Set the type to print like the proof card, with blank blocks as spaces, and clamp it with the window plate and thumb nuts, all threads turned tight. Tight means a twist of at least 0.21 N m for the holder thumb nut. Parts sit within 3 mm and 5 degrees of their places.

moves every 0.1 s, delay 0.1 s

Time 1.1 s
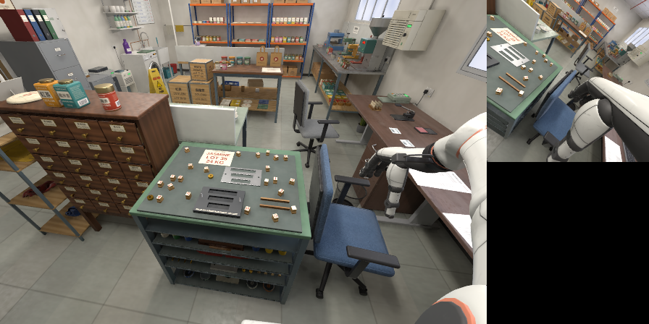C538 R603607354501600500510500599136t521485675i530648677m506649678r482650673l460647646e533535246

hold
Ri499500500m500498500
Ri497500500m500473498r500485502l500497502
Ri494500500m501437479r501441491l502469509
Ri493500499m502423446r502416458l509424494
Rm503444439r503429424l511413454
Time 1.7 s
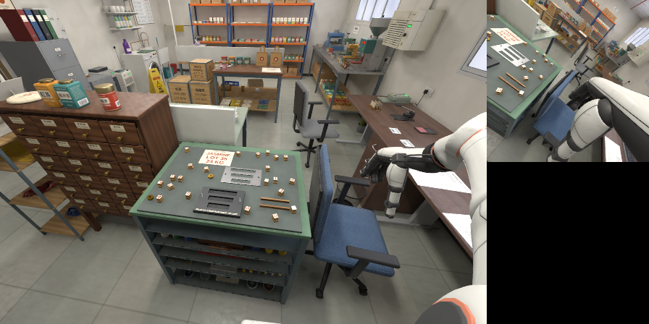C538 R603607354501600500510500599118t521485675i525648677m506601667r483608670l461627654e533535246

Rm502477456r501467433l506445432
Rm501495483r501494465l502484452
R500500500m500498491r501500492l499503479
Rm500500494r501501498l501502495
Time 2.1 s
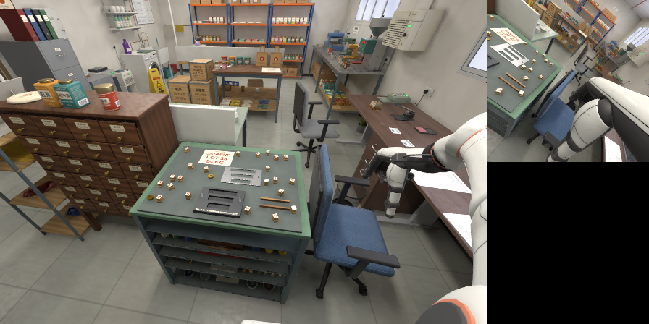C538 R603607354501600500510500599097t521484675i522643678m509562612r485557596l469554591e533535246

Rm500500495l501501496 B501502500
Rl501500497 B502507500
Rr500500499 B504514499
B506522498
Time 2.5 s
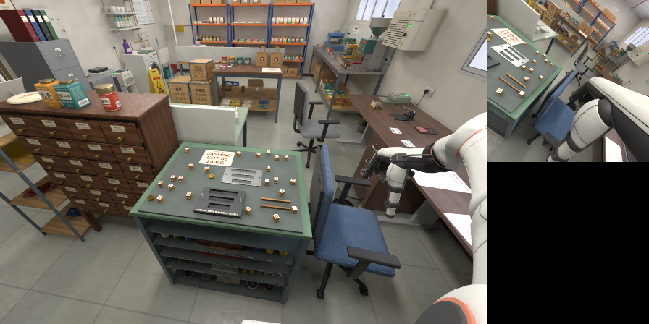C538 R603607354500600500510500599097t521484675i522643678m509562606r486557594l470555585e533535246

B508529498
B510536498
B512541498
B514547498
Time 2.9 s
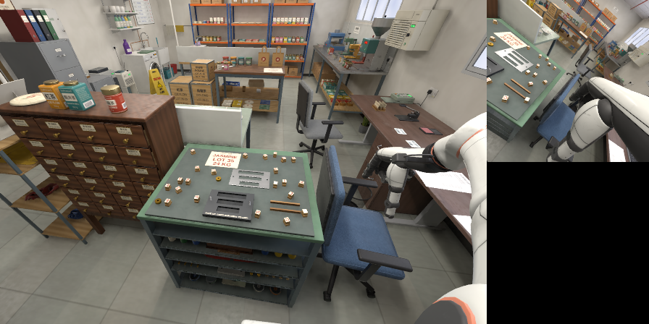C538 R603607354500600500510500599097t521484675i522643678m509562606r486557594l470555585e535535246

B515552497
B517557497
B518561497
B518563496
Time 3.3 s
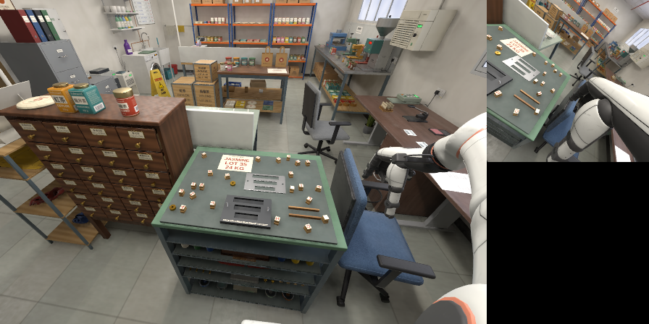C538 R603607354501600500510500599097t521484675i522643678m509562606r486557594l470555585e536535245

B519567496
B519567496
B520569496
B520569496
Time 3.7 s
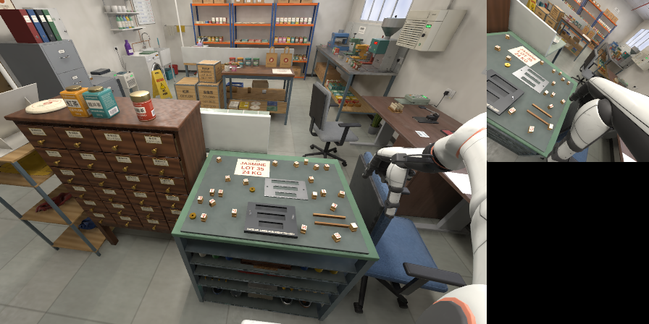C538 R603607354501600500510500599097t521484675i522643678m509562606r486557594l470555585e536535245

B520569496
B519567496
B518564497
B518561497
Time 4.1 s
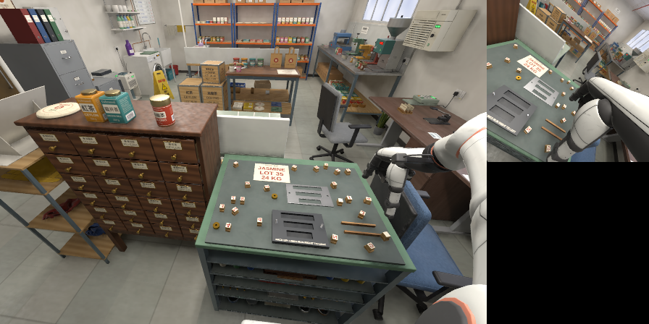C538 R603607354501600500510500599097t521484675i522643678m509562606r486557594l470555585e536535245

B517558497
B516554497
B514548497
B512543497
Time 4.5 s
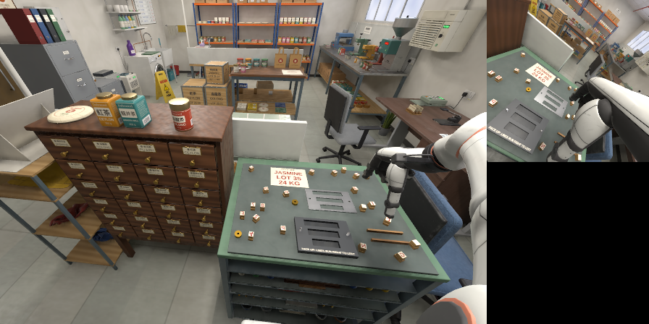C538 R603607354501600500510500599097t521484675i522643678m509562606r486557594l470555585e536535245

B511537498
B509531498
B507524499
B505517499
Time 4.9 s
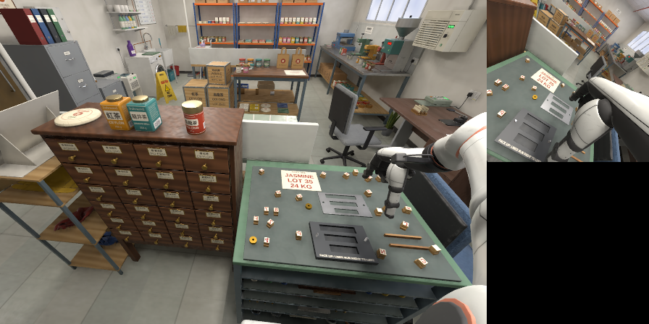C538 R603607354501600500510500599097t521484675i522643678m509562606r486557594l470555585e534535245

B502509499
hold
hold
hold
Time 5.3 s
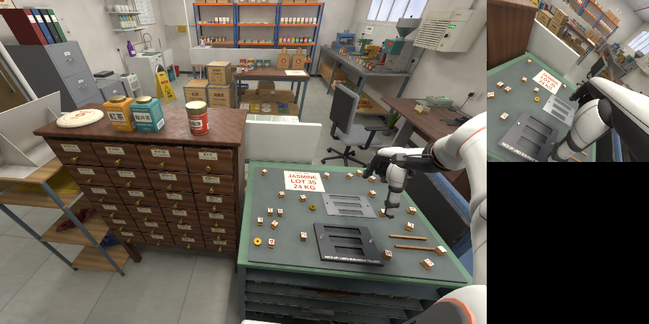C538 R603607354501600500510500599097t521484675i522643678m509562606r486557594l470555585e533535246

hold
hold
R500501500
R500506500e500507500
R500515499e500516500
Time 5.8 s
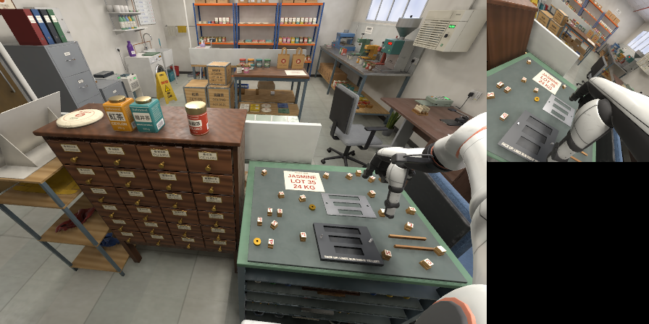C538 R603607354501600500510500599097t521484675i522643678m509562606r486557594l470555585e533535246

R500522499e500521500
R500525500e500521500
R500525500e500521500
R500522500e500521500
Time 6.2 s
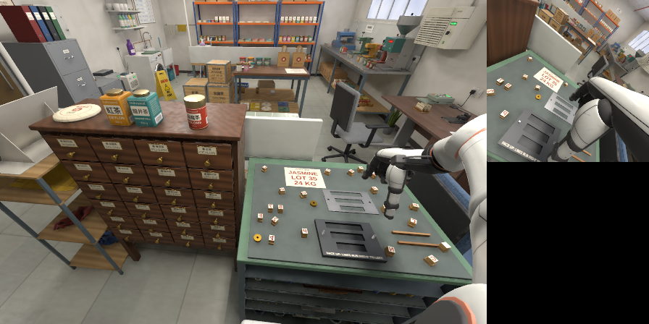C538 R603609354501600500510500599097t521484675i522643678m509562606r486557594l470555585e533535246

R500519499e500521500
R500516499e499520499
R500510500e499518499
hold
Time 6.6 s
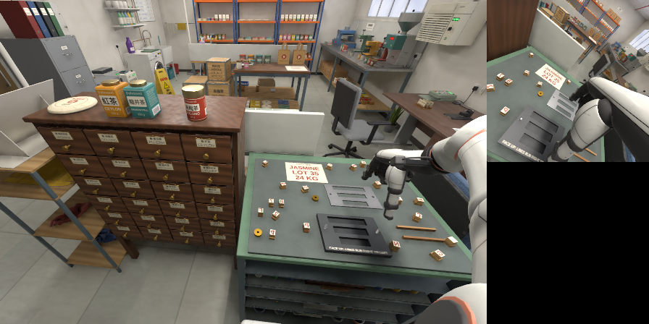C538 R603609354501600500510500599097t521484675i522643678m509562606r486557594l470555585e533535246

hold
hold
hold
hold
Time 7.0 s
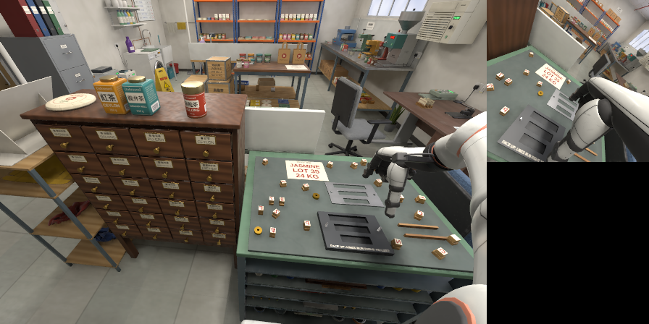C538 R603607354501600500510500599097t521484675i522643678m509562606r486557594l470555585e533535246

R506504506500499500500t500505501i499497500
R513509514500499499500t500510501i499491500
R524516525500498498500t500514501i500492500
R532520534500497498500t500513500i500494498
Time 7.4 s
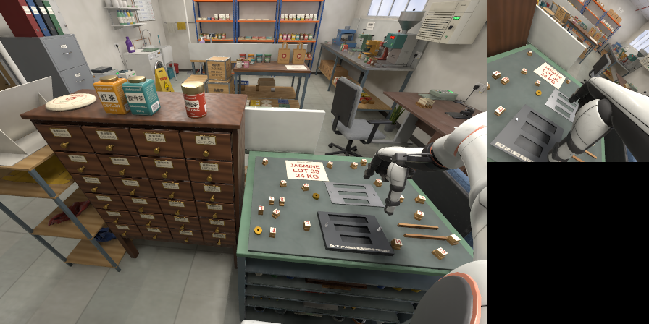C538 R607610358502600500509500600085t522492676i521635680m509562606r486557594l470555585e536534250

R538524541500496498500t499512500i500493499
R541525544501496497500t500513500i500489500
R542526545501496496500t500513500i500487500
R541526545502496496500t500512500i500488500
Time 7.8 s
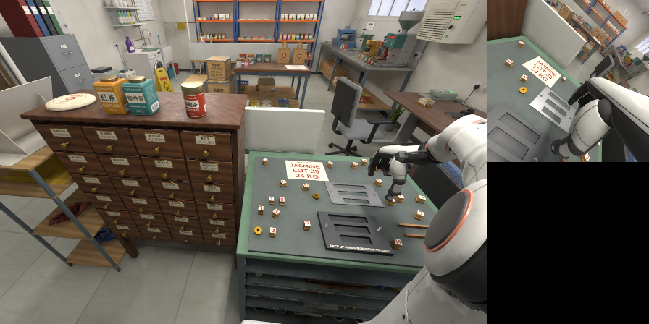C538 R624620375504600498503502600063t521508677i521624678m509562606r486557594l470555585e553536267

R541525545502496496500t500511500i500489500
R542525544502496496500t500510500i500488500
R542525544502495496500t500510500i500489500
R541525544502496496500t500508500i500495500
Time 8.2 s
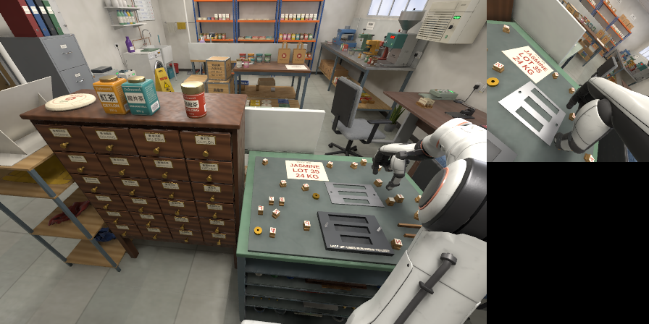C538 R642632395508600498496502600042t521522677i521609678m509562606r486557594l470555585e571546287

R538523540503496497500t500502500i500497500
R533520535503497497500t500502500
R526514527502498497500t500502499i500495499m500500499
R517508519502498497500t500502500i500499500m501500500
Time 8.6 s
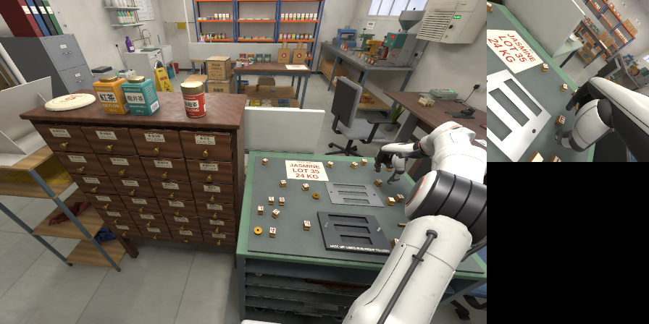C538 R658642411511599499491502600035t521527677i522605678m509562605r486557594l470555585e586564303

R510504511t500503500i500496500m500500499
R506502506t501507499i501493499m500500496r500500496l501501497
R503500504t500499500i500501500m500500501r500500501l501500500
R502500503t500498500m500500502r500500501l500500501
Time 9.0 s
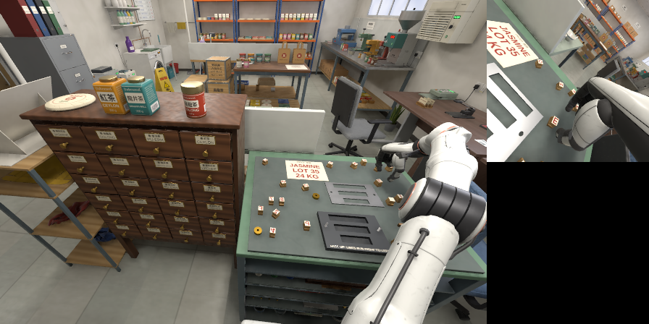C538 R663644416513599501489501599026t522533676i522599677m509562602r486557592l470556583e591573308

R501499502501499499500
R499499500
hold
R499499499
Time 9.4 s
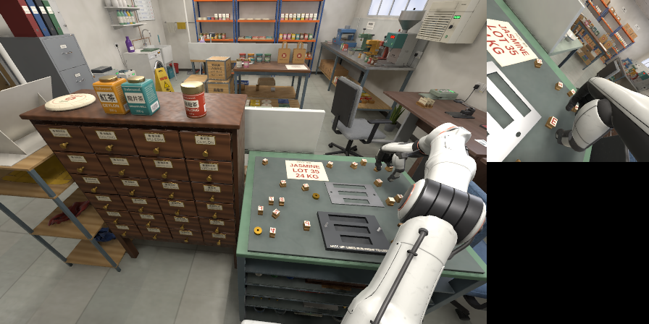C538 R663645417514599501488500599032t521529676i522604678m509562605r486557594l469556585e592575309

hold
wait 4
R498498498
hold
hold
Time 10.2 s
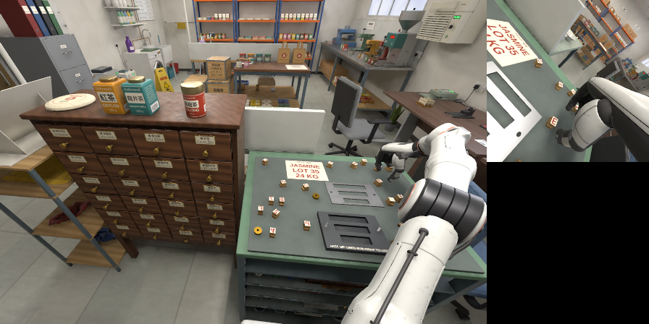C538 R663645416514599501488500599032t521529676i522604678m509562605r486557594l469556585e592574308

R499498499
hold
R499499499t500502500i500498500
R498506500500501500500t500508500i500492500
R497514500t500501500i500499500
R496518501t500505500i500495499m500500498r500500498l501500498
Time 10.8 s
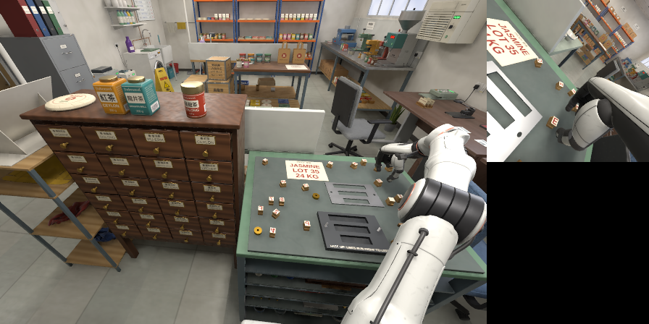C538 R663646417514599501489500599026t521534676i522600678m509562605r486557594l469556585e592574308

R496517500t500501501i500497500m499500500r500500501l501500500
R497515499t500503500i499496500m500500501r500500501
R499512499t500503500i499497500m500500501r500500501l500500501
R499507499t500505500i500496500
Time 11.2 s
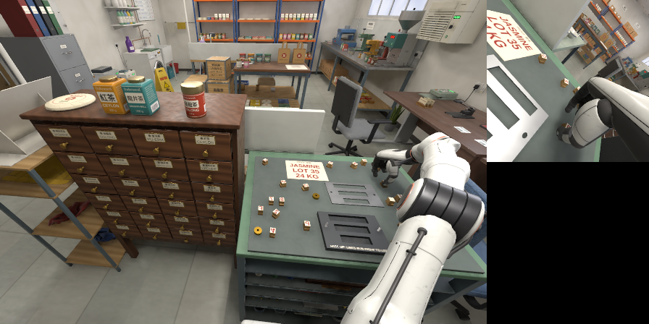C538 R662654417514599501489500599022t522536677i522597678m509561605r486557594l470556585e591574309

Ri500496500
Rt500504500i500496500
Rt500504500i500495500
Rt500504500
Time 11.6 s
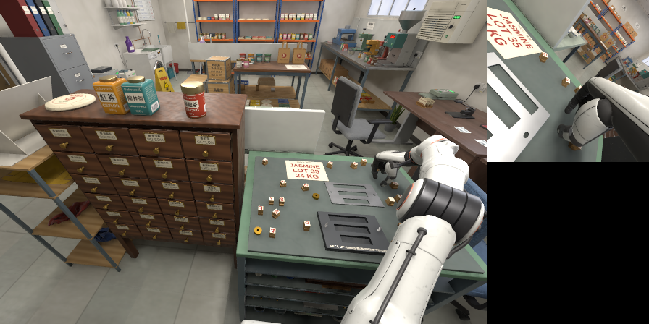C538 R662656417514599501489500599015t522541677i522593678m509561605r486557594l470556585e592575309

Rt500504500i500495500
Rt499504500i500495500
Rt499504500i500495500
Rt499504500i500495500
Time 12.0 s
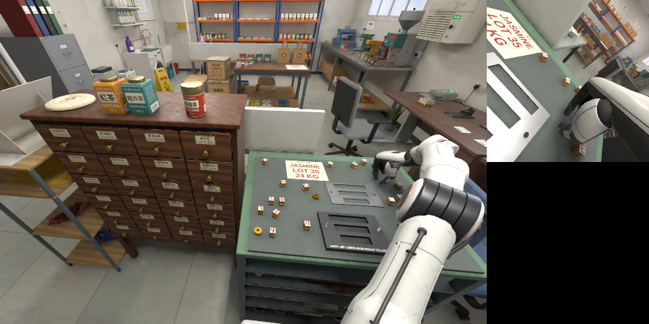C538 R662656417514599501489500599007t521546677i522587678m509562605r486557594l470556585e592575309

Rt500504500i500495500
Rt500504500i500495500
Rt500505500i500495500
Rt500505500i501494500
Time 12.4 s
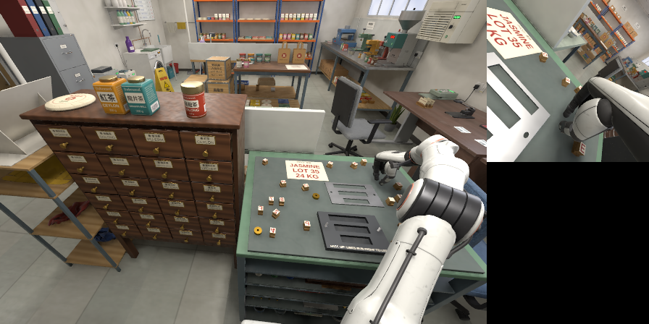C538 R662656417514599501489500599000t521550677i522581678m509562605r486557594l470556585e592575309

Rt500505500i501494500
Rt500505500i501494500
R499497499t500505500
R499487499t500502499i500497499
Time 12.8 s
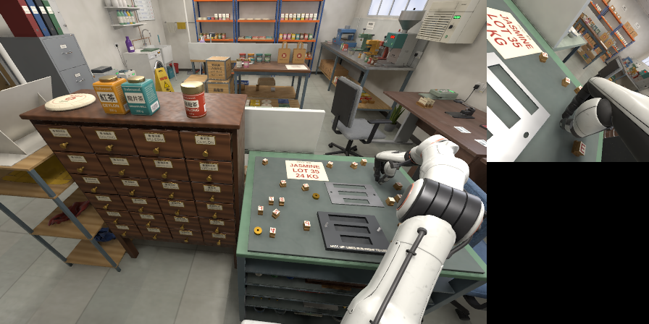C538 R662655417514599501489500599000t521556677i523576679m509562605r486557594l470556585e592575309

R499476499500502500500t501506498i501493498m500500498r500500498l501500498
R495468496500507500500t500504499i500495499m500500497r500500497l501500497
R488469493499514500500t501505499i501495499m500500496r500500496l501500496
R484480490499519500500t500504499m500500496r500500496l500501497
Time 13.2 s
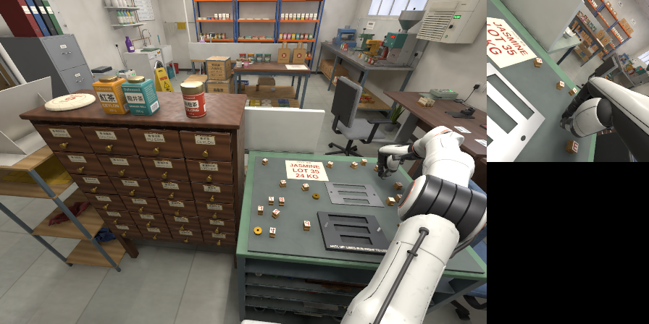C538 R661646416513599500497500600000t521556677i523574679m509562603r486557592l470556583e589571307

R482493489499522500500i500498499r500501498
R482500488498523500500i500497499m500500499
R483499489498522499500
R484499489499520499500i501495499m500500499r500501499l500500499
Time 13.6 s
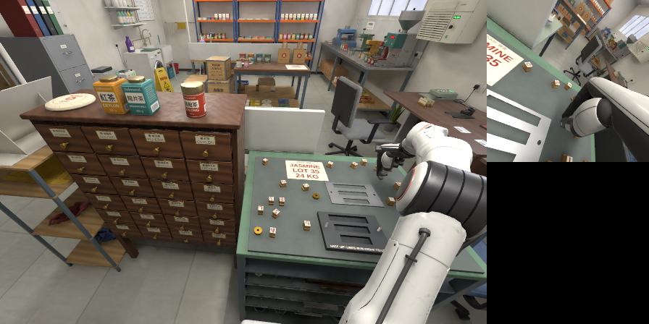C538 R654642411512599495529502596000t521557677i523575679m509562600r486558589l470557580e579558302

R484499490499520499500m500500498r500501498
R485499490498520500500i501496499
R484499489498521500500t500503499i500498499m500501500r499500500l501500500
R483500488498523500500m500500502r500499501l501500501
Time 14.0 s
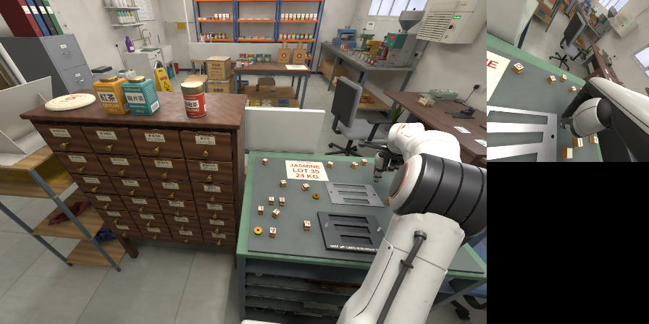C538 R647642407509599491557502582000t521556677i524574679m509562598r486558587l469557579e571552299

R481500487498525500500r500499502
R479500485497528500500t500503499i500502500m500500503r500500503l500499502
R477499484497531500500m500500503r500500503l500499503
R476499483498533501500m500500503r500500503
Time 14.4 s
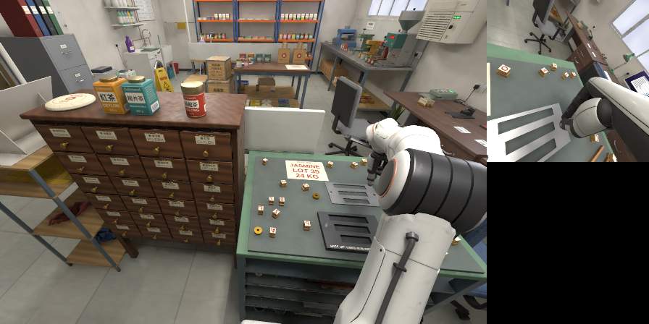C538 R639642401504599488584504554000t521554677i524572678m509562601r486558590l470556581e565549298

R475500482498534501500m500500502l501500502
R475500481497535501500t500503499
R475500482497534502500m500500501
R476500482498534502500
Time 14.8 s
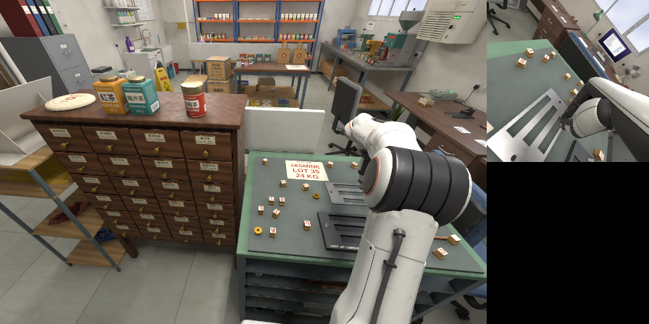C538 R628642394495599488600505505000t521554677i524572678m509562604r486558592l470556583e560549301

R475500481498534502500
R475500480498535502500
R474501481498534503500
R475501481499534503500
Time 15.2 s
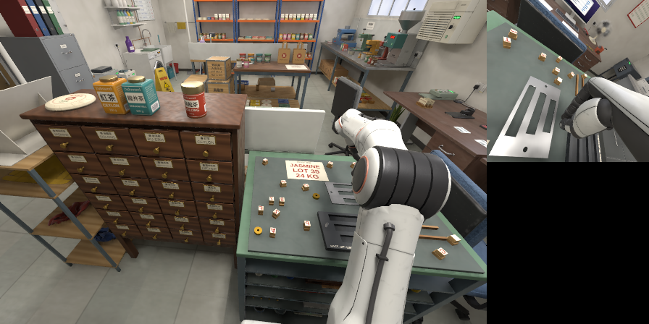C538 R617642386488599493589508455000t521554677i524572678m509562604r486558592l470556584e559552305

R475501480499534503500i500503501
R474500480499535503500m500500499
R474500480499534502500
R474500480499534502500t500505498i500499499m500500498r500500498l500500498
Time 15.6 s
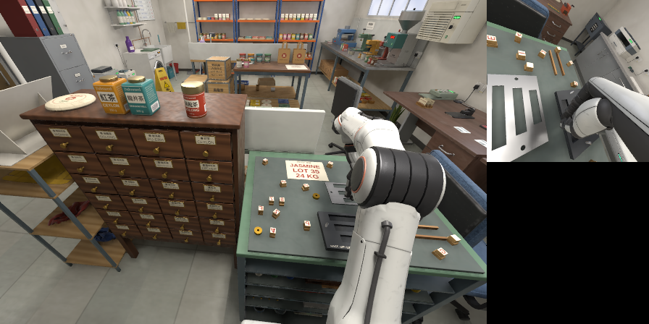C538 R606642379485599502555510417000t521555677i524574679m509562604r486558592l470556584e559553306

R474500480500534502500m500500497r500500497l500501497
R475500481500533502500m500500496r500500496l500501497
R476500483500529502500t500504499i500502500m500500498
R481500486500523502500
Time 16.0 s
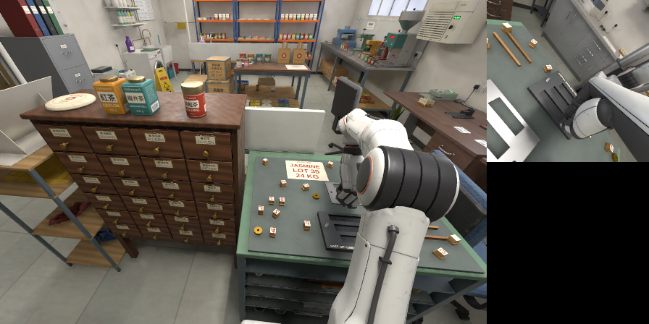C538 R595642371487599511510512401000t521554677i524571678m509562600r486558589l470557580e559551303

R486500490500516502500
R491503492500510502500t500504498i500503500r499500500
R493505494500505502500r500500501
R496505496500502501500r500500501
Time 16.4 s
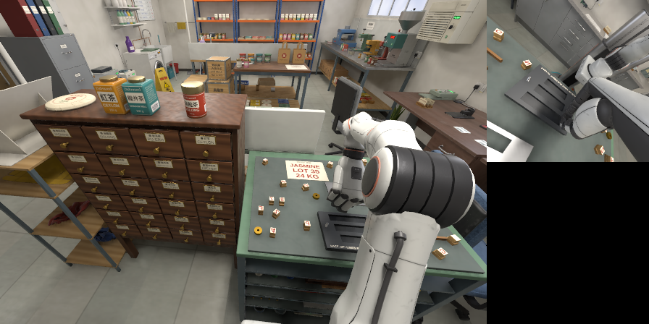C538 R590643368489598514488513402000t521554676i525571678m509562600r486557588l470557580e559548299

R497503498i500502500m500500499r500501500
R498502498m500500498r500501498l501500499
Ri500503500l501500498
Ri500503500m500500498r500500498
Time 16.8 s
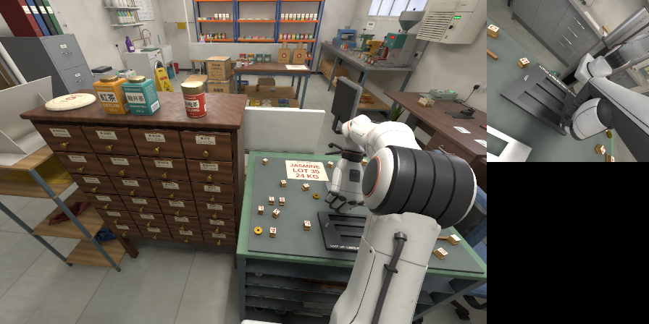C538 R589645367489598514487513402000t521554676i525571678m509562598r486558588l470557580e558548299

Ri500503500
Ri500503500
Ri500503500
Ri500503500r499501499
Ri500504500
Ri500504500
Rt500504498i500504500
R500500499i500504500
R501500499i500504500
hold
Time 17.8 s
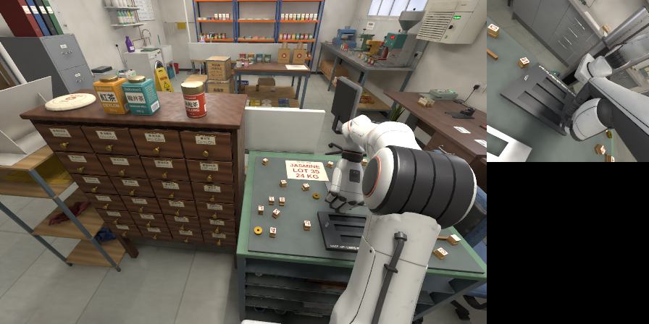C538 R589645367488598514487513402000t521554675i525571678m509562597r486559586l470557578e558548299

hold
hold
R492499500499503501500t500500499i500509502r500500501
R483499501499506503500t500488501i499520504m500500504r500500503l500500502
R471500502499510505500t500474501i498530503m500500507r500498505l500499505
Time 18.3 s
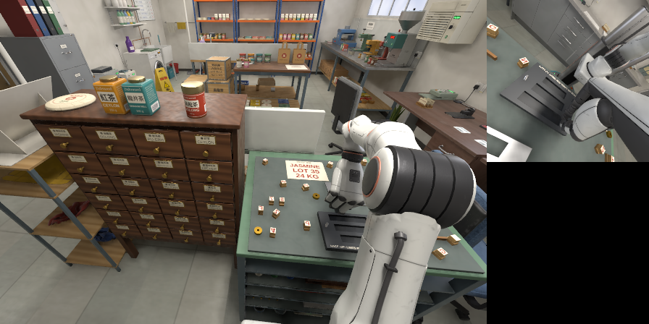C538 R588645367488598514485512402000t521553675i526571678m509562597r486558586l470557578e558548299

R460500503499514507500t500473501i496531501m500500508r500498505l500499506
R450500505499517508500t500483500i497522499r500499504l501499504
R442500505500520510500i498514499r500500503
R439501505501522511500t500499500i499504498
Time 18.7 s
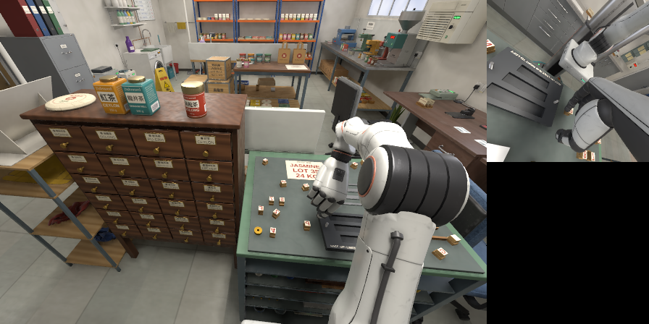C538 R571645369482597515465508407034t521527676i522604681m509562605r486556592l469555584e556548299

R440500505502522511500t500501500
R447500504502519510500i499498498
R456499502503516509500i500498499
R468499501503512507500t501501500i500498500
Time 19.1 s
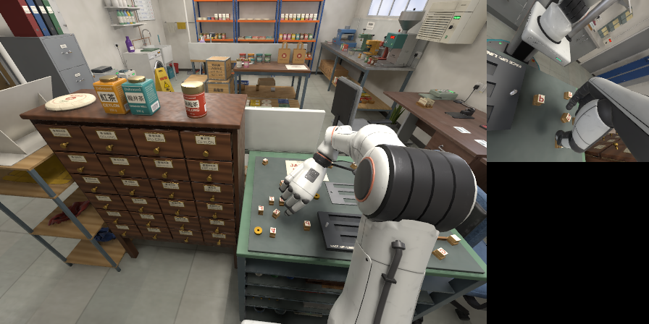C538 R546646373476594523437503422037t521527676i521608678m509562606r486557594l470555585e552544295

R478499500503508505500
R486501500502504504500t500501500
R491503500501502503500
R495504500501501501500
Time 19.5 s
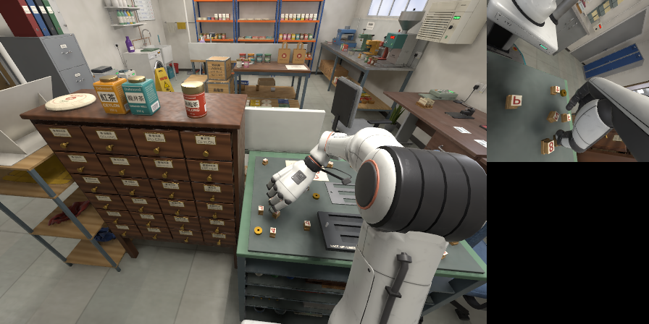C538 R535646374473592529428500431035t521527676i521606678m509562606r486557594l470555585e550542291

R497503500
hold
hold
Rt500501501
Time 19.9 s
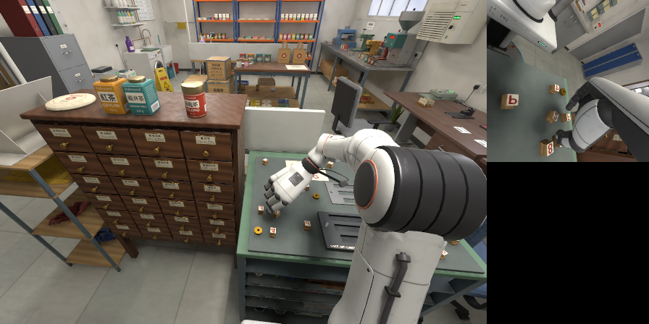C538 R533648374473592529427500432035t521528676i521606678m509562606r486557594l470555585e550542291

hold
Rt500501500
R500500499
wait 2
R501504495t500502500i500497500
R501509491t500508500i500491500
R500511491t500501500i500498500
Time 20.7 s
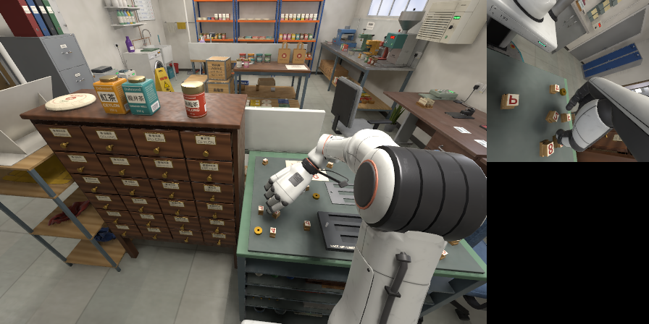C538 R533649374473592529427500432033t521529676i521606678m509562606r486557594l470555585e550542291

R500512494t500505499i500495499m500500497r500501498l500501498
R500512497t500502500i500496500m499500500r500501500l500501500
R500509498500500501500m500500501l500500501
R501505498t500502500i499497500m500500502r500500501l500499501
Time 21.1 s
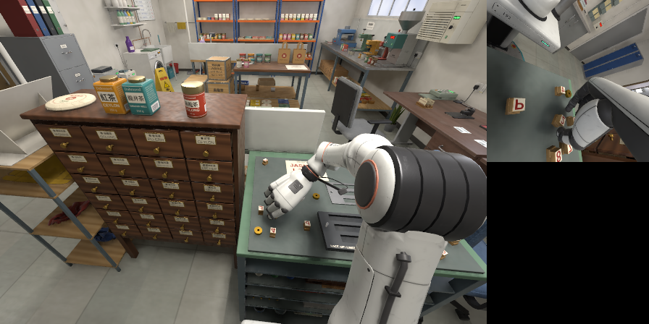C538 R533654371472591530427500432024t521535676i522599678m509562604r486557593l470556584e550542291

Rt500503501i499495500
Ri500495500
Rt500504500i500495500
Rt500506500i501494500l501500500
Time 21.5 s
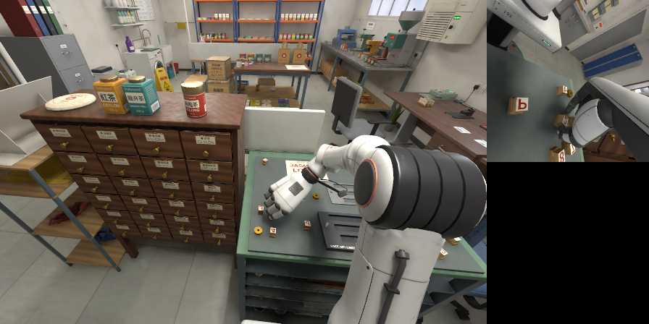C538 R533656371472591530427499432019t521538677i521594679m509562606r486557594l469555585e550543292

Rt500506500i501494500
Rt500505500i501494500
Rt500505500i500494500
Rt500505500i500495500
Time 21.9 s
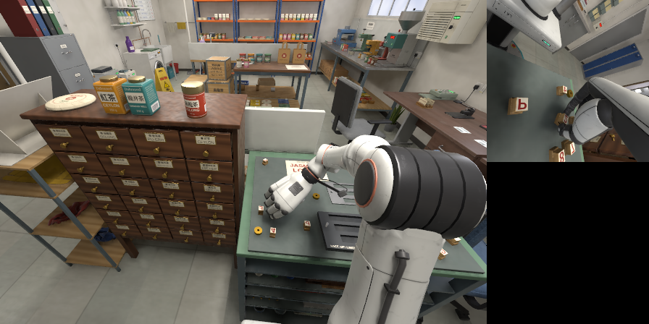C538 R533656371472591529427499432009t521544677i523587679m509562606r486557594l470555585e550543292

Rt500502499i500498499
Rt500505498i500495498m500500498r500500499l500500499
Rt500508497i501491497m500499495r500500496l501500496
Rt500509497i501491497
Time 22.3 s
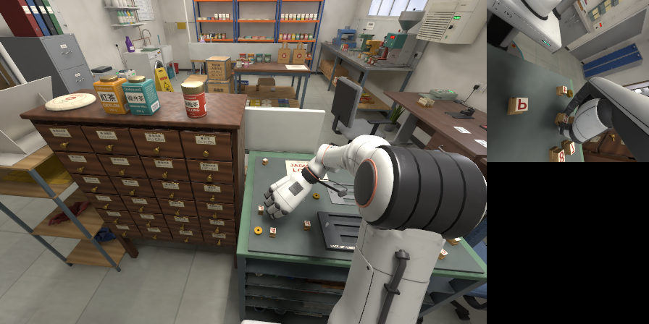C538 R533656371472591530427500432007t521545677i522585678m509562606r486557593l470555585e550543292

R500498500t501509498i502490497m500500495r500500496l501501496
R500489499m500500495r500500496l501501496
R502478498r500500496
R512469495501497499500m500500496r500501496l500501497
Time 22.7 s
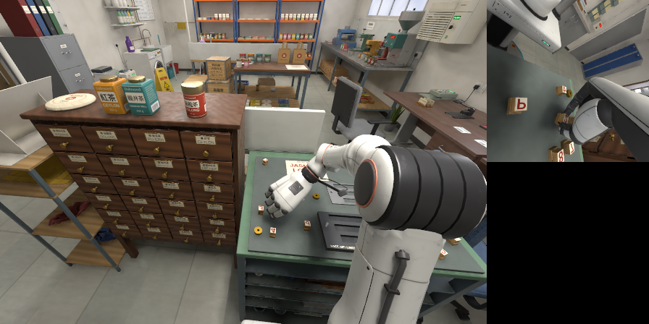C538 R533654371472591529427499432006t521546676i523584678m509562599r486557588l470556579e550542291

R525469491501494499500m500500496r500501496l500501497
R542481485501489499500
R556493480502485499500m500500496r499501496l500501497
R561500478502484499500m500500496l500501497
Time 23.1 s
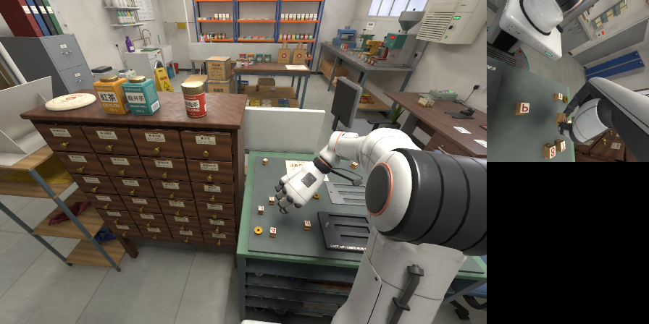C538 R544642367470591529434502425006t521546677i523584678m509562594r486558583l470557575e551540286

R563501477501484498500
R563501477501484497500m500501497r500502498l500501499
R563501478501484497500
R562501477502483497500
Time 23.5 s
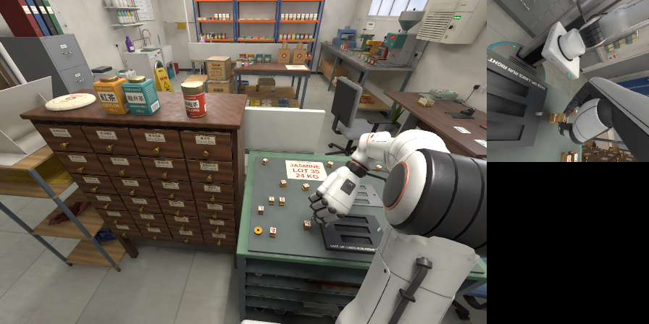C538 R570642357465590525453506412006t521546677i523584678m509562590r486559580l469559573e558542287

R561502477502483498500
R556501479501485498500
R550501482501487498500
R537501486501490498500
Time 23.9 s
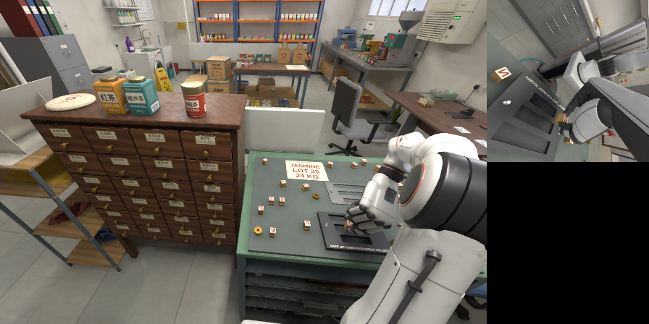C538 R595642347461590520475510404006t521546677i523584678m509563589r486560580l469559573e566545289

R526502490500493498500
R516504494500496498500
R511506496
R505505497500499499500
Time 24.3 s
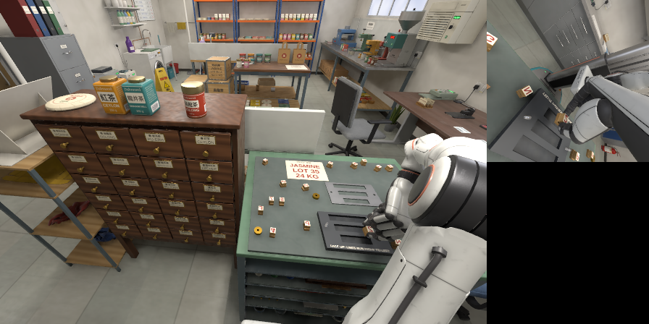C538 R608643342459590516486512402006t521546677i523584678m509563589r486560580l469559573e570547290

R502503498
R501502499
hold
hold
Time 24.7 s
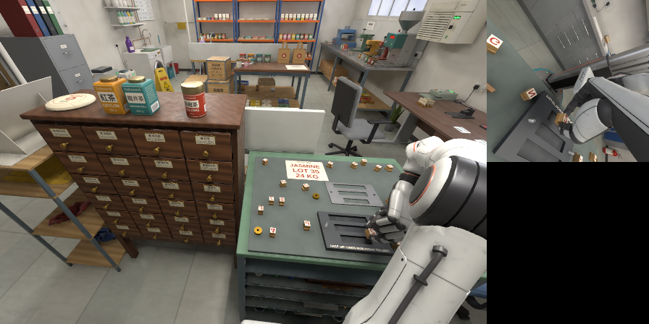C538 R610645342460590516487512402006t521546677i523584678m509563589r486560580l469559573e571547290

hold
hold
R498502498498500498500
R497504497496500496500
R496507497496500496500
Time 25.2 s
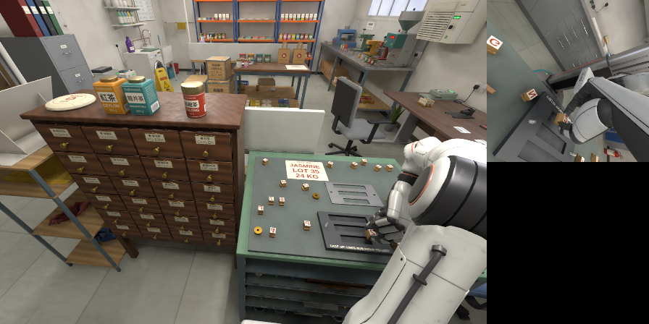C538 R609646341462591514487510401006t521546677i523584678m509563589r486560580l469559573e571547291

R497509497496500497500
R498511497
R499511498
R500509497
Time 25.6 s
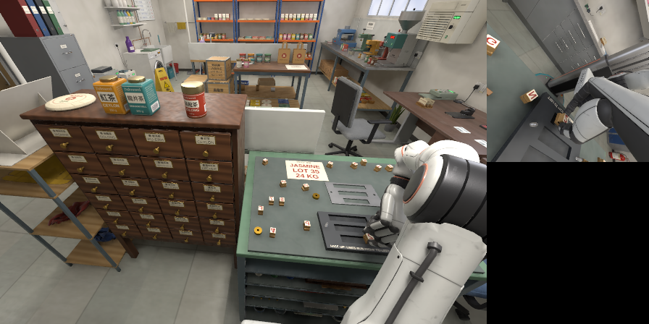C538 R609651340465593510488506401006t521546677i523584678m509563589r486560580l469559573e570548292

R500507496
R499505497i501492498m500501500r499501499
R499506499
hold
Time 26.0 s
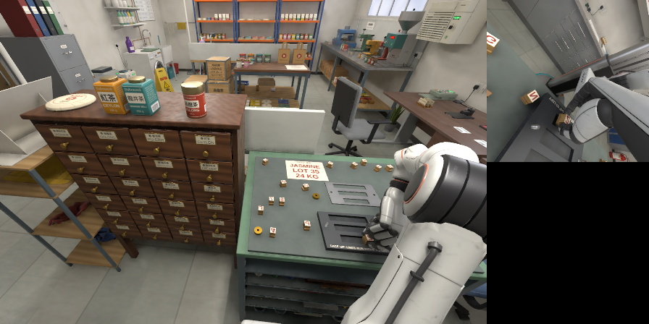C538 R609652340465593510487506401008t521544677i523584678m509563589r486560579l469559572e571548293

hold
hold
R501503501496500500500
R503503503493500501500t502509498i501493498
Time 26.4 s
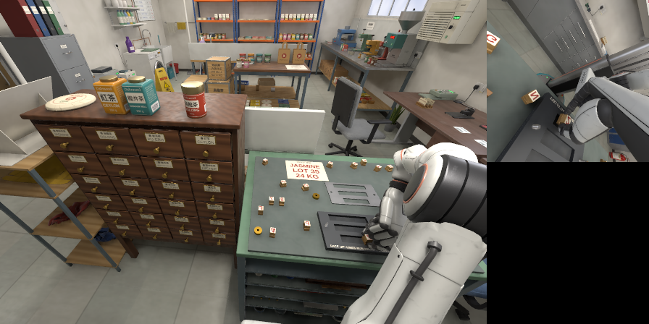C538 R609653340465593509487505401009t520543677i522585679m509564589r485561579l469559572e571548293

R504503503492500501500t501503499i500498499
R504502502494500501500t500499500i500500499
R502502501496500500500t501498500i500501500
Rt502497500i500501500
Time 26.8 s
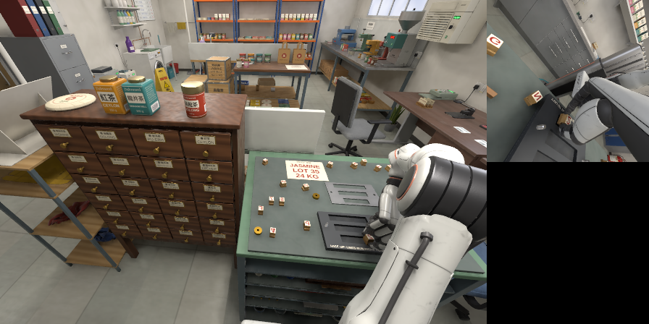C538 R610653340463593500487495401010t518544677i522587678m509564589r485561579l469559572e574553298

Rt503496501i500501500
Rt503492501i499506500m500499502r500499502l500499502
R500500499t504492501i499507499m500501505r501496504l500500504
R500498499t505491501i499505499m500498509r500497509l500499505
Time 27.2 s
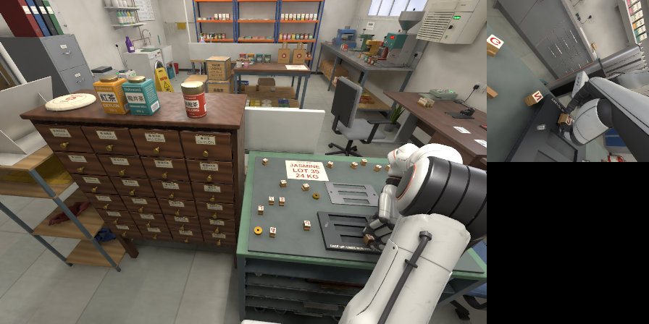C538 R610653340464593499487494401014t518542676i522591679m509563590r485560580l468559573e575554299

R500489499t506493501i500501500m500499505r500499506l502497508
R496481500t505492500i500502500m499498509r500500504
R477482502500500499500t500492500i500507500m499500508r500500503l501499503
R456489504500501497500t498494500i500509500r500500503l500500503
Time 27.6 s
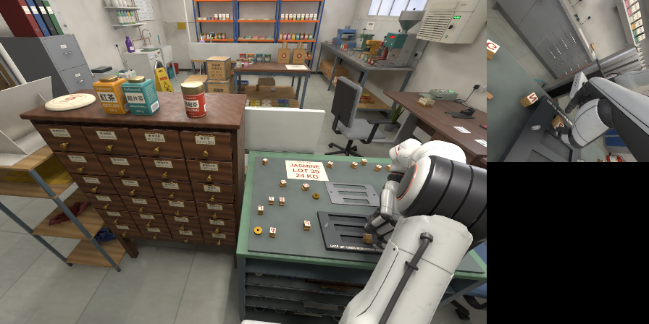C538 R609648340464593499487494401025t524532677i521596678m509561600r486557588l470556582e573552298

R441494506500502495500t498498500r500500503
R435497506501502495500m500500501r500500503
R433498506501502496500m500500501r500500503l501500501
R433498506500502496500t499500500
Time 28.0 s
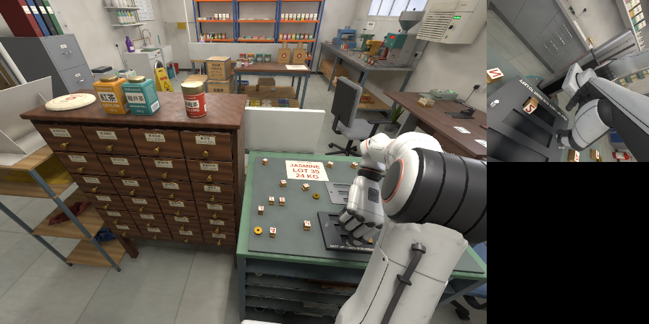C538 R584647344471596501485496401033t522529677i522604678m509562605r486557592l469556584e561545293

R434498507500502496500
R435499506501502496500
R433499506501502497500
R435499507501502497500
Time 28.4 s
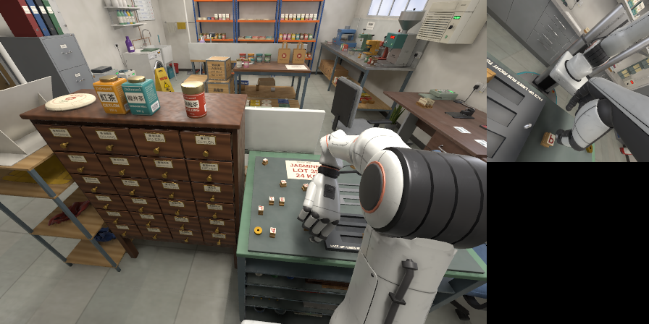C538 R556646347480598502481498402033t521528677i522604678m509562605r486557593l470556584e550541288

R439498507501502497500
R447498505501502498500
R458499504501502499500
R471500503500501500500
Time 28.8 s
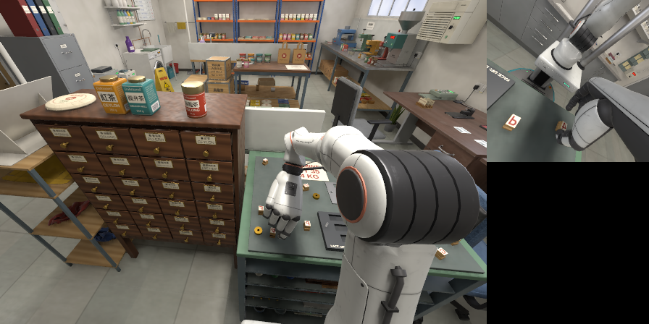C538 R532646350486599503479500402033t521528677i522604678m509562605r486557593l470556584e542540287

R482501502500501501500
R489502501
R494503500501500501500
R497503500
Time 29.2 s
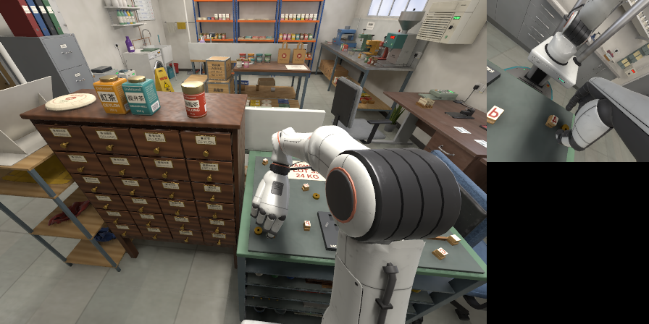C538 R524647351487599503478500403033t521528677i522604678m509562605r486557593l470556584e539541289

hold
hold
R501500499
hold
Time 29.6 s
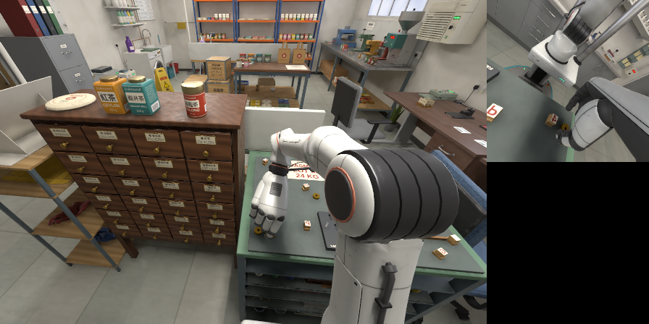C538 R523648351486599503478500402033t521528677i522604678m509562605r486557593l470556584e539541289

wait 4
R501499500
hold
hold
hold
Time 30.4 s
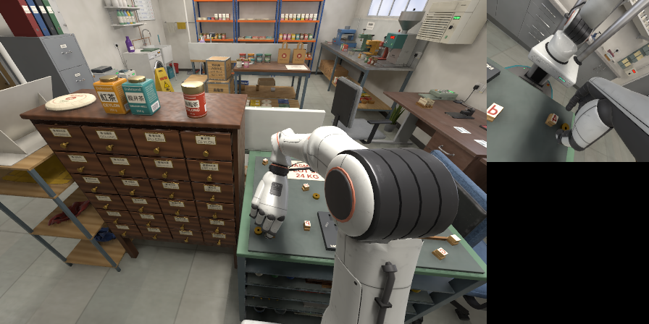C538 R524648352486599503478500402033t521528677i522604678m509562605r486557593l470556584e539541289

R503491499500499500500
R507483498500497501500
R519486498501490504500
R533495499501483507500
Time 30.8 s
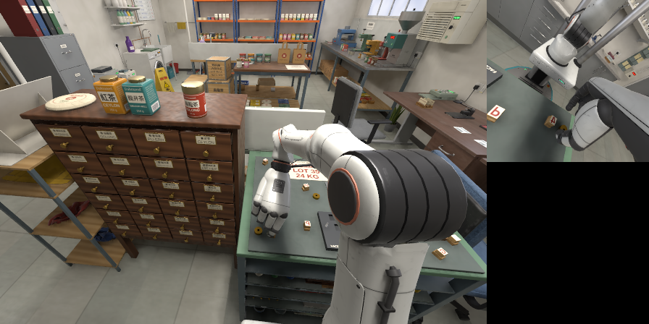C538 R526644351485599503482500402033t521528677i522604678m509562605r486557593l470556584e540540288

R543499500500478509500
R546500500499475509500
R547501500499474508500
R547502500498474508500
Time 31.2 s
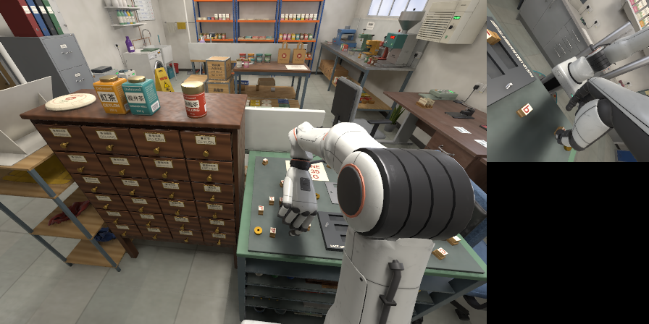C538 R543643351471596496516500401033t521528677i522604678m509562605r486557593l470556584e543541289

R549502501496474508500
R551501501495472508500
R551501501495471508500
R552502501494470507500
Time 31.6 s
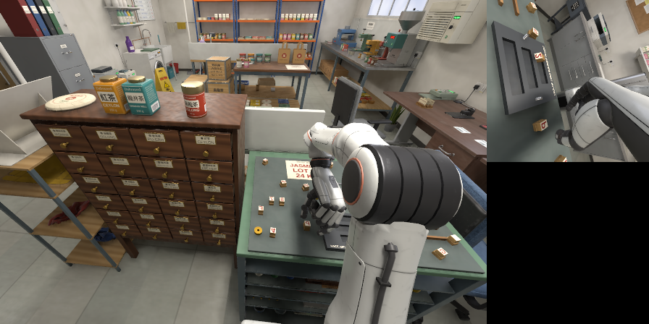C538 R563643350463590477553501415033t521528677i522604678m509562605r486557594l470556584e548544295

R553502501492470507500
R552501501492470506500
R551501501491470505500
R549501501491470503500
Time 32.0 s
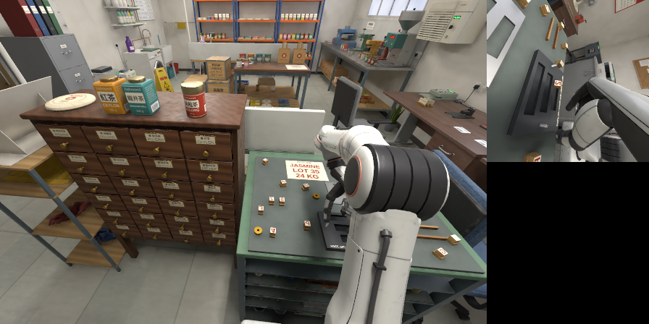C538 R586643349468581452584501446033t521528677i522604678m509562605r486557594l470556584e552548301

R543502500492473502500
R536501500493477501500
R527500499495483500500
R518500499497488499500
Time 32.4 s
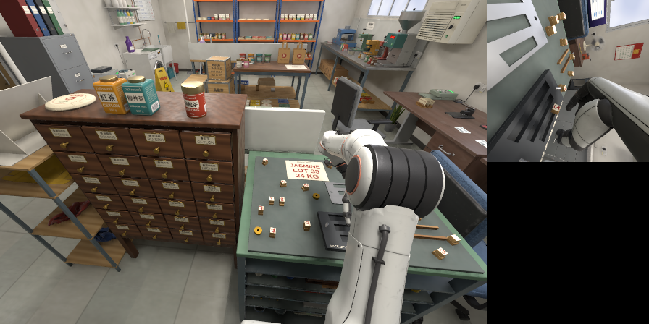C538 R604643349485573433598501480033t521528677i522604678m509562605r486557594l470556584e554550304

R512501499498492499500
R508502499499495499500
R505503499
R503502499500499500500
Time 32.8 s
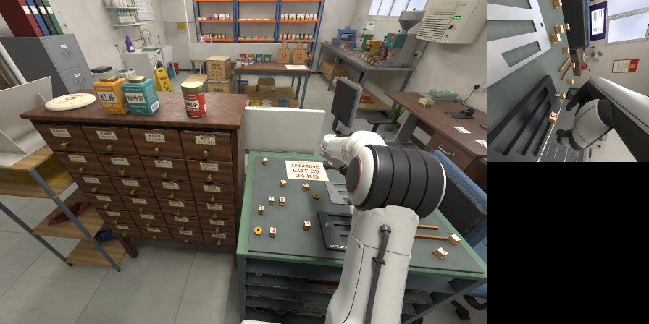C538 R610644349493571430599500490033t521528677i522604678m509562605r486557594l470556584e555550304

R502501499
hold
hold
R499500499
hold
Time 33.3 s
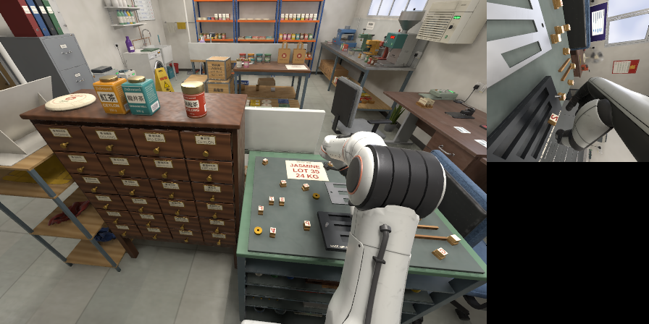C538 R610645349493571430600500490033t521528677i522604678m509562605r486557594l470556584e555550304

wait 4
R500499498
hold
hold
hold
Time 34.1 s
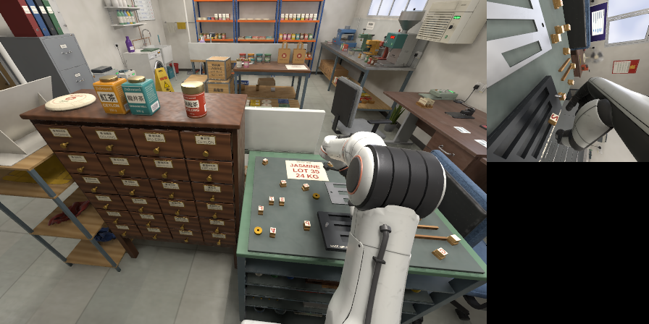C538 R610645348493571430600500490033t521528677i522604678m509562605r486557594l470556584e555550304

R501504495500501500500t500506500i500494500
R503508492500502500500
R503511492500502500500t500506500i500494500
R501512496t500501500i500498500
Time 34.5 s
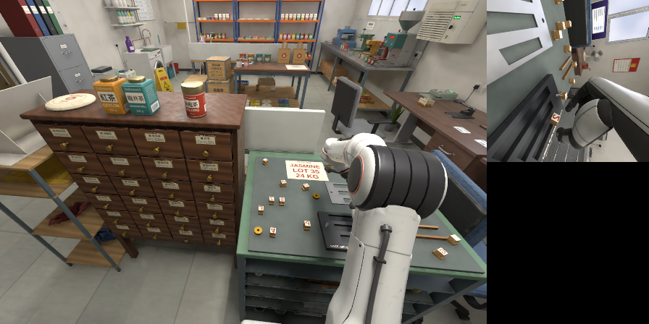C538 R611647347492571430599500488026t521534677i522600678m509562605r486557594l470556584e556550304

R500511498t500505499i500494499m500500498r500500499l500500499
R500510499t500502500i499497500m500500501r500500501l500499500
R500505499t500503499i500496499m500500499r500500499
Rt500499500i499500500m500500501r500500501l500500501
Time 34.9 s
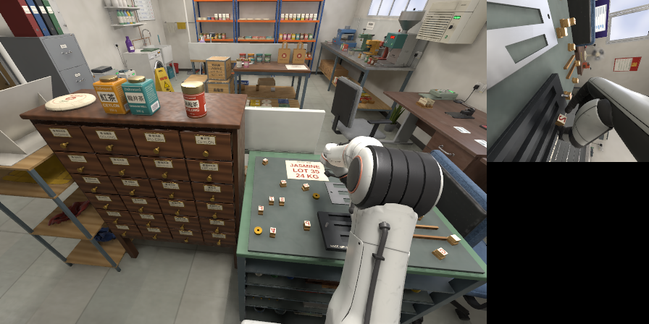C538 R611652346491570429599500488020t521537677i522596678m509562605r486557594l470555584e556552306

hold
Rt500501500i500499500m500500501
Rt500504500i500496500
hold
Rt500504500i500496500
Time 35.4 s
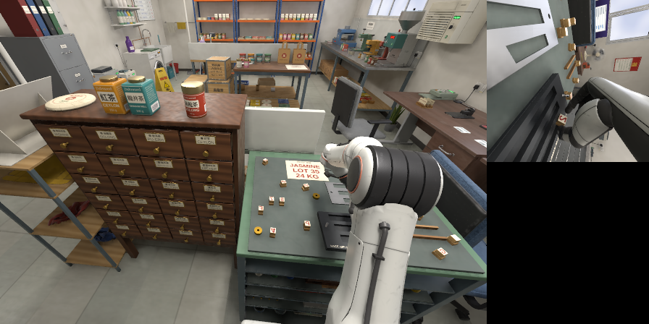C538 R611652346491571430599500488018t522538676i522595678m509561605r486557594l469556585e556552306

Rt500503500i500495500
R500500499500501500500t500503500
Rt499503500i500495500
Rt499503500i500495500
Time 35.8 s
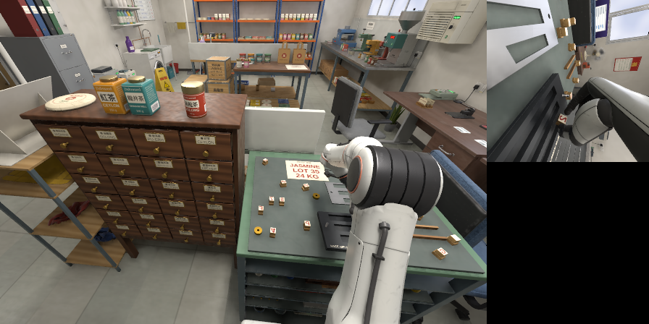C538 R611652346491571430599500487011t522543676i522589678m509562605r486557594l469556585e557552306

Rt500503500i501495500
Rt500503500i500495500
Rt500499500i500499500
Rt500503499i500496498m500500499r500500499l501500499
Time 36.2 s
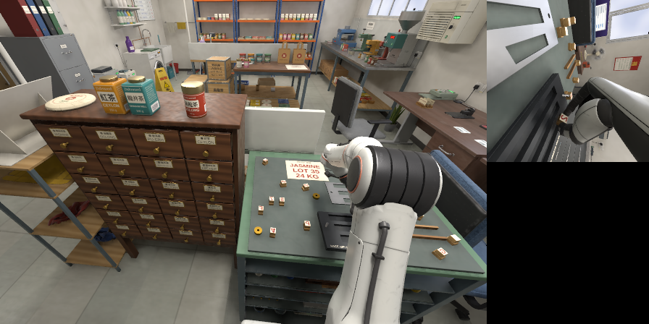C538 R611652346491570430599500487006t521545676i522584678m509562605r486557594l469556585e557552306

Rt501507498i501493497m500500496r500500496l501500496
Rt501509498i501493498m500499495
Rm500500495r500500496l501501496
Rm500500495r500500496l501501496
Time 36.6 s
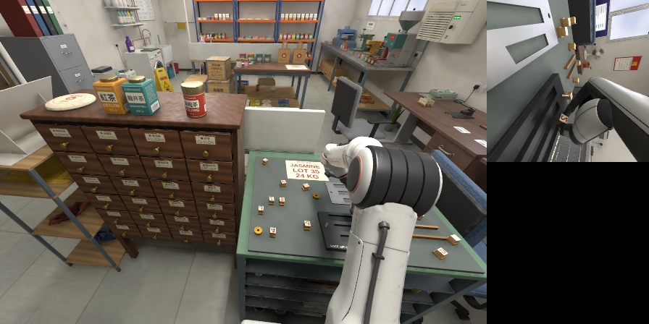C538 R611652346491570430599500487005t521545676i523582677m509562602r486557591l470556582e557552306

Ri501493498m500500496r500500496
Rm500500496r500501496l500501497
Rm500500496r500501496l500501497
R500498499
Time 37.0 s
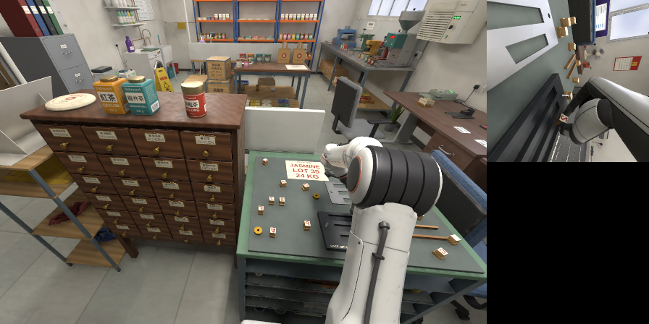C538 R611652346491570430599500487005t521546676i522583678m509562597r486557586l470557578e557552306

R500493498t501508498m500500496r500501496l500501497
R499487497501500500500m500500496l500501497
R499487496506500499500
R500490495511500499500m500501497r499502498l500501498
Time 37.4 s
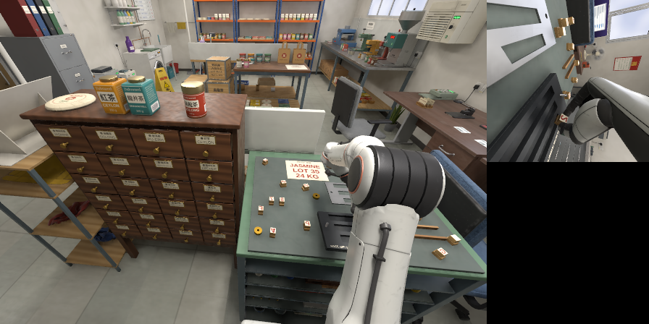C538 R611650346491571430599500487005t521546676i522583678m509562592r486558582l469558574e556551304

R500493493515500498500
R500495491519499498500
R499496490521499498500
R499496491522500498500
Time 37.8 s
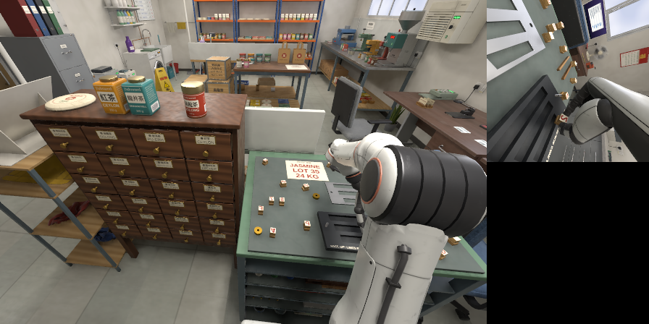C538 R611648344493584447599500488006t521546676i522583678m509563590r486560580l469559572e553542291

R499497491522500498500
R500497491522500498500
R500497491520500498500
R499498492518500498500
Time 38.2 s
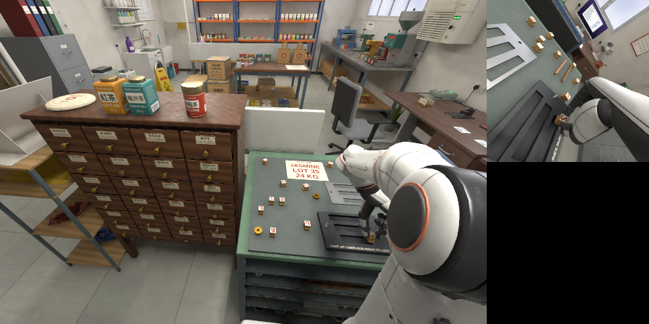C538 R611648342496597477599501489006t521546676i522583678m509563589r486560580l469559572e547535270

R500499494515500499500
R500499495511500499500
R500499496507501499500
R500499498504500499500
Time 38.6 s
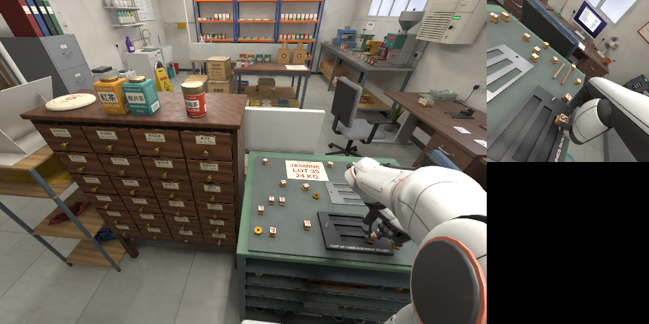C538 R611647341498600499599502489006t521546676i522583678m509563589r486560580l469559572e542534256

R500499499503500500500
R500500499502500500500
hold
hold
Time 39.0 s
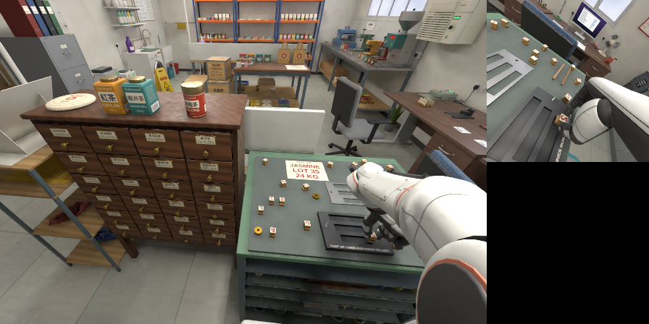C538 R611647341498600505599502489006t521546676i522583678m509563589r486560580l469559572e540534253

hold
hold
R500500499
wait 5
R500500501
hold
hold
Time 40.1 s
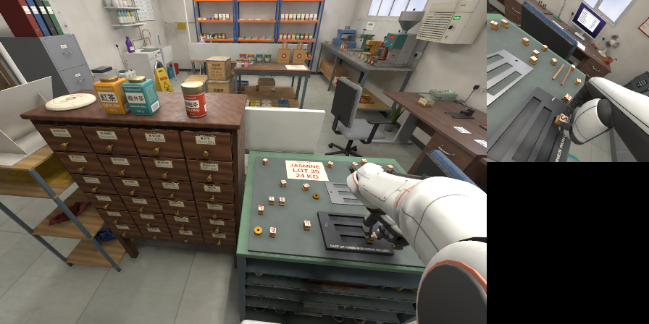C538 R611647341498600505599502489006t521546676i522583678m509563589r486560580l469559572e540534253

hold
R500500500498500498500
R499501501496499497500
R497502502494499496500
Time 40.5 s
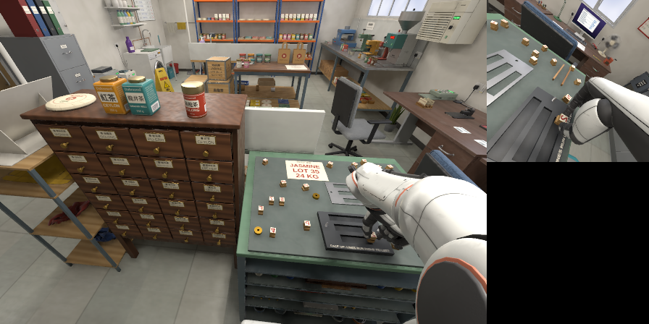C538 R611647341500600503599501489006t521546676i522583678m509563589r486560580l469559572e541534254

R497503502493499495500
R498504502494499495500
R499504501
R500503501499500499500
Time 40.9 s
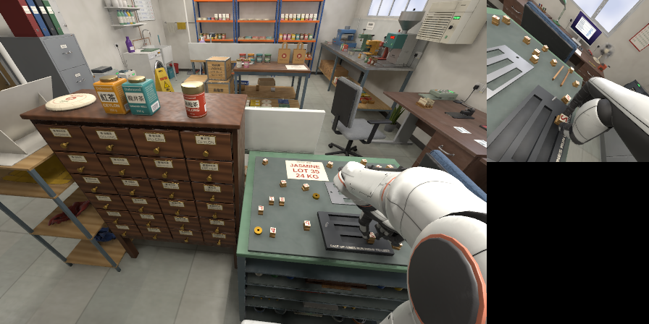C538 R610649341506600494599493491006t521546676i522583678m509563589r486560580l469559572e543534259

R500503501
R500503501
R500503501
R500503500
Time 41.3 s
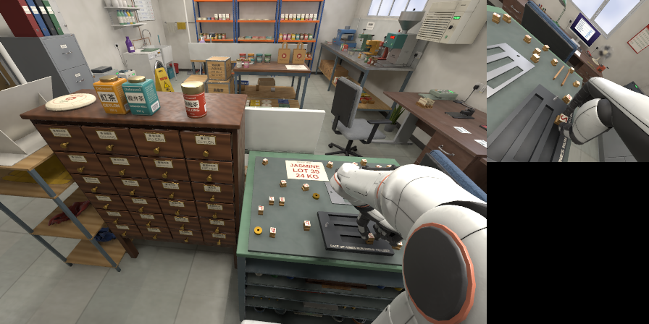C538 R610650342507600493599492491006t521546676i522583678m509563589r486560580l469559572e543534261

R500502500
hold
hold
R501502497504500500500
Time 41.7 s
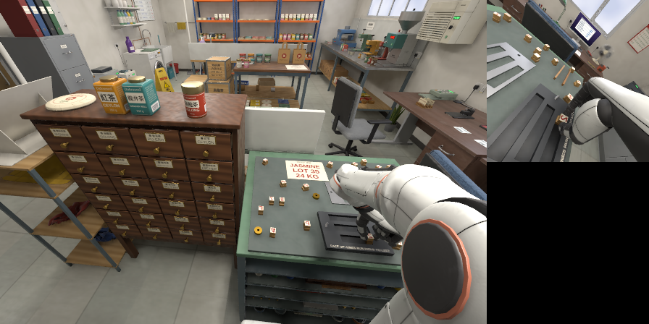C538 R610651342507600493599492491006t521546676i522583678m509563589r486560580l469559572e543534262

R502504495508500500500t502506499i501495499r500501499
R502503495509500499500t500502500i500498500
R501502496508500499500t500499500i500501500r500499500
Rt500499500r500499500
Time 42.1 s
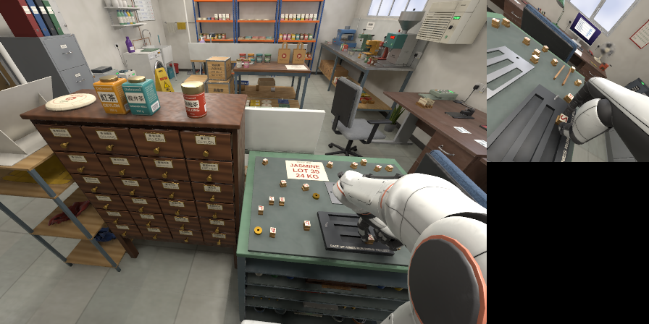C538 R611653341508600502599493490006t521545677i523583678m509563589r486561579l469559572e542534257

Rt500498499i500502499
Rt500498500i499503500
Rt500494500i499508500m500499503r500500502l500499502
R500499499t500495500i499508500m500497505r500499505
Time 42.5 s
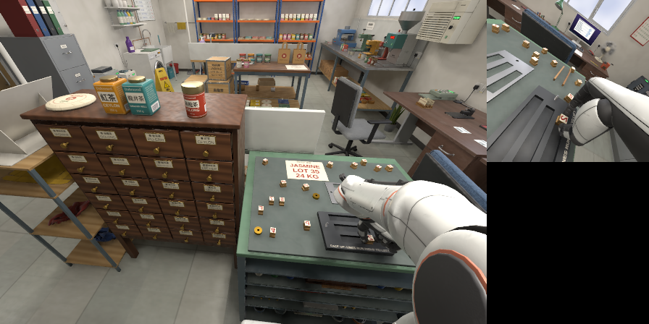C538 R611653341508599506599493490010t521543676i522585678m509563589r486560580l469559572e541534256

R500496499t500498500m500499510l500499506
R500487499m500500506r500498509l502496506
R497480500500501500500t501498500i500504500m499500504l501498508
R483482503499509501500t501492500i500508500m499500503r500499506
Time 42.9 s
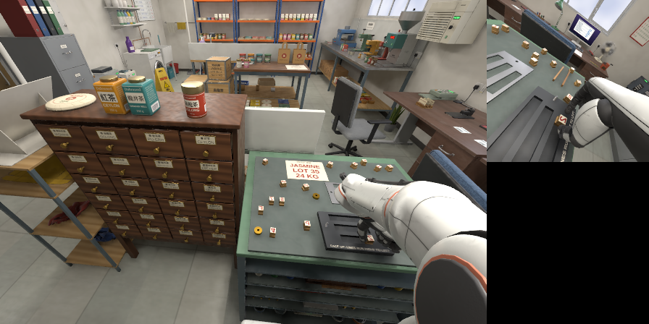C538 R611650341508599506599492490017t521539676i522593678m510561598r486558586l469557578e541534254

R466490506498519502500t500490500i499510500l500501504
R452497508497527502500t500492500i500508500m500500503r500500503l501500502
R446500508496531503500m500500503
R443501508496532505500i500501500m500500503l501499501
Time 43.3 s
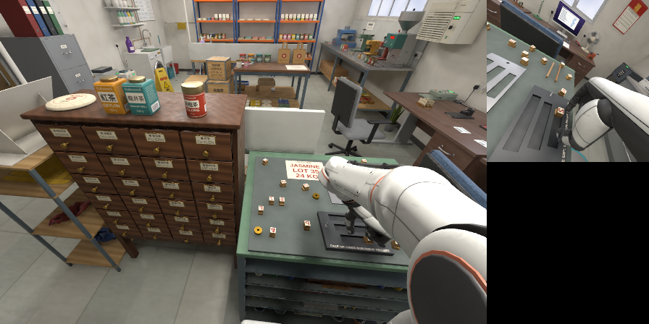C538 R598645343508600503594493465030t521530676i521603678m509561601r486557592l469556584e542534259

R443501508496533506500m500500503
R443501508497533506500m500501502
R442501507498533506500m500501502
R443501506498533506500
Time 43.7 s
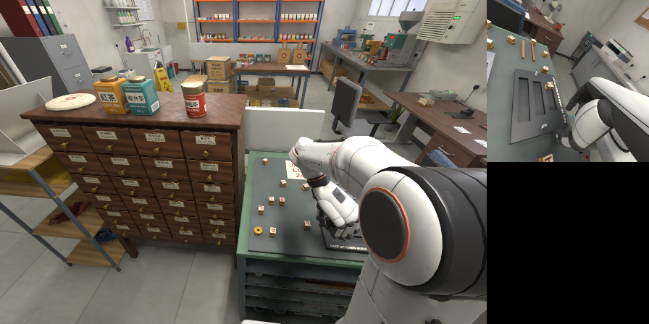C538 R574645346503600496566495425033t521529676i521605678m509561604r486557594l470555585e542537277

R443501506499533507500
R444501507500533507500
R445499506501533506500
R451499504501529506500
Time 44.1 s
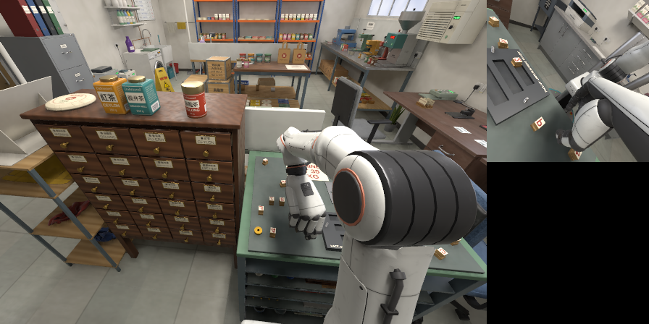C538 R549646349494600496523498403033t521529676i521605678m509562605r486557594l470555585e540540288

R457499503501525506500
R469499502501518505500
R478500502501513504500
R486502501501508503500
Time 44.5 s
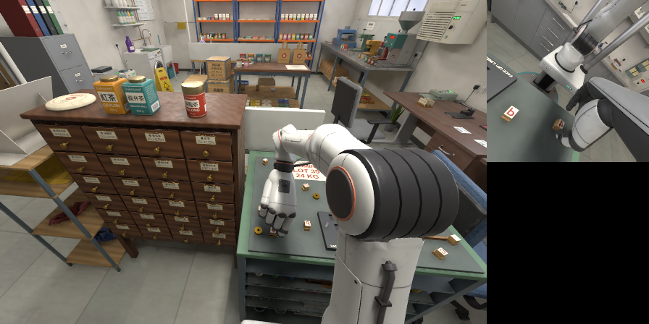C538 R530645351489599501487499401033t521529676i521605678m509562605r486557594l470555585e540541289

R491503500501505502500
R495503499
R497503499
hold
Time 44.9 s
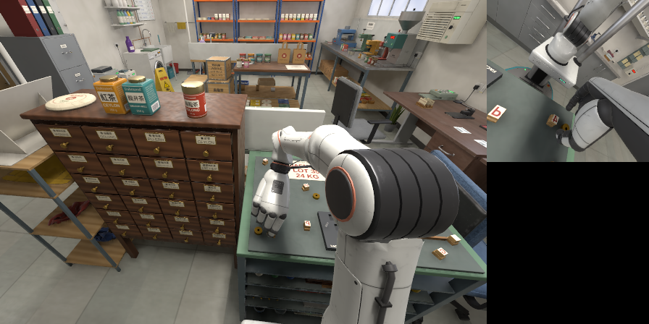C538 R525647352487599503478500403033t521529676i521605678m509562605r486557594l470555585e539541289

hold
R501500499
hold
hold
hold
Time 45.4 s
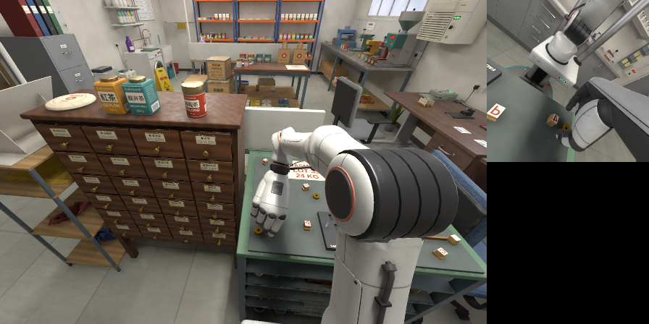C538 R524647352487599503478500402033t521529676i521605678m509562605r486557594l470555585e539541289

R504504498t500505500i500495500
R507509497t500510500i500490500
R508512497t500503500i500497500m500500499
R506512497i500499500m499500500
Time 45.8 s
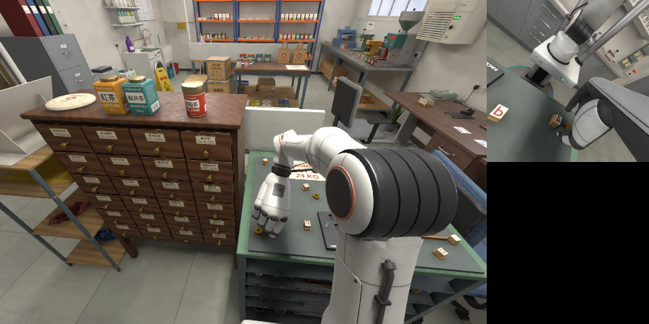C538 R526650351486599503478500402023t521535676i522598678m509562605r486557594l470555585e540541290

R503511498t500502500i500497500m500500501
R501510499t500503500m500500501
Rt500504500i499496500
R500501499t500504500i500495500
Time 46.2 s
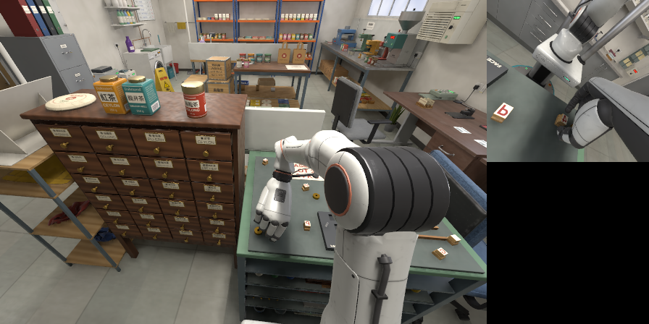C538 R527655351486599503478500402021t522537676i522596678m509562606r486557594l470555585e540542292

Ri500495500
Rt500503500i500495500
R501499499t500503500i500495500
Rt500504500i500495500
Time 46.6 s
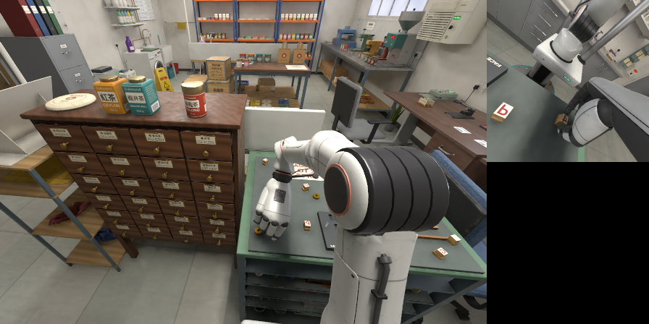C538 R527655351487599503478500402015t522540676i522591678m509562606r486557594l470555585e540542292

Ri500494500
Rt499504500i500494500
Rt499504500i500494500
Rt499500500i500498500
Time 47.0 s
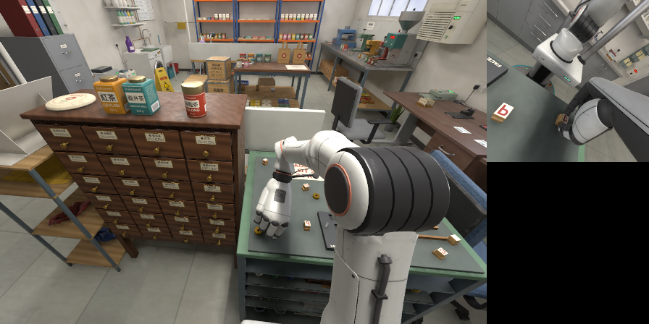C538 R527655351486599503478500402008t521544677i522585679m509562606r486557594l470555585e540542292

Rt501504499i501495498m500500498r500500499l500500499
Rt501508498i501492497m500499495r500500496l500500496
Rt501509497i501492497l501500496
R500498499t501510498i501492498m500500495r500500496l501501496
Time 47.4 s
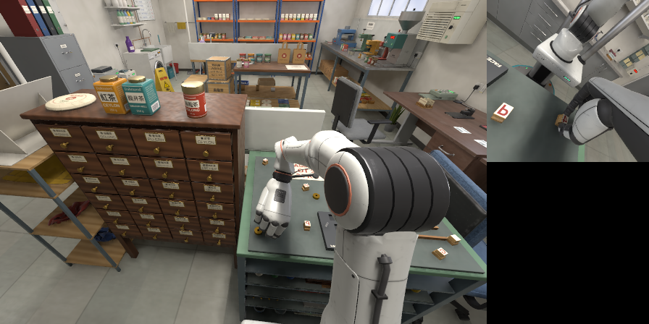C538 R527655351486599503478500402007t521544677i522583678m509562603r486557591l470555582e540542292

R500488499m500500495r500500496l501501496
R502478499501499500500r500500496
R507470499501493500500m500500496r500501496l500501497
R513470498500485500500i501491497m500500496r499501496l500501497
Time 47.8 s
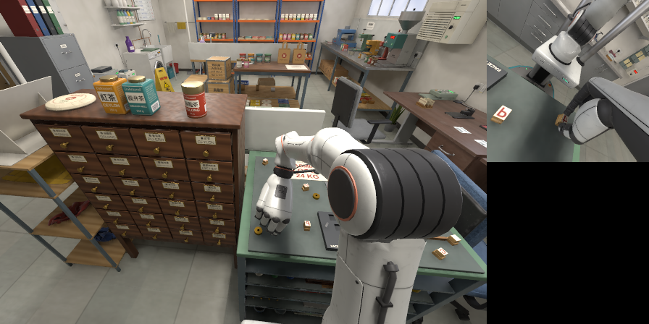C538 R528649351486599504480501402006t521545677i522583678m509562598r487557586l470556578e540541289

R520480498500477500500
R525494497501471499500m500500496r499501496l500501497
R527500498501467499500m500500496l500501497
R528501497501466499500
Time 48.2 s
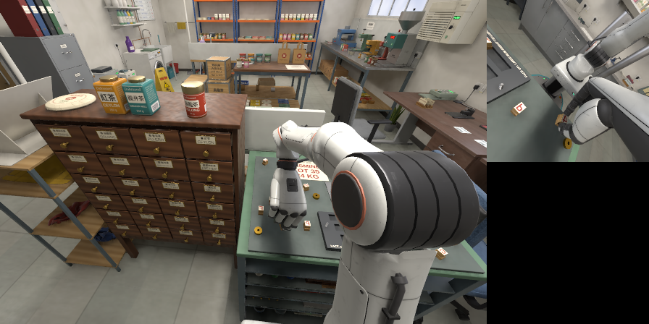C538 R537642350485599500516503401007t521545677i522583678m509562593r486558582l469558574e540539286

R529501497501466499500m500501497r500502498l500501499
R528500497501467499500
R528500497501467499500
R528500497501467499500m500501499r500502499
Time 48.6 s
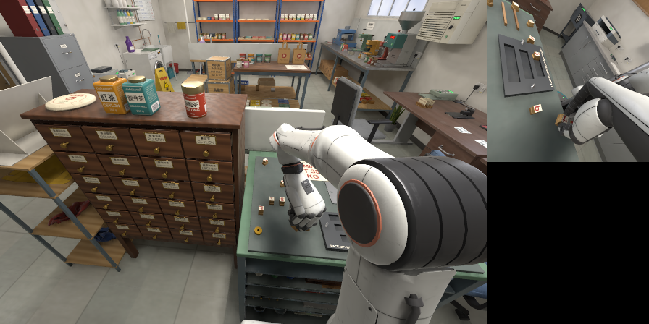C538 R548642349486599495562505421007t521545677i522583678m509563590r486560580l469559572e539538281

R528500496500467500500
R528500496501467500500
R528500497501466500500
R528499497501467500500
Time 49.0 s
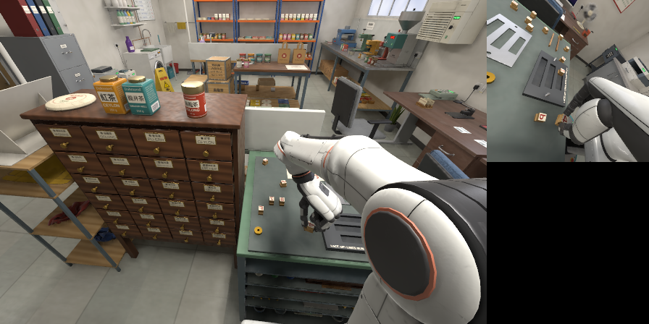C538 R560642348488599489592507461008t521545677i522583678m509564589r486561579l469559572e540535270

R528499497501467500500
R528499497501467500500
R527500497501466500500
R527500496501466500500
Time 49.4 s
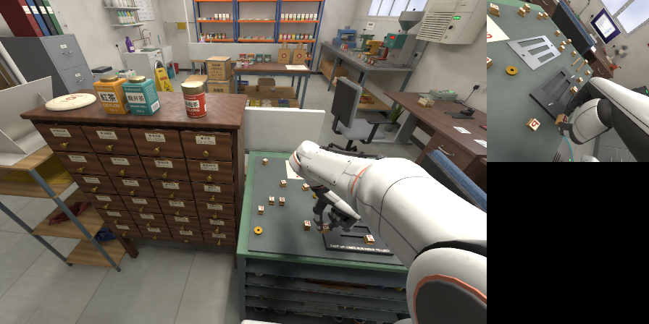C538 R572642347493599484599509509008t521545677i522583678m509564589r486561579l469559572e541534255

R527500496501467500500
R526499497501468500500
R525500497501469500500
R523500497501472500500
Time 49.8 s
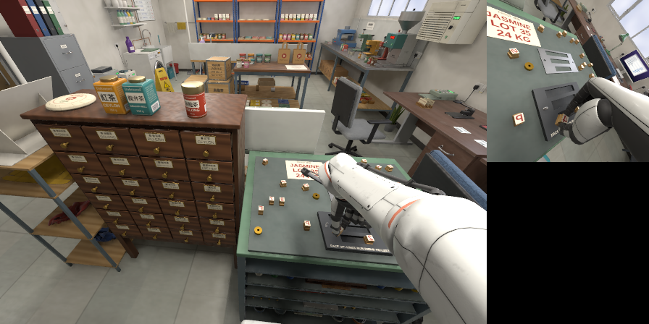C538 R584642345499598482583511555008t521545677i522583678m509564589r486561579l469559572e538535242

R520500497501475500500
R517499498501479500500
R516499497501481500500t502509498i501492498
R515499498501483500500
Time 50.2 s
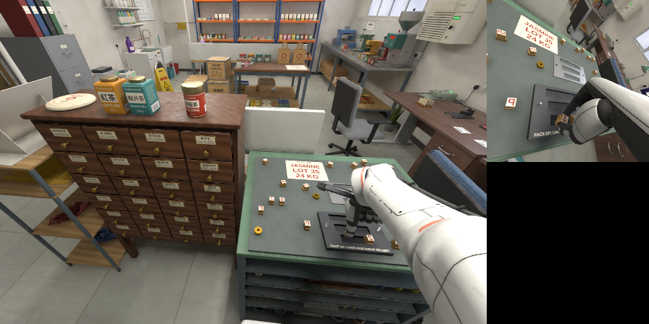C538 R592642344505598482558512581008t521545677i522583678m509564589r486561579l469559572e534536239

R513499498501485500500
R513500498501485500500
R512500498500485500500
R512500499500486500500
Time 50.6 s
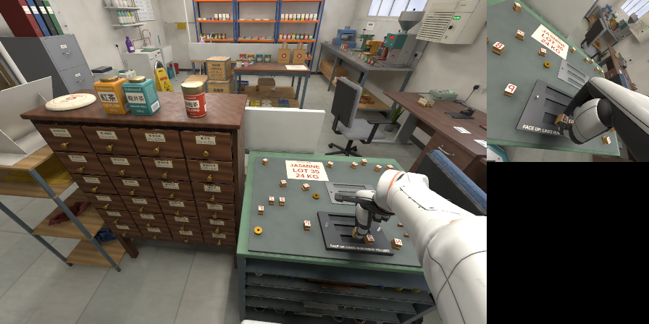C538 R598642343509598484537511592007t522545677i522584679m509564589r486561579l469559572e532535241

R511499499500487500500
R511499499500488500500
R508500499500490500500
R506501499500493500500
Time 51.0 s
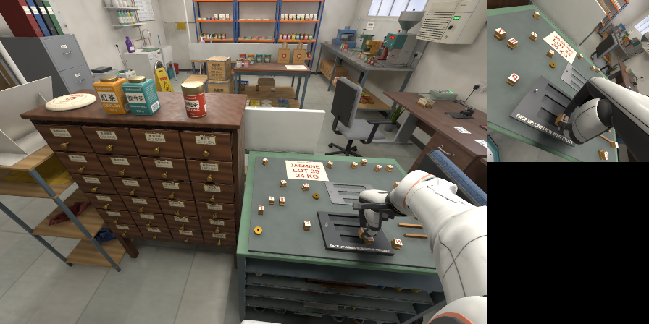C538 R603642343512598486519512598007t522545677i522584679m509564589r486561579l469559572e533535245

R505503499500496500500
R504504499500498500500
R503504499
R502503499
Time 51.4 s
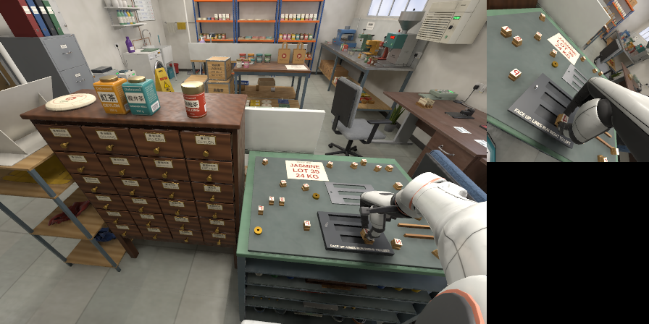C538 R605643343513598486513512598007t522545677i522584679m509564589r486561579l469559572e534534247

R501502499
hold
hold
R500500500
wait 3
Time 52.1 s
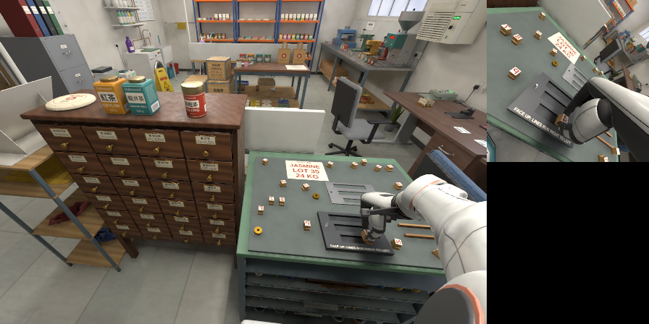C538 R606644343513598487513512598007t522545677i522584679m509564589r486561579l469559572e535534248

R499503501501498499500
R499507501502496498500
R499511501
R501512502
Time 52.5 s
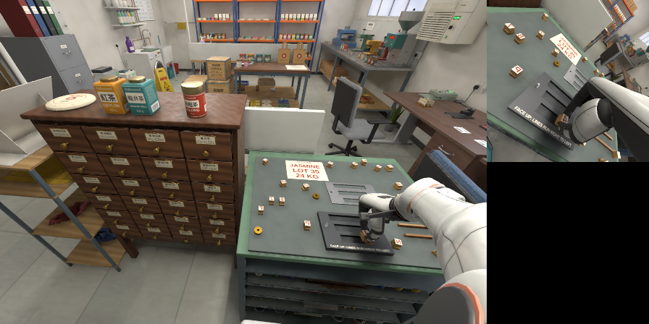C538 R605646343515598488510510599007t522545677i522584679m509564589r486561579l469559572e535534248

R500511502501500500500
R500508502
R500505501
R500503501
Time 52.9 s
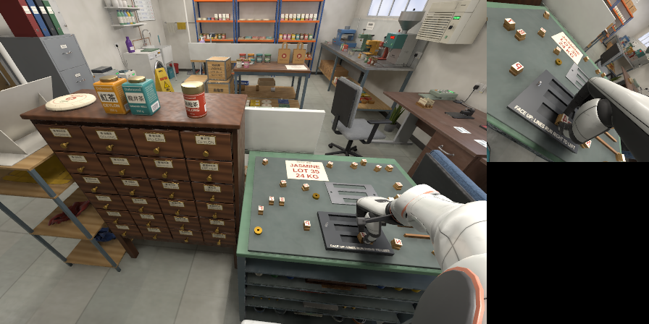C538 R606651344515598489510509599007t522545677i522584679m509564589r486561579l469559572e537534250

R500501500
hold
Rt500509497
hold
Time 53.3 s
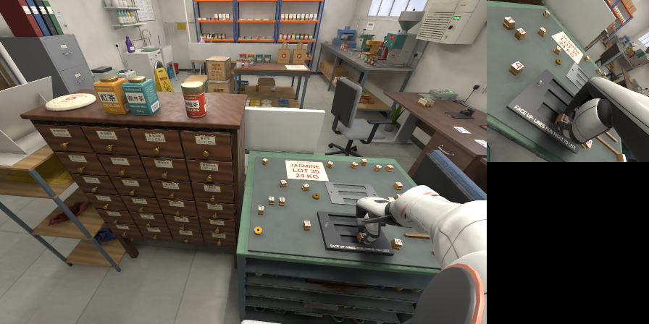C538 R606651344515598489510509599007t523545677i522583679m509564589r486561579l469559572e537534251

R500500500
R500501498504500499500
R501503496508500499500t500506499i501493498
R502503495509500499500t500502499i500498499
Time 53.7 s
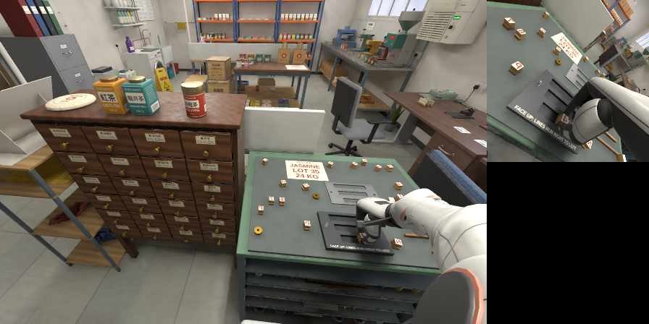C538 R606652344516598493510506599007t522545676i522583679m509564589r486561579l469559572e537534250

R502503496507500499500t500499500i500501500
Rt500499500i500502500
R500501499501500500500t500499500i500502500
Rt500498500i499502500
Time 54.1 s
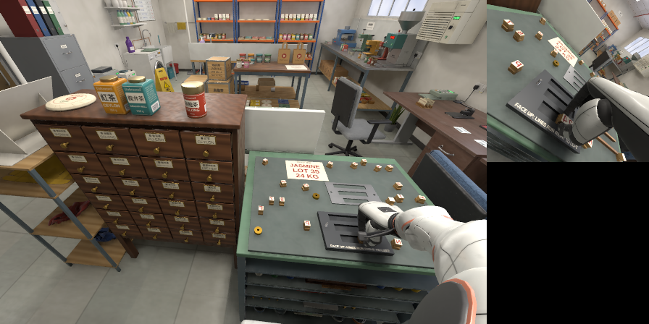C538 R606653343517599501510497599010t522543676i522585679m509564589r486561579l469559572e534534249

Rt500494500i499507500m500499502r500499502l500499502
R500499500t500492500i499508499m500500503l500500504
R500496500t500492500m500498510r500497509l501498504
R500487500t500496500i500502500m500499506r500498506l501497508
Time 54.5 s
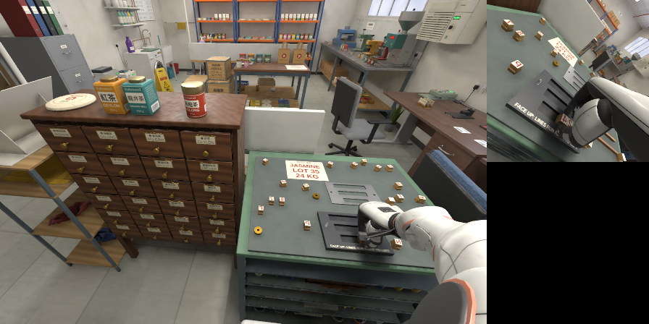C538 R606653343517599501510497599019t522537676i521592678m509564591r486560581l468559575e534534248

R498480502500499500500t499498500i500504500m499499510r500496506l501498506
R490482513500491501500t500493500i500508500m499500508r500498505l500500504
R479490526499481502500i500509500l501500503
R471496537499473503500t500496500r500500503
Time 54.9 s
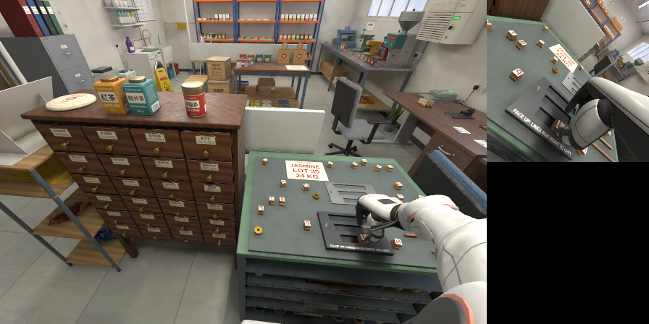C538 R603646347516599503500497600028t521531676i522599678m509562603r486556590l469556582e533535247

R466499543499469503500m500500501r500501502
R464500546500468504500m500500501r500501502l500500501
R463500546500467504500
R463500546499467504500
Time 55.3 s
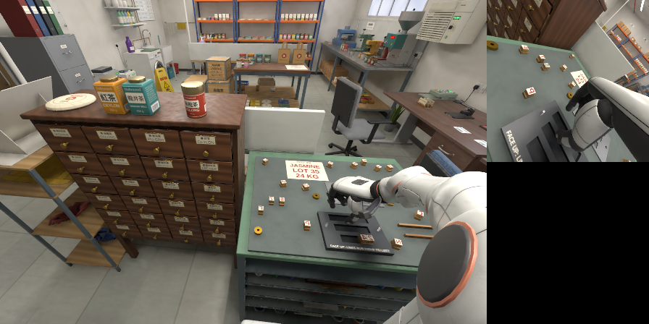C538 R589645366511599506456499590032t522529676i522604678m509562605r486557593l470556584e544534259

R463500546499467504500
R463500547499467504500
R463500547498468503500
R463500546498468502500
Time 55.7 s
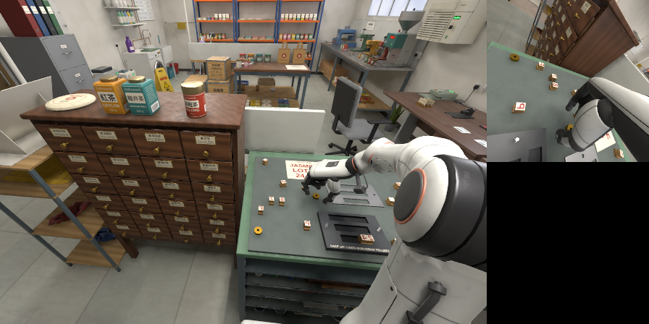C538 R573645386504600506419500558032t522529676i522604678m509562605r486557593l469556584e555539280

R464500544498469502500
R468500540498472502500
R471501536499475502500
R474500531499478501500
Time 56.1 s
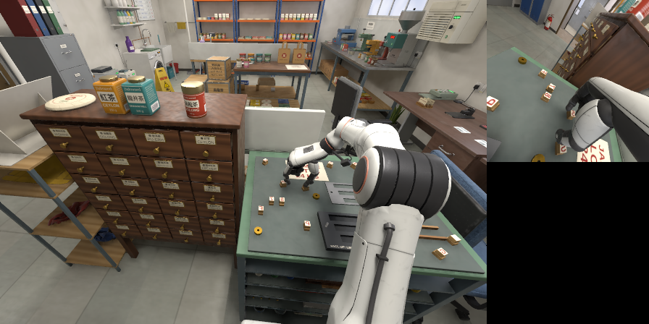C538 R558645404501600502402501517032t522529676i522604678m509562605r486557593l469556584e559552305

R477500527499481501500
R482500521499485501500
R489500514499490500500
R493501509500494500500
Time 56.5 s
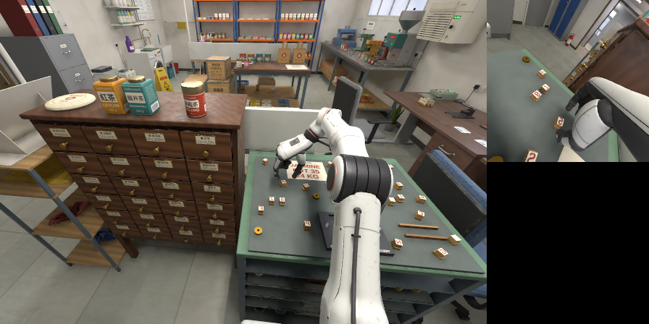C538 R549646415500600500400500491032t522529676i522604678m509562605r486557593l469556584e558567322

R495502506501497500500
R496503504500498500500
R497503503
R499503501
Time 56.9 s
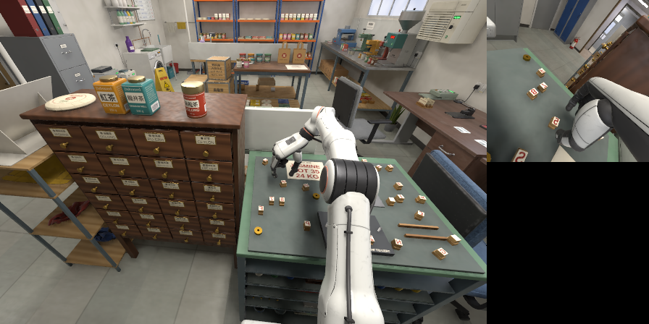C538 R547647418500600500401500486032t522529676i522604678m509562605r486557593l469556584e557574327

R500501500
hold
hold
hold
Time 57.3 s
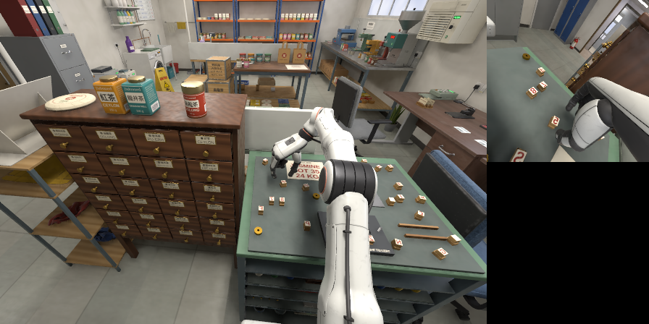C538 R547648418500600500401500486032t522529676i522604678m509562605r486557593l469556584e557575327

hold
hold
hold
R500498498
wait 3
R502504496t500504500i500495500
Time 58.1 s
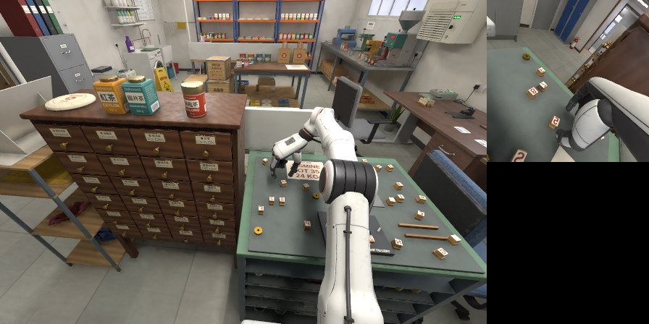C538 R547647418500600500401500486032t522529676i522604678m509562605r486557593l469556584e557574327

R503509492t500510500
R503511492t500505500i500495500
R502511495t500503500i500495500
R501512497t499502500i499495500
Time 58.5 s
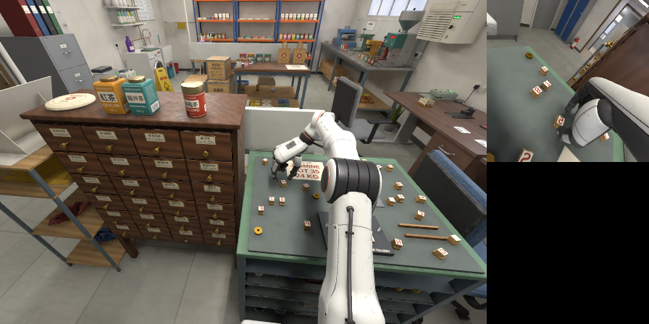C538 R548651416500600500401500486023t522536676i522599678m509562605r486557593l469556584e557572326

R500510498i499494500
R500505499t500503500i500494499
Rt500504500i500494499
Ri500494500
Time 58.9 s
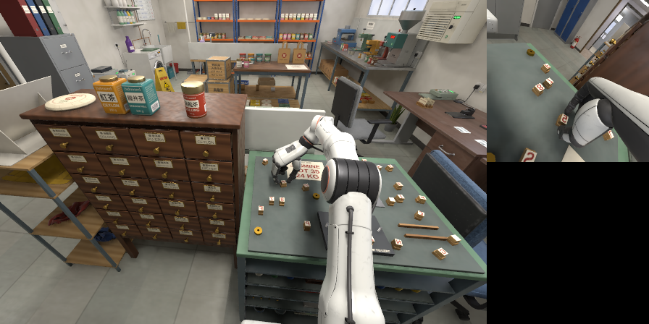C538 R548655415500600500401500486017t521538676i522592678m509562605r486557593l469556584e557573326

Rt500504500i500497500
Rt500504500i500496500
Rt500504500i500495500
Rt500504500
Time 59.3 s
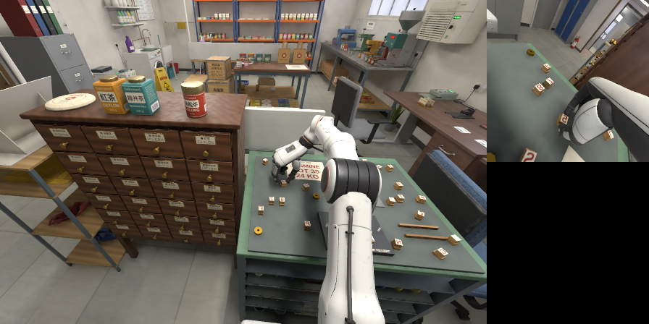C538 R548655415500600500401500486010t521543676i522587678m509562605r486557593l469556584e557573326

Rt500504500i501495500
Rt500501499i500498499
Rt501505499i501494498m500500497r500501498l501500498
Rt501508498i501492497m500499495r500500496l501501496
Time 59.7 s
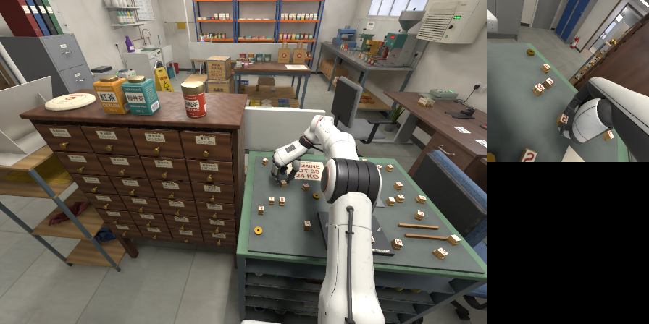C538 R548655415500600500401500486008t521544676i522585678m509562606r486557593l469556584e557573326

R500497499r500500496
R500488499t500509498i501492498m500500495r500500496l501501496
R501478498501501500500m500500495r499500496l501501497
R505470492501506500500t501509498r499500496l500501497
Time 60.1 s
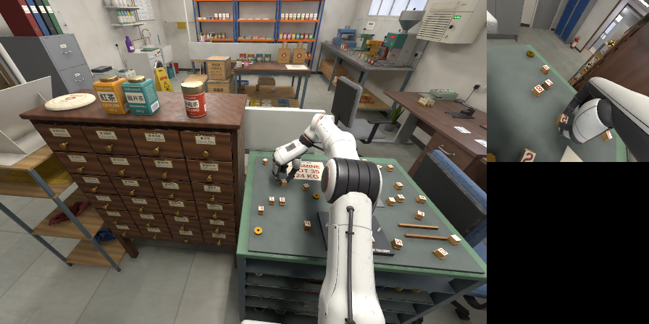C538 R548652415500600500401500486006t521545677i522584678m509562600r486557588l470557579e557572326

R510468485500513499500m500500496r500501496l500500497
R516479478500519499500m500500496r500501496l500501497
R519492473500523499500
R522499469499527499500m500500496r500501497l500501497
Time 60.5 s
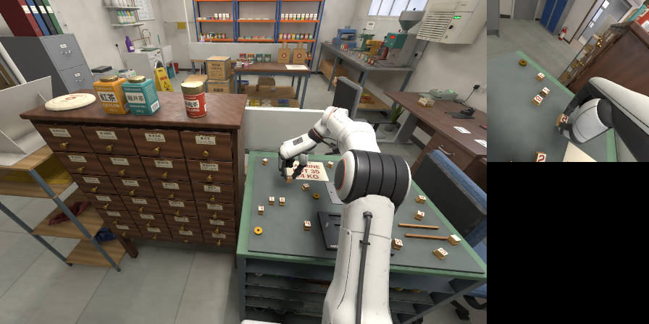C538 R553642408501600500400501508006t521545677i522584678m509562594r486558583l469558575e557560315

R525499466500530498500
R527499464500532498500m500501496r499502498l500501498
R526499463499532498500
R526499463499532498500
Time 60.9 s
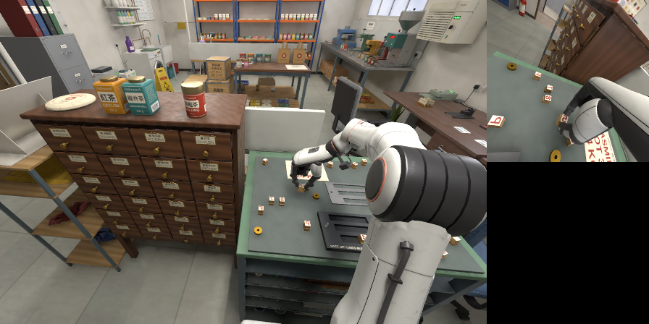C538 R564642394503600498414503551007t521545677i522584678m509563590r486559581l469559573e556545294

R526499463499532498500m500501499r500502499
R526499463498533498500
R526499464498533498500
R527499464498532497500
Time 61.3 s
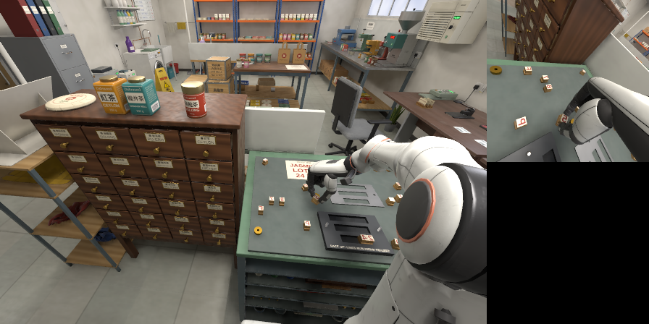C538 R575642378503600495450506586007t521545677i522584678m509564589r486561580l469560573e551536274

R527500464497531498500
R524500468497528498500
R521499473497525498500
R516499479497519498500
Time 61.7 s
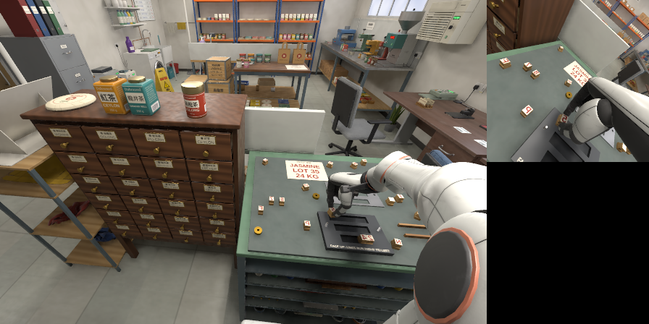C538 R586642364500600491493509599007t521545677i522584678m509564589r486561580l469560573e543534258

R512500484498513499500
R508502489498508499500
R506504493498504499500
R504504495499502499500
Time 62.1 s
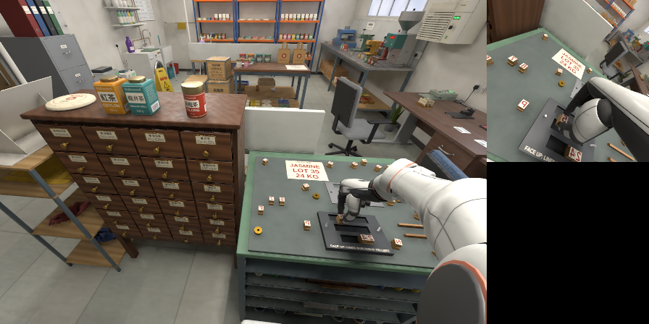C538 R590643357499599490512510599007t521545677i522584678m509564589r486561580l469560573e539534252

R503504497
R501503498
hold
hold
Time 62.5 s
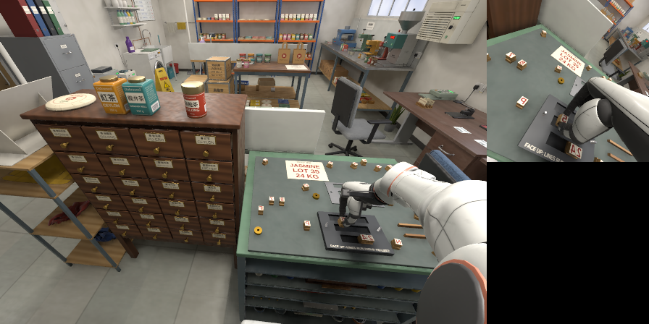C538 R591644356499599489513511599007t521545677i522584678m509564589r486561580l469560573e539534252

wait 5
R500500500
hold
R500500500
hold
hold
R499504499
R499508499501500500500
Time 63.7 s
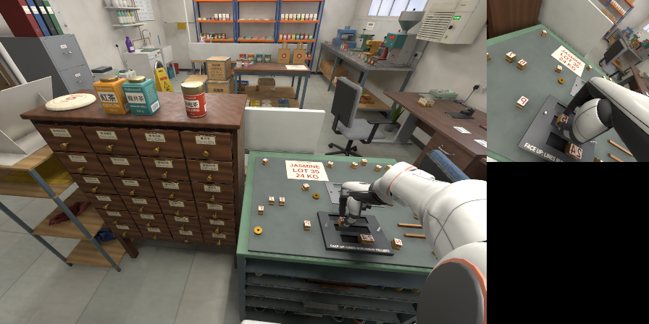C538 R591645356499599489513511599007t521545677i522584678m509564589r486561580l469560573e539534252

R499511500
R500510501
R500509502
R500507502
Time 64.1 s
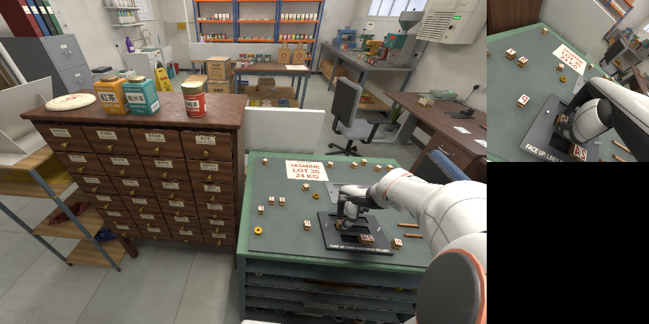C538 R591649356499599490513510599007t521545677i522584678m509564589r486561580l469560573e540534254

R500505501
R500503500
hold
hold
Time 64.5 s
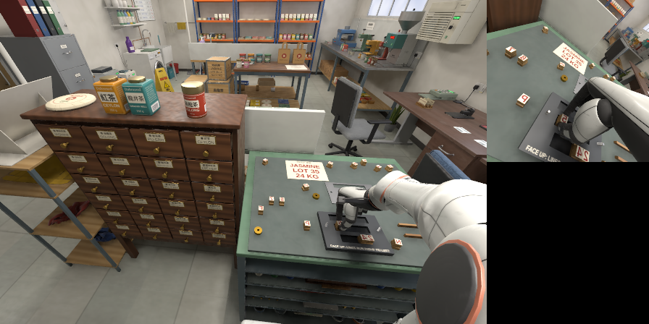C538 R591651357499599490513510599007t522545677i522584678m509564589r486561580l469560573e541534255

hold
R499501498504500499500
R497503496508500499500t501507498i501494498
R497503496509500500500t500502499i500498499
R498503497507500500500t500499500i500501500
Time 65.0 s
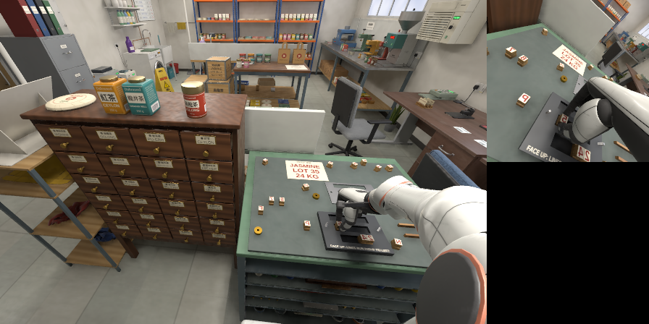C538 R590652356500600495513505599007t522545677i522584678m509564589r486561580l469560573e540534253

R499502498504500500500t500499500i500501500
Rt500498500i500502500
Rt500498500i499503500
R500499500500500500500t500495500i499508500m500499502r500499502l500499502
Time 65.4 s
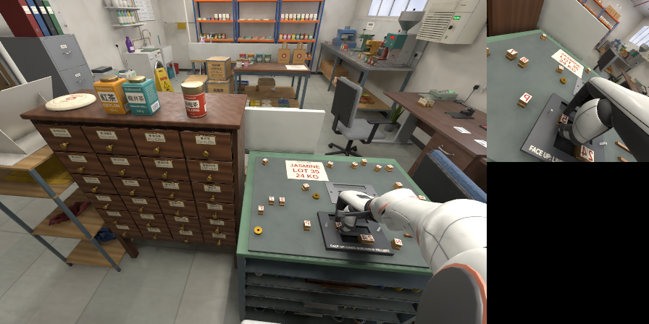C538 R590653356500600502513498599010t521543677i522585678m509564589r486561580l469560573e538534251

Rt500496500m500500503r500500505l500500504
R500496499t501500500i499503500m500498510r500499506l500498505
R500487499t500496500i500505500m500499506r500495506l501497508
R504479501t500491500i500510500m499499510r500496506l502496505
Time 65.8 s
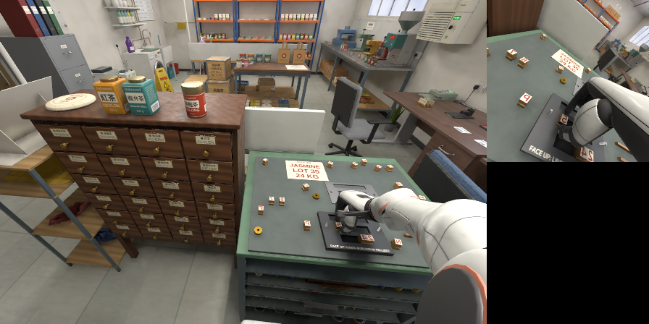C538 R590652356500600502513498599017t521539677i521593678m509563593r486560584l468559576e538534251

R522482510500501500500t500489500i500511500m499500507r500499506l501499503
R543490520499502500500t500493500m500500507r500501505l501500503
R556497526499502500500r500500503
R560500527500502500500m500500502r500500502
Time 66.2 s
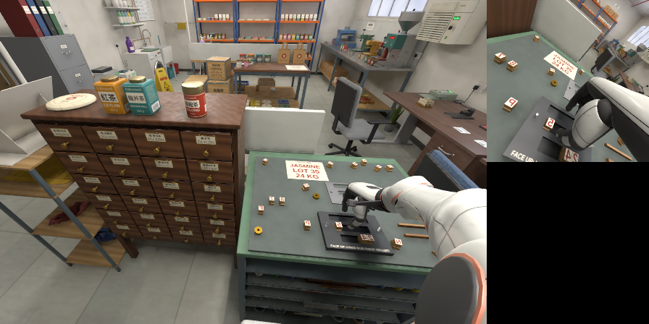C538 R599645360501600502514498599032t521529677i521604678m509562604r486557592l470556582e541534255

R562500527500503500500
R563500528500503499500
R561499528500503499500
R561499528501503499500
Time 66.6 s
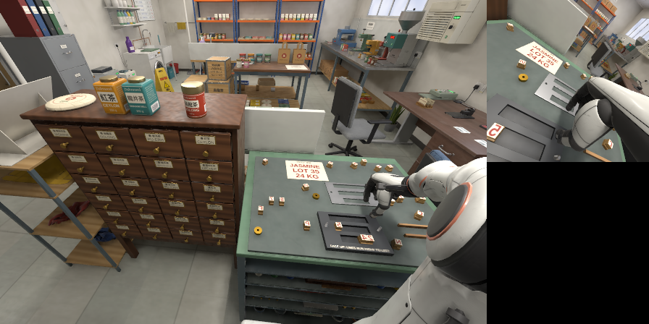C538 R626646372499600500518500598033t521529677i521605678m509562605r486557594l470556584e559537272

R559499527501503499500
R553500524501503499500
R542499519
R529499513501502498500
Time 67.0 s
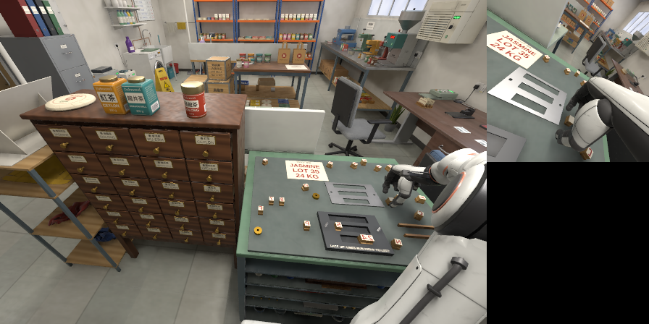C538 R651646383498600499522501598033t521529677i521605678m509562605r486557594l470556584e576547286

R518500508
R511502505
R505503502
R502502501
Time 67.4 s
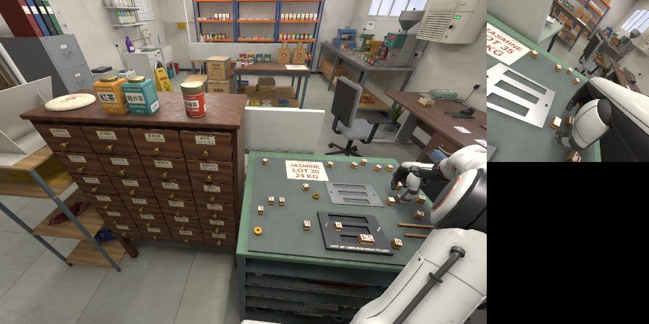C538 R661647387499600499523501597033t521529677i521605678m509562605r486557594l470556584e582553290

hold
R500499500
hold
R499499499
hold
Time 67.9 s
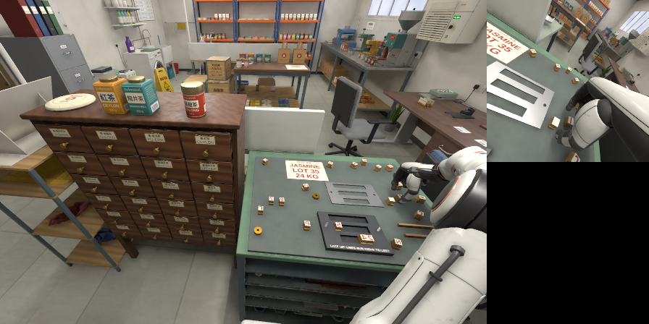C538 R662648388500600500523500597033t521529677i521605678m509562605r486557594l470556584e583553290

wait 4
R498498499
hold
hold
hold
R496503498t500505500i500494500
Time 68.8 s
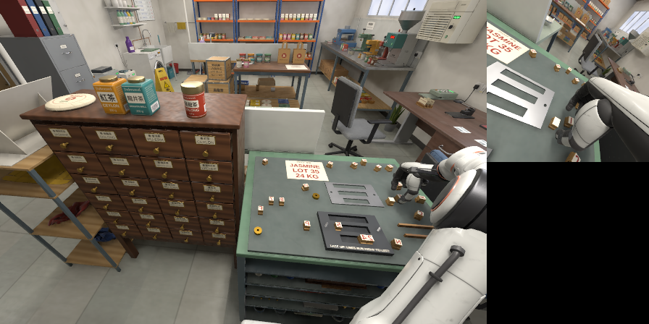C538 R661648388500600500523500597033t521529677i521605678m509562605r486557594l470556584e583553290

R494508498
R494511498t500505500i500494500
R496511499t500504500i500494500
R497510499t500504500i500495500
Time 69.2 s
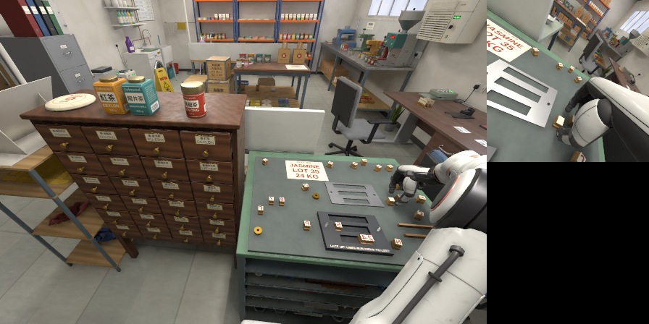C538 R660652387500600500523500597025t521534677i522599678m509562605r486557594l470556584e582553290

R499509499t500504500i500494500
Rt500504500i500494500
Rt500504500i500494500
R499498499t500504500i500493500
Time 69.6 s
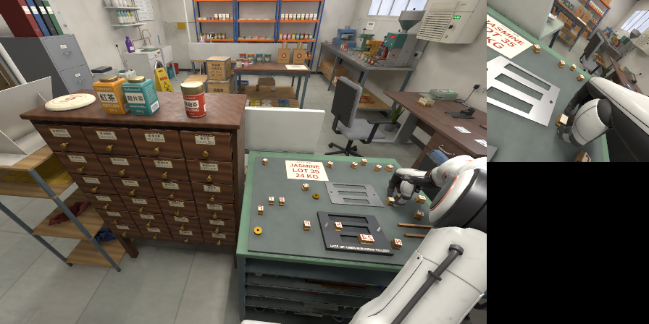C538 R659655387500600500523500597017t522539677i522592679m509562605r486557594l470556584e583554291

Rt500504500i500493500
Rt499504500i500493500
Rt500504500i501493500
Rt500501500
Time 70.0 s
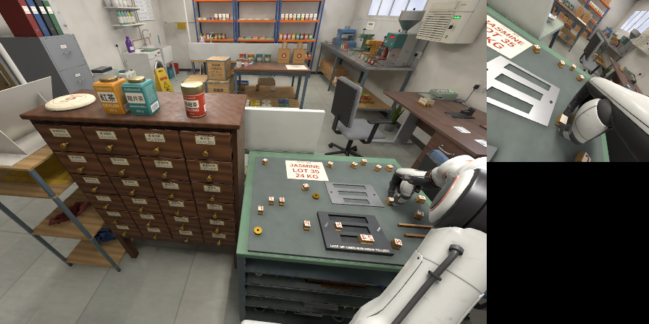C538 R659655387500600500523500597009t521543677i522584679m509562605r486557594l470556584e583554291

Rt501504499i501495498m500500499r500500499
Rt501508498i501492497m500500496r500500496l500500497
R499498499t501510497i501491496m500499495l501500496
R499488499t500511497i501490497m500500495r500500496l501501496
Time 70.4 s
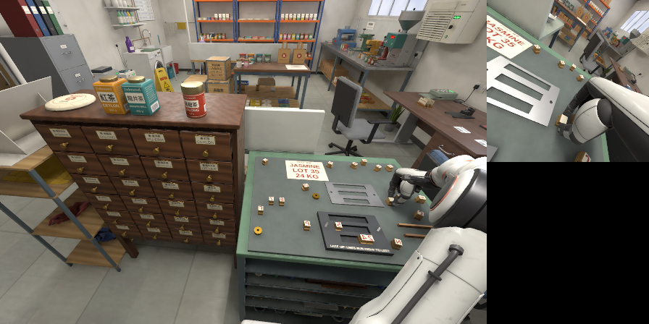C538 R659655387500600500523500597007t522543677i523582678m509562603r486557591l470556582e583554291

R497476498m500500495r500500496l501501496
R488468491t501510498m500500496r500500496
R476470481499499500500m500500496r500501496l500501497
R461479471498498501500m500500496r500501496l500501497
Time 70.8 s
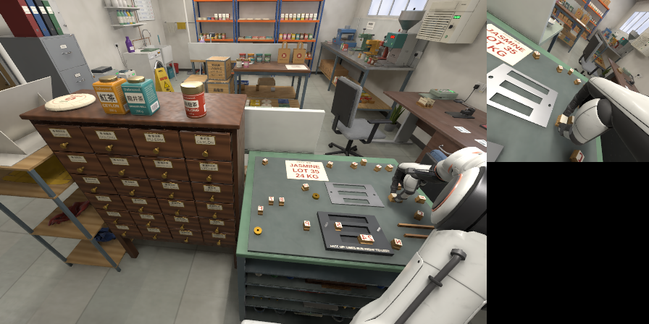C538 R656645385500600500523500597007t521544677i522582678m509562598r486557586l470557578e579550288

R449492463496497501500
R444500459496497501500m500500496r499501496l500501497
R444500458496497501500m500500496l500501497
R446500458495497502500
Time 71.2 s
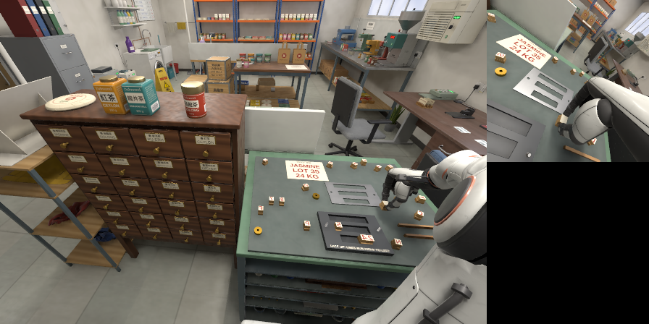C538 R635642369500600497520503598007t522544677i522582678m509562593r486558582l469559574e564540275

R446500459495496502500m500501497r500502498
R448500461495496502500
R453500464496497502500
R463501472496498502500
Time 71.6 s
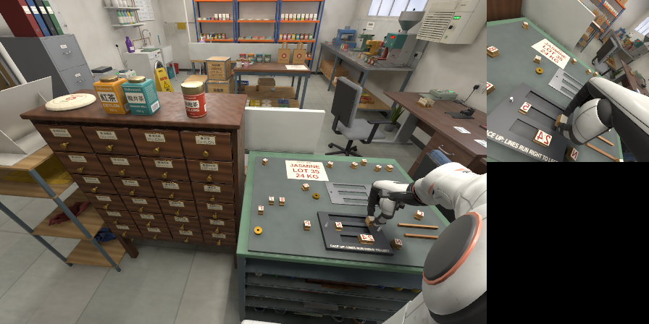C538 R613641352500600492515508598008t522544677i522582678m509563590r486560580l469559573e546534260

R473502480
R484504488
R491505493498499501500
R495505496
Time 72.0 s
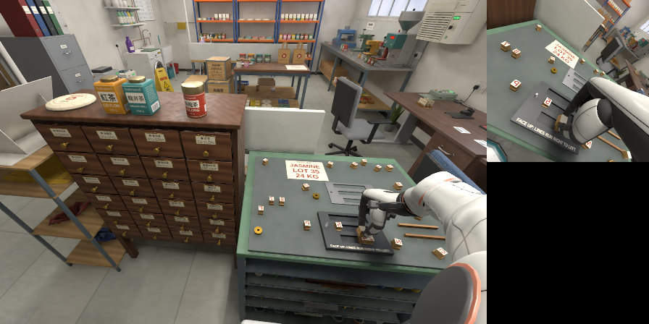C538 R603642345499599489514511598008t522544677i522582678m509563590r486560580l469559572e537534251

R497504498
R498502499
R499501499
hold
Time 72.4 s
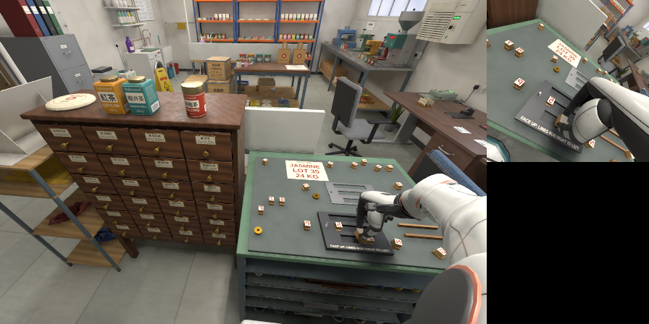C538 R601644344499599488513512598008t522544677i522582678m509563590r486560580l469559572e537534250

hold
hold
hold
R500500500
R501501500
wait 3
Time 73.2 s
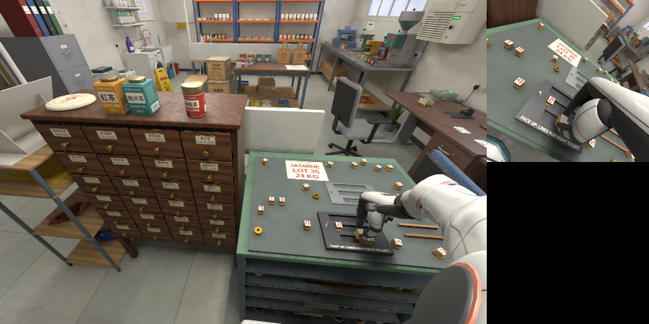C538 R601644344499599488513512598008t522544677i522582678m509563590r486560580l469559572e537534251

R500504500
R500509501501500500500
R500512501
R500512501
R500510502
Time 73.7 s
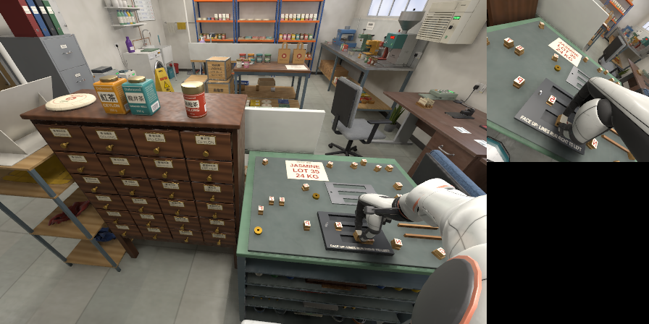C538 R602648344499599489513511598008t522544677i522582678m509563590r486560580l469559572e538534252

R501507503
R500504501
R500503500
hold
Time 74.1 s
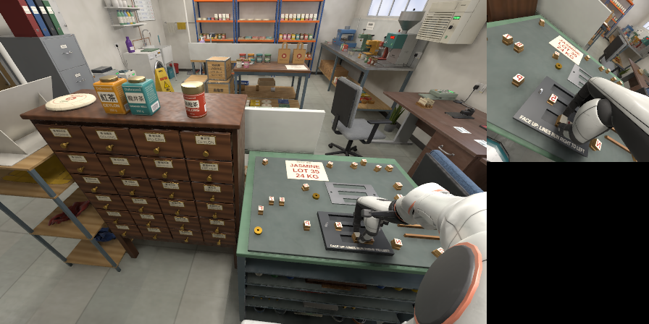C538 R602651345499599489513511598008t522543677i522582678m509563590r486560580l469559572e540534254

hold
hold
R500501498505500499500
R501503496508500499500t501508498i501494498r499501499
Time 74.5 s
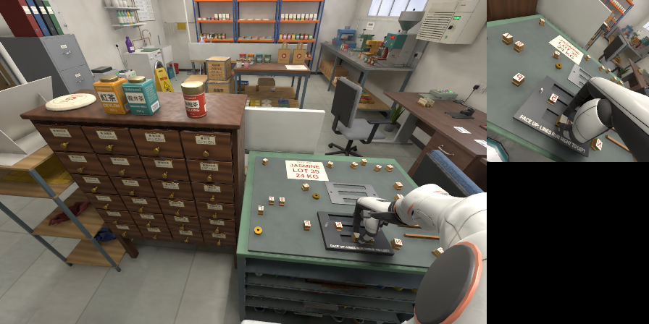C538 R602652345499599489513511598008t522543677i522582678m509563590r486560580l469559572e540534254

R501503496509500499500t500503499i500498499r500501500
R501503497507500499500t500499500i500501500r500499500
Rt500499500i500502500r500499500
R501501499501500500500t500499500i500502500
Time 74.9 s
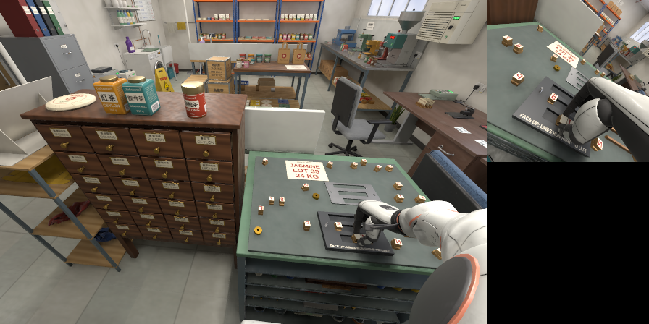C538 R602653344501600500513500599009t522542677i522582678m509563590r486560580l469559572e538534252

Rt500498500i499503500
Rt500495500i499507500m500499502r500500502l500499502
R500499500t500493500i499510500m500499507r500497504
R499497500t499493500m500499506r500498508l501497507
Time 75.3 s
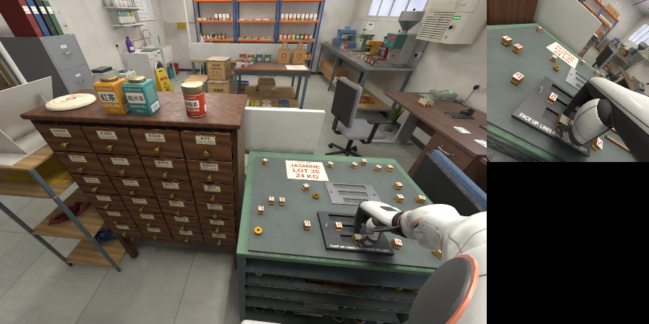C538 R602653344501600501513499599013t522540677i522586678m509563590r486559580l469559573e538534252

R499488500t499497500i499504500m500499510r500499506l501499505
R503480499t500499500i500503500r500500504
R520481496500497500500t500495500i500507500m499500507r500500503l500500502
R539488494500493500500t500493500i500510500r500500503l500500502
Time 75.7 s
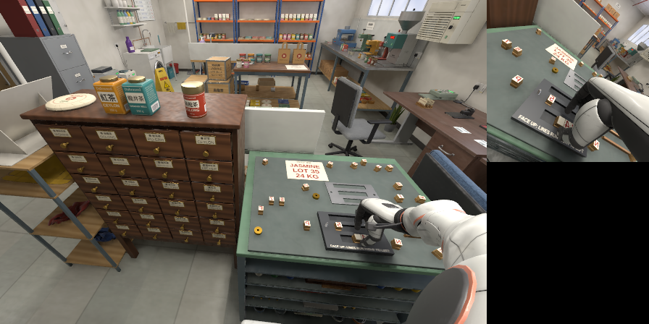C538 R603649344501600501513499599022t521534677i521594678m509561601r486557588l469557579e535534250

R554495492500490501500t500495500m500500503r500500503l500500502
R561499491499488501500m500500502r500500503l500500502
R564500490499488500500r500500503l500500502
R563500489500488500500l501500502
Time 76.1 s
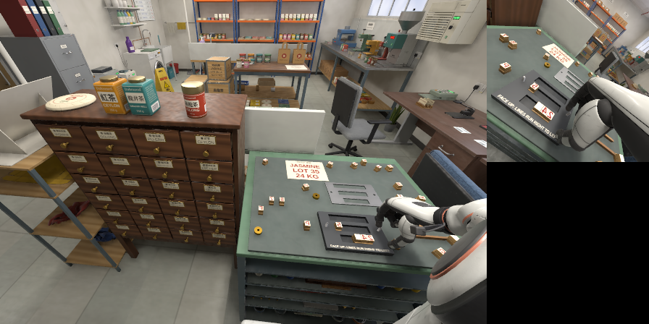C538 R624645340500600501499499600033t521528677i522604678m509561605r486557591l469557581e550534260

R562500489500489500500
R562500490499489499500r500500501l501499501
R556500491499490499500l500499501
R546500492500492499500l500499501
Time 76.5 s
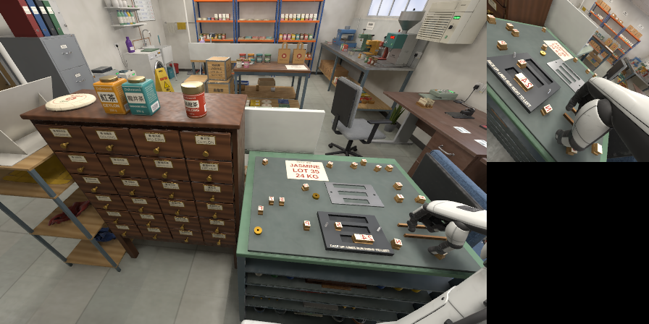C538 R651645336499600501481499598033t521528677i522604678m509562605r486557593l470556583e574541268

R533499494500494499500
R523499496499496499500
R513501498499497499500
R508503499
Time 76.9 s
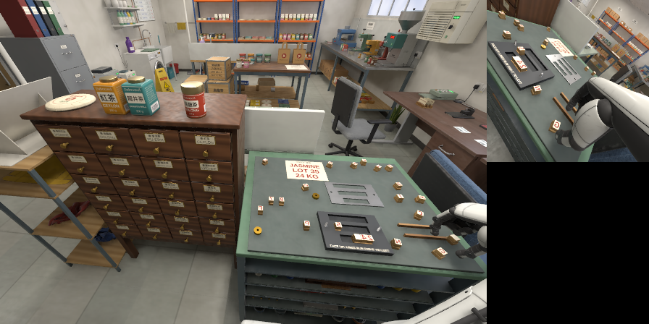C538 R667646333499600500471500596033t521528677i522604678m509562605r486557594l469555584e588550271

R505503499
R503503499
hold
hold
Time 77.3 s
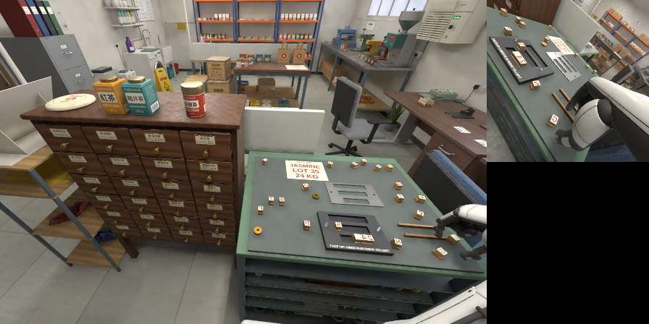C538 R670647332500600500470500595033t521528677i522604678m509562605r486557594l469555584e591552272

hold
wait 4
R498499500
hold
hold
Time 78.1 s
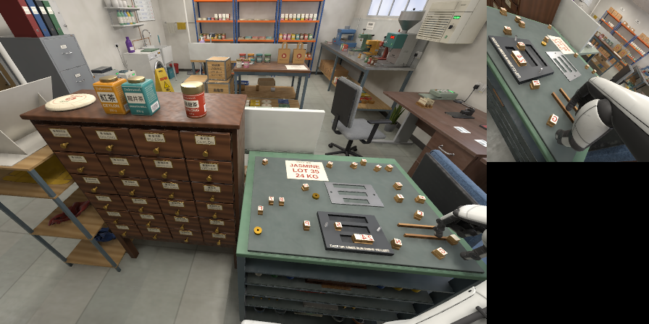C538 R670648332500600500470500595033t521528677i522604678m509562605r486557594l469555584e591552272

hold
R494503498t500506500i500494500
R490508497
R489511498t500506500i500494500
R492513499t500505500i500494500
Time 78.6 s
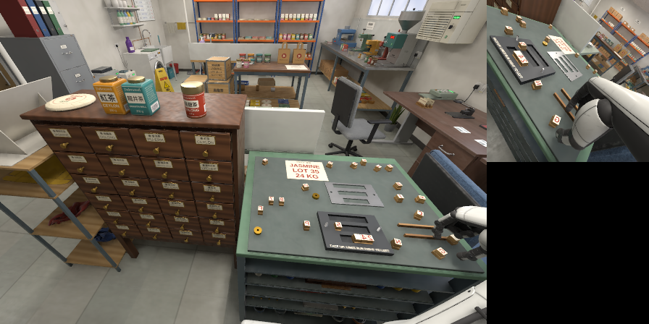C538 R668649332500600500470500595027t521532677i522600678m509562605r486557594l469555584e590551271

R496512499t500504500
R498510499t500502499i500497499
R499505499t500506499i500493499m500500498r500500498l501500498
Rt500504500i500495500m500501500r499500500l501500500
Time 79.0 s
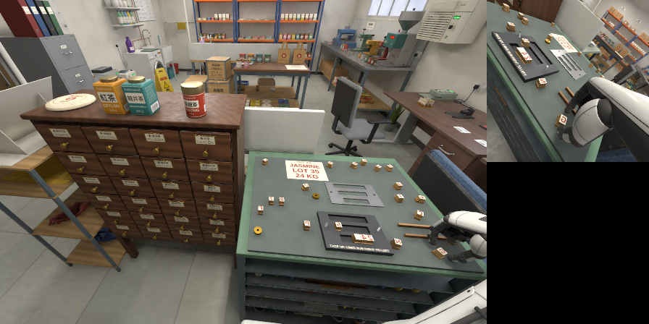C538 R666655331500600500470500595019t522537677i522595678m509562605r486557594l469555584e590551271

Rm500500501
R499499500t500502500i500496500r500500501
Rt500504500i500495500l500500501
Ri500495500
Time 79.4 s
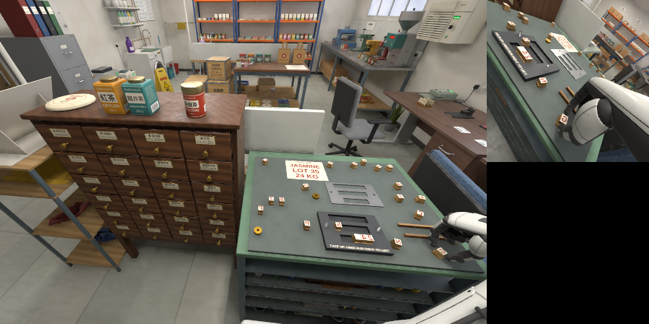C538 R666655331500600500470500595013t522541677i522590678m509562606r486557594l470555584e590551271

Rt500504500i500495500
Rt499504500i500494500
Rt500502499i500497499m500500499
Rt500506498i501494497m500500497r500501497l500500498
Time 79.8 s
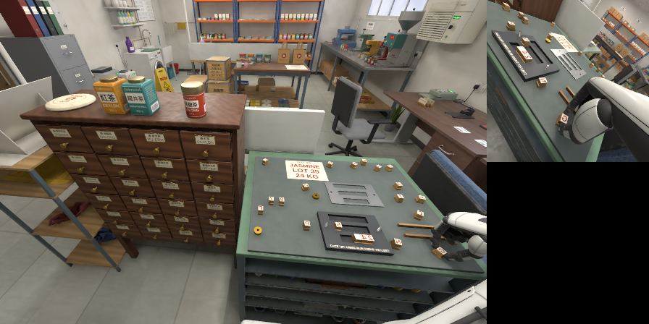C538 R666655331500600500470500595007t522544677i522585679m509562606r486557594l470555585e590551271

Rt501509498i501492497m500499495r500500496l501501496
R499497500t501509498m500500495r500500496
R499489500m500500495r500500496l501501496
R497478500m500500495r500500496l501501496
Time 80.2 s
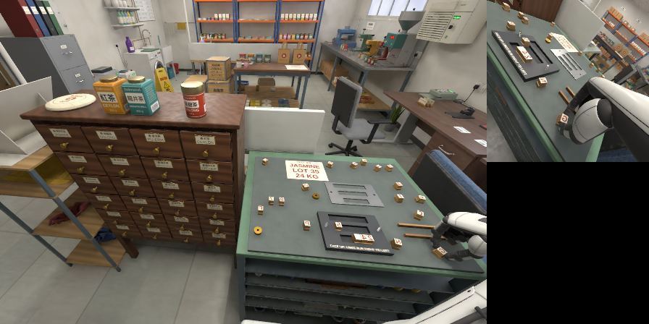C538 R666655331500600500470500595006t521545677i522584678m509561601r486557590l470556581e590551271

R487470501500502500500m500500496r500500496
R475468504499504499500m500500496r500501496l500501497
R456479508498507499500m500500496r500501496l500501497
R442492510497509500500
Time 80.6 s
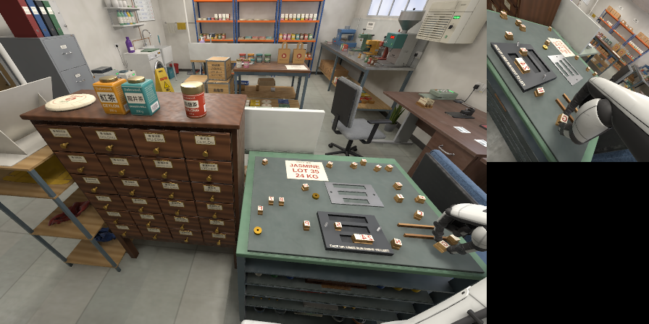C538 R661644332501600500473501596006t521545676i522584678m509562596r486557586l470557577e582546270

R435499511497511500500m500500496r499501496l500501497
R436499511497511499500
R436499510497511500500m500501497r499502498l500501498
R436499511498511500500
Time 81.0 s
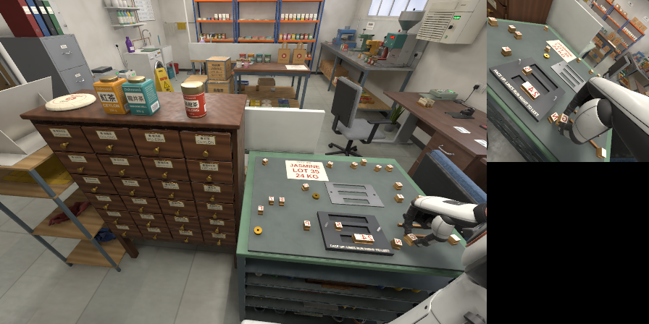C538 R635642337501600495489505599006t521545676i522584678m509562592r486558581l469559573e558536264

R438500510498510500500m500502498r500502499
R440499510498509501500
R450499508498508501500
R462499507498507501500
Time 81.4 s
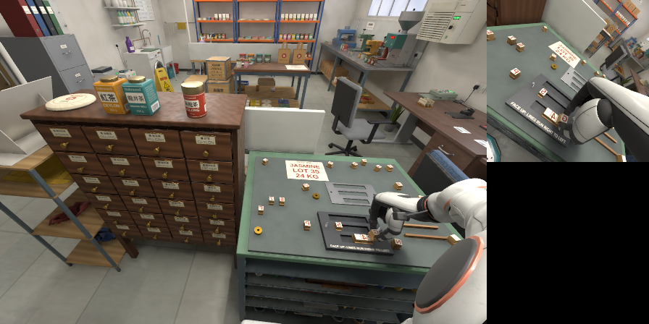C538 R608642342501600491504509599007t521545676i522584678m509564589r486560580l469559573e539534253

R473500505499505501500
R482501503500503501500
R488503502
R492505501500501501500
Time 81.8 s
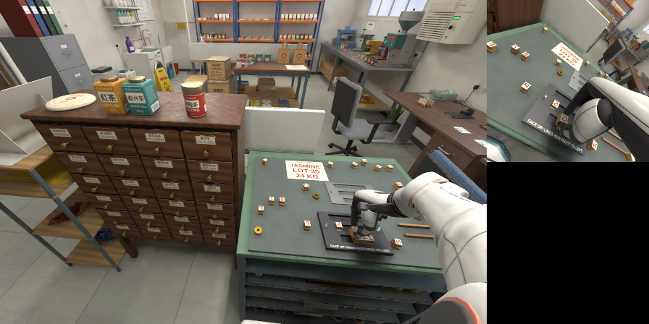C538 R595642344500599489513511599007t521545676i522584678m509564589r486560580l469559573e533535246

R495505501
R497503500500500501500
R498502500
hold
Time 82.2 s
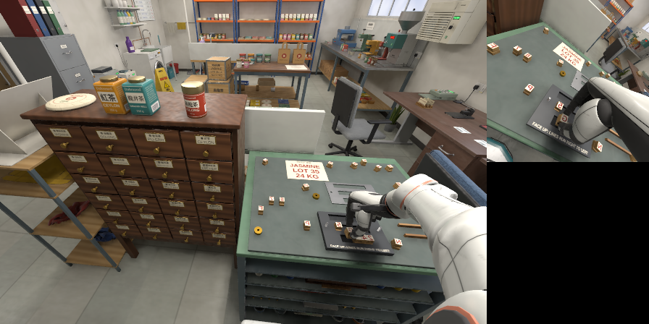C538 R593644345499599489513511598007t521545676i522584678m509564589r486560580l469559573e534535246

hold
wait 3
R501500500
hold
R501500499
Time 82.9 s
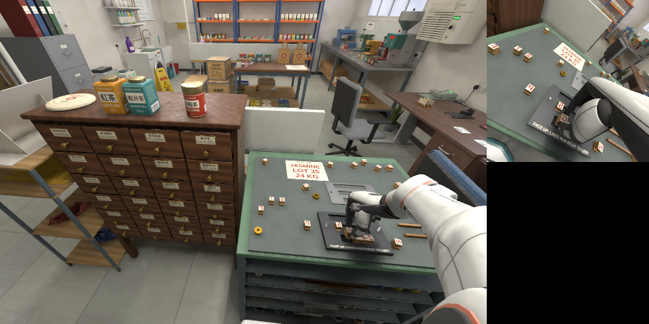C538 R593644345499599489513511599007t521545676i522584678m509564589r486560580l469559573e534535246

hold
R500500500
hold
R500501500
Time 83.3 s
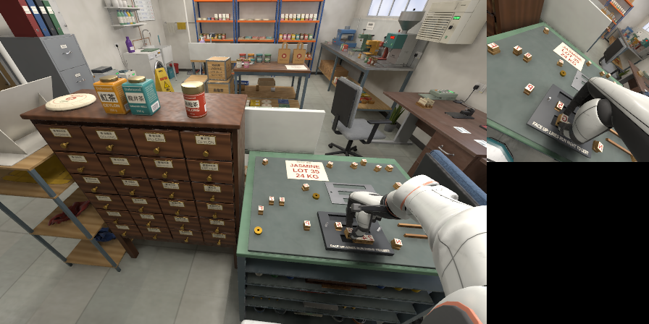C538 R593645345499599489513511599007t521545676i522584678m509564589r486560580l469559573e534535246

R499503499501501499500
R498507498501502499500
R499510499501502499500
R500511501
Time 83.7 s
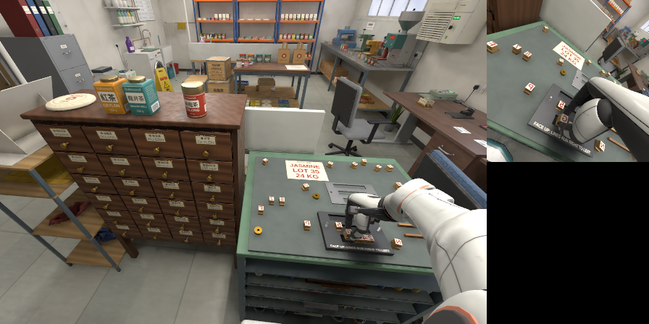C538 R592647344500599490515510598007t521545676i522584678m509564589r486560580l469559573e534535246

R500510502
R501507502
R501504501
R500503500
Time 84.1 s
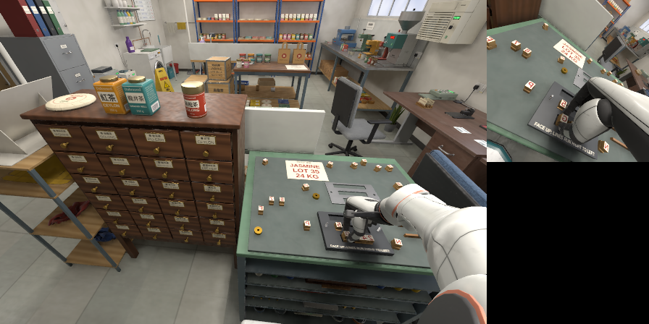C538 R592651345500599490515510598007t521545676i522584678m509564589r486560580l469559573e535534248

hold
hold
hold
R499501498504500500500
R497503496508500499500t501506498i501494498
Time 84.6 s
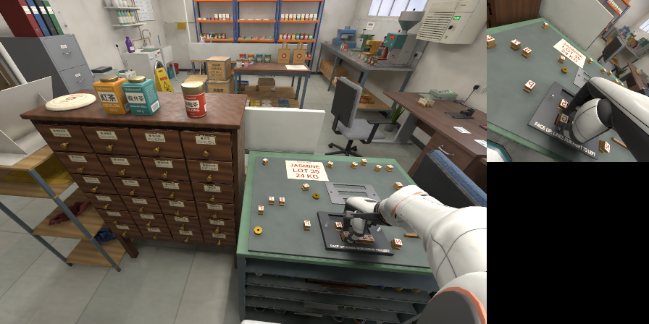C538 R592651345500600490516510598007t521545676i522584678m509564589r486560580l469559573e535534248

R496503496509500499500t500502499i500498499
R497503497507500499500t500499500i500501500
Rt500499500
R500501499501500500500t500498500i500502500
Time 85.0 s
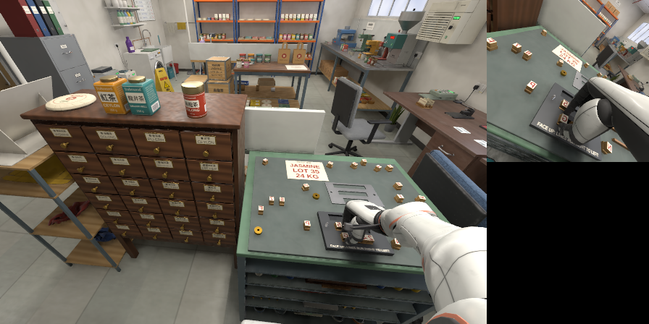C538 R591653345502600501515498599009t521544676i522585678m509564589r486560580l469559573e532535245

R500500499t500498500i499503500
R500499498t500494500i499508500m500499502r500499502l500499502
R500499498m500501505r500498506l500500504
R500496498t500498500i500503500m500499507r500498505l500498504
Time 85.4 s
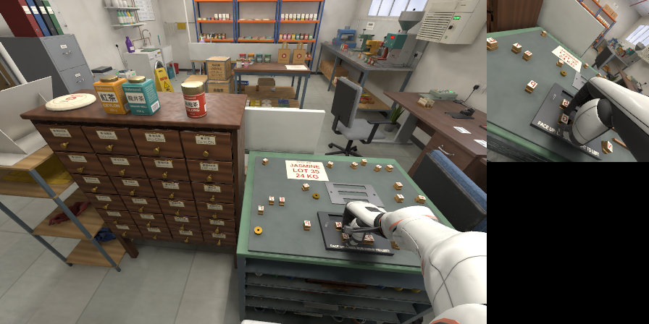C538 R591653344502600502515497599013t521541676i522589678m509564590r486560580l469559573e531535244

R500487499t500495500i500507500m499498511r500498510l501497508
R498479503500499500500t500490500i500512500r500499507
R489482520500495500500t500491500m499501505r500499506l500501504
R479491539499491499500m500500503r500500503l501500503
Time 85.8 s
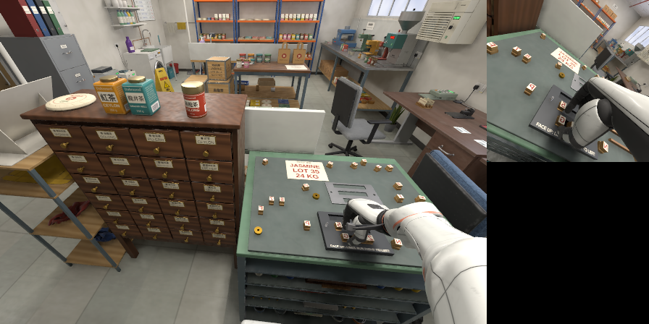C538 R591648344502600503515497599024t521534676i522598678m509562601r486557591l469556581e529536241

R474498553499489498500m500500503
R470499559500488498500l501499501
R468500560501487499500m500500502l500499501
R468500559501486499500
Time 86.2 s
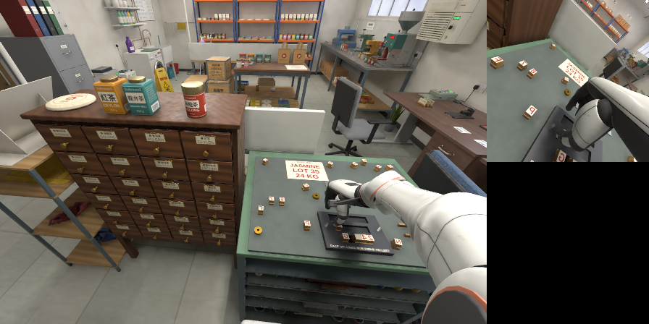C538 R581646365504600501499499600033t521529676i522605678m509562604r486557594l470556584e539534251

R468499560501486499500l500500501
R468499559502487499500
R468499560503487499500
R468499559503487499500
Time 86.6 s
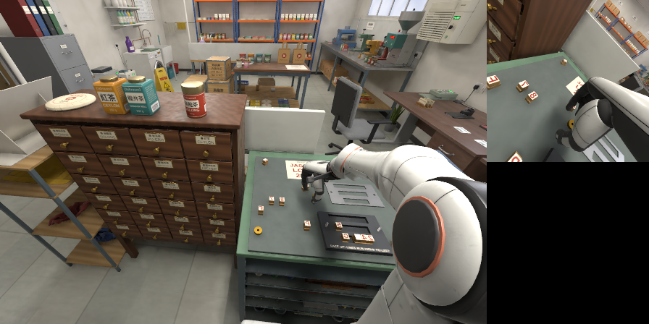C538 R567646391507600501479501598033t521529676i522605678m509562605r486557594l470555585e546535270

R468499559502487499500
R468500560502486499500
R469500559503486499500
R469499559503487499500
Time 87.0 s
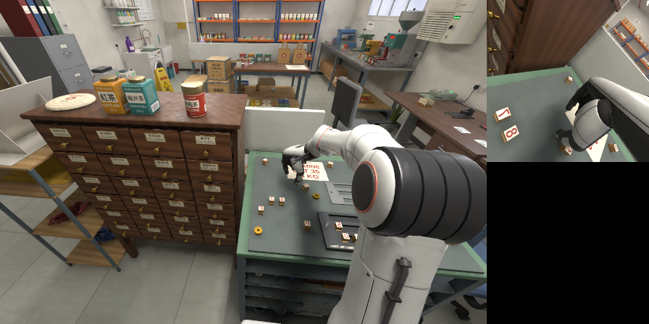C538 R554646417509600502460502592033t521529676i522605678m509562605r486557594l470556585e548543292

R469499558503487500500
R470500556503487500500
R474500549503489499500
R479499541503491500500
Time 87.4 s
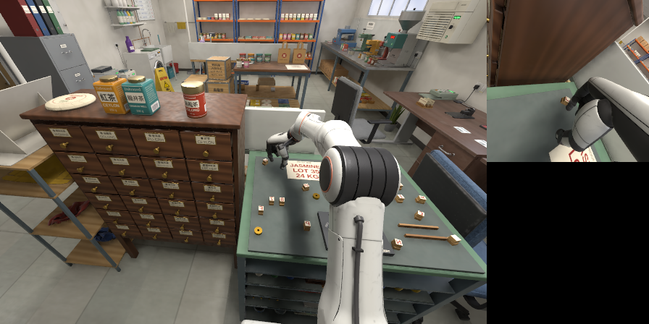C538 R541646442510599505443502582033t521529676i522605678m509562605r486557594l470556585e547557314

R485499530503493500500
R491500519502496500500
R493501512502498501500
R496502508502498501500
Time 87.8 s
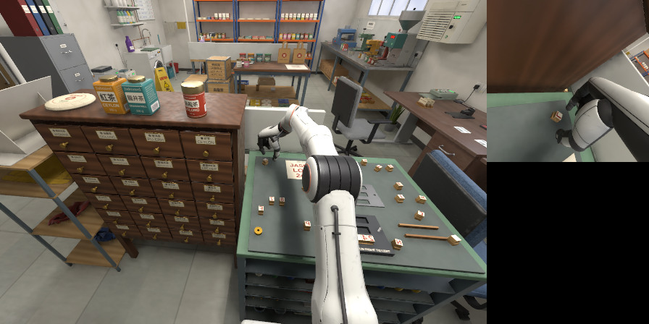C538 R534646456511599508435502576033t521529676i522605678m509562605r486557594l470556585e546571326

R498503505
R499503503
hold
hold
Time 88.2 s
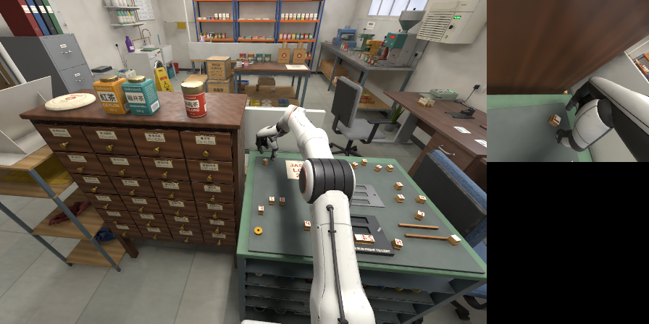C538 R533648459511599509433500574033t521529676i522605678m509562605r486557594l470556585e545574328

hold
R501499499
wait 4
R501498498
hold
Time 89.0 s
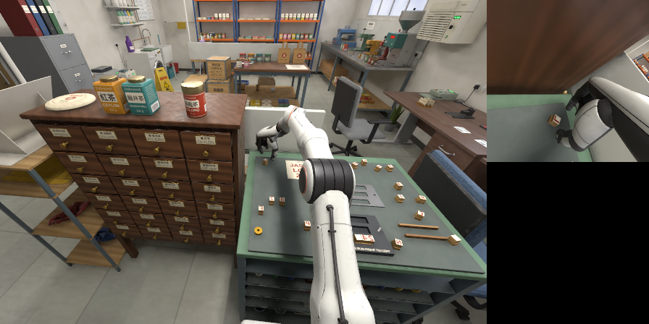C538 R533648459510599509433500574033t521529676i522605678m509562605r486557594l470556585e545574328

hold
hold
R498507498t500502500i499498500
R496513497500501500500t500507500i499492500
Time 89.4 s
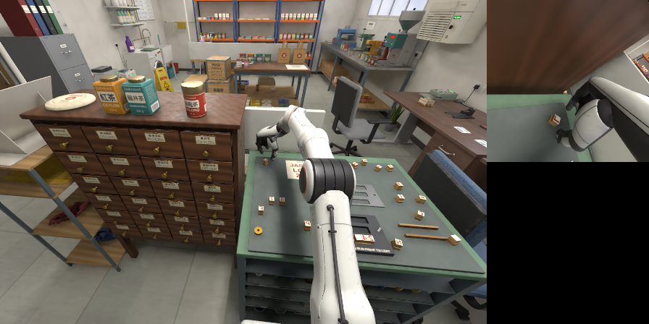C538 R533648459510599509433500574033t521529676i522605678m509562605r486557594l470556585e545574328

R497516497t500501500i500498500
R499512498500500500500t501505500i501494499m500500498r500500498l501500498
R501507498t500502500i500495500m500499500r499500500l501500500
R501502499t500503500m500500501r500500501
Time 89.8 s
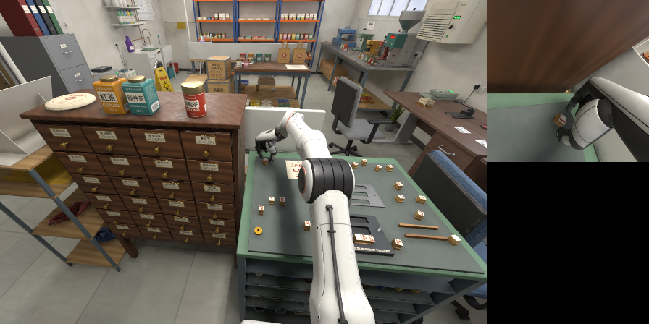C538 R531654458511599509434500575027t521533676i522601678m509562605r486557593l470556584e545574328

Rt500503500i500496500m500500501r500500501l500500501
Rt500503500i500494500
Rt500504500i500494500
Rt500504500i500495500
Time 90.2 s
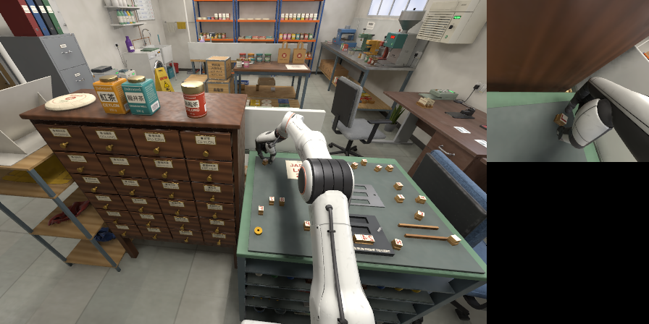C538 R532655458511599509434500575020t522537676i522595678m509562605r486557594l470555585e545574328

Rt500504500i500494500
Rt499504500i500494500
Rt499504500i500494500
Rt500504500i501494500
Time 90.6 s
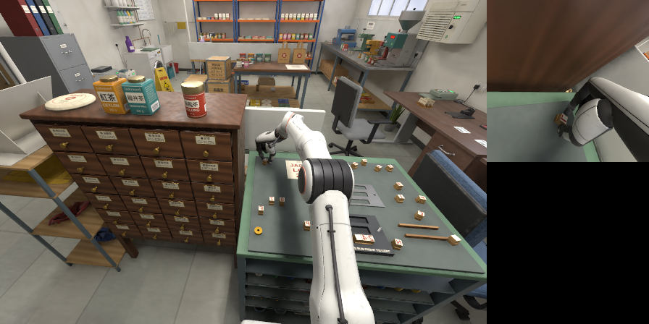C538 R532655458511599509434500575012t522541676i522587678m509562605r486557594l470555585e545574328

Rt500504500i501494500
Rt500504500i500496500
Rt500503499i500496498l500500499
Rt501506498i501493497m500500496r500501496l500501497
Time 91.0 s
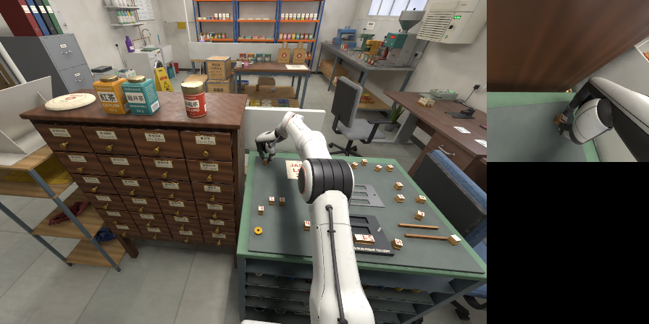C538 R532654458511599509434500575006t521544677i522583679m509562605r486557594l470555585e545574328

Rt501508497i502491496r500500496l501501496
R500497499i501492498m500500495r500500496
R500488499t501509498i501492498m500500495r500500496l501501496
R501477497r500500496
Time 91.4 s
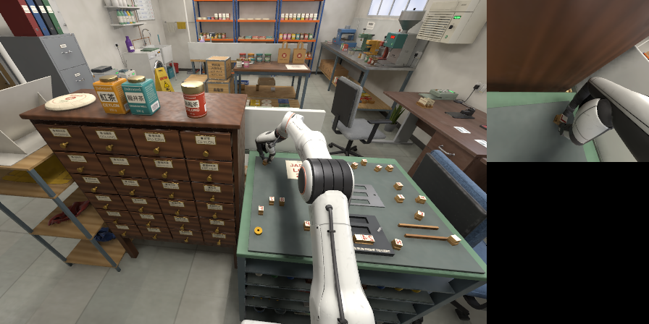C538 R532654458511599509434500575006t521545676i523581678m509562601r486557590l470556581e545574328

R507469487500497500500m500500496r500501496l501501497
R514468475500492500500m500500496r500501496l500501497
R524479459500487500500
R530492446500484500500m500500496r499501496l500501497
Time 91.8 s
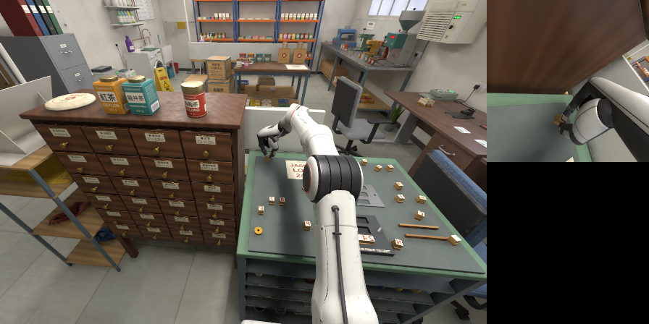C538 R534643453510599510430500571006t521545676i523581678m509562596r486558585l470558577e546567324

R533499440499483501500m500500496r499501496l500501497
R533499439498482501500
R533500440498482500500m500501497r500502498l500501498
R533500441498482500500
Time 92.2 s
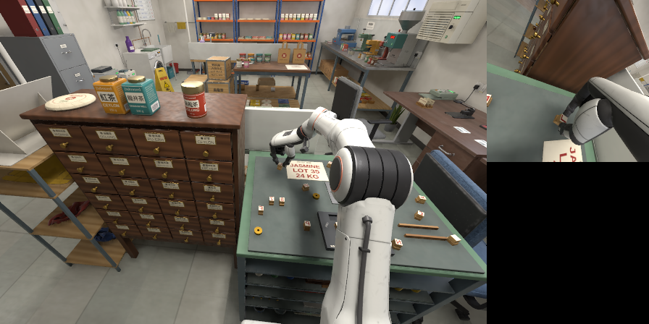C538 R547641429508599514414499552006t521545676i523581678m509563592r486559581l469559573e552553309

R534500439497482500500
R533501440497482501500
R530503445497484500500
R526506453497487500500
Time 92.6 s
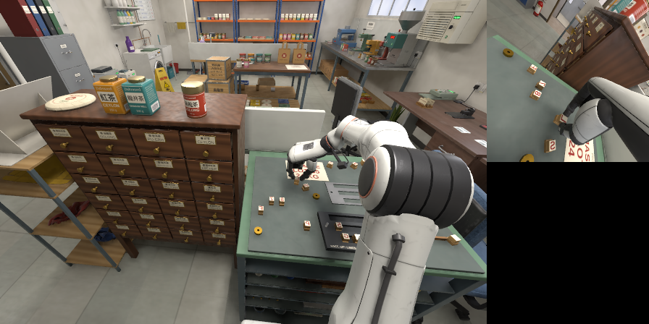C538 R561641404504599516404499527006t521545676i523581678m509564590r486560580l469560572e557546297

R518511466497491500500
R512515478497495500500
R507514486
R504511491
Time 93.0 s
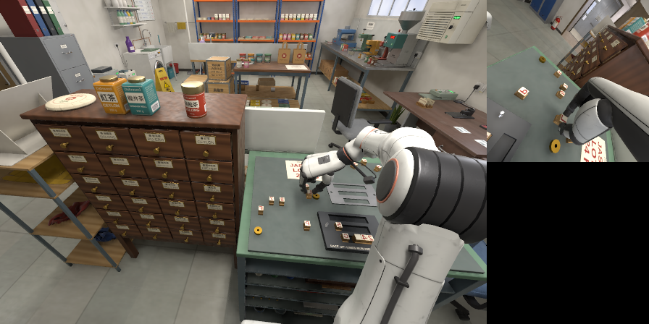C538 R569645389502599516401500514006t521545676i523581678m509564590r486560580l469560572e559545292

R502507495
R501504497
R501502497
hold
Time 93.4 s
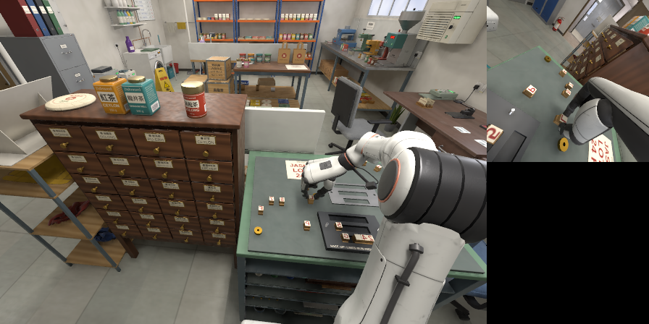C538 R570649386502599514401500513006t521545676i523581678m509564590r486560580l469560572e560545293

R500500499
hold
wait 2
R498503499
R497507499
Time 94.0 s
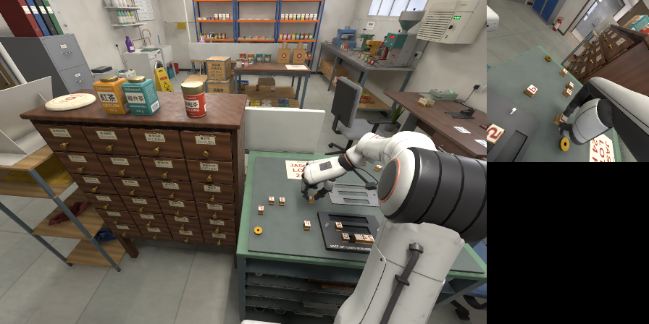C538 R571650386502599514401500513006t521545676i523581678m509564590r486560580l469560572e560545293

R497510498
R497509498
R498507499
R499505499t501506499i501494498m500500499
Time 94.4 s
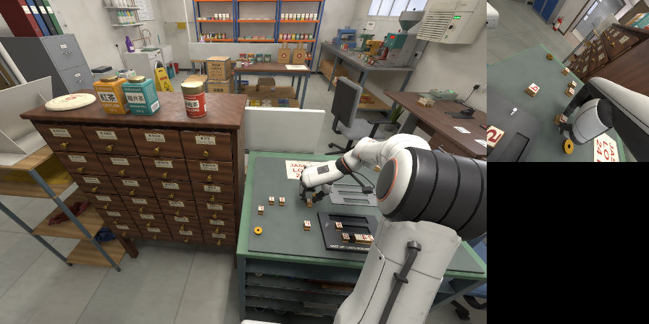C538 R569654386502599514401500513006t521545676i523581678m509564590r486560580l469560572e560545294

R500503499t500502499i500498499
R500501499t500499500i500501500m500500501
R500501499t500499500i500501500m500500501
R500501499t500498500i500502500
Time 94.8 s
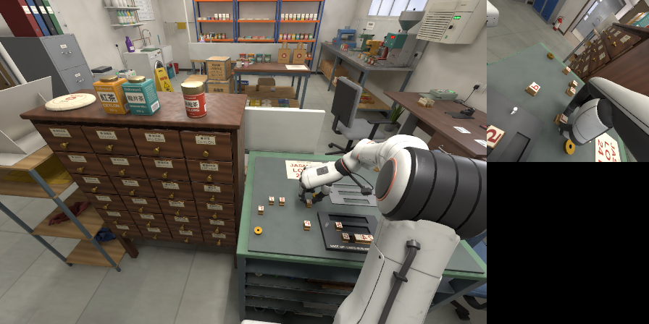C538 R569655386502599514401500513008t521544676i522583678m509564590r486560580l469560572e560546294

Rt500498500i499502500
Rt500494500i499508500m500499502r500499502l500499502
R500498499i499510500m500498507r500496504l500500504
R500496499t500497500i499508500m499500506r500498508l500498505
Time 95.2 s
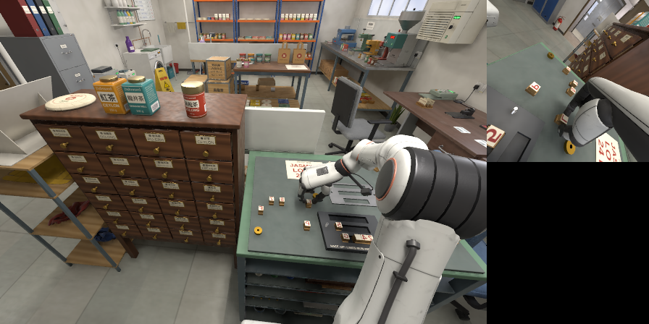C538 R569656386502599514401500513014t521540676i522587678m510563592r486560581l469559573e560546295

R500487499t500501500m499500506r500499506l501497508
R500479499500501500500t501500500i500503500m499501505r500500504l501498505
R500478499498509500500t501494500i500507500m500501505r500500503
R501482500496518501500t500490500i500510499m500500503r500500503l500500502
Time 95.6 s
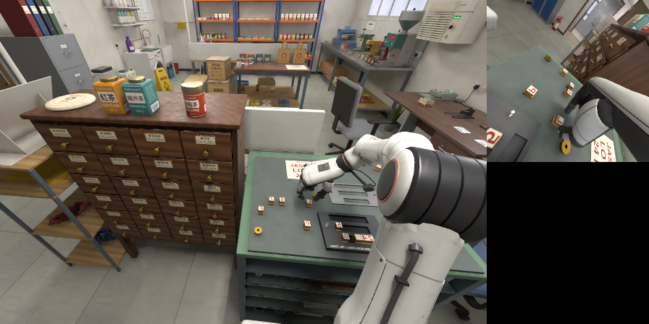C538 R569650386502599513401500515019t521538676i522595678m509563600r486557588l469557581e560545293

R501490500496526501500m500500503r500500503
R501496500496530502500i500504500r500500503l500500502
R501499499496531503500m500500502r500500503l501499501
R503499499496531503500m500499502l501499501
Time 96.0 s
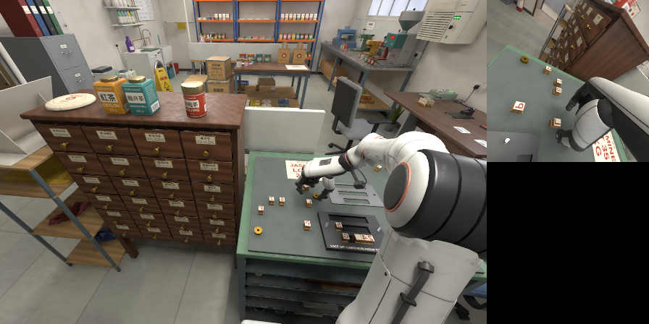C538 R570646386503600505415500552033t521529676i522604678m509563603r486557592l469557583e557541286

R503499499496531503500l501499501
R503499500497532503500m500499502
R502499500498531504500m500500501
R502499499499531504500
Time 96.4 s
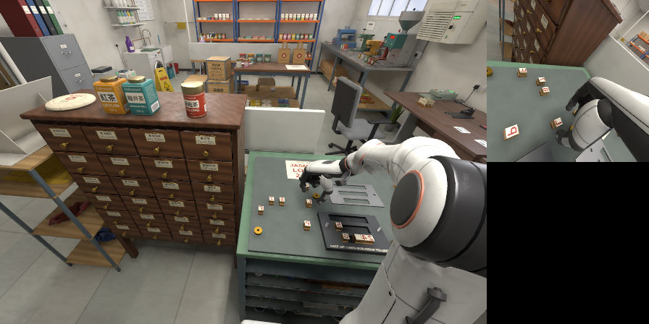C538 R571646386498600498449501586033t521529676i522604678m509562605r486557593l470556584e553538279

R503500498499531504500
R503500498499530504500
R502499499500525503500
R501499499500519502500
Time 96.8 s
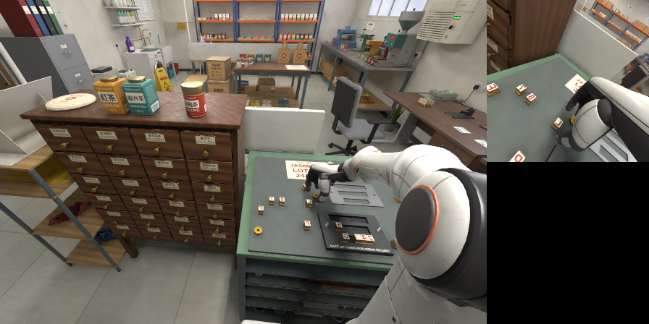C538 R572646386489599499491500600033t521529676i522604678m509562605r486557593l470556584e549536271

R501500498500513502500
R501500498500509501500
R502501499501506500500
R503503499500503500500
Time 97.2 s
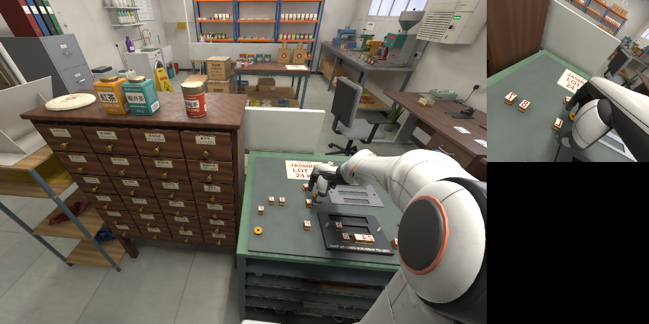C538 R572646386486599501510500599033t521529676i522604678m509562605r486557593l470556584e546535267

R503505499500502500500
R502503499
R501502499
hold
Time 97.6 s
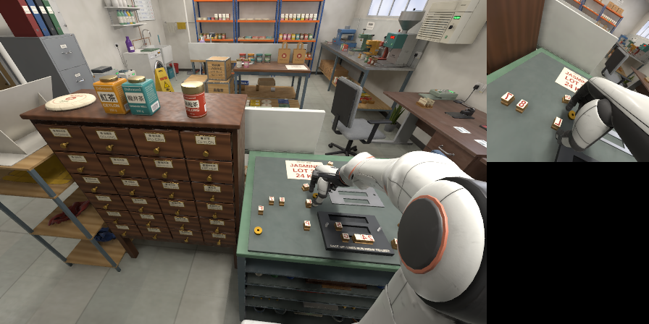C538 R573648386486599502513500599033t521529676i522604678m509562605r486557593l470556584e547535268

hold
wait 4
R499500499
hold
hold
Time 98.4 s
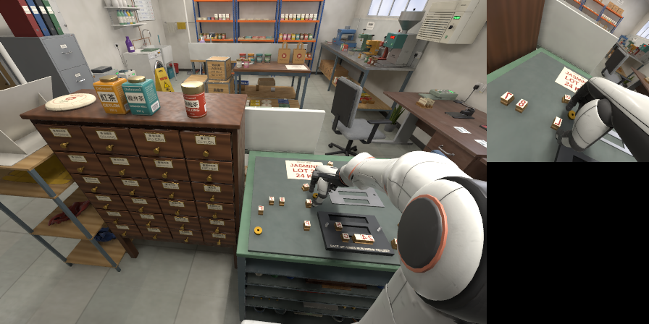C538 R573648386486599502513500599033t521529676i522604678m509562605r486557593l470556584e547535268

hold
R498504500t500505500i499494500
R497509500t500510500i499490500
R497511499t501504500i500496500m500500499
R498511499500501500500t500499500i500498500m499500500
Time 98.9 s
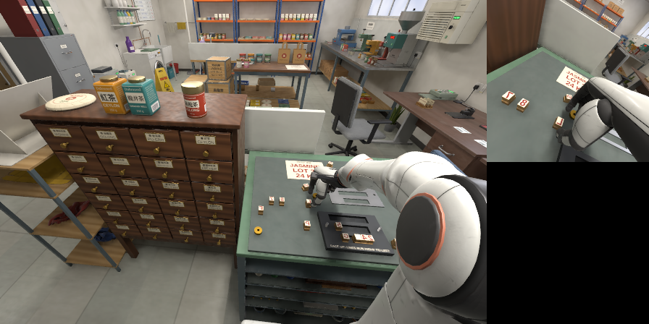C538 R572650386486599502513500599026t521533676i521600678m509562605r486557593l470556584e547535269

R499511499t500502500i500497500m500500501
R499509499m500500501
R500504499
Rt500501500i500497499
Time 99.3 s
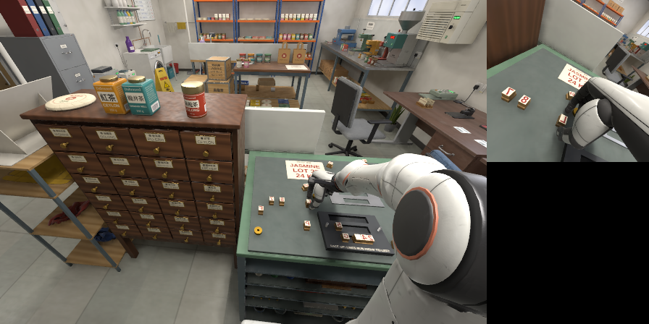C538 R571655386486599502514500599021t521536676i522596678m509561606r486557593l470556584e548536271

R500499500t500504499i500493498m500500498r500500498l500500499
Rt500504500i500497500m500501500r500500501l500500501
Ri500497500r500500501
Rt500502501i500498501m500500501
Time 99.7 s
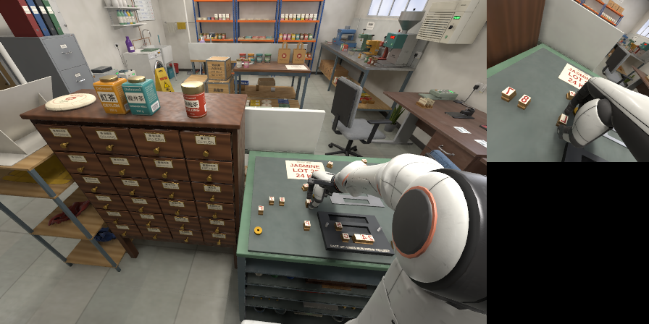C538 R571655386486599502514500599015t521540676i522591677m509562604r486557593l470556584e548536271

Rt500503500i500496500
Rt500504500i500496500
Rt500505500i500495500
Ri501496500
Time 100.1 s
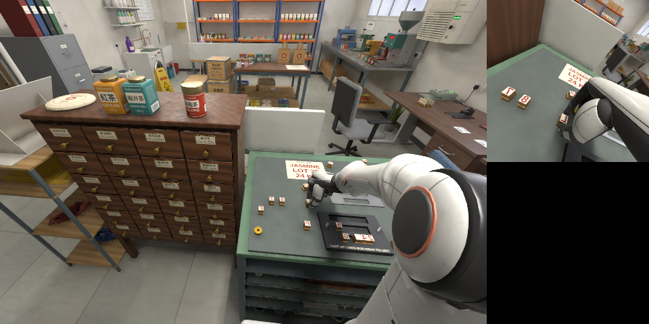C538 R571655386486599502514500599010t522543676i522588678m509562605r486557594l470556585e548536271

Rt500501500i501495500
Rt500503499i500497499r500500499l501500499
Rt500507498i500494498m500500496r500500496l501500496
Rt501510497i501493497m500499495
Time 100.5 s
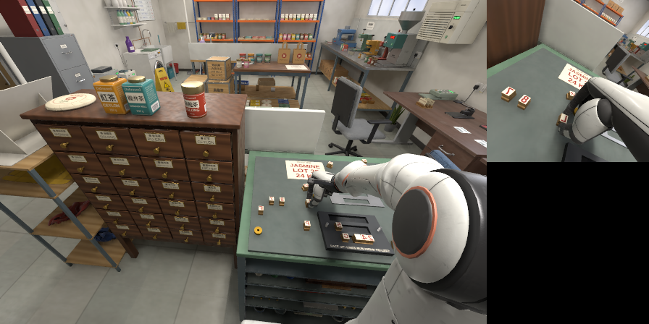C538 R571655386486599502514500599007t522544677i523585679m509562605r486557594l470556585e548536271

Rt501509498r500500496l501501496
Rt500509498i501492498m500500495r500500496l501501496
Rm500500495r500500496
Rt501509498r500500496l500501497
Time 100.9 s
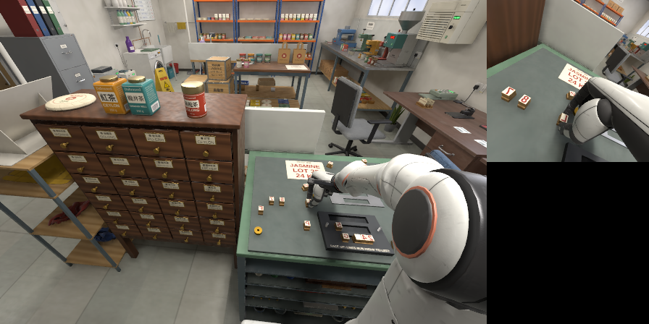C538 R571655386486599502514500599005t522546676i522585678m509561600r486557589l470556580e548536271

R500497499m500500496r499501496l500501497
R500489499m500500496r499501496l500501497
R502479498
R510471493499500500500m500500496r500501497l500501497
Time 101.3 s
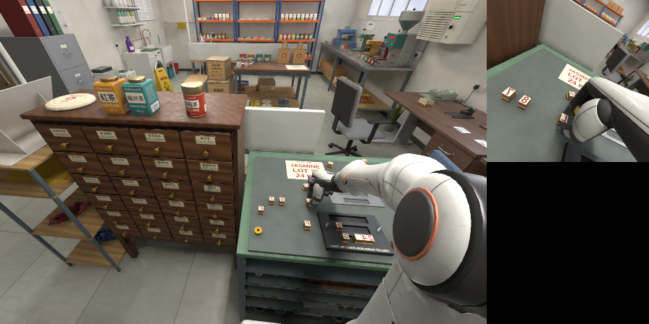C538 R571654386486599502514500599005t522546677i522585678m509562594r486558584l470558576e547535270

R520469485498500500500
R536478475497500501500m500501497r500502498l500501498
R548492466496500501500
R554500462495500501500m500502498r499502499
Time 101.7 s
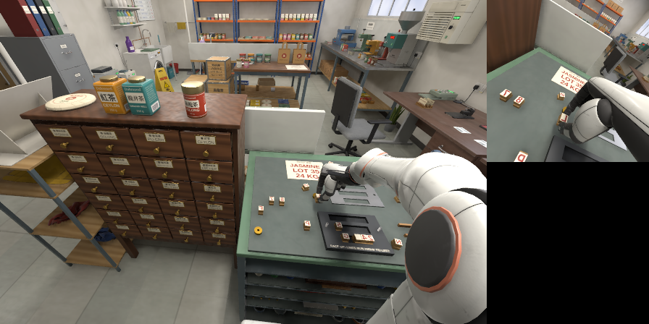C538 R580642380486599500514502599006t522546677i522585678m510562590r486559581l469559573e546534263

R553500461495499500500
R550500464495499500500
R545500468495500500500
R536501474495500500500
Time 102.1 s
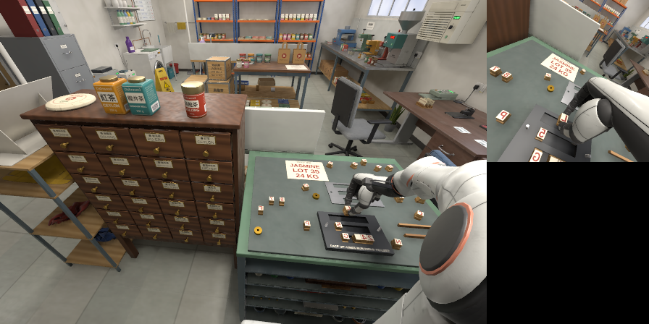C538 R602642363485599495513507599007t522546677i522585678m510564589r485560580l469559573e549535263

R525501482
R516503489
R510504492498500499500
R505504495
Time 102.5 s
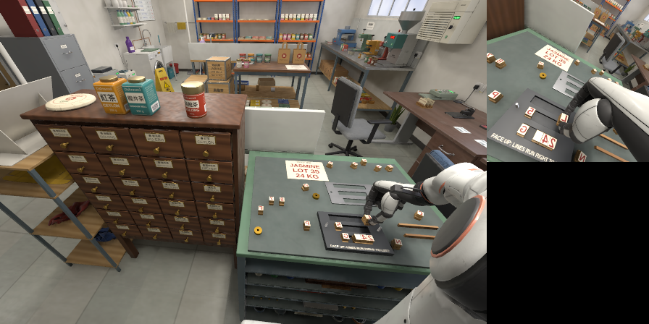C538 R614642355485598491513511598007t522546677i522585678m510564589r485560580l469559572e552535265

R502503497
R501502499
hold
hold
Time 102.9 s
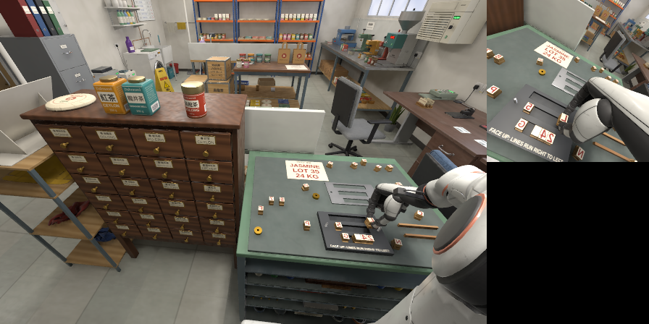C538 R615644353485598490514512598007t522546677i522585678m510564589r485560580l469559573e553535265

hold
hold
R499504497502500500500
R498508496503501500500
R499512497
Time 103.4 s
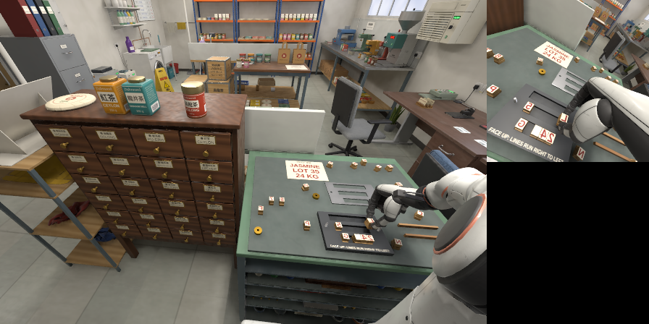C538 R615645353485599491514511598007t522546677i522585678m510564589r485560580l469559572e553535265

R500513500
R500512501501500500500
R499507502
R500504501
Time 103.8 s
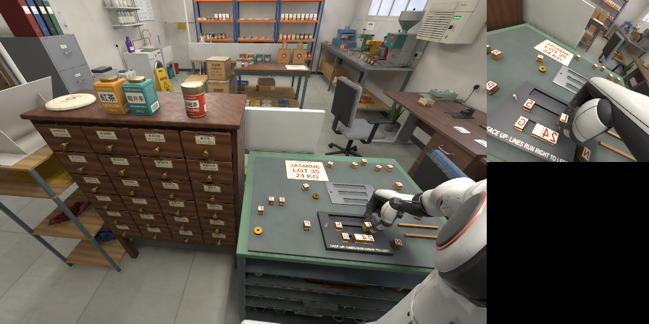C538 R615651353485599493514509599007t522546677i522585678m510564589r485560580l469559572e555536266

R500503500
hold
hold
R499499500
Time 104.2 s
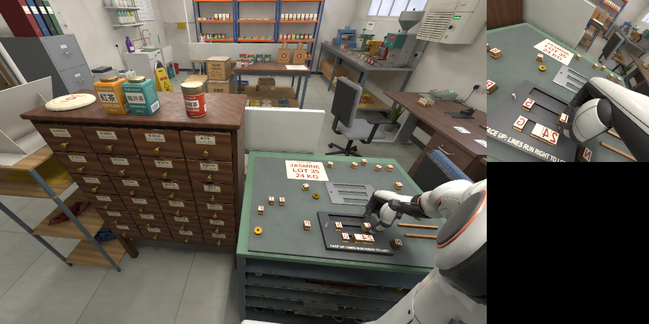C538 R615652353485599493514509599007t522546677i522585678m510564589r485560580l469559572e555536267

hold
hold
hold
R500501498503500499500
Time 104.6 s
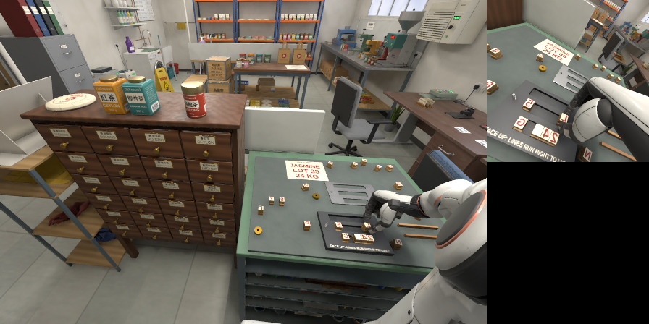C538 R615652354485599493514509599007t522546677i522585678m510564589r485560580l469559572e555536267

R501503497506500499500t500506498i501493498r500501499
R501503496506500499500t500502499i500498499
R501501497505500500500t500499500i500501500r500499500
Rt500499500i500502500r500499500
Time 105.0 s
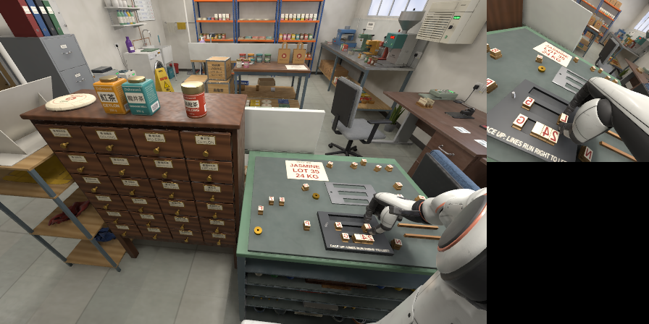C538 R616653353486599500514502599008t522545676i522585678m510564589r486561580l469559572e555536266

R500500499t500498500i500502500
R499500500t500498500i499502500
R500500501t500494500i499506500m500499502r500500502l500499502
R500499502t500494500m500500503r500499502
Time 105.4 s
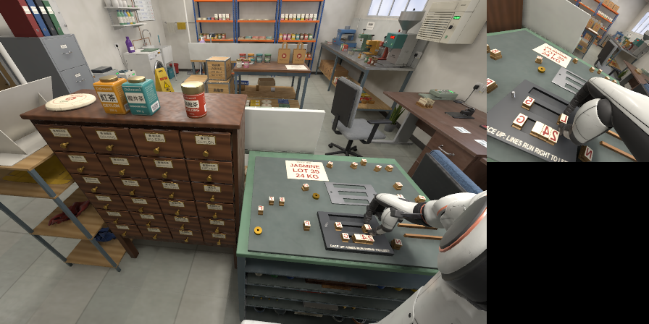C538 R616653353486599502514500599011t521544676i522588678m510564589r486560580l469559572e555536265

R500497501t500494500m499498510r500498508l501497507
R499491500m499499506r500499506l501499504
R499485500t500494501i500502500m499499510r500499505l502497505
R499483500t500490500i500507499m500500507r500500503l501498504
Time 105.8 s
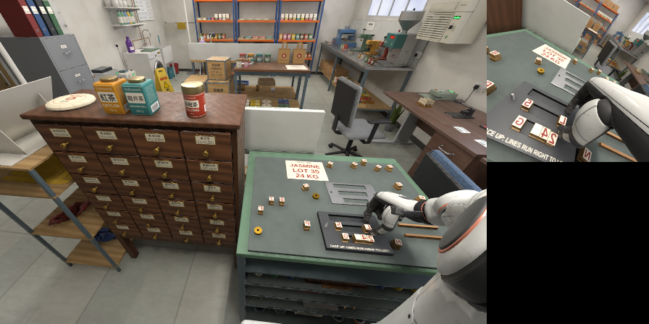C538 R616651353486599502514500599019t521538676i521594678m509562596r486558587l469557578e554536265

R500485500t500491500i500510500m500500507r500500503l501498504
R500491499t500495500i500508500r500500503
Rm500500502r500500503l500500502
Rr500500503l500501502
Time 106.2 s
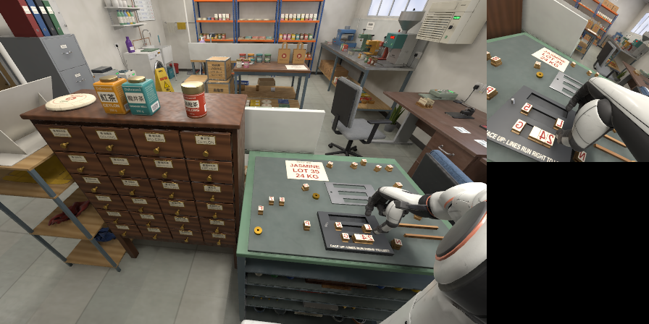C538 R616646353486599502515500599033t521529677i522604678m509562604r486558591l470554583e552535263

Rm500500501
hold
R499499500
B500499500
R498500500 B500498500
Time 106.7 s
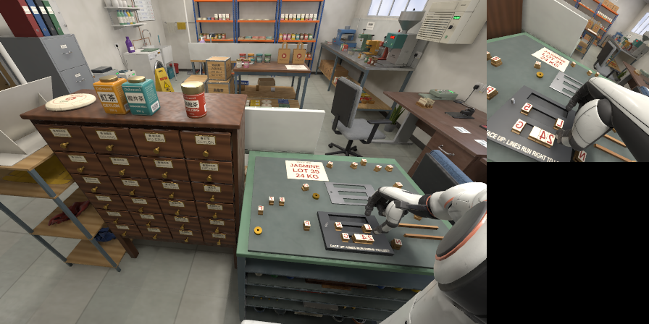C538 R616646353486599502514500599033t521529677i522604678m509562605r486558593l470555584e552535263

R497500500 B500497500
R496500500 B500497500
R496499500 B500496500
R495499500 B500496500
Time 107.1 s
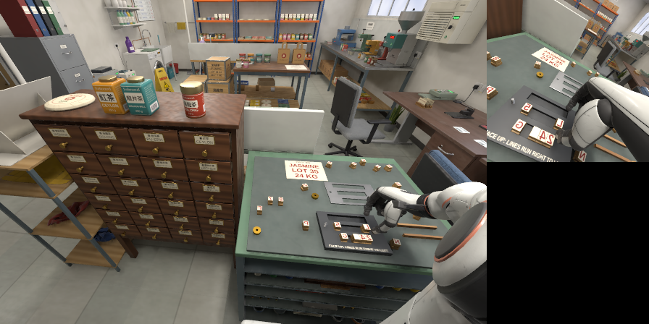C538 R615646354486599502514501599033t521529677i522604678m509562605r486558593l470555584e551535263

R495499500 B500495500
R494500500 B500494500
R494500500 B500494500
R493499500 B500493500
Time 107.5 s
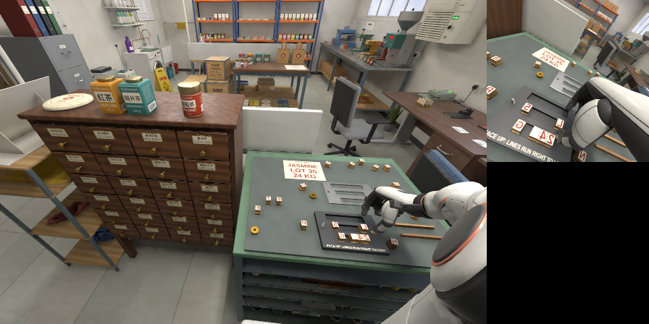C538 R612646354486599501514501599033t521529677i522604678m509562605r486558593l470555584e550535262

R492499500 B500493500
R492500500 B500492500
R491500500 B500491500
R491499501 B500490500
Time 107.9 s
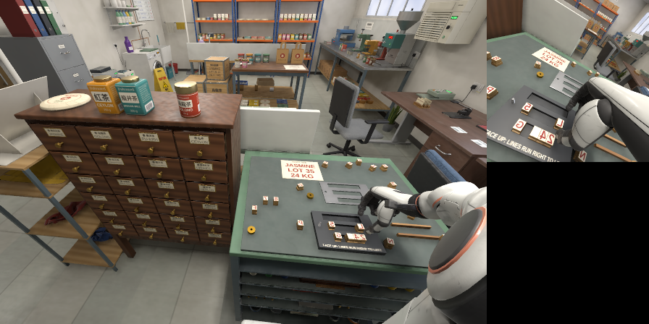C538 R609646354486599501514501599033t521529677i522604678m509562605r486558593l470555584e548534261

R490499501 B500490500
R489500501 B500490500
R489500500 B500490500
R489499500 B500489500
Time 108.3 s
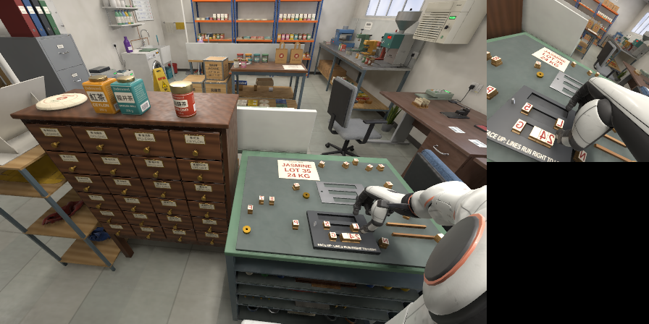C538 R605646355486599501514501599033t521529677i522604678m509562605r486558593l470555584e546534259

R488499501 B500488500
R487500501 B500487500
R487499501 B500487500
R487499500 B500487500
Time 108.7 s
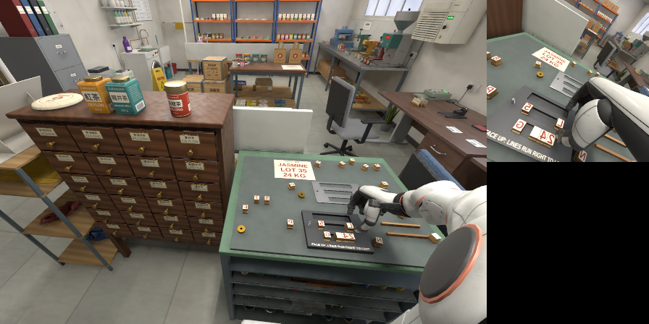C538 R599646355486599502515500599033t521529677i522604678m509562605r486558593l470555584e543534257

R486500500 B500487500
R486500501 B500486500
R486499501 B500485500
R485500501 B500484500
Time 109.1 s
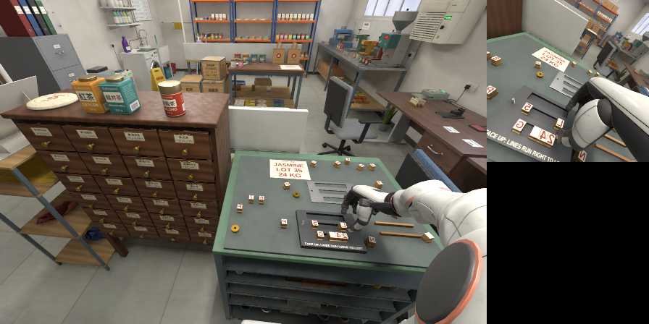C538 R594646356486599502514500599033t521529677i522604678m509562605r486558593l470555584e540534255

R485500501 B500485500
R484499501 B500485500
R484499501 B500484500
R484499501 B500484500
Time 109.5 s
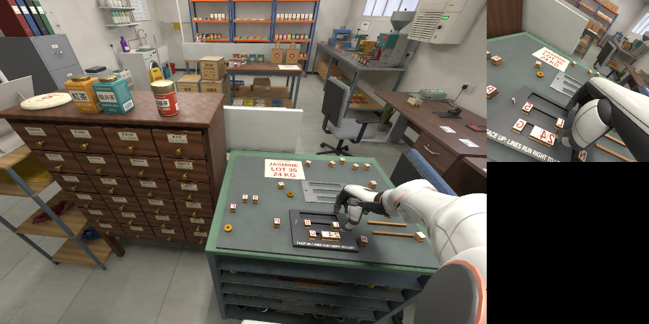C538 R587646356486599502515500599033t521529677i522604678m509562605r486558593l470555584e537534252

R485500501 B500484500
R484500501 B500483500
R484499501 B500483500
R483500501 B500483500
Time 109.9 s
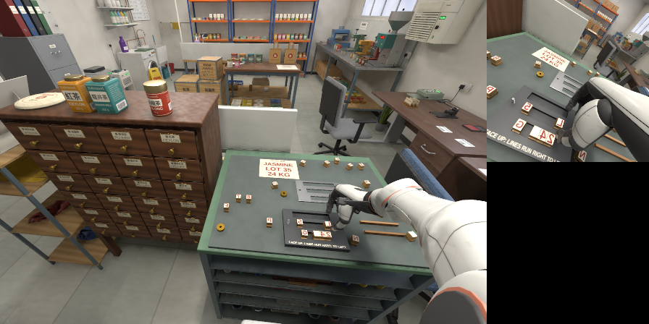C538 R580646357486599502515500599033t521529677i522604678m509562605r486558593l470555584e535534248

R483500501 B500483500
R483499501 B500483500
R483499501500500500500 B500482500
R483500501 B500482500
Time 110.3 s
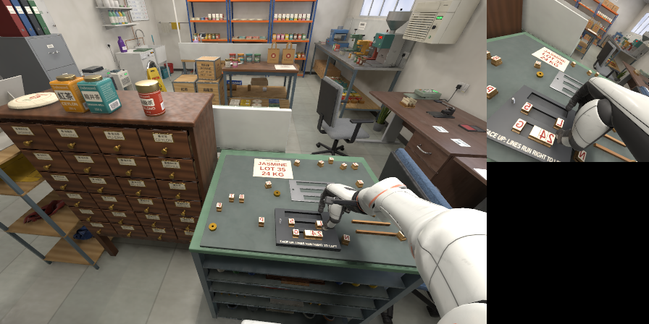C538 R572646358487599502515500599033t521529677i522604678m509562605r486558593l470555584e534535245

R483500501 B500482500
R483500501 B500483500
R482500501 B500483500
R483499501 B500483500
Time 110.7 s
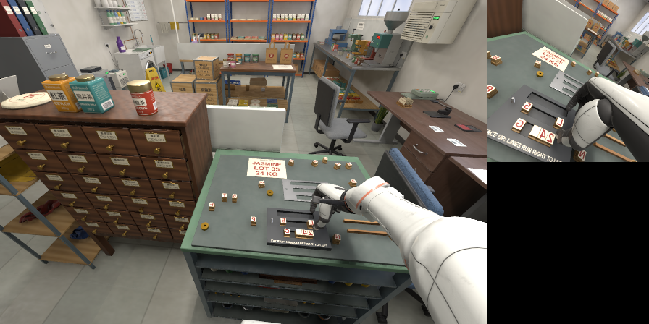C538 R565646358487599502515500599033t521529677i522604678m509562605r486558593l470555584e533535241

R483499501 B500482500
R483500502 B500482500
R484500501 B500483500
R483499501 B500483500
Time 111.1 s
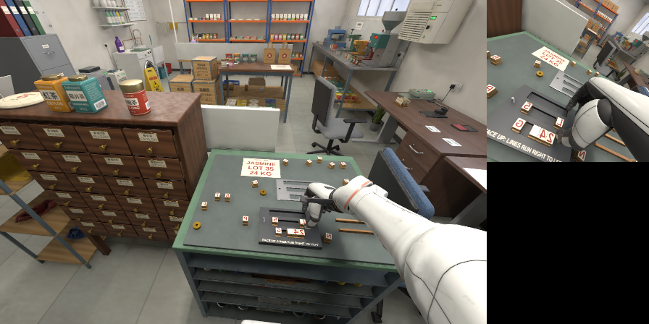C538 R557646359487599502515500599033t521529677i522604678m509562605r486558593l470555584e534536238

R484499501 B500483500
R483500501 B500483500
R484500501 B500483500
R484499501 B500483500
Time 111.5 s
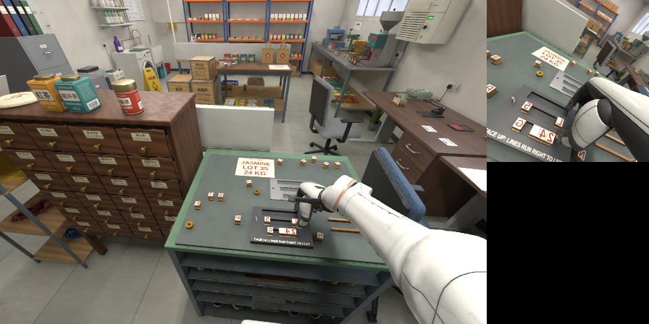C538 R550646360487599502515500599033t521529677i522604678m509562605r486558593l470555584e535536236

R484499501 B500483500
R484500501 B500484500
R485500502 B500485500
R485499501 B500485500
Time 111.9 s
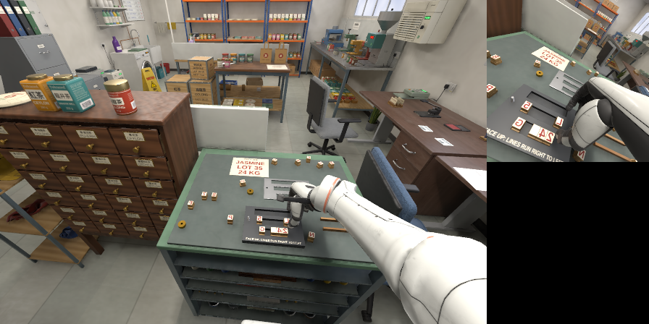C538 R543646361487599502515500599033t521529677i522604678m509562605r486558593l470555584e537536235

R485499501 B500485500
R486500501 B500485500
R486500501 B500486500
R487500501 B500486500
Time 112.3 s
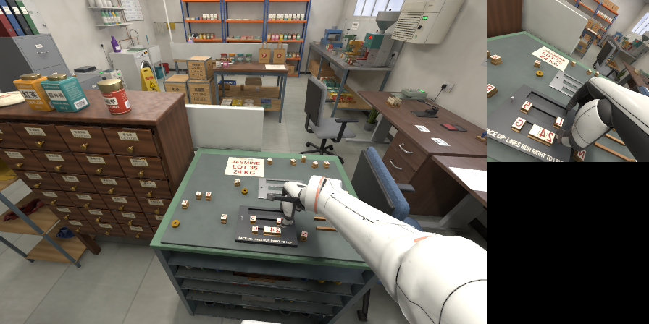C538 R536646361487599502515500599033t521529677i522604678m509562605r486558593l470555584e539536234

R487499501 B500487500
R487499501 B500487500
R488500501 B500488500
R489500501 B500488500
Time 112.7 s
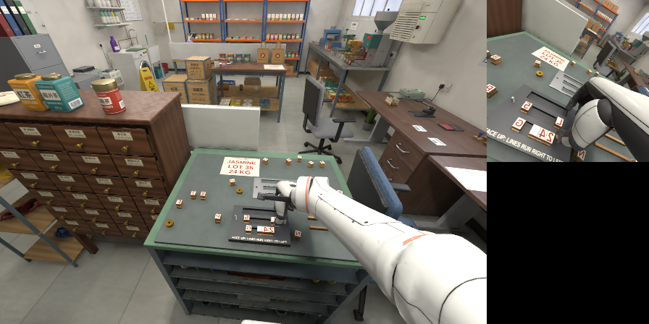C538 R531646362487599502514500599033t521529677i522604678m509562605r486558593l470555584e541536235

R489500500499500500500 B500488500
R490499500 B500489500
R490499501 B500490500
R490500501 B500490500
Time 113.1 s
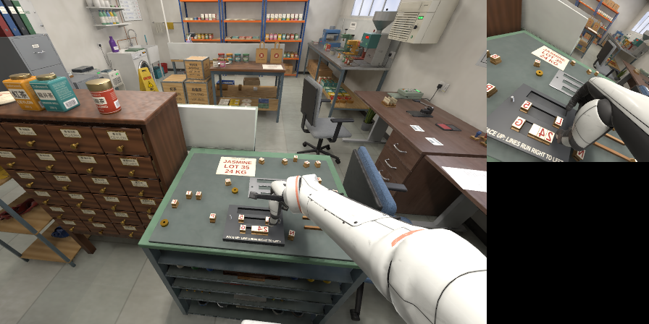C538 R526645362487599501515501599033t521529677i522604678m509562605r486558593l470555584e542536236

R491500501 B500490500
R493500500 B500491500
R492500500 B500492500
R493500500 B500493500
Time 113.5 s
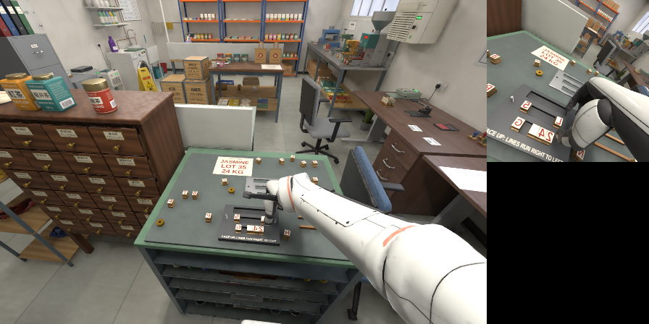C538 R522646363487599501514501599033t521529677i522604678m509562605r486558593l470555584e543536237

R494499501 B500493500
R494499500 B500494500
R495500500 B500494500
R495500500 B500495500
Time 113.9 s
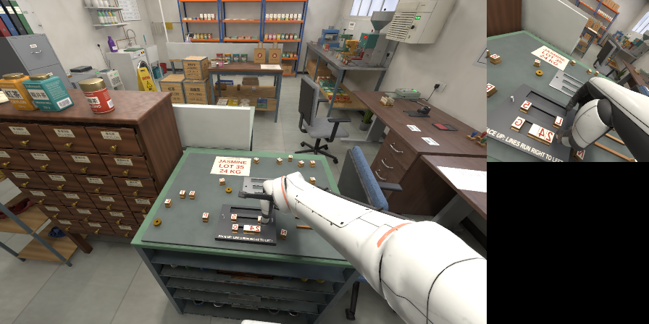C538 R519646363487599501514501599033t521529677i522604678m509562605r486558593l470555584e544536238

R496499500 B500495500
R497499500 B500496500
R498500500 B500497500
R498500500 B500498500
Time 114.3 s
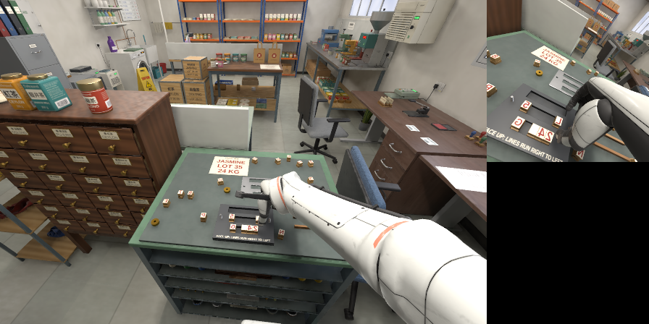C538 R517646363487599501514501599033t521529677i522604678m509562605r486558593l470555584e544535238

hold
R499499500 B500499500
hold
hold
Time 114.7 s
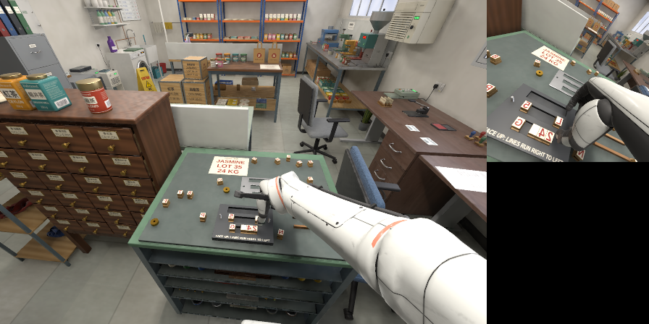C538 R517646363486599501514501599033t521529677i522604678m509562605r486558593l470555584e545535239

hold
R507500508500499500500
R515500517
R524499529500498499500
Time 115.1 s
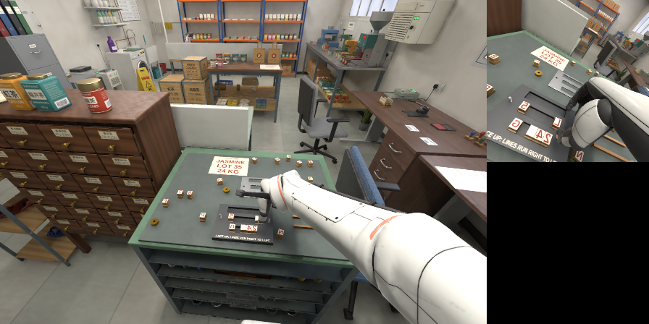C538 R518646366487599501514501599033t521529677i522604678m509562605r486558593l470555584e544535240

R532499538500497498500
R538499545500496498500
R542500549501496498500
R543499551501496497500
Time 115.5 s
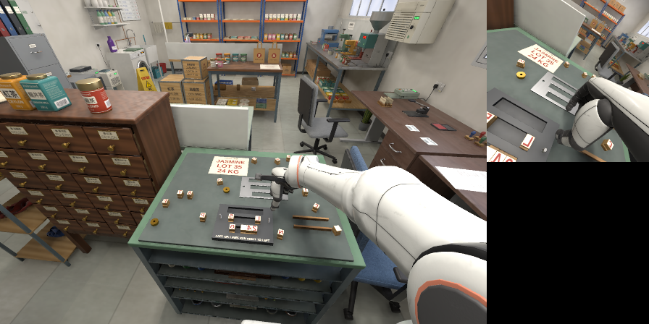C538 R533646382489599499508502600033t521529677i522604678m509562605r486558593l470555584e541534255

R544499551501496497500
R544499551502496497500
R544500552502496498500
R543499551502496498500
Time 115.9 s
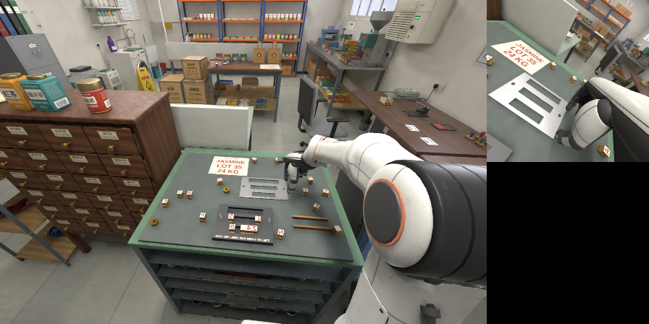C538 R552646405492600498502502600033t521529677i522604678m509562605r486558593l470555584e545537277

R543499551502496497500
R544499551502497497500
R542499550502497497500
R542498550502496497500
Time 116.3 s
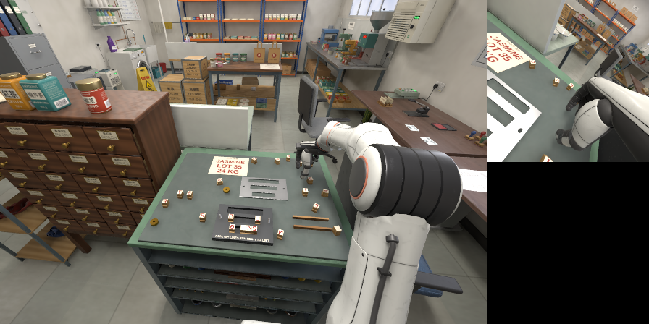C538 R571646427495600498496502600033t521529677i522604678m509562605r486558593l470555584e553546298

R539498547502496498500
R535499542503497498500
R530499536503498498500
R522499526502498498500
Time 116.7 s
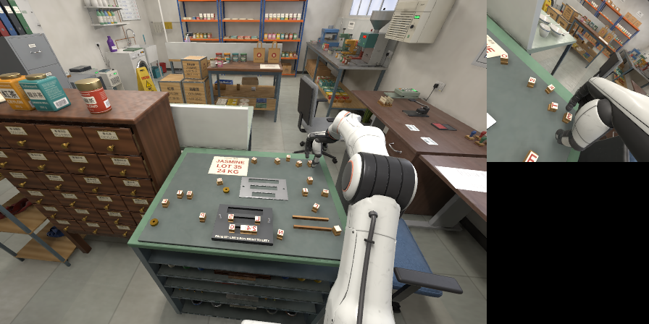C538 R587646446498600498490501599033t521529677i522604678m509562605r486558593l470555584e562563316

R515499517
R509500511
R505501507
R503503504
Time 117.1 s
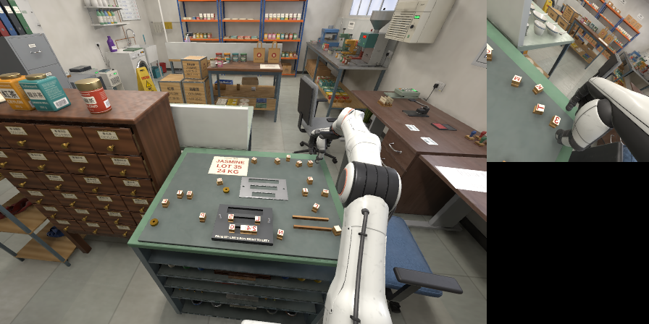C538 R594647453499600499488501599033t521529677i522604678m509562605r486558593l470555584e567575324

R502503502
R501501501
R500499500
hold
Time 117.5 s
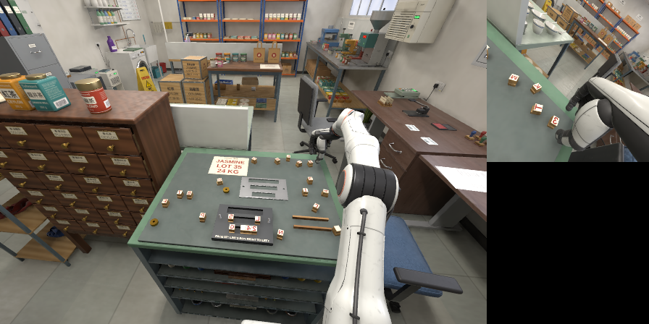C538 R595648455500600500488500599033t521529677i522604678m509562605r486558593l470555584e567577326

hold
hold
R496503498t500505500i500495500
R493508496t500506500
R493511496i500494500
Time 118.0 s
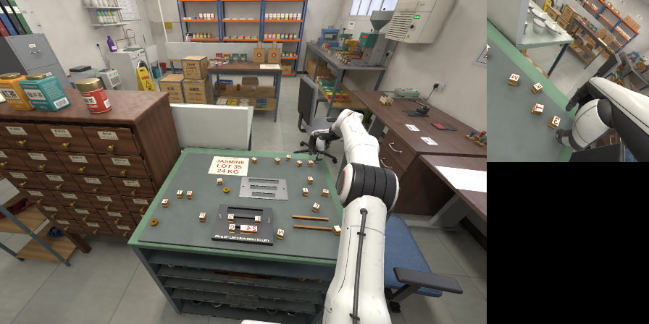C538 R594649454500600500488500599029t521531677i522602678m509562605r486558593l470555584e567576325

R495511497t500505500i500494500
R498511498t500504500i500494500
R499510498t500502499i500497499
R500505499t500506499i500493499m500500497r500500498l501501498
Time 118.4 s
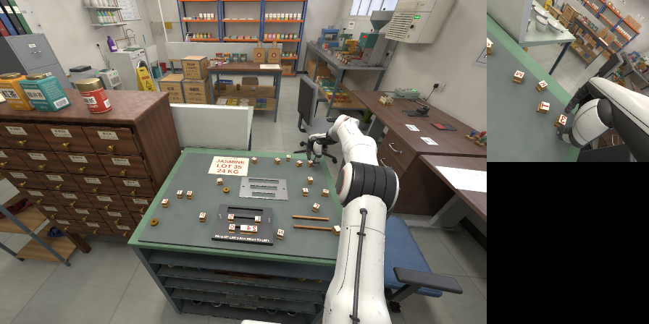C538 R592654454500600500488500599020t521537677i522595678m509562605r486558593l470555584e566575325

Rt500504500i500495500m500500501r500499501l501500500
R500499499i499497500m500500501l500500501
Rt500502500i500496500
Rt500504500i500495500
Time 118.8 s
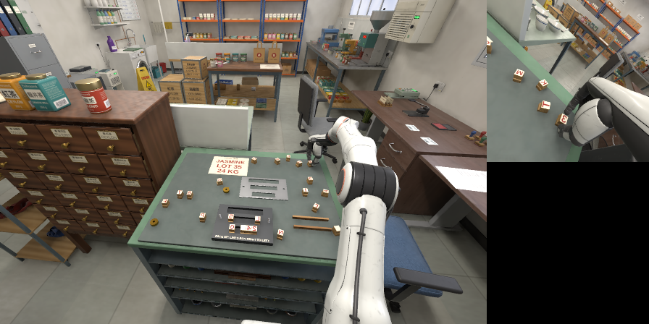C538 R592655454500600500488500599013t522541677i522591678m509561605r486557594l470555584e566575325

Ri500496500
Rt500504500i500496500
Rt500504500i501495500
Rt499500500i500499500
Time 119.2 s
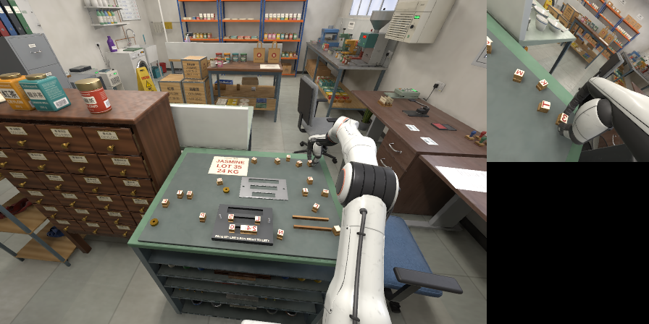C538 R592655454500600500488500599008t522545677i522586678m509562605r486557594l469555585e566575325

Rt500504499i500497499m500500499r500501498l501500499
Rt501508497i501493497m500499495r500500496l501501496
R500497499r500500496
R500488499t501509498i502492498m500500495r500500496l501501496
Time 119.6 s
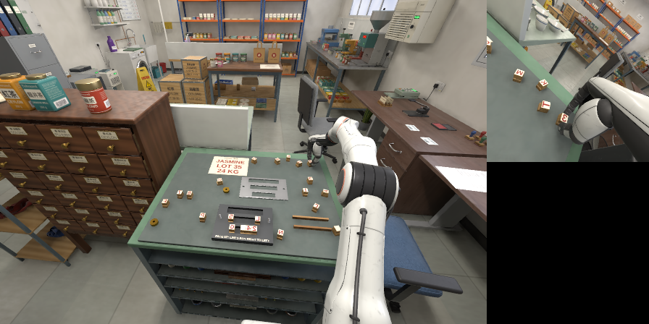C538 R592655454500600500488500599006t522546676i522585678m509561603r486557591l470556582e566575325

R498477497i501492498m500500495r500500496l501501496
R490468489r500500496
R479468480499501499500m500500496r500501496l500501497
R469479471499503499500m500500496r500501496l500500497
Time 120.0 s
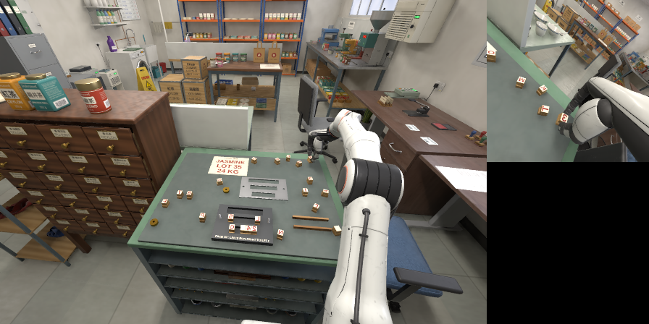C538 R589646451500600500489500599005t522546676i522585678m509561597r486557587l470557578e565571322

R463493465498503500500
R458500460498503500500m500500496r499501496l500501497
R454499456498503500500
R451499453497503500500m500501497r499501497l500501498
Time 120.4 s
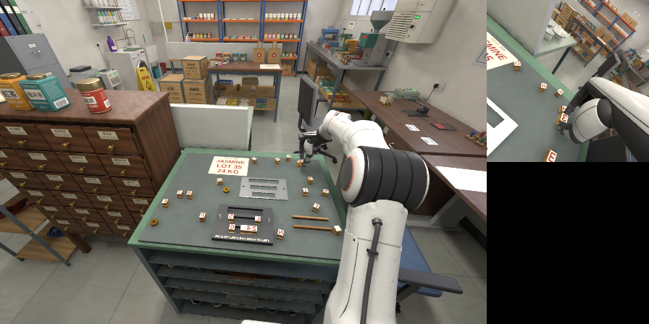C538 R573642436500600499494501600005t522546676i522585678m510562593r486558582l470558574e556554309

R451499452496504500500m500501497r500502498l500501498
R451500453496504500500
R452500454497503500500m500502498r500502499
R450500452497503500500
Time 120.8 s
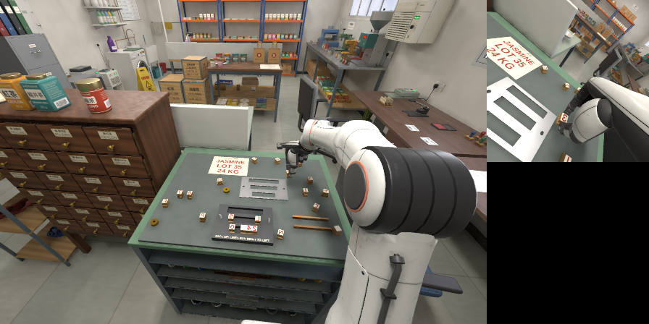C538 R551642416500600496500504600006t522546676i522585678m510563589r486560580l469559572e546542291

R451499453497503500500
R452499454496503500500
R451500453496504500500
R452499453497504500500
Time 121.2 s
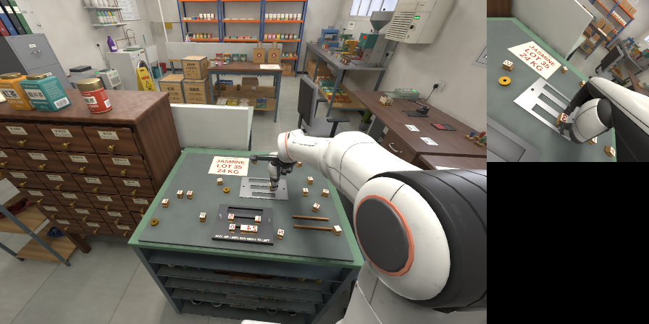C538 R530642396500600493505507600007t522546676i522585678m510564588r486560579l469559572e540536273

R452499453497503501500
R453499455496503501500
R456500459496503500500
R462500464497503500500
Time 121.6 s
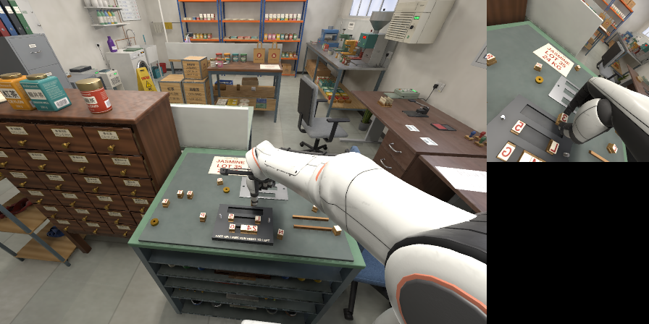C538 R509642376500600491510509599007t522546676i522585678m510564588r486560579l469559572e540534259

R472500473498502501500
R482502483498501501500
R489504490
R494505494498500501500
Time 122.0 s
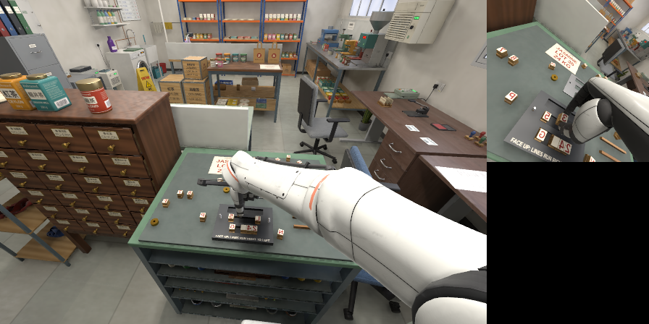C538 R498643366500599490513510599007t522546676i522585678m510564588r486560579l469559572e541534254

R497504496
R498503498
hold
hold
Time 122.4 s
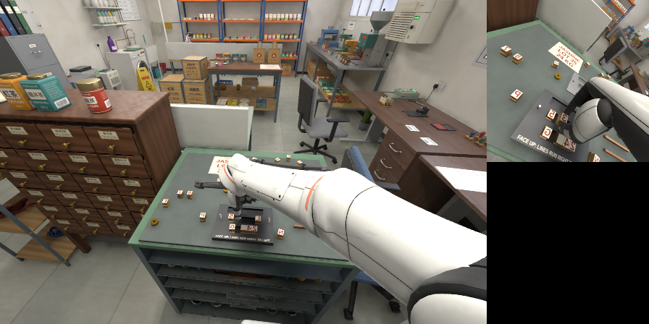C538 R496645364499599488513512598007t522546676i522585678m510564588r486560579l469559572e541534255

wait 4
R501500500
R502500500
hold
hold
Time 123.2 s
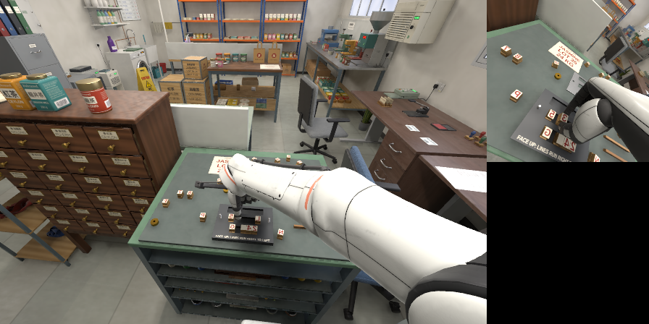C538 R497645365499599488513512598007t522546676i522585678m510564588r486560579l469559572e541534255

hold
R499502500502502500500
R498504501503503500500
R498508502
R500511502
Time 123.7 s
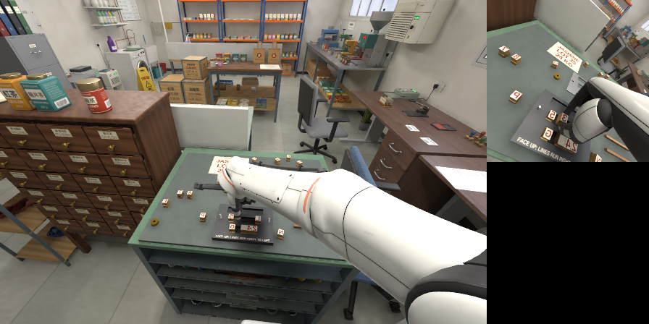C538 R496646365499600490515510598007t522546676i522585678m510564588r486560579l469559572e541534255

R501510502
R501507502
R501505501
R501503500
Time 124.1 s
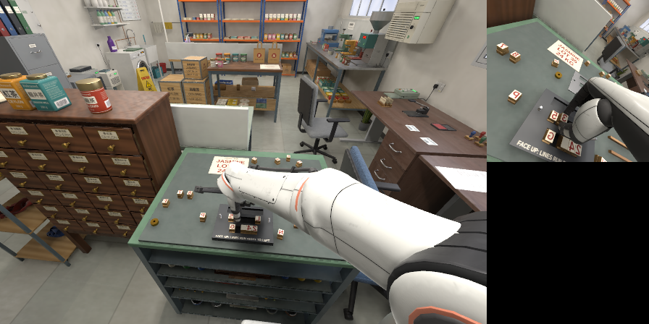C538 R496650366499600490515510598007t522546676i522585678m510564588r486560579l469559572e539534258

hold
hold
R500501498503501500500
R499503497506500500500t501506498i501494498
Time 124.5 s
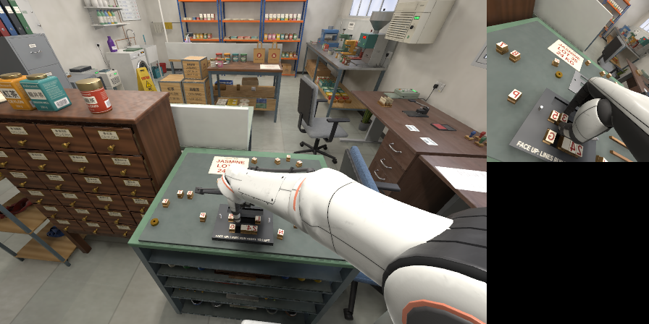C538 R496651366499600490515510598007t522546676i522585678m510564588r486560579l469559572e539534259

R498503497506500500500t500502500i500498500
R498501497505500500500t500499500i500501500
R499501498t500499500i500501500
R500500499501500500500t500498500i500502500
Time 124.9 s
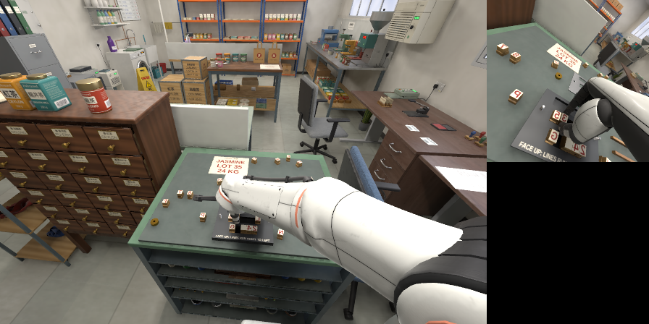C538 R495652366499600498516502599008t522545677i522586678m510564588r486560579l469559572e540534257

R501500501t500498500i499502500
R501499501t500495500i499506500m500499502r500499502l500499502
R501498501m500496506r500496504
R501496501t500496500m499498510r500498508l501497507
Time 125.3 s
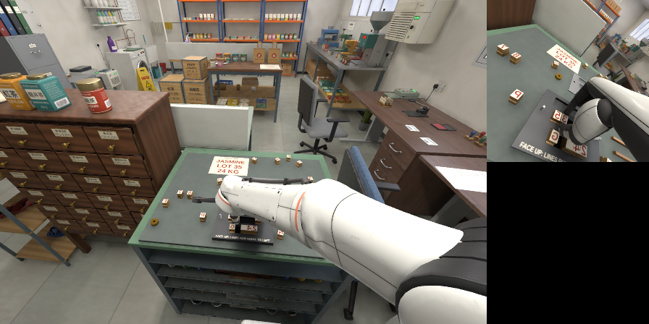C538 R495653366499600499516501599012t522543677i522589678m510564589r486560580l469559572e540534257

R501488500t500497500m499499506r500499506l501498504
R503481503t500497500i500502500m500500504r500500504l501498508
R513482517t500493500i500507500m500502506r500500503
R525489533500501500500t500490500i500510500r500500503l501499506
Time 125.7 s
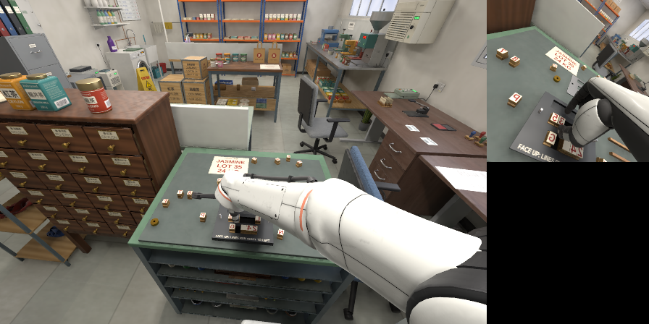C538 R495648367499600499516501599018t521539676i521594678m509561597r486558587l469556579e541534255

R534496545m499502505r500500503
R538498550m500500503r500500503
R539499552501502499500m500499502r500500503
R539499552
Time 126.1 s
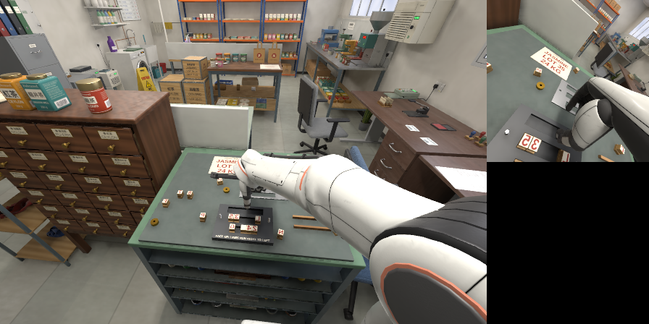C538 R508645384499600498516502599033t521529676i522604678m509563604r486557591l470555585e538534264

R539500551502502500500m500499501
R539499552502502500500
R539499551
R539499551502502499500
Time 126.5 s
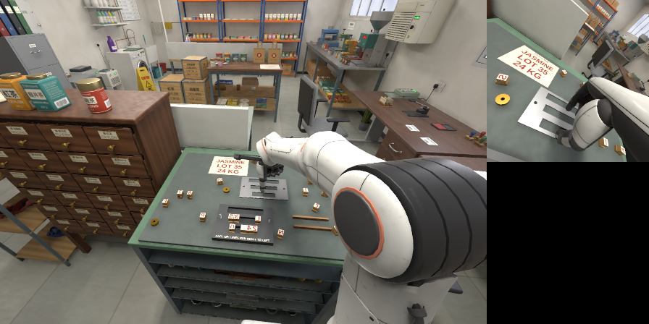C538 R525645407499600498519502598033t521529676i522604678m509562605r486557593l470555585e537538281

R539499551
R539499552
R538499551502502499500
R539499552
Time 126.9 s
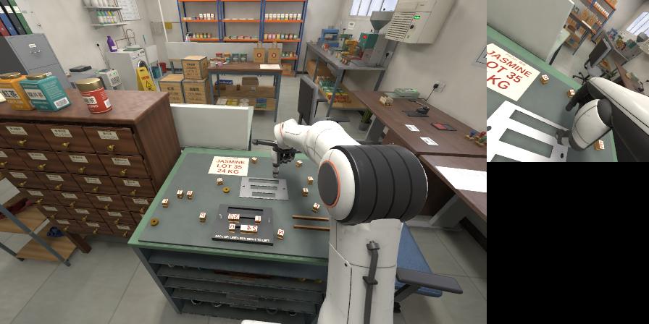C538 R541646429499600498520502598033t521529676i522604678m509562605r486557593l470555585e541546299

R538499552502502500500
R536500549
R531500542
R525499534502501499500
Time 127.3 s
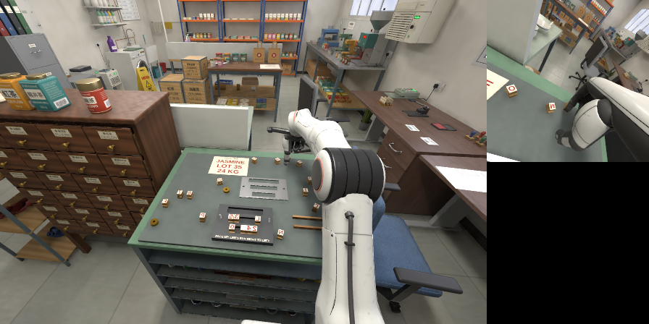C538 R558646451499600498523502597033t521529676i522604678m509562605r486557593l470555585e547561318

R518498524
R511500515502501499500
R507501509
R504502506
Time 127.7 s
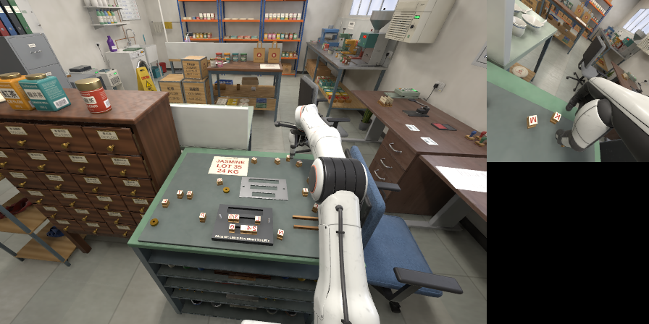C538 R567646462500600499524501597033t521529676i522604678m509562605r486557593l470555585e550573327

R503503504
R502503502
hold
hold
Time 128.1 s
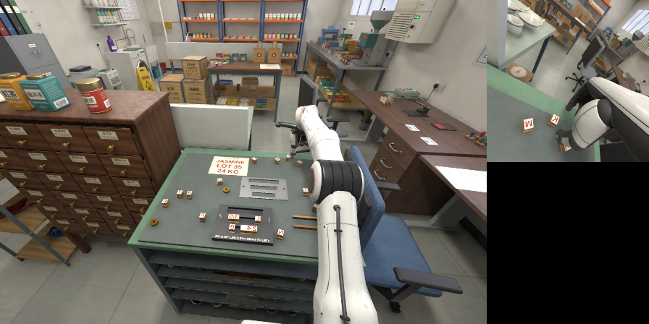C538 R568647465500600499524501597033t521529676i522604678m509562605r486557593l470555585e551576329

hold
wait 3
R500499499
R499499499
hold
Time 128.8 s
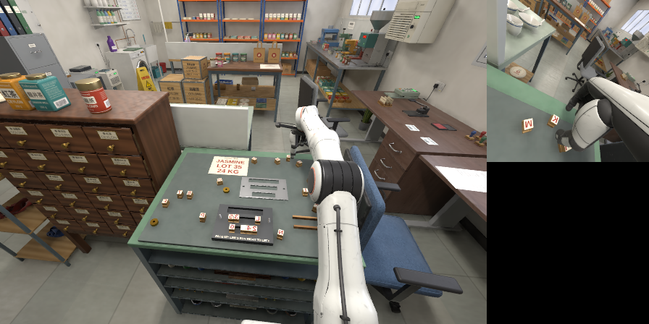C538 R568648465500600500524500597033t521529676i522604678m509562605r486557593l470555585e551576329

hold
hold
R497503500t500505500i500494499
R493507501t500510500
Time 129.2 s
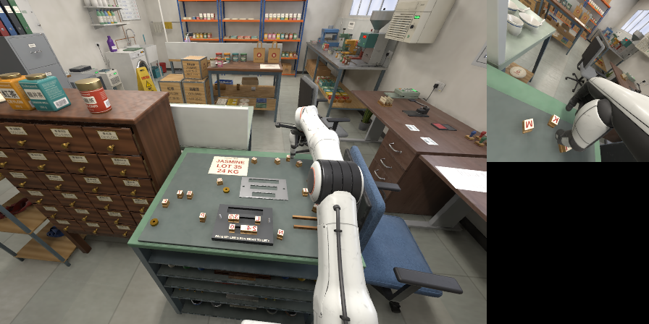C538 R568648465500600500524500597033t521529676i522604678m509562605r486557593l470555585e551576329

R492511501t500505500i500495500
R495511500501501500500t500503500i500496500
R498511499t500503500
R500509499t500499500i500499500
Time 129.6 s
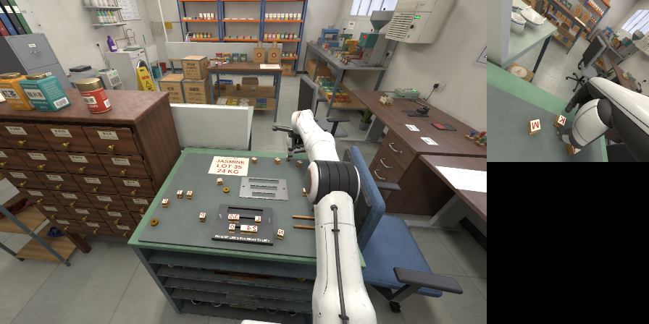C538 R565653466500600500525500597022t521536676i522597678m509562605r486557593l470555585e550577330

R501505499t500504499i500496499m500500498r500500499l500500498
Rt500501500i499499500m500500501r500500501l500501500
R500499499i500499500m500500501r500500501l501500500
Rt500504500i500497500m500500498r500500498l500500498
Rt500503500m500501500r499500500l500499500
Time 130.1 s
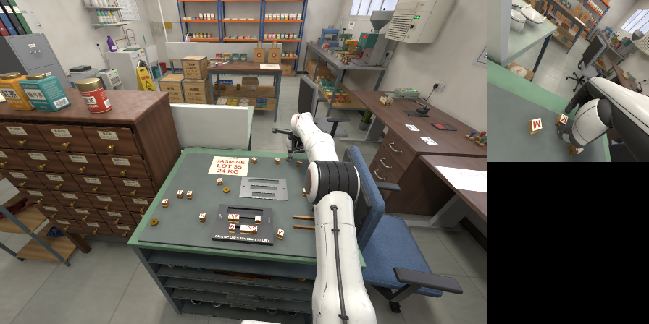C538 R565655466500600500525500597019t521538676i522596678m509561605r486557594l470556584e549577330

Rt500504500l500500501
Rt500503500i500497500r500500502
Rt500503500
Rt500503500i500497500
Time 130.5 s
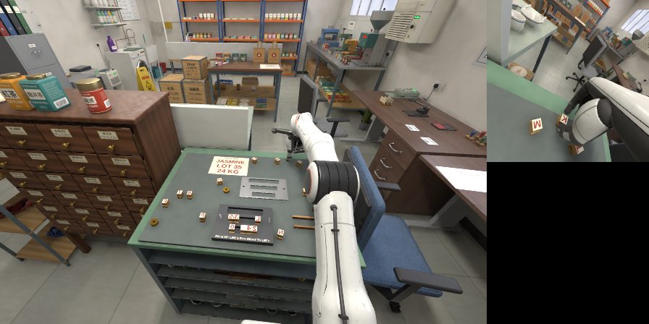C538 R565655466500600500525500597013t522542676i522592678m509562605r486557594l470555585e549577330

Rt500503500i500497500
Rt500503500i500497500
Rt500503500i500497500
Rt500503500i500497500
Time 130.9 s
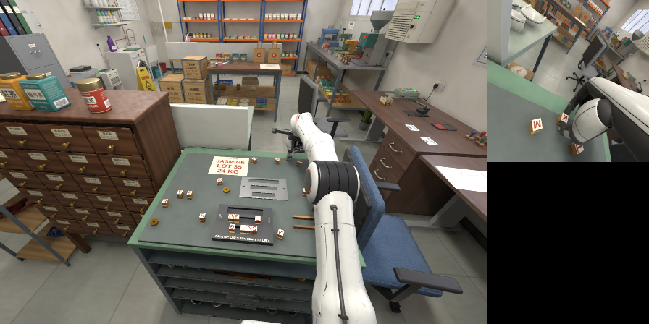C538 R565655466500600500525500597008t522546676i522589678m509562605r486557594l470555585e549577330

Rt499499500i499501500
Rt500502499i500498499m500500499r500500499l500500499
Rt500506498i500494498m500499495r500500496l501500496
Rt501508498i501492498
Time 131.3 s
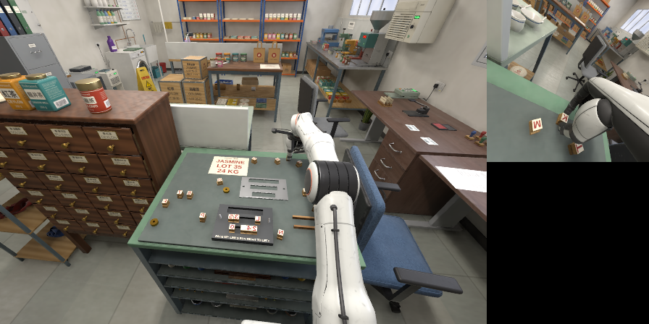C538 R565655466500600500525500597008t521546676i522588678m509562605r486557594l470555585e549577330

Rt500507498m500500495r500500496l501501496
Rm500500495r500500496l501501496
Rr500500496
Rm500500496r500501496l501501497
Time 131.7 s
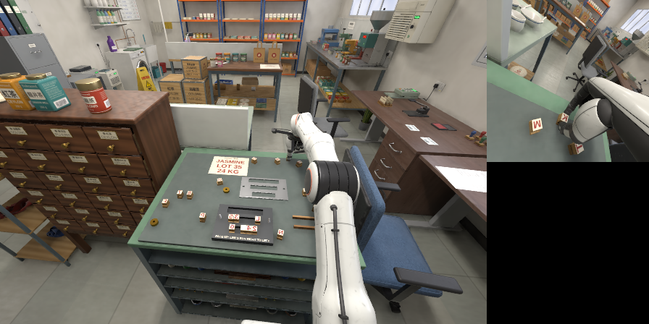C538 R565655466500600500525500597005t522547676i522586677m509562599r486557589l470556580e549577330

Rm500500496r500501496l500501497
R501497499
R501488499m500500496r499501496l500501497
R499478497m500501496r499501496l500501497
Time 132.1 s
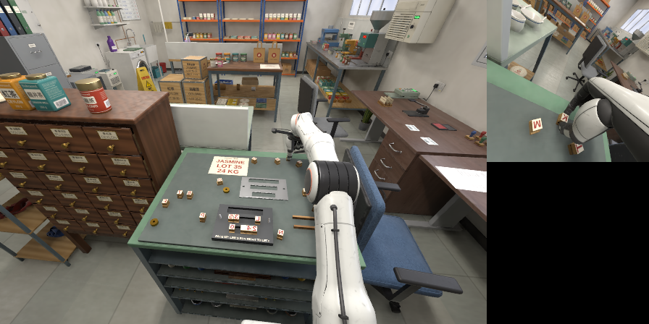C538 R565655466500600500525500597005t522547676i522586677m510562594r486558584l470557576e549577330

R494469489500499501500
R488468478499499502500m499501498r500502498l500501498
R482479466499499502500
R477492458499498503500
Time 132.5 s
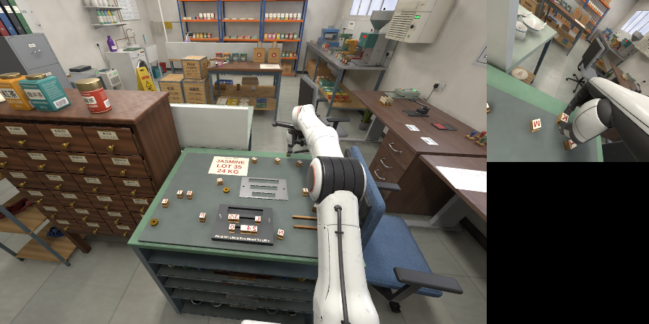C538 R562644461499600500524500597006t522548676i522586677m510563590r486559580l469559573e549569325

R472499452499498503500
R470500447498498504500
R467500442498498504500
R467500441498498504500
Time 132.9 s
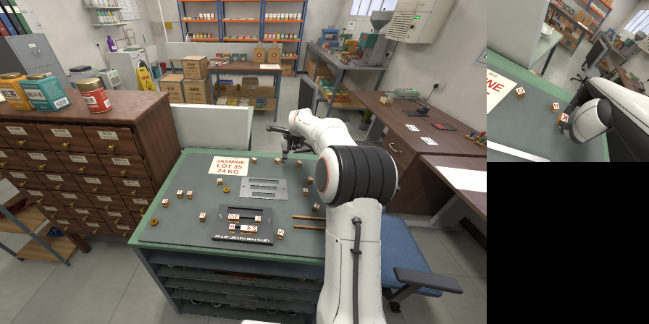C538 R550642442494600500522501598006t521548676i522586677m509564589r486560580l469559572e545552308

R467500441497498505500
R467500441496498505500
R467500442497498504500
R466500441497497504500
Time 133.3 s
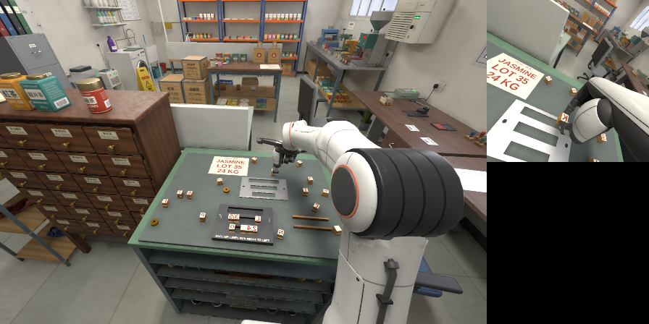C538 R536642417489599499519504598006t521548676i522586677m509564589r486560580l469559572e541540287

R467500441497497505500
R467500441497498505500
R466500441496498505500
R466499441496498504500
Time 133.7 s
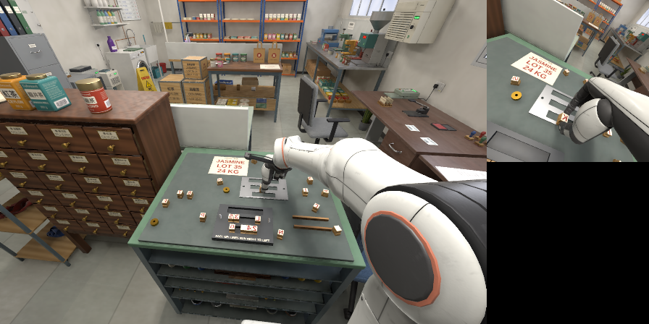C538 R521642392483598497516506599006t521548676i522586677m509564589r486560580l469559572e540535266

R467499443497497504500
R469500446497497504500
R474501455497498504500
R480500466497499503500
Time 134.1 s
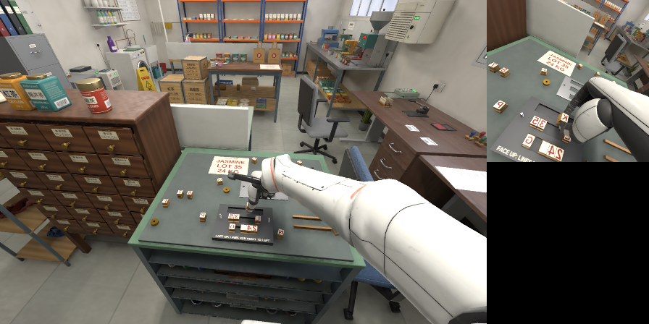C538 R506642367478597494512509599006t521548676i522586677m509564589r486560580l469559572e543534246

R486501477497499503500
R491503485
R495504492
R497503496
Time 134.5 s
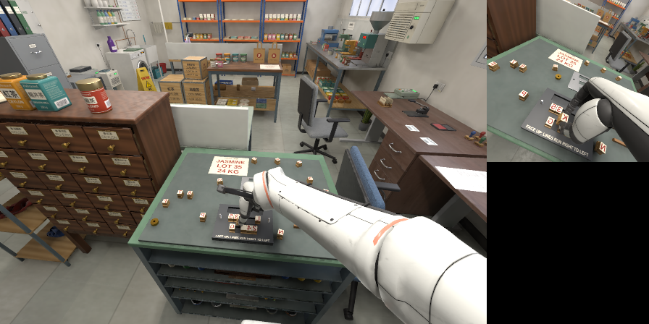C538 R499643356475596492511511599006t521548676i522586677m509564589r486560580l469559572e547536238

R499502498
R500501499
hold
hold
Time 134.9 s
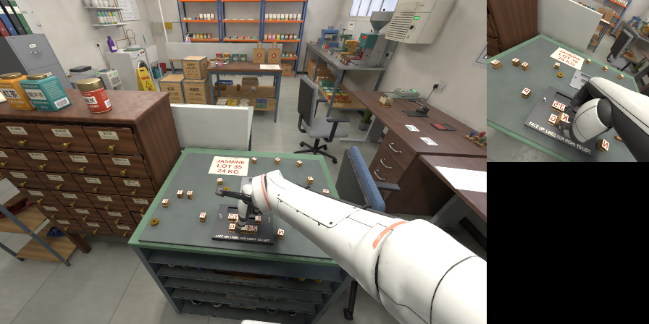C538 R498644355475596491511512599006t521548676i522586677m509564589r486560580l469559572e547536238

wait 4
R501500500
hold
R501500500
R501500500
hold
hold
R500502497502502500500
R499503495504504501500
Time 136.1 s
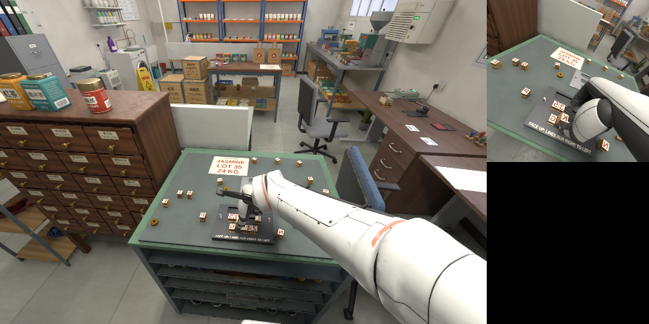C538 R498644355475596491511512599006t521548676i522586677m509564589r486560580l469559572e547535239

R499503495
R501503498
R503503500
R504502500
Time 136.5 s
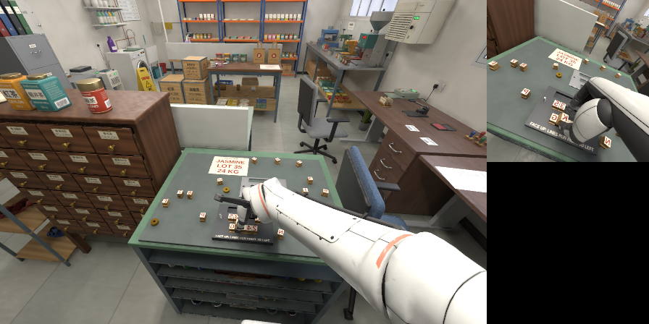C538 R498646354473596495514508599006t521548676i522586677m509564589r486560580l469559572e548536237

R502502500500500498500
R499503500500500495500
R496504501499500491500
R494504501499500488500
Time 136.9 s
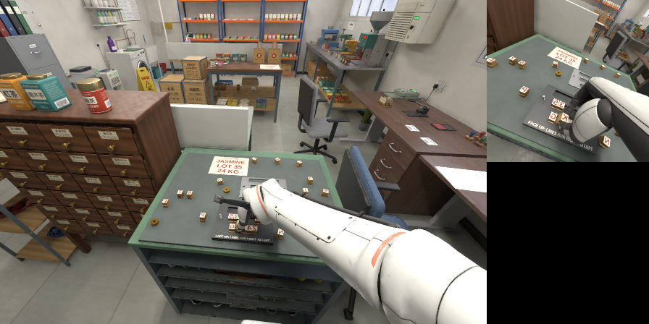C538 R498647354477597495514508599006t522548676i522586677m509564589r486560580l469559572e548536238

R494504501499500487500
R494504502499500487500
R497505503499500492500
R499506503
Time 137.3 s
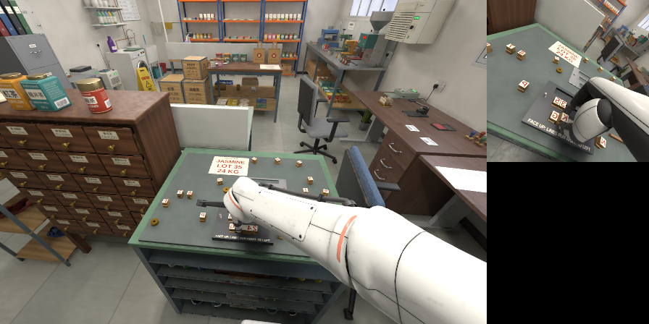C538 R496649354495600494516507598006t521548676i522586677m509564589r486560580l469559572e546534246

R501505501
R501504500
hold
hold
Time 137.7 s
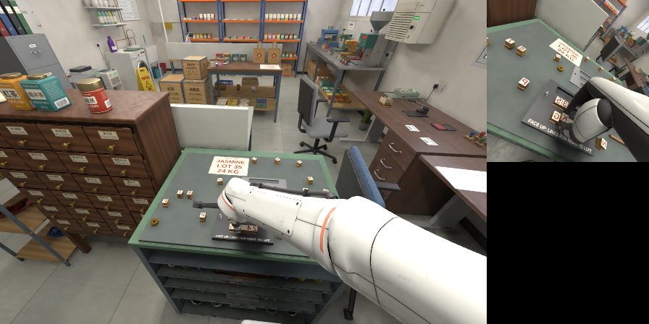C538 R496651355497600493516508598006t521547676i522586677m509564589r486560580l469559572e545534249

hold
R501501498505500499500
R501503496508500499500t501505499i500495499r499501499
R500504496508500499500t500502500i500499500r500501500
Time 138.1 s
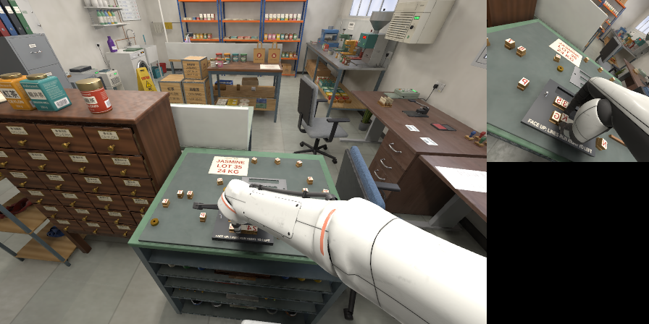C538 R496652355498600495516505599006t521547676i522586677m509564589r486560580l469559572e545534248

R500503497507500500500t500499500i500501500r500499500
R500502498t500499500i500501500r500499500
Rt501498500i500502500
R501501499t500497500i500502500
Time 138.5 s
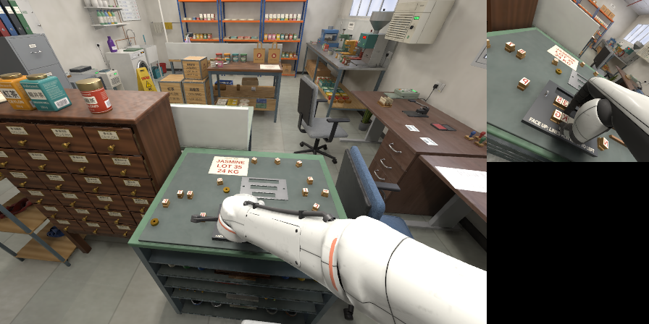C538 R496653354498600505516495599008t521546676i522588678m509564589r486560580l469559572e547534246

R501501498t500496500i499503500
R501500497t500495500
R501497498i500501500
R500487498t500488501i500506500m500499506r500498503l501498505
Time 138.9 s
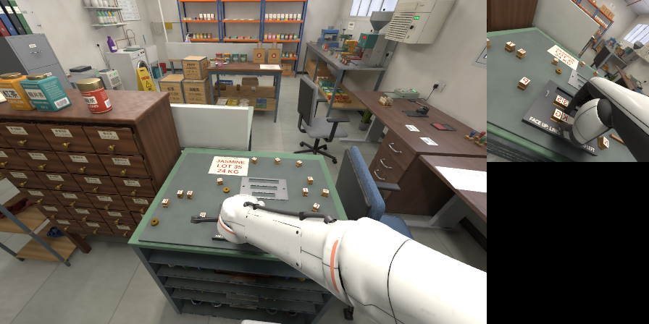C538 R496653353498600505516495599012t521544676i521591678m509564589r486560580l469559572e548534246

R501478503500499499500t500486501i500512500r500498509l500498504
R505481523500494498500t500489501m500499511r500499507l501497508
R509491544499489497500t500495500i500507500r500499505l500499505
R511498556499486496500i500503500m500500508r500500503
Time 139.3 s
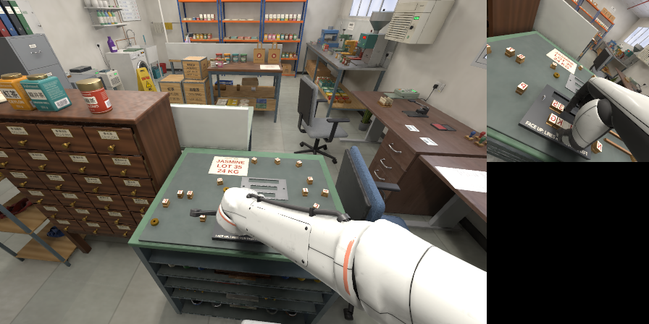C538 R497646358500600505512495599030t521530677i522601678m509562596r486557587l469557577e548535245

R511498559500484496500m500500503r500500503l500500502
R511499555501485496500m500500503r500500503l501500502
R511498551501487496500m500500502r500500503l501500502
R511498547502488496500r500500503l501500502
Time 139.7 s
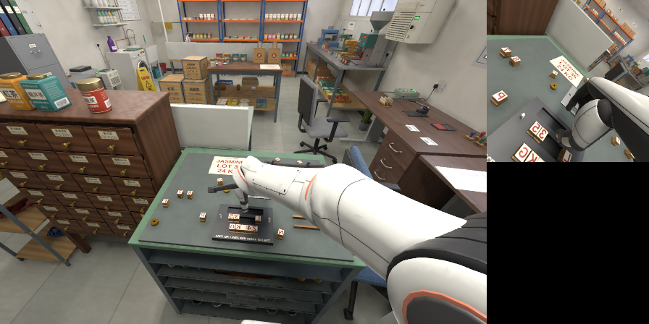C538 R501646381505600503490498599032t521529676i522604678m509562603r486557590l469556582e539534261

R510498546502488497500l500500502
R510499545502488497500
R510499544502488497500l500499501
R510499547503487497500
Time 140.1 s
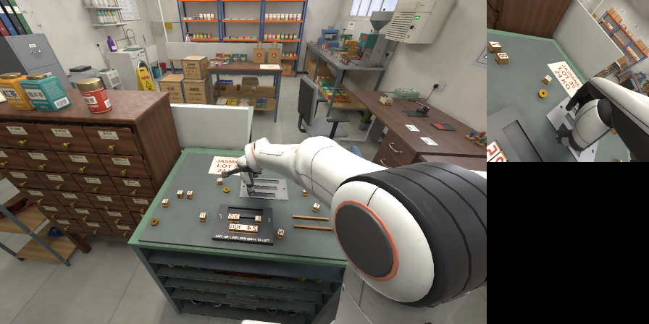C538 R506646401510599504472499596032t521529676i522604678m509562605r486557593l469556584e536537277

R510499550503487497500
R511499554503485497500
R512499558503484497500
R513499561504483497500
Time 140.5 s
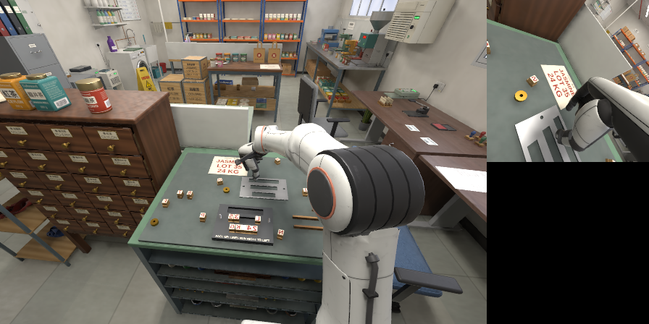C538 R510646423515599509452500588032t521529676i522604678m509562605r486557593l469555584e535544295

R512499560504484497500
R511499554504485497500
R510500547504487497500
R508499535504490499500
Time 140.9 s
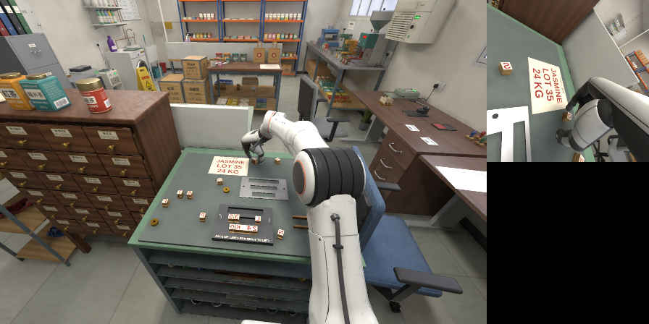C538 R516646449518597515433501574032t521529676i522604678m509562605r486557593l469555584e537559316

R505499523503493500500
R503500514502496500500
R502502509502498500500
R502503506
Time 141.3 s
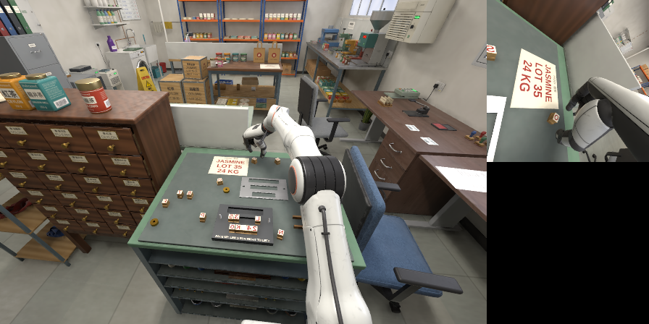C538 R518646460518596520425501566032t521529676i522604678m509562605r486557593l469555584e538571327

R502503503501500500500
R501502501
hold
hold
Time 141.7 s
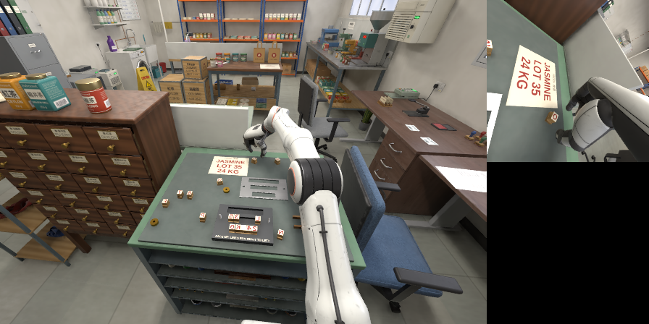C538 R519648463518596521424500565032t521529676i522604678m509562605r486557593l469555584e539574328

hold
R501499499
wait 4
R501498498
hold
hold
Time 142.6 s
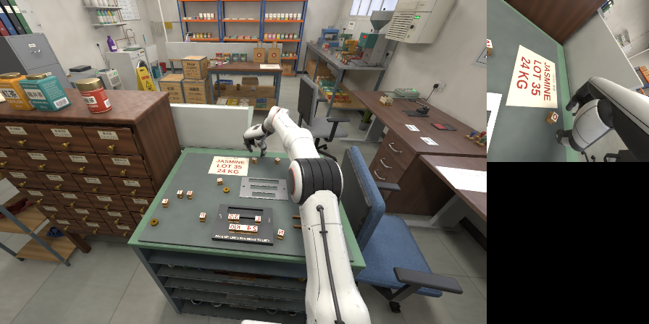C538 R519647463518596521424500565032t521529676i522604678m509562605r486557593l469555584e539573328

hold
R497503497t500501500i500499500
R494508494t500507500i500493500
R494511494t500501500i500497500
R496511496t500504500i500496500m500500499r500500499l501501499
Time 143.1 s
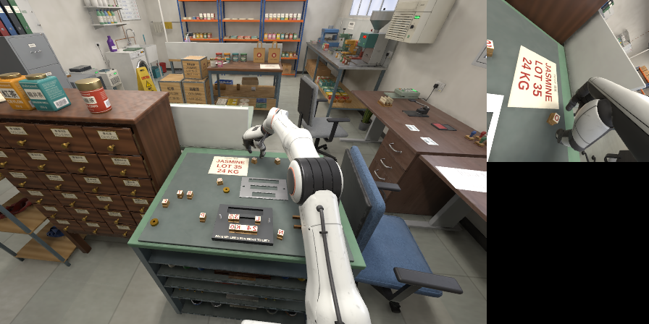C538 R517649462518596521424500565030t521531676i522603678m509562605r486557593l469555584e538572327

R498511497t500501500m500500501r500500501l501500500
R500509498t500504500i499495500
R501505499t500504500m500500501
Rt500504500i500495500
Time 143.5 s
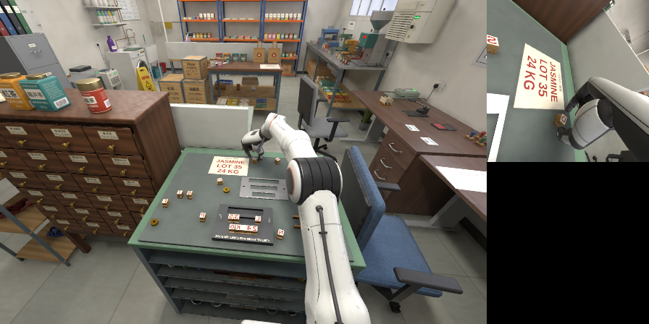C538 R516654461518596521424500565024t521534676i522599678m509562605r486557594l470555584e538572327

Rt500504500i500495500
Rt500504500i500495500
Ri500495500
Rt500504500i500494500
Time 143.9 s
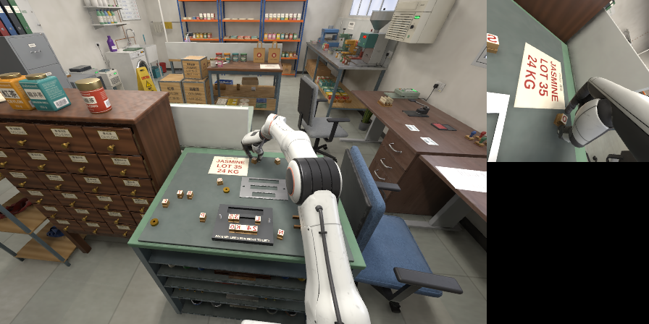C538 R516655461518596521424500565016t522539676i522593678m509562605r486557594l470555585e538573328

Rt500504500i501494500
Rt500504500i501494500
Rt500504500i501494500
Rt499504500i500494500
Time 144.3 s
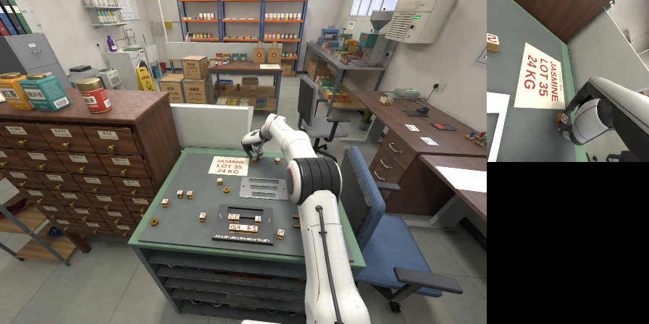C538 R516655461518596521424500565009t522544677i522586678m509562605r486557594l470555585e538573328

Rt500502499i500497499r500500499
Rt501506498i501494497m500500496r500500496l500501497
Rt501509497i501492496m500499495l501500496
R501497499i501493498m500500495r500500496l501501496
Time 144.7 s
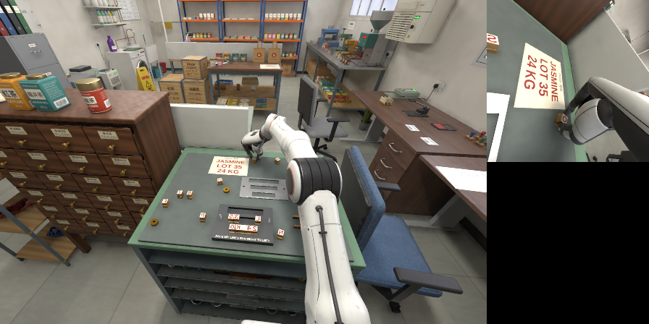C538 R516655461518596521424500565007t521544676i522584678m509562605r486557593l470555584e538573327

R501488499i501492498m500500495r500500496l501501496
R500477497m500500495r500500496
R499469488500503500500m500500496r499500496l500501497
R499468477499507499500m500500496r499501496l500501497
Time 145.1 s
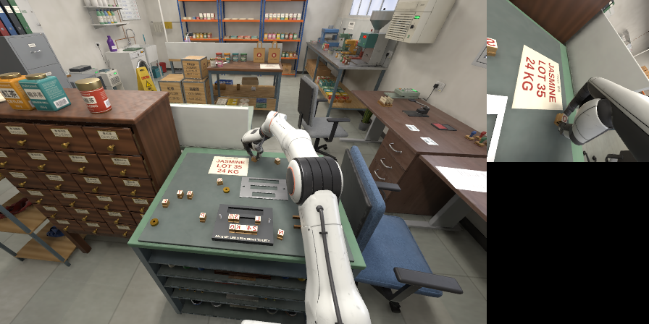C538 R516650461518596521424500565006t522545676i522584678m509562598r486557587l471557579e538571327

R498479465499510499500m500500496r500501496l500501497
R497492457498513499500
R497499452498514498500m500500496r500501497l500501497
R496499450498515498500
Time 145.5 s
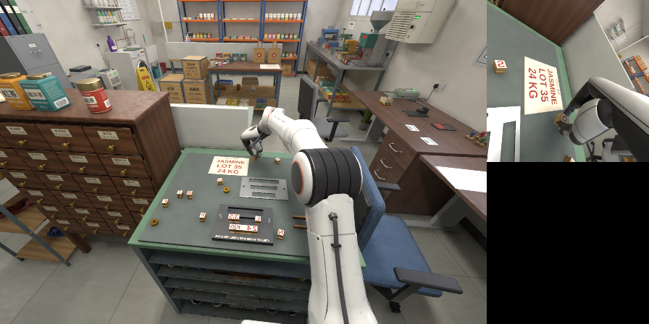C538 R515642447521596517434501576006t522545676i522584678m509562593r486558583l470558575e536556313

R497500449498515498500m500501497r499502498
R497500450497515498500
R497500451497515498500m500502498r499502499l500501499
R497499451497515498500
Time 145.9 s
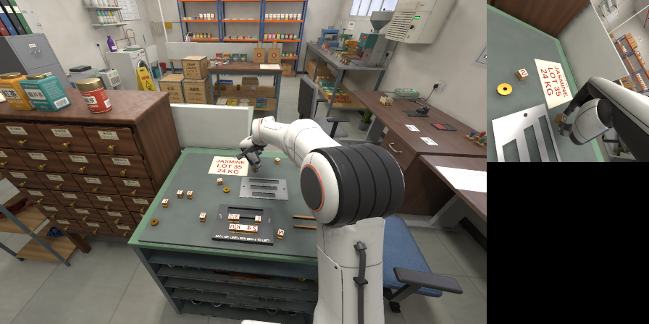C538 R514642426526596511453503588007t522545676i522584678m509563590r486559581l469559573e534544295

R497499448497515499500
R497500443497517499500
R496500440496519498500
R496499438496520498500
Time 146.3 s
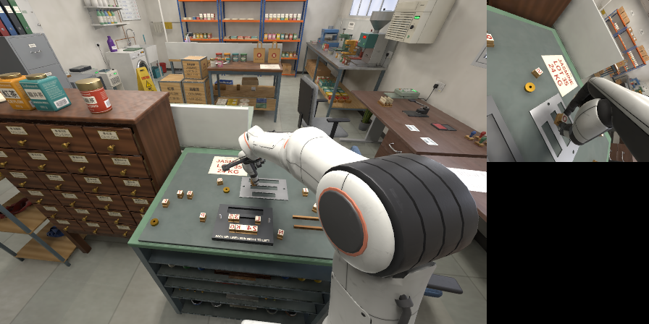C538 R512642403527596502474505597007t522545676i522584678m510564589r485560580l469560572e534537278

R497499438496519499500
R498499445496517499500
R498500455496514499500
R499501467497510499500
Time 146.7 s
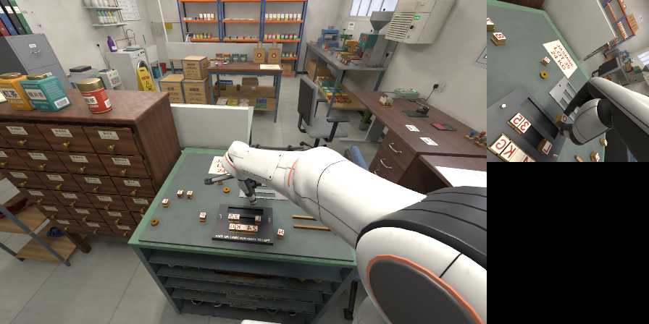C538 R510641377527596492502508600007t522545676i522584678m510564589r485560580l469560572e537534263

R500502477497507499500
R500504486
R500505492
R500505495499501500500
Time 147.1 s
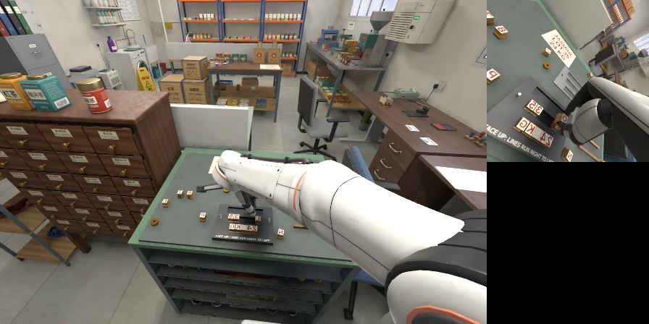C538 R509642366526596487512510599007t522545676i522584678m510564589r485560580l469560572e539534258

R500503497499501500500
hold
hold
hold
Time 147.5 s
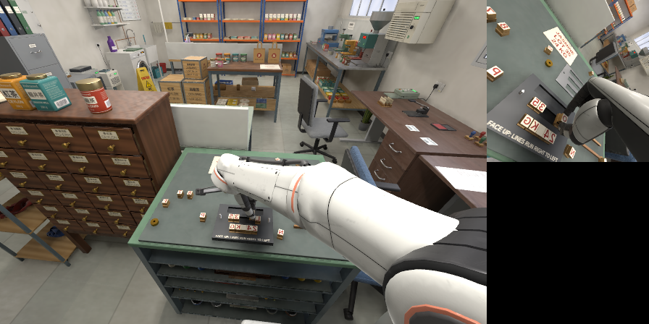C538 R509644365526595486513511598007t522545676i522584678m510564589r485560580l469560572e539534259

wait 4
R501500500
hold
hold
hold
R500503499502499500500
R499507498503498499500
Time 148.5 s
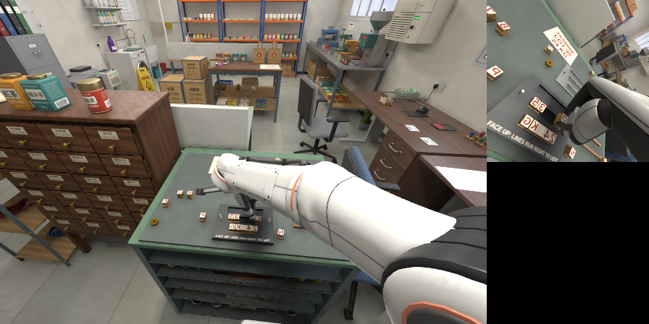C538 R509644365526595485513511598007t522545676i522584678m510564589r485560580l469560572e539534259

R500511499
R501512500
R501510502
R501507502
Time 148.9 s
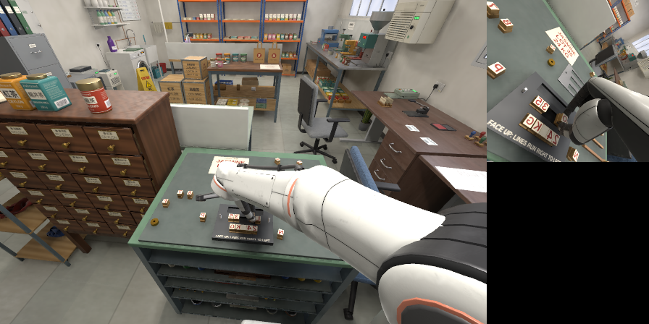C538 R509649365527595488512509599007t522545676i522584678m510564589r485560580l469560572e538534260

R501504501
R501503500
hold
R501500500501500500500
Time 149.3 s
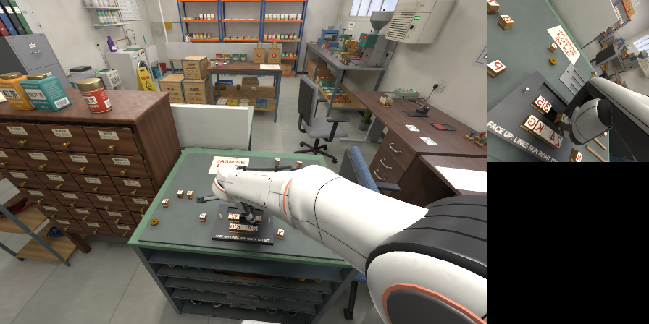C538 R509651365527595488512509599007t522545676i522584678m510564589r485560580l469560572e537534262

hold
hold
R502501498503500500500
R503503497506500500500t501506499i501494499r500501499
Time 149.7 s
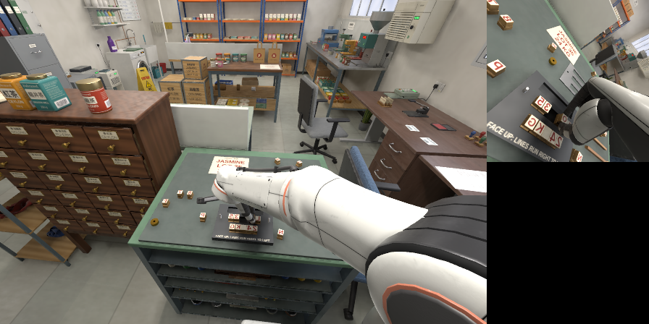C538 R509651366527596489512508599008t522545676i522583678m510564589r485560580l469560572e537534261

R502503497506500500500t500502500i500498500
R502502497505500500500t500499500i500501500r500499500
Rt500499500r500499500
Rt500498499i500502499
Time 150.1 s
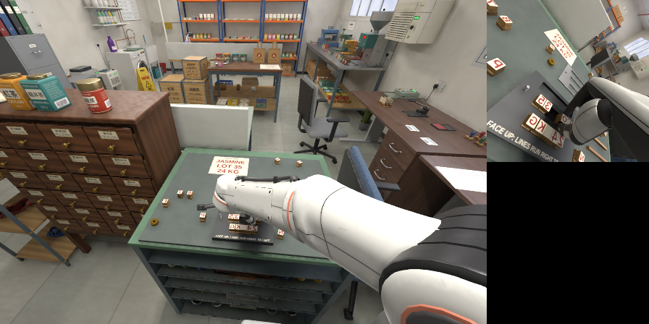C538 R509653365527596496512501599009t521544677i522584679m510564589r486561580l469560572e539534259

R501500500t500498500i499503500
R501500501t500495500i499507500m500499502r500500502l500499502
R501499502t500495500i499507500m500500503r500499505
R501496501t500495500m499498510l501497507
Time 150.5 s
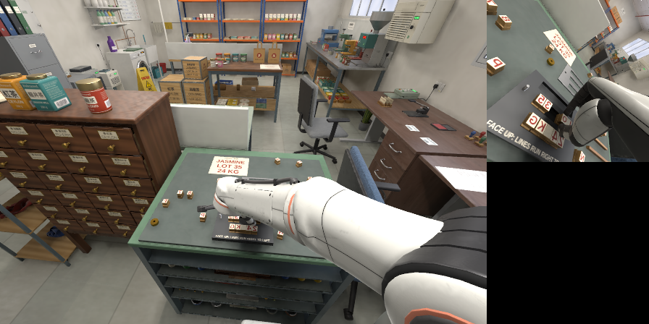C538 R510653365527596497512500599013t521541676i522588678m510564589r486560580l469559572e539534259

R501488500t500496500m499499506r500498509l502496506
R503481502t500494501i500504500m499499510l501498507
R516482512500499500500t500491500i500509500m500500508r500499507l501499506
R532489523500498501500t500492500i499510500m500500508r500500503l500501504
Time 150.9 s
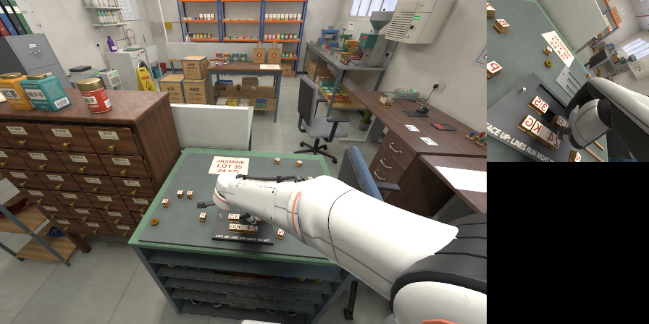C538 R510648366527596497512500599021t521535676i522594678m509562597r486557589l470555580e540534257

R544495531500498503500t500496500m500500503r500500503l501500503
R549498535501498503500i500503500m500500502
R551499537501498503500
R552499538501498503500
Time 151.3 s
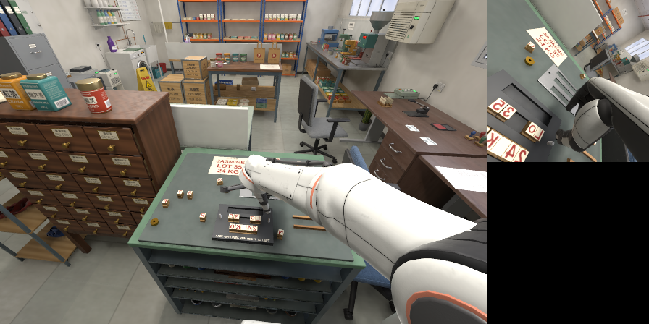C538 R526645378524597497509501600033t521528677i521604678m509562605r486557594l470556585e540534259

R552499538502498502500
R551499538502498502500
R551499537502498502500
R550499536502498502500
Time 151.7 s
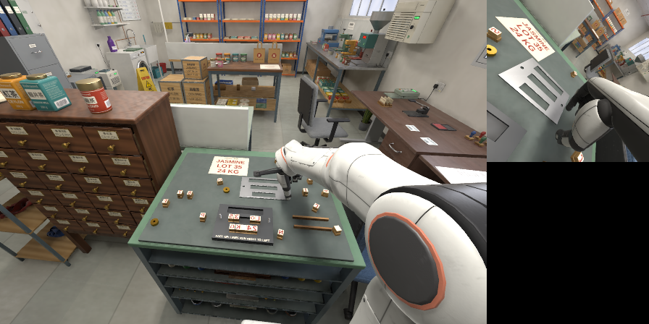C538 R548646395520598497505502600033t521528677i522604678m509562606r486557594l470555585e541535270

R550498536502498502500
R549499536502498502500
R544499532502498502500
R537499527502498502500
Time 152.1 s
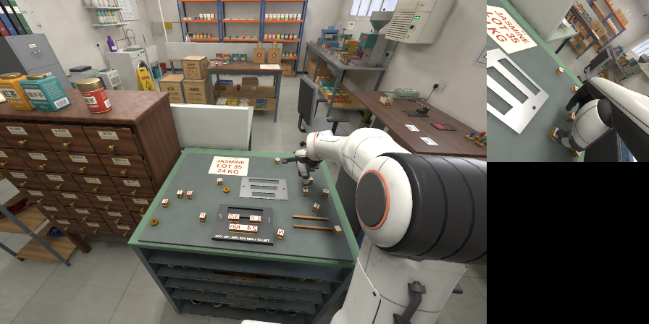C538 R569645410516599498502501600033t521528677i522604678m509562606r486557594l470555585e546539284

R528499520
R520500514
R512502509501500500500
R508503505
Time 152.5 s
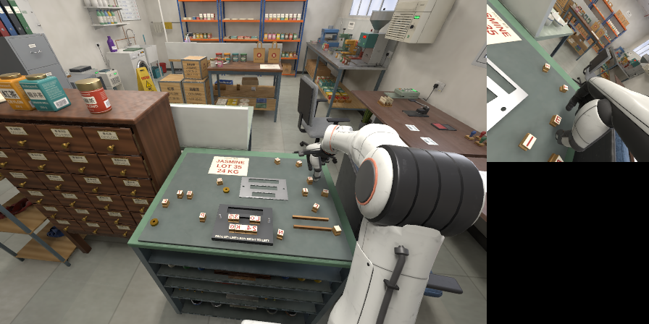C538 R582645420514599500500500600033t521528677i522604678m509562606r486557594l470555585e552544294

R505503503
R502502501501500500500
R501502500
hold
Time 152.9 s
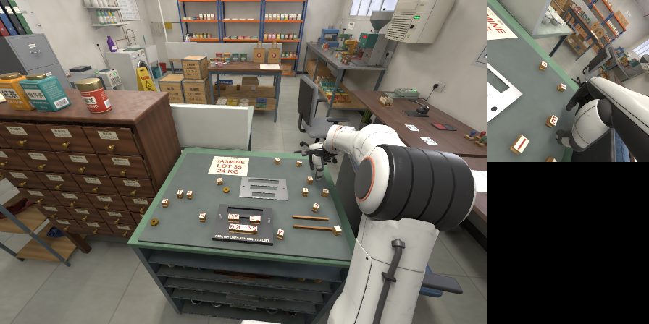C538 R585647422514599500500500600033t521528677i522604678m509562606r486557594l470555585e553545296

hold
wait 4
R499499498
hold
R499499499
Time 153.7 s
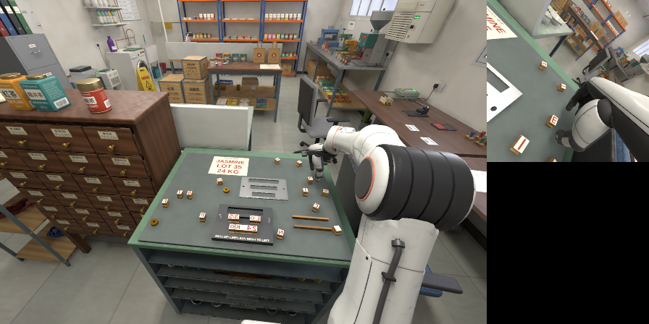C538 R585647422514599500500500600033t521528677i522604678m509562606r486557594l470555585e553545296

hold
hold
R497503498t501504500i500497500
R493508498t501506500i500492500
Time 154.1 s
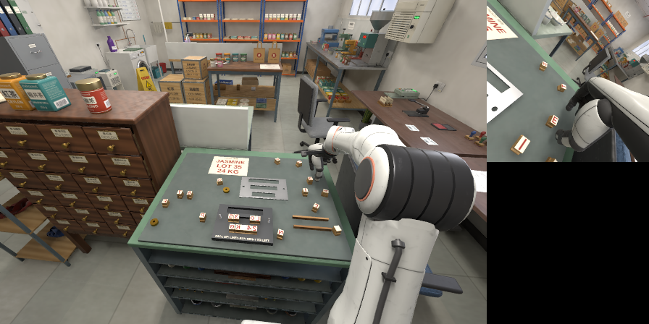C538 R585647422514599500500500600033t521528677i522604678m509562606r486557594l470555585e553545296

R493511498t500505500i499490500
R495512498t500504500i500495500
R498512498t500504500i500496500
R500509499t500504500
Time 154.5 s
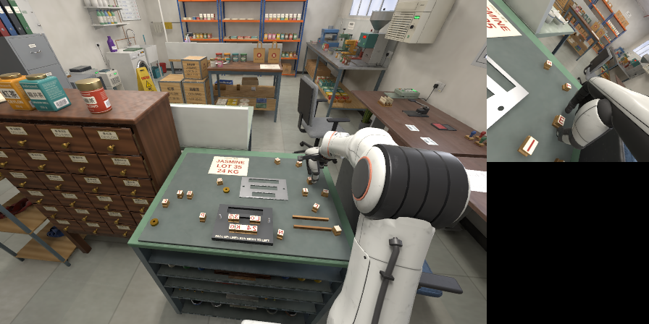C538 R582653421514599500500500600023t522535677i522596678m509562606r486557594l470555585e553545297

R501504499t499500500
Rt500504499i500494499m500500498r500500498l500500498
R500499499t500502500i500499500m499500500r500499500l500500499
Rt500503499i500497499m500500499r500500499
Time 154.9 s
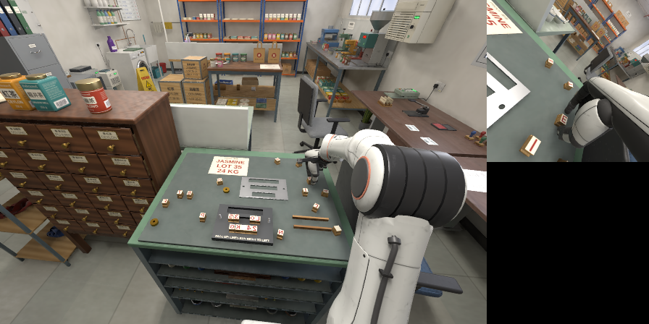C538 R582655421514599500500500600017t521538676i522592678m509562605r486557593l470555584e553546297

Rt500500501i500499500m500500501r500500501l500500501
Rt500503500i500496500
hold
Rt500505500i500496500
Rt500504500i500496500
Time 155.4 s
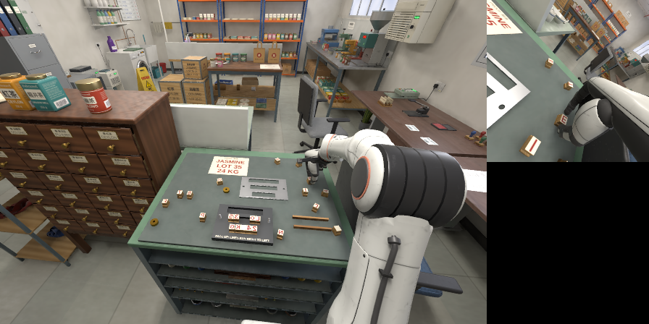C538 R582655421514599500500500600013t522541676i522589678m509562605r486557594l469555585e553546298

Rt500504500i500496500
Rt500504500i500496500
Rt499500500i500499500
Rt500503499i500496499m500500499r500500499l501500499
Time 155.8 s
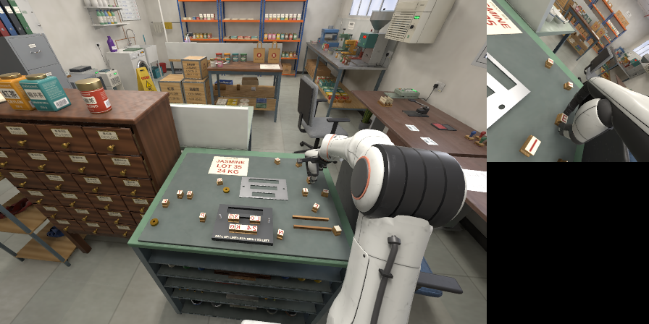C538 R582655421514599500500500600007t522545677i522586678m509562605r486557594l469555585e553546298

Rt500507498i501493498m500500495r500500496l501501496
Rt501509497i501492497
Rt500509498i501491498m500500495r500500496l501501496
Rt501509498i501492498m500500496r500500496l501501497
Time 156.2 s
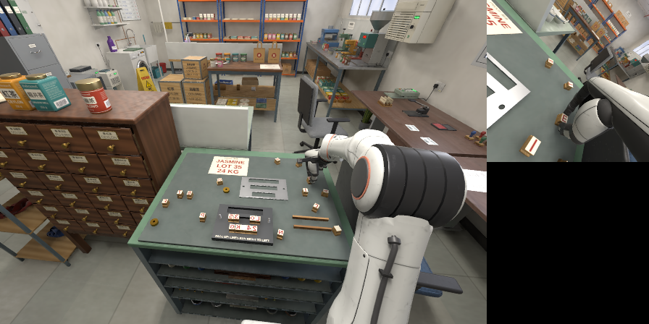C538 R582655421514599500500500600006t522545676i522584678m509562601r486557590l470556581e553546298

Rm500500496r500500496l501501497
Rm500500496r500501496l500501497
Rm500500496r500501496l500500497
R500498499m500500496r500501496l500501497
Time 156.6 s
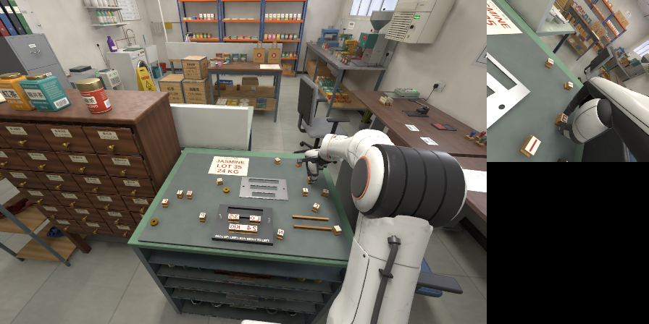C538 R582655421514599500500500600006t522546676i522584678m509562597r486557586l470557577e553546298

R500489499m500500496r499501496l500501497
R499479499m500500496l500501497
R497470498500503500500m500501496r499502498l500501498
R494468496499507500500
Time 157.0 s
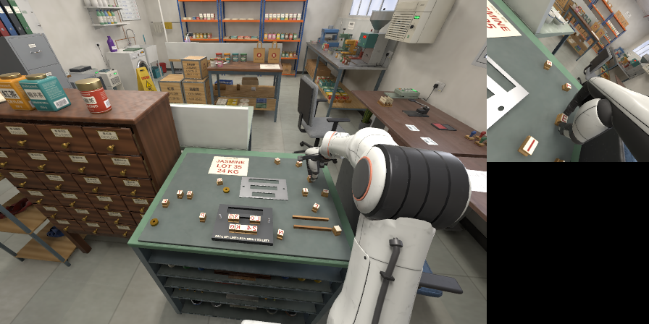C538 R582650421514599500500500600006t522546676i522584678m509562592r486558581l469559574e552545296

R489478494499511500500
R486492493499514500500m500501499r500502499
R484500492498516500500
R483500492498517500500
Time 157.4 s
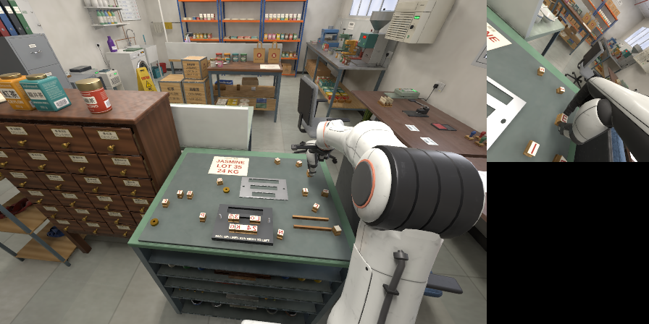C538 R578641419513599498515500599007t522546676i522584678m509564589r486560580l469559573e549542291

R481499491499519500500
R478499489499523500500
R473499487498527499500
R470499486498531499500
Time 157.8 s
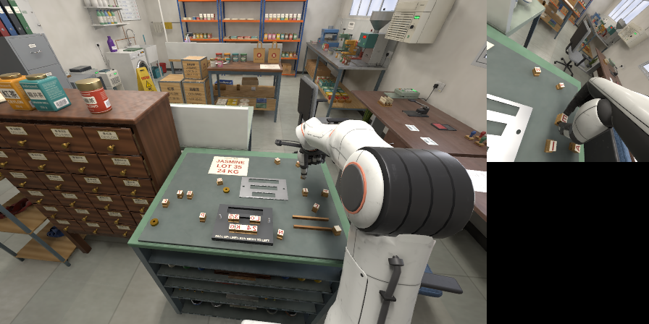C538 R569642415510599493544502590007t522546676i522584678m509564589r486561580l469559572e544541290

R468500485498533500500
R468499484498533501500
R468500483497533501500
R468500483497533501500
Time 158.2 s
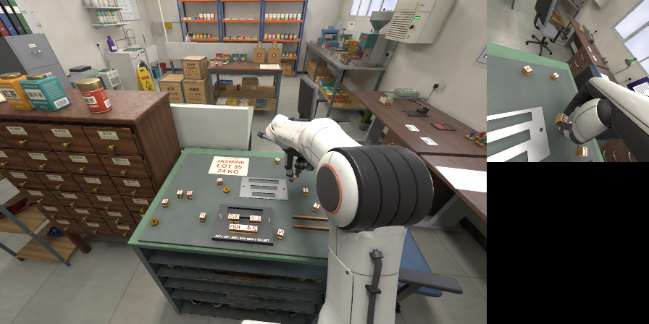C538 R556641409505599489581503559007t522546676i522584678m509564589r486561580l469559572e537543294

R467501483497533501500
R467501483498533502500
R468501483498533502500
R468501482498533502500
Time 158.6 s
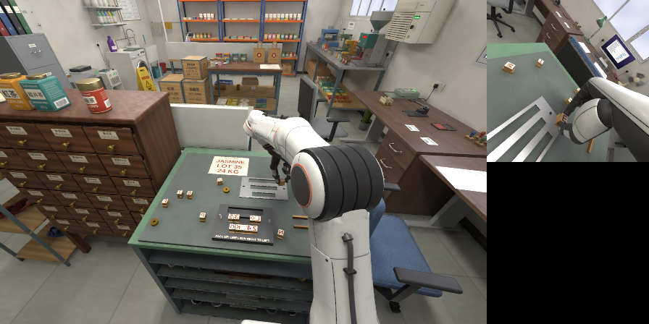C538 R542641402497599488599505513007t522546676i522584678m509564589r486561580l469559572e531548302

R467501482498533503500
R468500482498533503500
R468500482498533503500
R467501482499534503500
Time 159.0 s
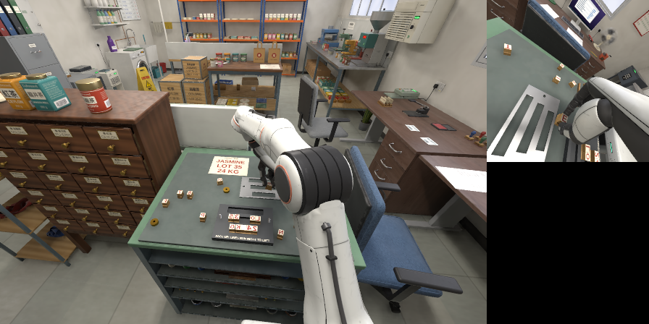C538 R527641396489599492593507463007t522546676i522584678m509564589r486561580l469559572e527554309

R467501481499534503500
R467500481499533503500
R467499481499533503500
R467499481500534503500
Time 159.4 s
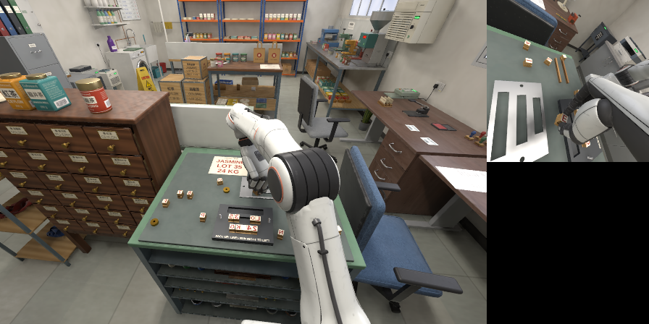C538 R513641389485599500563510423007t522546676i522584678m509564589r486561580l469559572e525557312

R468500481500533502500
R468499482500531502500
R472499484500527503500
R476499486501524503500
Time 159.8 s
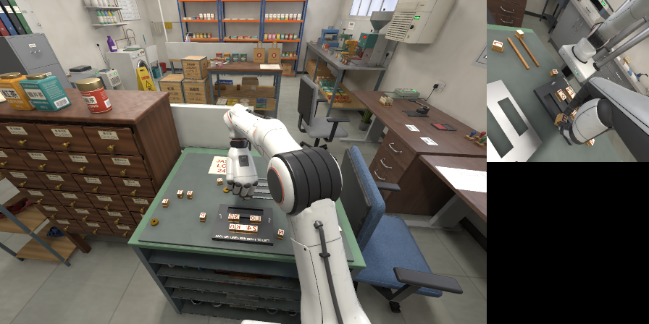C538 R499641382487599509519511402007t522546676i522584678m509564589r486561580l469559572e525555310

R482499489501518502500
R488499493500511502500
R492502495500506502500
R494504496500504502500
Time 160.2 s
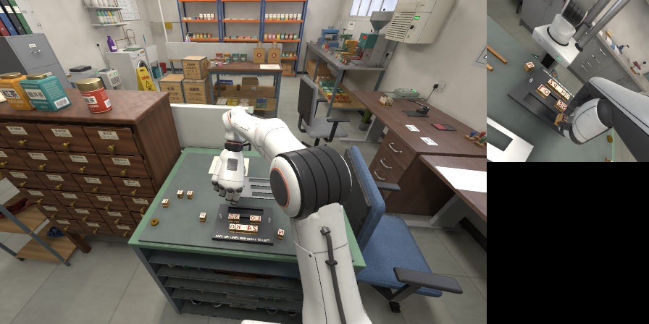C538 R491641378490599514491513401007t522546676i522584678m509564589r486561580l469559572e525552306

R496504496
R498503497
hold
hold
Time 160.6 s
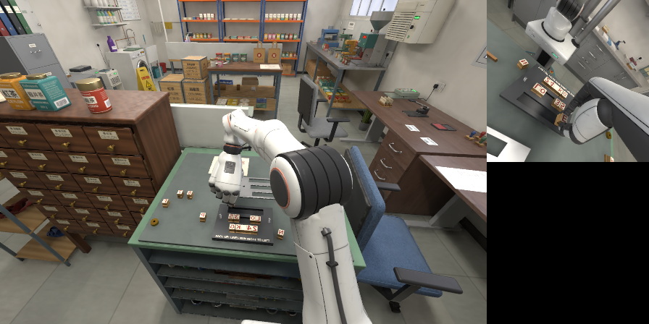C538 R489644377489598514488513402007t522546676i522584678m509564589r486561580l469559572e525552305

R501499499
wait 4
R502499498
hold
hold
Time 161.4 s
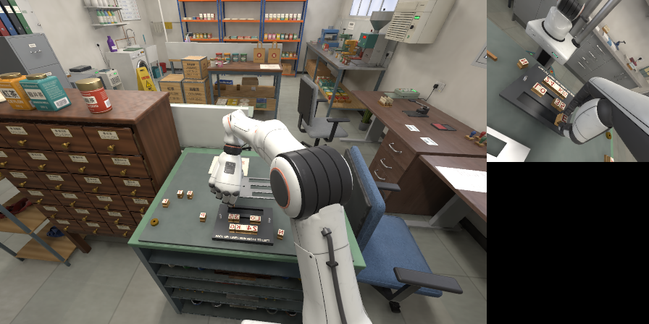C538 R489644377489598514488513402007t522546676i522584678m509564589r486561580l469559572e525552305

hold
R500500499498501501500
R499503498496502501500
R500506498496501501500
R500508497497501501500
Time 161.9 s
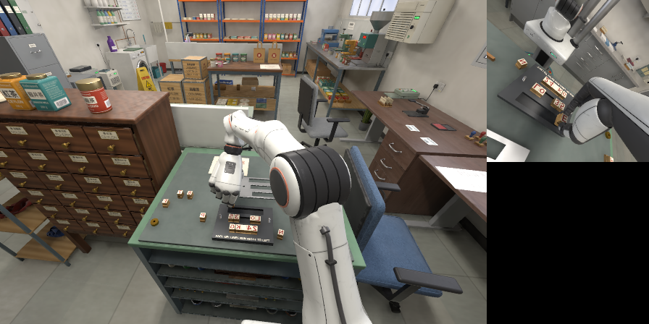C538 R488644377488599511486510401007t522546676i522584678m509564589r486561580l469559572e525553307

R501509498
R501509497
R501508496
R501506496
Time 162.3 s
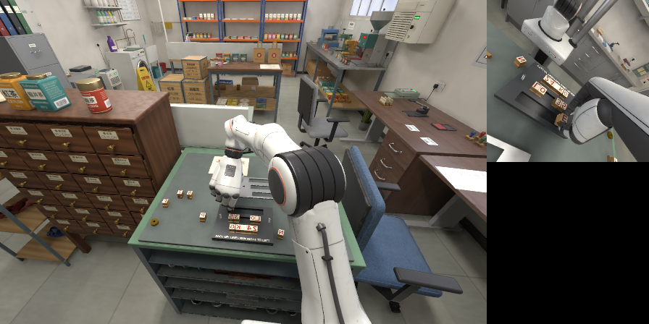C538 R488649376487599509485507401007t522546676i522584678m509564589r486561580l469559572e525554308

R500504498
R500503499
hold
hold
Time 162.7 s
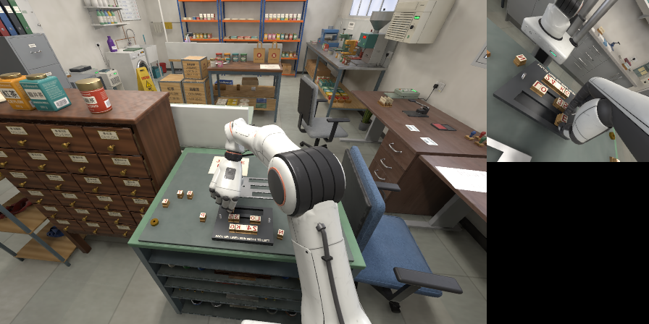C538 R488651375487599509485507401007t522545676i522584678m509564589r486561580l469559572e525554308

hold
R500500501496500501500
R499502503492500501500t500506498i501494498
R498504504492500501500t500502499i500498499
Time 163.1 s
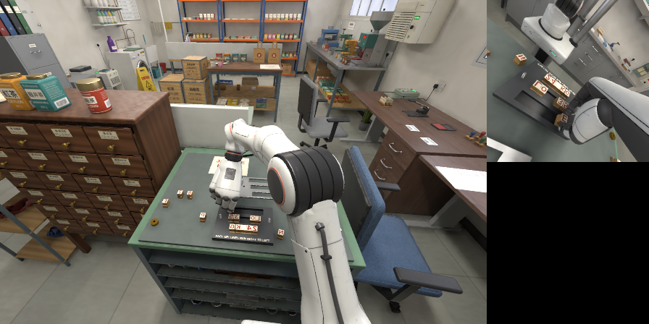C538 R488651376487599507485505401007t522545676i522584678m509564589r486561580l469559572e524555310

R498503503494500500500t500499500i500501500
R500500501496500500500t500499500i500501500
Rt500498500i500502500
R502499500t500498500i499502500
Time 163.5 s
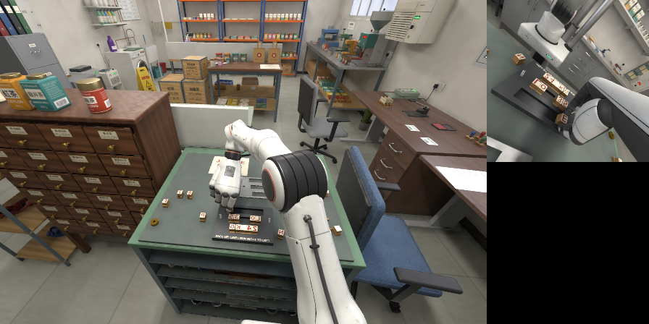C538 R487653376486599497485495401010t521544676i522585678m509564589r486561580l469559572e523562316

Rt500495500i499507500m500499502r500499502l500499502
R501499501t500496500m500500503r500500505l500500504
R501496501t500498500m500499508r500499506l500499505
R501487500m500496509r500495506l501497508
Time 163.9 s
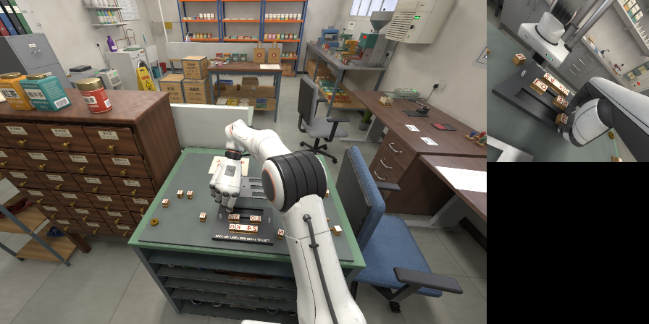C538 R487653377486599497485495401016t521540676i521591678m510564590r486560582l469559574e523562317

R504479498t500499500i500502500m499498510r500496506
R521481494501498500500t500493500i500507500m499501506r500499506l501499503
R541488489501496500500t500489500i500510500m499502505r500501505l501500503
R556494486501496500500t500491500m500500503r500500503
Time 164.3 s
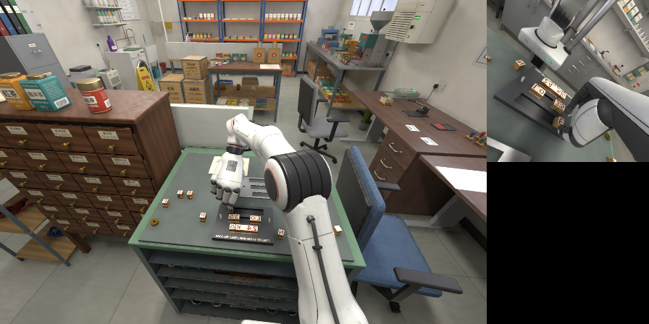C538 R491646376486599497487495401019t521538676i522596678m509561601r486557590l469556582e525559314

R562498485500495500500m500500503r500500502
R564500484500494499500m500500502
R565500484500494499500
R565500484500495499500
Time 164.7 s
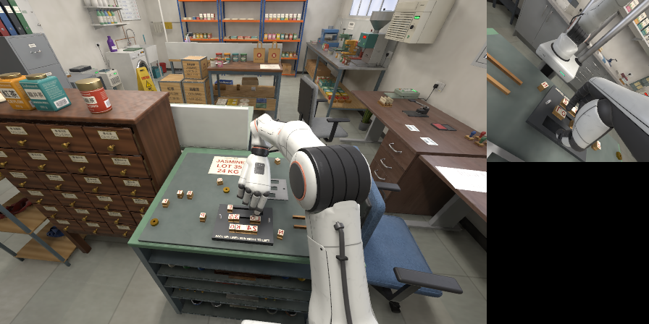C538 R516645370485599498494497400032t521529676i522604678m509562605r486557593l470556584e534551307

R566500484500495498500
R565500483500494498500
R564500484500494499500
R565500484500494499500
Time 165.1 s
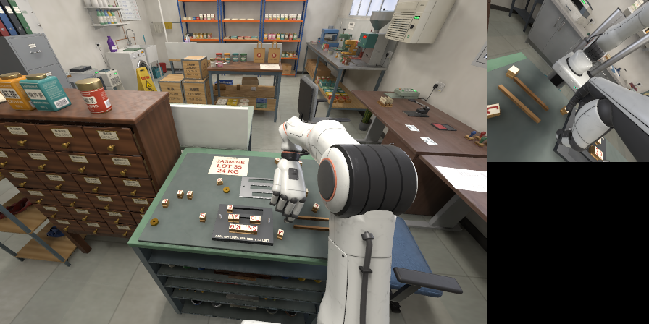C538 R543645364485599498502499400033t521529676i522604678m509562605r486557594l470556584e543547300

R564500484500495498500
R560500485500495498500
R552500487500495498500
R541501489500496498500
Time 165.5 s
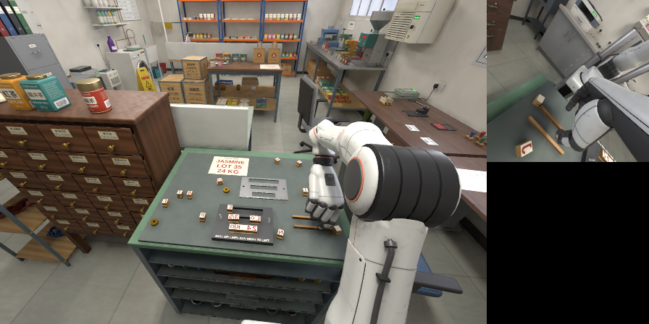C538 R570645357485599498510500400033t521529676i522604678m509562605r486557594l470556584e550545296

R529501492
R519502495500498499500
R511503497
R506503498
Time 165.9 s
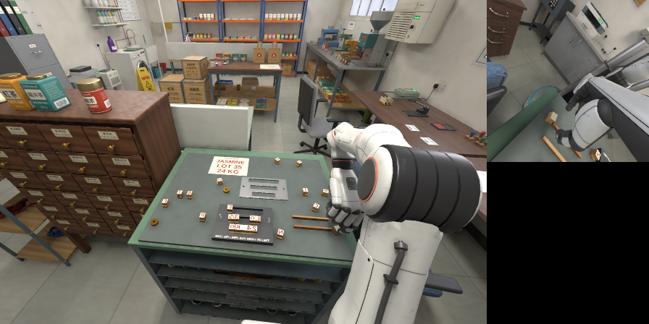C538 R584646354485599498514500401033t521529676i522604678m509562605r486557594l470556584e554545295

R504503498
hold
hold
hold
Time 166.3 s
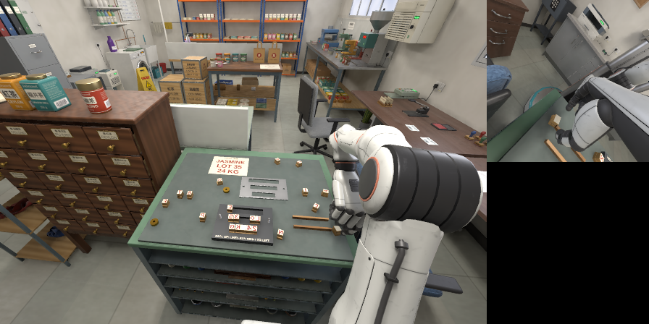C538 R586647353486599498515500401033t521529676i522604678m509562605r486557594l470556584e554545295

R500500499
hold
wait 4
R499500500
hold
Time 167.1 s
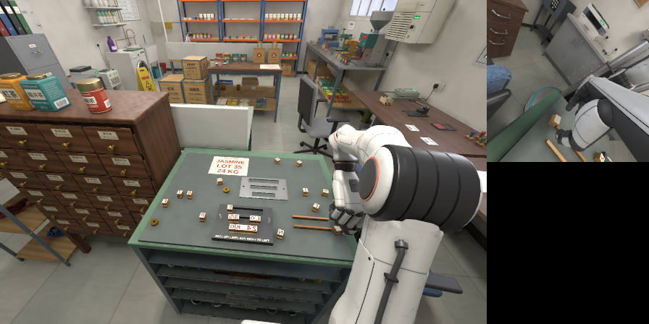C538 R586647353486599498515500401033t521529676i522604678m509562605r486557594l470556584e554545295

R499499499
hold
hold
R502504498t501503500i500496500
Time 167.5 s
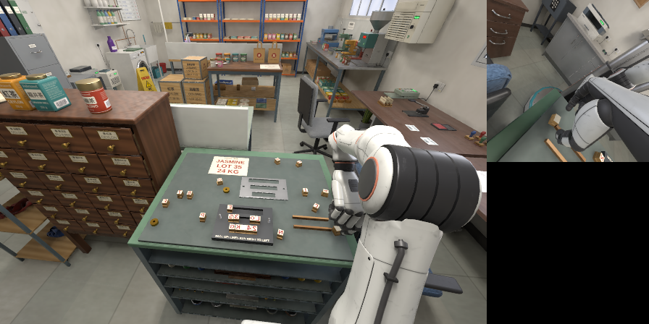C538 R586647353486599498515500401033t521529676i522604678m509562605r486557594l470556584e554545295

R504509496t501508500i500494500
R504512496t500505500i500494500
R503511497t500504500i500494499
R502510498t499503500i499495499
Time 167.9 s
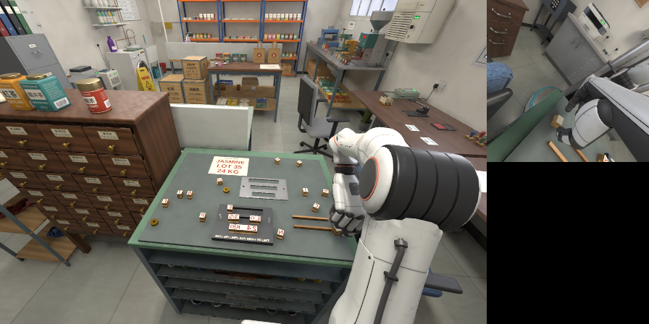C538 R587651352486599498515500401024t522535676i522599678m509562605r486557594l470556584e555545296

R500509499t500503500i500495500
R500505499t500503500
R500501499t500504500i500496500
Ri500495500
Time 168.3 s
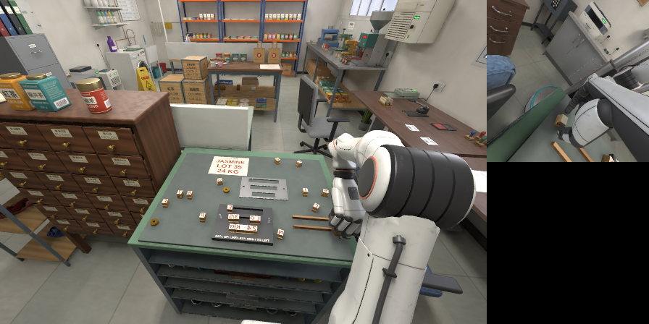C538 R587655352486599498515500401019t521537676i522594678m509562605r486557594l470556584e555546297

Rt500504500i500495500
Rt500504500i500495500
Rt500504500i500494500
Rt500504500i500495500
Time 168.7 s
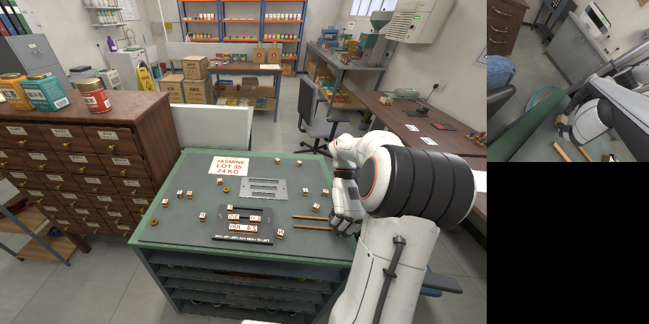C538 R587655352486599498515500401012t522542676i522589678m509562605r486557594l470556584e555546297

Rt500504500i501495500
Rt500501500i500498500
Rt500504499i501495498m500500498r500500499l500500499
Rt500508498i501491497m500499495r500500496l500500496
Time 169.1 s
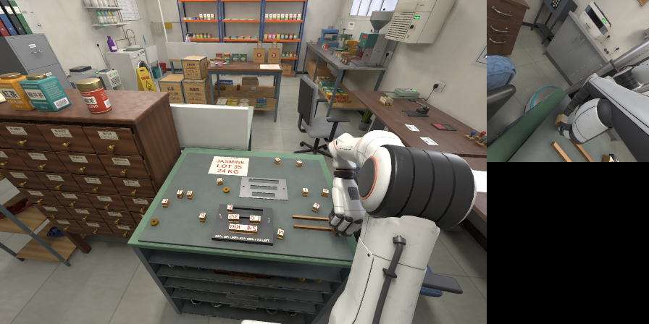C538 R587654352486599498515500401008t522544677i522585679m509562605r486557594l470556584e555546297

R500498499l501501496
R500488499t501510498i501491498m500500495r500500496l501501496
R497477499i501492498m500500495r500500496l501501497
R485470501501502500500r500500496l501501497
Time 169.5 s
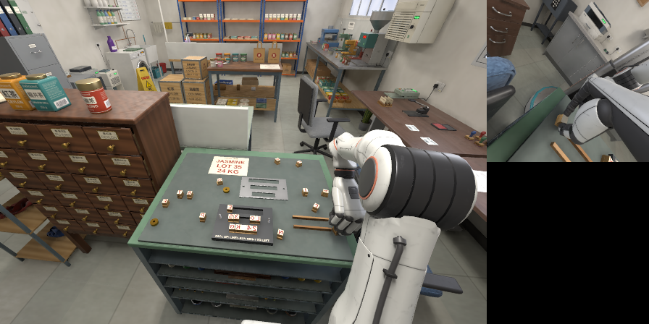C538 R587653352486599498515500401006t521544677i522583678m509562601r486557589l470557580e555546296

R470470503502503500500m500500496r500501496l500501497
R451480505502504500500m500500496r500501496l500501497
R438494505502506500500
R432500506502506501500m500500496r499501496l500501497
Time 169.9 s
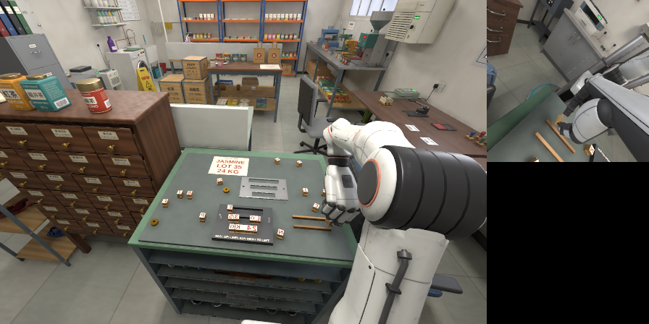C538 R575641354486599501511503401006t522545677i522583678m509562595r486558584l470558576e550542291

R433500507502506502500
R433499507503506502500m500501496r499501497l500501497
R432500506503506502500r500502498
R432499506503507502500
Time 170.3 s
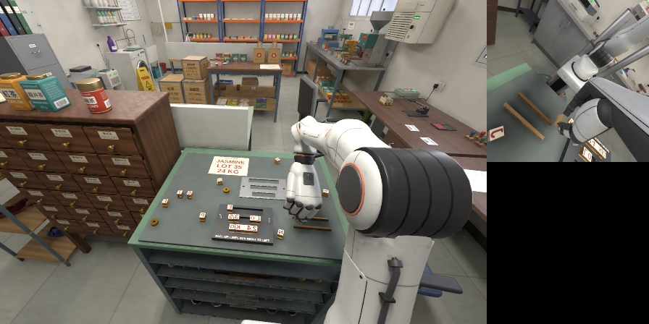C538 R546641358487599506501506400007t522545677i522583678m509563591r486559581l469559573e543541290

R434500506503506502500
R436500506503506502500
R441499506503506502500
R454500504503504502500
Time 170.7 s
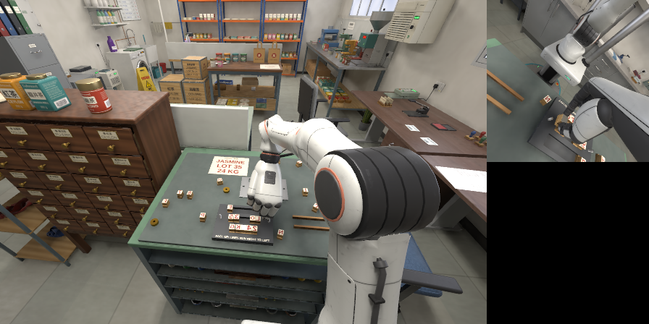C538 R517642362488599510492509401007t522545677i522583678m509563590r486560579l469560572e536542291

R468502503503503502500
R481504501
R489506501
R495506500
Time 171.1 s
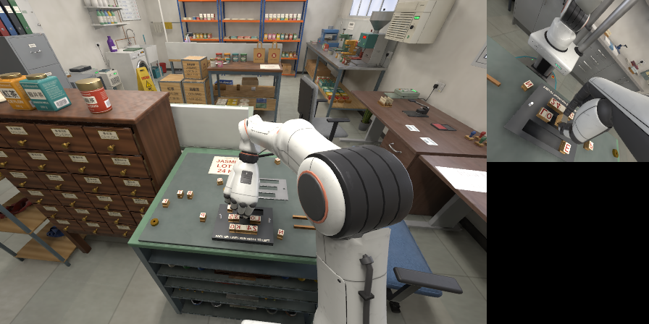C538 R502642363489598514487512402007t522545677i522583678m509563590r486560579l469560572e532543292

R498504500
R499501499
R500500499
hold
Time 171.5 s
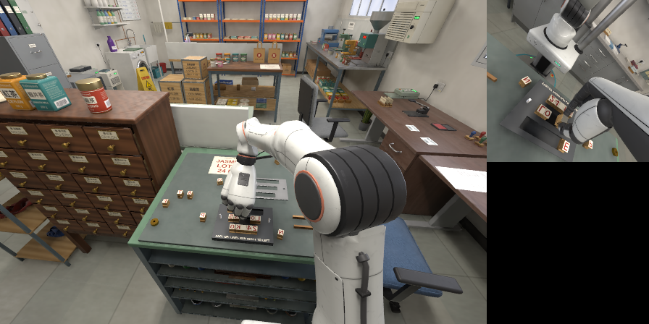C538 R499645364487598514487512402007t522545677i522583678m509563590r486560579l469560572e531543293

R502500499
hold
hold
hold
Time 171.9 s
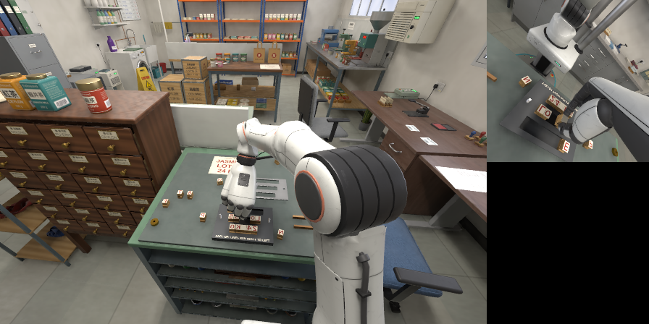C538 R500645364487598514487513402007t522545677i522583678m509563590r486560579l469560572e531543293

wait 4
R501502500498500500500
R500505500497501500500
R500509500
R500510498
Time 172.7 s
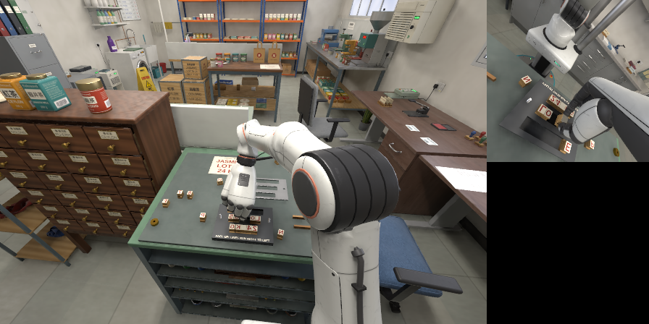C538 R499647364487599512486510401007t522545677i522583678m509563590r486560579l469560572e531544295

R501509496
R501506496
R501504497
R501503499
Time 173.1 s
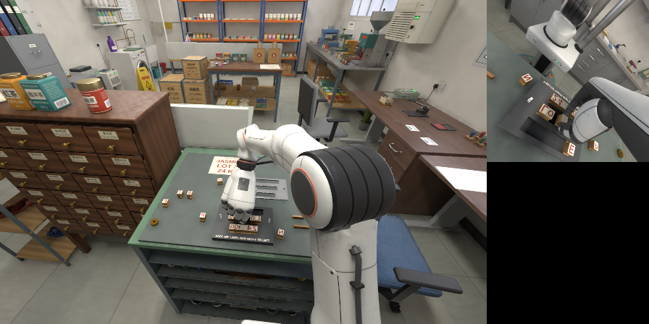C538 R499650363487599512486510401007t522545677i522583678m509563590r486560579l469560572e531545296

hold
hold
hold
R500501501496500501500
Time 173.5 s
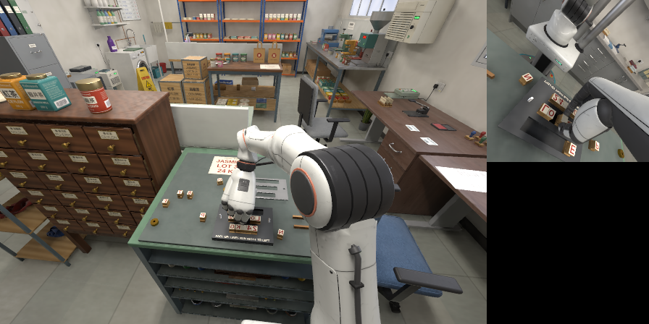C538 R499651363487599512486510401007t522545677i522583678m509563590r486560579l469560572e530545296

R499502503492500501500t501507498i501494498m500501499r500501500
R499503504491500501500t500502499i500498499m500501500
R500503503493500501500t500499500i500501500m500499500r500499500
Rt500499500i500501500m500499500r500499500
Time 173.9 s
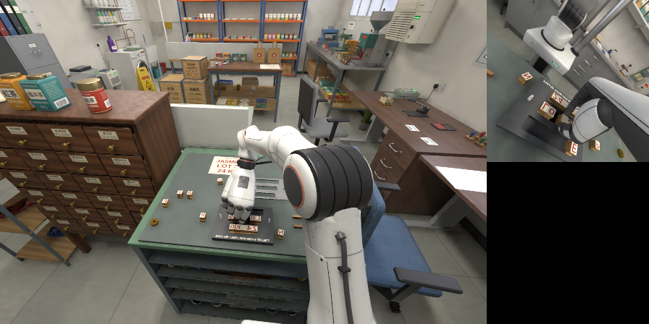C538 R499652364486599501486499401008t522544677i522584678m509564589r486561579l469560572e530549302

R501500500t500498500i500502500
Rt500498500i499502500
R501499500t500495500i499507500m500500503r500500502l500499502
R501498501i499508500m500496505r500499503l501496504
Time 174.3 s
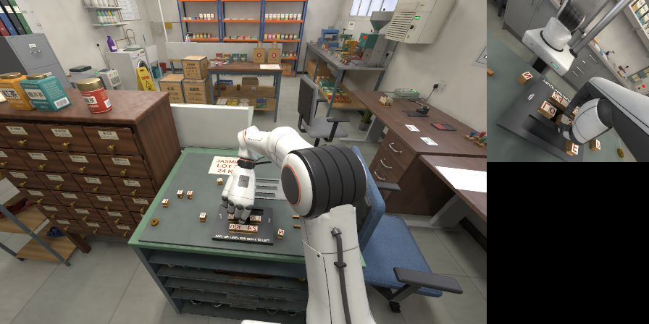C538 R499653364486599500486498401011t521542677i522586678m509563589r486560580l469559572e529550305

R501495501t500498500i499506500m500499510r500498508l500499506
R501487500m500500506r500499506l501497506
R503479501500498500500i500502500m500500505r499499504l501499508
R512482512500490499500t500494500i500506500m499500503r499500503
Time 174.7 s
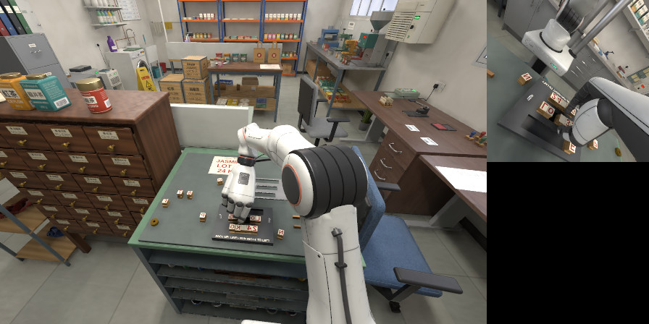C538 R499649365486599500486498401017t521539677i521594678m510561598r486558587l469556579e529550304

R523490525500482498500t500490500i500510500m499500503r500500503
R530497534500476498500m500500503r500500503l500500502
R533500537501473498500m500500503r500500503
R535501538501472498500m500500503r500500503
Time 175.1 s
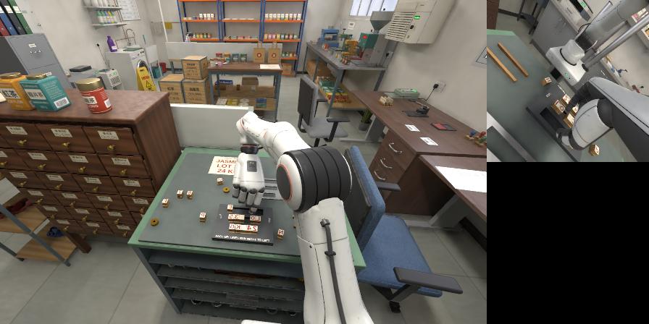C538 R509645376487599496515498401031t521530677i521604679m509561602r486558591l469555584e529555311

R536500539502471497500m500501503
R539500542502469497500
R540500543503468497500
R541501544503467497500
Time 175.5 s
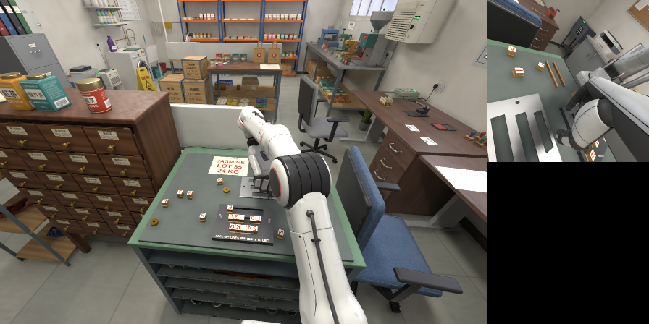C538 R526645393492599493556498417032t521529677i521604679m509562605r486558593l469555584e527565321

R542499545504466497500
R542499545504467498500
R542499546504466498500
R543499546505466499500
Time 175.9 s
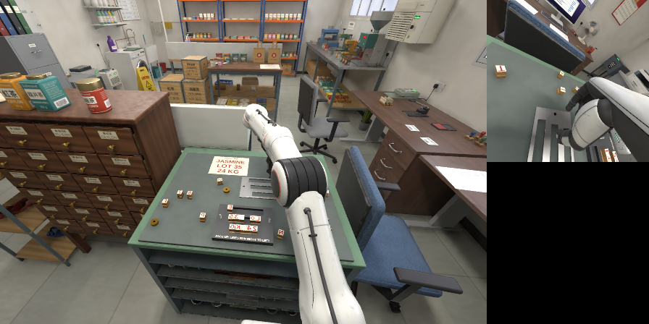C538 R543645412497600492589499454033t521529677i521604679m509562605r486558593l469555584e529571326

R543498546505466499500
R543498545505466500500
R541499544505467500500
R538498540506470500500
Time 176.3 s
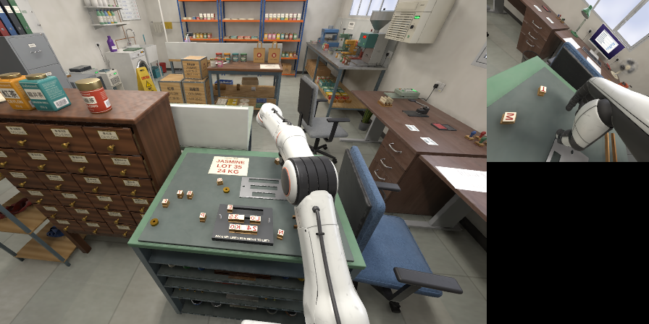C538 R562645432500600494600500503033t521529677i521604679m509562605r486558593l469555584e535571326

R531498533505475500500
R524498525505481500500
R517499518504487500500
R511501512503492500500
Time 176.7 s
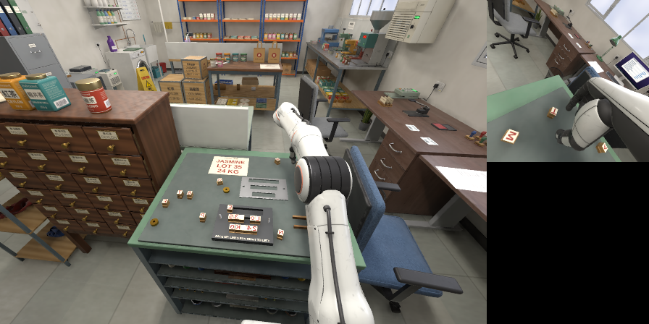C538 R574645445500600498593501536033t521529677i521604679m509562605r486558593l469555584e542571326

R507503508503495500500
R505503504
R503502502
hold
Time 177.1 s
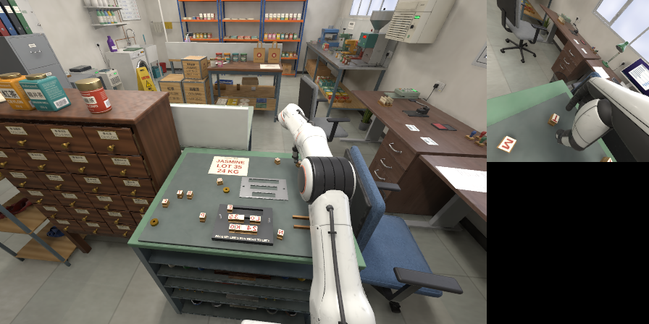C538 R577646448500600500591500541033t521529677i521604679m509562605r486558593l469555584e544571327

R500501499500500500500
hold
R500499499
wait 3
R500504503t500506500i500493500
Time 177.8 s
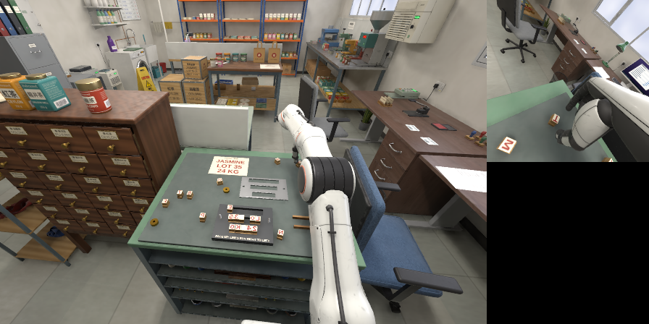C538 R577647449500600500591500541033t521529677i521604679m509562605r486558593l469555584e544572327

R501508507
R501512507t500506500i500493500
R501512505t500505500i500494500
R500512502t500501499i500496499
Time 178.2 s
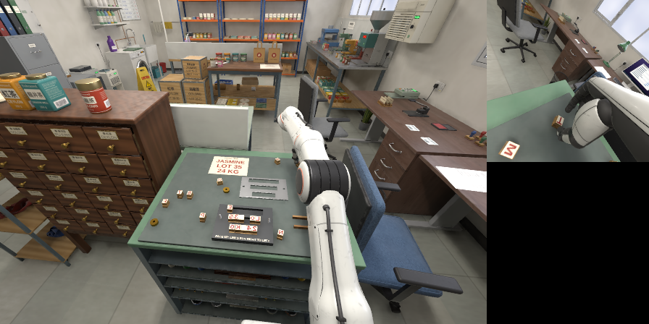C538 R577651451500600500591500541023t521535677i522598679m509562605r486558593l469555584e544576330

R500510500t500505499i500493498m500500498r500500499l501500499
Rt500501500i500498500m499500500r500499501l501500500
Rt500504499i500496499m500500499r500500499l501500499
Rt501506499i501494499m500500496r500500496l501500496
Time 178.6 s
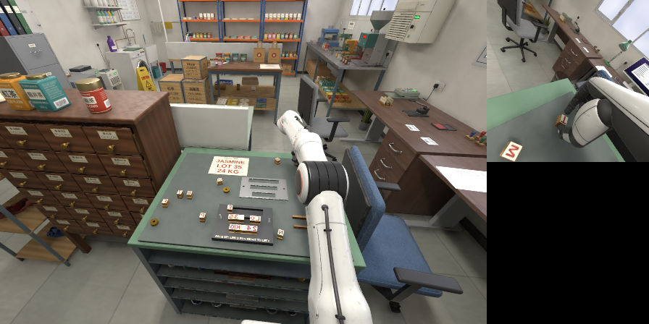C538 R577655452500600500591500541017t522539676i522592678m509562604r486557593l470555584e544577331

Rt500501500i500498500m500500501r500500501l500500501
Rt500501501i500499501l500500502
Rt499501501i499499501
Ri500496500
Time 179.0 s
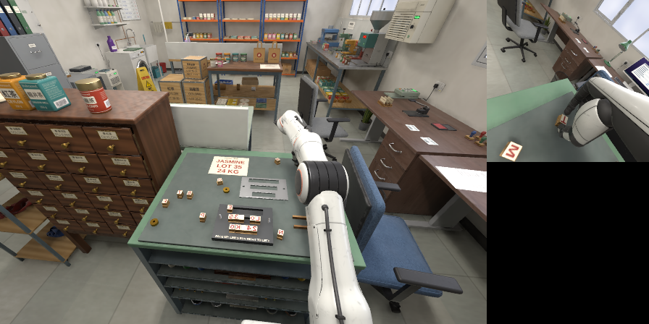C538 R577655452500600500591500541013t522541676i522590678m509561605r486557594l470555584e544577331

Rt500504500i500495500
Rt500505500i500495500
Ri500495500
Rt500502499i500498499r500500499
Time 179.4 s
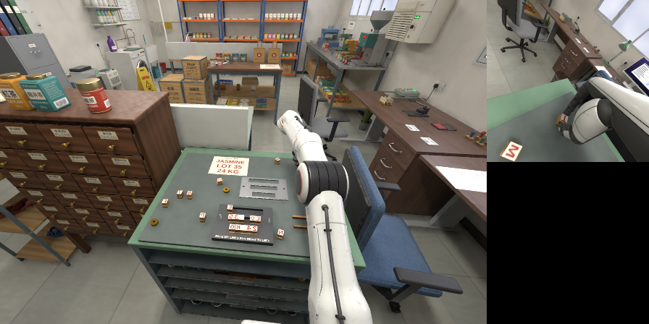C538 R577654452500600500591500541007t521545677i522585679m509561605r486557594l470555585e544577331

R501500499t500505498i501494498m500500497r500500497l500500497
Rt500508497i501492497m500499495r500500496l501500496
Rm500500495r500500496l501501496
R500499499t501509498m500500495r500500496l501501496
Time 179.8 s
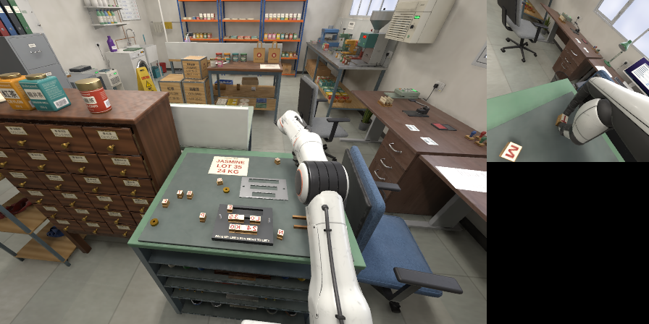C538 R577655452500600500591500541006t521545676i522584678m509561602r486557591l470555582e544577331

Rm500500495r500500496l501501496
Rr500500496
Rm500500496r500501496l500501497
R500497499i501492498m500500496r500501496l500501497
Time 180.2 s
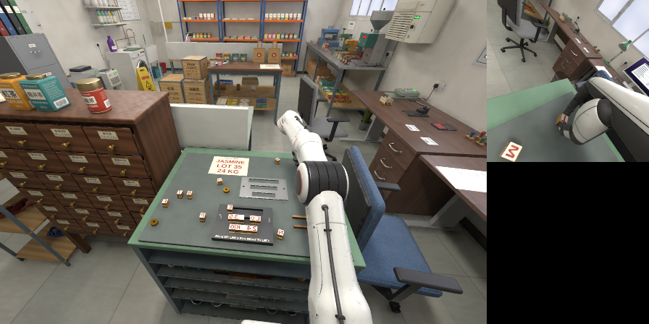C538 R577655452500600500591500541006t521545676i522584678m509562597r486557586l471557577e544578331

R500490499
R500480498500501500500m500500496r499501497l500501497
R496470493500505500500
R489466485499510501500m500501497r499502498
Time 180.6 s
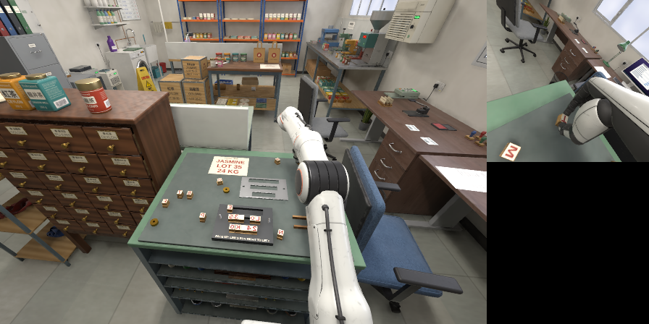C538 R577649452500600500592500540006t521545676i522584678m509562592r486558582l470558574e544577330

R478476472497518501500m500502498r500502498l500501499
R469491461496527501500
R464500455495531501500m500501499r500502499
R464500453494532501500
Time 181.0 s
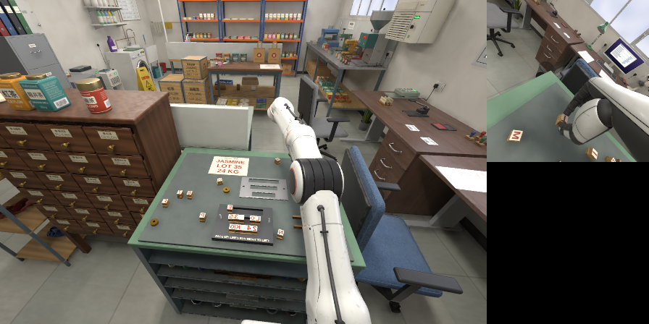C538 R566641439498600498600502510007t521545676i522584678m509564589r486560580l469559572e539574328

R465500453494532502500
R464501453494532503500
R464501451494532504500
R465501452495532504500
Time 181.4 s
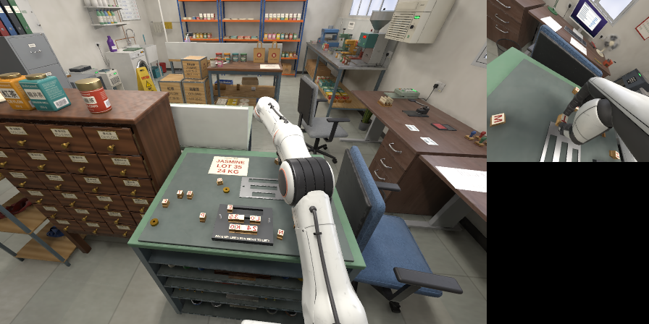C538 R550641420493600496593505463007t521545676i522584678m509564589r486561580l469559572e533572327

R465500451495532504500
R465500451495531505500
R466500451496531505500
R467500451497531505500
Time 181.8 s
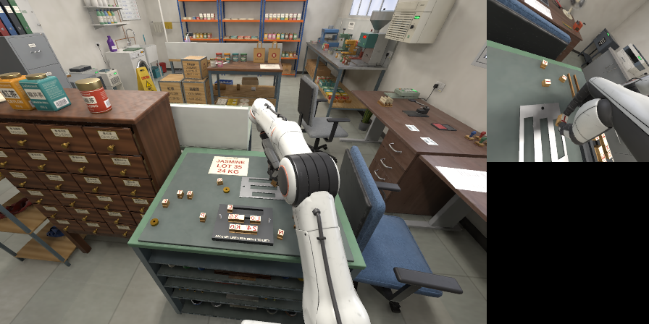C538 R534641400485599498565508425007t521545676i522584678m509564589r486561580l469559572e532566322

R468499453497530505500
R469499455498529505500
R470499456498528505500
R471499457499527505500
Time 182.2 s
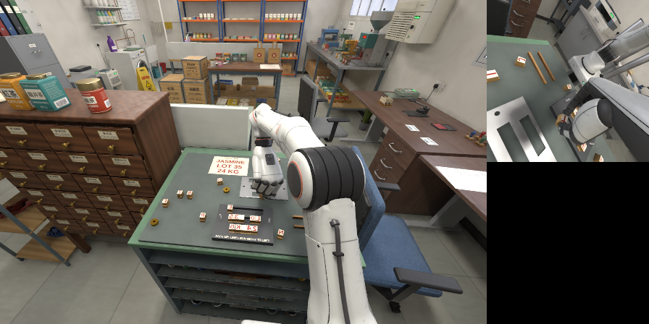C538 R519642382480598506525511404007t521545676i522584678m509564589r486561580l469559572e533554310

R474499462500523504500
R478499468500519504500
R484499476499515504500
R489500483499510503500
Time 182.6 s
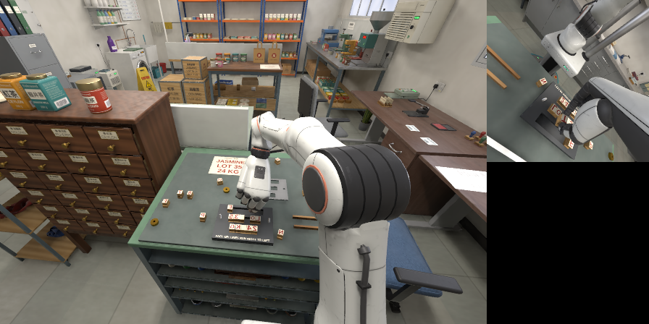C538 R508642368479597514493513401007t521545676i522584678m509564589r486561580l469559572e534544296

R493502488499506502500
R496504492500503501500
R498504495
R499503496
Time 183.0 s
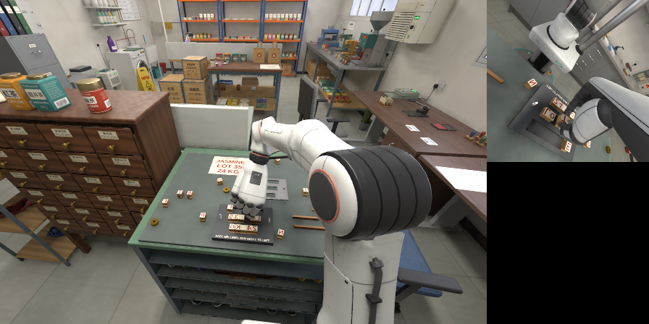C538 R505643364479596516485513402007t521545676i522584678m509564589r486561580l469559572e535542291

hold
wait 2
R501500499
hold
hold
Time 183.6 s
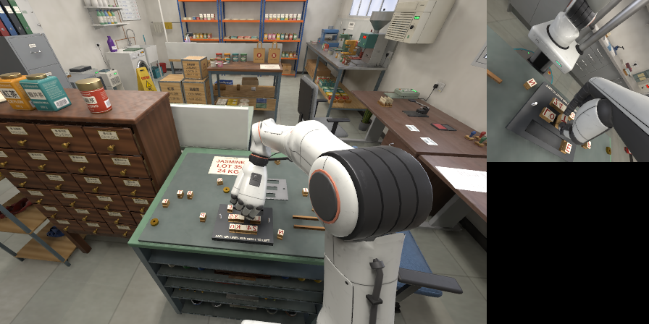C538 R505644363478596515485512402007t521545676i522584678m509564589r486561580l469559572e535542291

hold
R501501500497502501500
R501502502494503502500
R501503502
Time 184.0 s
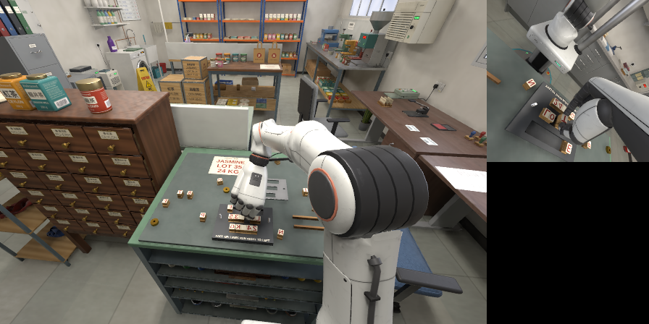C538 R505644364478597513483509402007t521545676i522584678m509564589r486561580l469559572e535542292

R501503500498501500500
R502502498
R504502499
R502502499501500498500
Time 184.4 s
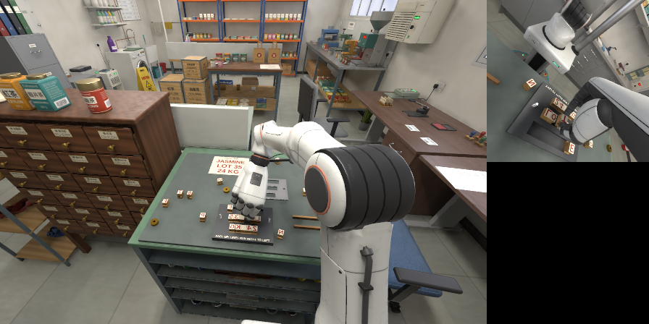C538 R505646364477597510482506402007t521545676i522584678m509564589r486561580l469559572e535544295

R499502499500500495500
R495503498499500491500
R494504499499500488500
R493504499499500487500
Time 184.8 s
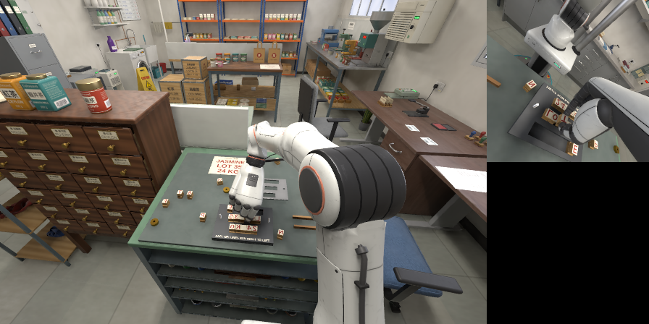C538 R505648364487599509482507402007t521545676i522584678m509564589r486561580l469559572e533544296

R494505498499500488500
R497505497500500493500
R500505496
R502504497500500500500
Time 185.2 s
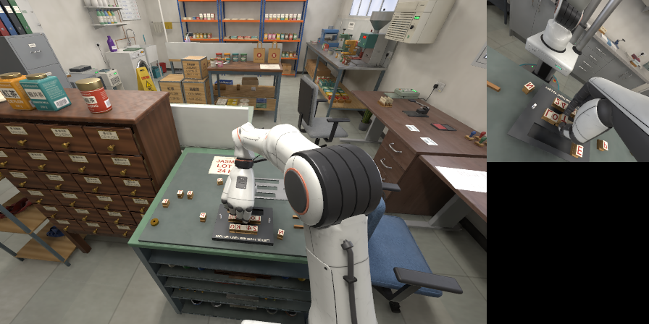C538 R503650363501600508483508402007t521545676i522584678m509564589r486561580l469559572e529546298

R501503499
hold
hold
hold
R501501501496500501500
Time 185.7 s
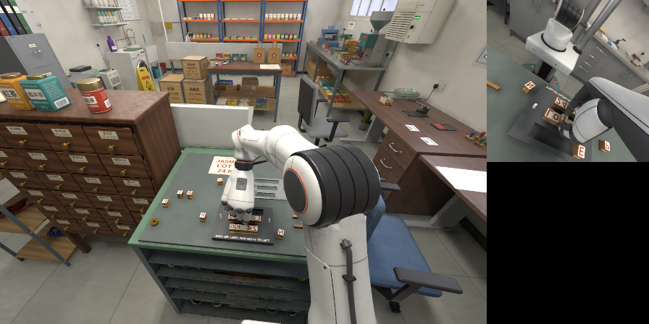C538 R503651363501600508483508402007t521545676i522584678m509564589r486561580l469559572e529547299

R501503503492500501500t501506499i501494498
R501504504492500501500t500502500i500498500
R501503503494500501500t500499500i500501500
R501501501496500500500i500502500
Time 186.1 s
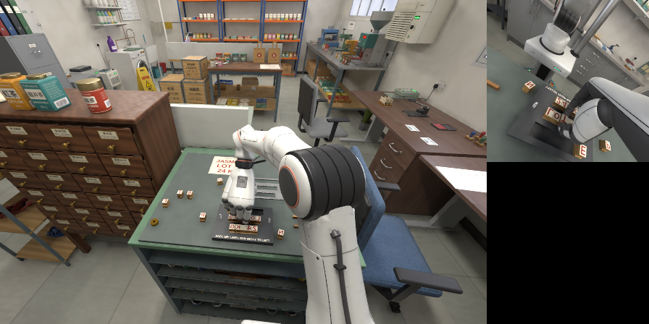C538 R503653364500600499483499401008t522545677i522584678m509564589r486561580l469559572e528550304

Rt500498500
Rt500498500i499502500
R501499500t500495500i499507500m500499502r500499502l500499502
R501498501m500500503r500500505l500500504
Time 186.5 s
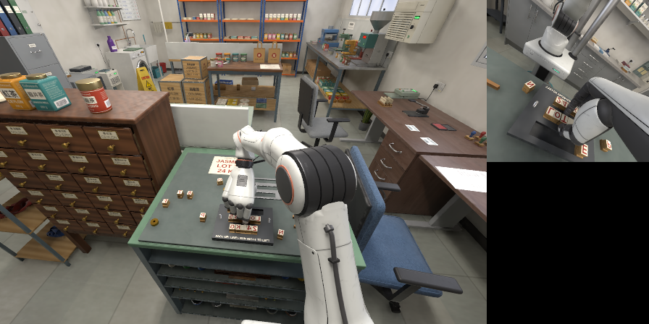C538 R503653364500600496483496402011t521543677i522586678m509564589r486561580l469559572e528552307

R502495501t500498500m500498510r500498505l500499505
R501486500m500499506r500495506l501497508
R504479497501501500500t500499500i500502500m499499510r500497506
R521481488501505500500t500493500i500507500m499500507r500498505l501499503
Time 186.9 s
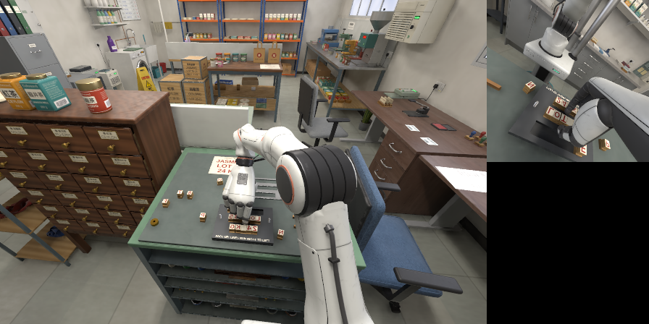C538 R503651365500600496483496402017t521539677i521593678m510562597r486558586l469558578e528552307

R541489479501509500500t500489500i500510500m499500507l501500503
R551495475502510500500r500500503
R550498475502510500500
R541499479501509500500r500501502
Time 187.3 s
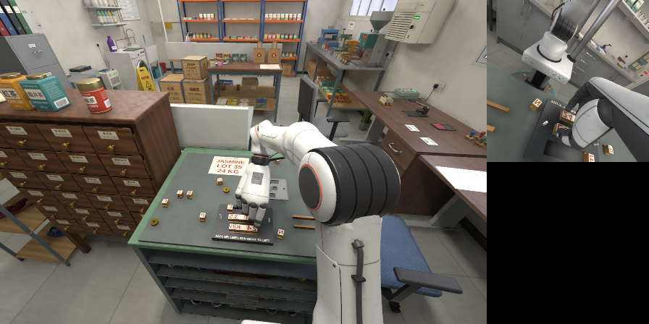C538 R517645358499600499473499404031t521530677i522603678m509562605r486556591l470556583e535545296

R530500484500507499500r500501502
R519502490
R512503494499502499500
R506503497
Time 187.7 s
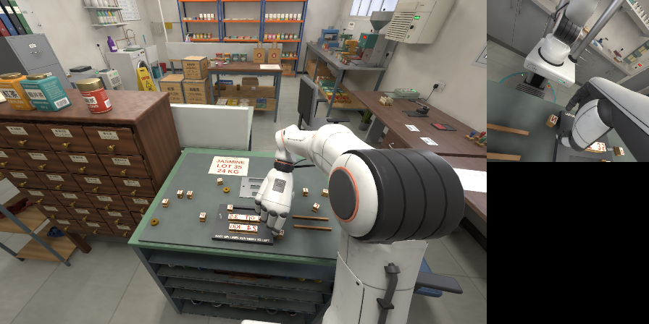C538 R531646351499600500463500407033t521528677i522604678m509562605r486557594l470556584e540541289

R504503497
R502502498
hold
hold
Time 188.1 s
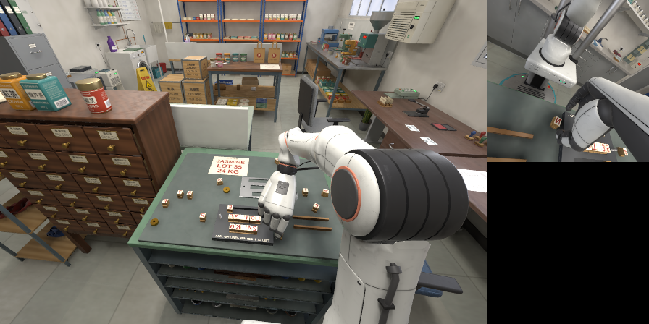C538 R533647350500600500462499407033t521528677i522604678m509562605r486557594l470556584e541541289

R501500499
hold
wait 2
R501505498t500506500i499494500
R502510497t500510500
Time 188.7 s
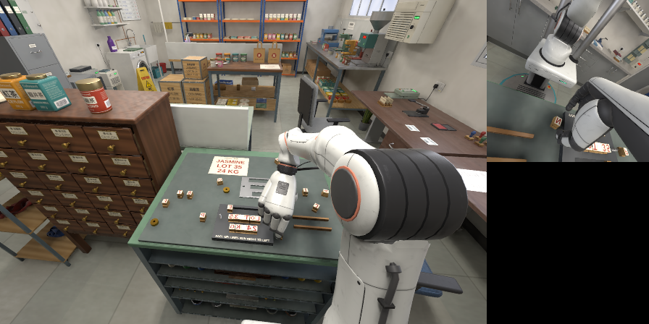C538 R533647350500600500462500407033t521529677i522604678m509562605r486557594l470556584e541541289

R502513497t500505500i500494500
R502513498501500500500t500504500i500494499m500500501
R501512498t500499500i500496499
R501509499t500504499i500494499m500500498r500500498l500500499
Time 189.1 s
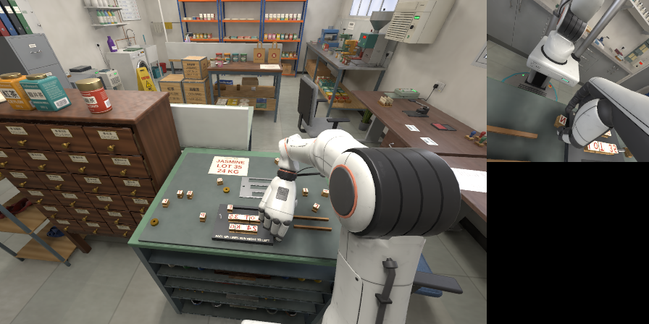C538 R534653349500600500462500407021t521536677i522597678m509561605r486557594l470556584e541541290

R500505499t500503500i500496500m500501500r499500500l500499501
Rt500504500
Ri500497500m500500502r500500501
Rt500504500i500496500m500500501
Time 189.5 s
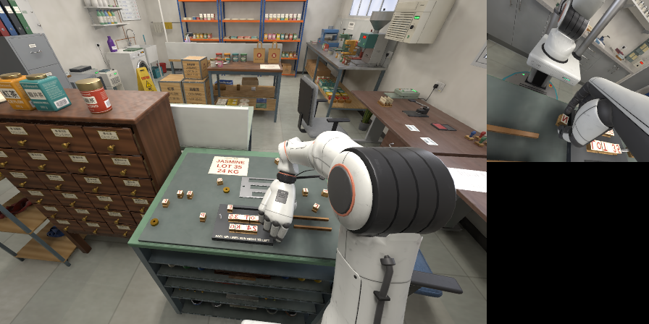C538 R534655349500600500462500407016t521540676i522593678m509562605r485557594l470555585e541542291

Rt500504500i500496500
Rt500504500i500496500
Rt500504500i500495500
Rt500504500i500495500
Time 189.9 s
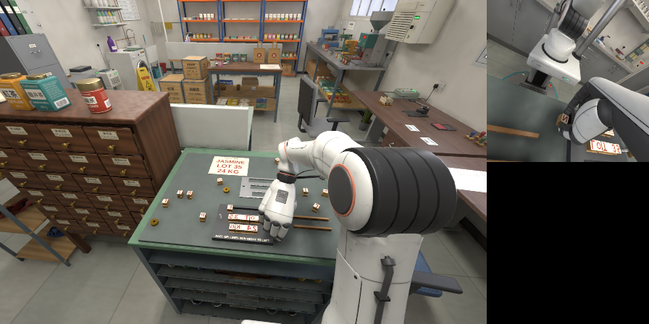C538 R534655349500600500462500407010t522544676i522588678m509562605r486557594l470555585e541542291

Rt500504500i500495500
Rt500501499i500498499l500500499
Rt500505498i501495498m500500497r500500497l501501498
R501498499t500508497i501492497m500499495r500500496l501501496
R501489499m500500495r500500496
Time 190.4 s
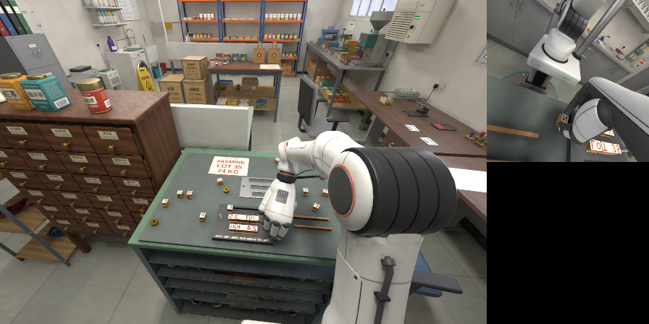C538 R534655349500600500462500407007t522545676i522585678m509562605r486557593l470555584e541542291

R499479500t501508498m500500495r500500496l501501496
R492471505501499500500m500500495r500500496l501501496
R482468511501497499500r500500496
R466478520502494498500m500500496r500501496l500501497
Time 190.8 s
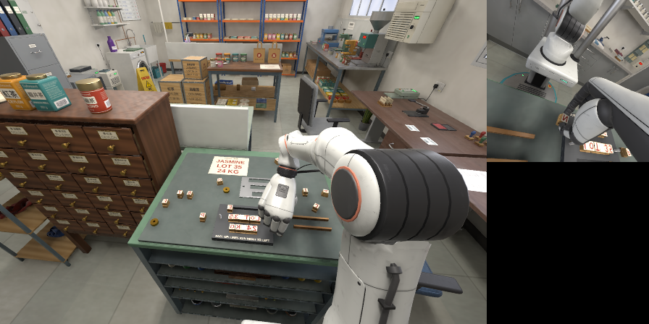C538 R532648350500600501463501407006t522546676i522585678m509562598r486557588l470557579e541540288

R453493528503491498500m500500496r500501496l500501497
R447500532504490499500
R448501531505491499500m500500496r499501496l500501497
R453501527505492500500
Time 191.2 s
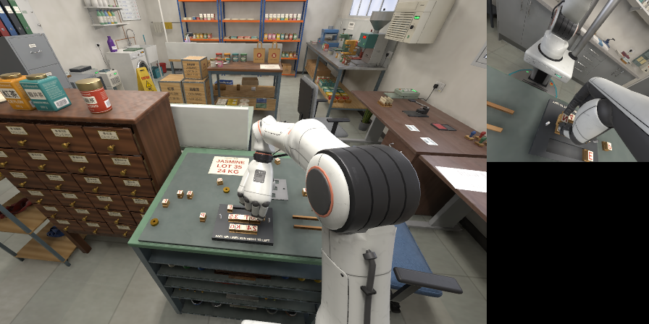C538 R514642362502600505474505404006t522546676i522585678m509562594r487558583l470558575e534544295

R460500523505492500500m500501497r499502498l500501498
R470500518504494501500
R480501512503496501500m500501498r500502499
R488503507
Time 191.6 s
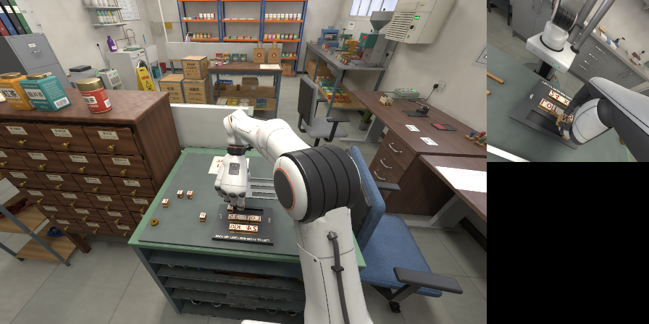C538 R497642373503599510485511402006t522546676i522585678m509563590r486559580l469559573e526550304

R493504504
R496504502
R498503501
hold
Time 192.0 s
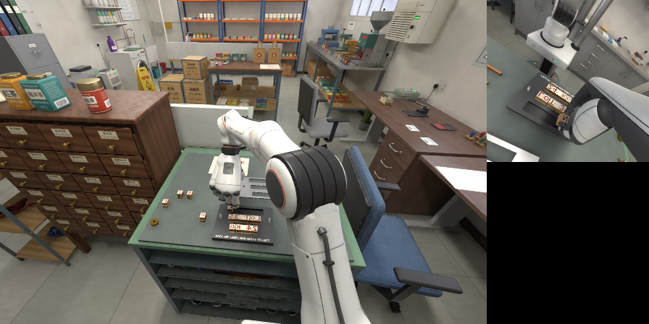C538 R493644375503599512486512402007t522546676i522585678m509564589r486560580l469559573e523553306

R500500499
hold
hold
R501499499
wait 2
R502503501499500501500
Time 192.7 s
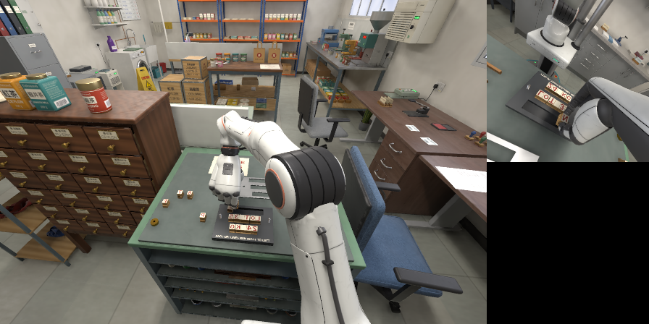C538 R493645376502599512486512402007t522546676i522585678m509564589r486560580l469559573e523553306

R503507502498500502500
R502510500
R501511498
R501510496
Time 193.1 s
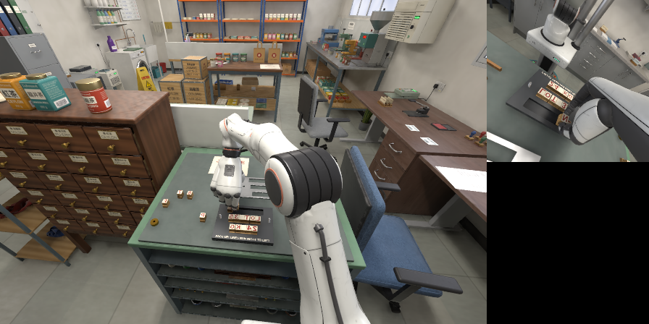C538 R493648376500600510486510401007t522546676i522585678m509564589r486560580l469559573e523554308

R501507496
R501504497
R501502499
R501501500
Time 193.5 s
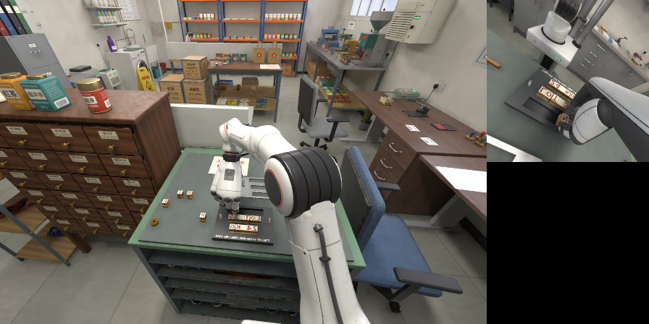C538 R493651375501599510486510401007t522546676i522585678m509564589r486560580l469559573e523554308

hold
hold
hold
R500500501496500500500
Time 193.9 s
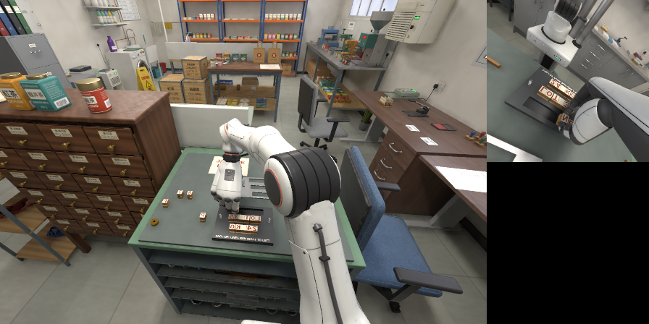C538 R493652375501599510486510401007t522546676i522585678m509564589r486560580l469559573e523554308

R499502503492500501500t501505499i501495499
R499504504492500501500t500502500i500498500
R499503503494500501500t500499500i500501500
R499501501497500500500t500498500
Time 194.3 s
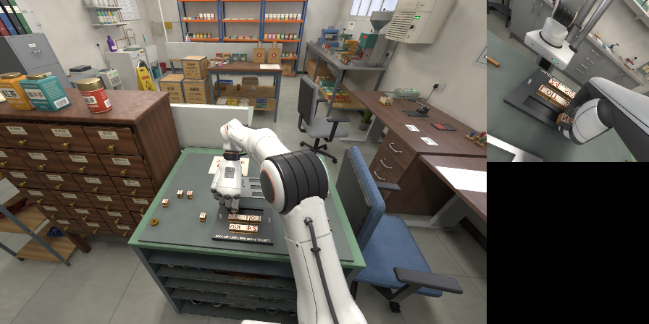C538 R492653376499600500486500401008t522546676i522586678m509564589r486560580l469559573e522560314

Rt500498500i500501500
R501499500500500500500t500497500i500502500
Rt500496500i499504500
R501498501t500498500
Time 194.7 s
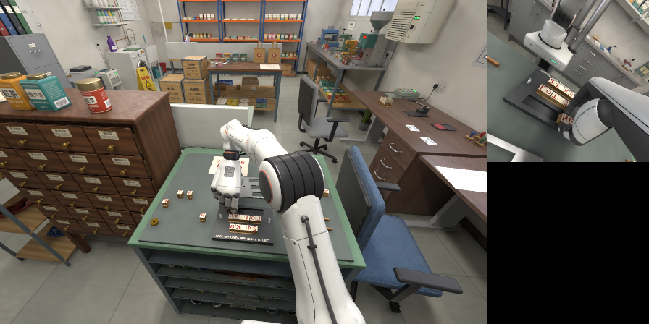C538 R492653377499600498486498401011t522543676i522588678m509564589r486560580l469559573e522562316

R501496500i499503500m500500502r500499501l500499501
R501488500i500502500m500499506r500499502l500499502
R504480500500501500500t500499500i500503500m500499507r500499502
R520482500500504500500t500492501i500507500m500499504r500498508l501498507
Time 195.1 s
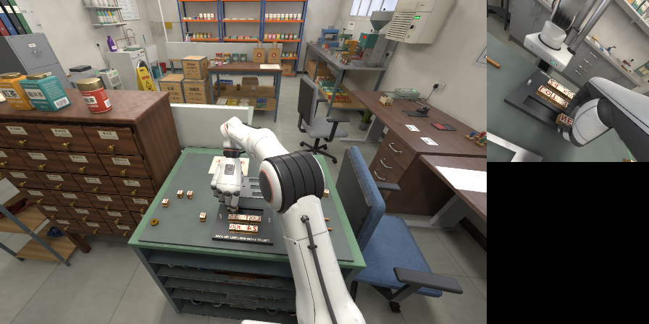C538 R492650377499600498486498401015t521541676i521592678m510563593r486559581l469558574e522562316

R539489501500507500500t500488501i500511500m500497506r500499506l500499505
R554494502500511500500t500489500m500497506r500499505l500499503
R560497502500512500500r500500503l500500502
R562500503500512500500i500502500m499502506r500500503l501500502
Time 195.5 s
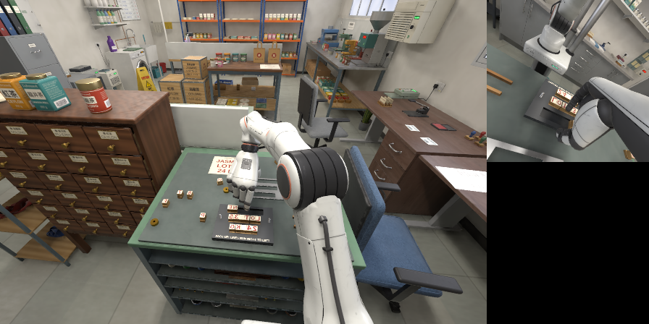C538 R510646378499600499474499404030t521530677i521603678m510559600r486558588l469557579e529558314

R563500503500513499500r500500503l501500502
R564500503500513499500r500500503l501500502
R562499502501512499500r500500503l500500502
R562499503501512499500l500500502
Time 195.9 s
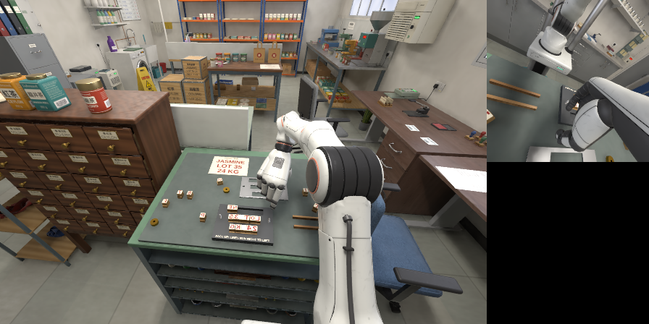C538 R537646380498600499456499410033t521529676i522605678m509561605r486558592l470557582e542555312

R561499503500512498500l500499502
R555500503500511498500r500499501
R547500502500509499500l501499501
R534499501501506499500
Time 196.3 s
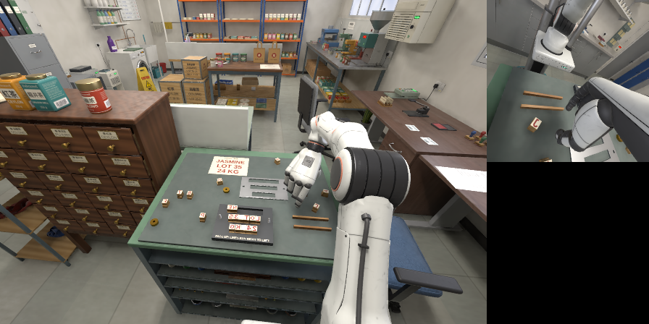C538 R562646381499600500441499419033t521529676i522605678m509561605r486557594l469556584e553557313

R524500500501504498500
R515501500500503498500
R509503500
R505503500
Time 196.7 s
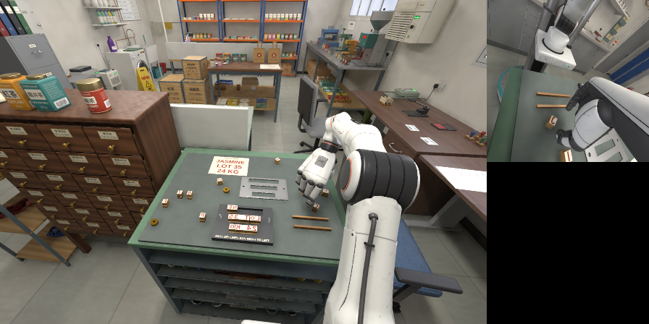C538 R572646381500600500436500423033t521529676i522605678m509561605r486557594l470555585e559559314

R503503500
hold
hold
hold
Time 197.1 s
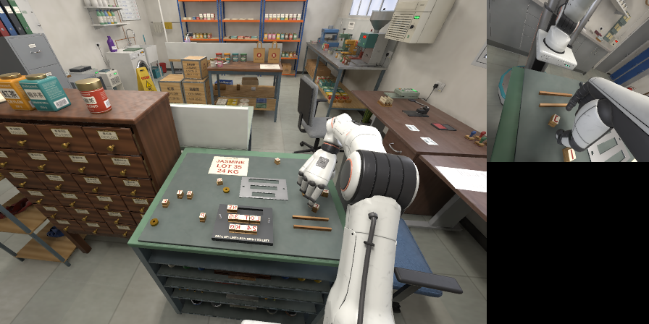C538 R573648381500600500436500423033t521529676i522605678m509561605r486557594l470555585e560560314

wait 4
R499500499
hold
hold
hold
R502503496t500505500i500494500
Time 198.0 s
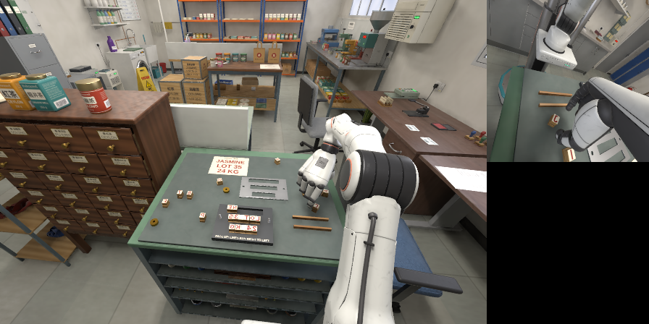C538 R573648381500600500436500423033t521529676i522605678m509561605r486557594l470555585e559560314

R505508493t500510500
R506512493500501501500i500494500
R504512495t500503500i500494499
R501511497t500498500i500498499
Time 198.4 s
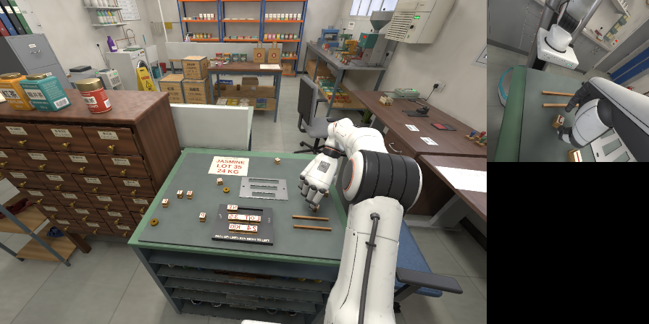C538 R574652379499600500435500424021t521538676i522599678m509561605r486557594l470555585e560560314

R500509498t500501500i500496499m500500499r500500498l500500499
R500505499t500501500i499499500m500500501r500500499l501500500
Rt500504500i499498500l500500501
Rt500504500i499498500l500500501
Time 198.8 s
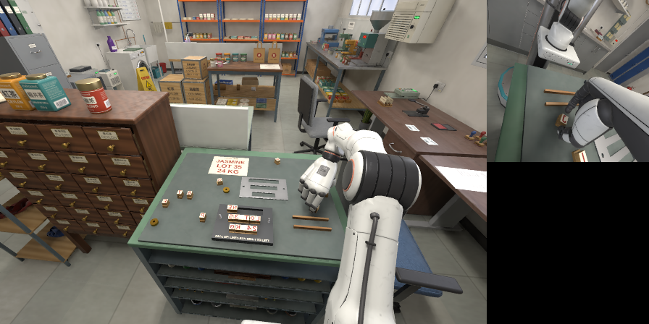C538 R575655379499600500435499424020t521537676i522596678m509561605r486557593l470555584e561560314

Ri500497500m500501500
Rt500503500i500497500
Rt500503500i500497500
Rt500503500i500496500
Rt500503500
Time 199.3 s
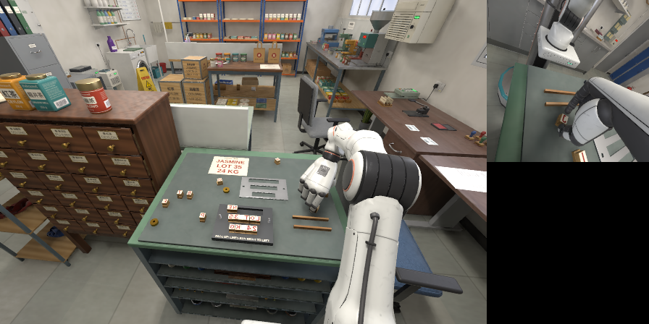C538 R575655379499600500435500424014t522542676i522593678m509562605r486557593l470555585e561560314

Rt500503500i500496500
Rt500503500i500496500
Rt499503500i500496500
Rt499503500i500496500
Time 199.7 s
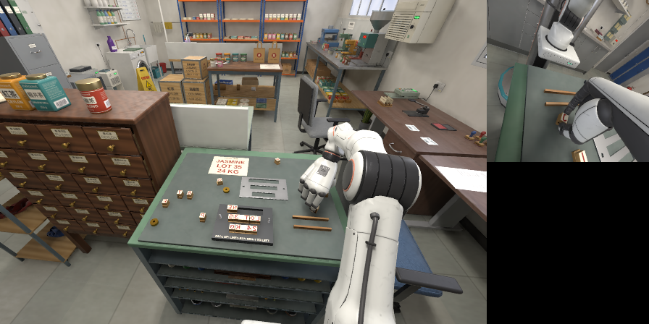C538 R575655379499600500435500424008t522546676i522589678m509562605r486557593l470555585e561560314

Rt499500500i500499500
Rt501504499i501496499m500500499r500501499l500500498
Rt501507498i501493498m500499495r500500496l501500496
R500498499t501508498l501501496
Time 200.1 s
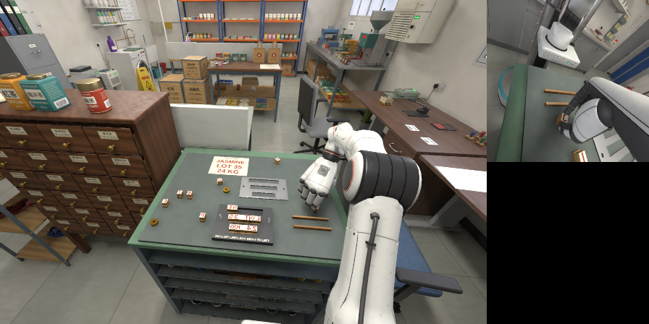C538 R575655379499600500435499424007t521546677i522587678m509562605r486557593l470555585e561560314

R500488499t501509498i501492498m500500495r500500496l501501496
R499477499501499500500m500500495r500500496l501501496
R495470499501492499500r499500496
R491470498500484499500m500500496r499501496l500501497
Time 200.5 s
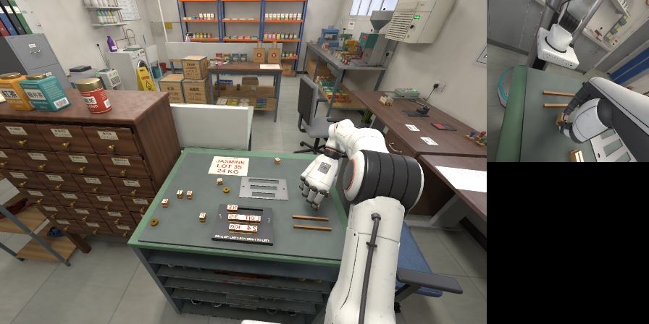C538 R574650379499600500436500423005t522548676i522586678m509562599r486557588l470556579e560559313

R487481498500476499500m500500496r500501496l500501497
R484494497501470499500
R482500497500467499500m500500496r500501496l500501497
R481500496500466499500
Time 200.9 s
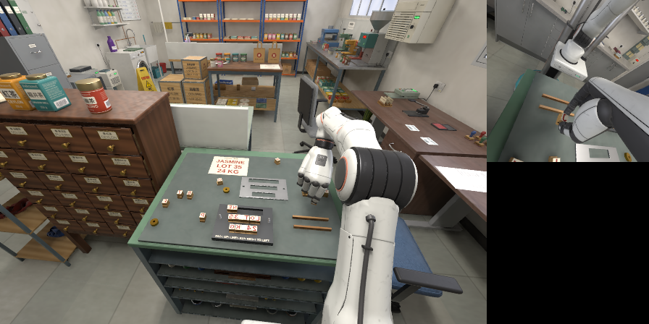C538 R570642379500600503465502407005t522548676i522586678m509562594r486558583l470558575e554556311

R482500496501467500500m500501497r499502498l500501498
R482500496501466500500
R483499497500467499500m500502498r499502499l500501499
R483499497500467499500
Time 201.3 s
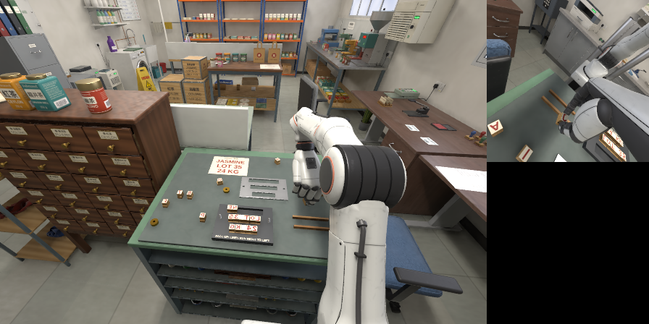C538 R562642378498600504515504401005t522548676i522586678m509563590r486559580l469559573e545551307

R483500497501467500500
R483499497501467501500
R484499497501467501500
R484499497501467501500
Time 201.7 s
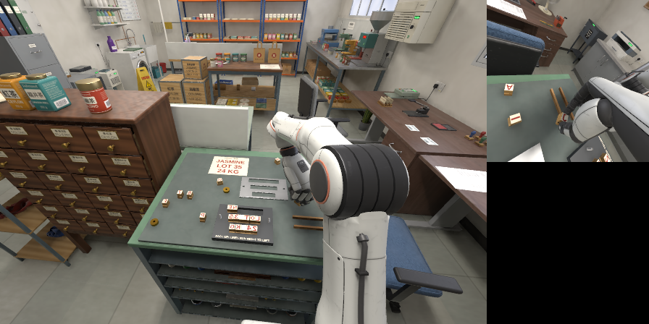C538 R554642377497600503562505421006t522548676i522586678m509564589r485560580l469560572e538546299

R483499497501467501500
R483498497501468500500
R484499497501468501500
R484499497501467501500
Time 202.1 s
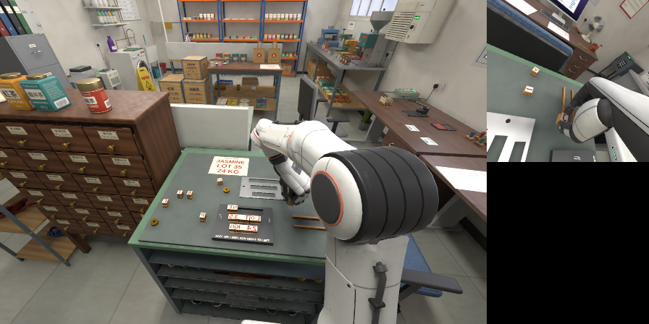C538 R546642377494600501592506461006t522548676i522586678m509564589r485560580l469560572e535541288

R484499497501467501500
R483498497501467502500
R483498497501467502500
R484498498501467501500
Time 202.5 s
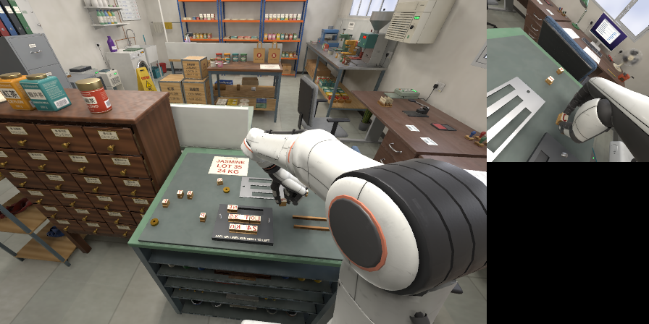C538 R539642376493600498599508511006t522548676i522586678m509564589r485560580l469560572e536536275

R484499498500468501500
R483499498500468502500
R483499498500468502500
R484499498500467502500
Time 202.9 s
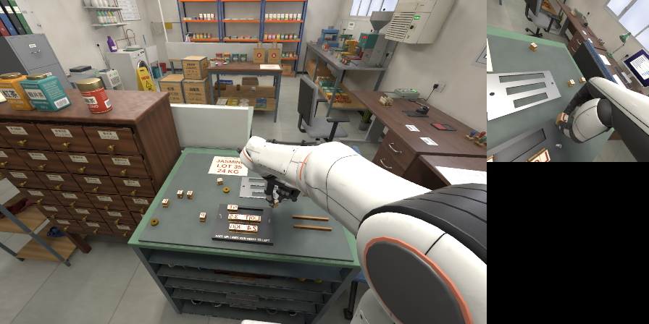C538 R531642375494600493581509557006t522548676i522586678m509564589r485560580l469560572e538534265

R484499498500467502500
R484498498500468502500
R485498498500472502500t502508498r500501499
R488499499500477502500
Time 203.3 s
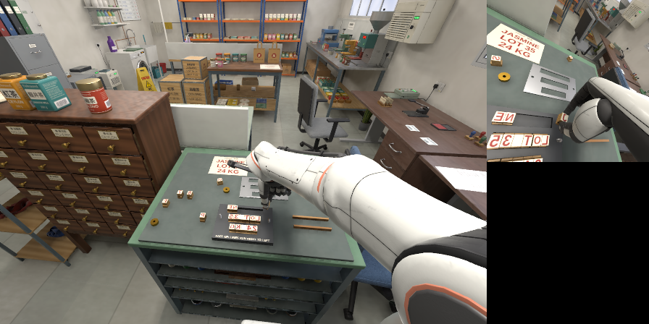C538 R523642374497599489543511590006t522548676i522586678m509564589r485560580l469560572e540534257

R492499500500483502500
R495499500500490501500
R496501499500494501500
R496504499500496501500
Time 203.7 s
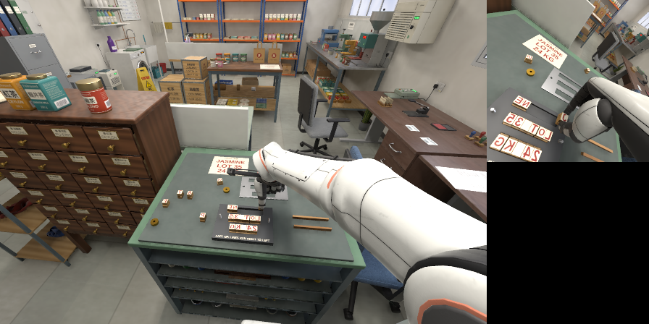C538 R519642374500599488517511598006t523548677i522586678m509564589r486561579l469560572e541534255

R497505499500498501500
R498503499
R499501499
R500500499500500501500
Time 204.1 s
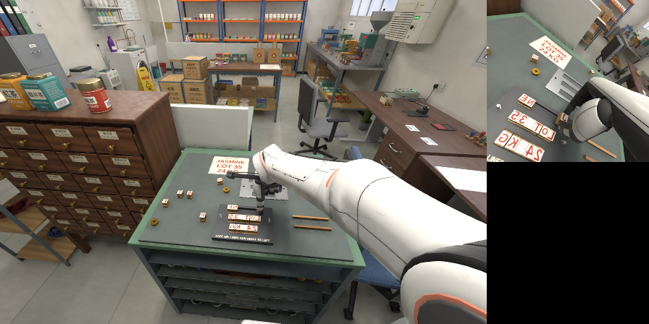C538 R517644374500599488513512598006t523548677i522586678m509564589r486561579l469560572e541534256

hold
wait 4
R501500500
hold
R501499500
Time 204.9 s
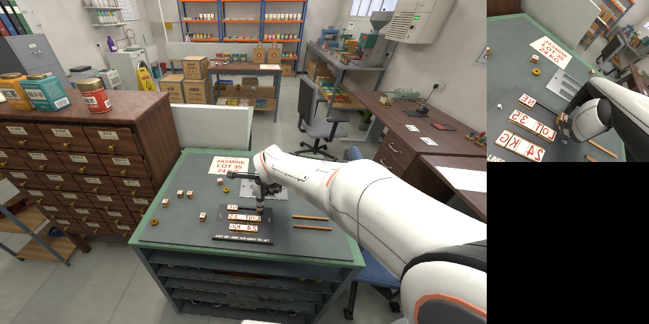C538 R517644374499599488513512598006t523548677i522586678m509564589r486561579l469560572e541534256

hold
hold
R503502499502500499500
R504505499504500498500
R503509499
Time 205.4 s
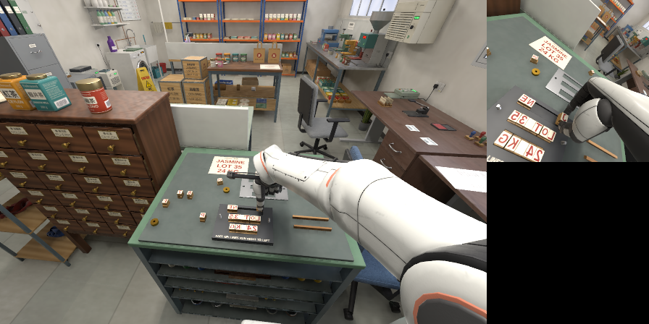C538 R518645374500599489513511599006t523548677i522586678m509564589r486561579l469560572e541534256

R502512500
R501511502501500500500
R501508502
R501505501
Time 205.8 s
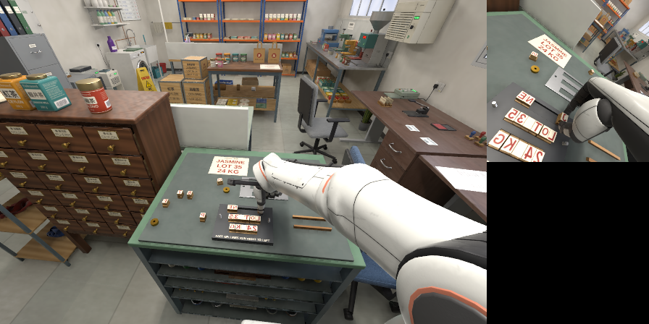C538 R518649374501600492513508599006t523548677i522586678m509564589r486561579l469560572e541534257

R501503500
R501502499
hold
hold
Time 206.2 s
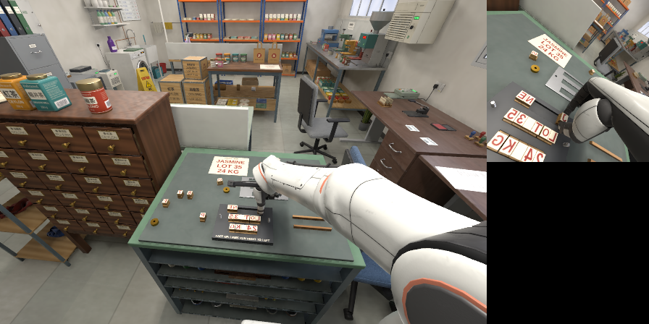C538 R518650375501600492513507599006t523547677i523586678m509564589r486561579l469560572e540534258

R502503499503500500500
R503505497505500499500t500506498i501495498
R502504496506500499500t500502499i500498499
R501502497505500500500t500499500i500501500
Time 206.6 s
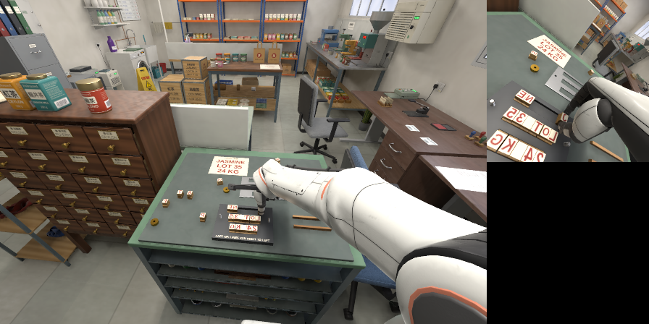C538 R519652374501600496513504599007t523547677i523586678m509564589r486561579l469560572e541534257

Rt500499500
R501500499501500500500t500498500i500502500
R501500500t500498500i499502500
R501499501t500494500i499505500m500499502r500499502l500499502
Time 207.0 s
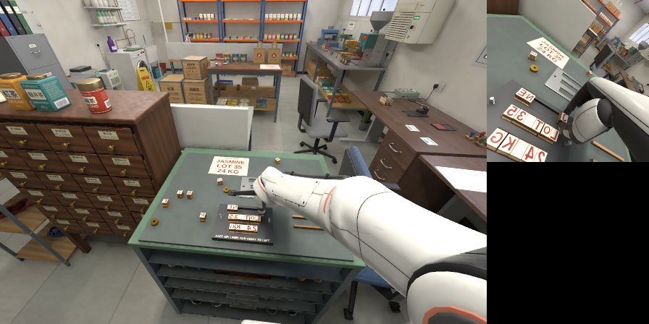C538 R519652374501600501513499599009t523545677i523587678m509564589r486561579l469560572e541534255

R501498502m500501505l500500504
R501496501t499498500i499502500m500498509r500497509l501497507
R501488500t499494500i500506500m500499505r500498506l502497508
R504479501t499489500i500511500m499498509l501498506
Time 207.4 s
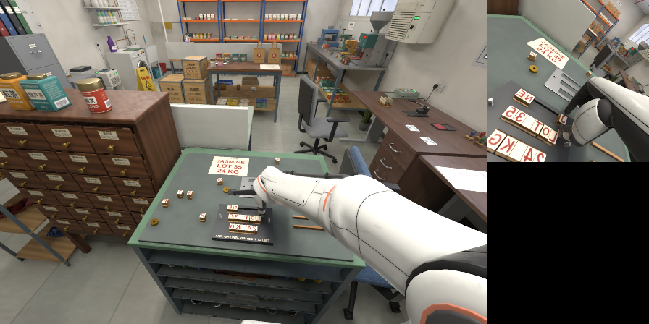C538 R519652375502600501513499599016t522540677i522592678m509564594r486559583l468559576e541534255

R521482510i500511500m499499507r500500503
R540490520t500493500m499500507r500500503l500500503
R553498526499499501500
R557499528m500500502r500500503
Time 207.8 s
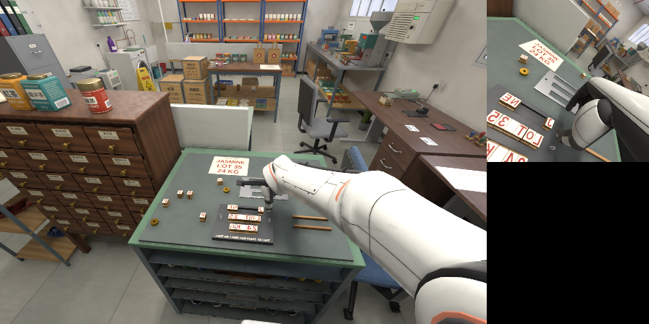C538 R528645379502600501513499599031t521530677i522604678m509562603r486558589l469556582e541534254

R558500528r500500503l501499501
R557500527501500500500
R554500526r500500502
R549500524501499499500
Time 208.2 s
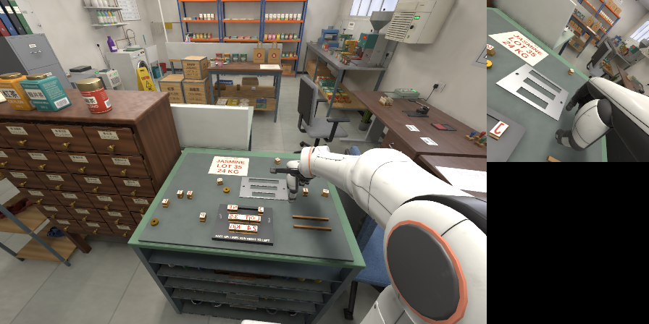C538 R552646391500600500512500599033t521529677i522605678m509561605r486558593l470555585e542535266

R539500518
R528500512501500499500
R518502508
R511503505
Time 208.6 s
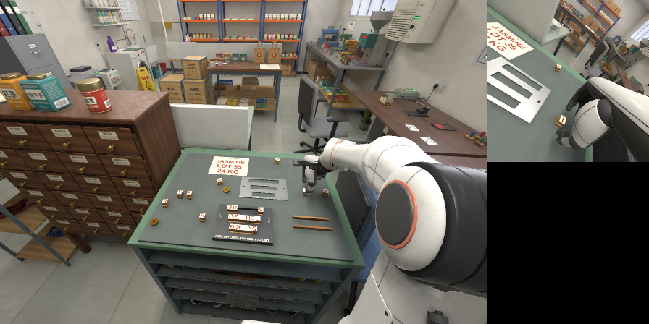C538 R570646399500600500511500599033t521529677i522605678m509561605r486558594l470555585e547537276

R506503502
R503503500
hold
hold
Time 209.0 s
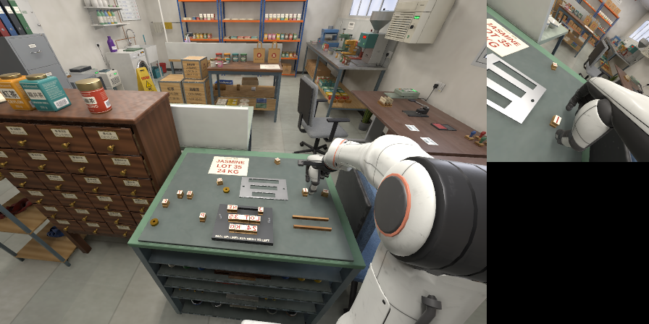C538 R573647401500600500511500599033t521529677i522605678m509561605r486558594l470555585e548537278

R500499499
R500500499
hold
hold
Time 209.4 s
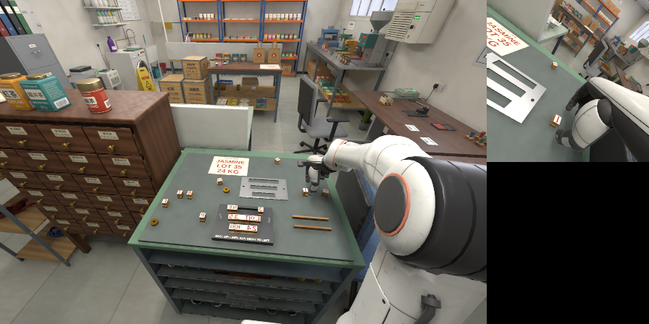C538 R573648401500600500511500599033t521529677i522605678m509561605r486558594l470555585e548537278

hold
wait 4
R497506501t500506500i500494500
R495513503t500510500i500489500
R496516502t500504499i500496499m500500499r500500499l500500499
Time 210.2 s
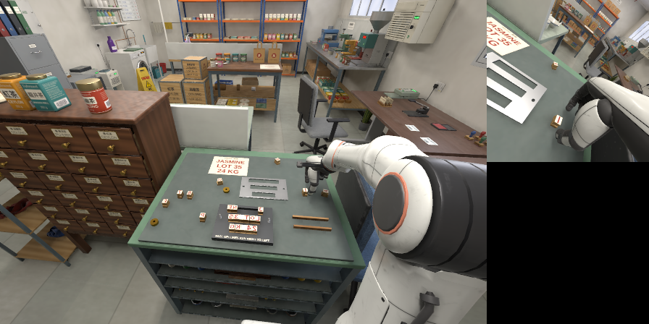C538 R572650402500600500511500599029t521531677i522602678m509561605r486558594l470555585e548538279

R499513500t499500500i500499500m500501500r500499500l501500500
R500507499500500501500t500503500i500496500
Rt500502500i499497500m500500501r500500501
Rt500504500i499495500
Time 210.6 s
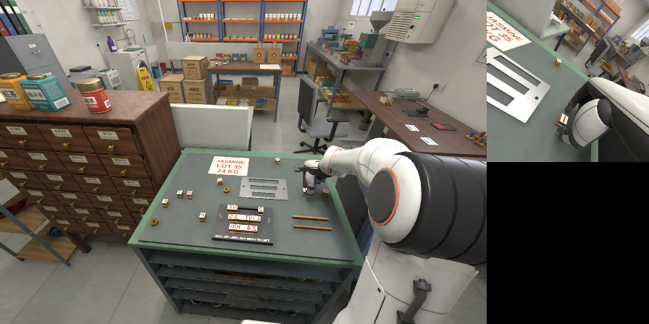C538 R571655402500600500511500599022t521536676i522597678m509562605r486557594l470555585e549539282

R501499499t500504500i500495500
hold
Rt500503500i500494500
Rt500504500i500495500
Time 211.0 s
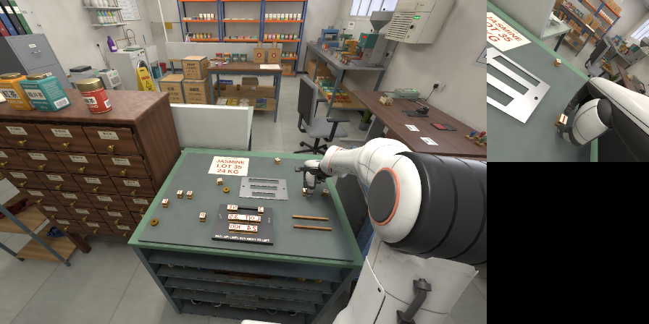C538 R572655402500600500511500599014t522541676i522591678m509562606r486557594l470555585e549539282

Ri500494500
Rt500504500i501494500
Rt500504500i501494500
Rt500499500i500498500
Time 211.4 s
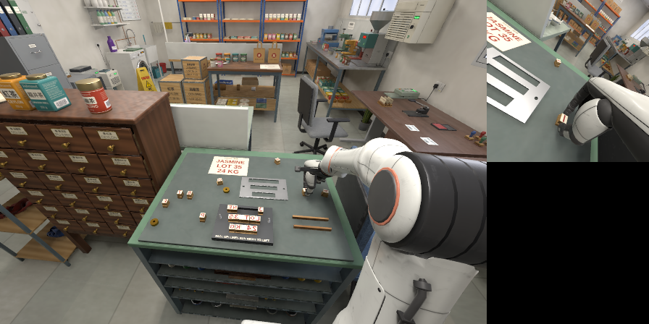C538 R572655402500600500511500599008t522544677i522585679m509562606r486557594l470555585e549539282

Rt500503499i500496498m500500499r500500499l500500499
Rt501507498i501492497m500500496r500500496l500500497
R500498499t501510497m500499495l501500496
R500489499i501493498m500500495r500500496l501501496
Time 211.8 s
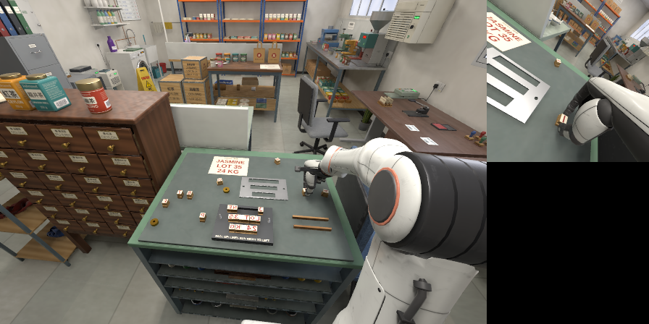C538 R572655402500600500511500599007t522544676i522583678m509562603r486557592l470555583e549539282

R498479498m500500495r500500496l501501496
R490470495t500508498i501492498m500500495r500500496l501501496
R479468492499500500500m500500496r500501496
R463478486498500500500m500500496r500501496l500501497
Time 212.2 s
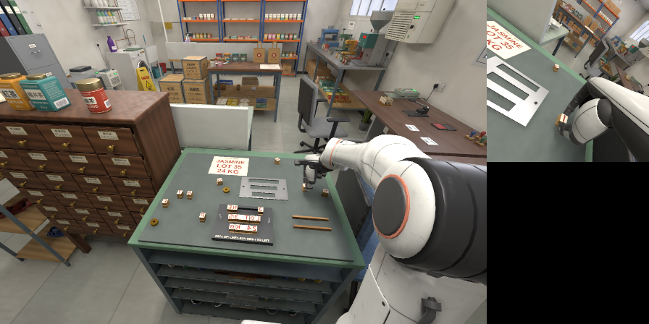C538 R569645401500600500511500599006t522545676i522583678m509562597r486557586l470556578e547537278

R449493480497500500500m500500496r499501496l500501497
R441500478496501500500
R441500478496501500500m500500496r499501497l500501497
R441500478496500501500
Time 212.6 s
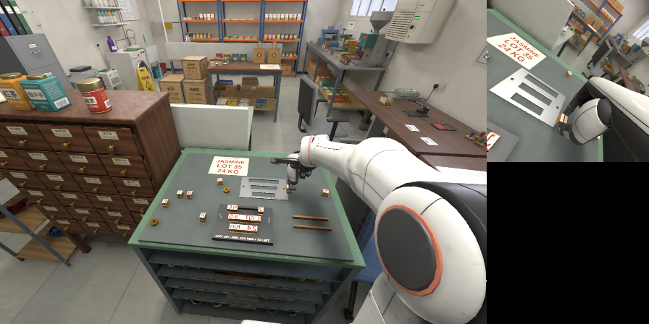C538 R547641393500600497512503599006t521545676i522583678m509562593r486558582l470558575e542535268

R441500478496500501500m500501497r500502498l500501498
R441500479497500501500
R441500478497500501500
R448500480496500502500t501508498m500501499r499502499l500501500
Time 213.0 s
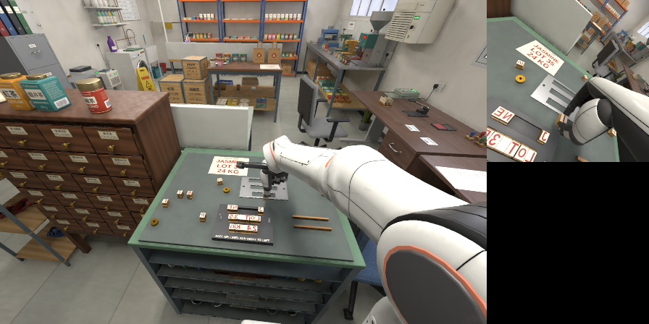C538 R521641384500600493513507599007t521545676i522583678m509563590r486559580l469559572e540534262

R455500483496500502500
R466501487
R475501491498500501500
R485502494
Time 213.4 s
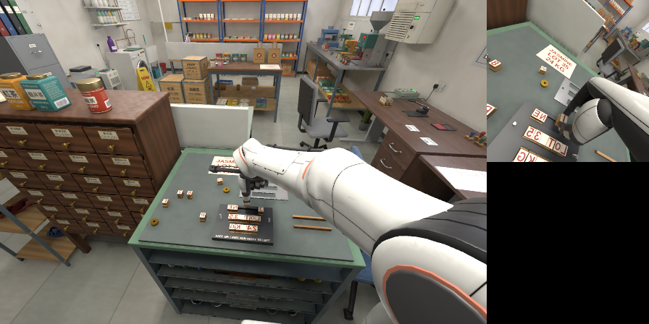C538 R503642378499599489513511599007t522545676i522583678m509564589r485561580l468560572e539534262

R492504496
R496505497
R498504498
hold
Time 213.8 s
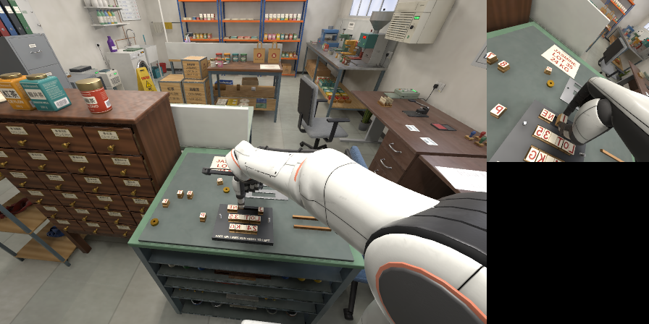C538 R500643377499599488513512598007t522545676i522583678m509564589r485561580l468560572e538534263

R500500499500500501500
hold
hold
R501499500
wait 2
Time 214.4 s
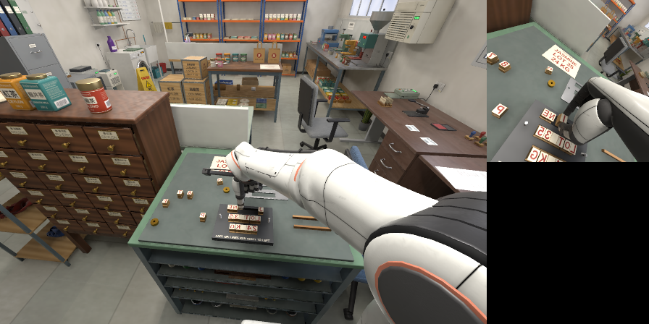C538 R499644376498599488513512598007t522545676i522583678m509564589r485561580l468560572e538534263

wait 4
R502499500
hold
hold
hold
R501503498503501499500
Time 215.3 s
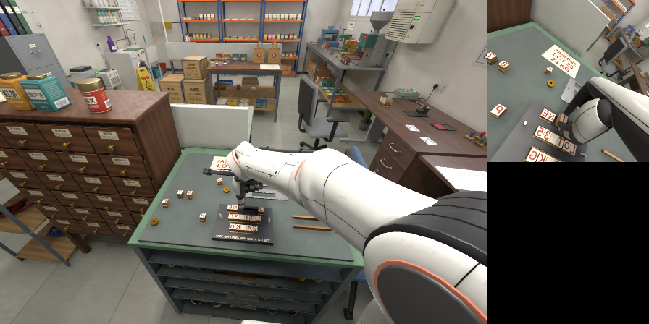C538 R499644377498599488513512598007t522545676i522583678m509564589r485561580l468560572e538534263

R501507498505502499500
R501511498504502500500
R501513500
R501512502
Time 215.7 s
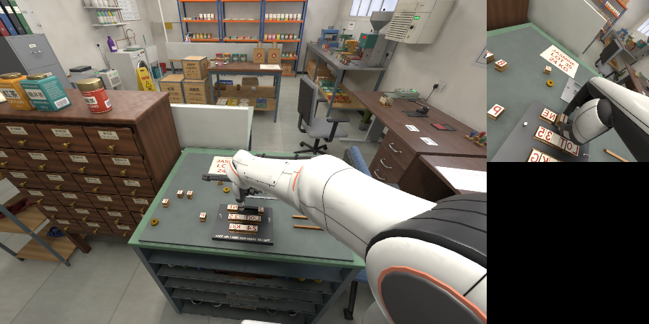C538 R500647377498600493515507599007t522545676i522583678m509564589r485561580l468560572e538534262

R501507503
R502504501
R501503499
hold
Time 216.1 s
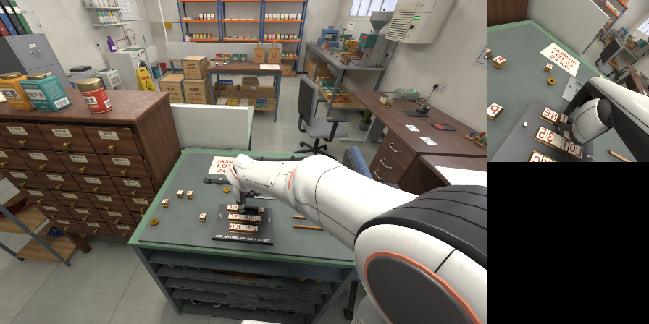C538 R500651377498600493515507599007t522545676i522583678m509564589r485561580l468560572e537535265

hold
R501499500
hold
hold
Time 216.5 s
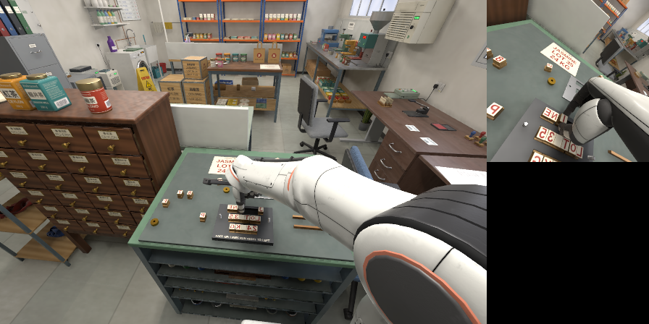C538 R500651377498600493515507599007t522545676i522583678m509564589r485561580l468560572e537535265

R500501499503500500500
R498503497506500500500t501506499i501494498
R498503497506500499500t500502500i500498500
R498502498505500499500t500499500i500501500
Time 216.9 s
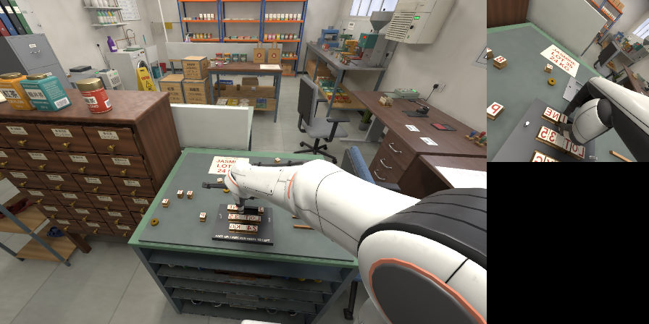C538 R499652377499600498515502599008t522544676i522583678m509564589r485561580l468560572e537534264

R499501498503500500500i500502500
R500500499t500499500i500502500
R501499500t500498500i499503500
R501499501t500495500i499507500m500499502r500499502l500499502
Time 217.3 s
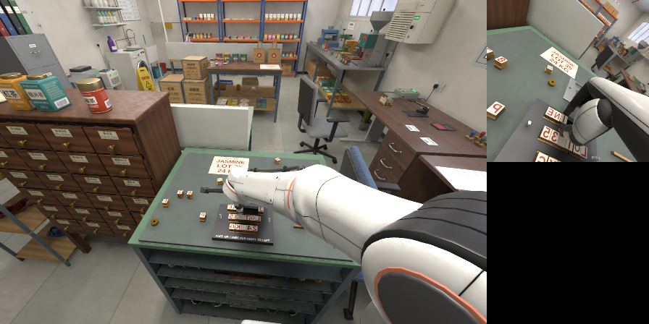C538 R498653377499600502515498599011t521542676i522585678m509564589r485561580l468560572e537534263

R501499501t500494500i499508500m500500503r500500505l500500504
R501496501m500498510r500498505l501498505
R501488500m500499506r500498509l502497508
R502480502500499500500t500495500i500502499m499499510l501498505
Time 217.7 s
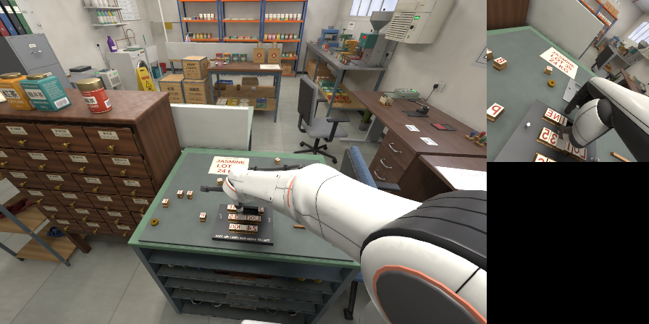C538 R498652377499600502515499599019t521537676i521594679m509562596r485559585l469558577e537534263

R511482516500496499500t500492500i500507499m499500507r500499506l500500504
R521489532499493498500t500490500i500510500m499500507l500500502
R527496543499491498500t500494500r500500502
R529498547500490498500t500499500r500499502l501499501
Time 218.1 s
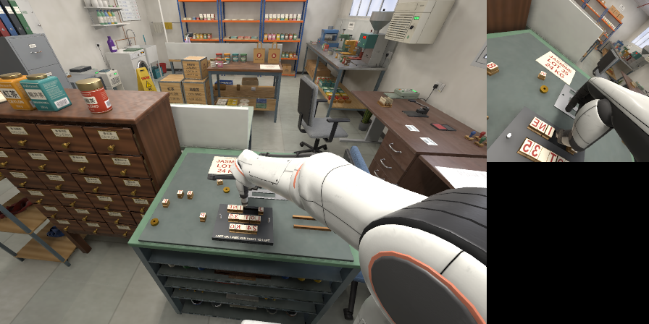C538 R504645387501600501508499600032t521528676i522602678m509562604r486558592l469557582e537534264

R529499545501491498500m500500501l501499501
R528498543501491498500l501499501
R528498543501491498500l501500501
R528499543502491498500
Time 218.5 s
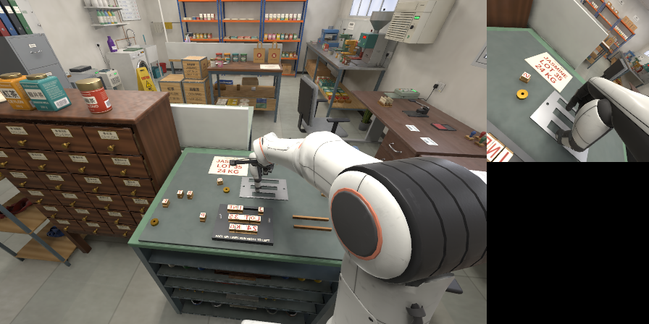C538 R517645407504600500493501600033t521529676i522604678m509562605r486557594l470555584e537537279

R529499545502491498500l500500501
R530499548502490498500
R532499551502489498500
R533499552502489498500
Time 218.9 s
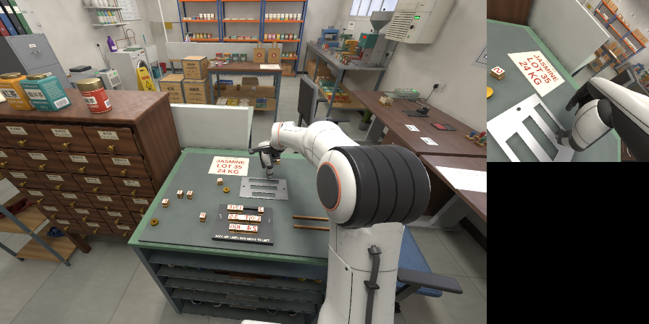C538 R530645427508600501478501598033t521529676i522604678m509562605r486557594l469555585e539544295

R533499552502489498500
R532499550503489498500
R528500543503491498500
R521500533502493498500
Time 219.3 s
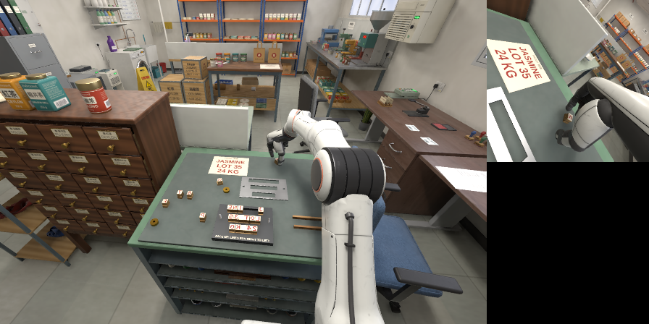C538 R544645449511599504463501593033t521529676i522604678m509562606r486557594l469555585e545557314

R514499523502495499500
R510499515502497499500
R506501509
R504502506501499500500
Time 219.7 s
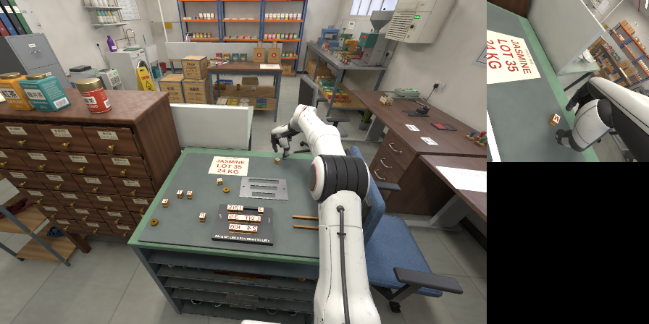C538 R550645458513599505456501590033t521529676i522604678m509562606r486557594l469555585e549569324

R503503504
R502503502
R501501500
hold
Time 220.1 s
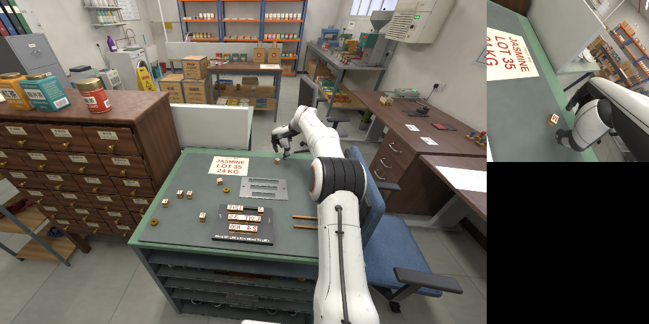C538 R551647460513599506456500590033t521529676i522604678m509562606r486557594l469555585e550572327

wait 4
R500499499
hold
hold
R496504497t500505501i499494500
R493508496t500510501
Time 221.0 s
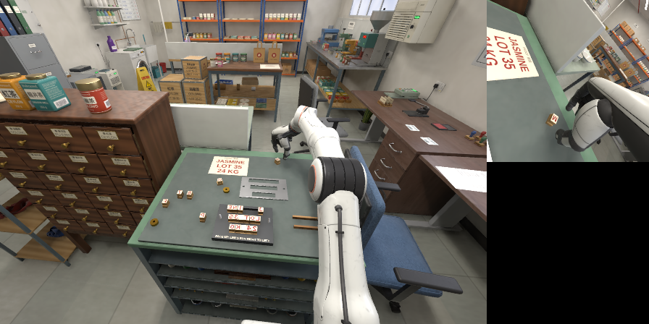C538 R551647460513599506456500590033t521529676i522604678m509562606r486557594l469555585e550572327

R493511496t500505500i500494500
R496512498501501500500t500506500i500494500
R498512498t500503499i500494499m500500499l501500499
R499509498500500500500t500502500i500497500m500501500l501500500
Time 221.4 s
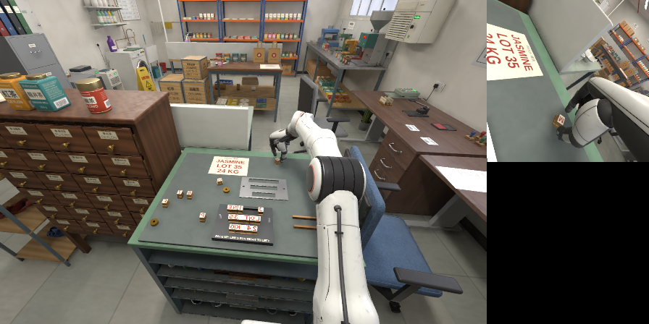C538 R548653459513599506456500590021t521537677i522597679m509562605r486557594l469555585e548571326

R500504499t500505500i500494500m500500501
Rm500500501
R500499499t500505500i500494500
Rt500505500i501493500
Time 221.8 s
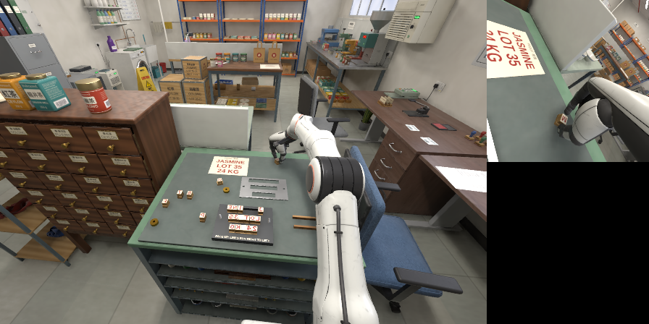C538 R548655459513599506456500590013t522542677i522591678m509562606r486557594l470555585e548571326

Rt500505500i501494500
Rt500505500i501493500
Rt500502499i500497499
Rt500505498i500494498m500500498r500501498l500500499
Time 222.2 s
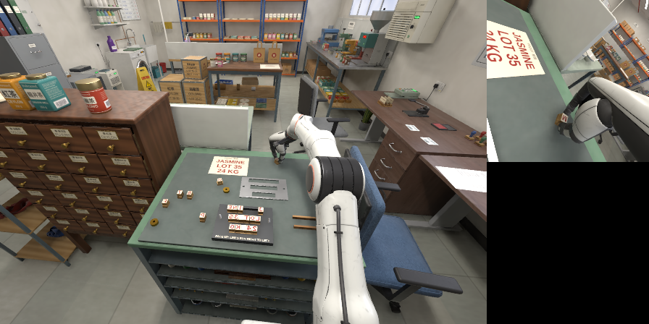C538 R548655459513599506456500590007t522545677i523585679m509562606r486557594l470555585e548571326

Rt501509497i501491497m500499495r500500496l501500496
R501497499r500500496
R501487499t500510497i501491497m500500495r500500496l501501496
R500476498500501500500m500500495r500500496l501501496
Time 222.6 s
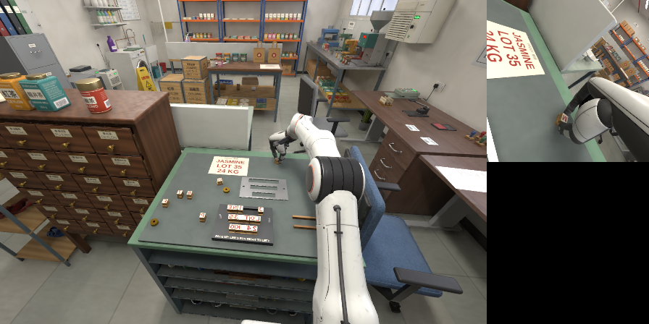C538 R548654459513599506456500590005t522546676i522584678m509561601r486557590l470556581e548571326

R498469495500506500500t500509498r500501496
R495470490499512500500t501509498m500500496r500501496l500501497
R493480486499517500500m500500496r500501496l500501497
R492493484499520499500
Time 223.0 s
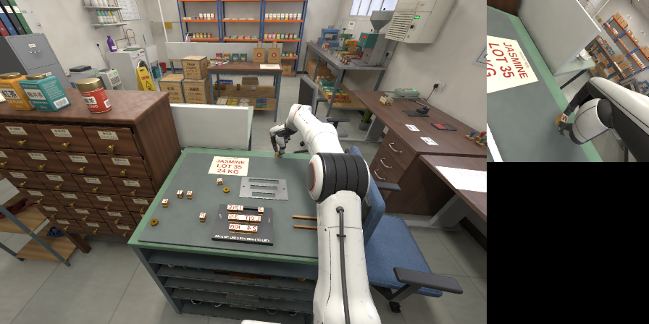C538 R547642457513599504468500595006t521546676i522584678m509562596r486557585l470557577e547566322

R491500483499521499500m500500496r500501496l500501497
R491500484499521499500m500500496l500501497
R491499483499522499500
R491500481498523499500m500501497r499502498l500501499
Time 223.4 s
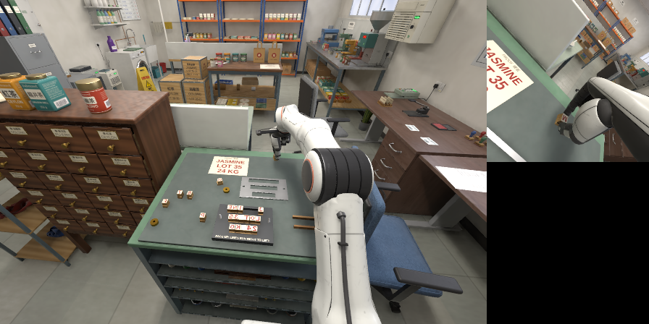C538 R543642450513599499499501600006t521546676i522584678m509562591r486558581l469559573e541559316

R491500479498526499500
R489500478499529499500
R488499476498531499500
R488499474498533499500
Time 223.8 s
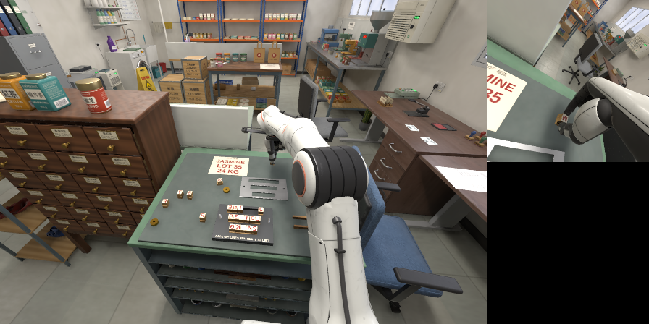C538 R538642441510599493538502592006t521546676i522584678m509563589r486560580l469559572e535555312

R488499474498535499500
R487500473497535500500
R487501473497534500500
R488501472497534500500
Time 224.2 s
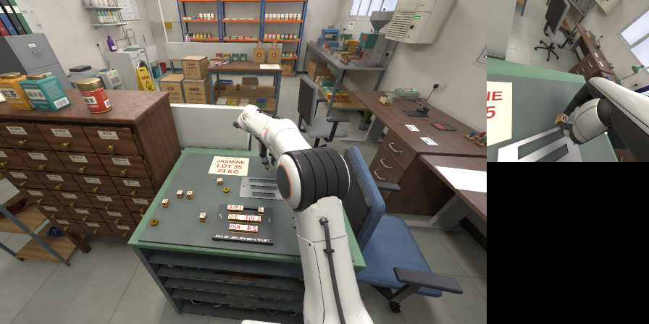C538 R532641430504599488579504561006t521546676i522584678m509563589r486560580l469559572e529557312

R487500472497534501500
R488500472497534501500
R488501472497535501500
R488501472498534501500
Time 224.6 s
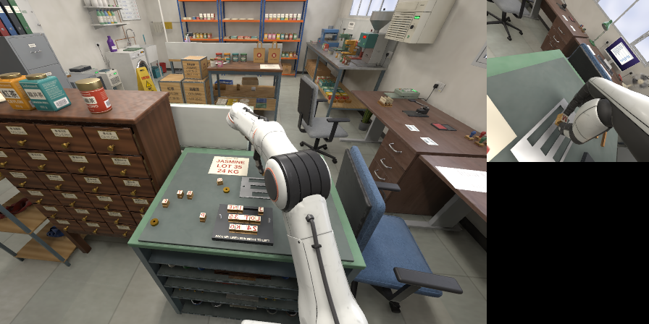C538 R526641418496599488599506514006t521546676i522584678m509563589r486560580l469559572e524561316

R487501471498534502500
R487500470498534502500
R488501471498534502500
R488501471498534502500
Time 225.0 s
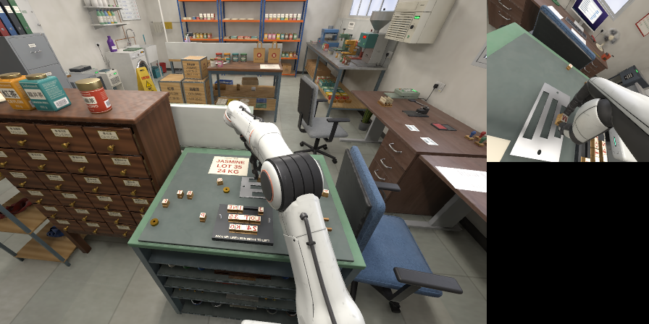C538 R520641407488599493593509464006t521546676i522584678m509563589r486560580l469559572e523564319

R487501470498535502500
R487500470498534502500
R487500469499535502500
R488500470499534502500
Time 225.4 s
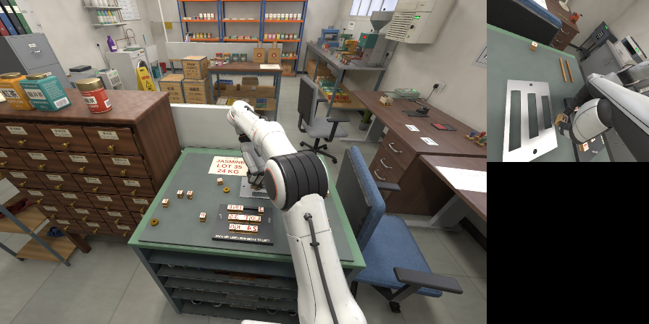C538 R514642395484599501563511423006t521546676i522584678m509563589r486560580l469559572e524563318

R488500470499534502500
R487500470500534502500
R488499473500531502500
R489499476500526502500
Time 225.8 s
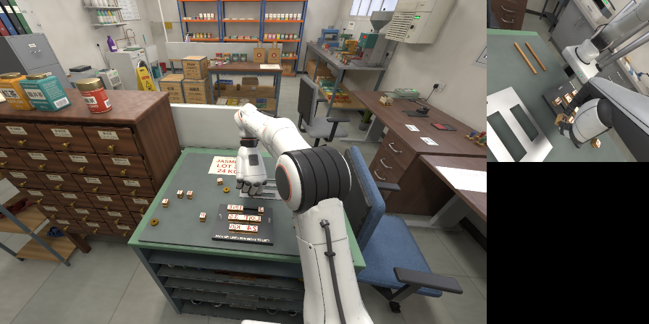C538 R508642384486598511517513402006t521546676i522584678m509563589r486560580l469559572e528555311

R492499482499520501500
R495499487499514501500
R497502491500508502500
R498504492500504502500
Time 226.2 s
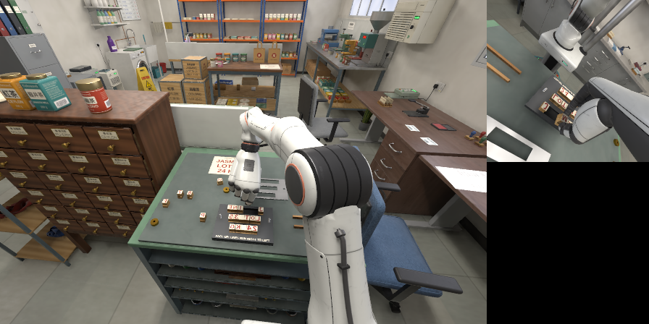C538 R505642378489598514490513401006t521546676i522584678m509563589r486560580l469559572e530550304

R498504494500502501500
R499503496
hold
hold
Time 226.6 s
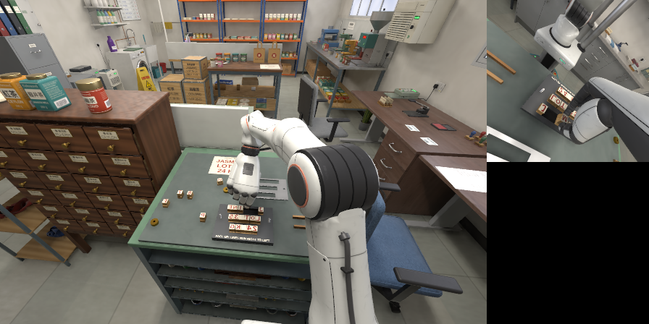C538 R504644376489598515487513402006t521546676i522584678m509563589r486560580l469559572e531548302

hold
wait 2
R498503498498501501500
R497507497496501501500
R498511497496501501500
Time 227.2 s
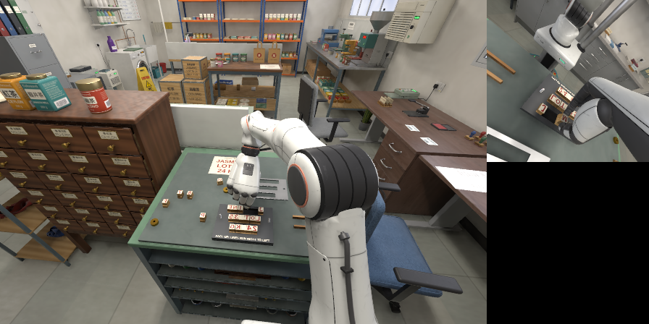C538 R503645376488598514486512402006t521546676i522584678m509563589r486560580l469559572e531549303

R499513496
R501511496
R501507496
R501504497
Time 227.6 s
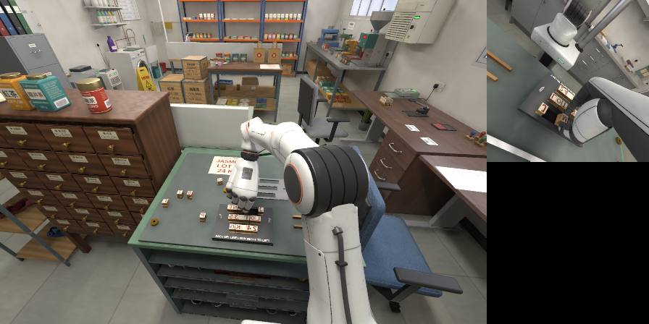C538 R503650374487599510485508401006t521546676i522584678m509563589r486560580l469559572e530551305

R501503498
R501501499
hold
hold
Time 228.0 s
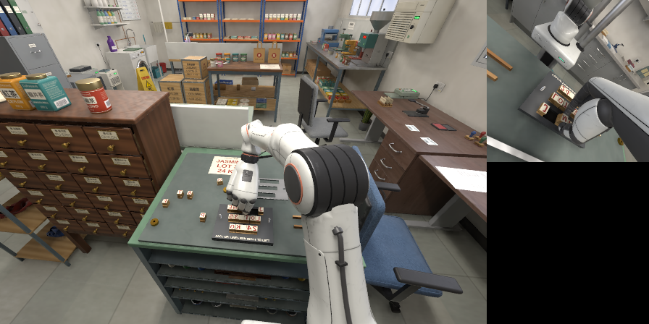C538 R503652374487599510485508401006t521546676i522584678m509563589r486560580l469559572e530551305

R500500501496500500500
R499502503493500501500t500507498i501494498m500501500r500501500
R498504504492500501500t500502500i500498500
R499503503493500501500t500499500i500501500m500499500r500499500
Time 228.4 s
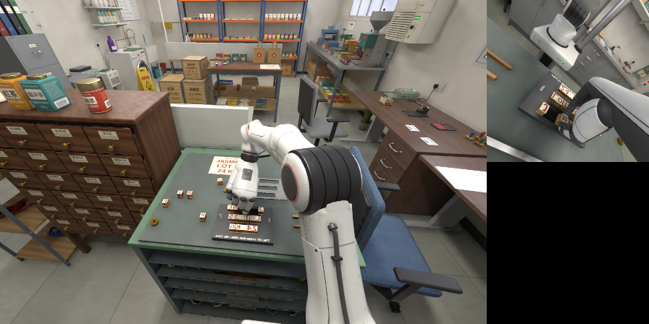C538 R502652375487599505485503401007t521546676i522584678m509563589r486560580l469559572e530553309

Rt500498500i500501500m500499500r500499500
R501500500499500500500t500498500i500501500
Rt500497500i499502500
R501499501t500495500i499507500m500500502r500500502l500499502
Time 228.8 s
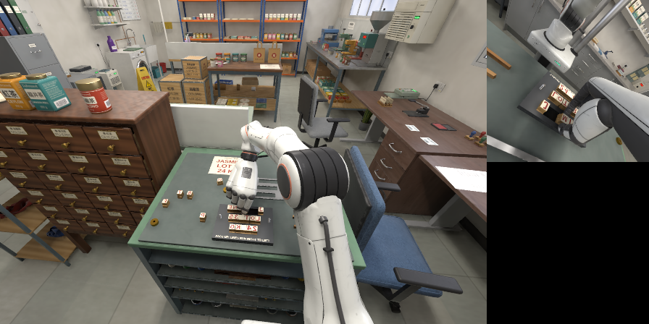C538 R502653375486599498485496401009t521544677i522586678m509563589r486559580l469559572e529557313

R501497501t500496500m500497505r500497504l500500504
R501495501t500498500m500499509r500498508l501497507
R501488500m500500506r500499506l501499504
R504481500500499500500t500499500i500502500m500500504r500500504l501498506
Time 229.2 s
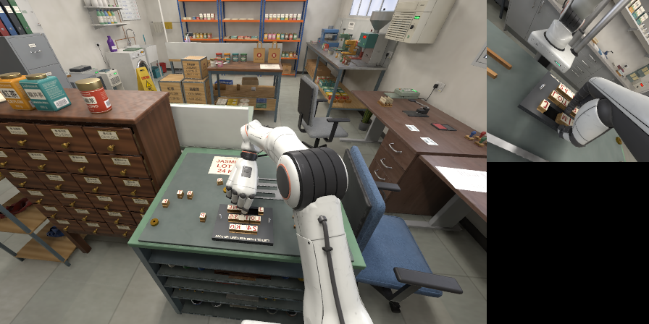C538 R502652376486599498486496401016t521539677i521593678m510560594r486557584l469558577e529558314

R518482503500493499500t500494500i500506500m499502506r500500503l501498504
R534488508501486499500t500489500i500510500r500500503l501498504
R548495512501480498500m499502505r500500503l500500502
R557499513501475497500m500500503r500500503l500500502
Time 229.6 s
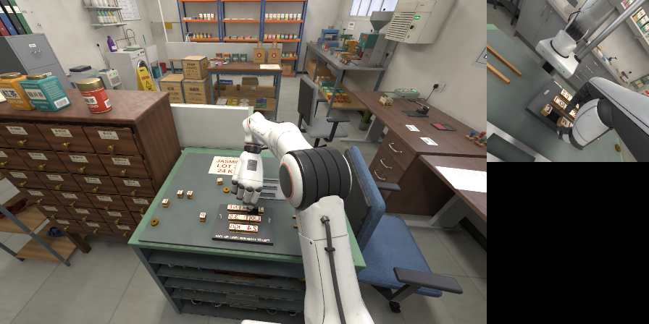C538 R509646378487599498496497400025t521534677i522599679m509562602r486557590l470555583e531557314

R562501514501473496500r500500503
R561500515501474496500m500499502
R562500515501474496500
R563500514502473496500
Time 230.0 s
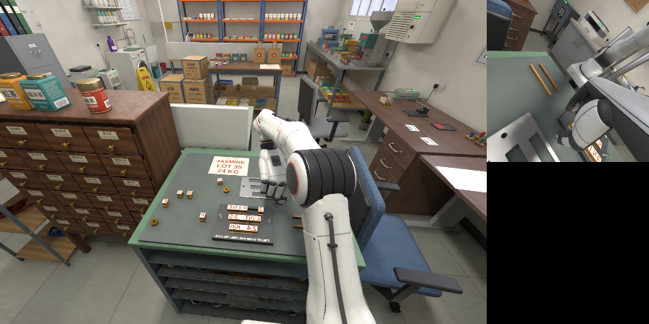C538 R534645384491599495533499406033t521528677i522604679m509562605r486557593l469555585e535559316

R562500513503473496500
R562499514503473496500
R563499514503473497500
R561499514504474497500
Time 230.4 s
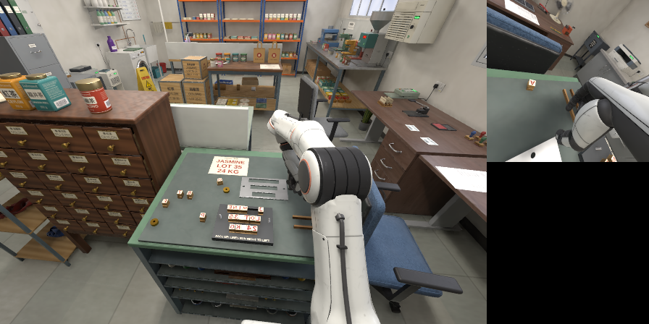C538 R561646390496600495568499426033t521528677i522604679m509562606r486557594l469555585e540556314

R552499511504478497500
R543499509503481498500
R532499507503486498500
R523499505502491498500
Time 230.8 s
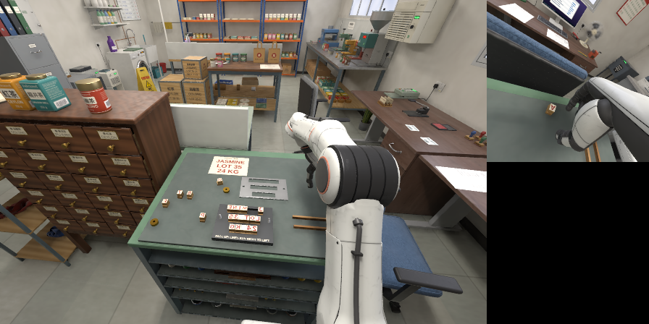C538 R584646395498600498588500453033t521528677i522604679m509562606r486557594l469555585e545552309

R515501503502494498500
R509503501501497499500
R505503500
R504503500501499499500
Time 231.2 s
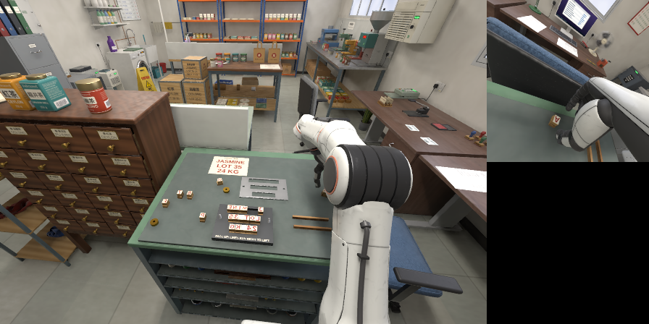C538 R591646397500600499592500462033t521528677i522604679m509562606r486557594l469555585e547551307

hold
R500500499
hold
hold
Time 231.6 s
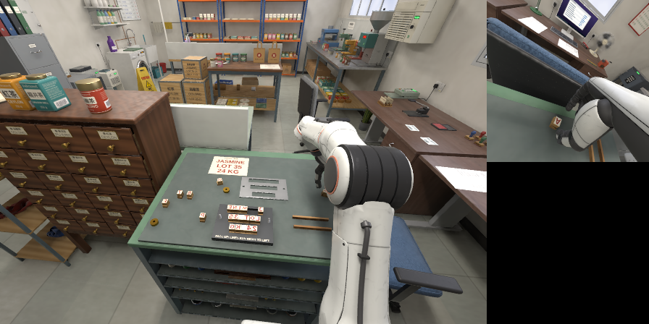C538 R592647398500600500593500463033t521528677i522604679m509562606r486557594l469555585e547551307

hold
R501504501t501505500i500493500
R502509502
R502512502500501501500t501505500i500493499
R501512500t500504500i500495499
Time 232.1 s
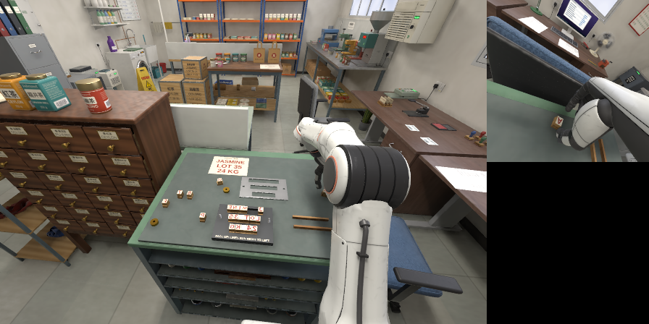C538 R593650398500600500593500463027t521532677i522599679m509562606r486557594l469555585e547552308

R501510499500500500500t500504500
R500508499t500504500i500496500
R500504500t500504500
R500501499t499504500i499496500
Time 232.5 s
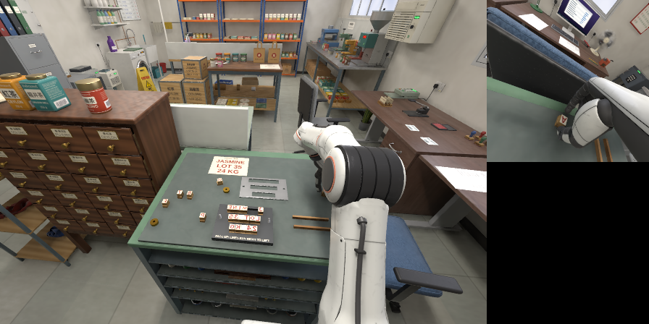C538 R593654399500600500593500462020t522536677i522595678m509562605r486557594l469555585e548554310

Rt499504500i499496500
Rt500505500i500496500
Rt500505500i500495500
Rt500504500i500495500
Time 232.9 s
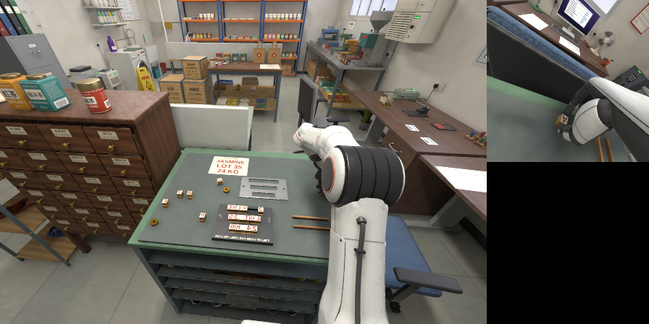C538 R593655399500600500593500462013t521541677i522590678m509562605r486557594l469555585e548554310

Rt500504500i500495500
Rt500505500i501495500
Rt500501499i500498499
Rt501505498i501495498m500500498r500501498l501500499
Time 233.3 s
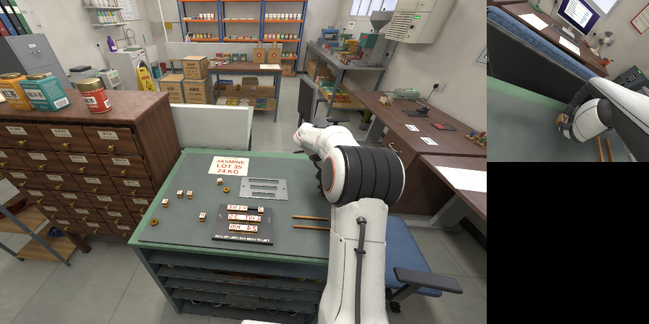C538 R593655399500600500593500462007t521545677i522586679m509562606r486557594l469555585e548554310

Rt501509497i501492497m500499495r500500496l501501496
R500498499r500500496
R500489499m500500495r500500496l501501496
R499479499500501500500m500500495r500500496l501501496
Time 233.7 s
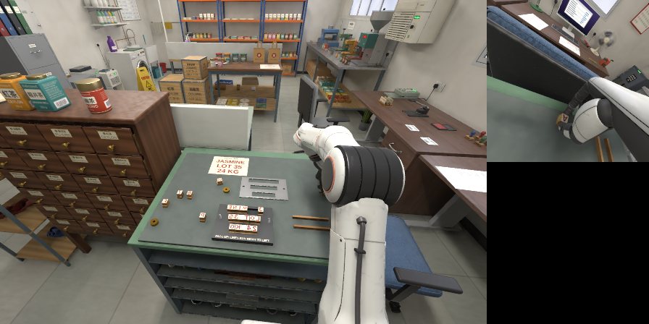C538 R593655399500600500593500462006t522546676i522585678m509561602r486557590l470556581e548554310

R492470497500504500500r500500496
R481468493501509501500m500500496r500501496l500501497
R463479488501517502500m500500496r500501496l500501497
R448492483501524502500
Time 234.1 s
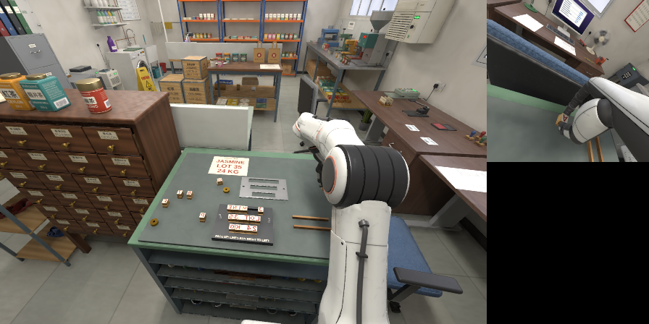C538 R589644397500600501590501456006t522546676i522585678m509562597r486557585l470557577e546552307

R440500480500528502500m500500496r499501496l500501497
R439500480500529503500m500500496l500501497
R440500480501528503500
R440500479501528503500m500501497r500502499l500501499
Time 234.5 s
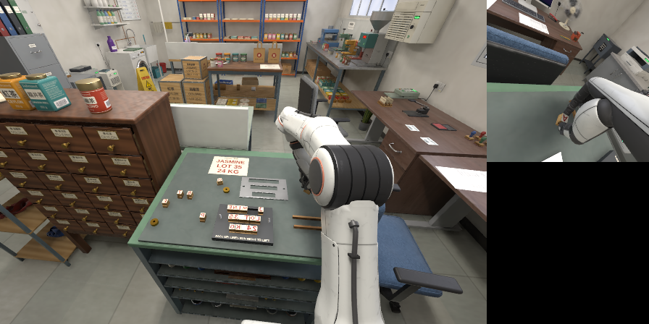C538 R565642390498600504566504425006t522546676i522585678m509562592r486558581l469559573e541552308

R439499478501529503500
R439499479501529503500
R440500479502528503500m500501500r499502499
R444500480502526502500
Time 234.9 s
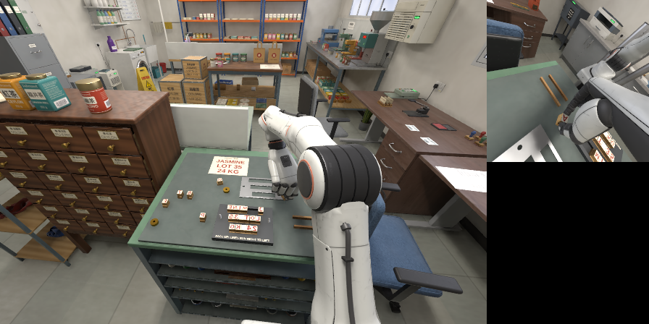C538 R539641382499600509529509405006t522546676i522585678m509563589r486560580l469560572e535551307

R453499483501522502500
R463499487501518502500
R475500490501512502500
R482501492500508502500
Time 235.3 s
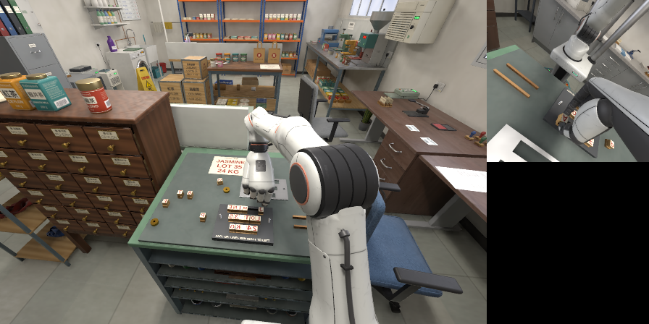C538 R519642376502599512496512401007t522546676i522585678m509564589r485561579l469560572e532549303

R488503495500505502500
R493505496
R496504497
R497502498
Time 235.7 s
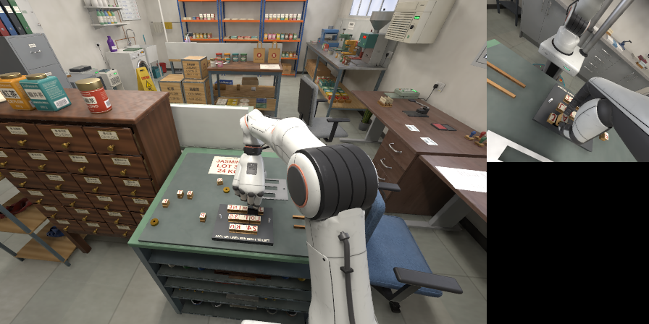C538 R512643374502599512487512402007t522546676i522585678m509564589r485561579l469560572e531548302

R499501499
hold
hold
hold
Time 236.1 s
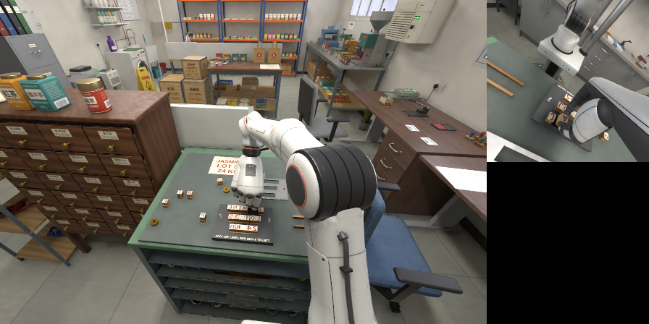C538 R511644374502599512488512401007t522546676i522585678m509564589r485561579l469560572e530549302

R501500499
hold
hold
hold
R501502500498501502500
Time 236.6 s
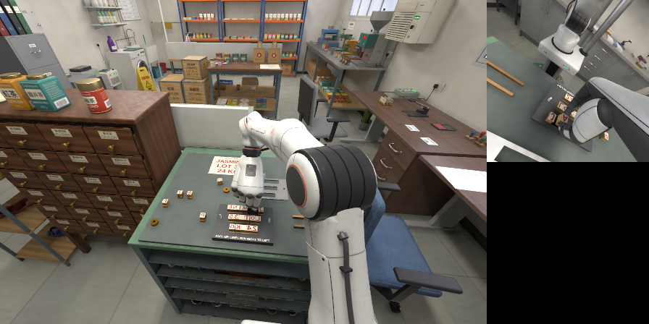C538 R511645374502599512488512401007t522546676i522585678m509564589r485561579l469560572e531549302

R502506501497502502500
R502511500498502501500
R501513497
R501510496
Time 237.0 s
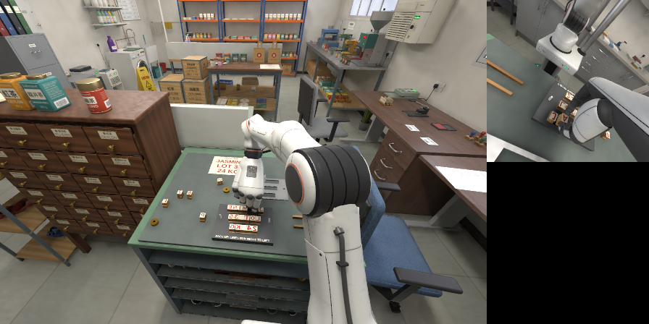C538 R512648374500600509485509402007t522546676i522585678m509564589r485561579l469560572e531550305

R501507496
R500504498
R500503499
R501501499
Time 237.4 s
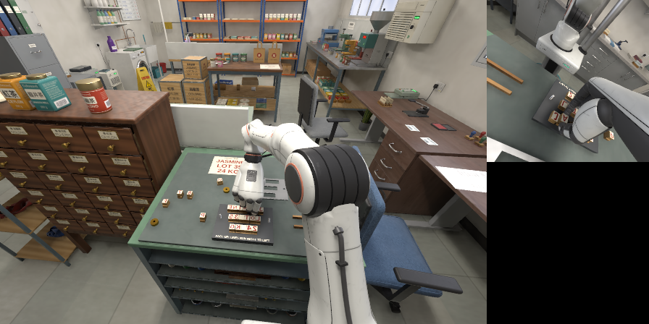C538 R512651373500600509485509402007t522546676i522585678m509564589r485561579l469560572e531551305

hold
hold
hold
R502501501496500501500
R503502503492500501500t500506499i501494499
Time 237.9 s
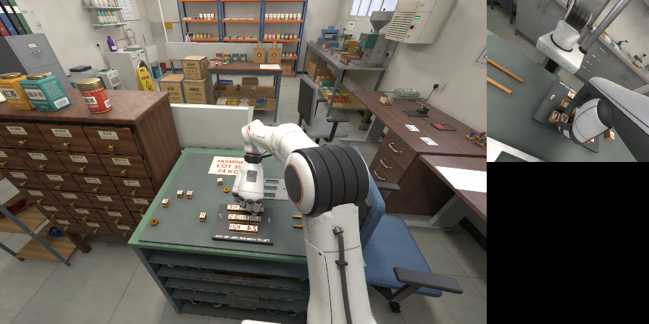C538 R512652373500600509485509402007t522546676i522585678m509564589r485561579l469560572e531551305

R503503504491500501500t500502500i500498500
R503502502493500501500t500499500i500501500
R502501501t500498500
Rt500498499i500501499
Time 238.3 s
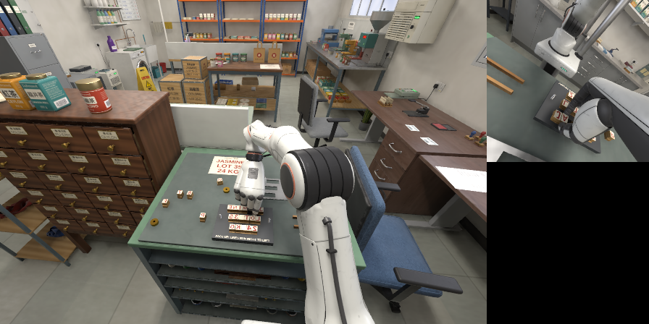C538 R513653374498600497485497401008t522545677i522586678m509564589r485561579l469560572e531557313

Rt500497500i499502500
R501500500t500496500i499504500
R501498501i499505500m500499502r500499501l500499501
R501496501m500497505r500498506l501497503
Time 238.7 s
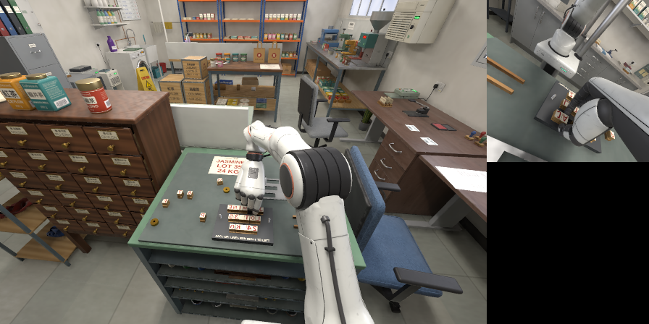C538 R513653375498600497485497401012t521542676i522588678m509564589r485561579l469560572e530557314

R501488500m500497506l501497504
R500480500500498500500t500498500i500503500m500499510r500499504l502496505
R493480506500489499500t500492500i500508500r501497505l501499507
R486487513500480498500t500489500i500511500m499501506r500497505
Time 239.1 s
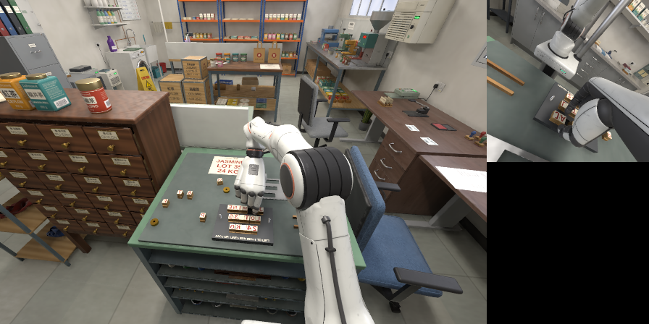C538 R513649375498600497486497401015t521540676i521593678m509560596r486559585l469556577e530557313

R480495518501473497500m499500503r500498505
R479499519501470497500m500500503l500500503
R478500519501469497500m500500503r500500503
R478500520502468498500m500501503r500501502
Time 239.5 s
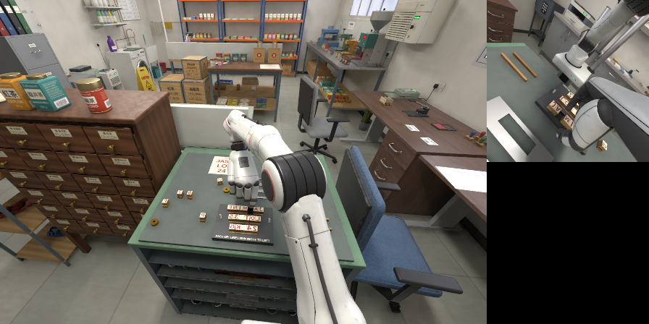C538 R506645382502600497523497403031t521530676i521604678m509561603r486556591l469556583e521564318

R478500521503467498500r500501502l501500501
R478500521503467498500
R478500520503468498500
R479499520504468498500
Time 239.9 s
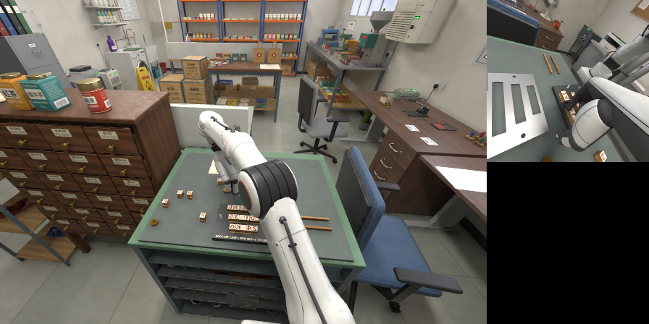C538 R496645392505600501566498424032t521529676i521604678m509562605r486557593l470556585e511570319

R479499521504467499500
R479498521504468500500
R479498521504468500500
R480498520504469501500
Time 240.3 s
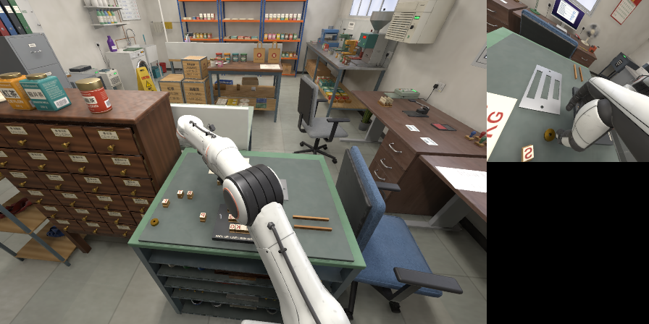C538 R487645402504600507593498463032t521529676i521605678m509562605r486557593l470556585e504571316

R481499518504470501500
R484499516504474501500
R487499512503480501500
R491499508503486501500
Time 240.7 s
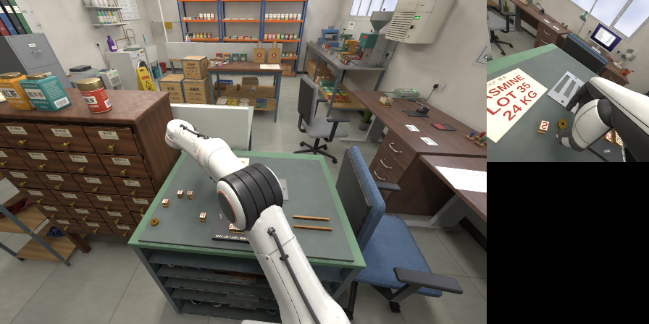C538 R479645410500599512600499505032t521529676i521605678m509562605r486557593l470556585e503566311

R494501505502492501500
R496502504501495501500
R498504503
R499503501501499501500
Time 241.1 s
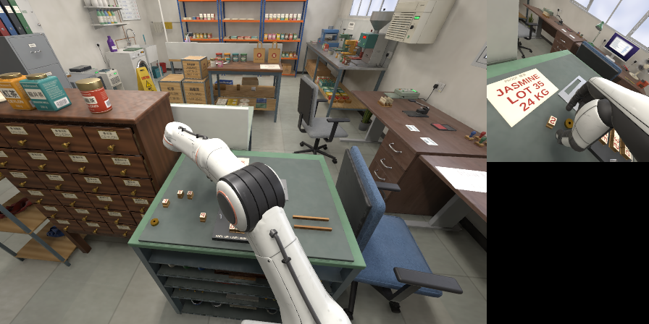C538 R475646413498599513598500520032t521529676i521605678m509562605r486557593l470556585e503564309

hold
hold
R501499499
hold
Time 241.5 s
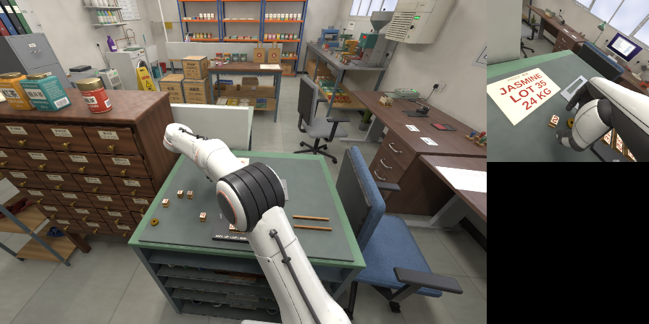C538 R475647414497599514598500521032t521529676i521605678m509562605r486557593l470556585e503564309

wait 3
R501503504t500502500i500498500
R500508508t500508500i500492500
R500512509t500501500i500499500
R501512507t500504499i500495499m500500498r500500498l500500498
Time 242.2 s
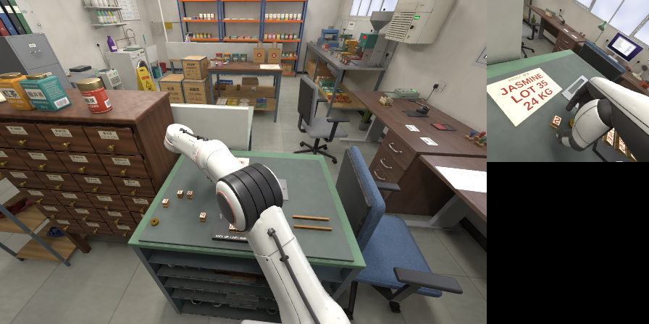C538 R474649416497599514598500520029t521532676i521602678m509562605r486557593l470556585e502566311

R501511503t500502500i500497500m499500500r500500501l500499500
R501509500m500500501r500500501l500500501
R500505499t500502501i500497501m500500501l500500501
Rt500503500i500496500
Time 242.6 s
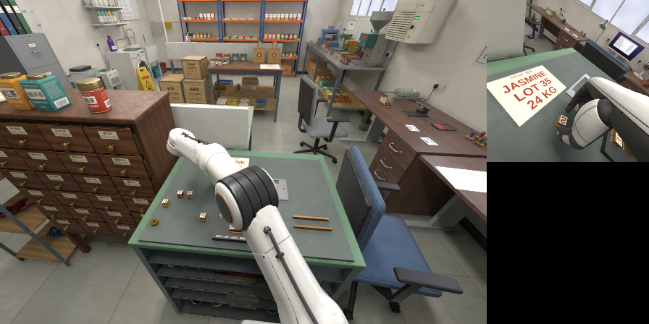C538 R475654418497599514598500520023t521536676i522598678m508562605r486557594l470555585e501569313

Rt500501500i500498500
Rt500505499i500494499m500500497r500501497l501500498
Rt500503500m500501500r500501500l501500500
Ri500495500m500500501r500500501
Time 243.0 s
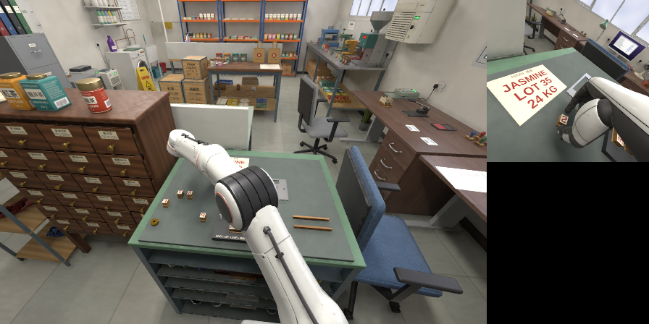C538 R474655418497599514598500520019t522538676i522595678m509562605r486557593l470555584e501569313

Rt500502501i500497501l500500501
Rt500503500i500497500
Rt500504500i500495500
Rt500505500i500494500
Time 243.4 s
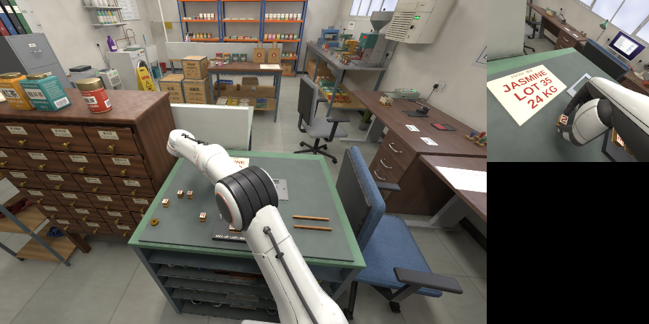C538 R474655418497599514598500520013t522542677i522590678m509562605r486557594l470555585e501569313

hold
Rt499504500i500494500
Rt500502499i501496499m500500499r500500499
Rt500506498i501493497m500500496r500501496l501501497
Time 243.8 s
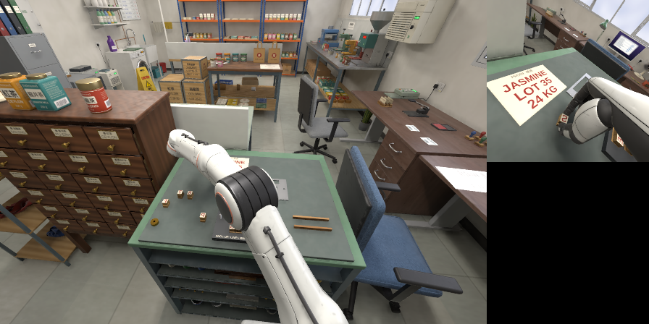C538 R474655418497599514598500520007t522545677i522585679m509562606r486557594l470555585e501569313

Rt501509497i501492496m500499495r500500496l501501496
Ri501493497m500500495r500500496
Rt501510498i501492498m500500495r500500496l501501496
Rt501509498m500500495r500500496
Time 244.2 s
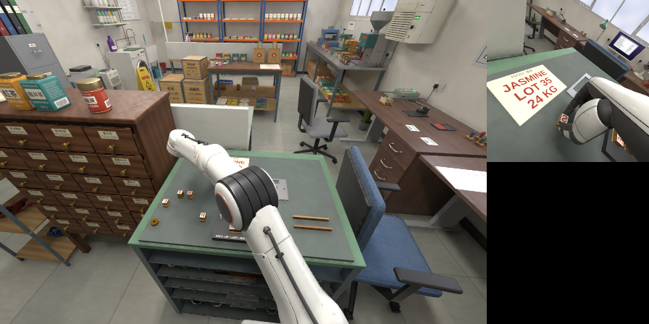C538 R474655418497599514598500520006t521545676i522584678m509561601r486557590l470556581e501569313

Rm500500496r500500496l500501497
Rm500500496r499501496l500500497
Rm500500496r499501496l500501497
hold
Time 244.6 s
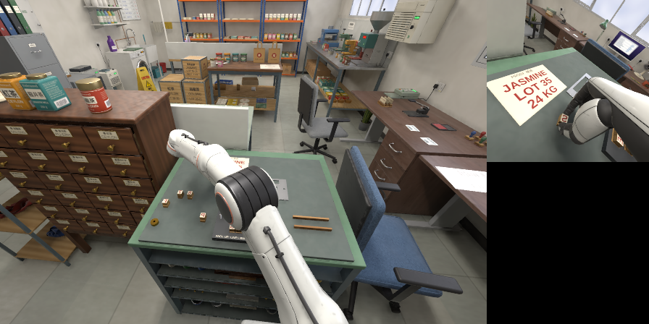C538 R474655418497599514598500520006t522546676i522584678m509562596r486557585l470557577e501569313

R502498499m500500496r500501496l500501497
hold
Rm500501497r500502498l500501497
hold
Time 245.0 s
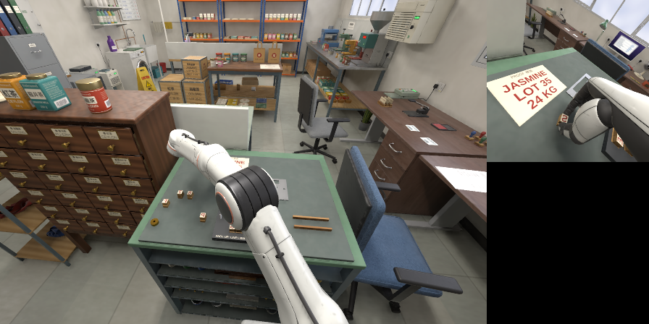C538 R475655418497599514598500520006t522546676i522584678m509562591r486558581l469559574e502569313

Rm500502499r499502499
hold
R501494499
R501484499
R503473496500504500500
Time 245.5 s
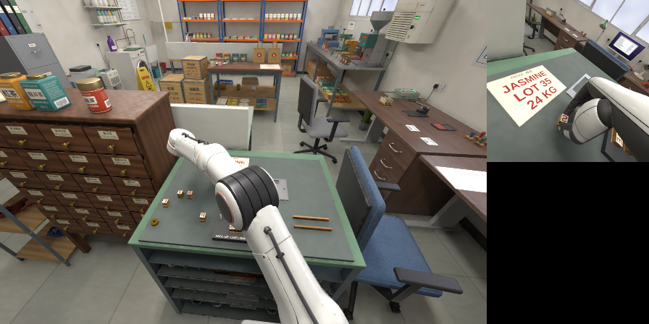C538 R475653418497599514598500520007t522546676i522584678m510564589r485560580l469560572e502569313

R506466492499510500500
R511472486497517501500
R516486479496526502500
R519498475495531502500
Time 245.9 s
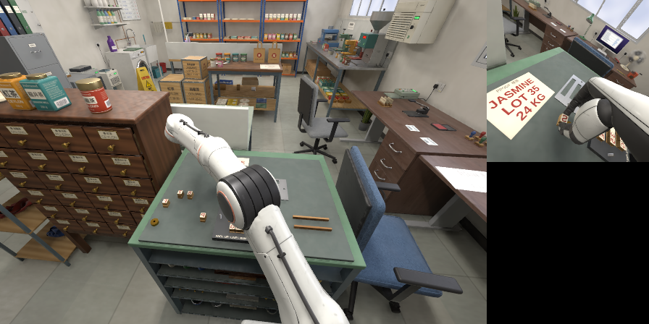C538 R478641414498599513600502502007t522546676i522584678m510564589r485560580l469560572e502569313

R520501474495533502500
R521501474495534503500
R522500474495534504500
R522500473496533504500
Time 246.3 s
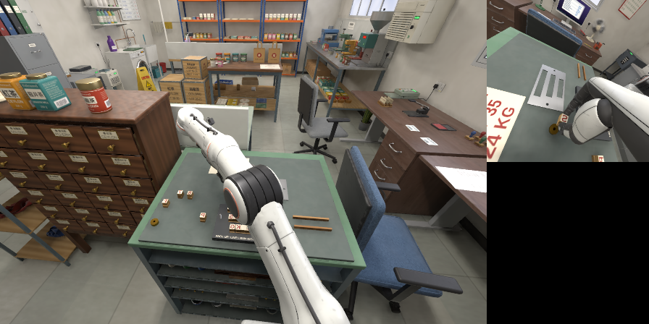C538 R486641403498600508589505454007t522546676i522584678m510564589r485560580l469560572e505572317

R522500472496534504500
R522500471496533504500
R523501472497533505500
R523500471498533505500
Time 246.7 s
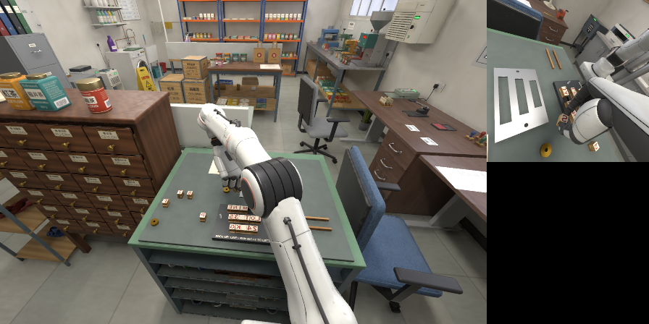C538 R495641392495600507556508417007t522546676i522584678m510564589r485560580l469560572e513567317

R523499471499533505500
R521499472500532505500
R519499474500530505500
R516499478500525504500
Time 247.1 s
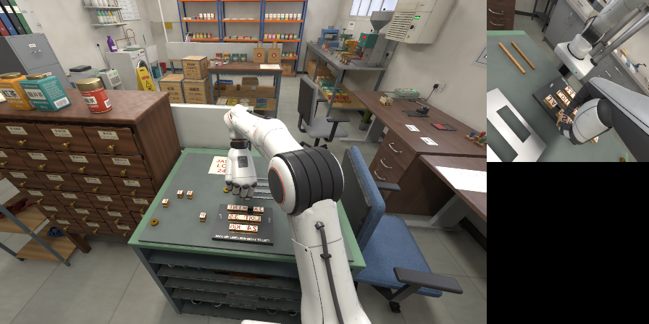C538 R503642381492599511510512401007t522546676i522584678m510564589r485560580l469560572e525555310

R512499484500518503500
R509501488500511502500
R507504491500506501500
R505505493500503501500
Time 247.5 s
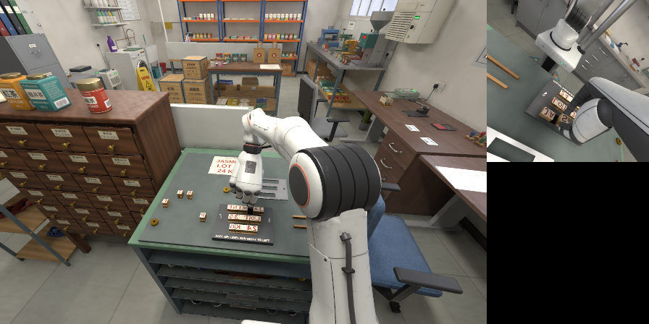C538 R507642375492599514486513402007t522546676i522584678m510564589r485560580l469560572e531548302

R503504496
R502502497
hold
R501499499
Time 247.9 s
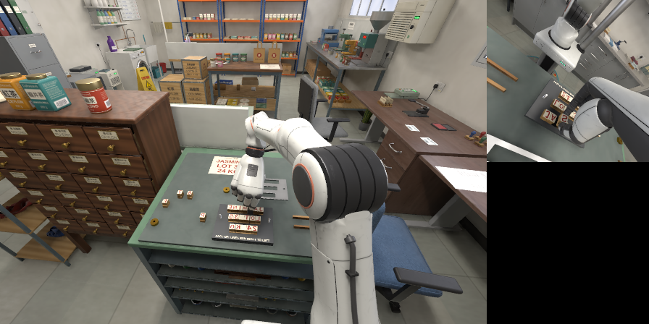C538 R508644374491599514484513402007t522546676i522584678m510564589r485560580l469560572e532547300

hold
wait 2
R501501500498501501500
R501502502497502502500
R501503502498502501500
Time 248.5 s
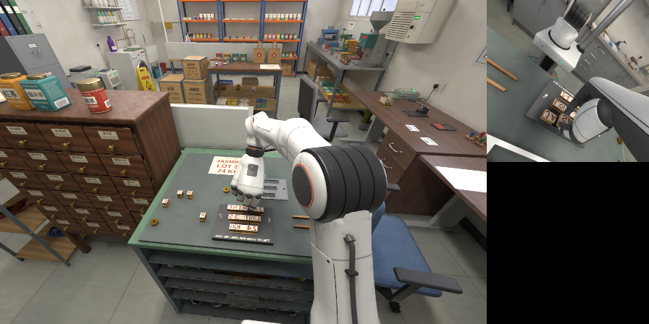C538 R508644374491599513483511402007t522546676i522584678m510564589r485560580l469560572e532548301

R501502499
R503502498
R504501498
R502502499500500498500
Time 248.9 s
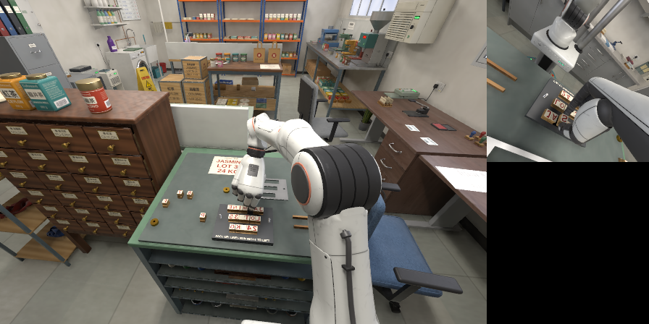C538 R509646374490599511482509402007t522546676i522584678m510564589r485560580l469560572e533549303

R498503499500500495500
R495504499499500491500
R494504499499500488500
R494504499499500487500
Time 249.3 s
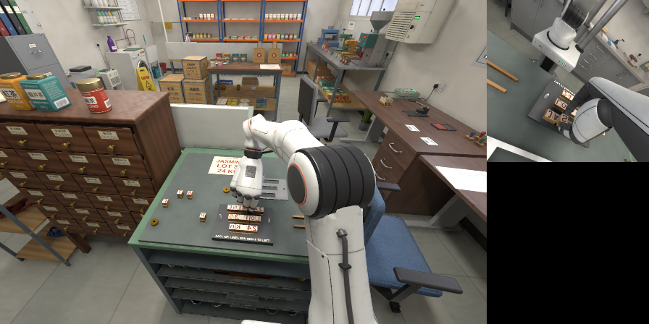C538 R508647374498599510482510402007t522546676i522584678m510564589r485560580l469560572e531550304

R494505498499500488500
R496506497499500493500
R499505496
R502504497
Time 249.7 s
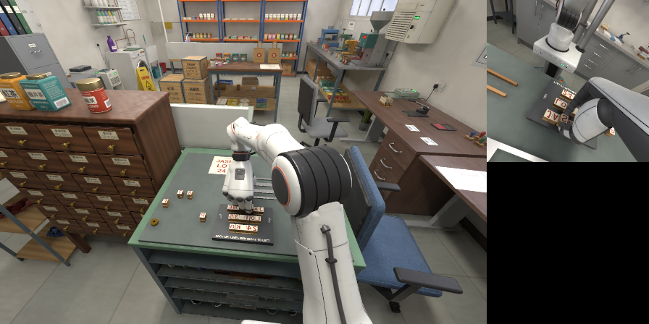C538 R507650374514599508484511402007t522546676i522584678m509564589r485560580l469560572e526553307

R502502498501500500500
R501501499
hold
hold
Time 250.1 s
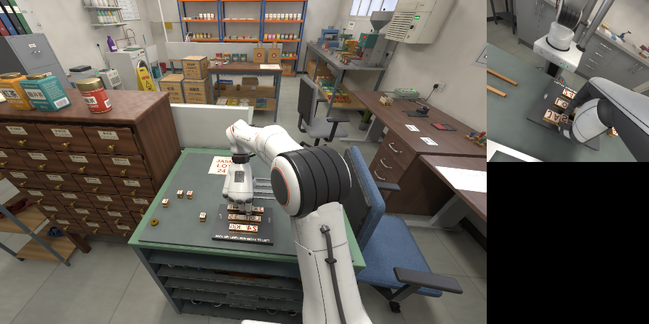C538 R507652374514599509484511402007t522546676i522584678m510564589r485560580l469560572e526553307

hold
R501501501496500501500
R501502503492500501500t501507498i501494498
R501503504491500501500t500502499i500498499
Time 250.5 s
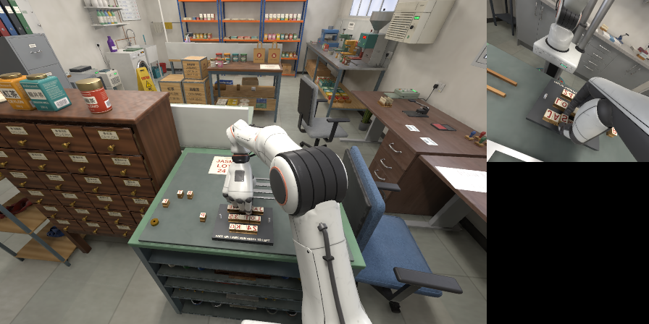C538 R507652374514599505484507402007t522546676i522584678m510564589r485560580l469560572e525554309

R501502503493500500500t500499500i500501500
R501501501t500499500i500501500
Rt500498500i500502500
R501500499500500500500t500497500i499502500
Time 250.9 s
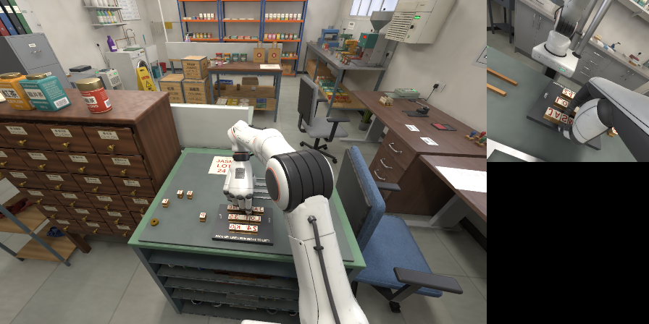C538 R507653375513599497484499401010t521544676i522586678m510564589r485560580l469560572e525560315

R501500500t500494500i499507500m500499502r500499502l500499502
R501498501t500496500m500501505r501496504
R501496501t500499500m499499507r500498508l501497507
R501490500i500503500m499498511r500499506l501498504
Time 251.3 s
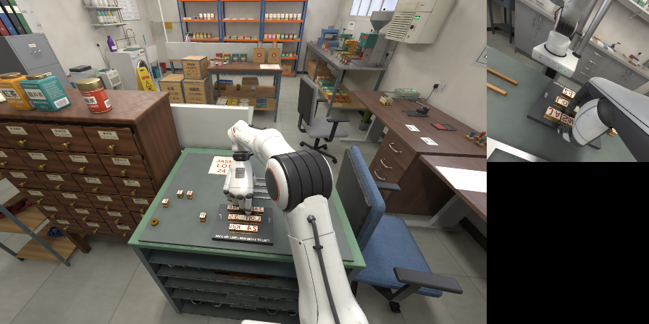C538 R507653375513599497484499401017t521539676i522592678m510564593r486558583l468558574e524560315

R500485499t500498500i500504500r500500504l501498508
R501483499t500492500i500507500m500501505r500500503
R501485499t500489500i500509500m500500503r500500503l501499506
R501491499m500500503r500500503
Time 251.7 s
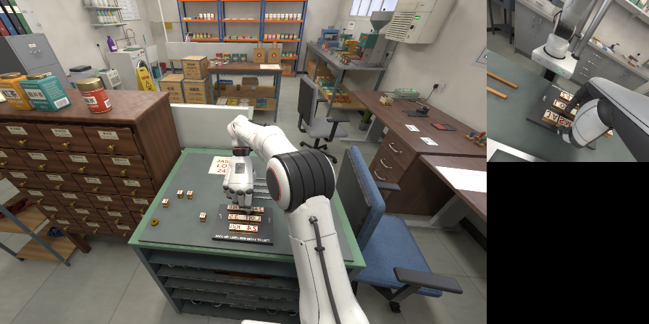C538 R507647375513599497484499401024t521535676i522599678m509563602r486557589l469556582e525559314

Rr500500503
Rm500500502r500500503
hold
Ri499501500
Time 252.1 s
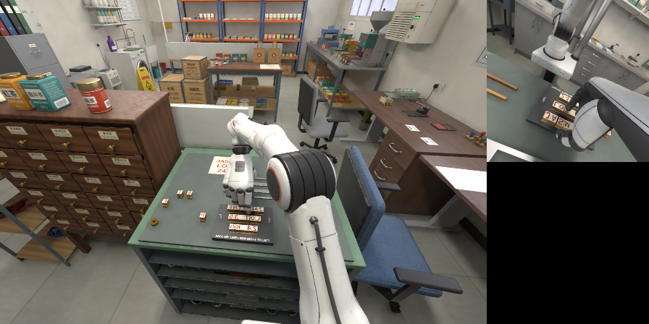C538 R507646375513599497484499401033t521529676i522604678m509562605r486557593l470555585e525559314

Rt500495501i499507501
Rt500482503i499520502
Rt500470502i500534500
Rt501467499i501534497
Rt501475497i501520497
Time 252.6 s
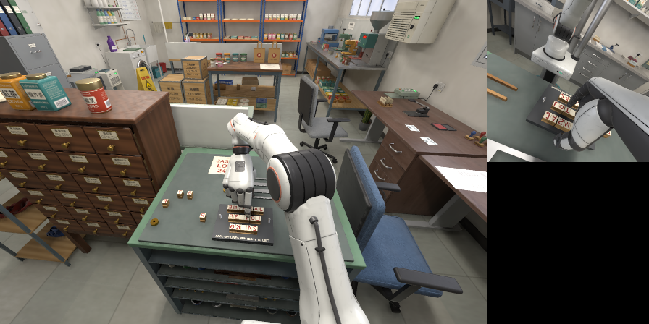C538 R507646375513599497484499401061t521511679i521625680m509562606r486557593l470555585e525559314

Rt500485496i500511497
hold
Ri500503499
Rt500498500
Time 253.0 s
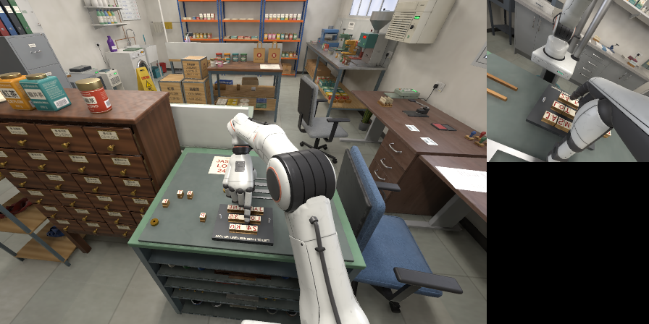C538 R507646375513599497484499401097t522486675i521648676m509562606r486557593l470555585e525559314

hold
Rt500505502i500494502
R501499500500496500500t500514502i500486502
R502499501500490499500t500516501i500482501
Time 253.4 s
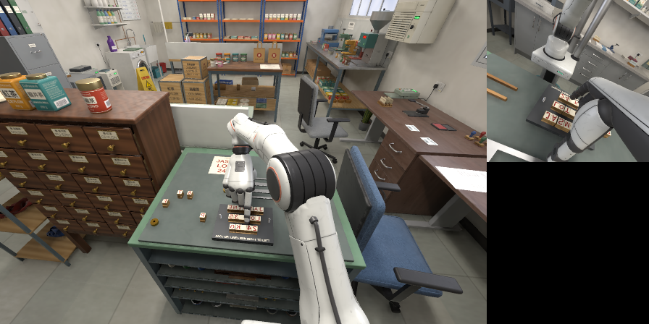C538 R507646375513599497484499401098t521485675i521648676m509562606r486557593l470555585e525559314

R502499501500483498500i500487500
R502499502500477497500t500508499i500490500
R503500503501475496500t500511500i500488500
R504500503501475496500t500514500i500487500
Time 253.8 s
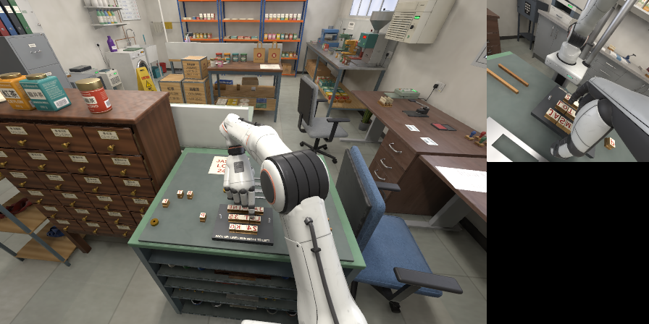C538 R508645377516599500508499400072t522502676i521628678m509562606r486557593l470555585e521559314

R504500502501474496500t500513500i500488498
R504499503502474497500t500510500i500488489
R504499502502474497500t500509495i501487482
R504499502502474497500t500510488i502489482
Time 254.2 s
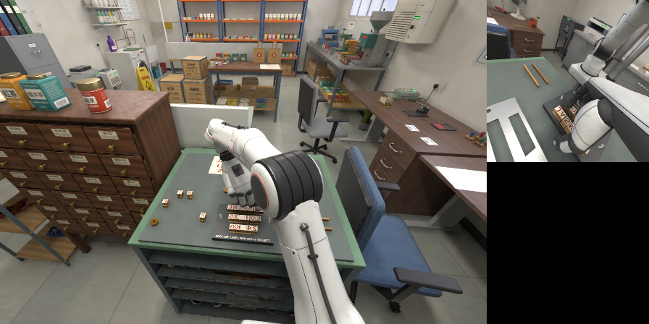C538 R509646379519598509545499411048t522517677i522611675m509562606r486557593l470555585e517557309

R504499502503475497500t501509484i502490490
R505499502503475497500t500504490i502491496
R505499502503474497500t501504490i501498499
R505499502503474498500t501509493i500497499
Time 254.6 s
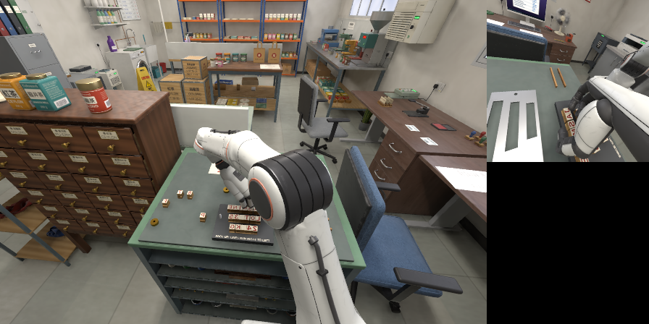C538 R511646381517597519576499435029t523529662i524596657m509562606r486557593l470555585e517551300

R505499502504474499500t500504499
R506499503504475499500t500503503i501493498m500500498r500500498l500500498
R507499503504475499500t500499498i500499500m499500500r500500501l501500500
R507498503504475499500t501501496m500500501r500500501
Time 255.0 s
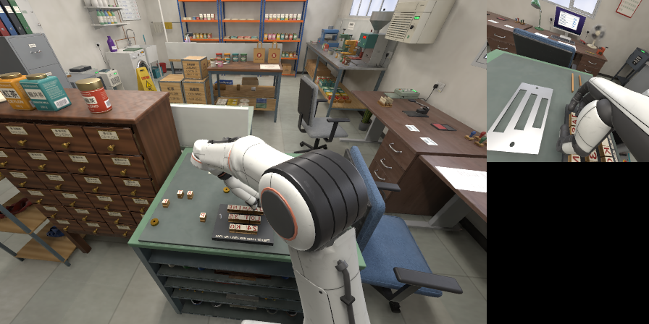C538 R512646384510595529595500469022t523534659i524593656m509562605r486557593l470555584e521544289

R507498503504475500500t501501496m500500501
R507499503504474500500t501504499
R507499504504475501500t501505499i501496499m500500499r500500499l500500499
R507499504504475501500t500502500i500500501m499500500r500499500l500501500
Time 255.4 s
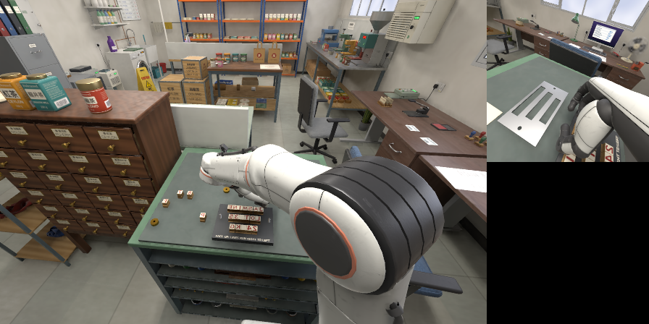C538 R514646386498593536600499508020t524536655i524593656m509562606r486557594l470555585e528538277

R508499506503474501500t500502500i500499500m500500499l500500499
R509499507503474502500i499502500m500500501r500500501l500500501
R510499509504475503500
R510499509504475503500t500501500i500501500
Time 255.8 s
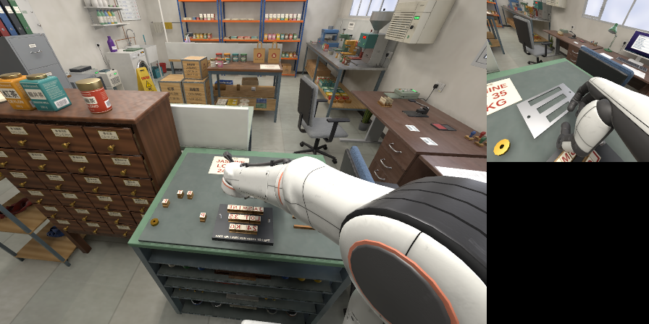C538 R515646389482592535589500546016t524539654i525592656m509562605r486557594l470555584e536535266

R510499509503476503500
R510499509503476503500
R509498508503481502500
R507497506502487502500
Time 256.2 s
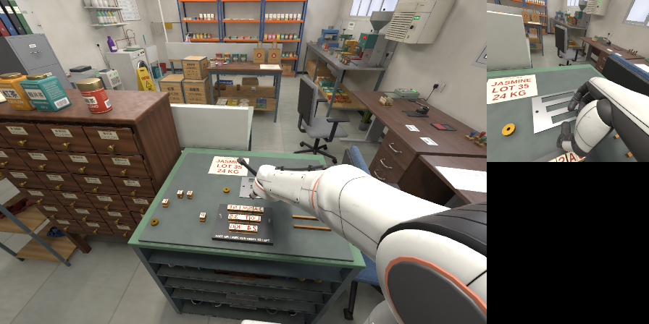C538 R518646393466590528565501576016t524540654i525593656m509562606r486557594l470555585e540534262

R504497504501491502500
R504498503501494501500
R504498502501496501500
R503498501501497501500
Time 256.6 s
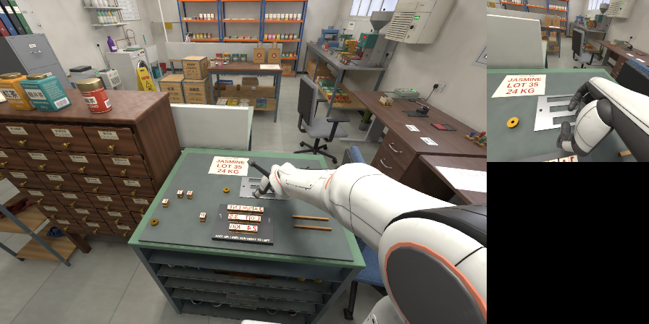C538 R519646394460588524552500585016t524540654i525593656m509562606r486557594l470555585e540534262

R502499501501497500500
R502500501500497500500
R502499501500497501500
R501499501500497501500
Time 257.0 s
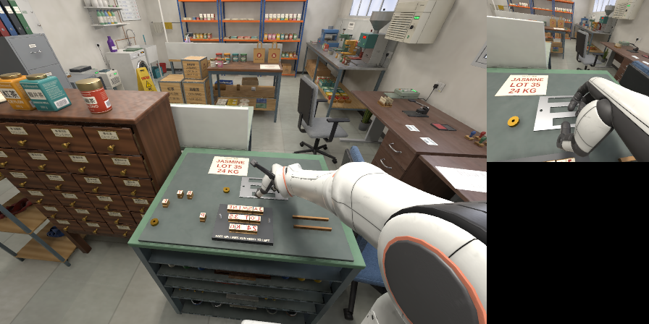C538 R520646395459588523548500588016t524540654i525593656m509562606r486557594l470555585e540534263

R501499500500497501500
R501499500500497501500
R501499501501496501500
R501499501501496501500
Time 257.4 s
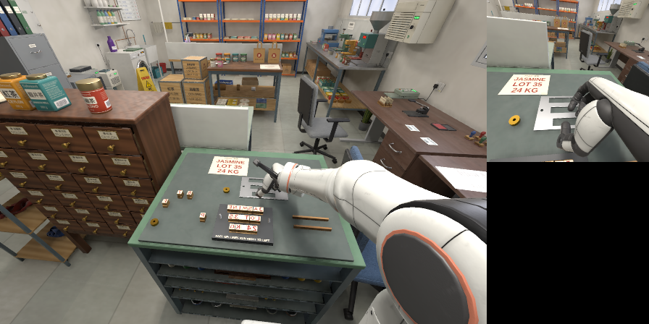C538 R520646395457588521545501589016t524540654i525593656m509562606r486557594l470555585e541534264

R502499502500495501500
R502499502500493501500
R503499504501490501500
R505499506501487502500
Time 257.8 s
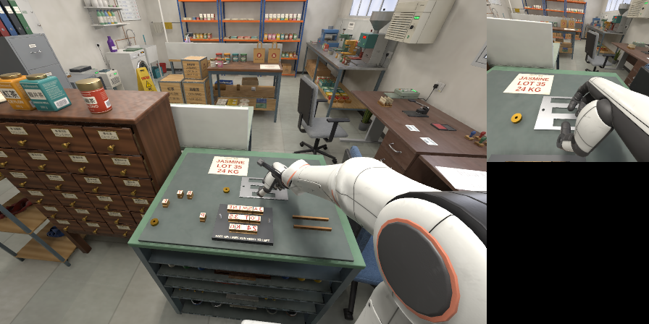C538 R520646396454587518537501593016t524540654i525593656m509562606r486557594l470555585e541535266

R507503511501484502500
R509510514501482502500
R510516515501486502500
R509520513501494502500
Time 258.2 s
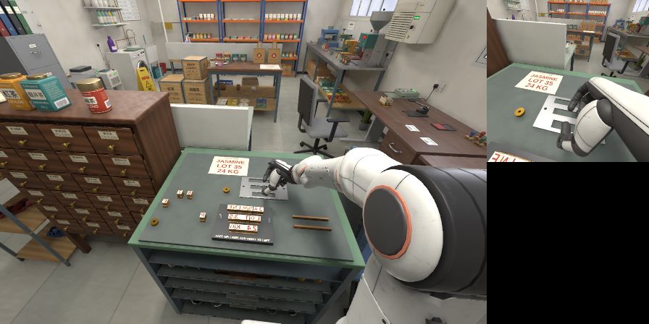C538 R523648400450586507515501599016t524540654i525593656m509562606r486557594l470555585e544537277

R507519510501498501500
R505513506
R503508503
R502505501
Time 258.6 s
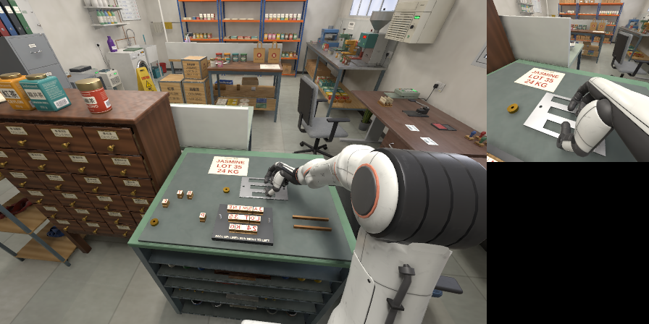C538 R526656405448585504508500600016t524540654i525593656m509562606r486557594l470555585e547540288

R501502501
hold
hold
Rt500501500i500499500
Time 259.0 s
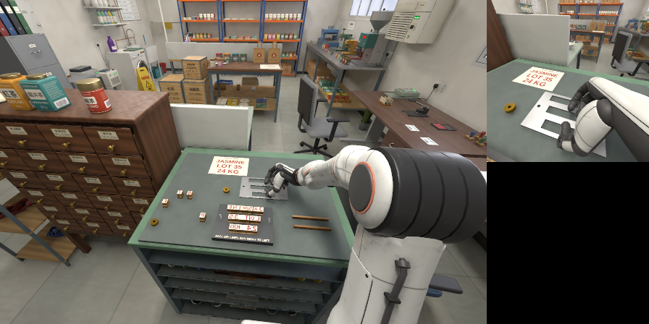C538 R526657406448585505509500600016t524540654i525593656m509562606r486557594l470555585e547541289

Rr500500499l500500499
hold
Rt500501500i500498500m500500499
Rt500505498i500495498m500500496r500501497l501500497
Rt501508497i501492497m500499495r500500496l501501496
Rt500499500i500500501m500500501r500500501l500500501
Rt500497502
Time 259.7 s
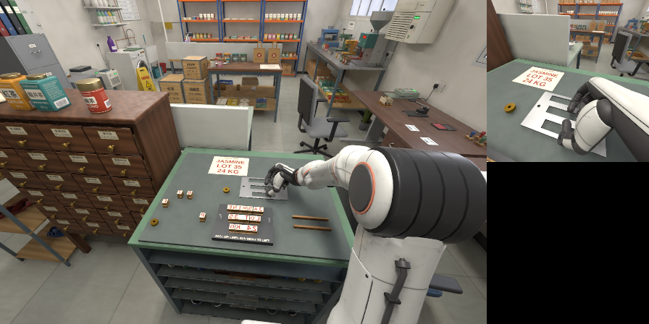C538 R526657406448585505509500600006t525547652i525587654m509561601r486557590l470556581e547541289

Ri499504502
hold
Rl501500500
R501500499
R500503498
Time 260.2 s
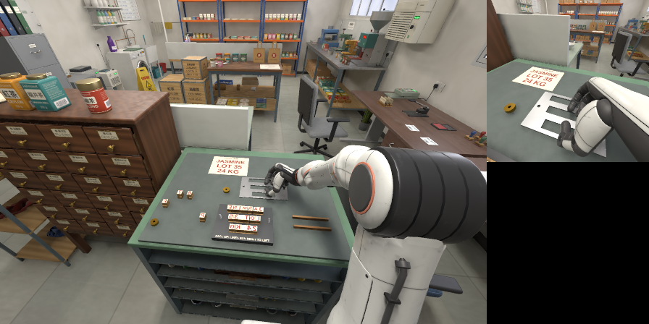C538 R526657406448585505509500600013t524542655i524591657m509561605r486557594l470555585e547541289

R499508498500501500500
R499511498
R500510499
R500508499
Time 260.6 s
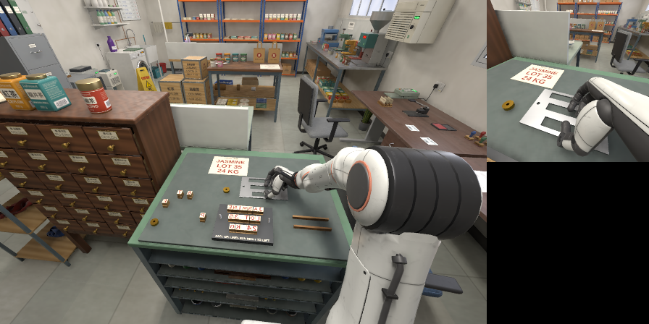C538 R526661405448585505510500600013t524542655i524591657m509561605r486557594l470555584e547542291

R500507499
R500505499
hold
Rt499504500i500496500
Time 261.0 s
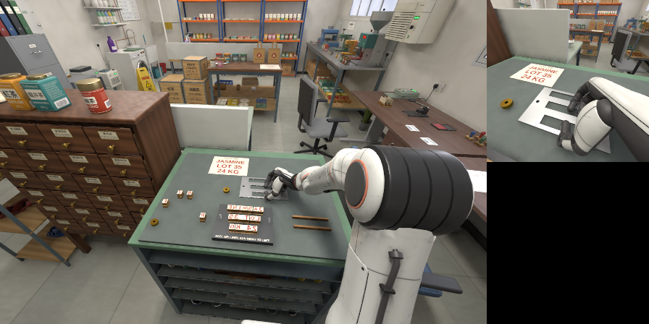C538 R526663406448585505510500600012t525542655i525591656m509561605r486557594l470555584e547543293

R500503498t499505500i500495500
hold
Ri501495500
Rt499502500i501495500
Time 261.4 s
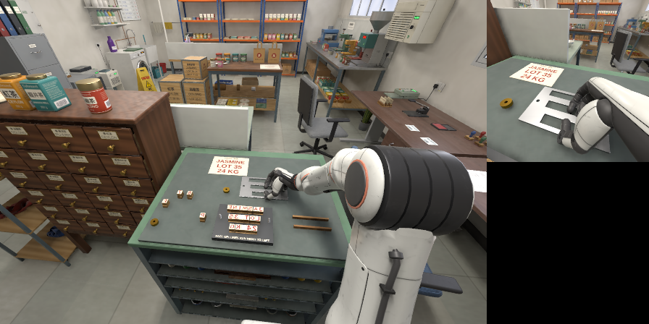C538 R526663406448585505510500600006t526547654i525587656m509561605r486557594l470555584e547543292

Ri501495500
Rt499503500i499500500
hold
Rt499499500i500498499
Rt499503498i501493497m500500498r500500498l500500498
Rt500507496i502489495m500500495r500500496l500500496
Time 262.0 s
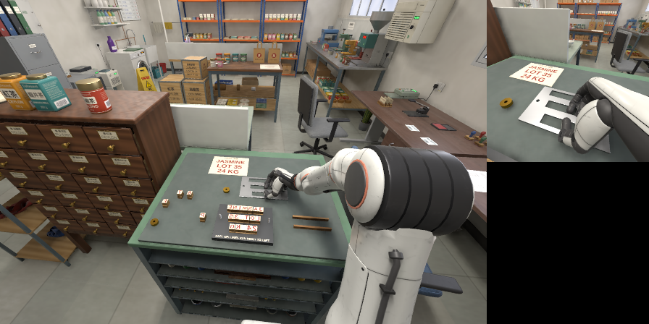C538 R526663406449586505510500600002t526549654i525584657m509562605r486557594l470555584e547543292

Rt500511495i502488494r500500496l501501496
Rm500500495r500500496l501501496
Rt500512495m500500496r500500496l501501496
Rm500500496r500500496
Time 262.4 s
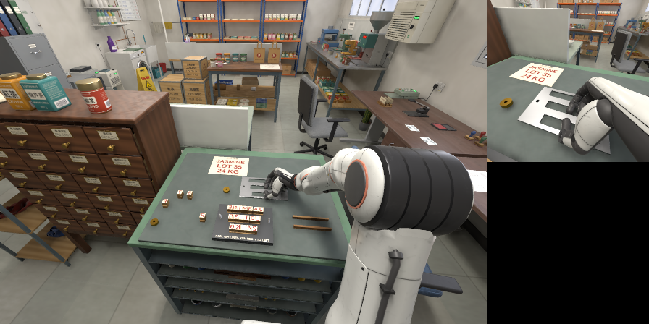C538 R526664406448586505510500600003t526548654i525583657m509562600r486557589l470556580e547543292

Rm500500496r500501496l500501497
Rm500500496r500501496l500501497
R500500499m500500496r499501496l500501497
R500496499m500500496r499501496l500501497
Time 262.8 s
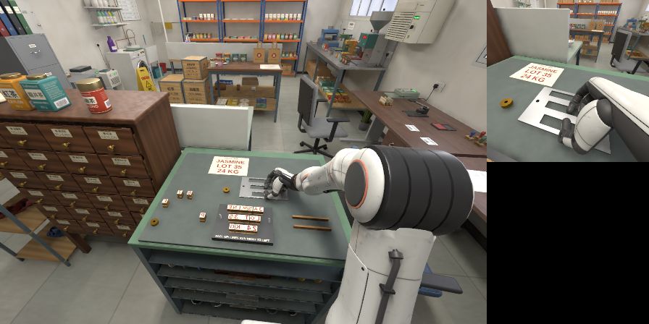C538 R526664405448585505510500600003t525548654i525583657m509562594r486558584l470558576e547543292

R500490499
R500480499t500510496i502489495m500502498r500502498l500501498
R500473499t500512495i502488494m500502498
R501469499r500502499
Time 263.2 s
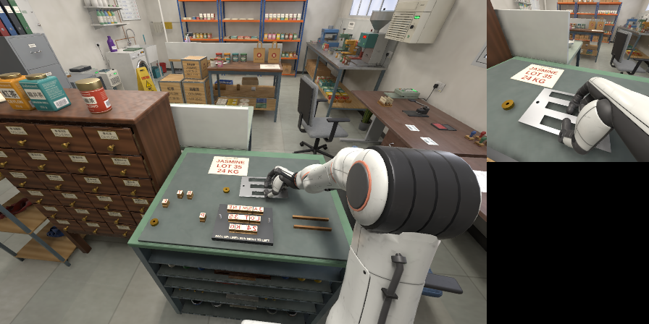C538 R526660405448585505510500600003t525548655i525583657m509562590r486559581l469559573e547541290

R504472495t501513494i503487493r499502499
R513479485
R522487475500500501500
R530494468500500502500
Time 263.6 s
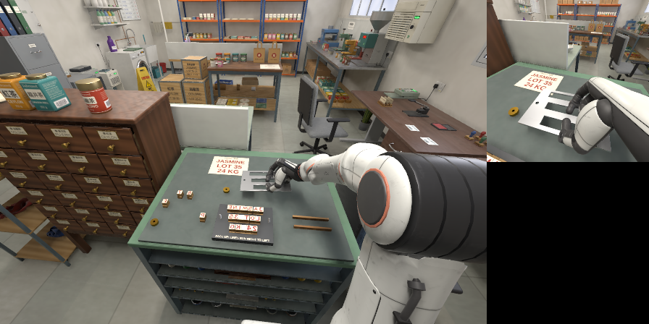C538 R528649402448586505510500599003t525549655i526583657m509564589r485561580l469559572e546538282

R533498464500499502500
R533499463500499502500
R533499463
R533500463500500501500
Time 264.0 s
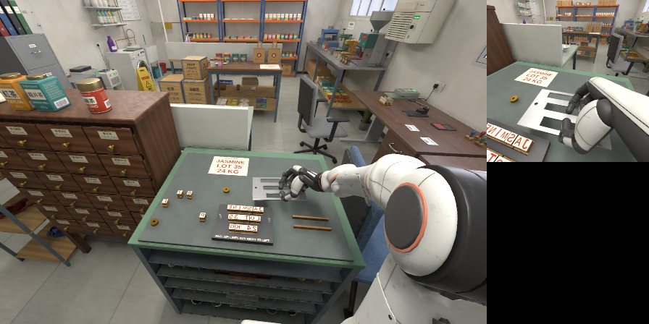C538 R541648388446584506510500599003t525549655i526583658m509564589r485561579l469559572e547536272

R533500463500499502500
R534499463
R533499464499499501500
R531500465499500501500
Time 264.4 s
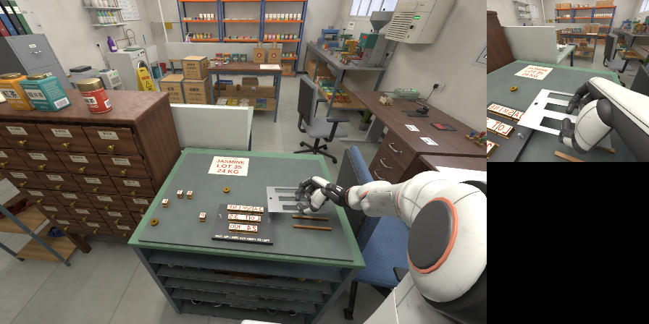C538 R555648372445583506510499599003t525549655i526583658m509564589r485561579l469559572e547535265

R528502468
R521506477499499501500
R514510485
R506512493
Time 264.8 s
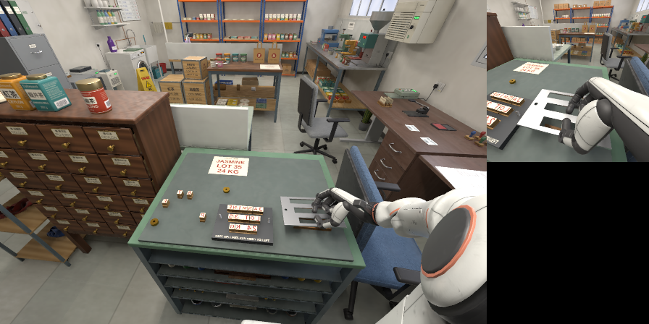C538 R566649359443582507511499599003t525549655i526583658m509564589r485561579l469559572e548534263

R502510498
R500507500
R500504500
hold
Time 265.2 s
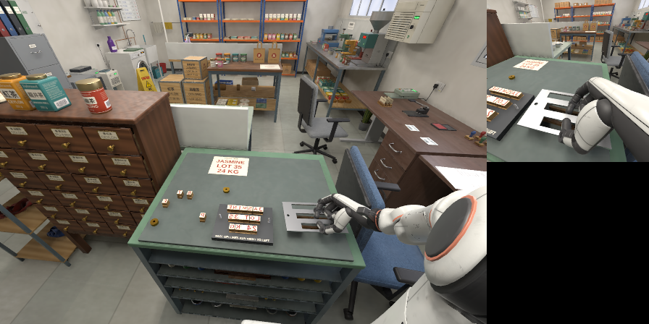C538 R568653357443582505510500599003t525549655i526583658m509564589r485561579l469559572e551535265

R500499499501500500500
hold
hold
hold
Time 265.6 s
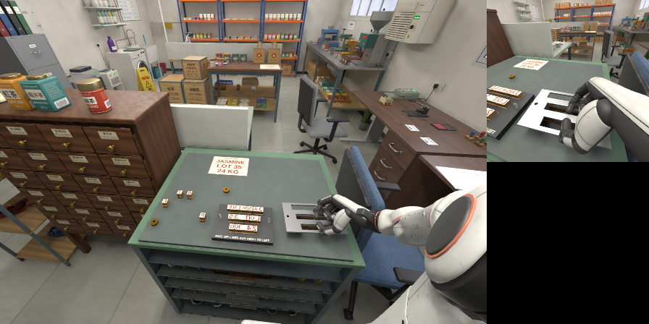C538 R568654357443582506510500600003t525549655i526583658m509564589r485561579l469559572e551535265

hold
Rt502513494i501487493
R500499500
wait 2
R501503500500502500500
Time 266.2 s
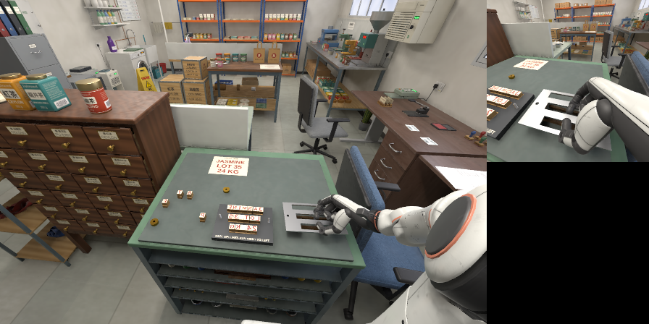C538 R568654357443582506510500599003t525549655i525583658m509564589r485561579l469559572e552535265

R502506499500504500500
R501508499501504500500
R501507499501503499500
R501507499
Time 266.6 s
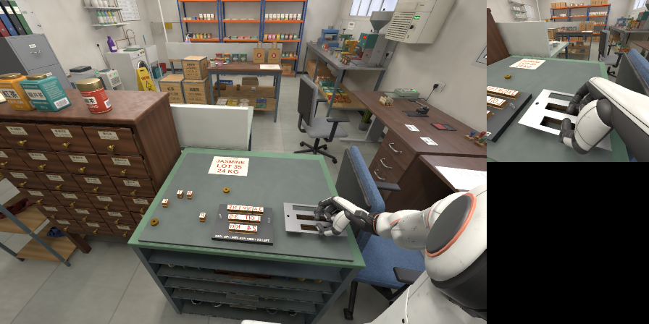C538 R568657358443582508514500599003t525549655i525583658m509564589r485561579l469559572e552535266

R500505500500501500500t502510495i502490495
R500503500t501503499i501497499
Rt500499500i500501500
R500499499t500498500i500502500
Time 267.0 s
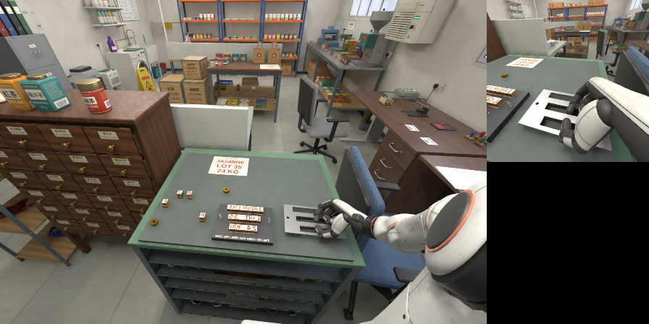C538 R569659358444582509516500599003t525549655i525583658m509564589r485561579l469559572e553536267

Rt500497500i500503500
Rt500495500i499506500m500499504r500499502l500499502
Rt500494500i499507499m500498509r500500505l501497507
Rt500496500i499505499m500497511r500498505l501498505
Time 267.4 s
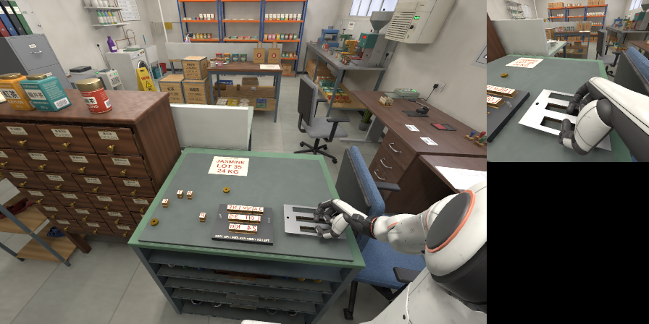C538 R569659358444582509516500599008t525546655i525586658m509563590r485561580l469559572e553536267

Rm500499510r500497509l502497505
Rm500500507r500498508l501499507
Rm500501505r500501506l501499507
Rt500501500r500500505l500501507
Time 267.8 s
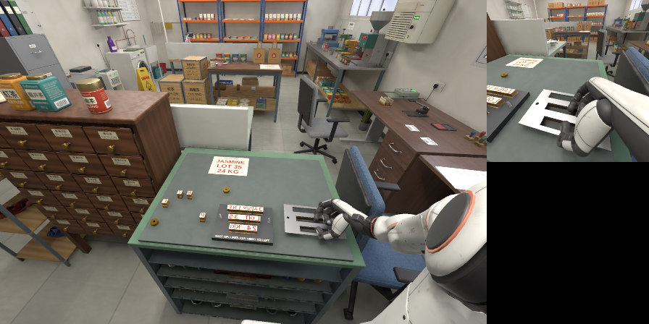C538 R569659358444582509516500599013t525542655i524591657m509561602r486557589l470555580e553535267

Rr500499504l501501505
Rr500498504
hold
R500499500
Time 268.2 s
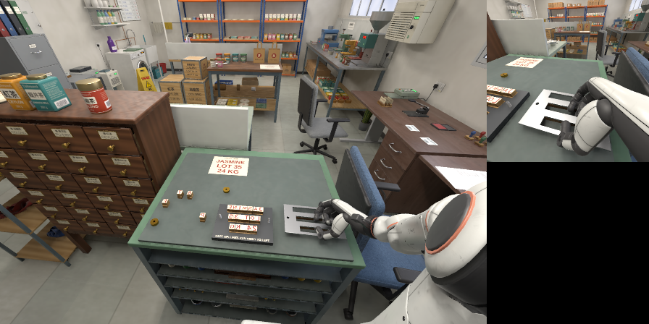C538 R569659358444583510516499599013t525542655i524592657m509562605r486557596l470556587e553535267

R500490500l500500499
R500481500r500500499
R500477499r500500498l500500498
R500479499l500500498
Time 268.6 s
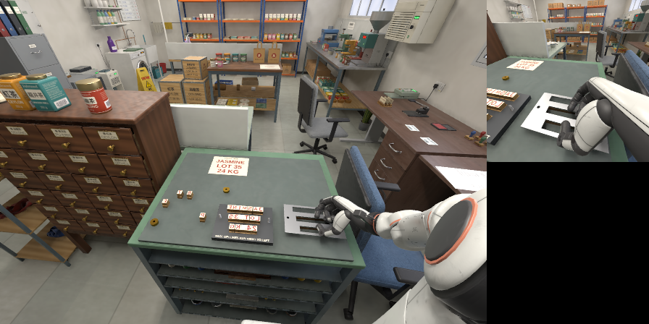C538 R569654358444582510516500599013t525542655i524592657m509562605r486557596l470556587e550535264

R500487500
R500495500
hold
hold
hold
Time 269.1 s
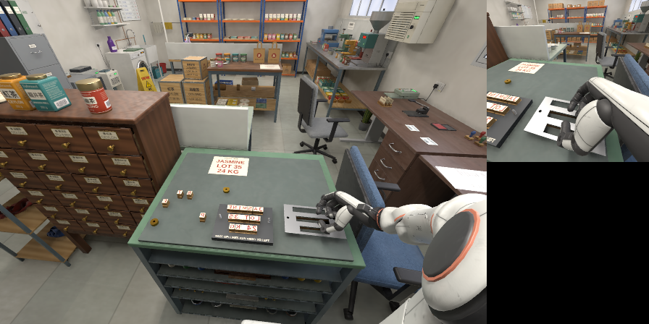C538 R569649357444582509516500599013t525542655i524592657m509562605r486557594l470556585e547534261

B493495500
B482486500
B470476500
B462469500
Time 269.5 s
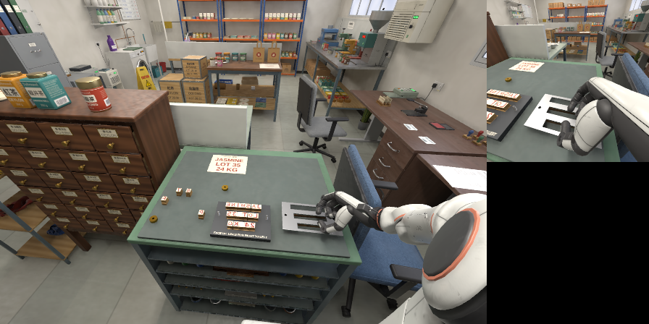C538 R569649357444582509516500599013t525542655i524592657m509562605r486557594l470556585e547534262

B457465500
B458466500
B461469500
B469475500
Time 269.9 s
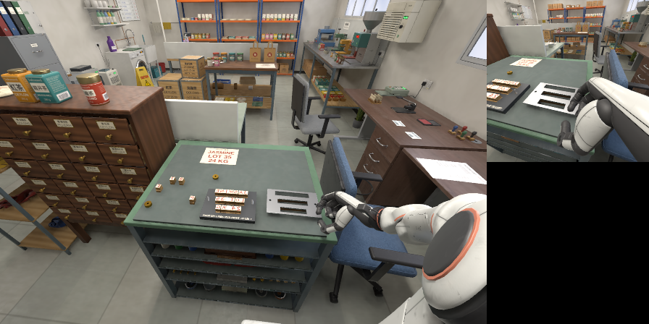C538 R569649358444582509516500599013t525542655i524592657m509562605r486557594l470556585e545534264

B480484500
B492494500
hold
hold
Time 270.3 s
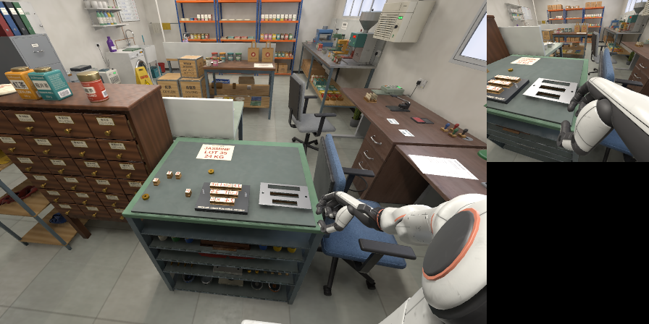C538 R569649358444582510516499599013t525542655i524592657m509562605r486557594l470556585e547534261

hold
hold
hold
Rt500496505i500504506m499500506
Rt499481517i499522518m498502527
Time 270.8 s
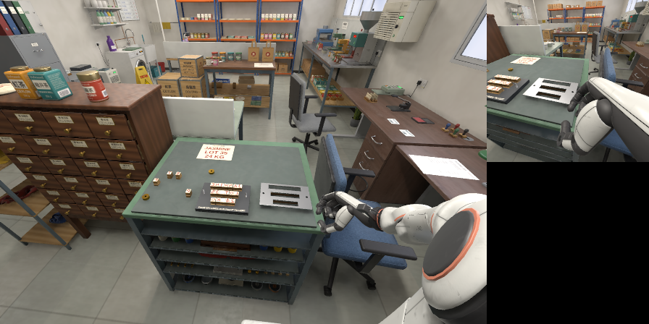C538 R569649357444582509516500599013t525542655i524592657m509561605r486557594l470556585e547534261

Rt500465522i501542521m498531559
Rt498452515i508544513m498577564
Rt499462504i506530502m501574542
Rt497478498i507514498m502549512
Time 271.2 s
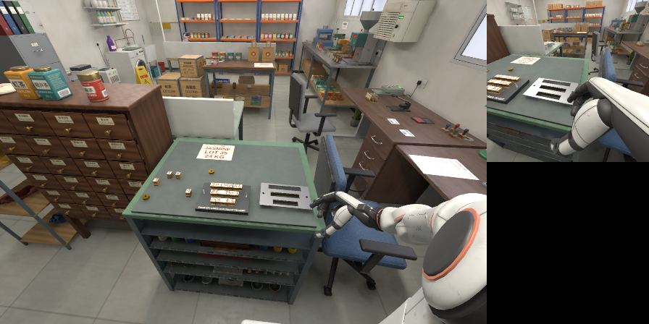C538 R569649357444582509516500599105t523499678i528640679m507611675r486557594l470556585e547534261

Rt498491498i504506498m502523500
hold
hold
hold
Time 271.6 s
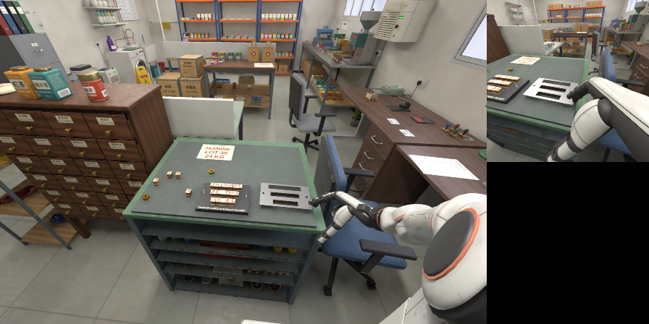C538 R569649357444582509516500599136t521485675i533644678m509648678r486557594l470556585e547534261

hold
R496499506500500497500
R490498514499499493500
R483497524498499489500
R478496532498499485500
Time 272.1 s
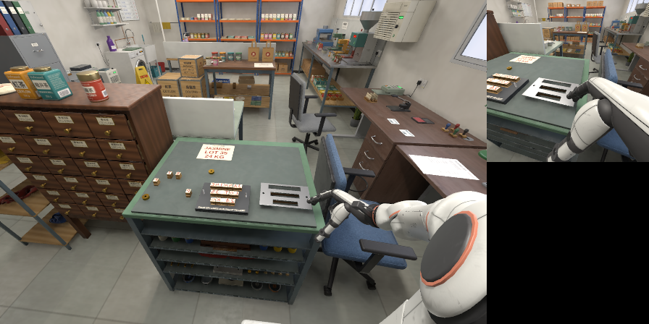C538 R567649360448585508515500599136t521484675i533644678m509649678r486557594l470556585e546534260

R474495537498498481500
R473494539499498480500
R475494537500499482500
R479495531500499485500
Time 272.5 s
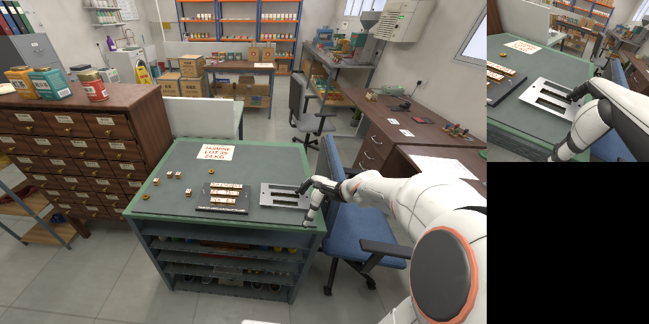C538 R558648376471596503512501599136t521484675i533644678m509649678r486557594l470556585e543534259

R483496525501499487500
R485496522501499489500
R486497519501499491500
R489498516501500493500
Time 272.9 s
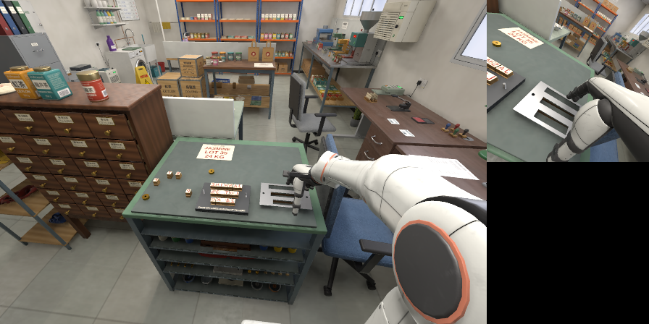C538 R551647388490600502511499599136t521484675i533644678m509649678r486557594l470556585e543534264

R492499511500500495500
R495501508500500496500
R496502506
R497504504501499499500
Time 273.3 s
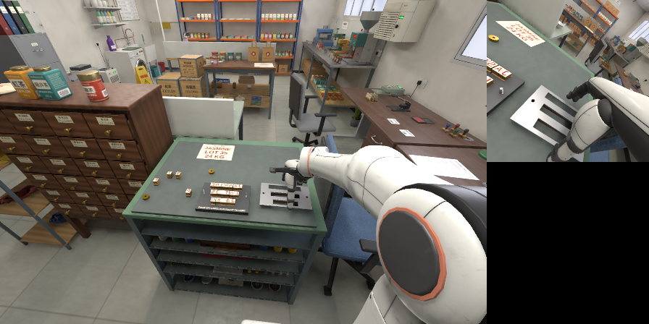C538 R548647393499600501510499599136t521484675i533644678m509649678r486557594l470556585e542535268

R498504503
R499503501
R500501500
hold
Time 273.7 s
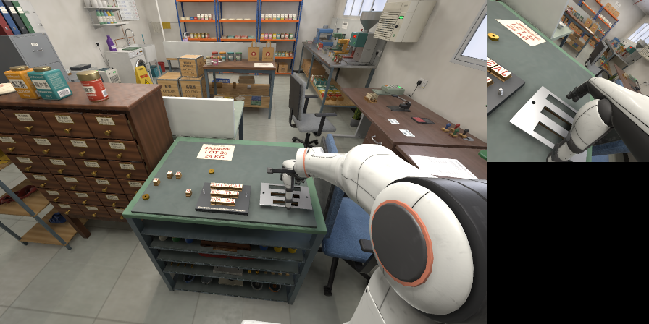C538 R547649395500600502509498600136t521484675i533644678m509649678r486557594l470556585e542535270

hold
R500500499
hold
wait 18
R501505501500502500500
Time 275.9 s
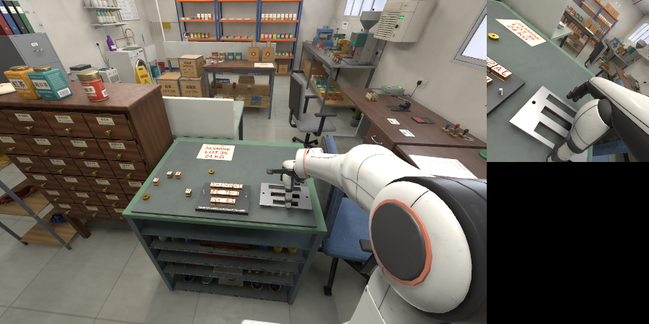C538 R547649395500600502510498600136t521484675i533644678m509649678r486557594l470556585e542535270

R502510502500503499500
R501512501
R500511500500501500500
R501510500
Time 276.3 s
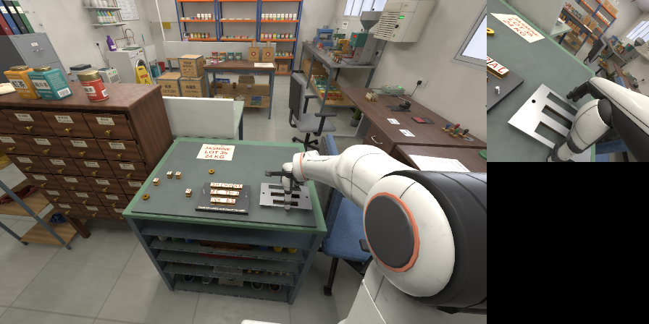C538 R547653396501600502512498599136t521484675i533644678m509649678r486557594l470556585e542536273

R501509499500501500500
hold
R500500499
Ri500505498
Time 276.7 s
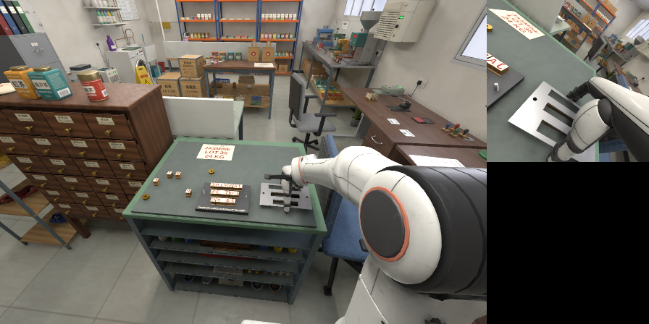C538 R547657396500600501513498599136t521484675i533644678m509649678r486557594l470556585e542536275

Rt500508502i500500499m500498500
Rt500510502i500498500m500495500
Rt500509501i501503499
Rt500501501m500495500
Rm500495500
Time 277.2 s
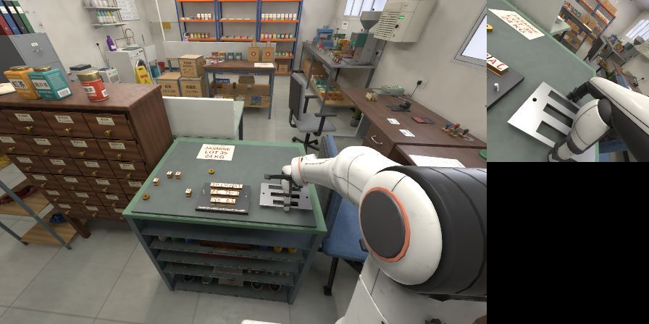C538 R547657396500600502513498599132t521490676i533642679m509645678r486557594l470556585e542536275

Rm500495500
Rt500501500m500495500
Rt500506501i500501499m500498500r500501499l500500499
Rt500517503i500496501m500493500r500501496l500500496
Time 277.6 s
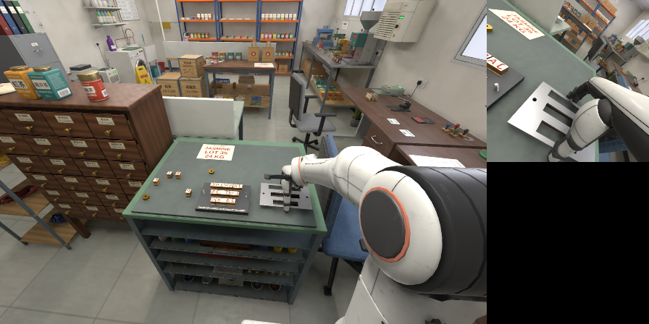C538 R547657396501600501513498599132t521489676i534643679m509641678r486557594l470556585e542536275

Rt500528504i499491502m500488500r500500496l501500496
Rt500530504i499491502m500486500r500500496l501501496
Rt501531503i499490502m500485500r500500496l501501496
Rr500500496
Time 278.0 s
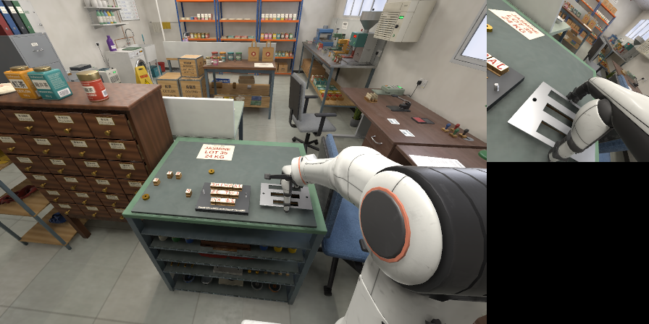C538 R547656396500600502513498599127t521491677i533641679m509640678r486557590l470556581e542536275

Ri500490502m500486500r500501496l501501497
Rt501530504r500501496l500501497
R501499499
R501492499r500501496l500501497
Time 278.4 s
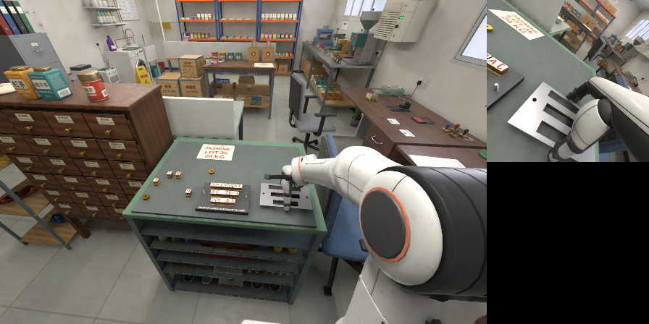C538 R547656396500600502513498599127t521491677i533640679m509639678r486558585l470558577e542536275

R499484499
R494475500i499492502r499501497l500501497
R487472500
R471480499r499502498
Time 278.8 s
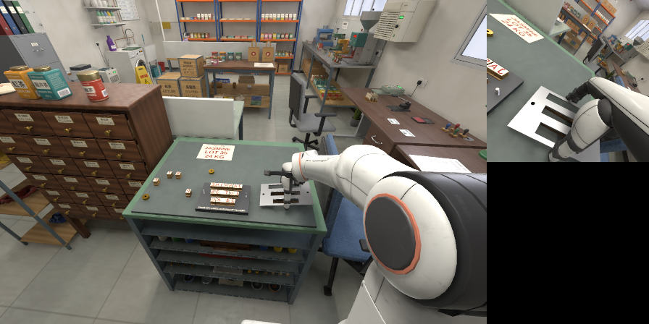C538 R546651396500600502513498599126t521491677i533638680m509639678r486559581l469559574e542535272

R455491499500499500500
R447498499
R446499500
R446500499500499501500i500492501r500501499
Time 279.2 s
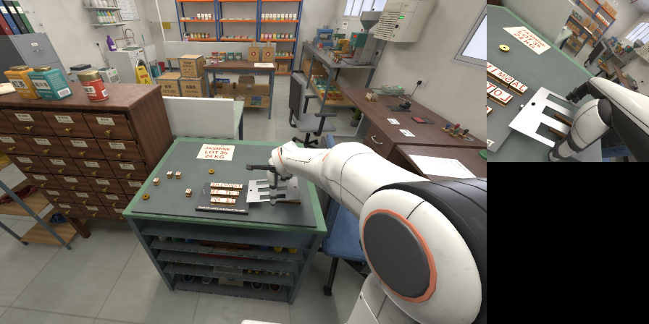C538 R529646396501600502513498599122t519496678i533638680m508640678r485560580l469559572e539535270

R446501498t501510498i500496499m500495500
R448501498499499501500t499474496i501516496m500498500r500497514l501496512
R466500499t499476496i501515496m501495500
R488500499500499501500t499484497i501509497m501495500r500498512
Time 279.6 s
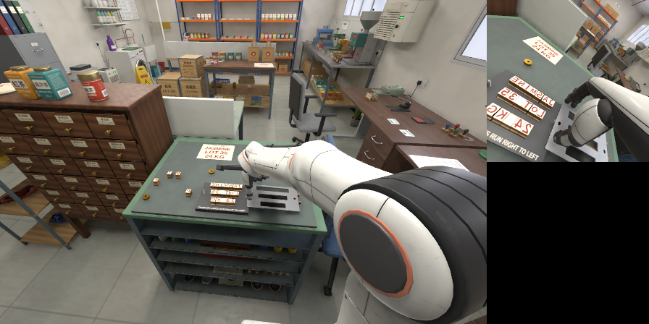C538 R506646396501600502512498599086t522519679i532630681m508624678r486559582l469558574e535536273

Rt500497499m500495500
Rt500504500i500497499m500495500
Rt500505500i500497500m500495500
R501499499500500500500t500504500i500496500m500495500
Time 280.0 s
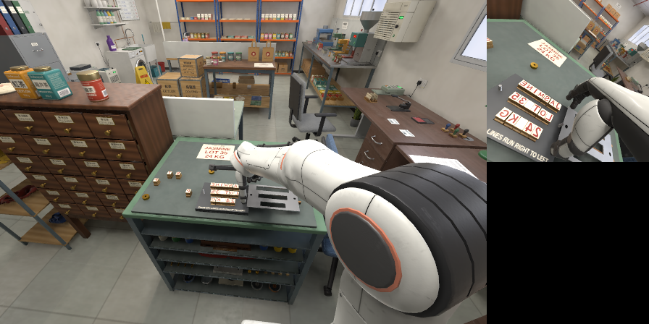C538 R502646396500600502511498599106t521501677i533639678m509618678r486557594l470555584e534536274

Rt500503500i500495500m500495500
Rt500504500m500495500
Ri500496500m500495500
Rt500504500i500496500m500495500
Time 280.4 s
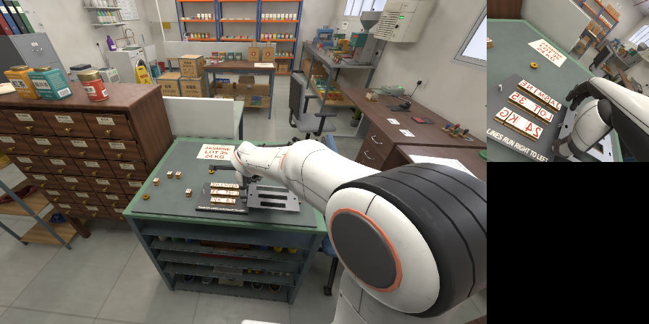C538 R502646396501600502511498599094t521507677i533633678m509612678r486557594l470555584e534536274

Rt500504500i500495500m500495500
Rt500504500i500496500m500495500
Rt500504500i500496500m500495500
Rt500504500i501495500m500495500
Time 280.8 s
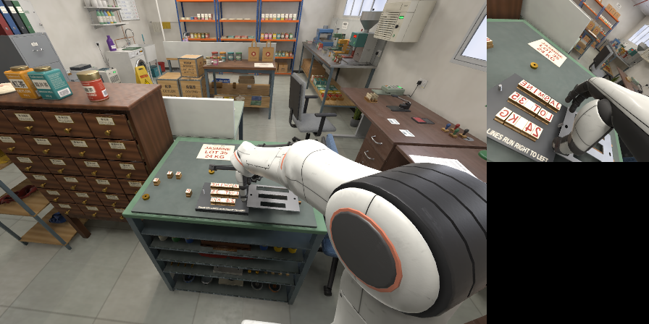C538 R503646396501600502511498599083t521512677i533628678m509605678r486557594l470555584e534536274

Rt500504500m500495500
Rt500504500i500495500m500495500
Rt500504500i500495500m500495500
Rt500504500i500495500m500495500
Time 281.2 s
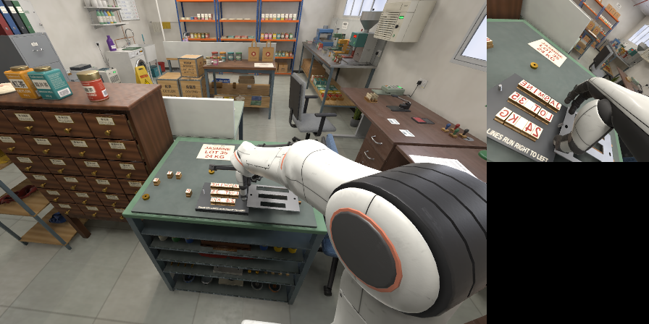C538 R503646396501600502511498599073t521516677i534623678m509599678r486557594l470555584e534536274

Rt500505500i500495500m500495500
Rt500505500i500495500m500495500
Rt500505500i500495500m500495500
Rt500505500i500495500m500495500
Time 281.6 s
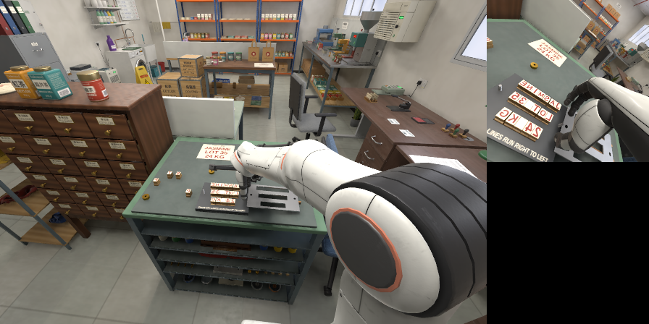C538 R503646396501600502511498599061t522522677i534616678m509593678r486557594l470555584e534536274

Rt500505500i500495500m500495500
Rt500505500i500495500m500495500
Rt500505500i500495500m500495500
Rt500506500i500495500m500495500
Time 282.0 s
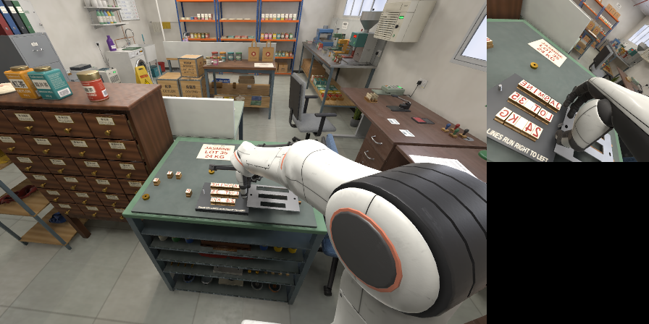C538 R503646396501600502511498599049t522528677i534610678m509586678r486557594l470555584e534536274

Rt500506500i500495500m500495500
Rt500506500i500495500m500495500
Rt500506500i500495500m500495500
Rt500506500i500495500m500495500
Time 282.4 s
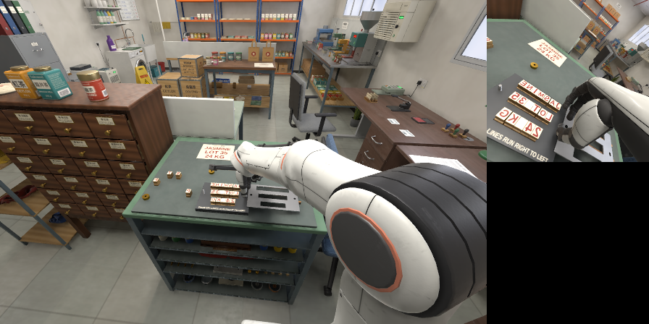C538 R503646396501600502511498599036t522534677i534603678m509580678r486557594l470555584e534536274

Rt500506500i500495500m500495500
Rt499506500i500495500
Rt499506500i500495500
Rt500506500i500495500
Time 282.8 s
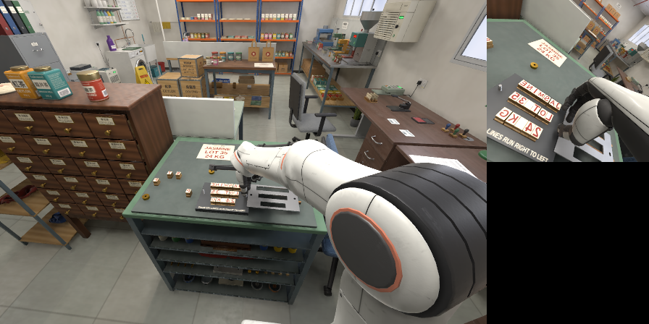C538 R503646396501600502511498599022t522542677i534597678m509574678r486557594l470555584e534536274

Rt500506500i500494500
Rt500506500i500494500
Rt500506500i500494500
Rt500506500i500494500
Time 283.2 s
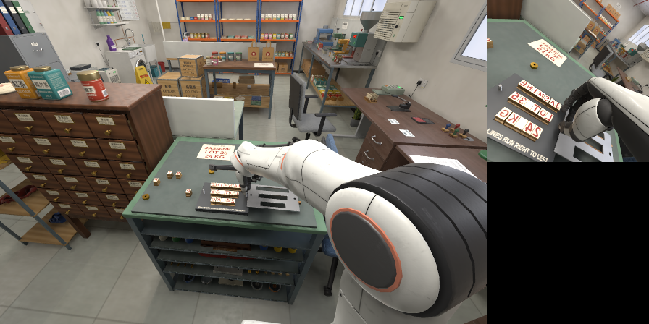C538 R503646396501600502511498599011t521549677i534590678m509574678r486557594l470555584e534536274

Rt500506500i500494500
Rt500498500m500509500
R507497499t500491500i500503500m500514500
R515495498t500485500i500510500m500516500
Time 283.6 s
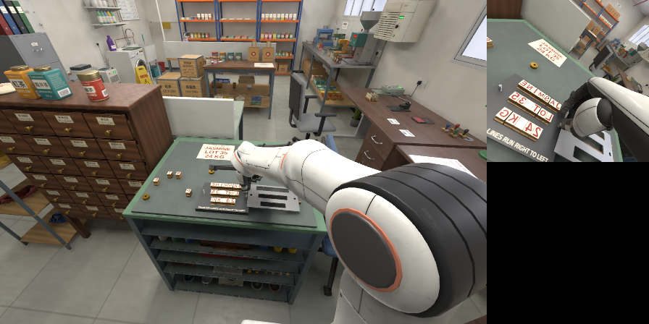C538 R503646396501600502511498599003t522555677i534583678m509575678r486557594l470555584e534536274

R524496498t500483500i500515500m500518500
R531498498t500482500i500517500m500518500
R534499498t500482500i500518500m500519500
R533499497500499500500t500482500i500518500m500518500
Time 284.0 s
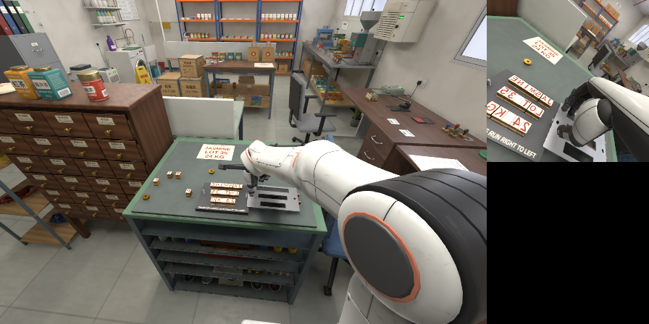C538 R512645396501600502511498599041t521536677i534598678m509598678r486557594l470555584e537536271

R533500497500499500500t500482500i500518500m500517500
R532499498t500482500i500517500m500517500
R529500497t500482500i500517500m500517500
R523503497t500482500i500516500m500518500
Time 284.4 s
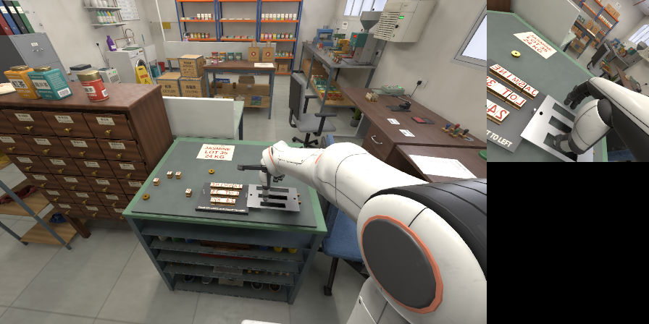C538 R526645395500600502510498599086t521513677i534621678m509621678r486557594l470555584e539535268

R516505498t500485500i499512500m500517500
R510506499t500484498i500516498m500517499
R507505499t500489498i500512499m500511500
R504504499t500493498m500506500
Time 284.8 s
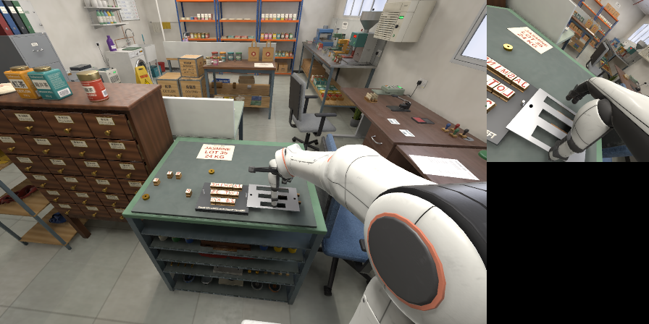C538 R533647394500600502510498599129t521491677i533640678m509643678r486557594l470555584e540535268

hold
hold
hold
hold
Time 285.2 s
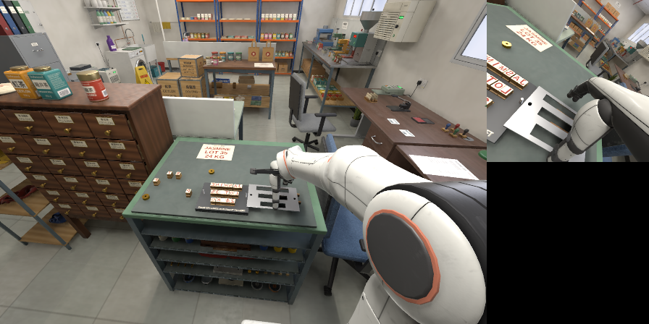C538 R534648394500600502510498599136t521485675i534648677m509649678r486557594l470555584e540535269

hold
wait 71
R499505498
R497511497
R497513497
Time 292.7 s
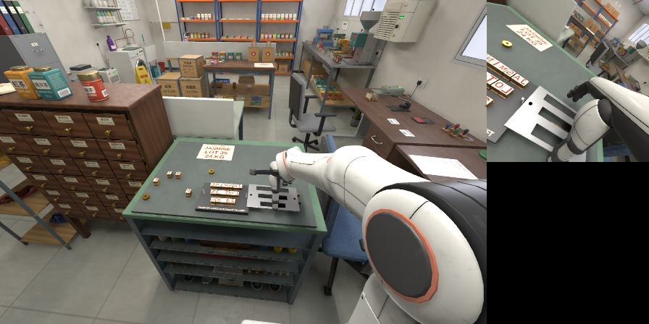C538 R534650394500600502510498599136t521484675i534648677m509649678r486557594l470555584e540535269

R498511498501500500500
R500509499
R501507499
R501505499
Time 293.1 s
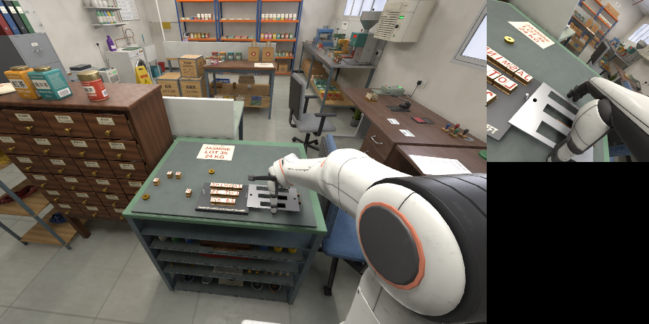C538 R533655394500600502510498599136t521484675i534648677m509649678r486557594l470555584e540535271

R501503499
hold
hold
R500499499
hold
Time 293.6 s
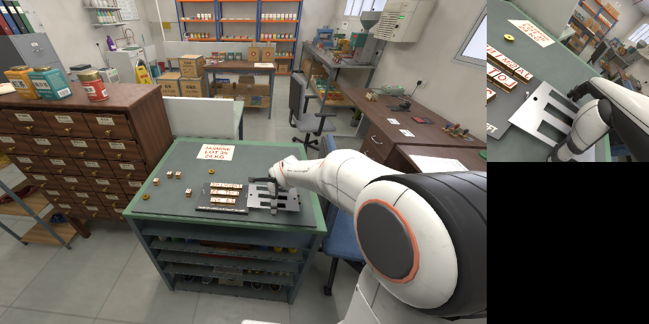C538 R533656393500600502510498599136t521484675i534648677m509649678r486557594l470555584e540536272

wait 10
R501500500t500508502i500495501m500497500
Rt500511502i500493501m500495500
Ri500493501
R500499499t500501500i500495500m500495500
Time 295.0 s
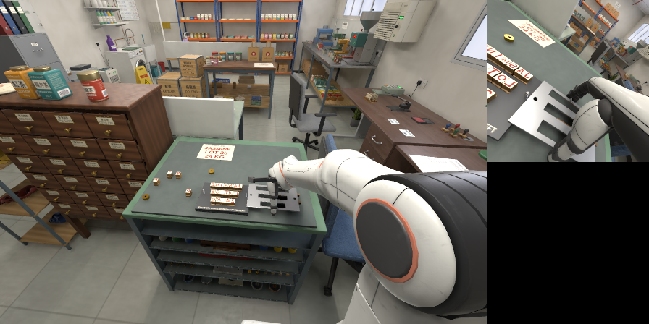C538 R533657394500600502510498599133t521490676i534643678m509646678r486557594l470555584e540536273

Ri500501500m500496500
Ri500501500m500495500
Rm500495500
Rt500512502i500493501m500496500r500500498l501500499
Rt500524503i499487502m500491500r500500496l501501497
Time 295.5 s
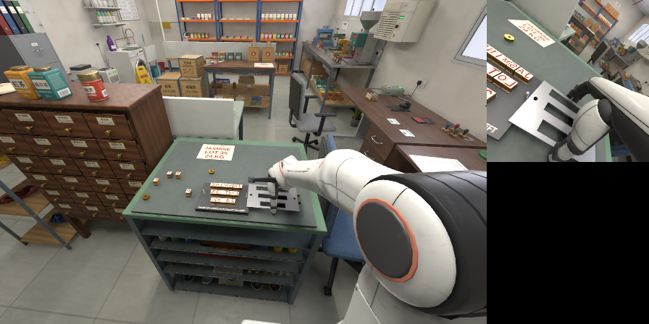C538 R533657394500600502510498599131t521490676i534643678m509641678r486557594l470555584e540536273

Rt501533503i499484502m500487500r500500496l501501496
Rm500486500r500500496l501501496
Ri499484502m500485500r500500496l501501496
Rr500501496
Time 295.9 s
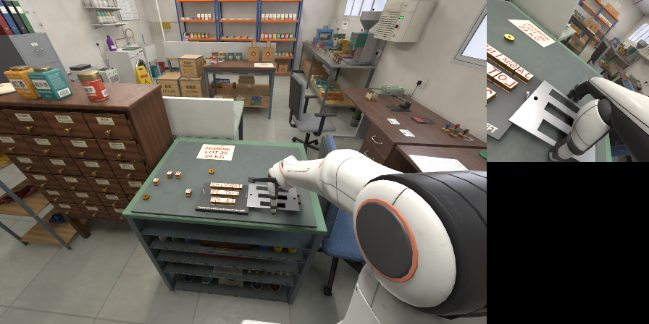C538 R533657393500600502510498599126t521493677i534640678m509641678r486557589l470556580e540536273

Rr500501496l500501497
Rr500501496l500501497
hold
Rr500501496l500501497
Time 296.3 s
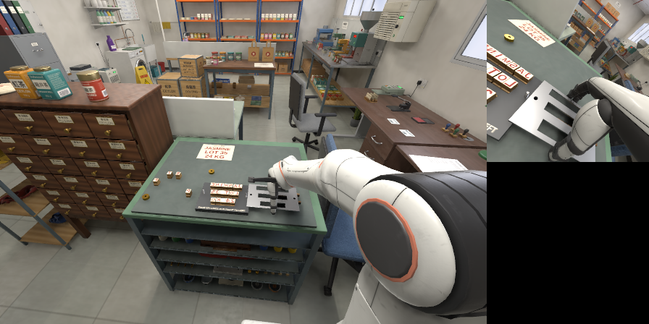C538 R533657394500600502510498599126t521493677i534640678m509640678r486558584l470558576e540536273

hold
R501498499
Rt500531502r499502498l500501499
hold
hold
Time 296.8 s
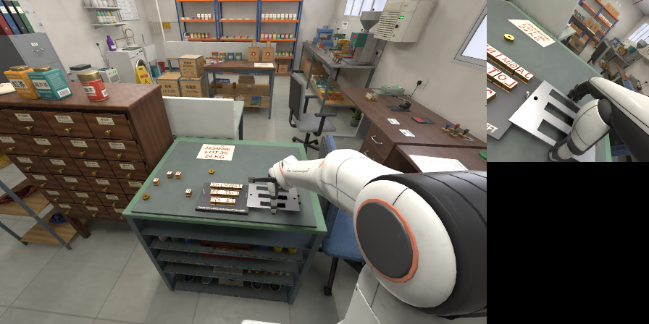C538 R533657393500600502510498599126t521493677i534640678m509641678r486560580l469559573e540536272

R501494499
R500490499
R500485499
R500482499
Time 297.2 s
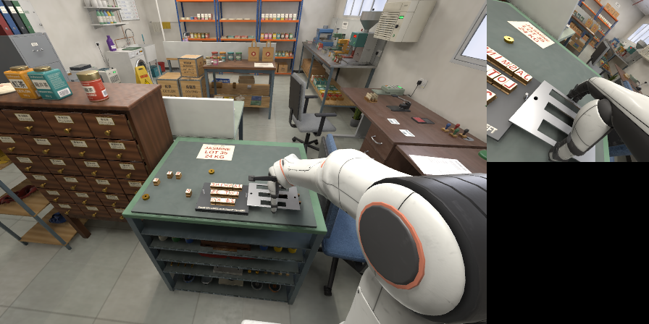C538 R533654393500600502510498599126t521493676i534640678m509641678r486560580l469560573e540535271

R501483499
R501486499
R500490499
R500493499
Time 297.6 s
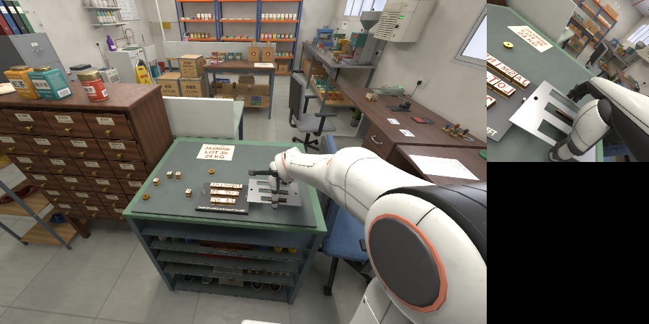C538 R533648393500600502510498599126t521493676i534640678m509641678r486560580l469560573e540535268

hold
hold
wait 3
R495498500
R488498500
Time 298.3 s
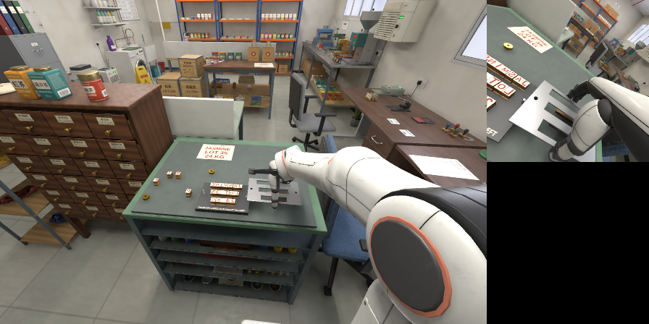C538 R533647393500600502510498599126t521493676i534640678m509641678r486560580l469560573e540535267

R479498500
R472498500
R466498501
R462499501
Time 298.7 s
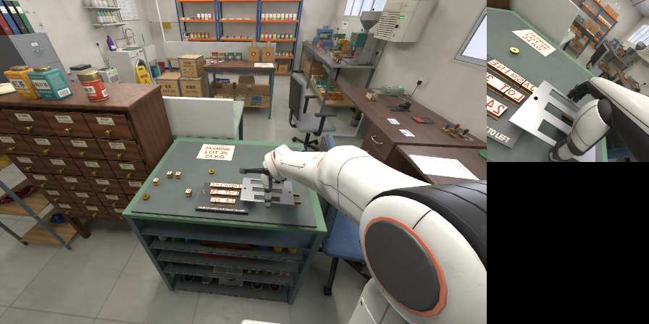C538 R524647394501600502510498599126t521493676i534640678m509641678r486560580l469560573e539535268

R459499501
R458498501500500500500
R459498501
R460497501500499500500
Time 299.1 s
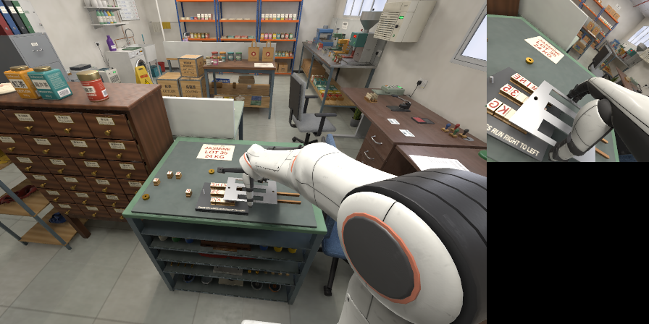C538 R507647395501600502511498599126t521493676i534640678m509641678r486560580l469560573e535536272

R461498501
R464498501500500500500
R470498501
R477498500
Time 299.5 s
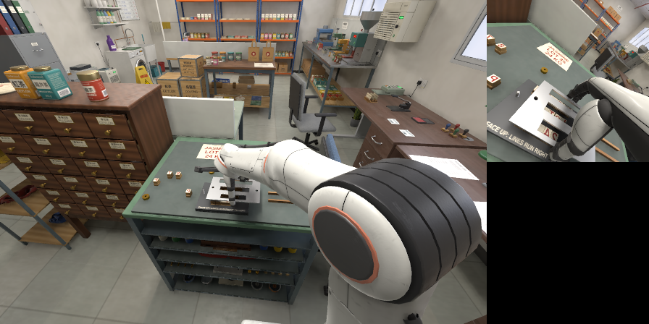C538 R490647396502600502510498599126t521493676i534640678m509641678r486560580l469560573e530537277

R485498500
R490499500
R494500499
R498501499
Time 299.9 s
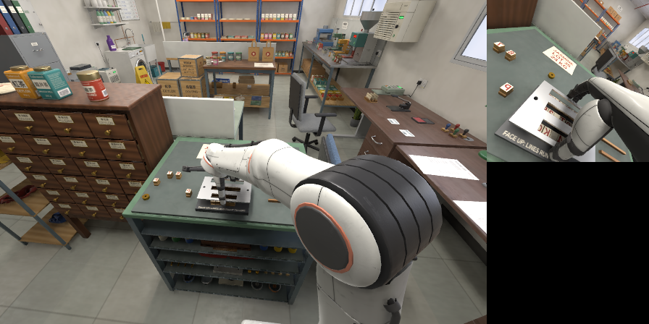C538 R482647397502600502510498599126t521493676i534640678m509641678r486560580l469560573e527539280

hold
Rt501530503r500501499
hold
hold
R501499499
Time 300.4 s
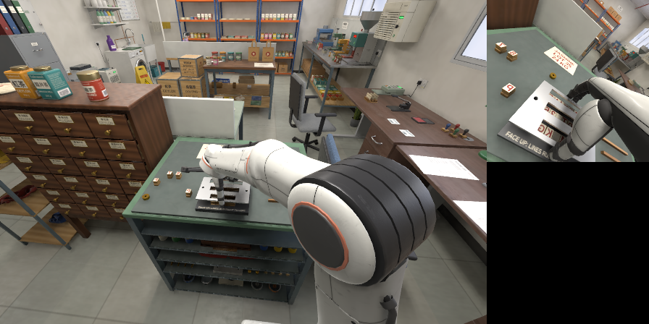C538 R481648397502600502510498599126t521493676i534640678m509640678r486561579l469560572e527539280

hold
hold
hold
R501500499
R500502500499500500500
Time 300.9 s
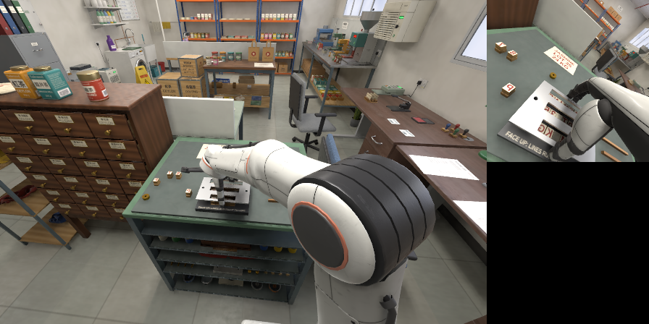C538 R481648397502600502510498599126t521493677i534640678m509640678r486561579l469560572e527539280

R500503500
R500503500
R501502499
R501501499
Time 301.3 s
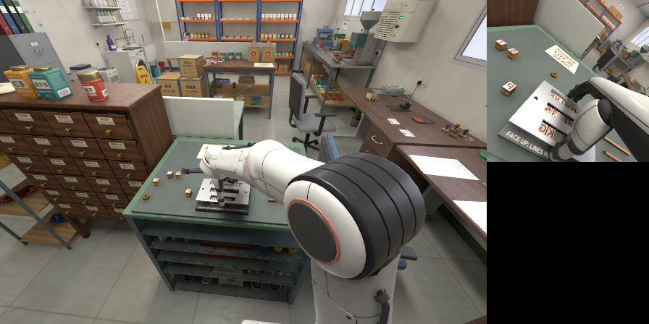C538 R481651397502600501510499599126t521493677i534640678m509640678r486561579l469560572e526539282

R502499499
hold
R501498500
R499499500
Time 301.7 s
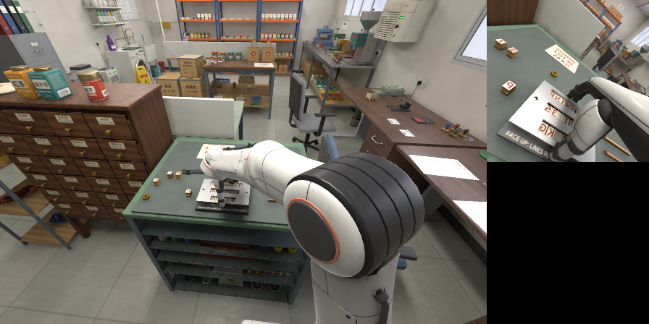C538 R481651397502600501510499599126t521493677i534640678m509640678r486561579l469560572e526540282

R499499498
R500498497
R502498497
R503498498
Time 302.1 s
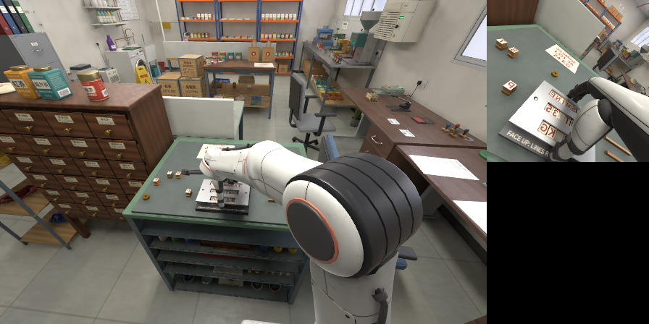C538 R480651397502600501510499599126t521493677i534640678m509640678r486561579l469560572e526540282

R502499499
R500499500
hold
Rt502530503m499485501
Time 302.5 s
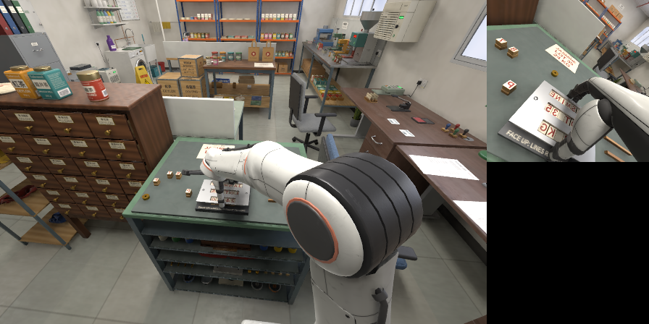C538 R481652397502600501510499599126t521493677i534640678m509640678r486561579l469560572e526540282

hold
hold
R501500499
R501502499
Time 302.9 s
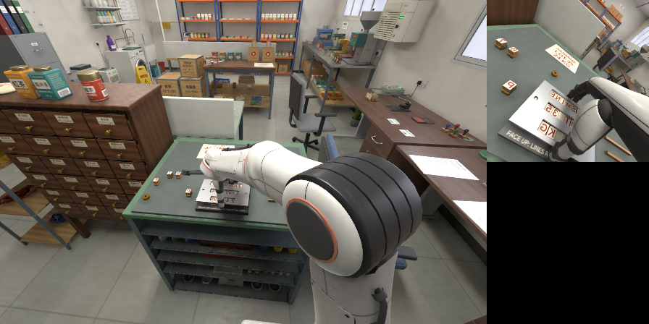C538 R481652397502600501510499599126t522493677i534640678m509640678r486561579l469560572e526540282

R501503499
R501504499t500522502i500488502m500489500
Rt500507501i500496501m500496500
Rt500499500i500501500m500501500
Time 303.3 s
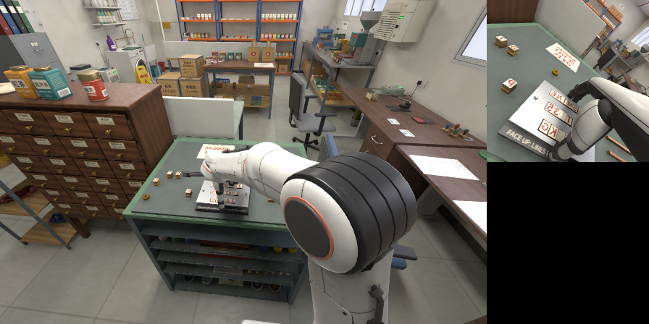C538 R481654397502600501510499599126t522492676i534640678m509640678r486561579l469560572e525540283

Rt500499500
Rt500499500i500502500m500502500
Rt500498500i500503500m500503500
Rt500495499i500502501m500506500r500499502l500499502
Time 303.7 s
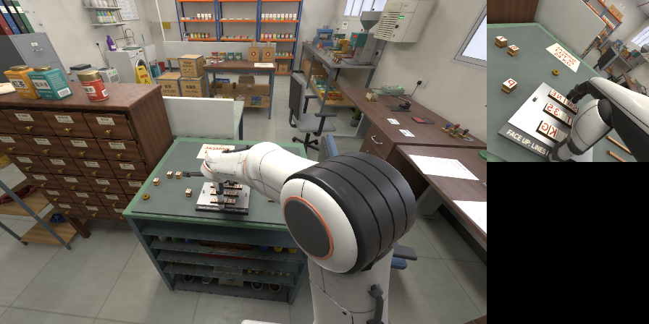C538 R481654397502600501510499599131t521490676i534643678m509642678r486561579l469560572e525540283

Rt500494499i499502500m500506500l500500504
Rt500495499i500504499r500497508l500498505
Rt500498500r500498506l501497508
Rr500499504
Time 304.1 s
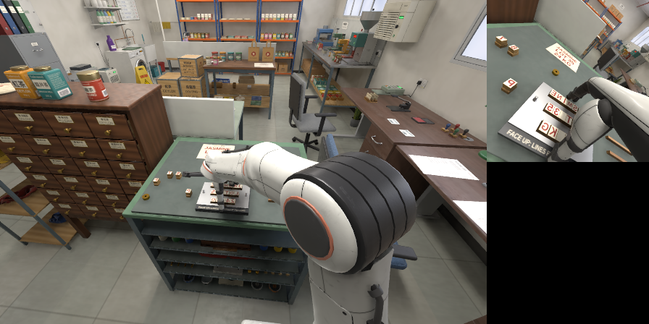C538 R481654397502600501510499599136t521484675i533643679m509648678r486558585l468558577e525540283

Rr500500503l501500504
Rr500500503l501500503
hold
Rr500500503
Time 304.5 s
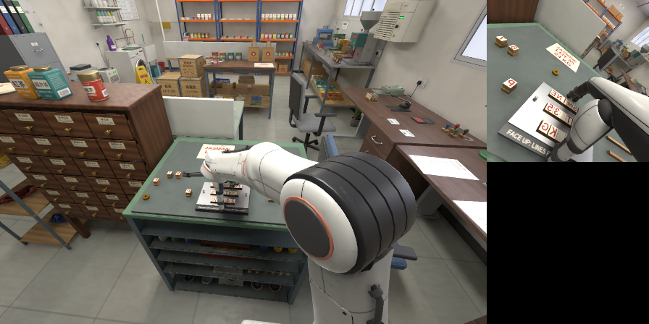C538 R481654397502600501510499599136t521484675i534646678m509649678r486558589l469556583e525540283

Rr500500503l501499501
hold
Rr500499502
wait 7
R501494500
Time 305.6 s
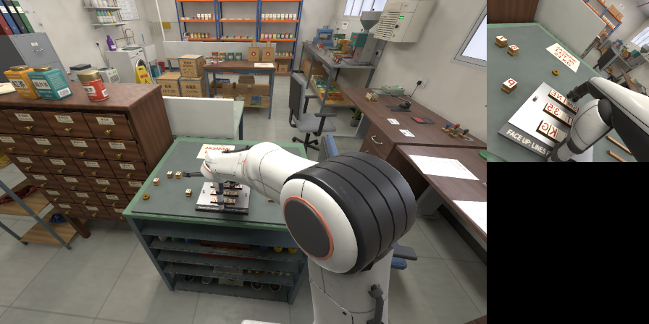C538 R481654397502600501510499599136t521484675i534646678m509649678r486557593l470555585e525540283

R501488501
R501481500
R501477499
R501479499
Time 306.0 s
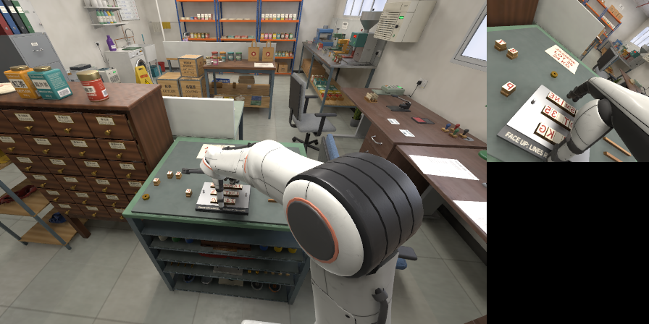C538 R481650397502600501510499599136t521484675i534646678m509649678r486557594l470555585e526539282

R501485499
hold
R501497499
hold
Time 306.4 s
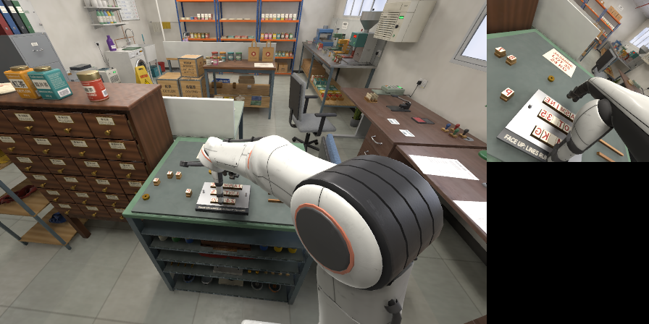C538 R481643397502600501510499599136t521484675i534646678m509649678r486557594l470555585e527538279

hold
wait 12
R497499508500499500500t500506502i500499500m500499500
R493500518500498500500t500512501i500494500m500494499
R487501531500497501500t500516502i500490500m500489500
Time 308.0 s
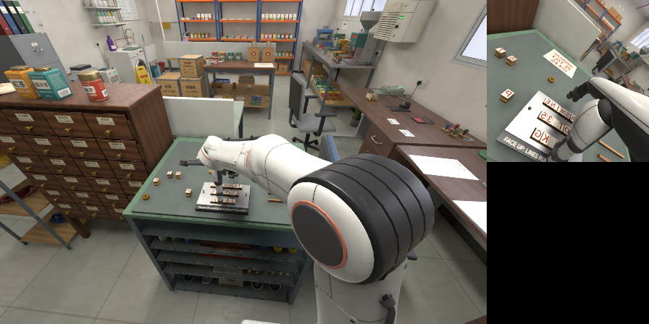C538 R479643400502600501509499600136t522487676i533643679m509648678r486557593l470555585e527539281

R483501542500497501500t500512500m500488500
R479502550500496501500t500510499i500491499m500487500
R477503554500495501500t500510500i500490500m500488500
R480502549501496501500t500512500i500489500m500488500
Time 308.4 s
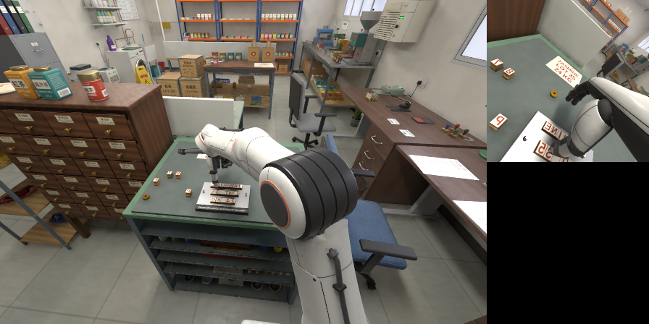C538 R471645419502600499504501600106t522504677i533631678m509632678r486557594l470555585e520546295

R484502540501497502500t500513500i500488500m500488500
R488504529502498502500t500510500i500489500m500488500
R492507520502499501500t500509500i500489500m500488500
R496507512t500509500i500488500m500488500
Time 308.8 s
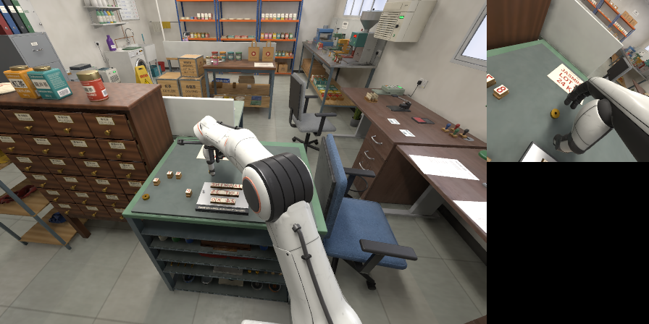C538 R465647435501600498499502600077t522518677i533617678m509617678r486557594l470555585e514559310

R498506506t500509500i500488500m500488500
R499504503t500509500i500488500m500488500
R500503501t500509500i500494500m500495500
Rt500502500i500495500m500496500
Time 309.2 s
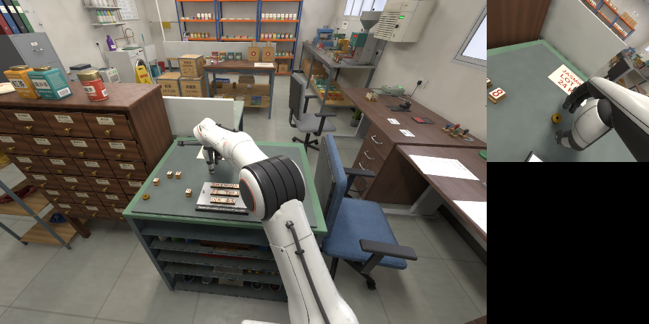C538 R464650438501600499499501600052t522529677i533602678m509602678r486557594l470555585e513563313

R501499500t500503500i500498500
Ri500497499m500497499
R501499499t500507499i500496499m500496499r500501497l500501497
Rt500501500i500499500m500499500r500500501l500501500
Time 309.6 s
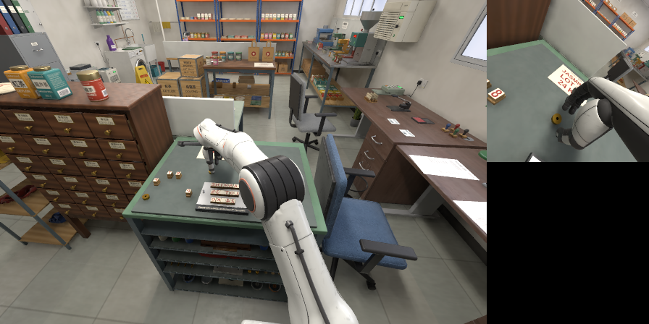C538 R464650438500600500500500600044t522533677i533598678m509599677r486557593l470555585e513563314

Ri500502501m500501501r500500501l500500501
hold
Rt500499500
R500500499
R497503499
R494507499
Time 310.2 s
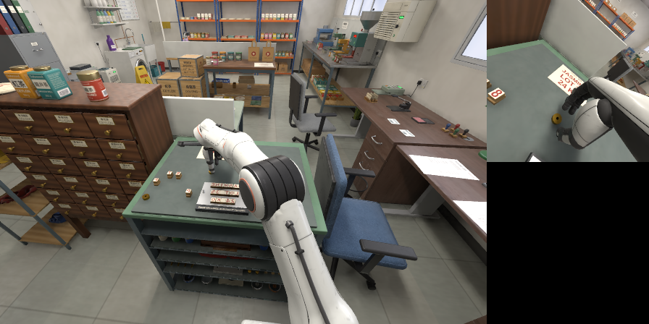C538 R463650438500600500500500600044t521534677i533599678m509599678r486557594l470555585e512563314

R494510499
R495512500
R498510500
R500508499
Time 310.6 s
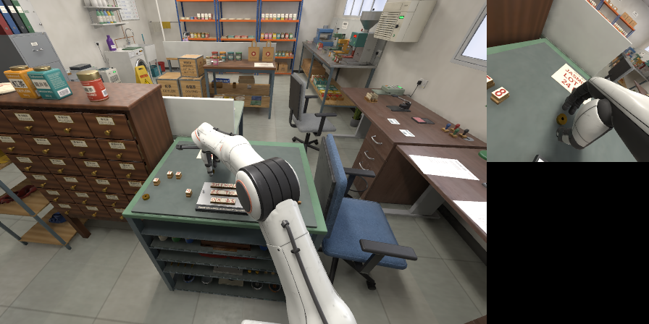C538 R461655438500600500500500600044t521534677i533599678m509599678r486557594l470555585e511565315

R501504498
hold
R501499499
Rt500503500i500496500m500497500
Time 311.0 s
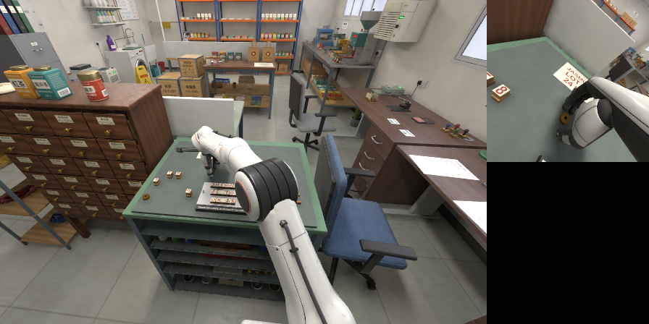C538 R461658438500600500499500600044t521534677i533599678m509599678r486557594l470555585e511566315

Rt500505500i500494500m500494500
Rt500505500i500493500
Rt500505500i500493500m500494500
Rt500504500i500493500m500494500
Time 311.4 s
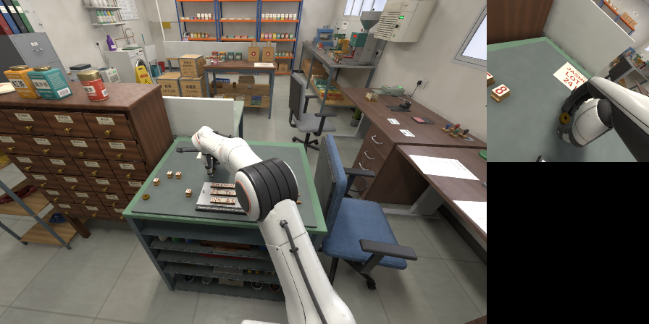C538 R461658438500600500499500600034t522538677i533593679m509594678r486557594l470555585e511566315

Rt500504500i500493500m500494500
Rt500504500i500493499m500494500
Rt500504500i500497499m500494500
Rt500499500i500499499m500494500
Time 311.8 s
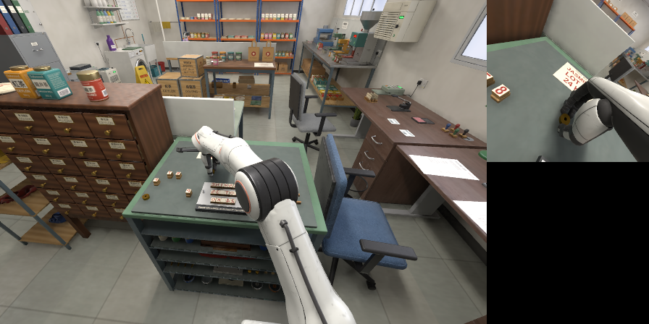C538 R461658438500600500500500600023t522542677i534587679m509586678r486557594l470555585e511566315

Rt500503499i500497499m500499499
Rt500509498i499494499m500497498r500500497l500500497
Rt500511498r500500496l501501496
Rt501511497i499494498m500496498r500500496
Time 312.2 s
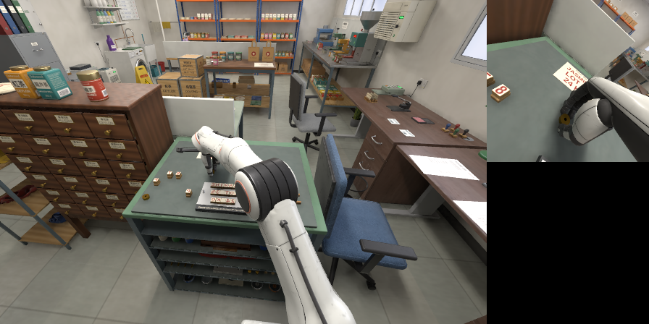C538 R461658438500600500499500600021t521542677i534585678m509585678r486557592l470555583e511566315

Rt501511497r500500496l501501496
Rr500500496
Rr500500496l501501497
Rr500501496l500501497
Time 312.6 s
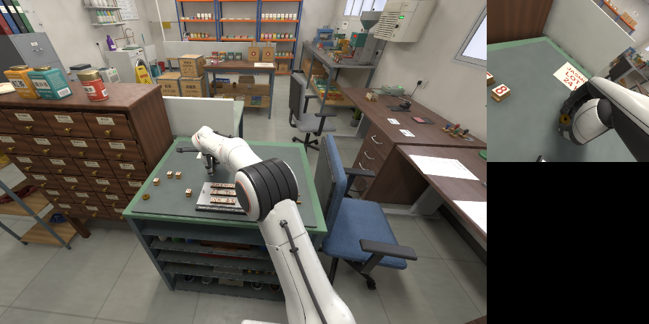C538 R461658438500600500499500600020t521543676i534585678m509585678r486557587l470557579e511566315

R501497499
R501489499r500501496l500501497
R502479498
R506468493t502511497i499493498r499501497l500501497
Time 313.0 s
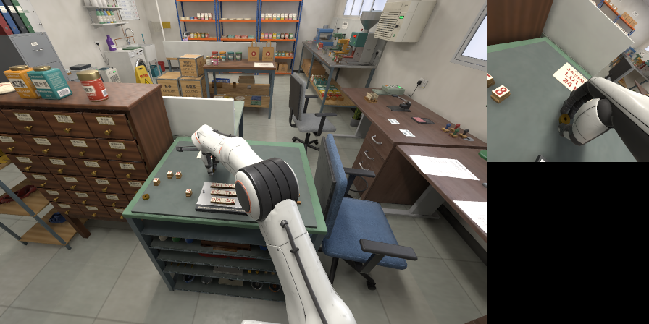C538 R461655438500600500500500600020t521543676i534585678m509585678r486558583l470558575e511566315

R513465486t502512497m500495498r499502498
R526475474t502514497i498492498r499502498l500501498
R538490463t501515496m500494497
R544498457r500502499
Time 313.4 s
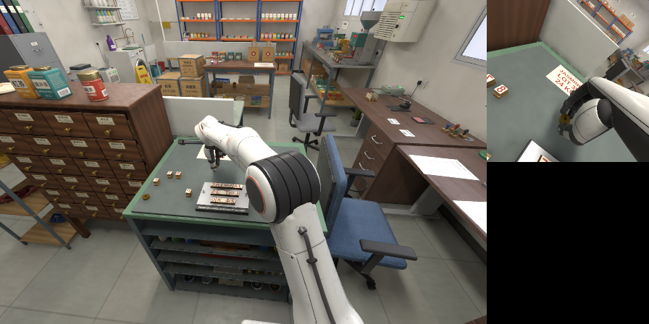C538 R469644430500600500499500600020t522544677i534586678m509585678r486560580l469559573e516556307

R545499455i498491497
R544500455499500500500
R545500455
R542499459
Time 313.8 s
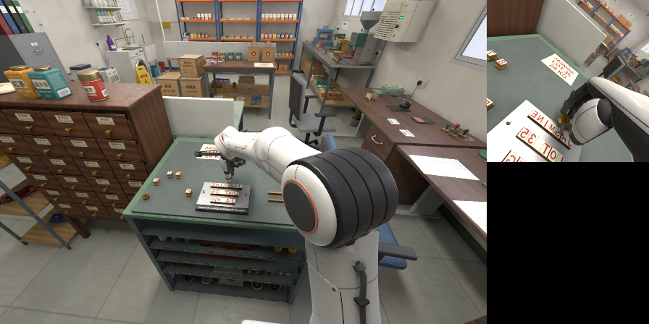C538 R487644411500600501499499600020t522544676i533586678m509584677r486561580l469559572e527543290

R535499465
R527500473
R520500480
R513500487
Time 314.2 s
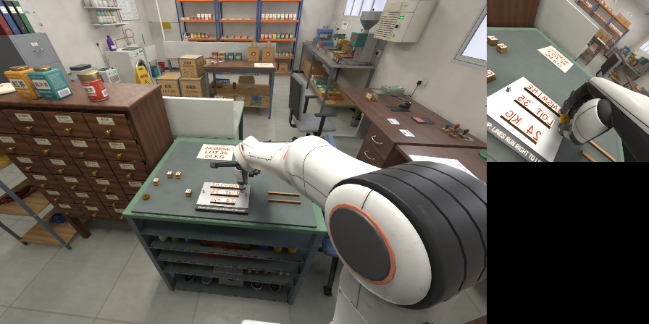C538 R501644398499600501499499600020t522544676i533586678m509584677r486561580l469559572e534536275

R509501491
R506501495
R504502497
hold
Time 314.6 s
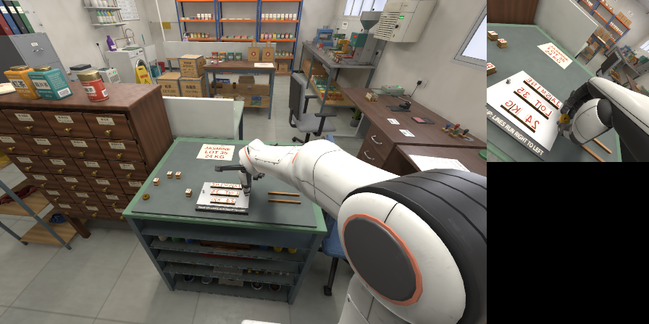C538 R504645394500600500499500600020t522544676i533586678m509584677r486561580l469559572e536536271

hold
hold
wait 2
R500503500
R499506501
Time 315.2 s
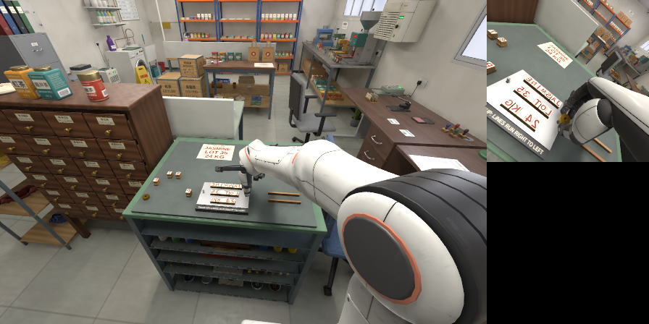C538 R504645394500600500499500600020t522544676i533586678m509584677r486561580l469559572e536536272

R500507501
R501505500
R501505499
R501504499
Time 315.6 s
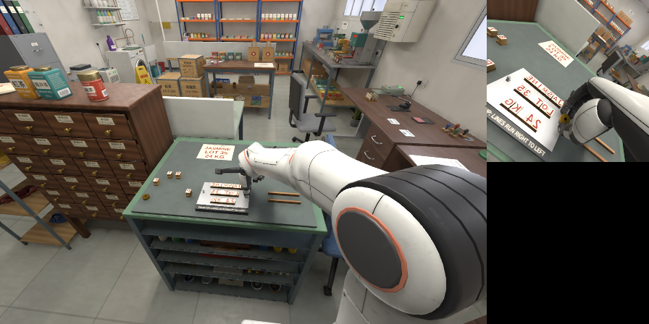C538 R504648395500600500499500600020t522544676i533586678m509584677r486561580l469559572e536536273

R501502499
hold
hold
R501502499500501500500t502522493i498488496m499491497
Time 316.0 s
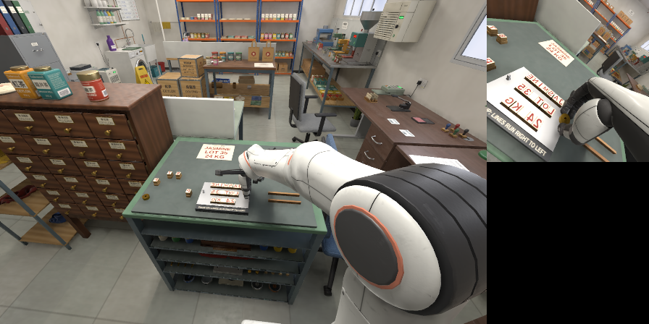C538 R504649395500600500499500600020t522544676i533586678m509584677r486561580l469559572e535536274

R501504499500503500500t502526491i498485495m499489496
R501503499500509500500t502527491
R501501499500516500500t502528491
R501501500500520500500i497485495
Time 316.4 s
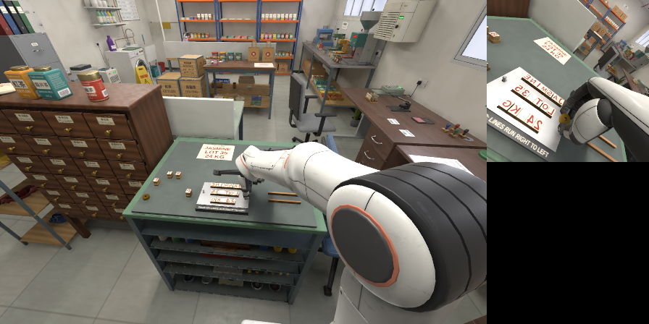C538 R504650395500600500509500600018t522544676i534585678m509584678r486561580l469559572e535536275

R501501500500523499500
R501501500500523499500
R501501500500522499500
R501501500500518499500
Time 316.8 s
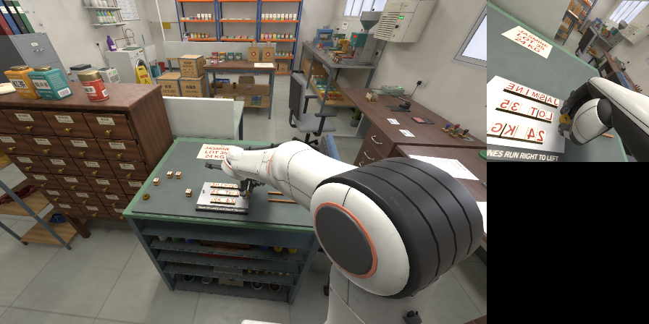C538 R504650395499600500541500591018t521544676i534584678m508583678r486561580l469559572e532537277

R501501500499514499500t502521494i498489497m500492497
R502501500499508500500t501507498i499496499m500497499
Rt500499500i500501500m500501500
Ri500502500
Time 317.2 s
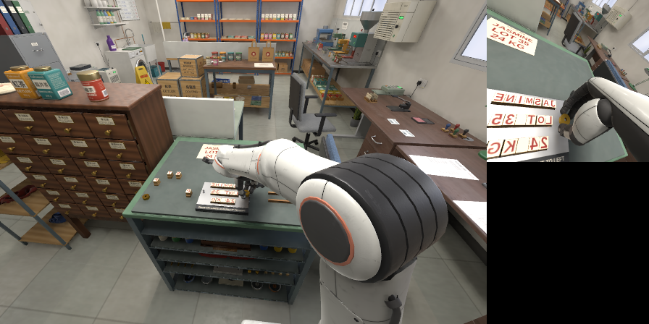C538 R504650395499600500556500583020t521542677i534584678m509584678r486561580l469559572e529539281

Rt500499500i500503500m500502500
R501501499t500499500i500503500m500503500
Rt501498500i500503500m500504500
Rt501498500
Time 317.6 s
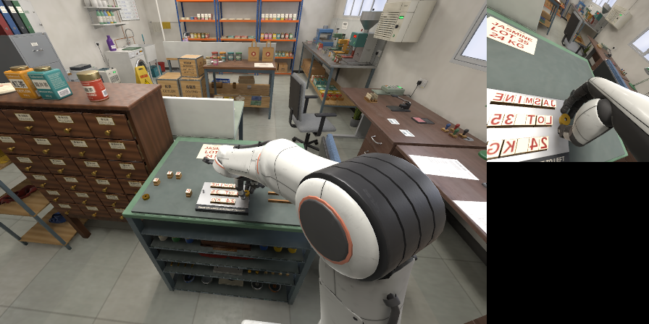C538 R504651395500600500556500583025t520540677i534588678m509586678r486561580l469559572e529539281

hold
Rt500500499i500502500m500503500r500499502l500499502
R500499498t500502500i500502500r500500505l501496504
R495497492r500498505l500498506
R492495487t500502500r500497509
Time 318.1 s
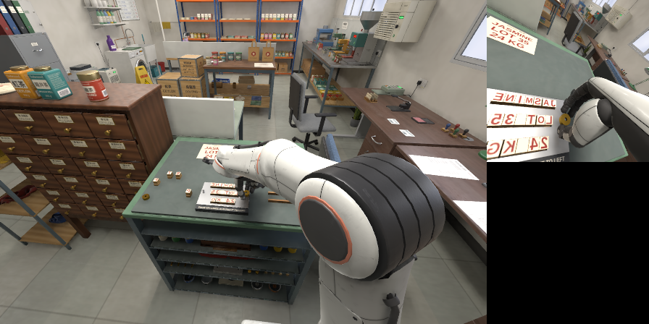C538 R504651395500600500555500583030t521539676i534591678m509591678r486560582l469558574e529539281

R502496485t500501500l501498504
R513498486i499496499r500499507l502498504
R520499492500500500500i497491498m500495498r500500503l501498504
R521500501i497487497m500499500
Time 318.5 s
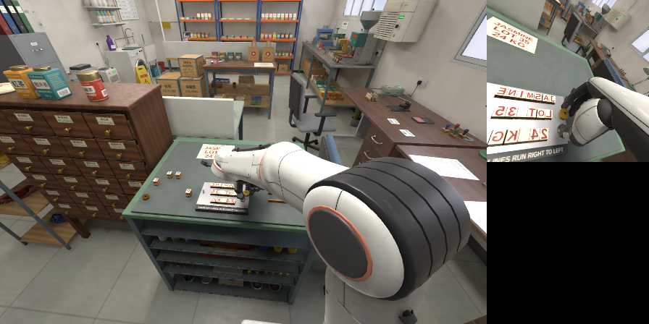C538 R504650390500600500555500583034t521541677i536601680m509592678r486557591l470555580e531537276

R513499512i498489497l500501502
R503499518i499497499
R492499518i500502501r500500501
R485500513i501504501l500500501
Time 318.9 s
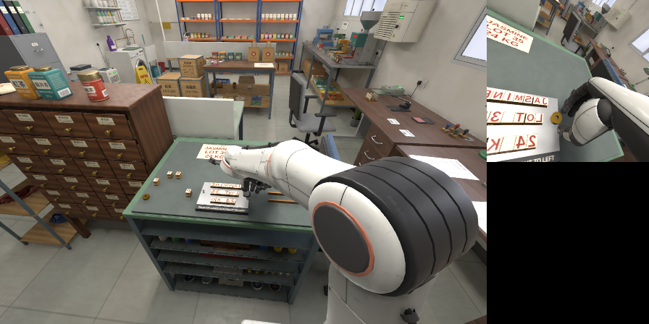C538 R509650394500600500555500583027t521541677i533588677m509591678r486557592l470555583e531538279

R480499505t505504500
R480498497t509508499
R489499487t508509499
R499499480t503504499
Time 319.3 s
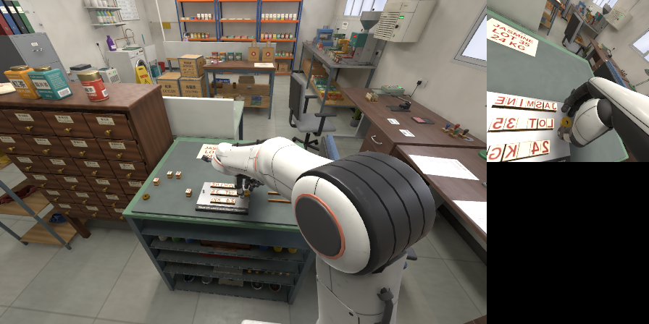C538 R502650396500600500555500583031t521539677i534592678m509591678r486557593l469555584e528539282

R509499480t499500500m500498499
R516500484t498498500m500494498
R521501491i498493499m500494498
R521501500i497489498
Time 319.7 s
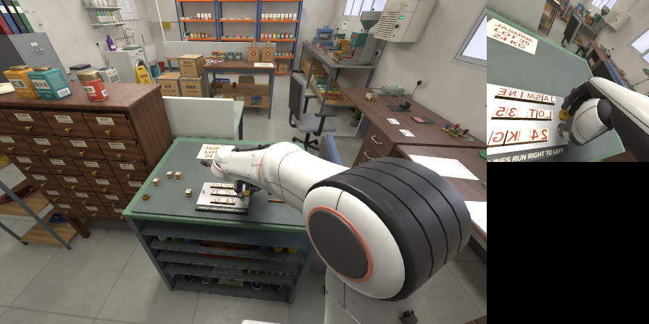C538 R504650390500600501555499583032t522542676i536600679m509592678r486557593l469555584e531537276

R513500511i498490498m500501500
R504499518i500497499
R493500517i501501500
R484500512i501503501
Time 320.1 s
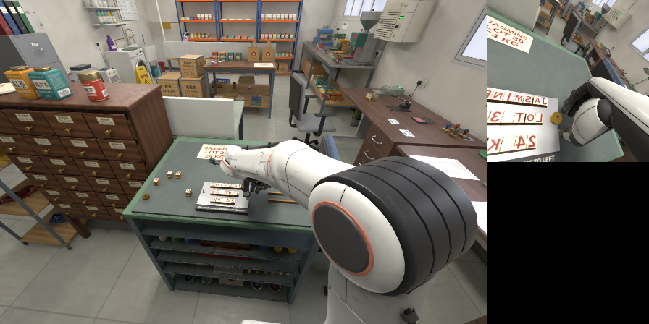C538 R509650394500600500555500583028t522541676i533589677m509592678r486557593l469555584e531538279

R480499505t504504500i500502501
R480498497t508507500
R489499487t507509499
R498499481
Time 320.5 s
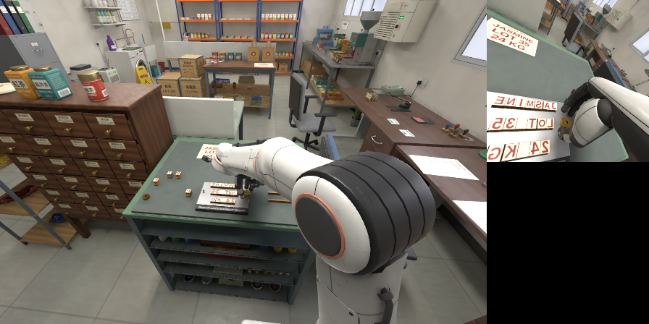C538 R502650396500600500555500583031t520539677i534591678m509592678r486557593l469555584e528539282

R509499480t500501500m500498500
R517500484t498498501m500494499
R521501491t498498500m500493498
R521501500t499499500i498489498
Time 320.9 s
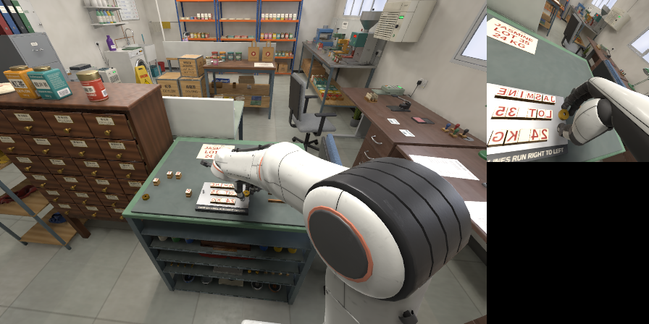C538 R504650390500600501555499583033t522542677i535600680m509593678r486557593l469555584e530537276

R513500511i498490498m499500500
R503499518i500497499m500501500
R492499518i500501500
R484499513i501503500
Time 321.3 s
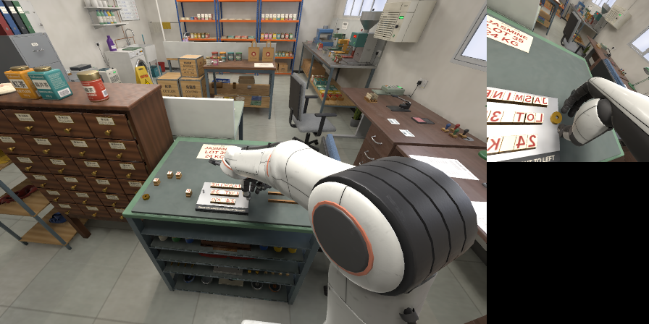C538 R509650394500600500555500583027t521541677i533588678m509591678r486557593l469555584e531538279

R480499504
R480498497t509507499i500501500
R489499488t508509499
R499499481t503504499
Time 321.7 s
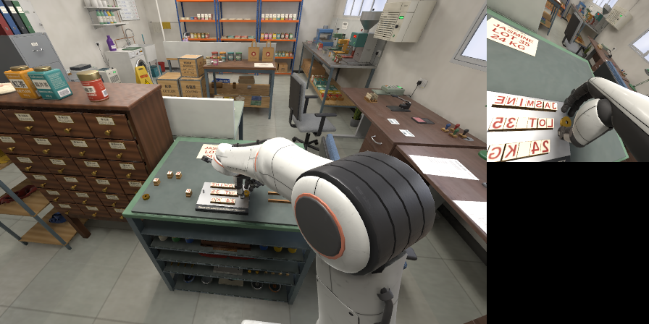C538 R502650396500600500555500583031t520539677i534591678m509591677r486557593l469555584e528539282

R509499480t499500500m500498500
R516500483m499494499
R521501490i499494499
R519501500i498490498
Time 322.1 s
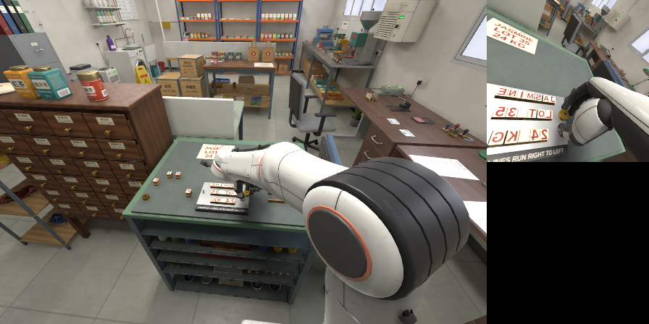C538 R504650390500600501555499583032t522542676i535600679m509593678r486557593l469555584e530537276

R501500509i498491498m501500500
R484499513i499497499m500501500
R484499509i500501500m500501500
hold
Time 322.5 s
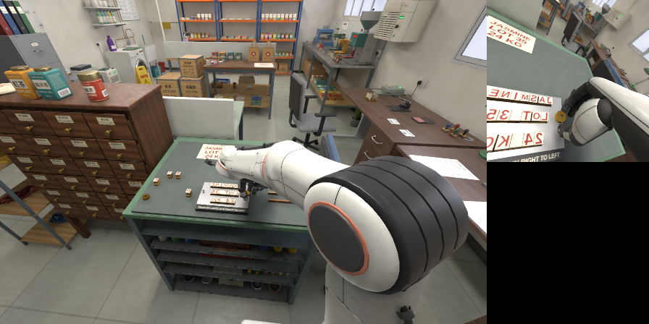C538 R505650393500600500555500583028t521542676i533591677m509591678r486557593l469555584e530538279

Ri501501501
hold
hold
hold
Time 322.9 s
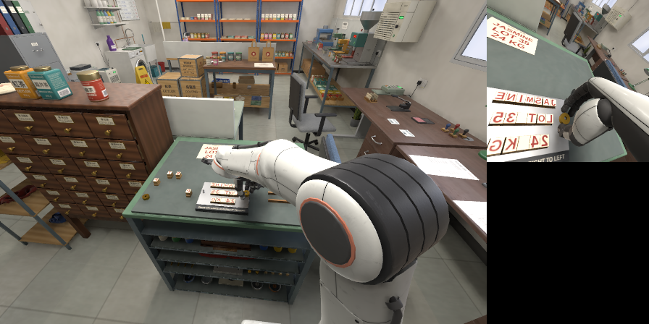C538 R503650394500600500555500583028t521542676i534591678m509592678r486557593l469555584e529538280

R502499500
hold
hold
hold
R496499493
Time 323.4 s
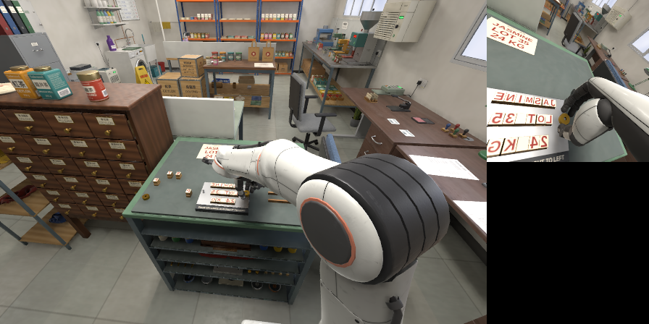C538 R504650394500600500555500583028t521542676i534591678m509592678r486557593l469555584e529538280

R493499488
R502499486
R513500486i499496499m500496499
R520500492i498492498m500495499
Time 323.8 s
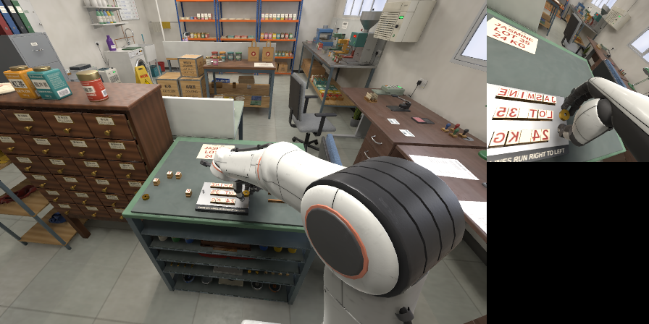C538 R503650391500600501555499583033t521542676i536600680m509594678r486557593l469555584e530538278

R521500501i497488497m500499499
R513499512i498490497m501500500
R504499518i499498499m500501500
R492500517i500502501
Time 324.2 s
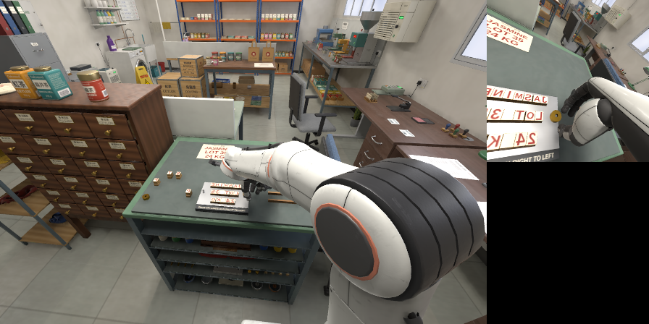C538 R510650393500600500555500583027t521542676i533588677m509591678r486557593l469555584e532537277

R484500513i501503501
R479499505i501502501
R480499497t510506500
R489500488t509508499
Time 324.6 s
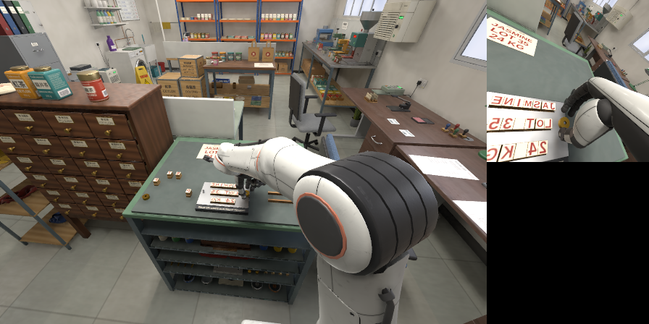C538 R503650397500600500555500583033t518537677i534591678m509592678r486557593l469555584e529539282

R498500481
R509499480t500501500
R517499483t498499501m500494499
R521501491m500493499
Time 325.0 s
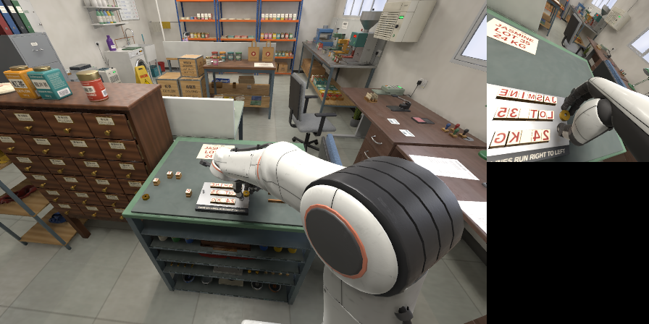C538 R503650391500600501555499584033t523542676i536599680m509594678r486557593l469555584e529538278

R520501501i497489498m500498500
R513499511t499500500i498491498
R504499517i499497500m500501500
R492499518i500501500m500501500
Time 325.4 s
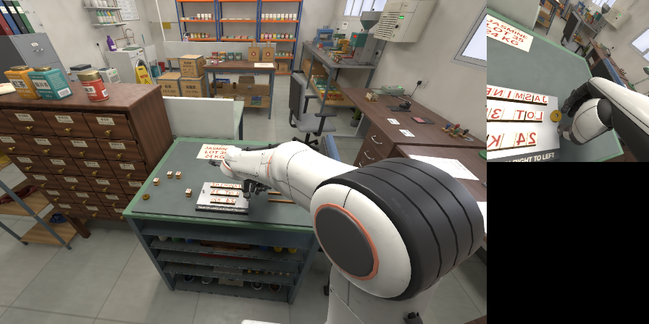C538 R510650393500600500555500583027t522541677i533589678m509591678r486557593l469555584e531537277

R484499513
R480499505i501502500
R480499497t510507499
R488499488t509509498
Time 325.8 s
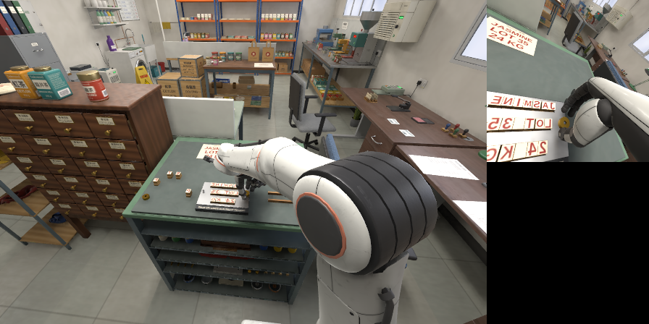C538 R503651397500600500555500583033t517536678i533591678m509591678r486557593l469555584e529539282

R498499481
R509499480t499500500
R517500483t498498501m500494498
R521501491i498494499m500493498
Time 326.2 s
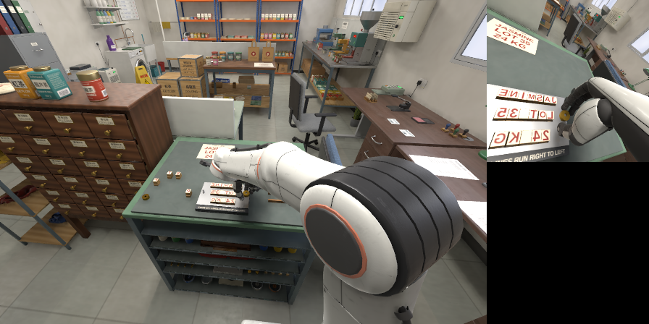C538 R503650391500600501555499584032t523543676i536599679m509594679r486557593l469555584e529538278

R521500500t499499500i497490498m500498499
R513499511i498491498m500501500
R504499518i500497499
R492500517i501501500
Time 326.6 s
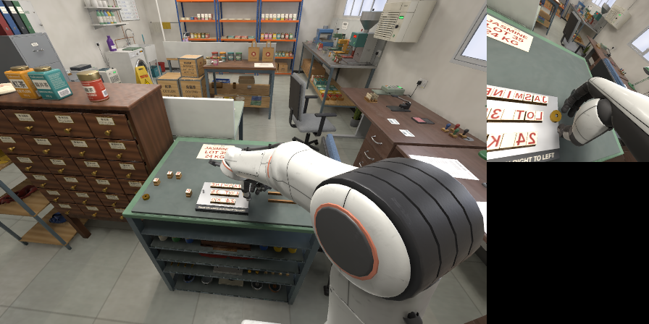C538 R510650393499600500555500583027t522541676i533589677m509591678r486557593l469555584e531537277

R484500513
R480499505
R480498497t509507500
R488499487t508509499
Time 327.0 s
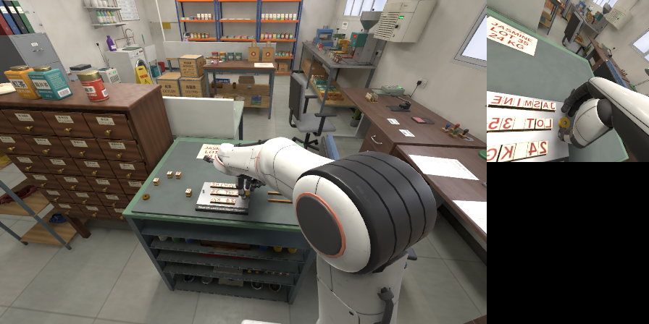C538 R503651397500600500555500583034t518536677i534591678m509592678r486557593l469555584e528539282

R498499481
R510499480t499500500
R517500483m500494498
R521501491i498494499m500493498
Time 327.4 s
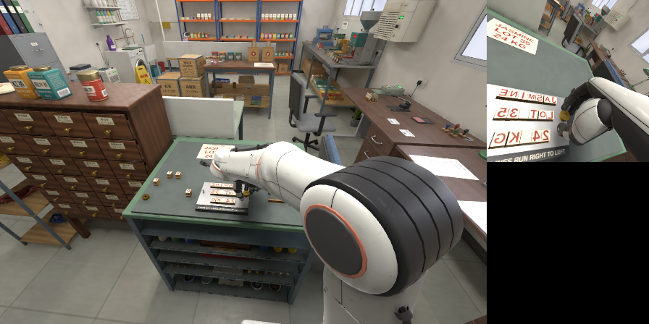C538 R503650391500600501555499584033t523543676i536599679m509594679r486557593l469555584e529538278

R521501500i497489498m500498500
R513500511i498490498
R503499518i500498500m500501501
R492499518i500502501m500501500
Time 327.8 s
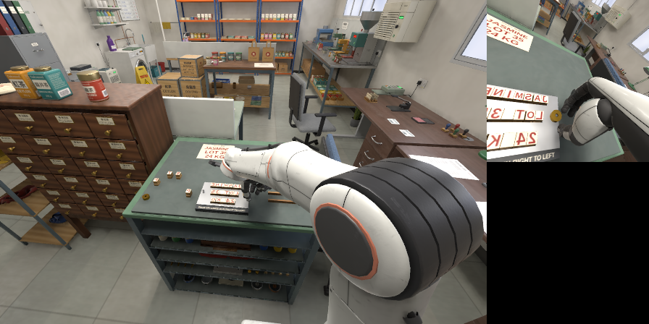C538 R510651393499600500555500583027t522542677i533589677m509591678r486557593l469555584e531537277

R485499512
R480499504
R480499497t509507499
R488499488t508509499
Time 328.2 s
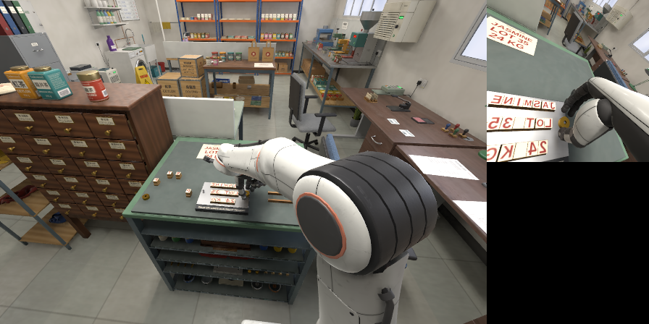C538 R503651397500600500555500583033t518537677i533591678m509592678r486557593l469555584e528539282

R498499481t504504499
R509499480t499500500
R517500483t498498500m499493498
R521501491i499493498m499493498
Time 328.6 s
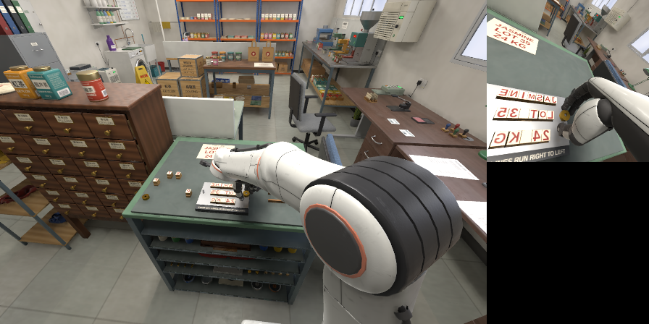C538 R503650391500600501555499584033t523543676i535599680m509594679r486557593l469555584e529538278

R520500501i499489497m500498499
R513499511i499491497m500501500
R504499517i500498499
R493500517i500501501
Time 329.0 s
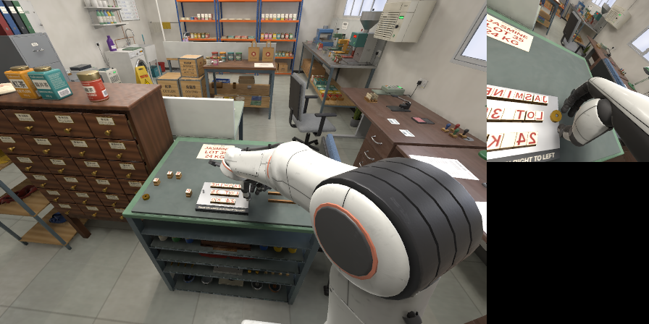C538 R510651393500600500555500583027t522541676i533589677m509591677r486557593l469555584e531537277

R485500512i500503501
R485499501t505503500i500502501
R489498492t508507500
R495498491t507508499
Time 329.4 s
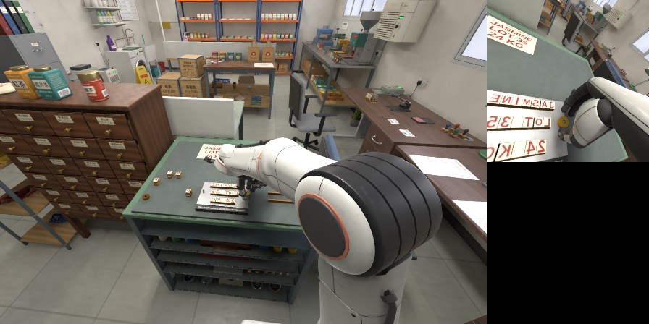C538 R505651396500600500555500583033t518537677i533592678m509592677r486557593l469555584e529539282

Rt505506499
Rt501501500
Rt499499500
R500499499t498499500
R496499494t498499500
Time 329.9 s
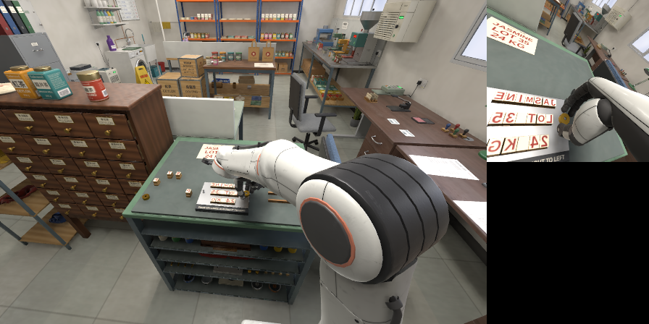C538 R504651394500600500555500583028t523542676i534592678m509592677r486557593l469555584e529539280

R494499489
R503499486
R513500486i500496499
R520500492i499492498m500495499
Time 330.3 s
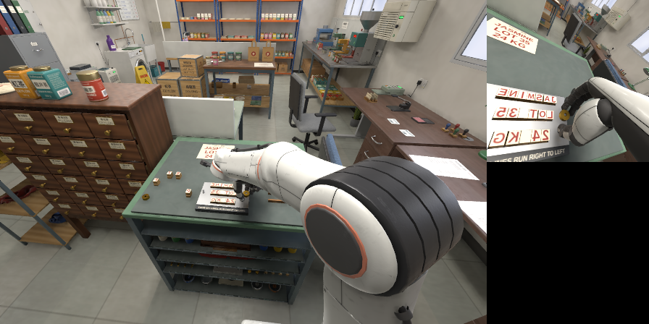C538 R504650391500600501555499583034t522541676i535600680m509594678r486557593l469555584e530538278

R521500501i498488498m500498500
R513500511i498490498m501500500
R503499517i499497499m500501500
R492499518i500502500
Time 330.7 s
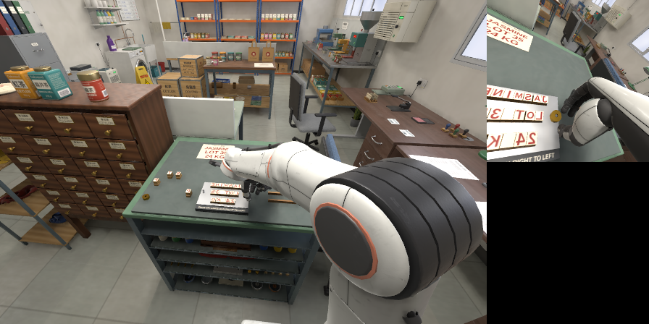C538 R510651393499600500555500583027t521541677i533588677m509591678r486557593l469555584e531537277

R484499513i501504501
R480499505t505504500
R480499497t510507499
R489499488t509509499
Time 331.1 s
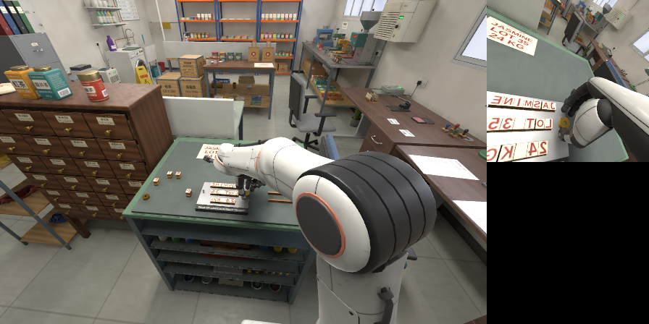C538 R503651397500600500555500583034t518536677i534591678m509592678r486557593l469555584e528539283

R499499480t504505499
R509499480t499500500
R517500483m500495499
R521501491i498493499m500494499
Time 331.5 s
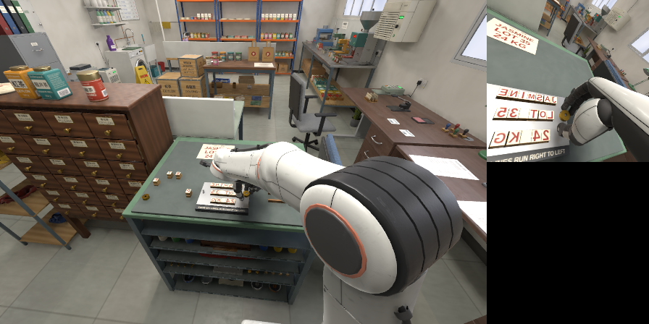C538 R503650391500600501555499584032t523543676i536599679m509594678r486557593l469555584e529538278

R520500501i497489498m500498500
R513500512t499499500i498490498
R504499518i499497499m500501500
R492499517i500502500
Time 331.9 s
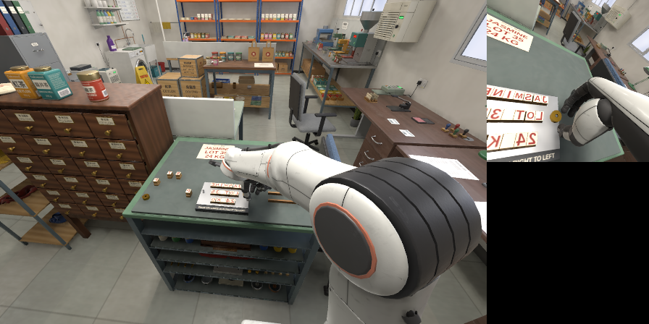C538 R510651393500600500555500583027t522541676i533589678m509591678r486557593l469555584e531537277

R484499512
R480499505t505503500
R480499497t509507500i501501500
R488499488t509510499
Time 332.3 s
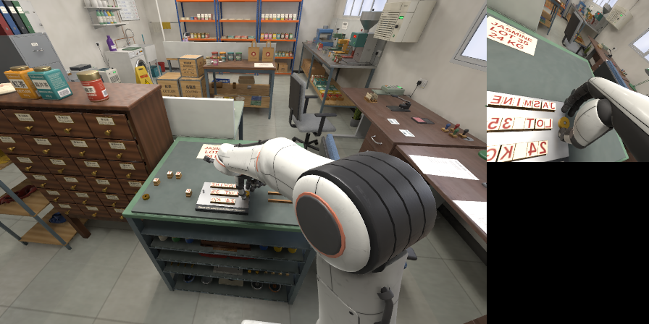C538 R503651397500600500555500583034t518536677i533591678m509592678r486557593l469555584e528539283

R498499480
R510499480t500501500
R517500484t498498500m500494498
R521501491t497498500i498494499m500493498
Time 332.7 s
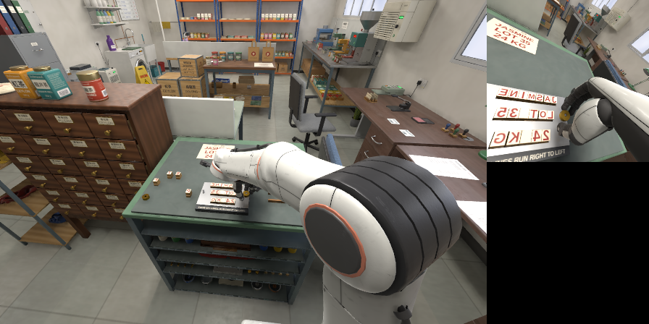C538 R503651391500600501555499584032t524543676i536599679m509594679r486557593l469555584e529538278

R521500500i497490498m500498499
R513499511i498491498m500501500
R504499518i500497500
R492500518i501501501
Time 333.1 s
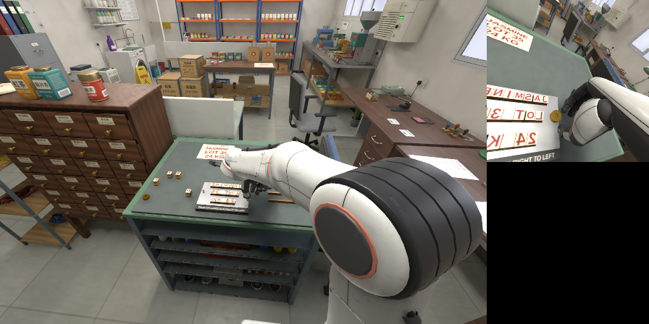C538 R510651393499600500555500583027t521542676i533589677m509591677r486557593l469555584e531537277

R484500512
R480499504t506503500i500502500
R480498497t510506500
R488498488t509509500
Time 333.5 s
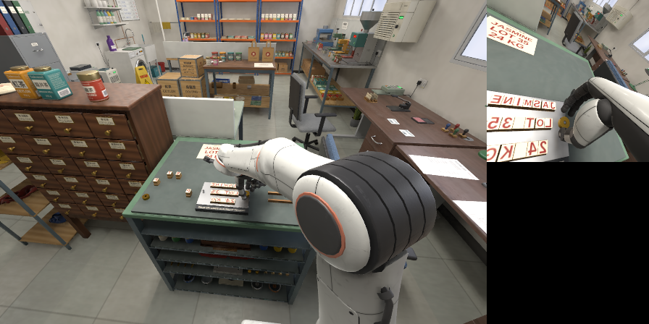C538 R503651397500600500555500583034t518536677i534591678m509592677r486557593l469555584e528539283

R498499481
R509499480t500501500m500498500
R517500484t498498500m499493499
R521501491i499494499m499493499
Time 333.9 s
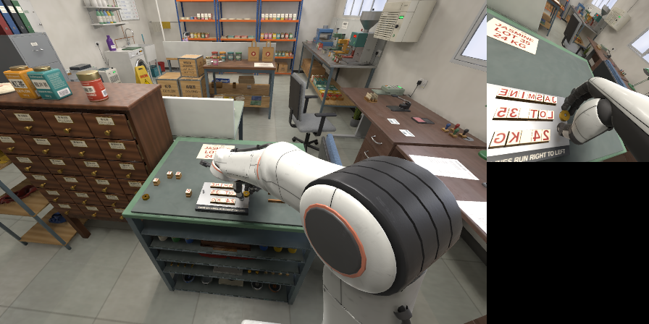C538 R503651391500600501555499584032t524543677i535599679m509594679r486557593l469555584e529538278

R520501501i498490498m500498499
R513500511i499491498m500501500
R504499517t499500500i500497500
R492499517i500501501
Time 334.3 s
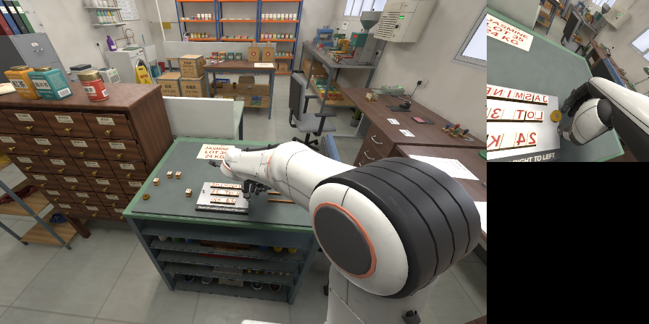C538 R510651393500600500555500583027t522541677i533589677m509591678r486557593l469555584e531537277

R484499513
R480499505t505503500i500502500
R480499497t510507499
R488499488t509509499
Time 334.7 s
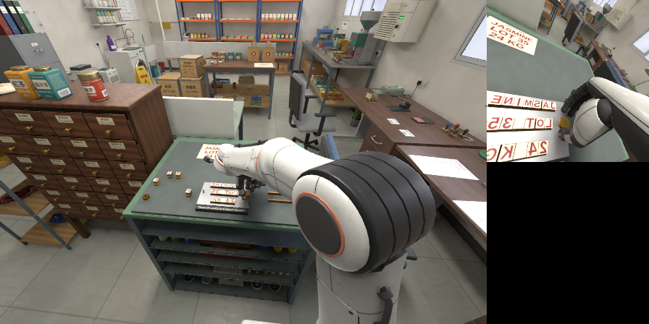C538 R503651397500600500555500583034t518536677i534591678m509592678r486557593l469555584e528539283

R498499481
R509499480t499500500
R517500483m500494498
R522501491i499494499m500494498
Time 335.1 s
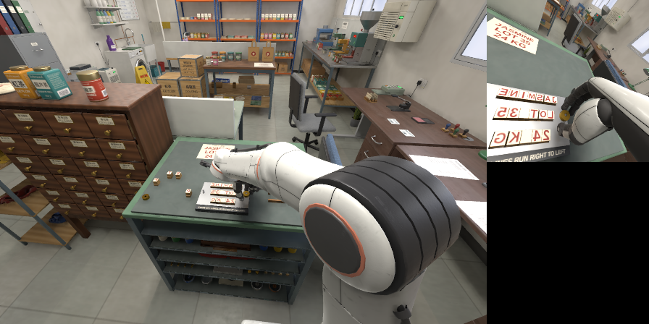C538 R503651391500600501555499584032t523543676i535599679m509594679r486557593l469555584e529538278

R519500500t499499500i498489498
R501499510i498491498m500501500
R484499514i499498499
R484500509i500501500
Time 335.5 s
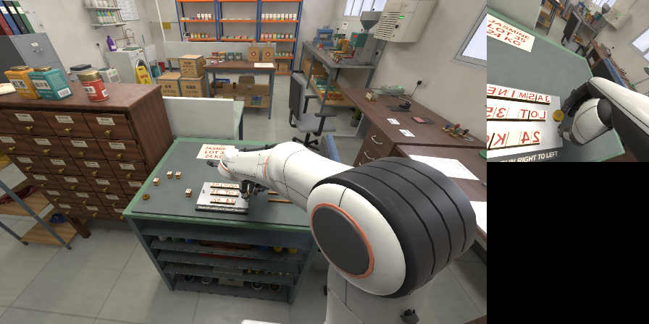C538 R506651393499600500555500583027t522542676i533589678m509591677r486557593l469555584e531537278

Ri501502500
hold
hold
R497498495
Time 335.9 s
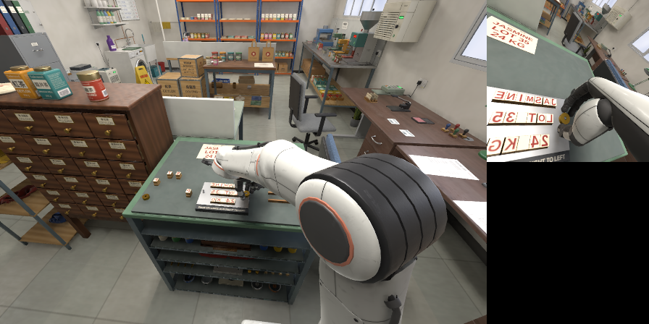C538 R504651394500600500555500583029t522542676i534592678m509592678r486557593l469555584e529539281

R494498490
R502498487
R513499486i499497500m500496499
R521500492i498493499m500495499
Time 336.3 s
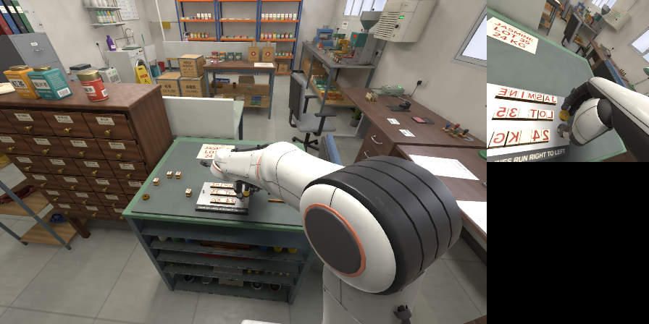C538 R503651391500600501555499583033t522542676i536599679m509594678r486557593l469555584e529538278

R521501501i497489499m500498500
R513500511i498491498m500500501
R504499518i500498500m500501500
R492499518i501502500
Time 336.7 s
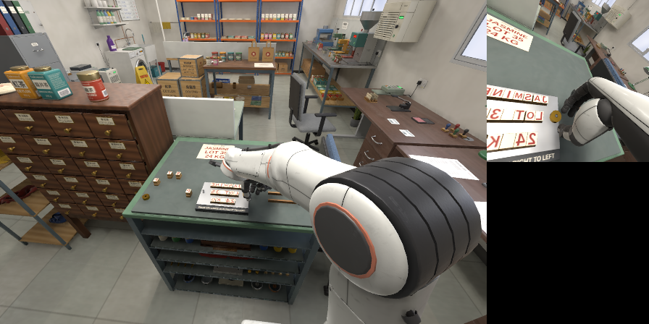C538 R510651393499600500555500583027t522542676i533588678m509591678r486557593l469555584e531537277

R484500513
R480499505
R480499498t511507500i500501500
R492498493t510509499
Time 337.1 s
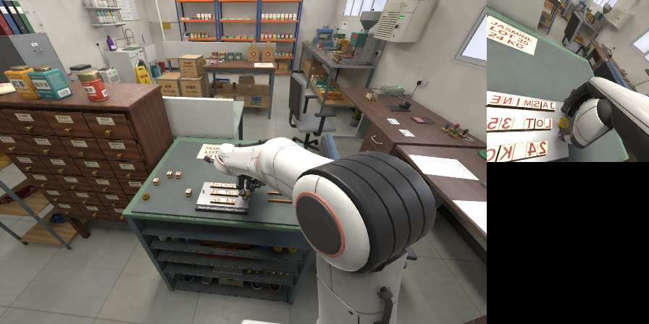C538 R503651397500600500555500583034t517535677i534591678m509592678r486557593l469555584e528539283

R505499491t506507499
R508499493t500501500
Rt497499500
Rt496499500
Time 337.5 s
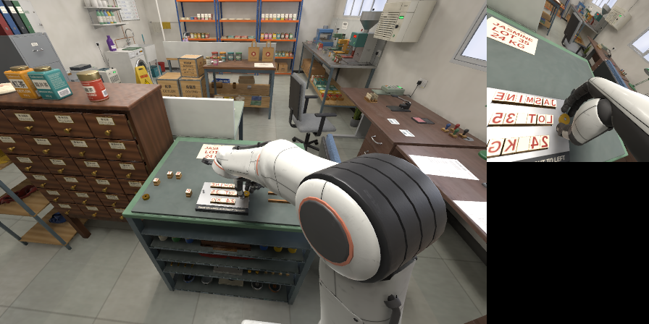C538 R504651394500600500555500583028t524542677i534592678m509592678r486557593l469555584e529539281

hold
R501498499t499497500i500503500m500503500
R501491499
R499483499t500497500
R486482500500496500500t500494500i500505500m500505500
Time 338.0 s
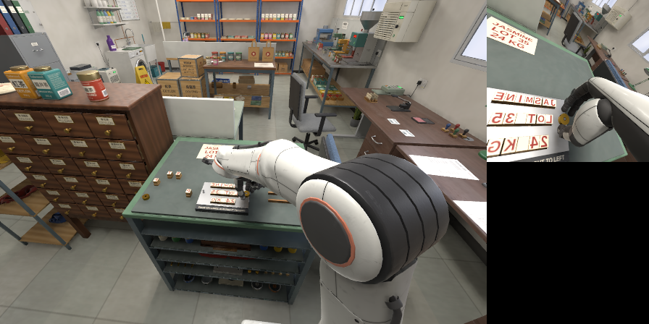C538 R504650394500600500555500583033t521539677i534594678m509594678r486557593l469555584e529538280

R471488500500491500500i500505500m500505500
R454494500500487500500
R443498500500484500500
R437500500500481500500
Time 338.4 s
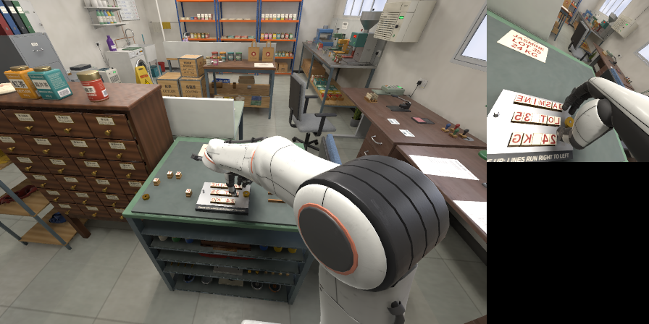C538 R492644395500600500545500589043t521534677i534599678m509599678r486557593l469555584e527539280

R436500500500481501500
R437499500500481501500
R437499501500481502500
R438500501500482502500
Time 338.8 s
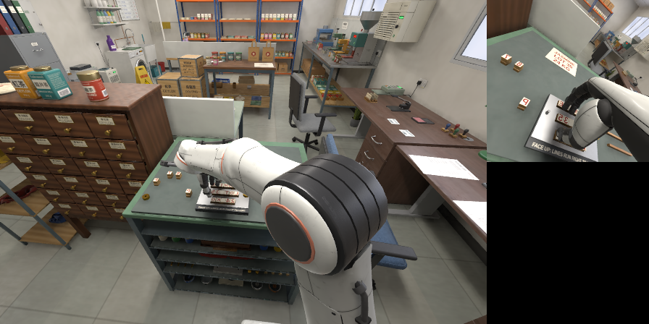C538 R464645395502600500519500598044t521534677i534599678m509599678r486557593l469555584e519542284

R437500500500482502500
R437499500500481502500
R437499501501481502500
R437499501501481502500
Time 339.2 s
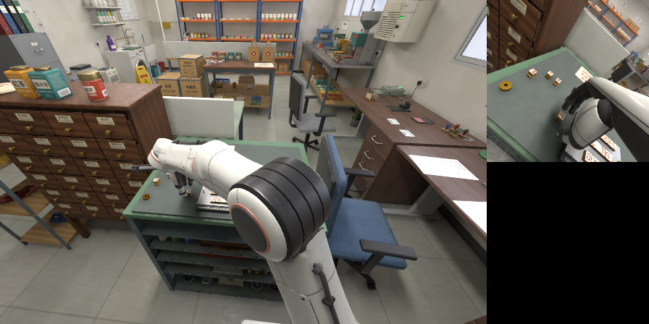C538 R436645396502600499491501600044t521534677i534599678m509599678r486557593l469555584e509548290

R437499500500482502500
R444499501500484502500
R453500500501486502500
R466503500501490503500
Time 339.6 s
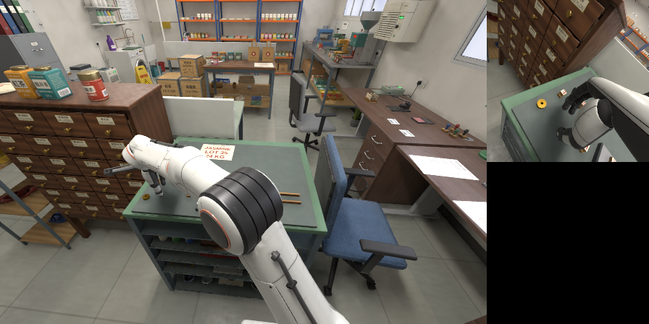C538 R410645396502600499465502594044t521534677i534599678m509599678r486557593l469555584e498558297

R477507500500495503500
R487508501500498502500
R493507501
R497504500
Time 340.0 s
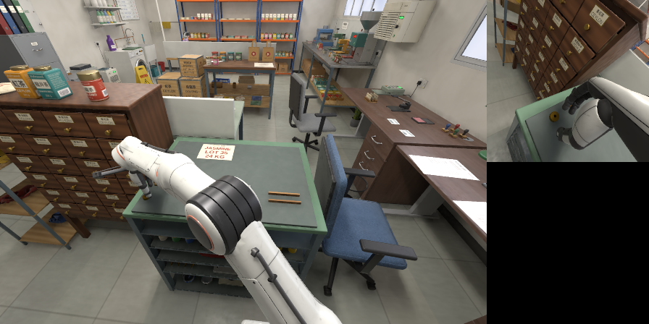C538 R398648397501600499456501590044t521534677i534599678m509599678r486557593l469555584e492565300

R498502499501500501500
R499501499
hold
hold
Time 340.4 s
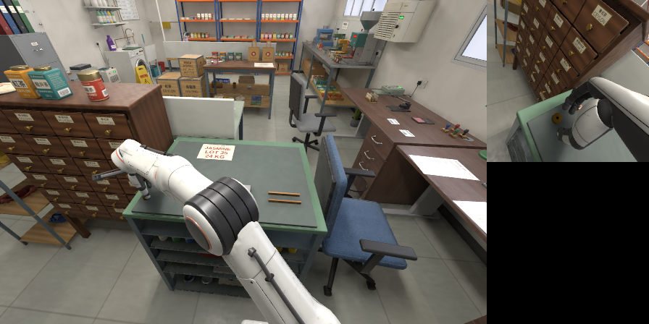C538 R397650397500600500456500590044t521534677i534599678m509599678r486557593l469555584e491566300

hold
hold
R498503498
R494508497
R494512497
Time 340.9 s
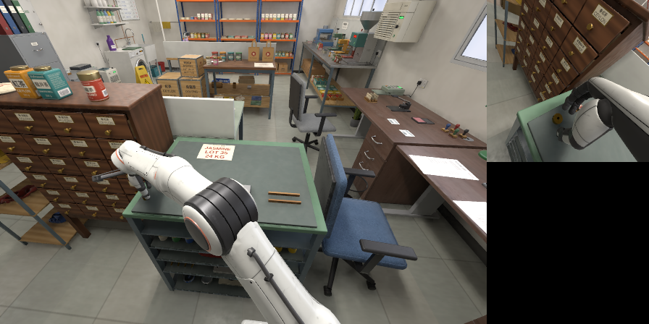C538 R396651397500600500456500590044t521534677i534599678m509599678r486557593l469555584e491566300

R496511498
R499510498
R500508499
R501505499
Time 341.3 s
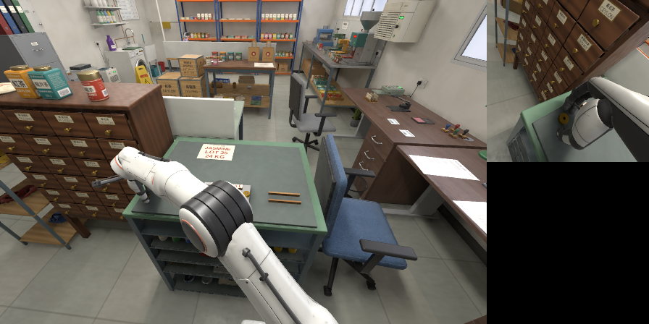C538 R394657396500600500456500590044t521534677i534599678m509599678r486557593l469555584e489569301

hold
R501498499
Rt500504500i500498500m500498500
Rt500506500i500496500m500495500
Rt500506500i500495500
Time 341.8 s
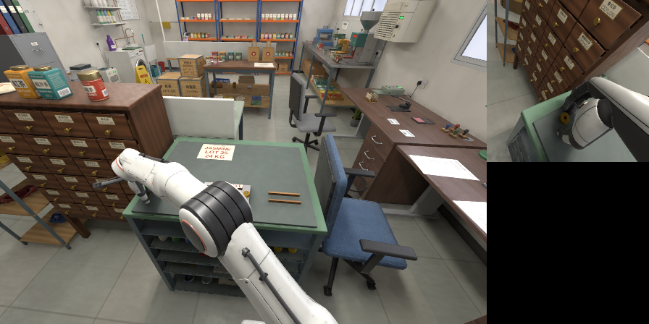C538 R394658396500600500456500590041t521535677i534598678m509598678r486557593l469555584e489569301

Rt500505500i500495500m500495500
Rt500504500i500495500m500495500
Rt500504500i500495500
Rt500504500i500495500m500495500
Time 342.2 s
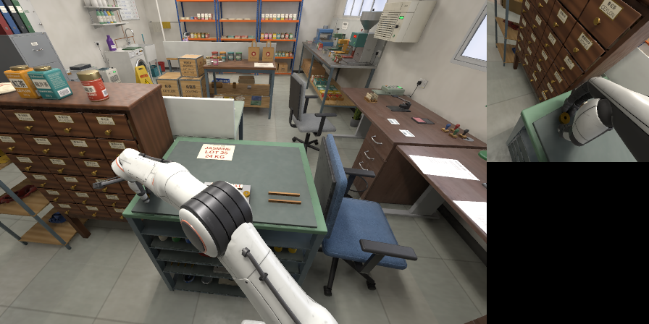C538 R394658396500600500456500590028t521542677i534592678m509592678r486557593l469555584e489569301

Rt500504500i500495500m500495500
Rt500504500i500498500
Rt500499500i500501500m500495500
Rt500504499i499497499m500499499
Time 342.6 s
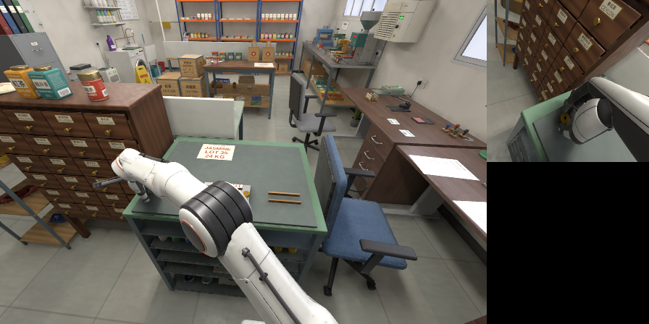C538 R394658396500600500456500590022t521544677i534589678m509587678r486557593l469555584e489569301

Rt501510497i499494498m500497498r500500497l501501498
Rt501513496m500497498r500500496l501501496
Rt501511497r500500496
Ri499494499r500500496l501501496
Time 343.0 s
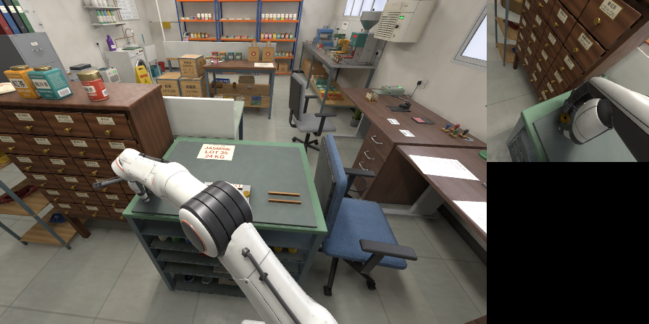C538 R394658396500600500456500590020t521546676i534589678m509586677r486557590l470556581e489569301

Rr500500496l501501497
Ri499493498m500496498r500501496l501501497
R501497499t501511497r500501496l500501497
R501490499i499493498r499501496l500501497
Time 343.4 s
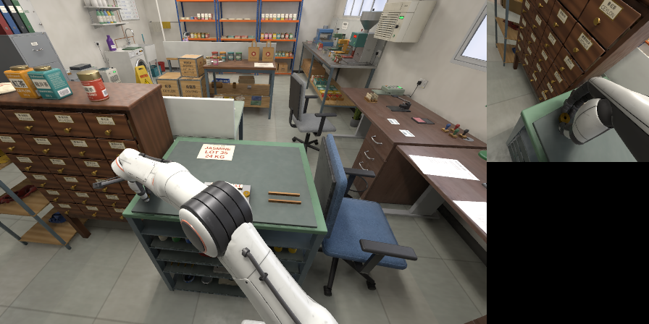C538 R394658396500600500456500590020t521546676i534588678m509586677r486558586l470557577e489569301

R502479499r499501496l500501497
R509468499t501512497i499493498m499495499r499501496l500501497
R520464500t502513497i499492498l500501497
R539475501t502514496m500494498r500502498
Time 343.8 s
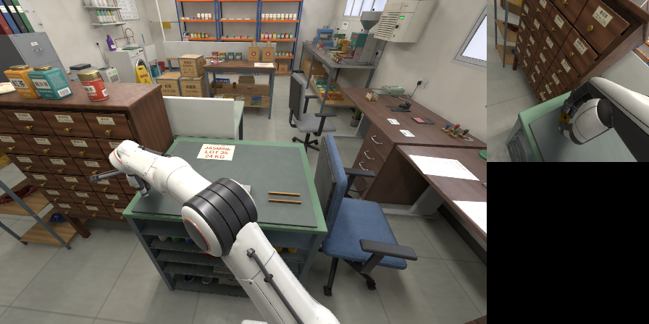C538 R397648396500600500456500590020t521546676i534588678m509586677r486559581l469559573e491566300

R556489502l500500499
R564499502i498491497r500502499
R565499503
R564499502
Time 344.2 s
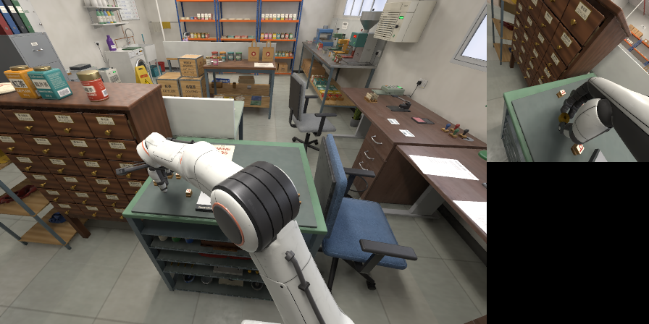C538 R420644397499600501456499590019t521546676i534588678m509586678r486561579l469559572e504553295

R563499502
R558499502
R551499502
R539499501
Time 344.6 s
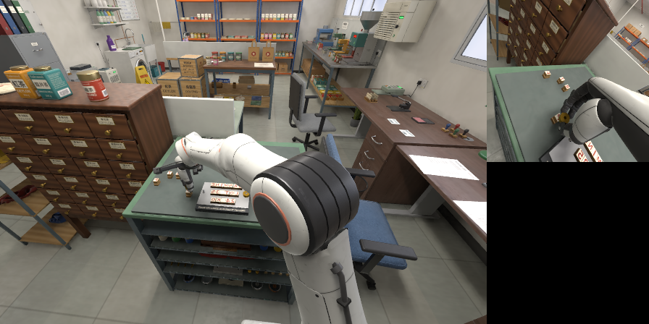C538 R446644399499600501456499590019t521546676i534588678m509586677r486561579l469559572e517545290

R527499500
R518499500
R512500500
R507501500
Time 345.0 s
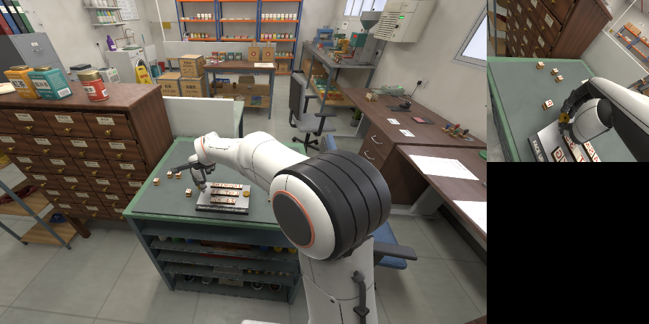C538 R456644399500600500456500590019t521546676i534588678m509586677r486561579l469559572e523542287

R504501499
R502500499
hold
R501499499
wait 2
R501499499
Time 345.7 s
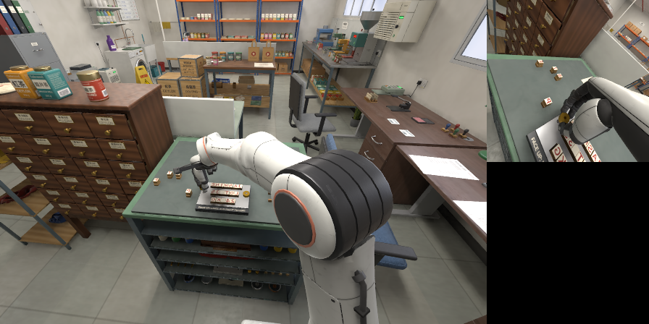C538 R458645399500600500456500590019t521546676i534588678m509586677r486561579l469559572e523542287

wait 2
R501502500
R501506501
R501507501
R501506500
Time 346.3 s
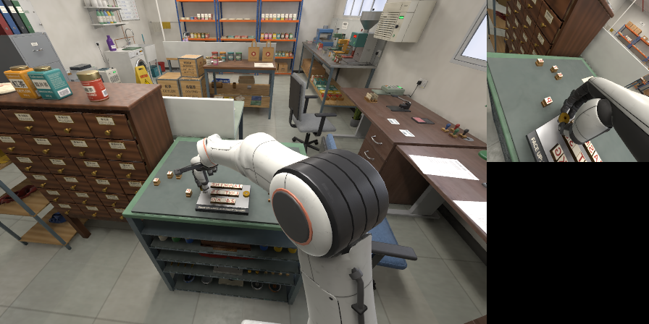C538 R458647399500600500456500590019t521546676i534588678m509586677r486561579l469559572e523542288

R501504499
R501505498
R501505498
hold
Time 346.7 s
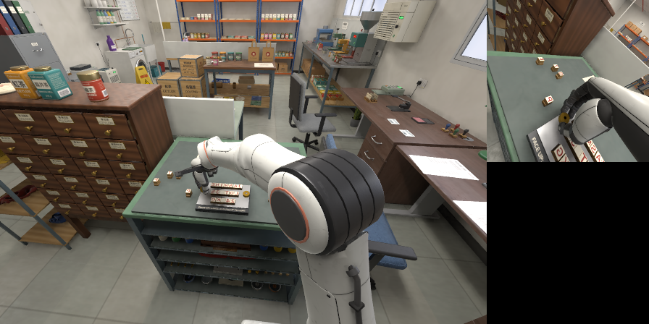C538 R458649399500600500456500590019t522546676i534588678m509585677r486561579l469559572e523543289

hold
R501498499
hold
R501500499t502521494i498488497m499492497r499500500l501500501
R501503499t502525492i498486496m499490496
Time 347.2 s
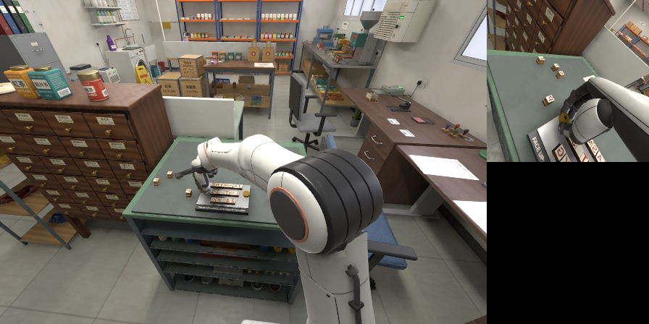C538 R458650399500600500456500590019t522546676i534588678m509585677r486561579l469559572e523543289

R501503499500503500500t502526491i498485495m499489495
R501501499500506500500i497485495
R502502499500506500500t501514496i498492498m500495498
Rt501500500i500501500m500500501l500500499
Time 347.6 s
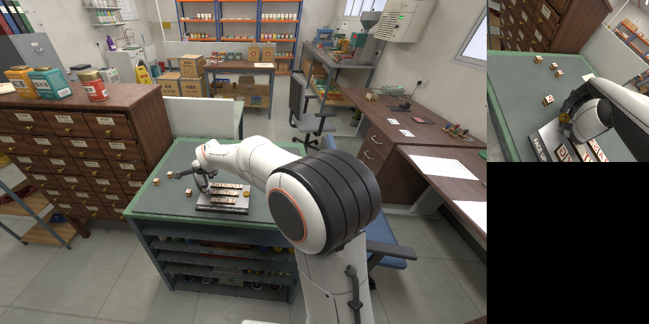C538 R458651399500600500461500592018t521546676i534587678m509584677r485561580l469559573e522543289

Rt501499500i500501500m500501500l500500499
Rt501499500i500502500m500502500l501500500
R501501499t500498500i500502500m500502500l501500501
Rt500498500i500503500m500503500
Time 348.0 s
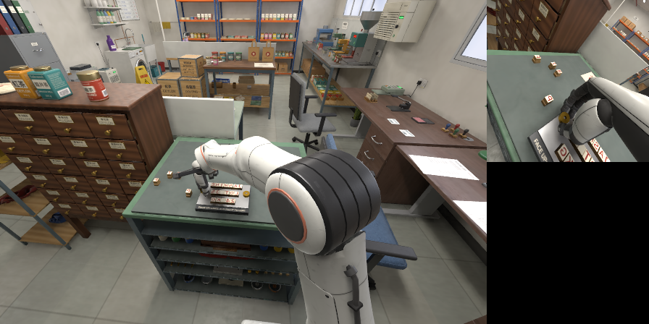C538 R458651399500600500462500593022t521544676i534590678m509586677r485561579l469559572e522543289

Rt500497500
Rt500499500m500503500r500499502l501498503
Rt500499500m500503500r501495505l500498504
Ri499499500r501497508l501497508
R500498503r500499505l501499505
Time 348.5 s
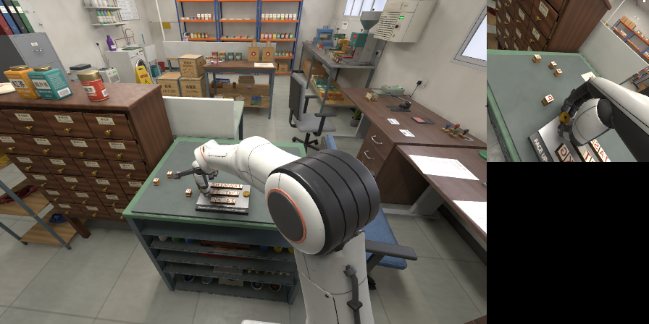C538 R458651399500600500462500593028t521542676i534592678m509591677r486557583l469557576e522543289

R497496510r500500504
R491496509m500500501r500500503l501500502
R484497501l500500502
R483497491t502509499r500500503l500500502
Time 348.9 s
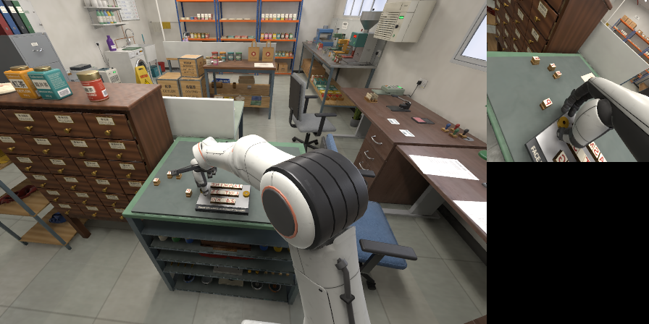C538 R455651402500600499462501593037t519532678i533591678m509591678r486557589l470556581e520544291

R488497484t504512499r500500503l500500502
R500498482t502510499r500500503
R511499483t501502500l501500502
R518499490t500498500l501499501
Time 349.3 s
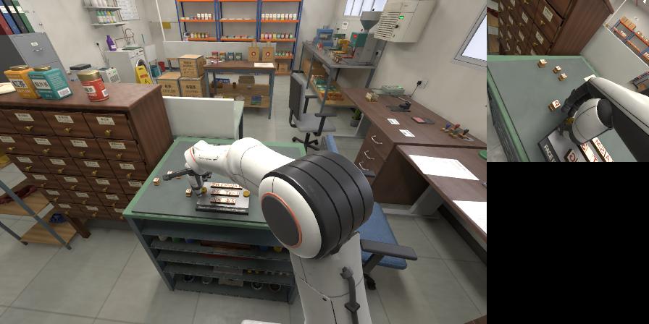C538 R452650396500600500462500593026t522544677i533591678m509592678r486557593l469556583e520543288

R522500500t499497500
R522502508m499490497
R515502514m499487496
R504501516m500490496
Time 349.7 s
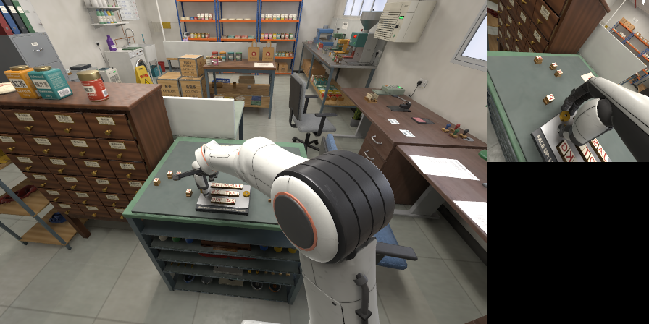C538 R459650398499600501462499592032t521542677i535596679m509593679r486557593l470555584e523542286

R493500515i499495499m500498499
R484499507i500498499m500502501
R479499498m500504502
R481499490t505507499i500501500m500503501
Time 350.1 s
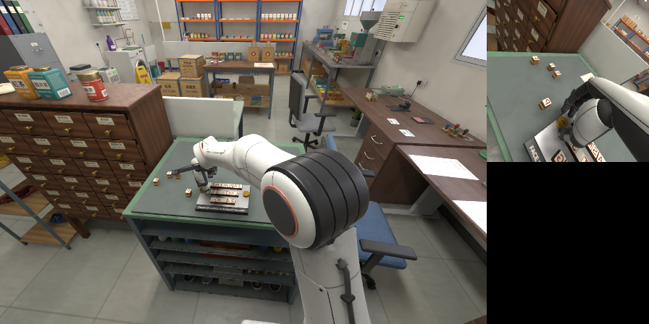C538 R456650402500600499462501593035t516533677i533591678m509590677r486557593l470555584e520544291

R487499484t507511498
R499498482t505510498
R511499483t501502500
R519499491t499499501
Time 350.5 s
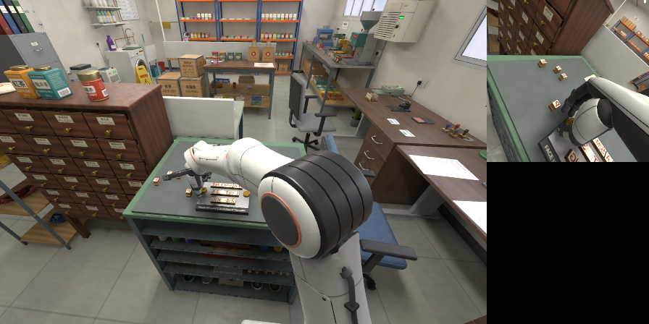C538 R452650396500600500462500593027t523544676i533592678m509592678r486557593l470555584e520543288

R523500500t498497501
R521501508m499490497
R514501514m499487496
R504501516i499495499m500490497
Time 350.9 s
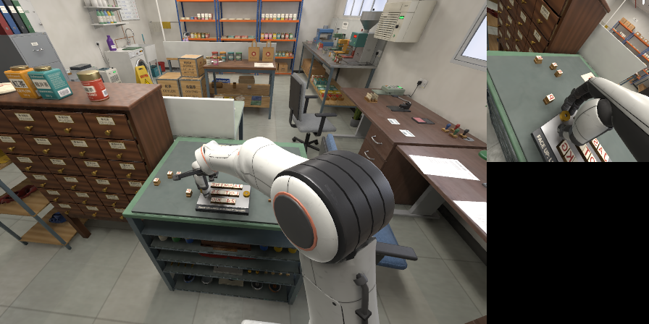C538 R459650398499600501462499592032t521541677i535596679m509594678r486557593l470555584e523542286

R493500515i499494499m500498500
R484499507i500498500m500502501l500500501
R480499498m500503501
R481499490t505508499i500501500
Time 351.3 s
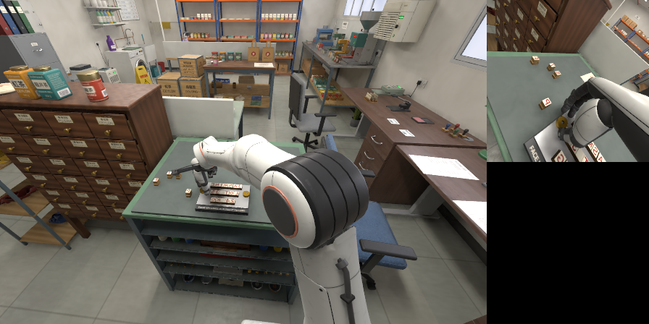C538 R456650402500600499462501593036t516533678i534591678m509590678r486557593l470555585e520544291

R487499483t506511498m500501500
R499498481t504510498
R511499483t501502500
R518499491t499499500
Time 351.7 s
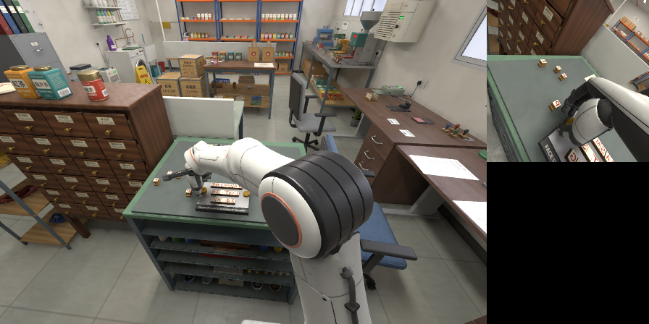C538 R452650396500600500462500593026t523544676i534591678m509592678r486557593l470555585e520543288

R523500501t499497501
R522501508m499490497
R515501514m499487497
R504501516i499495499m500490497
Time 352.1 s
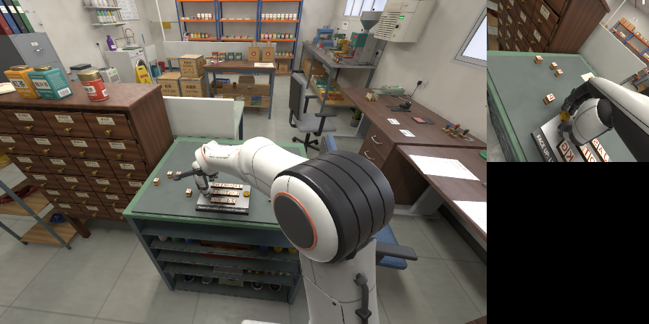C538 R459650398499600501462499592032t522541677i535596679m509594678r486557593l470555585e523542286

R493501515i499494499m500498500
R484500507i500498500m500502501
R479499498m500504501
R481499489t504508499i500501500
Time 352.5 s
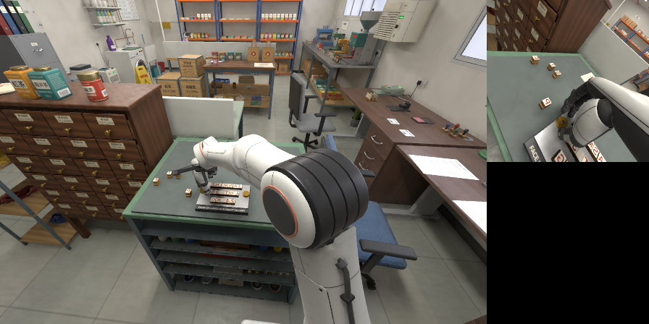C538 R456651402500600499462501593035t517533678i534591678m509590678r486557593l470555585e520544291

R487498484t506512498
R499498482t503510498
R511499483t501501500
R519499491t499498500
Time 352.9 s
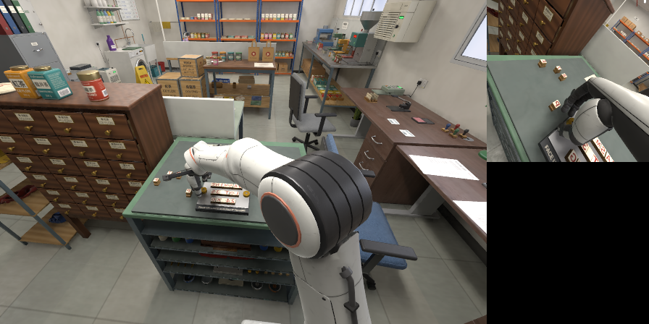C538 R452650396500600500462500593026t523544676i534591678m509592678r486557593l470555585e520543288

R523499500
R522501508t499498500m499490497
R515501514m499487496
R505501512m500490497
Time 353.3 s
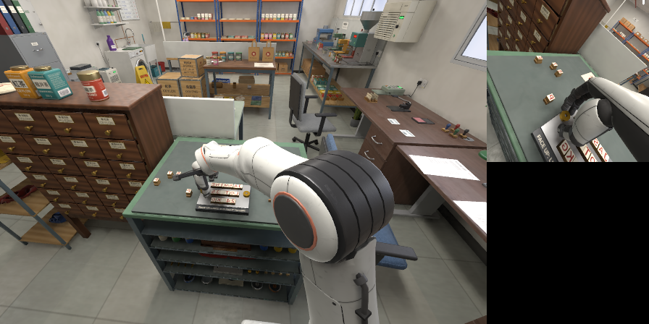C538 R459650398499600501462499592032t522542676i535596679m509594678r486557593l470555585e523542286

R496500503i499494499m500498500
R493499496i499496499m500502501
R496498497m500503501
R499499499
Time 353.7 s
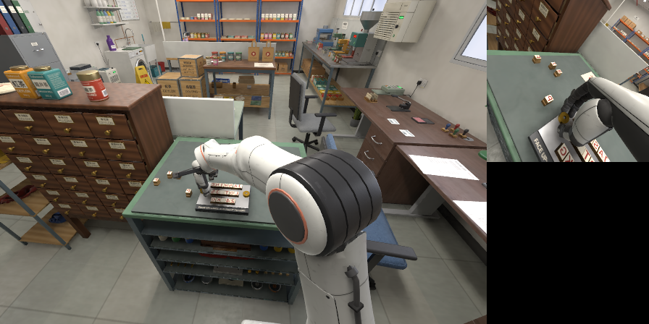C538 R458650399500600500462500593027t521541676i534591678m509590677r486557593l470555585e522543288

hold
Rm500501500
Ri500501500
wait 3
R498498507
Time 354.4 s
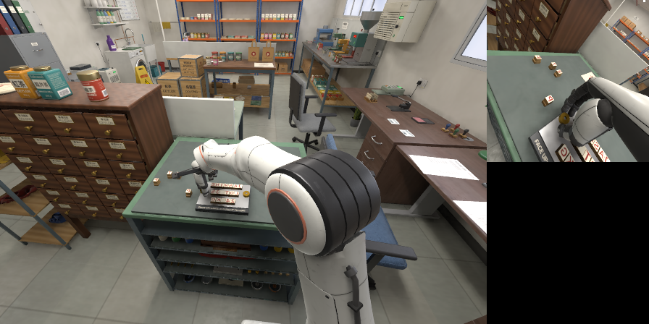C538 R458651399500600500462500593029t521541676i533591678m509592678r486557593l470555585e522543289

R495498513
R489499506
R483499496t501508499
R485499487t502512498
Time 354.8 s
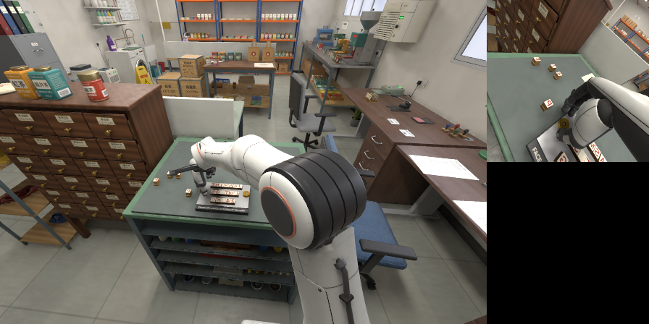C538 R454650402500600499462501593038t519532678i533591678m509592678r486557593l470555585e520545291

R494499482t502512498
R506499482t501505499
R515499486t500499500
R521500496t500497501
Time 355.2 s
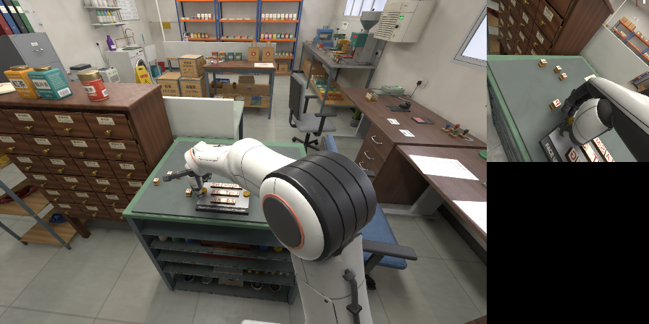C538 R453650395500600501462499592027t522545676i533591678m509594678r486557593l470555585e520543287

R523501504m499494499
R519501511m499488497
R511501516i500498500m499488497
R499501516i499495500m500493498
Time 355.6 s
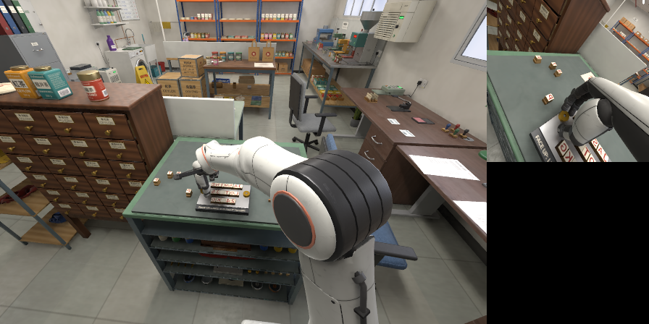C538 R459650399500600500462499592030t522542677i534595678m509591678r486557593l470555585e523542287

R488500512i499496500m500501500
R480498502i500499500
R478498494m500503501
R483499486t506510499i500501500
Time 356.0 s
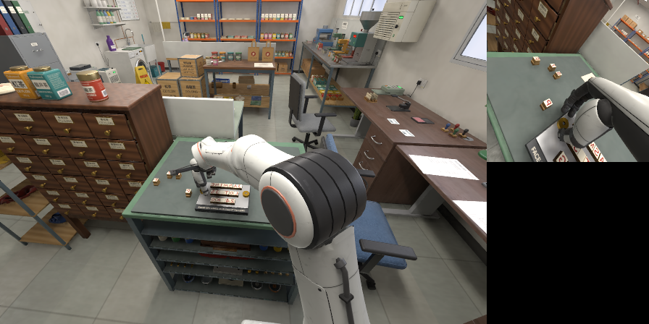C538 R454651402500600499462501592036t517533678i533590678m509590677r486557593l470555585e520545291

R493499482t504511498i500501500
R506499482t501504499
R515498487t500499500
R521499496
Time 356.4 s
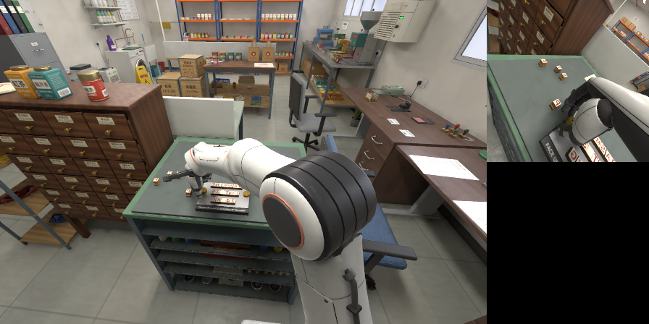C538 R453650395500600501462499592028t522544676i534591678m509594679r486557593l470555585e520543287

R524501504
R519502511t499499500m499488496
R510501516m500488496
R498501516i499495499m500493497
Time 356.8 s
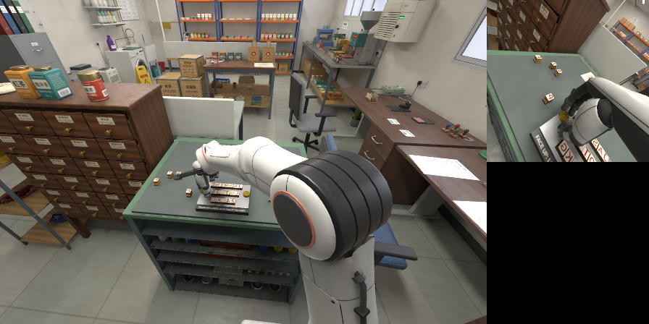C538 R459650398500600500462500592031t522541676i535596679m509591678r486557593l470555585e523542287

R488499512i499495499m500501500
R481498502i500499499m500503501
R479498494t503505500
R483499487t506510499i500501500
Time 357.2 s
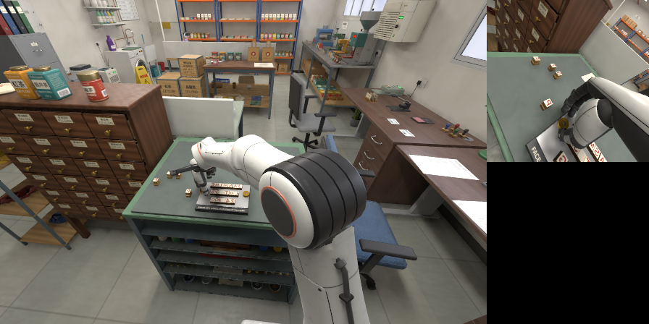C538 R454651402500600499462501593036t517533677i534590677m509591677r486557593l470555585e520545291

R492499482t505511499
R506499482t502505499
R516498486t500499500
R521499496t499498500
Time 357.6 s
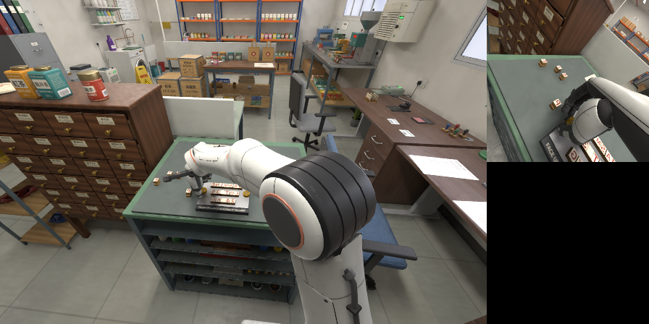C538 R453650395500600501462500592027t522544676i534591678m509594678r486557593l470555585e520543287

R523501504
R519502512m499488497
R511501516m499487497
R499501515m499492498
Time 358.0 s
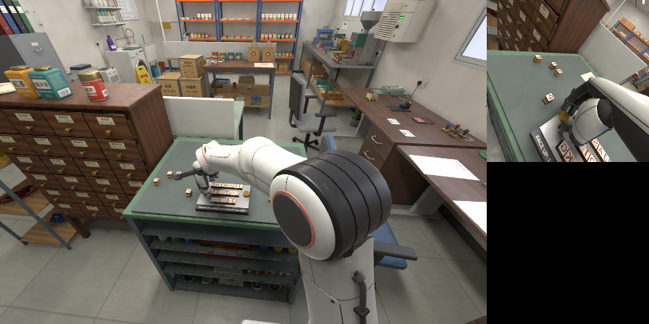C538 R459650399500600500462500592030t522542676i535595679m509592678r486557593l470555585e523542287

R488499512i499496499m499500500
R480498503i500499500m500503501
R479498494m501504501
R483499486t506510499
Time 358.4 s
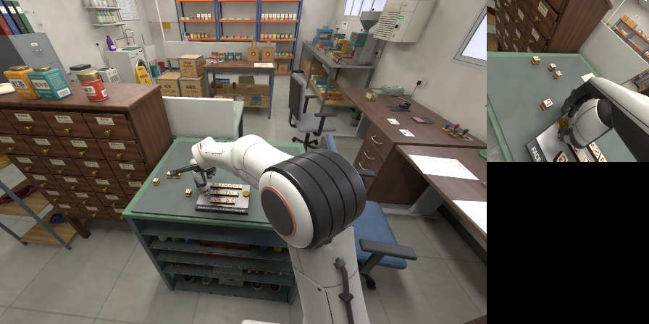C538 R454651402500600499462501593037t517532678i534591678m508590678r486557593l470555585e520545291

R493499482t505511498i500501500
R506499482t502505499
R515498487t499500500
R520499496t499498501
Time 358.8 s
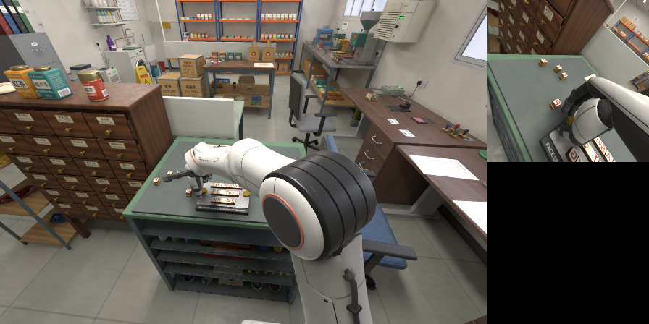C538 R453651395500600501462500592028t523544676i534592678m510594679r486557593l470555585e520543287

R523501504m499494498
R520501512m498489497
R511501516m498487496
R498501515i499495500
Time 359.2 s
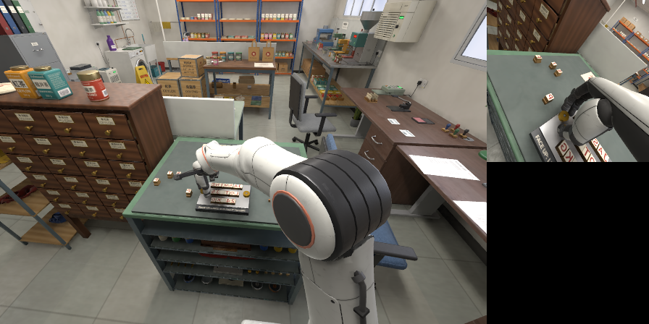C538 R460650399500600500462500592031t522541677i535596679m509592678r486557593l470555585e523542287

R487500512i499495500m501500500
R481498503i500499500m501503501
R479498494t503505499
R483499486t506510499
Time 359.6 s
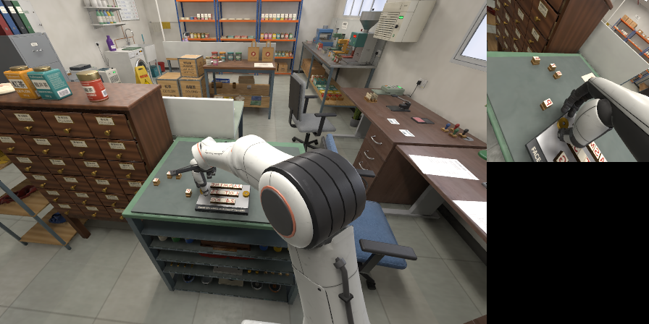C538 R454651402500600499462501593036t517533678i534591678m509590677r486557593l470555585e520545291

R493498482t504511498
R506498482t501504499
R515499487t499500500
R521500496t499498500
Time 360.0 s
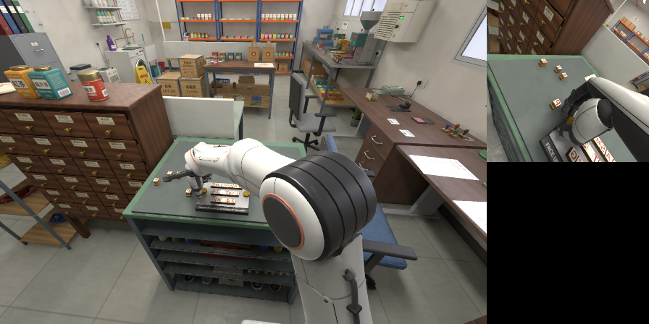C538 R453650395500600501462499592028t522544676i534591678m510594678r486557593l470555585e520543287

R523501504
R514502509m498489497
R502501510m499487496
R497501506m499491497
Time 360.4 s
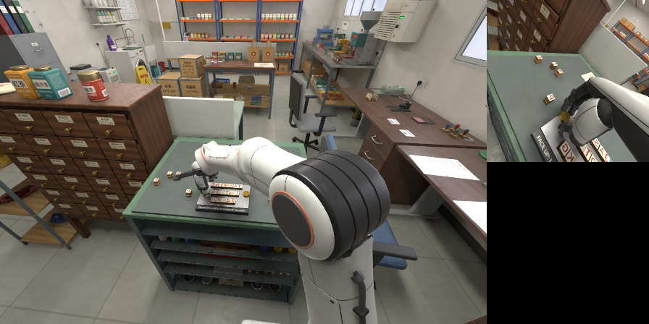C538 R458651398500600500462500592030t522542676i535594679m509593678r486557593l470555585e523542287

Ri499498499
Rm500501501
R501498499
R501498501i500501500m501503501
R499498507
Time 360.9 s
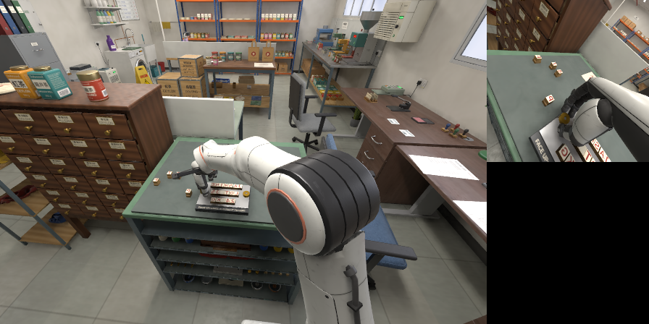C538 R457651399500600500462500593027t522542676i533591678m508589677r486557593l470555585e522543289

R496499512m500502500
R489500506t500501500
R483499497t500506499
R485500487t503511499
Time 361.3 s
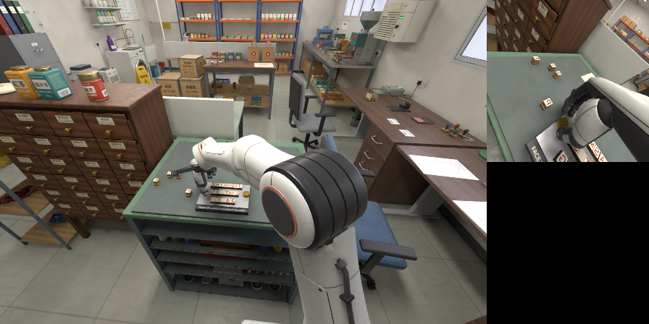C538 R455651402500600499462501593037t519533677i533592678m509591678r486557593l470555585e520545291

R493499482t503511498
R505499482t501505499
R515499487t500499500
R521499496
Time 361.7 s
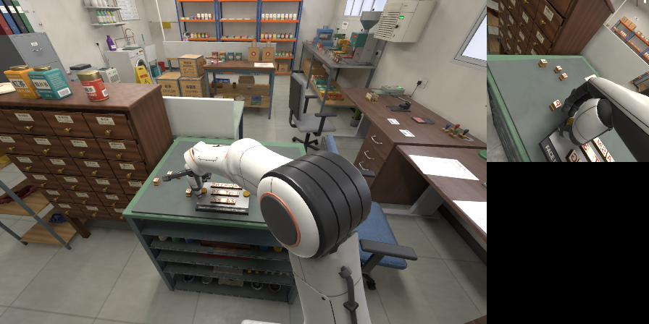C538 R452651396500600500462500593026t522544676i533592678m509592678r486557593l470555585e520543288

R524500504
R519501512m499489497
R510501516i500497500m499488497
R498501515m500494499
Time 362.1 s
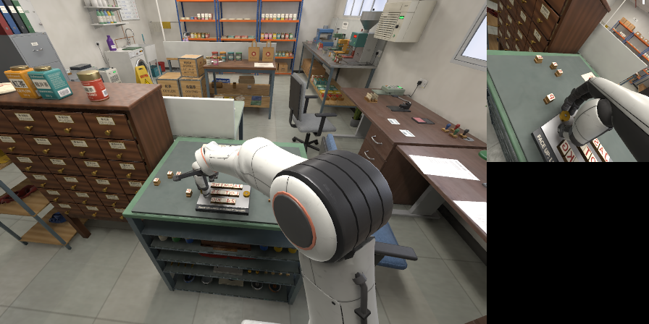C538 R459650398499600501462499592032t522542676i534596678m509594678r486557593l470555585e523542287

R488500512i499496499m500500501
R481499503i500499500m500503501
R479498494
R483499486t506511499i500501500
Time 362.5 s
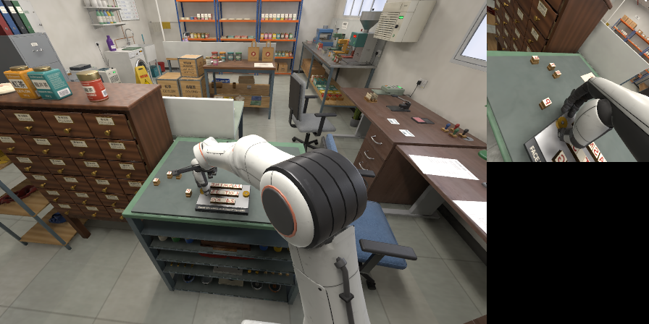C538 R455651402500600499462501592036t516533677i533590678m509590678r486557593l470555585e520545292

R492499482t505512499i500501500
R506499482t502505499
R516498487t500499500
R521499496t499497500
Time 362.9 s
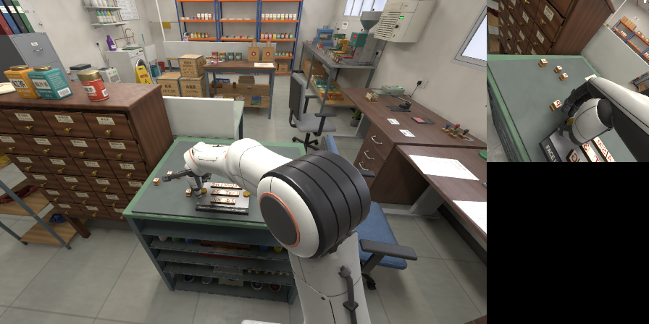C538 R452651396500600500462500593026t523544676i534592678m509592678r486557593l470555585e520543288

R523501504m500494498
R519501511t499499500m499488496
R510501516m500488496
R498501516i498495499
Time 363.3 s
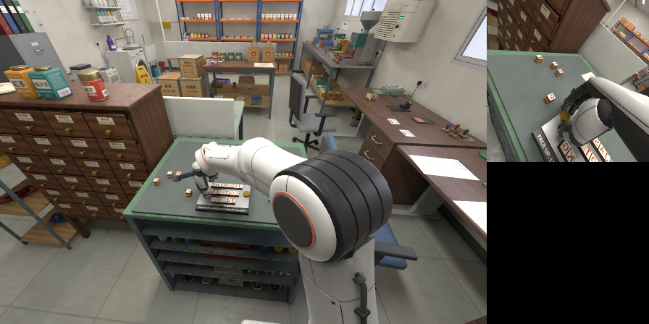C538 R459651398499600501462499592032t522541676i535596679m509594678r486557593l470555585e523542287

R488500512i499495499m500501500
R481498503i500499500m500503501
R479498494
R483499486t507510499
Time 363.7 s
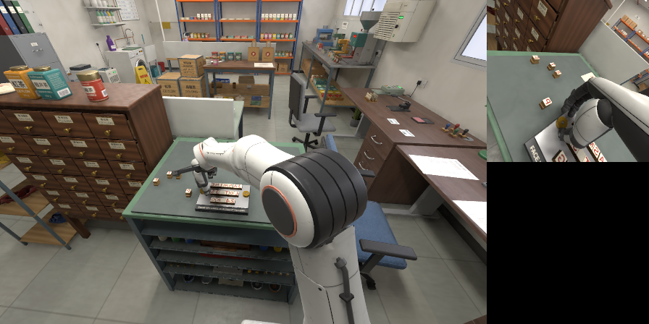C538 R455651402500600499462501592036t515533677i534590678m509590677r486557593l470555585e520545292

R491498482t509513499
R505499482t503505499
R515499486t499500500
R521499496t498498500
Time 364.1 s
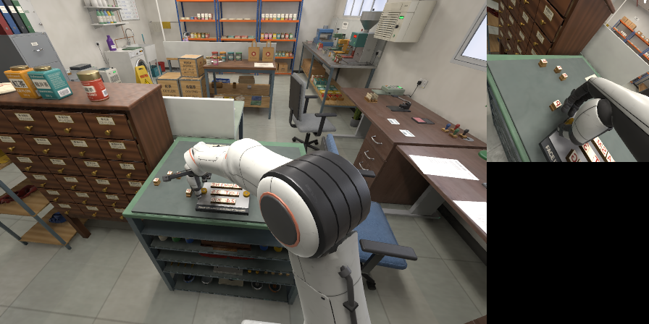C538 R452651396500600500462500593026t523544676i534591678m509592678r486557593l470555585e520543288

R524500504m499494499
R519501512m498488497
R511501515m499487497
R502501509i498496499m499491497
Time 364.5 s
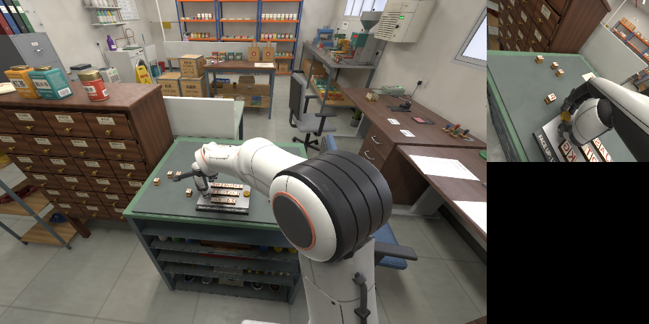C538 R459651397499600501461499592032t522542676i536595679m509595679r486557593l470555585e523542287

R493499499t500498500m500501500
R493498496500498500500i499500500m500504501
R498499499501496500500i500501500
R501500500500496500500
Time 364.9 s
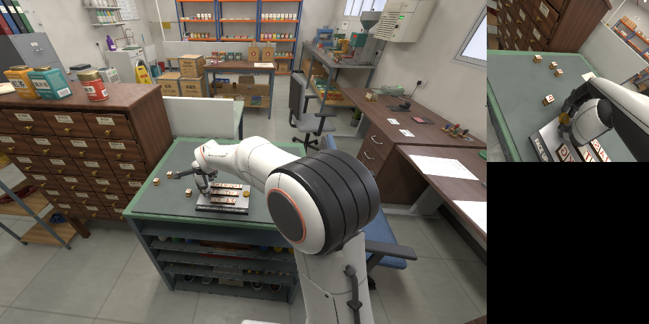C538 R457651399500600500461500592029t521541676i533591678m508590677r486557593l470555585e522543289

hold
R501499500500498501500
hold
hold
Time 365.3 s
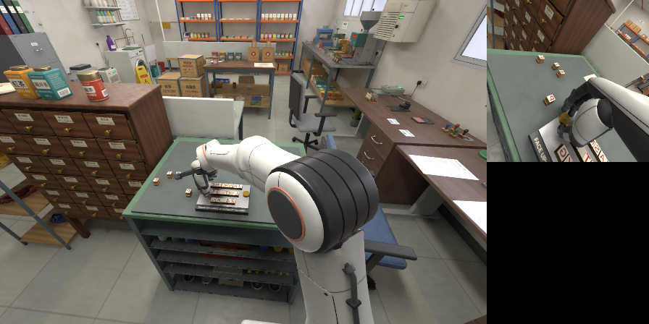C538 R457651399500600500457500590030t521540676i534592678m509592678r486557593l470555585e522543289

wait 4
R501500498
R500500497t500502500i500498500m500497500
Rt500504500i500495500m500495500
hold
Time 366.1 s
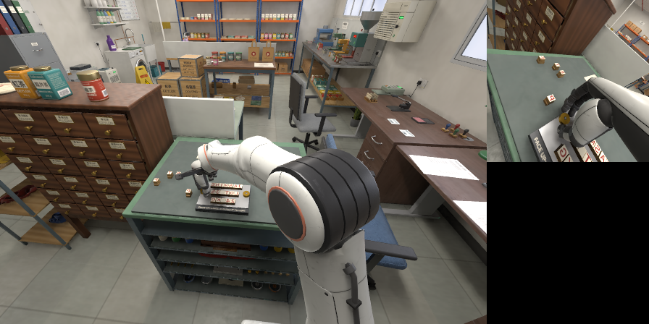C538 R457652399499600500456500590030t521540676i534592678m508591678r486557593l470555585e522543289

Rt500504500i500495500m500495500
Rt500503500i500500499m501500500
Rt500503499i499497499m500498499l500500499
Rt501513496i499493498m500494497r500501497l501501497
Rt502523493i498487497m499488495r500500496l501501496
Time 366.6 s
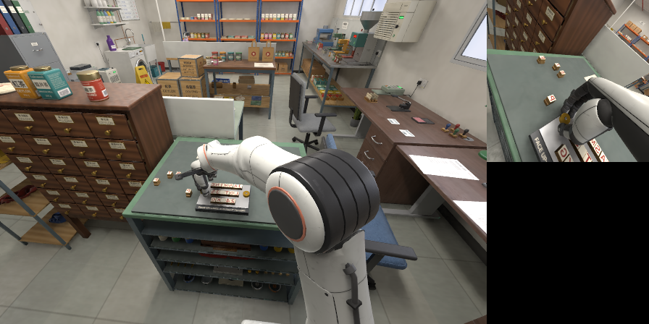C538 R457652399500600500456500590022t522544676i534589678m509588678r486557593l470555584e522543289

Rt502525492i498486496m499487495r500500496l501501496
R501499499500504500500r500500496l501501496
R502499499500509499500t503525492i498486496m500487495r500500496l501501497
R502499499500513499500r500501496l500501497
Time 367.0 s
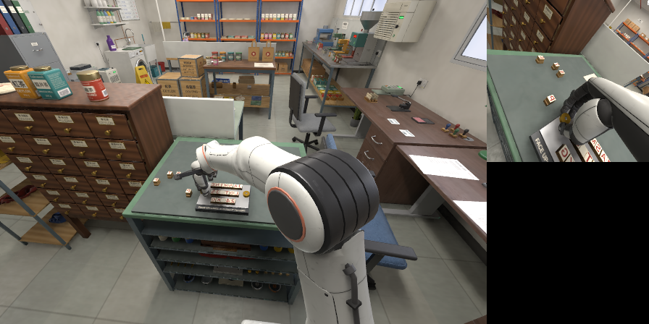C538 R457652399499600500460500592019t520546676i534587678m508586677r486557588l470557579e522543289

R502499499500515500500r500501496l500500497
R502499499500516500500t505525492r499501496l500501497
R502500499500517499500
R502500499500517499500t508525492i497488496r499501497l500501497
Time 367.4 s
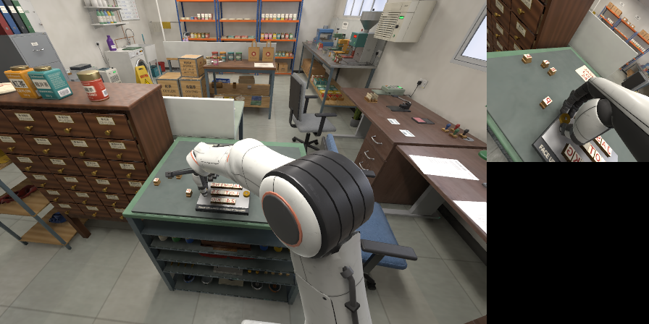C538 R457652399499600500481500598019t518546676i535585678m510587678r486558583l470558575e520543288

R503500499500517499500
R503499499500517499500t510526492m498485494r500502498l500501498
R502499499500517499500
R501499499500517499500
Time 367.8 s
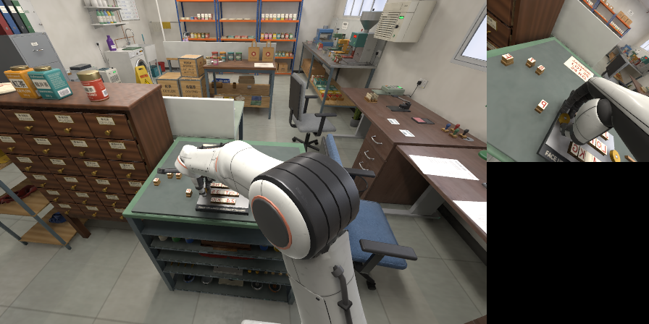C538 R457652399499600500505500600017t517546676i535585678m508584677r486559580l469559573e517544289

R501499499500518499500t511526491i497488495m500490495r499502499
R502499499500517499500
R502499499499517499500
R502499499499515499500t512524492i496488496m500488495
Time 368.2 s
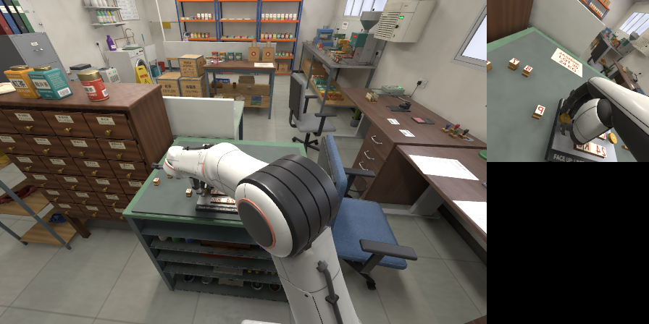C538 R457652399500600501530499595017t518547676i535585677m508585677r485561580l469560573e513546290

R502499499500512500500
R503499499500507500500
hold
hold
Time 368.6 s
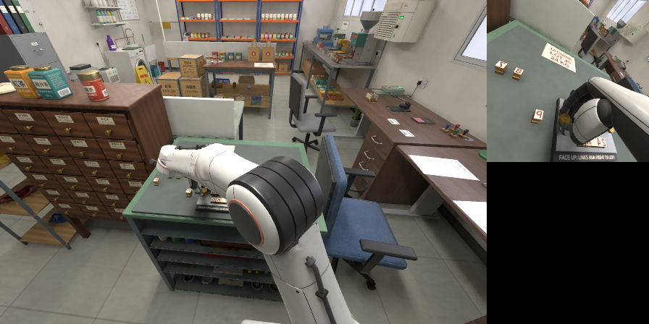C538 R457652399499600501543500590017t518547676i535585678m509585677r485561580l469560573e510549292

Rt509519494i497490497m500491496
Rt503506499i499497499m500497499
Rt500499500i500501500m500501500
Rt500499500m500501500
Rt500499500i500501500m500502500
Rt500499500i500501500m500503500
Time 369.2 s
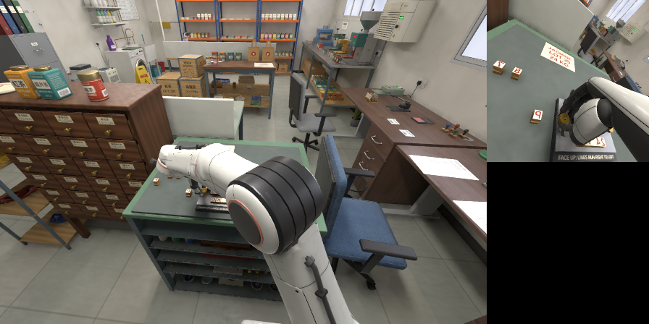C538 R457652399500600500543500590022t519544676i535588678m509586677r485561580l469560573e510549292

Rt500497499i500503499m500504500
Rt500497499i499504499
hold
Rt501499500m500502500r500499502l500499502
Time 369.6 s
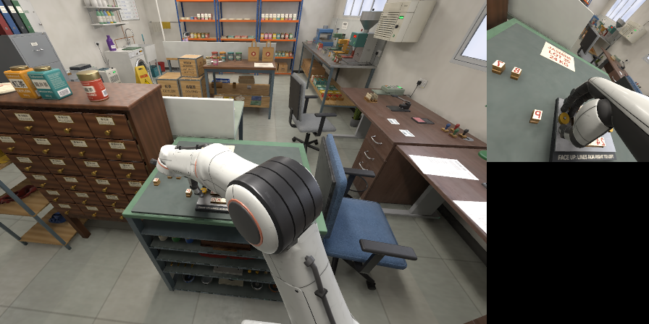C538 R458652399500600500544500590028t518541675i535591677m509590677r485561580l469560573e510549292

R500499499500499500500t501500501i500500501r501499502
R500499499500493500500r501499502l500499502
R501499499500486500500r501499502l500500502
R502499499500478500500t502502500i499500500m500499500r500497512l502497510
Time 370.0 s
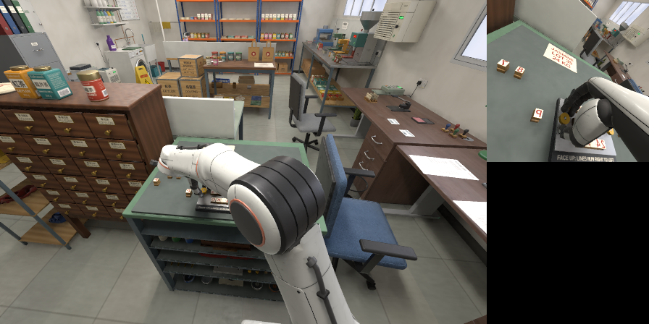C538 R457652399500600500537500593029t519541676i534592678m509592677r486560582l468558575e510548292

R501499500500472501500t502505499i499498499r499498508l502498506
R501500500500470501500t502503500i499499500r499500502l501499502
R501499500500472501500t501501500m500499500
R501499500500478501500t500499500
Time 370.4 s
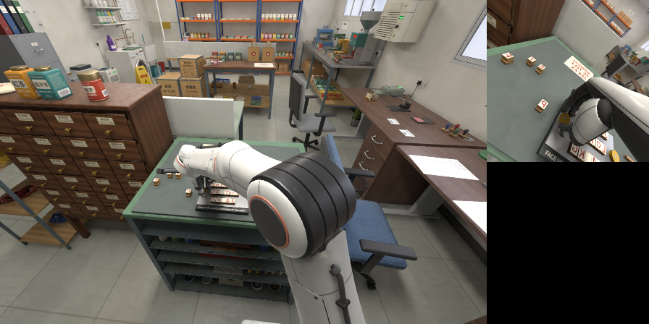C538 R457652399501600500497500600026t522543676i533590678m509591677r486558589l470557580e516545289

R501499500501485501500m500499500r500500501l501500500
R501499500501491501500l501500501
R502499499500495501500t500498500i501503500m500502500r500498505l501498504
R501499499499497501500t500497501
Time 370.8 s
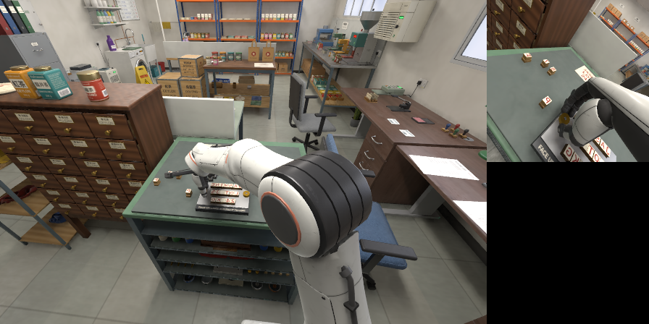C538 R457652399501600501476500597027t522542676i533590678m509590677r486558589l470557580e520543288

R501499499500498501500i501503501r500500503l500500503
Rt500499500i500502500r500501502l500501502
R501500499500499500500i499500500
Rt499500500r500500501
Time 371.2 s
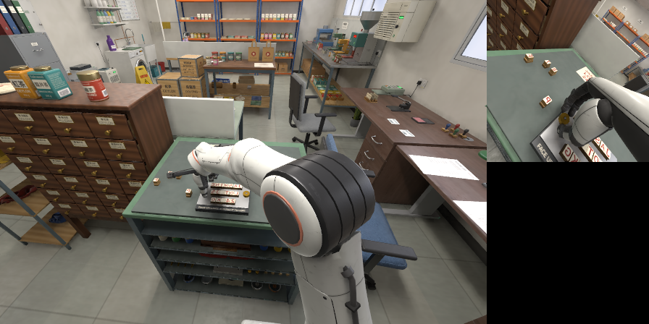C538 R457652399500600500474500597031t522540676i534594678m509592677r486557593l470556584e520543288

Ri500499500
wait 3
R501500498t499502500i500497500m500498500
Rt500505500i500495500m500496500
Ri500495500
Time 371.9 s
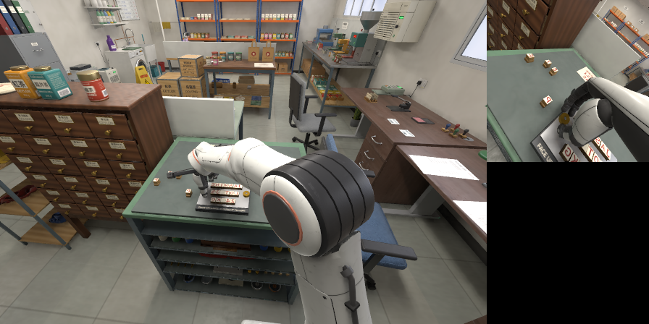C538 R457652399500600500473500596030t522541676i534592678m509592677r486557594l470556585e520543288

Rt500505500i500494500m500496500
Rt500505500i500499500m500496501
R501500499t499500500m500496501
Rt500505499i499495499m500499500
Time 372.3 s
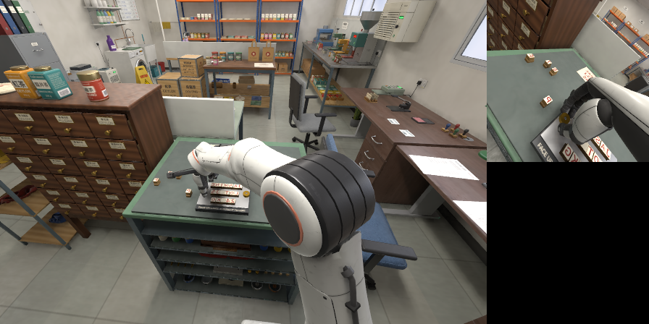C538 R457652399500600500473500596022t522544677i534589679m509587678r486557594l470556585e520543288

Rt501515495i498489497m500495496r500500497l501500497
Rt502525492i497485496m500491495r500500496l501500496
Rt503528491i497484495m499489495r500500496
R501500499500501500500m499488495r500500496l501501496
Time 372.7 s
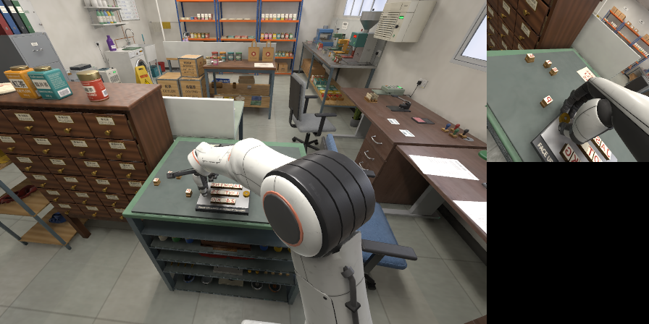C538 R457652399500600500473500596019t521546676i534588679m509586677r486557591l470556582e520543288

R501500500500505500500i497483494r500500496
R501500500500510500500r500501496l501501497
R501500499500514500500r500501496l500501497
R502500499500516499500
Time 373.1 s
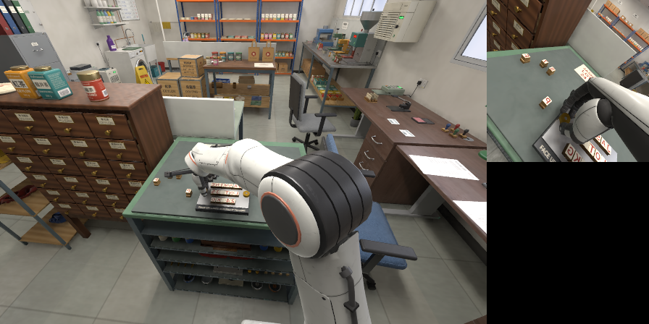C538 R457652399499600500483500598018t518547676i535587678m508586677r486558586l470557578e520543288

R502500499500516499500t508526491r500501496l500501497
R503499500501517499500
R504499500501518499500t512526491m500485494r499501497l500501497
R505499500500517499500t514526491i495486495r499501497
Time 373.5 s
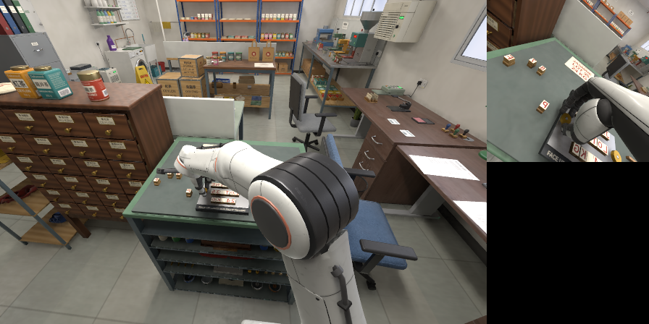C538 R457652399499600501505500600018t514547676i536585678m508588678r486558582l470558574e517544289

R503500499499515499500
R501500499500512499500t513527491m499490495r500502499
R501500499500507499500
hold
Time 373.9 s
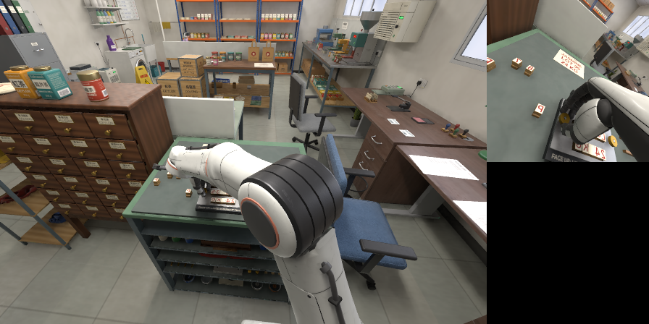C538 R457652399499600501524499597016t516547676i535586678m508584677r486560580l469559573e514546290

Rt515527491i496485495m500491496r499501499
hold
Rt512521493i497489496m500493497r500501499
Rt504507498i499496499m500498499r501500500
Rt500499500i500501500m500501500
Rt500499500m500501500
Rt501498500i500502500m500502500
Rt501498500i500503500m500502500
Rt502495500i499507500m500506500r499499502l500499502
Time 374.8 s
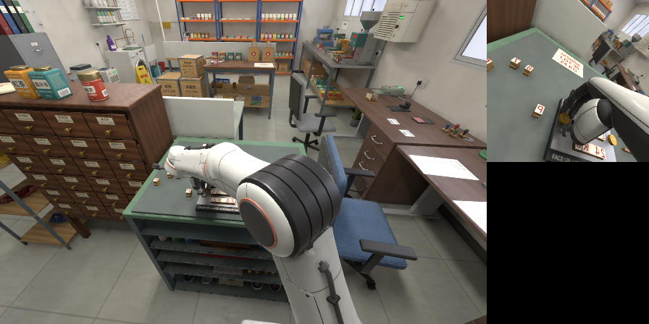C538 R457652399500600500525500597020t515544676i536587678m508585677r487560580l469559573e513546290

Rt504494501i499508500m500508501r500496504l501497504
Rt506493501i499508500m501506501r500498508l501497508
Rt506495501i499505500r500499506l500499505
R500498499t505496500i499500500m501504501r500500504l500500503
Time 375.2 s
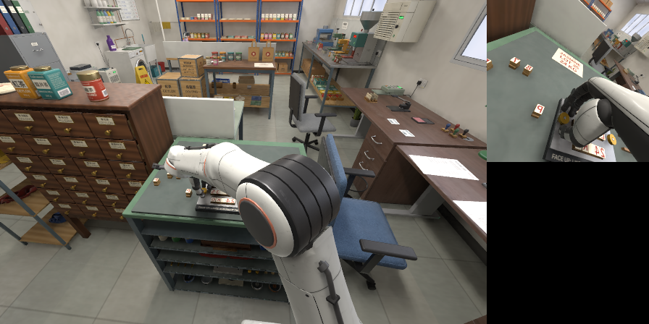C538 R458652399500600500525500597032t519540676i534595678m508591677r486557584l470556577e513546290

R500491499t504498500i499498500r499500503l500500502
R502483499t501498500i500500501m500507502l501500502
R514481498500498500500t498500500i500501500m500504501r500500503l501500502
R529485497500496500500m500502500r500500503l501500502
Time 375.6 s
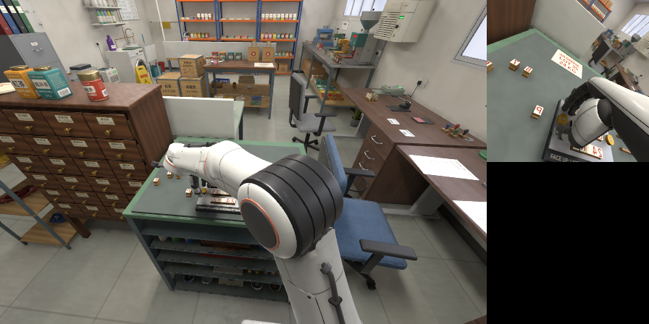C538 R458648399500600500525500597038t524536677i533595678m509595678r486558590l469556581e514546289

R545492496500493501500r500500503l500500502
R555497494500491501500m500499499r500500503l500500502
R561499493500491500500m500499500
R559499493500491500500
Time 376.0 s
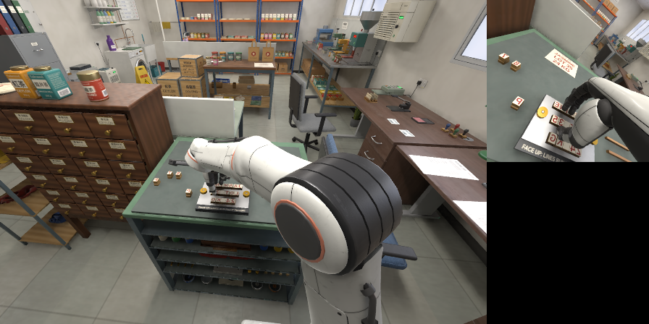C538 R475645397500600500516500599039t522536677i534596678m509597678r486557593l469556584e525540282

R550500495500492500500
R541500496500494500500
R529499497500496499500
R520499497500497499500
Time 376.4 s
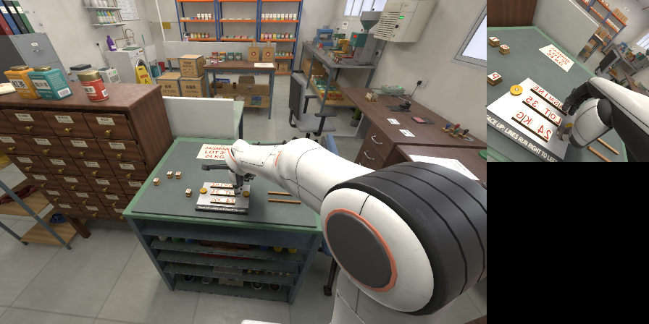C538 R497645395499600500503500600039t521536677i534597678m509597678r486557594l469556584e534536274

R512499498
R508500498
R506499499500499500500
R505499499
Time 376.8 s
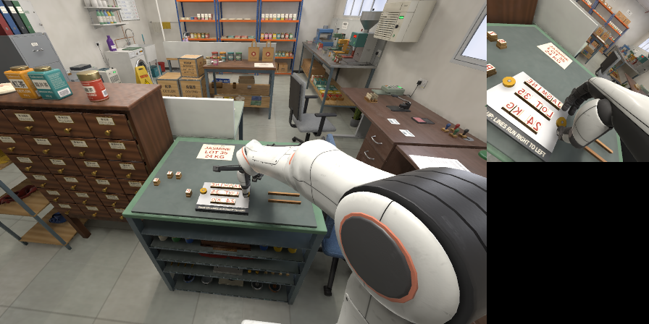C538 R503645394500600500501500600039t521536677i534597678m509597678r486557594l469556584e536536272

hold
hold
hold
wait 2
R500506499
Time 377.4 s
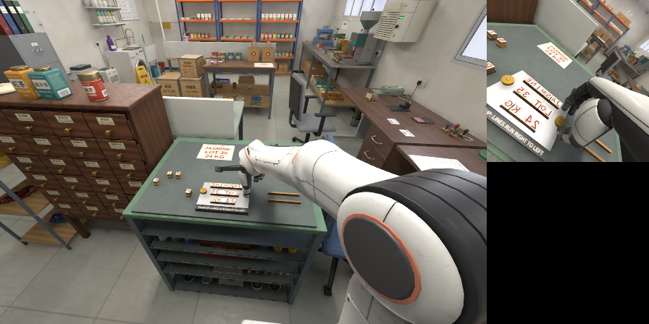C538 R504645394500600500500500600039t521536677i534597678m509597678r486557594l469556584e536536272

R500513498
R501515498
R501512499500500500500
R501507499
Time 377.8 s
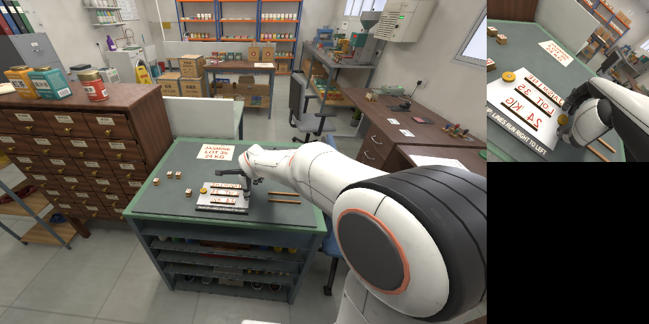C538 R504650394500600500500500600039t521536677i534597678m509597678r486557594l469556584e535536273

hold
hold
Rt500505500i500496500m500495500
hold
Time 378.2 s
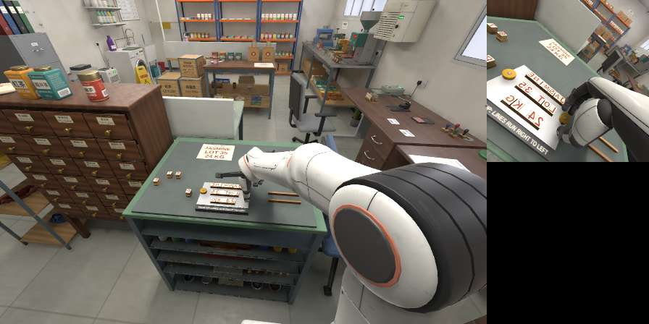C538 R504651394500600500500500600039t521536677i534596678m509596678r486557594l469556584e535536274

Ri500496500m500495500
Rt500504500i500496500m500495500
Rt500504500i500496500m500495500
Rt500504500i500496500m500495500
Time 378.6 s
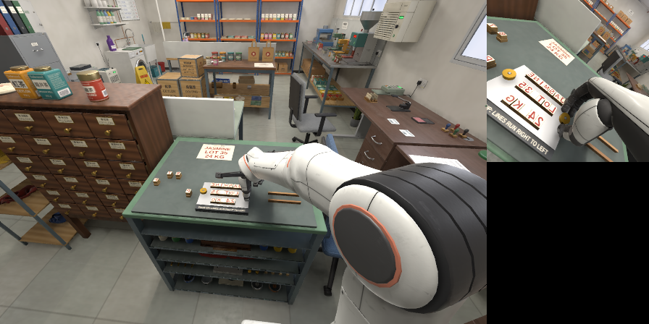C538 R504651394500600500500500600027t522542677i534591678m509589678r486557594l469556584e535536274

Rt500504500i500496500m500495500
Rt500499500i500499500m500500499
Rt500509498i499496499m500495498r500500498l501500499
Rt501520494i499492497m499491496r500500496l501500496
Rt502528491i498488496m499487495r500500496
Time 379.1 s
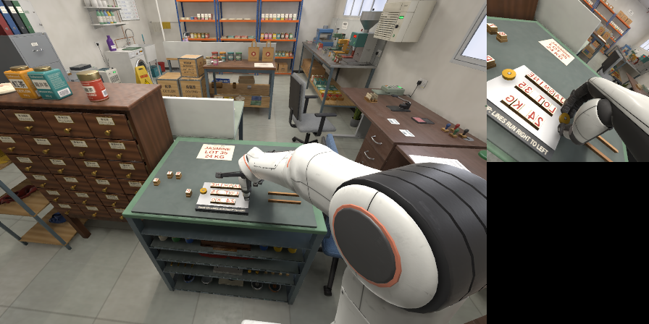C538 R504651394500600500500500600022t522544677i533588678m509587678r486557593l470556584e535536274

Rt503526491m499487494r500500496l501501496
R501499500500503500500t503526491i498487496m500486494r500500496l501501496
R501499500500509500500r500500496
R501499499500514500500r500501496l500501497
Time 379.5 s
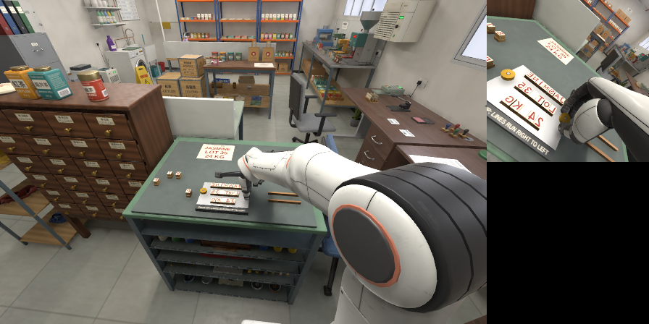C538 R504652394500600500503500600019t521546676i534587678m509586678r486557588l470557578e535536275

R501499499500517500500i498488496r500501496l500501497
R501499499500519499500
R501499499500519499500t505526491m498486494r499501496l500501497
R501499499500518499500
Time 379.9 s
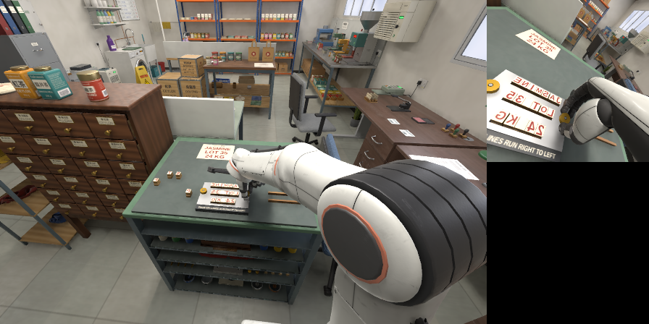C538 R504652394500600500529500596019t520546676i534586677m510587678r486558583l470558575e533537276

R501499499500518500500
R501499499500519500500t506526491r500502498l500501499
R502499499500519500500
R501499500499518499500
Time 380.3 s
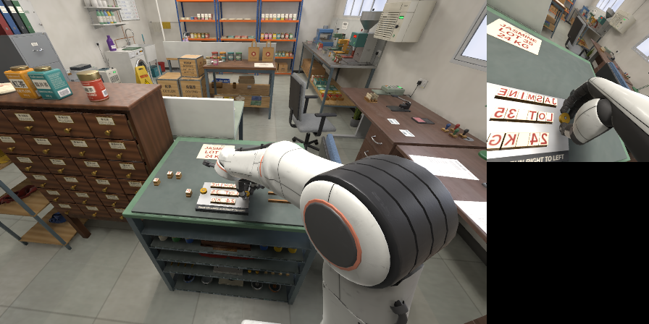C538 R504652394499600501554500584018t518546676i535586677m508585677r486560580l469559573e530538279

R501499500499519499500t509526491r499501499
R501499499499518500500
R502499499500515500500
R502499499500511500500t510526491m500488495
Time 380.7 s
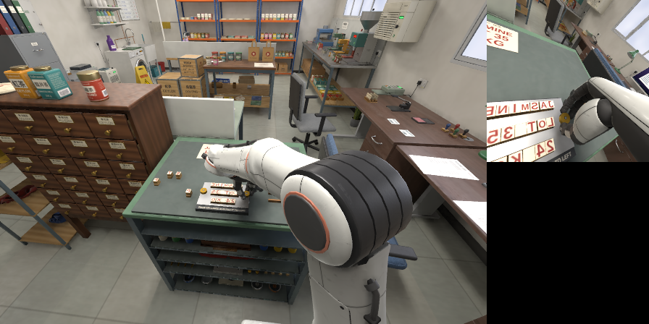C538 R504652394500600500574500567017t518547676i535586677m508585677r485561580l469560572e526540284

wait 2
Rt508520494i497491497m500491496
Rt503507498i499497499m500497499
Rt500499500i500501500m500501500
Rt500499500i500501500m500501500
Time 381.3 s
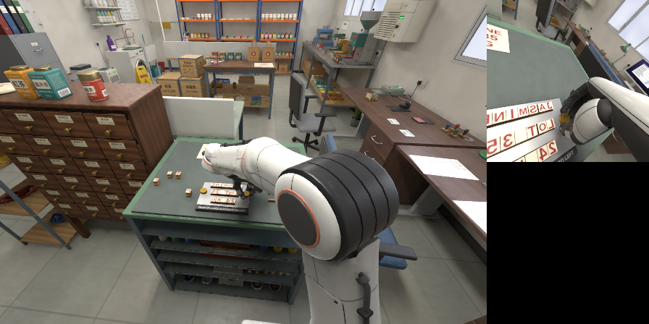C538 R504652394500600501578500562018t518546676i535586677m508585677r485561580l469560572e524542286

Rt500499500i500502500m500502500
Rt500499500i500502500m500503500
Rt501497500i500504500m500504500
hold
Rt501497500i500501500
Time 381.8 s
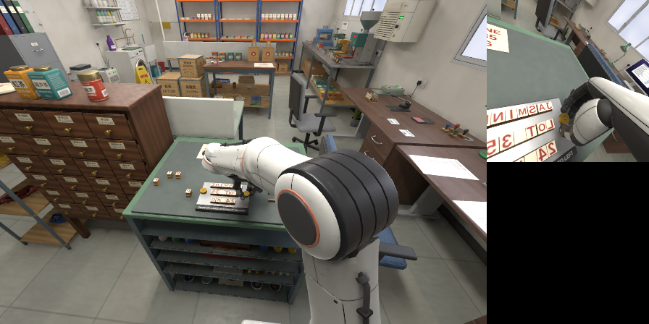C538 R504652394500600500579500562025t517543676i535590678m508588678r485561580l469560572e524542287

hold
R501499499500499500500r501500500l499500500
R501499499500494500500t500499499
R501499500500486500500
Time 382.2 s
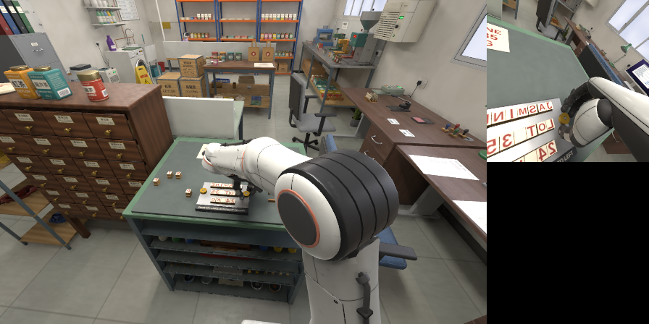C538 R504652394500600500578500563029t518540676i535591678m508590678r486560580l468560572e524542286

R502499499500478500500t500501500m500502500r500499502l500500502
R502499499500473500500t501501501r500497504l502497503
R501499499500471501500i499501500r499498503l502498503
R501499500501473501500r499499503l502499503
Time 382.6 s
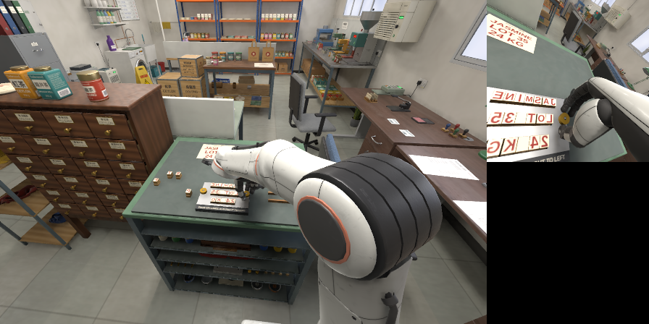C538 R504652394501600499552500586029t519540676i535591677m509592678r486558582l468558575e528539281

R501499500501478501500
R501499499501485501500r500500503l500500502
R501499499501490501500l500499502
R501499499500494500500
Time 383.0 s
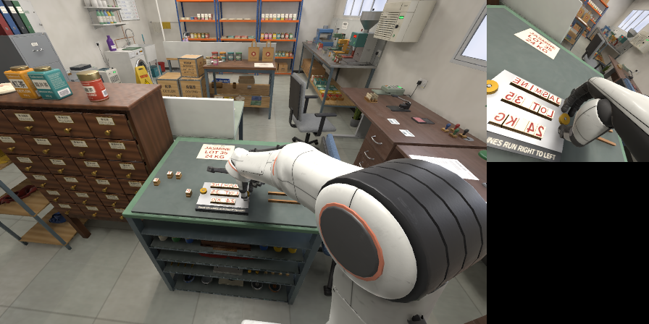C538 R504652394500600500524500597029t519541676i534592678m509592678r486558585l469558577e533537276

R501499499500496500500
Rr500500501
R502499499500499501500t501500500l501500501
Rr500500501
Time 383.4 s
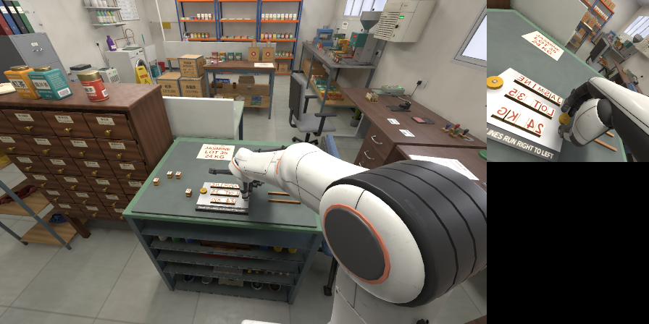C538 R504652394500600500519500598030t519541676i534592678m509592678r486558587l469557579e533537276

Rr500500501l501500501
Rm500501500r500500503l501500502
Rt501500500i500501500l501499503
Rr500499504l501499504
Rr500500503
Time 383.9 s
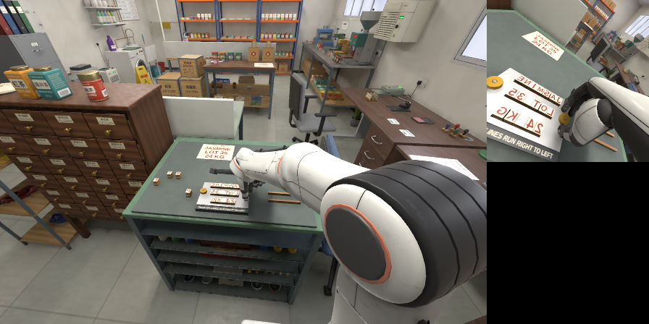C538 R504652394500600500519500598030t520541676i534592678m509593678r486558590l470556581e534537276

Rr500500503l500500502
Rr500500502
R500499499
Rt500502500i500499500m500498500
R500499499t500504500i500497500m500496500
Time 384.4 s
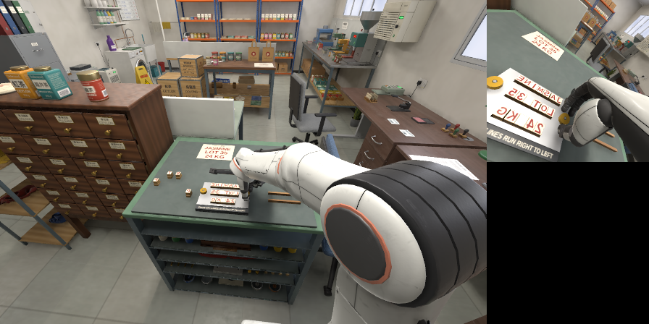C538 R504652394500600500519500598030t521541676i534593678m509593678r486557594l469556584e534537276

Rm500496500
Rt500504500i500497500m500496500
Rt500499500i500496500m500496500
Rm500496500
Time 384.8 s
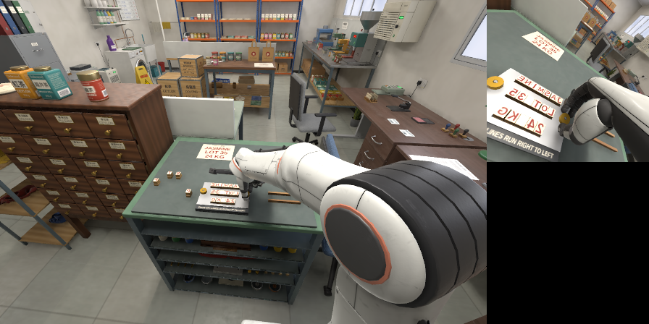C538 R504651394500600500519500598024t521544676i534590678m509588678r486557594l469556584e534537276

Rt501500500i500501500m501500500
Rt501511498i499497499m500496498r500500498l501500499
Rt502521494i498492497m500492496r500500496l501501496
Rt502523493i498490497m499490496r500500496
Rt502519494r500500496l501501496
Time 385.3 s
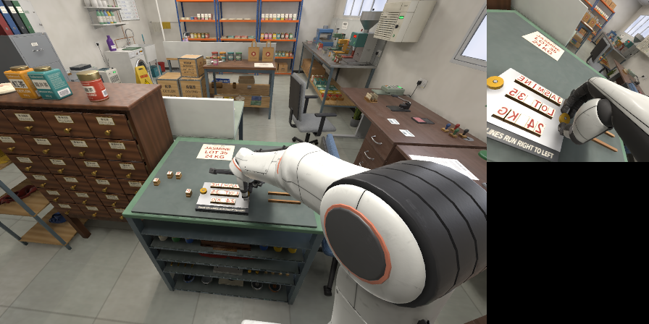C538 R504652394500600500519500598020t521546676i534588677m509586677r486557592l470556583e534537276

R501499499501505499500r500500496l501501497
R501499499501510499500t502517495i499492498m500492497r500500496l501501497
R501499499500513500500r500501496l500501497
R501499499500515500500t503518494i498491497r500501496l500500497
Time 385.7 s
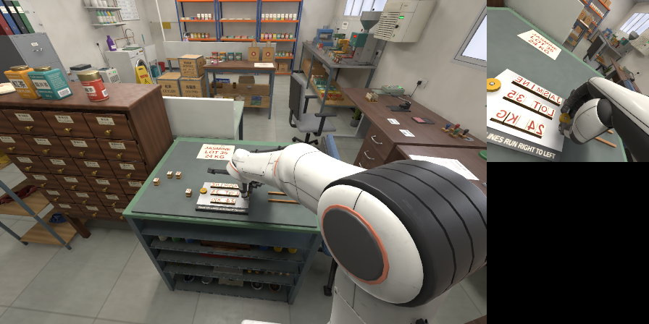C538 R504652394500600501526499597018t520546676i534587677m508586677r486557587l470557578e533537276

R501499499500516500500t504517495i498492498r500501496l500501497
R501499499500516500500t505520494i498491497m500490496r499501496l500501497
R502499499499516500500t507523493i498490497m499489495l500501497
R502499499499515500500t507525492i497488496m499488495r499502498l500501498
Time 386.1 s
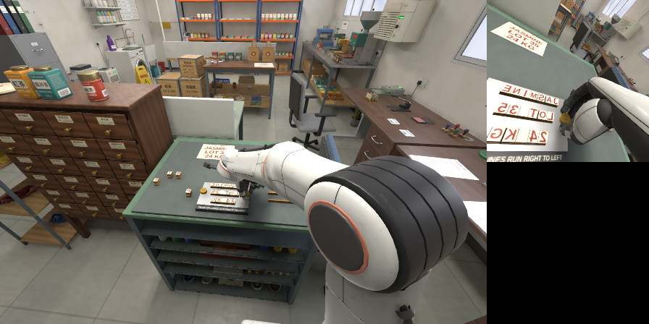C538 R504652394500600501547499588018t518547676i534587678m509586678r486558582l469559574e530538279

R501499499500514499500
R501499499500511499500t508525492r500502499
R501499499499506500500t509525492
hold
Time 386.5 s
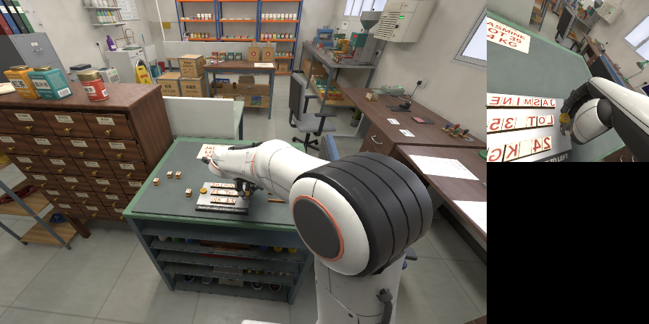C538 R504652394500600501564499577018t517547676i534587677m508586677r486560580l469560572e527539282

R501499499500501500500
hold
Rt510525492
Rt508519494i498491497m500491496
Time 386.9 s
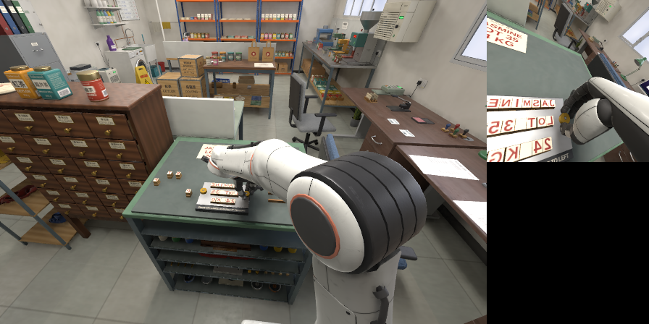C538 R504652394500600500565500576018t517547676i534587677m509586677r486561580l469560572e527540283

Rt503507498i499497499m500497499
Rt500499500i500501500m500501500
Rt500499500i500501500m500501500
Rt500498500i500502500m500502500
Rt500498500i500502500m500502500
Rt501495500i500505500m500506500r500499502l500499502
Rt503495500i500505500r500498506l500500504
Ri500503500r500498505l500498505
Rt503498500m500502500r500498509l501497508
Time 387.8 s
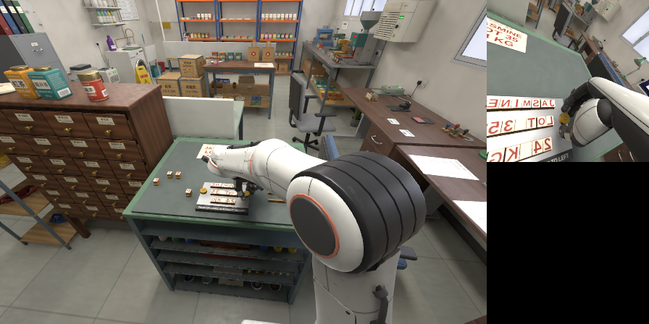C538 R504652394500600500565500576031t518540676i534593678m509592678r486559582l469559574e527540283

R501497499
R501489499r500499506l500500504
R500478498t501496500i500504500m500504500r500500503l501500502
R497465494t501491500i500510500m500509500r500500503l501500502
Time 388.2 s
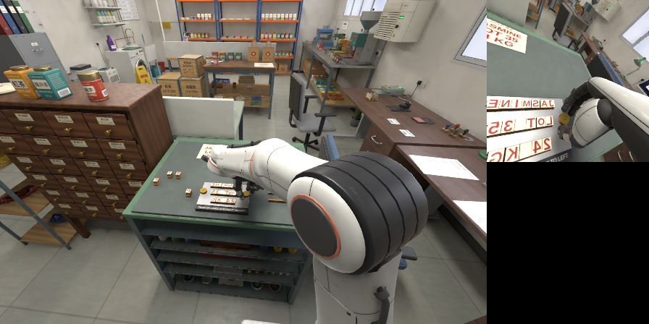C538 R504650394500600500565500576034t521539676i534594678m509594678r486557591l469556582e527539282

R493456490t500486500i500514500m500514500
R487452484t500483500i500517500m500517500l500499501
R484455480t500482500i500517500m500517500l500499501
R487466483t500482500i500517500m500517500
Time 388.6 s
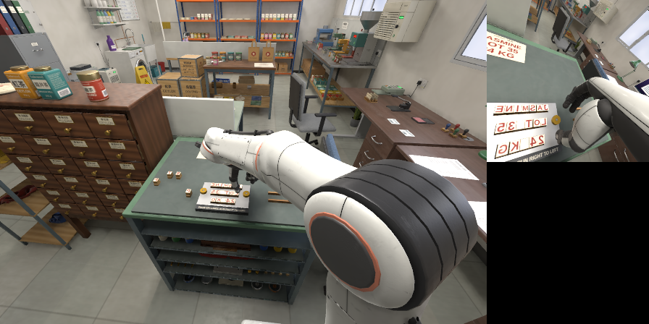C538 R500633390500600501566499576062t521525676i534608678m509609678r486557594l470556584e530537275

R491477488t500482500i500517500m500517500
R496489494t500483500i500517500m500518500
Rt501485501i500517500m500518500
Rt501485500i500517499m500517500
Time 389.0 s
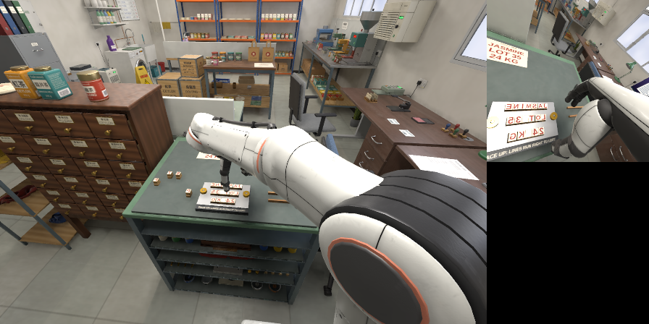C538 R496622385500600501565499576107t521502676i534631678m509631678r486557594l469555585e531536270

Rt500488499i500512499m500512500
Rt500492498
hold
Rm500501500
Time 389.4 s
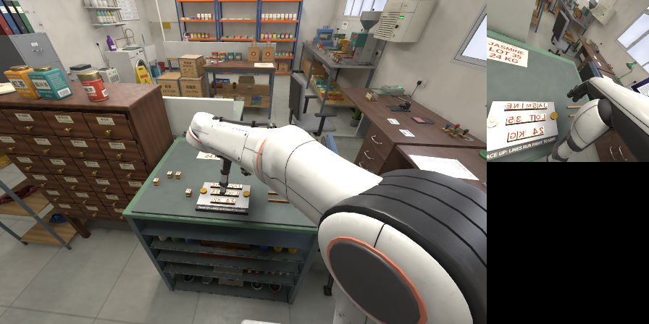C538 R496622385500600500565500576136t521486676i534649677m509648678r486557594l470555585e531536270

hold
hold
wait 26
R503505502500496500500t500511502i500493501m500495500
R506513505500491500500t500517502i500487501m500490500
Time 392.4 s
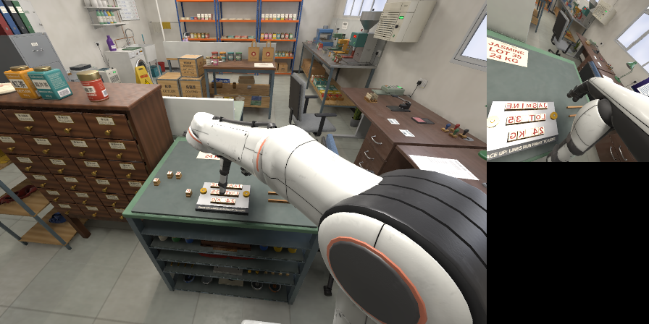C538 R496622385500600500565500576136t522484675i534649677m509649678r486557594l469555585e531536270

R510523509500484500500t500517501i500487500m500488500
R513531512500479501500t500512500i500489500m500488500
R514533512501478501500t499511500i500488500m500488500
R513530511501480501500t499513500i500487500m500488500
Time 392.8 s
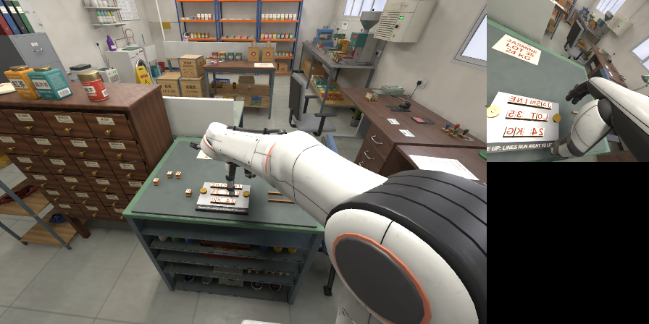C538 R499632389501600499547501588110t522503677i534633678m509636678r486557594l470555585e533536270

R510523509501484501500t500514500i500488500m500488500
R507516506502489501500t500511500i500488500m500488500
R505510503502493500500t500509500i500488500m500488500
R504506502501496500500t500508500i500488500m500488500
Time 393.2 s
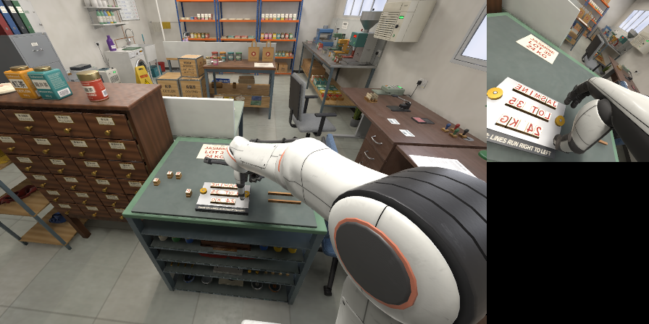C538 R503643393500600499524501597079t521519677i534618678m509621678r486557594l470555585e534536272

R503504501501497500500t500508500i500488500m500488500
R502503501t500509500i500488500m500488500
R502501500500499500500t500509500i500495500m500488500
Rt500508500i500495500m500495500
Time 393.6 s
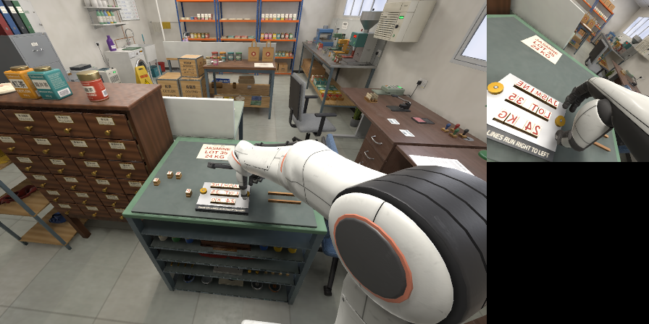C538 R504645394501600500519500598054t521528677i534602678m509605678r486557594l470555585e534536273

Rt500503500m500495500
Rt500499500i500499500m500499500
Rt501504499i499497499m500495499r500500498l501500499
Rt500502500i500499500m500499500r499500500l501500500
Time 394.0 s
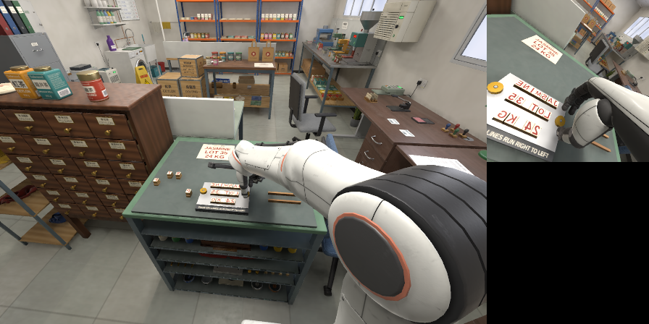C538 R504645394501600500519500598041t521535677i534597678m509598678r486557594l470555585e534536273

Rt500504500i500498500m500498500r500500499l500500499
Rt500499500i500501500m500501500r500500501l500500501
R500501499t500499500
R501506499i500501500m500501500
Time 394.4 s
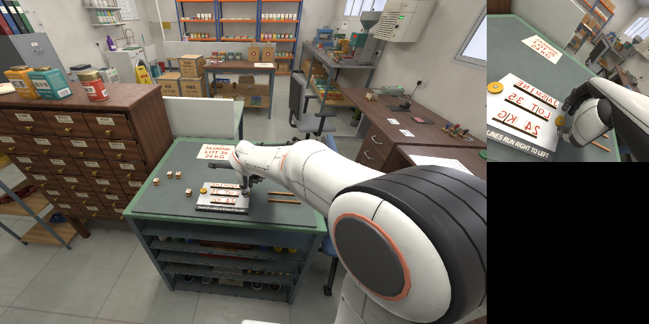C538 R504645394501600500519500598037t521537676i534596678m509596678r486557594l470555584e534536273

R501512499
R501514499500500501500
R501512499
R501507499
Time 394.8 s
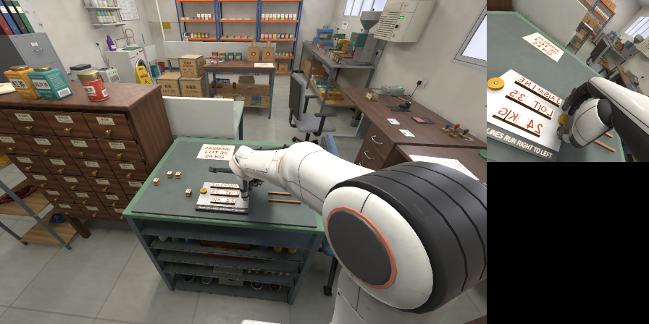C538 R504650394500600500518500598039t521536677i534597678m509597678r486557594l470555585e534536275

hold
hold
Rt500503500i500498500m500498500
Rt500505500i500496500m500495500
hold
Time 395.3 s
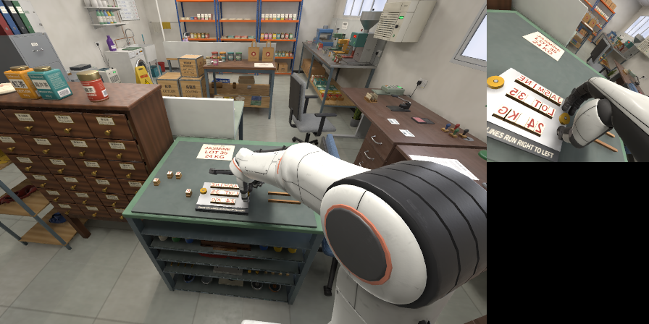C538 R504652394500600500519500598037t521537677i534596678m509596678r486557594l470555585e534537276

Rt500505500i500496500m500495500
Rt500504500i500496500m500495500
Rt500499500i500496500m500495500
Rt500499500i500496500m500499500
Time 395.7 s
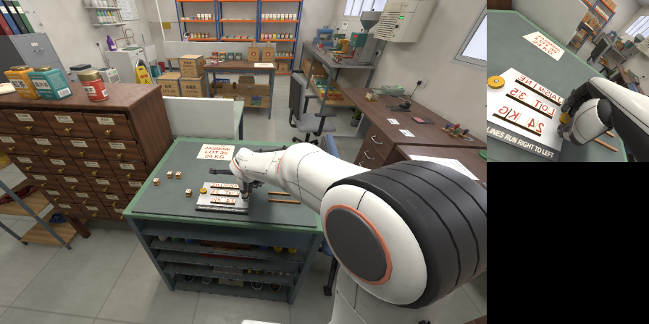C538 R504651394500600500519500598028t521541677i534590678m509590678r486557594l470555585e534537276

Ri500496500m500501500
Ri500495500
Rt500506499i500498499m500497499r500500499l500500499
R501500499500501500500t501508498i499498499m500495499r500500497l500501498
R501500499500505500500t501509498i499497499m500495499r500500496l501501497
R501499499501510500500t501507498m500496498r500500496l501501497
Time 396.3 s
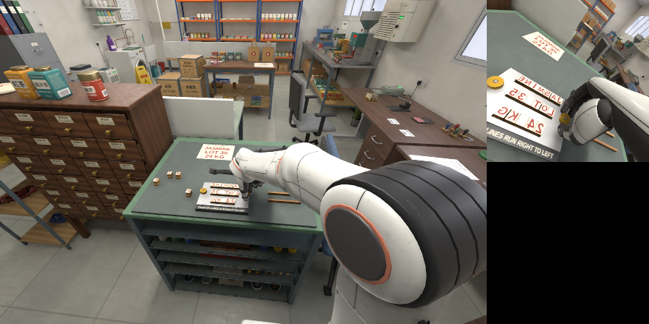C538 R504652394500600500519500598023t521543676i534587678m509588678r486557593l469555584e533537276

R501499499500513500500i499496499m500496498r500501497l501501497
R501499499500515500500t501508498m500495498r500501497l500501497
R501499499500515499500t502508498i499495498r500501497l500500497
R501499498500516499500t503509498m500495498r500501497l500500497
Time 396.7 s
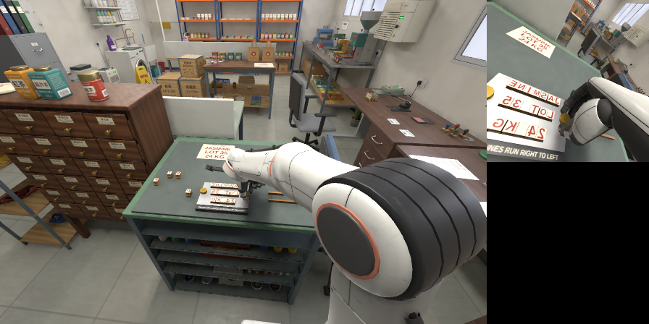C538 R504652394499600500537500593020t520545676i534586678m509587677r486558589l470557580e532537277

R502499498500516500500t504510498i499494498m500494498r500501497l500501497
R502499498499515500500t504511497r499501497
R501500499499513500500t504512497i498492498m499494498r499501497l500501498
R500500499500511499500t504513497i498491498
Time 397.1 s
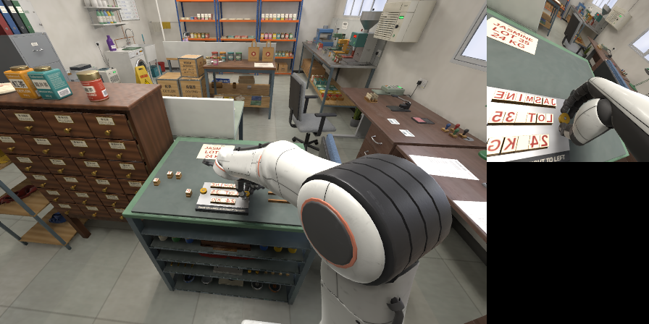C538 R504652394499600500557500582019t520545676i534587678m509585677r486559585l469558576e529539281

R500499499500506499500t506515497m499494498r500501498l501500498
Rt506516496i498491497m500493498l501500499
Rt507516495i498490496m500493497
R501500499t508517495m500492497
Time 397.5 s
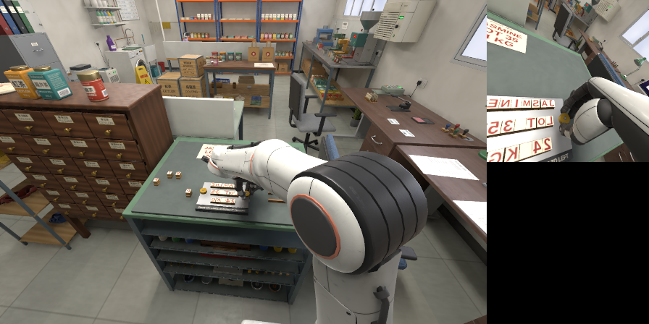C538 R504652394500600500565499576019t518546676i534587678m509585677r486560582l469558575e527540283

Rt508518495i498489497
Rt508519495i498489497m499491497
Rt508520494i498488496m499491496r500501499
Rt508521494i497487496l500500499
Rt509522493m500491496l500501499
hold
Rt509524492i497486495m500490496r499501498l500501499
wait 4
Rt510524492i498485495r500500499l501500499
hold
hold
hold
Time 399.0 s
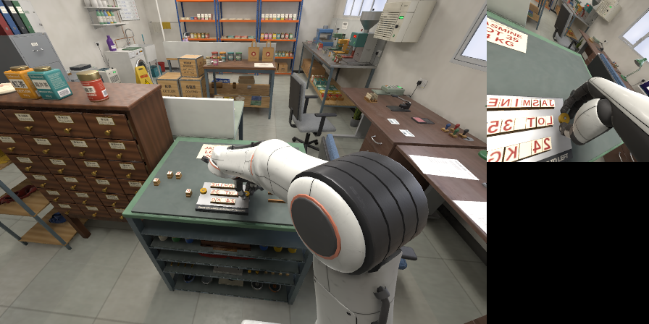C538 R504652394500600500565500576019t519546676i534587678m509585677r485561579l469560572e527540283

Rt509522493i497487495m500491496
Rt504510497i498494498m500496498
Rt500499500i500501500m499500500l500500501
Rt500499500m500501500l500500501
Rt501499500i500502500m500502500l501500500
Rt501498500i500502500m500502500l501500500
Rt501496500i500504500m500504500
Rt502494500i500507500m500507500r500498506l501497504
Rt502493500i499507500r500498505l500498504
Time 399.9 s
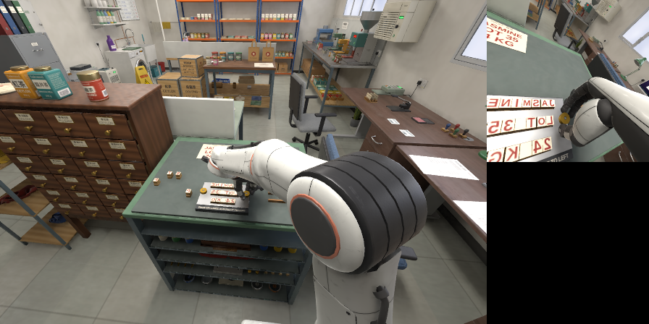C538 R504652394500600500565500576026t519542676i535590678m508589677r485561579l469560572e527540283

Rt503494501i499506500r500497510l501497508
Rl501499504
Rt501499501i500503501r500499508l501499508
Rt500506500i500498500m500498500r500500504l501500504
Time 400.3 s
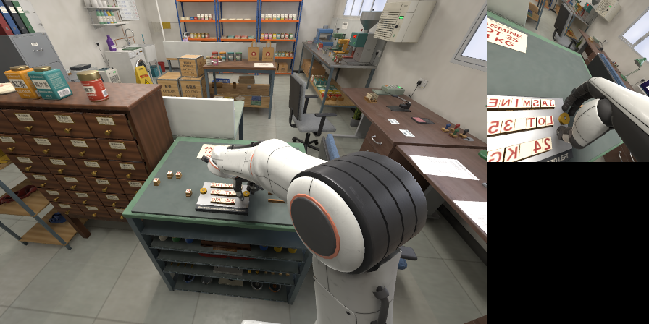C538 R504652394500600500565500576038t522536676i534597678m509594677r486557590l469556580e527540283

Rt501511498i499494499m500496499r500501498l501500500
Rt501516496i499492498m500494498r500500496l501501496
Rt500498500i500499500m500502500r500500502l500500502
Rt499494501i501502501m500504501r500500503l500500503
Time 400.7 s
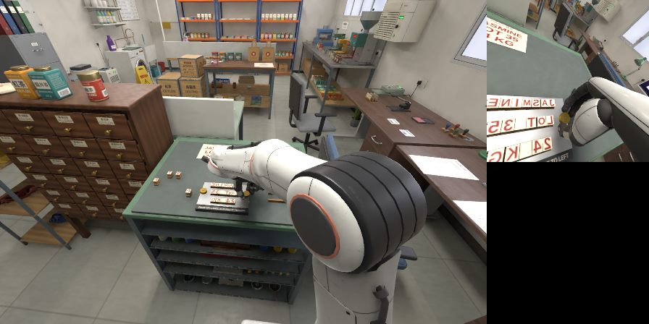C538 R504652394500600500565500576024t522545675i533591677m509589676r486558589l470556581e527540283

Rt499492502r500500503
Rt499494502r500500501l501500501
hold
hold
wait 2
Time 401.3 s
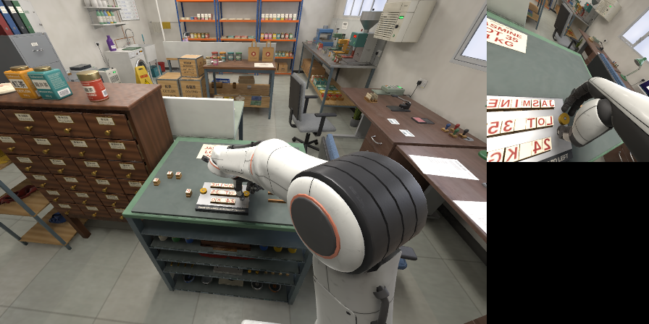C538 R504651394500600500565500576035t521538677i534594678m509594677r486557594l470556585e527540283

hold
Rt500499500
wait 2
R501500499500493500500t500502499i500499500m500499500
R501500499500485500500t501505499l500500499
R501500499500478500500t501509498i499497499m500498499r500500497l500500497
R501500499500472500500t501511498i499496499m500497499r500500496l501500496
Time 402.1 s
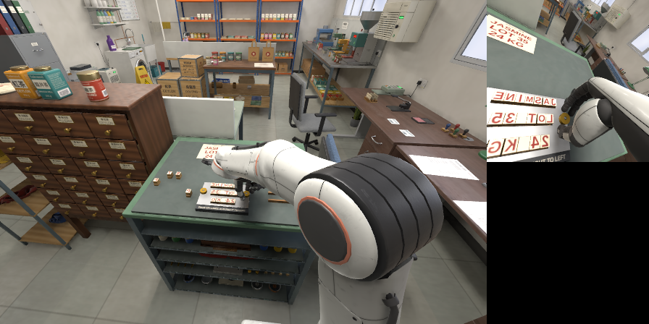C538 R504652394500600500553500585031t522541676i534593678m509593677r486557594l470556584e529539281

R501500499501470501500m500497499r500500496
R502499499501472501500r500500496l501501496
R502499500500478501500t499504499r500500496
R502499501500485501500t498501500r500501496l500501497
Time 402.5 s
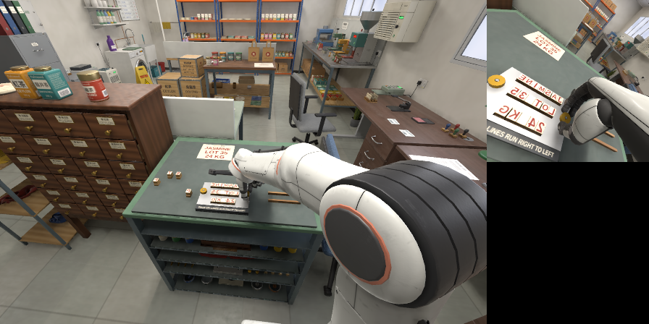C538 R504652394501600500514500599022t524547675i533590677m509591676r486557588l470557579e533537276

R502499501501491501500t497497501i501502501m500502501r500501496l500501497
R502499500501495501500t498496501i501503501m500503502r500502499l500500499
R502499500500496501500t498495501m500502502r500499509l501498508
Rt498496500
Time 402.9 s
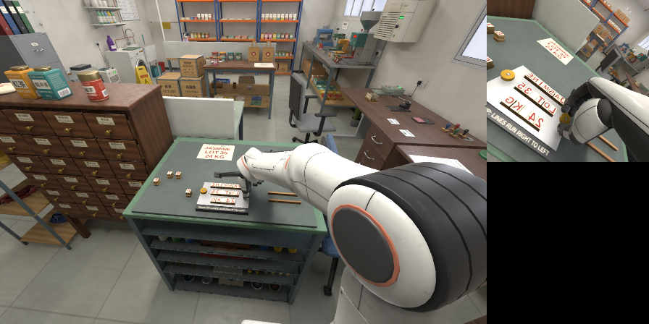C538 R504652394500600500501500600028t523543676i534592678m509593678r486558585l470557577e535536275

R501500499500499500500t498496500l500499506
hold
Rt499500500m501500499
Rt500501500
hold
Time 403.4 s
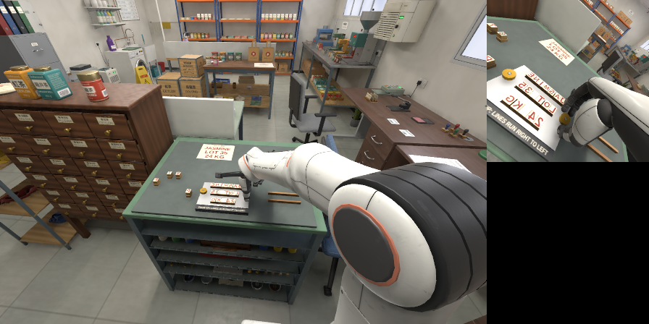C538 R504652394500600500500500600031t521539677i534592678m509592678r486557594l470555584e535536275

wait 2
Rt500503500i500498500m499498501
Rt500505500i500495500m499496501
hold
Rt500505500i500495500m500495500
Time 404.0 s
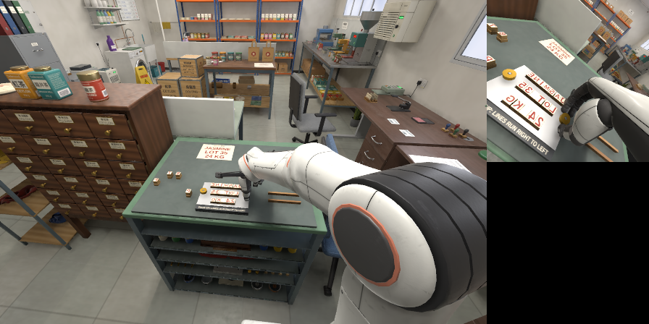C538 R504652394500600500500500600026t521542677i534589678m509590678r486557594l470555584e535536275

Rt500505500i500495500m500494500
R502501499t500501500i500499500m500499500
Rt501511497i499496498m500496497r500501498l500500499
Rt502521493i498491496m500491495r500500496l501500496
R501501499t503528490i498487495m499487494r500500496l501501496
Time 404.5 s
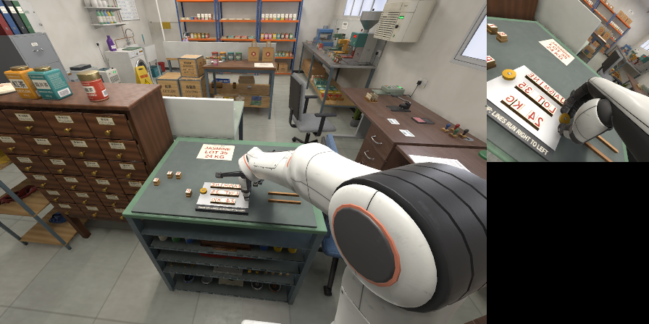C538 R504651394500600500500500600022t521544677i534587678m509588678r486557594l470555584e535536275

R501501500500504500500r500500496l501501496
R501500500501508500500i498486496m499487495r500500496l501501496
R501500500501510500500i497487496r500500496
R501500500500512500500r500501496l500501497
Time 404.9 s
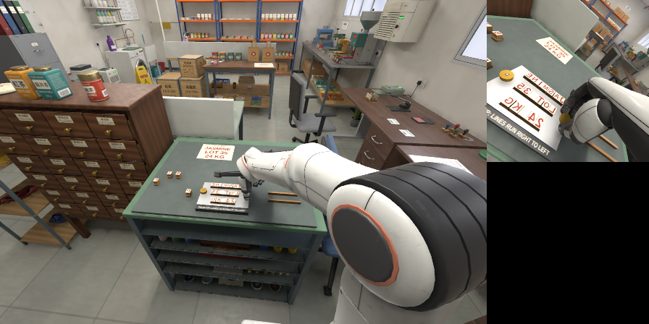C538 R504652394500600500505500600019t521546676i534586677m508587678r486557588l470557579e535536275

R501500500500511499500r500501496l500501497
R502500500500509499500
Rr499501496l500501497
R502500500500502500500
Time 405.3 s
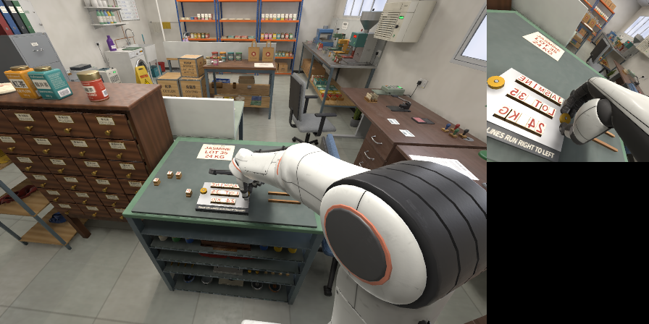C538 R504652394500600500520500598018t518546676i534585677m508587678r487558584l470558575e533537276

hold
Rt507525491m500486494r500502498l500501499
R503500500500501500500
R503500500500504500500
R502500499500508500500t508526491r499502499
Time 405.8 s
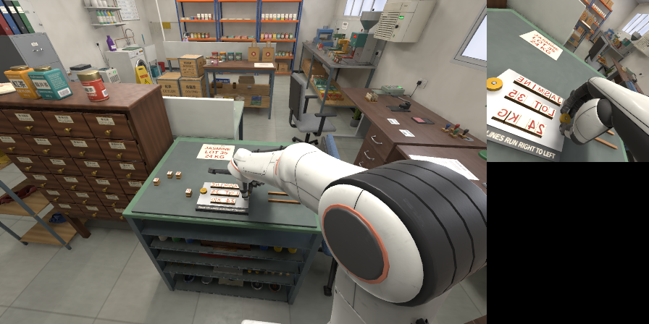C538 R504652394500600500522500598018t518546676i534585677m509587678r486560580l469559573e533537276

R502500499500510500500
R502500500500509499500
R503499500500506499500
hold
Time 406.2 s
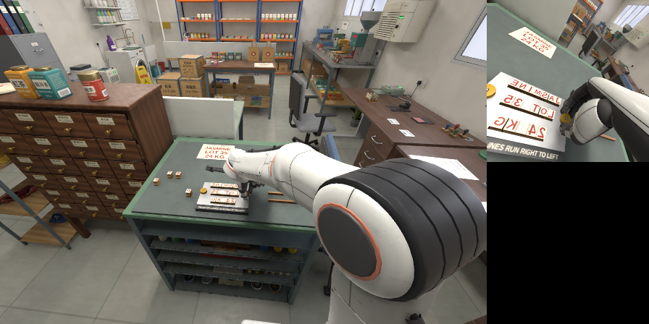C538 R503652394500600500533500594018t518547675i534585677m509587678r485561579l469560572e532537277

Rt510526492
hold
hold
R503500499500505500500
R503500499500509500500
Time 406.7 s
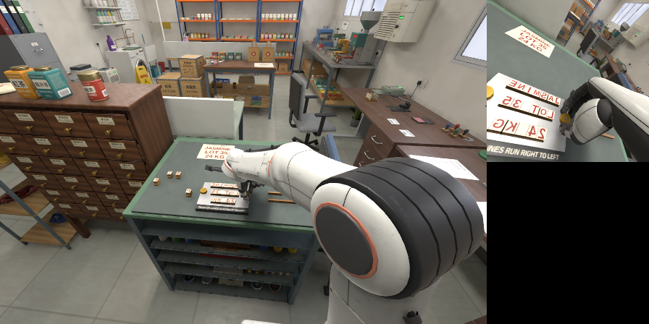C538 R504652394500600500535500594017t518547676i534585677m509586677r485561579l469560572e532537277

R502500499500510500500
R502500499500509500500t511526492i497488496
R503500499500506500500
hold
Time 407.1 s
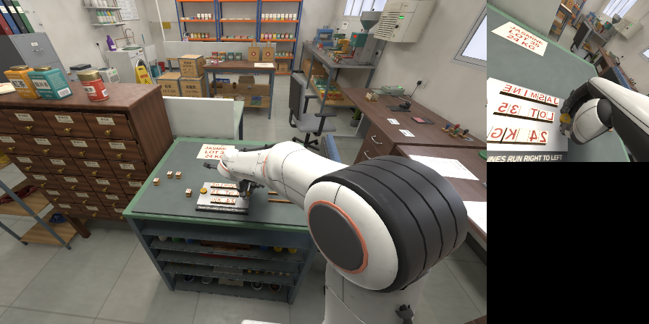C538 R503652394499600500545500589017t518547676i534585677m509586677r485561579l469560572e531538279

hold
R503500499500505499500
R503500499500509499500
R502500499500510500500t512526491i496487495
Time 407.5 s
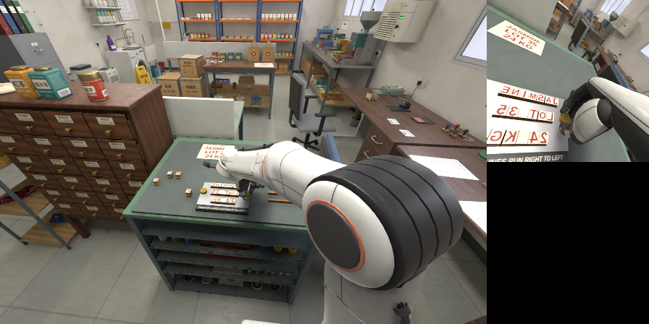C538 R504652394500600500548500588017t519547676i535585678m509586677r485561579l469560572e530538279

R502500499500510500500
hold
hold
hold
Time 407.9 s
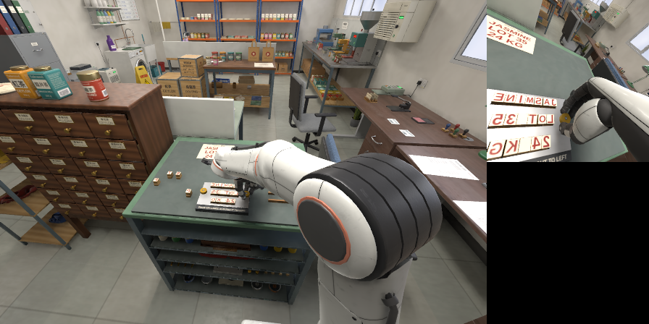C538 R503652394500600500558500582017t519547676i534585677m509586677r485561579l469560572e529539281

R503500499500506500500
R503500499500510500500
R503500498500510500500
R503500498500509499500
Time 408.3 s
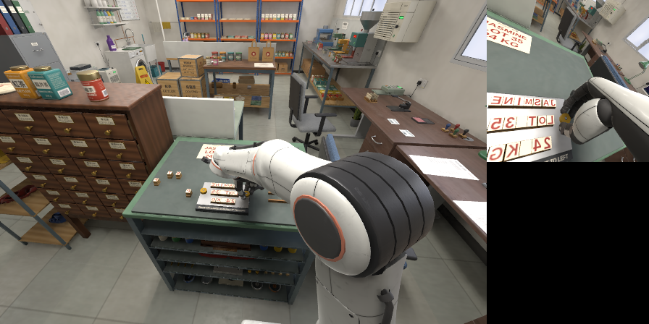C538 R503652394499600500563500578017t520547676i534585677m509586677r485561579l469560572e528539282

R502500498500507499500
hold
hold
R503500498500505500500
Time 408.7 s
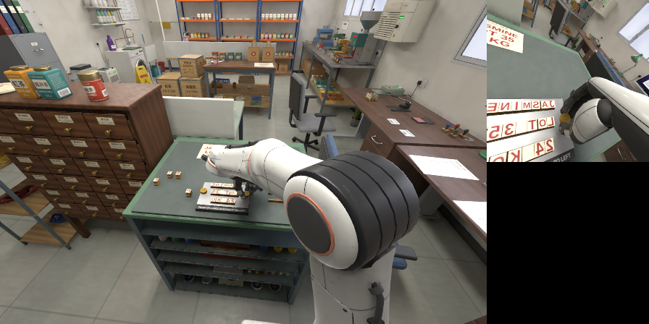C538 R503652394500600501569500573017t520547676i534585677m509586677r485561579l469560572e526540284

R503500498500509500500
R503500498500511500500
R503500498500510500500
R503500498499507499500t512526491
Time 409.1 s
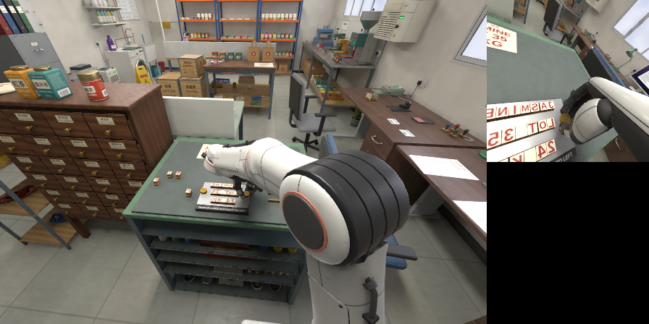C538 R503652394499600501575500566017t520547676i534585677m509586677r485561579l469560572e525541285

hold
R503500498500502500500
hold
hold
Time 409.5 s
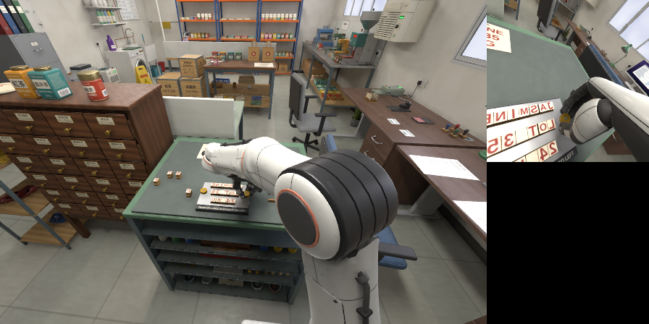C538 R504652394500600500578500563017t520547676i534585677m509586677r485561579l469560572e524542286

Rt509520494i498490497m499491496
Rt503507498i499497499m500497499
Rt500499500i500501500m500501500
Rt500499500i499501500
R502500498t500498500i499502500m500502500
Rt500498500i500502500m500503500
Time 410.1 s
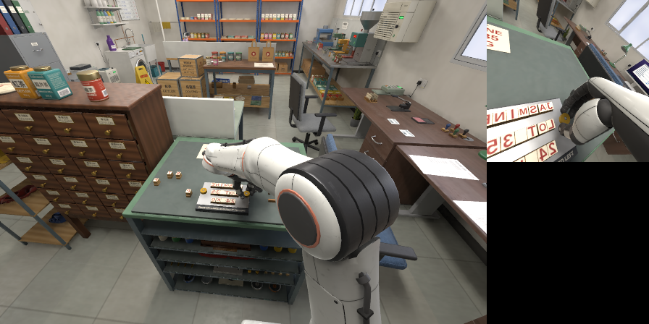C538 R504652394500600501578500562021t520544676i535588678m509587678r485561579l469560572e524541286

Rt500495500i500505500m500506500r500499502l500499502
Rt500494500i500506500m500505500r500500505l500500504
Rt501494500i499506500m500504500r500498505l501497507
Rt501495500i499505500r500497509l502496506
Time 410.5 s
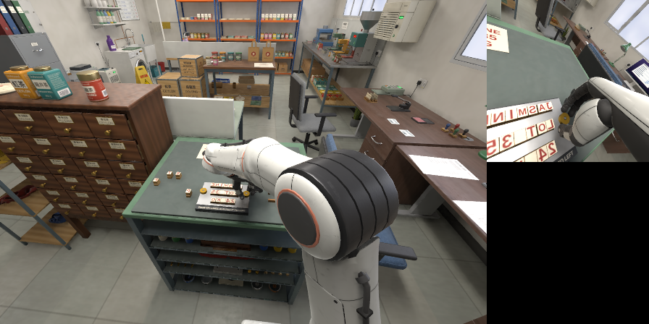C538 R504652394500600500579500562030t520541676i534592678m509592678r485560582l468559574e524542287

R501498499l501497506
R501490499i500501500r500498508l501499506
R500478499i500502500m500501500r500500503l501500503
R497464495t500488503i501513503m501513503r500500503l501500502
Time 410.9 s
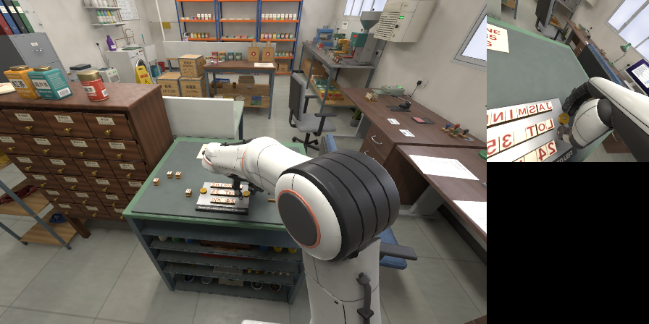C538 R504650394500600500579500562037t521537676i533597678m509594678r486557591l469555583e525541286

R492455489t500471504i501530504m501533504
R487452483t500455500i500546500m500542502
R485456480t501464497i499534497m500540497
R487466483t500476495i499519496m499524496
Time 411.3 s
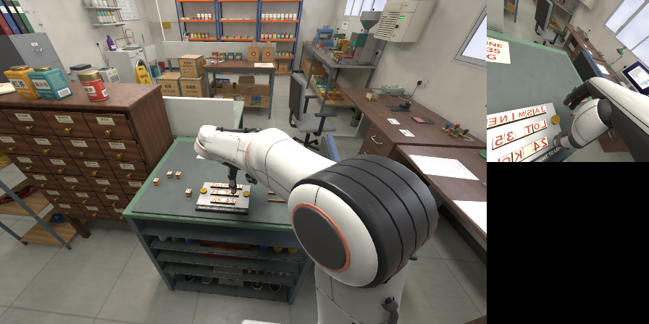C538 R500633390500600501579499562096t521508680i534628682m510625682r486557594l470555585e527538279

R491477488i500507498
R496489494
R499496498m500501500
hold
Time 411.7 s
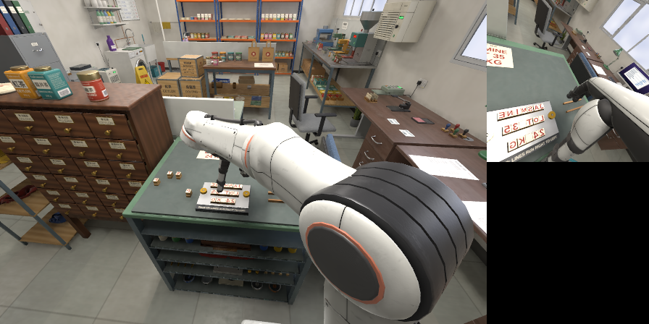C538 R496622385500600501579499562136t521485675i533647678m509648678r486557594l470555585e528537275

hold
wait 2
R502500499
hold
hold
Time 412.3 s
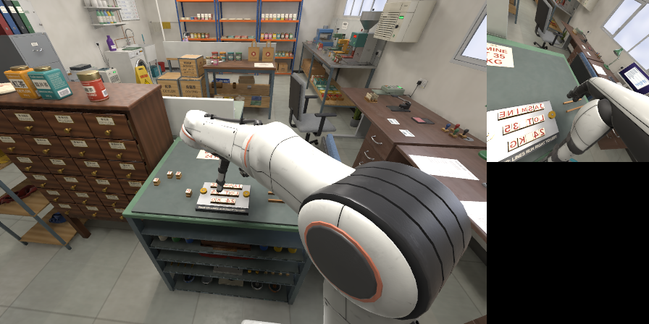C538 R496622385500600500579500562136t521484675i534647678m509649678r486557594l470555585e528537275

hold
hold
hold
hold
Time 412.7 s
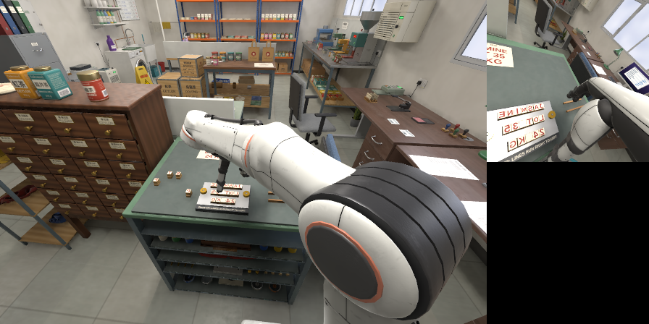C538 R496622385500600501579500562136t521484675i534647678m509649678r486557594l470555585e528537275

hold
hold
hold
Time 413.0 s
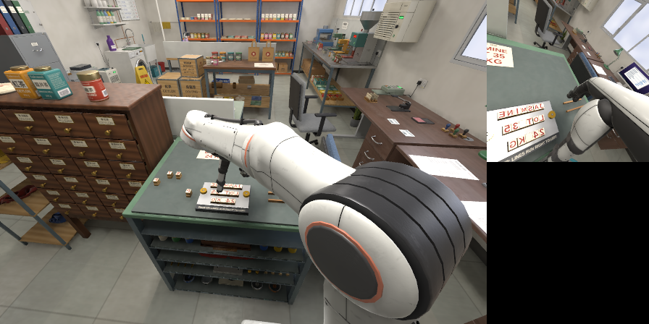C538 R496622385500600501579500562136t521484675i534647678m509649678r486557594l470555585e528537275

hold
hold
hold
hold
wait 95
done
